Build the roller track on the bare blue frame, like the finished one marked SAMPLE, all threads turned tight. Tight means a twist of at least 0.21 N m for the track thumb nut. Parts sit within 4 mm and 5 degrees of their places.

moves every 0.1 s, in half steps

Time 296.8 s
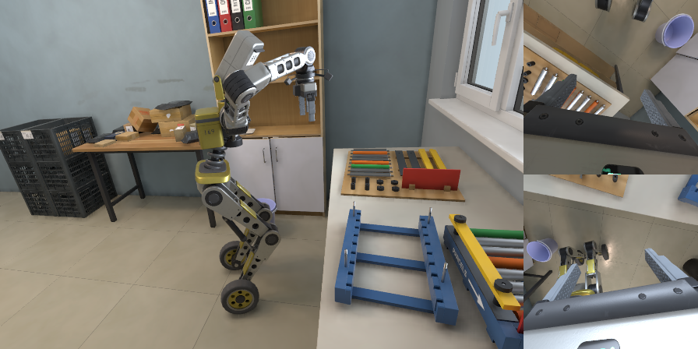C523 R542566531500600501515501401110e485527489 L551575614500600500485500599110e517531676

hold
R500494500 L500494500
R500480500e500482500 L500480500e500482500
R500466500e500464500 L500466500e500464500
R500460500e501456498 L500460500e500456500
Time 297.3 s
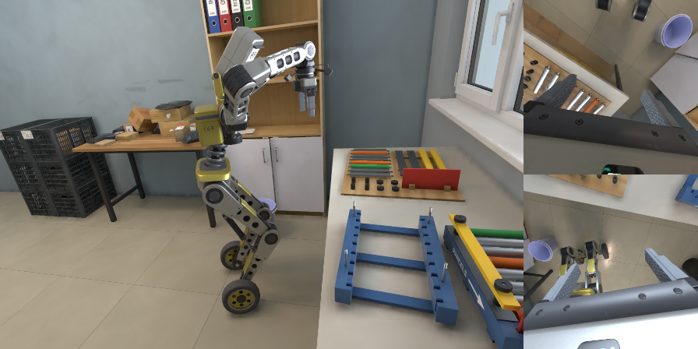C523 R542560531500600501515501401110e485523490 L551569614500600500485500599110e517527676

R500468500e501464498 L500468500e502464501
R500482500 L500482500e502480501
hold
hold
hold
hold
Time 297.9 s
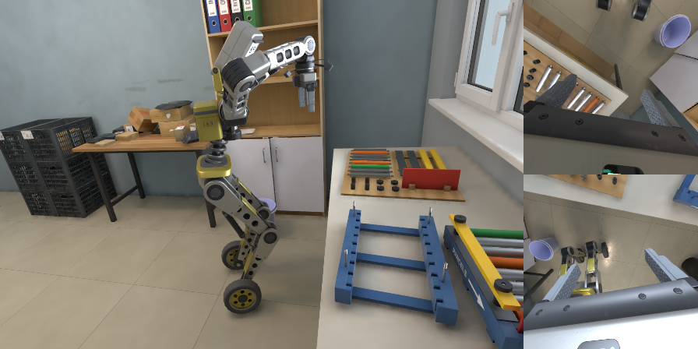C523 R542557531500600501515501401110e485518489 L551566614500600500485500599110e517523676

hold
B500500496
B500500489
B500500482
B500500475
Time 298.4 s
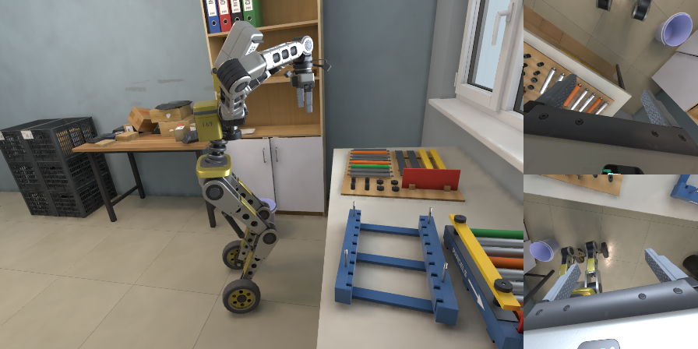C523 R540557527500600501511501401110e482518488 L552566610500600500488500599110e519523675

B500500469
R498500499 B500500463
L499500497 B500500457
B500500450
B500500445
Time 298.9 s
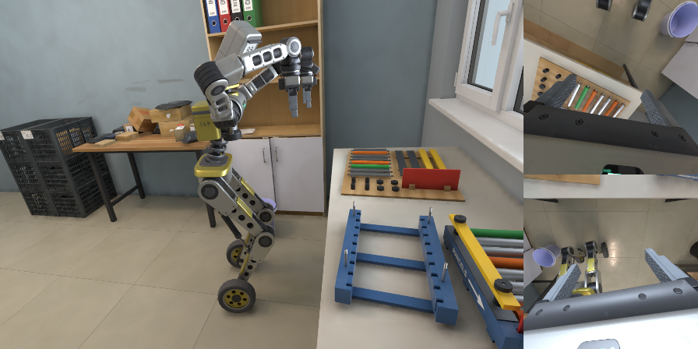C523 R526557514500600501495501400110e465518485 L551566594500600500504500600110e529523664

B500500440
B500500435
B500500430
R499500497 B500500427
B500500423
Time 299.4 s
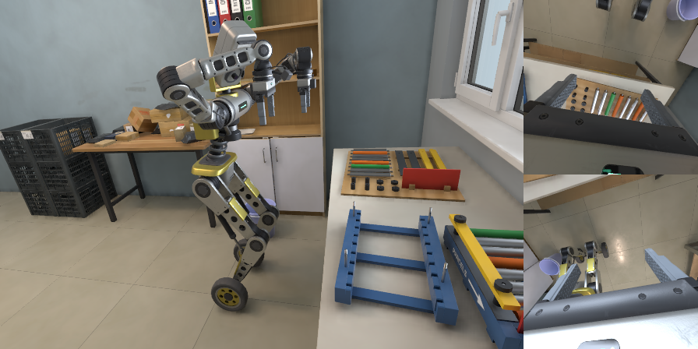C523 R502557498501600501471501404110e436518485 L546566569500600500529500596110e541523643

B500500420
B500500418
B500500416
B500500414
B500500413
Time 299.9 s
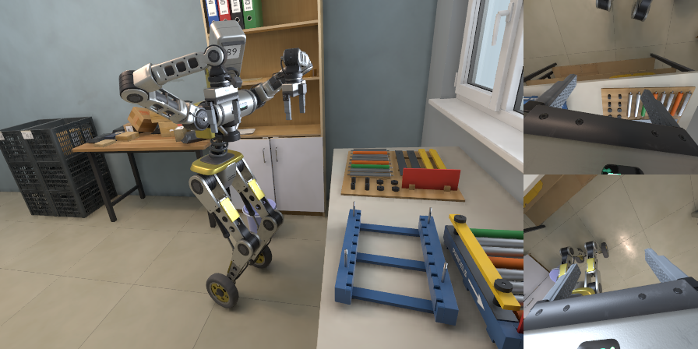C523 R467557487501600500443501418110e401519495 L531566542500600500557500582110e549523614

B500500413
B500500414
B500500415
B500500416
B500500417
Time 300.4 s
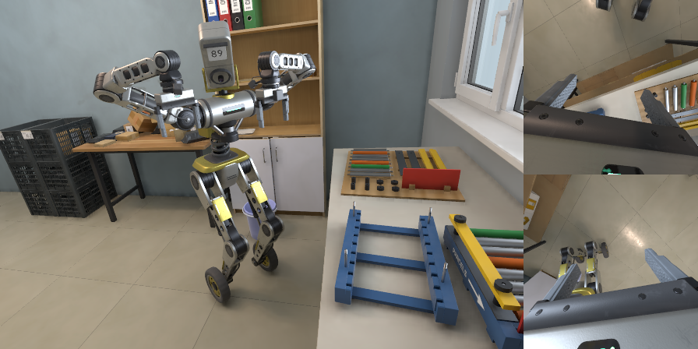C523 R430557488501600500420501440110e369519516 L508566520500600500580500560110e548522582

B500500420
B500500423
B500500426
B500500430
B500500434
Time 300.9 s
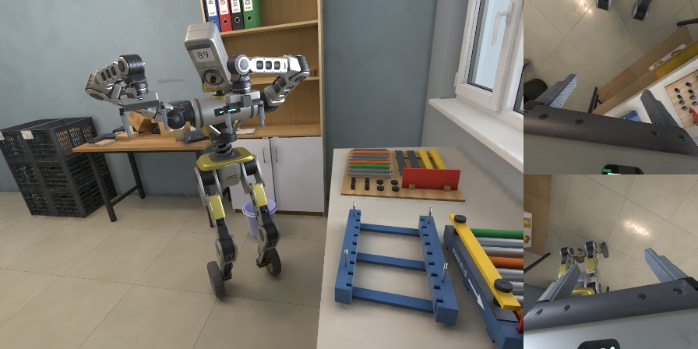C523 R400557498501600500407501464110e348519542 L483566507500600500593500536110e538522556

B500500439
B500500444
B500500450
R502500501 B500500456
B500500462
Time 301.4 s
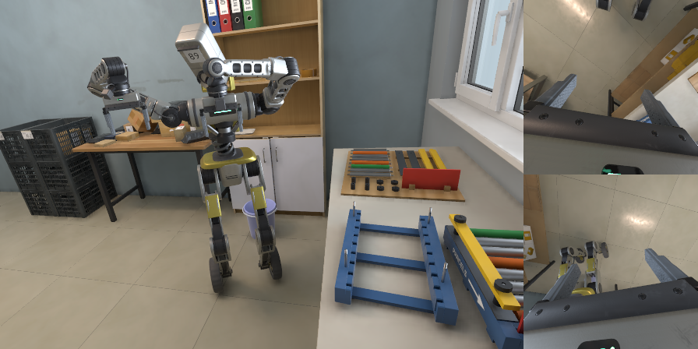C523 R381557510501600500402501483110e338519564 L464566503500600500598500518110e527522539

B500500468
B500500474
R501500498 B500500481
L503500499 B500500488
R503498499
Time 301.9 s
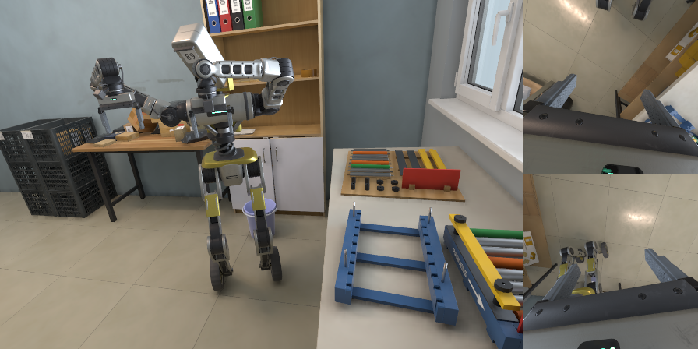C523 R374557515501600500400501490110e336518574 L457566502500600500599500510110e521522533

hold
hold
hold
hold
B502500501
B507500505
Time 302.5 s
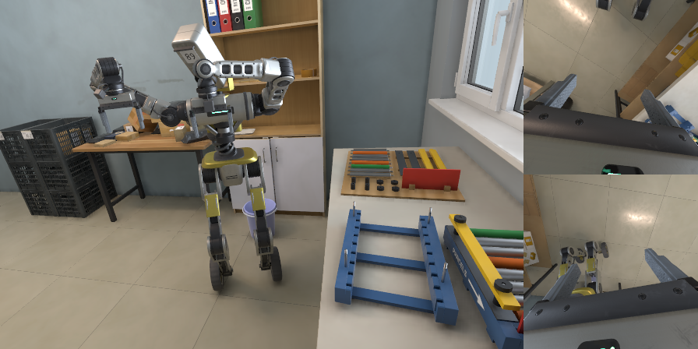C523 R375557514501600500401501490110e336518574 L457566502500600500599500511110e521523533

B516500510
B526500516
B535501522
B543501528
L503500499 B550502532
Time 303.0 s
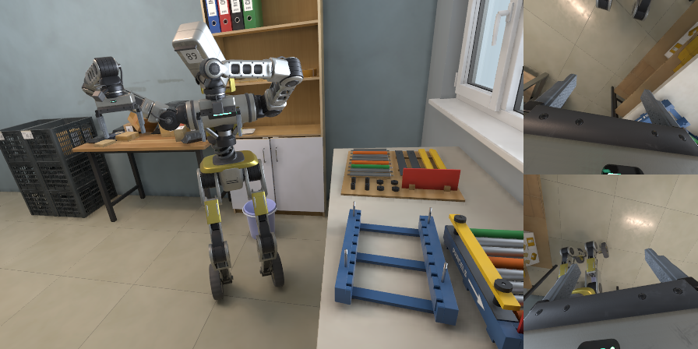C523 R384557492501600500402501482110e340518552 L467566486500600500598500518110e528523523

R502500496 B556502536
B561502540
R503500499 B566502543
B569503544
B571503545
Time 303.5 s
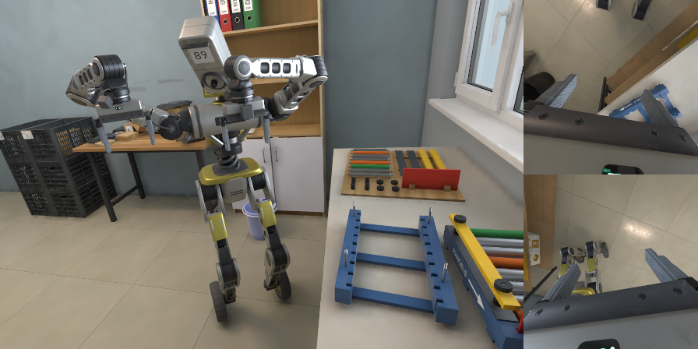C523 R408557449501600500405501467110e355518503 L491566456500600500594500533110e545522503

B571503546
B571503546
B569503545
B566503543
B562503540
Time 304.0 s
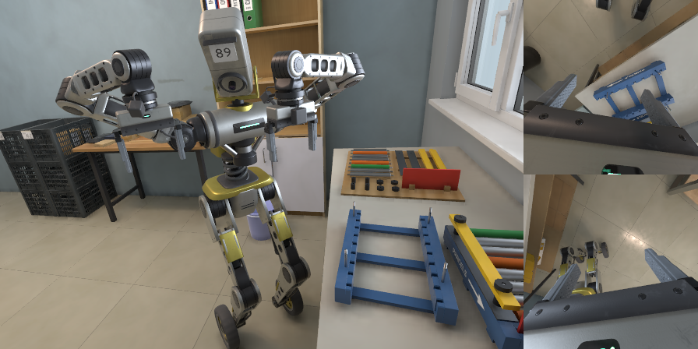C523 R441557408501600500412501452110e380518452 L522566428500600500588500548110e567523484

B556502537
B550501533
B543501528
B536501522
B527501517
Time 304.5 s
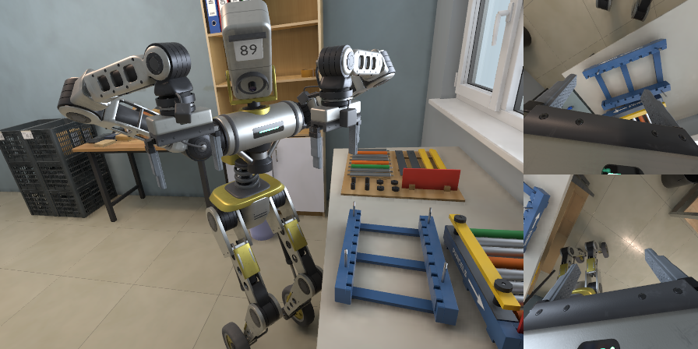C523 R466557385500600500418500443110e402518420 L544566413500600500582500557110e584523472

R497500503 L497500501 B518500512
B508500506
hold
hold
R500498500
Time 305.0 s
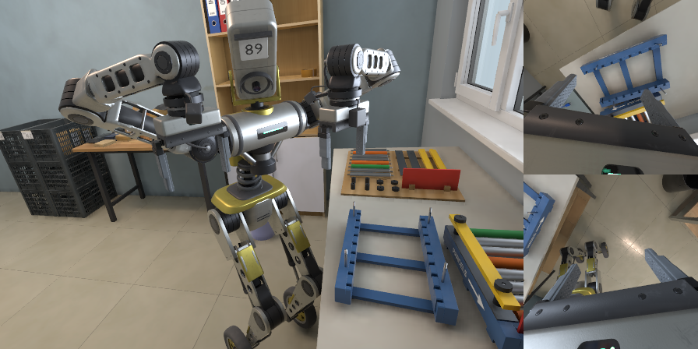C523 R469557382501600500419501442110e406518414 L547566412500600500581500559110e587523471

hold
hold
hold
R492518503500508500500 L517508516500498500500
R484538506500516500500 L536516533
R478554510500522500500 L555522550499494497500
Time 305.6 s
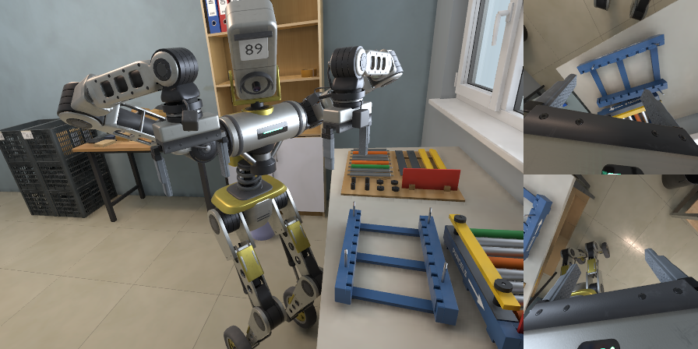C523 R467561383501600500416501447110e404521414 L551568415500600500581500559110e591523474

R473560512500526500500 L565528561498490495460
R471564511500528500500 L573532569498486495460
R471564511499530502500 L577534573498486495460e555514583
R471564511499530502500e470550509 L579534574498486495460e548516589
R473562512500528500500e473534521 L577532573498486495460
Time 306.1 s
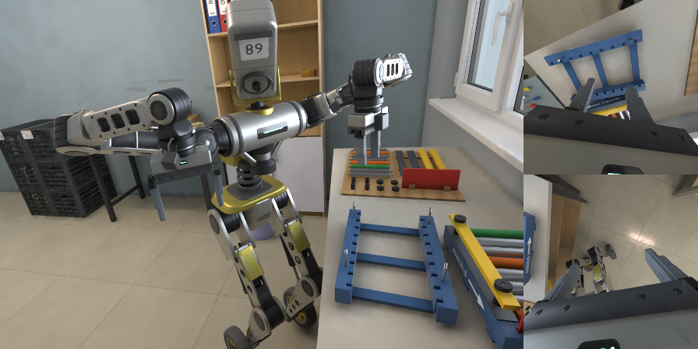C523 R460577386500600500405500470110e395536414 L570576433505600497573498568038e607528494

R476554511500522500500 L577532573498486495500
R481542509500514500500 L577532573499486493500
R487524505502508501500 L577534573501486494500
L577532573498486495500
L577534573498486495500e511542601
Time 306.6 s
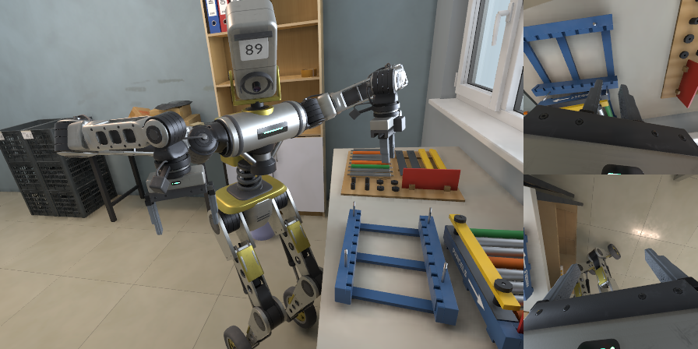C523 R456587388501600500402501482110e391539419 L591585452510599496564497577029e615538519

L577534573498488495500e501540598
R500500500 L575532572498488495500
L577532573496486494500
L577532573496486494500
L577534573498486495500
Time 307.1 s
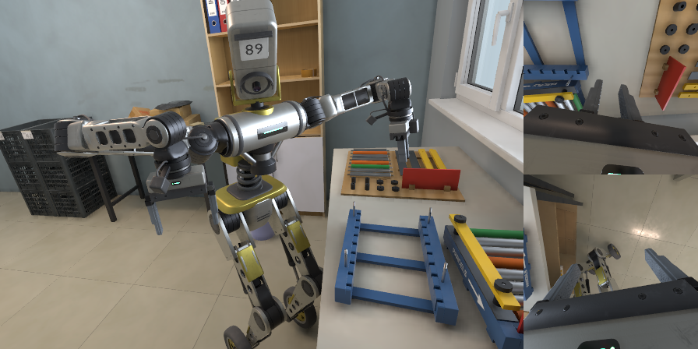C523 R456587388500600501402501482110e391538419 L611594471515599494554497584029e613550545

L577534573498486495500
L577532573496486494500
L577532573496486494500
L578532571496486494500
L576534570495486496500
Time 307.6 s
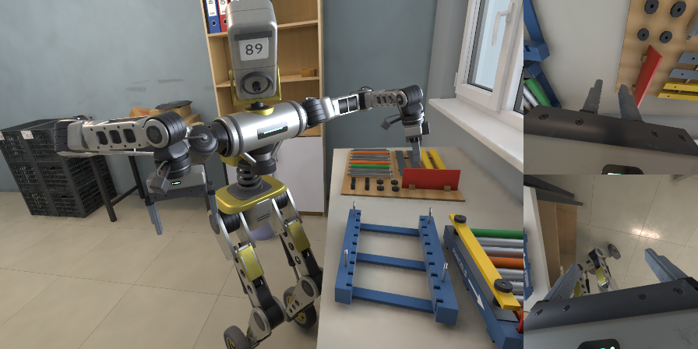C523 R456587388500600501402501482110e391538419 L632603490520598493542498591029e604561563

L575534572495488496500e463532539
L573536569496488494500
L567538562496490494500
L549538548499492497500
L533534530
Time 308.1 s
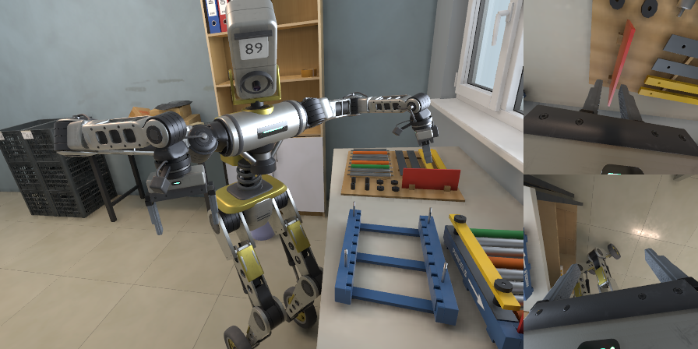C523 R456587388500600501402501482110e391538419 L650612507524597492533500594029e597567571

L516520514
hold
hold
hold
L490500502498498499500
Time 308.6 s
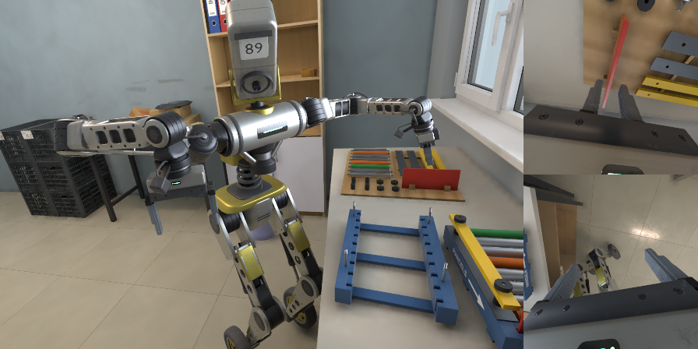C523 R456587388500600501402500482110e391538419 L652615509524597492533500594029e596567571

L482502505498496499500
L484502506
hold
hold
hold
L503522499
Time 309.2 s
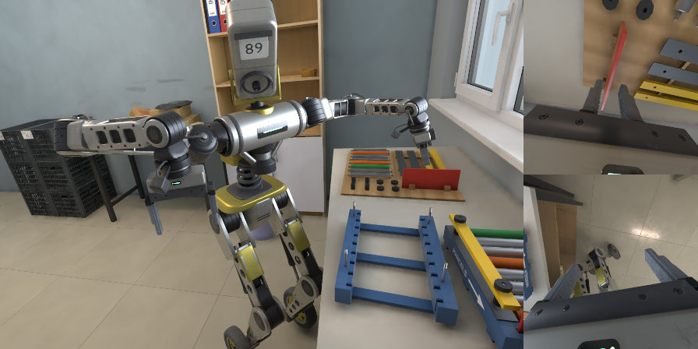C523 R456587388500600501402500482110e391538419 L649615510525597492531500595029e594568573

L503542499
L500548500
L500540500e500502500
L500528500e501508498
L500518500e501506498
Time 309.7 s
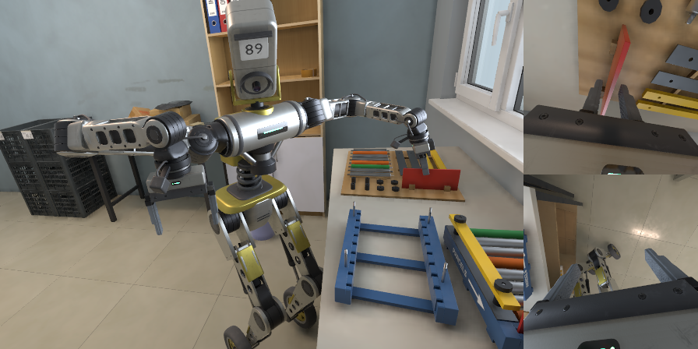C523 R456587388500600501402500482110e391538419 L650626510525597492531500595029e595568573

hold
L500502500
hold
L500500500500500500471
hold
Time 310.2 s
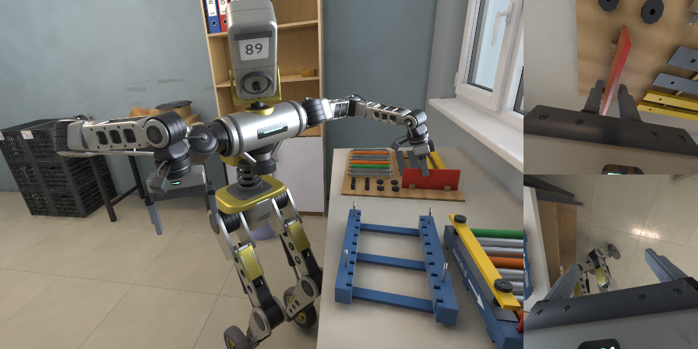C523 R456587388500600501402500482110e391538419 L650626510525597492531500595011e594568573

hold
hold
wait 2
L500474500
L501448498
L498420495
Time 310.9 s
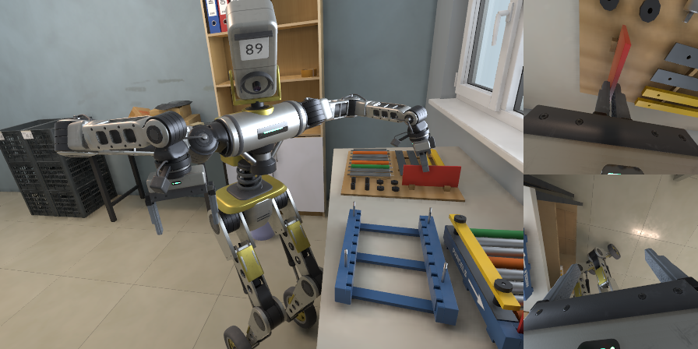C523 R456587388500600501402500482110e391538419 L650621510525597492531500595005e594568573

L492404488
L481400470
L468410449
L455432428500502500500
L445454415
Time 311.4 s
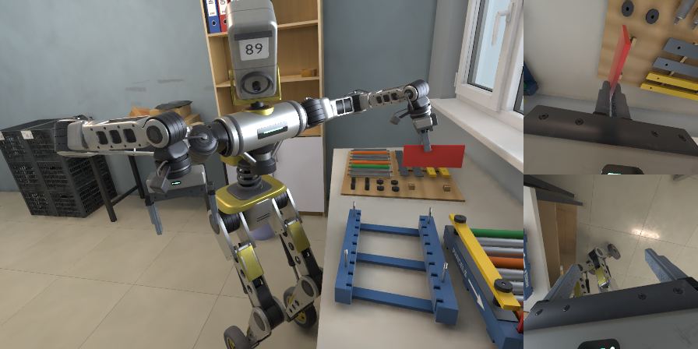C523 R456587388500600500402500482110e391538419 L643598499525597492532500595005e600564567

L440474408
L439486406
L439494406
L439500406500502500500e537458425
L437500405
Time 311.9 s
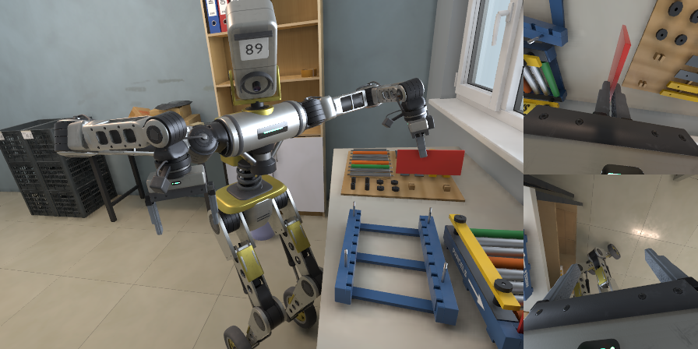C523 R456587388500600500402500482110e391538419 L627595475525597492532500595005e611554550

L439498404
L438500403
L437500405
L437498405
L439498406e499466393
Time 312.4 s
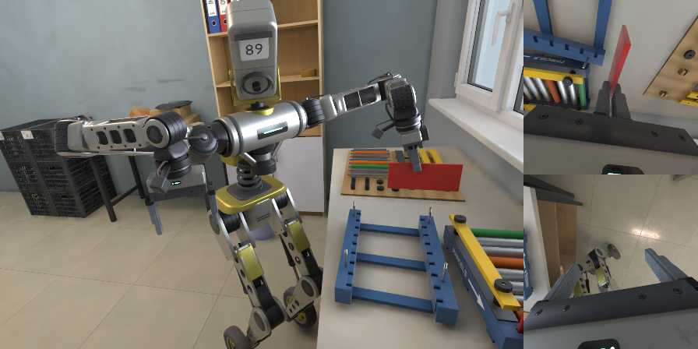C523 R456587388500600500402500482110e391539419 L610595450525597492533499595005e617544523

L439500406499502502500e489466390
L439498404e483478390
L437500405498502499500e476486391
L437500405498502499500e467486396
L437498405
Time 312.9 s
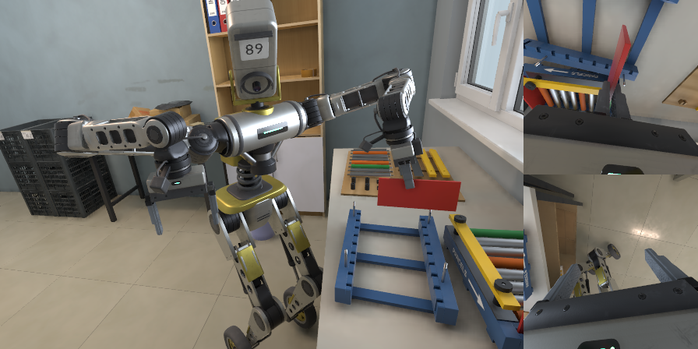C523 R456587388500600500402500482110e391538419 L593595424524597492534500594005e611538494

L439498404
L439500404
L439500406498502499500
L437498405
L439502406
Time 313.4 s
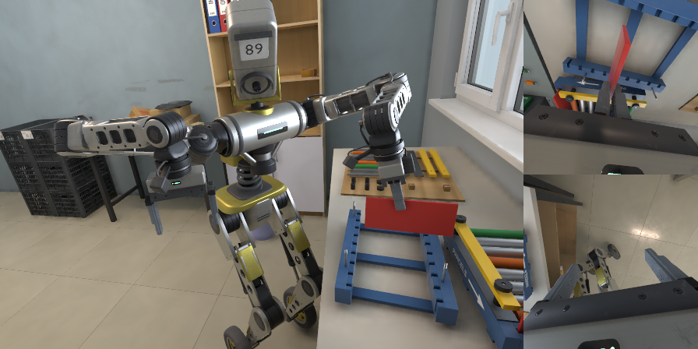C523 R456586388500600500402500482110e391539419 L576595399524597492534500594005e595538468

L439510404
L442520407
L449536417498502499500
L458550431
L474556456
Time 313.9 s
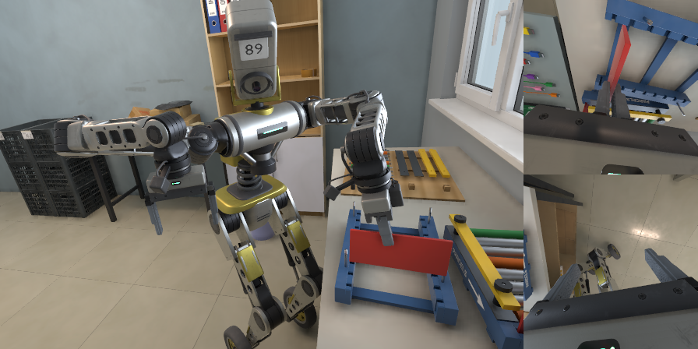C523 R456587388500600500402500482110e391539419 L561602377524597491535500594005e571547450

L490550478
L501530494
L503510499
hold
hold
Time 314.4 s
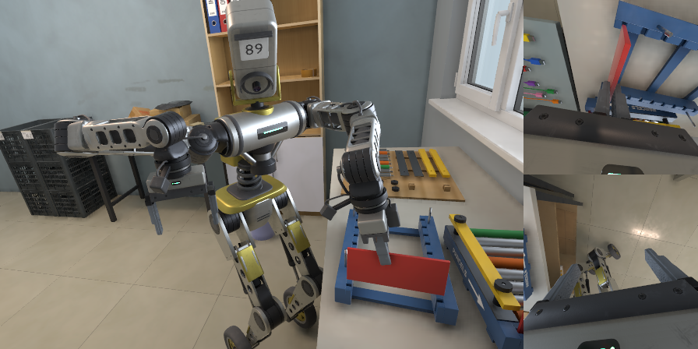C523 R456587388500600501402500482110e391539419 L559609374524597491535500594005e567552448

L502514501
L502528501
L502530501
L499522502
L499512502
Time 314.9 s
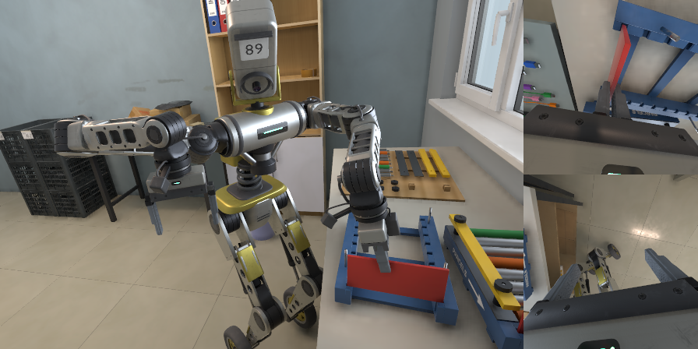C523 R456587388500600501402500482110e391539419 L559615374524597491535500594005e567554448

hold
hold
hold
L500514500
L500530500
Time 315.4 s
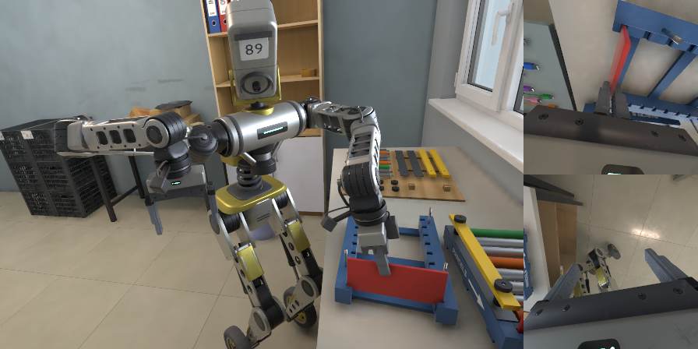C523 R456587388500600501402500482110e391539419 L559618374524597491535500594005e567555448

L500534500
L500528500500500500517
L498514499
hold
hold
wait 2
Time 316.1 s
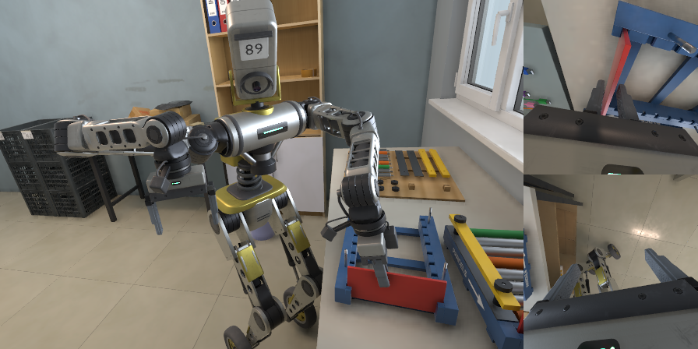C523 R456587388500600501402500482110e391539419 L559622374524597491535500594022e567558448

L500476500
L503452503
L510440522498496499500
L519444546497488501500
L532456571496478505500
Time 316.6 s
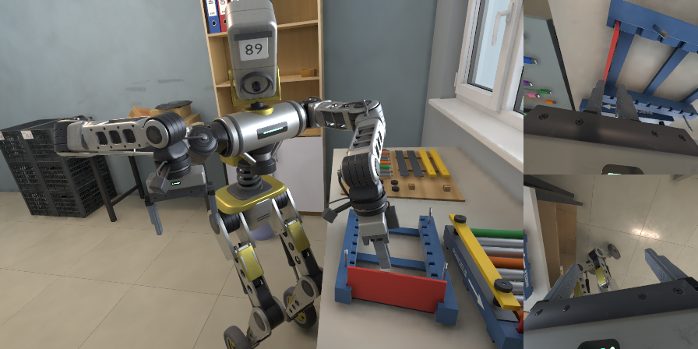C523 R456587388500600501402501482110e391539419 L561611379525596490532501595022e574551451

L539472591495470507500
L542486599493464506500
L541494601493462506512e583474575
L541498601494462508500e575480579
L541500601494462508500
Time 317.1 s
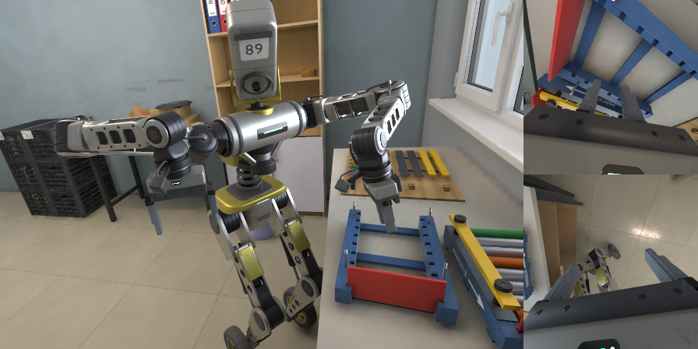C523 R456587388500600501402501482110e391539419 L572607404522597491501509600034e598543469

L542502599495460507500
L542502599495460507500
L542502599495460507500
L543502602495460507500
L543502602495460507500
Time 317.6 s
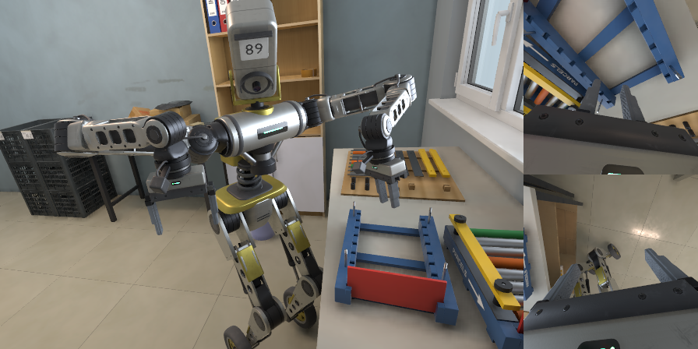C523 R456587388500600501402501482110e391538419 L583607430519598492466514593034e612543494

L542502599495462507500e527506608
L542502599496462505500e519508611
L540500598496462505500e511516614
L540500598496460505500e504526620
L539500600496460505500e493530621
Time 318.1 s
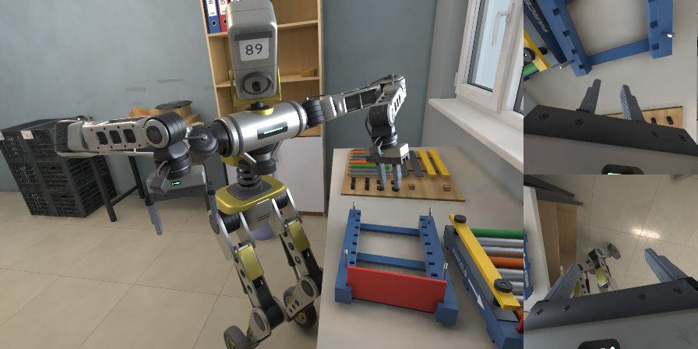C523 R456587388500600501402501482110e391539419 L595607456516598493435516574034e617547524

L539500600496462505500e480534625
L537500601498462505500
L535502600498462505500
L535500600498460505500
L534500602496460505500
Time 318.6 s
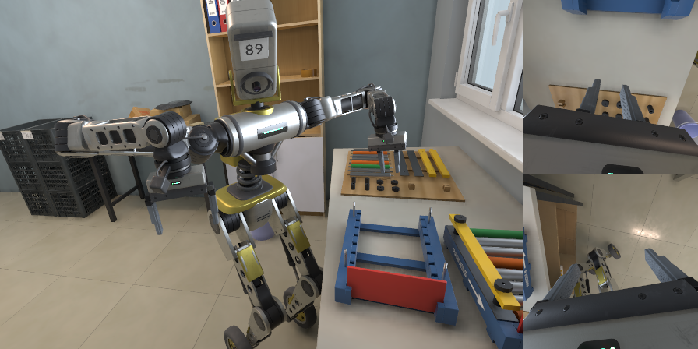C523 R456587388500600501402501482110e391539419 L605607483513599495412514546034e608558557

L530500596498464505500
L517500560498478504500
L508500521
L502500501
hold
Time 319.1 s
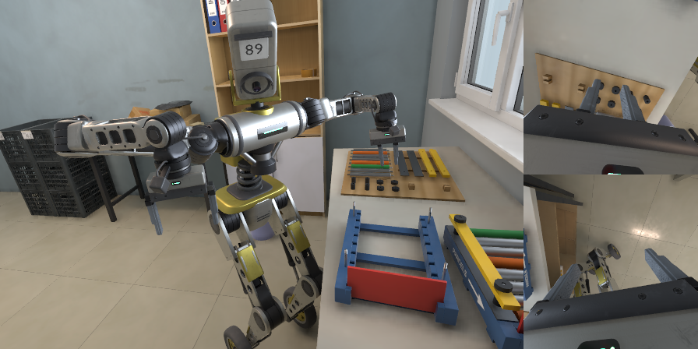C523 R456587387500600501402501482110e391539419 L609607496512599495405513530034e598565570

R500500500 L501500507500498500500
L512500542499484502500
L524500580498468504500e434544552
L528502602498462505500e418532558
L527502603496462505500e412504557
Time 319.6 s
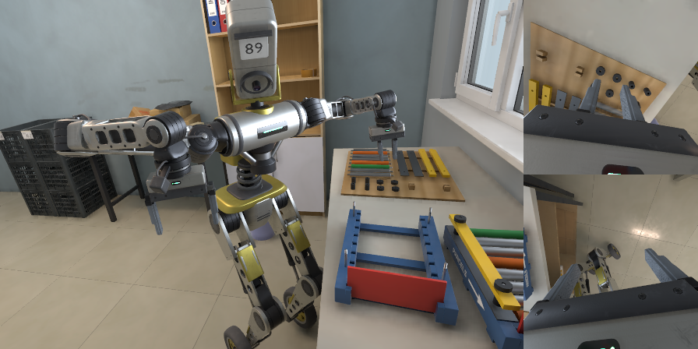C523 R456586388500600500402500482110e391538419 L613607510510599495401510512034e587571579

L526500605498460504500e414484552
L525498603498460504500e421476542
L524500604498462504500e424476534
L524500604498462504500e435488524
L522500605500462504500e447500516
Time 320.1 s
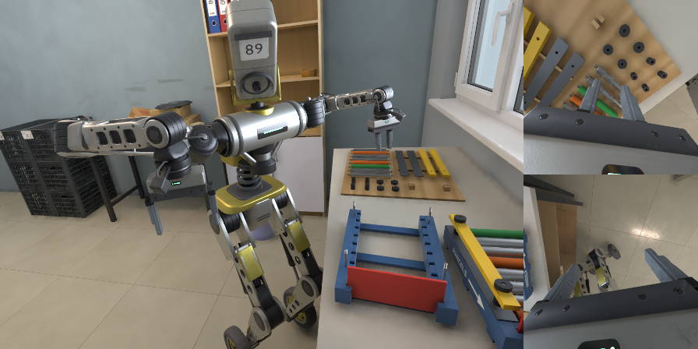C523 R456587387500600501402501482110e391539419 L620607538508600496403506476034e566567590

L522500605500460504500e456502511
L520500605501460503500e461500509
L521500603499462502500e472500505
L521500603500462504500e483496504
L522500605500460504500e490494502
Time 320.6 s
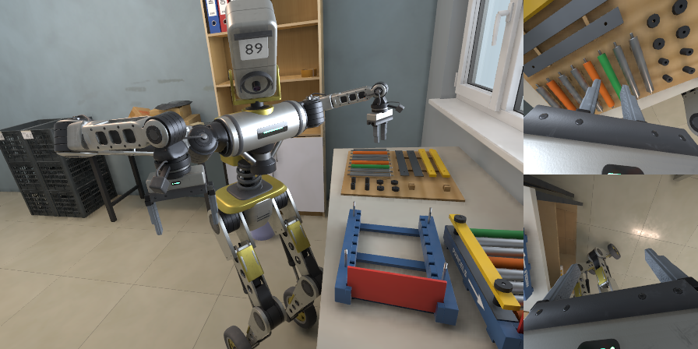C523 R456587387500600501402501482110e391539419 L626607565505600498418503443034e557567592

L522502605501460503500e497494501
L520502605501462503500e504494500
L521506603501462503500e516494498
L521514603501462503500
L522530599501462503500
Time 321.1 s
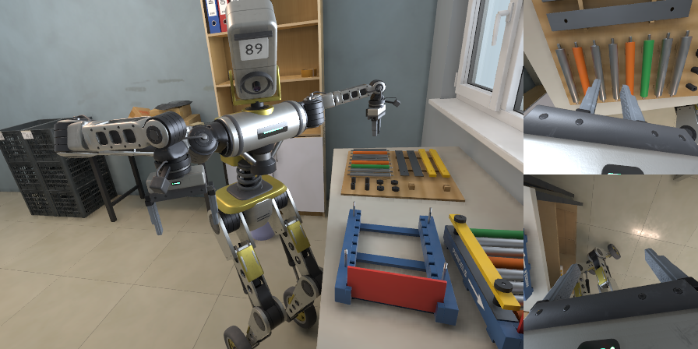C523 R456587387500600501402501482110e391539419 L631609593502600498443500418034e559565591

L519546591503462503500
L516566573503466503500
L514580554502474501500e526528490
L509576530503484499500e517532492
L504560511503492499500e509526495
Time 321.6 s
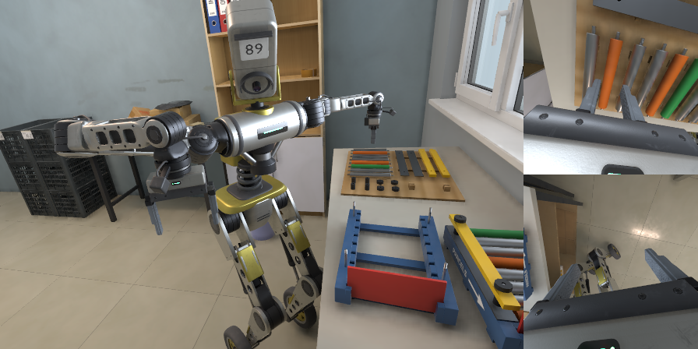C523 R456587388500600501402501482110e391539419 L635625611500600499467499406034e566570589

L502532501
hold
hold
hold
L503524499
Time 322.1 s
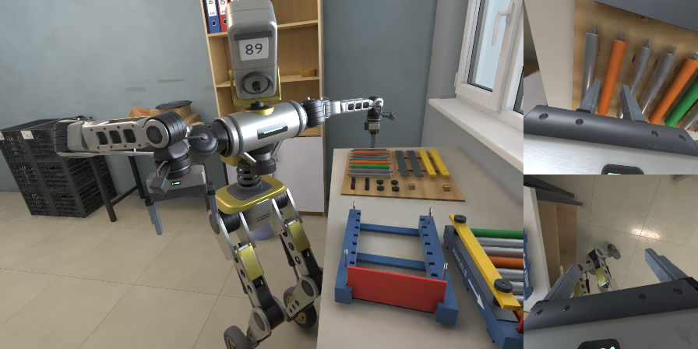C523 R456587387500600501402500482110e391539419 L635630611500600500468500405034e566571589

L503546499
L503550499
L500540500
L498528499
L500518500
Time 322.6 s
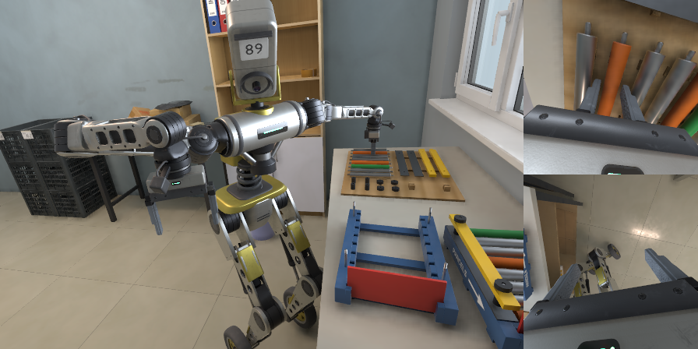C523 R456587388500600501402500482110e391539419 L635640610500600500468500405034e568575588

hold
hold
hold
L500500500499500502466
hold
L500500500500500500500
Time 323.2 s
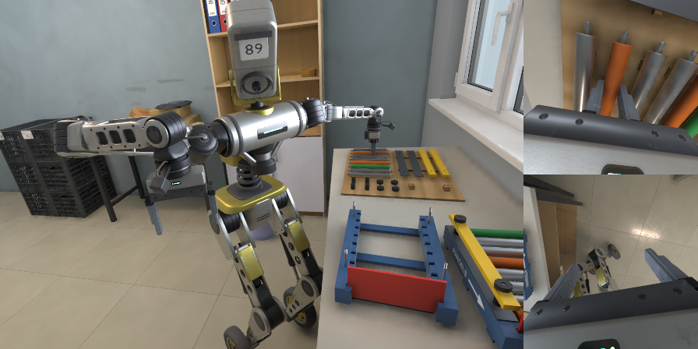C523 R456587387500600501402501482110e391539419 L635641611500600500468500405024e568575587

L500500500
hold
hold
L500476500
L500446500e493484506
L499418497e494474508
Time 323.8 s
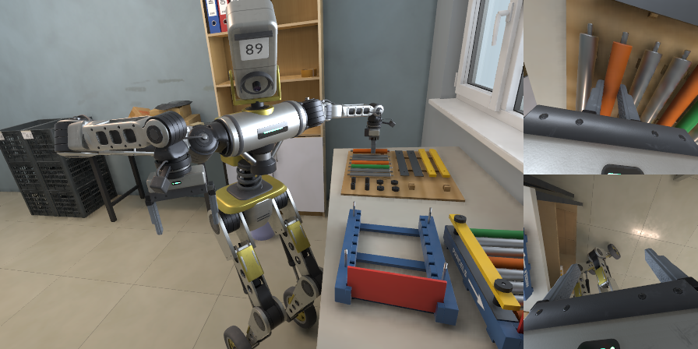C523 R456586388500600500402500482110e391539419 L636636611500600500468500405024e567573588

L497400492e492464509
L494394478e487462510
L490400463
L483426438
L478452416
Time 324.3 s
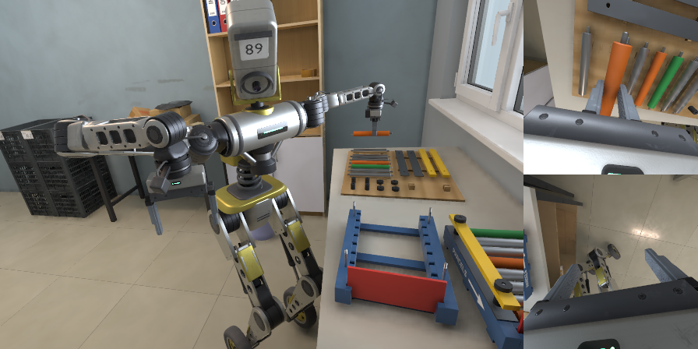C523 R456587388500600500402500482110e391539419 L633611603500600500468500405024e562565591

L474478399
L471494391e473490506
L468502388e476490505
L469502386e486496503
L471502387497502501500e500504500
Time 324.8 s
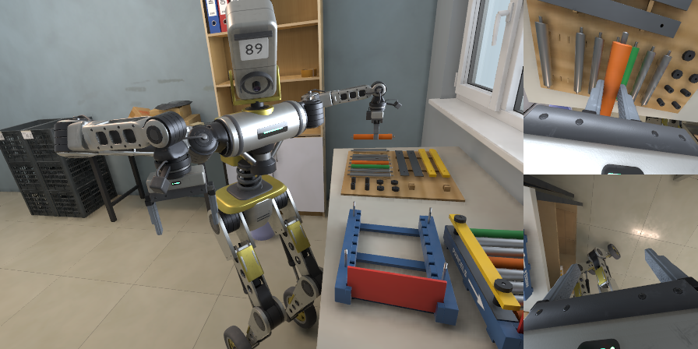C523 R456587388500600501402500482110e391538419 L625608575500600501468501405024e556563592

L471502387e512502499
Re500502500 L469502386e521504496
L472500385e534502493
L472500385e543500491
L471502387e554500486
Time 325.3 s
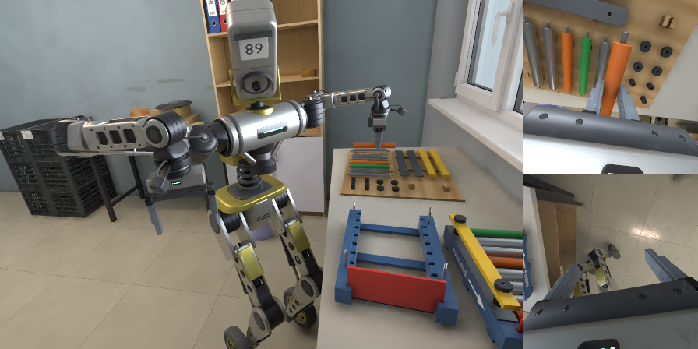C523 R456587388500600501402500482110e391539419 L617608545500600501467500405024e562563591

L471500387e566498479
L471500387e575496474
L471500387e586492463
L470500389500502500500
L470498389
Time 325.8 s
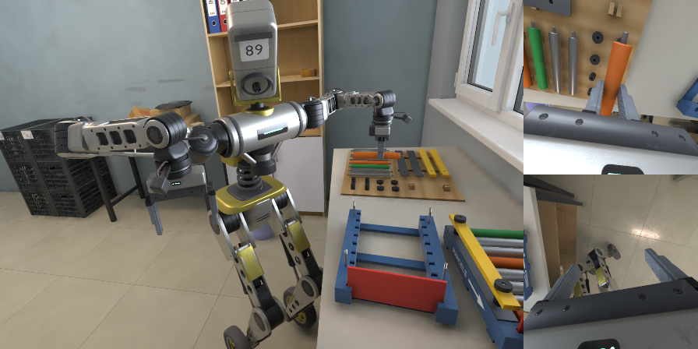C523 R456587388500600500402500482110e391539419 L609608516500600501467501406024e583562582

L470498389
L470500389
L470500389
L470500389
L470500389e569490382
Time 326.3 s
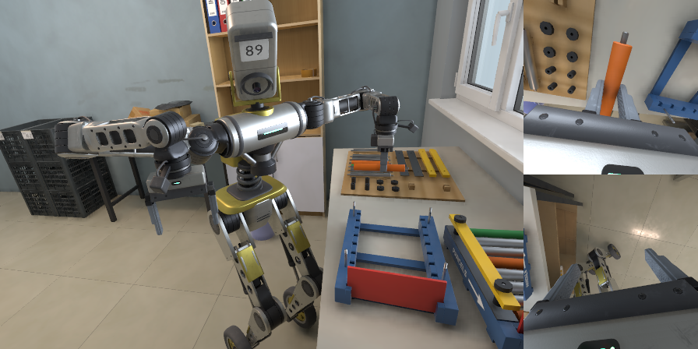C523 R456587388500600500402500482110e391539419 L600608486500600501466501406024e608560557

L470500389e557488379
L470500389e545486378
L470498389e532488372
L470498389e520484375
L470498389497502501500
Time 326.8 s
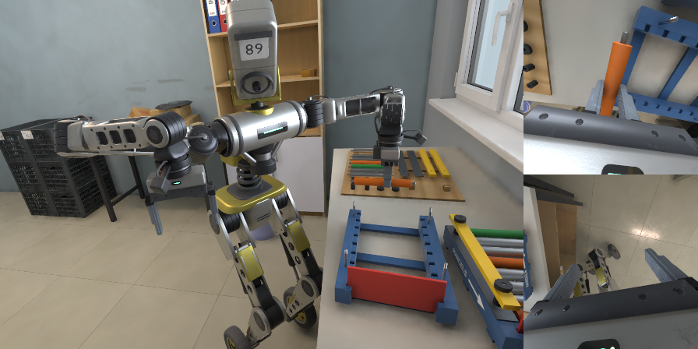C523 R456587387500600500402500482110e391539419 L592608457500600501467501406024e618556524

L470498389
L470500389
L470500389
L470498389
L470498389
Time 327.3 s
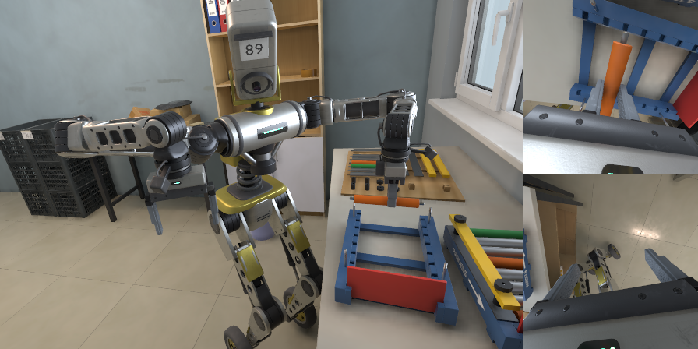C523 R456587387500600500402500482110e391539419 L584608428500600500466500406024e614555493

L471500387
L471500387500502500500
L472498390
L472500390498502499500
L474512395
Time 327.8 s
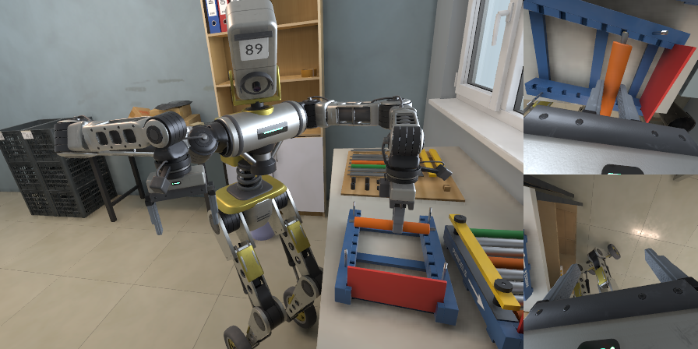C523 R456587387500600500402500482110e391539419 L575608398500600501465501406024e597555466

L475528402
L483554425
L489574450
L497574472
L501560487
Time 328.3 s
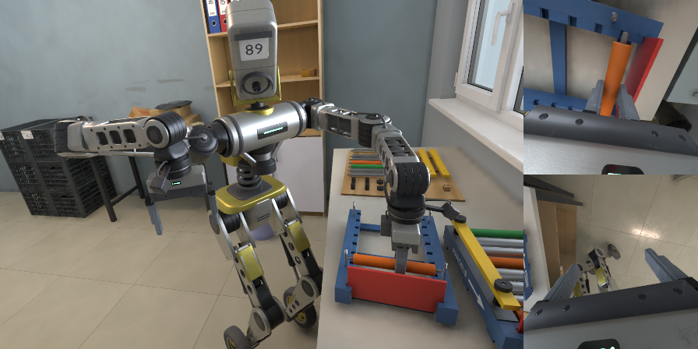C523 R456587387500600501402500482110e391539419 L570622381500600500465500406024e577563452

L503534497
hold
hold
hold
L499510502
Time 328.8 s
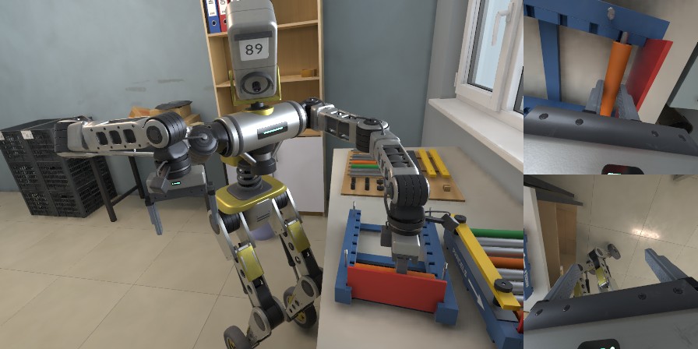C523 R456587387500600501402500482110e391539419 L570627380500600500465500406024e577565452

L499520502
L501526503
L502524501
L500514500
hold
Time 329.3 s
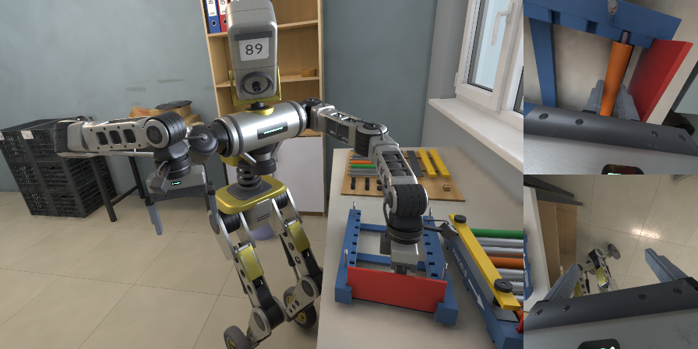C523 R456587387500600501402500482110e391539419 L570632380500600500465500406024e576568452

L500500500500500500500
hold
L500500500500500500510
L499500502500500500506
hold
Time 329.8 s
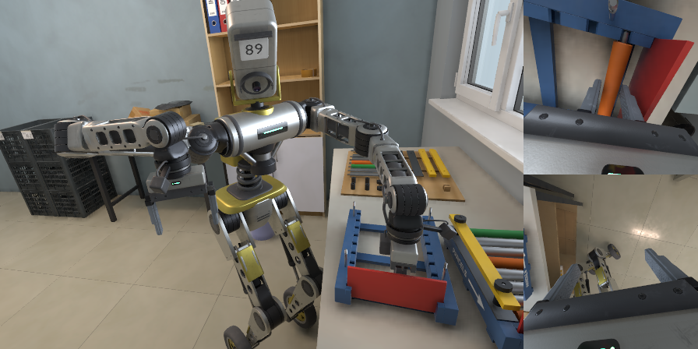C523 R456587388500600501402500482110e391539419 L570632381500600500465500406030e576568452

hold
hold
hold
hold
hold
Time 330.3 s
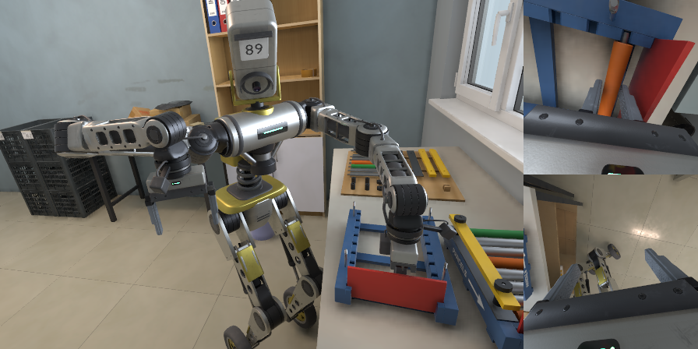C523 R456587388500600501402500482110e391539419 L570632381500600500465500406030e576568452

hold
L500478500
L502456505
L510456533
L516474564
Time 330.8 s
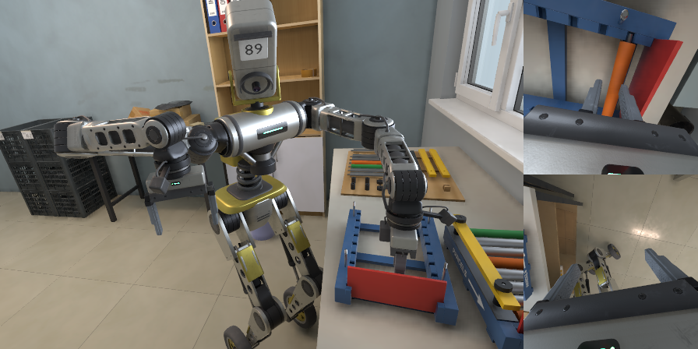C523 R456587387500600501402501482110e391539419 L571625385500600500465500406030e582565454

L524488589
L526494605500500500507
L527498612
L528500615502498501500
L528500615
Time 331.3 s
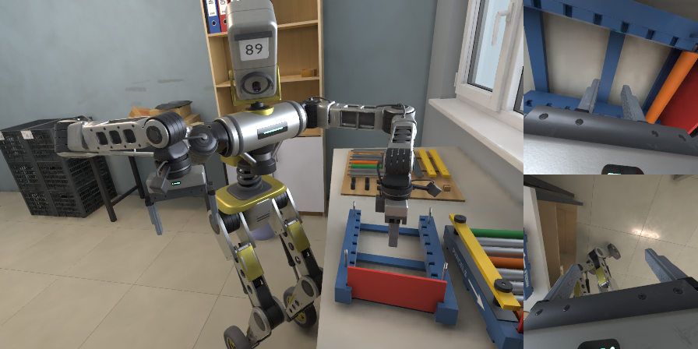C523 R456587387500600501402501482110e391539419 L579624413501600499465499406037e605562477

L527500612e553490598
L527500612e546488601
L528502615
L528502615
L529500613502498501500
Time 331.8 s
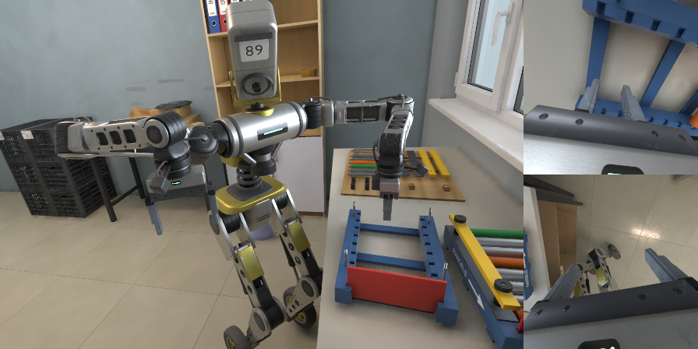C523 R456586388501600501402501482110e391540419 L587624442501600499466499406037e617561504

L527502612
L527502612
L527502612
L527500612
L527500612
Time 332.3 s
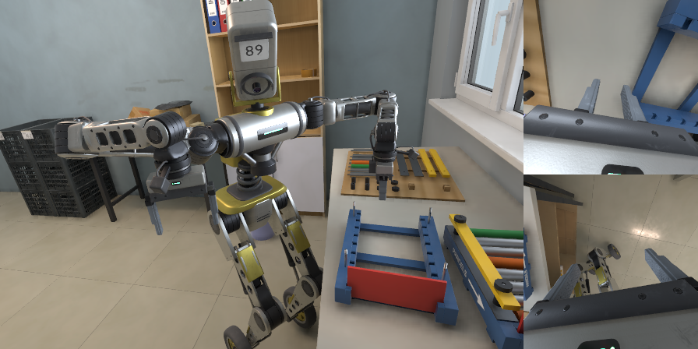C523 R456587387500600501402501482110e391539419 L594624472500600499466500406037e616561537

L527500612
L530500611
L530500611502498501500
L527500612
L527500612
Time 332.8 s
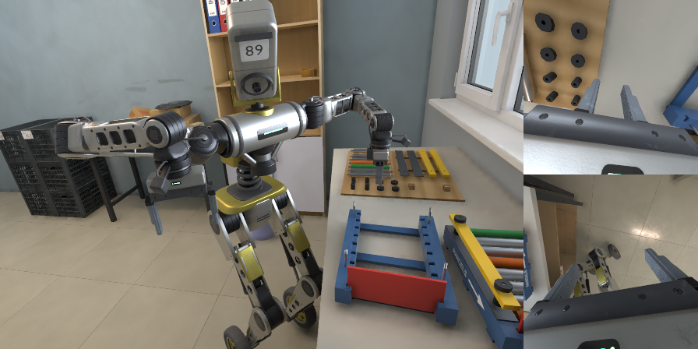C523 R456587388500600501402501482110e391539419 L602624502500600500467500406037e598560570

Re498500499 L528500610e394498587
L528500610501498498500
L528502610
L527506612
L527510608e417496531
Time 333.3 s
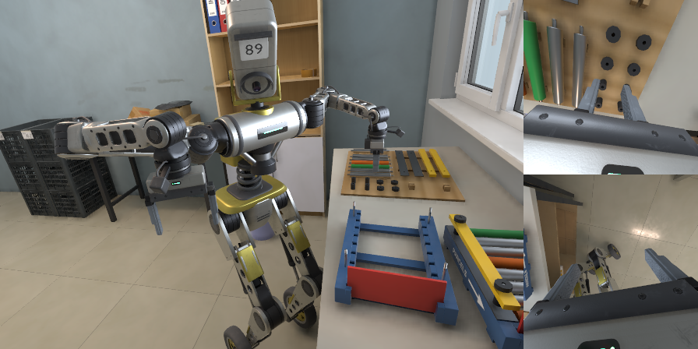C523 R456587388500600501402501482110e391540418 L610625531500600500468500405037e571558588

L525514598e435504520
L519522572
L512528547
L506520522
hold
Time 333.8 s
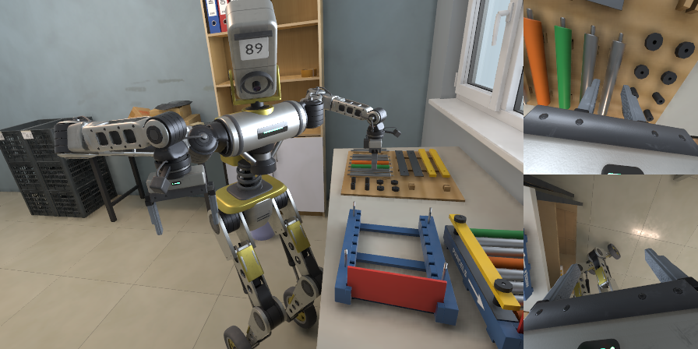C523 R456587388500600501402500482110e391539418 L613630545500600500468500405037e560559591

hold
hold
L500524500500500500497
L497546501
L499550502500498500500
L500540500e511512496
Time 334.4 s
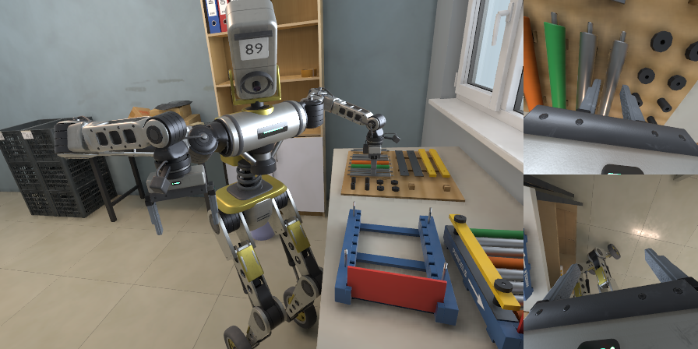C523 R456587388500600501402500482110e391539418 L613637545500600500468500405034e562559591

Re501494503 L501528498
L500516500
L500506500
hold
hold
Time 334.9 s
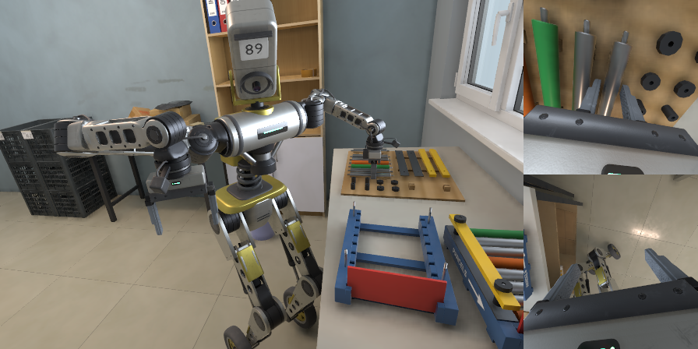C523 R456587387500600501402500482110e391538419 L613641545500600500469500405034e563561591

L500500500500500500466
hold
hold
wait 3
L500476500
L498450499
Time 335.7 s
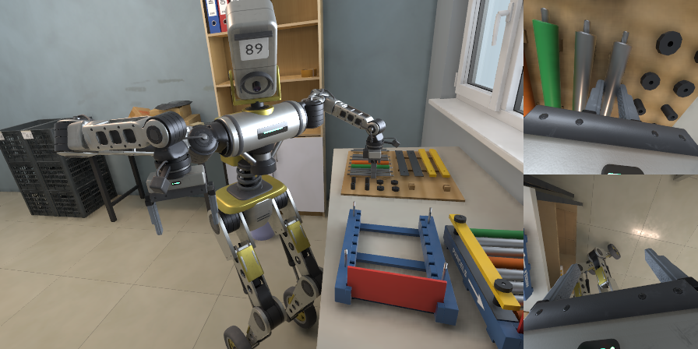C523 R456587388500600501402500482110e391539419 L613639545500600500468500405024e563560591

L497422492e484490506
Re502496501 L495408481e490492502
L492408459e508492497
L484420436e533496490
L480438415499502502500e558496482
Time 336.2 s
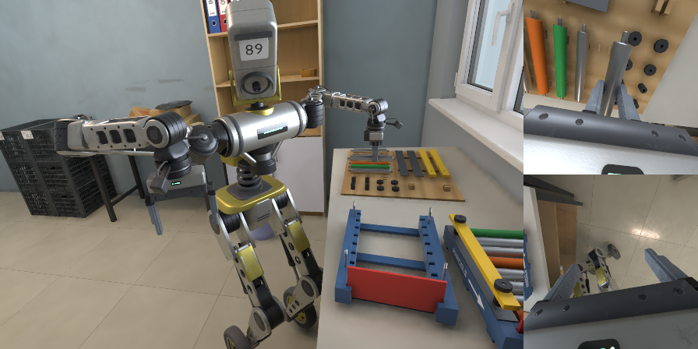C523 R456587388500600501402500482110e392538419 L611617537501600500469500405024e563558591

L477460403e577502473
L474478395
L476490391
L474498390500502500500
L474500390
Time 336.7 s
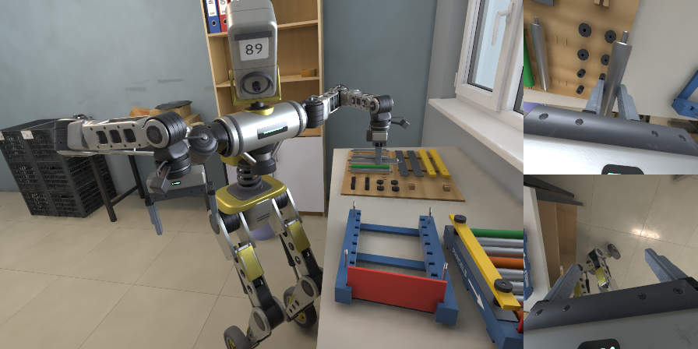C523 R456587388500600500402500482110e391538419 L604611509500600500467500406024e587558579

L473500392
L476500391
L476500391
L474500390
L473498392
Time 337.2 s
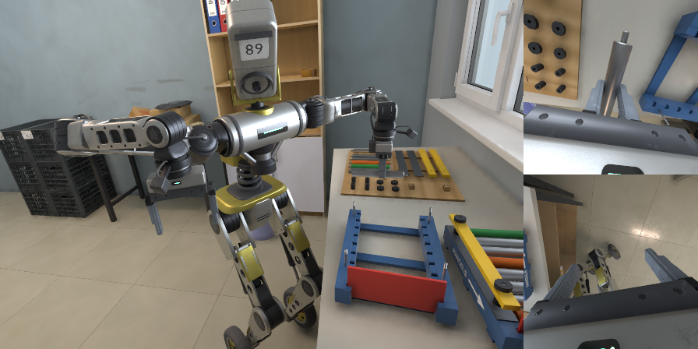C523 R456587388500600500402500482110e391538419 L597612481500600500467501406024e611560551

L473498392e546502374
L474500390e534498377
L474500390498502499500
L473500392
L476498391
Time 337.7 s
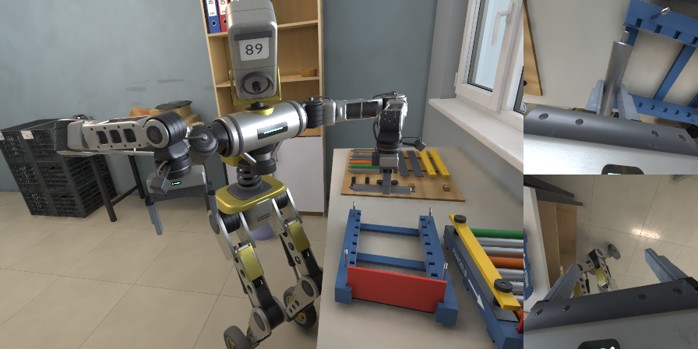C523 R456587387500600500402500482110e391538419 L590612452500600500466500406024e619561518

L476498391
L473498392500502500500
L473500392
L474500390
L476500391
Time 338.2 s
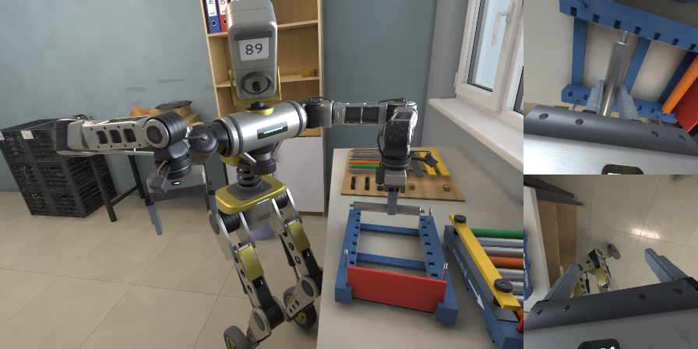C523 R456587387500600500402500482110e391538419 L582612423500600501466501406024e612561488

L476504391
L475512393497502501500
L476522396
L481540409
L484556426
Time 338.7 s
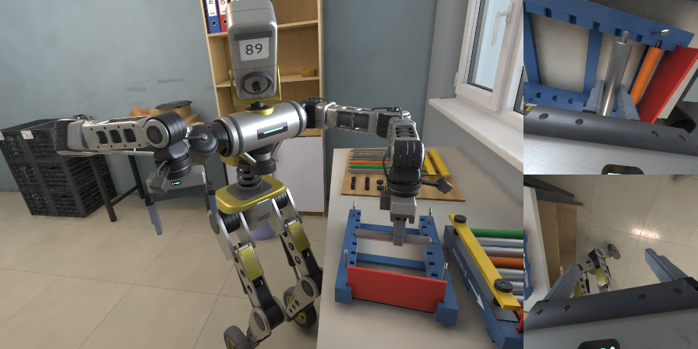C523 R456587387500600500402500482110e391538419 L575616396500600501465501406024e596563465

L491560455
L499552478
L503532493
hold
hold
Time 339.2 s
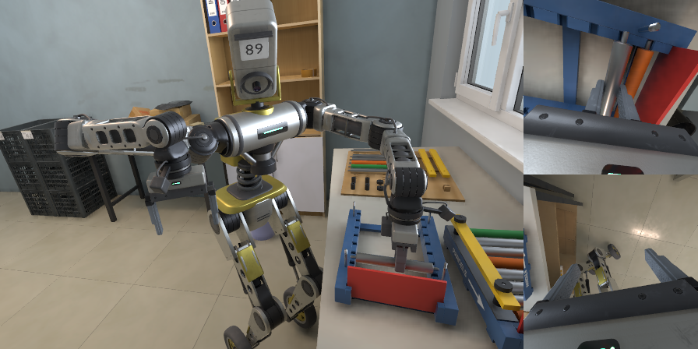C523 R456587387500600501402500482110e391538419 L574627389500600500465500406024e589568460

hold
L499510502
L498520504
L499526502
L500524500
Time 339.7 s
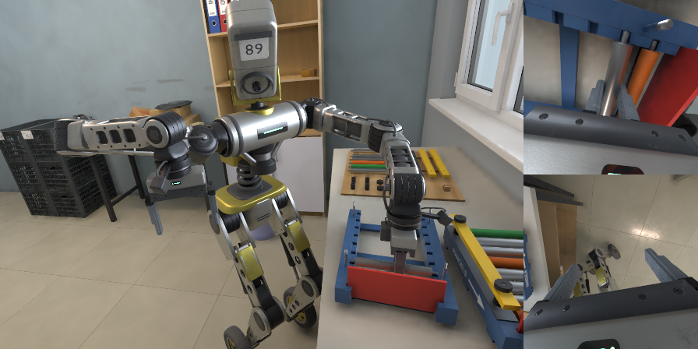C523 R456587387500600501402500482110e391538419 L574631390500600500465500406024e589570460

L500514500
hold
hold
L500500500500500500510
L500500500500500500506
hold
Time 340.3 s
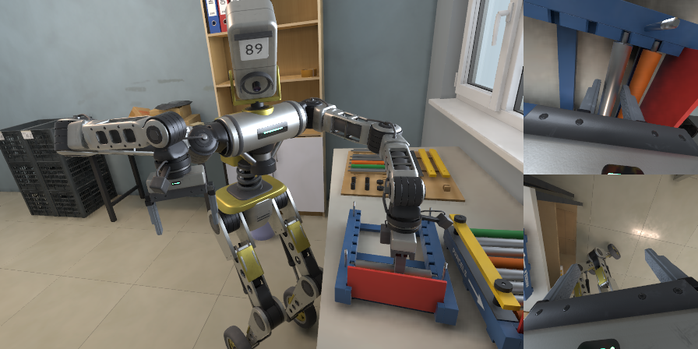C523 R456587387500600501402500482110e391538419 L574633390500600500465500406033e589571460

hold
hold
hold
hold
hold
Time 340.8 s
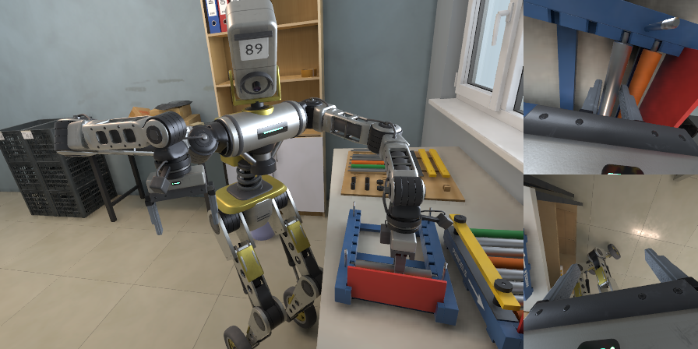C523 R456587387500600501402500482110e391538419 L574633390500600500465500406030e589571460

hold
L499478502
L500456504
L506450527
L514460554
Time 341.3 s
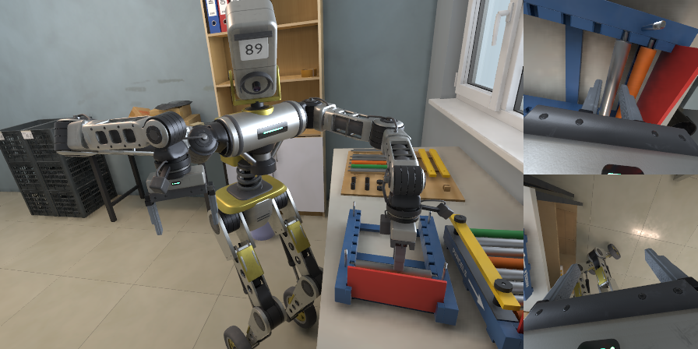C523 R456587387500600501402501482110e391538419 L574626392500600500465500406030e592567462

L522472579
L526482596500500500507
L526492605e567488591
L526496610e558494593
L526500610502498501500e548500595
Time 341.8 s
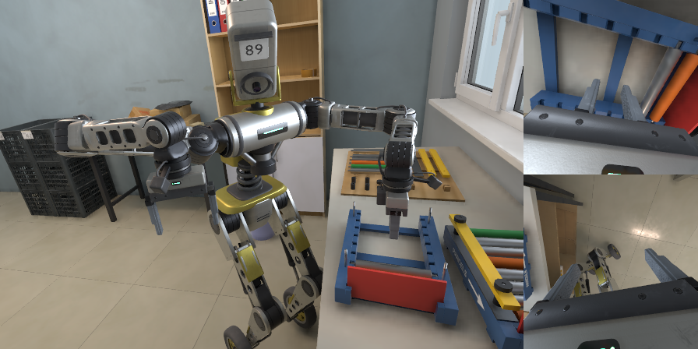C523 R456587388500600501402501482110e391538419 L581621417500600499465499406037e609565483

Re498502499 L527500608e543498597
L527502608
L525502607
L525502607
L527502608
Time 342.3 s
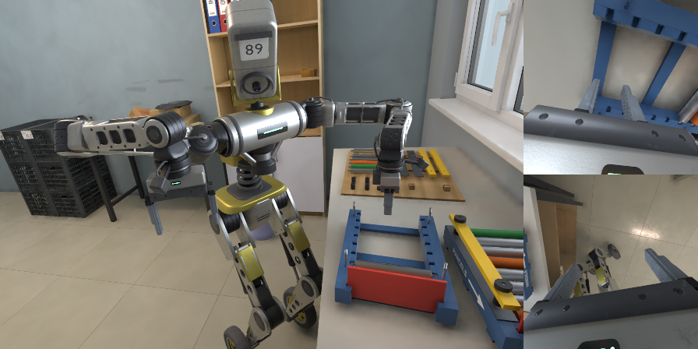C523 R456587387500600501402501482110e391539419 L588621445500600499466499406037e618564511

L527500608
L527500608
L527500608502498501500
L527502608
L525500607
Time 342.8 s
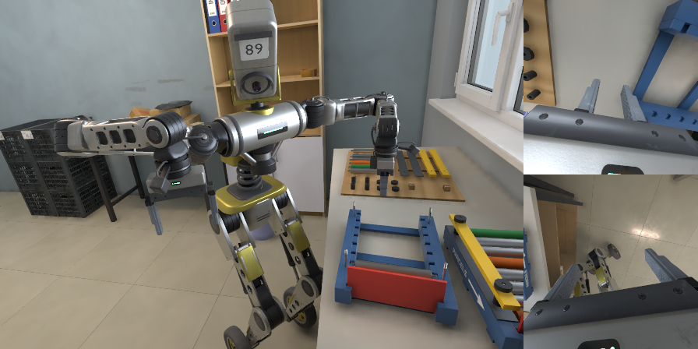C523 R456587387500600501402501482110e391539419 L596621474500600499467499406037e614562544

L526500605
L525500607
L527500608
L527500608501498498500e408488600
L528500606e401488586
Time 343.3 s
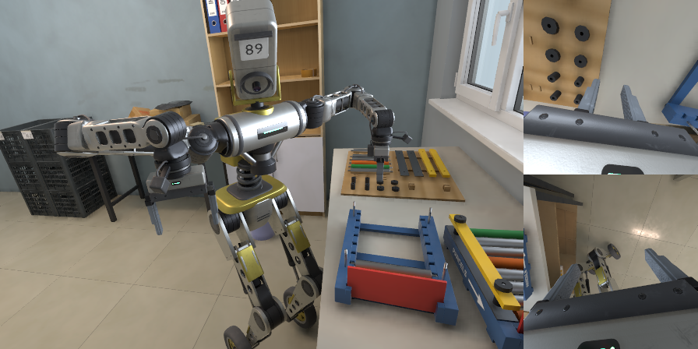C523 R456587388500600501402501482110e391538419 L603621502500600500467500406037e595557573

L526500605e402486569
L527500608e403484556
L527500608e406486544
L525502607502498501500e415488535
L525504607e426492524
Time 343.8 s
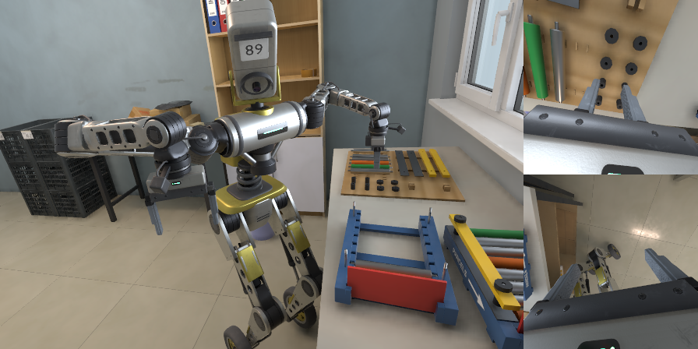C523 R456587388500600501402500482110e391539419 L610621530500600500468500405037e569554589

L526508605e436494518
L526516601e446498514
L522526590
L517534562
L509538534
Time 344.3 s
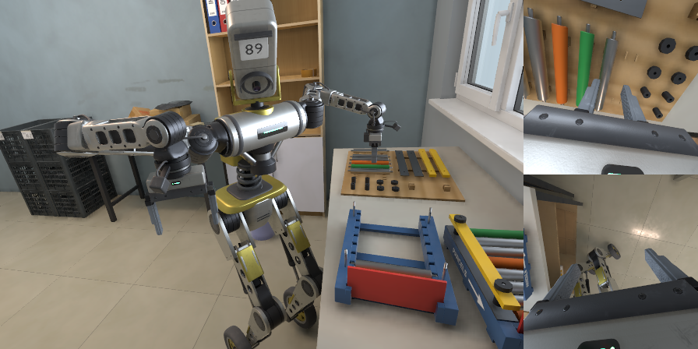C523 R456587388500600501402501482110e391538419 L616627554500600500468500405037e557553592

L504524515
hold
hold
L499500497
L501504498500500500497
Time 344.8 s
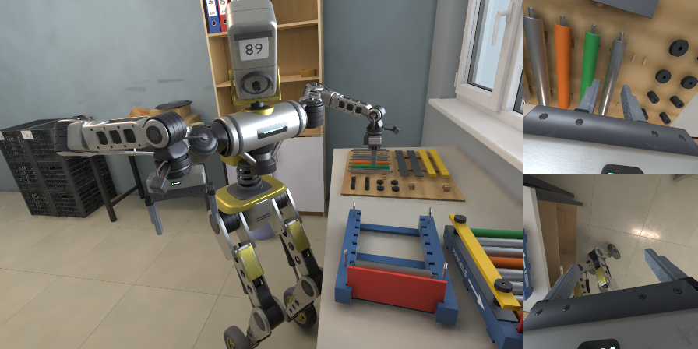C523 R456587387500600501402500482110e391538419 L617630556500600500468500405037e558554592

L501522498
L501542498e514514497
L502548501e514520497
L502540501
L500528500
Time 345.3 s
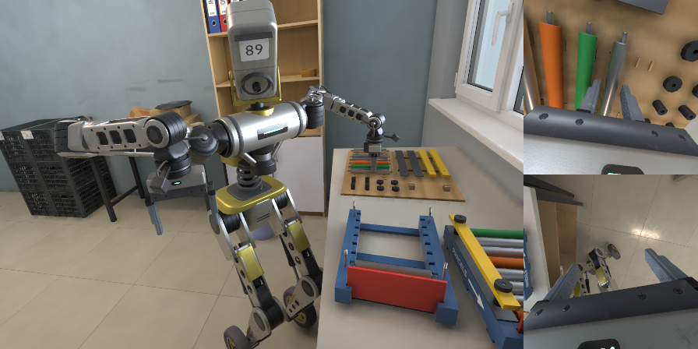C523 R456587388500600500402500482110e391539419 L617639556500600500468500405034e560557591

L500516500
L500508500
hold
hold
L500498500500500500466
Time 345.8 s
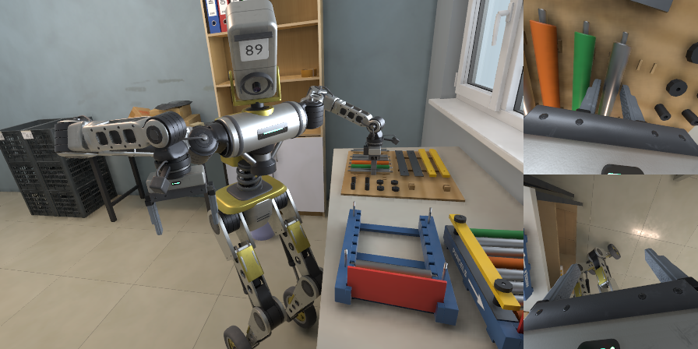C523 R456587387500600501402500482110e391539419 L617641556500600500468500405034e561557591

hold
hold
hold
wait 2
L500476500
L498448499
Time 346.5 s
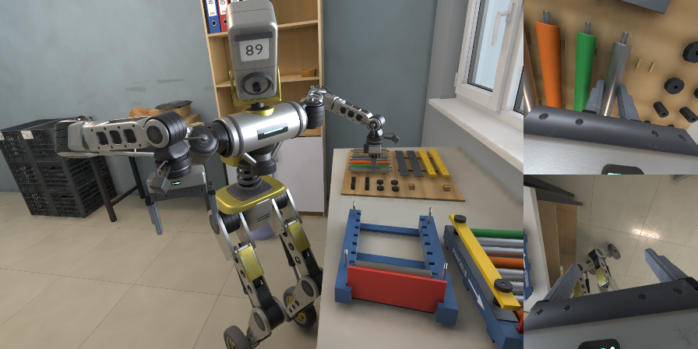C523 R456587388500600501402500482110e391539419 L617638556500600500468500405024e561556591

L497422492e479484504
L495408481e484484502
L492408457e498486499
L483420434
L479440412
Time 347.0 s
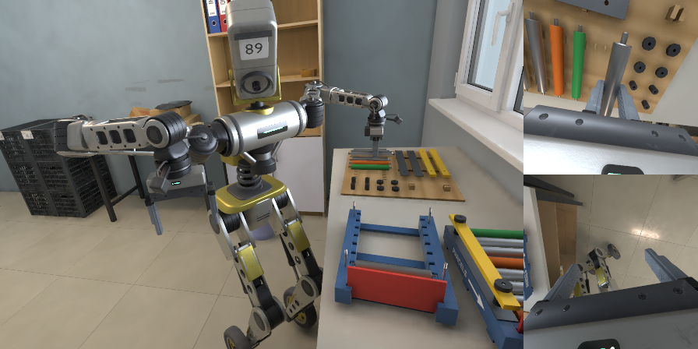C523 R456587388500600501402500482110e391538419 L614615545501600500468500405024e559552592

L476462400499502502500
L474480395
L475490393e583512471
L474496390
L474498390
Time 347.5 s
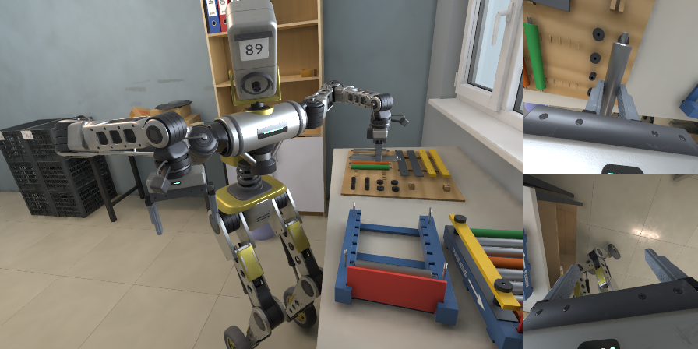C523 R456587388500600500402500482110e391539419 L607611517500600500467500406024e578553585

L474500390
L474500390
L474500390500502500500
L474500390
L476500391
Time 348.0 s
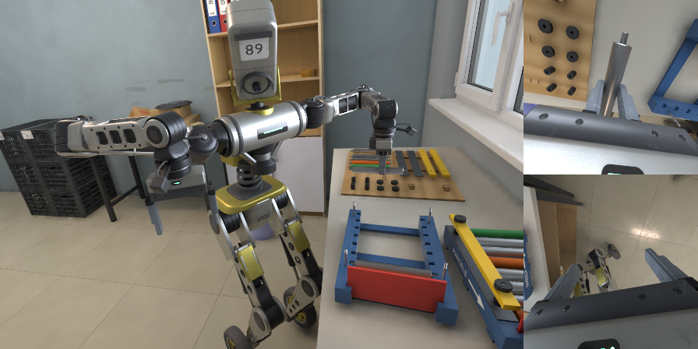C523 R456587388500600500402500482110e391539419 L600612488500600501466501406024e604558563

L474500390
L474500390e556524376
L474500390e543516377
L474498390e529510373
L472498390498502499500
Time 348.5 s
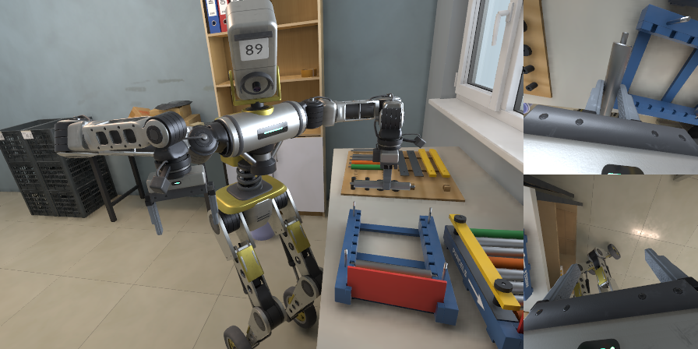C523 R456587388500600500402500482110e391539419 L593611459500600501466501406024e618564529

L472498390
L474500390
L476500391
L474500390
L474502390
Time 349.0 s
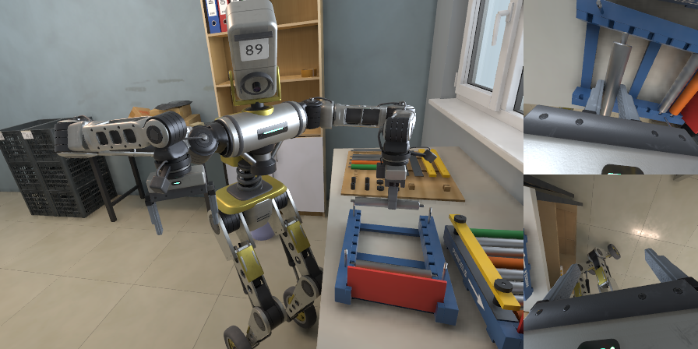C523 R456587387500600500402500482110e391539419 L585612430500600500466501406024e615566498

L474504390
L475512393
L476522396498502499500
L479540408
L484556426
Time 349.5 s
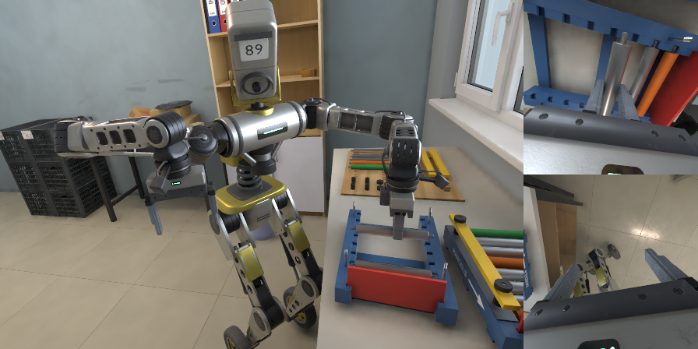C523 R456587387500600500402500482110e391539419 L578618404501600501465501406024e603567473

L492560453
L497552477
L501532494
hold
hold
hold
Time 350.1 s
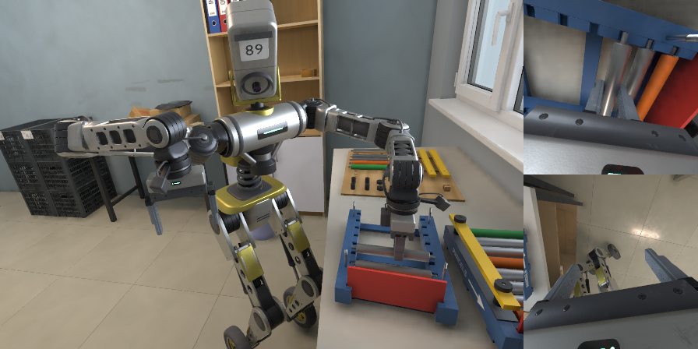C523 R456587387500600501402500482110e391539419 L577627399501600500465500406024e598572468

L500510500
L499518502500502500500
L499526502
L502524501
L502516501
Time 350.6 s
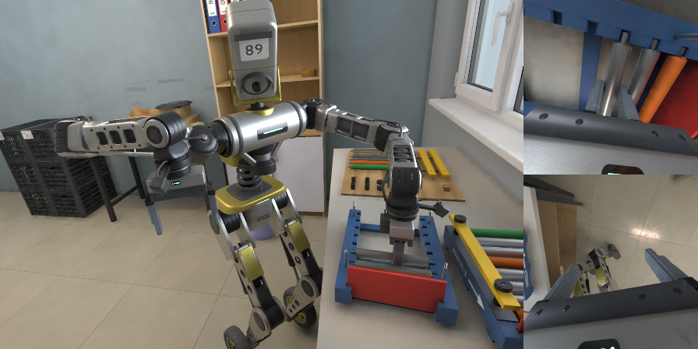C523 R456587387500600501402500482110e391539419 L577632399501600500464500407024e597574468

hold
hold
L500500500500500500510
L500500500500500500506
hold
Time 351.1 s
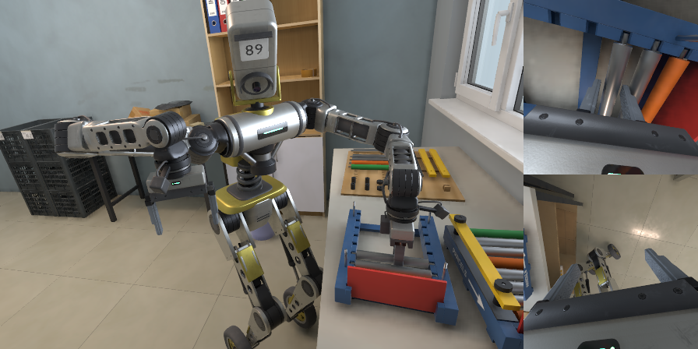C523 R456587388500600501402500482110e391539419 L578632399501600500465500406033e597574469

hold
hold
hold
hold
hold
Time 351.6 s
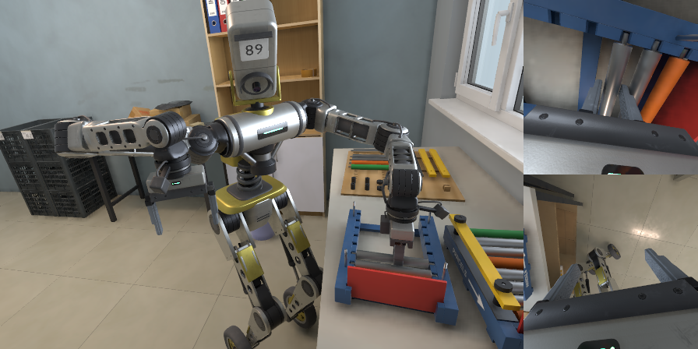C523 R456587388500600501402500482110e391539419 L578632399501600500465500406030e597574469

hold
hold
hold
hold
hold
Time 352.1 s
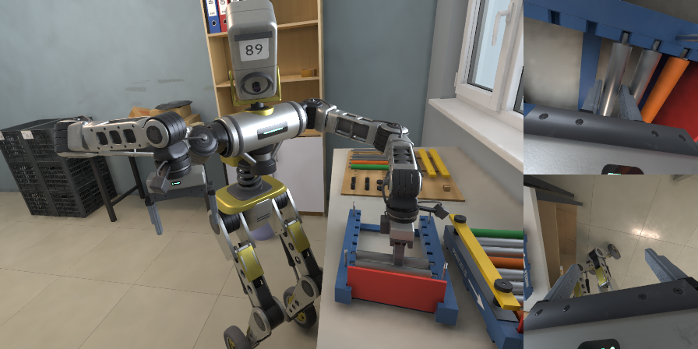C523 R456587387500600501402500482110e391539419 L577632399501600500465500406030e597574469

hold
hold
hold
hold
L500478500
L500456504
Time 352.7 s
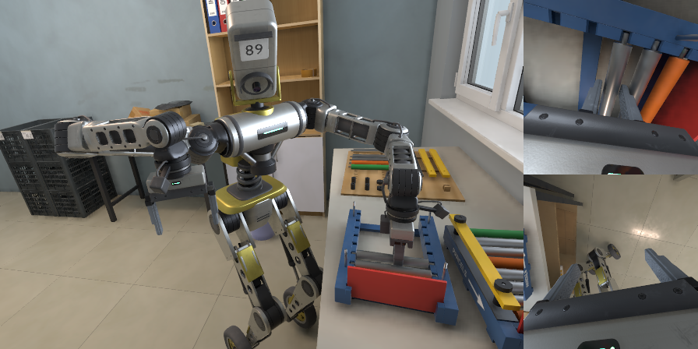C523 R456587387500600501402500482110e391539419 L577631399501600500465500407030e597574469

L508448527
L514460554
L521472581
L525484598502500501504
L528492606
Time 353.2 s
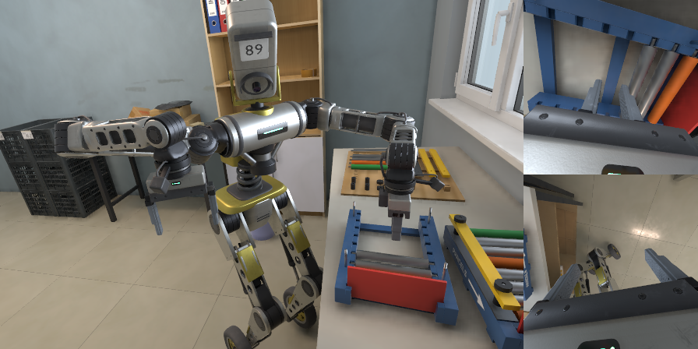C523 R456587387500600501402501482110e391539419 L582621415501600499465500406034e608570482

L527496608
L527500608
L527502608500498500500
L527502608
L529500609
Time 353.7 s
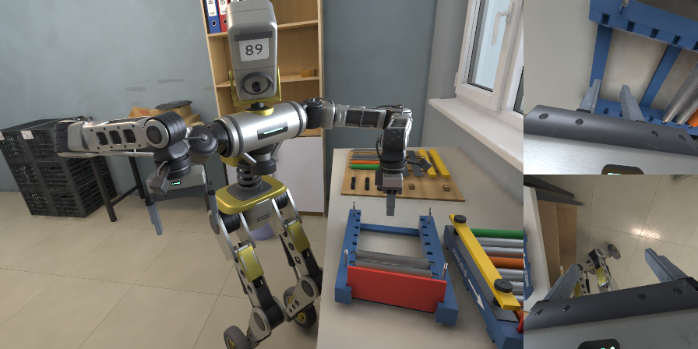C523 R456587387500600501402501482110e391539419 L589621443501600499465499406034e617570510

L527500608
L527502608
L527502608
L527500608502498501500
L528500606
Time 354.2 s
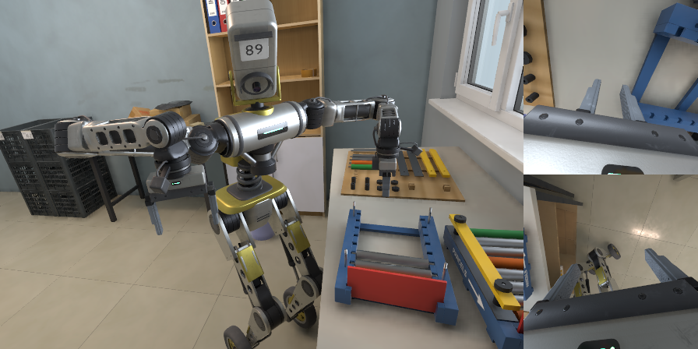C523 R456587388500600501402501482110e391539419 L597621472501600499466499406034e615565542

L528500606
L527500608
L527500608
L527500608e415464594
L527500608e409470583
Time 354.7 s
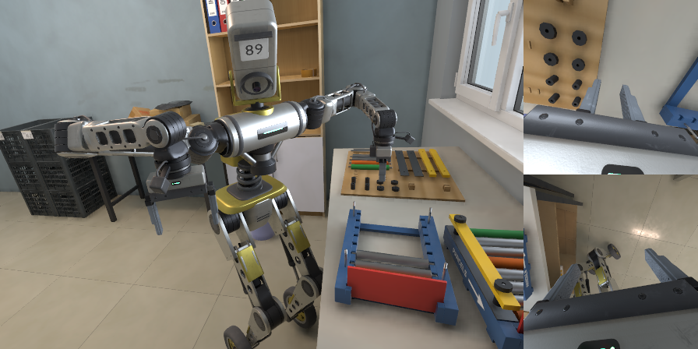C523 R456587388500600501402501482110e391539419 L604621500501600499466500406034e597555571

L528500606
L527500608502498501500
L527500608
L527500608
L530500607e424486528
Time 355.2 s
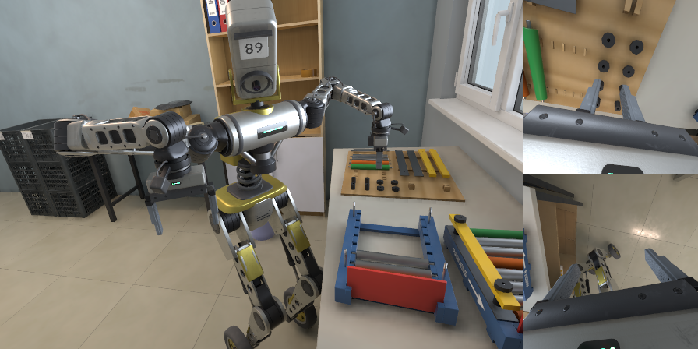C523 R456587388500600501402501482110e391538419 L612621528500600500467500406034e573548587

L530500607e434492521
L528500606e443498516
L527498608e451498513
L527500608
L528502606500498500500
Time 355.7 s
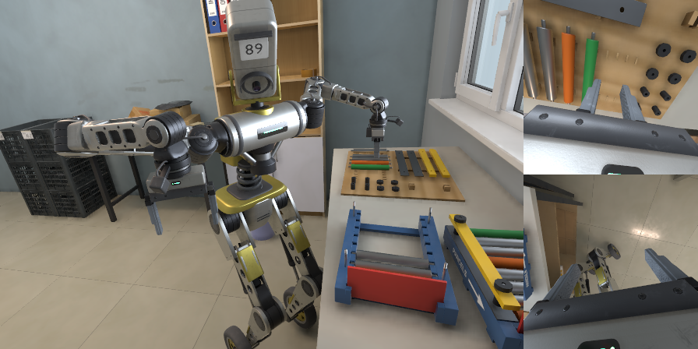C523 R456587388500600501402501482110e391538419 L620621557500600500467500406034e559547591

L526504605
L526508605e492512503
L526516601e501520503
L524526589e508520501
L517534562e511518500
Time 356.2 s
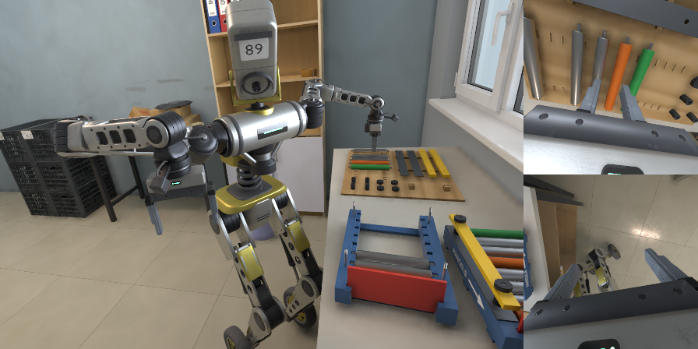C523 R456587388500600501402501482110e391539419 L627624584500600499468499405034e558550591

L509538534
L505526513
hold
hold
hold
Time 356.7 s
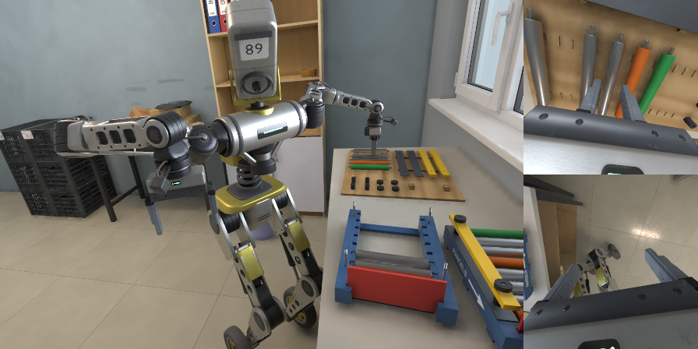C523 R456587387500600501402500482110e391539419 L628630588500600500468500405034e560553591

L497522501
L497544501
L497548501
L500540500
L500528500
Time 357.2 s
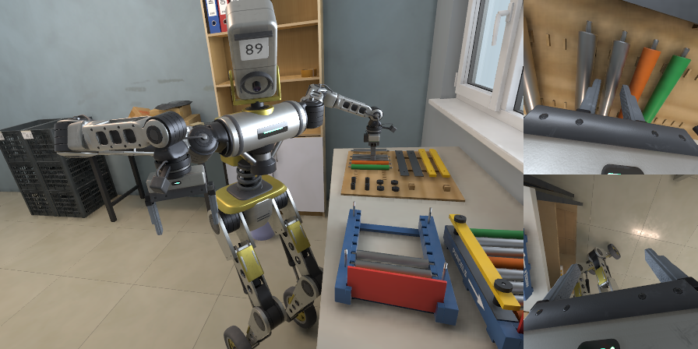C523 R456587388500600501402501482110e391539419 L628639589500600500468500405034e561555591

L500518500
hold
hold
hold
L500500500500500500466
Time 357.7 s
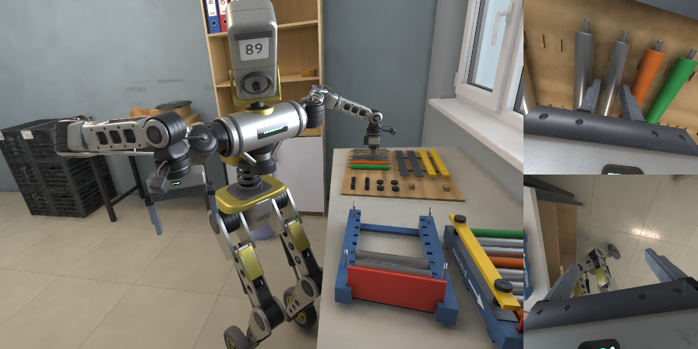C523 R456587387500600501402500482110e391539419 L628641589500600500468500405034e562556591

Le497506501
hold
hold
hold
hold
L500476500
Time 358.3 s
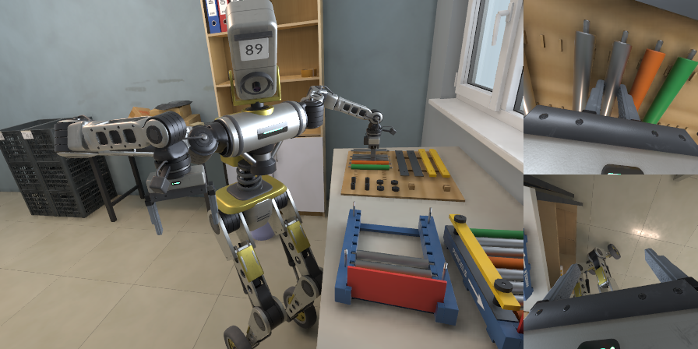C523 R456587388500600501402500482110e391539419 L628641589500600500468500405024e562557591

L499448497
L497420492e480470502
L495406481e478466501
L490408458e478464499
L485420435e484464497
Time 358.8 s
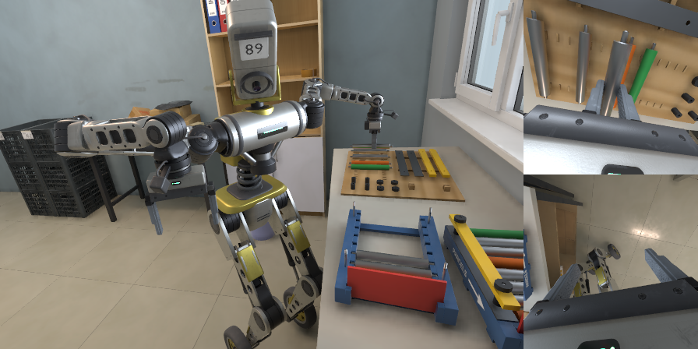C523 R456587388500600500402500482110e391539419 L626619582500600500468500405024e557549591

L479440414e488474497
L475460402500500500500
L474480395
L474490390
L473498388e528498495
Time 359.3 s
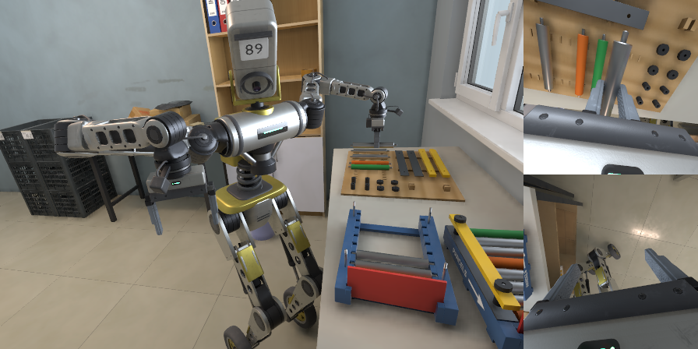C523 R456587388500600501402500482110e391539419 L619611555500600500468501405024e556543590

L472500390e538502493
L474500390500502500500e548504490
L473500392
L474500390
L474500390
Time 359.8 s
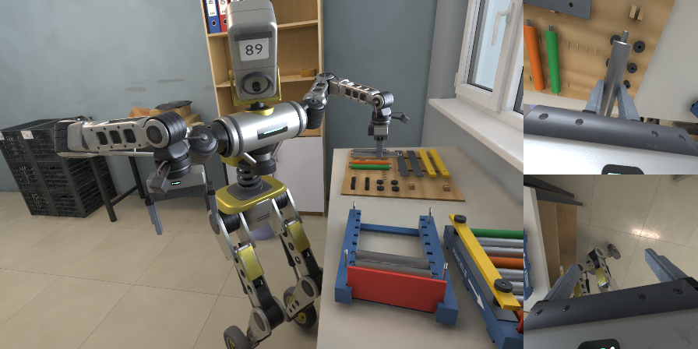C523 R456587388500600500402500482110e391539419 L612611526501600501467501406024e571544586

L474500390497500501500
L474500390
L473500392
L474500390
L474500390500500500500
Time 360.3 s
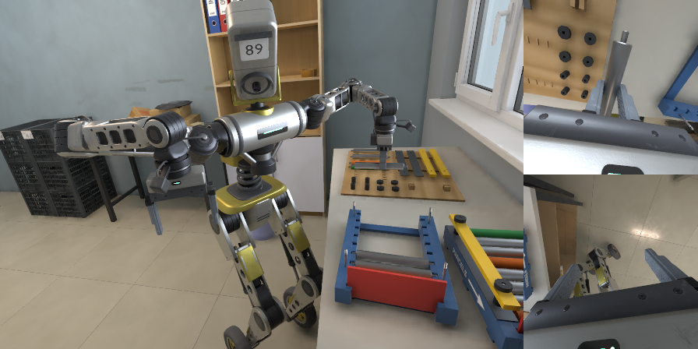C523 R456587388500600500402500482110e391539419 L604611497500600500467500406024e596551572

L474500390500502500500
L472500390
L472500390e565552376
L472500390
L472498390
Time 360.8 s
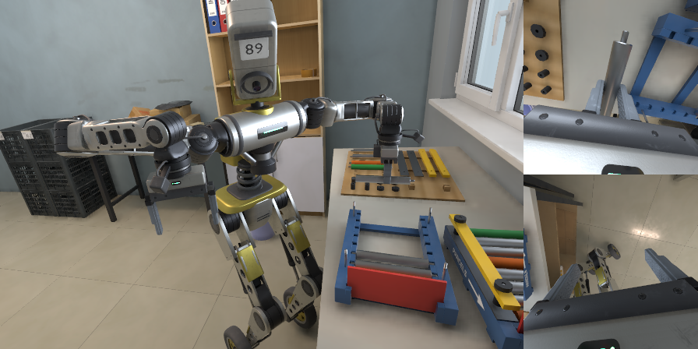C523 R456587388500600500402500482110e391539419 L597611468500600500466501406024e615566540

L472500390
L472500390
L471500391
L473500392e491502385
L472502390e487482394
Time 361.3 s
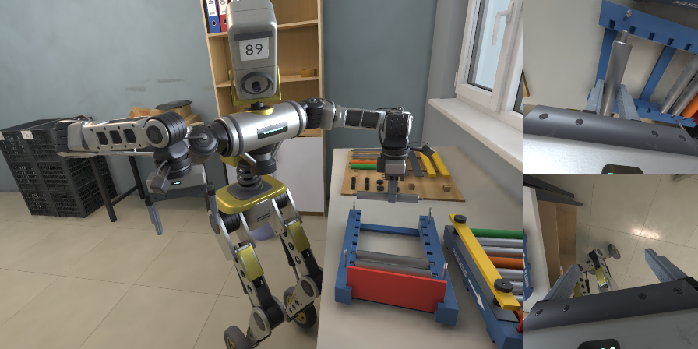C523 R456587388500600500402500482110e391539419 L589612440500600501466501406024e617572507

L474504390498502499500
L473510392
L474522395
L477540407
L483556425
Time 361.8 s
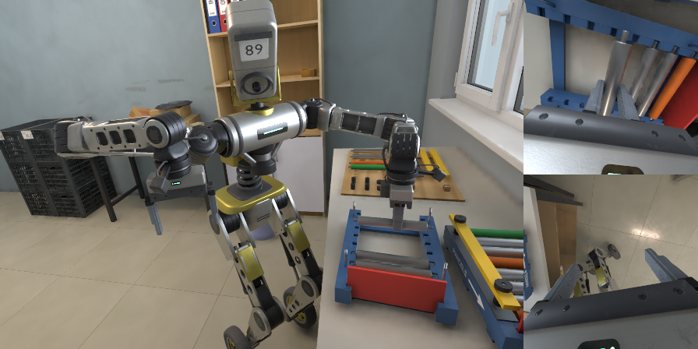C523 R456587387500600500402500482110e391539419 L582618413501600501465501406024e607571481

L490560454497502501500
L496552479
L500532496
L501512498
hold
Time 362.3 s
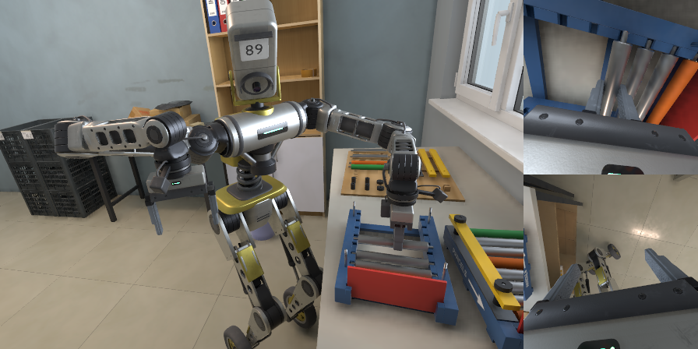C523 R456587387500600501402500482110e391539419 L581627408500600500465500406024e604576477

hold
L499508502
L499518502
L499526502
L500524500
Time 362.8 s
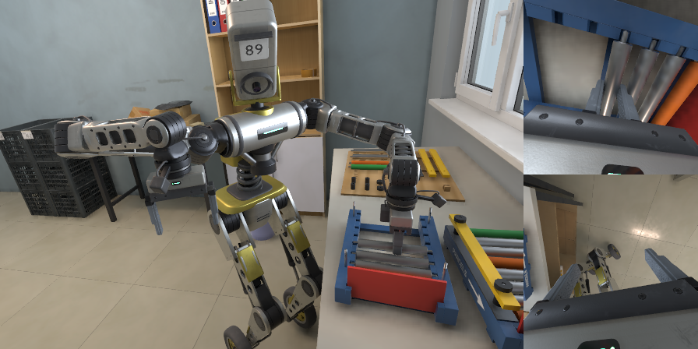C523 R456587387500600501402500482110e391539419 L581631409500600500465500406024e603577477

L500516500
hold
hold
L500500500501500498510
L500500500501500498506
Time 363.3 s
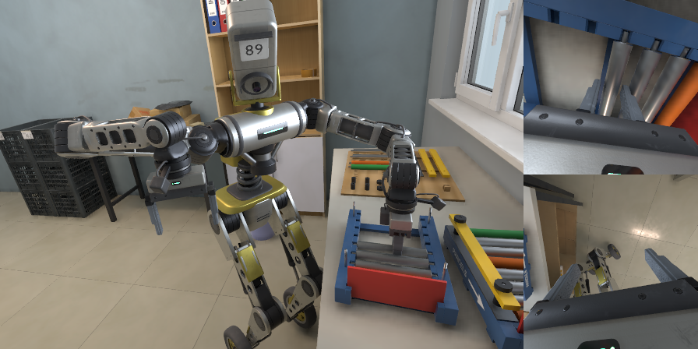C523 R456587388500600501402500482110e391539419 L581632408501600500465500406034e603578477

hold
hold
hold
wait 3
L500476500
L502454505
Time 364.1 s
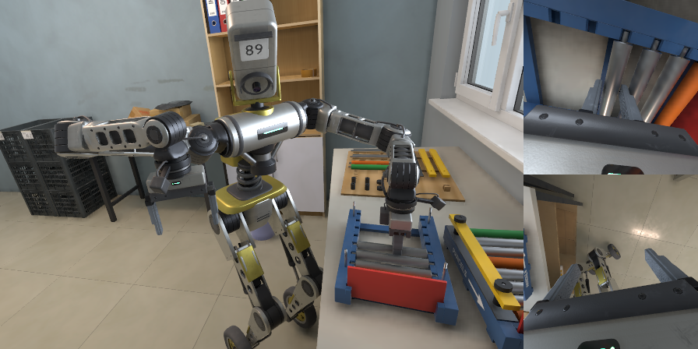C523 R456587387500600501402500482110e391539419 L581631409501600500465500406030e603578477

L508450527
L515460557
L523472582
L528484600499500502507
L530494607
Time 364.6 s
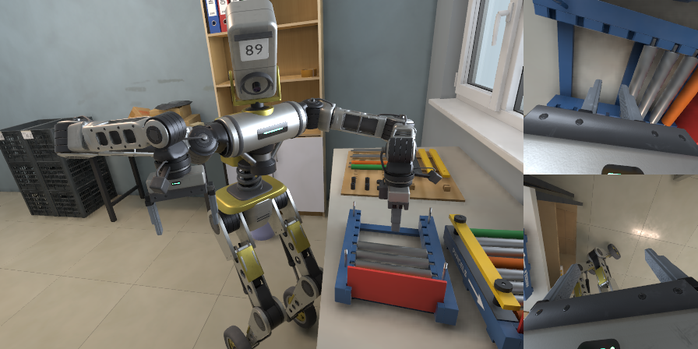C523 R456587387500600501402501482110e391539419 L585621424501600499465500406037e612574491

L529498609
L529500609502498501500
L529500609
L529500609
L529500609
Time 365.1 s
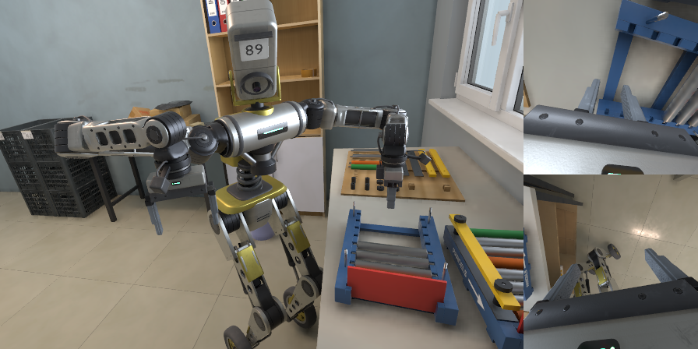C523 R456587387500600501402501482110e391539419 L593621453500600499466499406037e618572521

L529500609
L530500607
L529502609502498501500
L529502609
L530500607
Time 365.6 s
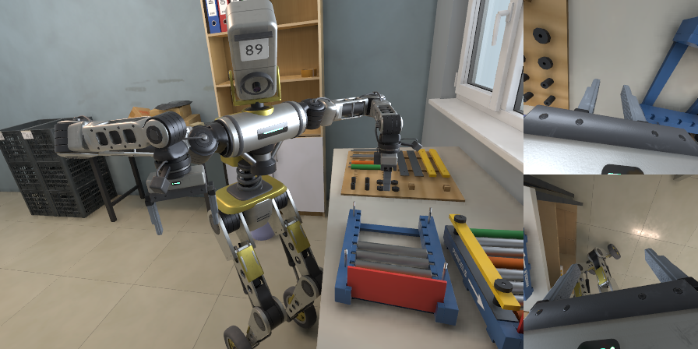C523 R456587387500600501402501482110e391539419 L602621482500600500466500406037e610563554

L530498607
L529500609
L529500609e414452582
L531500609e410460570
L532500608500498500500e415466555
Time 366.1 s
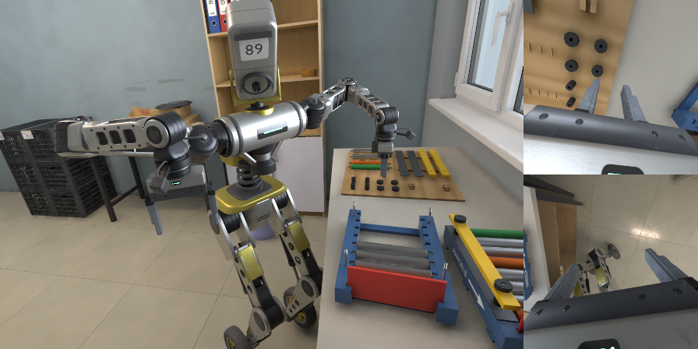C523 R456587388500600501402500482110e391539419 L610621510500600499466499406037e589549577

L529500609
L530498607
L529500609
L529500609502500501500e441488520
L529500609e449496517
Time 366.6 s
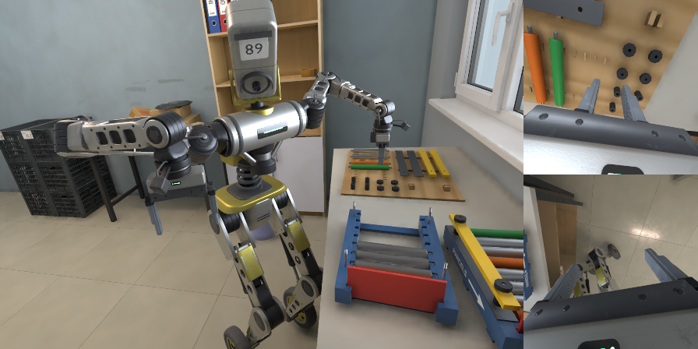C523 R456587387500600501402501482110e391539419 L618621539500600500467500405037e569542587

L530502607e459498513
L530504607e470500509
L530508607500498500500e480506506
L528516602e489514506
L524526589
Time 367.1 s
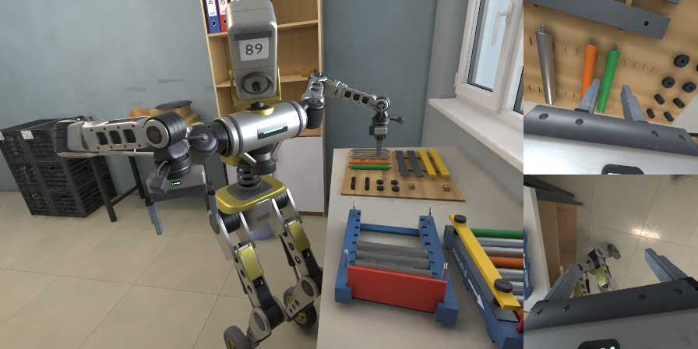C523 R456587388500600501402501482110e391539419 L626623567499600499468499405037e562544589

L517536562
L511538535503500499500
L504524515
L502508505
hold
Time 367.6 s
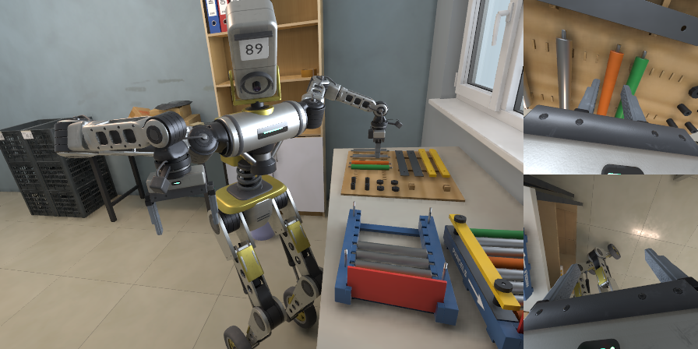C523 R456587387500600501402501482110e391539419 L629630577500600500468500405037e564546589

hold
L498524499
L498546499
L498550499
L500540500e506516501
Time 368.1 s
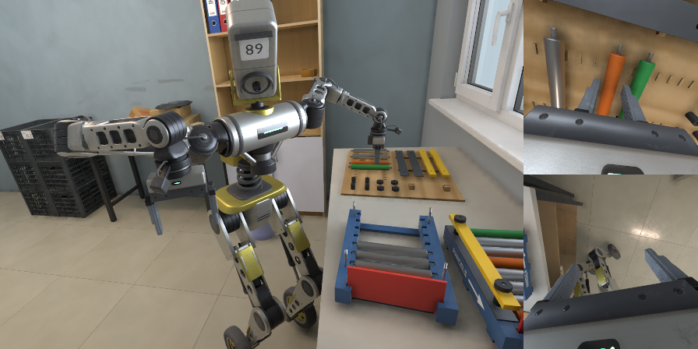C523 R456587388500600501402500482110e391539419 L628638576500600500468500405037e566548589

L500528500
L500516500
L500508500
L500502500
hold
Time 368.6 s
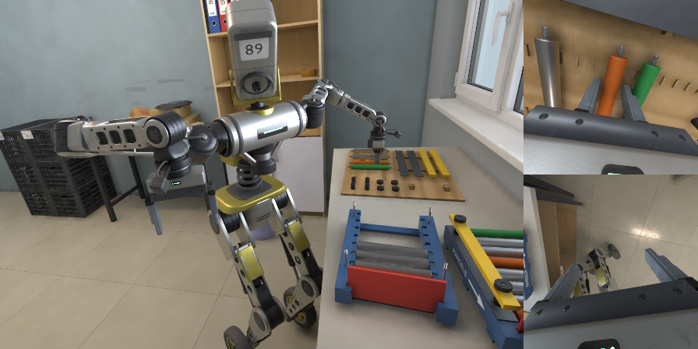C523 R456587387500600501402500482110e391539419 L628641576500600500468500405037e567550589

L500498500498500499463
hold
L500500500
hold
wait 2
L500476500
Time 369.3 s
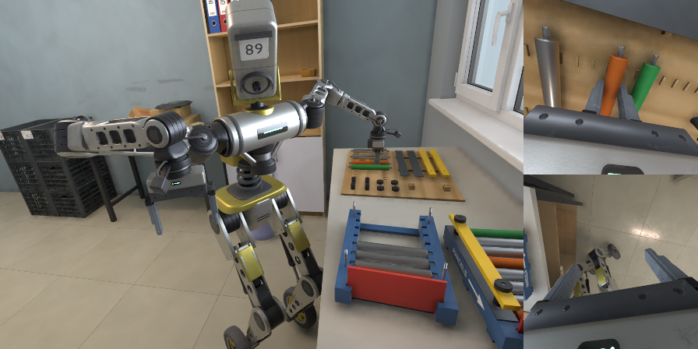C523 R456587387500600501402500482110e391539419 L628641576500600500468499405024e567550589

L500448500
L497420492e472472503
L495404481e473470501
L489406456e477468499
L484418432e486470496
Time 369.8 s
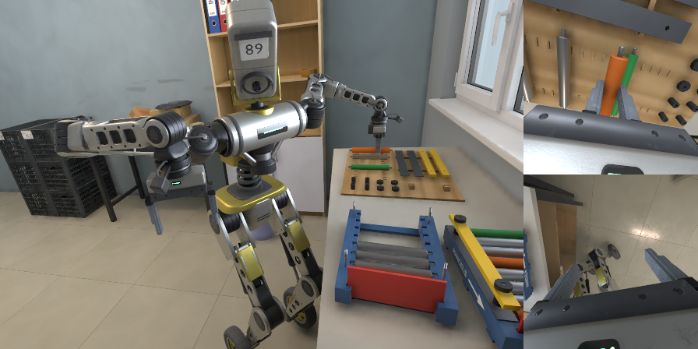C523 R456587388500600500402500482110e391539419 L627621572500600499468500405024e561543590

L480442411502502501500e498476495
L477462398e511484494
L474482390
L475492388
L475498388
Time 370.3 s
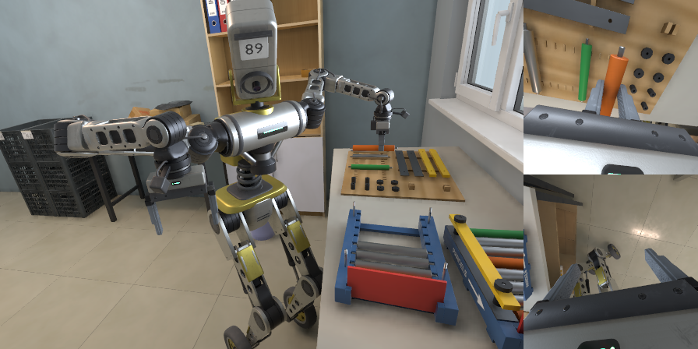C523 R456587388500600501402500482110e391539419 L620612545500600501468501405024e565539587

L475498388
L472500390e567518477
L472500390e572526475
L475500388498502499500e585534461
L475500388
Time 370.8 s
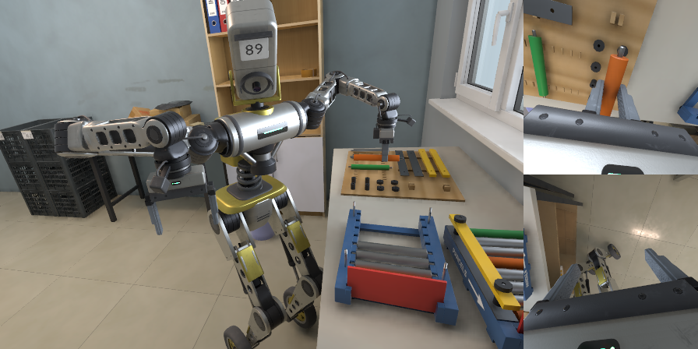C523 R456587388500600500402500482110e391539419 L613612516501600501467501406024e583544580

L475500388
L475500388499500502500
L475498388
L475498388
L473500388
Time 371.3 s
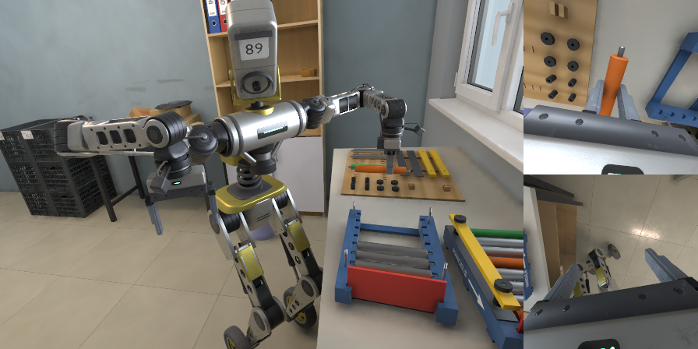C523 R456587388500600500402500482110e391539419 L606611486500600500467500406024e607559558

L473500388
L473500388500502500500
L473500388
L473500388e518530375
L473500388e508512381
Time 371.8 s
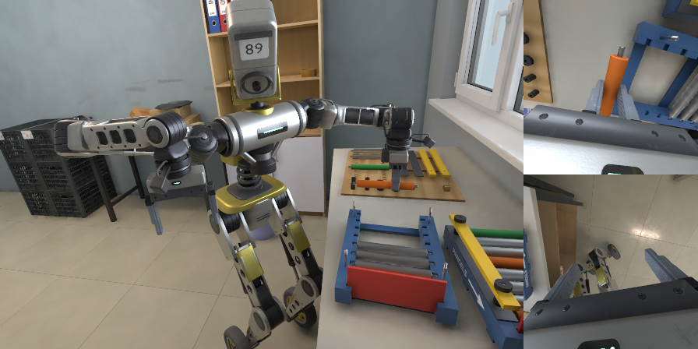C523 R456587387500600500402500482110e391539419 L599612457500600501466501406024e617573524

L473500388e500496384
L472504390e492488389
L474512390497502501500e484486397
L475522393e475496402
L478540405
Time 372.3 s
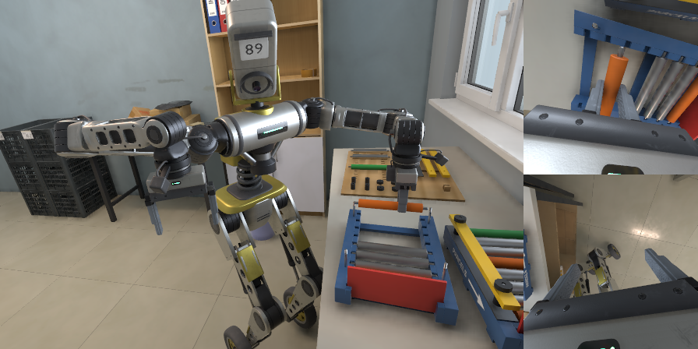C523 R456587388500600500402500482110e391539419 L591614428500600500465500406024e614572495

L482554422
L490560452
L496554479
L499534493500502500500
hold
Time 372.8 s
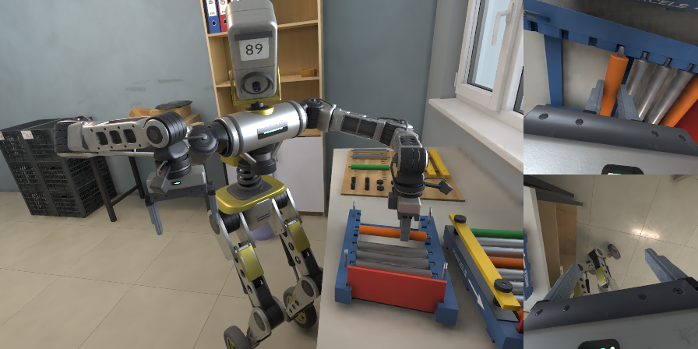C523 R456587388500600500402500482110e391539419 L588627416500600500465500406024e608577485

hold
hold
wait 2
L499508502
L498518504
L501526503
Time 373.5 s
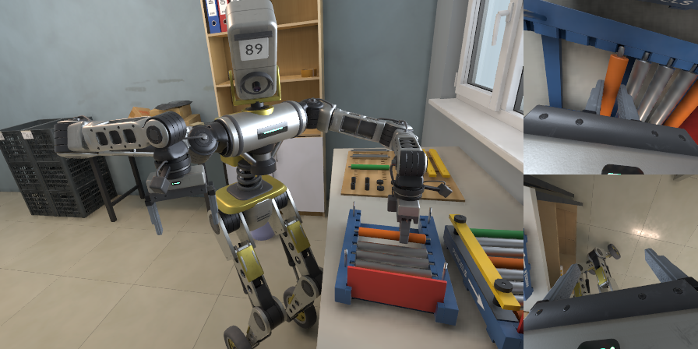C523 R456587387500600501402500482110e391539419 L588629416500600500465500406024e608578485

L502524501498500499500
L500516500
hold
hold
hold
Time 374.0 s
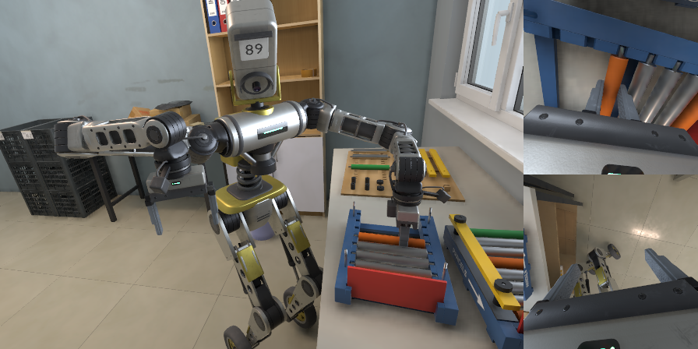C523 R456587387500600501402500482110e391539419 L588633416500600500465500406024e608579486

L500498500500500500510
L500500500500500500506
L500500500
hold
hold
hold
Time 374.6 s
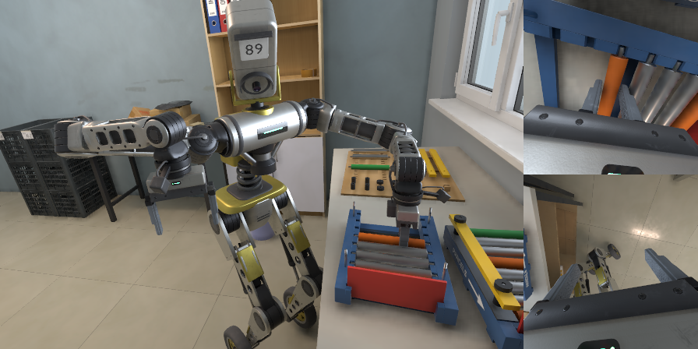C523 R456587388500600501402500482110e391539419 L588632416500600500465500406030e608579486

L500476500
L501454507
L507448529
L513460556
L520474585
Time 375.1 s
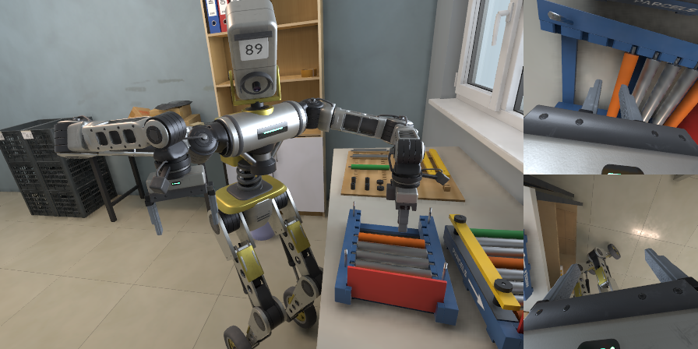C523 R456587387500600501402500482110e391539419 L590622425501600499465499406030e611576491

L523484602502500501507
L524492609
L524496609
L524500611
L524500611500498500500
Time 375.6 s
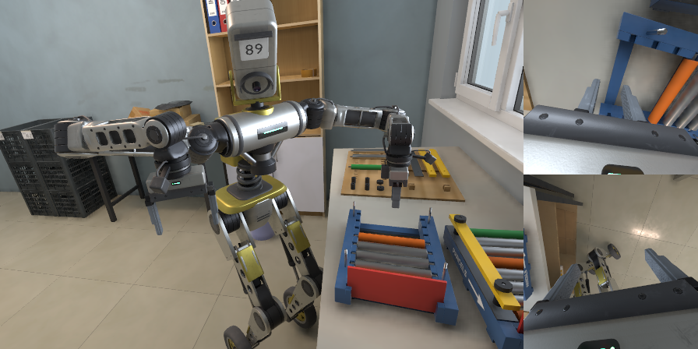C523 R456587387500600501402501482110e391539419 L597621453500600500465500406037e617573519

L524500611
L524500609
L524502609
L524500611
L525500612
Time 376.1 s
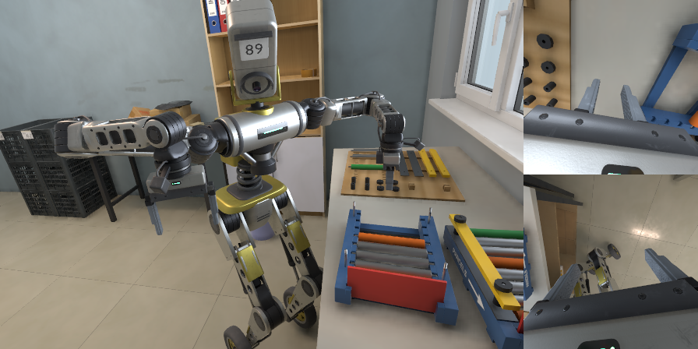C523 R456587387500600501402501482110e391539419 L604621483500600499466499406037e611563552

L526500610
L526500610502498501500
L524500611e416448583
L524500611e412454573
L524500609e409456563
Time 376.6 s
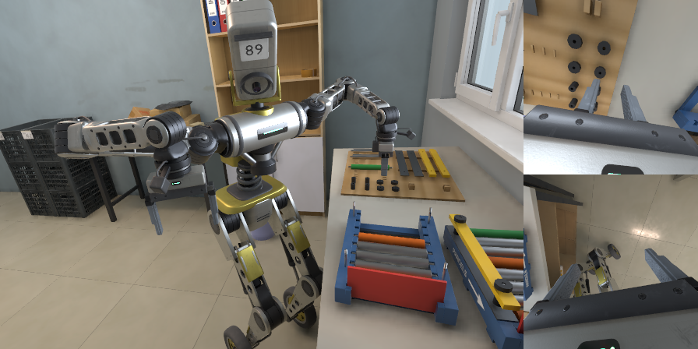C523 R456586388500600501402501482110e391539419 L611621512500600499467500406037e590549576

L526500610e412458551
L525500612e417468540
L525498612e426476529
L524500609e433484523
L524500609500498500500e442490518
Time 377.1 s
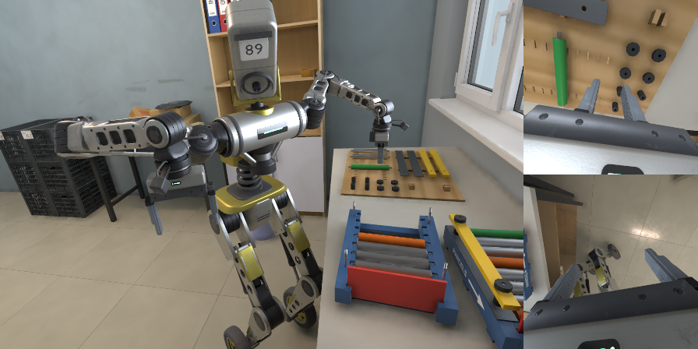C523 R456587387500600501402501482110e391539419 L617621541500600499467499406037e569541586

L524500609e453492512
L524500611e460500511
L524500611
L524500609
L524500609
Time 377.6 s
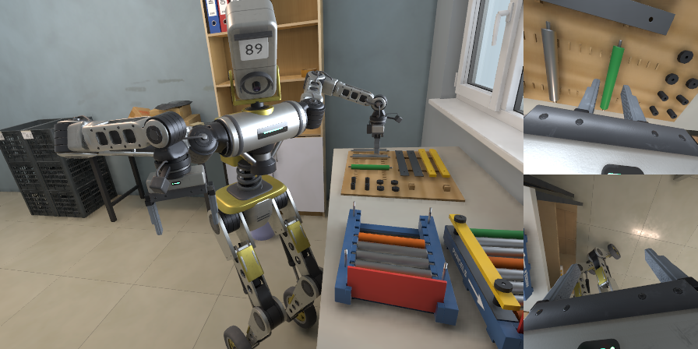C523 R456587388500600501402501482110e391539419 L624621570500600499468499405037e560541589

L524504609503500499500
L524508609e505522504
L525518603e514530504
L521526592e521534503
L515536565
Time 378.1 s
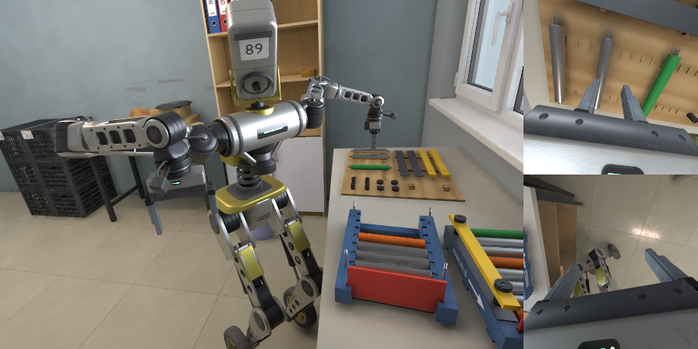C523 R456587388500600501402501482110e391539419 L630625597500600500468500405037e562547590

L508538536
L505526513
hold
hold
L500500500
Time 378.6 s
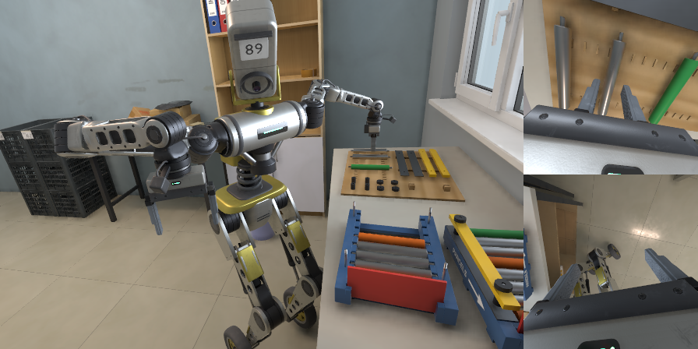C523 R456587387500600501402500482110e391539419 L631630599500600500468500405037e564550590

L499504502500498500500
L500522500
L501542498
L500548500
L500540500
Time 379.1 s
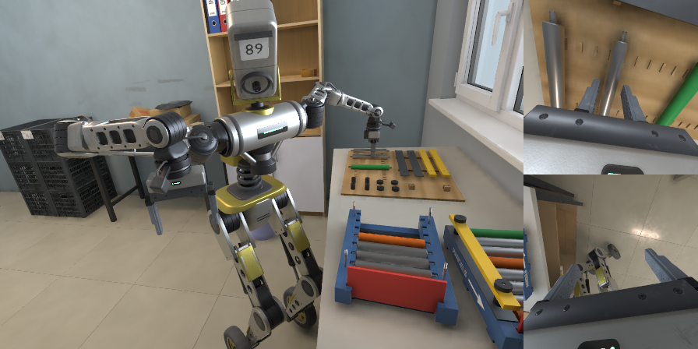C523 R456587388500600501402500482110e391539419 L631638600500600500469500405037e566553590

L500528500
L500516500
L500508500
hold
hold
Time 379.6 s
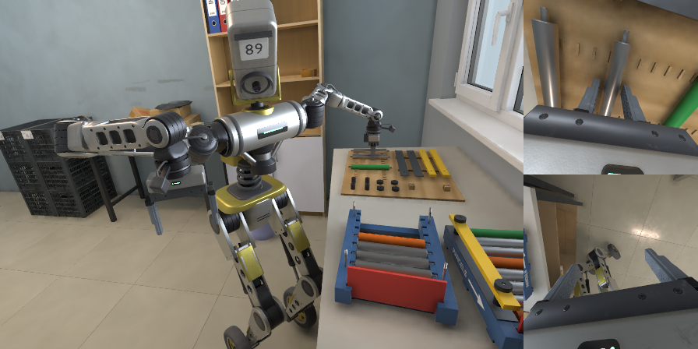C523 R456587387500600501402500482110e391539419 L631641600500600500469500405037e567555589

L500498500500500500463
hold
hold
L500500500
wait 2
L500474500
L499446497
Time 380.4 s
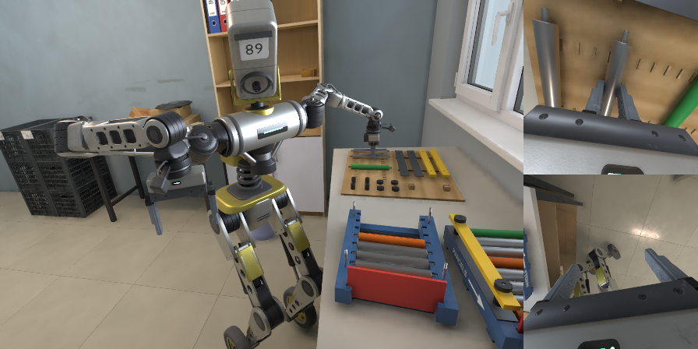C523 R456587388500600500402500482110e391539419 L631639600500600500469500405024e567554590

L497420492e477468503
L494406480e475462502
L489406456e470456500
L485420430
L478442410
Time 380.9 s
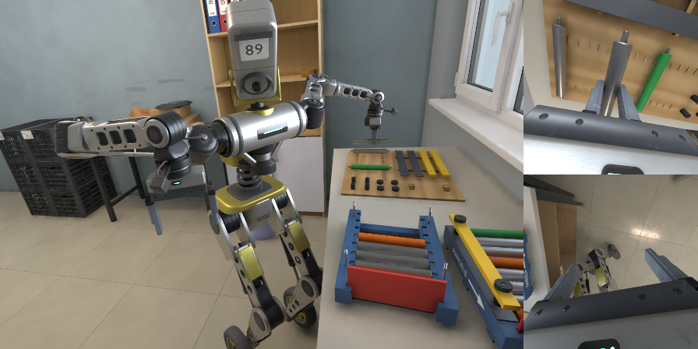C523 R456587388500600500402500482110e391539419 L629617591501600500469501405024e559543590

L475462397499502502500
L473480392
L475492388e499488497
L475498388
L475500388
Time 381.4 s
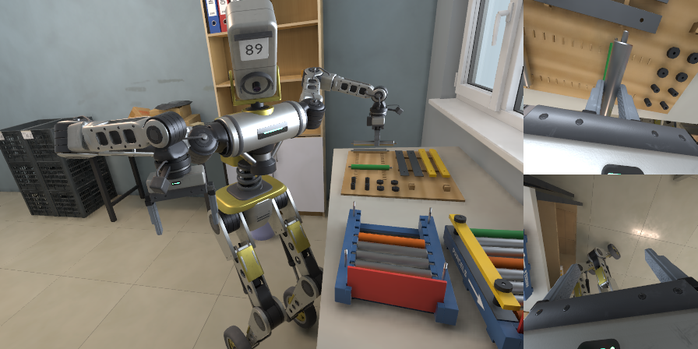C523 R456587388500600501402500482110e391539419 L622611562500600501468501405024e558537588

L473502388
L473500386498502499500e539500491
L475500388e549508489
L474500390e560510483
L472500390e568514479
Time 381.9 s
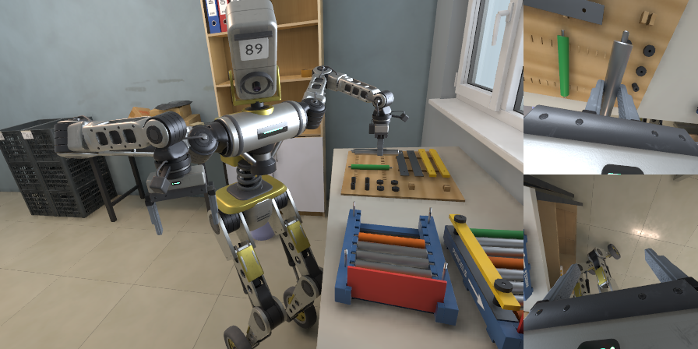C523 R456587388500600500402500482110e391539419 L615612533500600500467500406024e569536585

L475500388
L475500388
L475500388
L473500388
L473500388499502502500
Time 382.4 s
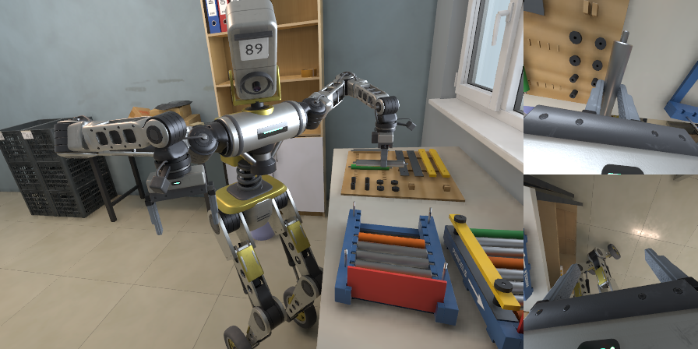C523 R456587388500600500402500482110e391539419 L607612503500600500467500406024e593546573

L475500388
L475500388
L473500388
L473500388e555578369
L471500387
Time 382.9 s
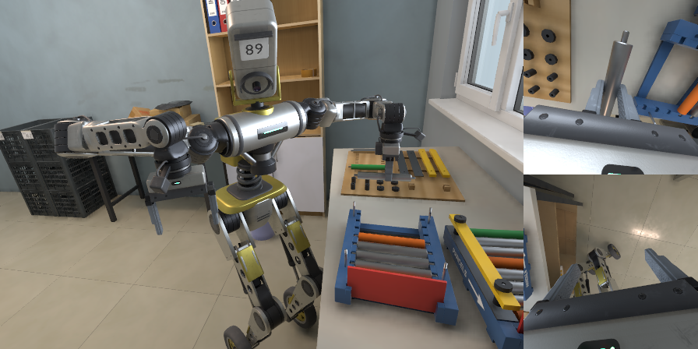C523 R456587388500600500402500482110e391539419 L600612474500600500466500406024e614569543

L471500387
L470502389e514520373
L472504390498502499500e507492383
L475510388498502499500e498494390
L475522393e487508396
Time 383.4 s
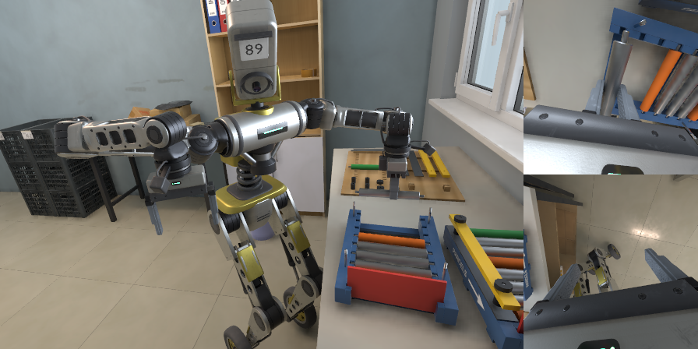C523 R456587388500600500402500482110e391539419 L592613444500600500466500406024e617574510

L476540405
L482554422
L488560453
L494554478
L499534493
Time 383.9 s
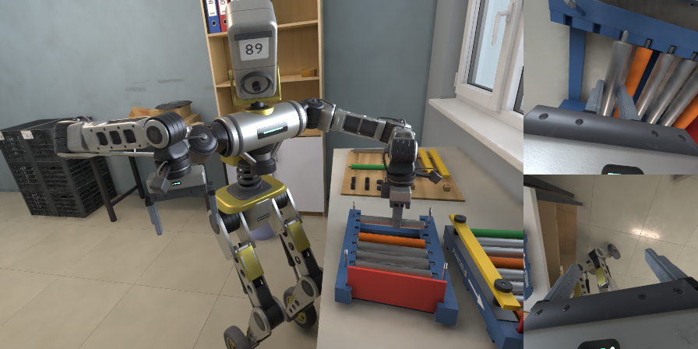C523 R456587387500600501402500482110e391539419 L588626427500600500465500406024e612580495

hold
hold
hold
hold
L499510502
L499520502500502500500
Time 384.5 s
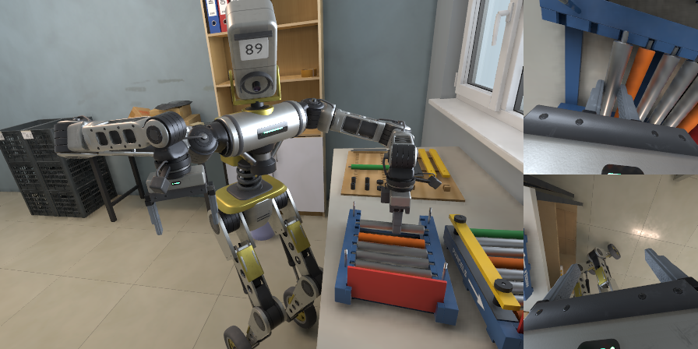C523 R456587387500600501402500482110e391539419 L588629427500600500465500406024e611581495

L501526503
L502524501
L500514500
hold
hold
L500500500
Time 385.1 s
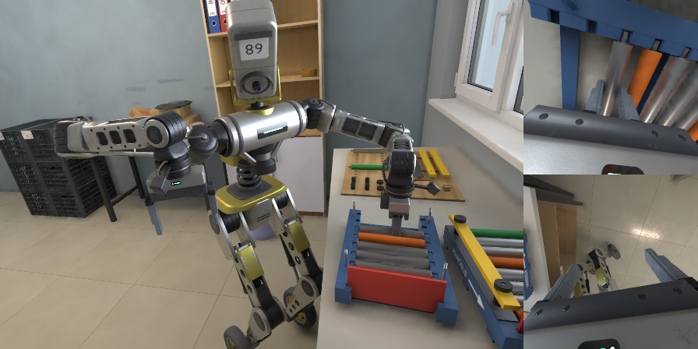C523 R456587387500600501402500482110e391539419 L588633427500600500465500406024e611582496

L500500500500500500510
L500500500500500500506
hold
hold
hold
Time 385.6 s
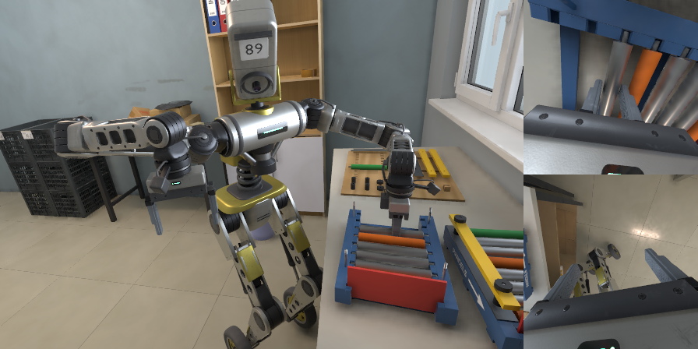C523 R456587388500600501402500482110e391539419 L588633427500600500465500406030e611582496

hold
hold
hold
hold
hold
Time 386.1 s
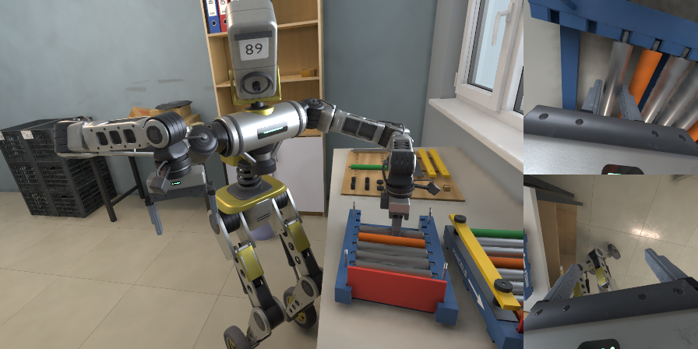C523 R456587388500600501402500482110e391539419 L588633427500600500465500406030e611582496

hold
hold
hold
hold
hold
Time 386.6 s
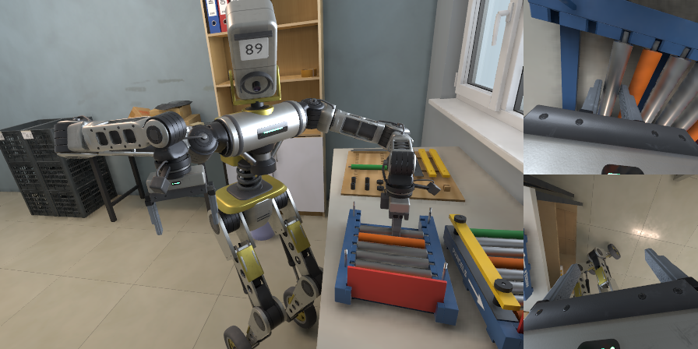C523 R456587387500600501402500482110e391539419 L588633427500600500465500406030e611582496

hold
hold
L500478500
L501454507
L507450529
L515460557
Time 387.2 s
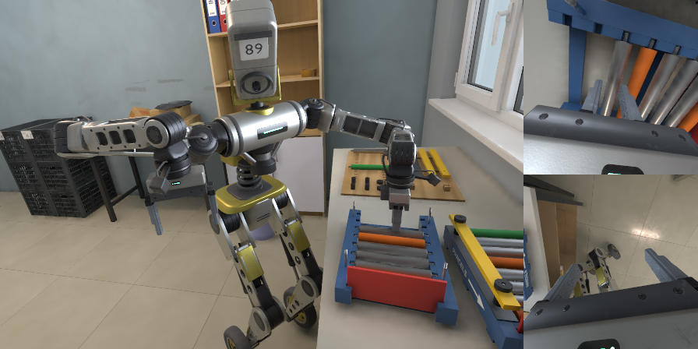C523 R456587387500600501402501482110e391539419 L588625430500600500465500406030e613580497

L522474584
L526484601500498500507
L527492608
L526496610502500501500
L526500610
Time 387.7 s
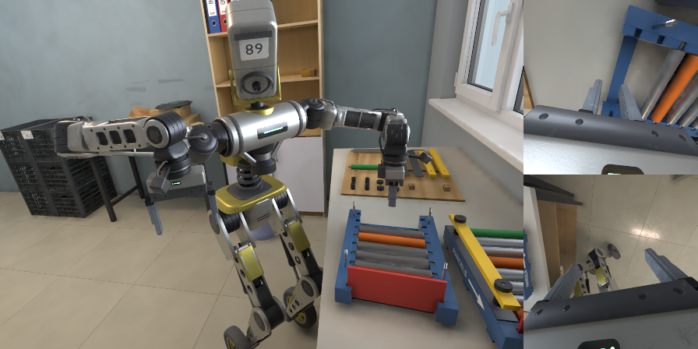C523 R456587387500600501402501482110e391539419 L595621455500600499465499406030e617575524

L526500610
L526500610
L529500609
L529500609502498501500
L528500610
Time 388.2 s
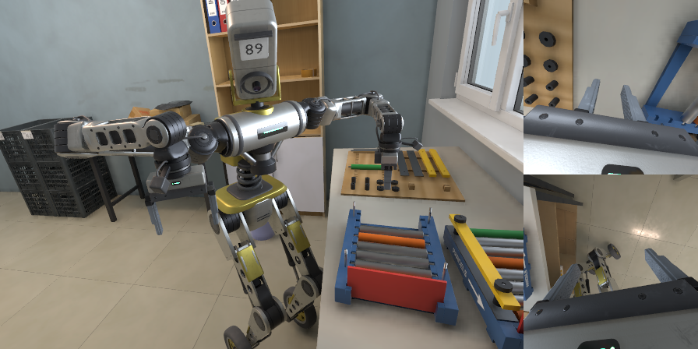C523 R456587388500600501402501482110e391539419 L603621484500600500466500406037e608561556

L526500610
L528500610e417434586
L528498610e412442573
L528498610500498500500e410448561
L528500610
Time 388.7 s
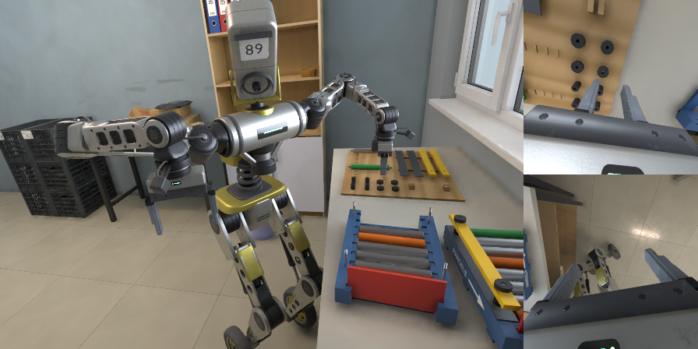C523 R456587388500600501402501482110e391539419 L610621513500600500466500406037e587544578

L529500609
L529500609
L526500610
L526500610e444490519
L528500610e451500518
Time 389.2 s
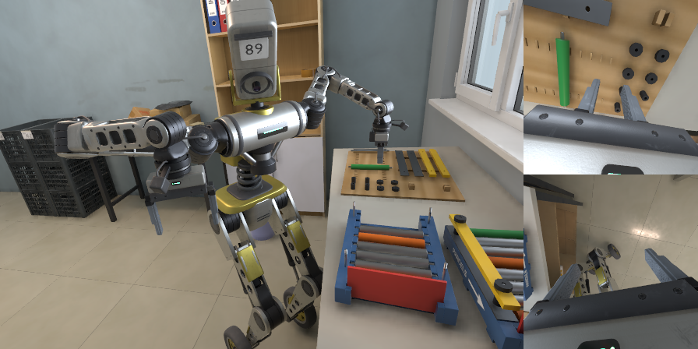C523 R456587387500600501402501482110e391539419 L618621542500600500467500406037e568537585

L529500609
L527500608
L527500608500498500500
L526500610e488516508
L528500610e495520507
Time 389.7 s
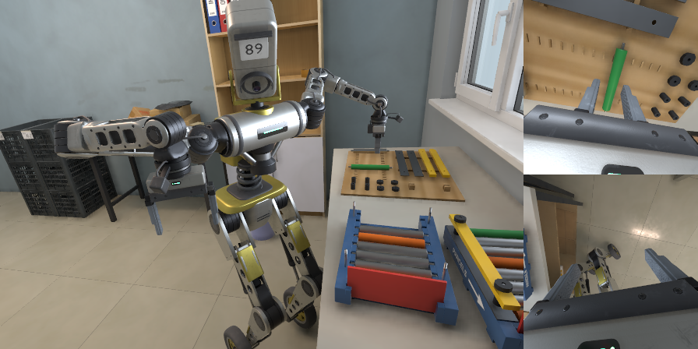C523 R456587387500600501402501482110e391539419 L626621571500600499468499405037e561539588

L529500609e505520504
L527500608e512522503
L526500610e522524501
L528504610503500499500e531530498
L527508608e539536495
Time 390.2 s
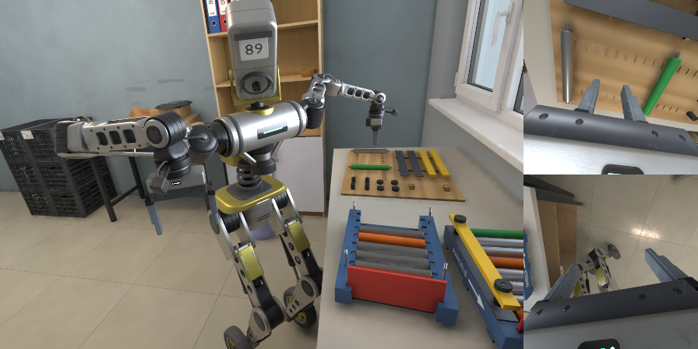C523 R456587388500600501402501482110e391539419 L633621600500600499468499405037e566545589

L526514601e550542491
L524524591
L519534567502498501500
L511538540
L506526516
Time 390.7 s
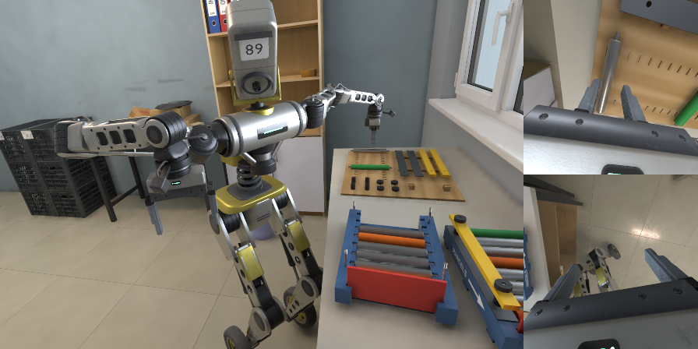C523 R456587388500600501402501482110e391539419 L639628620499600499469499405037e579557585

L502510505
hold
hold
L499522502501500498500
L499544502
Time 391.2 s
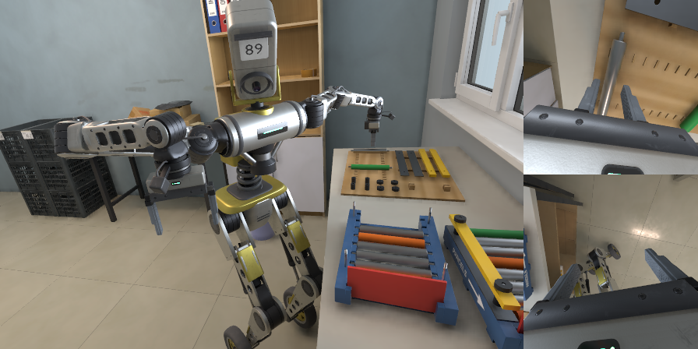C523 R456587387500600501402501482110e391539419 L639633621500600500469500405037e579559584

L500550500
L501540498
L500528500
L499516502
L500508500
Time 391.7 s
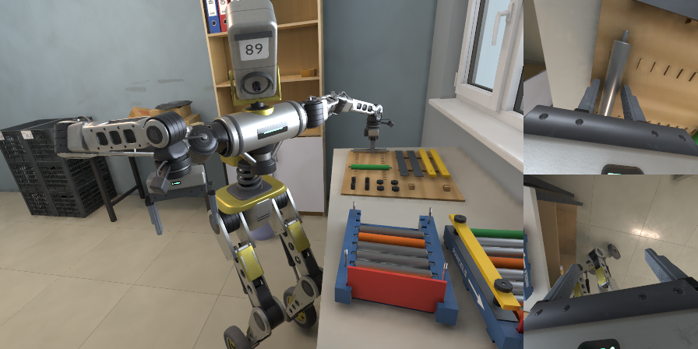C523 R456587388500600501402500482110e391539419 L639641621500600500469500405037e581564583

hold
hold
L502498501500500500463
hold
L500500500
hold
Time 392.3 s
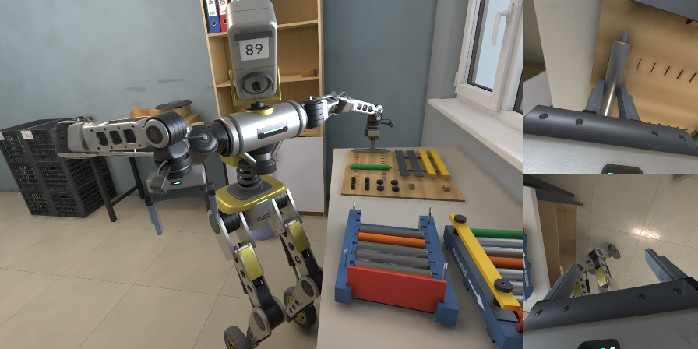C523 R456587388500600501402500482110e391539419 L639641621500600500469500405024e581564583

hold
hold
L500476500
L498450499
L498424490
L498410475
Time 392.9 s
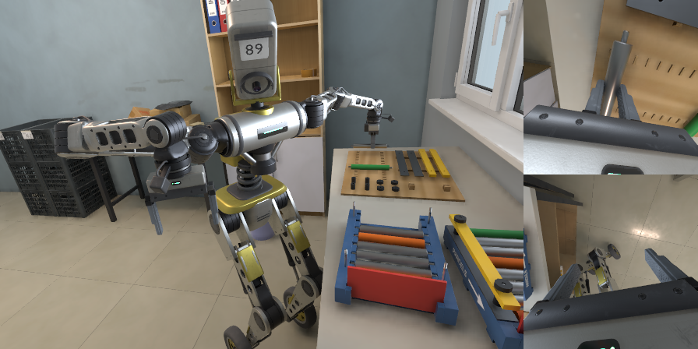C523 R456587388500600500402500482110e391539419 L638632621500600501469501405024e578558585

L497410451e459438515
L494422428
L492444409498502499500
L490466398
L491484391
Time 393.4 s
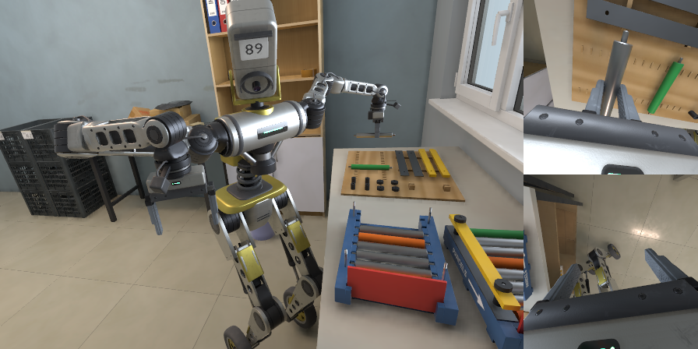C523 R456587388500600501402500482110e391539419 L637614601501600501468501405024e567542587

L492494388
L492498388e495482496
L492500388e504490495
L492500388e511492494
L492500388499502502500e519492491
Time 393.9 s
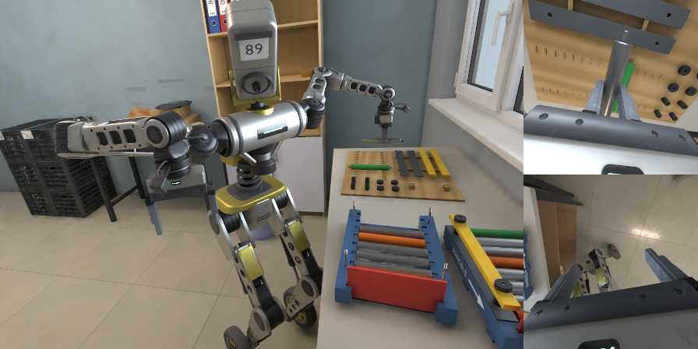C523 R456586388500600500402500482110e391539419 L634613572501600500468501405024e566537586

L492500389
L490502389
L490500389
L492500389
L490500389e549516482
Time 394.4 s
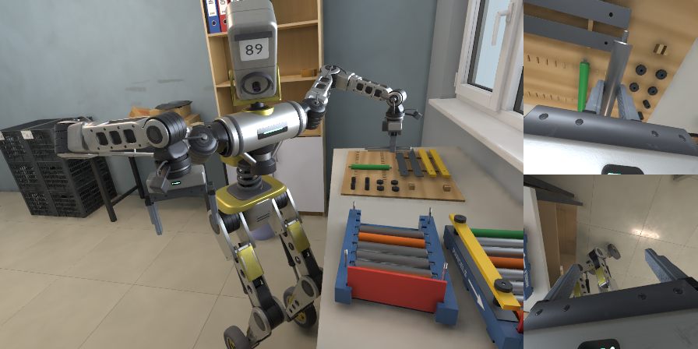C523 R456587387500600500402500482110e391539419 L632613542500600500467500406024e576536582

L487500390
L484498391
L482500392500502500500
L480500391
L476500391
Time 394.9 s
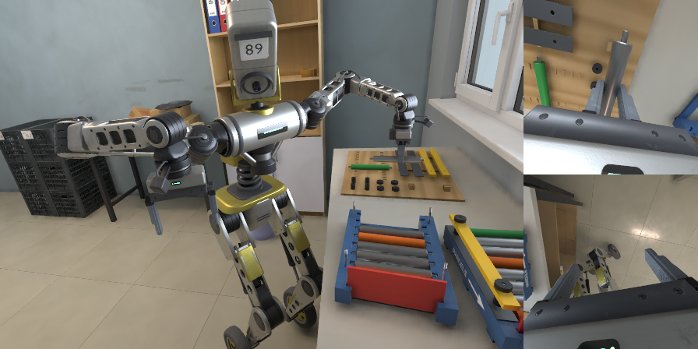C523 R456587388500600501402500482110e391539419 L627613513500600501466501406024e592544574

L473498392
L470498393
L466500393
L463500394
L458500397
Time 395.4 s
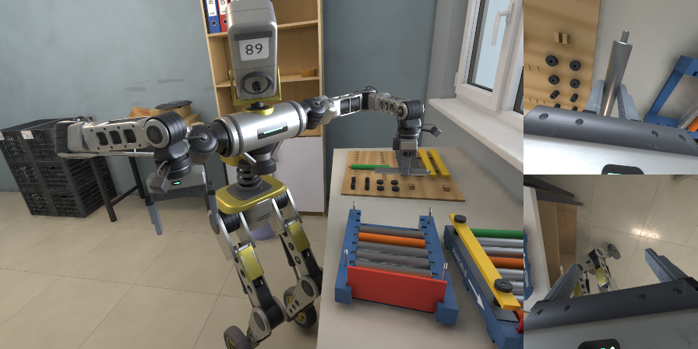C523 R456587388500600500402500482110e391539419 L618613485500600501466501406024e609562556

L455498398e542564398
L450498400498502499500e533550394
L447498402
L444500403
L444500403499500502500e509514388
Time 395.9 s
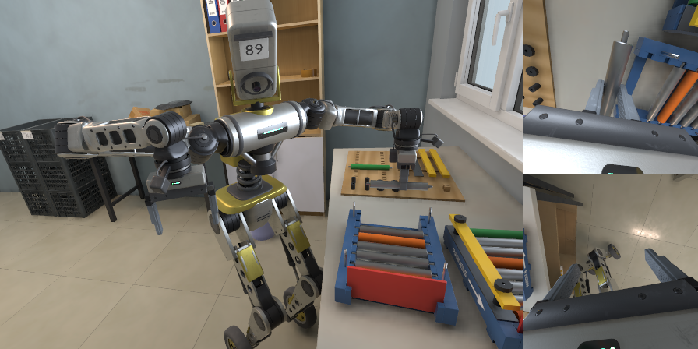C523 R456587388500600500402500482110e391539419 L605613458501600500465500406024e616576527

L445500406e505492398
L449498412e500478404
L457502429500502500500e497480422
L469510447e494494445
L484534471e493512475
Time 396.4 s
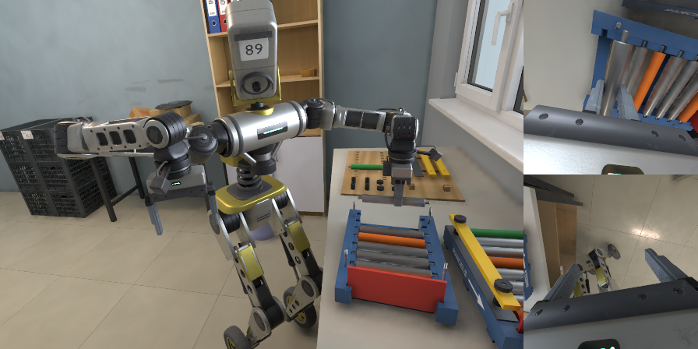C523 R456587387500600501402500482110e391539418 L592614438500600501465501406024e616573504

L496558489
L500566500
L499554502
L499530502
L500510500
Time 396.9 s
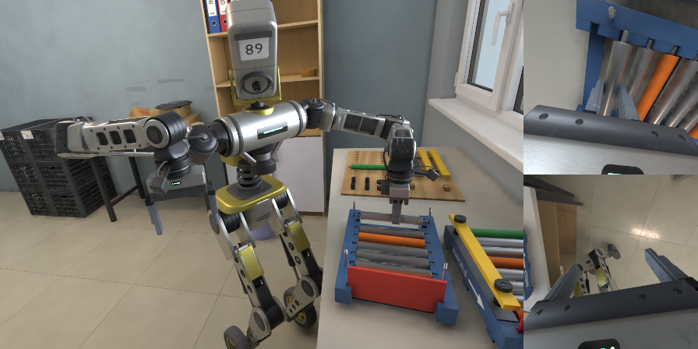C523 R456587387500600501402500482110e391539418 L591627437500600500465500406024e615578504

hold
hold
L500508500
L499518502
L499524502
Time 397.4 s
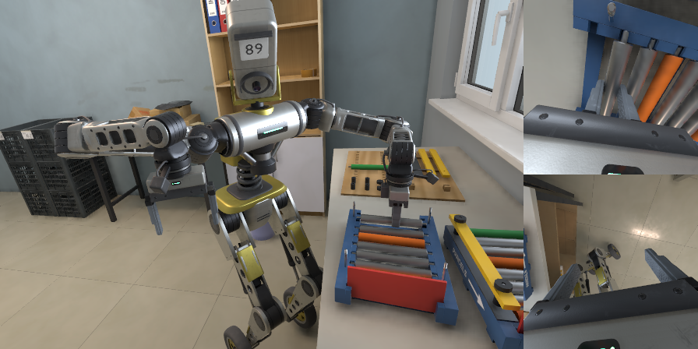C523 R456587387500600501402500482110e391539419 L591630437500600500465500406024e615579505

L500524500
L500516500
hold
hold
L500500500500500500510
L500500500500500500506
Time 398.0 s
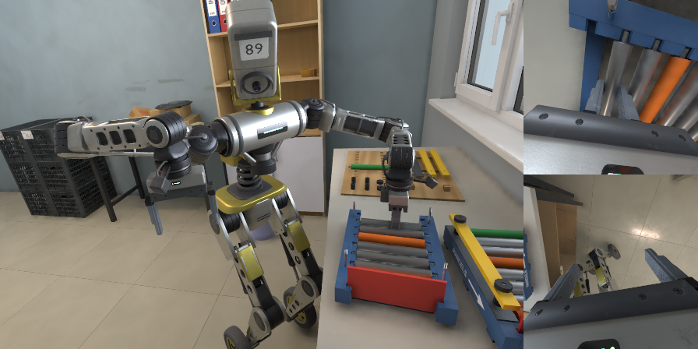C523 R456587387500600501402500482110e391539419 L591633437500600500465500406032e614581505

hold
hold
hold
hold
hold
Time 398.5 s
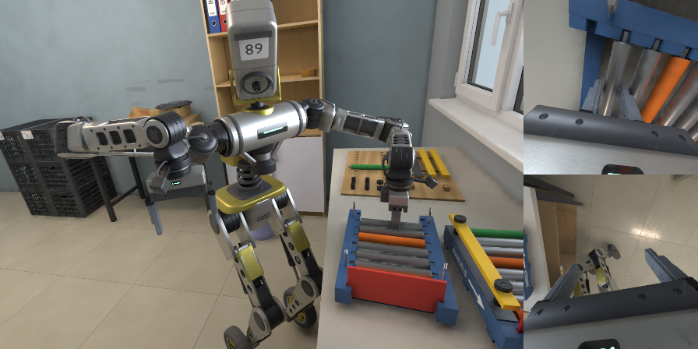C523 R456587388500600501402500482110e391539419 L591633437500600500465500406030e614581505

hold
L500474500
L501452507
L508448532
L515460561500500500507
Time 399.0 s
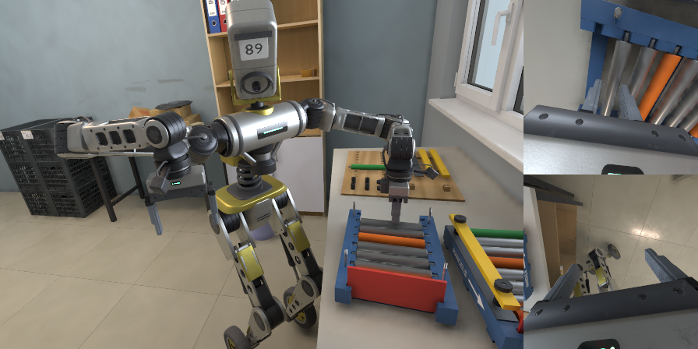C523 R456587387500600501402501482110e391539418 L592625439500600500465500406030e615577507

L523474588
L527486603
L527494612500498500500
L527496612
L527498612
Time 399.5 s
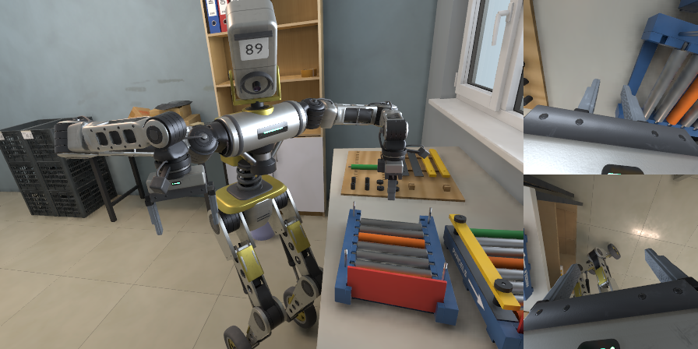C523 R456587388500600501402501482110e391539418 L599621466500600499466499406037e616570536

L527500612
L527500612502498501500
L527500612
L527500612
L529500613e415438589
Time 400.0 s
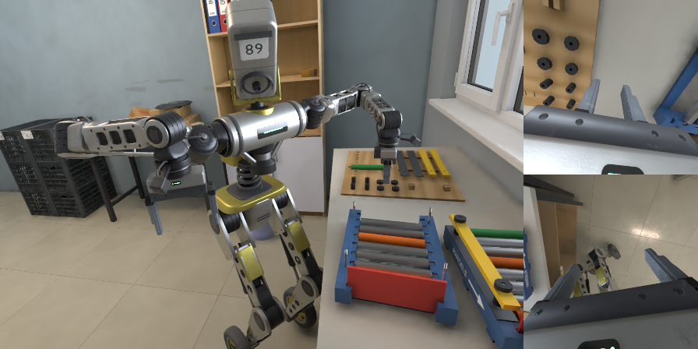C523 R456587387500600501402501482110e391539418 L606621496500600500466500406037e601554567

L529500613e410446576
L529500613500498500500e409452563
L528500615e414458547
L529500613
L527500612
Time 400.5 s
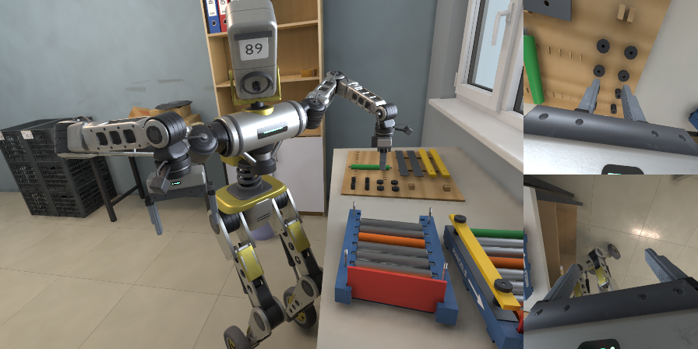C523 R456587388500600501402501482110e391539418 L614621526500600499467500406037e578542583

L527500612
L527502612502498501500e446490518
L528506610e456502516
L527516608
L523526597
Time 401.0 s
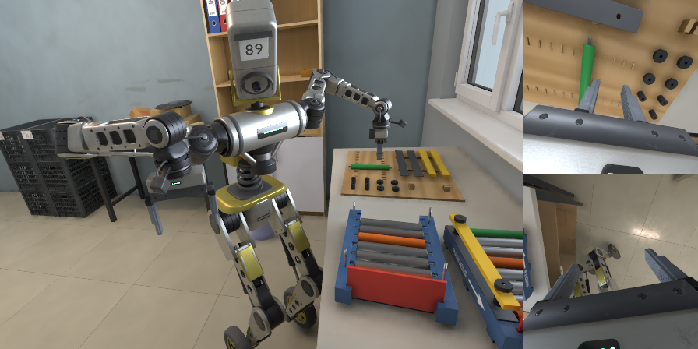C523 R456587388500600501402501482110e391539418 L622623555500600500468500405037e564539588

L516534568
L509538539
L506526516
L502510505
hold
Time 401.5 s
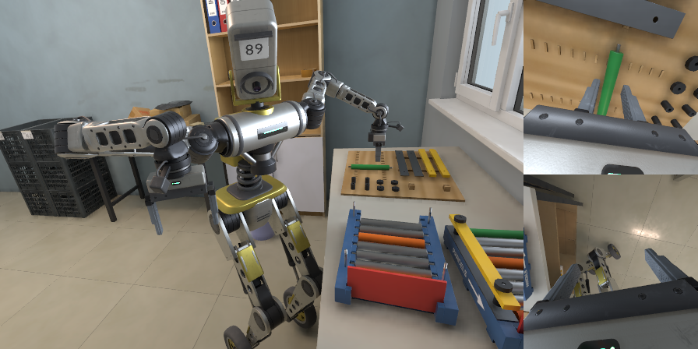C523 R456587388500600501402500482110e391539418 L625630565500600500468500405037e565541588

hold
L500522500
L500544500
L500550500
L500542500e516516498
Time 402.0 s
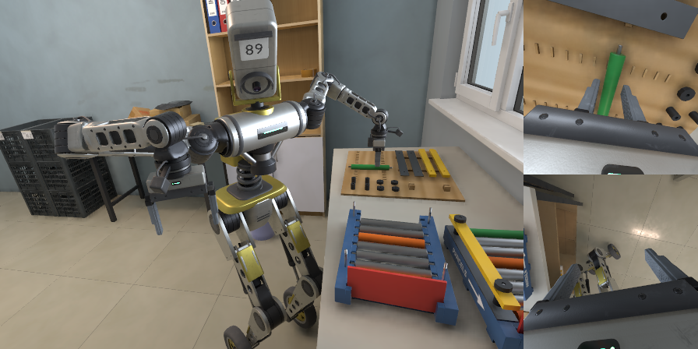C523 R456587388500600501402500482110e391539418 L625637565500600500468500405037e568543587

L500528500e508516501
L500516500
L500506500
L500502500
hold
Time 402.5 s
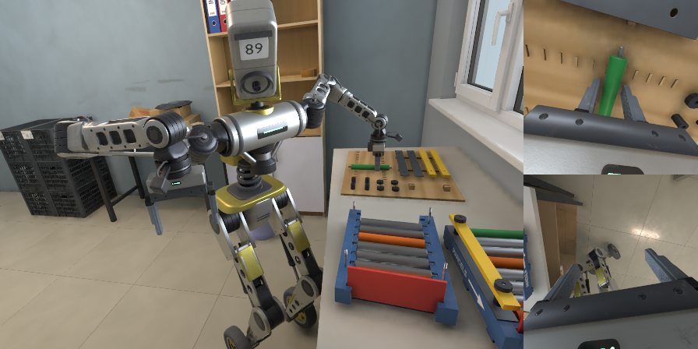C523 R456587387500600501402500482110e391539418 L625641565500600500468500405037e569545587

L500500500500500500463
hold
hold
hold
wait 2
L499478497
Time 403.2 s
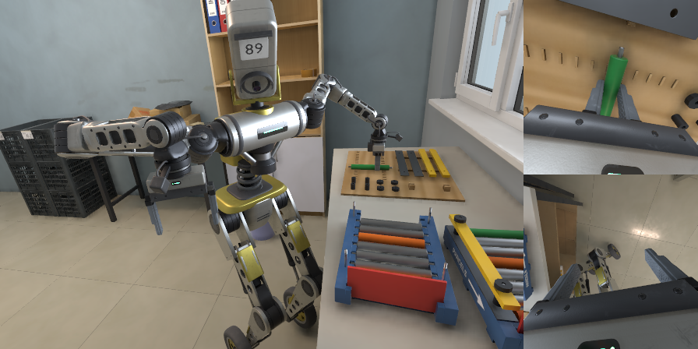C523 R456587388500600501402500482110e391539419 L625641565500600500468500405024e570545587

L499454493
L495436476
L490434452
L484446426e497486497
L482462407
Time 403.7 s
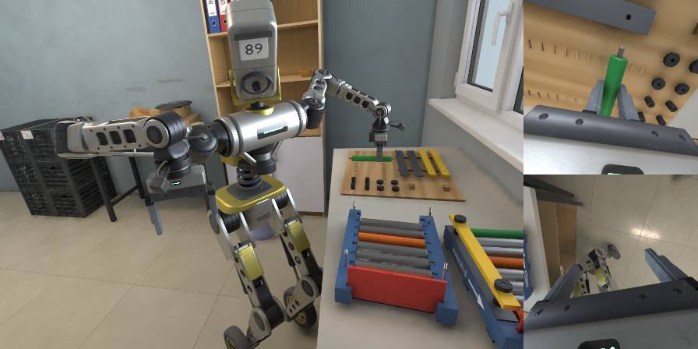C523 R456587388500600500402500482110e391539418 L622626553500600500468500405024e566540587

L479478397
L480488395
L478496395498502499500
L478500395e560524478
L478500395e566532474
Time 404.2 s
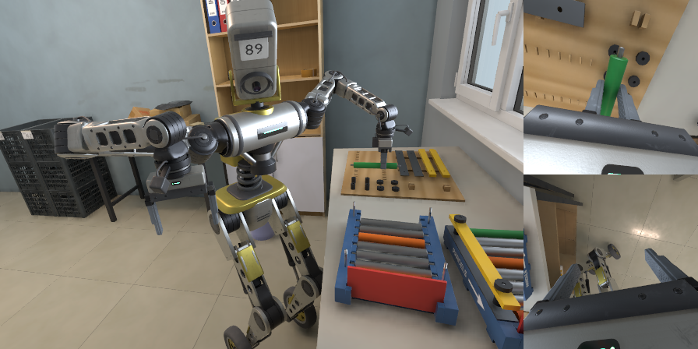C523 R456587388500600501402500482110e391539418 L616624525500600500467500406024e578542583

L481500394
L479500393499502502500
L479500393
L478500395
L478500395
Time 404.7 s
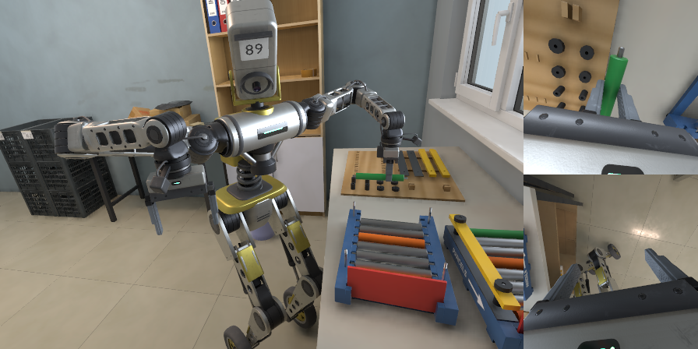C523 R456587388500600500402500482110e391539418 L610624497500600500466500406024e598553569

L478500395
L479500393
L479500393500502500500
L478500395
L478500395e534540393
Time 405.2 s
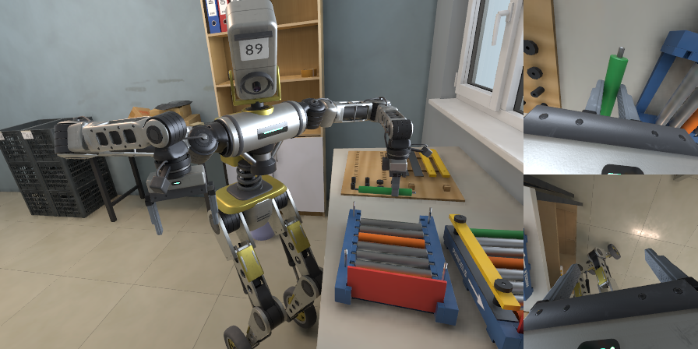C523 R456587387500600500402500482110e391539418 L604624469500600500466500406024e614568543

L478502395e525530393
L480504400
L481508409498502499500
L486514428
L490518452
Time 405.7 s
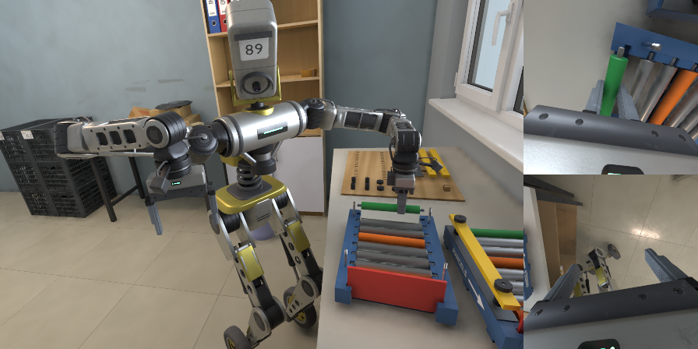C523 R456587387500600500402500482110e391539418 L599626446500600500465500406024e617575517

L495512476
L499504493500500500500
hold
hold
L499508502
L499518502
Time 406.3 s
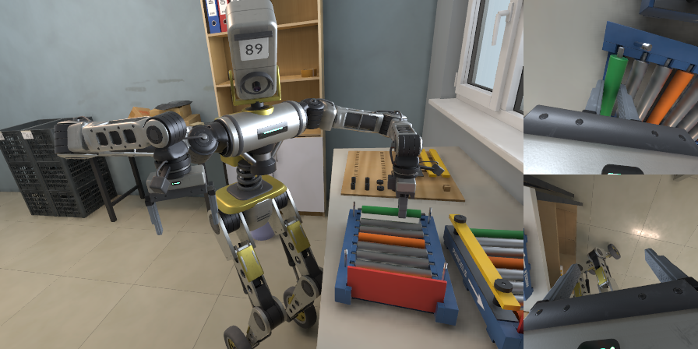C523 R456587387500600501402500482110e391539418 L599628444500600500465500406024e616576514

L499524502
L500524500
L500516500498500499500
hold
L500500500
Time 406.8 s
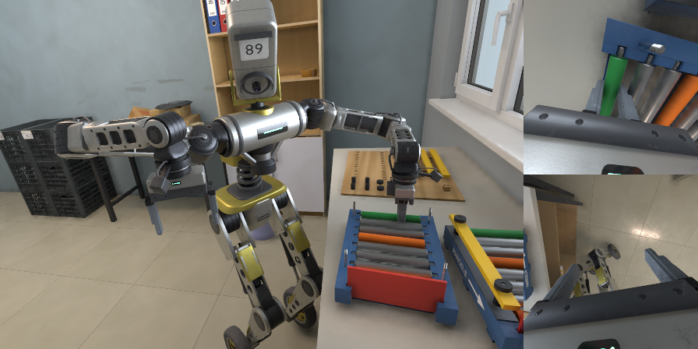C523 R456587387500600501402500482110e391539418 L599632444500600499465499406024e616578515

hold
L500500500501500498510
L500500500500500500506
hold
hold
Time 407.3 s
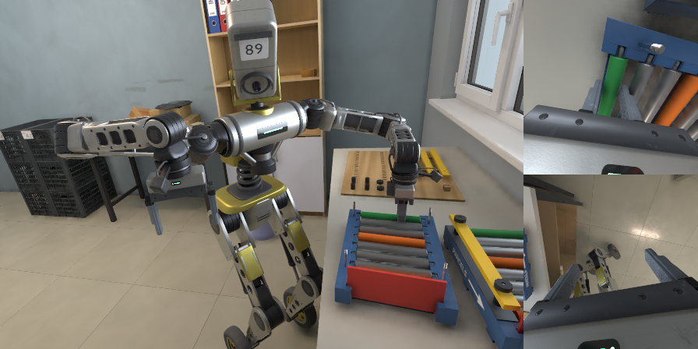C523 R456587388500600501402500482110e391539418 L599632444500600499465499406030e616578515

hold
hold
L500476500
L502452505500502500500
L515448526500508500500
L531462555503518499513
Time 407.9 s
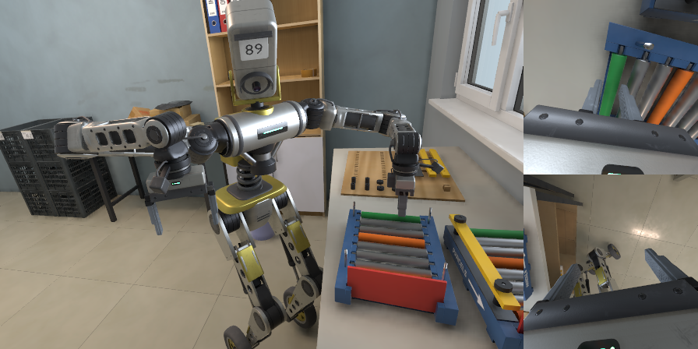C523 R456587387500600501402501482110e391539418 L600625447501600499463499407030e617575517

L544474578502528501500
L551484592500536500500
L555492598500538500500
L555496598500540500500
L555500598502540501500
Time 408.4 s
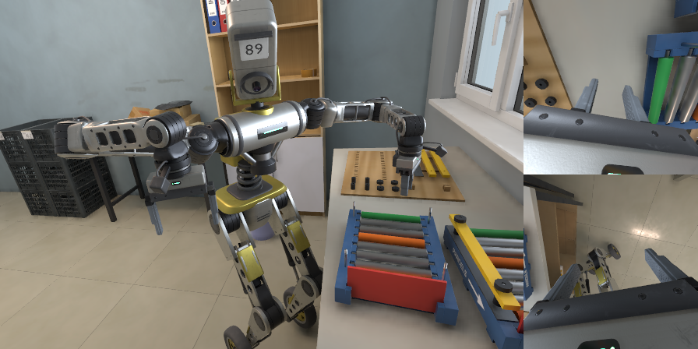C523 R456587388500600501402501482110e391539418 L614621470500600499436500423043e614567543

L557500599502540501500
L557500599500540500500
L557500599501540498500
L557500599501540498500
L556500597500540500500
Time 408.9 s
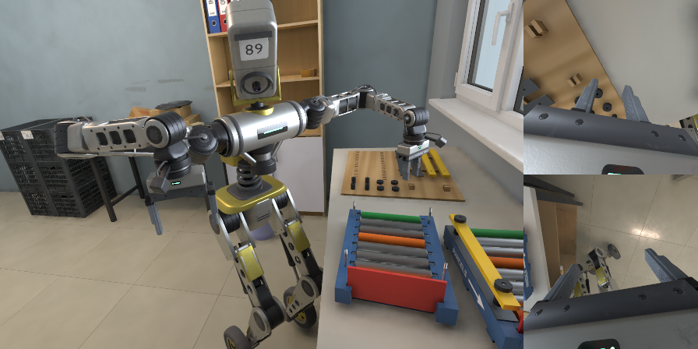C523 R456587388500600501402501482110e391539418 L629621496501600499413500451043e604557563

L557500599502540501500e460476546
L557500599502540501500
L555500598500542500500
L555500598500542500500
L555500598501540498500
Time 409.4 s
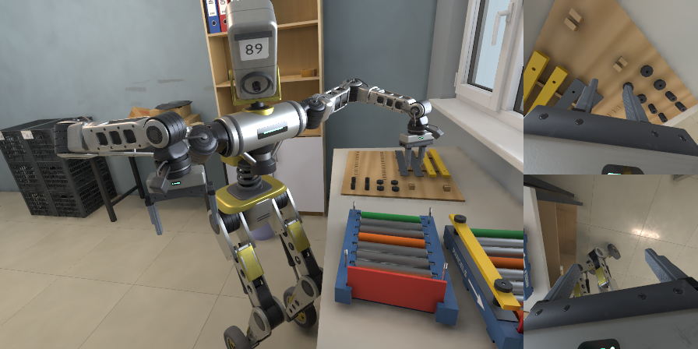C523 R456587388500600501402501482110e391539418 L644621522500600499401500485043e595551573

L557500599501540498500
L557502599502540501500
L556506597502540501500e503510499
L553512593500538500500e506514496
L548518584501534498500e513512490
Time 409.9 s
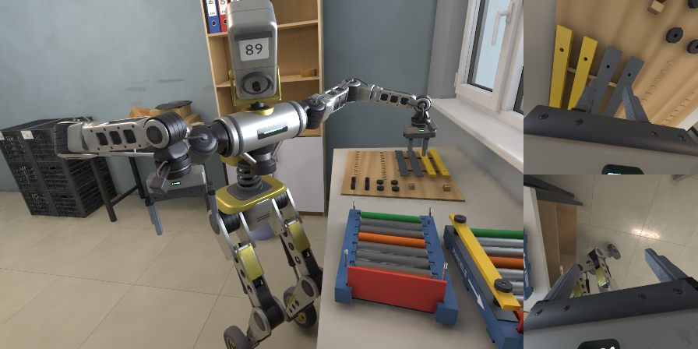C523 R456587387500600501402501482110e391539418 L659622548500600499402500520043e594552574

L536526564501524498500e516510488
L523534538501514498500e514510489
L510522517e510506493
Re501494503 Le504504500
L500500500
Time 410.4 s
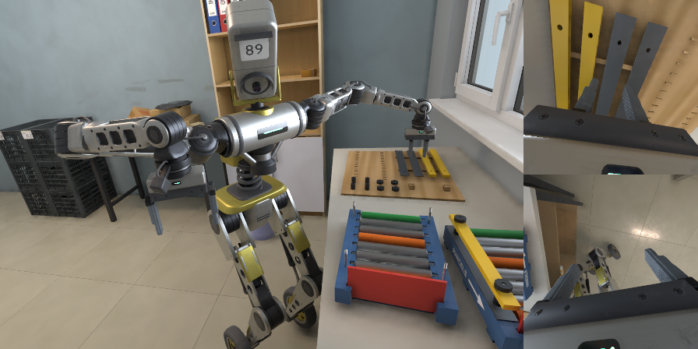C523 R456587387500600501402501482110e391539419 L665628557500600500405500532043e596554571

hold
L501502503
L506504516
L512508533
L515516550
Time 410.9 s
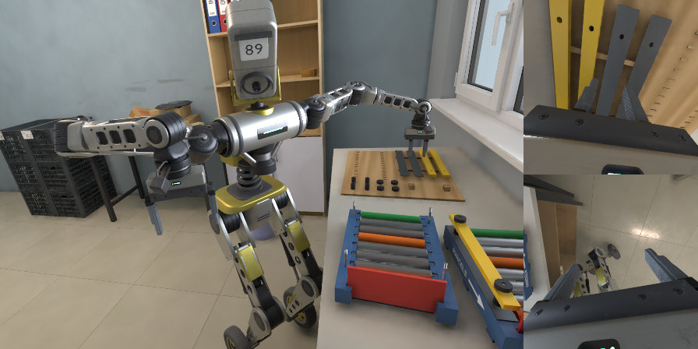C523 R456587387500600501402500482110e391539419 L666628561501600500405501532043e597554571

L517524556502500501500
L514536543
L508546527
L503544512
L500534504
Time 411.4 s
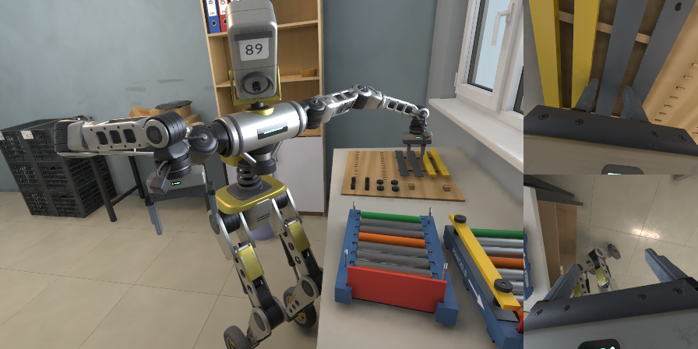C523 R456587388500600501402501482110e391539419 L669638570500600500405500532043e602558566

L500518500
hold
hold
L500500500500500500460
L500500500500500500460
L500500500500500500460
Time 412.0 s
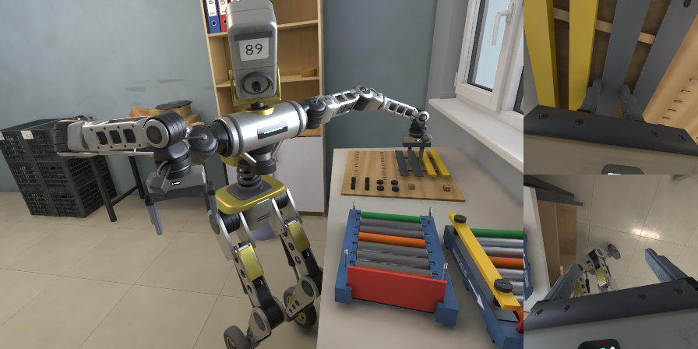C523 R456587387500600501402500482110e391539419 L669640570500600500405500532033e602559565

L500500500500500500490
L500500500500500500490
L500500500500500500490
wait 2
L500476500
L500450500
L497422492
L494408480
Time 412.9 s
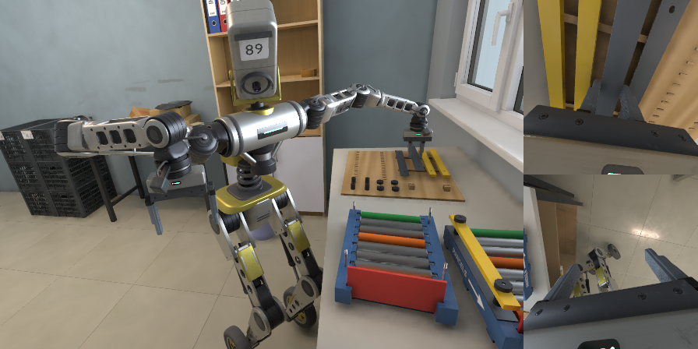C523 R456587388500600500402500482110e391539419 L669631570500600500405500532033e600556568

L483410458
L475422437498500499500e471482527
L468442418e475490522
L465462406
L462480398500502500500
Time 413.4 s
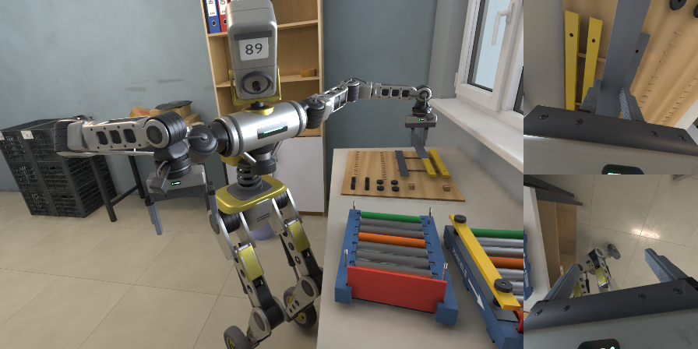C523 R456587388500600501402500482110e391538419 L662613552501600500405501532033e593551574

L460490397
L461498395498500499500
L461500395
L461500395498502499500
L460500397
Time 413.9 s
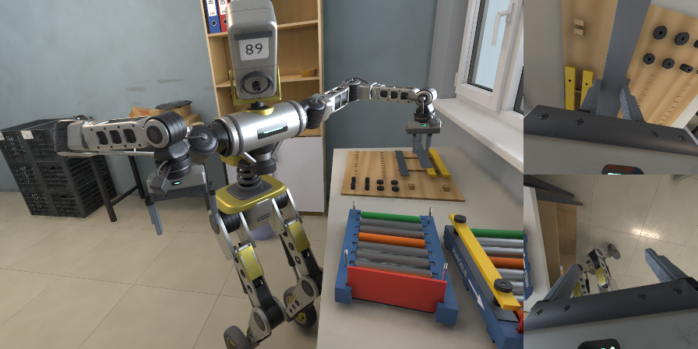C523 R456587388500600501402500482110e391538419 L651612525502600500406502533033e595551572

L460500397
L462500396498500499500
L461500395
L460500397
L460500397498502499500
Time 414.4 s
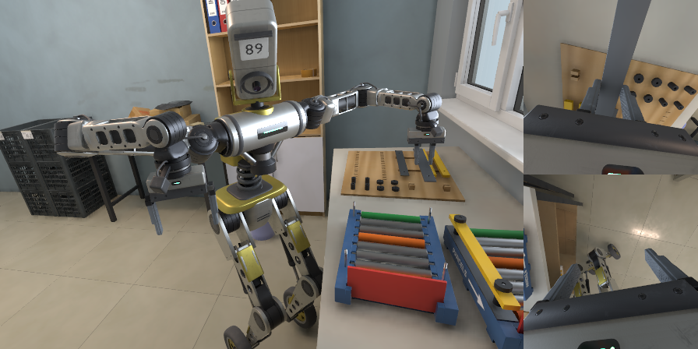C523 R456587388500600500402500482110e391538419 L640612498503600499406503533033e605557562

L461500395
L461500395
L461498395e539530416
L462498398499500497500e532524416
L462498398e527522407
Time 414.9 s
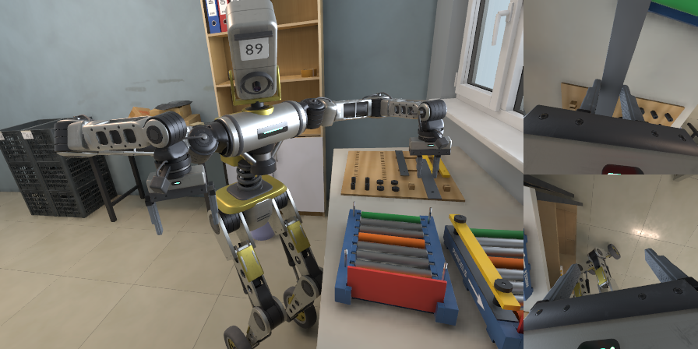C523 R456587387500600500402500482110e391539419 L630612470504600499406504534033e615566542

L460500397e521522407
L460502397500502500500
L460500397498502499500
L460500397
L462498396
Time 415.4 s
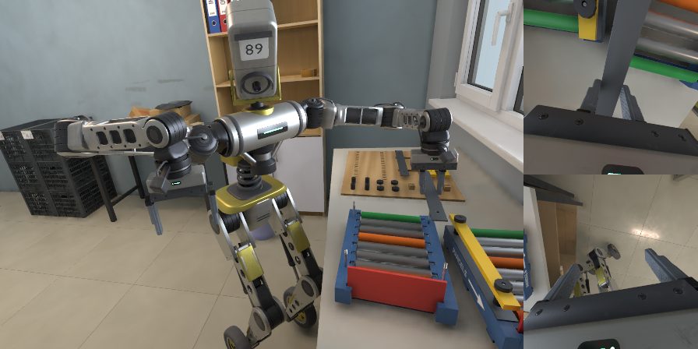C523 R456587388500600500402500482110e391539419 L619612443505600498406505534033e618571515

L460500397499502497500
L460500397
L460500397
L464502402
L466504409
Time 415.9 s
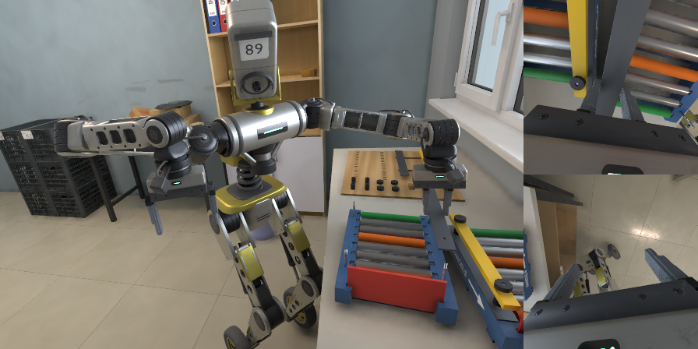C523 R456587387500600500402500482110e391539419 L608612416506600498406506535033e611571488

L474510430
L481512453
L493508477498500499500
L497502492
hold
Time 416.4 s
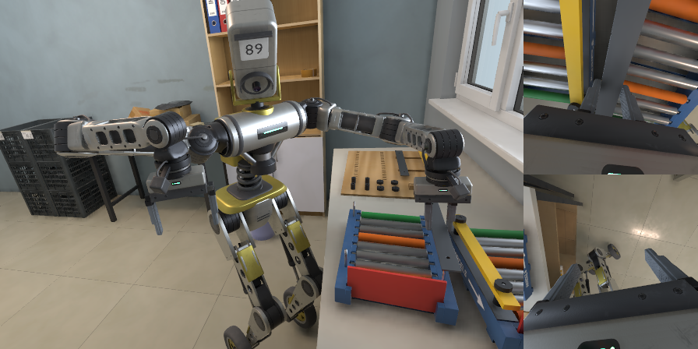C523 R456587388500600501402500482110e391539419 L604614405506600497407507535033e605571477

hold
hold
L499508502
L498516504
L498522504
L497524501
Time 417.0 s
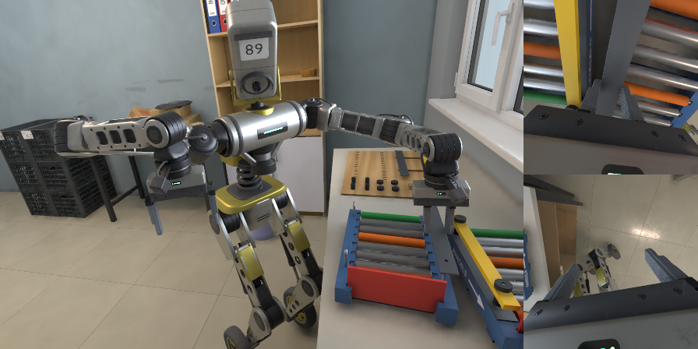C523 R456587387500600501402500482110e391539419 L603617405506600498407507535033e605572478

L498526499
L500524500500500500500
L500516500
hold
hold
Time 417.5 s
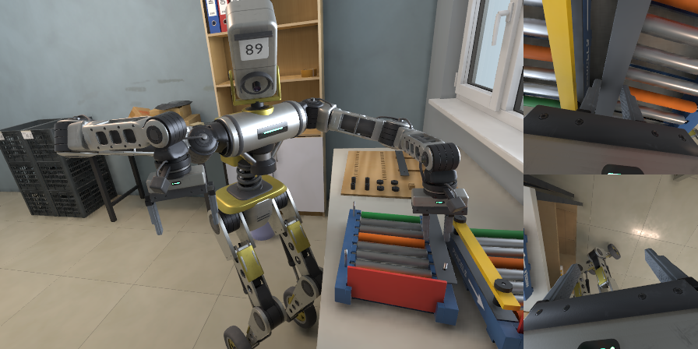C523 R456587387500600501402500482110e391539419 L603622405506600497407507535033e605574478

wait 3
L497498501
hold
hold
L497514501502500505500
L498532499504500511500
L498538499504500511500
L500530500501500507510
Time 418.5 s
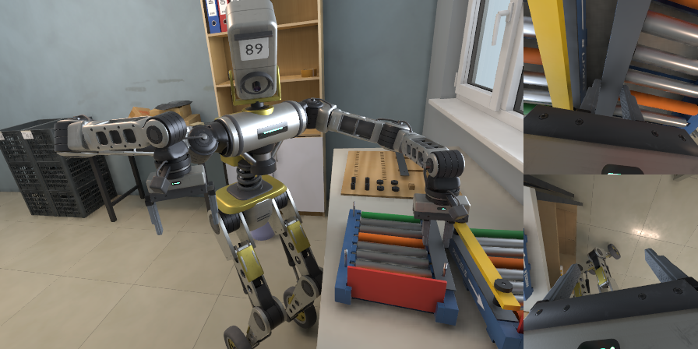C523 R456587387500600501402500482110e391539419 L603627405501600500406501535033e604576477

L499516502500500504509
hold
L500502500500500500500
hold
L500500500
hold
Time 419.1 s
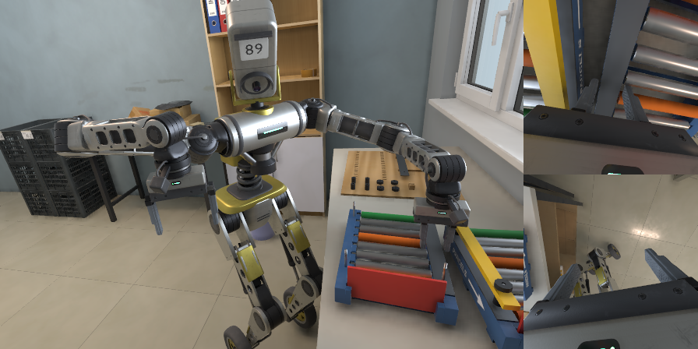C523 R456587388500600501402500482110e391539419 L603629405500600500406500535042e604577478

hold
L503476503
L504452511
L511440535
L518446564500500500504
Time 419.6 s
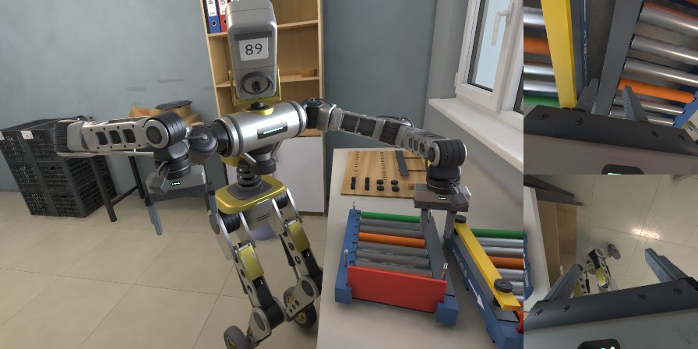C523 R456587387500600501402501482110e391539419 L605620410500600499406500535043e606574481

L527460588
L532474601
L532488608
L531494609502498501500
L533498610
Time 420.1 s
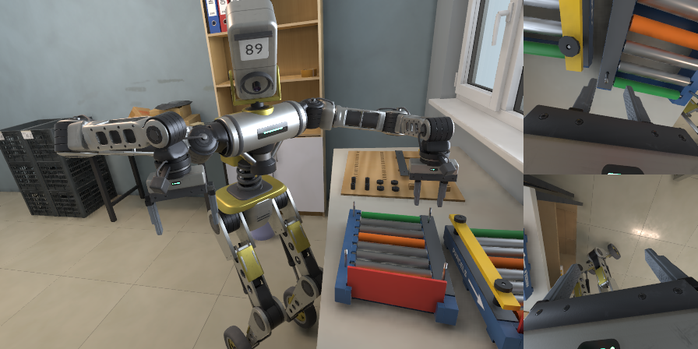C523 R456587387500600501402501482110e391539419 L613614437500600499406500534046e616573506

L533500608
L533502608
L532502608
L532500608
L532500608
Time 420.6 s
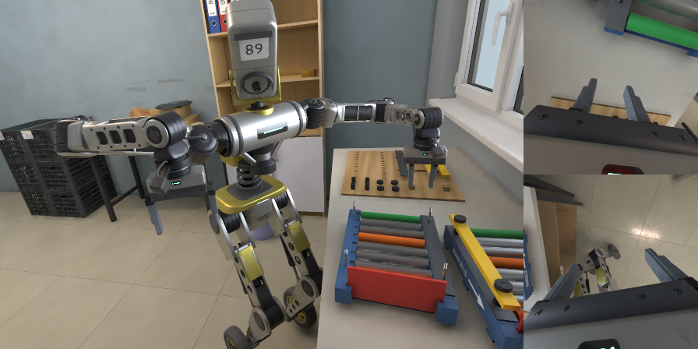C523 R456587387500600501402501482110e391539419 L622615466500600499406500534046e616569535

L533500608500498500500
L533500608
L532500608
L532500608
L532500608
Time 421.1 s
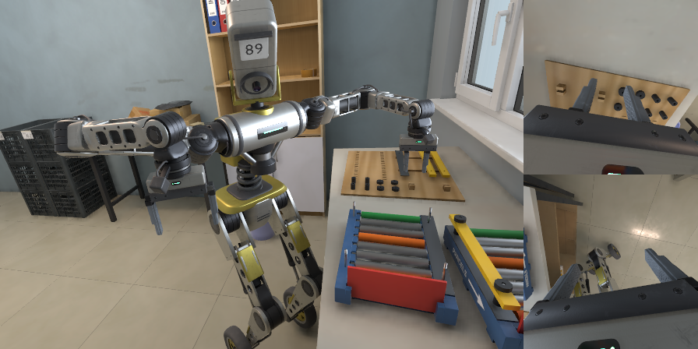C523 R456587387500600501402501482110e391539419 L631615495500600499406500534046e606558560

L533500608502498501500
L533500608
L533500608e449472547
L532500608
L532500608
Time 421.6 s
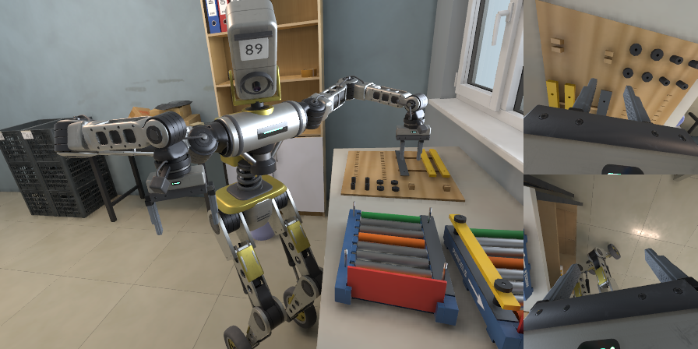C523 R456587388500600501402500482110e391539419 L640615524500600500406500533046e592549575

L533500608
L533502608
L532508608501498498500
L531516605e481504514
L528532595e495512507
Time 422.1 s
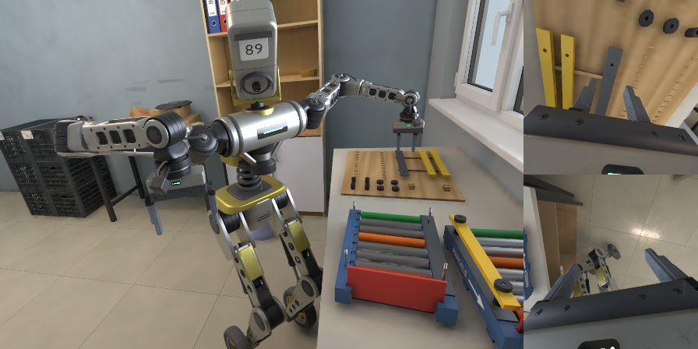C523 R456587387500600501402501482110e391539419 L649617552500600500405500532046e584546580

L526546581
L516552553502500501500
L508548527
L502530510
hold
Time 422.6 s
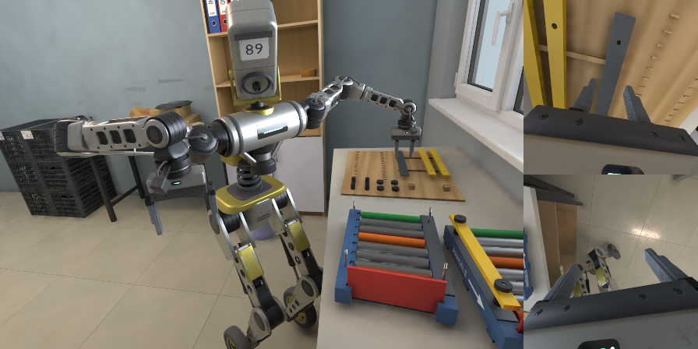C523 R456587388500600501402501482110e391539419 L652628562500600500405500532046e586548579

hold
hold
L505502518
L513508536
L518514549
L518522554
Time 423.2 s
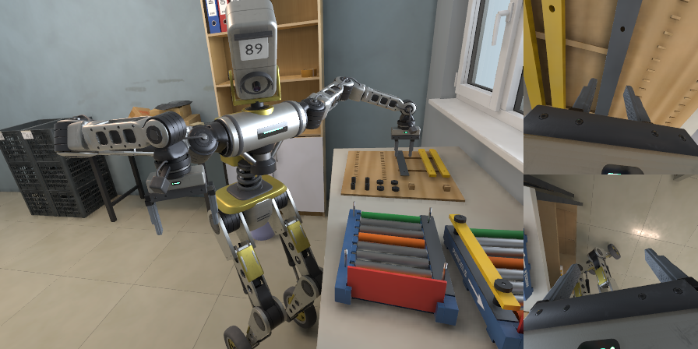C523 R456587388500600501402500482110e391539419 L654629568500600500405500532046e587549578

L514536543
L508548527
L505544513
L502532505
L500516500
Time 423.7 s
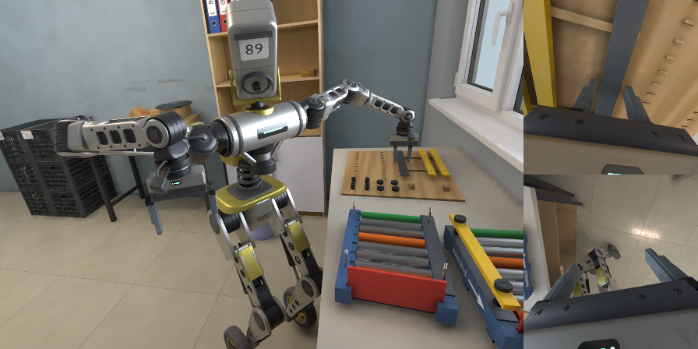C523 R456587388500600501402501482110e391539419 L656639575500600500405500532046e592553576

hold
L500500500
L500500500500500500460
L500500500500500500460
L500500500500500500460
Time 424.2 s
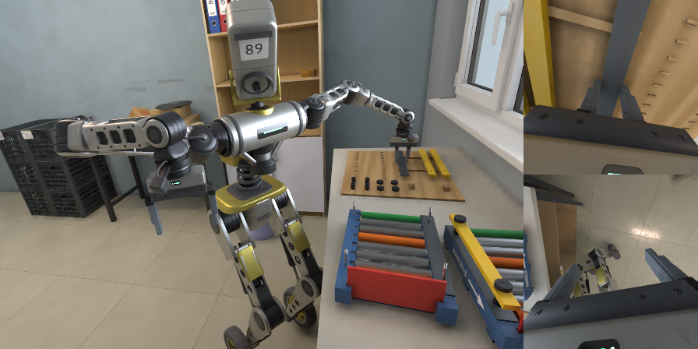C523 R456587387500600501402501482110e391539419 L656640575500600500405500532033e592553576

L500500500500500500490
L500500500500500500490
L500500500500500500490
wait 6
L500502500
hold
hold
L501478498
L499450497
L494422493e470482519
L486408481
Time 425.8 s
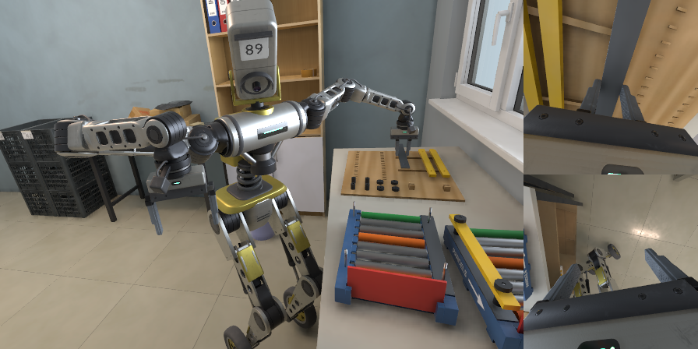C523 R456587388500600500402500482110e391539419 L656628574500600500405500532033e588550578

L476408461
L460420441501500503500
L450442424
L444464414e470484513
L440482408499502502500
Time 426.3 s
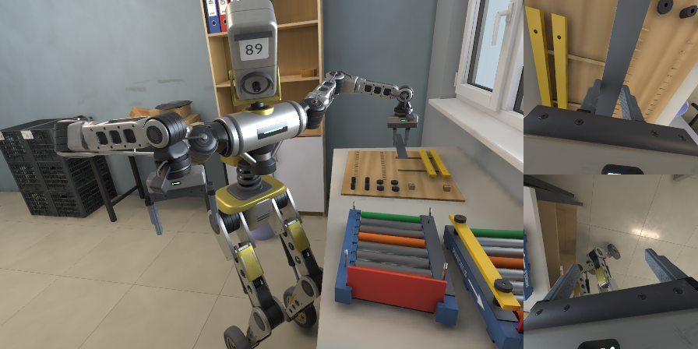C523 R456587388500600501402500482110e391539419 L644612556499600501405499532033e579543582

L439492406
L438498403
L438500403498500504500
L437502405
L437502405e522510490
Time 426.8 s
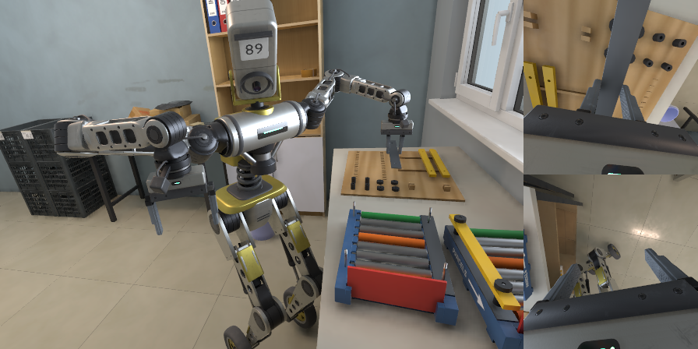C523 R456587388500600501402500482110e391539419 L627612531498600501405498532033e579541582

L438500403e533518484
L439498404499502502500
L439500406
L439502406
L439500406499500502500
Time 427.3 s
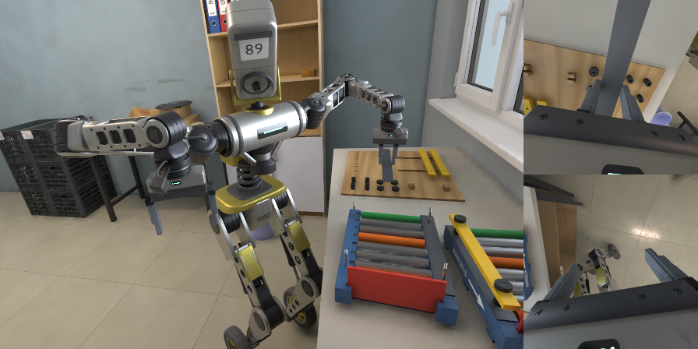C523 R456587388500600501402500482110e391539419 L610612506497600501406497534033e591546575

L439500406
L439500406501500503500
L439500406
L437500405
L437500405499500502500e558570381
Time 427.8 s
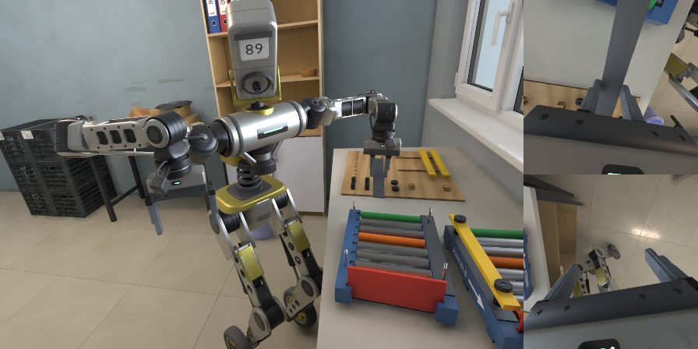C523 R456587388500600500402500482110e391539419 L593612481496600502406495534033e610563553

L437500405499502502500e545560371
L439498406
L437498405499500502500
L437500405e507514368
L437500405499502502500e502484376
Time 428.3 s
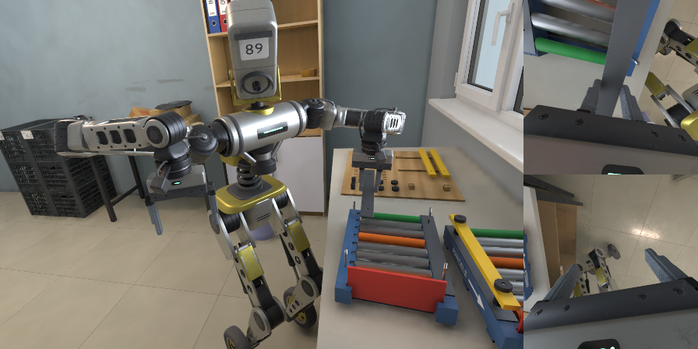C523 R456587387500600500402500482110e391538419 L577612456495600503406494534033e617575517

L439500406e489484380
L437500405e478486381
L439500406499500502500e470482389
L441500411e464488402
L446502418e461498415
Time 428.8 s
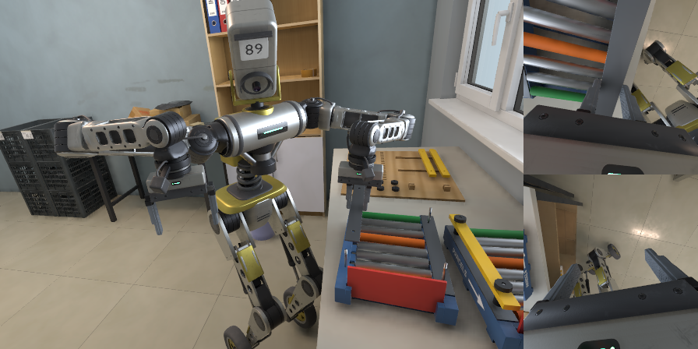C523 R456587387500600500402500482110e391539419 L560612432494600503406494535033e611570487

L456508435499502502500e463502434
L470512454
L484508476
hold
hold
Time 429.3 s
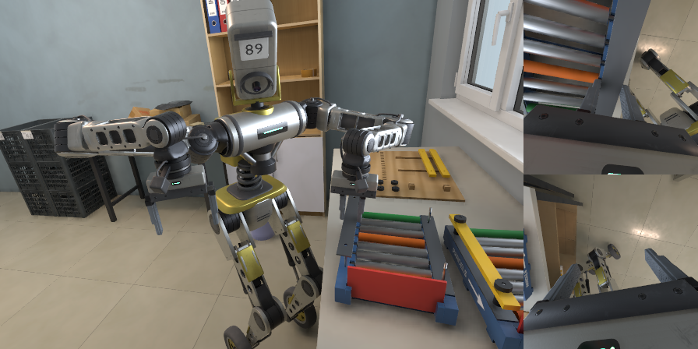C523 R456587387500600501402500482110e391539419 L555614424494600503407493535033e604571476

hold
hold
L500508500
L500516500
L502524501
L503526499
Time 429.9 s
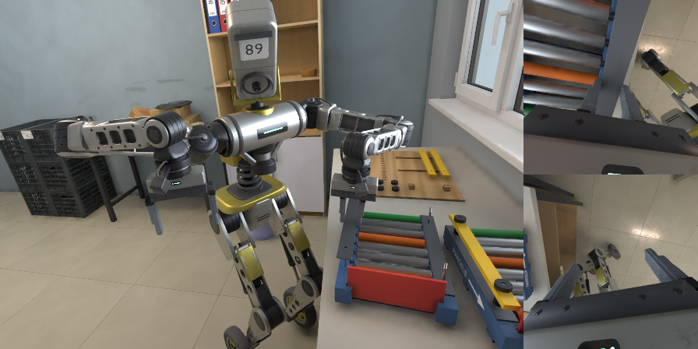C523 R456587387500600501402500482110e391539419 L555617424494600503407493535033e604572477

L502526501
L500522500
L500514500
hold
hold
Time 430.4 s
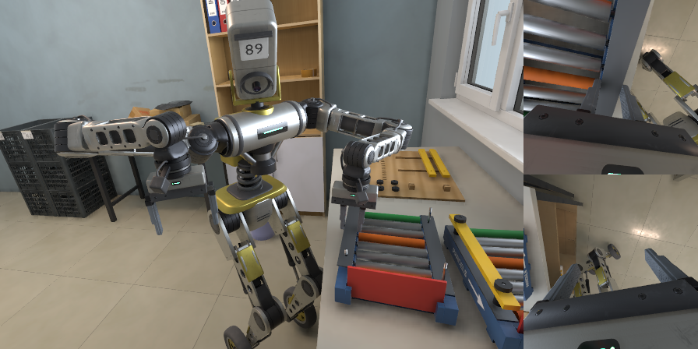C523 R456587387500600501402500482110e391539419 L555622424494600503407493535033e604575477

hold
L500516500498500495500
L500532500495500491500
L499536502497500492500
L497528501499500493510
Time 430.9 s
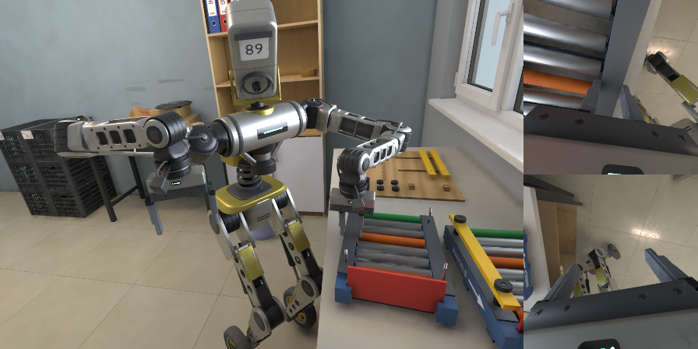C523 R456587387500600501402500482110e391539419 L555627424499600501406498535033e604577477

L498516499500500496509
hold
hold
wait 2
L501478503
L505454509499504502500
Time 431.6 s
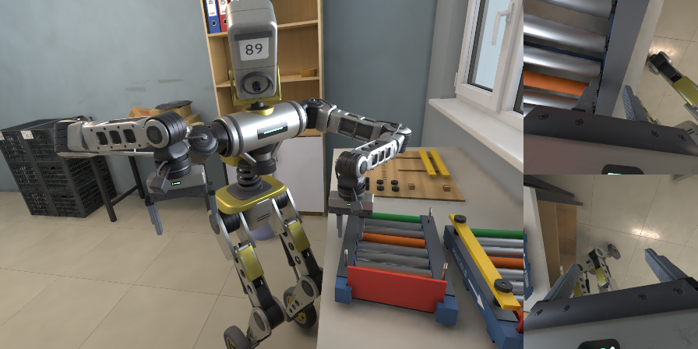C523 R456587387500600501402500482110e391539419 L555627424500600501406500535042e603577477

L515440526498512504500
L529440550498520504488
L539452571498524505500
L547468586499528506500
L551484594499528508500
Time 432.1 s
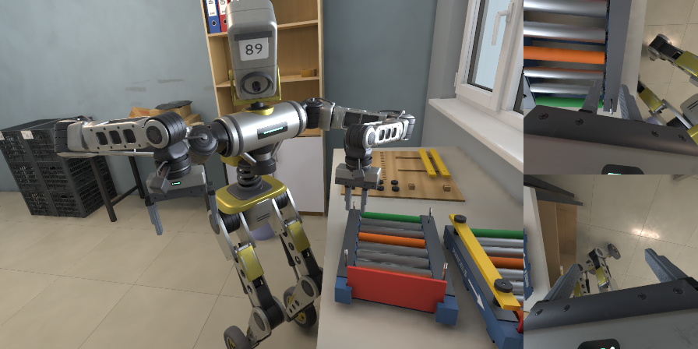C523 R456587387500600501402501482110e391539419 L563614438496600499414497552030e613571492

L552492595499528508500
L552498595497530507500
L551500594498530505500
L550500596498528505500
L550500596497528507500
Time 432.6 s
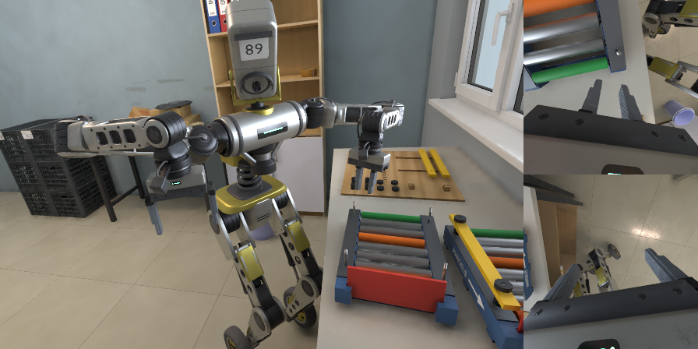C523 R456587387500600501402501482110e391539419 L577613463489599498431494572030e618568527

L549500598497530507500
L546500599495530507500
L544500600495528507500
L541500601495528507500
L537500601494528504500
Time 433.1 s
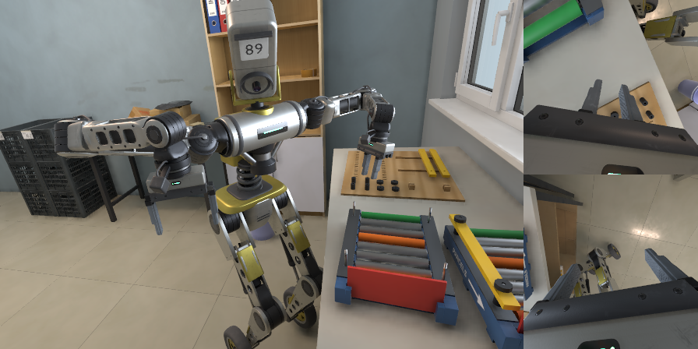C523 R456587388500600501402501482110e391539419 L589613489482598497453494588030e604557563

L534502602494530504500e409460593
L529510602493530506500e408468576
L526522596493528506500e419476556
L518544580495526507500
L514562558494522504500
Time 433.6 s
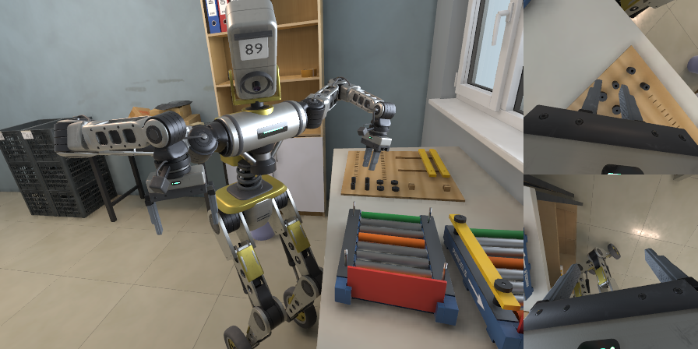C523 R456586388500600501402501482110e391539419 L596618514476597495476499597030e583549582

L507564534497516503500
L503552514
L501530503500504500500
hold
hold
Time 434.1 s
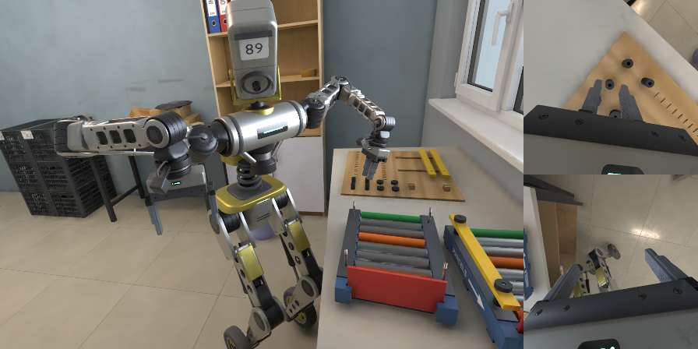C523 R456587388500600501402500482110e391539419 L597629519474596496484500599030e583548581

hold
hold
L504522502
L505542502
L505548502
L502540501
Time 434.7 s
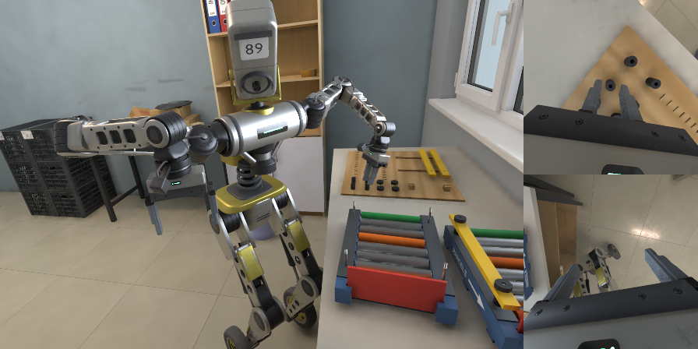C523 R456587387500600501402500482110e391539419 L598635519474596496484500599030e586549579

L500528500
L500518500
hold
hold
hold
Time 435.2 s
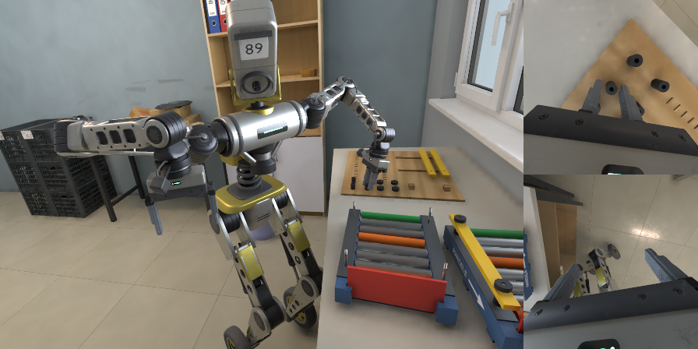C523 R456587387500600501402500482110e391539419 L598640519474596496484500599030e588549578

L500500500501500498470
hold
L500500500500500500500
hold
hold
hold
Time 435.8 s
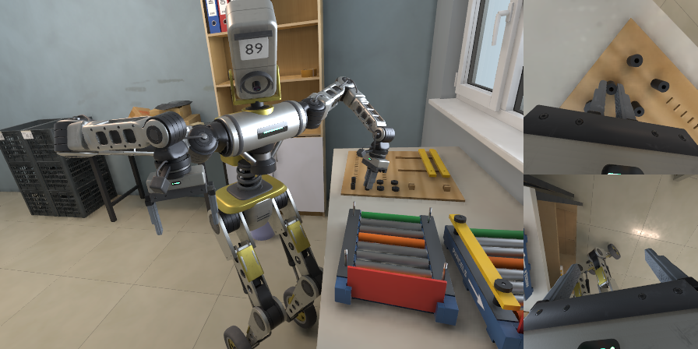C523 R456587388500600501402500482110e391539419 L598640519474597496484500599016e588549578

L500476500e488500508
L499448497e476498516
L496422489e473496517
L489408480e480498511
L479410458499500502500
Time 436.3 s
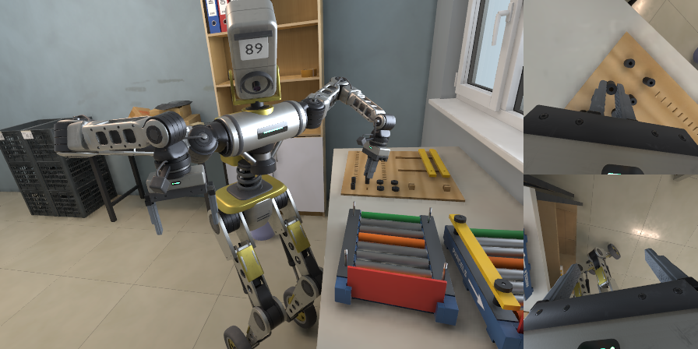C523 R456587388500600501402500482110e391539419 L597625517475597496484500599016e583549581

L468422434
L459442414501500503500
L455462404
L451480398498500504500
L452490396
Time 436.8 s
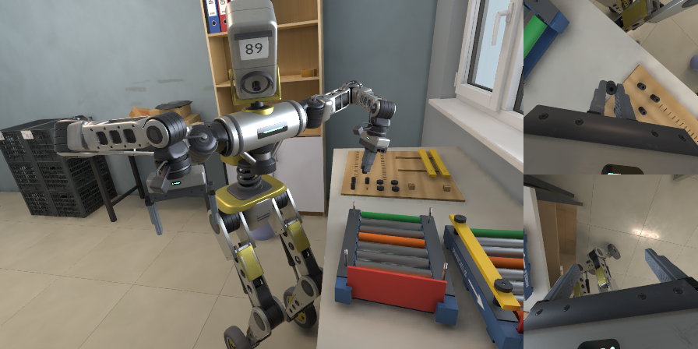C523 R456587388500600501402500482110e391539419 L587611495474596496484500599016e599555569

L451496398
L451498398499500502500
L449500397
L452498396
L454498401e531524369
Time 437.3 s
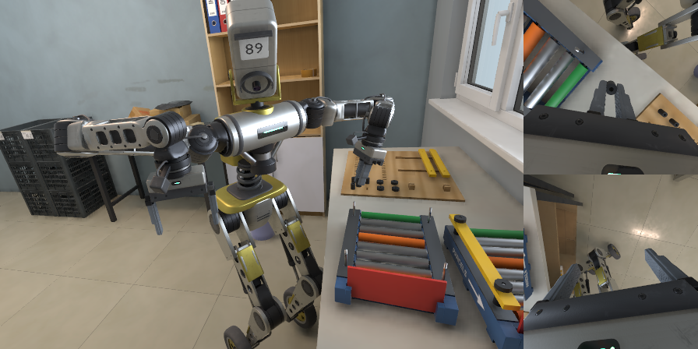C523 R456587387500600500402500482110e391539419 L573610468472596496484499599016e616566536

L457498409499500502500
L466500428
L476504450
L487504475
hold
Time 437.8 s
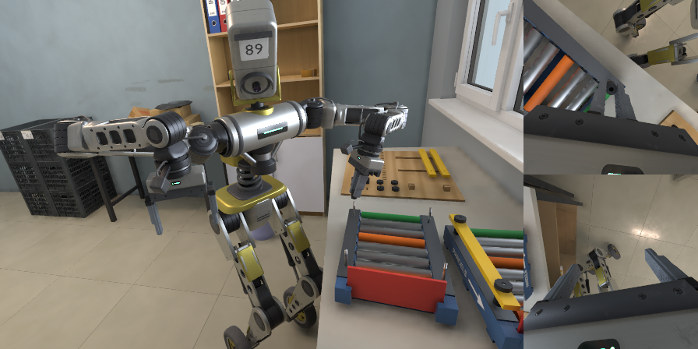C523 R456587387500600500402500482110e391539419 L565611452472596496484499599016e618569515

hold
hold
hold
L502508501
L502516501
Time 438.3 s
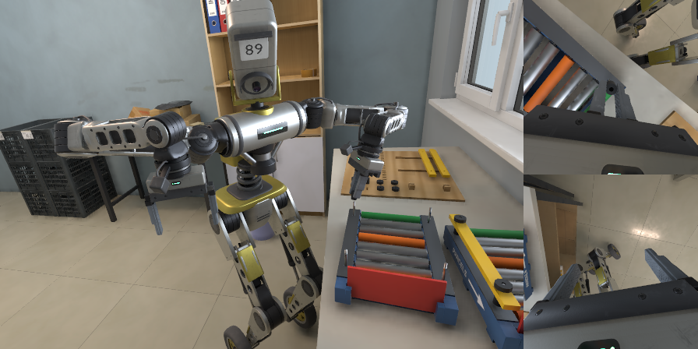C523 R456587388500600501402500482110e391539419 L565612452472596496484500599016e618570515

L502524501
L502528501
L502528501
L500524500
hold
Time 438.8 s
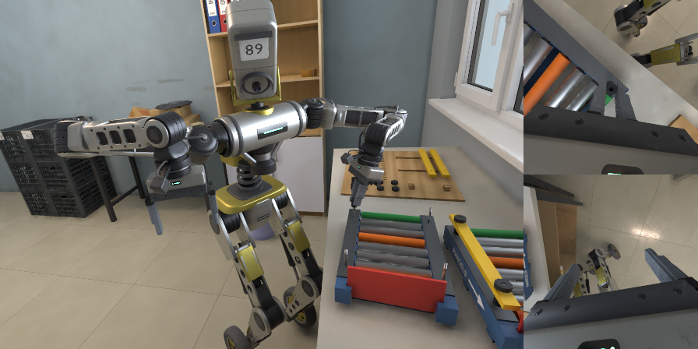C523 R456587387500600501402500482110e391539419 L565618452472596496484500599016e617572516

L500504500
hold
hold
L500518500499500497500
L498534499500500496500
L498536499
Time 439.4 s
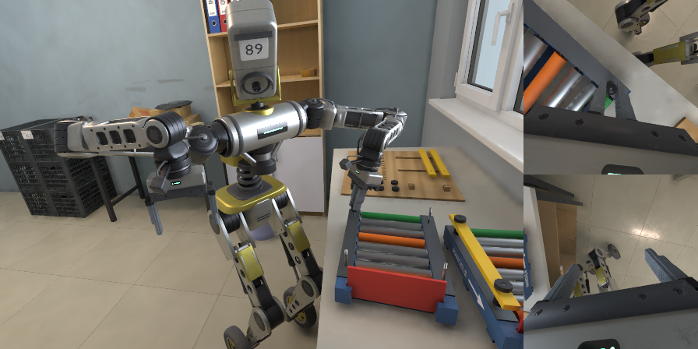C523 R456587388500600501402500482110e391539419 L565623452473596496484500599016e617574516

L498526499501500498512
L500516500501500498500
L500506500
hold
hold
hold
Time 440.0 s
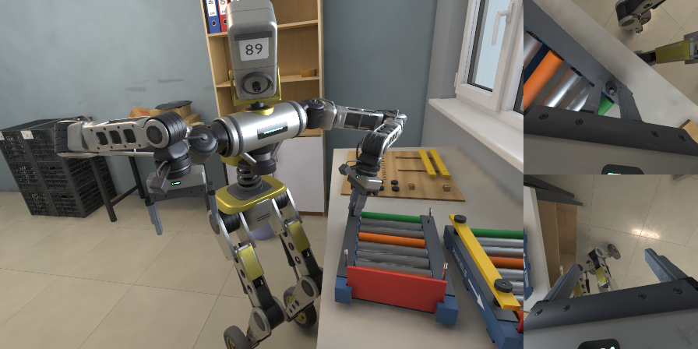C523 R456587388500600501402500482110e391539419 L565626452474597496484500599028e617575516

L500476500
L501450503
L509432515499500497500
L519430532500500496503
L533446558502500495500
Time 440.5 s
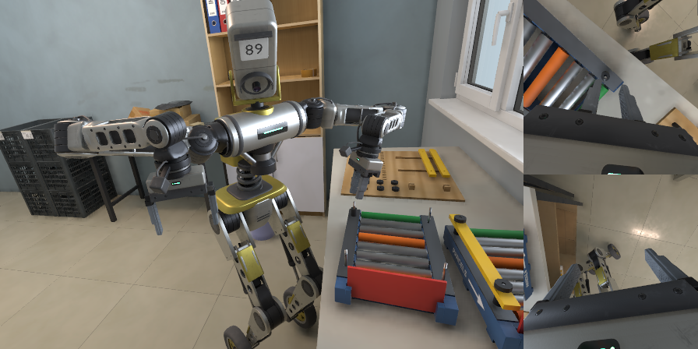C523 R456587387500600501402500482110e391539419 L568612456476597495484501599031e618570518

L546468579503500493500
L553486593501500492500
L555496598501500492500
L555500598503500493500
L555502598503500493500
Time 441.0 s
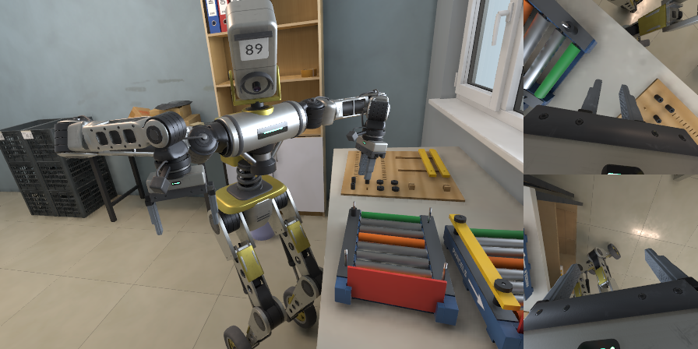C523 R456587388500600501402501482110e391539419 L583609481483599497484500599031e612562549

L553502599504500491500
L552500601502500490500e415464614
L547500603501500492500
L544500604501500492500
L539500606504500491500
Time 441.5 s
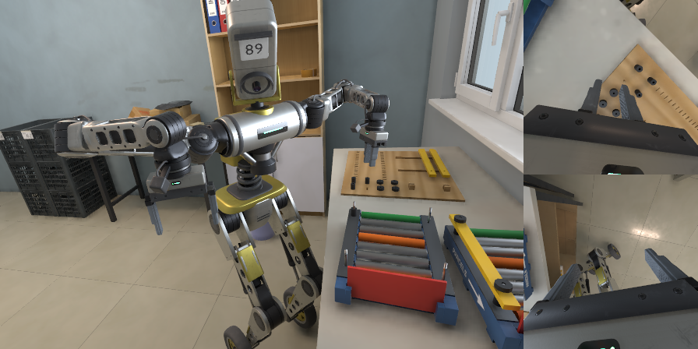C523 R456587388500600501402501482110e391539419 L595609508491600498484501599031e589552578

L534504607504500491500e390480561
L528516602503500493500e396488548
L521534592501500492500
L516558568501500492500
L510576546503500493500
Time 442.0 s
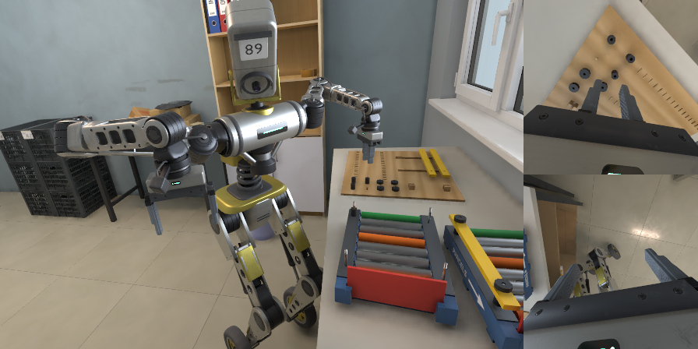C523 R456587388500600501402501482110e391539419 L602618531498600499484500599031e564548590

L507574525e499504502
L502558510
L500532500
L500510500501500498500
hold
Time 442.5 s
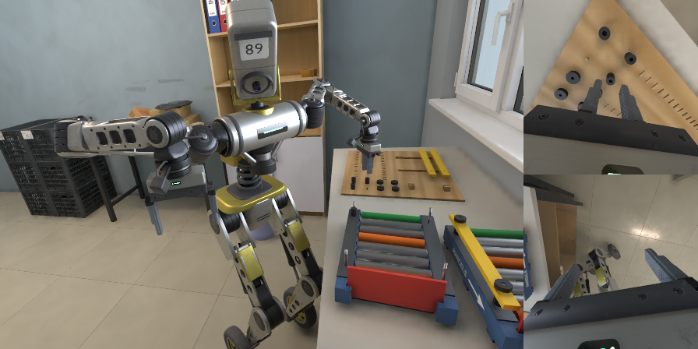C523 R456587387500600501402501482110e391539419 L602629533500600500484500599031e565549589

hold
hold
hold
L504522502
L505542502
L504548500
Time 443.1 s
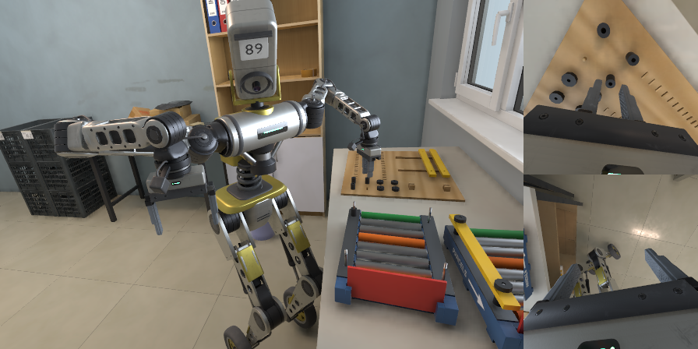C523 R456587388500600501402500482110e391539419 L603634533500600500484500599031e567549589

L503540499
L500528500e509510500
L500516500
hold
L500502500
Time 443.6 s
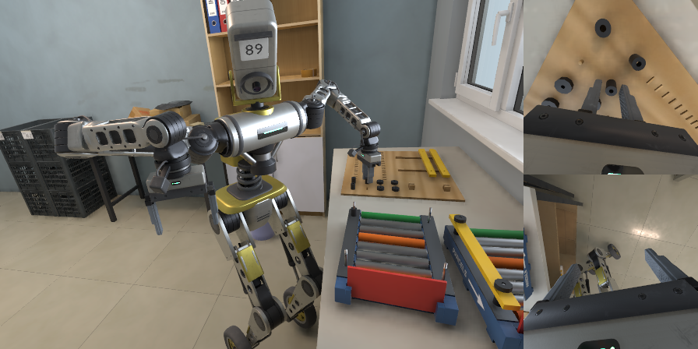C523 R456587387500600501402500482110e391539419 L603640533500600500484500599031e570551588

hold
L499500502500500500469
L500500500
hold
hold
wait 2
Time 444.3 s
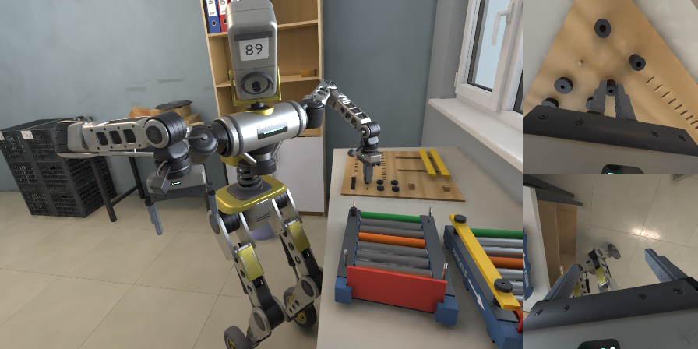C523 R456587388500600501402500482110e391539419 L603640533500600500484500599016e570551588

L500476500
L501448498
L500420489
L502408475e487498505
L506410450499500502500e522510494
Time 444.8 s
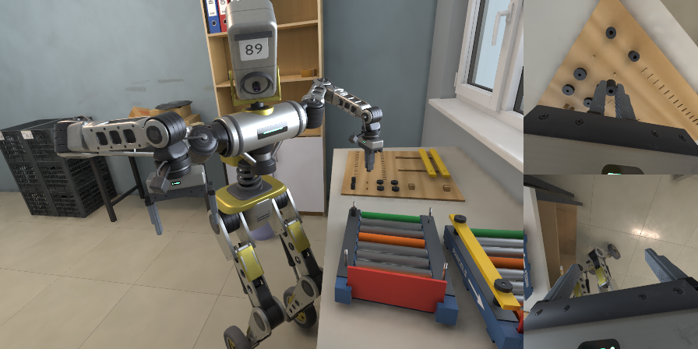C523 R456587388500600501402500482110e391539419 L603622530500600500484500599016e566549589

L510422426e563516480
L511444404e598518460
L512464392e617524442
L514482388499500502500
L515492386
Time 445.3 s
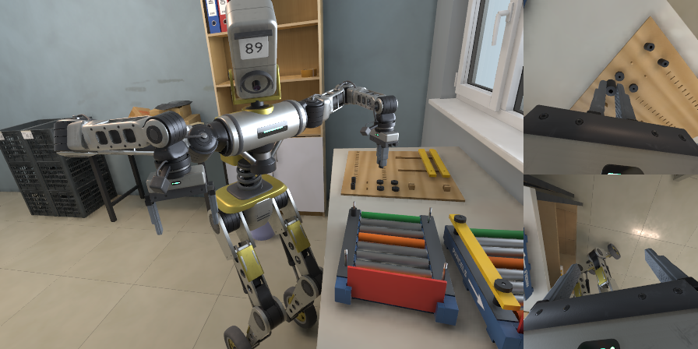C523 R456587388500600500402501482110e391538419 L606611504499600500484500599016e591554577

L513498386
L514498384
L514498384
L513498386499500502500
L515498386
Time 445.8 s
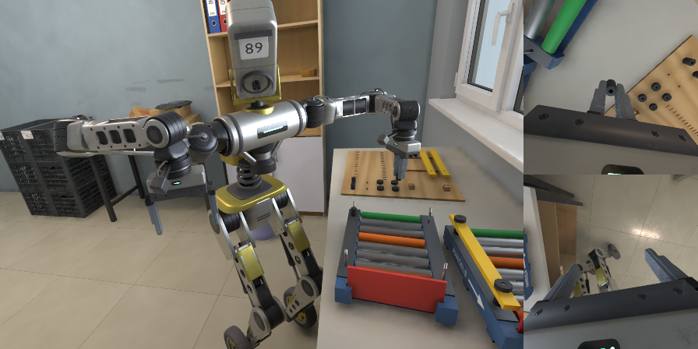C523 R456587387500600500402500482110e391538419 L610610473497600500483499599016e613561548

L515498386
L513498386
L512498387
L512498392
L513500401497500501500
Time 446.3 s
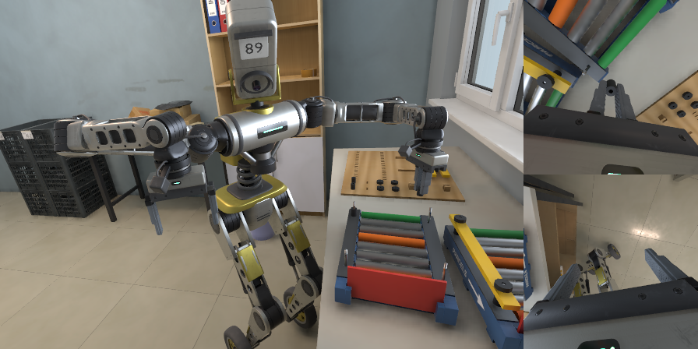C523 R456587387500600500402500482110e391538419 L613610443497600500483499599016e618565517

L510502422
L509502445
L504502471
hold
hold
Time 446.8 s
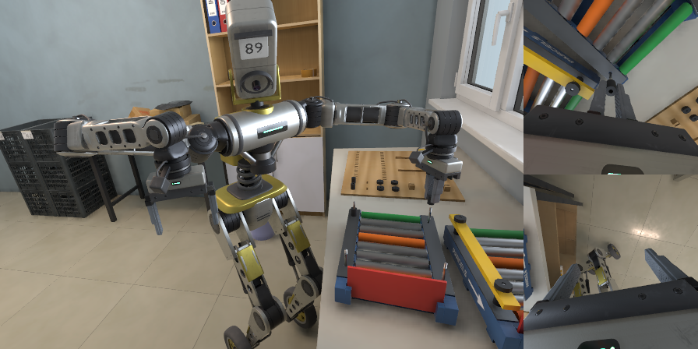C523 R456587388500600501402500482110e391538419 L614610433497600499483500599016e617566505

L502500501
hold
L500502500
L500508500
L503518499
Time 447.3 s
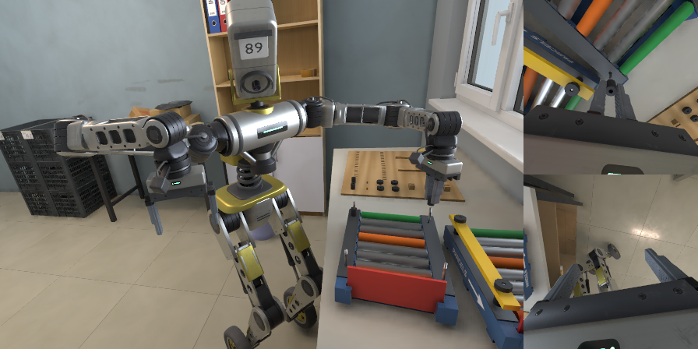C523 R456587388500600501402500482110e391538419 L614612433497600499483500599016e617566505

L503524499
L502528501
L500528500
L500524500
L500514500
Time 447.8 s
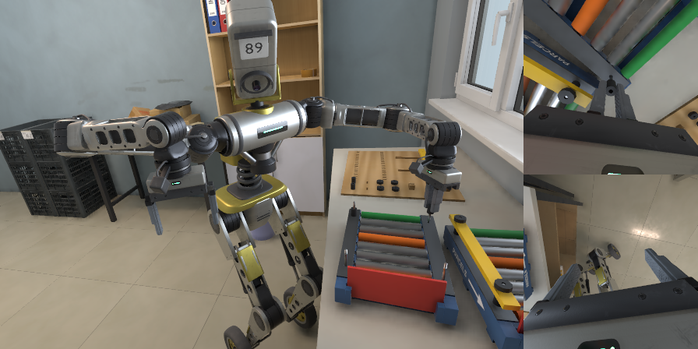C523 R456587387500600501402500482110e391538419 L614618433497600499483500599016e617569506

hold
hold
hold
L500516500501500498500
L500534500502500495500
L498538499
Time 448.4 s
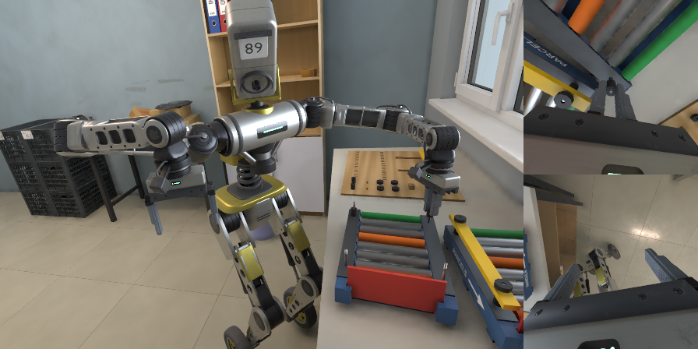C523 R456587388500600501402500482110e391538419 L614622433498600500483500599016e617570505

L498528499500500496512
hold
L500506500
L500500500
hold
hold
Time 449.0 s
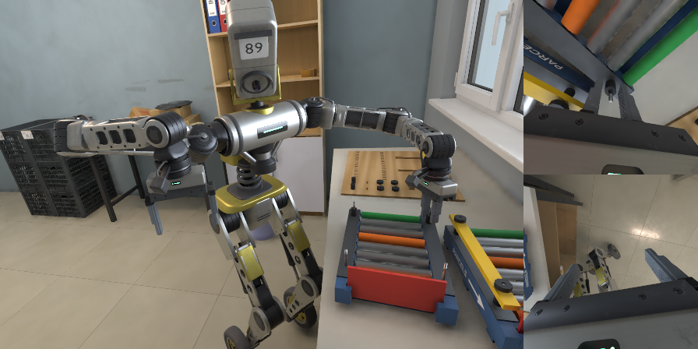C523 R456587388500600501402500482110e391538419 L614626433500600500483500599028e616572506

hold
L500478500
L500454500
L500438500
L498438505
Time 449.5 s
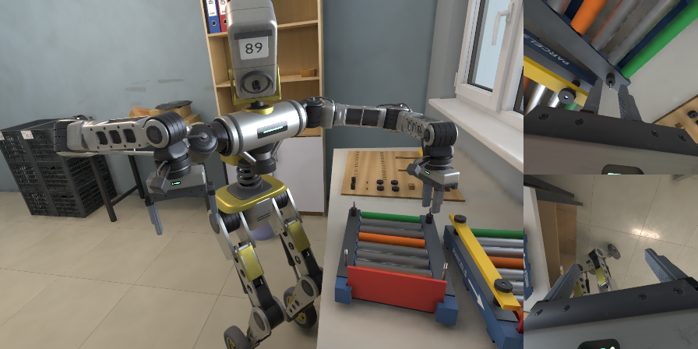C523 R456587387500600501402500482110e391538419 L614616433500600500483500599028e617569505

L492458529500500504500
L482482556499500506503
L476496581498500510500
L468498593499500513500
L467498601498500514500
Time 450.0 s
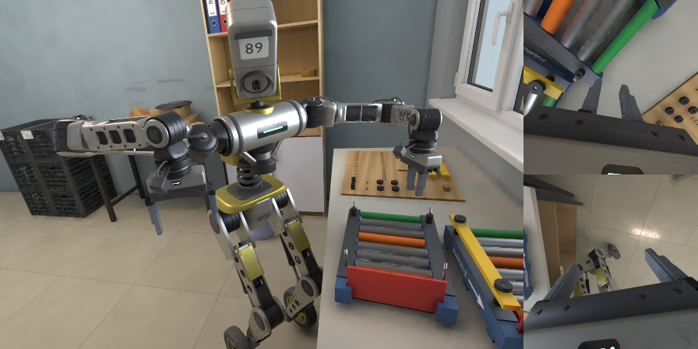C523 R456587388500600501402501482110e391538419 L608612452493600498483500599031e618567521

L466498603498500514500
L465500605498500514500
L463500604498502514500
L463500604500500515500
L466498603500500515500
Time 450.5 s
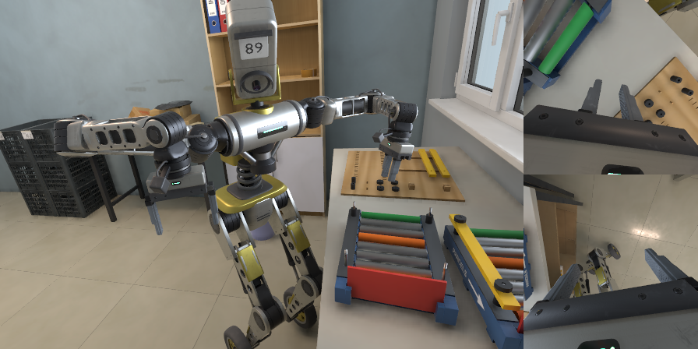C523 R456587388500600501402501482110e391538419 L599611479480598497483500599031e611562550

L466500603497500516500e437466605
L466500603498500514500e425470602
L466502603498500514500
L466506603498500514500
L467518601498500514500
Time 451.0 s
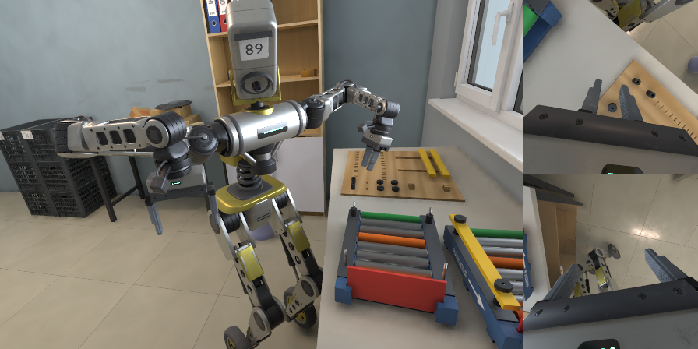C523 R456587388500600501402500482110e391539419 L590613507468594494483500599031e590553577

L467530595498500514500
L472548579499500513500
L480560561500500511500
L490560537500502509500e495500502
L495550517e511508496
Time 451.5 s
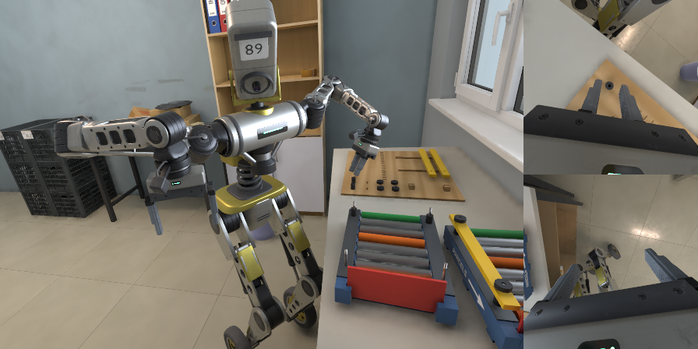C523 R456587388500600501402501482110e391539419 L585626523458591493484500599031e576547585

L498530504
hold
hold
hold
hold
L500522500
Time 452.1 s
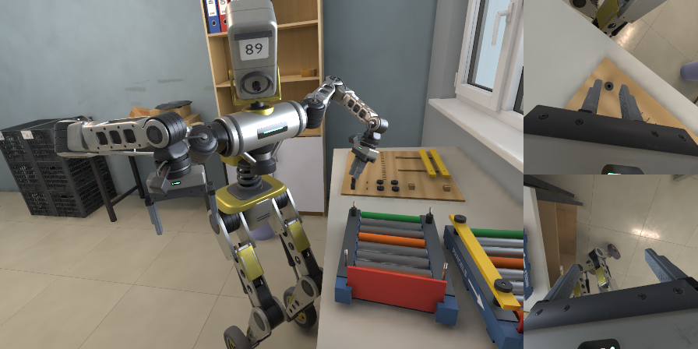C523 R456587388500600501402500482110e391539419 L585629523458591493484500599031e577548584

L502542501
L503548499
L501540498
L500528500
L500518500
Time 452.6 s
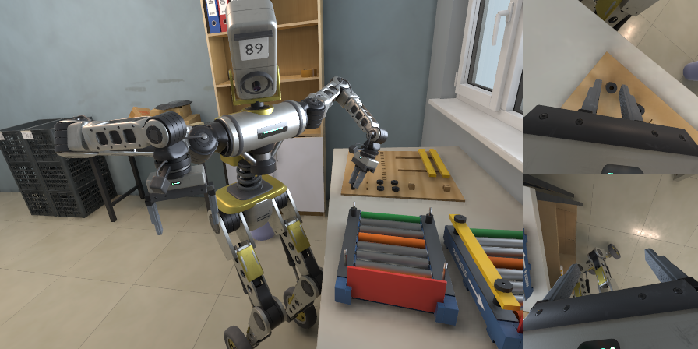C523 R456587387500600501402500482110e391539419 L585639523458591494484500599031e583549582

hold
hold
hold
L500500500500500500469
hold
hold
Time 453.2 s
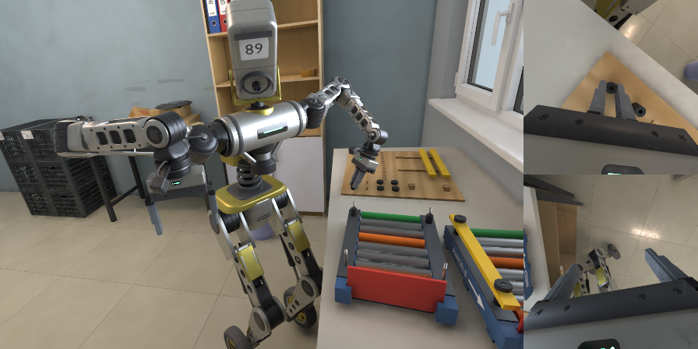C523 R456587388500600501402500482110e391539419 L585640523458591494484500599016e583549581

L500500500
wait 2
L500476500
L500448500e469496517
L497422492
L494408480
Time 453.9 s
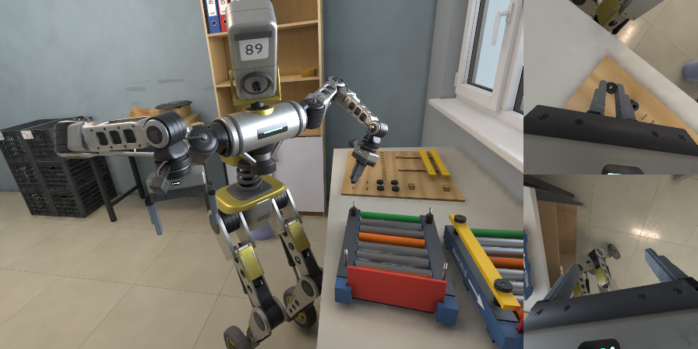C523 R456587388500600500402500482110e391539419 L585630523459591493484500599016e578548584

L487410455499500502500
L479420432
L471442411
L468462399
L467480392
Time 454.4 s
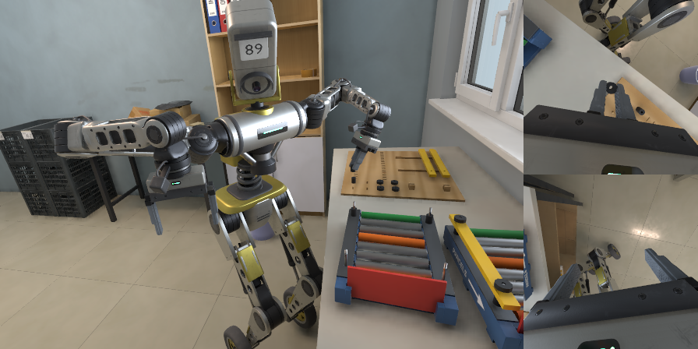C523 R456587388500600500402500482110e391539419 L579612504458591494484500599016e589552578

L467490392
L465496391499498502500
L467498392
L467500392499500502500
L467500392497500501500e555532374
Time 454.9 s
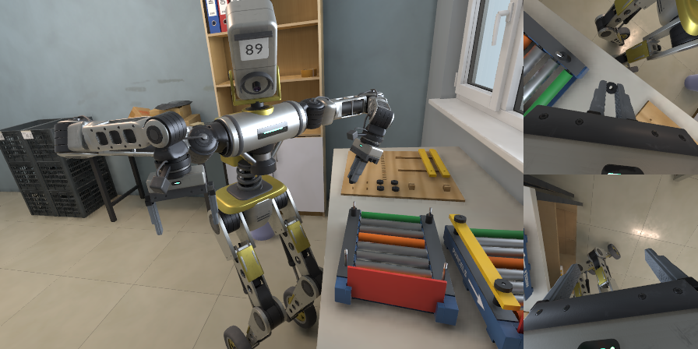C523 R456587388500600500402500482110e391539419 L570610476457590494484499599016e612563549

L467498392
L467498392
L467500392499500502500
L467500392
L467500392
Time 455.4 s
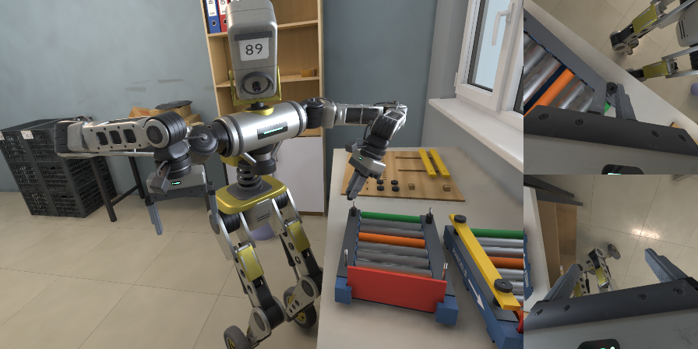C523 R456587387500600500402500482110e391539419 L560610447456590494484499599016e618569514

L468500392
L468500392e475500393
L469500391e466494393
L469500391497500501500e459494399
L468500392
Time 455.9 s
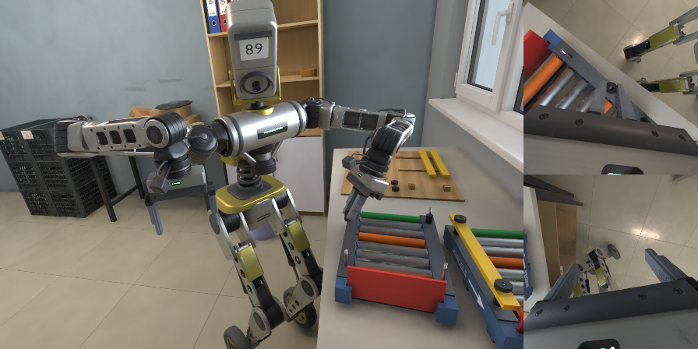C523 R456587387500600500402500482110e391539419 L551610419456589494484499599016e610569485

L471500398
L474500406
L481502424
L486504446
L495504472
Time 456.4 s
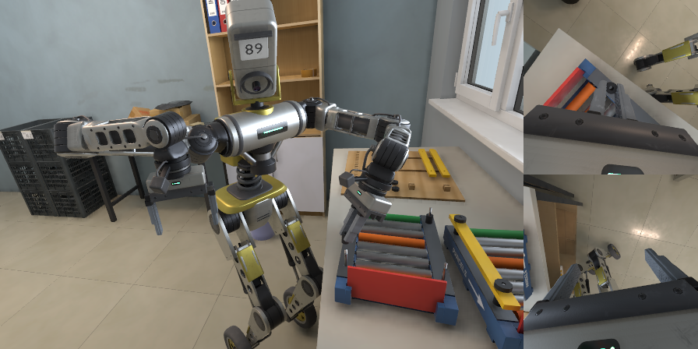C523 R456587387500600500402500482110e391539419 L544610397455589493484500599016e597568467

hold
hold
hold
hold
L502510501
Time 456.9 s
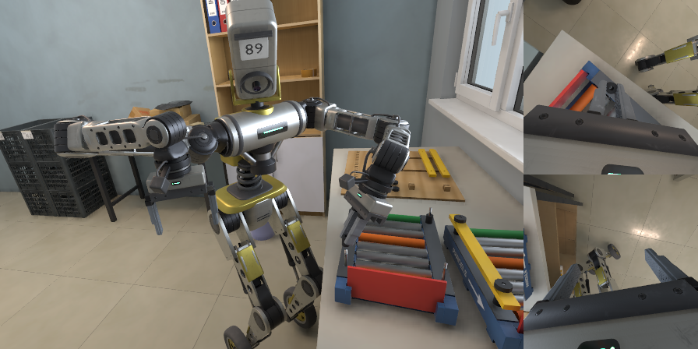C523 R456587387500600501402500482110e391539419 L544610396456589493484500599016e596568466

L502520501
L502526501
L503526499
L502526501
L500524500
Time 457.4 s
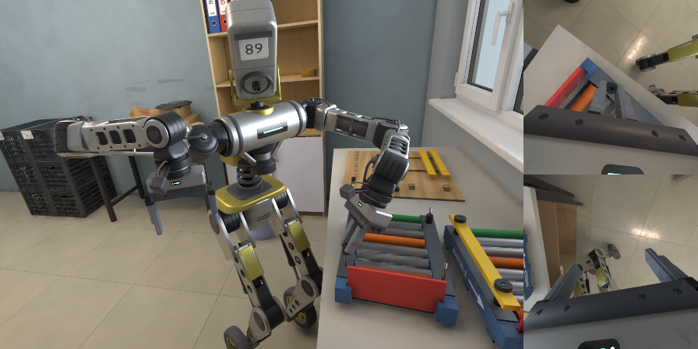C523 R456587387500600501402501482110e391539419 L544617396455589493484500599016e596571466

L500516500
hold
hold
hold
L500516500501500498500
L500534500502500496500
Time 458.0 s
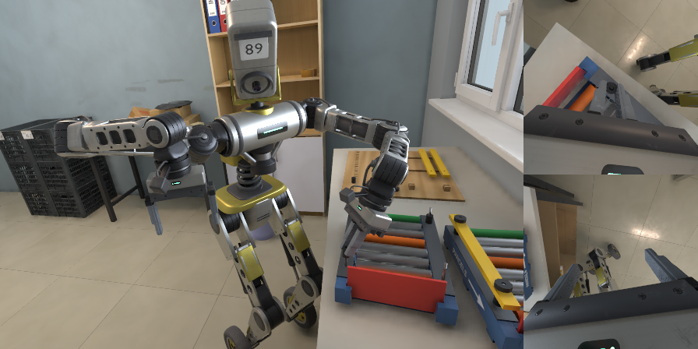C523 R456587388500600501402500482110e391539419 L544619396456589493484500599016e595573466

L500538500502500496500
L500528500500500496512
L500516500
hold
hold
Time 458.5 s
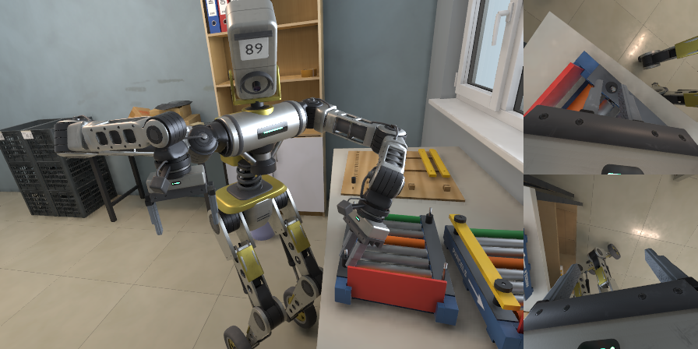C523 R456587388500600501402500482110e391539419 L544626396458591493484500599028e594575466

hold
hold
L500476500
L501450503
L506432516
L513430536501500498500
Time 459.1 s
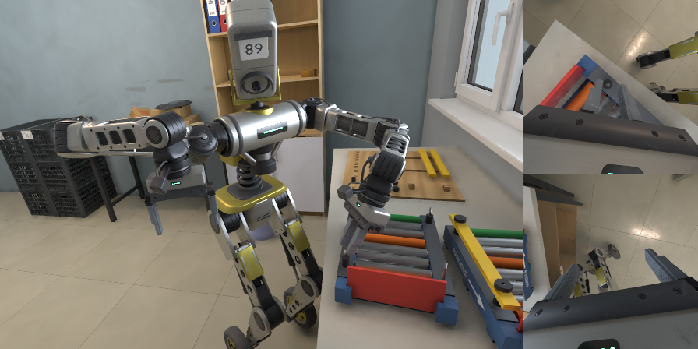C523 R456587387500600501402501482110e391539419 L545615398459591493484500599028e596571467

L523444562501502498500
L532466586501504498503
L537486599502504496500
L539496605502504496500
L539502606502504496500
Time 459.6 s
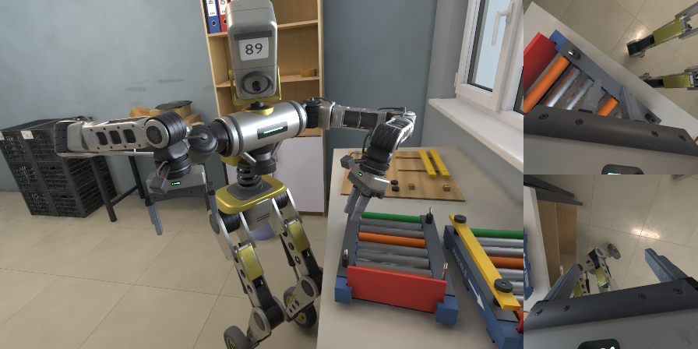C523 R456587387500600501402501482110e391539419 L554609421461592494487501599031e610567484

L539502606502504496500
L539502606502504496500
L540502609501504498500
L540502609501504498500
L539502606502504496500e509482615
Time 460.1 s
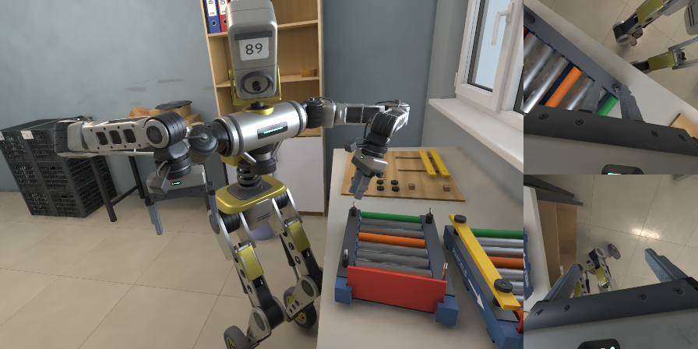C523 R456587388500600501402501482110e391539419 L565609450464593495490502599031e618567513

L539502606502504496500e497480617
L539502606502504496500
L538502608502504496500
L538500608503504497500
L536500607503504497500
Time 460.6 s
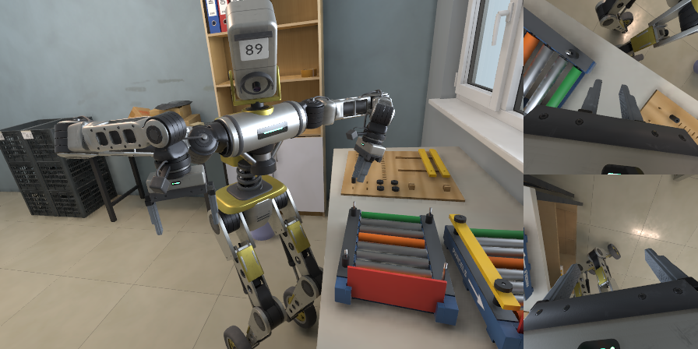C523 R456587387500600501402501482110e391539419 L575609478467594497493501600031e613562546

L536502607502506496500
L534502607
L532500608502504496500
L531500609502504496500
L528500610502504496500e390478583
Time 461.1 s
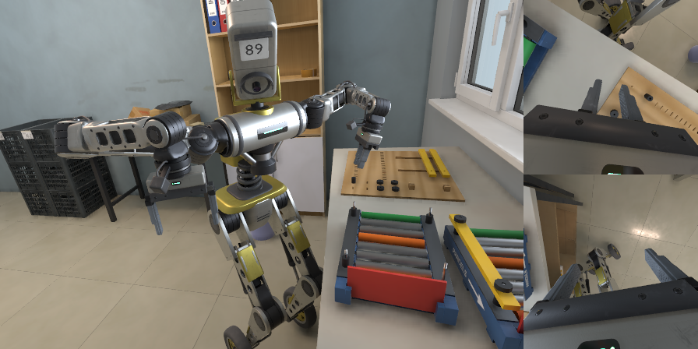C523 R456587387500600501402501482110e391539419 L584609506470595498497501600031e591554576

Re499496502 L524500611502504496500e386486570
L520502609502504496500e389490554
L518516604502504496500
L514534593502504496500
L510558572
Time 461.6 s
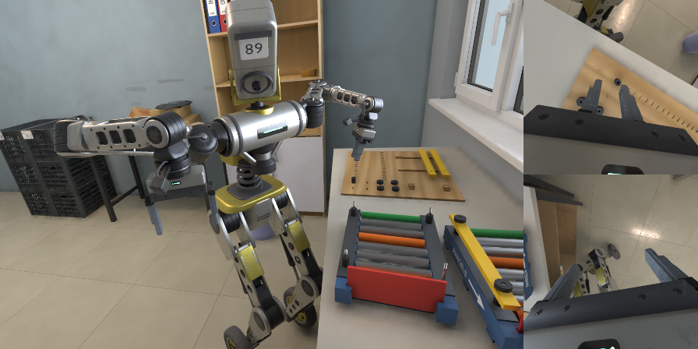C523 R456587388500600501402501482110e391539419 L589614533473596499500501600031e563551590

L508576547502502496500
L507574525e500506500
L502558510e512508497
L501532503e510508498
hold
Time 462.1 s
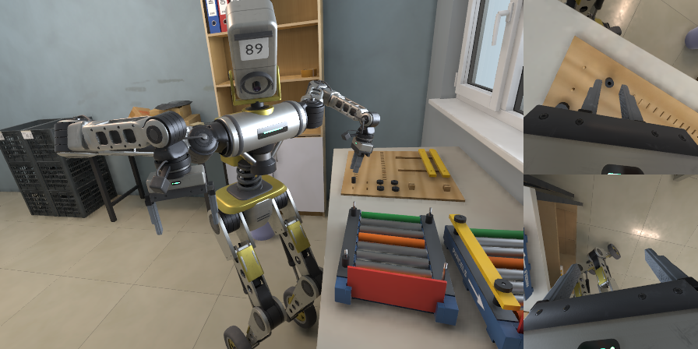C523 R456587387500600501402500482110e391539419 L590629538474596500501500600031e562551591

hold
hold
hold
L500522500
L500542500
L500548500
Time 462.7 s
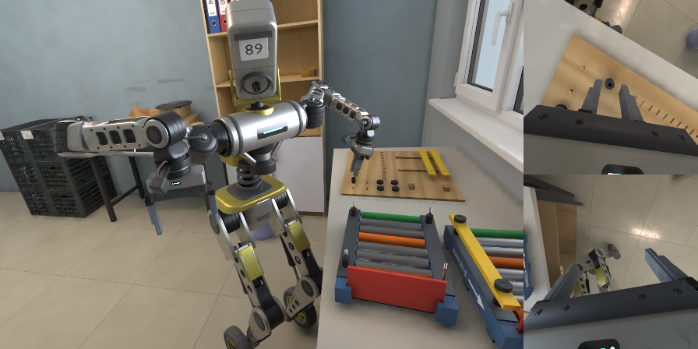C523 R456587388500600501402500482110e391539419 L590633538474597500501500600031e563552590

L501542498
L500528500
L500516500e508508497
Le500508500
L500502500500502500500
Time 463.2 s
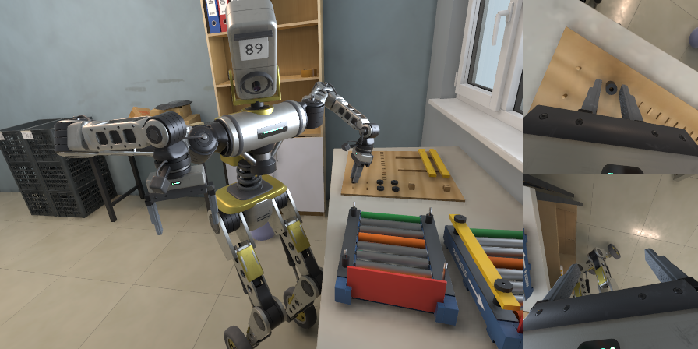C523 R456587388500600501402500482110e391539419 L590640537474597500500500600031e567553589

hold
L500500500500500500469
hold
hold
hold
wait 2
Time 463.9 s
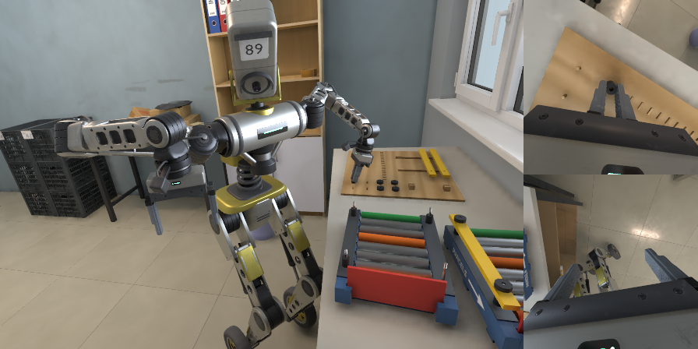C523 R456587387500600501402500482110e391539419 L590640538474597500501500600016e567553589

L500476500
L499448497500498500500
L500422489501494498500e471492507
L501410477501488498500e481496503
L502410451500484500500e509500500
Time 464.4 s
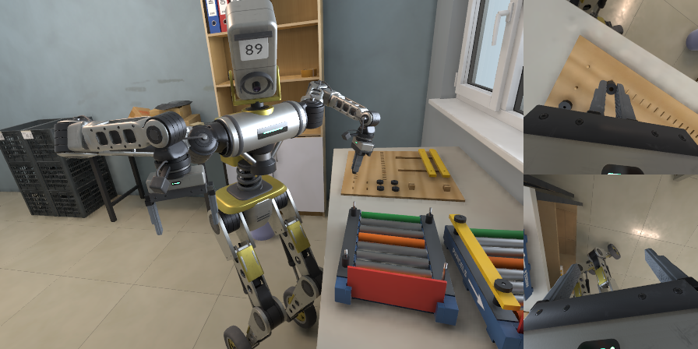C523 R456587388500600501402500482110e391539419 L590625535475597499497500600016e562552591

L502422426500480500500e544506489
L502444405500480500500e578510477
L503464394500478500500e599512463
L504480386500478500500e612514449
Re499494502 L505490384498478499500e612518433
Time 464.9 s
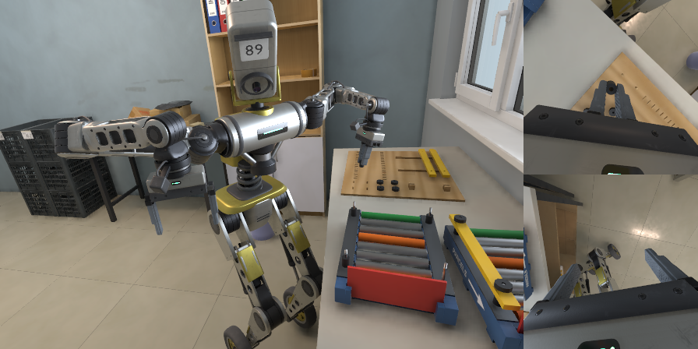C523 R456587388500600500402500482110e391539419 L590611511476597496478499598016e582554582

L503496383498478499500e607522425
L502498385498478499500
L502500385498478499500
L504500386498480499500
L504500386498480499500
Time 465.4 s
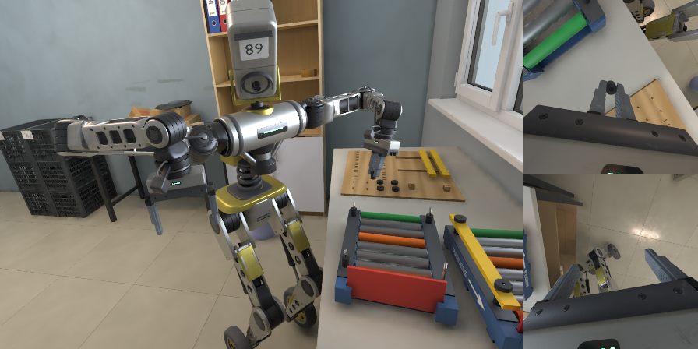C523 R456587388500600501402500482110e391538419 L591611481478597490460500592016e608559558

L504500386498478499500
L504498386498478499500
L504498386498478499500
L504498386498478499500
L504500386497480501500e513504395
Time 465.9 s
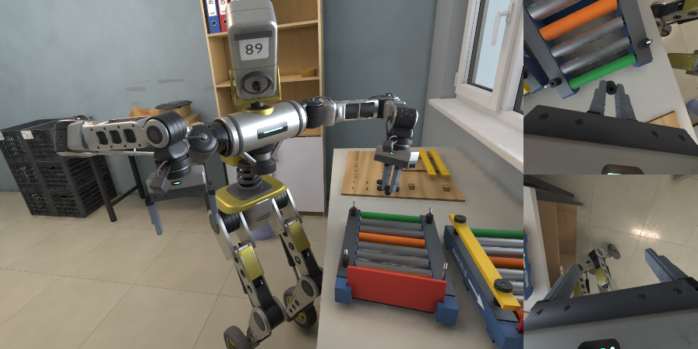C523 R456587388500600500402500482110e391538419 L591610450481597486443500582016e618564528

L504500386497480501500
L506498387497478501500
L504498386497478501500
L507500385497480501500
L507500385497480501500
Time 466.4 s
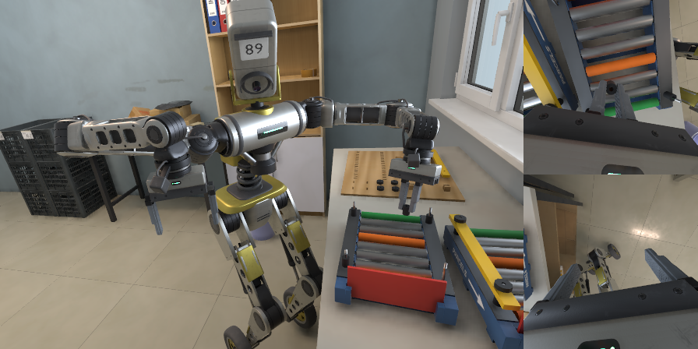C523 R456587388500600500402500482110e391538419 L592610420482597481428500570016e616565500

L506500387497478501500
L506500387498478499500
L506498387497480501500
L506498391497482501500
L506498400496484500500
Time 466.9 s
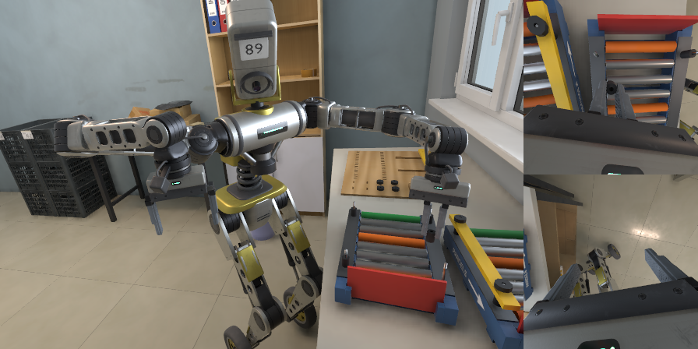C523 R456587387500600500402500482110e391538419 L592610390484596477417499555016e604564474

L507500420496490498500
L507502444498496499500
L506502472
hold
hold
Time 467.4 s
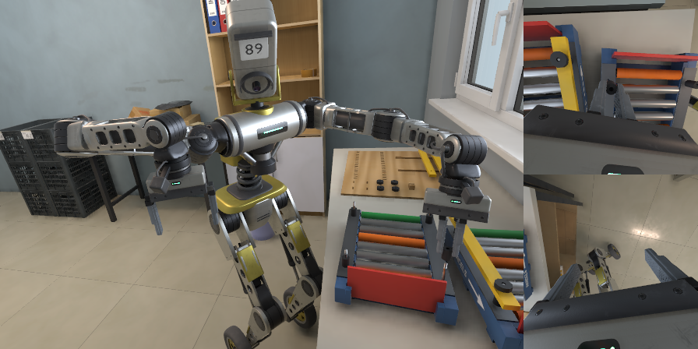C523 R456587387500600501402500482110e391538419 L592610377485596475414500551016e593562462

hold
hold
hold
L502510501
L502520501
L502526501500498500500
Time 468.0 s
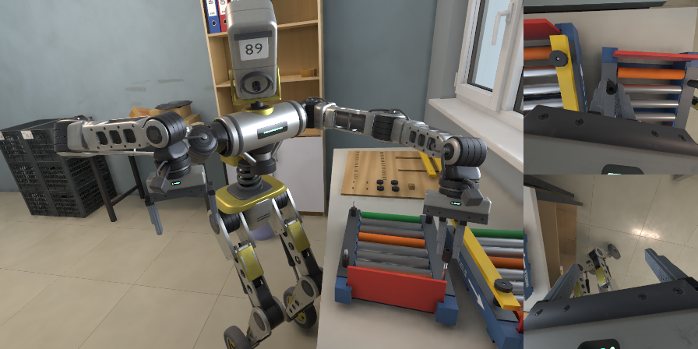C523 R456587388500600501402500482110e391539419 L593612377485596475414500551016e593563463

L502526501
L500526500
L500524500
L500516500
hold
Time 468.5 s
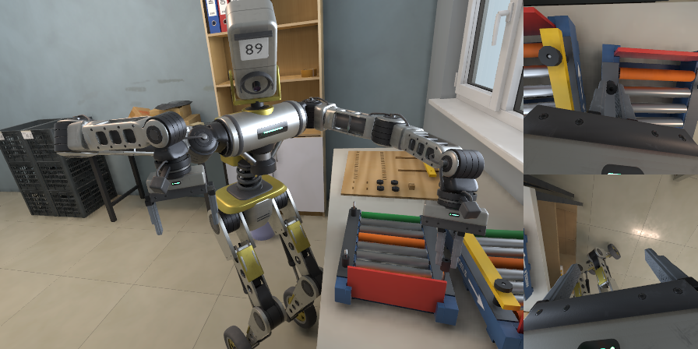C523 R456587387500600501402500482110e391539419 L593618377485596475414500551016e593566463

hold
hold
L500516500503500499500
L500532500503500497500
L498538499503500497500
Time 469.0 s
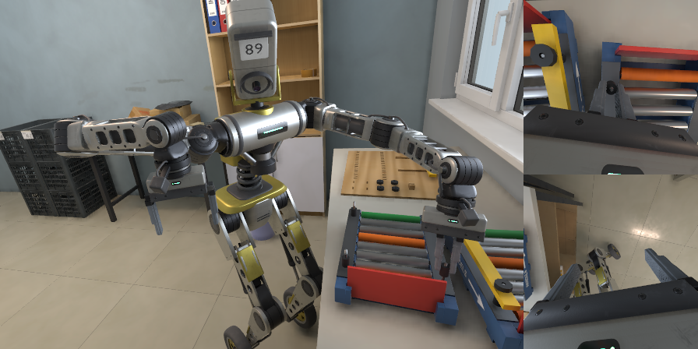C523 R456587387500600501402500482110e391539419 L593623377486596477414500551016e592568462

L500530500503500499512
L498516499
hold
hold
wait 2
L502476501
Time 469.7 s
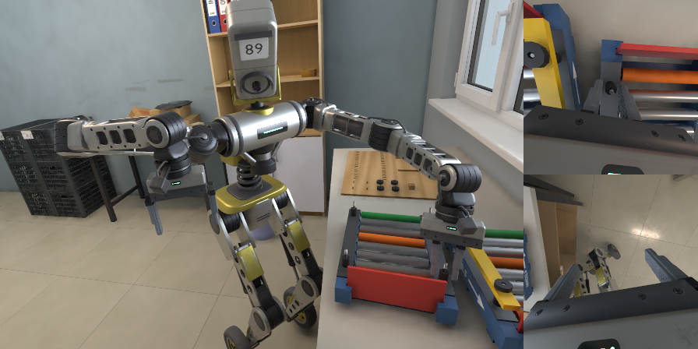C523 R456587387500600501402500482110e391539419 L593626377486597478414500551028e590569461

L502454505
L502442525501500498500
L503444549505500498500
L506454577506500496500
L506468596506500496500
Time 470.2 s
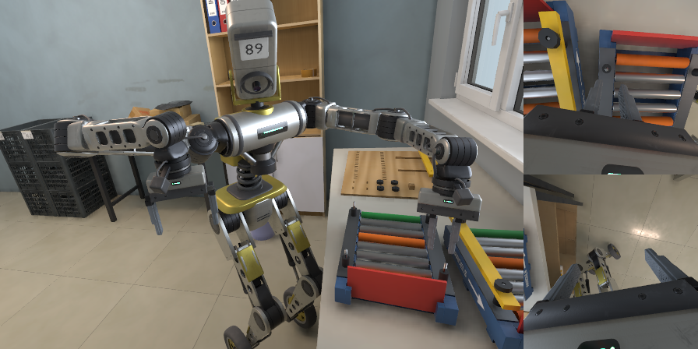C523 R456587387500600501402501482110e391538419 L594613387488597480414500551028e600564470

L507480608508500497500
L507486610510500498500
L505490609508500497500
L507492610508500497500
L508494611508500497500
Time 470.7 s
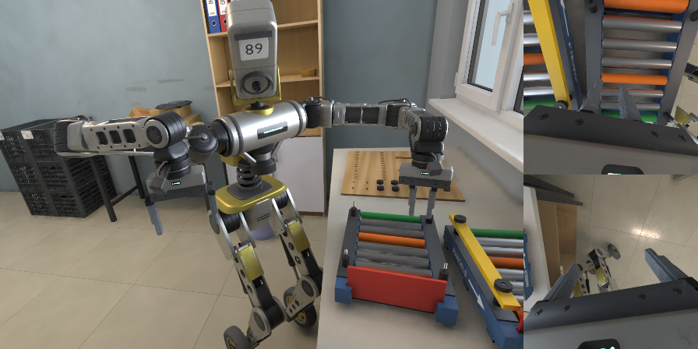C523 R456587387500600501402501482110e391539419 L596609415492599486414501550028e614562494

L507496610508500497500
L507496610510502498500e518486589
L507494610510502498500e511488590
L507492610508500497500e506492592
L507494610508500497500
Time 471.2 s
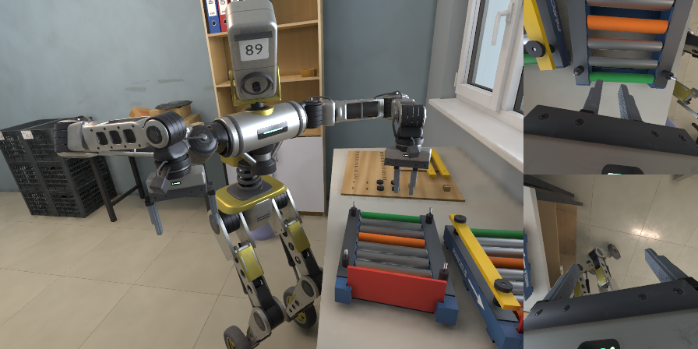C523 R456587387500600501402501482110e391539419 L598607444496600492414500551028e619560518

L508494611509500495500
L507494610511500496500
L506494605508500497500
L508494597507500499500
L505496579505500498500
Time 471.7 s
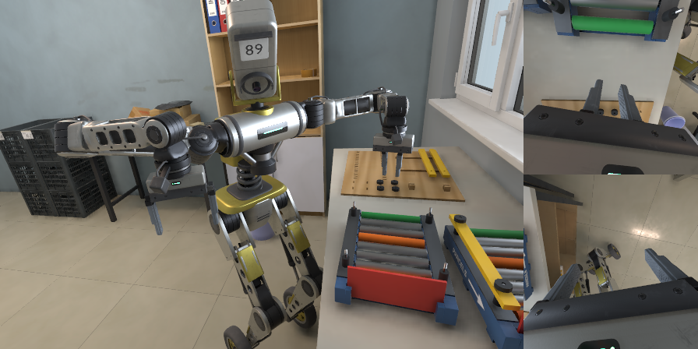C523 R456587388500600501402501482110e391539419 L600605472499600498414500551028e614559543

L503498558
L502498531
L501498512502500501500
L500500500
hold
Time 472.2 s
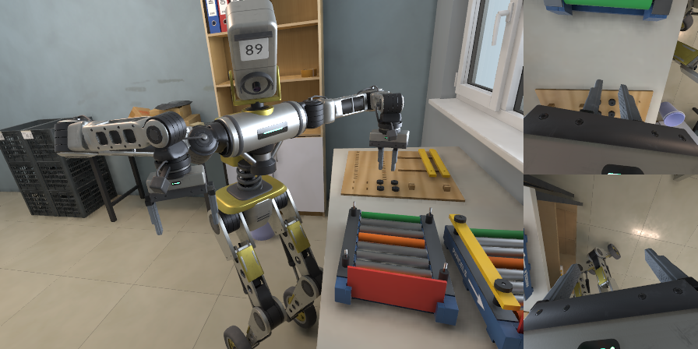C523 R456587387500600501402500482110e391539419 L600605480500600500414500551028e611559551

hold
B500500494
B500500484
B500500472
L499500497 B500500461
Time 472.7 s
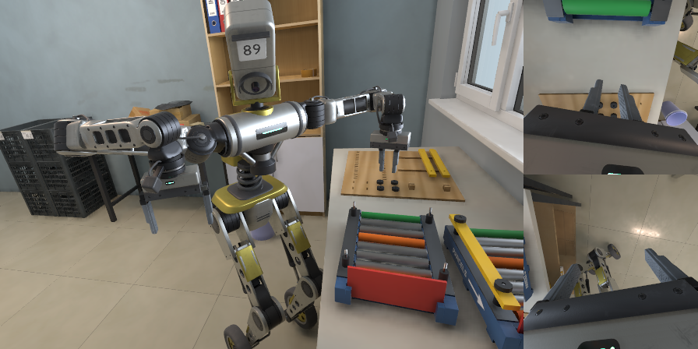C523 R452587389500600500401500486110e388539423 L600605476500600500416500554028e613559546

R497500501 B500500451
B500500442
B500500435
B500500428
B500500424
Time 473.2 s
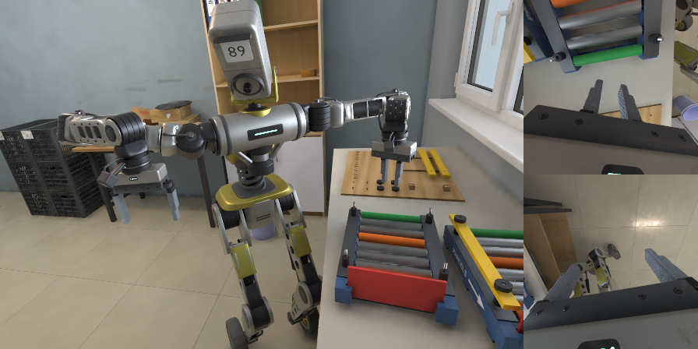C523 R429587401501600500400501508110e375539448 L592605452500600500430500571028e621559518

B500500421
B500500419
L499500497 B500500420
B500500422
L500500500 B500500427
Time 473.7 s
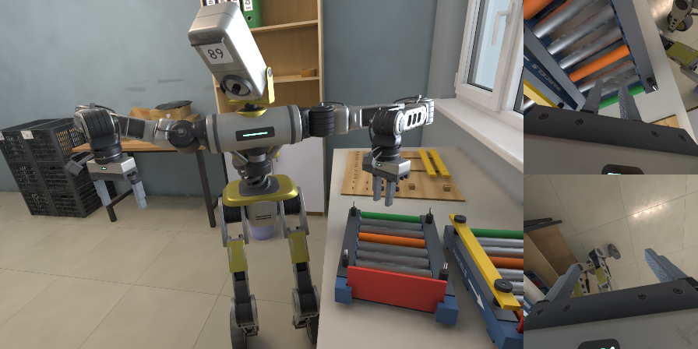C523 R404587423501600500407501537110e366539484 L575605424500600500454500589028e622559478

B500500432
B500500440
B500500448
L502500501 B500500458
B500500468
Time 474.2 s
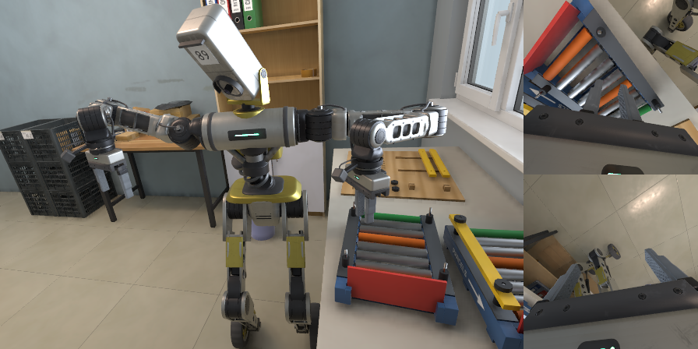C523 R390587443501600500417501555110e366539511 L558605409500600500474500596028e615559452

B500500479
R501500498 B499500491
L502500501 B492500498
B480500501
R501498503499500502500 B464500500
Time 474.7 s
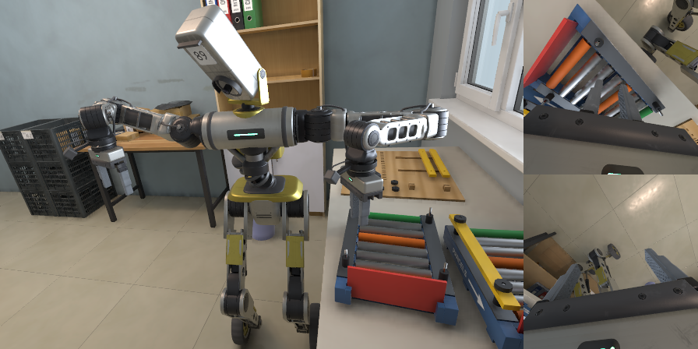C523 R389587450501600500419500559110e367539519 L556605409500600501477500597028e614559451

B451500500
B443500500
B441500500
B443500500
B450500500
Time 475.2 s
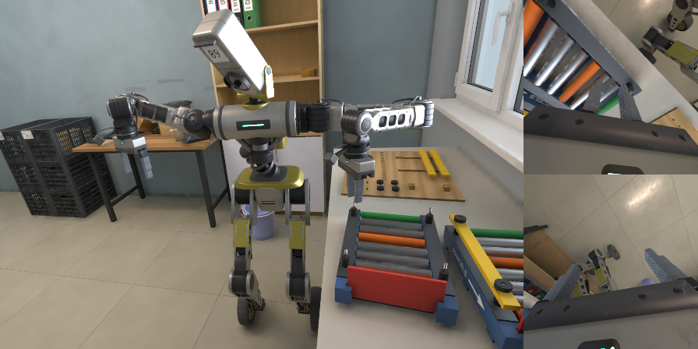C523 R394586479500600500419500558110e372539547 L561605438500600500477500597028e620559479

B462500500
B477500500
B492500502
B500500513
B502500530
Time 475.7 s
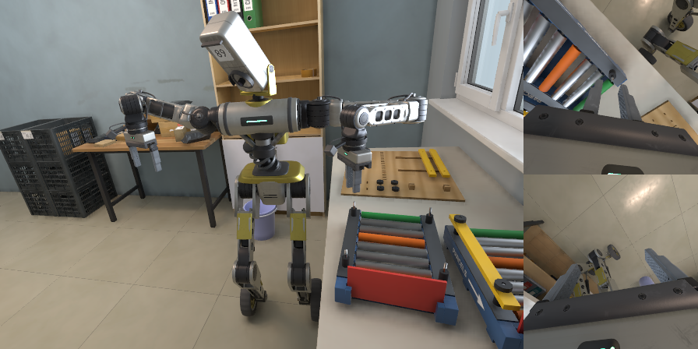C523 R397587488500600500418500557110e374539556 L564605450500600500476500597028e622559492

R501500498 L502500501 B501500547
B500500559
L502500501 B499500564
B499500563
R502500501 B500500555
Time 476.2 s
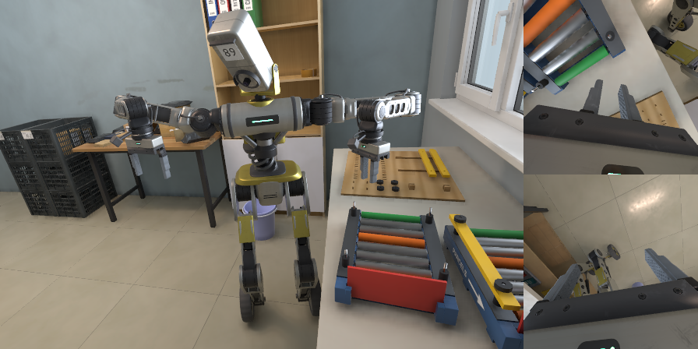C523 R410586468500600500408500539110e373539529 L581605465500600500456500590028e629559518

B500500541
B500500523
R497500501 L498500499
R497500501
hold
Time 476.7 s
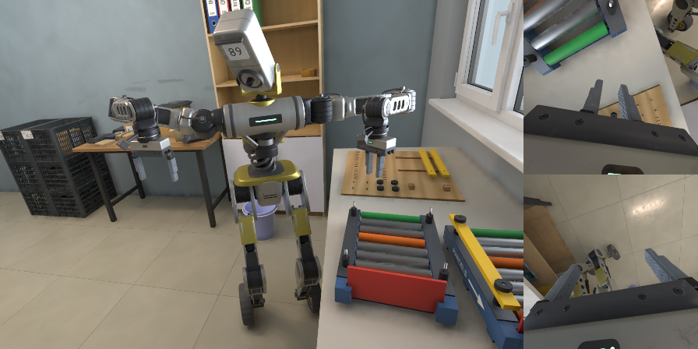C523 R416587461500600500405500532110e374539519 L587605472500600500449500586028e631559528

L500500500
hold
hold
L517502516500498500500
L537502536500496500500
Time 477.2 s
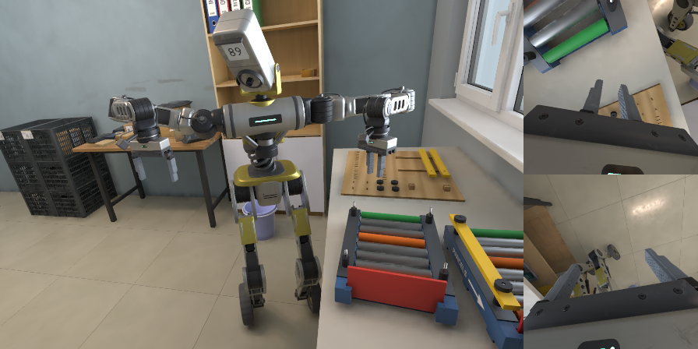C523 R416587461500600500405500532110e374539520 L589605474500600500449500586028e631559530

L558504556500490500500
L572506566500484500510
L579506574500482500500
L580506576500482500500
L582506577500480500500e457502608
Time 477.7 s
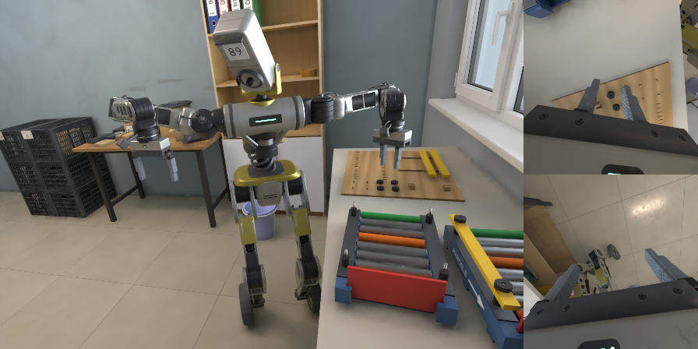C523 R416587461500600500405500532110e374539520 L609607492500600500437500577038e626558559

L582506577501480498500e453504593
L582506577501480498500e451502581
L582506577500482500500e452502571
L582506577500482500500
L582506577503480499500
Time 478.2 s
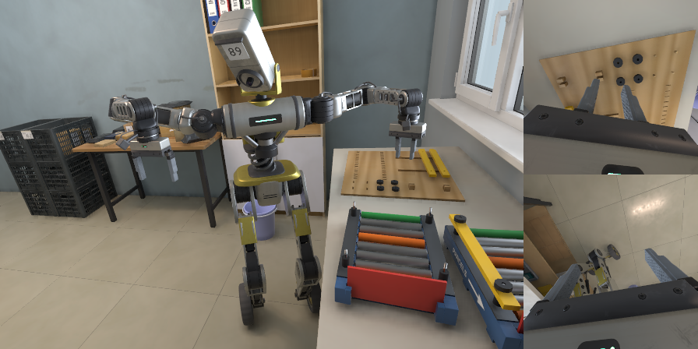C523 R416587461500600500405500532110e374539520 L631608512500600500424500565038e613559581

L582506577503480499500
L582506577500480500500e472506529
L582506577500480500500
L583506575501482498500
L583508575501482498500
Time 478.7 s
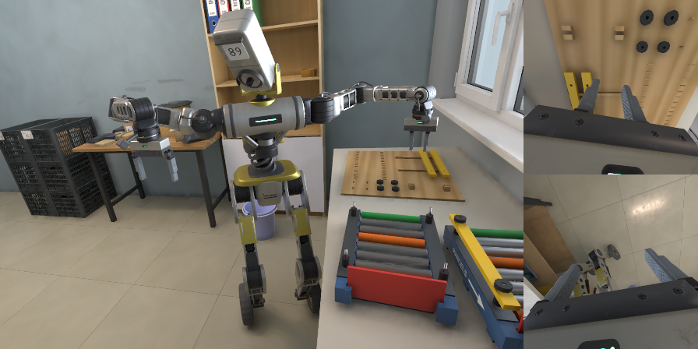C523 R416587461500600500405500532110e374539520 L653610532500600500414500550038e607558587

L582510577501480498500e499506502
L580518576501480498500
L578530571501482498500
L569546561500482500500
L555560548500484500500
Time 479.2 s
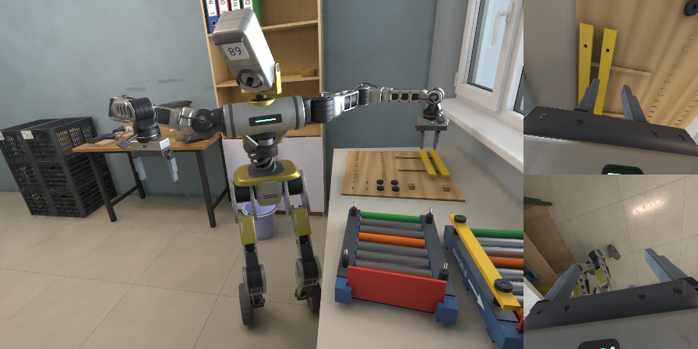C523 R416587461500600500405500532110e374539520 L673618551499600500406499534038e609560585

L535562530501490498500e515524485
L517554512501496498500e508524491
L504532500
hold
hold
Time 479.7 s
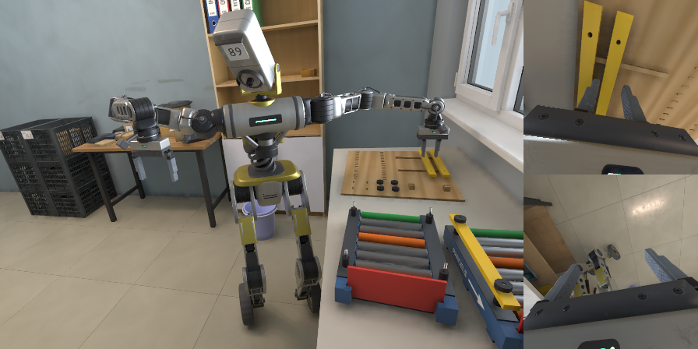C523 R416587461500600500405500532110e374539520 L676627554500600500405500532038e611564583

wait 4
L501500498
hold
hold
hold
L505502518
L513508536
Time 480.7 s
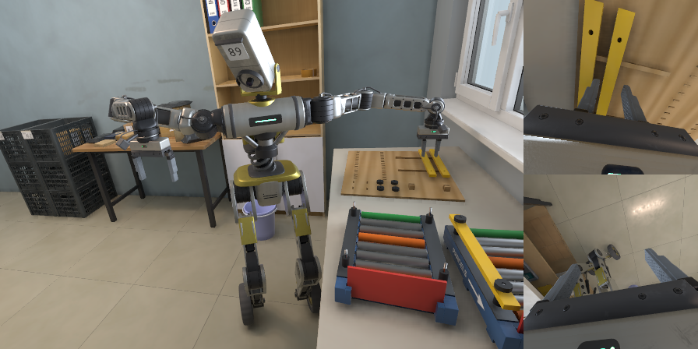C523 R416587461500600500405500532110e374539520 L677627556500600500405500532038e611564583

L516516553
L518522554
L516536544
L510546526
L503544512e502522495
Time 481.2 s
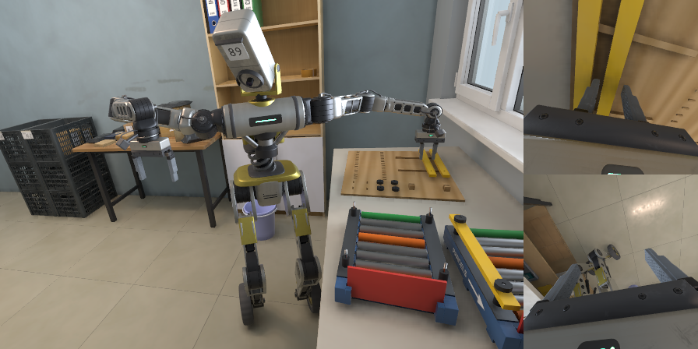C523 R416587461500600500405500532110e374539520 L681636566500600500405500532038e612567582

L500532504e502520496
L500518500
hold
hold
L500498500500500500462
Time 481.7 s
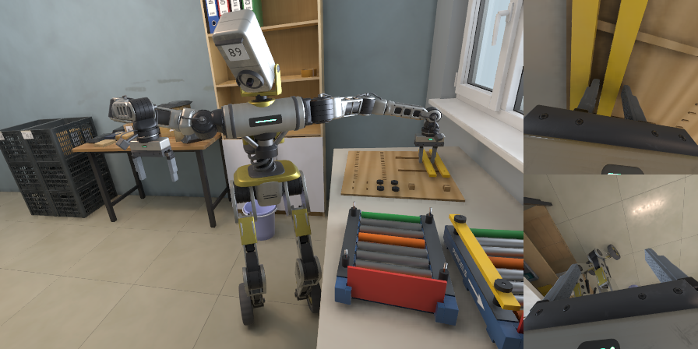C523 R416587461500600500405500532110e374539520 L681640567500600500405500532033e612569581

hold
L500500500
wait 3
L500476500
L499450497
L495424491
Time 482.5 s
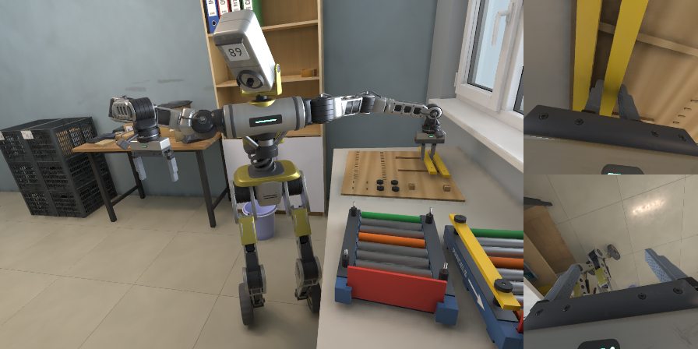C523 R416587461500600500405500532110e374539520 L681635566500600500405500532025e612567582

L491410481e490464513
Re500496500 L481410459e490470513
L471422437
L462444418500500500500
L458466407
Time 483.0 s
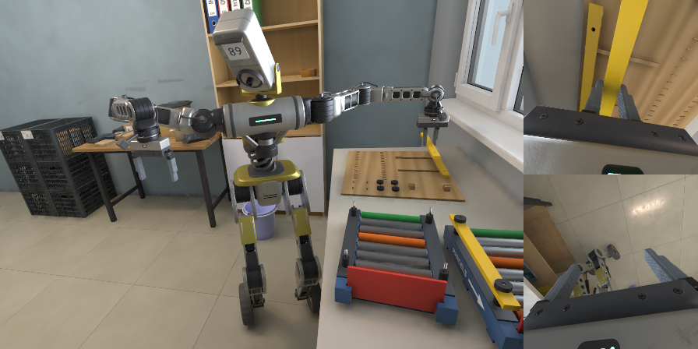C523 R416587461500600500405500532110e374539520 L675614554500600500405500532025e610559585

L456480402500502500500e508498492
L454492399
L453498399
L453500399498500499500
L454498399e527504468
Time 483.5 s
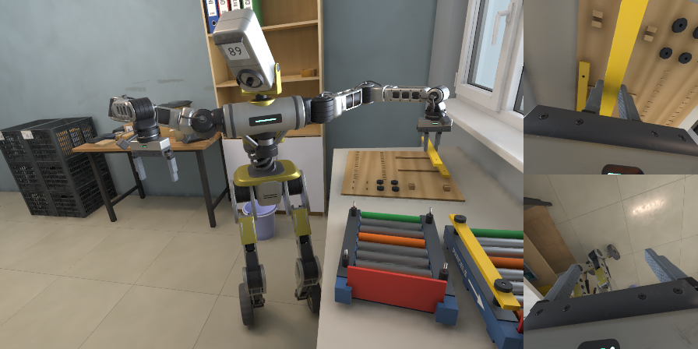C523 R416587461500600500405500532110e374539520 L662611527501600500405501532025e613557581

L454500399e529504463
L454500399e533502455
L453500399e536504448
L453498399500502500500e536506442
L454500399
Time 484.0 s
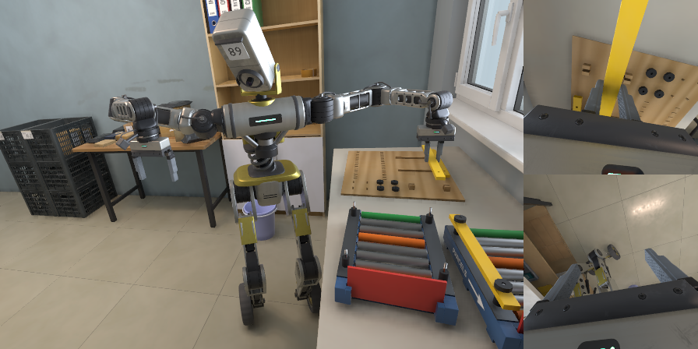C523 R416586461500600500405500532110e374539520 L650611501501600500405501533025e622558568

L454500401
L452500400
L452500400498502499500
L454500399
L454498399
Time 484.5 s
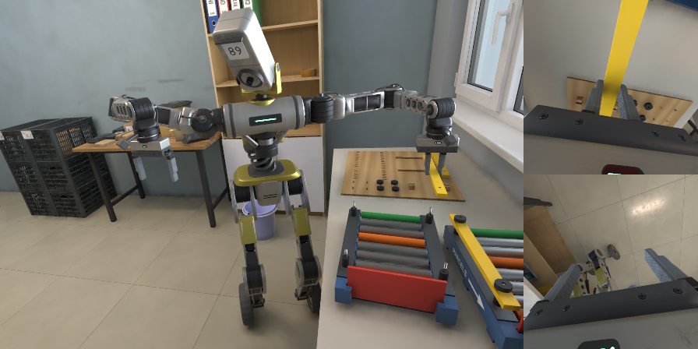C523 R416587461500600500405500532110e374539520 L637612474502600500406502534025e630558546

L454498399
L454498399
L454500399
L454500401
L454500401498502499500
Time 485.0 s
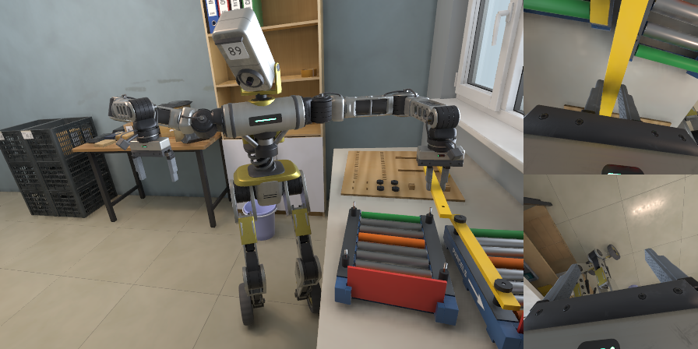C523 R416587461500600500405500532110e374538520 L624612448502600500406501534025e629560520

L453498399
L453498399e467498401
L454500399e458494401
L456500402
L456500406
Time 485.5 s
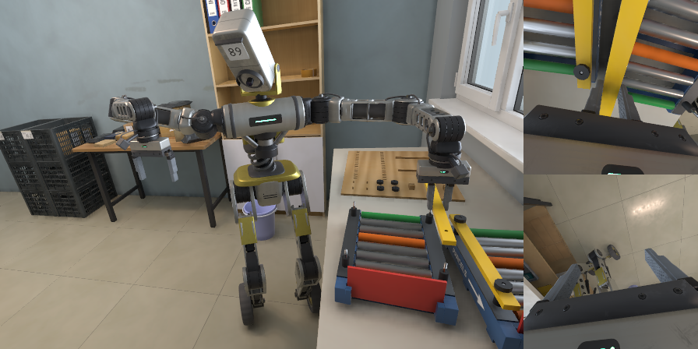C523 R416587461500600500405500532110e374539520 L611612421502600500406502534025e619560493

L460500413
L469504430
L478506451
L489506476
hold
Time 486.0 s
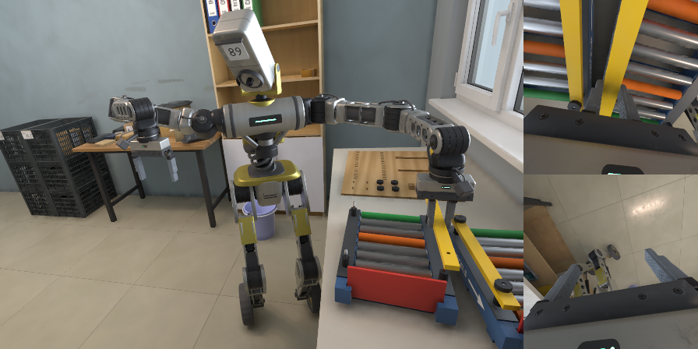C523 R416587461500600500405500532110e374539520 L604613405502600499406502534025e606561478

hold
hold
hold
L497510501501502498500
L497520501
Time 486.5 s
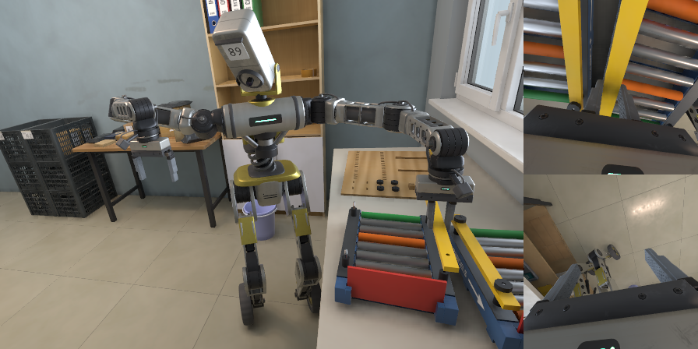C523 R416587461500600500405500532110e374539520 L603614405503600499406503535025e606561478

L497526501
L497526501
L500526500
L500524500
L500514500
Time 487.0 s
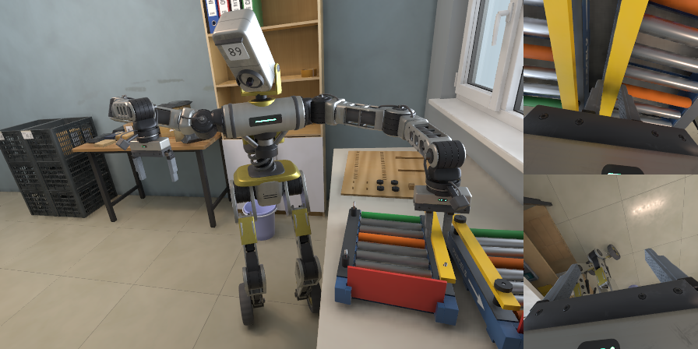C523 R416587461500600500405500532110e374539520 L603621405503600500406503535025e606564478

L500504500
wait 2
L500504500501500503500
L500506500502500505511
L500506500
hold
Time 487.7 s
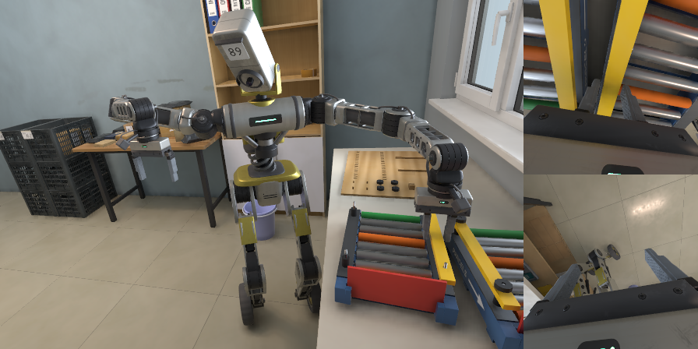C523 R416587461500600500405500532110e374539520 L603622405500600500406500535036e606565477

hold
hold
L503476503
L508454512
L523450538
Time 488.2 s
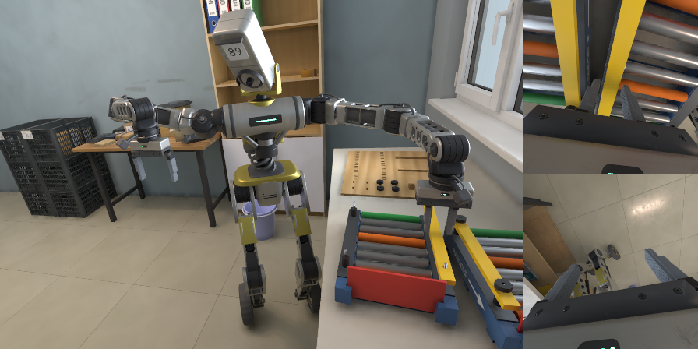C523 R416587461500600500405500532110e374539520 L604616407501600500406500535036e607563478

L537462566
L549474587
L554484596
L557494599
L558498602502498501500
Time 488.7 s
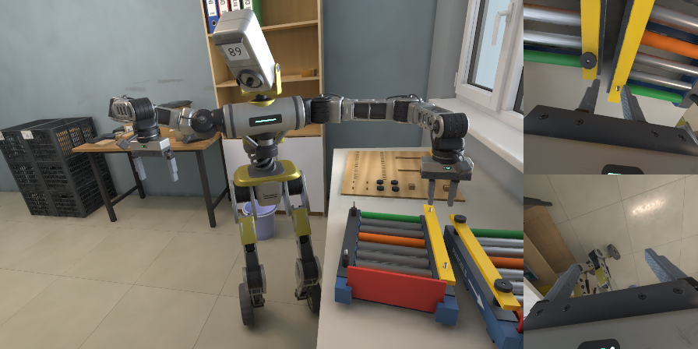C523 R416587461500600500405500532110e374539520 L618611431501600500406501535036e623561500

L558498602
L556500601
L557502599
L557500599
L556500601
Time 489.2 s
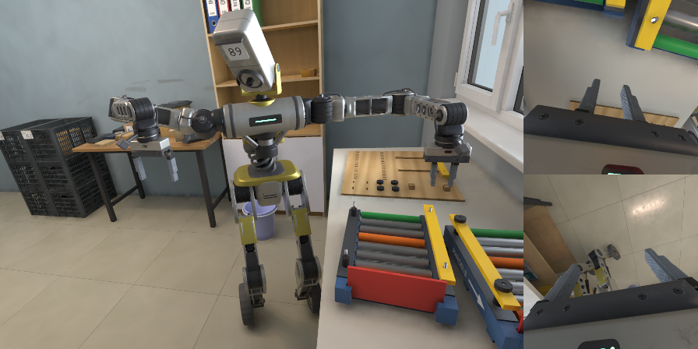C523 R416587461500600500405500532110e374539520 L634611457500600500406500535036e630560527

L556500601500498500500
L559500600
L559500600
L556500601e484498581
L556500601e482504575
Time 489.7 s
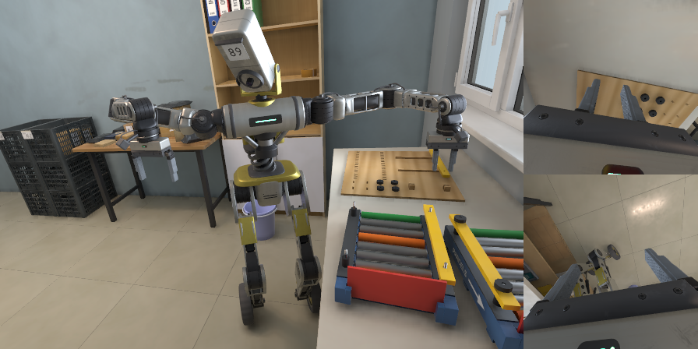C523 R416587461500600500405500532110e374539520 L649611484500600500406500534036e628558551

L557500599
L559500600500498500500
L558500602
L556500601
L557500599
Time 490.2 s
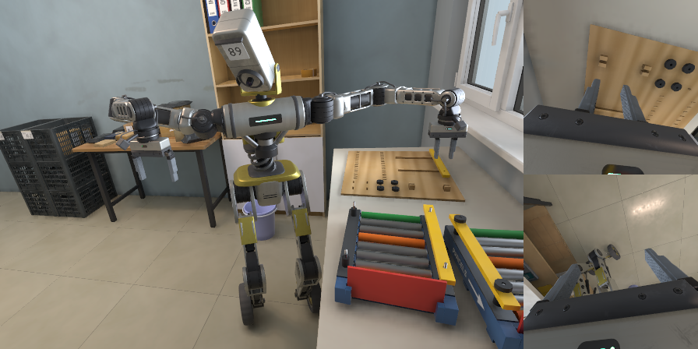C523 R416587461500600500405500532110e374539520 L665611511500600500406500533036e622558568

L559500600e481504533
L559502600502498501500
L557506599
L555512598
L554522596
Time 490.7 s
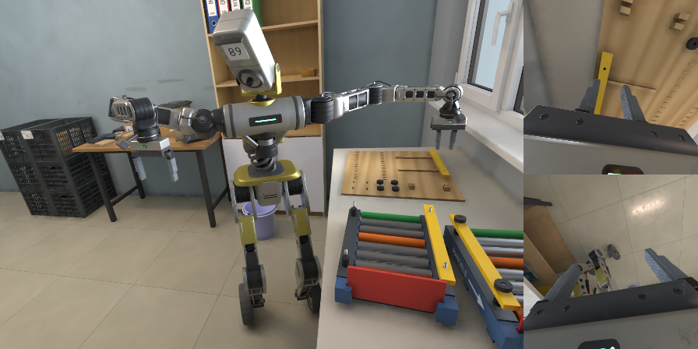C523 R416587461500600500405500532110e374539520 L681613537499600500405499532036e619558573

L548542584e503516499
L539558570
L525562542
L512552518
L503530503
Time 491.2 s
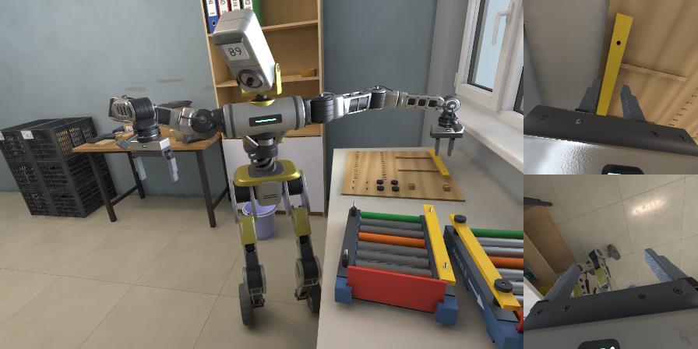C523 R416587461500600500405500532110e374539520 L688627550500600500405499532036e620562571

hold
L500502500
hold
L501500503
L506502516
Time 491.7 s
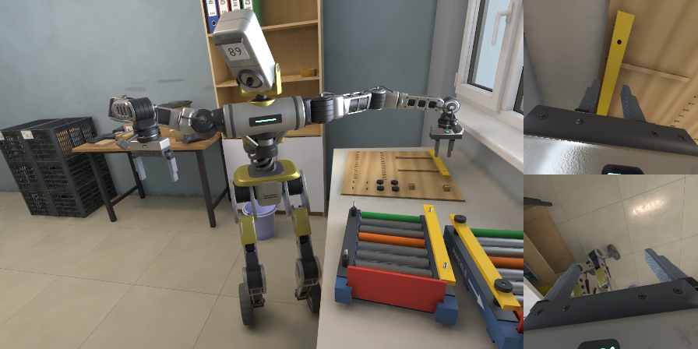C523 R416587461500600500405500532110e374539520 L688627550500600500405500532036e620562571

L511508535
L516516548
L518524554
L514536543
L510546528
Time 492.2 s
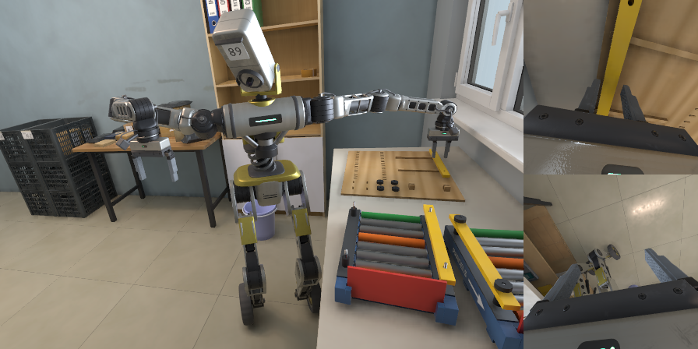C523 R416587461500600500405500532110e374539520 L692634562500600500405500532036e621565569

L505544513
L501532503
L500516500
L500506500498498499500
hold
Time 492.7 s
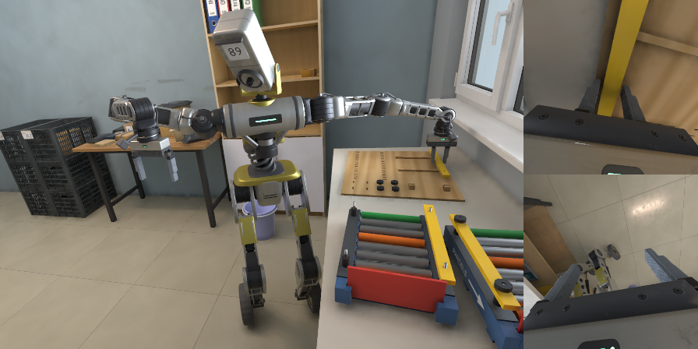C523 R416587461500600500405500532110e374539520 L692640563500600500405500531036e622568566

L500500500500500500464
hold
hold
hold
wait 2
L500476500e496496509
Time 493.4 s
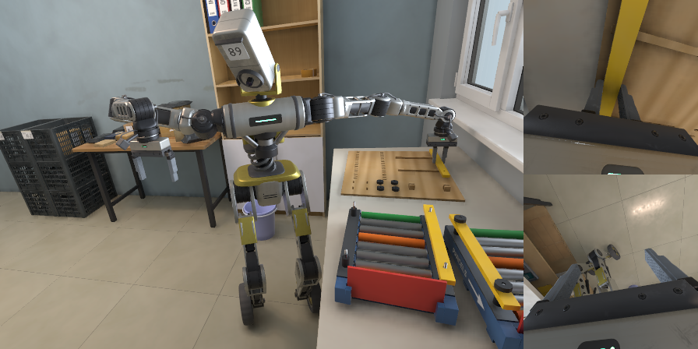C523 R416587461500600500405500532110e374539520 L692639563500600500405500532025e622568566

L498448499
L492422494
L482408481
L466410463
L449422447e473468543
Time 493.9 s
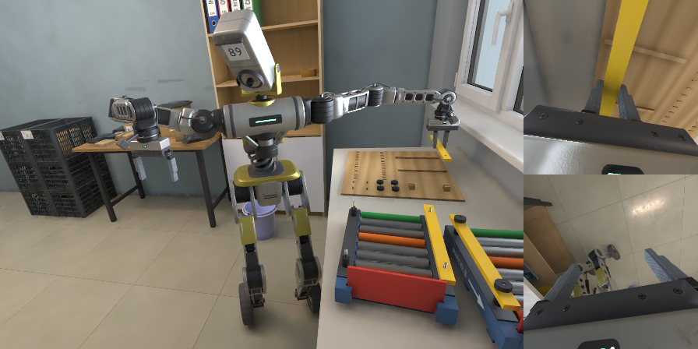C523 R416587461500600500405500532110e374539520 L687618557500600500405500532025e618559574

L433444434e468482543
L426466424499500502500
L422484418
L420496417
L420500417499502502500
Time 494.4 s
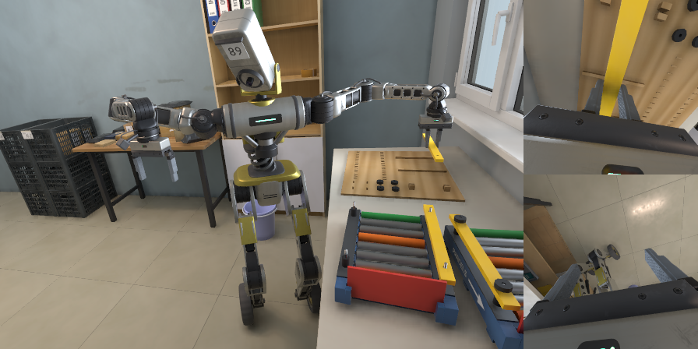C523 R416587461500600500405500532110e374539520 L667611538500600501405500532025e612555583

L420502417e500502500
L419502415e503508497
L419502415e513506486
L420500417e518502479
L420500417e523502473
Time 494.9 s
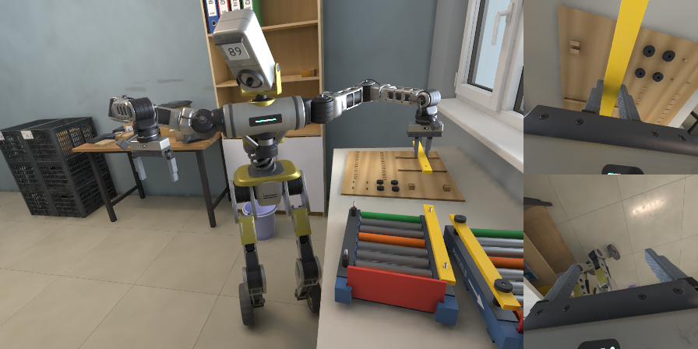C523 R416587461500600500405500532110e374539520 L646611516500600501405500533025e613555581

L420500417499502502500e528504466
L420500417
L422500418
L422500418499500502500
L420500417
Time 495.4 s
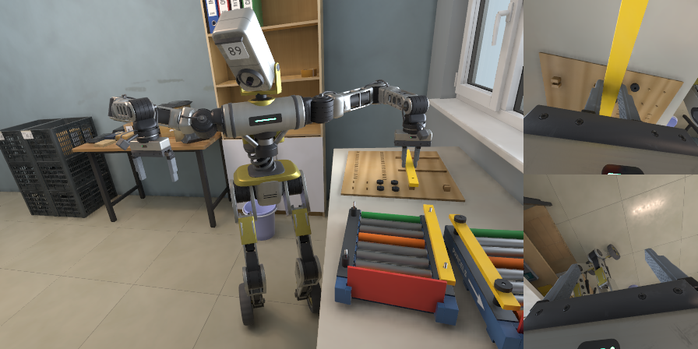C523 R416587461500600500405500532110e374539520 L625611494499600501406499533025e622556568

L420500417
L422500420
L422498420499500502500
L422498420
L422500418499502502500
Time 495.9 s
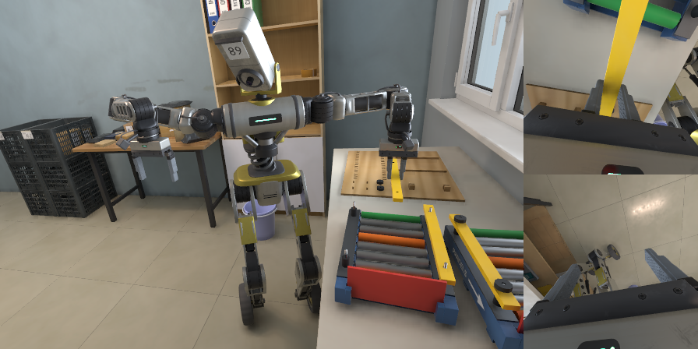C523 R416587461500600500405500532110e374539520 L603611473498600501406498534025e630558543

L422500418
L422500418
L420498417
L420500417e474508380
L422500418
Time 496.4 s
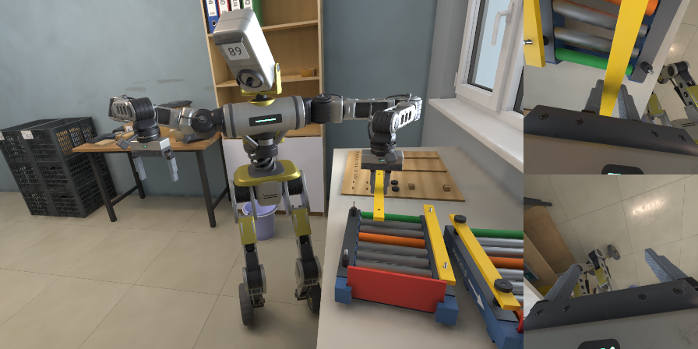C523 R416587461500600500405500532110e374539520 L582612451498600501406498534025e627562511

L422498418
L422498420499502502500
L422500420
L424502423
L431502428
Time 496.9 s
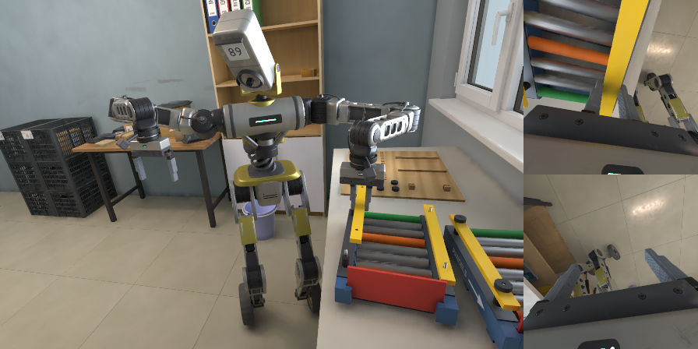C523 R416587461500600500405500532110e374539520 L562612431497600501406497535025e613564485

L446504444
L463508460
L481506479
hold
hold
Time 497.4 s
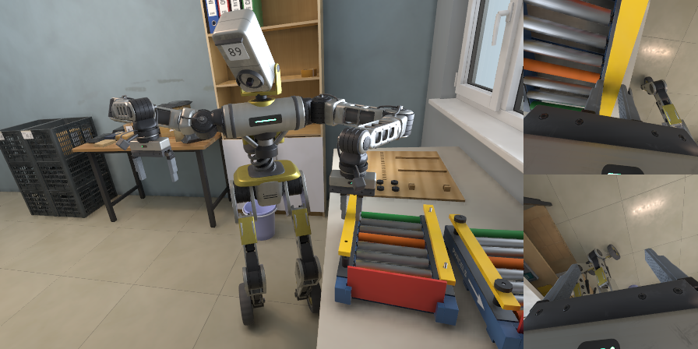C523 R416587461500600500405500532110e374539520 L555613423497600501406497535025e604564476

hold
hold
L499510502
L499520502503500499500
L502528501
L502528501
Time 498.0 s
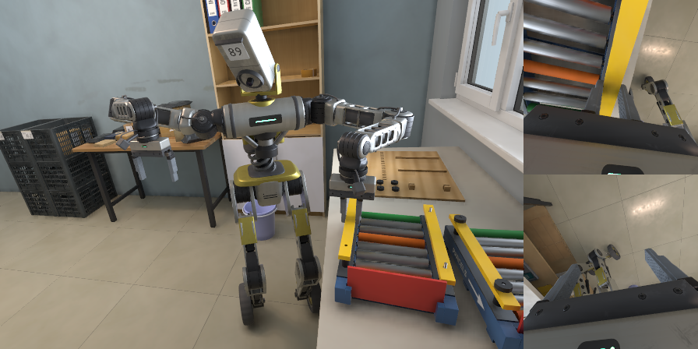C523 R416587461500600500405500532110e374539520 L555616424498600502406497535025e604566476

L502528501
L500524500
L500512500
hold
L500500500
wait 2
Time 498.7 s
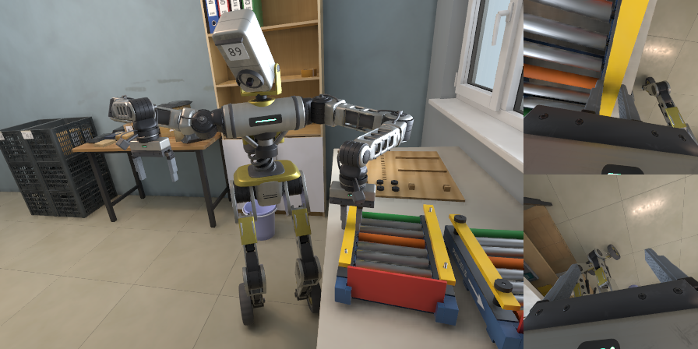C523 R416587461500600500405500532110e374539520 L555621424498600502406497535025e604568476

L500502500499500497500
L498506499498500495511
L498506499500500496500
hold
hold
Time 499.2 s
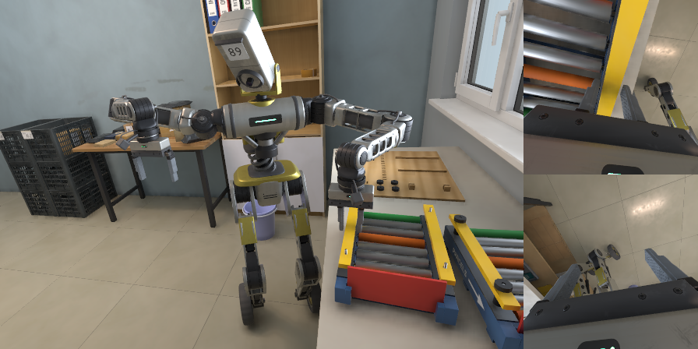C523 R416587461500600500405500532110e374539520 L555622424500600501406500535036e603568476

hold
hold
L503476503
L509456510500498500500
L525452533500490500500
L543462556500482500504e551480548
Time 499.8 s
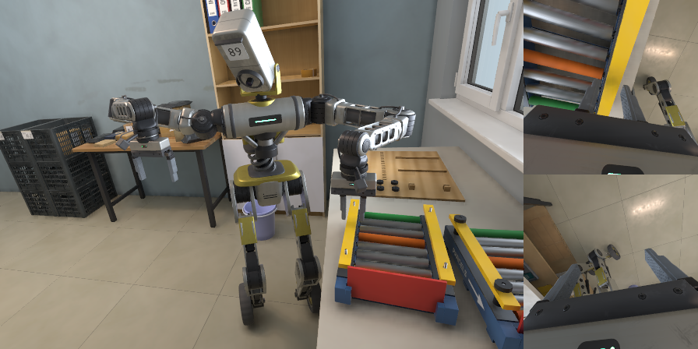C523 R415587461500600500405500532110e374539520 L558615428500600501405500531036e606565478

L557474575500476500500e565480570
L565484585500472500500
L568492589500470500500
L568496589500470500500
L567500591502472501500
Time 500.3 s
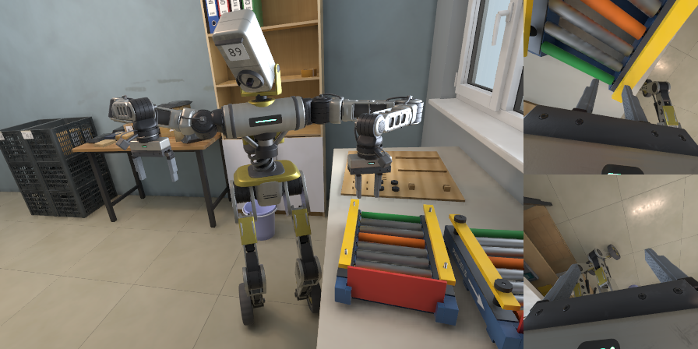C523 R416587461500600500405500532110e374539520 L576611450500600500400500505040e623562500

L568502589502472501500
L568502589501472498500
L568500589501470498500
L568500589502470501500
L568500589502472501500
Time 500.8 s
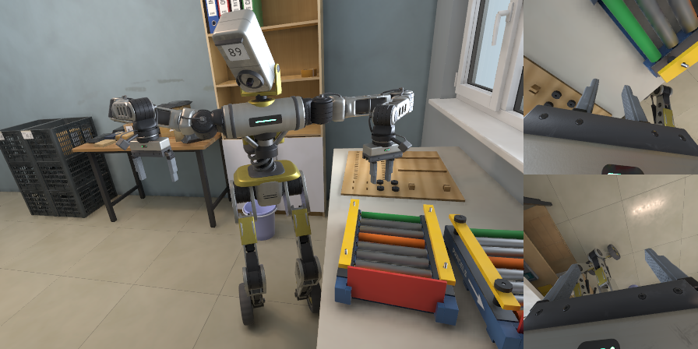C523 R416587461500600500405500532110e374539520 L594611474500600500402500479040e631560533

L568500589500472500500
L568500589500470500500
L568504589501470498500
L568510589501472498500e452490614
L567522586500472500500e446496603
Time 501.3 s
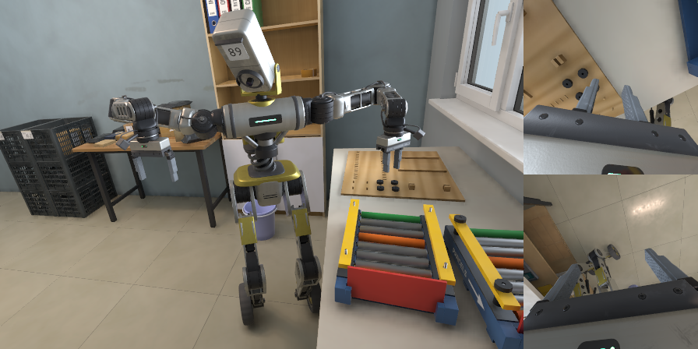C523 R416587461500600500405500532110e374539520 L612613497500600500411500454040e623556566

L563536580500472500500
L552556566502474501500
L537568549500476500500
L522566529501484498500
L510554513501492498500
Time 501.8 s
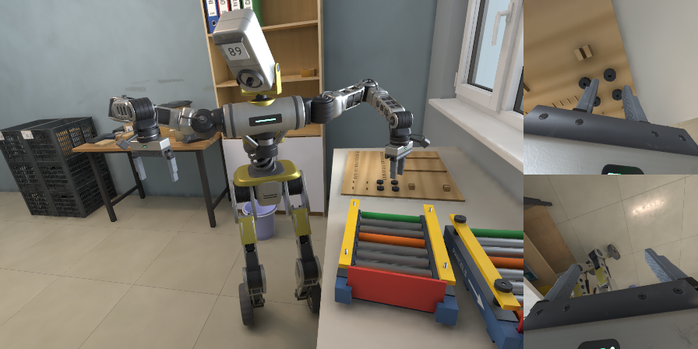C523 R416587461500600500405500532110e374539520 L623628511500600500422500437040e614554580

L503530503e503504497
L500510500e501510498
L500500500e499504502
hold
L500502500
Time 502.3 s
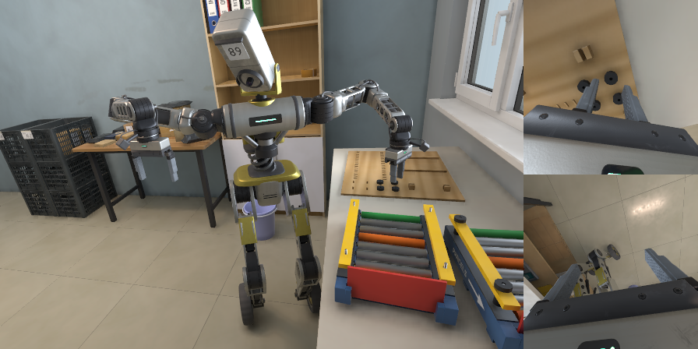C523 R416587461500600500405500532110e374539520 L623631511500600500422500437040e614555579

L500522500
L498542499
L498548499
L500540500
L500528500
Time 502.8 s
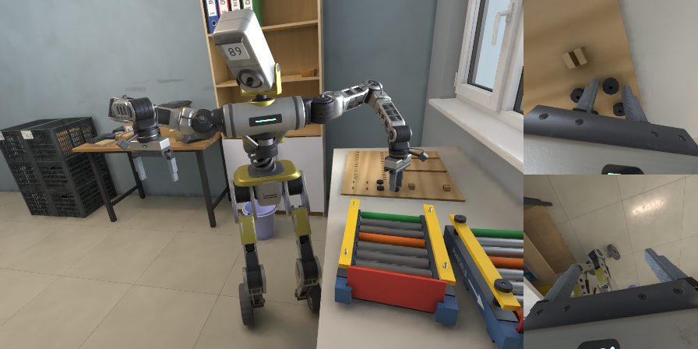C523 R416587461500600500405500532110e374539520 L623640511500600500423500437040e617555576

L500516500
hold
L500502500
L500500500500500500460
hold
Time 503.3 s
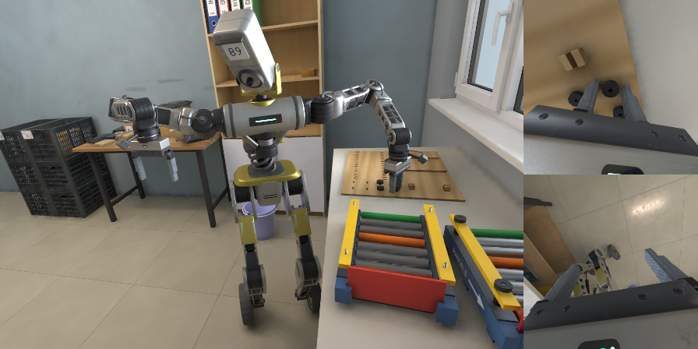C523 R416587461500600500405500532110e374539520 L623642511500600500422500437026e617555575

hold
hold
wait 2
L500474500500496500500e491506511
L498446499500490500500
L493420495500480500500
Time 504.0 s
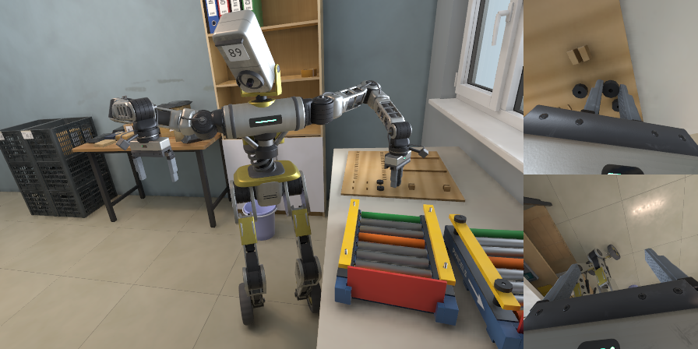C523 R416587461500600500405500532110e374540519 L623634511500600500426500433026e616556578

L489408486500468500500
L473410471500462500500e504504495
L456420455500460500500e522512475
L442438438500460500500
L433460429501460503500
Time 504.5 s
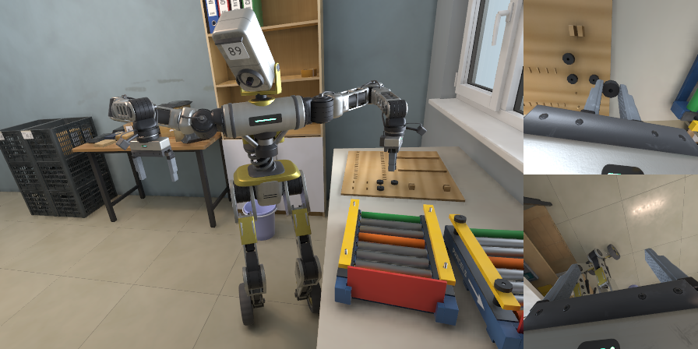C523 R416587461500600500405500532110e374539520 L612614500501600500453500412026e618556574

L426478424501460503500
L425490421500460500500
L426496420500458500500
L426500420499458502500
L425500421499458502500
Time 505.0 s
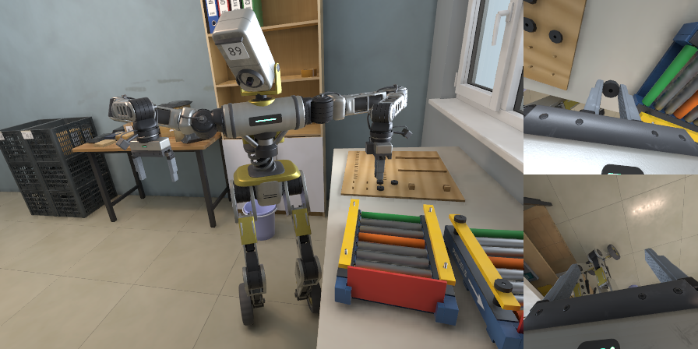C523 R416587461500600500405500532110e374539520 L592612479500600500488500401026e630558544

L425500421498460499500
L425500421498460499500
L425502421500460500500
L427500422500460500500e472508379
L431500428499464502500e467502396
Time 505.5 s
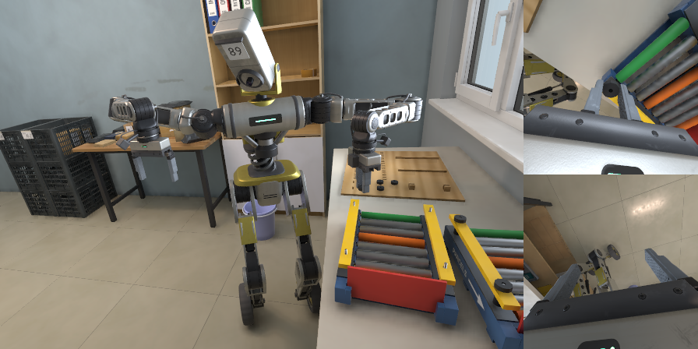C523 R416587461500600500405500532110e374539520 L573612459500600501524500403026e627562509

L444502443497474501500
L459504458498486499500
L479502478500494500500
hold
L500500500
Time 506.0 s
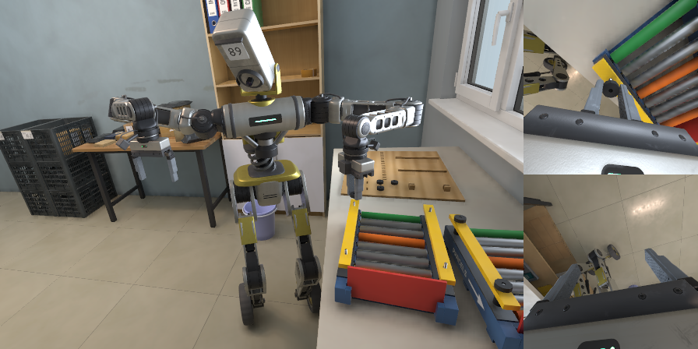C523 R416587461500600500405500532110e374539520 L565612452500600500534500406026e621563497

hold
L500502500
L499510502
L499520502
L500524500
L502520501
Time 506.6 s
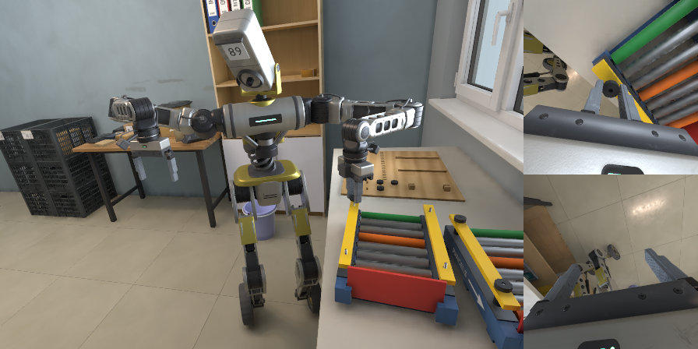C523 R416587461500600500405500532110e374539520 L565615452500600500533500406026e621564497

L502512501
L500504500
hold
hold
L500502500
L500504500500508500500
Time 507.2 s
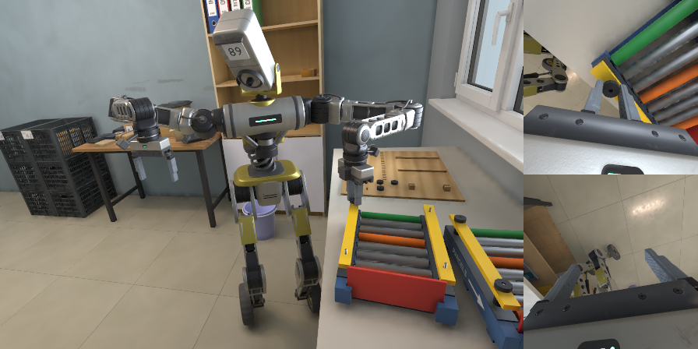C523 R416587461500600500405500532110e374539520 L565617452500600500533500406026e621565497

L500504500500546500500
L500500500500588500500
L500498500500608500500
L500498500500612500500e502492501
L500498500500614500500
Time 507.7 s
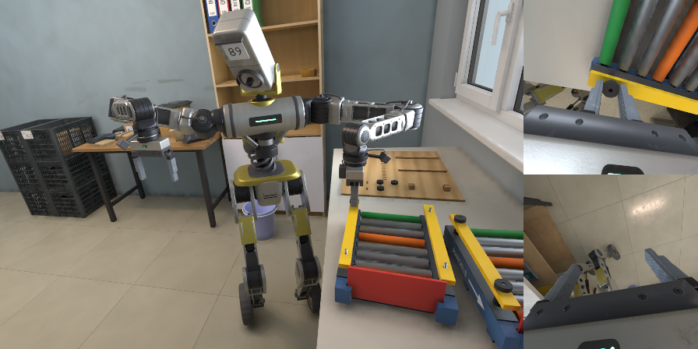C523 R416587461500600500405500532110e374539520 L565618452500600500462500408026e621565497

L500498500500614500500
L500498500500614500500
L500498500500614500500
L500498500500614500500
L500498500500614500500e500496500
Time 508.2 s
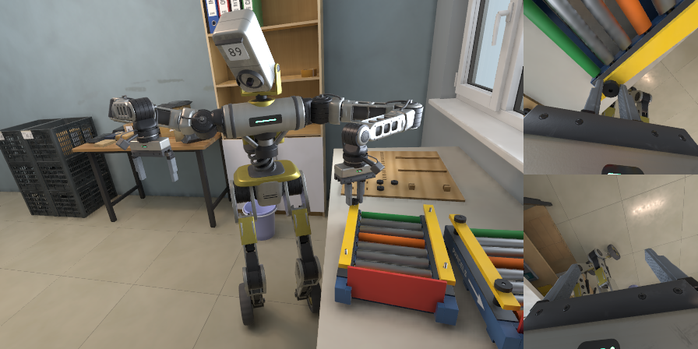C523 R416587461500600500405500532110e374539520 L565618452500600500401500486026e621565497

L500498500500614500500
L500498500500612500500
L500498500500612500500
L500498500500614500500e502490501
L500498500500614500500
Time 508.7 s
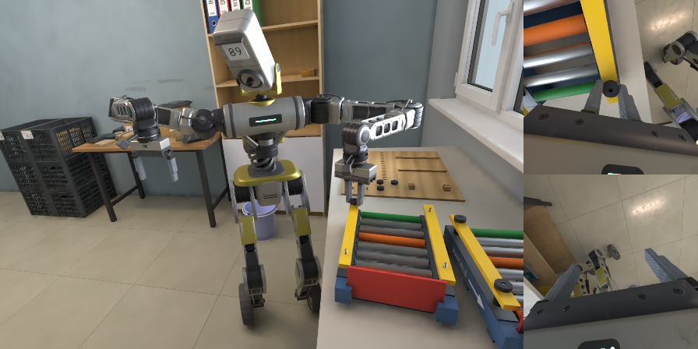C523 R416587461500600500405500532110e374539520 L565618452500600500437500578026e621564497

L500498500500614500500
L500498500500614500500
L500498500500614500500
L500498500500614500500
L500498500500614500500
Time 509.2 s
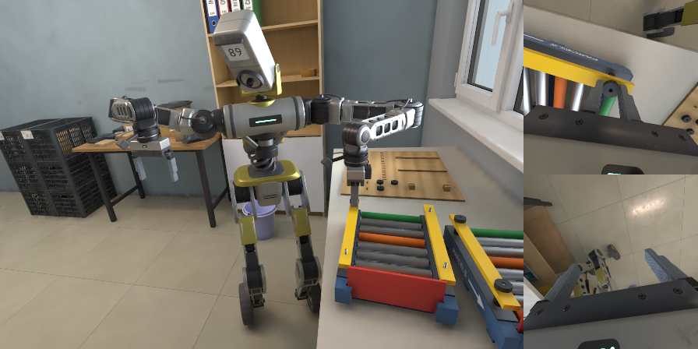C523 R416587461500600500405500532110e374539520 L565618452500600500535500594026e622564497

L500498500500614500500e497492497
L500498500500614500500
L500498500500612500500
L500498500500612500500
L500498500500614500500
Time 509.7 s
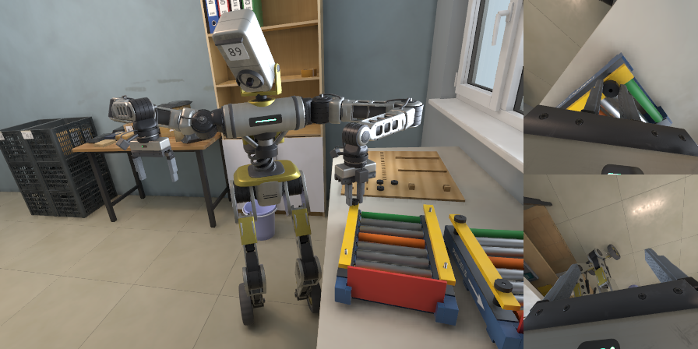C523 R416587461500600500405500532110e374539520 L565618452500600500598500518026e621563497

L500498500500614500500
L500498500500614500500e502492501
L500498500500606500510
L500498500500568500500
L500498500500526500500
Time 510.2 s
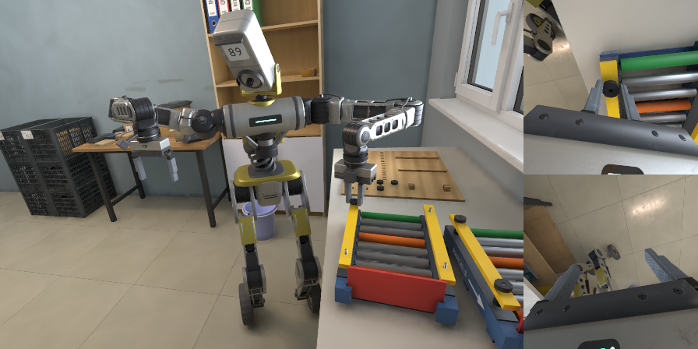C523 R416587461500600500405500532110e374539520 L565618452500600500575500434026e621563497

hold
hold
hold
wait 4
L499502502
hold
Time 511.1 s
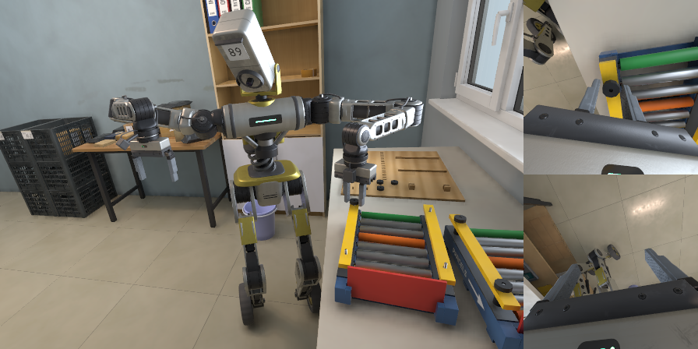C523 R416587461500600500405500532110e374539520 L565618452500600500574500433036e621563497

hold
hold
L500500500500454500500
L500500500500408500500
L500500500500388500500
L500500500500386500500
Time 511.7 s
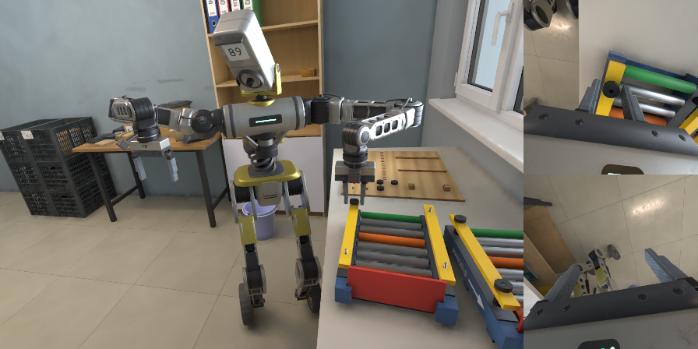C523 R416587461500600500405500532110e374539520 L565618452500600500598500479036e621563497

L500500500500386500500e500496500
L500500500500386500500
L500500500500386500500
L500500500500386500500
L500500500500384500500
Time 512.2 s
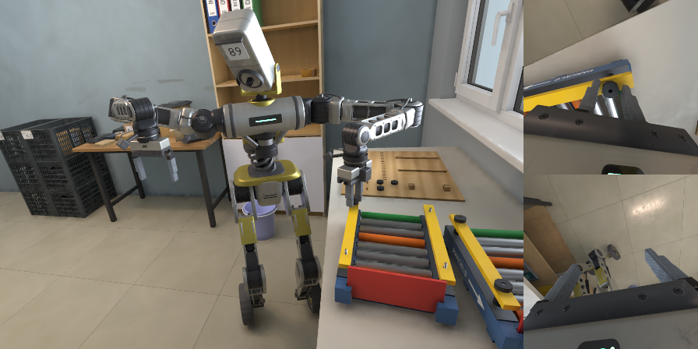C523 R416587461500600500405500532110e374539520 L565618452500600500568500574036e621563497

L498500499500384500500
L498500499500386500500e499494497
L500500500500386500500
L500500500500386500500
L500500500500386500500
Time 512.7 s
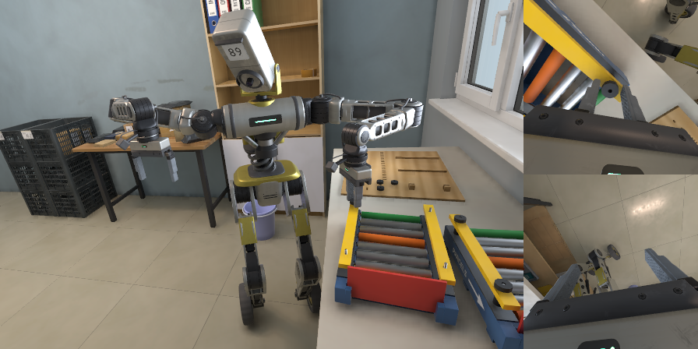C523 R416587461500600500405500532110e374539520 L565618452500600500470500595036e621563497

L500500500500386500500
L500500500500386500500
L500500500500386500500
L500500500500386500500e500496500
L500500500500386500500
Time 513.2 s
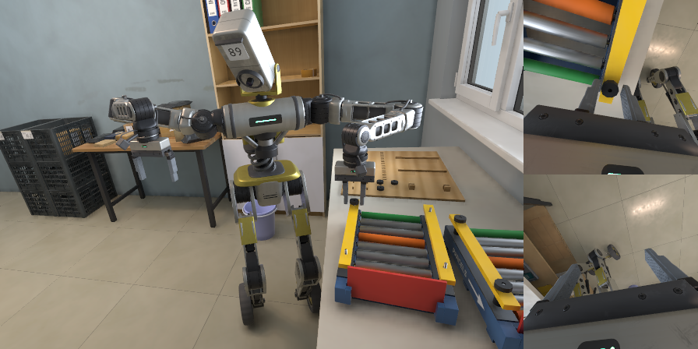C523 R416587461500600500405500532110e374539520 L565618452500600500403500523036e621564497

L500500500500386500500
L500500500500384500500
L500500500500384500500
L500500500500386500500
L500500500500386500500e497496497
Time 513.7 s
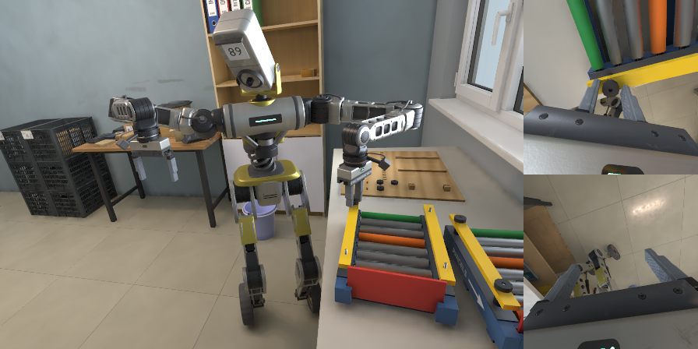C523 R416587461500600500405500532110e374539520 L565618452500600500432500427036e621565497

L500500500500386500500
L500500500500386500500
L500500500500386500500
L500500500500394500500
L500500500500432500500
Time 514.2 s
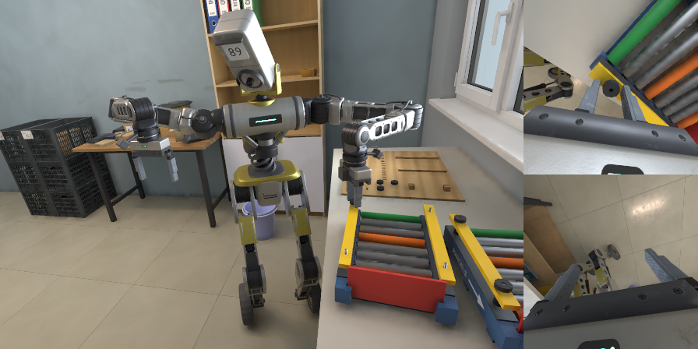C523 R416587461500600500405500532110e374539520 L565618452500600499526499404036e621565497

L500500500502474501500
hold
L500500500500500500464
hold
hold
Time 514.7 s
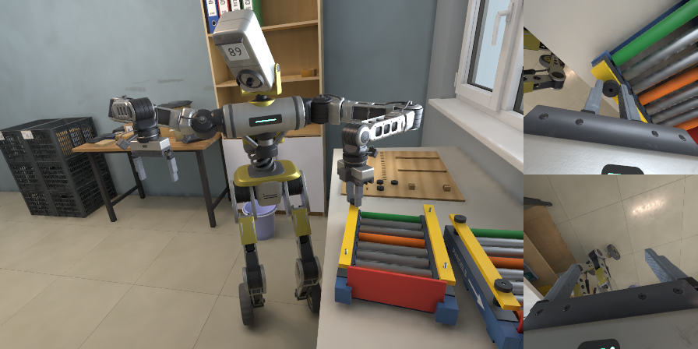C523 R416587461500600500405500532110e374539520 L565618452500600500538500407026e621565497

hold
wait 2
L499500502500546500500
L499500502500592500500e500494500
L499500502500614500500
L500500500500616500500
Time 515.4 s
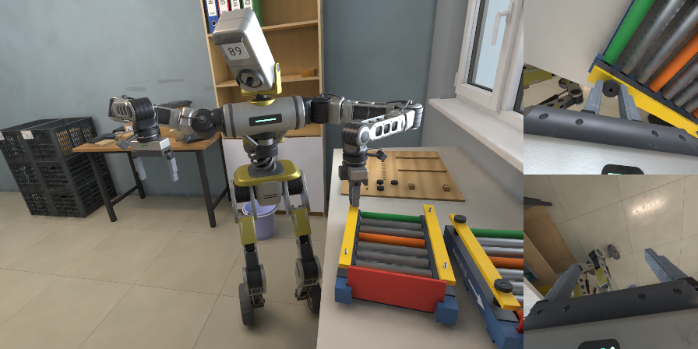C523 R416587461500600500405500532110e374539520 L565618452500600500486500401026e621565497

L500500500500616500500
L500500500500614500500
L500500500500614500500e502494501
L500500500500614500500
L500500500500614500500
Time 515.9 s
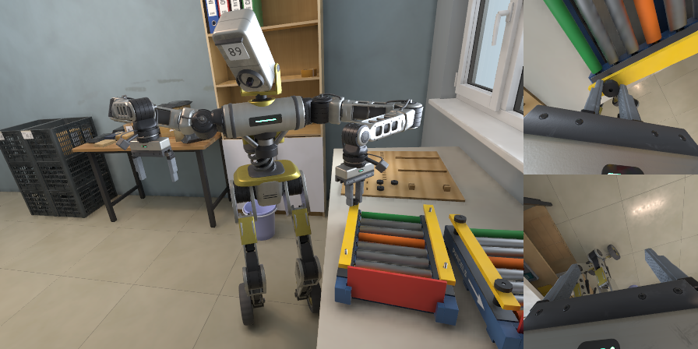C523 R416587461500600500405500532110e374539520 L565618452500600500407500462026e621564497

L498500499500614500500
L498500499500616500500
L498500499500616500500e502496501
L498500499500614500500
L498500499500614500500
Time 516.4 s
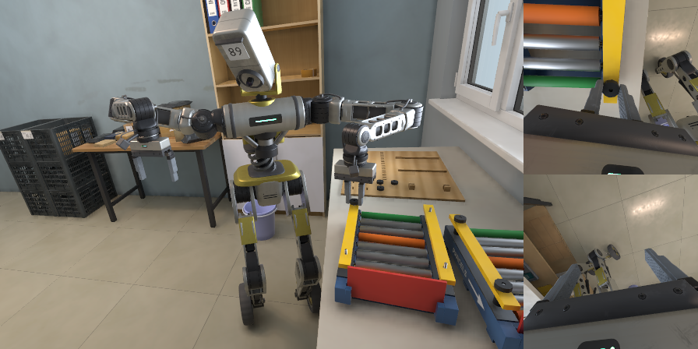C523 R416587461500600500405500532110e374539520 L565618452500600500421500561026e621564497

L498500499500616500500
L498500499500616500500e502496501
L497500501500614500500
L497500501500614500500
L497500501500614500500
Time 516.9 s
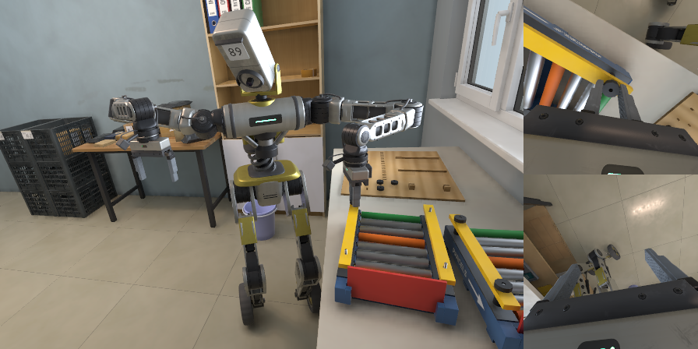C523 R416587461500600500405500532110e374539520 L565618452501600500513500599026e621564497

L497500501500616500500
L497500501502616501500e502496501
L497500501502614501500
L497500501502614501500
L497500501502616501500
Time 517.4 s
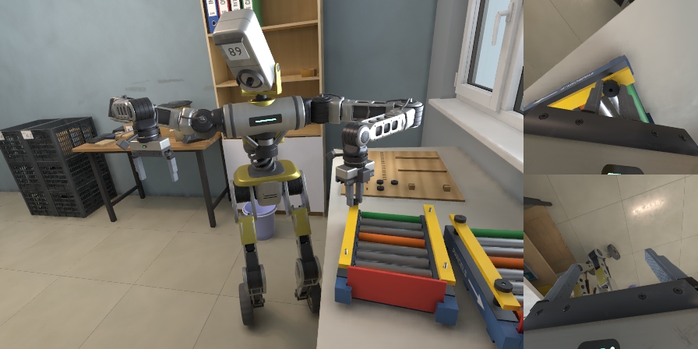C523 R416587461500600500405500532110e374539520 L565618452500600500592500539026e621564497

L497500501500616500500e502492501
L499500502500614500500
L499500502500614500500
L499500502502606501510
L499500502502568501500
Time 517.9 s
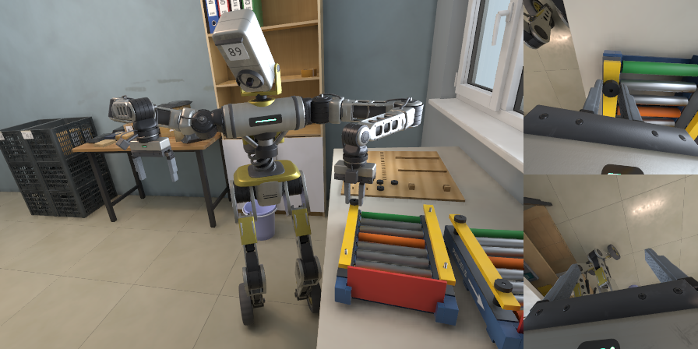C523 R416587461500600500405500532110e374539520 L565618452500600500581500441036e621563497

L500500500500526500500
hold
hold
hold
L500500500500454500500
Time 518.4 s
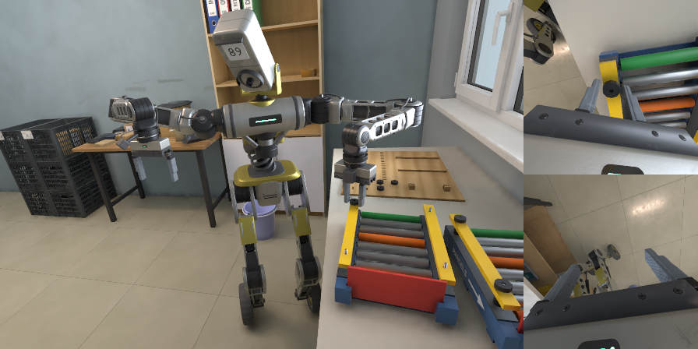C523 R416587461500600500405500532110e374539520 L565618452500600500576500435036e621563497

L500500500500408500500
L500500500500388500500
L500500500500386500500e497494497
L500500500500384500500
L500500500500384500500
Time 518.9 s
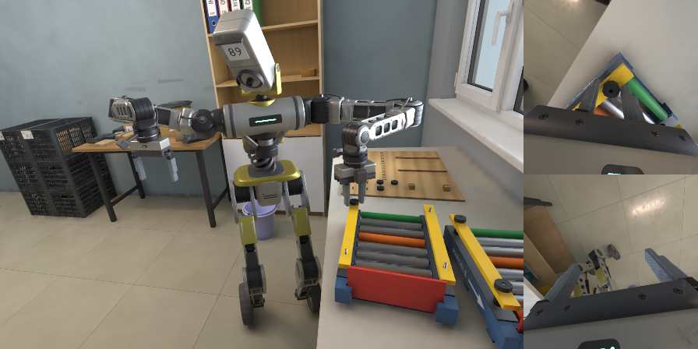C523 R416587461500600500405500532110e374539520 L565618452500600500595500531036e621563497

L500500500500386500500
L500500500500386500500
L500500500500386500500
L500500500500386500500
L500500500500386500500e500498500
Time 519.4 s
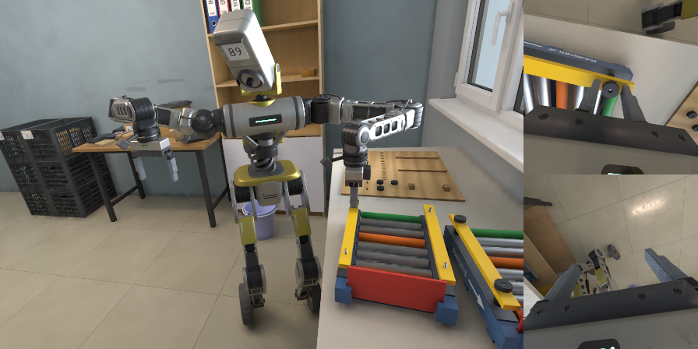C523 R416587461500600500405500532110e374539520 L565618452500600500522500598036e621564497

L500500500500386500500
L500500500500386500500
L500500500500386500500
L500500500500386500500e500500500
L500500500500386500500
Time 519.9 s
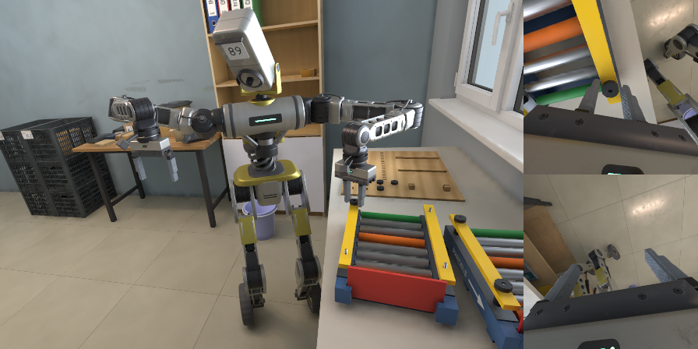C523 R416587461500600500405500532110e374539520 L565618452500600500427500568036e621564497

L500500500500384500500
L500500500500384500500e500500500
L500500500498386499500
L500500500498386499500
L500500500500386500500
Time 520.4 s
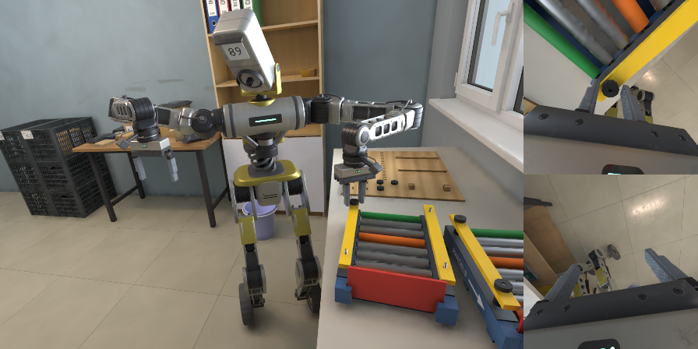C523 R416587461500600500405500532110e374539520 L565618452500600500404500471036e621565497

L500500500500386500500e502496501
L500500500500386500500
L500500500500386500500
L500500500500386500500
L500500500500386500500
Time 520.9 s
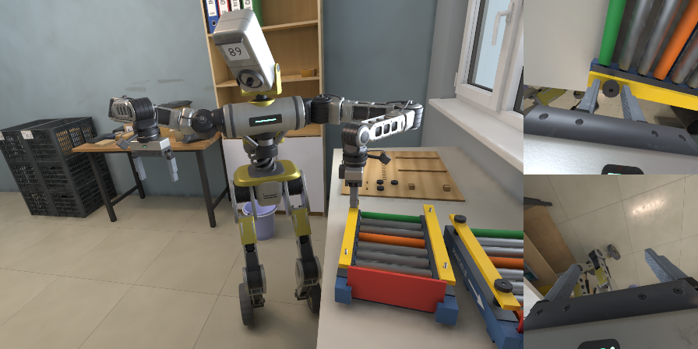C523 R416587461500600500405500532110e374539520 L565618452500600500477500403036e621565497

L500500500500386500500
L500500500500392500500e502494501
L500500500500432500500
L500500500500474500500
hold
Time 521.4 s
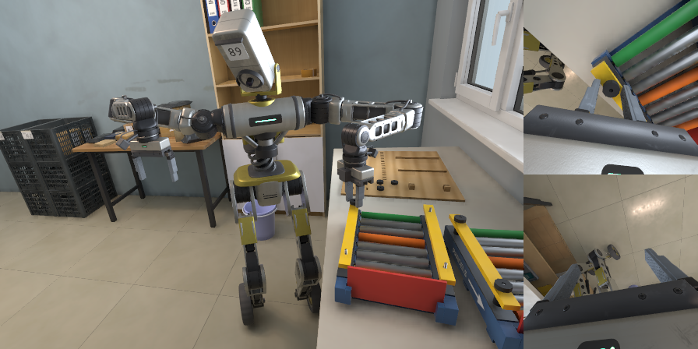C523 R416587461500600500405500532110e374539519 L565618452500600500538500407036e621565497

L500500500500500500464
hold
hold
hold
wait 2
L499500502502546501500
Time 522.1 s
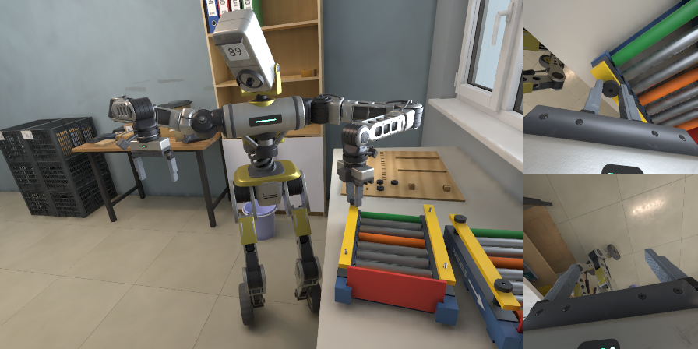C523 R416587461500600500405500532110e374539519 L565618452500600500535500406027e621565497

L499500502502592501500
L499500502500614500500
L499500502500614500500
L499500502500614500500
L500500500500614500500
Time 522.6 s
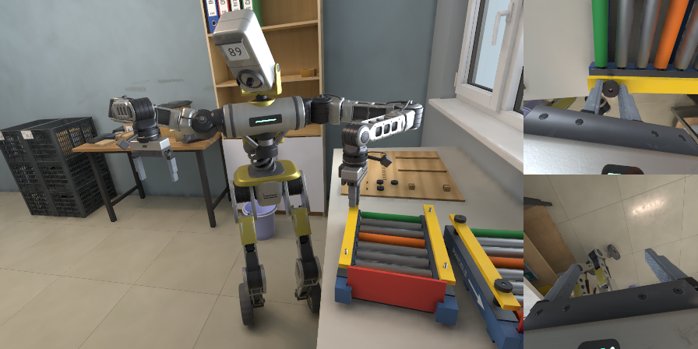C523 R416587461500600500405500532110e374539519 L565618452500600500438500421027e621565497

L500500500500616500500e497492497
L500500500500614500500
L500500500500614500500
L498500499500614500500
L498500499500614500500
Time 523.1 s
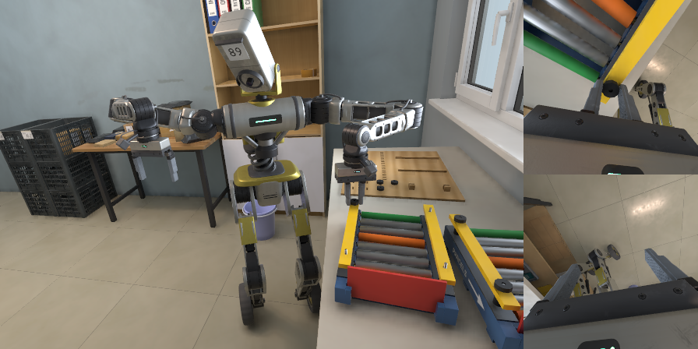C523 R416587461500600500405500532110e374539519 L565618452500600500401500513027e622564497

L498500499500616500500
L498500499500616500500
L497500501500614500500e499490497
L497500501500614500500
L497500501500614500500
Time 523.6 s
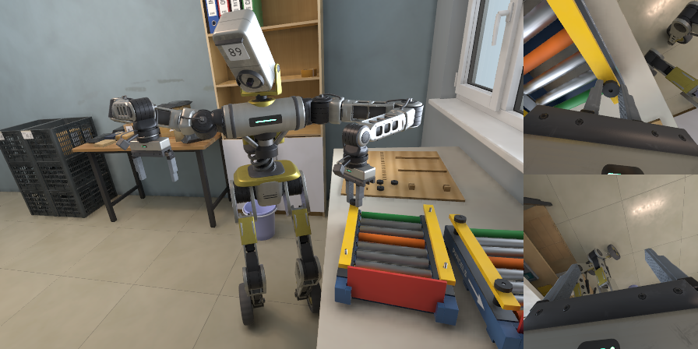C523 R416587461500600500405500532110e374540519 L565618452500600500462500592027e621563497

L497500501500616500500
L497500501500616500500
L497500501500614500500
L497500501500614500500
L497500501500616500500e502494501
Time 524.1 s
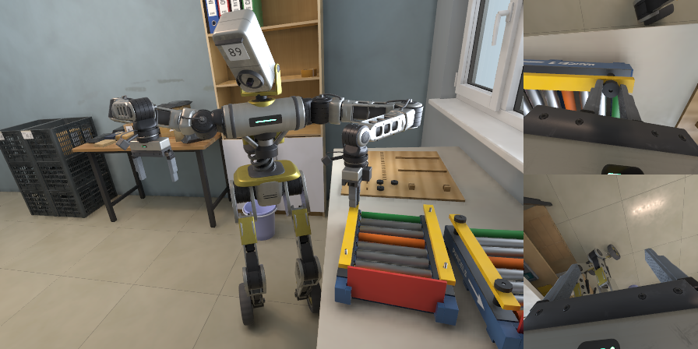C523 R416587461500600500405500532110e374540519 L565618452500600500560500580027e621564497

L497500501500616500500
L497500501500614500500
L497500501500614500500
L497500501500616500500
L499500502500616500500
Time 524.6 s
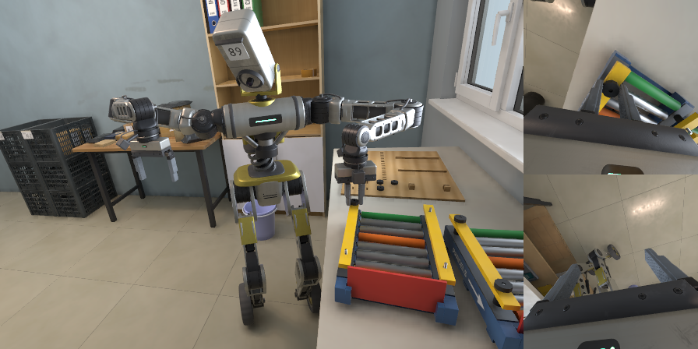C523 R416587461500600500405500532110e374539519 L565618452500600500599500487027e621564497

L499500502500614500500e500492500
L499500502500606500510
L499500502500568500509
L500500500500526500500
hold
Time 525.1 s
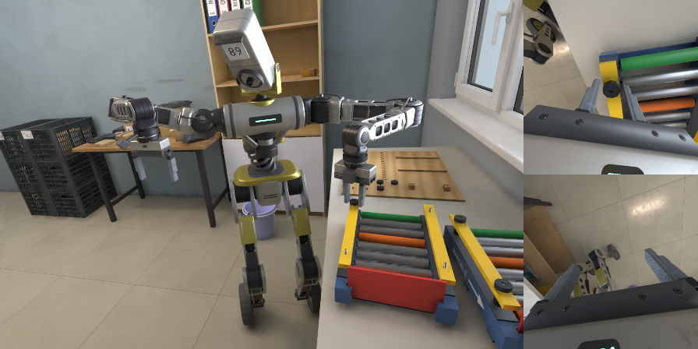C523 R416587461500600500405500532110e374539520 L565618452500600500574500432036e622563497

hold
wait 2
L500500500500454500500
L500500500500408500500
L500500500500388500500
L500500500500386500500
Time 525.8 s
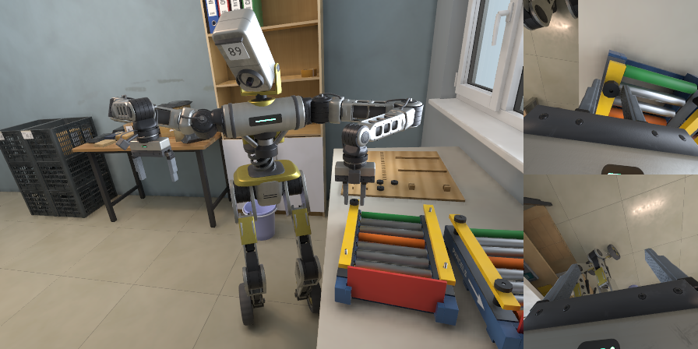C523 R416587461500600500405500532110e374539520 L565618452500600500598500479036e621563497

L500500500500386500500e497496497
L500500500500386500500
L500500500500386500500
L500500500500386500500
L500500500500384500500
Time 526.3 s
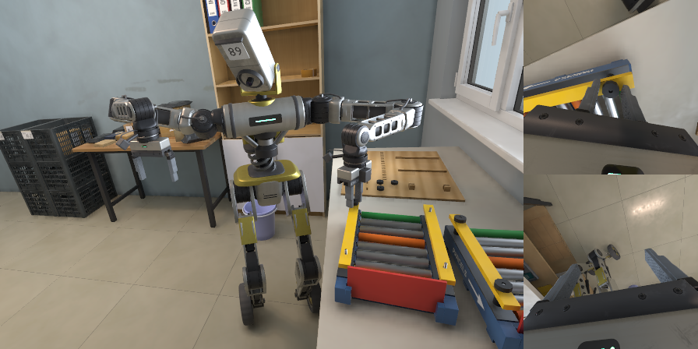C523 R416587461500600500405500532110e374539520 L565618452500600500568500574036e621564497

L500500500500384500500
L500500500500386500500e502494501
L500500500500386500500
L500500500500386500500
L500500500500386500500
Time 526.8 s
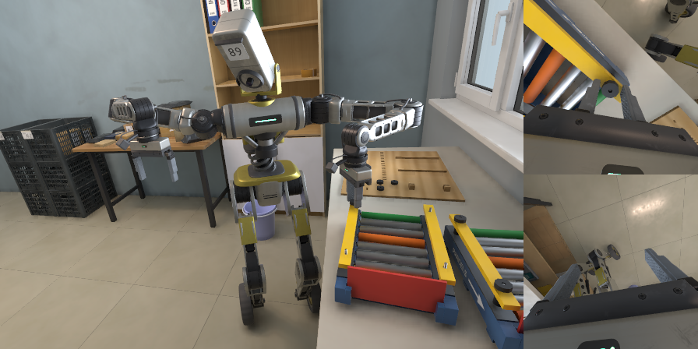C523 R416587461500600500405500532110e374539519 L565618452500600500470500595036e621564497

L500500500500386500500
L500500500500386500500
L500500500498386499500
L500500500498386499500e500496500
L500500500500386500500
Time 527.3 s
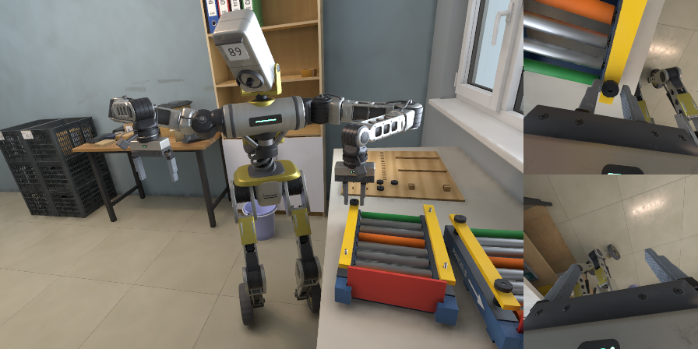C523 R416587461500600500405500532110e374539519 L565618452500600500403500523036e621564497

L500500500500384500500
L500500500500384500500
L500500500500386500500
L500500500500386500500
L500500500500386500500e500498500
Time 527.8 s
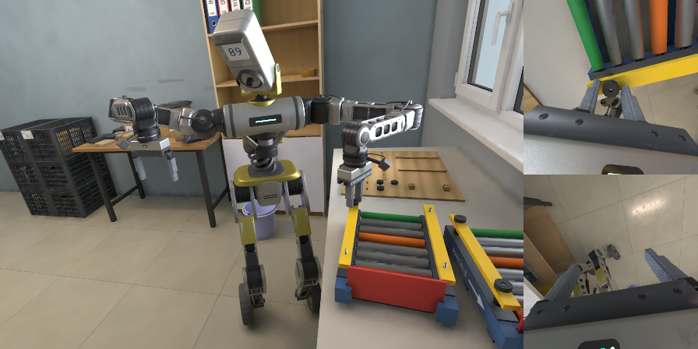C523 R416587461500600500405500532110e374539519 L565618452500600500432500427036e621565497

L500500500500386500500
L500500500500394500500
L500500500500432500500
L500500500500474500500
hold
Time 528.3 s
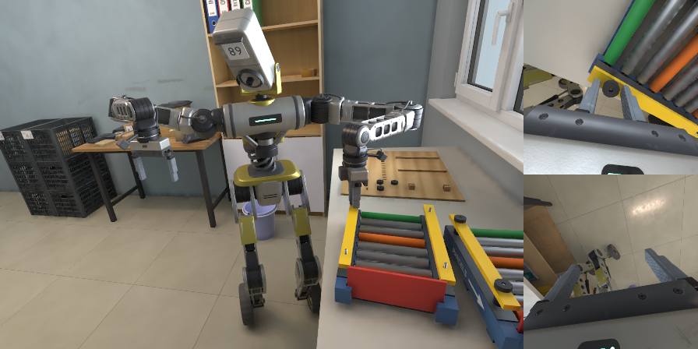C523 R416587461500600500405500532110e374539520 L565618452500600500497500400036e621565497

L500500500500500500464
hold
hold
hold
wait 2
L500500500500546500500
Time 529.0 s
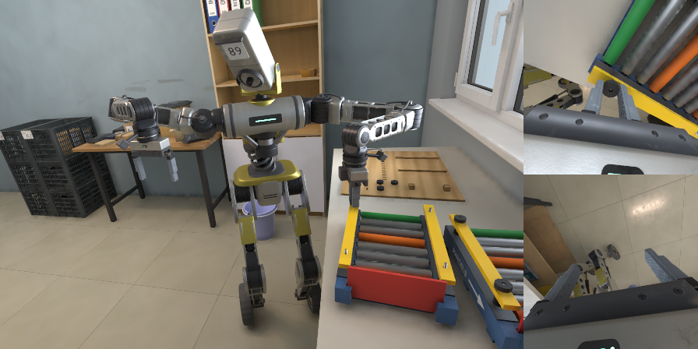C523 R416587461500600500405500532110e374539520 L565618452500600500494500400025e621565497

L500500500500594500500
L500500500500614500500e502492501
L500500500500614500500
L500500500500614500500
L500500500500614500500
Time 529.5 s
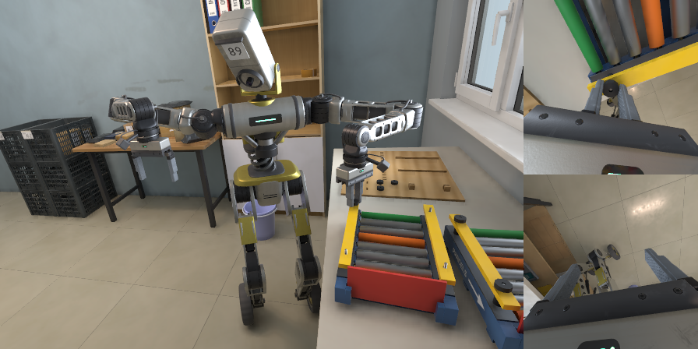C523 R416587461500600500405500532110e374539520 L565618452500600500412500453025e621565497

L500500500500614500500
L498500499500614500500
L498500499500614500500e499494497
L498500499500616500500
L498500499500616500500
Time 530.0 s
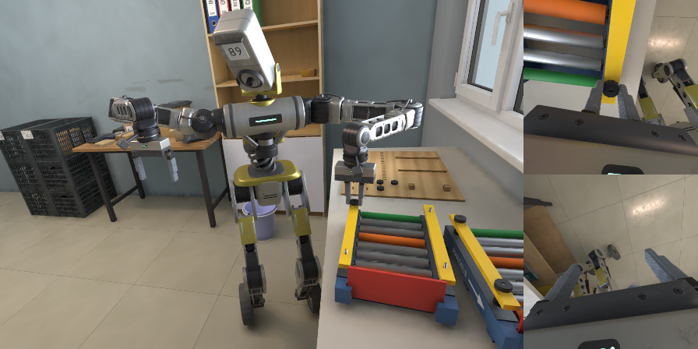C523 R416587461500600500405500532110e374539519 L565619452500600500415500553025e621564497

L498500499500614500500
L498500499500614500500
L498500499500614500500e499492497
L497500501500616500500
L497500501500616500500
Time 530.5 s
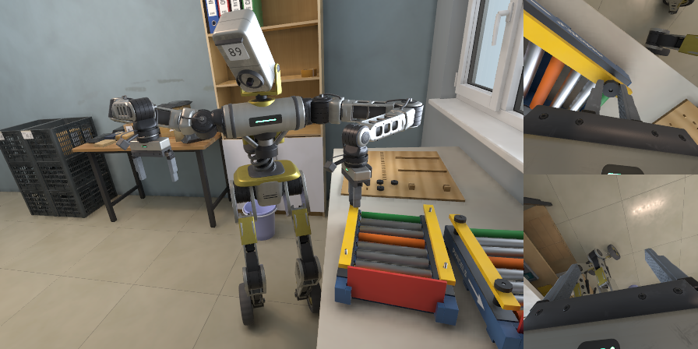C523 R416587461500600500405500532110e374539519 L565619452500600500503500600025e621563497

L497500501500614500500
L497500501500614500500
L497500501500616500500
L497500501500616500500
L497500501500614500500e497496497
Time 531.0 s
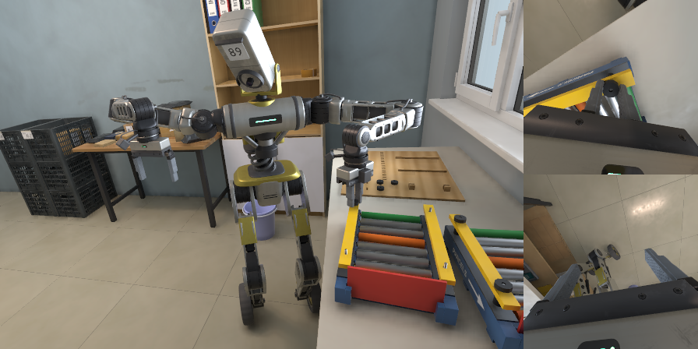C523 R416587461500600500405500532110e374539519 L565619452500600500588500548025e621564497

L497500501500614500500
L497500501500614500500
L499500502501614498500
L499500502501616498500e499496497
L499500502500608500511
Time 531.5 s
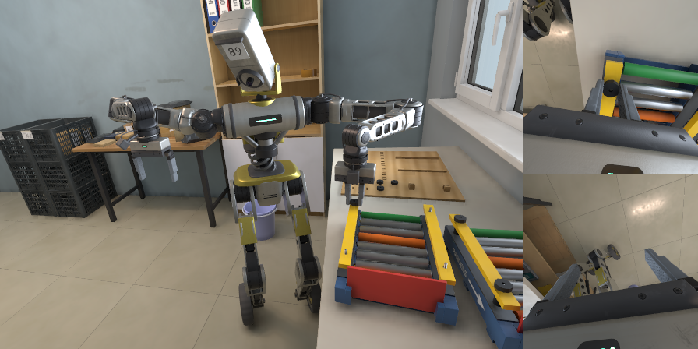C523 R416587461500600500405500532110e374539520 L565619452500600500586500449025e621563497

L499500502500568500500
L499500502501526498500
L500500500
hold
hold
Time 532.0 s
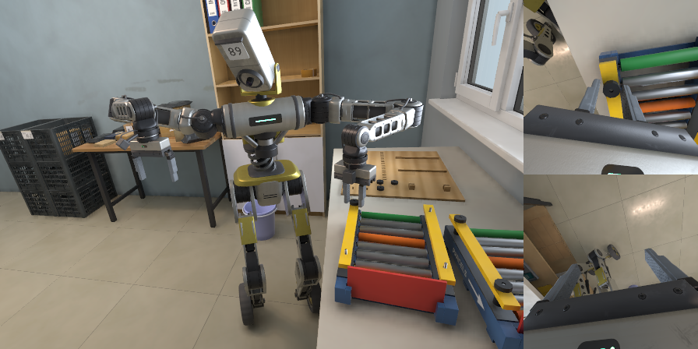C523 R416587461500600500405500532110e374539520 L565619452500600500574500432036e621563497

L500500500498454499500
L500500500498408499500
L500500500499386502500e503494503
L500500500499386502500
L500500500500386500500
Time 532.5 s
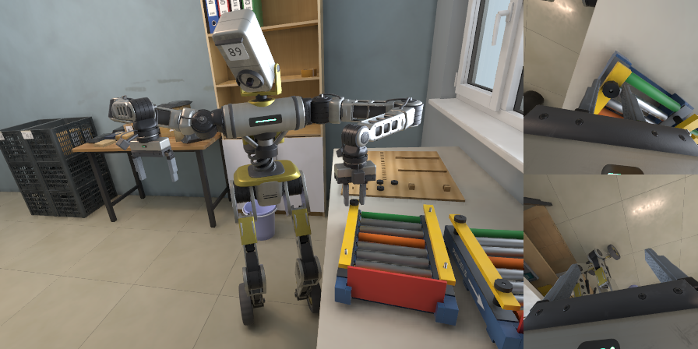C523 R416587461500600500405500532110e374539519 L565619452500600500600500510036e621563497

L500500500500386500500
L500500500500384500500
L500500500500384500500
L500500500500386500500
L500500500500386500500e500500500
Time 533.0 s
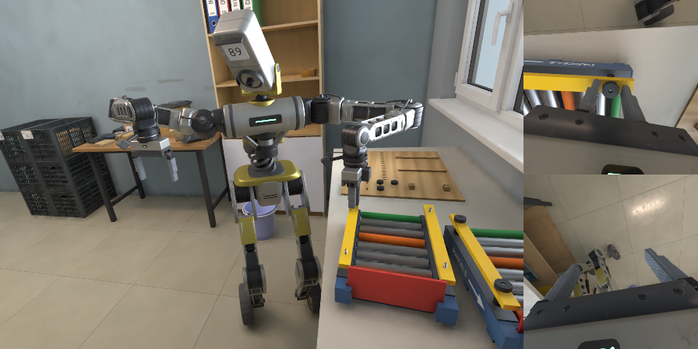C523 R416587461500600500405500532110e374539519 L565619452500600500541500591036e621564497

L500500500500386500500
L500500500499386502500
L500500500500386500500
L500500500500386500500e502494501
L500500500500386500500
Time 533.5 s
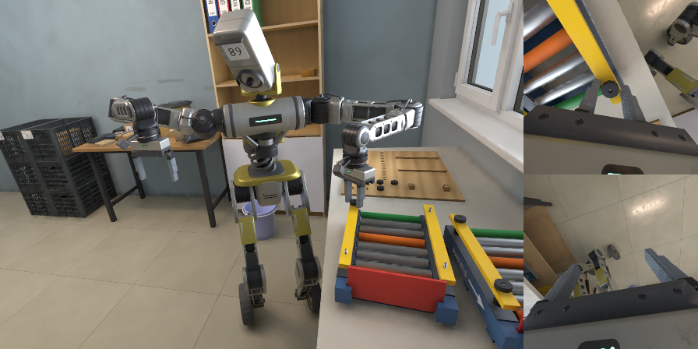C523 R416587461500600500405500532110e374539519 L565619452500600500442500582036e621564497

L500500500500386500500
L500500500500386500500
L500500500500386500500
L500500500500386500500
L500500500500384500500
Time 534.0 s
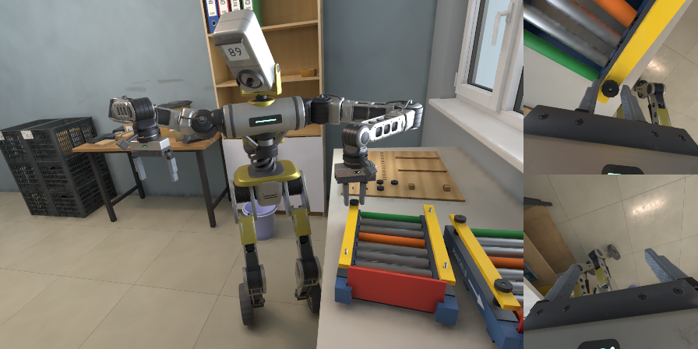C523 R416587461500600500405500532110e374540519 L565619452500600500400500492036e621565497

L500500500500384500500e500498500
L500500500500386500500
L500500500500386500500
L500500500500386500500
L500500500500386500500
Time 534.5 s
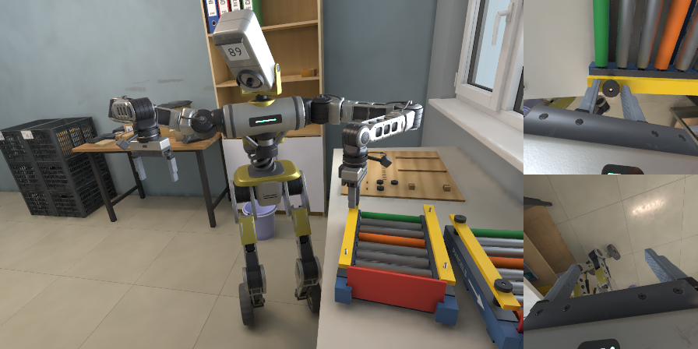C523 R416587461500600500405500532110e374539519 L565619452500600500457500410036e621565497

L500500500500394500500e497494497
L500500500501432498500
L500500500500474500500
hold
L500500500500500500464
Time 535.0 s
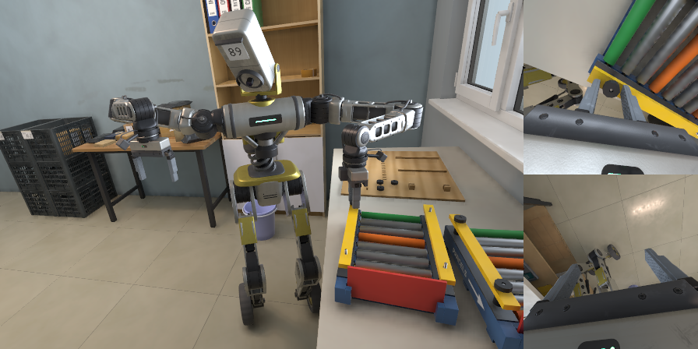C523 R416587461500600500405500532110e374539519 L565619452500600500497500400036e621565497

hold
hold
hold
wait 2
L500500500500544500500
L500500500500588500500
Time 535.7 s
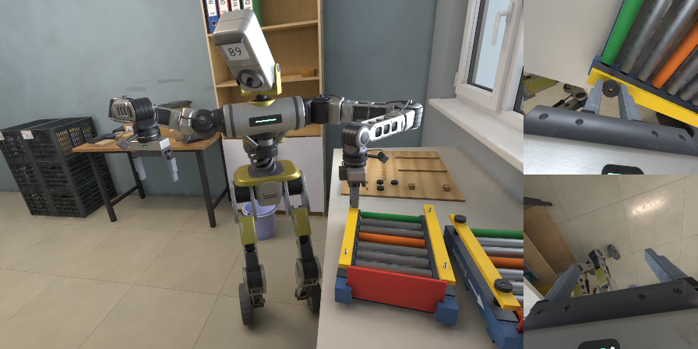C523 R416587461500600500405500532110e374539519 L565619452500600500476500403027e621565497

L500500500500606500500
L500500500500608500500
L500500500500608500500
L500500500500608500500
L500500500501608498500
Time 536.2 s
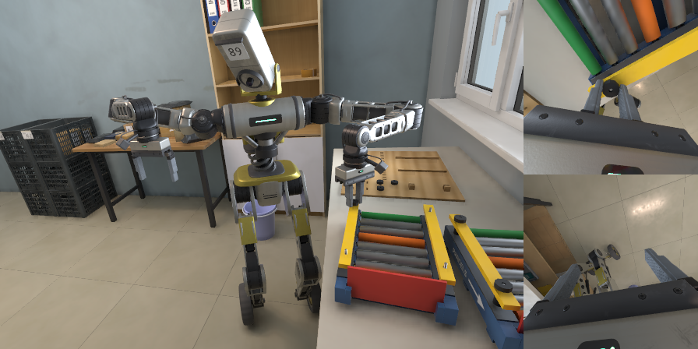C523 R416587461500600500405500532110e374539519 L565619452500600500406500466027e621565497

L500500500501608498500e499494497
L498500499500608500500
L498500499500608500500
L498500499500608500500
L498500499500608500500
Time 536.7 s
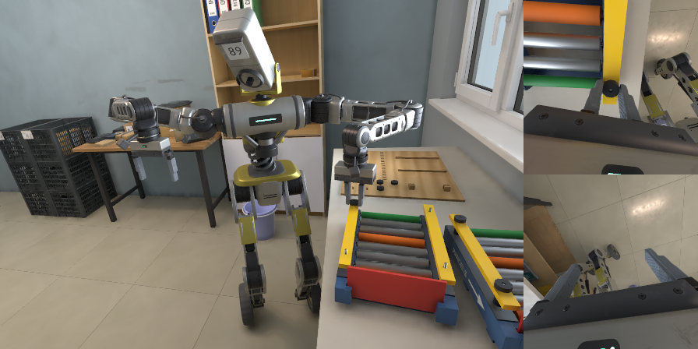C523 R416587461500600500405500532110e374539520 L565619452500600500419500559027e621565497

L498500499500608500500e499494497
L498500499500608500500
L497500501500608500500
L497500501500610500500
L497500501500610500500
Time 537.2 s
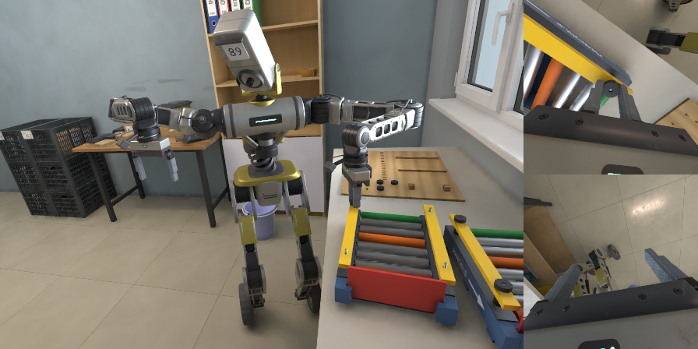C523 R416587461500600500405500532110e374539519 L565619452500600500504500600027e621564497

L497500501500610500500
L497500501500610500500e497494497
L500500500500610500500
L500500500500610500500
L500500500500602500500
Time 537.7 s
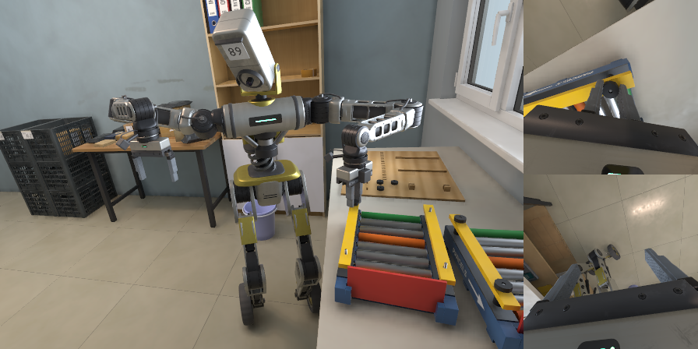C523 R416587461500600500405500532110e374539519 L565619452500600500585500552025e621564497

L500500500500566500500
L498500499500528500500
hold
hold
L498500499500548500500
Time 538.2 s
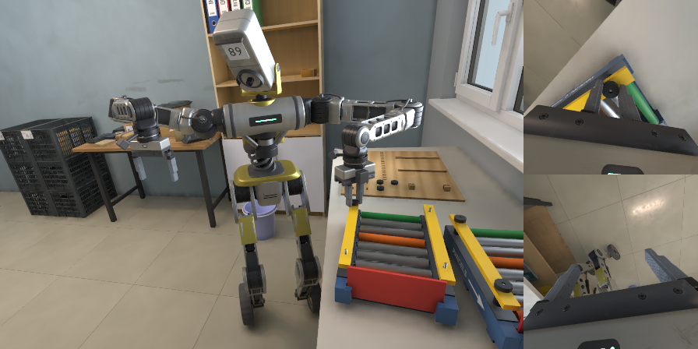C523 R416587461500600500405500532110e374539519 L565619452500600500595500532027e621564497

L498500499500586500500
L498500499500568500500e499490497
L498500499500528500500
hold
hold
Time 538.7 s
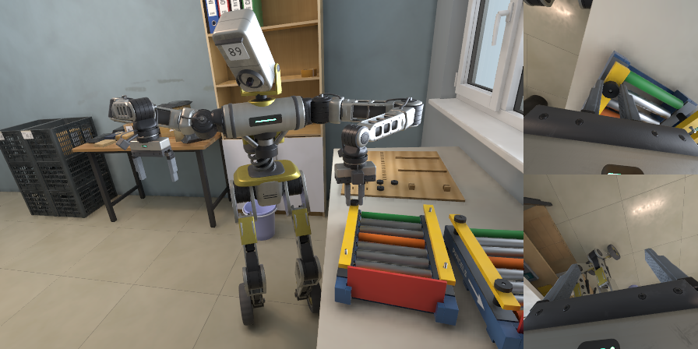C523 R416587461500600500405500532110e374539519 L565619452500600500600500493026e621563497

L498500499500548500500
L498500499500586500500
L498500499500566500500
L498500499500528500500
hold
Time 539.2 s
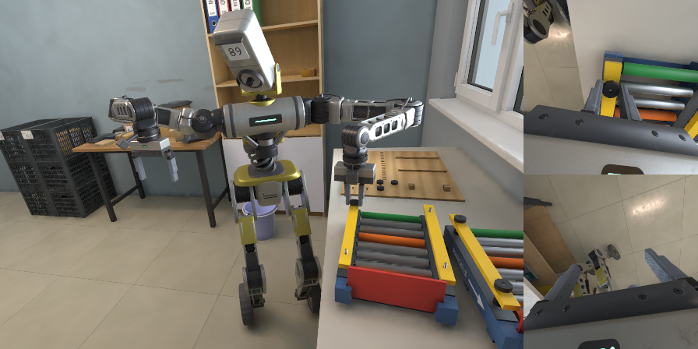C523 R416587461500600500405500532110e374539519 L565619452501600500589499454027e621563497

hold
L497500501499502502514
hold
L497500501502502501500
hold
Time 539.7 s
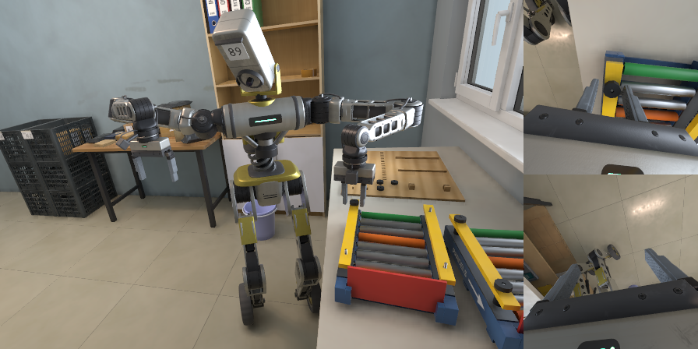C523 R416587461500600500405500532110e374539519 L565619452500600500589500454041e621563497

L503500499
hold
hold
hold
L505478504
L513460515498494499500
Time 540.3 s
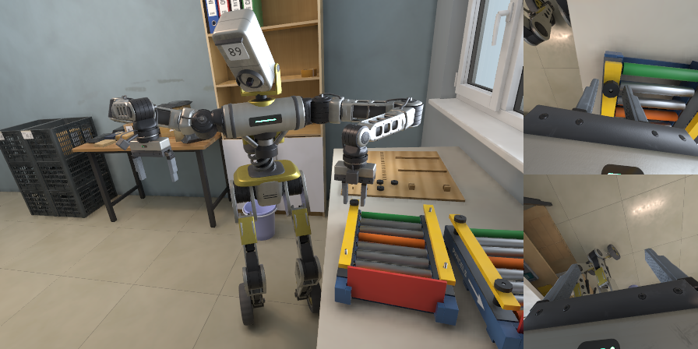C523 R416587461500600500405500532110e374539519 L565617452500600500588500453041e622562497

L535460535498484499500
L556470557500472500500
L572478571502464501500
L577484577500462500500
L580486581500460500500
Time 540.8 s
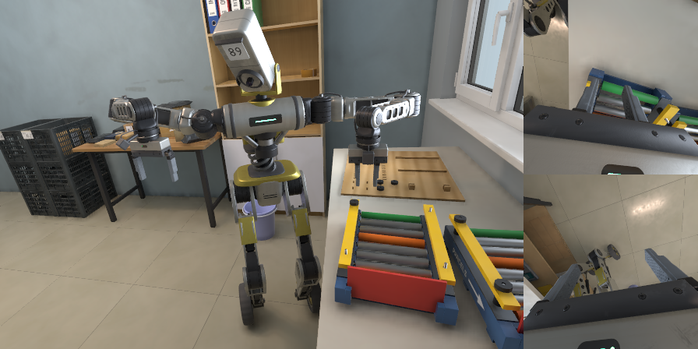C523 R416587461500600500405500532110e374539519 L580610467500600499597500477041e630560520

L582488582502460501500
L583488580502460501500
L581490579501462498500
L577490577501462498500e473502621
L573490573502464501500e466506607
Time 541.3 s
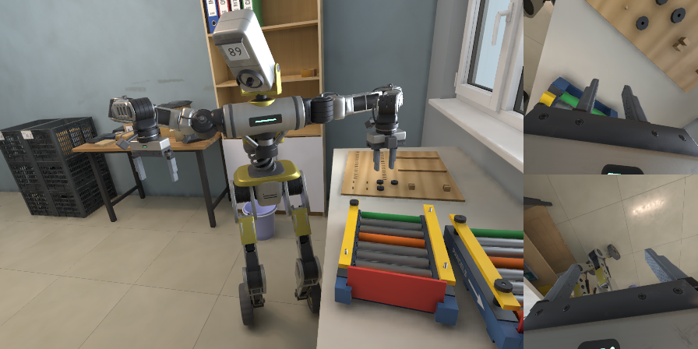C523 R416587461500600500405500532110e374539519 L602606487500600499599500513041e627559555

L561492561502472501500e468506582
L545494546501484498500e472506555
L525496524501494498500
hold
hold
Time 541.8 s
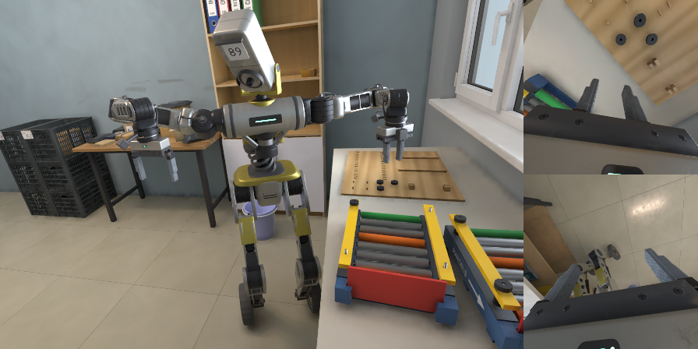C523 R416587461500600500405500532110e374539519 L612605497500600500596500527041e622560568

hold
L500500500
hold
B500500496
B500500483
B500500466
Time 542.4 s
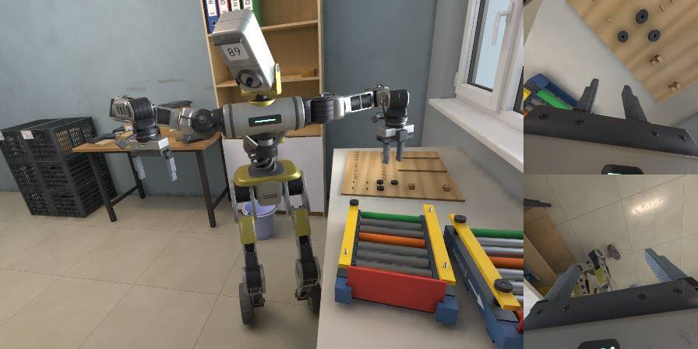C523 R413587464500600500406500535110e374539522 L611605494500600500597500524041e622560566

R497500501 L499500497 B500500450
B500500440
R499500502 B500500434
B500500433
B500500439
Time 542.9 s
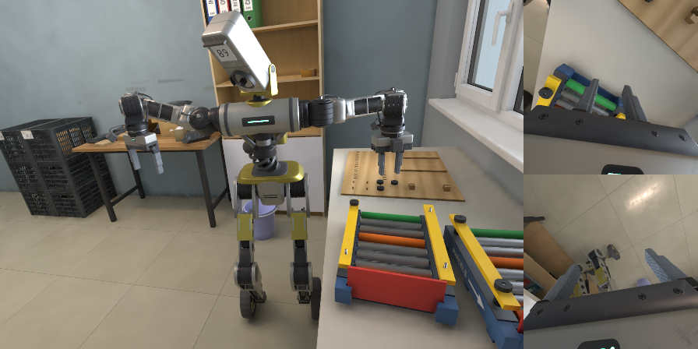C523 R398587485500600500417500555110e373539550 L598605470500600500600500501041e625560538

B500500450
B500500465
R501500498 B500500482
B504500495
R501500498 L502500501 B515500501
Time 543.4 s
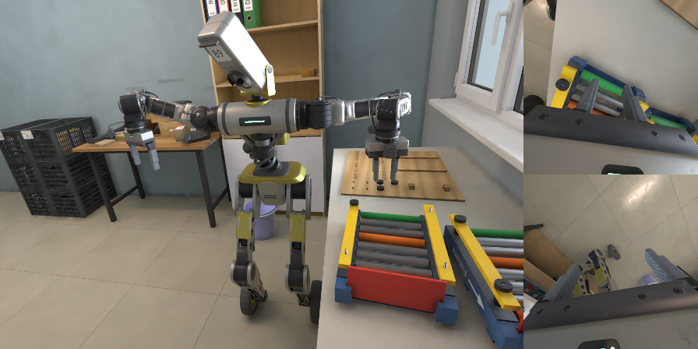C523 R394586494500600500422500562110e375539563 L591605460500600500600500492041e624560524

B529500501
B542500500
B552500500
B559500500
B563500500
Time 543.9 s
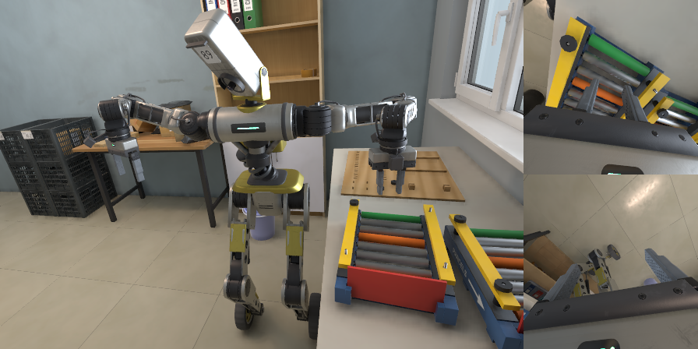C523 R388587468500600500422500562110e370539541 L585605436500600500600500492041e619560502

B564500500
B561500500
B554500500
B545500500
B534500500
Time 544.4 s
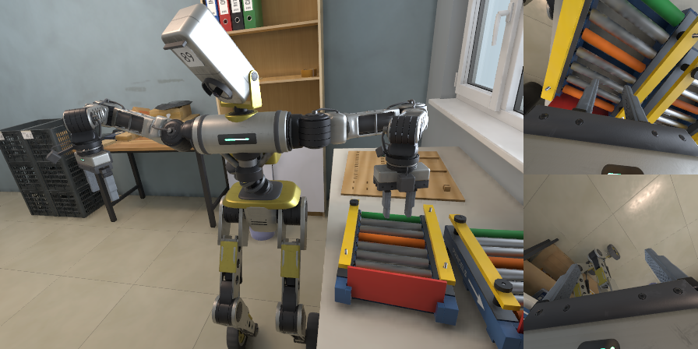C523 R381587440500600500422500562110e363539511 L579605407500600500600500492041e612560473

B522500500
B509500501
B500500506
B498500516
B499500527
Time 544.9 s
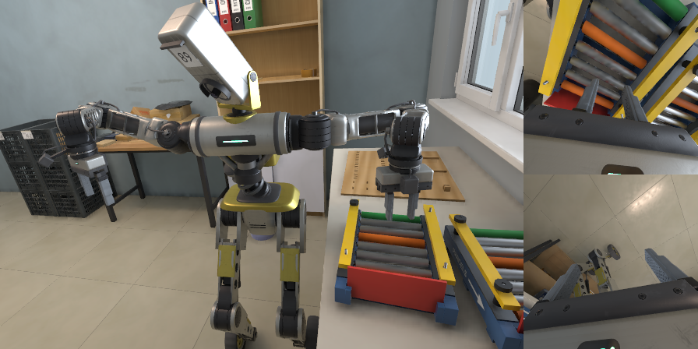C523 R382587434500600500420500560110e361539503 L580605407500600500600500495041e611560470

R502500496 L500502500 B501500538
L501500503500498500500 B501500547
B501500556
B500500563
B500500569
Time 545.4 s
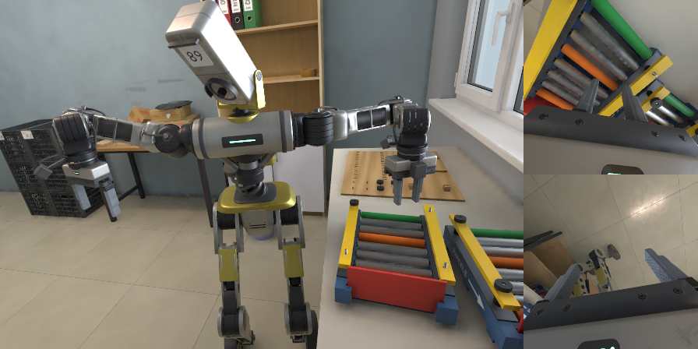C523 R394587414500600500410500543110e359540480 L593605427500600500599500516041e611560493

R501500498 B500500574
B500500579
B500500581
B500500581
B500500580
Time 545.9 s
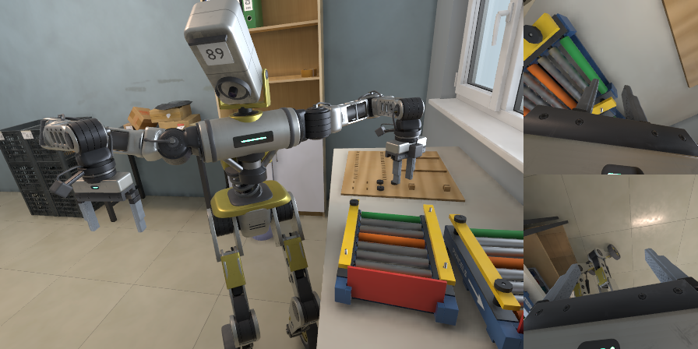C523 R417587390500600500401500515110e365540443 L604605461500600500590500544041e603560528

B500500578
B500500575
B500500570
B500500563
B500500555
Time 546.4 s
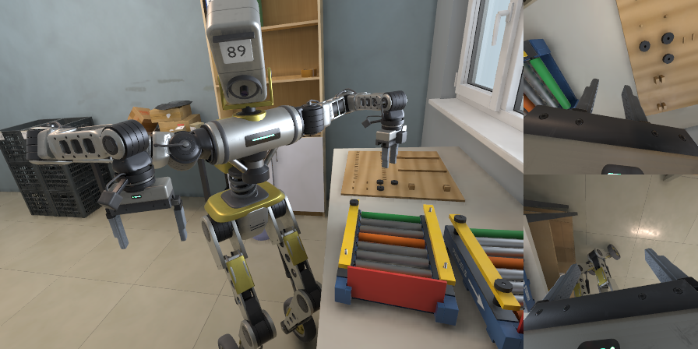C523 R443587375500600500401500489110e379540412 L606605492500600500576500565041e586560558

B500500546
R497500501 B500500537
B500500526
L501500498 B500500516
hold
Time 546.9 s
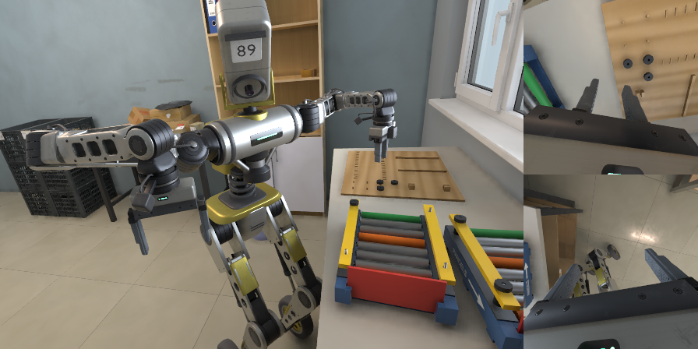C523 R454587371500600500402500478110e388540400 L604605504500600500568500573041e576560569

hold
hold
hold
hold
L507508514500488500500
L515518531500476500500
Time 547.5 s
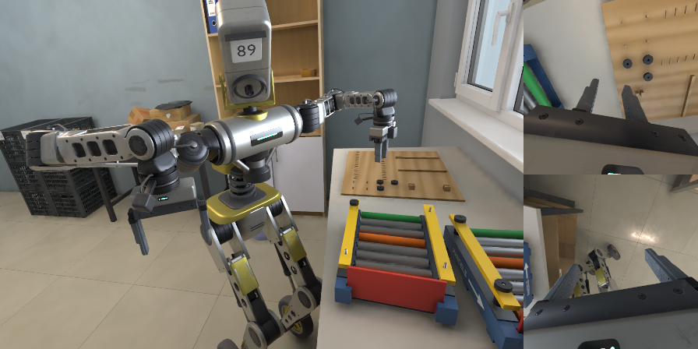C523 R454587371500600500402500479110e388540400 L605605505500600500566500575041e575560570

L518524538500468500500
L519528537500466500500
L515536531500464500500
L512542523500464500500
L509546515500464500500e492504508
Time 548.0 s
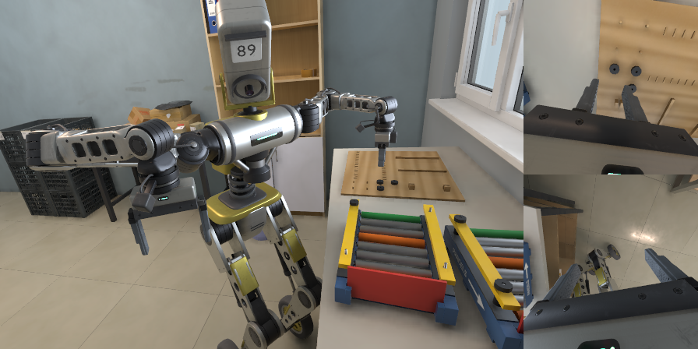C523 R454587371500600500402500479110e389540400 L609614513500600500540500592041e569559573

L506548511501464498500e496506505
L503550508501464498500
L502548505500466500500
L501546503500472500500
L500542500500480500500
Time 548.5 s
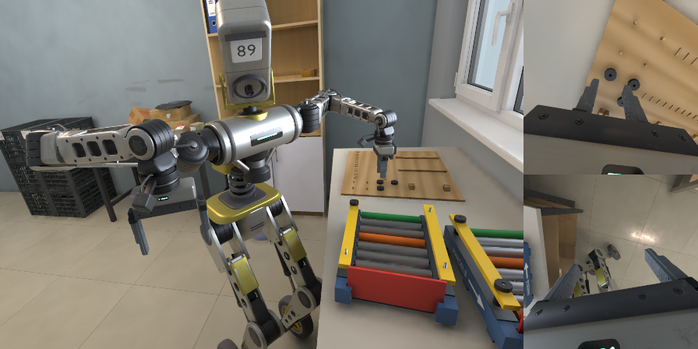C523 R454587371500600500402500479110e389540400 L610627515500600500510500600041e569559573

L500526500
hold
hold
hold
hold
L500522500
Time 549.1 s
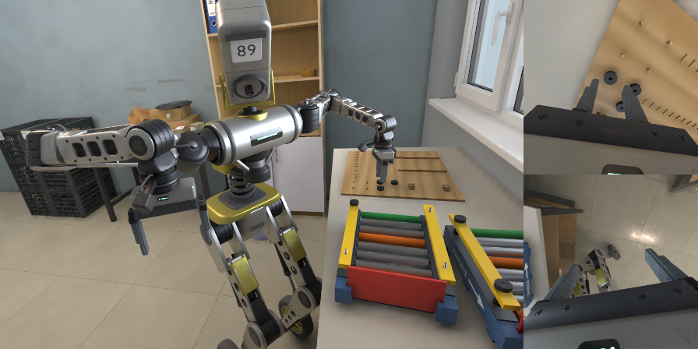C523 R454587371500600500402500479110e389540400 L610630515500600500506500600041e570559573

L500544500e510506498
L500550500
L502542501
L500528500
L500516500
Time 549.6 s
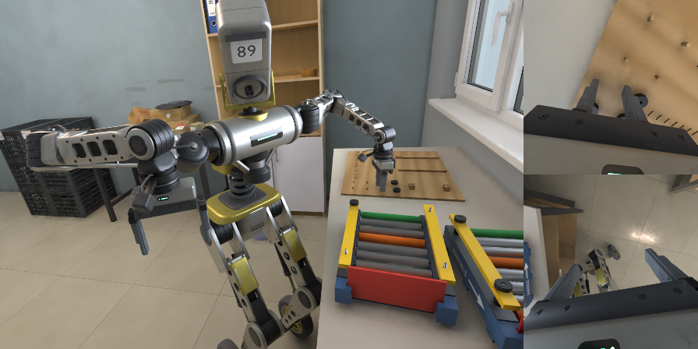C523 R454587371500600500402500479110e389540400 L610641515500600500506500600041e573560571

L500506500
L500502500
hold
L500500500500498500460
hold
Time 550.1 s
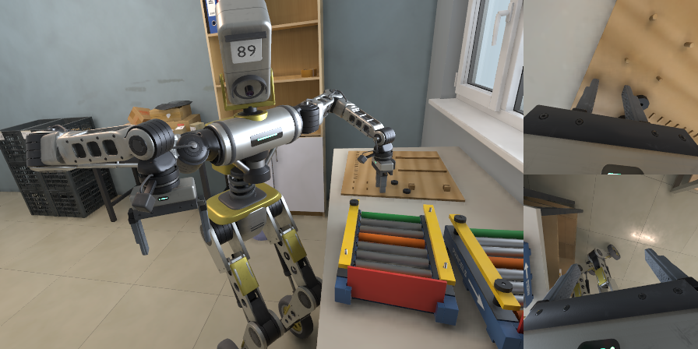C523 R454587371500600500402500479110e389540400 L610642515500600500505500600039e573560571

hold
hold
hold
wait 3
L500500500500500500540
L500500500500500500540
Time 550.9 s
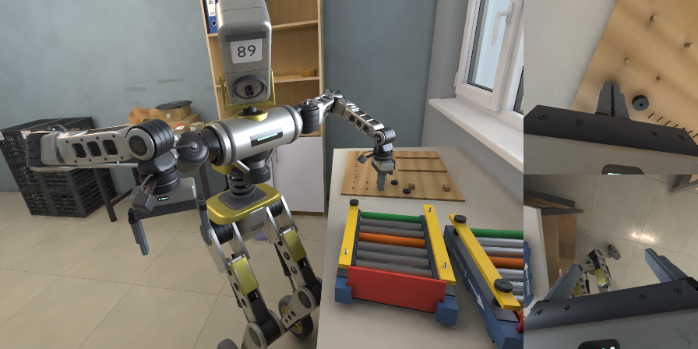C523 R454587371500600500402500479110e389540400 L610642515500600500505500600018e573560571

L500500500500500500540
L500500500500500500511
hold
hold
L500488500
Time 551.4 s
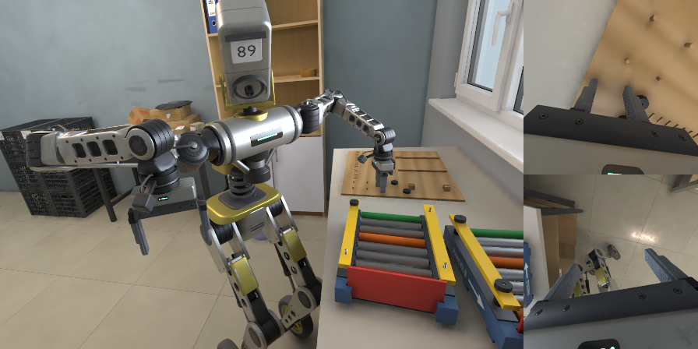C523 R454587371500600500402500479110e389540400 L610641515500600500505500600044e573560571

L500466500498502499500
L498452499e480502511
L498448499e483504510
L500460500
hold
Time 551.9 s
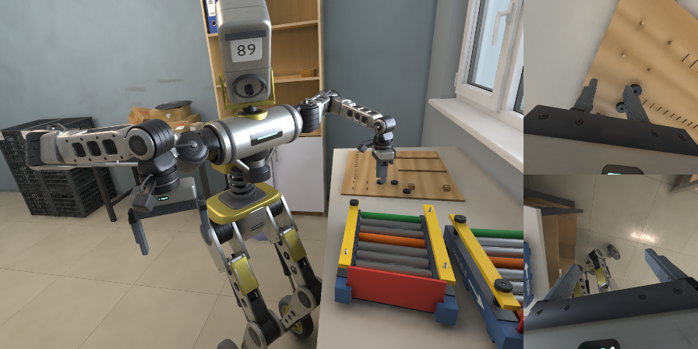C523 R454587371500600500402500479110e389539400 L610630515500600499506501600044e569560573

L500496500
hold
hold
L500500500500486500496
L501500498500470500500
L501498498500462500500
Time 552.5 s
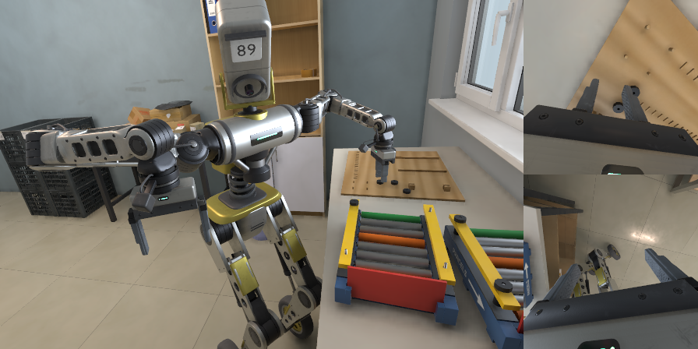C523 R454587371500600500402500479110e389539400 L610630515500600500492500600040e569559573

L500498500500462500500e498506499
L500498500500462500500
L500500500500464500500
L500502500500466500500
L500504500500470500500
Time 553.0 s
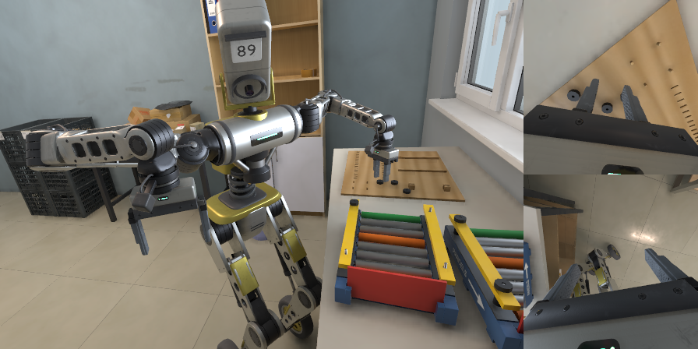C523 R454587371500600500402500479110e389540400 L610630515500600500460500592040e569560573

L500502500500482500500
hold
hold
L513488495
L528478486
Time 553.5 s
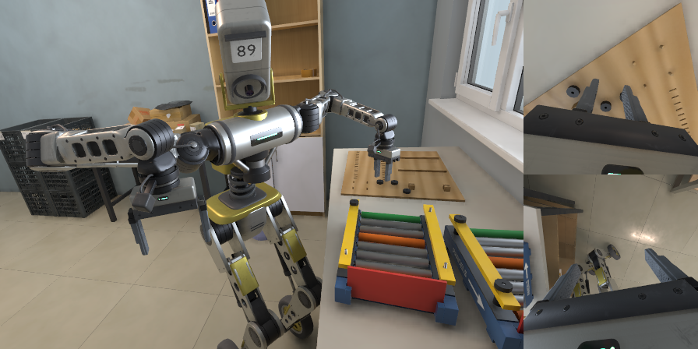C523 R454587371500600500402500479110e389540400 L612629514500600500455500589040e570560573

L551480474e543510477
L565490467
L572498464
L567506466
L551516474
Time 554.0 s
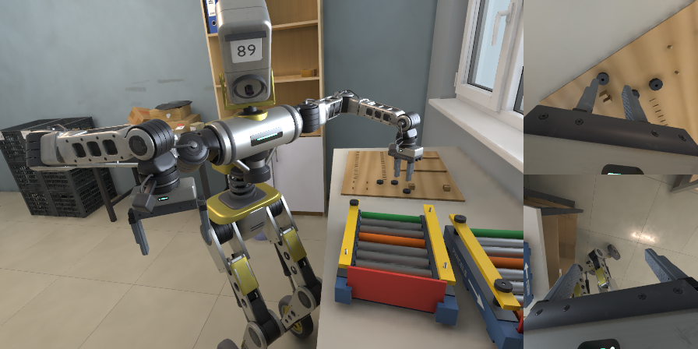C523 R454587371500600500402500479110e389540400 L628628506500600500455500589040e584561564

L531522485
L514516493
hold
hold
hold
L502522501
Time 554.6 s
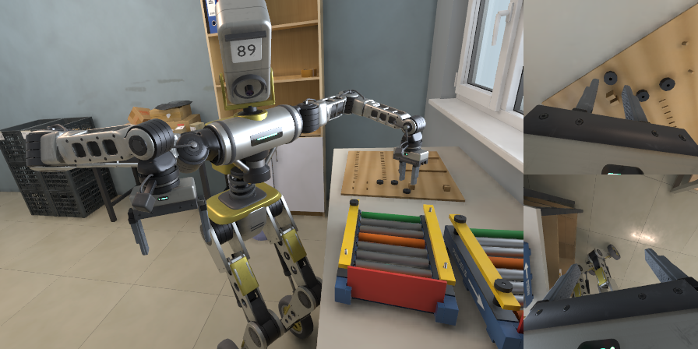C523 R454587371500600500402500479110e389540400 L631630504500600500455500589040e588561561

L502544501
L500550500
L500540500
L500528500
L500516500
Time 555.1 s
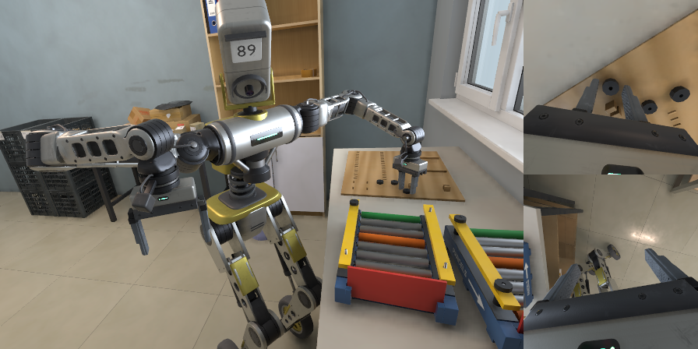C523 R454587371500600500402500479110e389540400 L631641504500600500455500589040e590560558

hold
L500502500
L500500500500500500460
hold
hold
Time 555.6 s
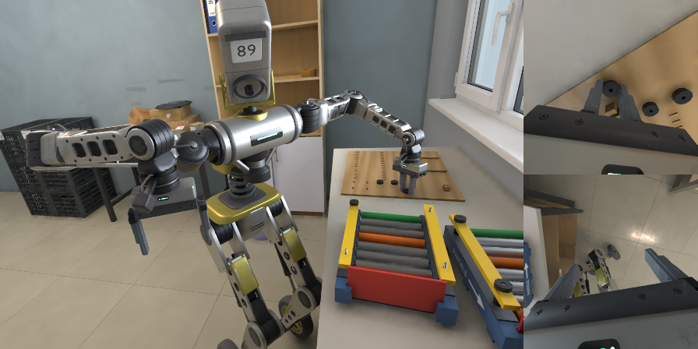C523 R454587371500600500402500479110e389540400 L631642504500600500455500589027e590560558

hold
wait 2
L500478500500498500500
L500454500500492500500
L499432497500480500500e485506509
L498420490500470500500e489508510
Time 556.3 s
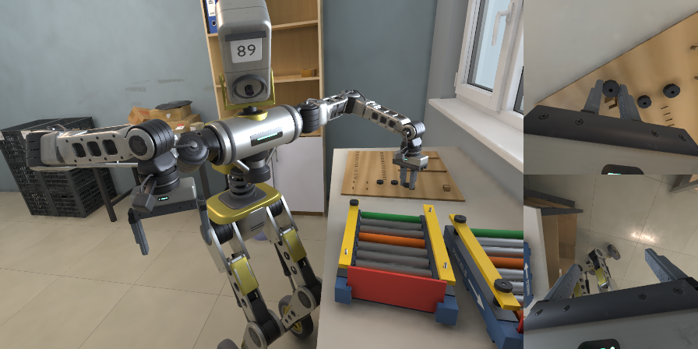C523 R454587371500600500402500479110e389540400 L631633504500600500449500586027e588561560

L495418476500466500500
L492426464501464503500
L488438447501462503500
L486450433500462500500
L481466424500464500500
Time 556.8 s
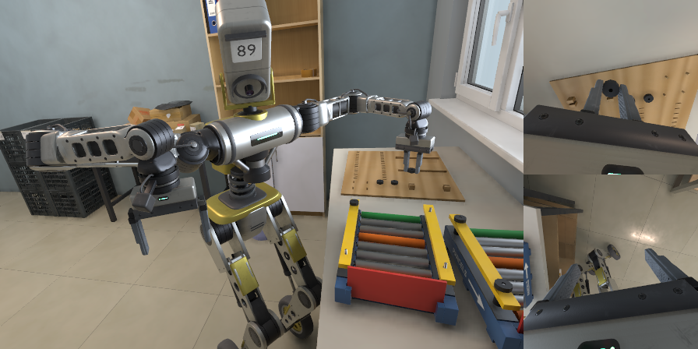C523 R454587371500600500402500479110e389540400 L628615493500600500424500565027e593561556

L481478420500464500500
L482488416500462500500
L480494415500462500500
L480498415500462500500
L480500415498462499500
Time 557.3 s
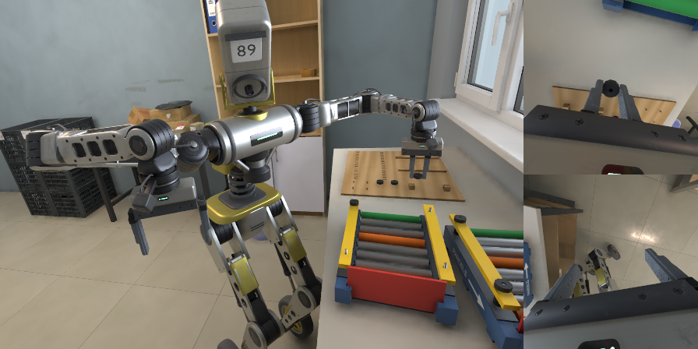C523 R454587371500600500402500479110e389540400 L623611471500600501407500536027e604559540

L480500415498464499500
L480500415498464499500e528490427
L480500415500462500500e525488423
L482500416500462500500e520490424
L482500416500464500500
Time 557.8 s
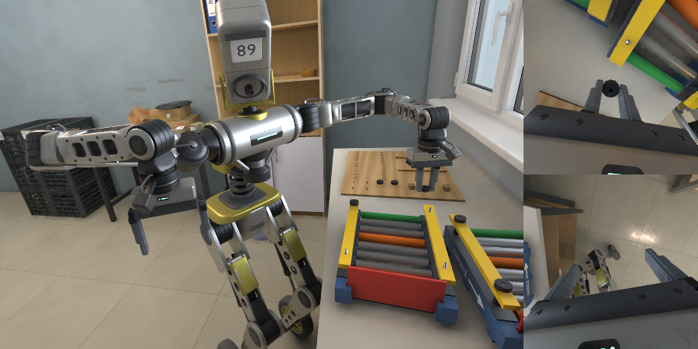C523 R454587371500600500402500479110e389540400 L617612448500600501400500502027e611557520

L482500420498466499500
L485502435498476499500
L489504451498488499500
L494502473500496500500
hold
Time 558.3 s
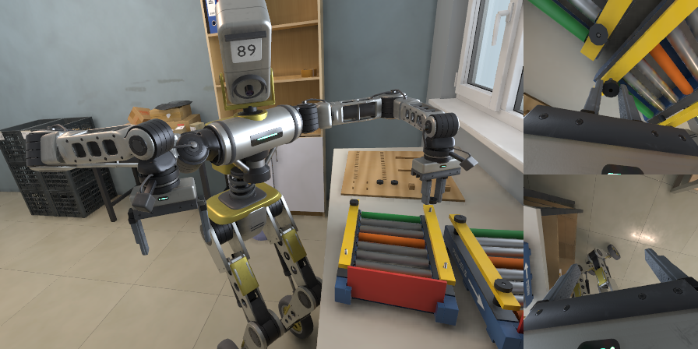C523 R454587371500600500402500479110e389540400 L614612433500600500401500484027e612557505

hold
hold
hold
L499512502
L499522502
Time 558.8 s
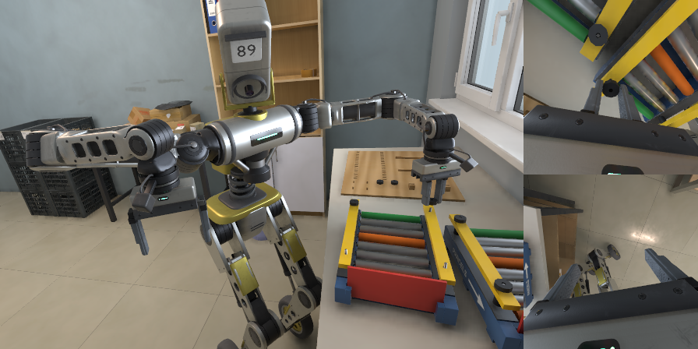C523 R454587371500600500402500479110e389540400 L614614433500600500401500484027e612557505

L499524502
L500520500
hold
L500508500
hold
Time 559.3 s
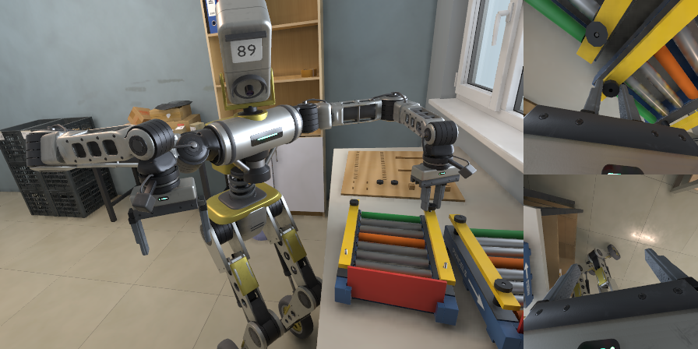C523 R454587371500600500402500479110e389540400 L614617433500600500401500484027e612558505

hold
L500502500
L500504500499506502500
L500504500499546502500
L500502500499588502500
L498500499500610500500
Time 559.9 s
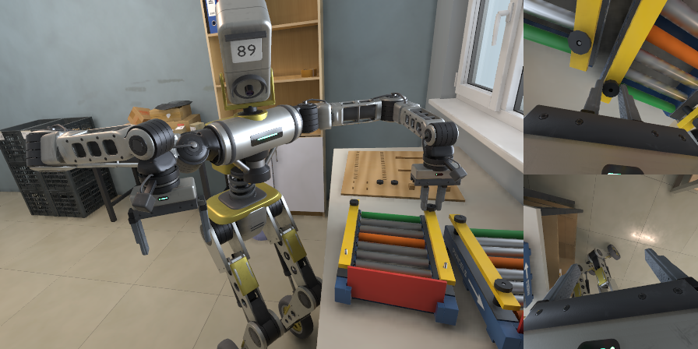C523 R454587371500600500402500479110e389540400 L614618434500600500403500526027e612559506

L498500499500614500500e499494502
L498500499500614500500
L498500499500614500500
L498500499500614500500
L497500501500616500500
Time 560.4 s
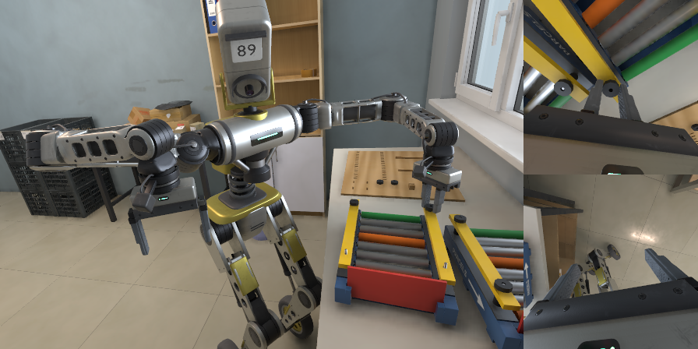C523 R454587371500600500402500479110e389540400 L614618433500600500473500596027e612559505

L497500501500616500500
L497500501500614500500e499498502
L497500501499614502500
L497500501499616502500
L497500501500616500500
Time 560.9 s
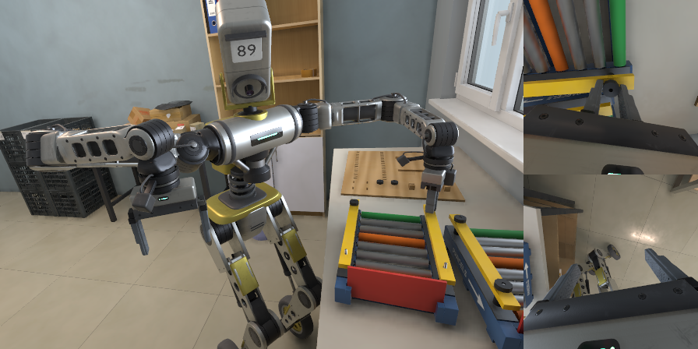C523 R454587371500600500402500479110e388540400 L614618433500600500570500571027e612559506

L497500501500606500510
L497500501500568500500e498492499
L499500502500526500500
hold
hold
hold
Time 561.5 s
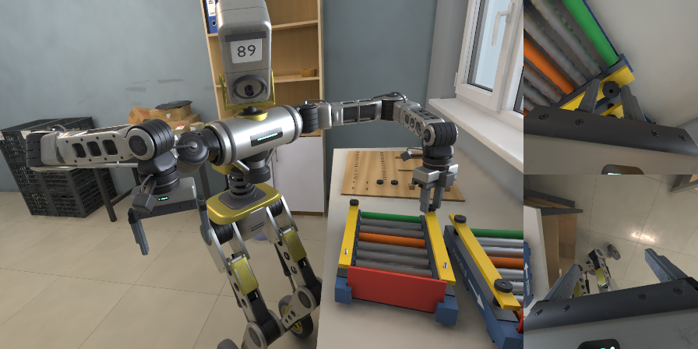C523 R454587371500600500402500479110e389540400 L614618434500600500593500537037e612558506

L500500500500454500500
L501500498500408500500
L500500500500386500500
L500500500500386500500
L500500500500386500500
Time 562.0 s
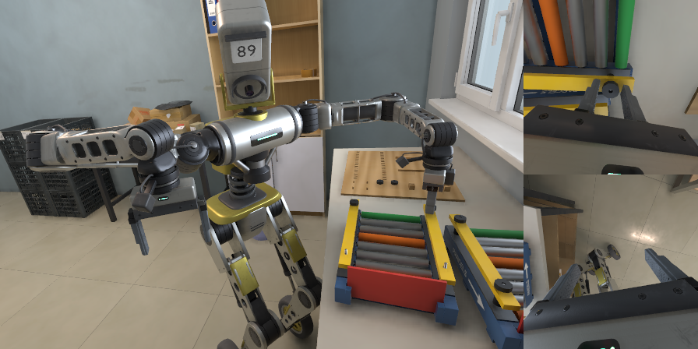C523 R454587371500600500402500479110e389540400 L614618433500600500543500590037e612559506

L500500500500386500500
L500500500500386500500e499492502
L500500500500386500500
L501500498500384500500
L500500500500384500500
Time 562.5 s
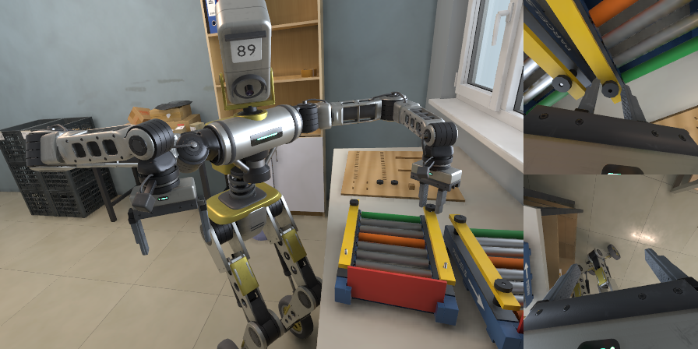C523 R454587371500600500402500479110e389540400 L614618433500600500444500583037e612558505

L500500500500386500500
L500500500500386500500
L500500500500386500500
L500500500500386500500e499494502
L500500500500386500500
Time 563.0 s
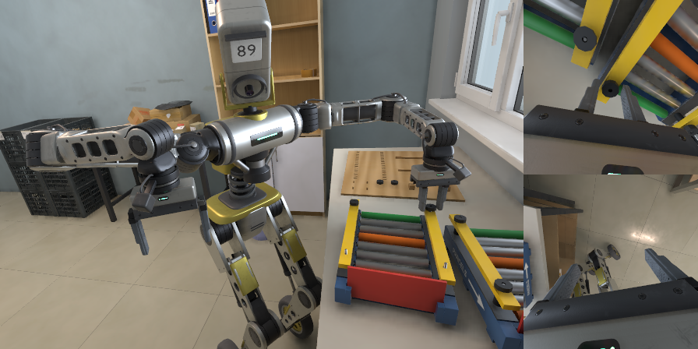C523 R454587371500600500402500479110e389540400 L614618433500600500400500493037e612559505

L500500500498386499500
L500500500500386500500
L500500500500386500500
L500500500500386500500
L500500500500386500500e499496502
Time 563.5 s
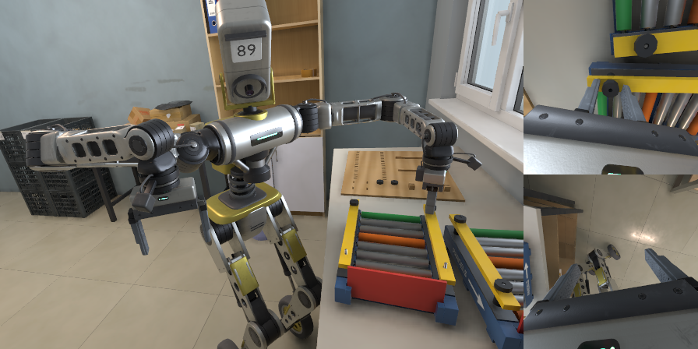C523 R454587371500600500402500479110e388540400 L614618433500600500455500411037e612559506

L500500500500384500500
L500500500500384500500
L500500500502386501500
L500500500500394500500
L498500499500432500500e499496502
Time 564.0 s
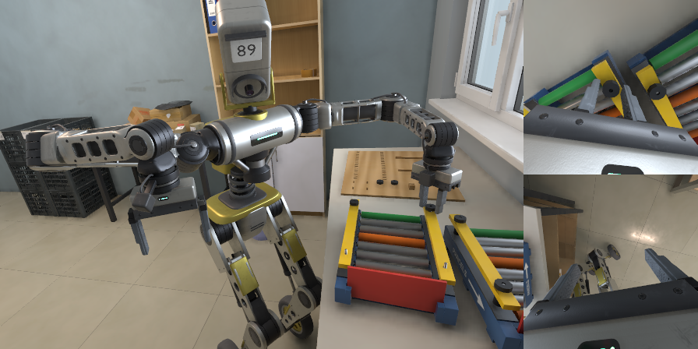C523 R454587371500600500402500479110e388540400 L614618433500600500553500415037e612559505

L500500500500474500500
hold
L500500500500500500463
hold
hold
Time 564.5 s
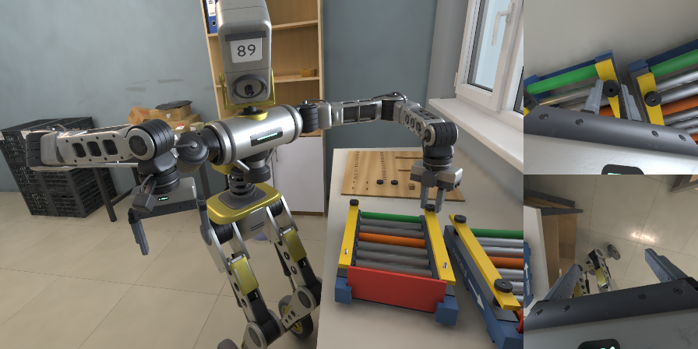C523 R454587371500600500402500479110e389540400 L614618433500600500563500422027e612558505

hold
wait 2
L499500502500548500500
L499500502500594500500
L499500502500612500500
L500500500500614500500e499494502
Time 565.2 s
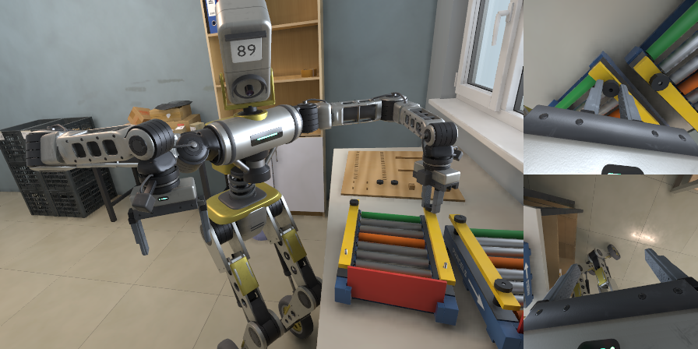C523 R454587371500600500402500479110e389540400 L614618433500600500515500401027e612559506

L500500500500614500500
L500500500500614500500
L500500500500614500500
L500500500500614500500
L500500500500616500500
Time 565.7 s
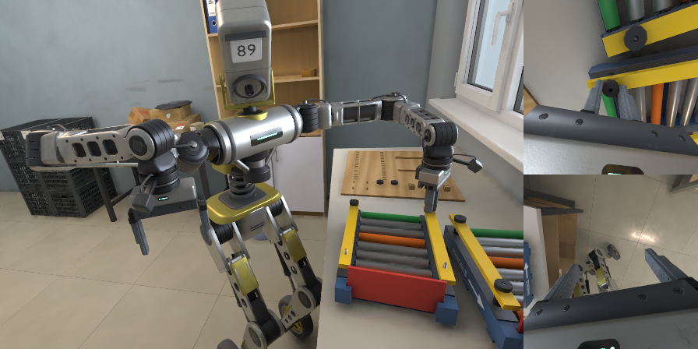C523 R454587371500600500402500479110e389540400 L614618433500600500422500437027e612559506

L500500500500616500500
L498500499500614500500e499498502
L498500499500614500500
L498500499500614500500
L498500499500614500500
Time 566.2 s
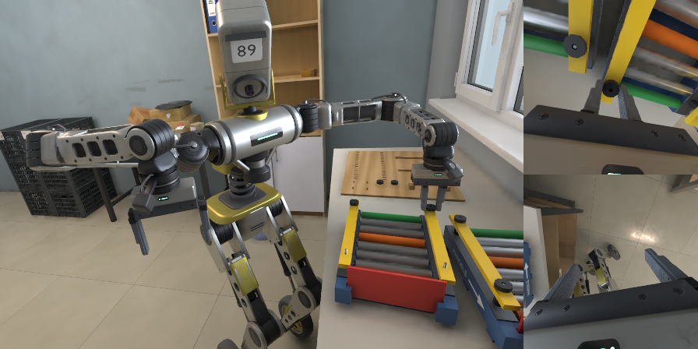C523 R454587371500600500402500479110e389540400 L614618434500600500407500535027e612559506

L498500499500616500500e499496502
L498500499500616500500
L498500499500614500500
L498500499500614500500
L498500499500616500500
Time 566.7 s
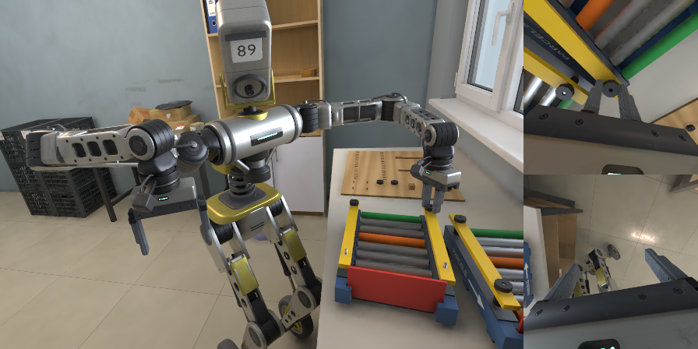C523 R454587371500600500402500479110e389540400 L614618433500600500483500599027e612559505

L497500501500616500500e499496497
L497500501500614500500
L497500501500614500500
L497500501500614500500
L497500501500608500510
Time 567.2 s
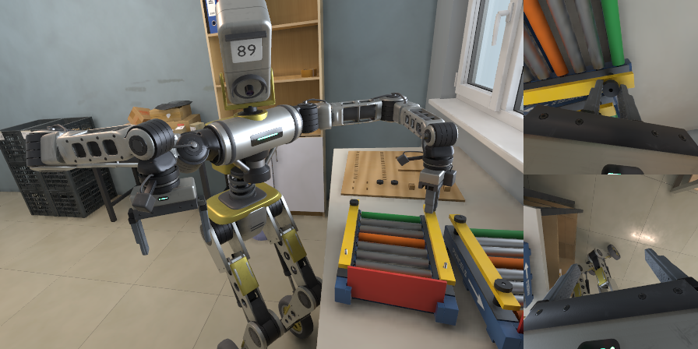C523 R454587371500600500402500479110e389540400 L614618433501600500577500564027e612559505

L497500501502570501509
hold
hold
hold
hold
L500500500500454500500
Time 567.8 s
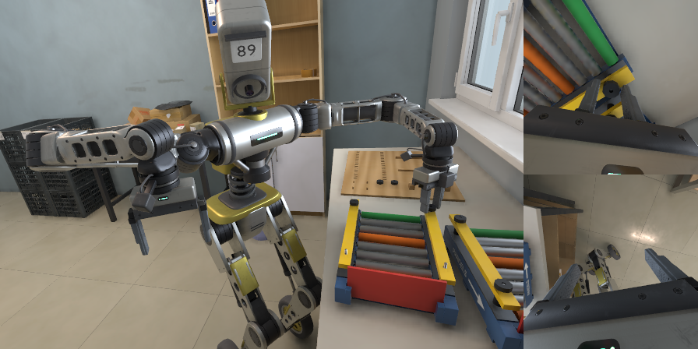C523 R454587371500600500402500479110e389540400 L614618433500600500593500538036e612559505

L500500500500408500500e499496502
L500500500500388500500
L500500500498386499500
L500500500498384499500
L500500500500384500500e498496499
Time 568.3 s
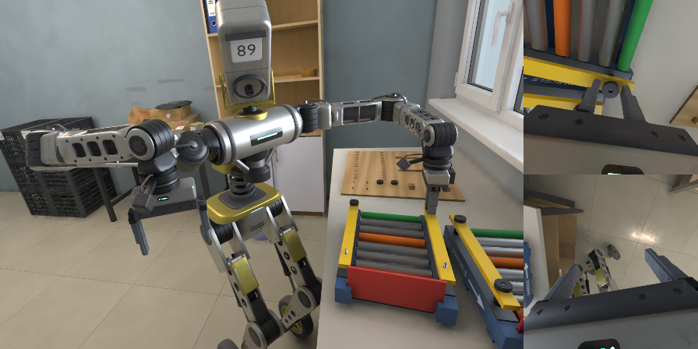C523 R454587371500600500402500479110e389540400 L614618433500600500524500597036e612559506

L500500500500386500500
L500500500500386500500
L500500500500386500500
L502500501500386500500
L500500500500386500500e499492502
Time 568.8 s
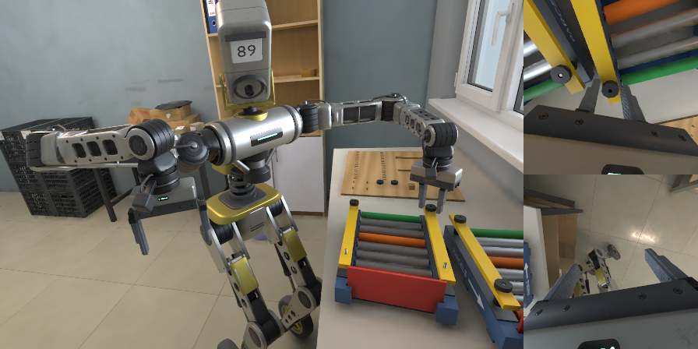C523 R454587371500600500402500479110e389540400 L614618433500600500428500569036e612559505

L500500500500386500500
L501500498500386500500
L500502500500386500500
L500500500500386500500
L499500502500386500500
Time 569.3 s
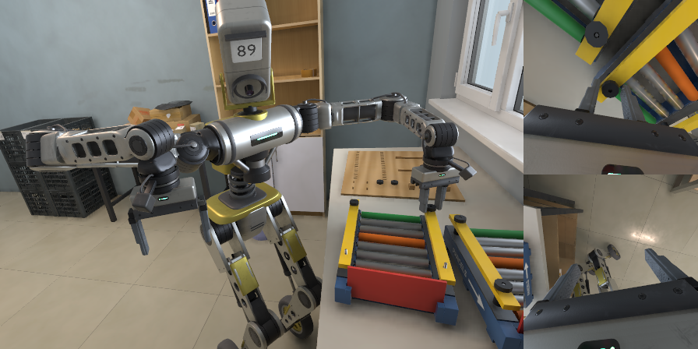C523 R454587371500600500402500479110e389540400 L614618433500600500404500473036e612559505

L500500500500384500500
L500500500500384500500e499496502
L500500500500386500500
L500498500500386500500
L500500500500386500500
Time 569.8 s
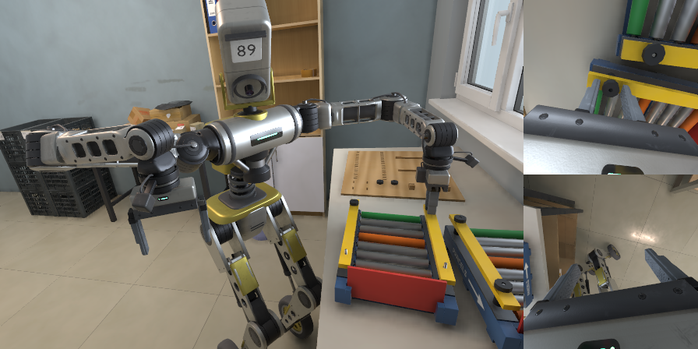C523 R454587371500600500402500479110e389540400 L614618433500600500475500403036e612559506

L500500500500386500500
L500500500500386500500e499492497
L500500500502394501500
L500500500500432500500
L500500500500474500500
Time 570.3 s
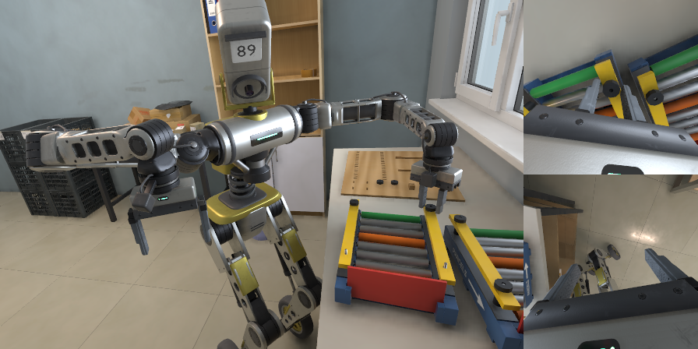C523 R454587371500600500402500479110e389540400 L614618433500600500561500421036e612558506

hold
L500500500500500500464
hold
hold
hold
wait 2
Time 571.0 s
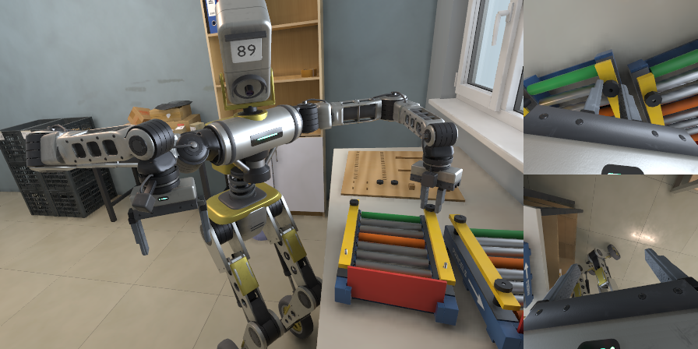C523 R454587371500600500402500479110e389540400 L614618433500600500563500422027e612558506

L500500500500546500500
L500500500500592500500
L500500500500614500500
L500500500500614500500
L500500500500614500500
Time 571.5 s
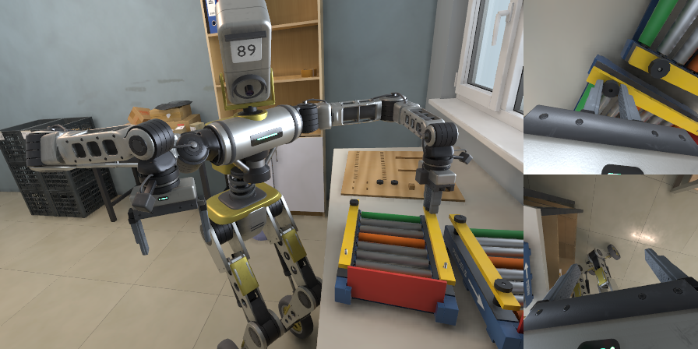C523 R454587371500600500402500479110e389540400 L614618433500600500484500401027e612559505

L500500500500614500500e499494502
L500500500500614500500
L500500500500616500500
L500500500500616500500
L500500500500614500500
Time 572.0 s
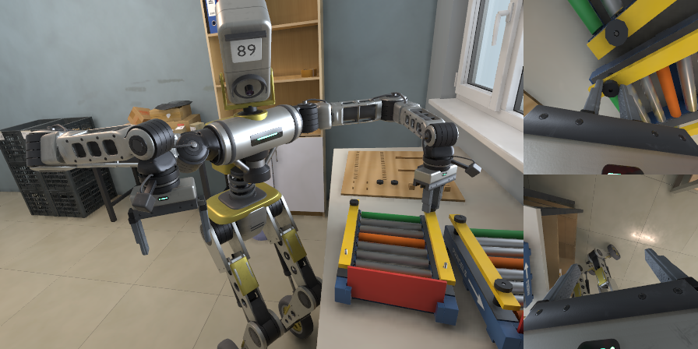C523 R454587371500600500402500479110e389540400 L614618433500600500407500465027e612559505

L498500499500614500500
L498500499500614500500
L498500499500616500500e499494497
L498500499500616500500
L498500499500614500500
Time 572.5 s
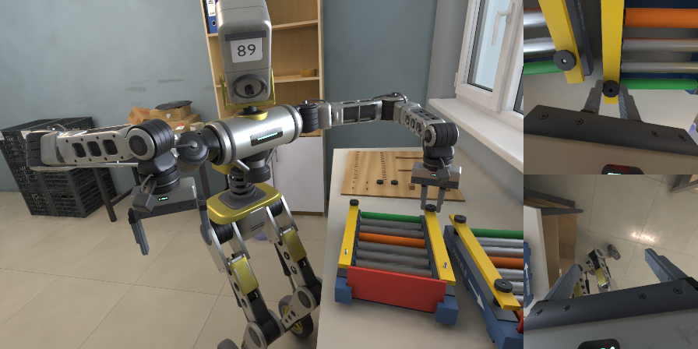C523 R454587371500600500402500479110e389540400 L614618433500600500422500563027e612559505

L498500499500614500500
L498500499500614500500
L498500499500616500500
L498500499500616500500e499498502
L498500499499614502500
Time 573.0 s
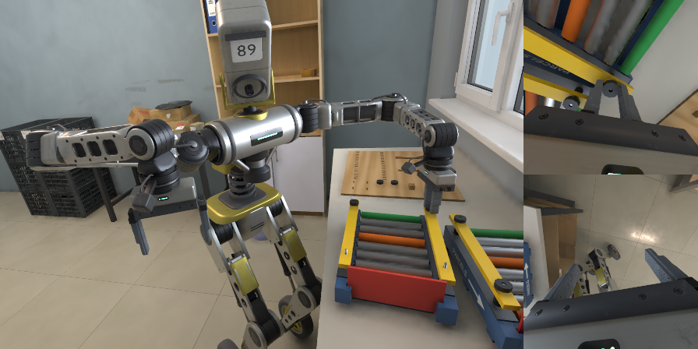C523 R454587371500600500402500479110e388540400 L614618433500600500515500599027e612559505

L497500501499614502500
L497500501500614500500
L497500501500614500500e498496499
L497500501500608500510
L497500501500570500509
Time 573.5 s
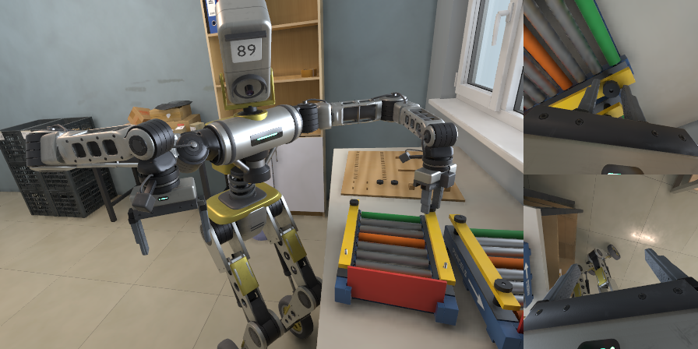C523 R454587371500600500402500479110e388540400 L614618433500600500591500542037e612559505

L500500500500526500500
hold
hold
hold
L500500500500454500500
L500500500500408500500
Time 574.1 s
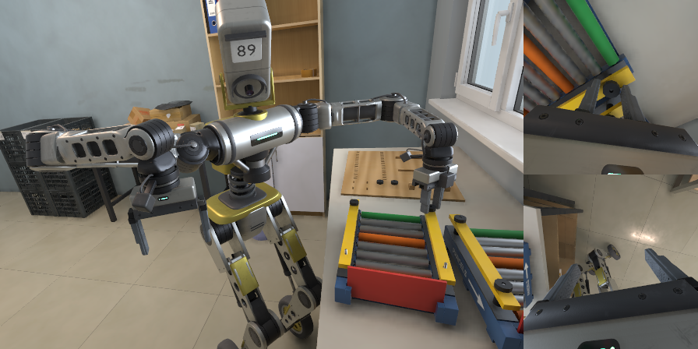C523 R454587371500600500402500479110e389540400 L614618433500600500588500548036e612559505

L500500500500386500500
L500500500500386500500e499496497
L500500500500386500500
L500500500500386500500
L500500500500386500500
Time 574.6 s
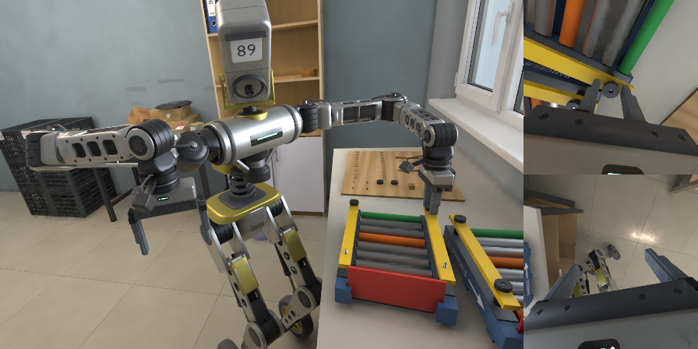C523 R454587371500600500402500479110e389540400 L614618433500600500503500600036e612559505

L502500501500386500500
L500500500500384500500e498492504
L500500500500384500500
L500498500500386500500
L500500500500386500500
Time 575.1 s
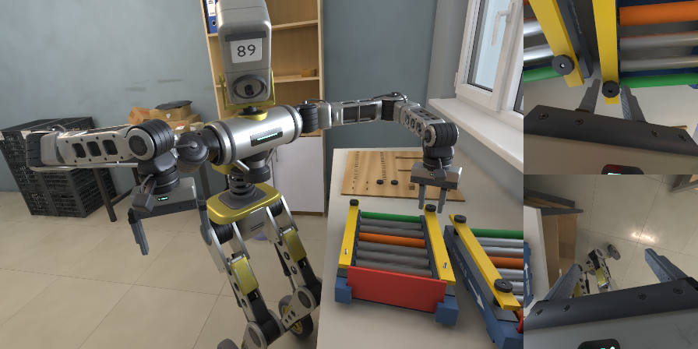C523 R454587371500600500402500479110e389540400 L614618433500600500415500553036e612558505

L500502500500386500500
L500502500500386500500
L500500500500386500500
L500498500500386500500e499494502
L500500500500386500500
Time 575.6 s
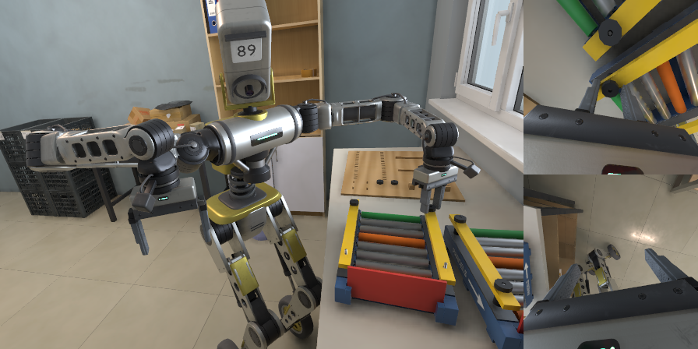C523 R454587371500600500402500479110e389540400 L614618433499600500411499454036e612559505

L500500500501386498500
L499500502500386500500
L500500500500386500500
L500500500500384500500
L500500500500384500500e499492497
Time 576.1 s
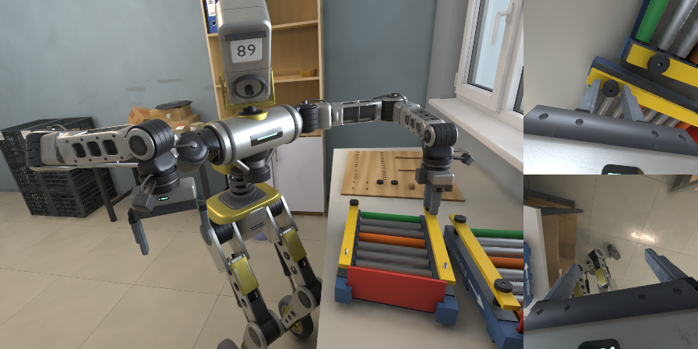C523 R454587371500600500402500479110e389540400 L614618433500600500496500400036e612559506

L500500500500386500500
L500500500500394500500
L500500500500432500500
L500500500500474500500
hold
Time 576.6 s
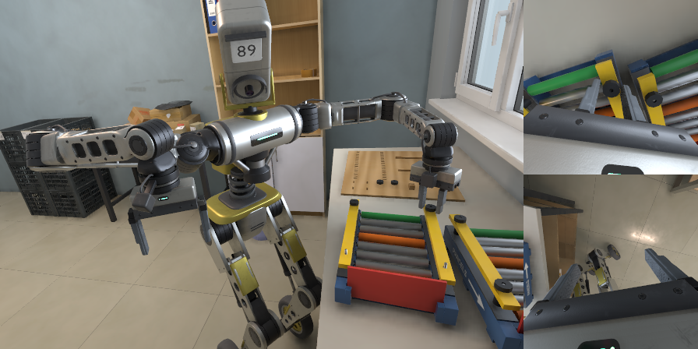C523 R454587371500600500402500479110e389540400 L614618433500600500563500422036e612558506

L500500500500500500464
hold
hold
hold
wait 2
L500500500502546501500
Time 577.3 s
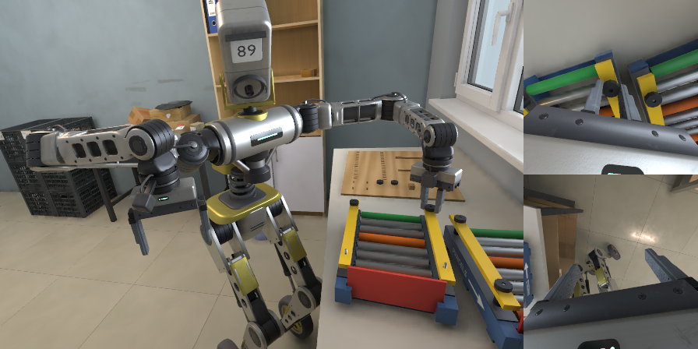C523 R454587371500600500402500479110e389540400 L614618433500600500561500420026e612558506

L499500502502594501500
L500500500500614500500
L500500500500614500500
L500500500500614500500e499494502
L500500500500614500500
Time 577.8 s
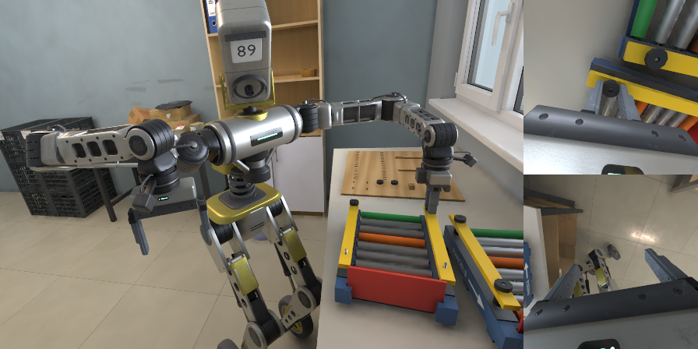C523 R454587371500600500402500479110e389540400 L614618433500600500464500407026e612559506

L500500500500614500500
L500500500500614500500
L500500500500614500500
L500500500500616500500
L498500499500616500500
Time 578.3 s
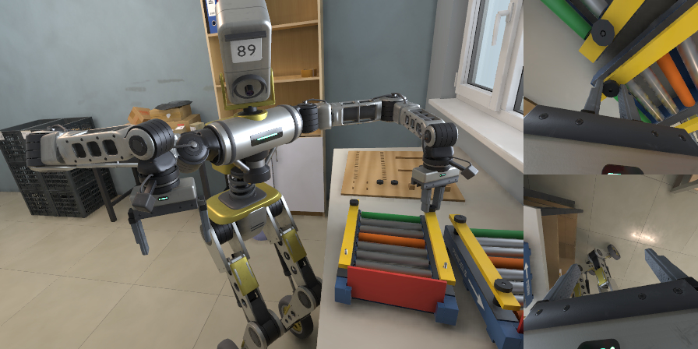C523 R454587371500600500402500479110e388540400 L614618434500600500401500485026e612559506

L498500499500614500500e499494497
L498500499500614500500
L498500499500614500500
L498500499500616500500
L498500499500616500500
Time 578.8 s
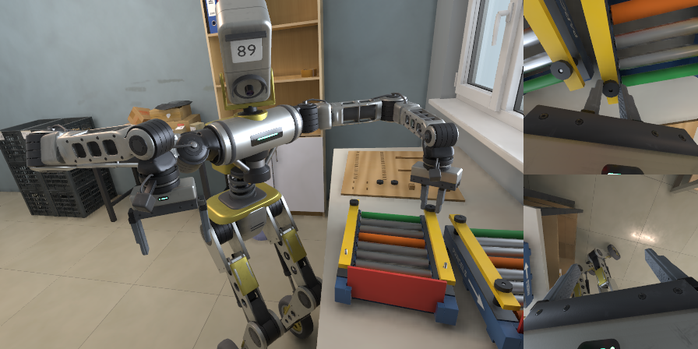C523 R454587371500600500402500479110e389540400 L614618433500600500437500578026e612559505

L498500499500614500500
L498500499500614500500e499496502
L498500499500616500500
L498500499500616500500
L497500501500614500500
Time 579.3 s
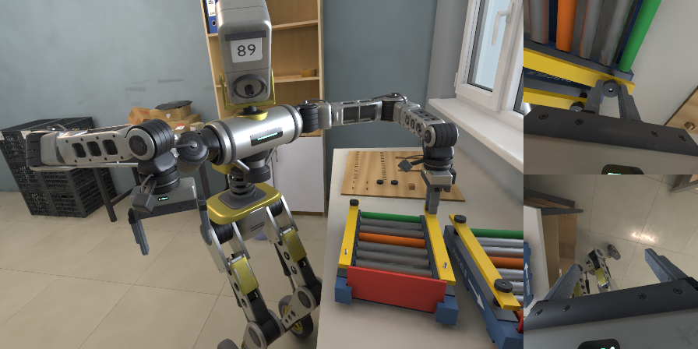C523 R454587371500600500402500479110e388540400 L614618433500600500535500594026e612559505

L497500501500614500500
L497500501500614500500
L497500501500608500510e497496501
L497500501502568501500
L497500501502526501500
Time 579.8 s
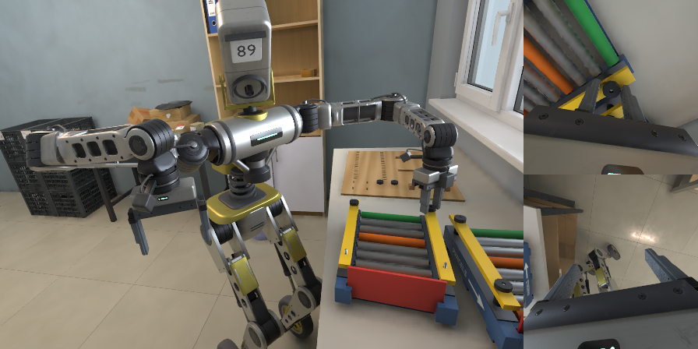C523 R454587371500600500402500479110e389540400 L614618433500600500592500538036e612559505

hold
hold
hold
L502500501500454500500
L502500501500408500500
L500500500500386500500
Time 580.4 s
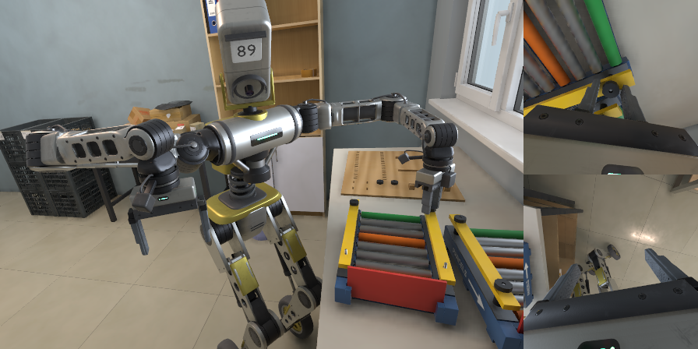C523 R454587371500600500402500479110e388540400 L614618433500600500576500565036e612559505

L500500500500386500500
L500500500500386500500e499494497
L500500500500386500500
L500500500500386500500
L500500500500386500500
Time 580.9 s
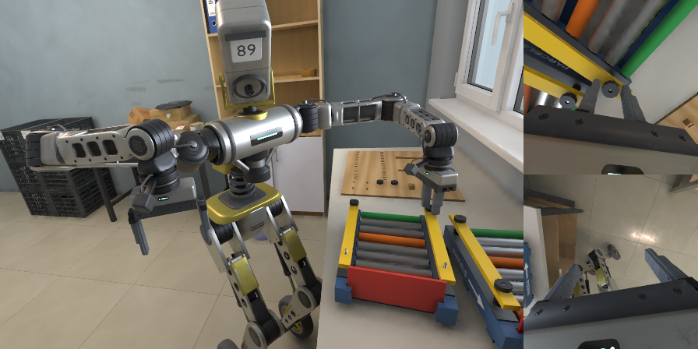C523 R454587371500600500402500479110e388540400 L614618433500600500483500598036e612559505

L500500500500384500500
L500500500500386500500
L500500500500386500500e498492499
L500500500500386500500
L500498500500386500500
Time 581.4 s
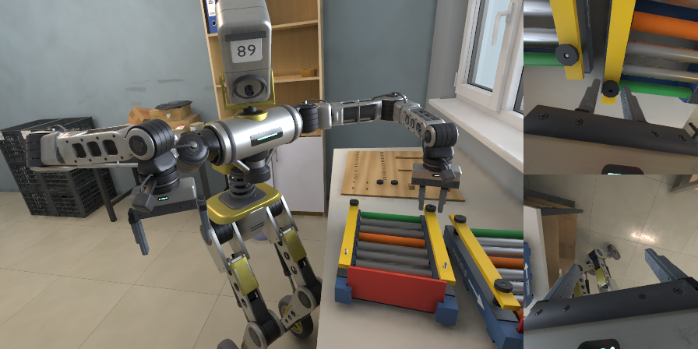C523 R454587371500600500402500479110e388540400 L614618433500600500406500534036e612558506

L500500500500386500500
L500500500500384500500
L500500500500384500500
L500500500500386500500
L500500500500386500500e500496496
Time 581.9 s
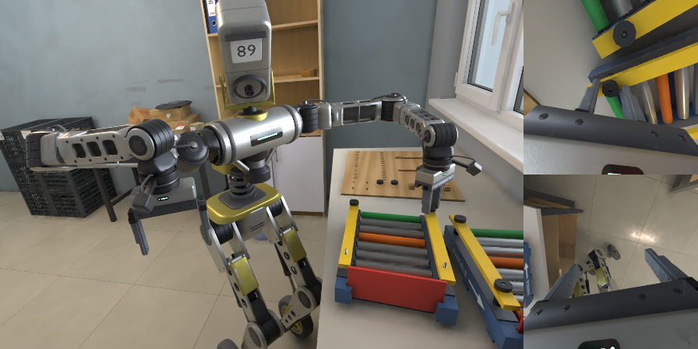C523 R454587371500600500402500479110e389540400 L614618433500600500423500436036e612559506

L500500500502386501500
L500500500500386500500
L500502500500386500500
L500500500500386500500
L500500500500386500500e499496497
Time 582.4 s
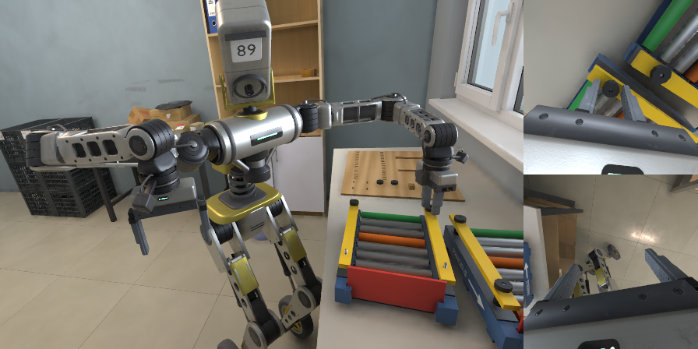C523 R454587371500600500402500479110e388540400 L614618433500600500516500401036e612559506

L500500500500394500500
L500498500500432500500
L500500500500474500500
hold
L500500500500500500464
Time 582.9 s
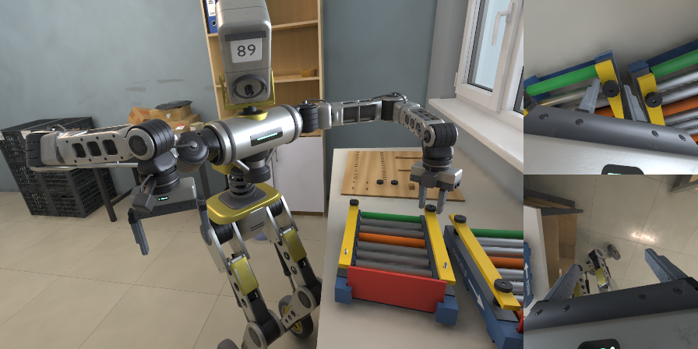C523 R454587371500600500402500479110e388540400 L614618433500600500563500422036e612559506

hold
hold
hold
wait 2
L500500500500546500500
L500500500502592501500
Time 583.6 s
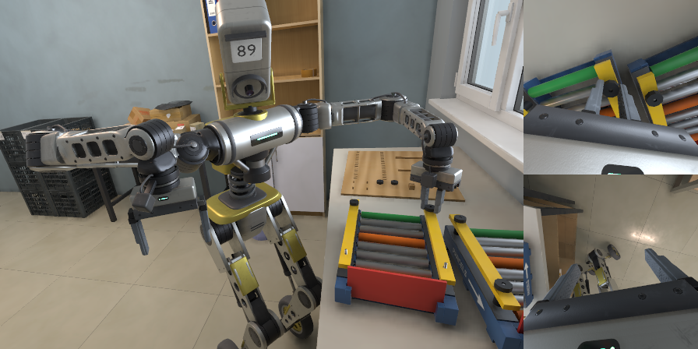C523 R454587371500600500402500479110e389540400 L614618433500600500553500415025e612559506

L500500500500612500500
L500500500500614500500e499496502
L500500500500616500500
L500500500500616500500
L500500500500614500500
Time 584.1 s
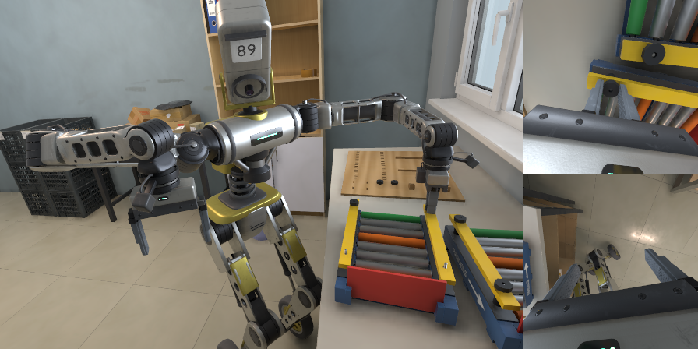C523 R454587371500600500402500479110e388540400 L614618433500600500454500411025e612559506

L500500500500614500500
L500500500500614500500
L500500500500614500500e498494499
L498500499500614500500
L498500499500616500500
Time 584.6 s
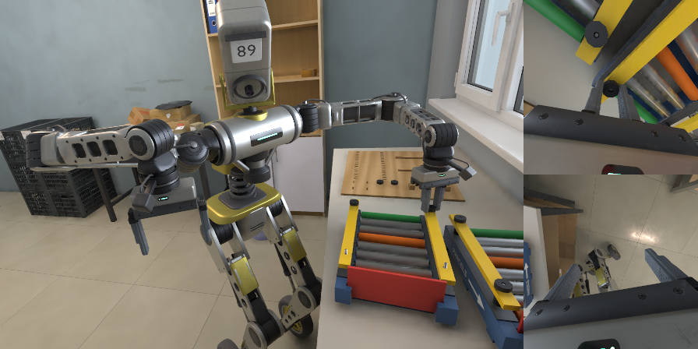C523 R454587371500600500402500479110e388540400 L614618433500600500400500494025e612559505

L498500499500616500500
L498500499500614500500
L498500499500614500500
L498500499500616500500e499496502
L498500499500616500500
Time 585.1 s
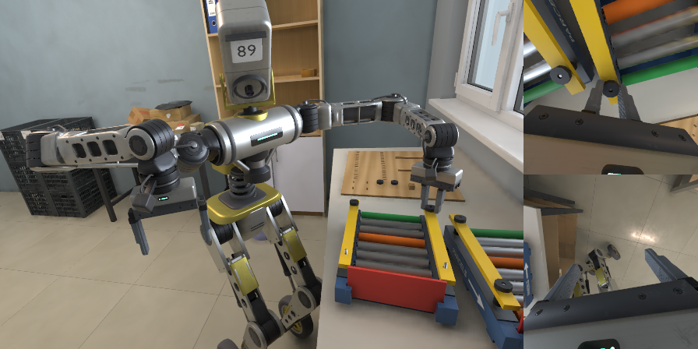C523 R454587371500600500402500479110e389540400 L614618433500600500445500584025e612559505

L498500499500614500500
L498500499500614500500
L498500499500614500500
L498500499500614500500e499498502
L497500501500616500500
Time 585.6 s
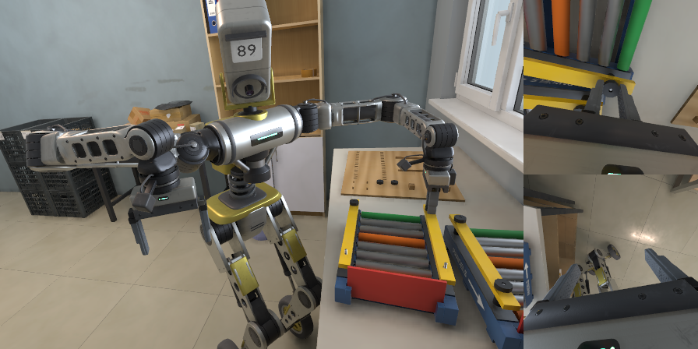C523 R454587371500600500402500479110e388540400 L614619433500600500544500590025e612559505

L497500501500616500500
L497500501500608500511
L497500501500568500500
L500500500500526500500
hold
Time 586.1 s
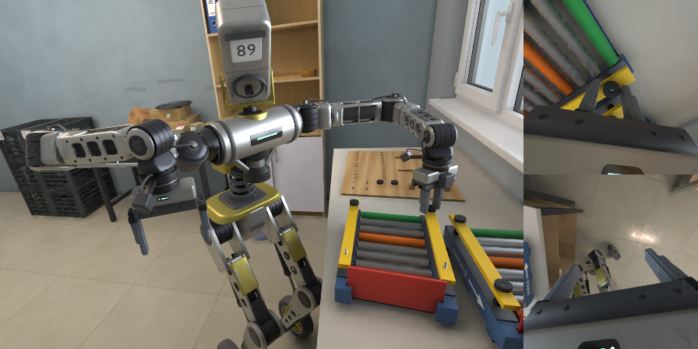C523 R454587371500600500402500479110e388540400 L614619433500600500593500537036e612560505

hold
hold
L500500500500452500500e497494501
L500500500500406500500
L500500500500388500500
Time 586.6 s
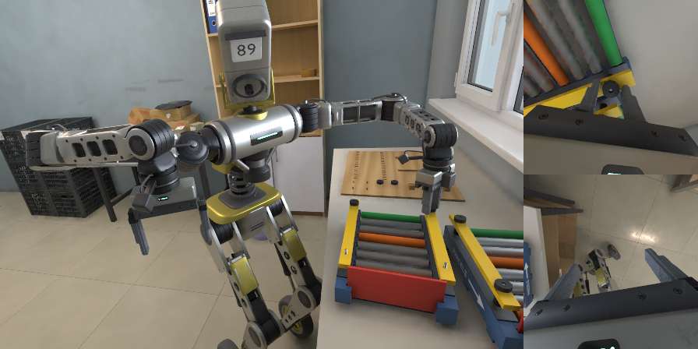C523 R454587371500600500402500479110e388539400 L614619433500600500576500565036e612559505

L500500500500386500500
L500500500500386500500
Re499500502 L500500500500386500500e500494500
L500500500500386500500
L500500500500386500500
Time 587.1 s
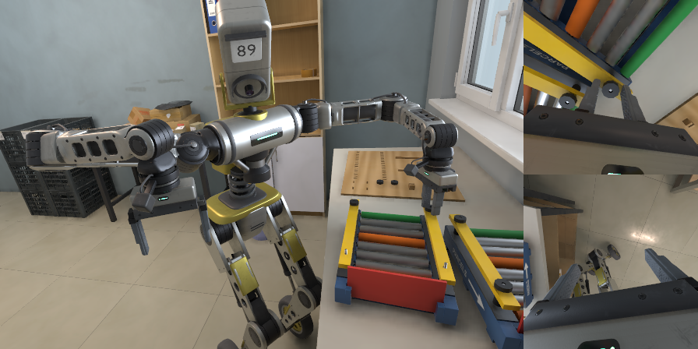C523 R454587371500600500402500479110e389540400 L614619433500600500482500598036e612559505

L500500500500386500500
L500500500500384500500
L500500500500384500500
L500500500500386500500e498494504
L500500500500386500500
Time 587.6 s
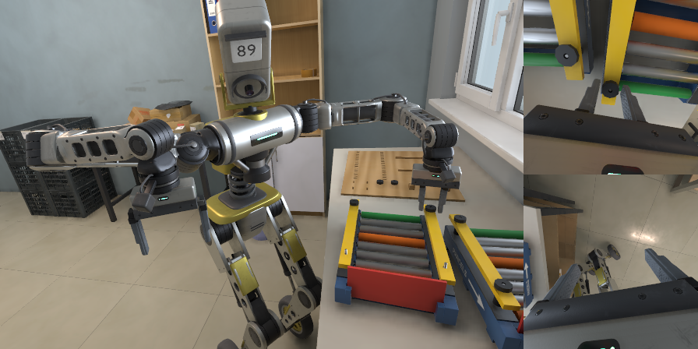C523 R454587371500600500402500479110e389540400 L614619433500600500406500534036e612559505

L500500500500386500500
L500500500500386500500
L500500500501386498500
L500500500501386498500
L500500500500386500500e499494497
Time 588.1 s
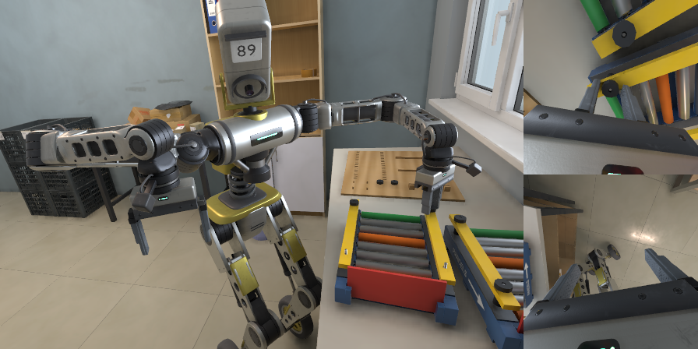C523 R454587371500600500402500479110e389540400 L614619433500600500423500436036e612559505

L500500500500386500500
L500498500500386500500
L500500500500386500500
L500500500500384500500
L500500500500384500500
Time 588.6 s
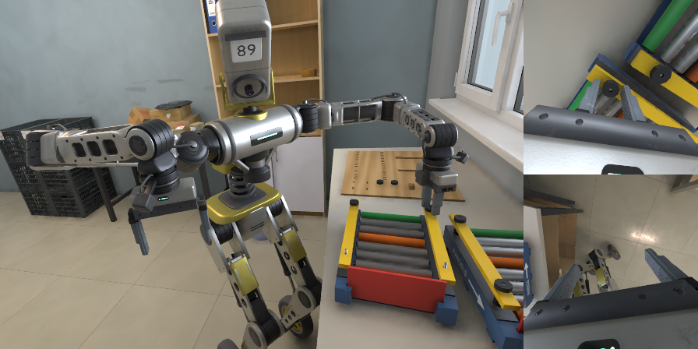C523 R454587371500600500402500479110e389539400 L614619433500600500517500401036e612559505

L500500500500394500500e499496497
L500500500500432500500
L500500500
L499500502500496500500
L500500500500500500464
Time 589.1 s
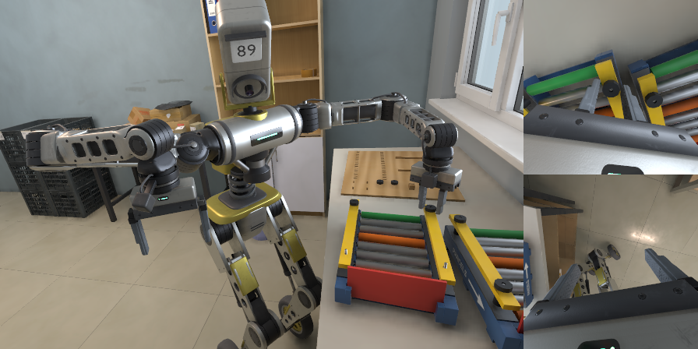C523 R454587371500600500402500479110e389540400 L614619433500600500563500422036e612559505

L500500500
hold
hold
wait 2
L500500500500544500500
L500500500500588500500
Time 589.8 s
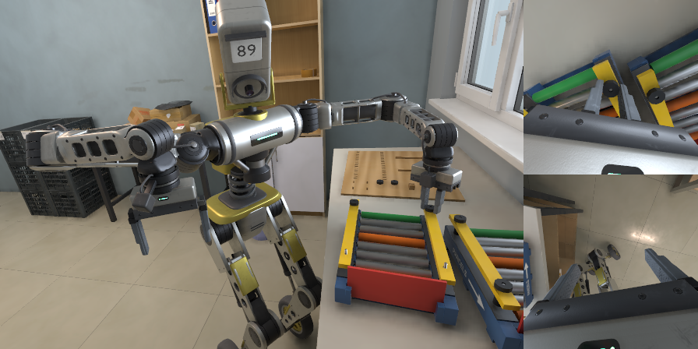C523 R454587371500600500402500479110e389540400 L614619433500600500545500411026e612559505

L500500500500606500500
L500500500500606500500
L500500500500606500500e499496502
L500500500500606500500
L500500500500606500500
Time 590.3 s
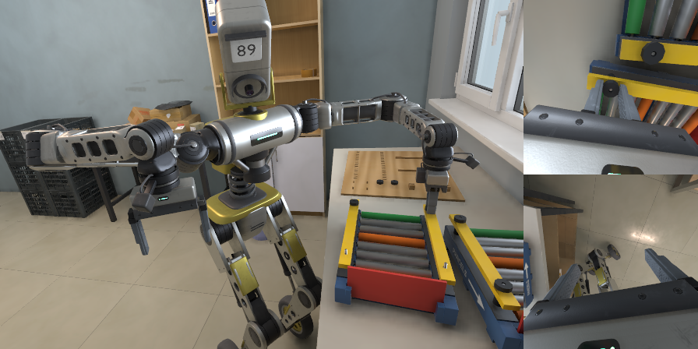C523 R454587371500600500402500479110e389539400 L614619433500600500452500412026e612559506

L500500500500608500500
L500500500500608500500
L500500500500606500500
L498500499500606500500e498494499
L498500499500608500500
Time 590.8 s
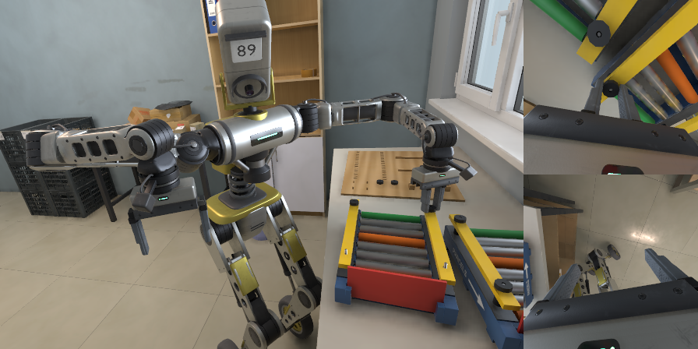C523 R454587371500600500402500479110e389540400 L614619433500600500401500490026e612559505

L498500499500608500500
L498500499500606500500
L498500499500606500500
L498500499500608500500
L498500499500608500500
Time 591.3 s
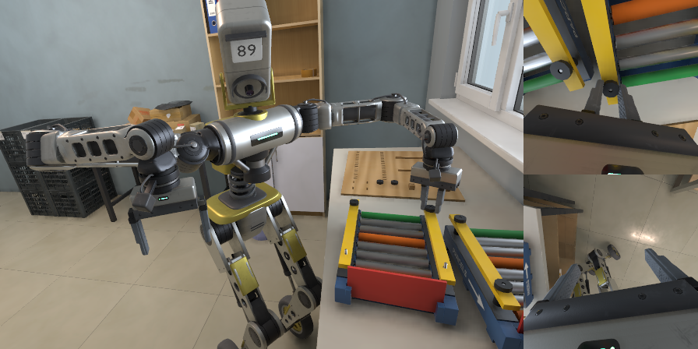C523 R454587371500600500402500479110e389540400 L614619433500600500436500577025e612559505

L498500499500608500500e498494499
L498500499500608500500
L498500499500608500500
L500500500500608500500
L500500500500604500500
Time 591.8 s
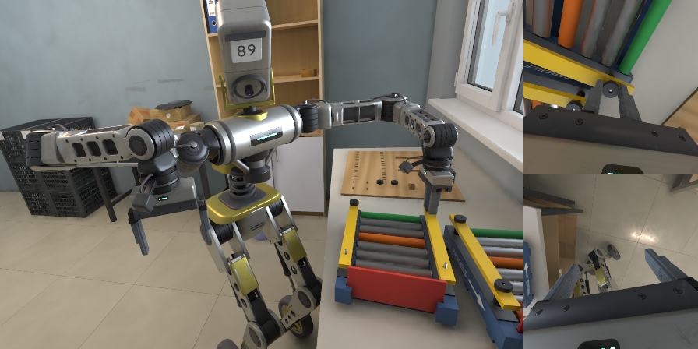C523 R454587371500600500402500479110e389540400 L614619433500600500525500597028e612559505

L500500500500568500500
L500500500500528500500
hold
hold
L500500500500500500513
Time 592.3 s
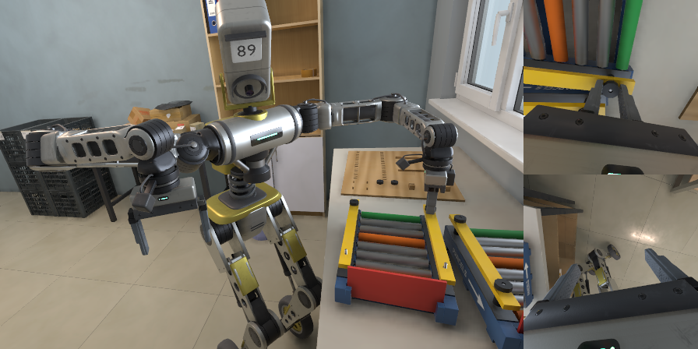C523 R454587371500600500402500479110e389540400 L614619433500600500545500590027e612560506

hold
hold
hold
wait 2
L500478500
L499458506
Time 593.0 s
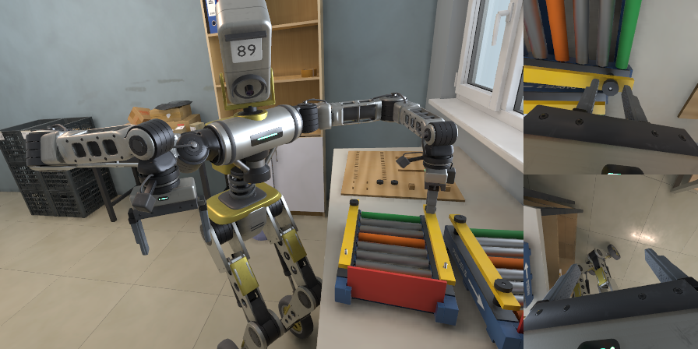C523 R454587371500600500402500479110e389540400 L614616433500600500545500589040e612559506

L499460532500492500500
L501476562500480500500
L501488583500470500500
L500494594500464500500
L500498596500462500500
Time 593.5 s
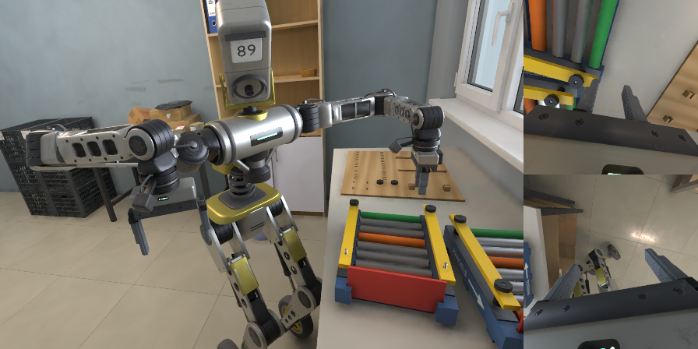C523 R454587371500600500402500479110e389540400 L614611452501600500523500597040e610558522

L500500596501462503500
L499500598501462503500
L501500598500460500500
L499500598500460500500
L500500596502462501500
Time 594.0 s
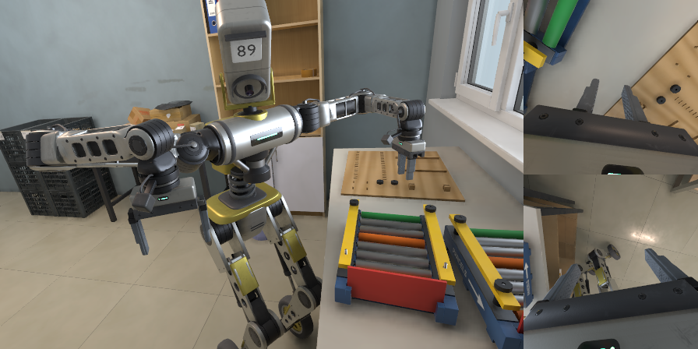C523 R454587371500600500402500479110e389540400 L614611478500600499487501599040e600560547

L500500596502462501500
Re500500500 L501500597500462500500e434514572
L501500598500462500500e427518566
L500502596502462501500e425518561
L500506596502462501500
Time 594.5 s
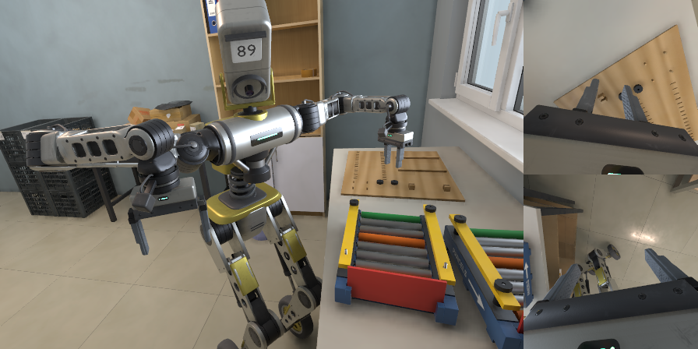C523 R454587371500600500402500479110e389540400 L615611504500600500453500588040e582563566

L500514596502462501500
L500524594500460500500
L499536587500460500500e430510531
L501554572500462500500
L500568555502466501500
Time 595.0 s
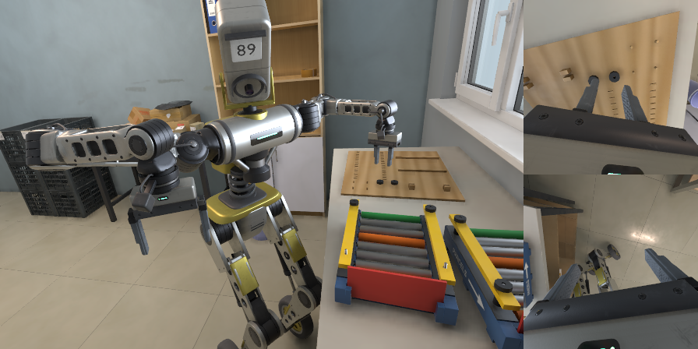C523 R454587371500600500402500479110e388539400 L615621526500600499425500566040e563565575

L501568533502476501500
L500556515501488498500e493508501
L500532504501496498500
hold
L501498498500500500500
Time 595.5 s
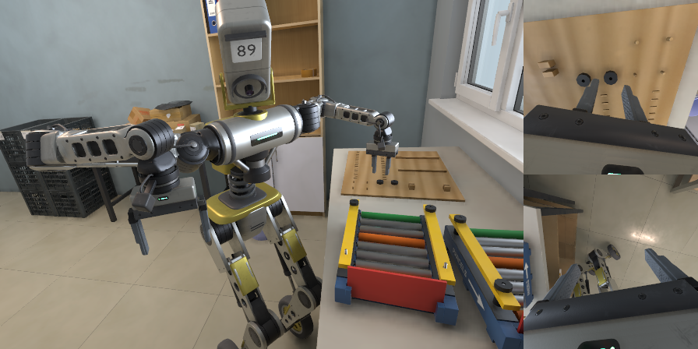C523 R454587371500600500402500479110e389540400 L615631529500600500420500560040e561566576

hold
L500500500
hold
L500512500
L500534500
L500546500
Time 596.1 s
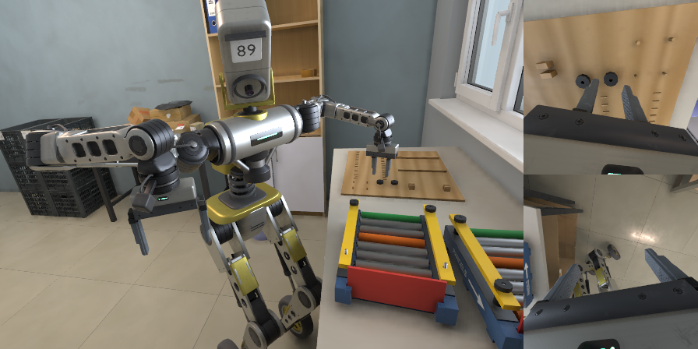C523 R454587371500600500402500479110e389540400 L615634529500600500420500560040e561566576

L500544500
L500534500e505506498
L500522500e503506499
L500512500e500504500
hold
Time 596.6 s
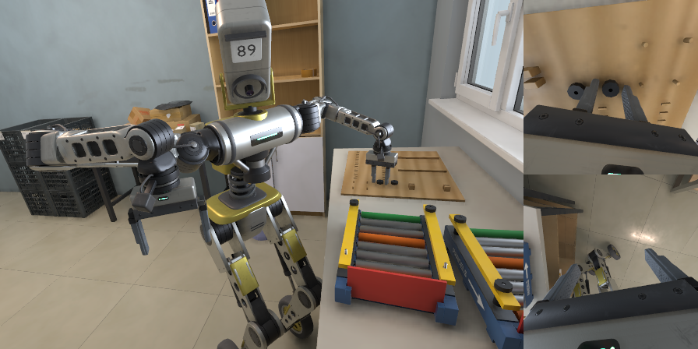C523 R454587371500600500402500479110e389540400 L615642529500600500420500560040e563567575

hold
hold
L500500500500500500460
hold
hold
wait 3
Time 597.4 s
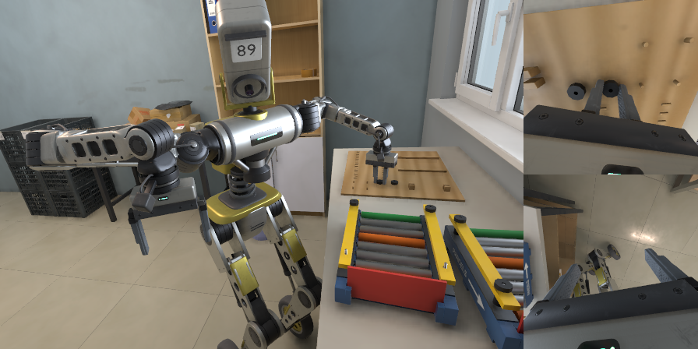C523 R454587371500600500402500479110e389539400 L615642529500600500420500560025e563567575

L500474500500498500500
L499448497500494500500
L496422494500484500500e484498506
L493408486500472500500e493502501
L487406464500464500500e511498496
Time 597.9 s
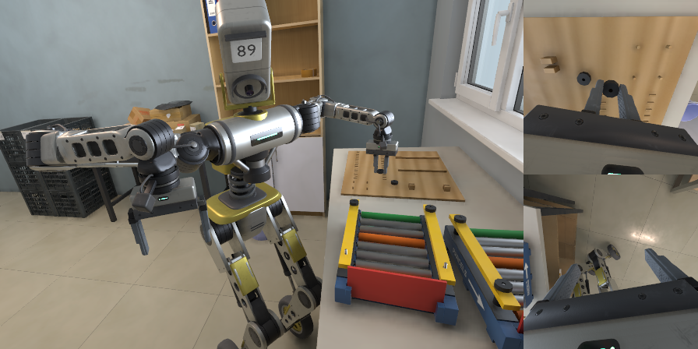C523 R454587371500600500402500479110e389540400 L614627528500600500413501550025e560566576

L479416443499462502500e528494490
L471438422499462502500e544498484
L466458409502460501500e561500476
L463476401502460501500
L461490400500460500500
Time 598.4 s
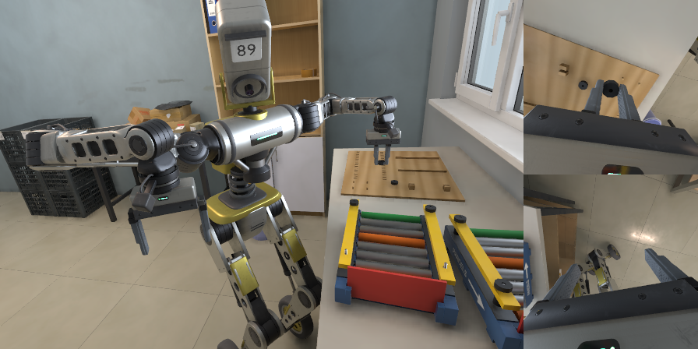C523 R454587371500600500402500479110e388539400 L606612507500600501401500517025e573565571

L459498399497460501500
L457498398497460501500
L454500399500458500500
L454500401500458500500
L454500401497460501500
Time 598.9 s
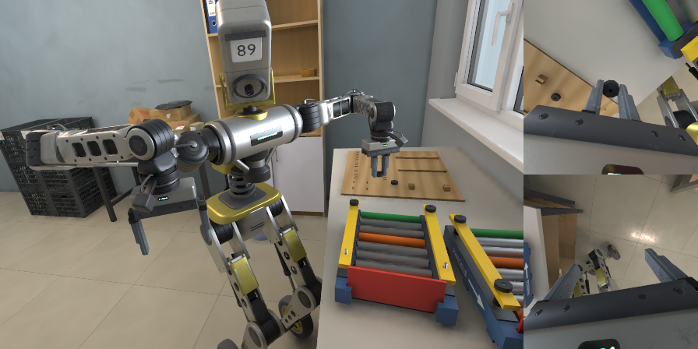C523 R454587371500600500402500479110e389539400 L594611481500600501402500481025e595560553

L451500402497460501500
L448500403500458500500
L448500403500458500500e552482372
L448500403500460500500e541480376
L448500405498460499500
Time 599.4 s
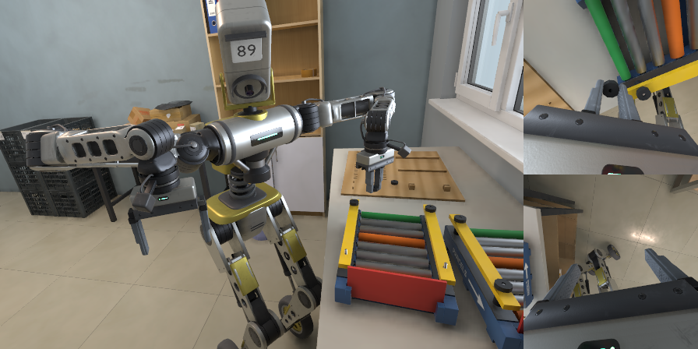C523 R454587371500600500402500479110e389540400 L581611455500600500415500447025e611556521

L445500406498460499500
L445500406497460501500
L445500406499460502500
L445500406500460500500
L443500405500460500500e472492385
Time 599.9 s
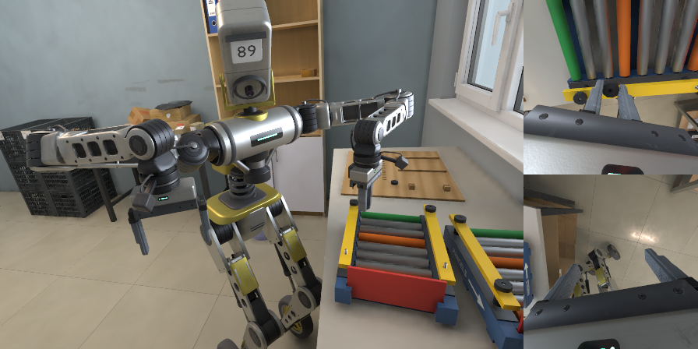C523 R454587371500600500402500479110e389540400 L566611431500600501440500420025e610554487

L443502405498460499500e465490395
L444502408498460499500
L444500408498460499500
L446498409499464502500
L450500415499470502500
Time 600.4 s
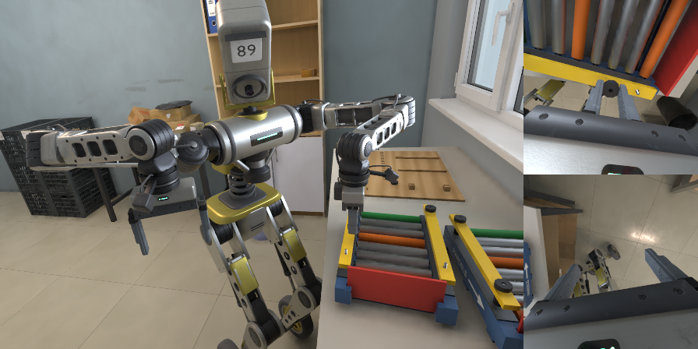C523 R454587371500600500402500479110e389540400 L550612406500600501472501404025e597553461

L460504432498480499500
L472504453498490499500
L487502475
hold
L500500500
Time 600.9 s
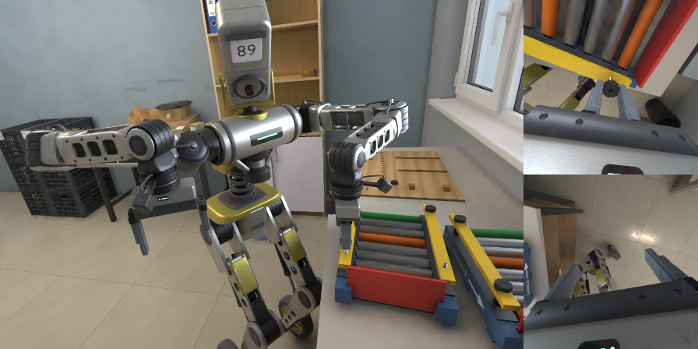C523 R454587371500600500402500479110e389540400 L544612395500600500481500402025e589554452

hold
L502502501
L502510501
L502520501
L502522501
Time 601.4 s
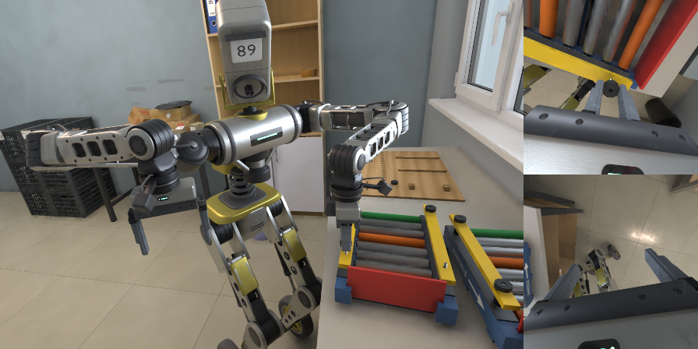C523 R454587371500600500402500479110e389540400 L544614395500600500481500402025e589555452

L500520500
L500512500
hold
hold
hold
L500502500
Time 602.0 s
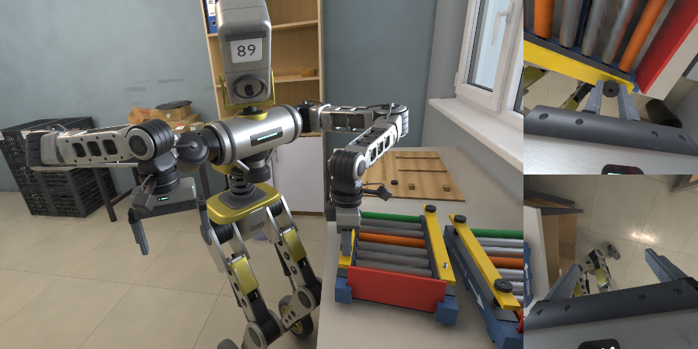C523 R454587371500600500402500479110e389540400 L544617395500600500481500402025e589556452

L500504500500506500500
L500504500500544500500
L500502500500588500500
L500500500500610500500
L501498498500614500500
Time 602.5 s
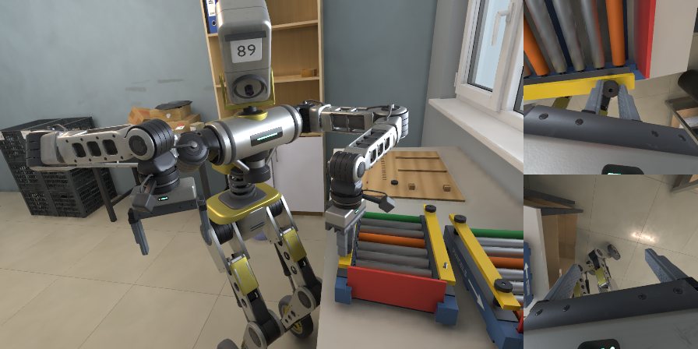C523 R454587371500600500402500479110e389540400 L544618396500600500427500432025e589557452

L501498498500614500500
L501498498500614500500
L501498498500614500500
L501498498499614502500
L501498498499616502500
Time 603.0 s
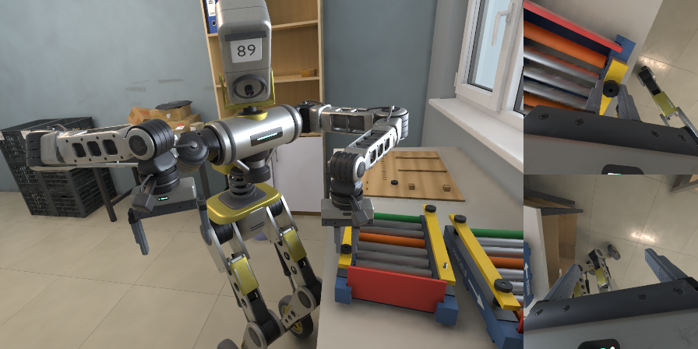C523 R454587371500600500402500479110e389540400 L544618396500600500404500528025e589558452

L498498499500616500500
L498498499500614500500
L498498499499614502500
L498498499499614502500
L498498499500614500500
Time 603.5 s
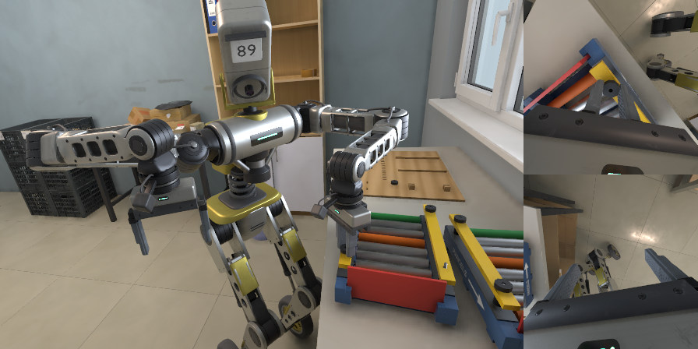C523 R454587371500600500402500479110e389540400 L544618396500600500476500597025e589559452

L498498499500616500500
L498498499500616500500
L498498499500614500500
L498498499500614500500
L498498499500614500500
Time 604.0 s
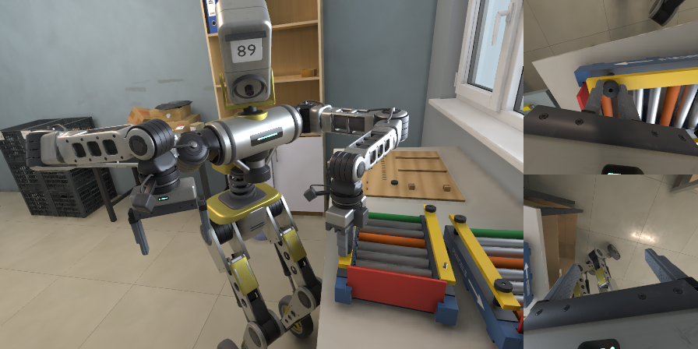C523 R454587371500600500402500479110e389540400 L544618395500600500572500570025e589559452

L500498500502614501500
L500498500500616500500
L500498500500616500500
L500498500500614500500
L500498500500606500511
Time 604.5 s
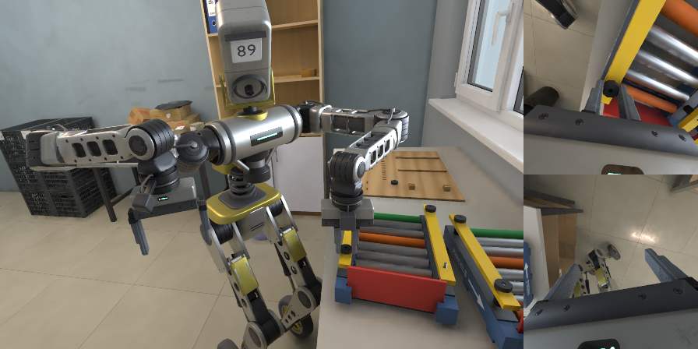C523 R454587371500600500402500479110e388540400 L544618395500600500596500473025e589560452

L500498500500568500500
L500500500500526500500
hold
hold
hold
L500500500500454500500e500492500
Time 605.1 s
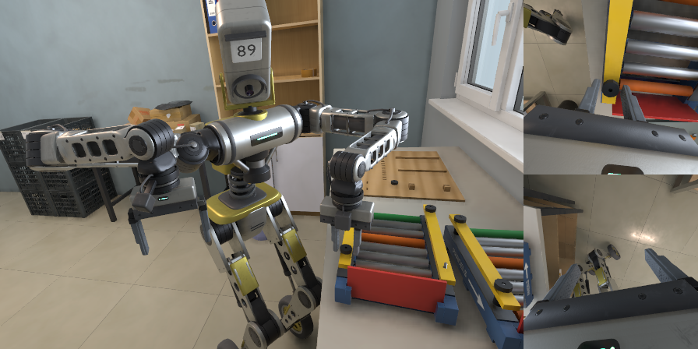C523 R454587371500600500402500479110e389540400 L544618395500600500589500454036e589560452

L500500500500408500500
L500500500500388500500
L499500502500386500500
L500500500500386500500
L500500500500386500500
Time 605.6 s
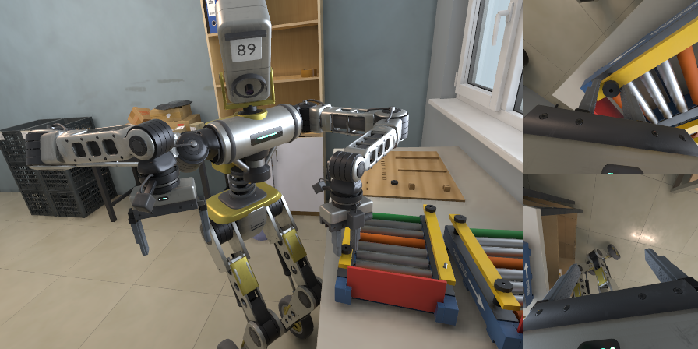C523 R454587371500600500402500479110e388539400 L544618395500600499589500545036e589559452

L500500500502386501500
L500500500500386500500
L500500500500386500500
L500500500500386500500
L500500500500386500500e498490499
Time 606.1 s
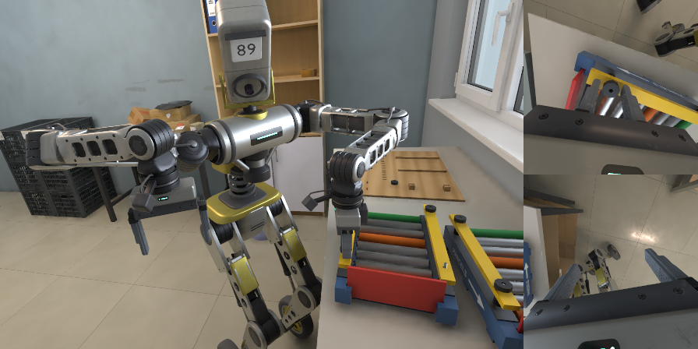C523 R454587371500600500402500479110e388539400 L544618395500600500506500600036e589559452

L500500500500386500500
L500498500500386500500
L500498500500386500500
L500500500500386500500
L500500500500388500500
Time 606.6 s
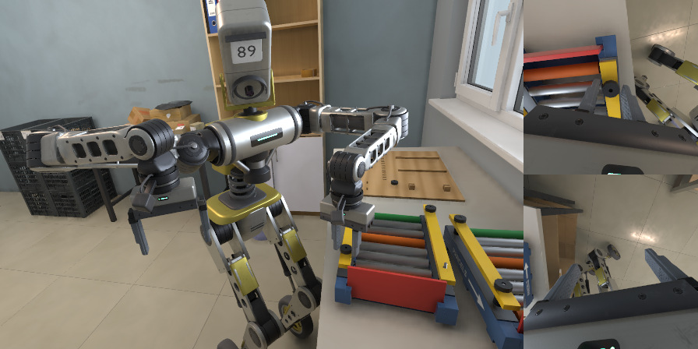C523 R454587371500600500402500479110e389540400 L544618395500600500417500556036e589557451

L500500500498388499500
L500500500498386499500
L500500500500386500500
L500500500500386500500
L500500500500386500500
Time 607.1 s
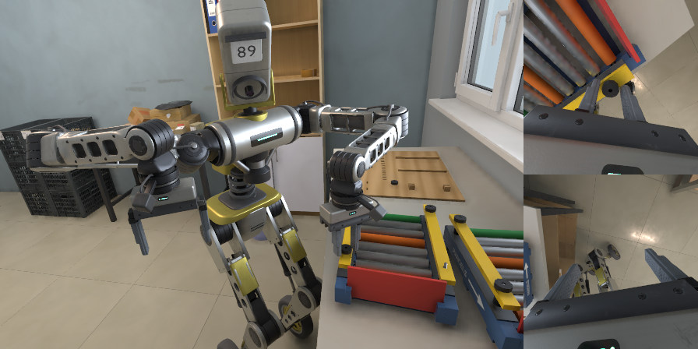C523 R454587371500600500402500479110e389540400 L544618395500600500409500458036e589557452

L500500500500386500500
L500500500500386500500
L500500500500386500500
L500500500500386500500
L500500500500386500500
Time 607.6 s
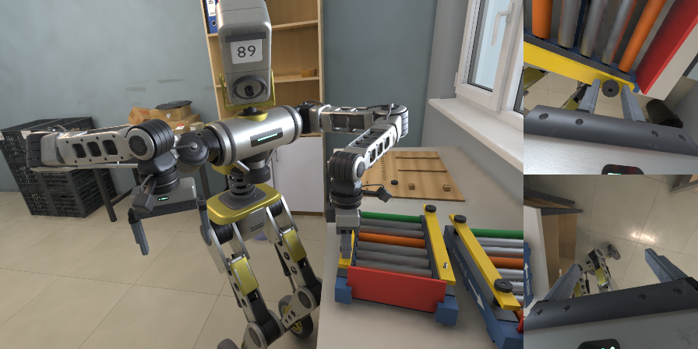C523 R454587371500600500402500479110e389540400 L544618395500600500491500400036e589556452

L500500500500386500500
L500500500500394500500
L500500500500432500500
hold
hold
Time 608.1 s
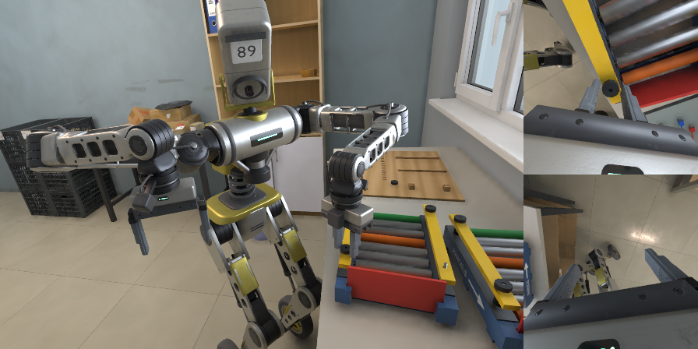C523 R454587371500600500402500479110e389540400 L544618395500600500558500419036e589556451

L500500500500500500464
hold
hold
hold
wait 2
L500500500500546500500
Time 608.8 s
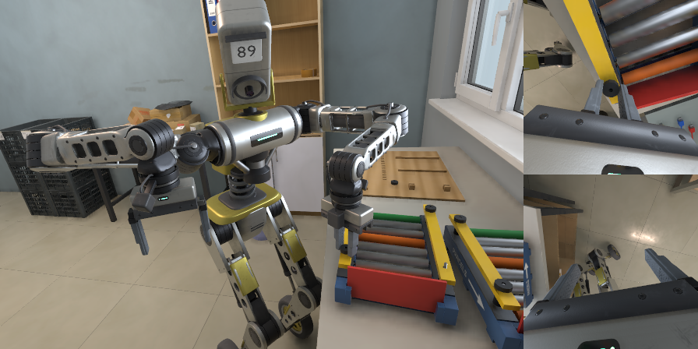C523 R454587371500600500402500479110e389540400 L544618395500600500559500419026e589556451

L500500500500592500500
L500500500500614500500
L500500500500614500500
L500500500500614500500
L501500498500614500500
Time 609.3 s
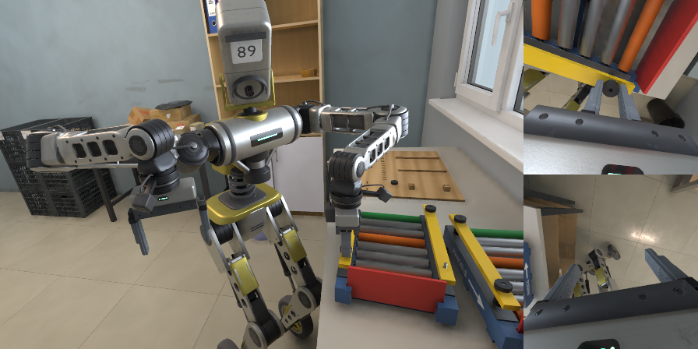C523 R454587371500600500402500479110e389540400 L544618396500600500469500405026e589557452

L501500498500614500500
L501500498500614500500
L500500500500616500500
L500500500500616500500
L500500500500614500500e500494500
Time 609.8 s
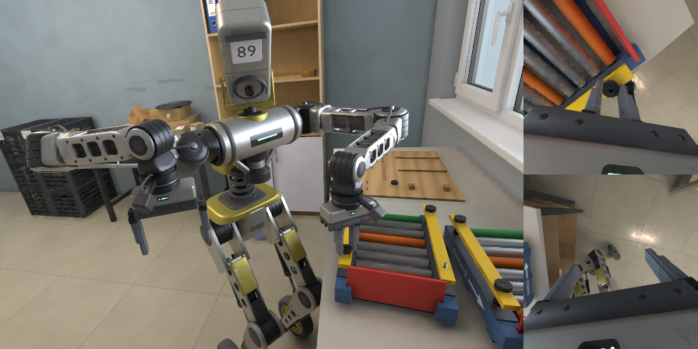C523 R454587371500600500402500479110e389540400 L544618395500600500402500480025e589558452

L500500500500614500500
L500500500500614500500
L500500500500614500500
L500500500500614500500
L500500500500616500500
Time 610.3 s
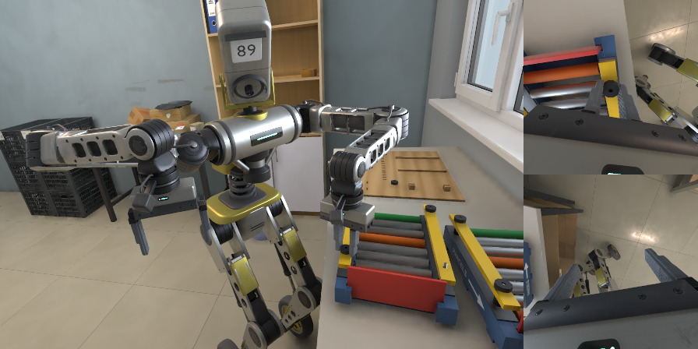C523 R454587371500600500402500479110e389540400 L544618396500600500433500574025e589558452

L500500500500616500500
L500500500500614500500
L500500500500614500500
L500500500500614500500
L500500500500614500500
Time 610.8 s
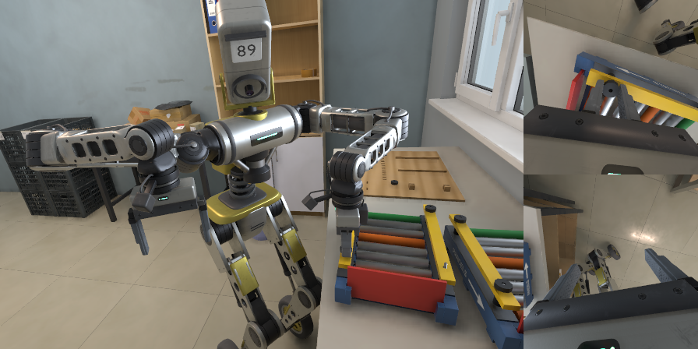C523 R454587371500600500402500479110e389540400 L544618396500600500530500595025e589559452

L500500500500616500500
L500500500500616500500
L500500500500614500500
L500500500500614500500
L500500500500614500500
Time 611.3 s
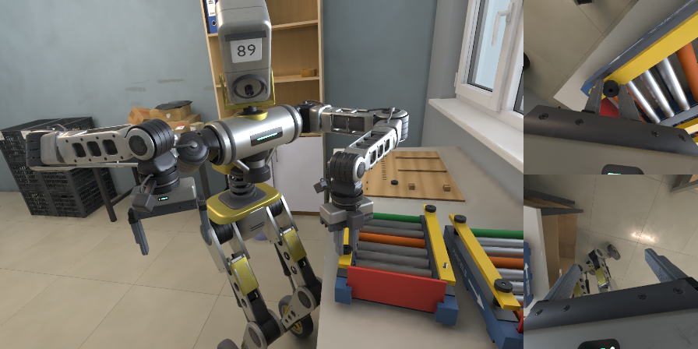C523 R454587371500600500402500479110e389540400 L544618396500600500598500522025e589559452

L500500500500614500500
L500500500500608500511
L500500500500568500500
L500500500500526500500
hold
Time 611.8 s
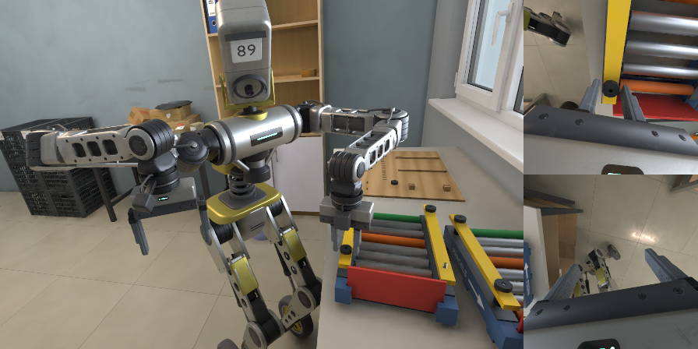C523 R454587371500600500402500479110e389540400 L544618396500600500588500452036e589559452

hold
hold
L500500500500454500500
L500500500500408500500
L500500500500386500500e500496500
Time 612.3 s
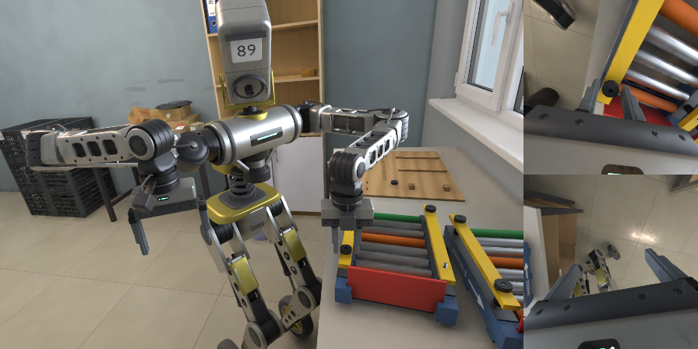C523 R454587371500600500402500479110e389540400 L544618396500600500600500492036e589559452

L498500499500386500500
L500500500500386500500
L500502500500386500500
L500500500500386500500
L500500500500386500500
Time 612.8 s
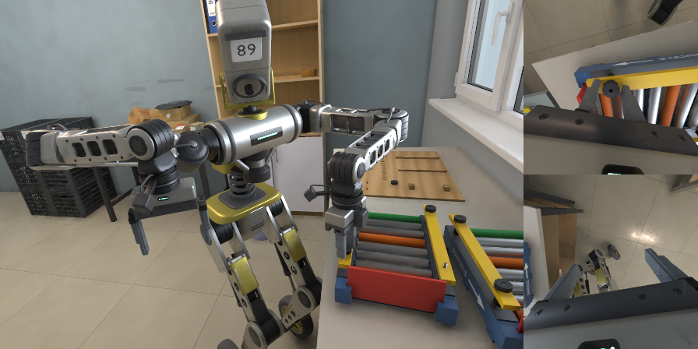C523 R454587371500600500402500479110e389539400 L544618395500600500557500582036e589559451

L500500500498386499500
L500500500498384499500e500494500
L500500500500384500500
L500500500500386500500
L500500500500386500500
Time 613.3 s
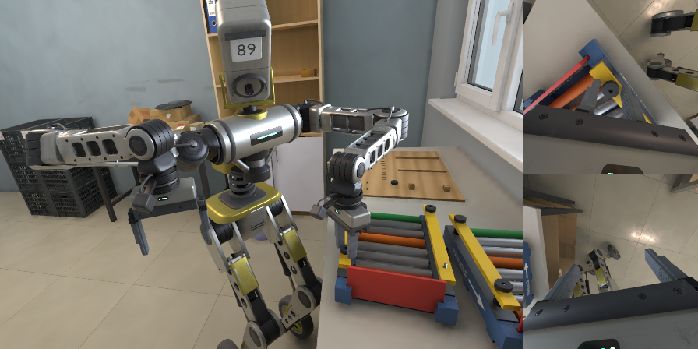C523 R454587371500600500402500479110e388539400 L544618395500600500458500591036e589558451

L500500500500386500500
L500500500500386500500
L500500500500386500500
L500500500500386500500e500494500
L500500500500386500500
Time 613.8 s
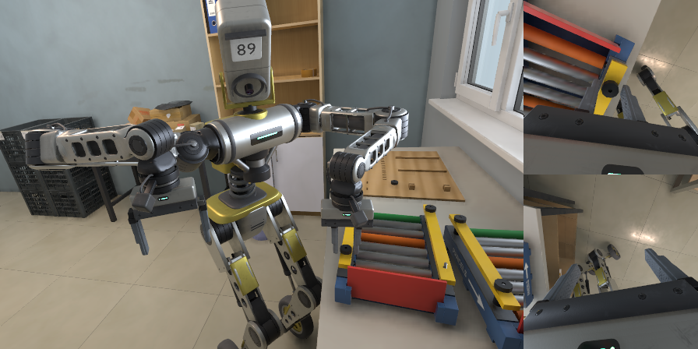C523 R454587371500600500402500479110e388539400 L544618395500600500400500509036e589558451

L502500501498386499500
L500500500498386499500
L501498498500386500500
L501500498500386500500
L500500500500384500500
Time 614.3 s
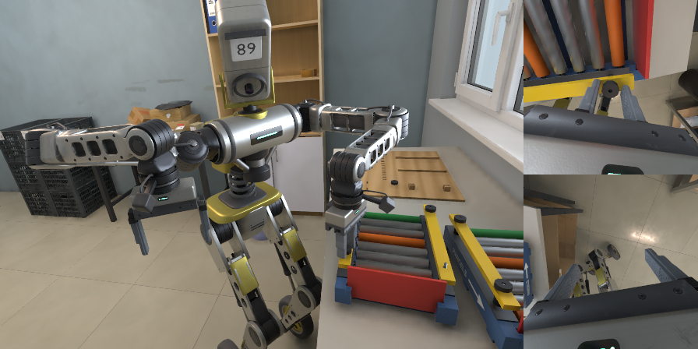C523 R454587371500600500402500479110e388539400 L544618395500600500442500419036e589558452

L499500502500386500500e498488499
L500500500500386500500
L500500500500386500500
L500498500500386500500
L500500500500392500500
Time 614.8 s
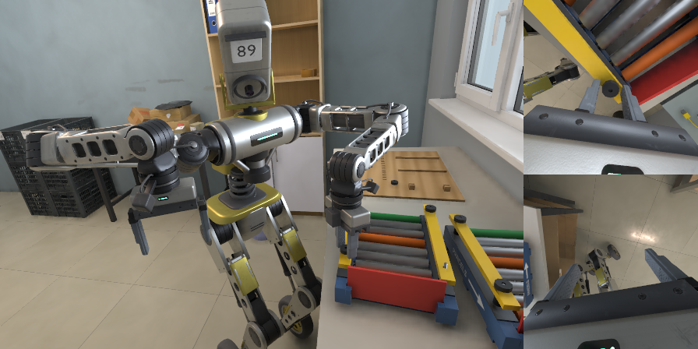C523 R454587371500600500402500479110e389540400 L544618395500600500540500409036e589556452

L500500500500432500500
L500500500500474500500
hold
L500500500500500500464
hold
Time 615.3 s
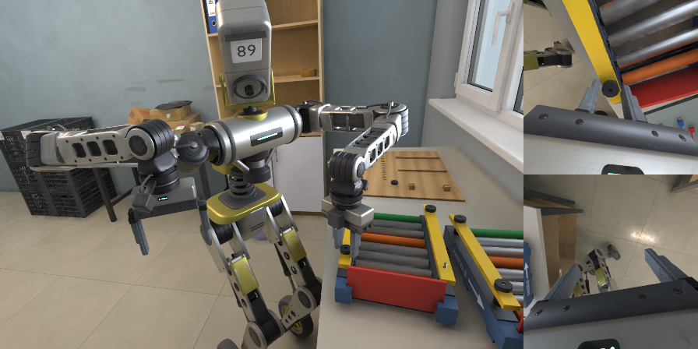C523 R454587371500600500402500479110e389540400 L544618396500600500559500419027e589555451

hold
hold
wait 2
L500500500500546500500
L500500500500592500500
L500500500500614500500
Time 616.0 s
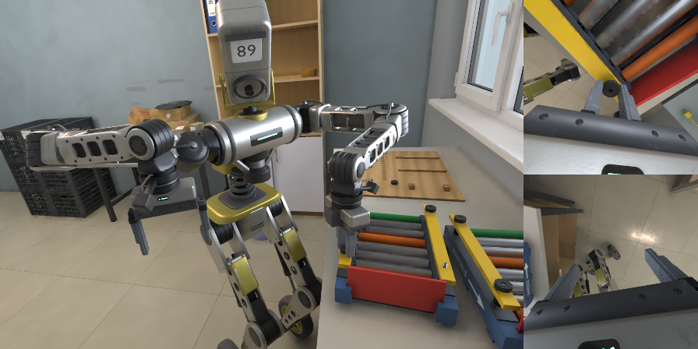C523 R454587371500600500402500479110e389540400 L544618396500600500520500402026e589556451

L500500500500614500500
L500500500500614500500
L500500500500614500500
L500500500500616500500
L500500500500616500500
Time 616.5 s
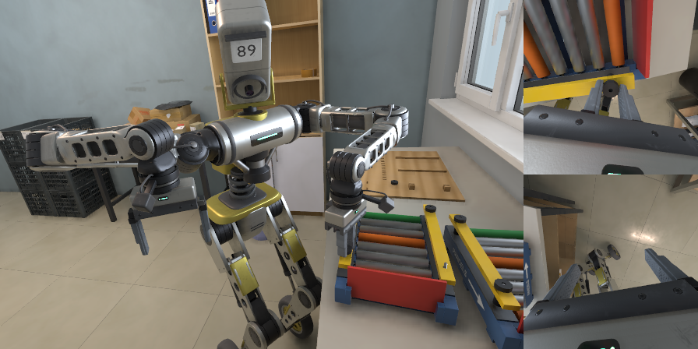C523 R454587371500600500402500479110e389540400 L544618396500600500425500434026e589557452

L500500500500614500500
L500500500500614500500
L500500500500614500500
L500500500500614500500
L500500500500614500500
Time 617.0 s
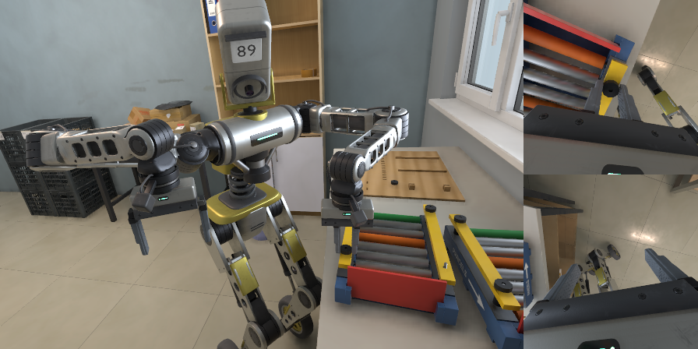C523 R454587371500600500402500479110e389540400 L544618396500600500405500531026e589558452

L500500500500614500500
L500500500500616500500
L500500500500616500500
L500500500500614500500
L500500500500614500500
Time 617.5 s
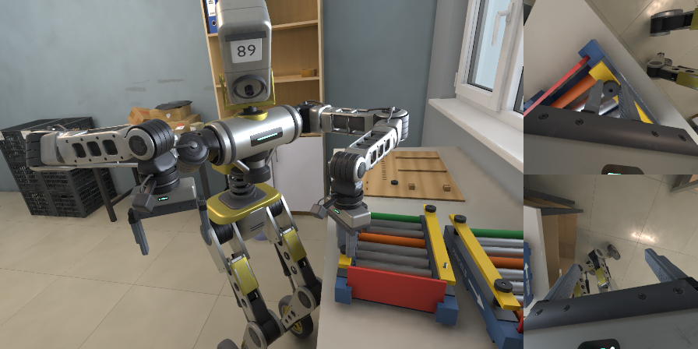C523 R454587371500600500402500479110e389540400 L544618396500600500479500598026e589559452

L500500500500614500500
L500500500500614500500
L500500500500616500500
L500500500500616500500
L500500500500614500500
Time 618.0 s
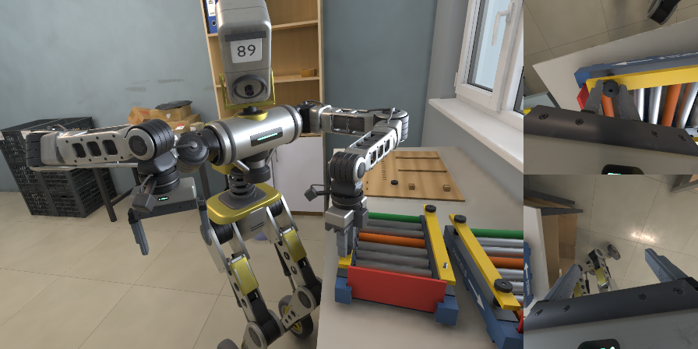C523 R454587371500600500402500479110e389540400 L544618396500600500574500567026e589559452

L500500500500614500500
L500500500500614500500e500496500
L500500500500614500500
L500500500500614500500
L500500500500608500510
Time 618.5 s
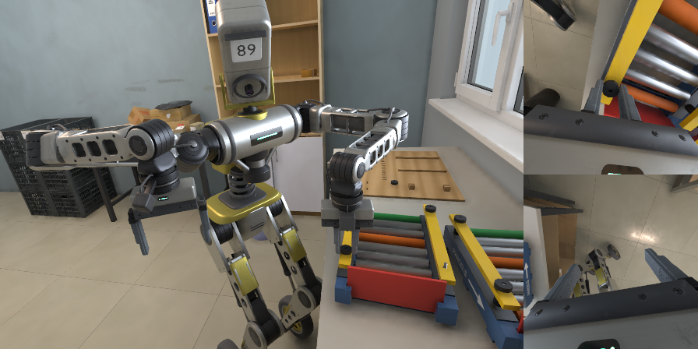C523 R454587371500600500402500479110e388539400 L544618396500600500596500471029e589559451

L500500500500570500500
hold
hold
hold
hold
L500500500500454500500
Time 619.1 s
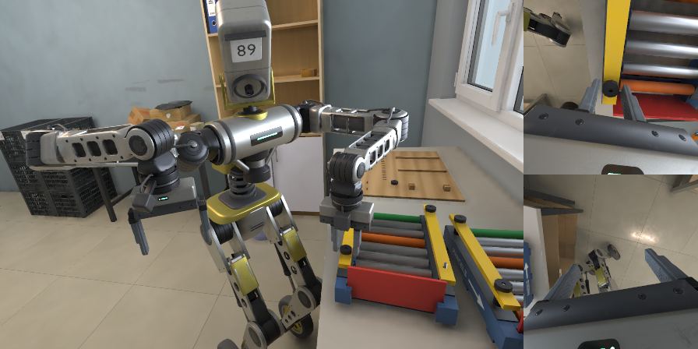C523 R454587371500600500402500479110e389539400 L544618396500600500589500454036e589559452

L500500500500408500500
L500500500500388500500
L500500500500386500500
L500500500500384500500
L498500499500386500500
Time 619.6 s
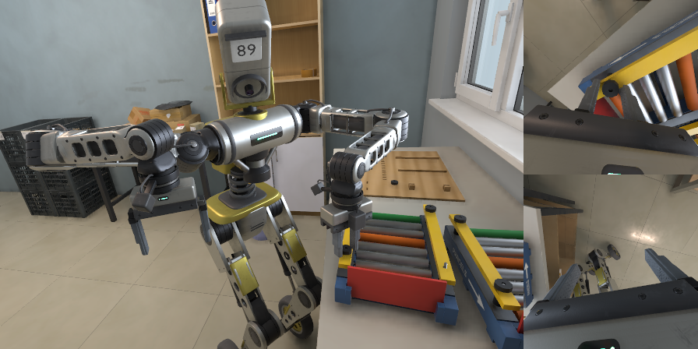C523 R454587371500600500402500479110e389539400 L544618396500600500585500552036e589559452

L498500499500386500500e498492499
L500500500498386499500
L502500501498386499500
L502500501500386500500
L500500500500384500500
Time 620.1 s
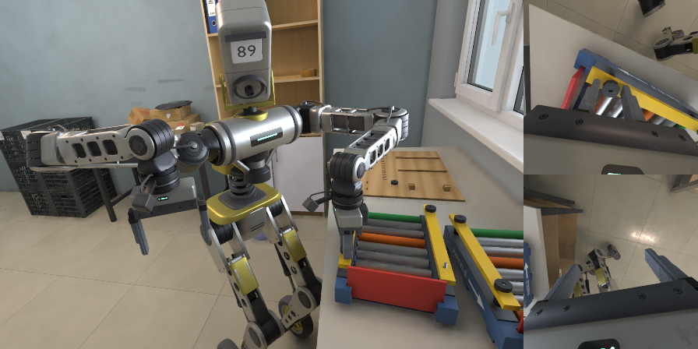C523 R454587371500600500402500479110e389540400 L544618396500600500498500600036e589558452

L500500500500384500500
L500500500500386500500
L500500500500386500500
L500500500500386500500
L500500500500386500500
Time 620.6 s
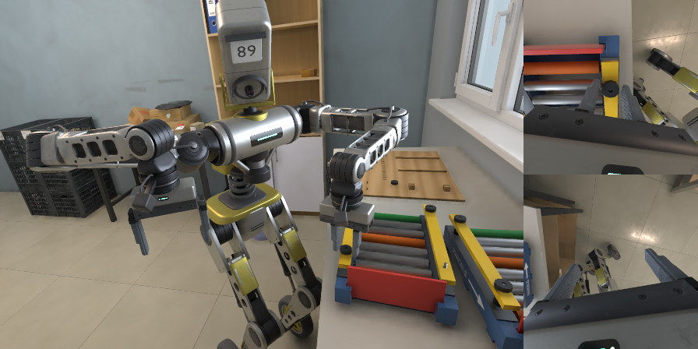C523 R454587371500600500402500479110e389540400 L544618396500600500413500549036e589558451

L500500500500386500500
L500500500500386500500
L500500500500386500500
L500500500500386500500
L500500500500386500500
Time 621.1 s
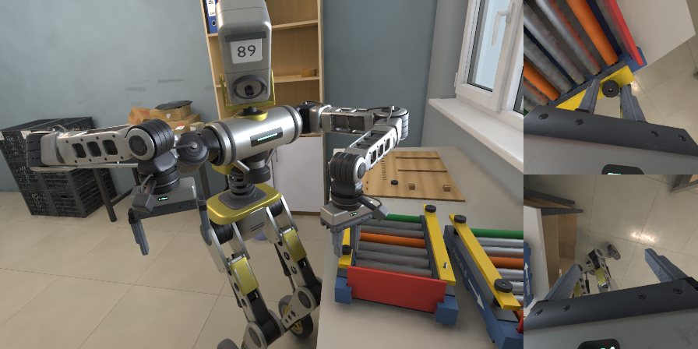C523 R454587371500600500402500479110e389540400 L544618395500600500414500449036e589558452

L500500500500386500500
L500500500500386500500
L500500500500384500500
L500500500500384500500e500492500
L500500500500386500500
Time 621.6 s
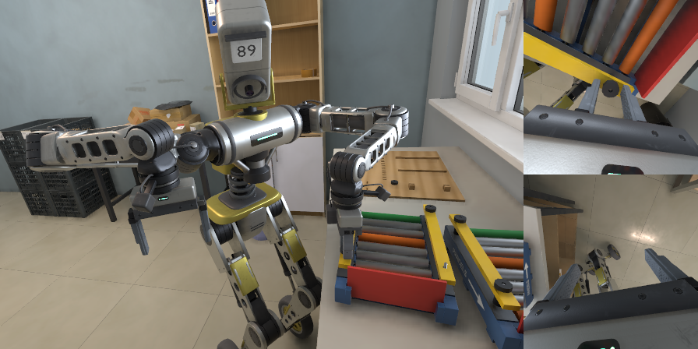C523 R454587371500600500402500479110e389540400 L544618395500600500501500400036e589557452

L500500500501386498500
L500500500501394498500
L500500500500432500500
L500500500
L500500500500496500500
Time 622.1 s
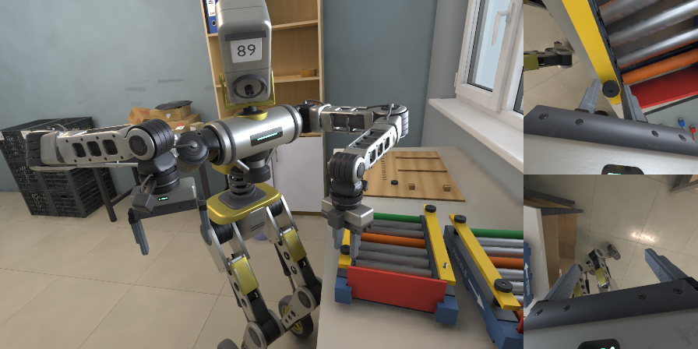C523 R454587371500600500402500479110e389540400 L544618396500600500558500419036e589557452

L500500500500500500464
hold
hold
hold
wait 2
L500500500500546500500
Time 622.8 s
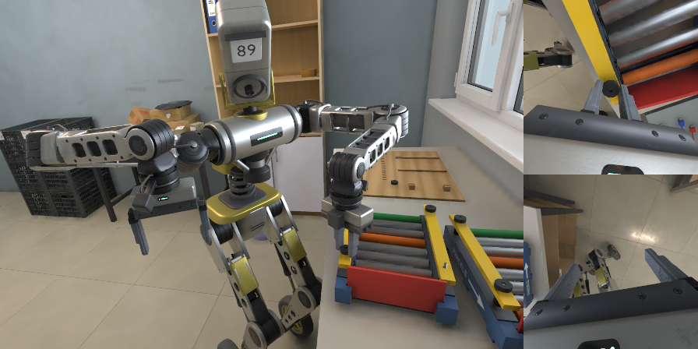C523 R454587371500600500402500479110e388540400 L544618395500600500556500417027e589557451

L500500500500592500500
L500500500500612500500
L500500500500614500500
L500500500500616500500
L500500500500614500500
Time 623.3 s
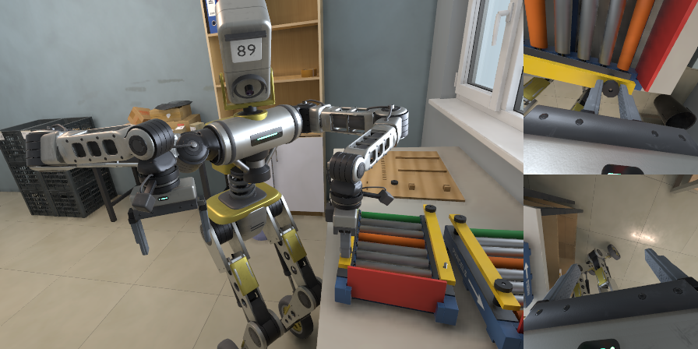C523 R454587371500600500402500479110e389540400 L544618396500600500458500409027e589557452

L500500500500614500500
L501500498500614500500
L501500498500614500500
L501500498500614500500
L501500498500616500500
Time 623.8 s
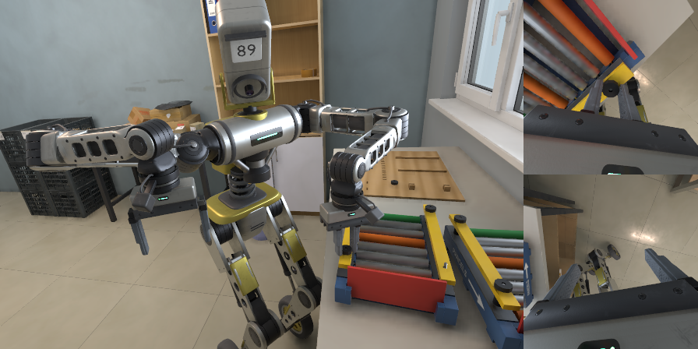C523 R454587371500600500402500479110e389540400 L544618396500600500401500490027e589558452

L501500498500616500500
L501500498500614500500
L501500498500614500500
L500500500498614499500
L498500499500614500500
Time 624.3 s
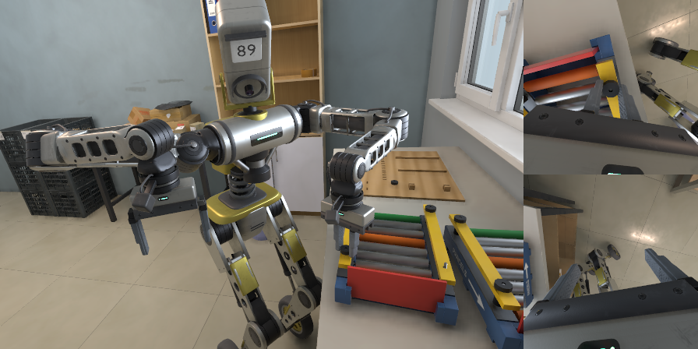C523 R454587371500600500402500479110e389540400 L544618396500600500441500581027e589559452

L498500499500614500500
L498500499500616500500
L498500499500616500500
L498500499500614500500
L498500499500614500500
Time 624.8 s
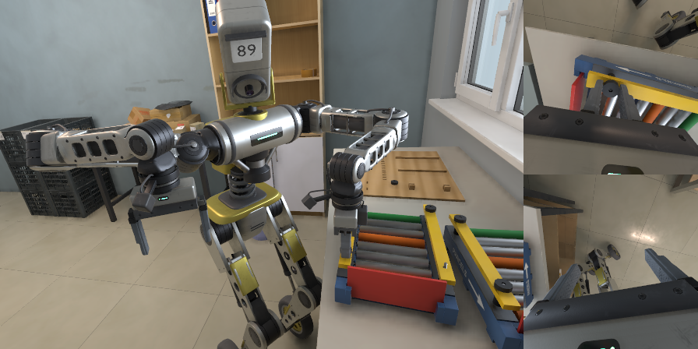C523 R454587371500600500402500479110e389540400 L544618396500600500540500592027e589559451

L500500500500616500500
L500500500500616500500
L500500500500614500500
L500500500500614500500
L500500500500614500500
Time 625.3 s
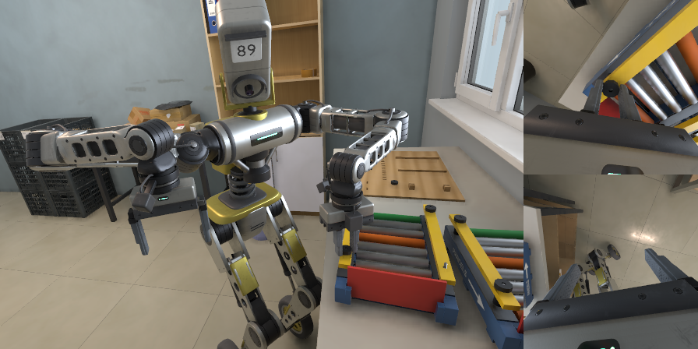C523 R454587371500600500402500479110e388540400 L544618395500600500599500511027e589560452

L500500500500614500500
L500500500500608500510
L500500500500568500509
L500500500500526500500
hold
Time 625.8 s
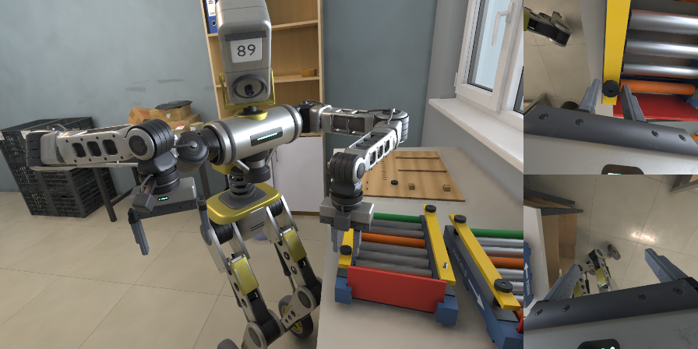C523 R454587371500600500402500479110e389540400 L544618395500600500587500451036e589560452

hold
hold
L500500500500454500500e498494499
L500500500500408500500
L500500500500386500500
L500500500500386500500
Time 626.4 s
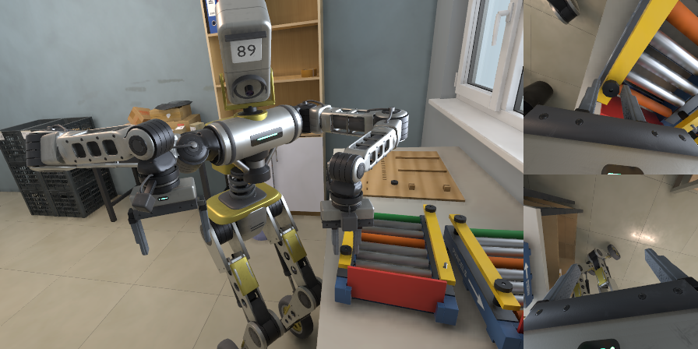C523 R454587371500600500402500479110e389540400 L544618395500600500600500502036e589559452

L500500500500386500500
L500500500500386500500
L500500500500386500500
L500500500499386502500
L500500500499384502500
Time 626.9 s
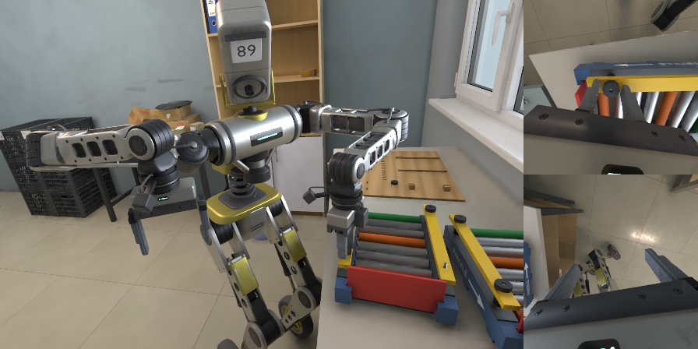C523 R454587371500600500402500479110e389540400 L544618395500600500549500587036e589559452

L500500500500384500500e500494500
L500500500500386500500
L500500500500386500500
L500500500500386500500
L500500500500386500500
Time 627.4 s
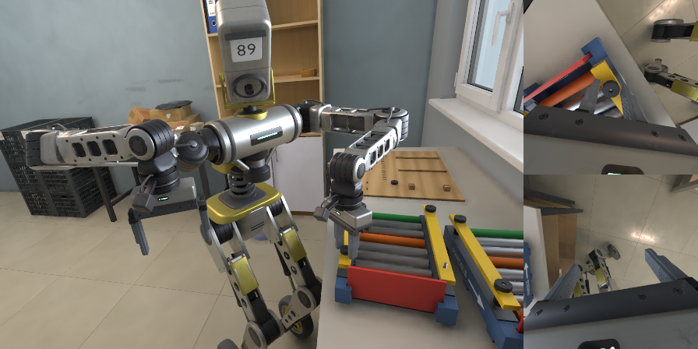C523 R454587371500600500402500479110e388539400 L544619395500600500449500586036e589559451

L500500500500386500500
L500500500500386500500
L500500500500386500500
L500500500500386500500e500494500
L500500500500386500500
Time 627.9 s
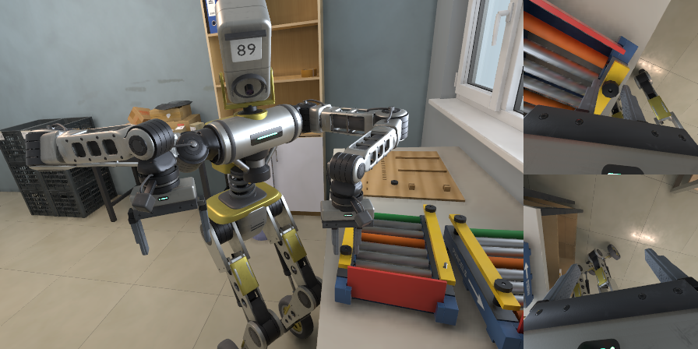C523 R454587371500600500402500479110e388539400 L544619395500600500400500499036e589558451

L500500500500384500500
L500500500500384500500
L500500500500386500500
L500500500500386500500
L500500500500386500500
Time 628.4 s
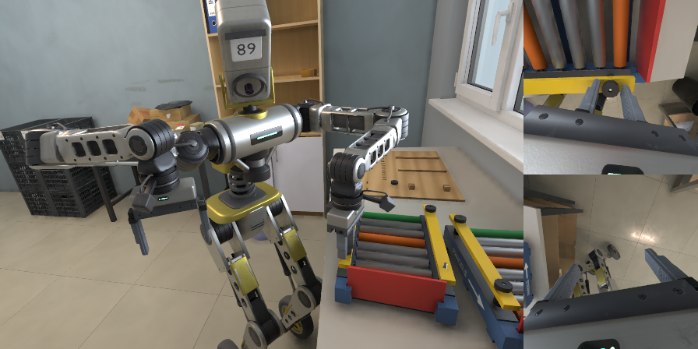C523 R454587371500600500402500479110e388539400 L544619395500600500451500413036e589558452

L500500500500386500500e498488499
L500500500500394500500
L500498500500432500500
L500498500500474500500
hold
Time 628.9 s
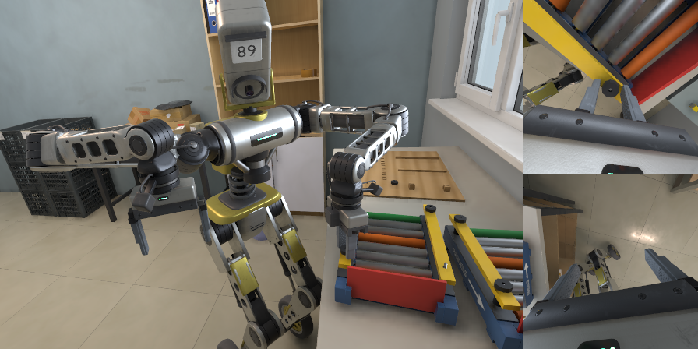C523 R454587371500600500402500479110e389540400 L544618395500600500520500402036e589556452

L500500500500500500464
hold
hold
hold
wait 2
L500500500500544500500
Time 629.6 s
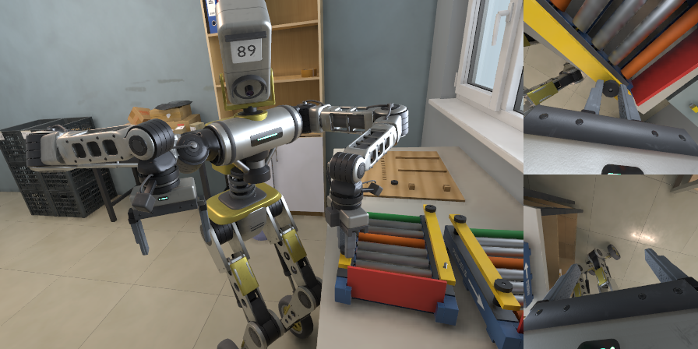C523 R454587371500600500402500479110e389540400 L544618396500600500518500402026e589556452

L500500500500588500500
L500500500500606500500
L500500500500606500500
L500500500500606500500
L501500498500608500500
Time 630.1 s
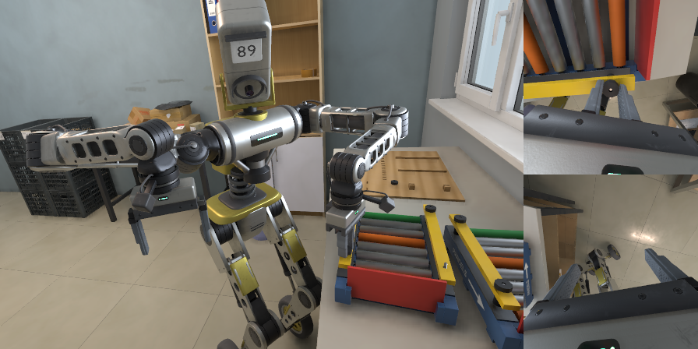C523 R454587371500600500402500479110e389540400 L544618396500600500430500429025e589557452

L501500498500608500500
L501500498500608500500
L501500498500608500500
L501500498500608500500
L501500498500606500500
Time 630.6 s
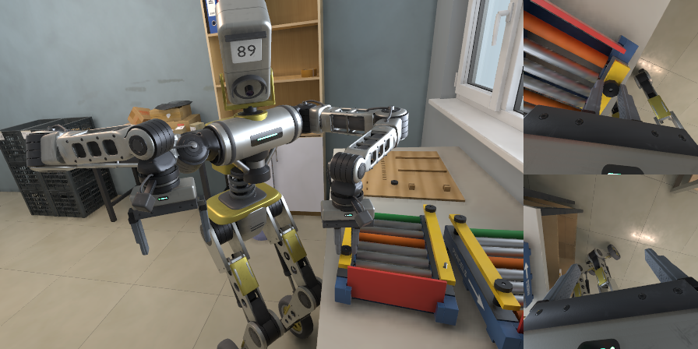C523 R454587371500600500402500479110e389540400 L544618396500600500402500519025e589558452

L501500498498606499500
L501500498498608499500
L498500499500608500500
L498500499500608500500
L498500499500608500500
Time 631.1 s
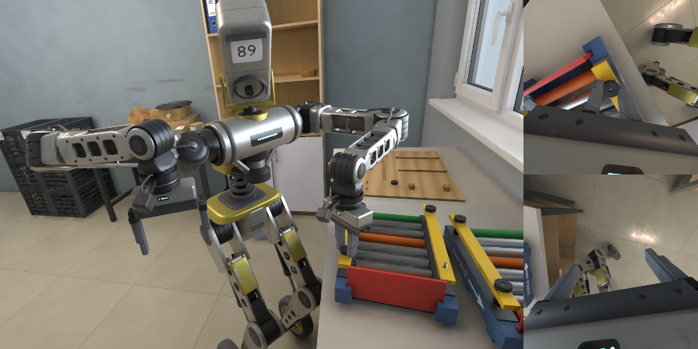C523 R454587371500600500402500479110e389540400 L544619396500600500461500592025e589559452

L500500500500608500500
L500500500500608500500
L498500499500608500500
L498500499500608500500
L498500499500608500500
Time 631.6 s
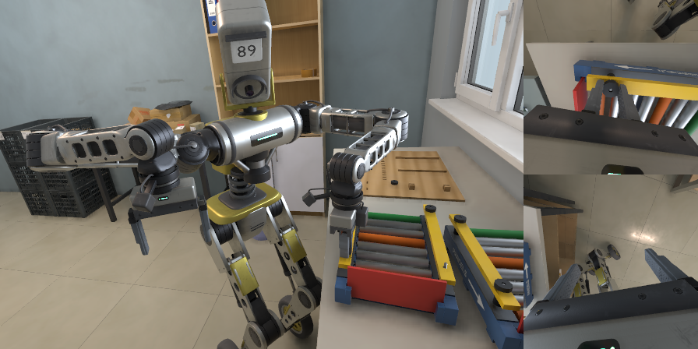C523 R454587371500600500402500479110e389540400 L544619396500600500554500584025e589559451

L500500500500608500500
L500500500499610502500
L500500500500604500500
L498500499500568500500
L500500500500528500500
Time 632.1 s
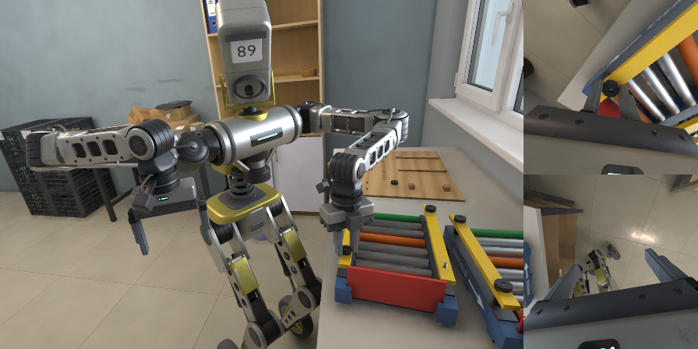C523 R454587371500600500402500479110e389540400 L544619395500600500597500523027e589560452

hold
hold
L500500500500502500513
hold
hold
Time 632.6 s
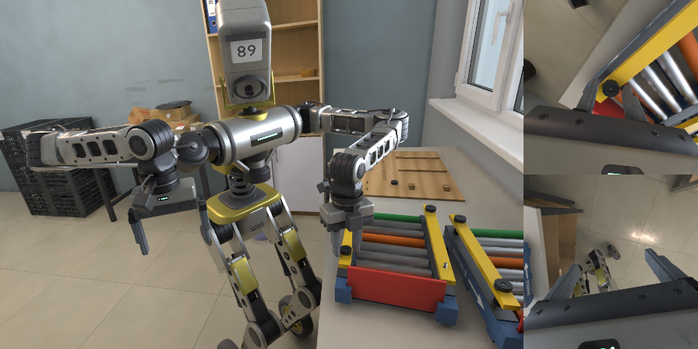C523 R454587371500600500402500479110e389540400 L544619395500600500598500521040e589560452

hold
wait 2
L499478502
L503458508500498500500
L518460528500492500500e522468525
L536476553500484500500e539476545
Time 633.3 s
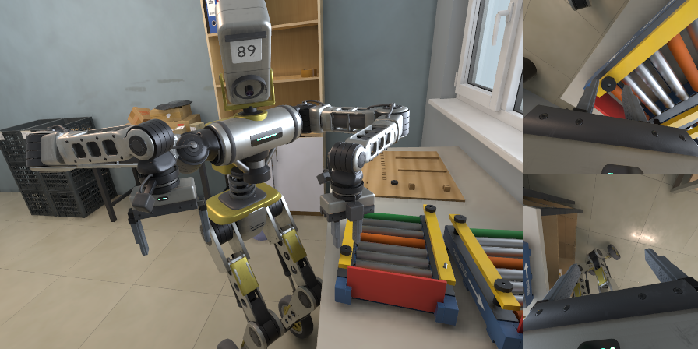C523 R454587371500600500402500479110e389540400 L546612398500600500597500524040e591556454

L547488573500474500500e551488564
L551494583502466501500e557498579
L554498587502462501500
L554500587502460501500
L555500585500460500500
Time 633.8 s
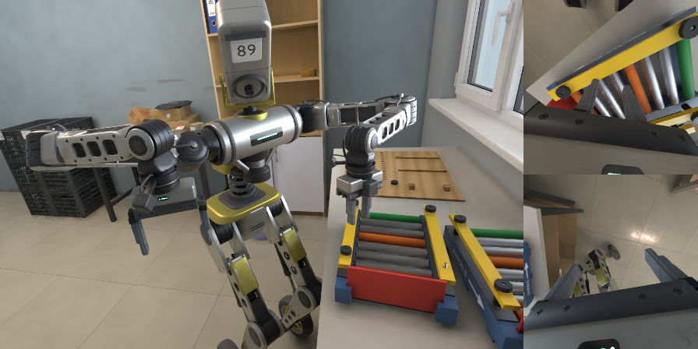C523 R454587371500600500402500479110e388540400 L559611419500600500586500552040e605555475

L555500585501462498500
L555500585503462499500
L554500587502460501500
L554500587500460500500
L554500587500462500500
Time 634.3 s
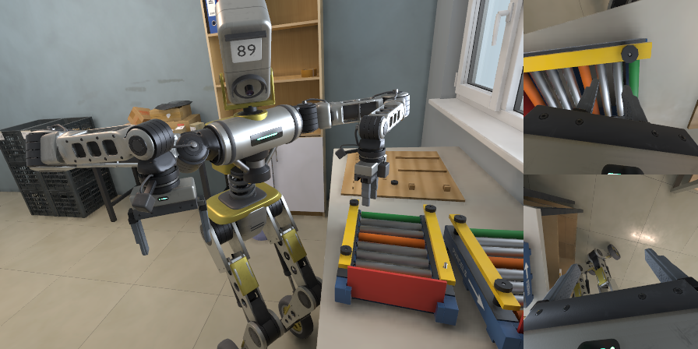C523 R454587371500600500402500479110e388540400 L574611442500600499562501579040e612556503

L555500585502462501500
L555500585502460501500
L555500585501460498500
L555500585501462498500
L554500587502462501500
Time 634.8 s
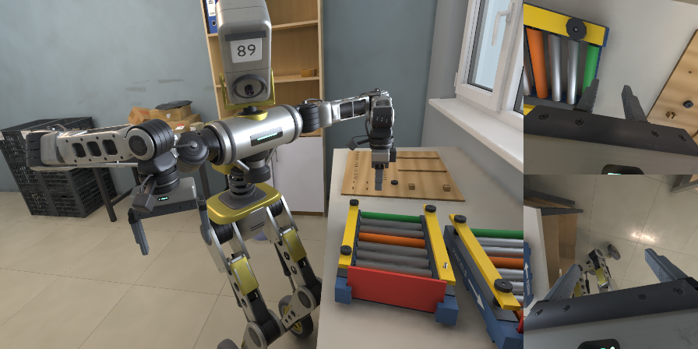C523 R454587371500600500402500479110e388540400 L589611464500600499530501595040e606558534

L554500587502460501500
L555500585500460500500
L555500585501460498500
Re500500500 L555500585501462498500e437514569
L553500584500462500500e439514559
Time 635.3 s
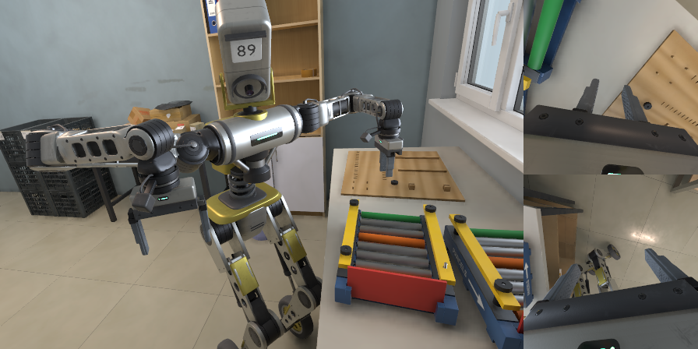C523 R454587371500600500402500479110e389540400 L603611487500600500494500600040e591561558

L553500584500460500500e442514549
L554502587502460501500e447510540
L555506585502462501500e456508531
L555512585503462499500e460504526
L552522582501460498500e465506520
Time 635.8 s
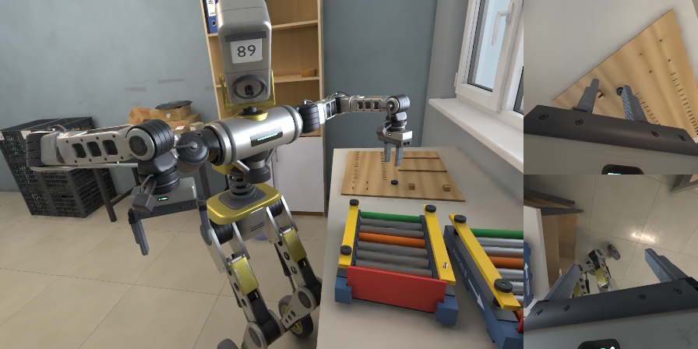C523 R454587371500600500402500479110e389540400 L618612509500600500459500591040e577563569

L549536578500462500500
L541556566500464500500
L530570550501468498500
L519568530501478498500
L510556513501490498500
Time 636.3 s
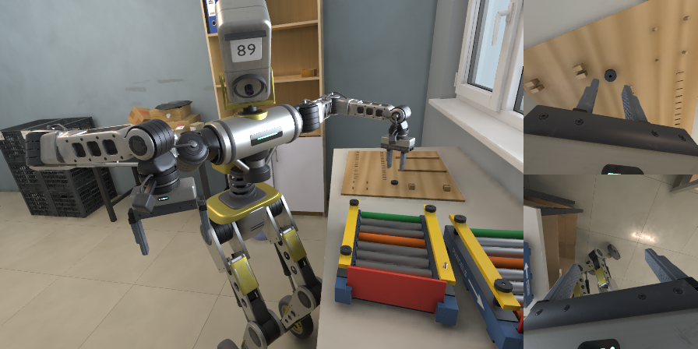C523 R454587371500600500402500479110e388539400 L627626525500600500434500575040e573563571

L503532503501496498500
Le497508501
L498500499500500500500
hold
hold
hold
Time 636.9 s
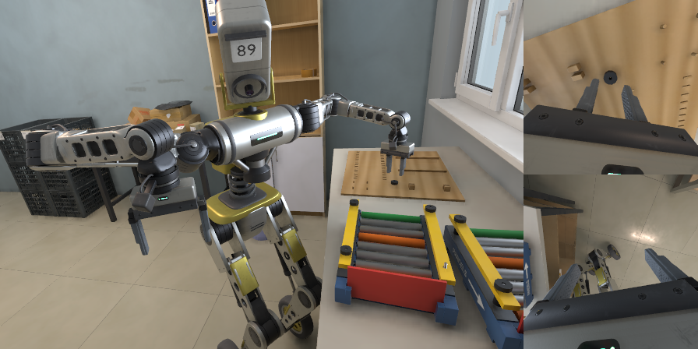C523 R454587371500600500402500479110e388540400 L628630525500600500433500574040e573564571

L501500498
hold
hold
L500498500
hold
hold
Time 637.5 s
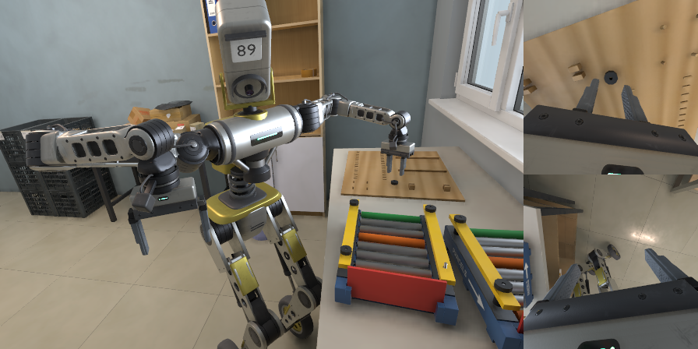C523 R454587371500600500402500479110e388540400 L628630525500600500433500574040e573564571

L500524500
L500546500
L500550500
L500540500
L500528500
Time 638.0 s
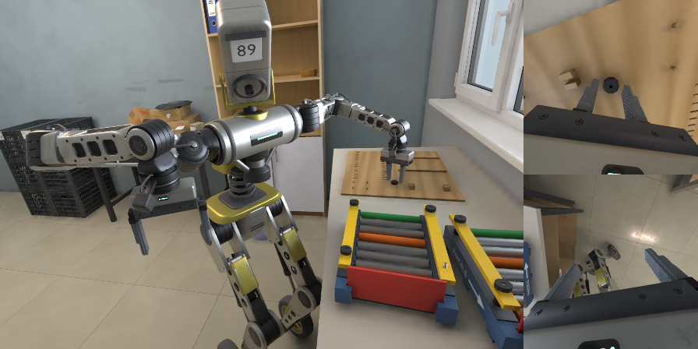C523 R454587371500600500402500479110e388540400 L628639525500600500433500574040e575564570

L500516500
L500508500
hold
hold
L500498500500500500460
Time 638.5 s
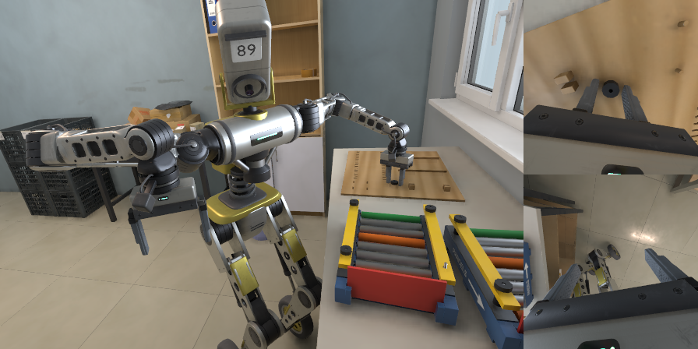C523 R454587371500600500402500479110e388540400 L628642525500600500433500574040e576563569

hold
L500500500
hold
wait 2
L500476500500498500500e491504505
L501448498500494500500e489506506
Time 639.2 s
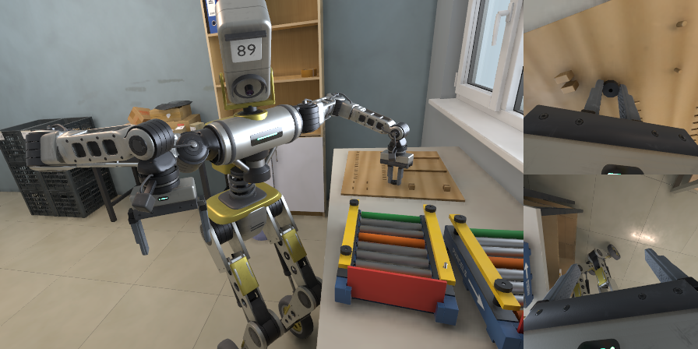C523 R454587371500600500402500479110e388540400 L628640525500600500432500574026e575564570

L499420493500484500500e489502506
L496406483500472500500e494498504
L491406461500464500500e512500492
L485420439499460502500
L483440418499460502500
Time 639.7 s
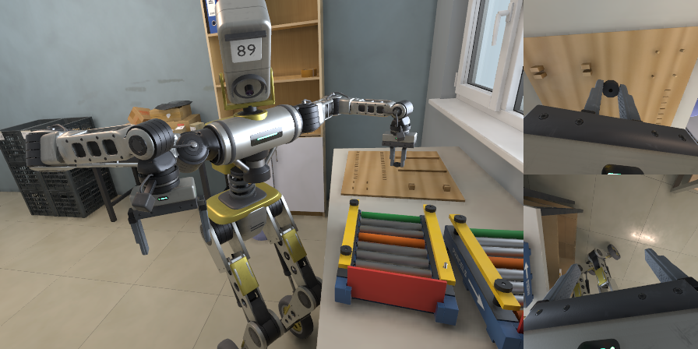C523 R454587371500600500402500479110e389540400 L626617517500600500416501554026e576564569

L478460405500460500500
L478476396500460500500
L477488394500460500500
L477498394499460502500
L477500394499460502500
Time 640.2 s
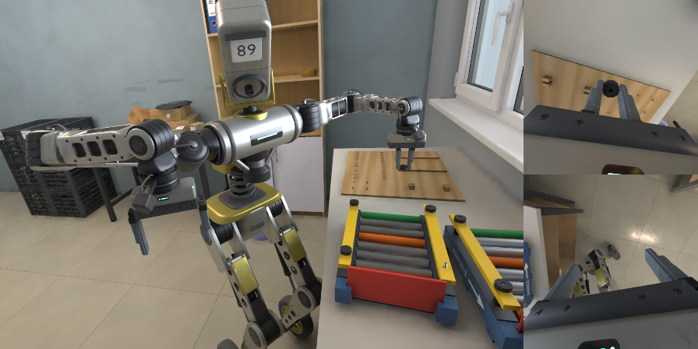C523 R454587371500600500402500479110e389540400 L620611491500600500402500521026e592561557

L477500394500460500500
L477500394498458499500
L477500394498458499500
L477500394500460500500
L477500394500460500500e540486399
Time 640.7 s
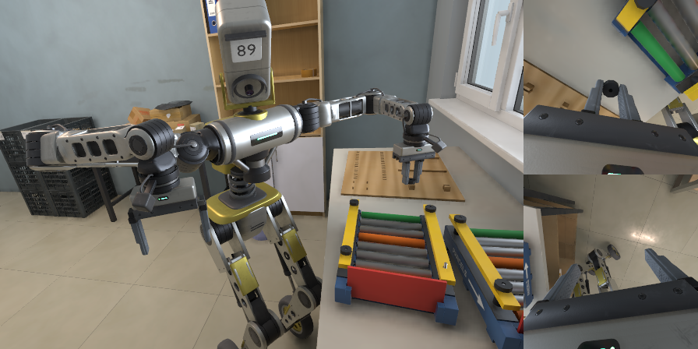C523 R454587371500600500402500479110e388540400 L613611462500600500401500484026e607559534

L477500394498460499500e532482403
L477500394498460499500
L476500396500460500500
L477500394500458500500
L477500394498460499500
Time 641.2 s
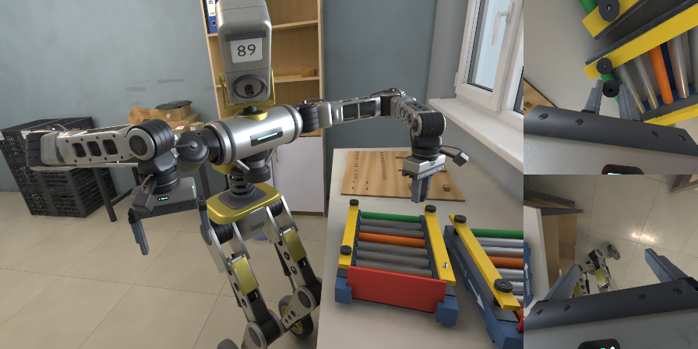C523 R454587371500600500402500479110e389540400 L607611434500600501414500449026e612555506

L477500394498460499500
L477500394498460499500
L477500394500460500500
L476500396500460500500
L476500396498460499500
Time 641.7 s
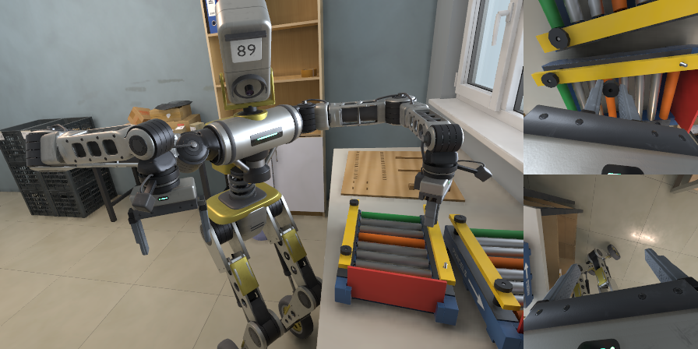C523 R454587371500600500402500479110e389540400 L600612406499600501438500422026e607555477

L478500395498462499500
L479500397498464499500
L479500403498468499500
L483502423499480497500
L489504445499490497500
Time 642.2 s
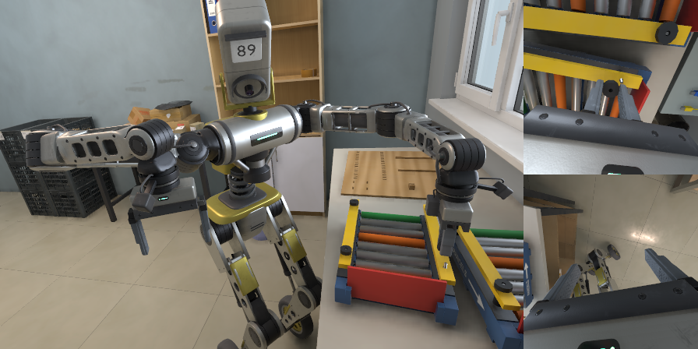C523 R454587371500600500402500479110e389540400 L593612381499600500463500407026e590556453

L497504472
hold
L503500499
hold
hold
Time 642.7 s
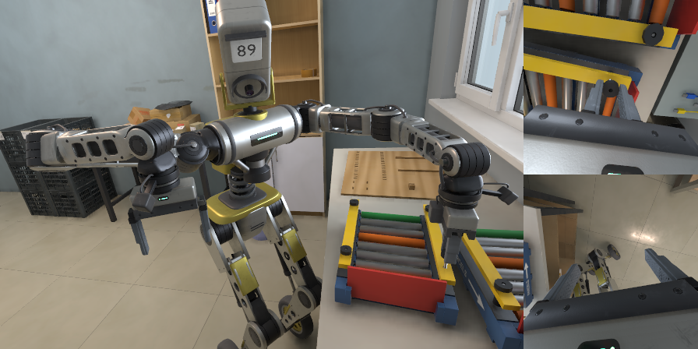C523 R454587371500600500402500479110e389540400 L593612377500600500465500406026e586557449

L497510501
L497518503
L499522502
L500520500
L500512500
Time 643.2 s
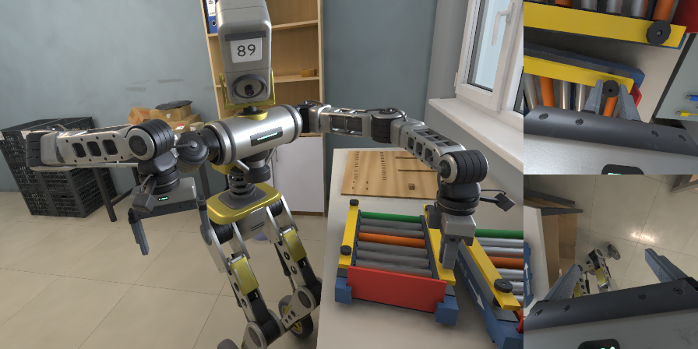C523 R454587371500600500402500479110e389540400 L593616377500600500465500406026e587559449

hold
hold
L500502500
L500504500502508501500
L500504500502546501500
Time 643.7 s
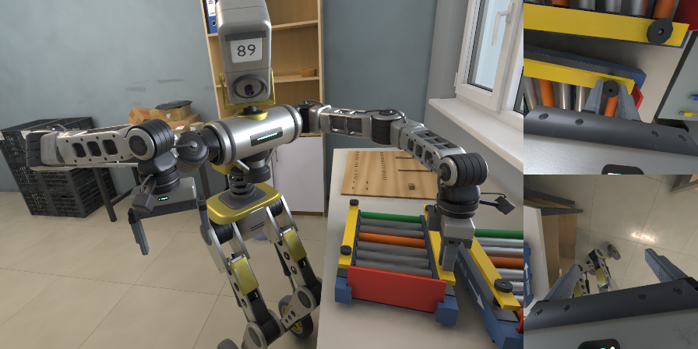C523 R454587371500600500402500479110e389540400 L593617377500600500459500409026e586559449

L498502499500586500500
L498500499499608502500
L498500499499612502500
L498500499499614502500
L498500499499614502500
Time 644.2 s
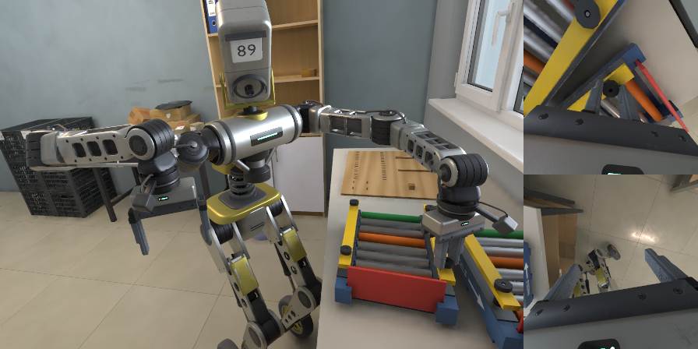C523 R454587371500600500402500479110e389540400 L593618377500600500401500483026e586560449

L498500499500614500500
L498500499500614500500
L498500499500614500500
L498500499499612502500
L498500499499612502500
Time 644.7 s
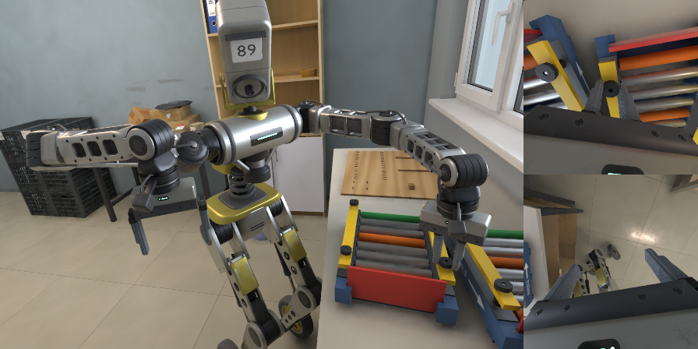C523 R454587371500600500402500479110e389540400 L593618377500600500434500575025e586560449

L498500499500614500500
L498500499500614500500
L498500499499614502500
L498500499499614502500
L498500499500612500500
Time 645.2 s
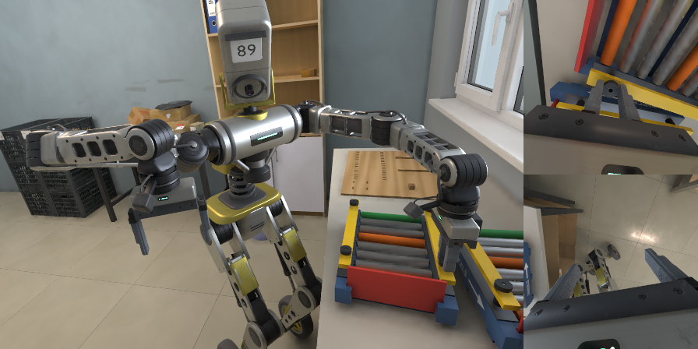C523 R454587371500600500402500479110e389540400 L593618377500600500531500595025e586560449

L498500499500612500500
L498500499499614502500
L498500499500614500500
L498500499500606500511
L498500499499568502500
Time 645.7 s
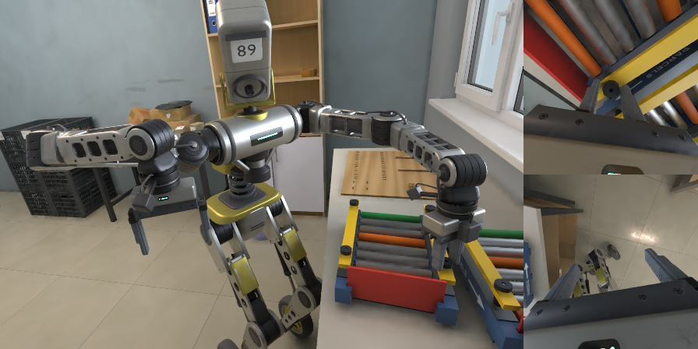C523 R454587371500600500402500479110e389540400 L592618377500600500596500527036e587561449

L500500500500526500500
hold
hold
hold
L500500500500454500500
L500500500500408500500
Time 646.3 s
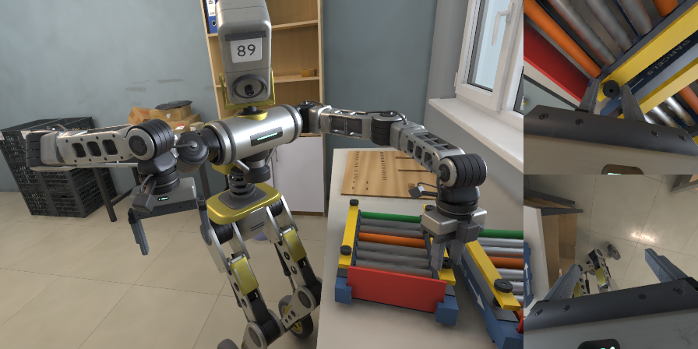C523 R454587371500600500402500479110e388540400 L593618377500600500594500534036e587561449

L500500500500386500500
L500500500500386500500
L500500500500386500500
L500500500500386500500
L500500500500386500500
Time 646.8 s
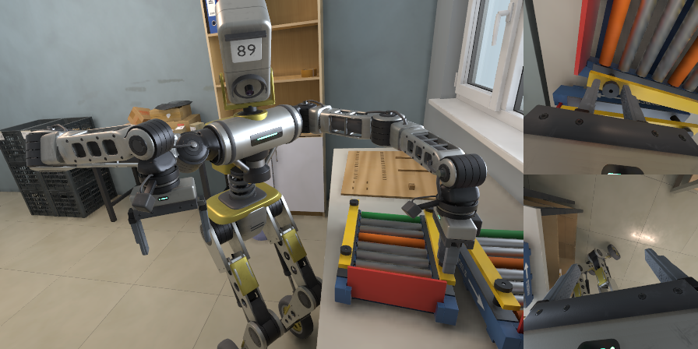C523 R454587371500600500402500479110e389540400 L593618377500600500519500598036e587561449

L500500500500386500500
L500500500500384500500
L500500500500384500500
L500500500500386500500
L500500500500386500500
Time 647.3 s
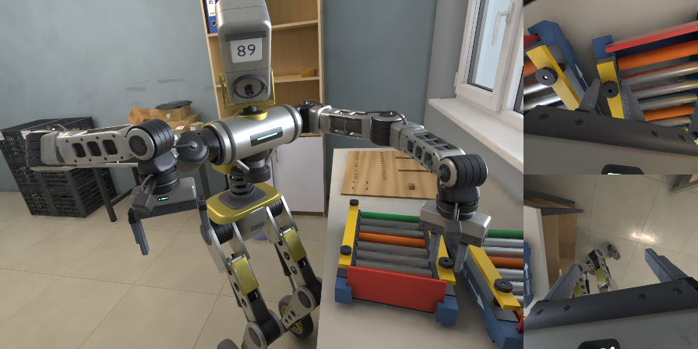C523 R454587371500600500402500479110e389540400 L593618377500600500424500565036e586561449

L500500500500386500500
L500500500500386500500e502492501
L500500500500386500500
L500498500500386500500
L500500500500386500500
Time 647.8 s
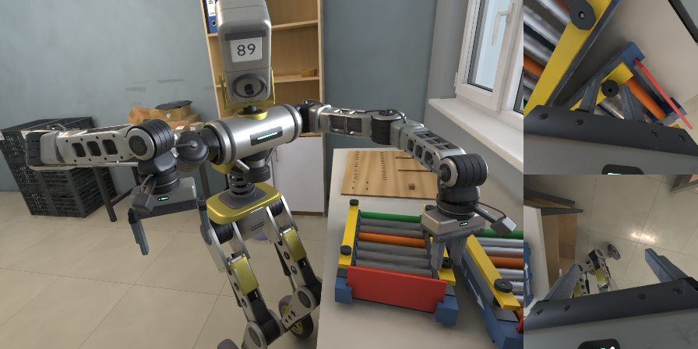C523 R454587371500600500402500479110e388539400 L593618377500600500405500468036e586559449

L500500500500386500500
L500500500500386500500
L500500500500384500500
L500500500500384500500
L500500500500386500500
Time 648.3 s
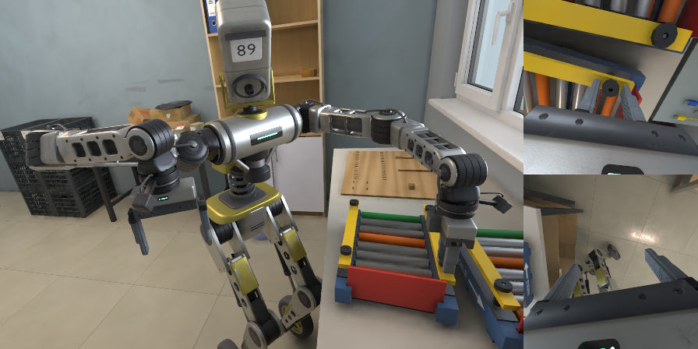C523 R454587371500600500402500479110e388539400 L593618377500600500481500402036e587559449

L500500500500386500500
L500500500500386500500
L500500500502386501500
L500500500502386501500
L500500500500386500500
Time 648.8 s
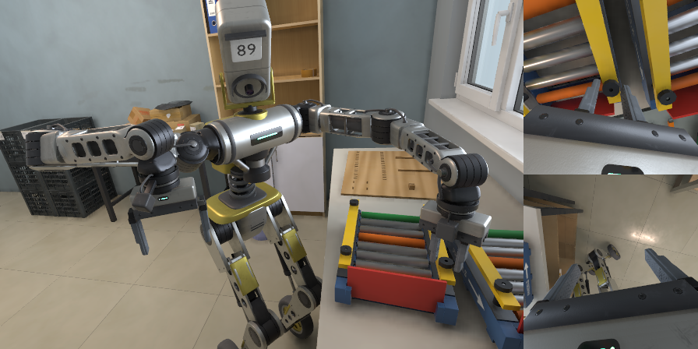C523 R454587371500600500402500479110e388539400 L593618377499600500575500433036e586559449

L500500500500394500500
L502500501500432500500
L500500500500474500500
hold
L500500500500500500464
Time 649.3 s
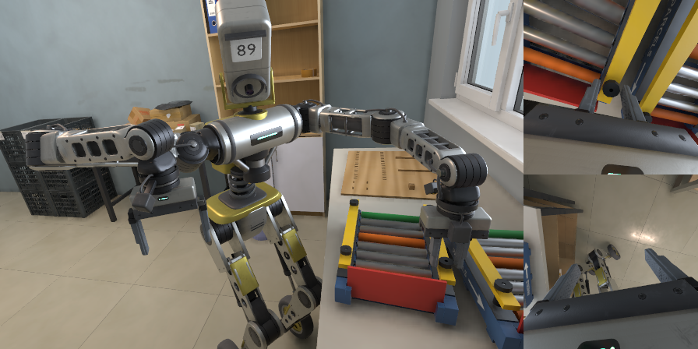C523 R454587371500600500402500479110e388539400 L593618377500600500598500479036e587559449

hold
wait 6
L497502501
hold
hold
L497502501502546501500
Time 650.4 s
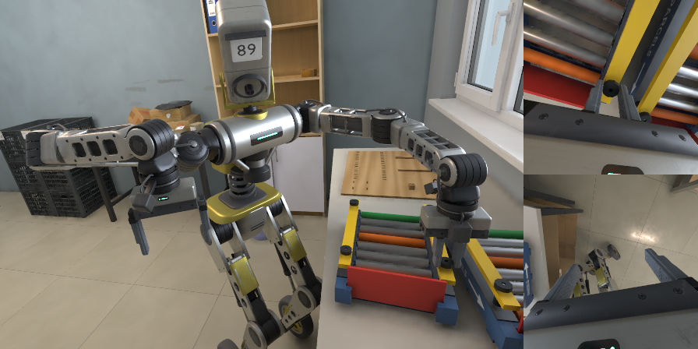C523 R454587371500600500402500479110e388539400 L593618377500600500598500479026e587559449

L497502501500592500500
L497502501500614500500
L496502500500616500500
L496502500500616500500
L496502500500616500500
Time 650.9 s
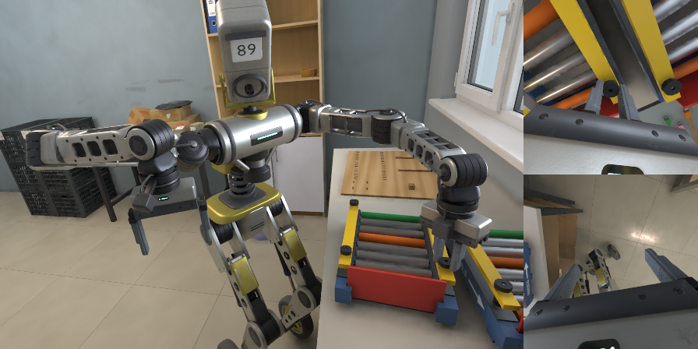C523 R454587371500600500402500479110e388539400 L593618377500600500540500409025e587559449

L496502500500616500500
L496502500500616500500
L496502500500616500500
L496502500500616500500
L496502500500616500500
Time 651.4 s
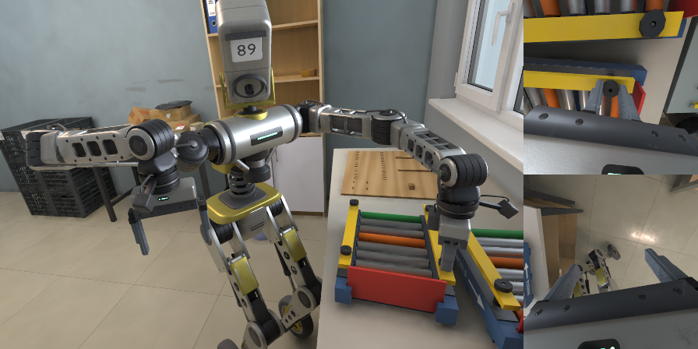C523 R454587371500600500402500479110e388539400 L593618377500600500442500419025e587560449

L496502500500616500500
L497502501500616500500
L497502501500616500500
L497502501500616500500
L497502501500616500500
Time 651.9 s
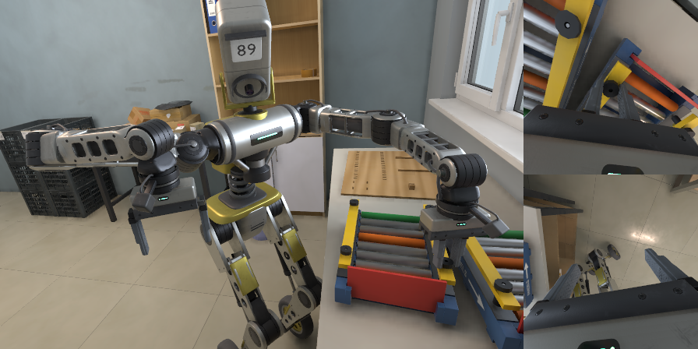C523 R454587371500600500402500479110e388539400 L593618377500600500400500509025e587560449

L497502501500618500500
L497502501500616500500
L497502501500616500500
L497502501500616500500
L497502501500616500500
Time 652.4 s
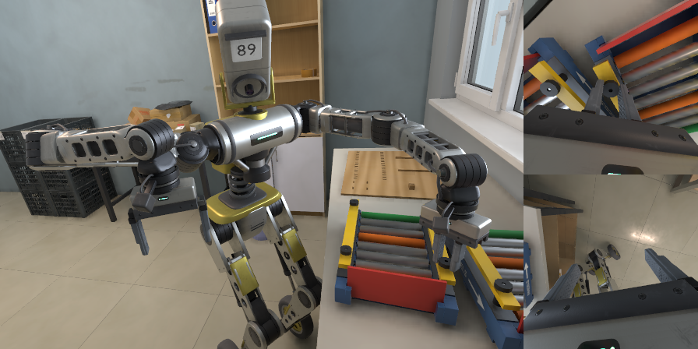C523 R454587371500600500402500479110e388539400 L593618377500600500458500591025e587560449

L497502501500616500500
L497502501500616500500
L497502501500616500500
L497502501500616500500
L497502501500616500500
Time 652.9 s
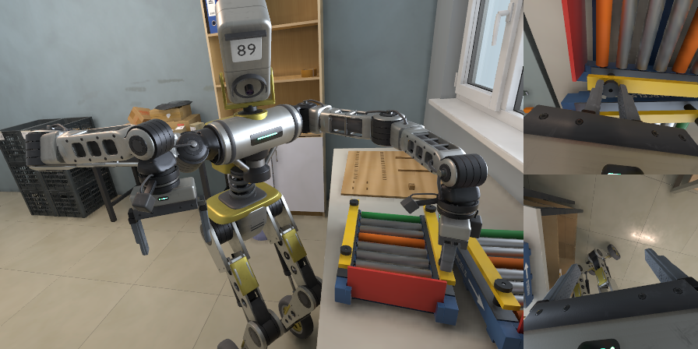C523 R454587371500600500402500479110e388539400 L593618377500600500557500582025e587560449

L497502501500616500500
L497502501500608500511
L497502501500570500500
L498500499500528500500
hold
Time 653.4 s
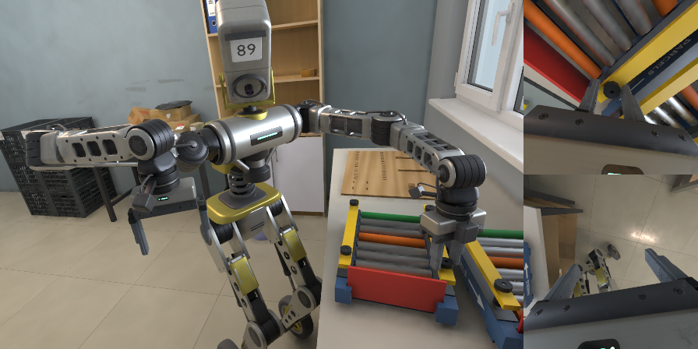C523 R454587371500600500402500479110e388539400 L592618377500600500597500523036e587561449

hold
L500500500
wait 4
L502500501
hold
hold
hold
L500500500500454500500
L500500500500408500500
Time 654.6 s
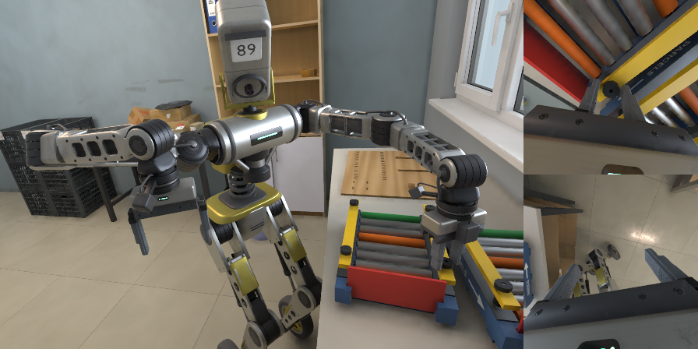C523 R454587371500600500402500479110e388539400 L593618377500600500594500534036e587561449

L500500500500388500500
L500500500500386500500
L500500500500386500500
L500500500500386500500
L500500500500386500500
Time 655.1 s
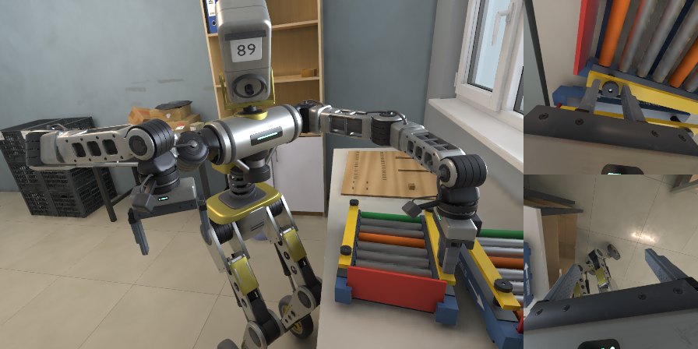C523 R454587371500600500402500479110e388539400 L593618377500600500519500598036e587561449

L500500500500386500500
L500500500500386500500
L500500500500384500500
L500500500500384500500
L500500500500386500500
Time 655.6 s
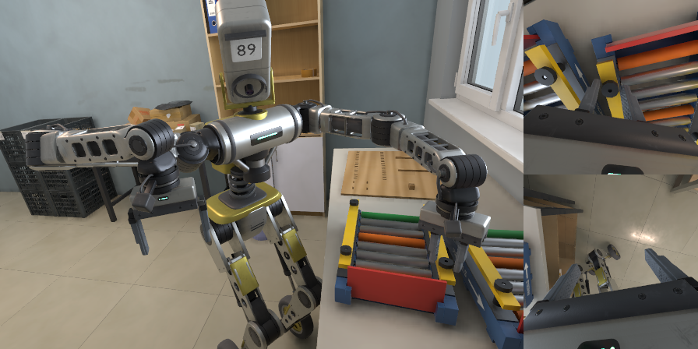C523 R454587371500600500402500479110e388539400 L593618377500600500424500565036e587561449

L500500500500386500500
L500500500500386500500
L500500500500386500500
L500500500500386500500
L500500500500386500500e501492498
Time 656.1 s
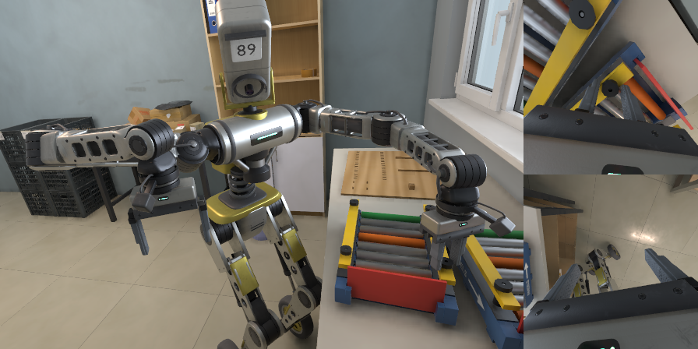C523 R454587371500600500402500479110e388539400 L593618377500600500405500468036e587561449

L500500500500386500500
L500500500500386500500
L500500500500386500500
L500500500500384500500
L500500500500384500500
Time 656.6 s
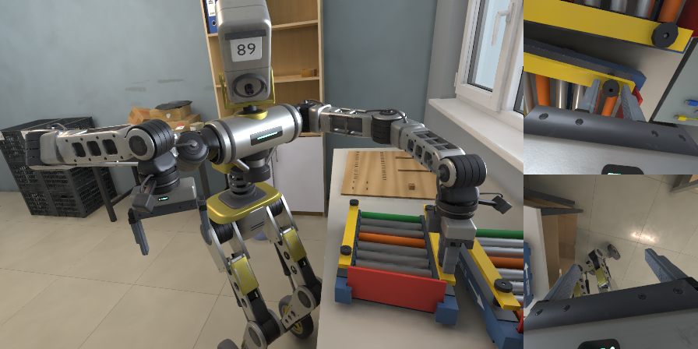C523 R454587371500600500402500479110e388539400 L593618377500600500480500402036e587559449

L500500500502386501500
L500500500500386500500
L498500499500386500500
L500500500500386500500
L500500500500386500500
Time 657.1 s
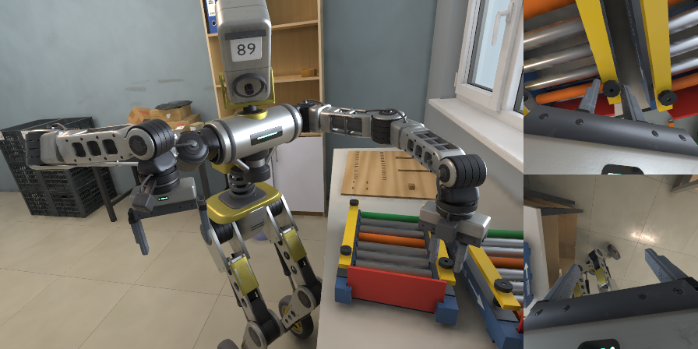C523 R454587371500600500402500479110e388539400 L593618377500600500575500434036e587559449

L500500500500394500500
L500500500500432500500
L500500500500474500500
hold
L500500500500500500464
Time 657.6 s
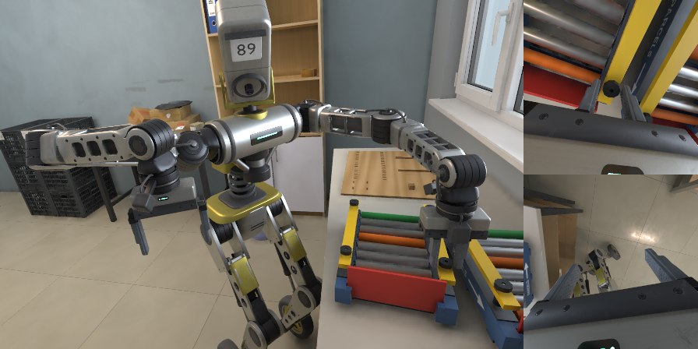C523 R454587371500600500402500479110e388539400 L593618377500600500598500479036e587559449

hold
hold
hold
hold
hold
L497500501499546502500
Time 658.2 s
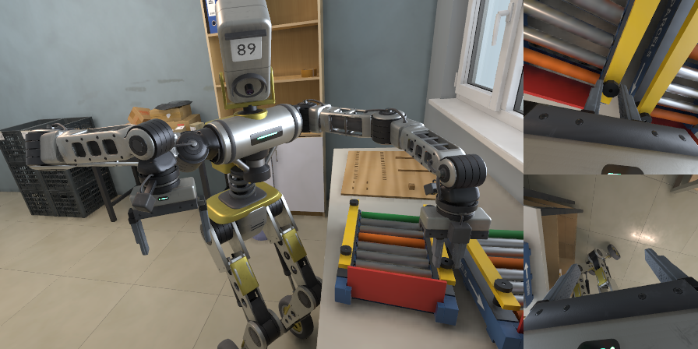C523 R454587371500600500402500479110e388539400 L593618377500600500597499476026e587559449

L497500501501592503500
L497500501502614501500
L497500501500616500500
L497500501500616500500
L497500501500616500500
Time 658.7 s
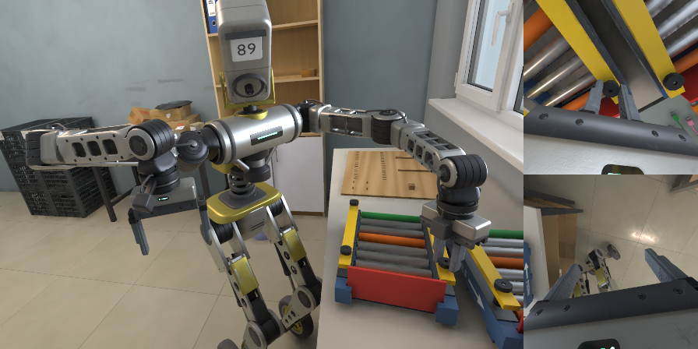C523 R454587371500600500402500479110e388539400 L593618377500600500531500405026e587559449

L497500501500616500500
L497500501500616500500
L497500501500616500500
L497500501500616500500
L497500501502616501500
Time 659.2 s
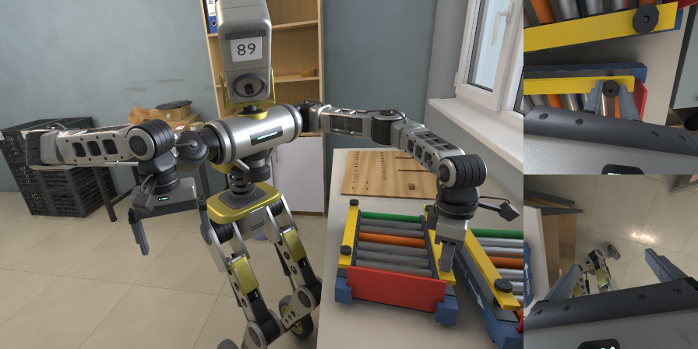C523 R454587371500600500402500479110e388539400 L593618377500600500434500425026e587560449

L497500501502618501500
L499500502500618500500
L500500500499616502500
L499500497499614502500
L499500497499614502500
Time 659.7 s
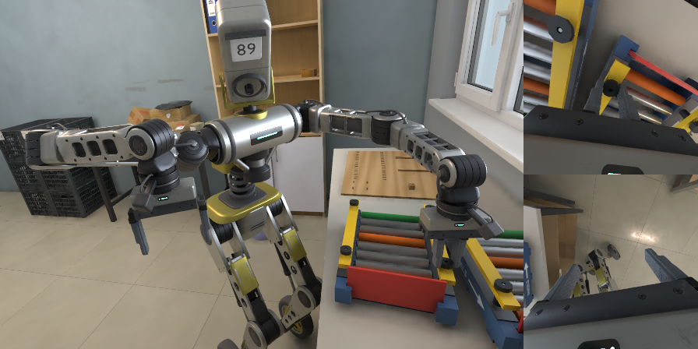C523 R454587371500600500402500479110e388539400 L593618378500600500402500521025e587560449

L498500499499614502500
L498500499499614502500
L496500498499616502500
L496500498499616502500
L496500498500614500500
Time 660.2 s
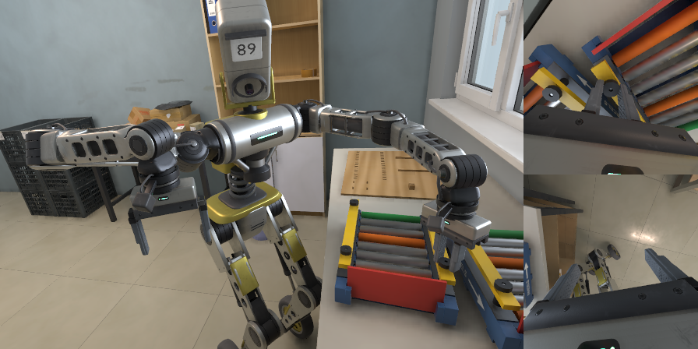C523 R454587371500600500402500479110e388539400 L593618377500600500469500595025e587560449

L496500500502614501500
L496500500502616501500
L496500500502616501500
L496500500502614501500
L495500502502614501500
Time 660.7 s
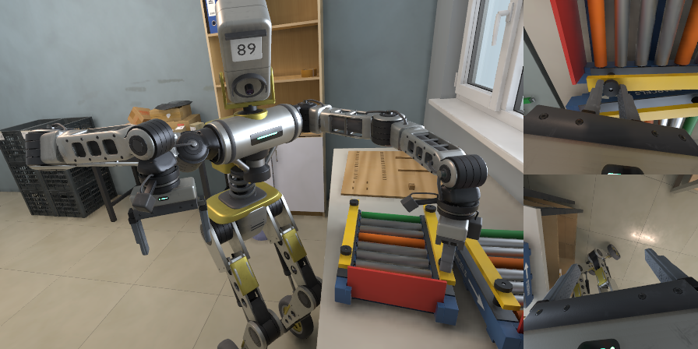C523 R454587371500600500402500479110e388539400 L593618377500600499566500575025e587560449

L497500503502614501500
L497500503502608501511
L497500503502570501500
hold
hold
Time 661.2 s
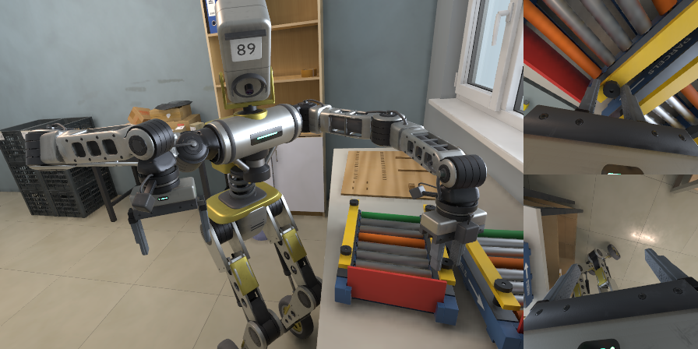C523 R454587371500600500402500479110e388539400 L592618377500600500597500523036e587561449

hold
hold
L500500500500454500500
L500500500500408500500
L502500501500388500500
L502500501500386500500
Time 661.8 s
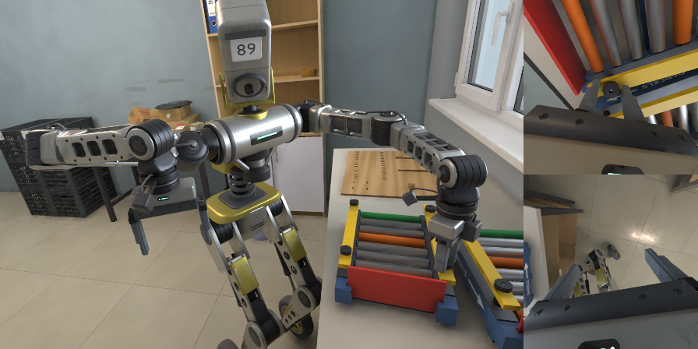C523 R454587371500600500402500479110e388539400 L593618377500600500573500569036e587561449

L500500500500386500500
L500500500500386500500
L500500500500384500500
L500500500500384500500
L500500500500386500500
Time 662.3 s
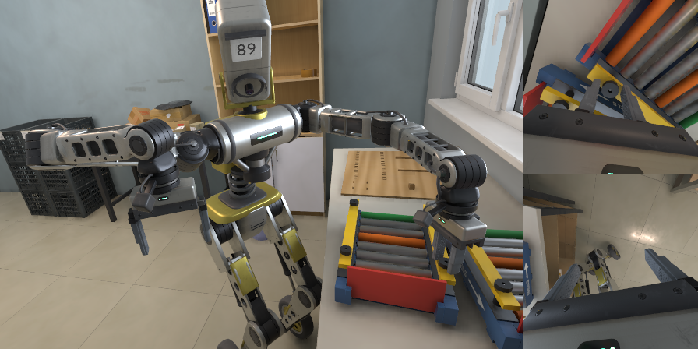C523 R454587371500600500402500479110e388539400 L593618377500600500477500597036e587561449

L500500500500386500500
L500500500500386500500
L500500500500386500500
L500500500500386500500
L500500500500386500500
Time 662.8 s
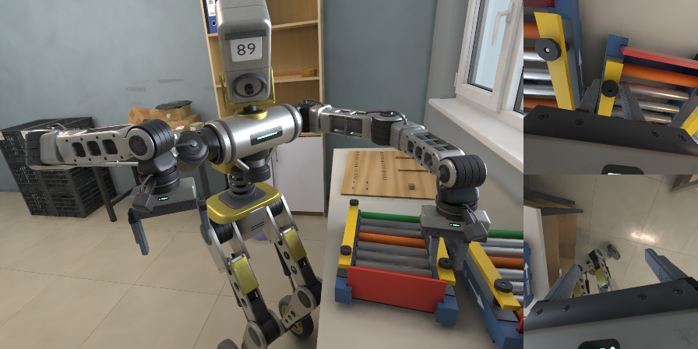C523 R454587371500600500402500479110e388539400 L593618377500600500404500529036e587561449

L500500500500386500500
L500500500500386500500
L500500500500384500500
Re502500501 L500500500500384500500e499492497
L500500500500386500500
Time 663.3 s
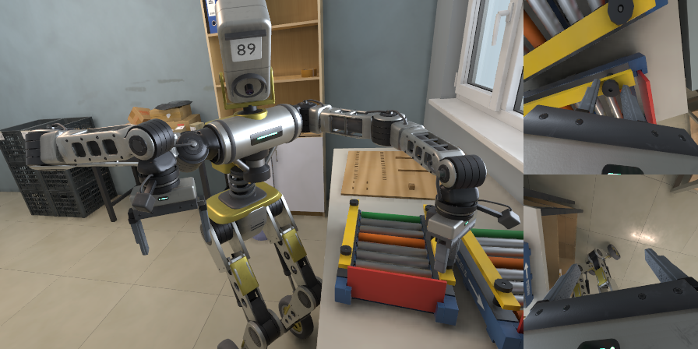C523 R454587371500600500402500479110e389539400 L593618377500600500427500432036e587560449

L500498500500386500500
L500500500500386500500
L500500500500386500500
L500500500500386500500
L500500500500386500500
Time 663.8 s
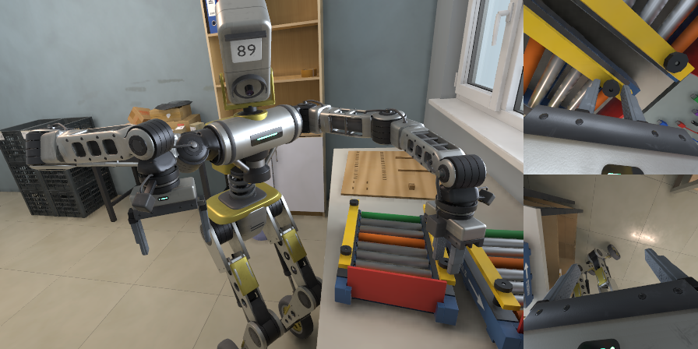C523 R454587371500600500402500479110e389539400 L593618377500600500522500402036e587559449

L500500500500386500500
L500500500500386500500
L500500500499386502500
L500500500499392502500
L500500500500432500500
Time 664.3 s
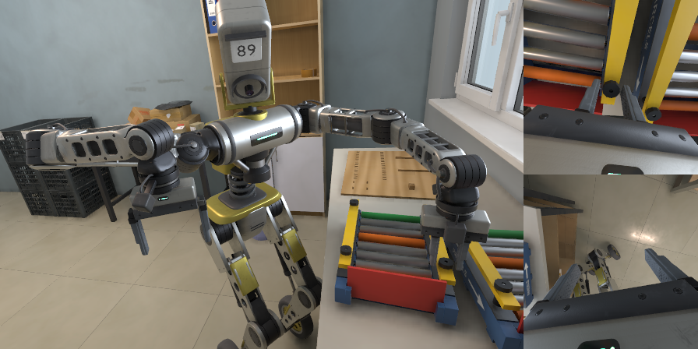C523 R454587371500600500402500479110e389539400 L593618377500600500595500468036e587559449

L500500500500474500500
hold
L500500500500500500464
hold
hold
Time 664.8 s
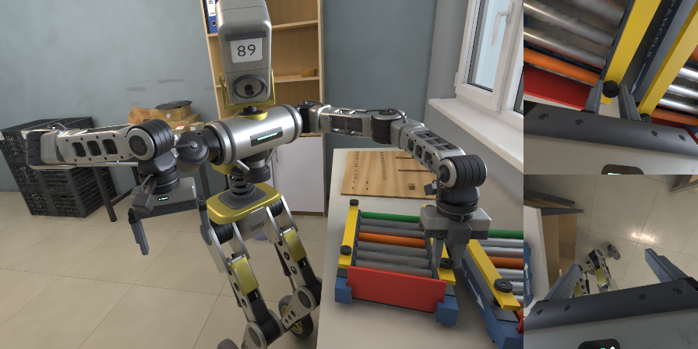C523 R454587371500600500402500479110e389539400 L593618377500600500598500479026e587559449

hold
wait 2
L498500499502546501500
L498500499502592501500
L498500499500614500500
L498500499499616502500
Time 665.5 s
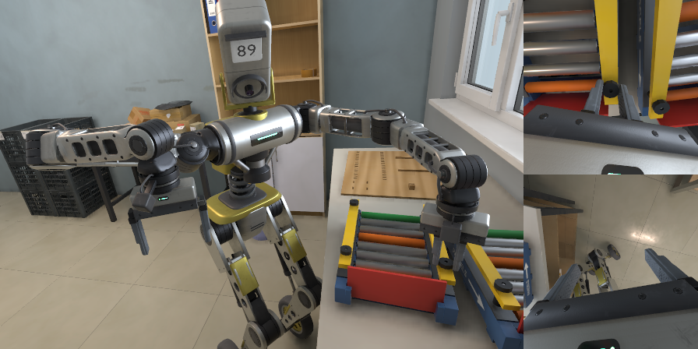C523 R454587371500600500402500479110e389539400 L593618377500600500574500433026e586559449

L497500501499616502500
L497500501500614500500
L497500501500614500500
L497500501500614500500
L497500501500614500500
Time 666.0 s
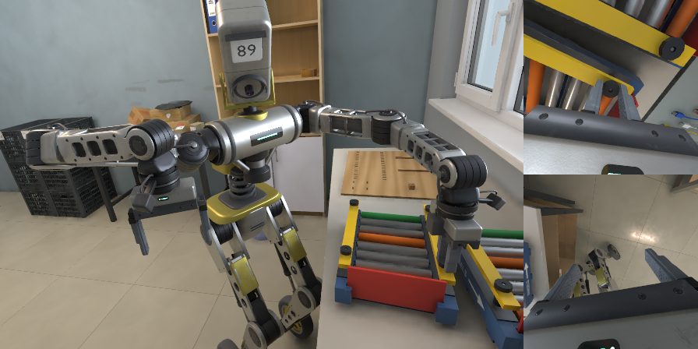C523 R454587371500600500402500479110e389539400 L593618377500600500479500402026e587560449

L499500502500614500500
L500500500500616500500
L500500500500616500500
L500500500500614500500
L500500500500614500500
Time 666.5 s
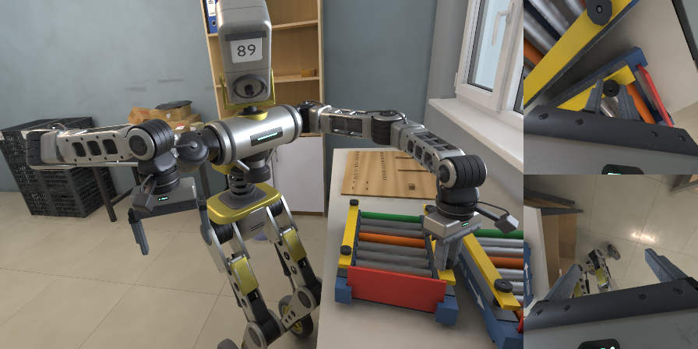C523 R454587371500600500402500479110e389539400 L593618377500600500405500469025e587560449

L498500499500614500500
L498500499500614500500
L498500499500616500500
L498500499500616500500
L498500499500614500500
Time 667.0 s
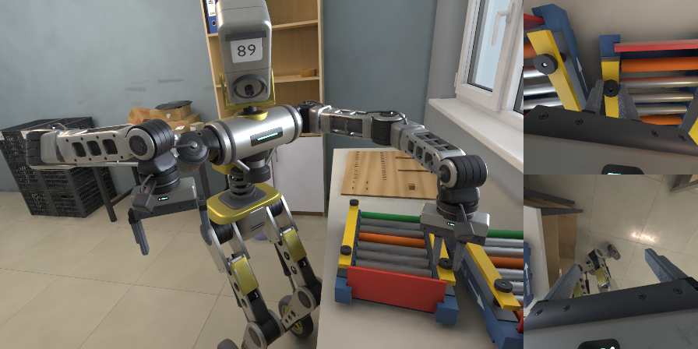C523 R454587371500600500402500479110e389539400 L593618377500600500426500567025e587560449

L498500499500614500500
L496500498500616500500
L496500500500616500500
L496500500500614500500
L496500500500614500500
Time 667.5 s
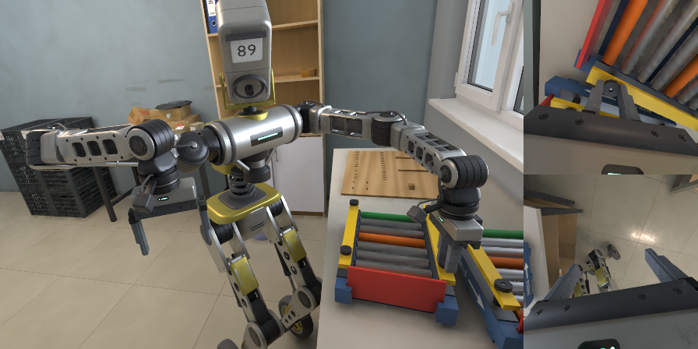C523 R454587371500600500402500479110e389539400 L593618377500600500520500598025e587561449

L497500501500616500500
L497500501500616500500
L497500501500614500500
L497500503500606500511
L497500503500568500500
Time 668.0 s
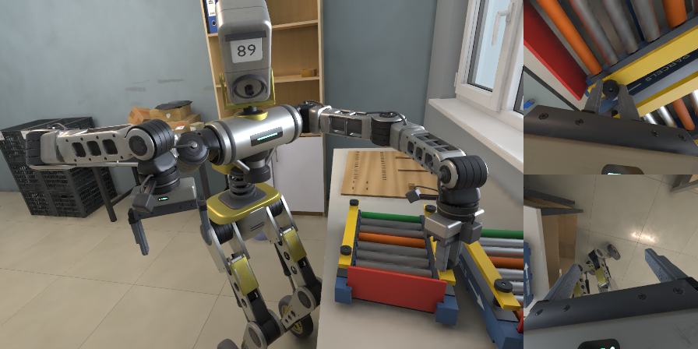C523 R454587371500600500402500479110e389539400 L593619377500600500594500534036e587561449

L499500502500526500500
L503500499
L503500499500500500500
L500500500
hold
hold
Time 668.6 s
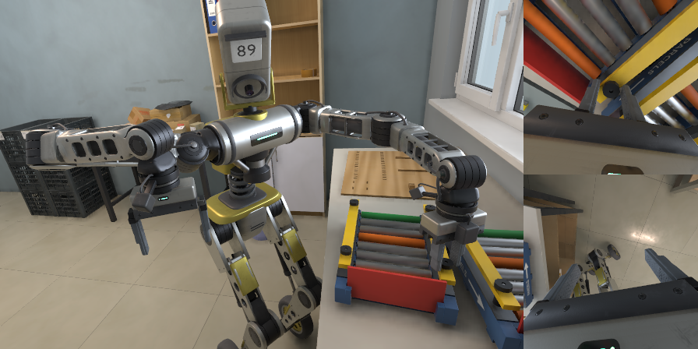C523 R454587371500600500402500479110e389539400 L593619377500600500597500523036e587561449

hold
L500500500500454500500
L500500500500408500500
L500500500500388500500
L500500500500386500500
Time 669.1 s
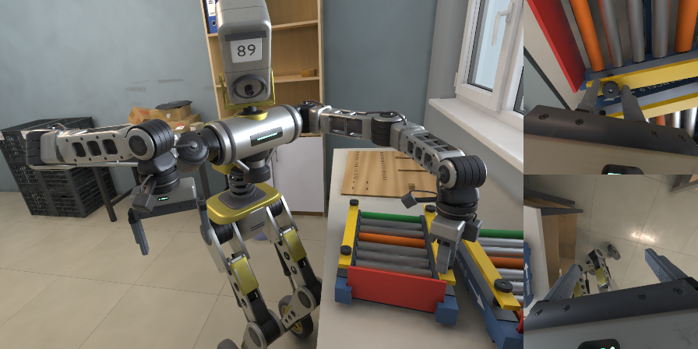C523 R454587371500600500402500479110e389539400 L593619377500600500565500576036e587561449

L500500500500384500500
L500500500500384500500
L500500500500386500500
L500500500500386500500
L500500500500386500500
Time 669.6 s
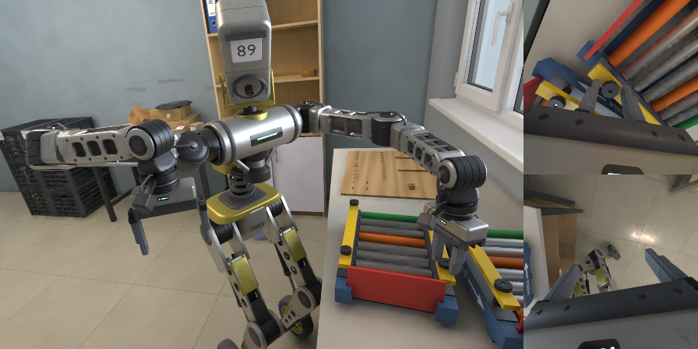C523 R454587371500600500402500479110e389539400 L593619377500600500467500594036e587561449

L500500500500386500500
L500500500500386500500
L500500500500386500500
L500500500500386500500
L500500500500386500500
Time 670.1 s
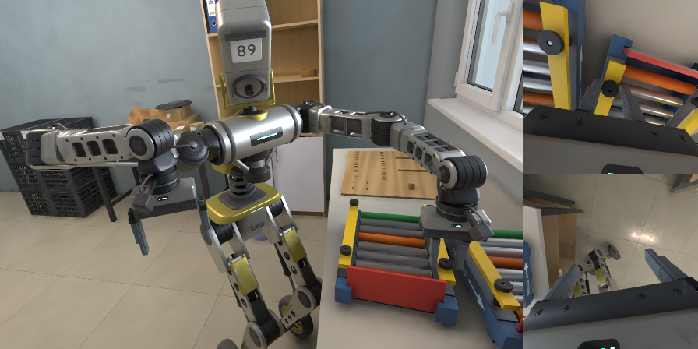C523 R454587371500600500402500479110e389539400 L593619377500600500402500519036e587561449

L500498500500386500500
L500498500500386500500
L500500500500384500500e501492498
L500500500500384500500
L500500500500386500500
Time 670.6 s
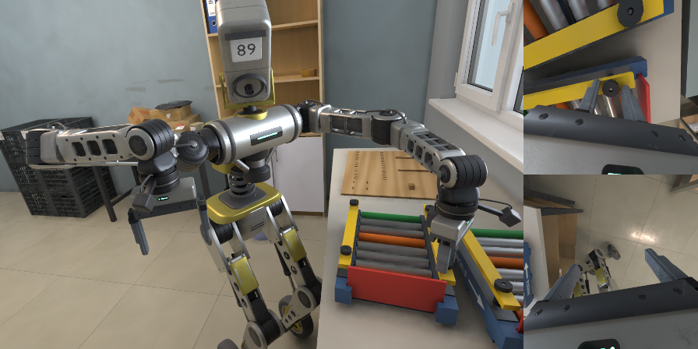C523 R454587371500600500402500479110e389539400 L593618377500600500434500425036e587560449

L500502500500386500500
L500500500500386500500
L500500500500386500500
L500500500500386500500
L500500500502386501500
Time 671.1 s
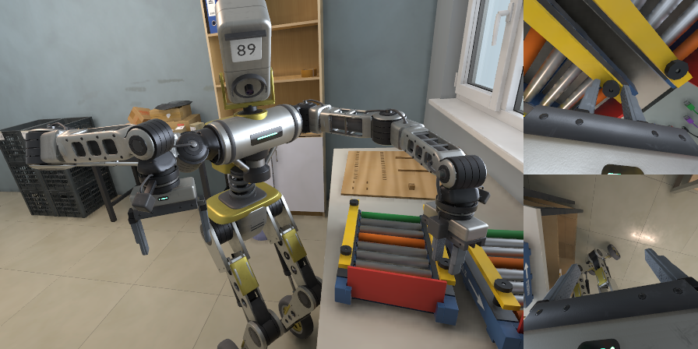C523 R454587371500600500402500479110e389539400 L593619377500600500532500405036e587560449

L500500500502386501500
L500500500500386500500
L500500500500386500500
L500500500500392500500
L500500500500432500500
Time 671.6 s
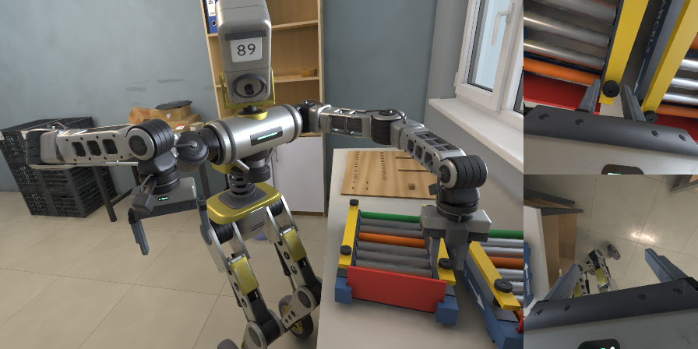C523 R454587371500600500402500479110e389539400 L593619377500600500597500474036e587559449

L500500500500474500500
hold
L500500500500500500464
hold
hold
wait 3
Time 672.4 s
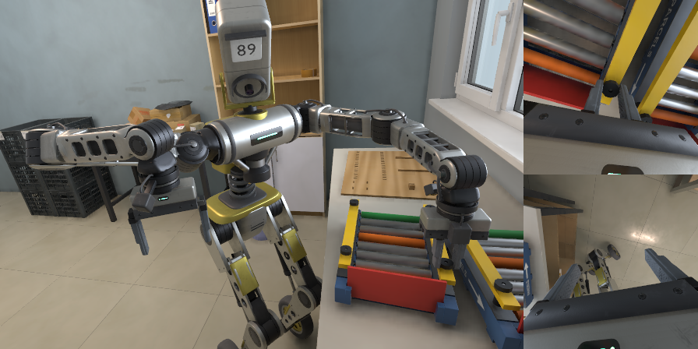C523 R454587371500600500402500479110e389539400 L593618377500600500598500479026e587559449

L497500501500544500500
L497500501500588500500
L497500501500608500500
L497500501500610500500
L497500501500612500500
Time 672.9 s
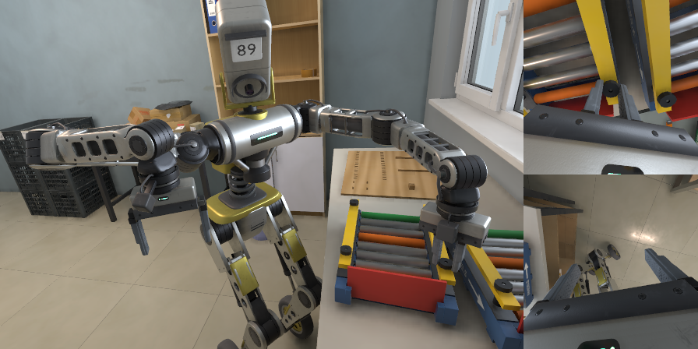C523 R454587371500600500402500479110e389539400 L593618377500600500561500421026e587560449

L497500501500612500500
L497500501500612500500
L497500501500610500500
L497500501500610500500
L497500501500610500500
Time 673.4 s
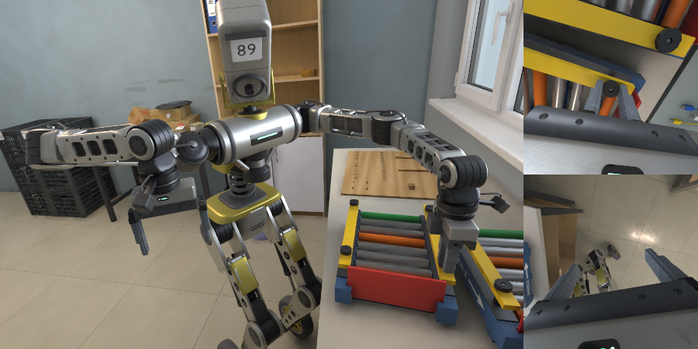C523 R454587371500600500402500479110e389539400 L593619377500600500467500406026e587560449

L497500501500612500500
L497500501500612500500
L497500501500612500500
L497500501500610500500
L497500501500610500500
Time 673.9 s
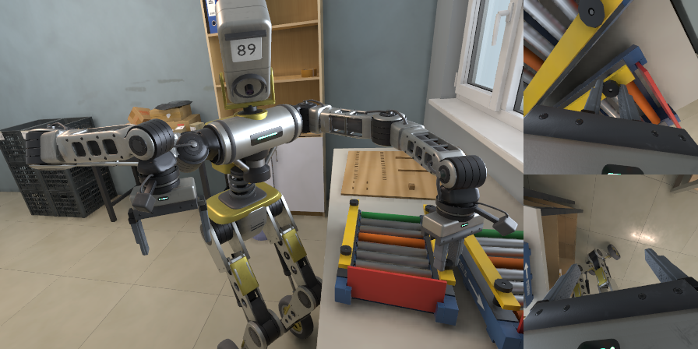C523 R454587371500600500402500479110e389539400 L593619377500600500403500477026e587560449

L497500501500610500500
L498500499500612500500
L498500499502610501500
L498500499502610501500
L498500499500610500500
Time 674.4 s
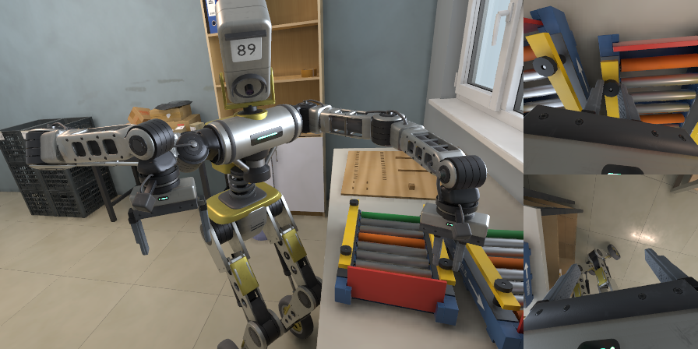C523 R454587371500600500402500479110e389539400 L593619377500600500428500569025e587560449

L496500498499610502500
L496500498499610502500
L496500500500610500500
L496500500500610500500
L496500500502610501500
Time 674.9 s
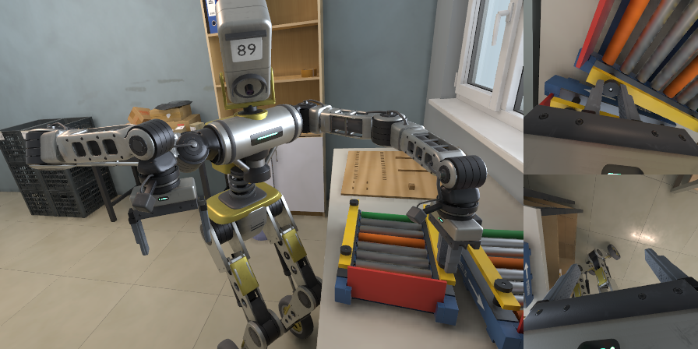C523 R454587371500600500402500479110e389539400 L593619377500600500519500598025e587561449

L496500500502612501500
L497500501502612501500
L497500503502604501500
L497500503500568500500
hold
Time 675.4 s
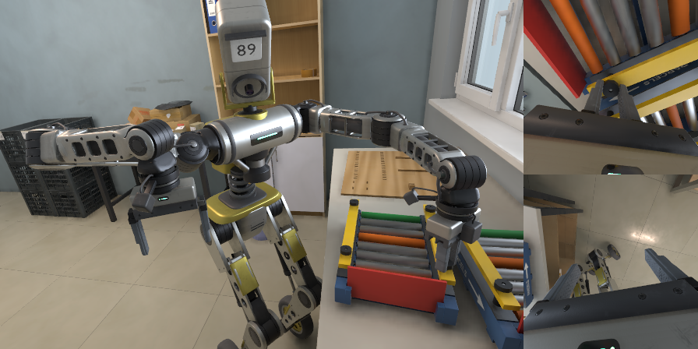C523 R454587371500600500402500479110e389539400 L593619377500600500587500550026e587561449

hold
L498500499502504501500
hold
hold
L500500500499532502500
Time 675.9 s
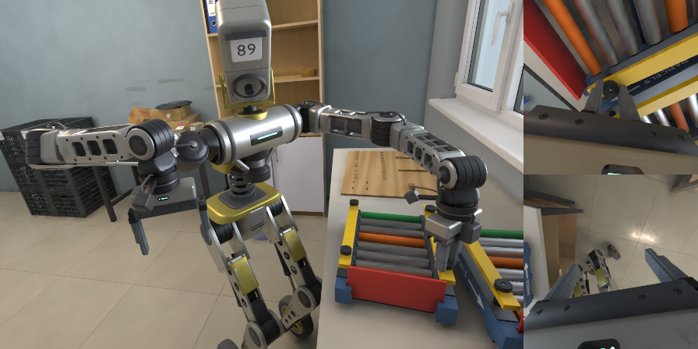C523 R454587371500600500402500479110e389539400 L593619377500600500588500547026e586561449

L500500500499558502500
L500500500500548500500
hold
hold
hold
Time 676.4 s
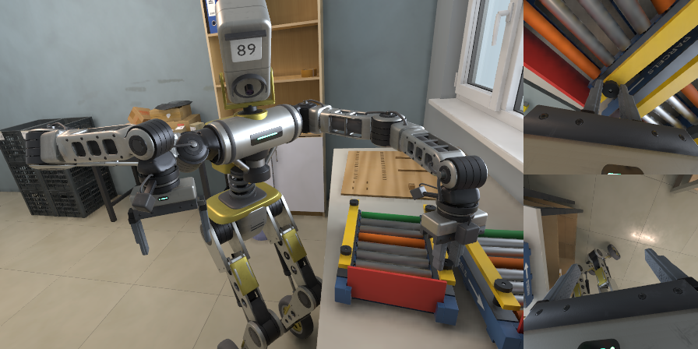C523 R454587371500600500402500479110e389539400 L593619377500600500598500521027e586561449

L498500499500502500513
hold
hold
hold
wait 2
L502480501
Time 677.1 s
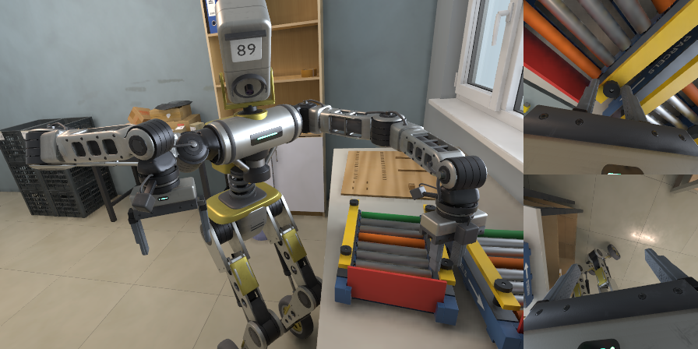C523 R454587371500600500402500479110e389539400 L592619377500600500598500520040e586561449

L499458502
L495434502
L488422503
L483416504
L481420505
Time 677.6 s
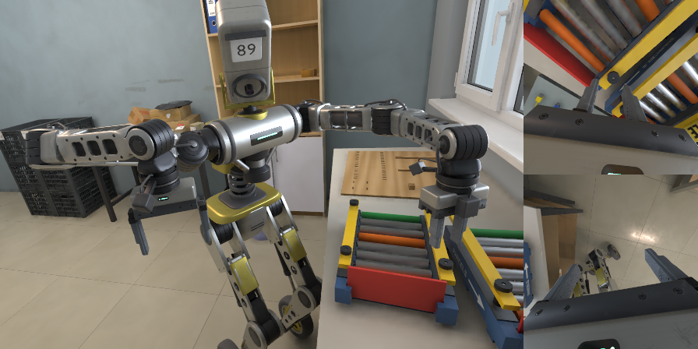C523 R454587371500600500402500479110e389539400 L590602378500600500598500520040e587552450

L483434504
L488452503
L493476501
L498492499
hold
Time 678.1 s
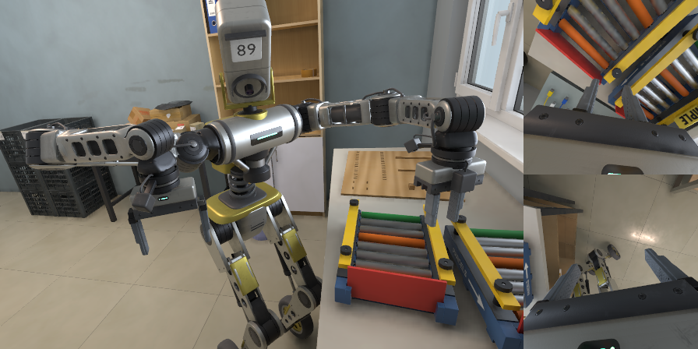C523 R454587371500600500402500479110e389539400 L588591379500600500598500520040e586547450

hold
hold
hold
hold
hold
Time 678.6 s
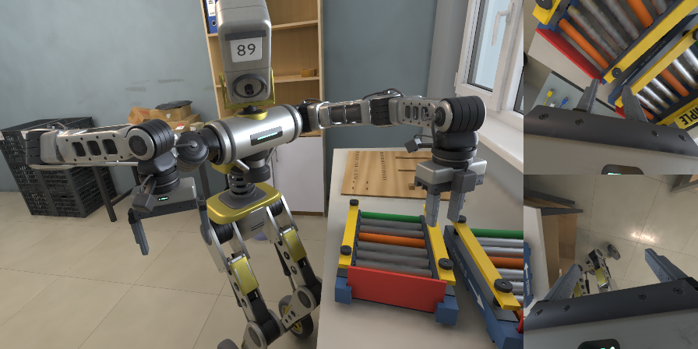C523 R454587371500600500402500479110e389539400 L588591379500600500598500520040e586547450

hold
hold
hold
hold
hold
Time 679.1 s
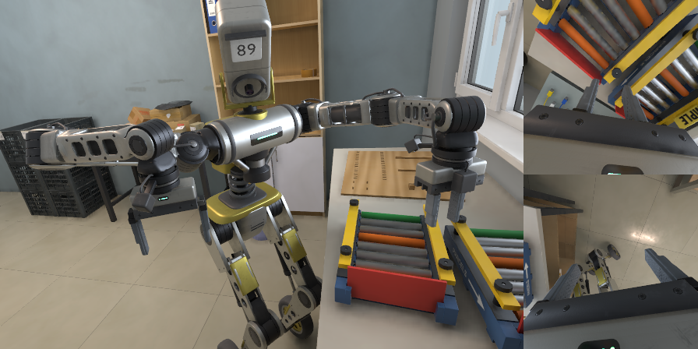C523 R454587371500600500402500479110e389539400 L588591379500600500598500520040e586547450

done
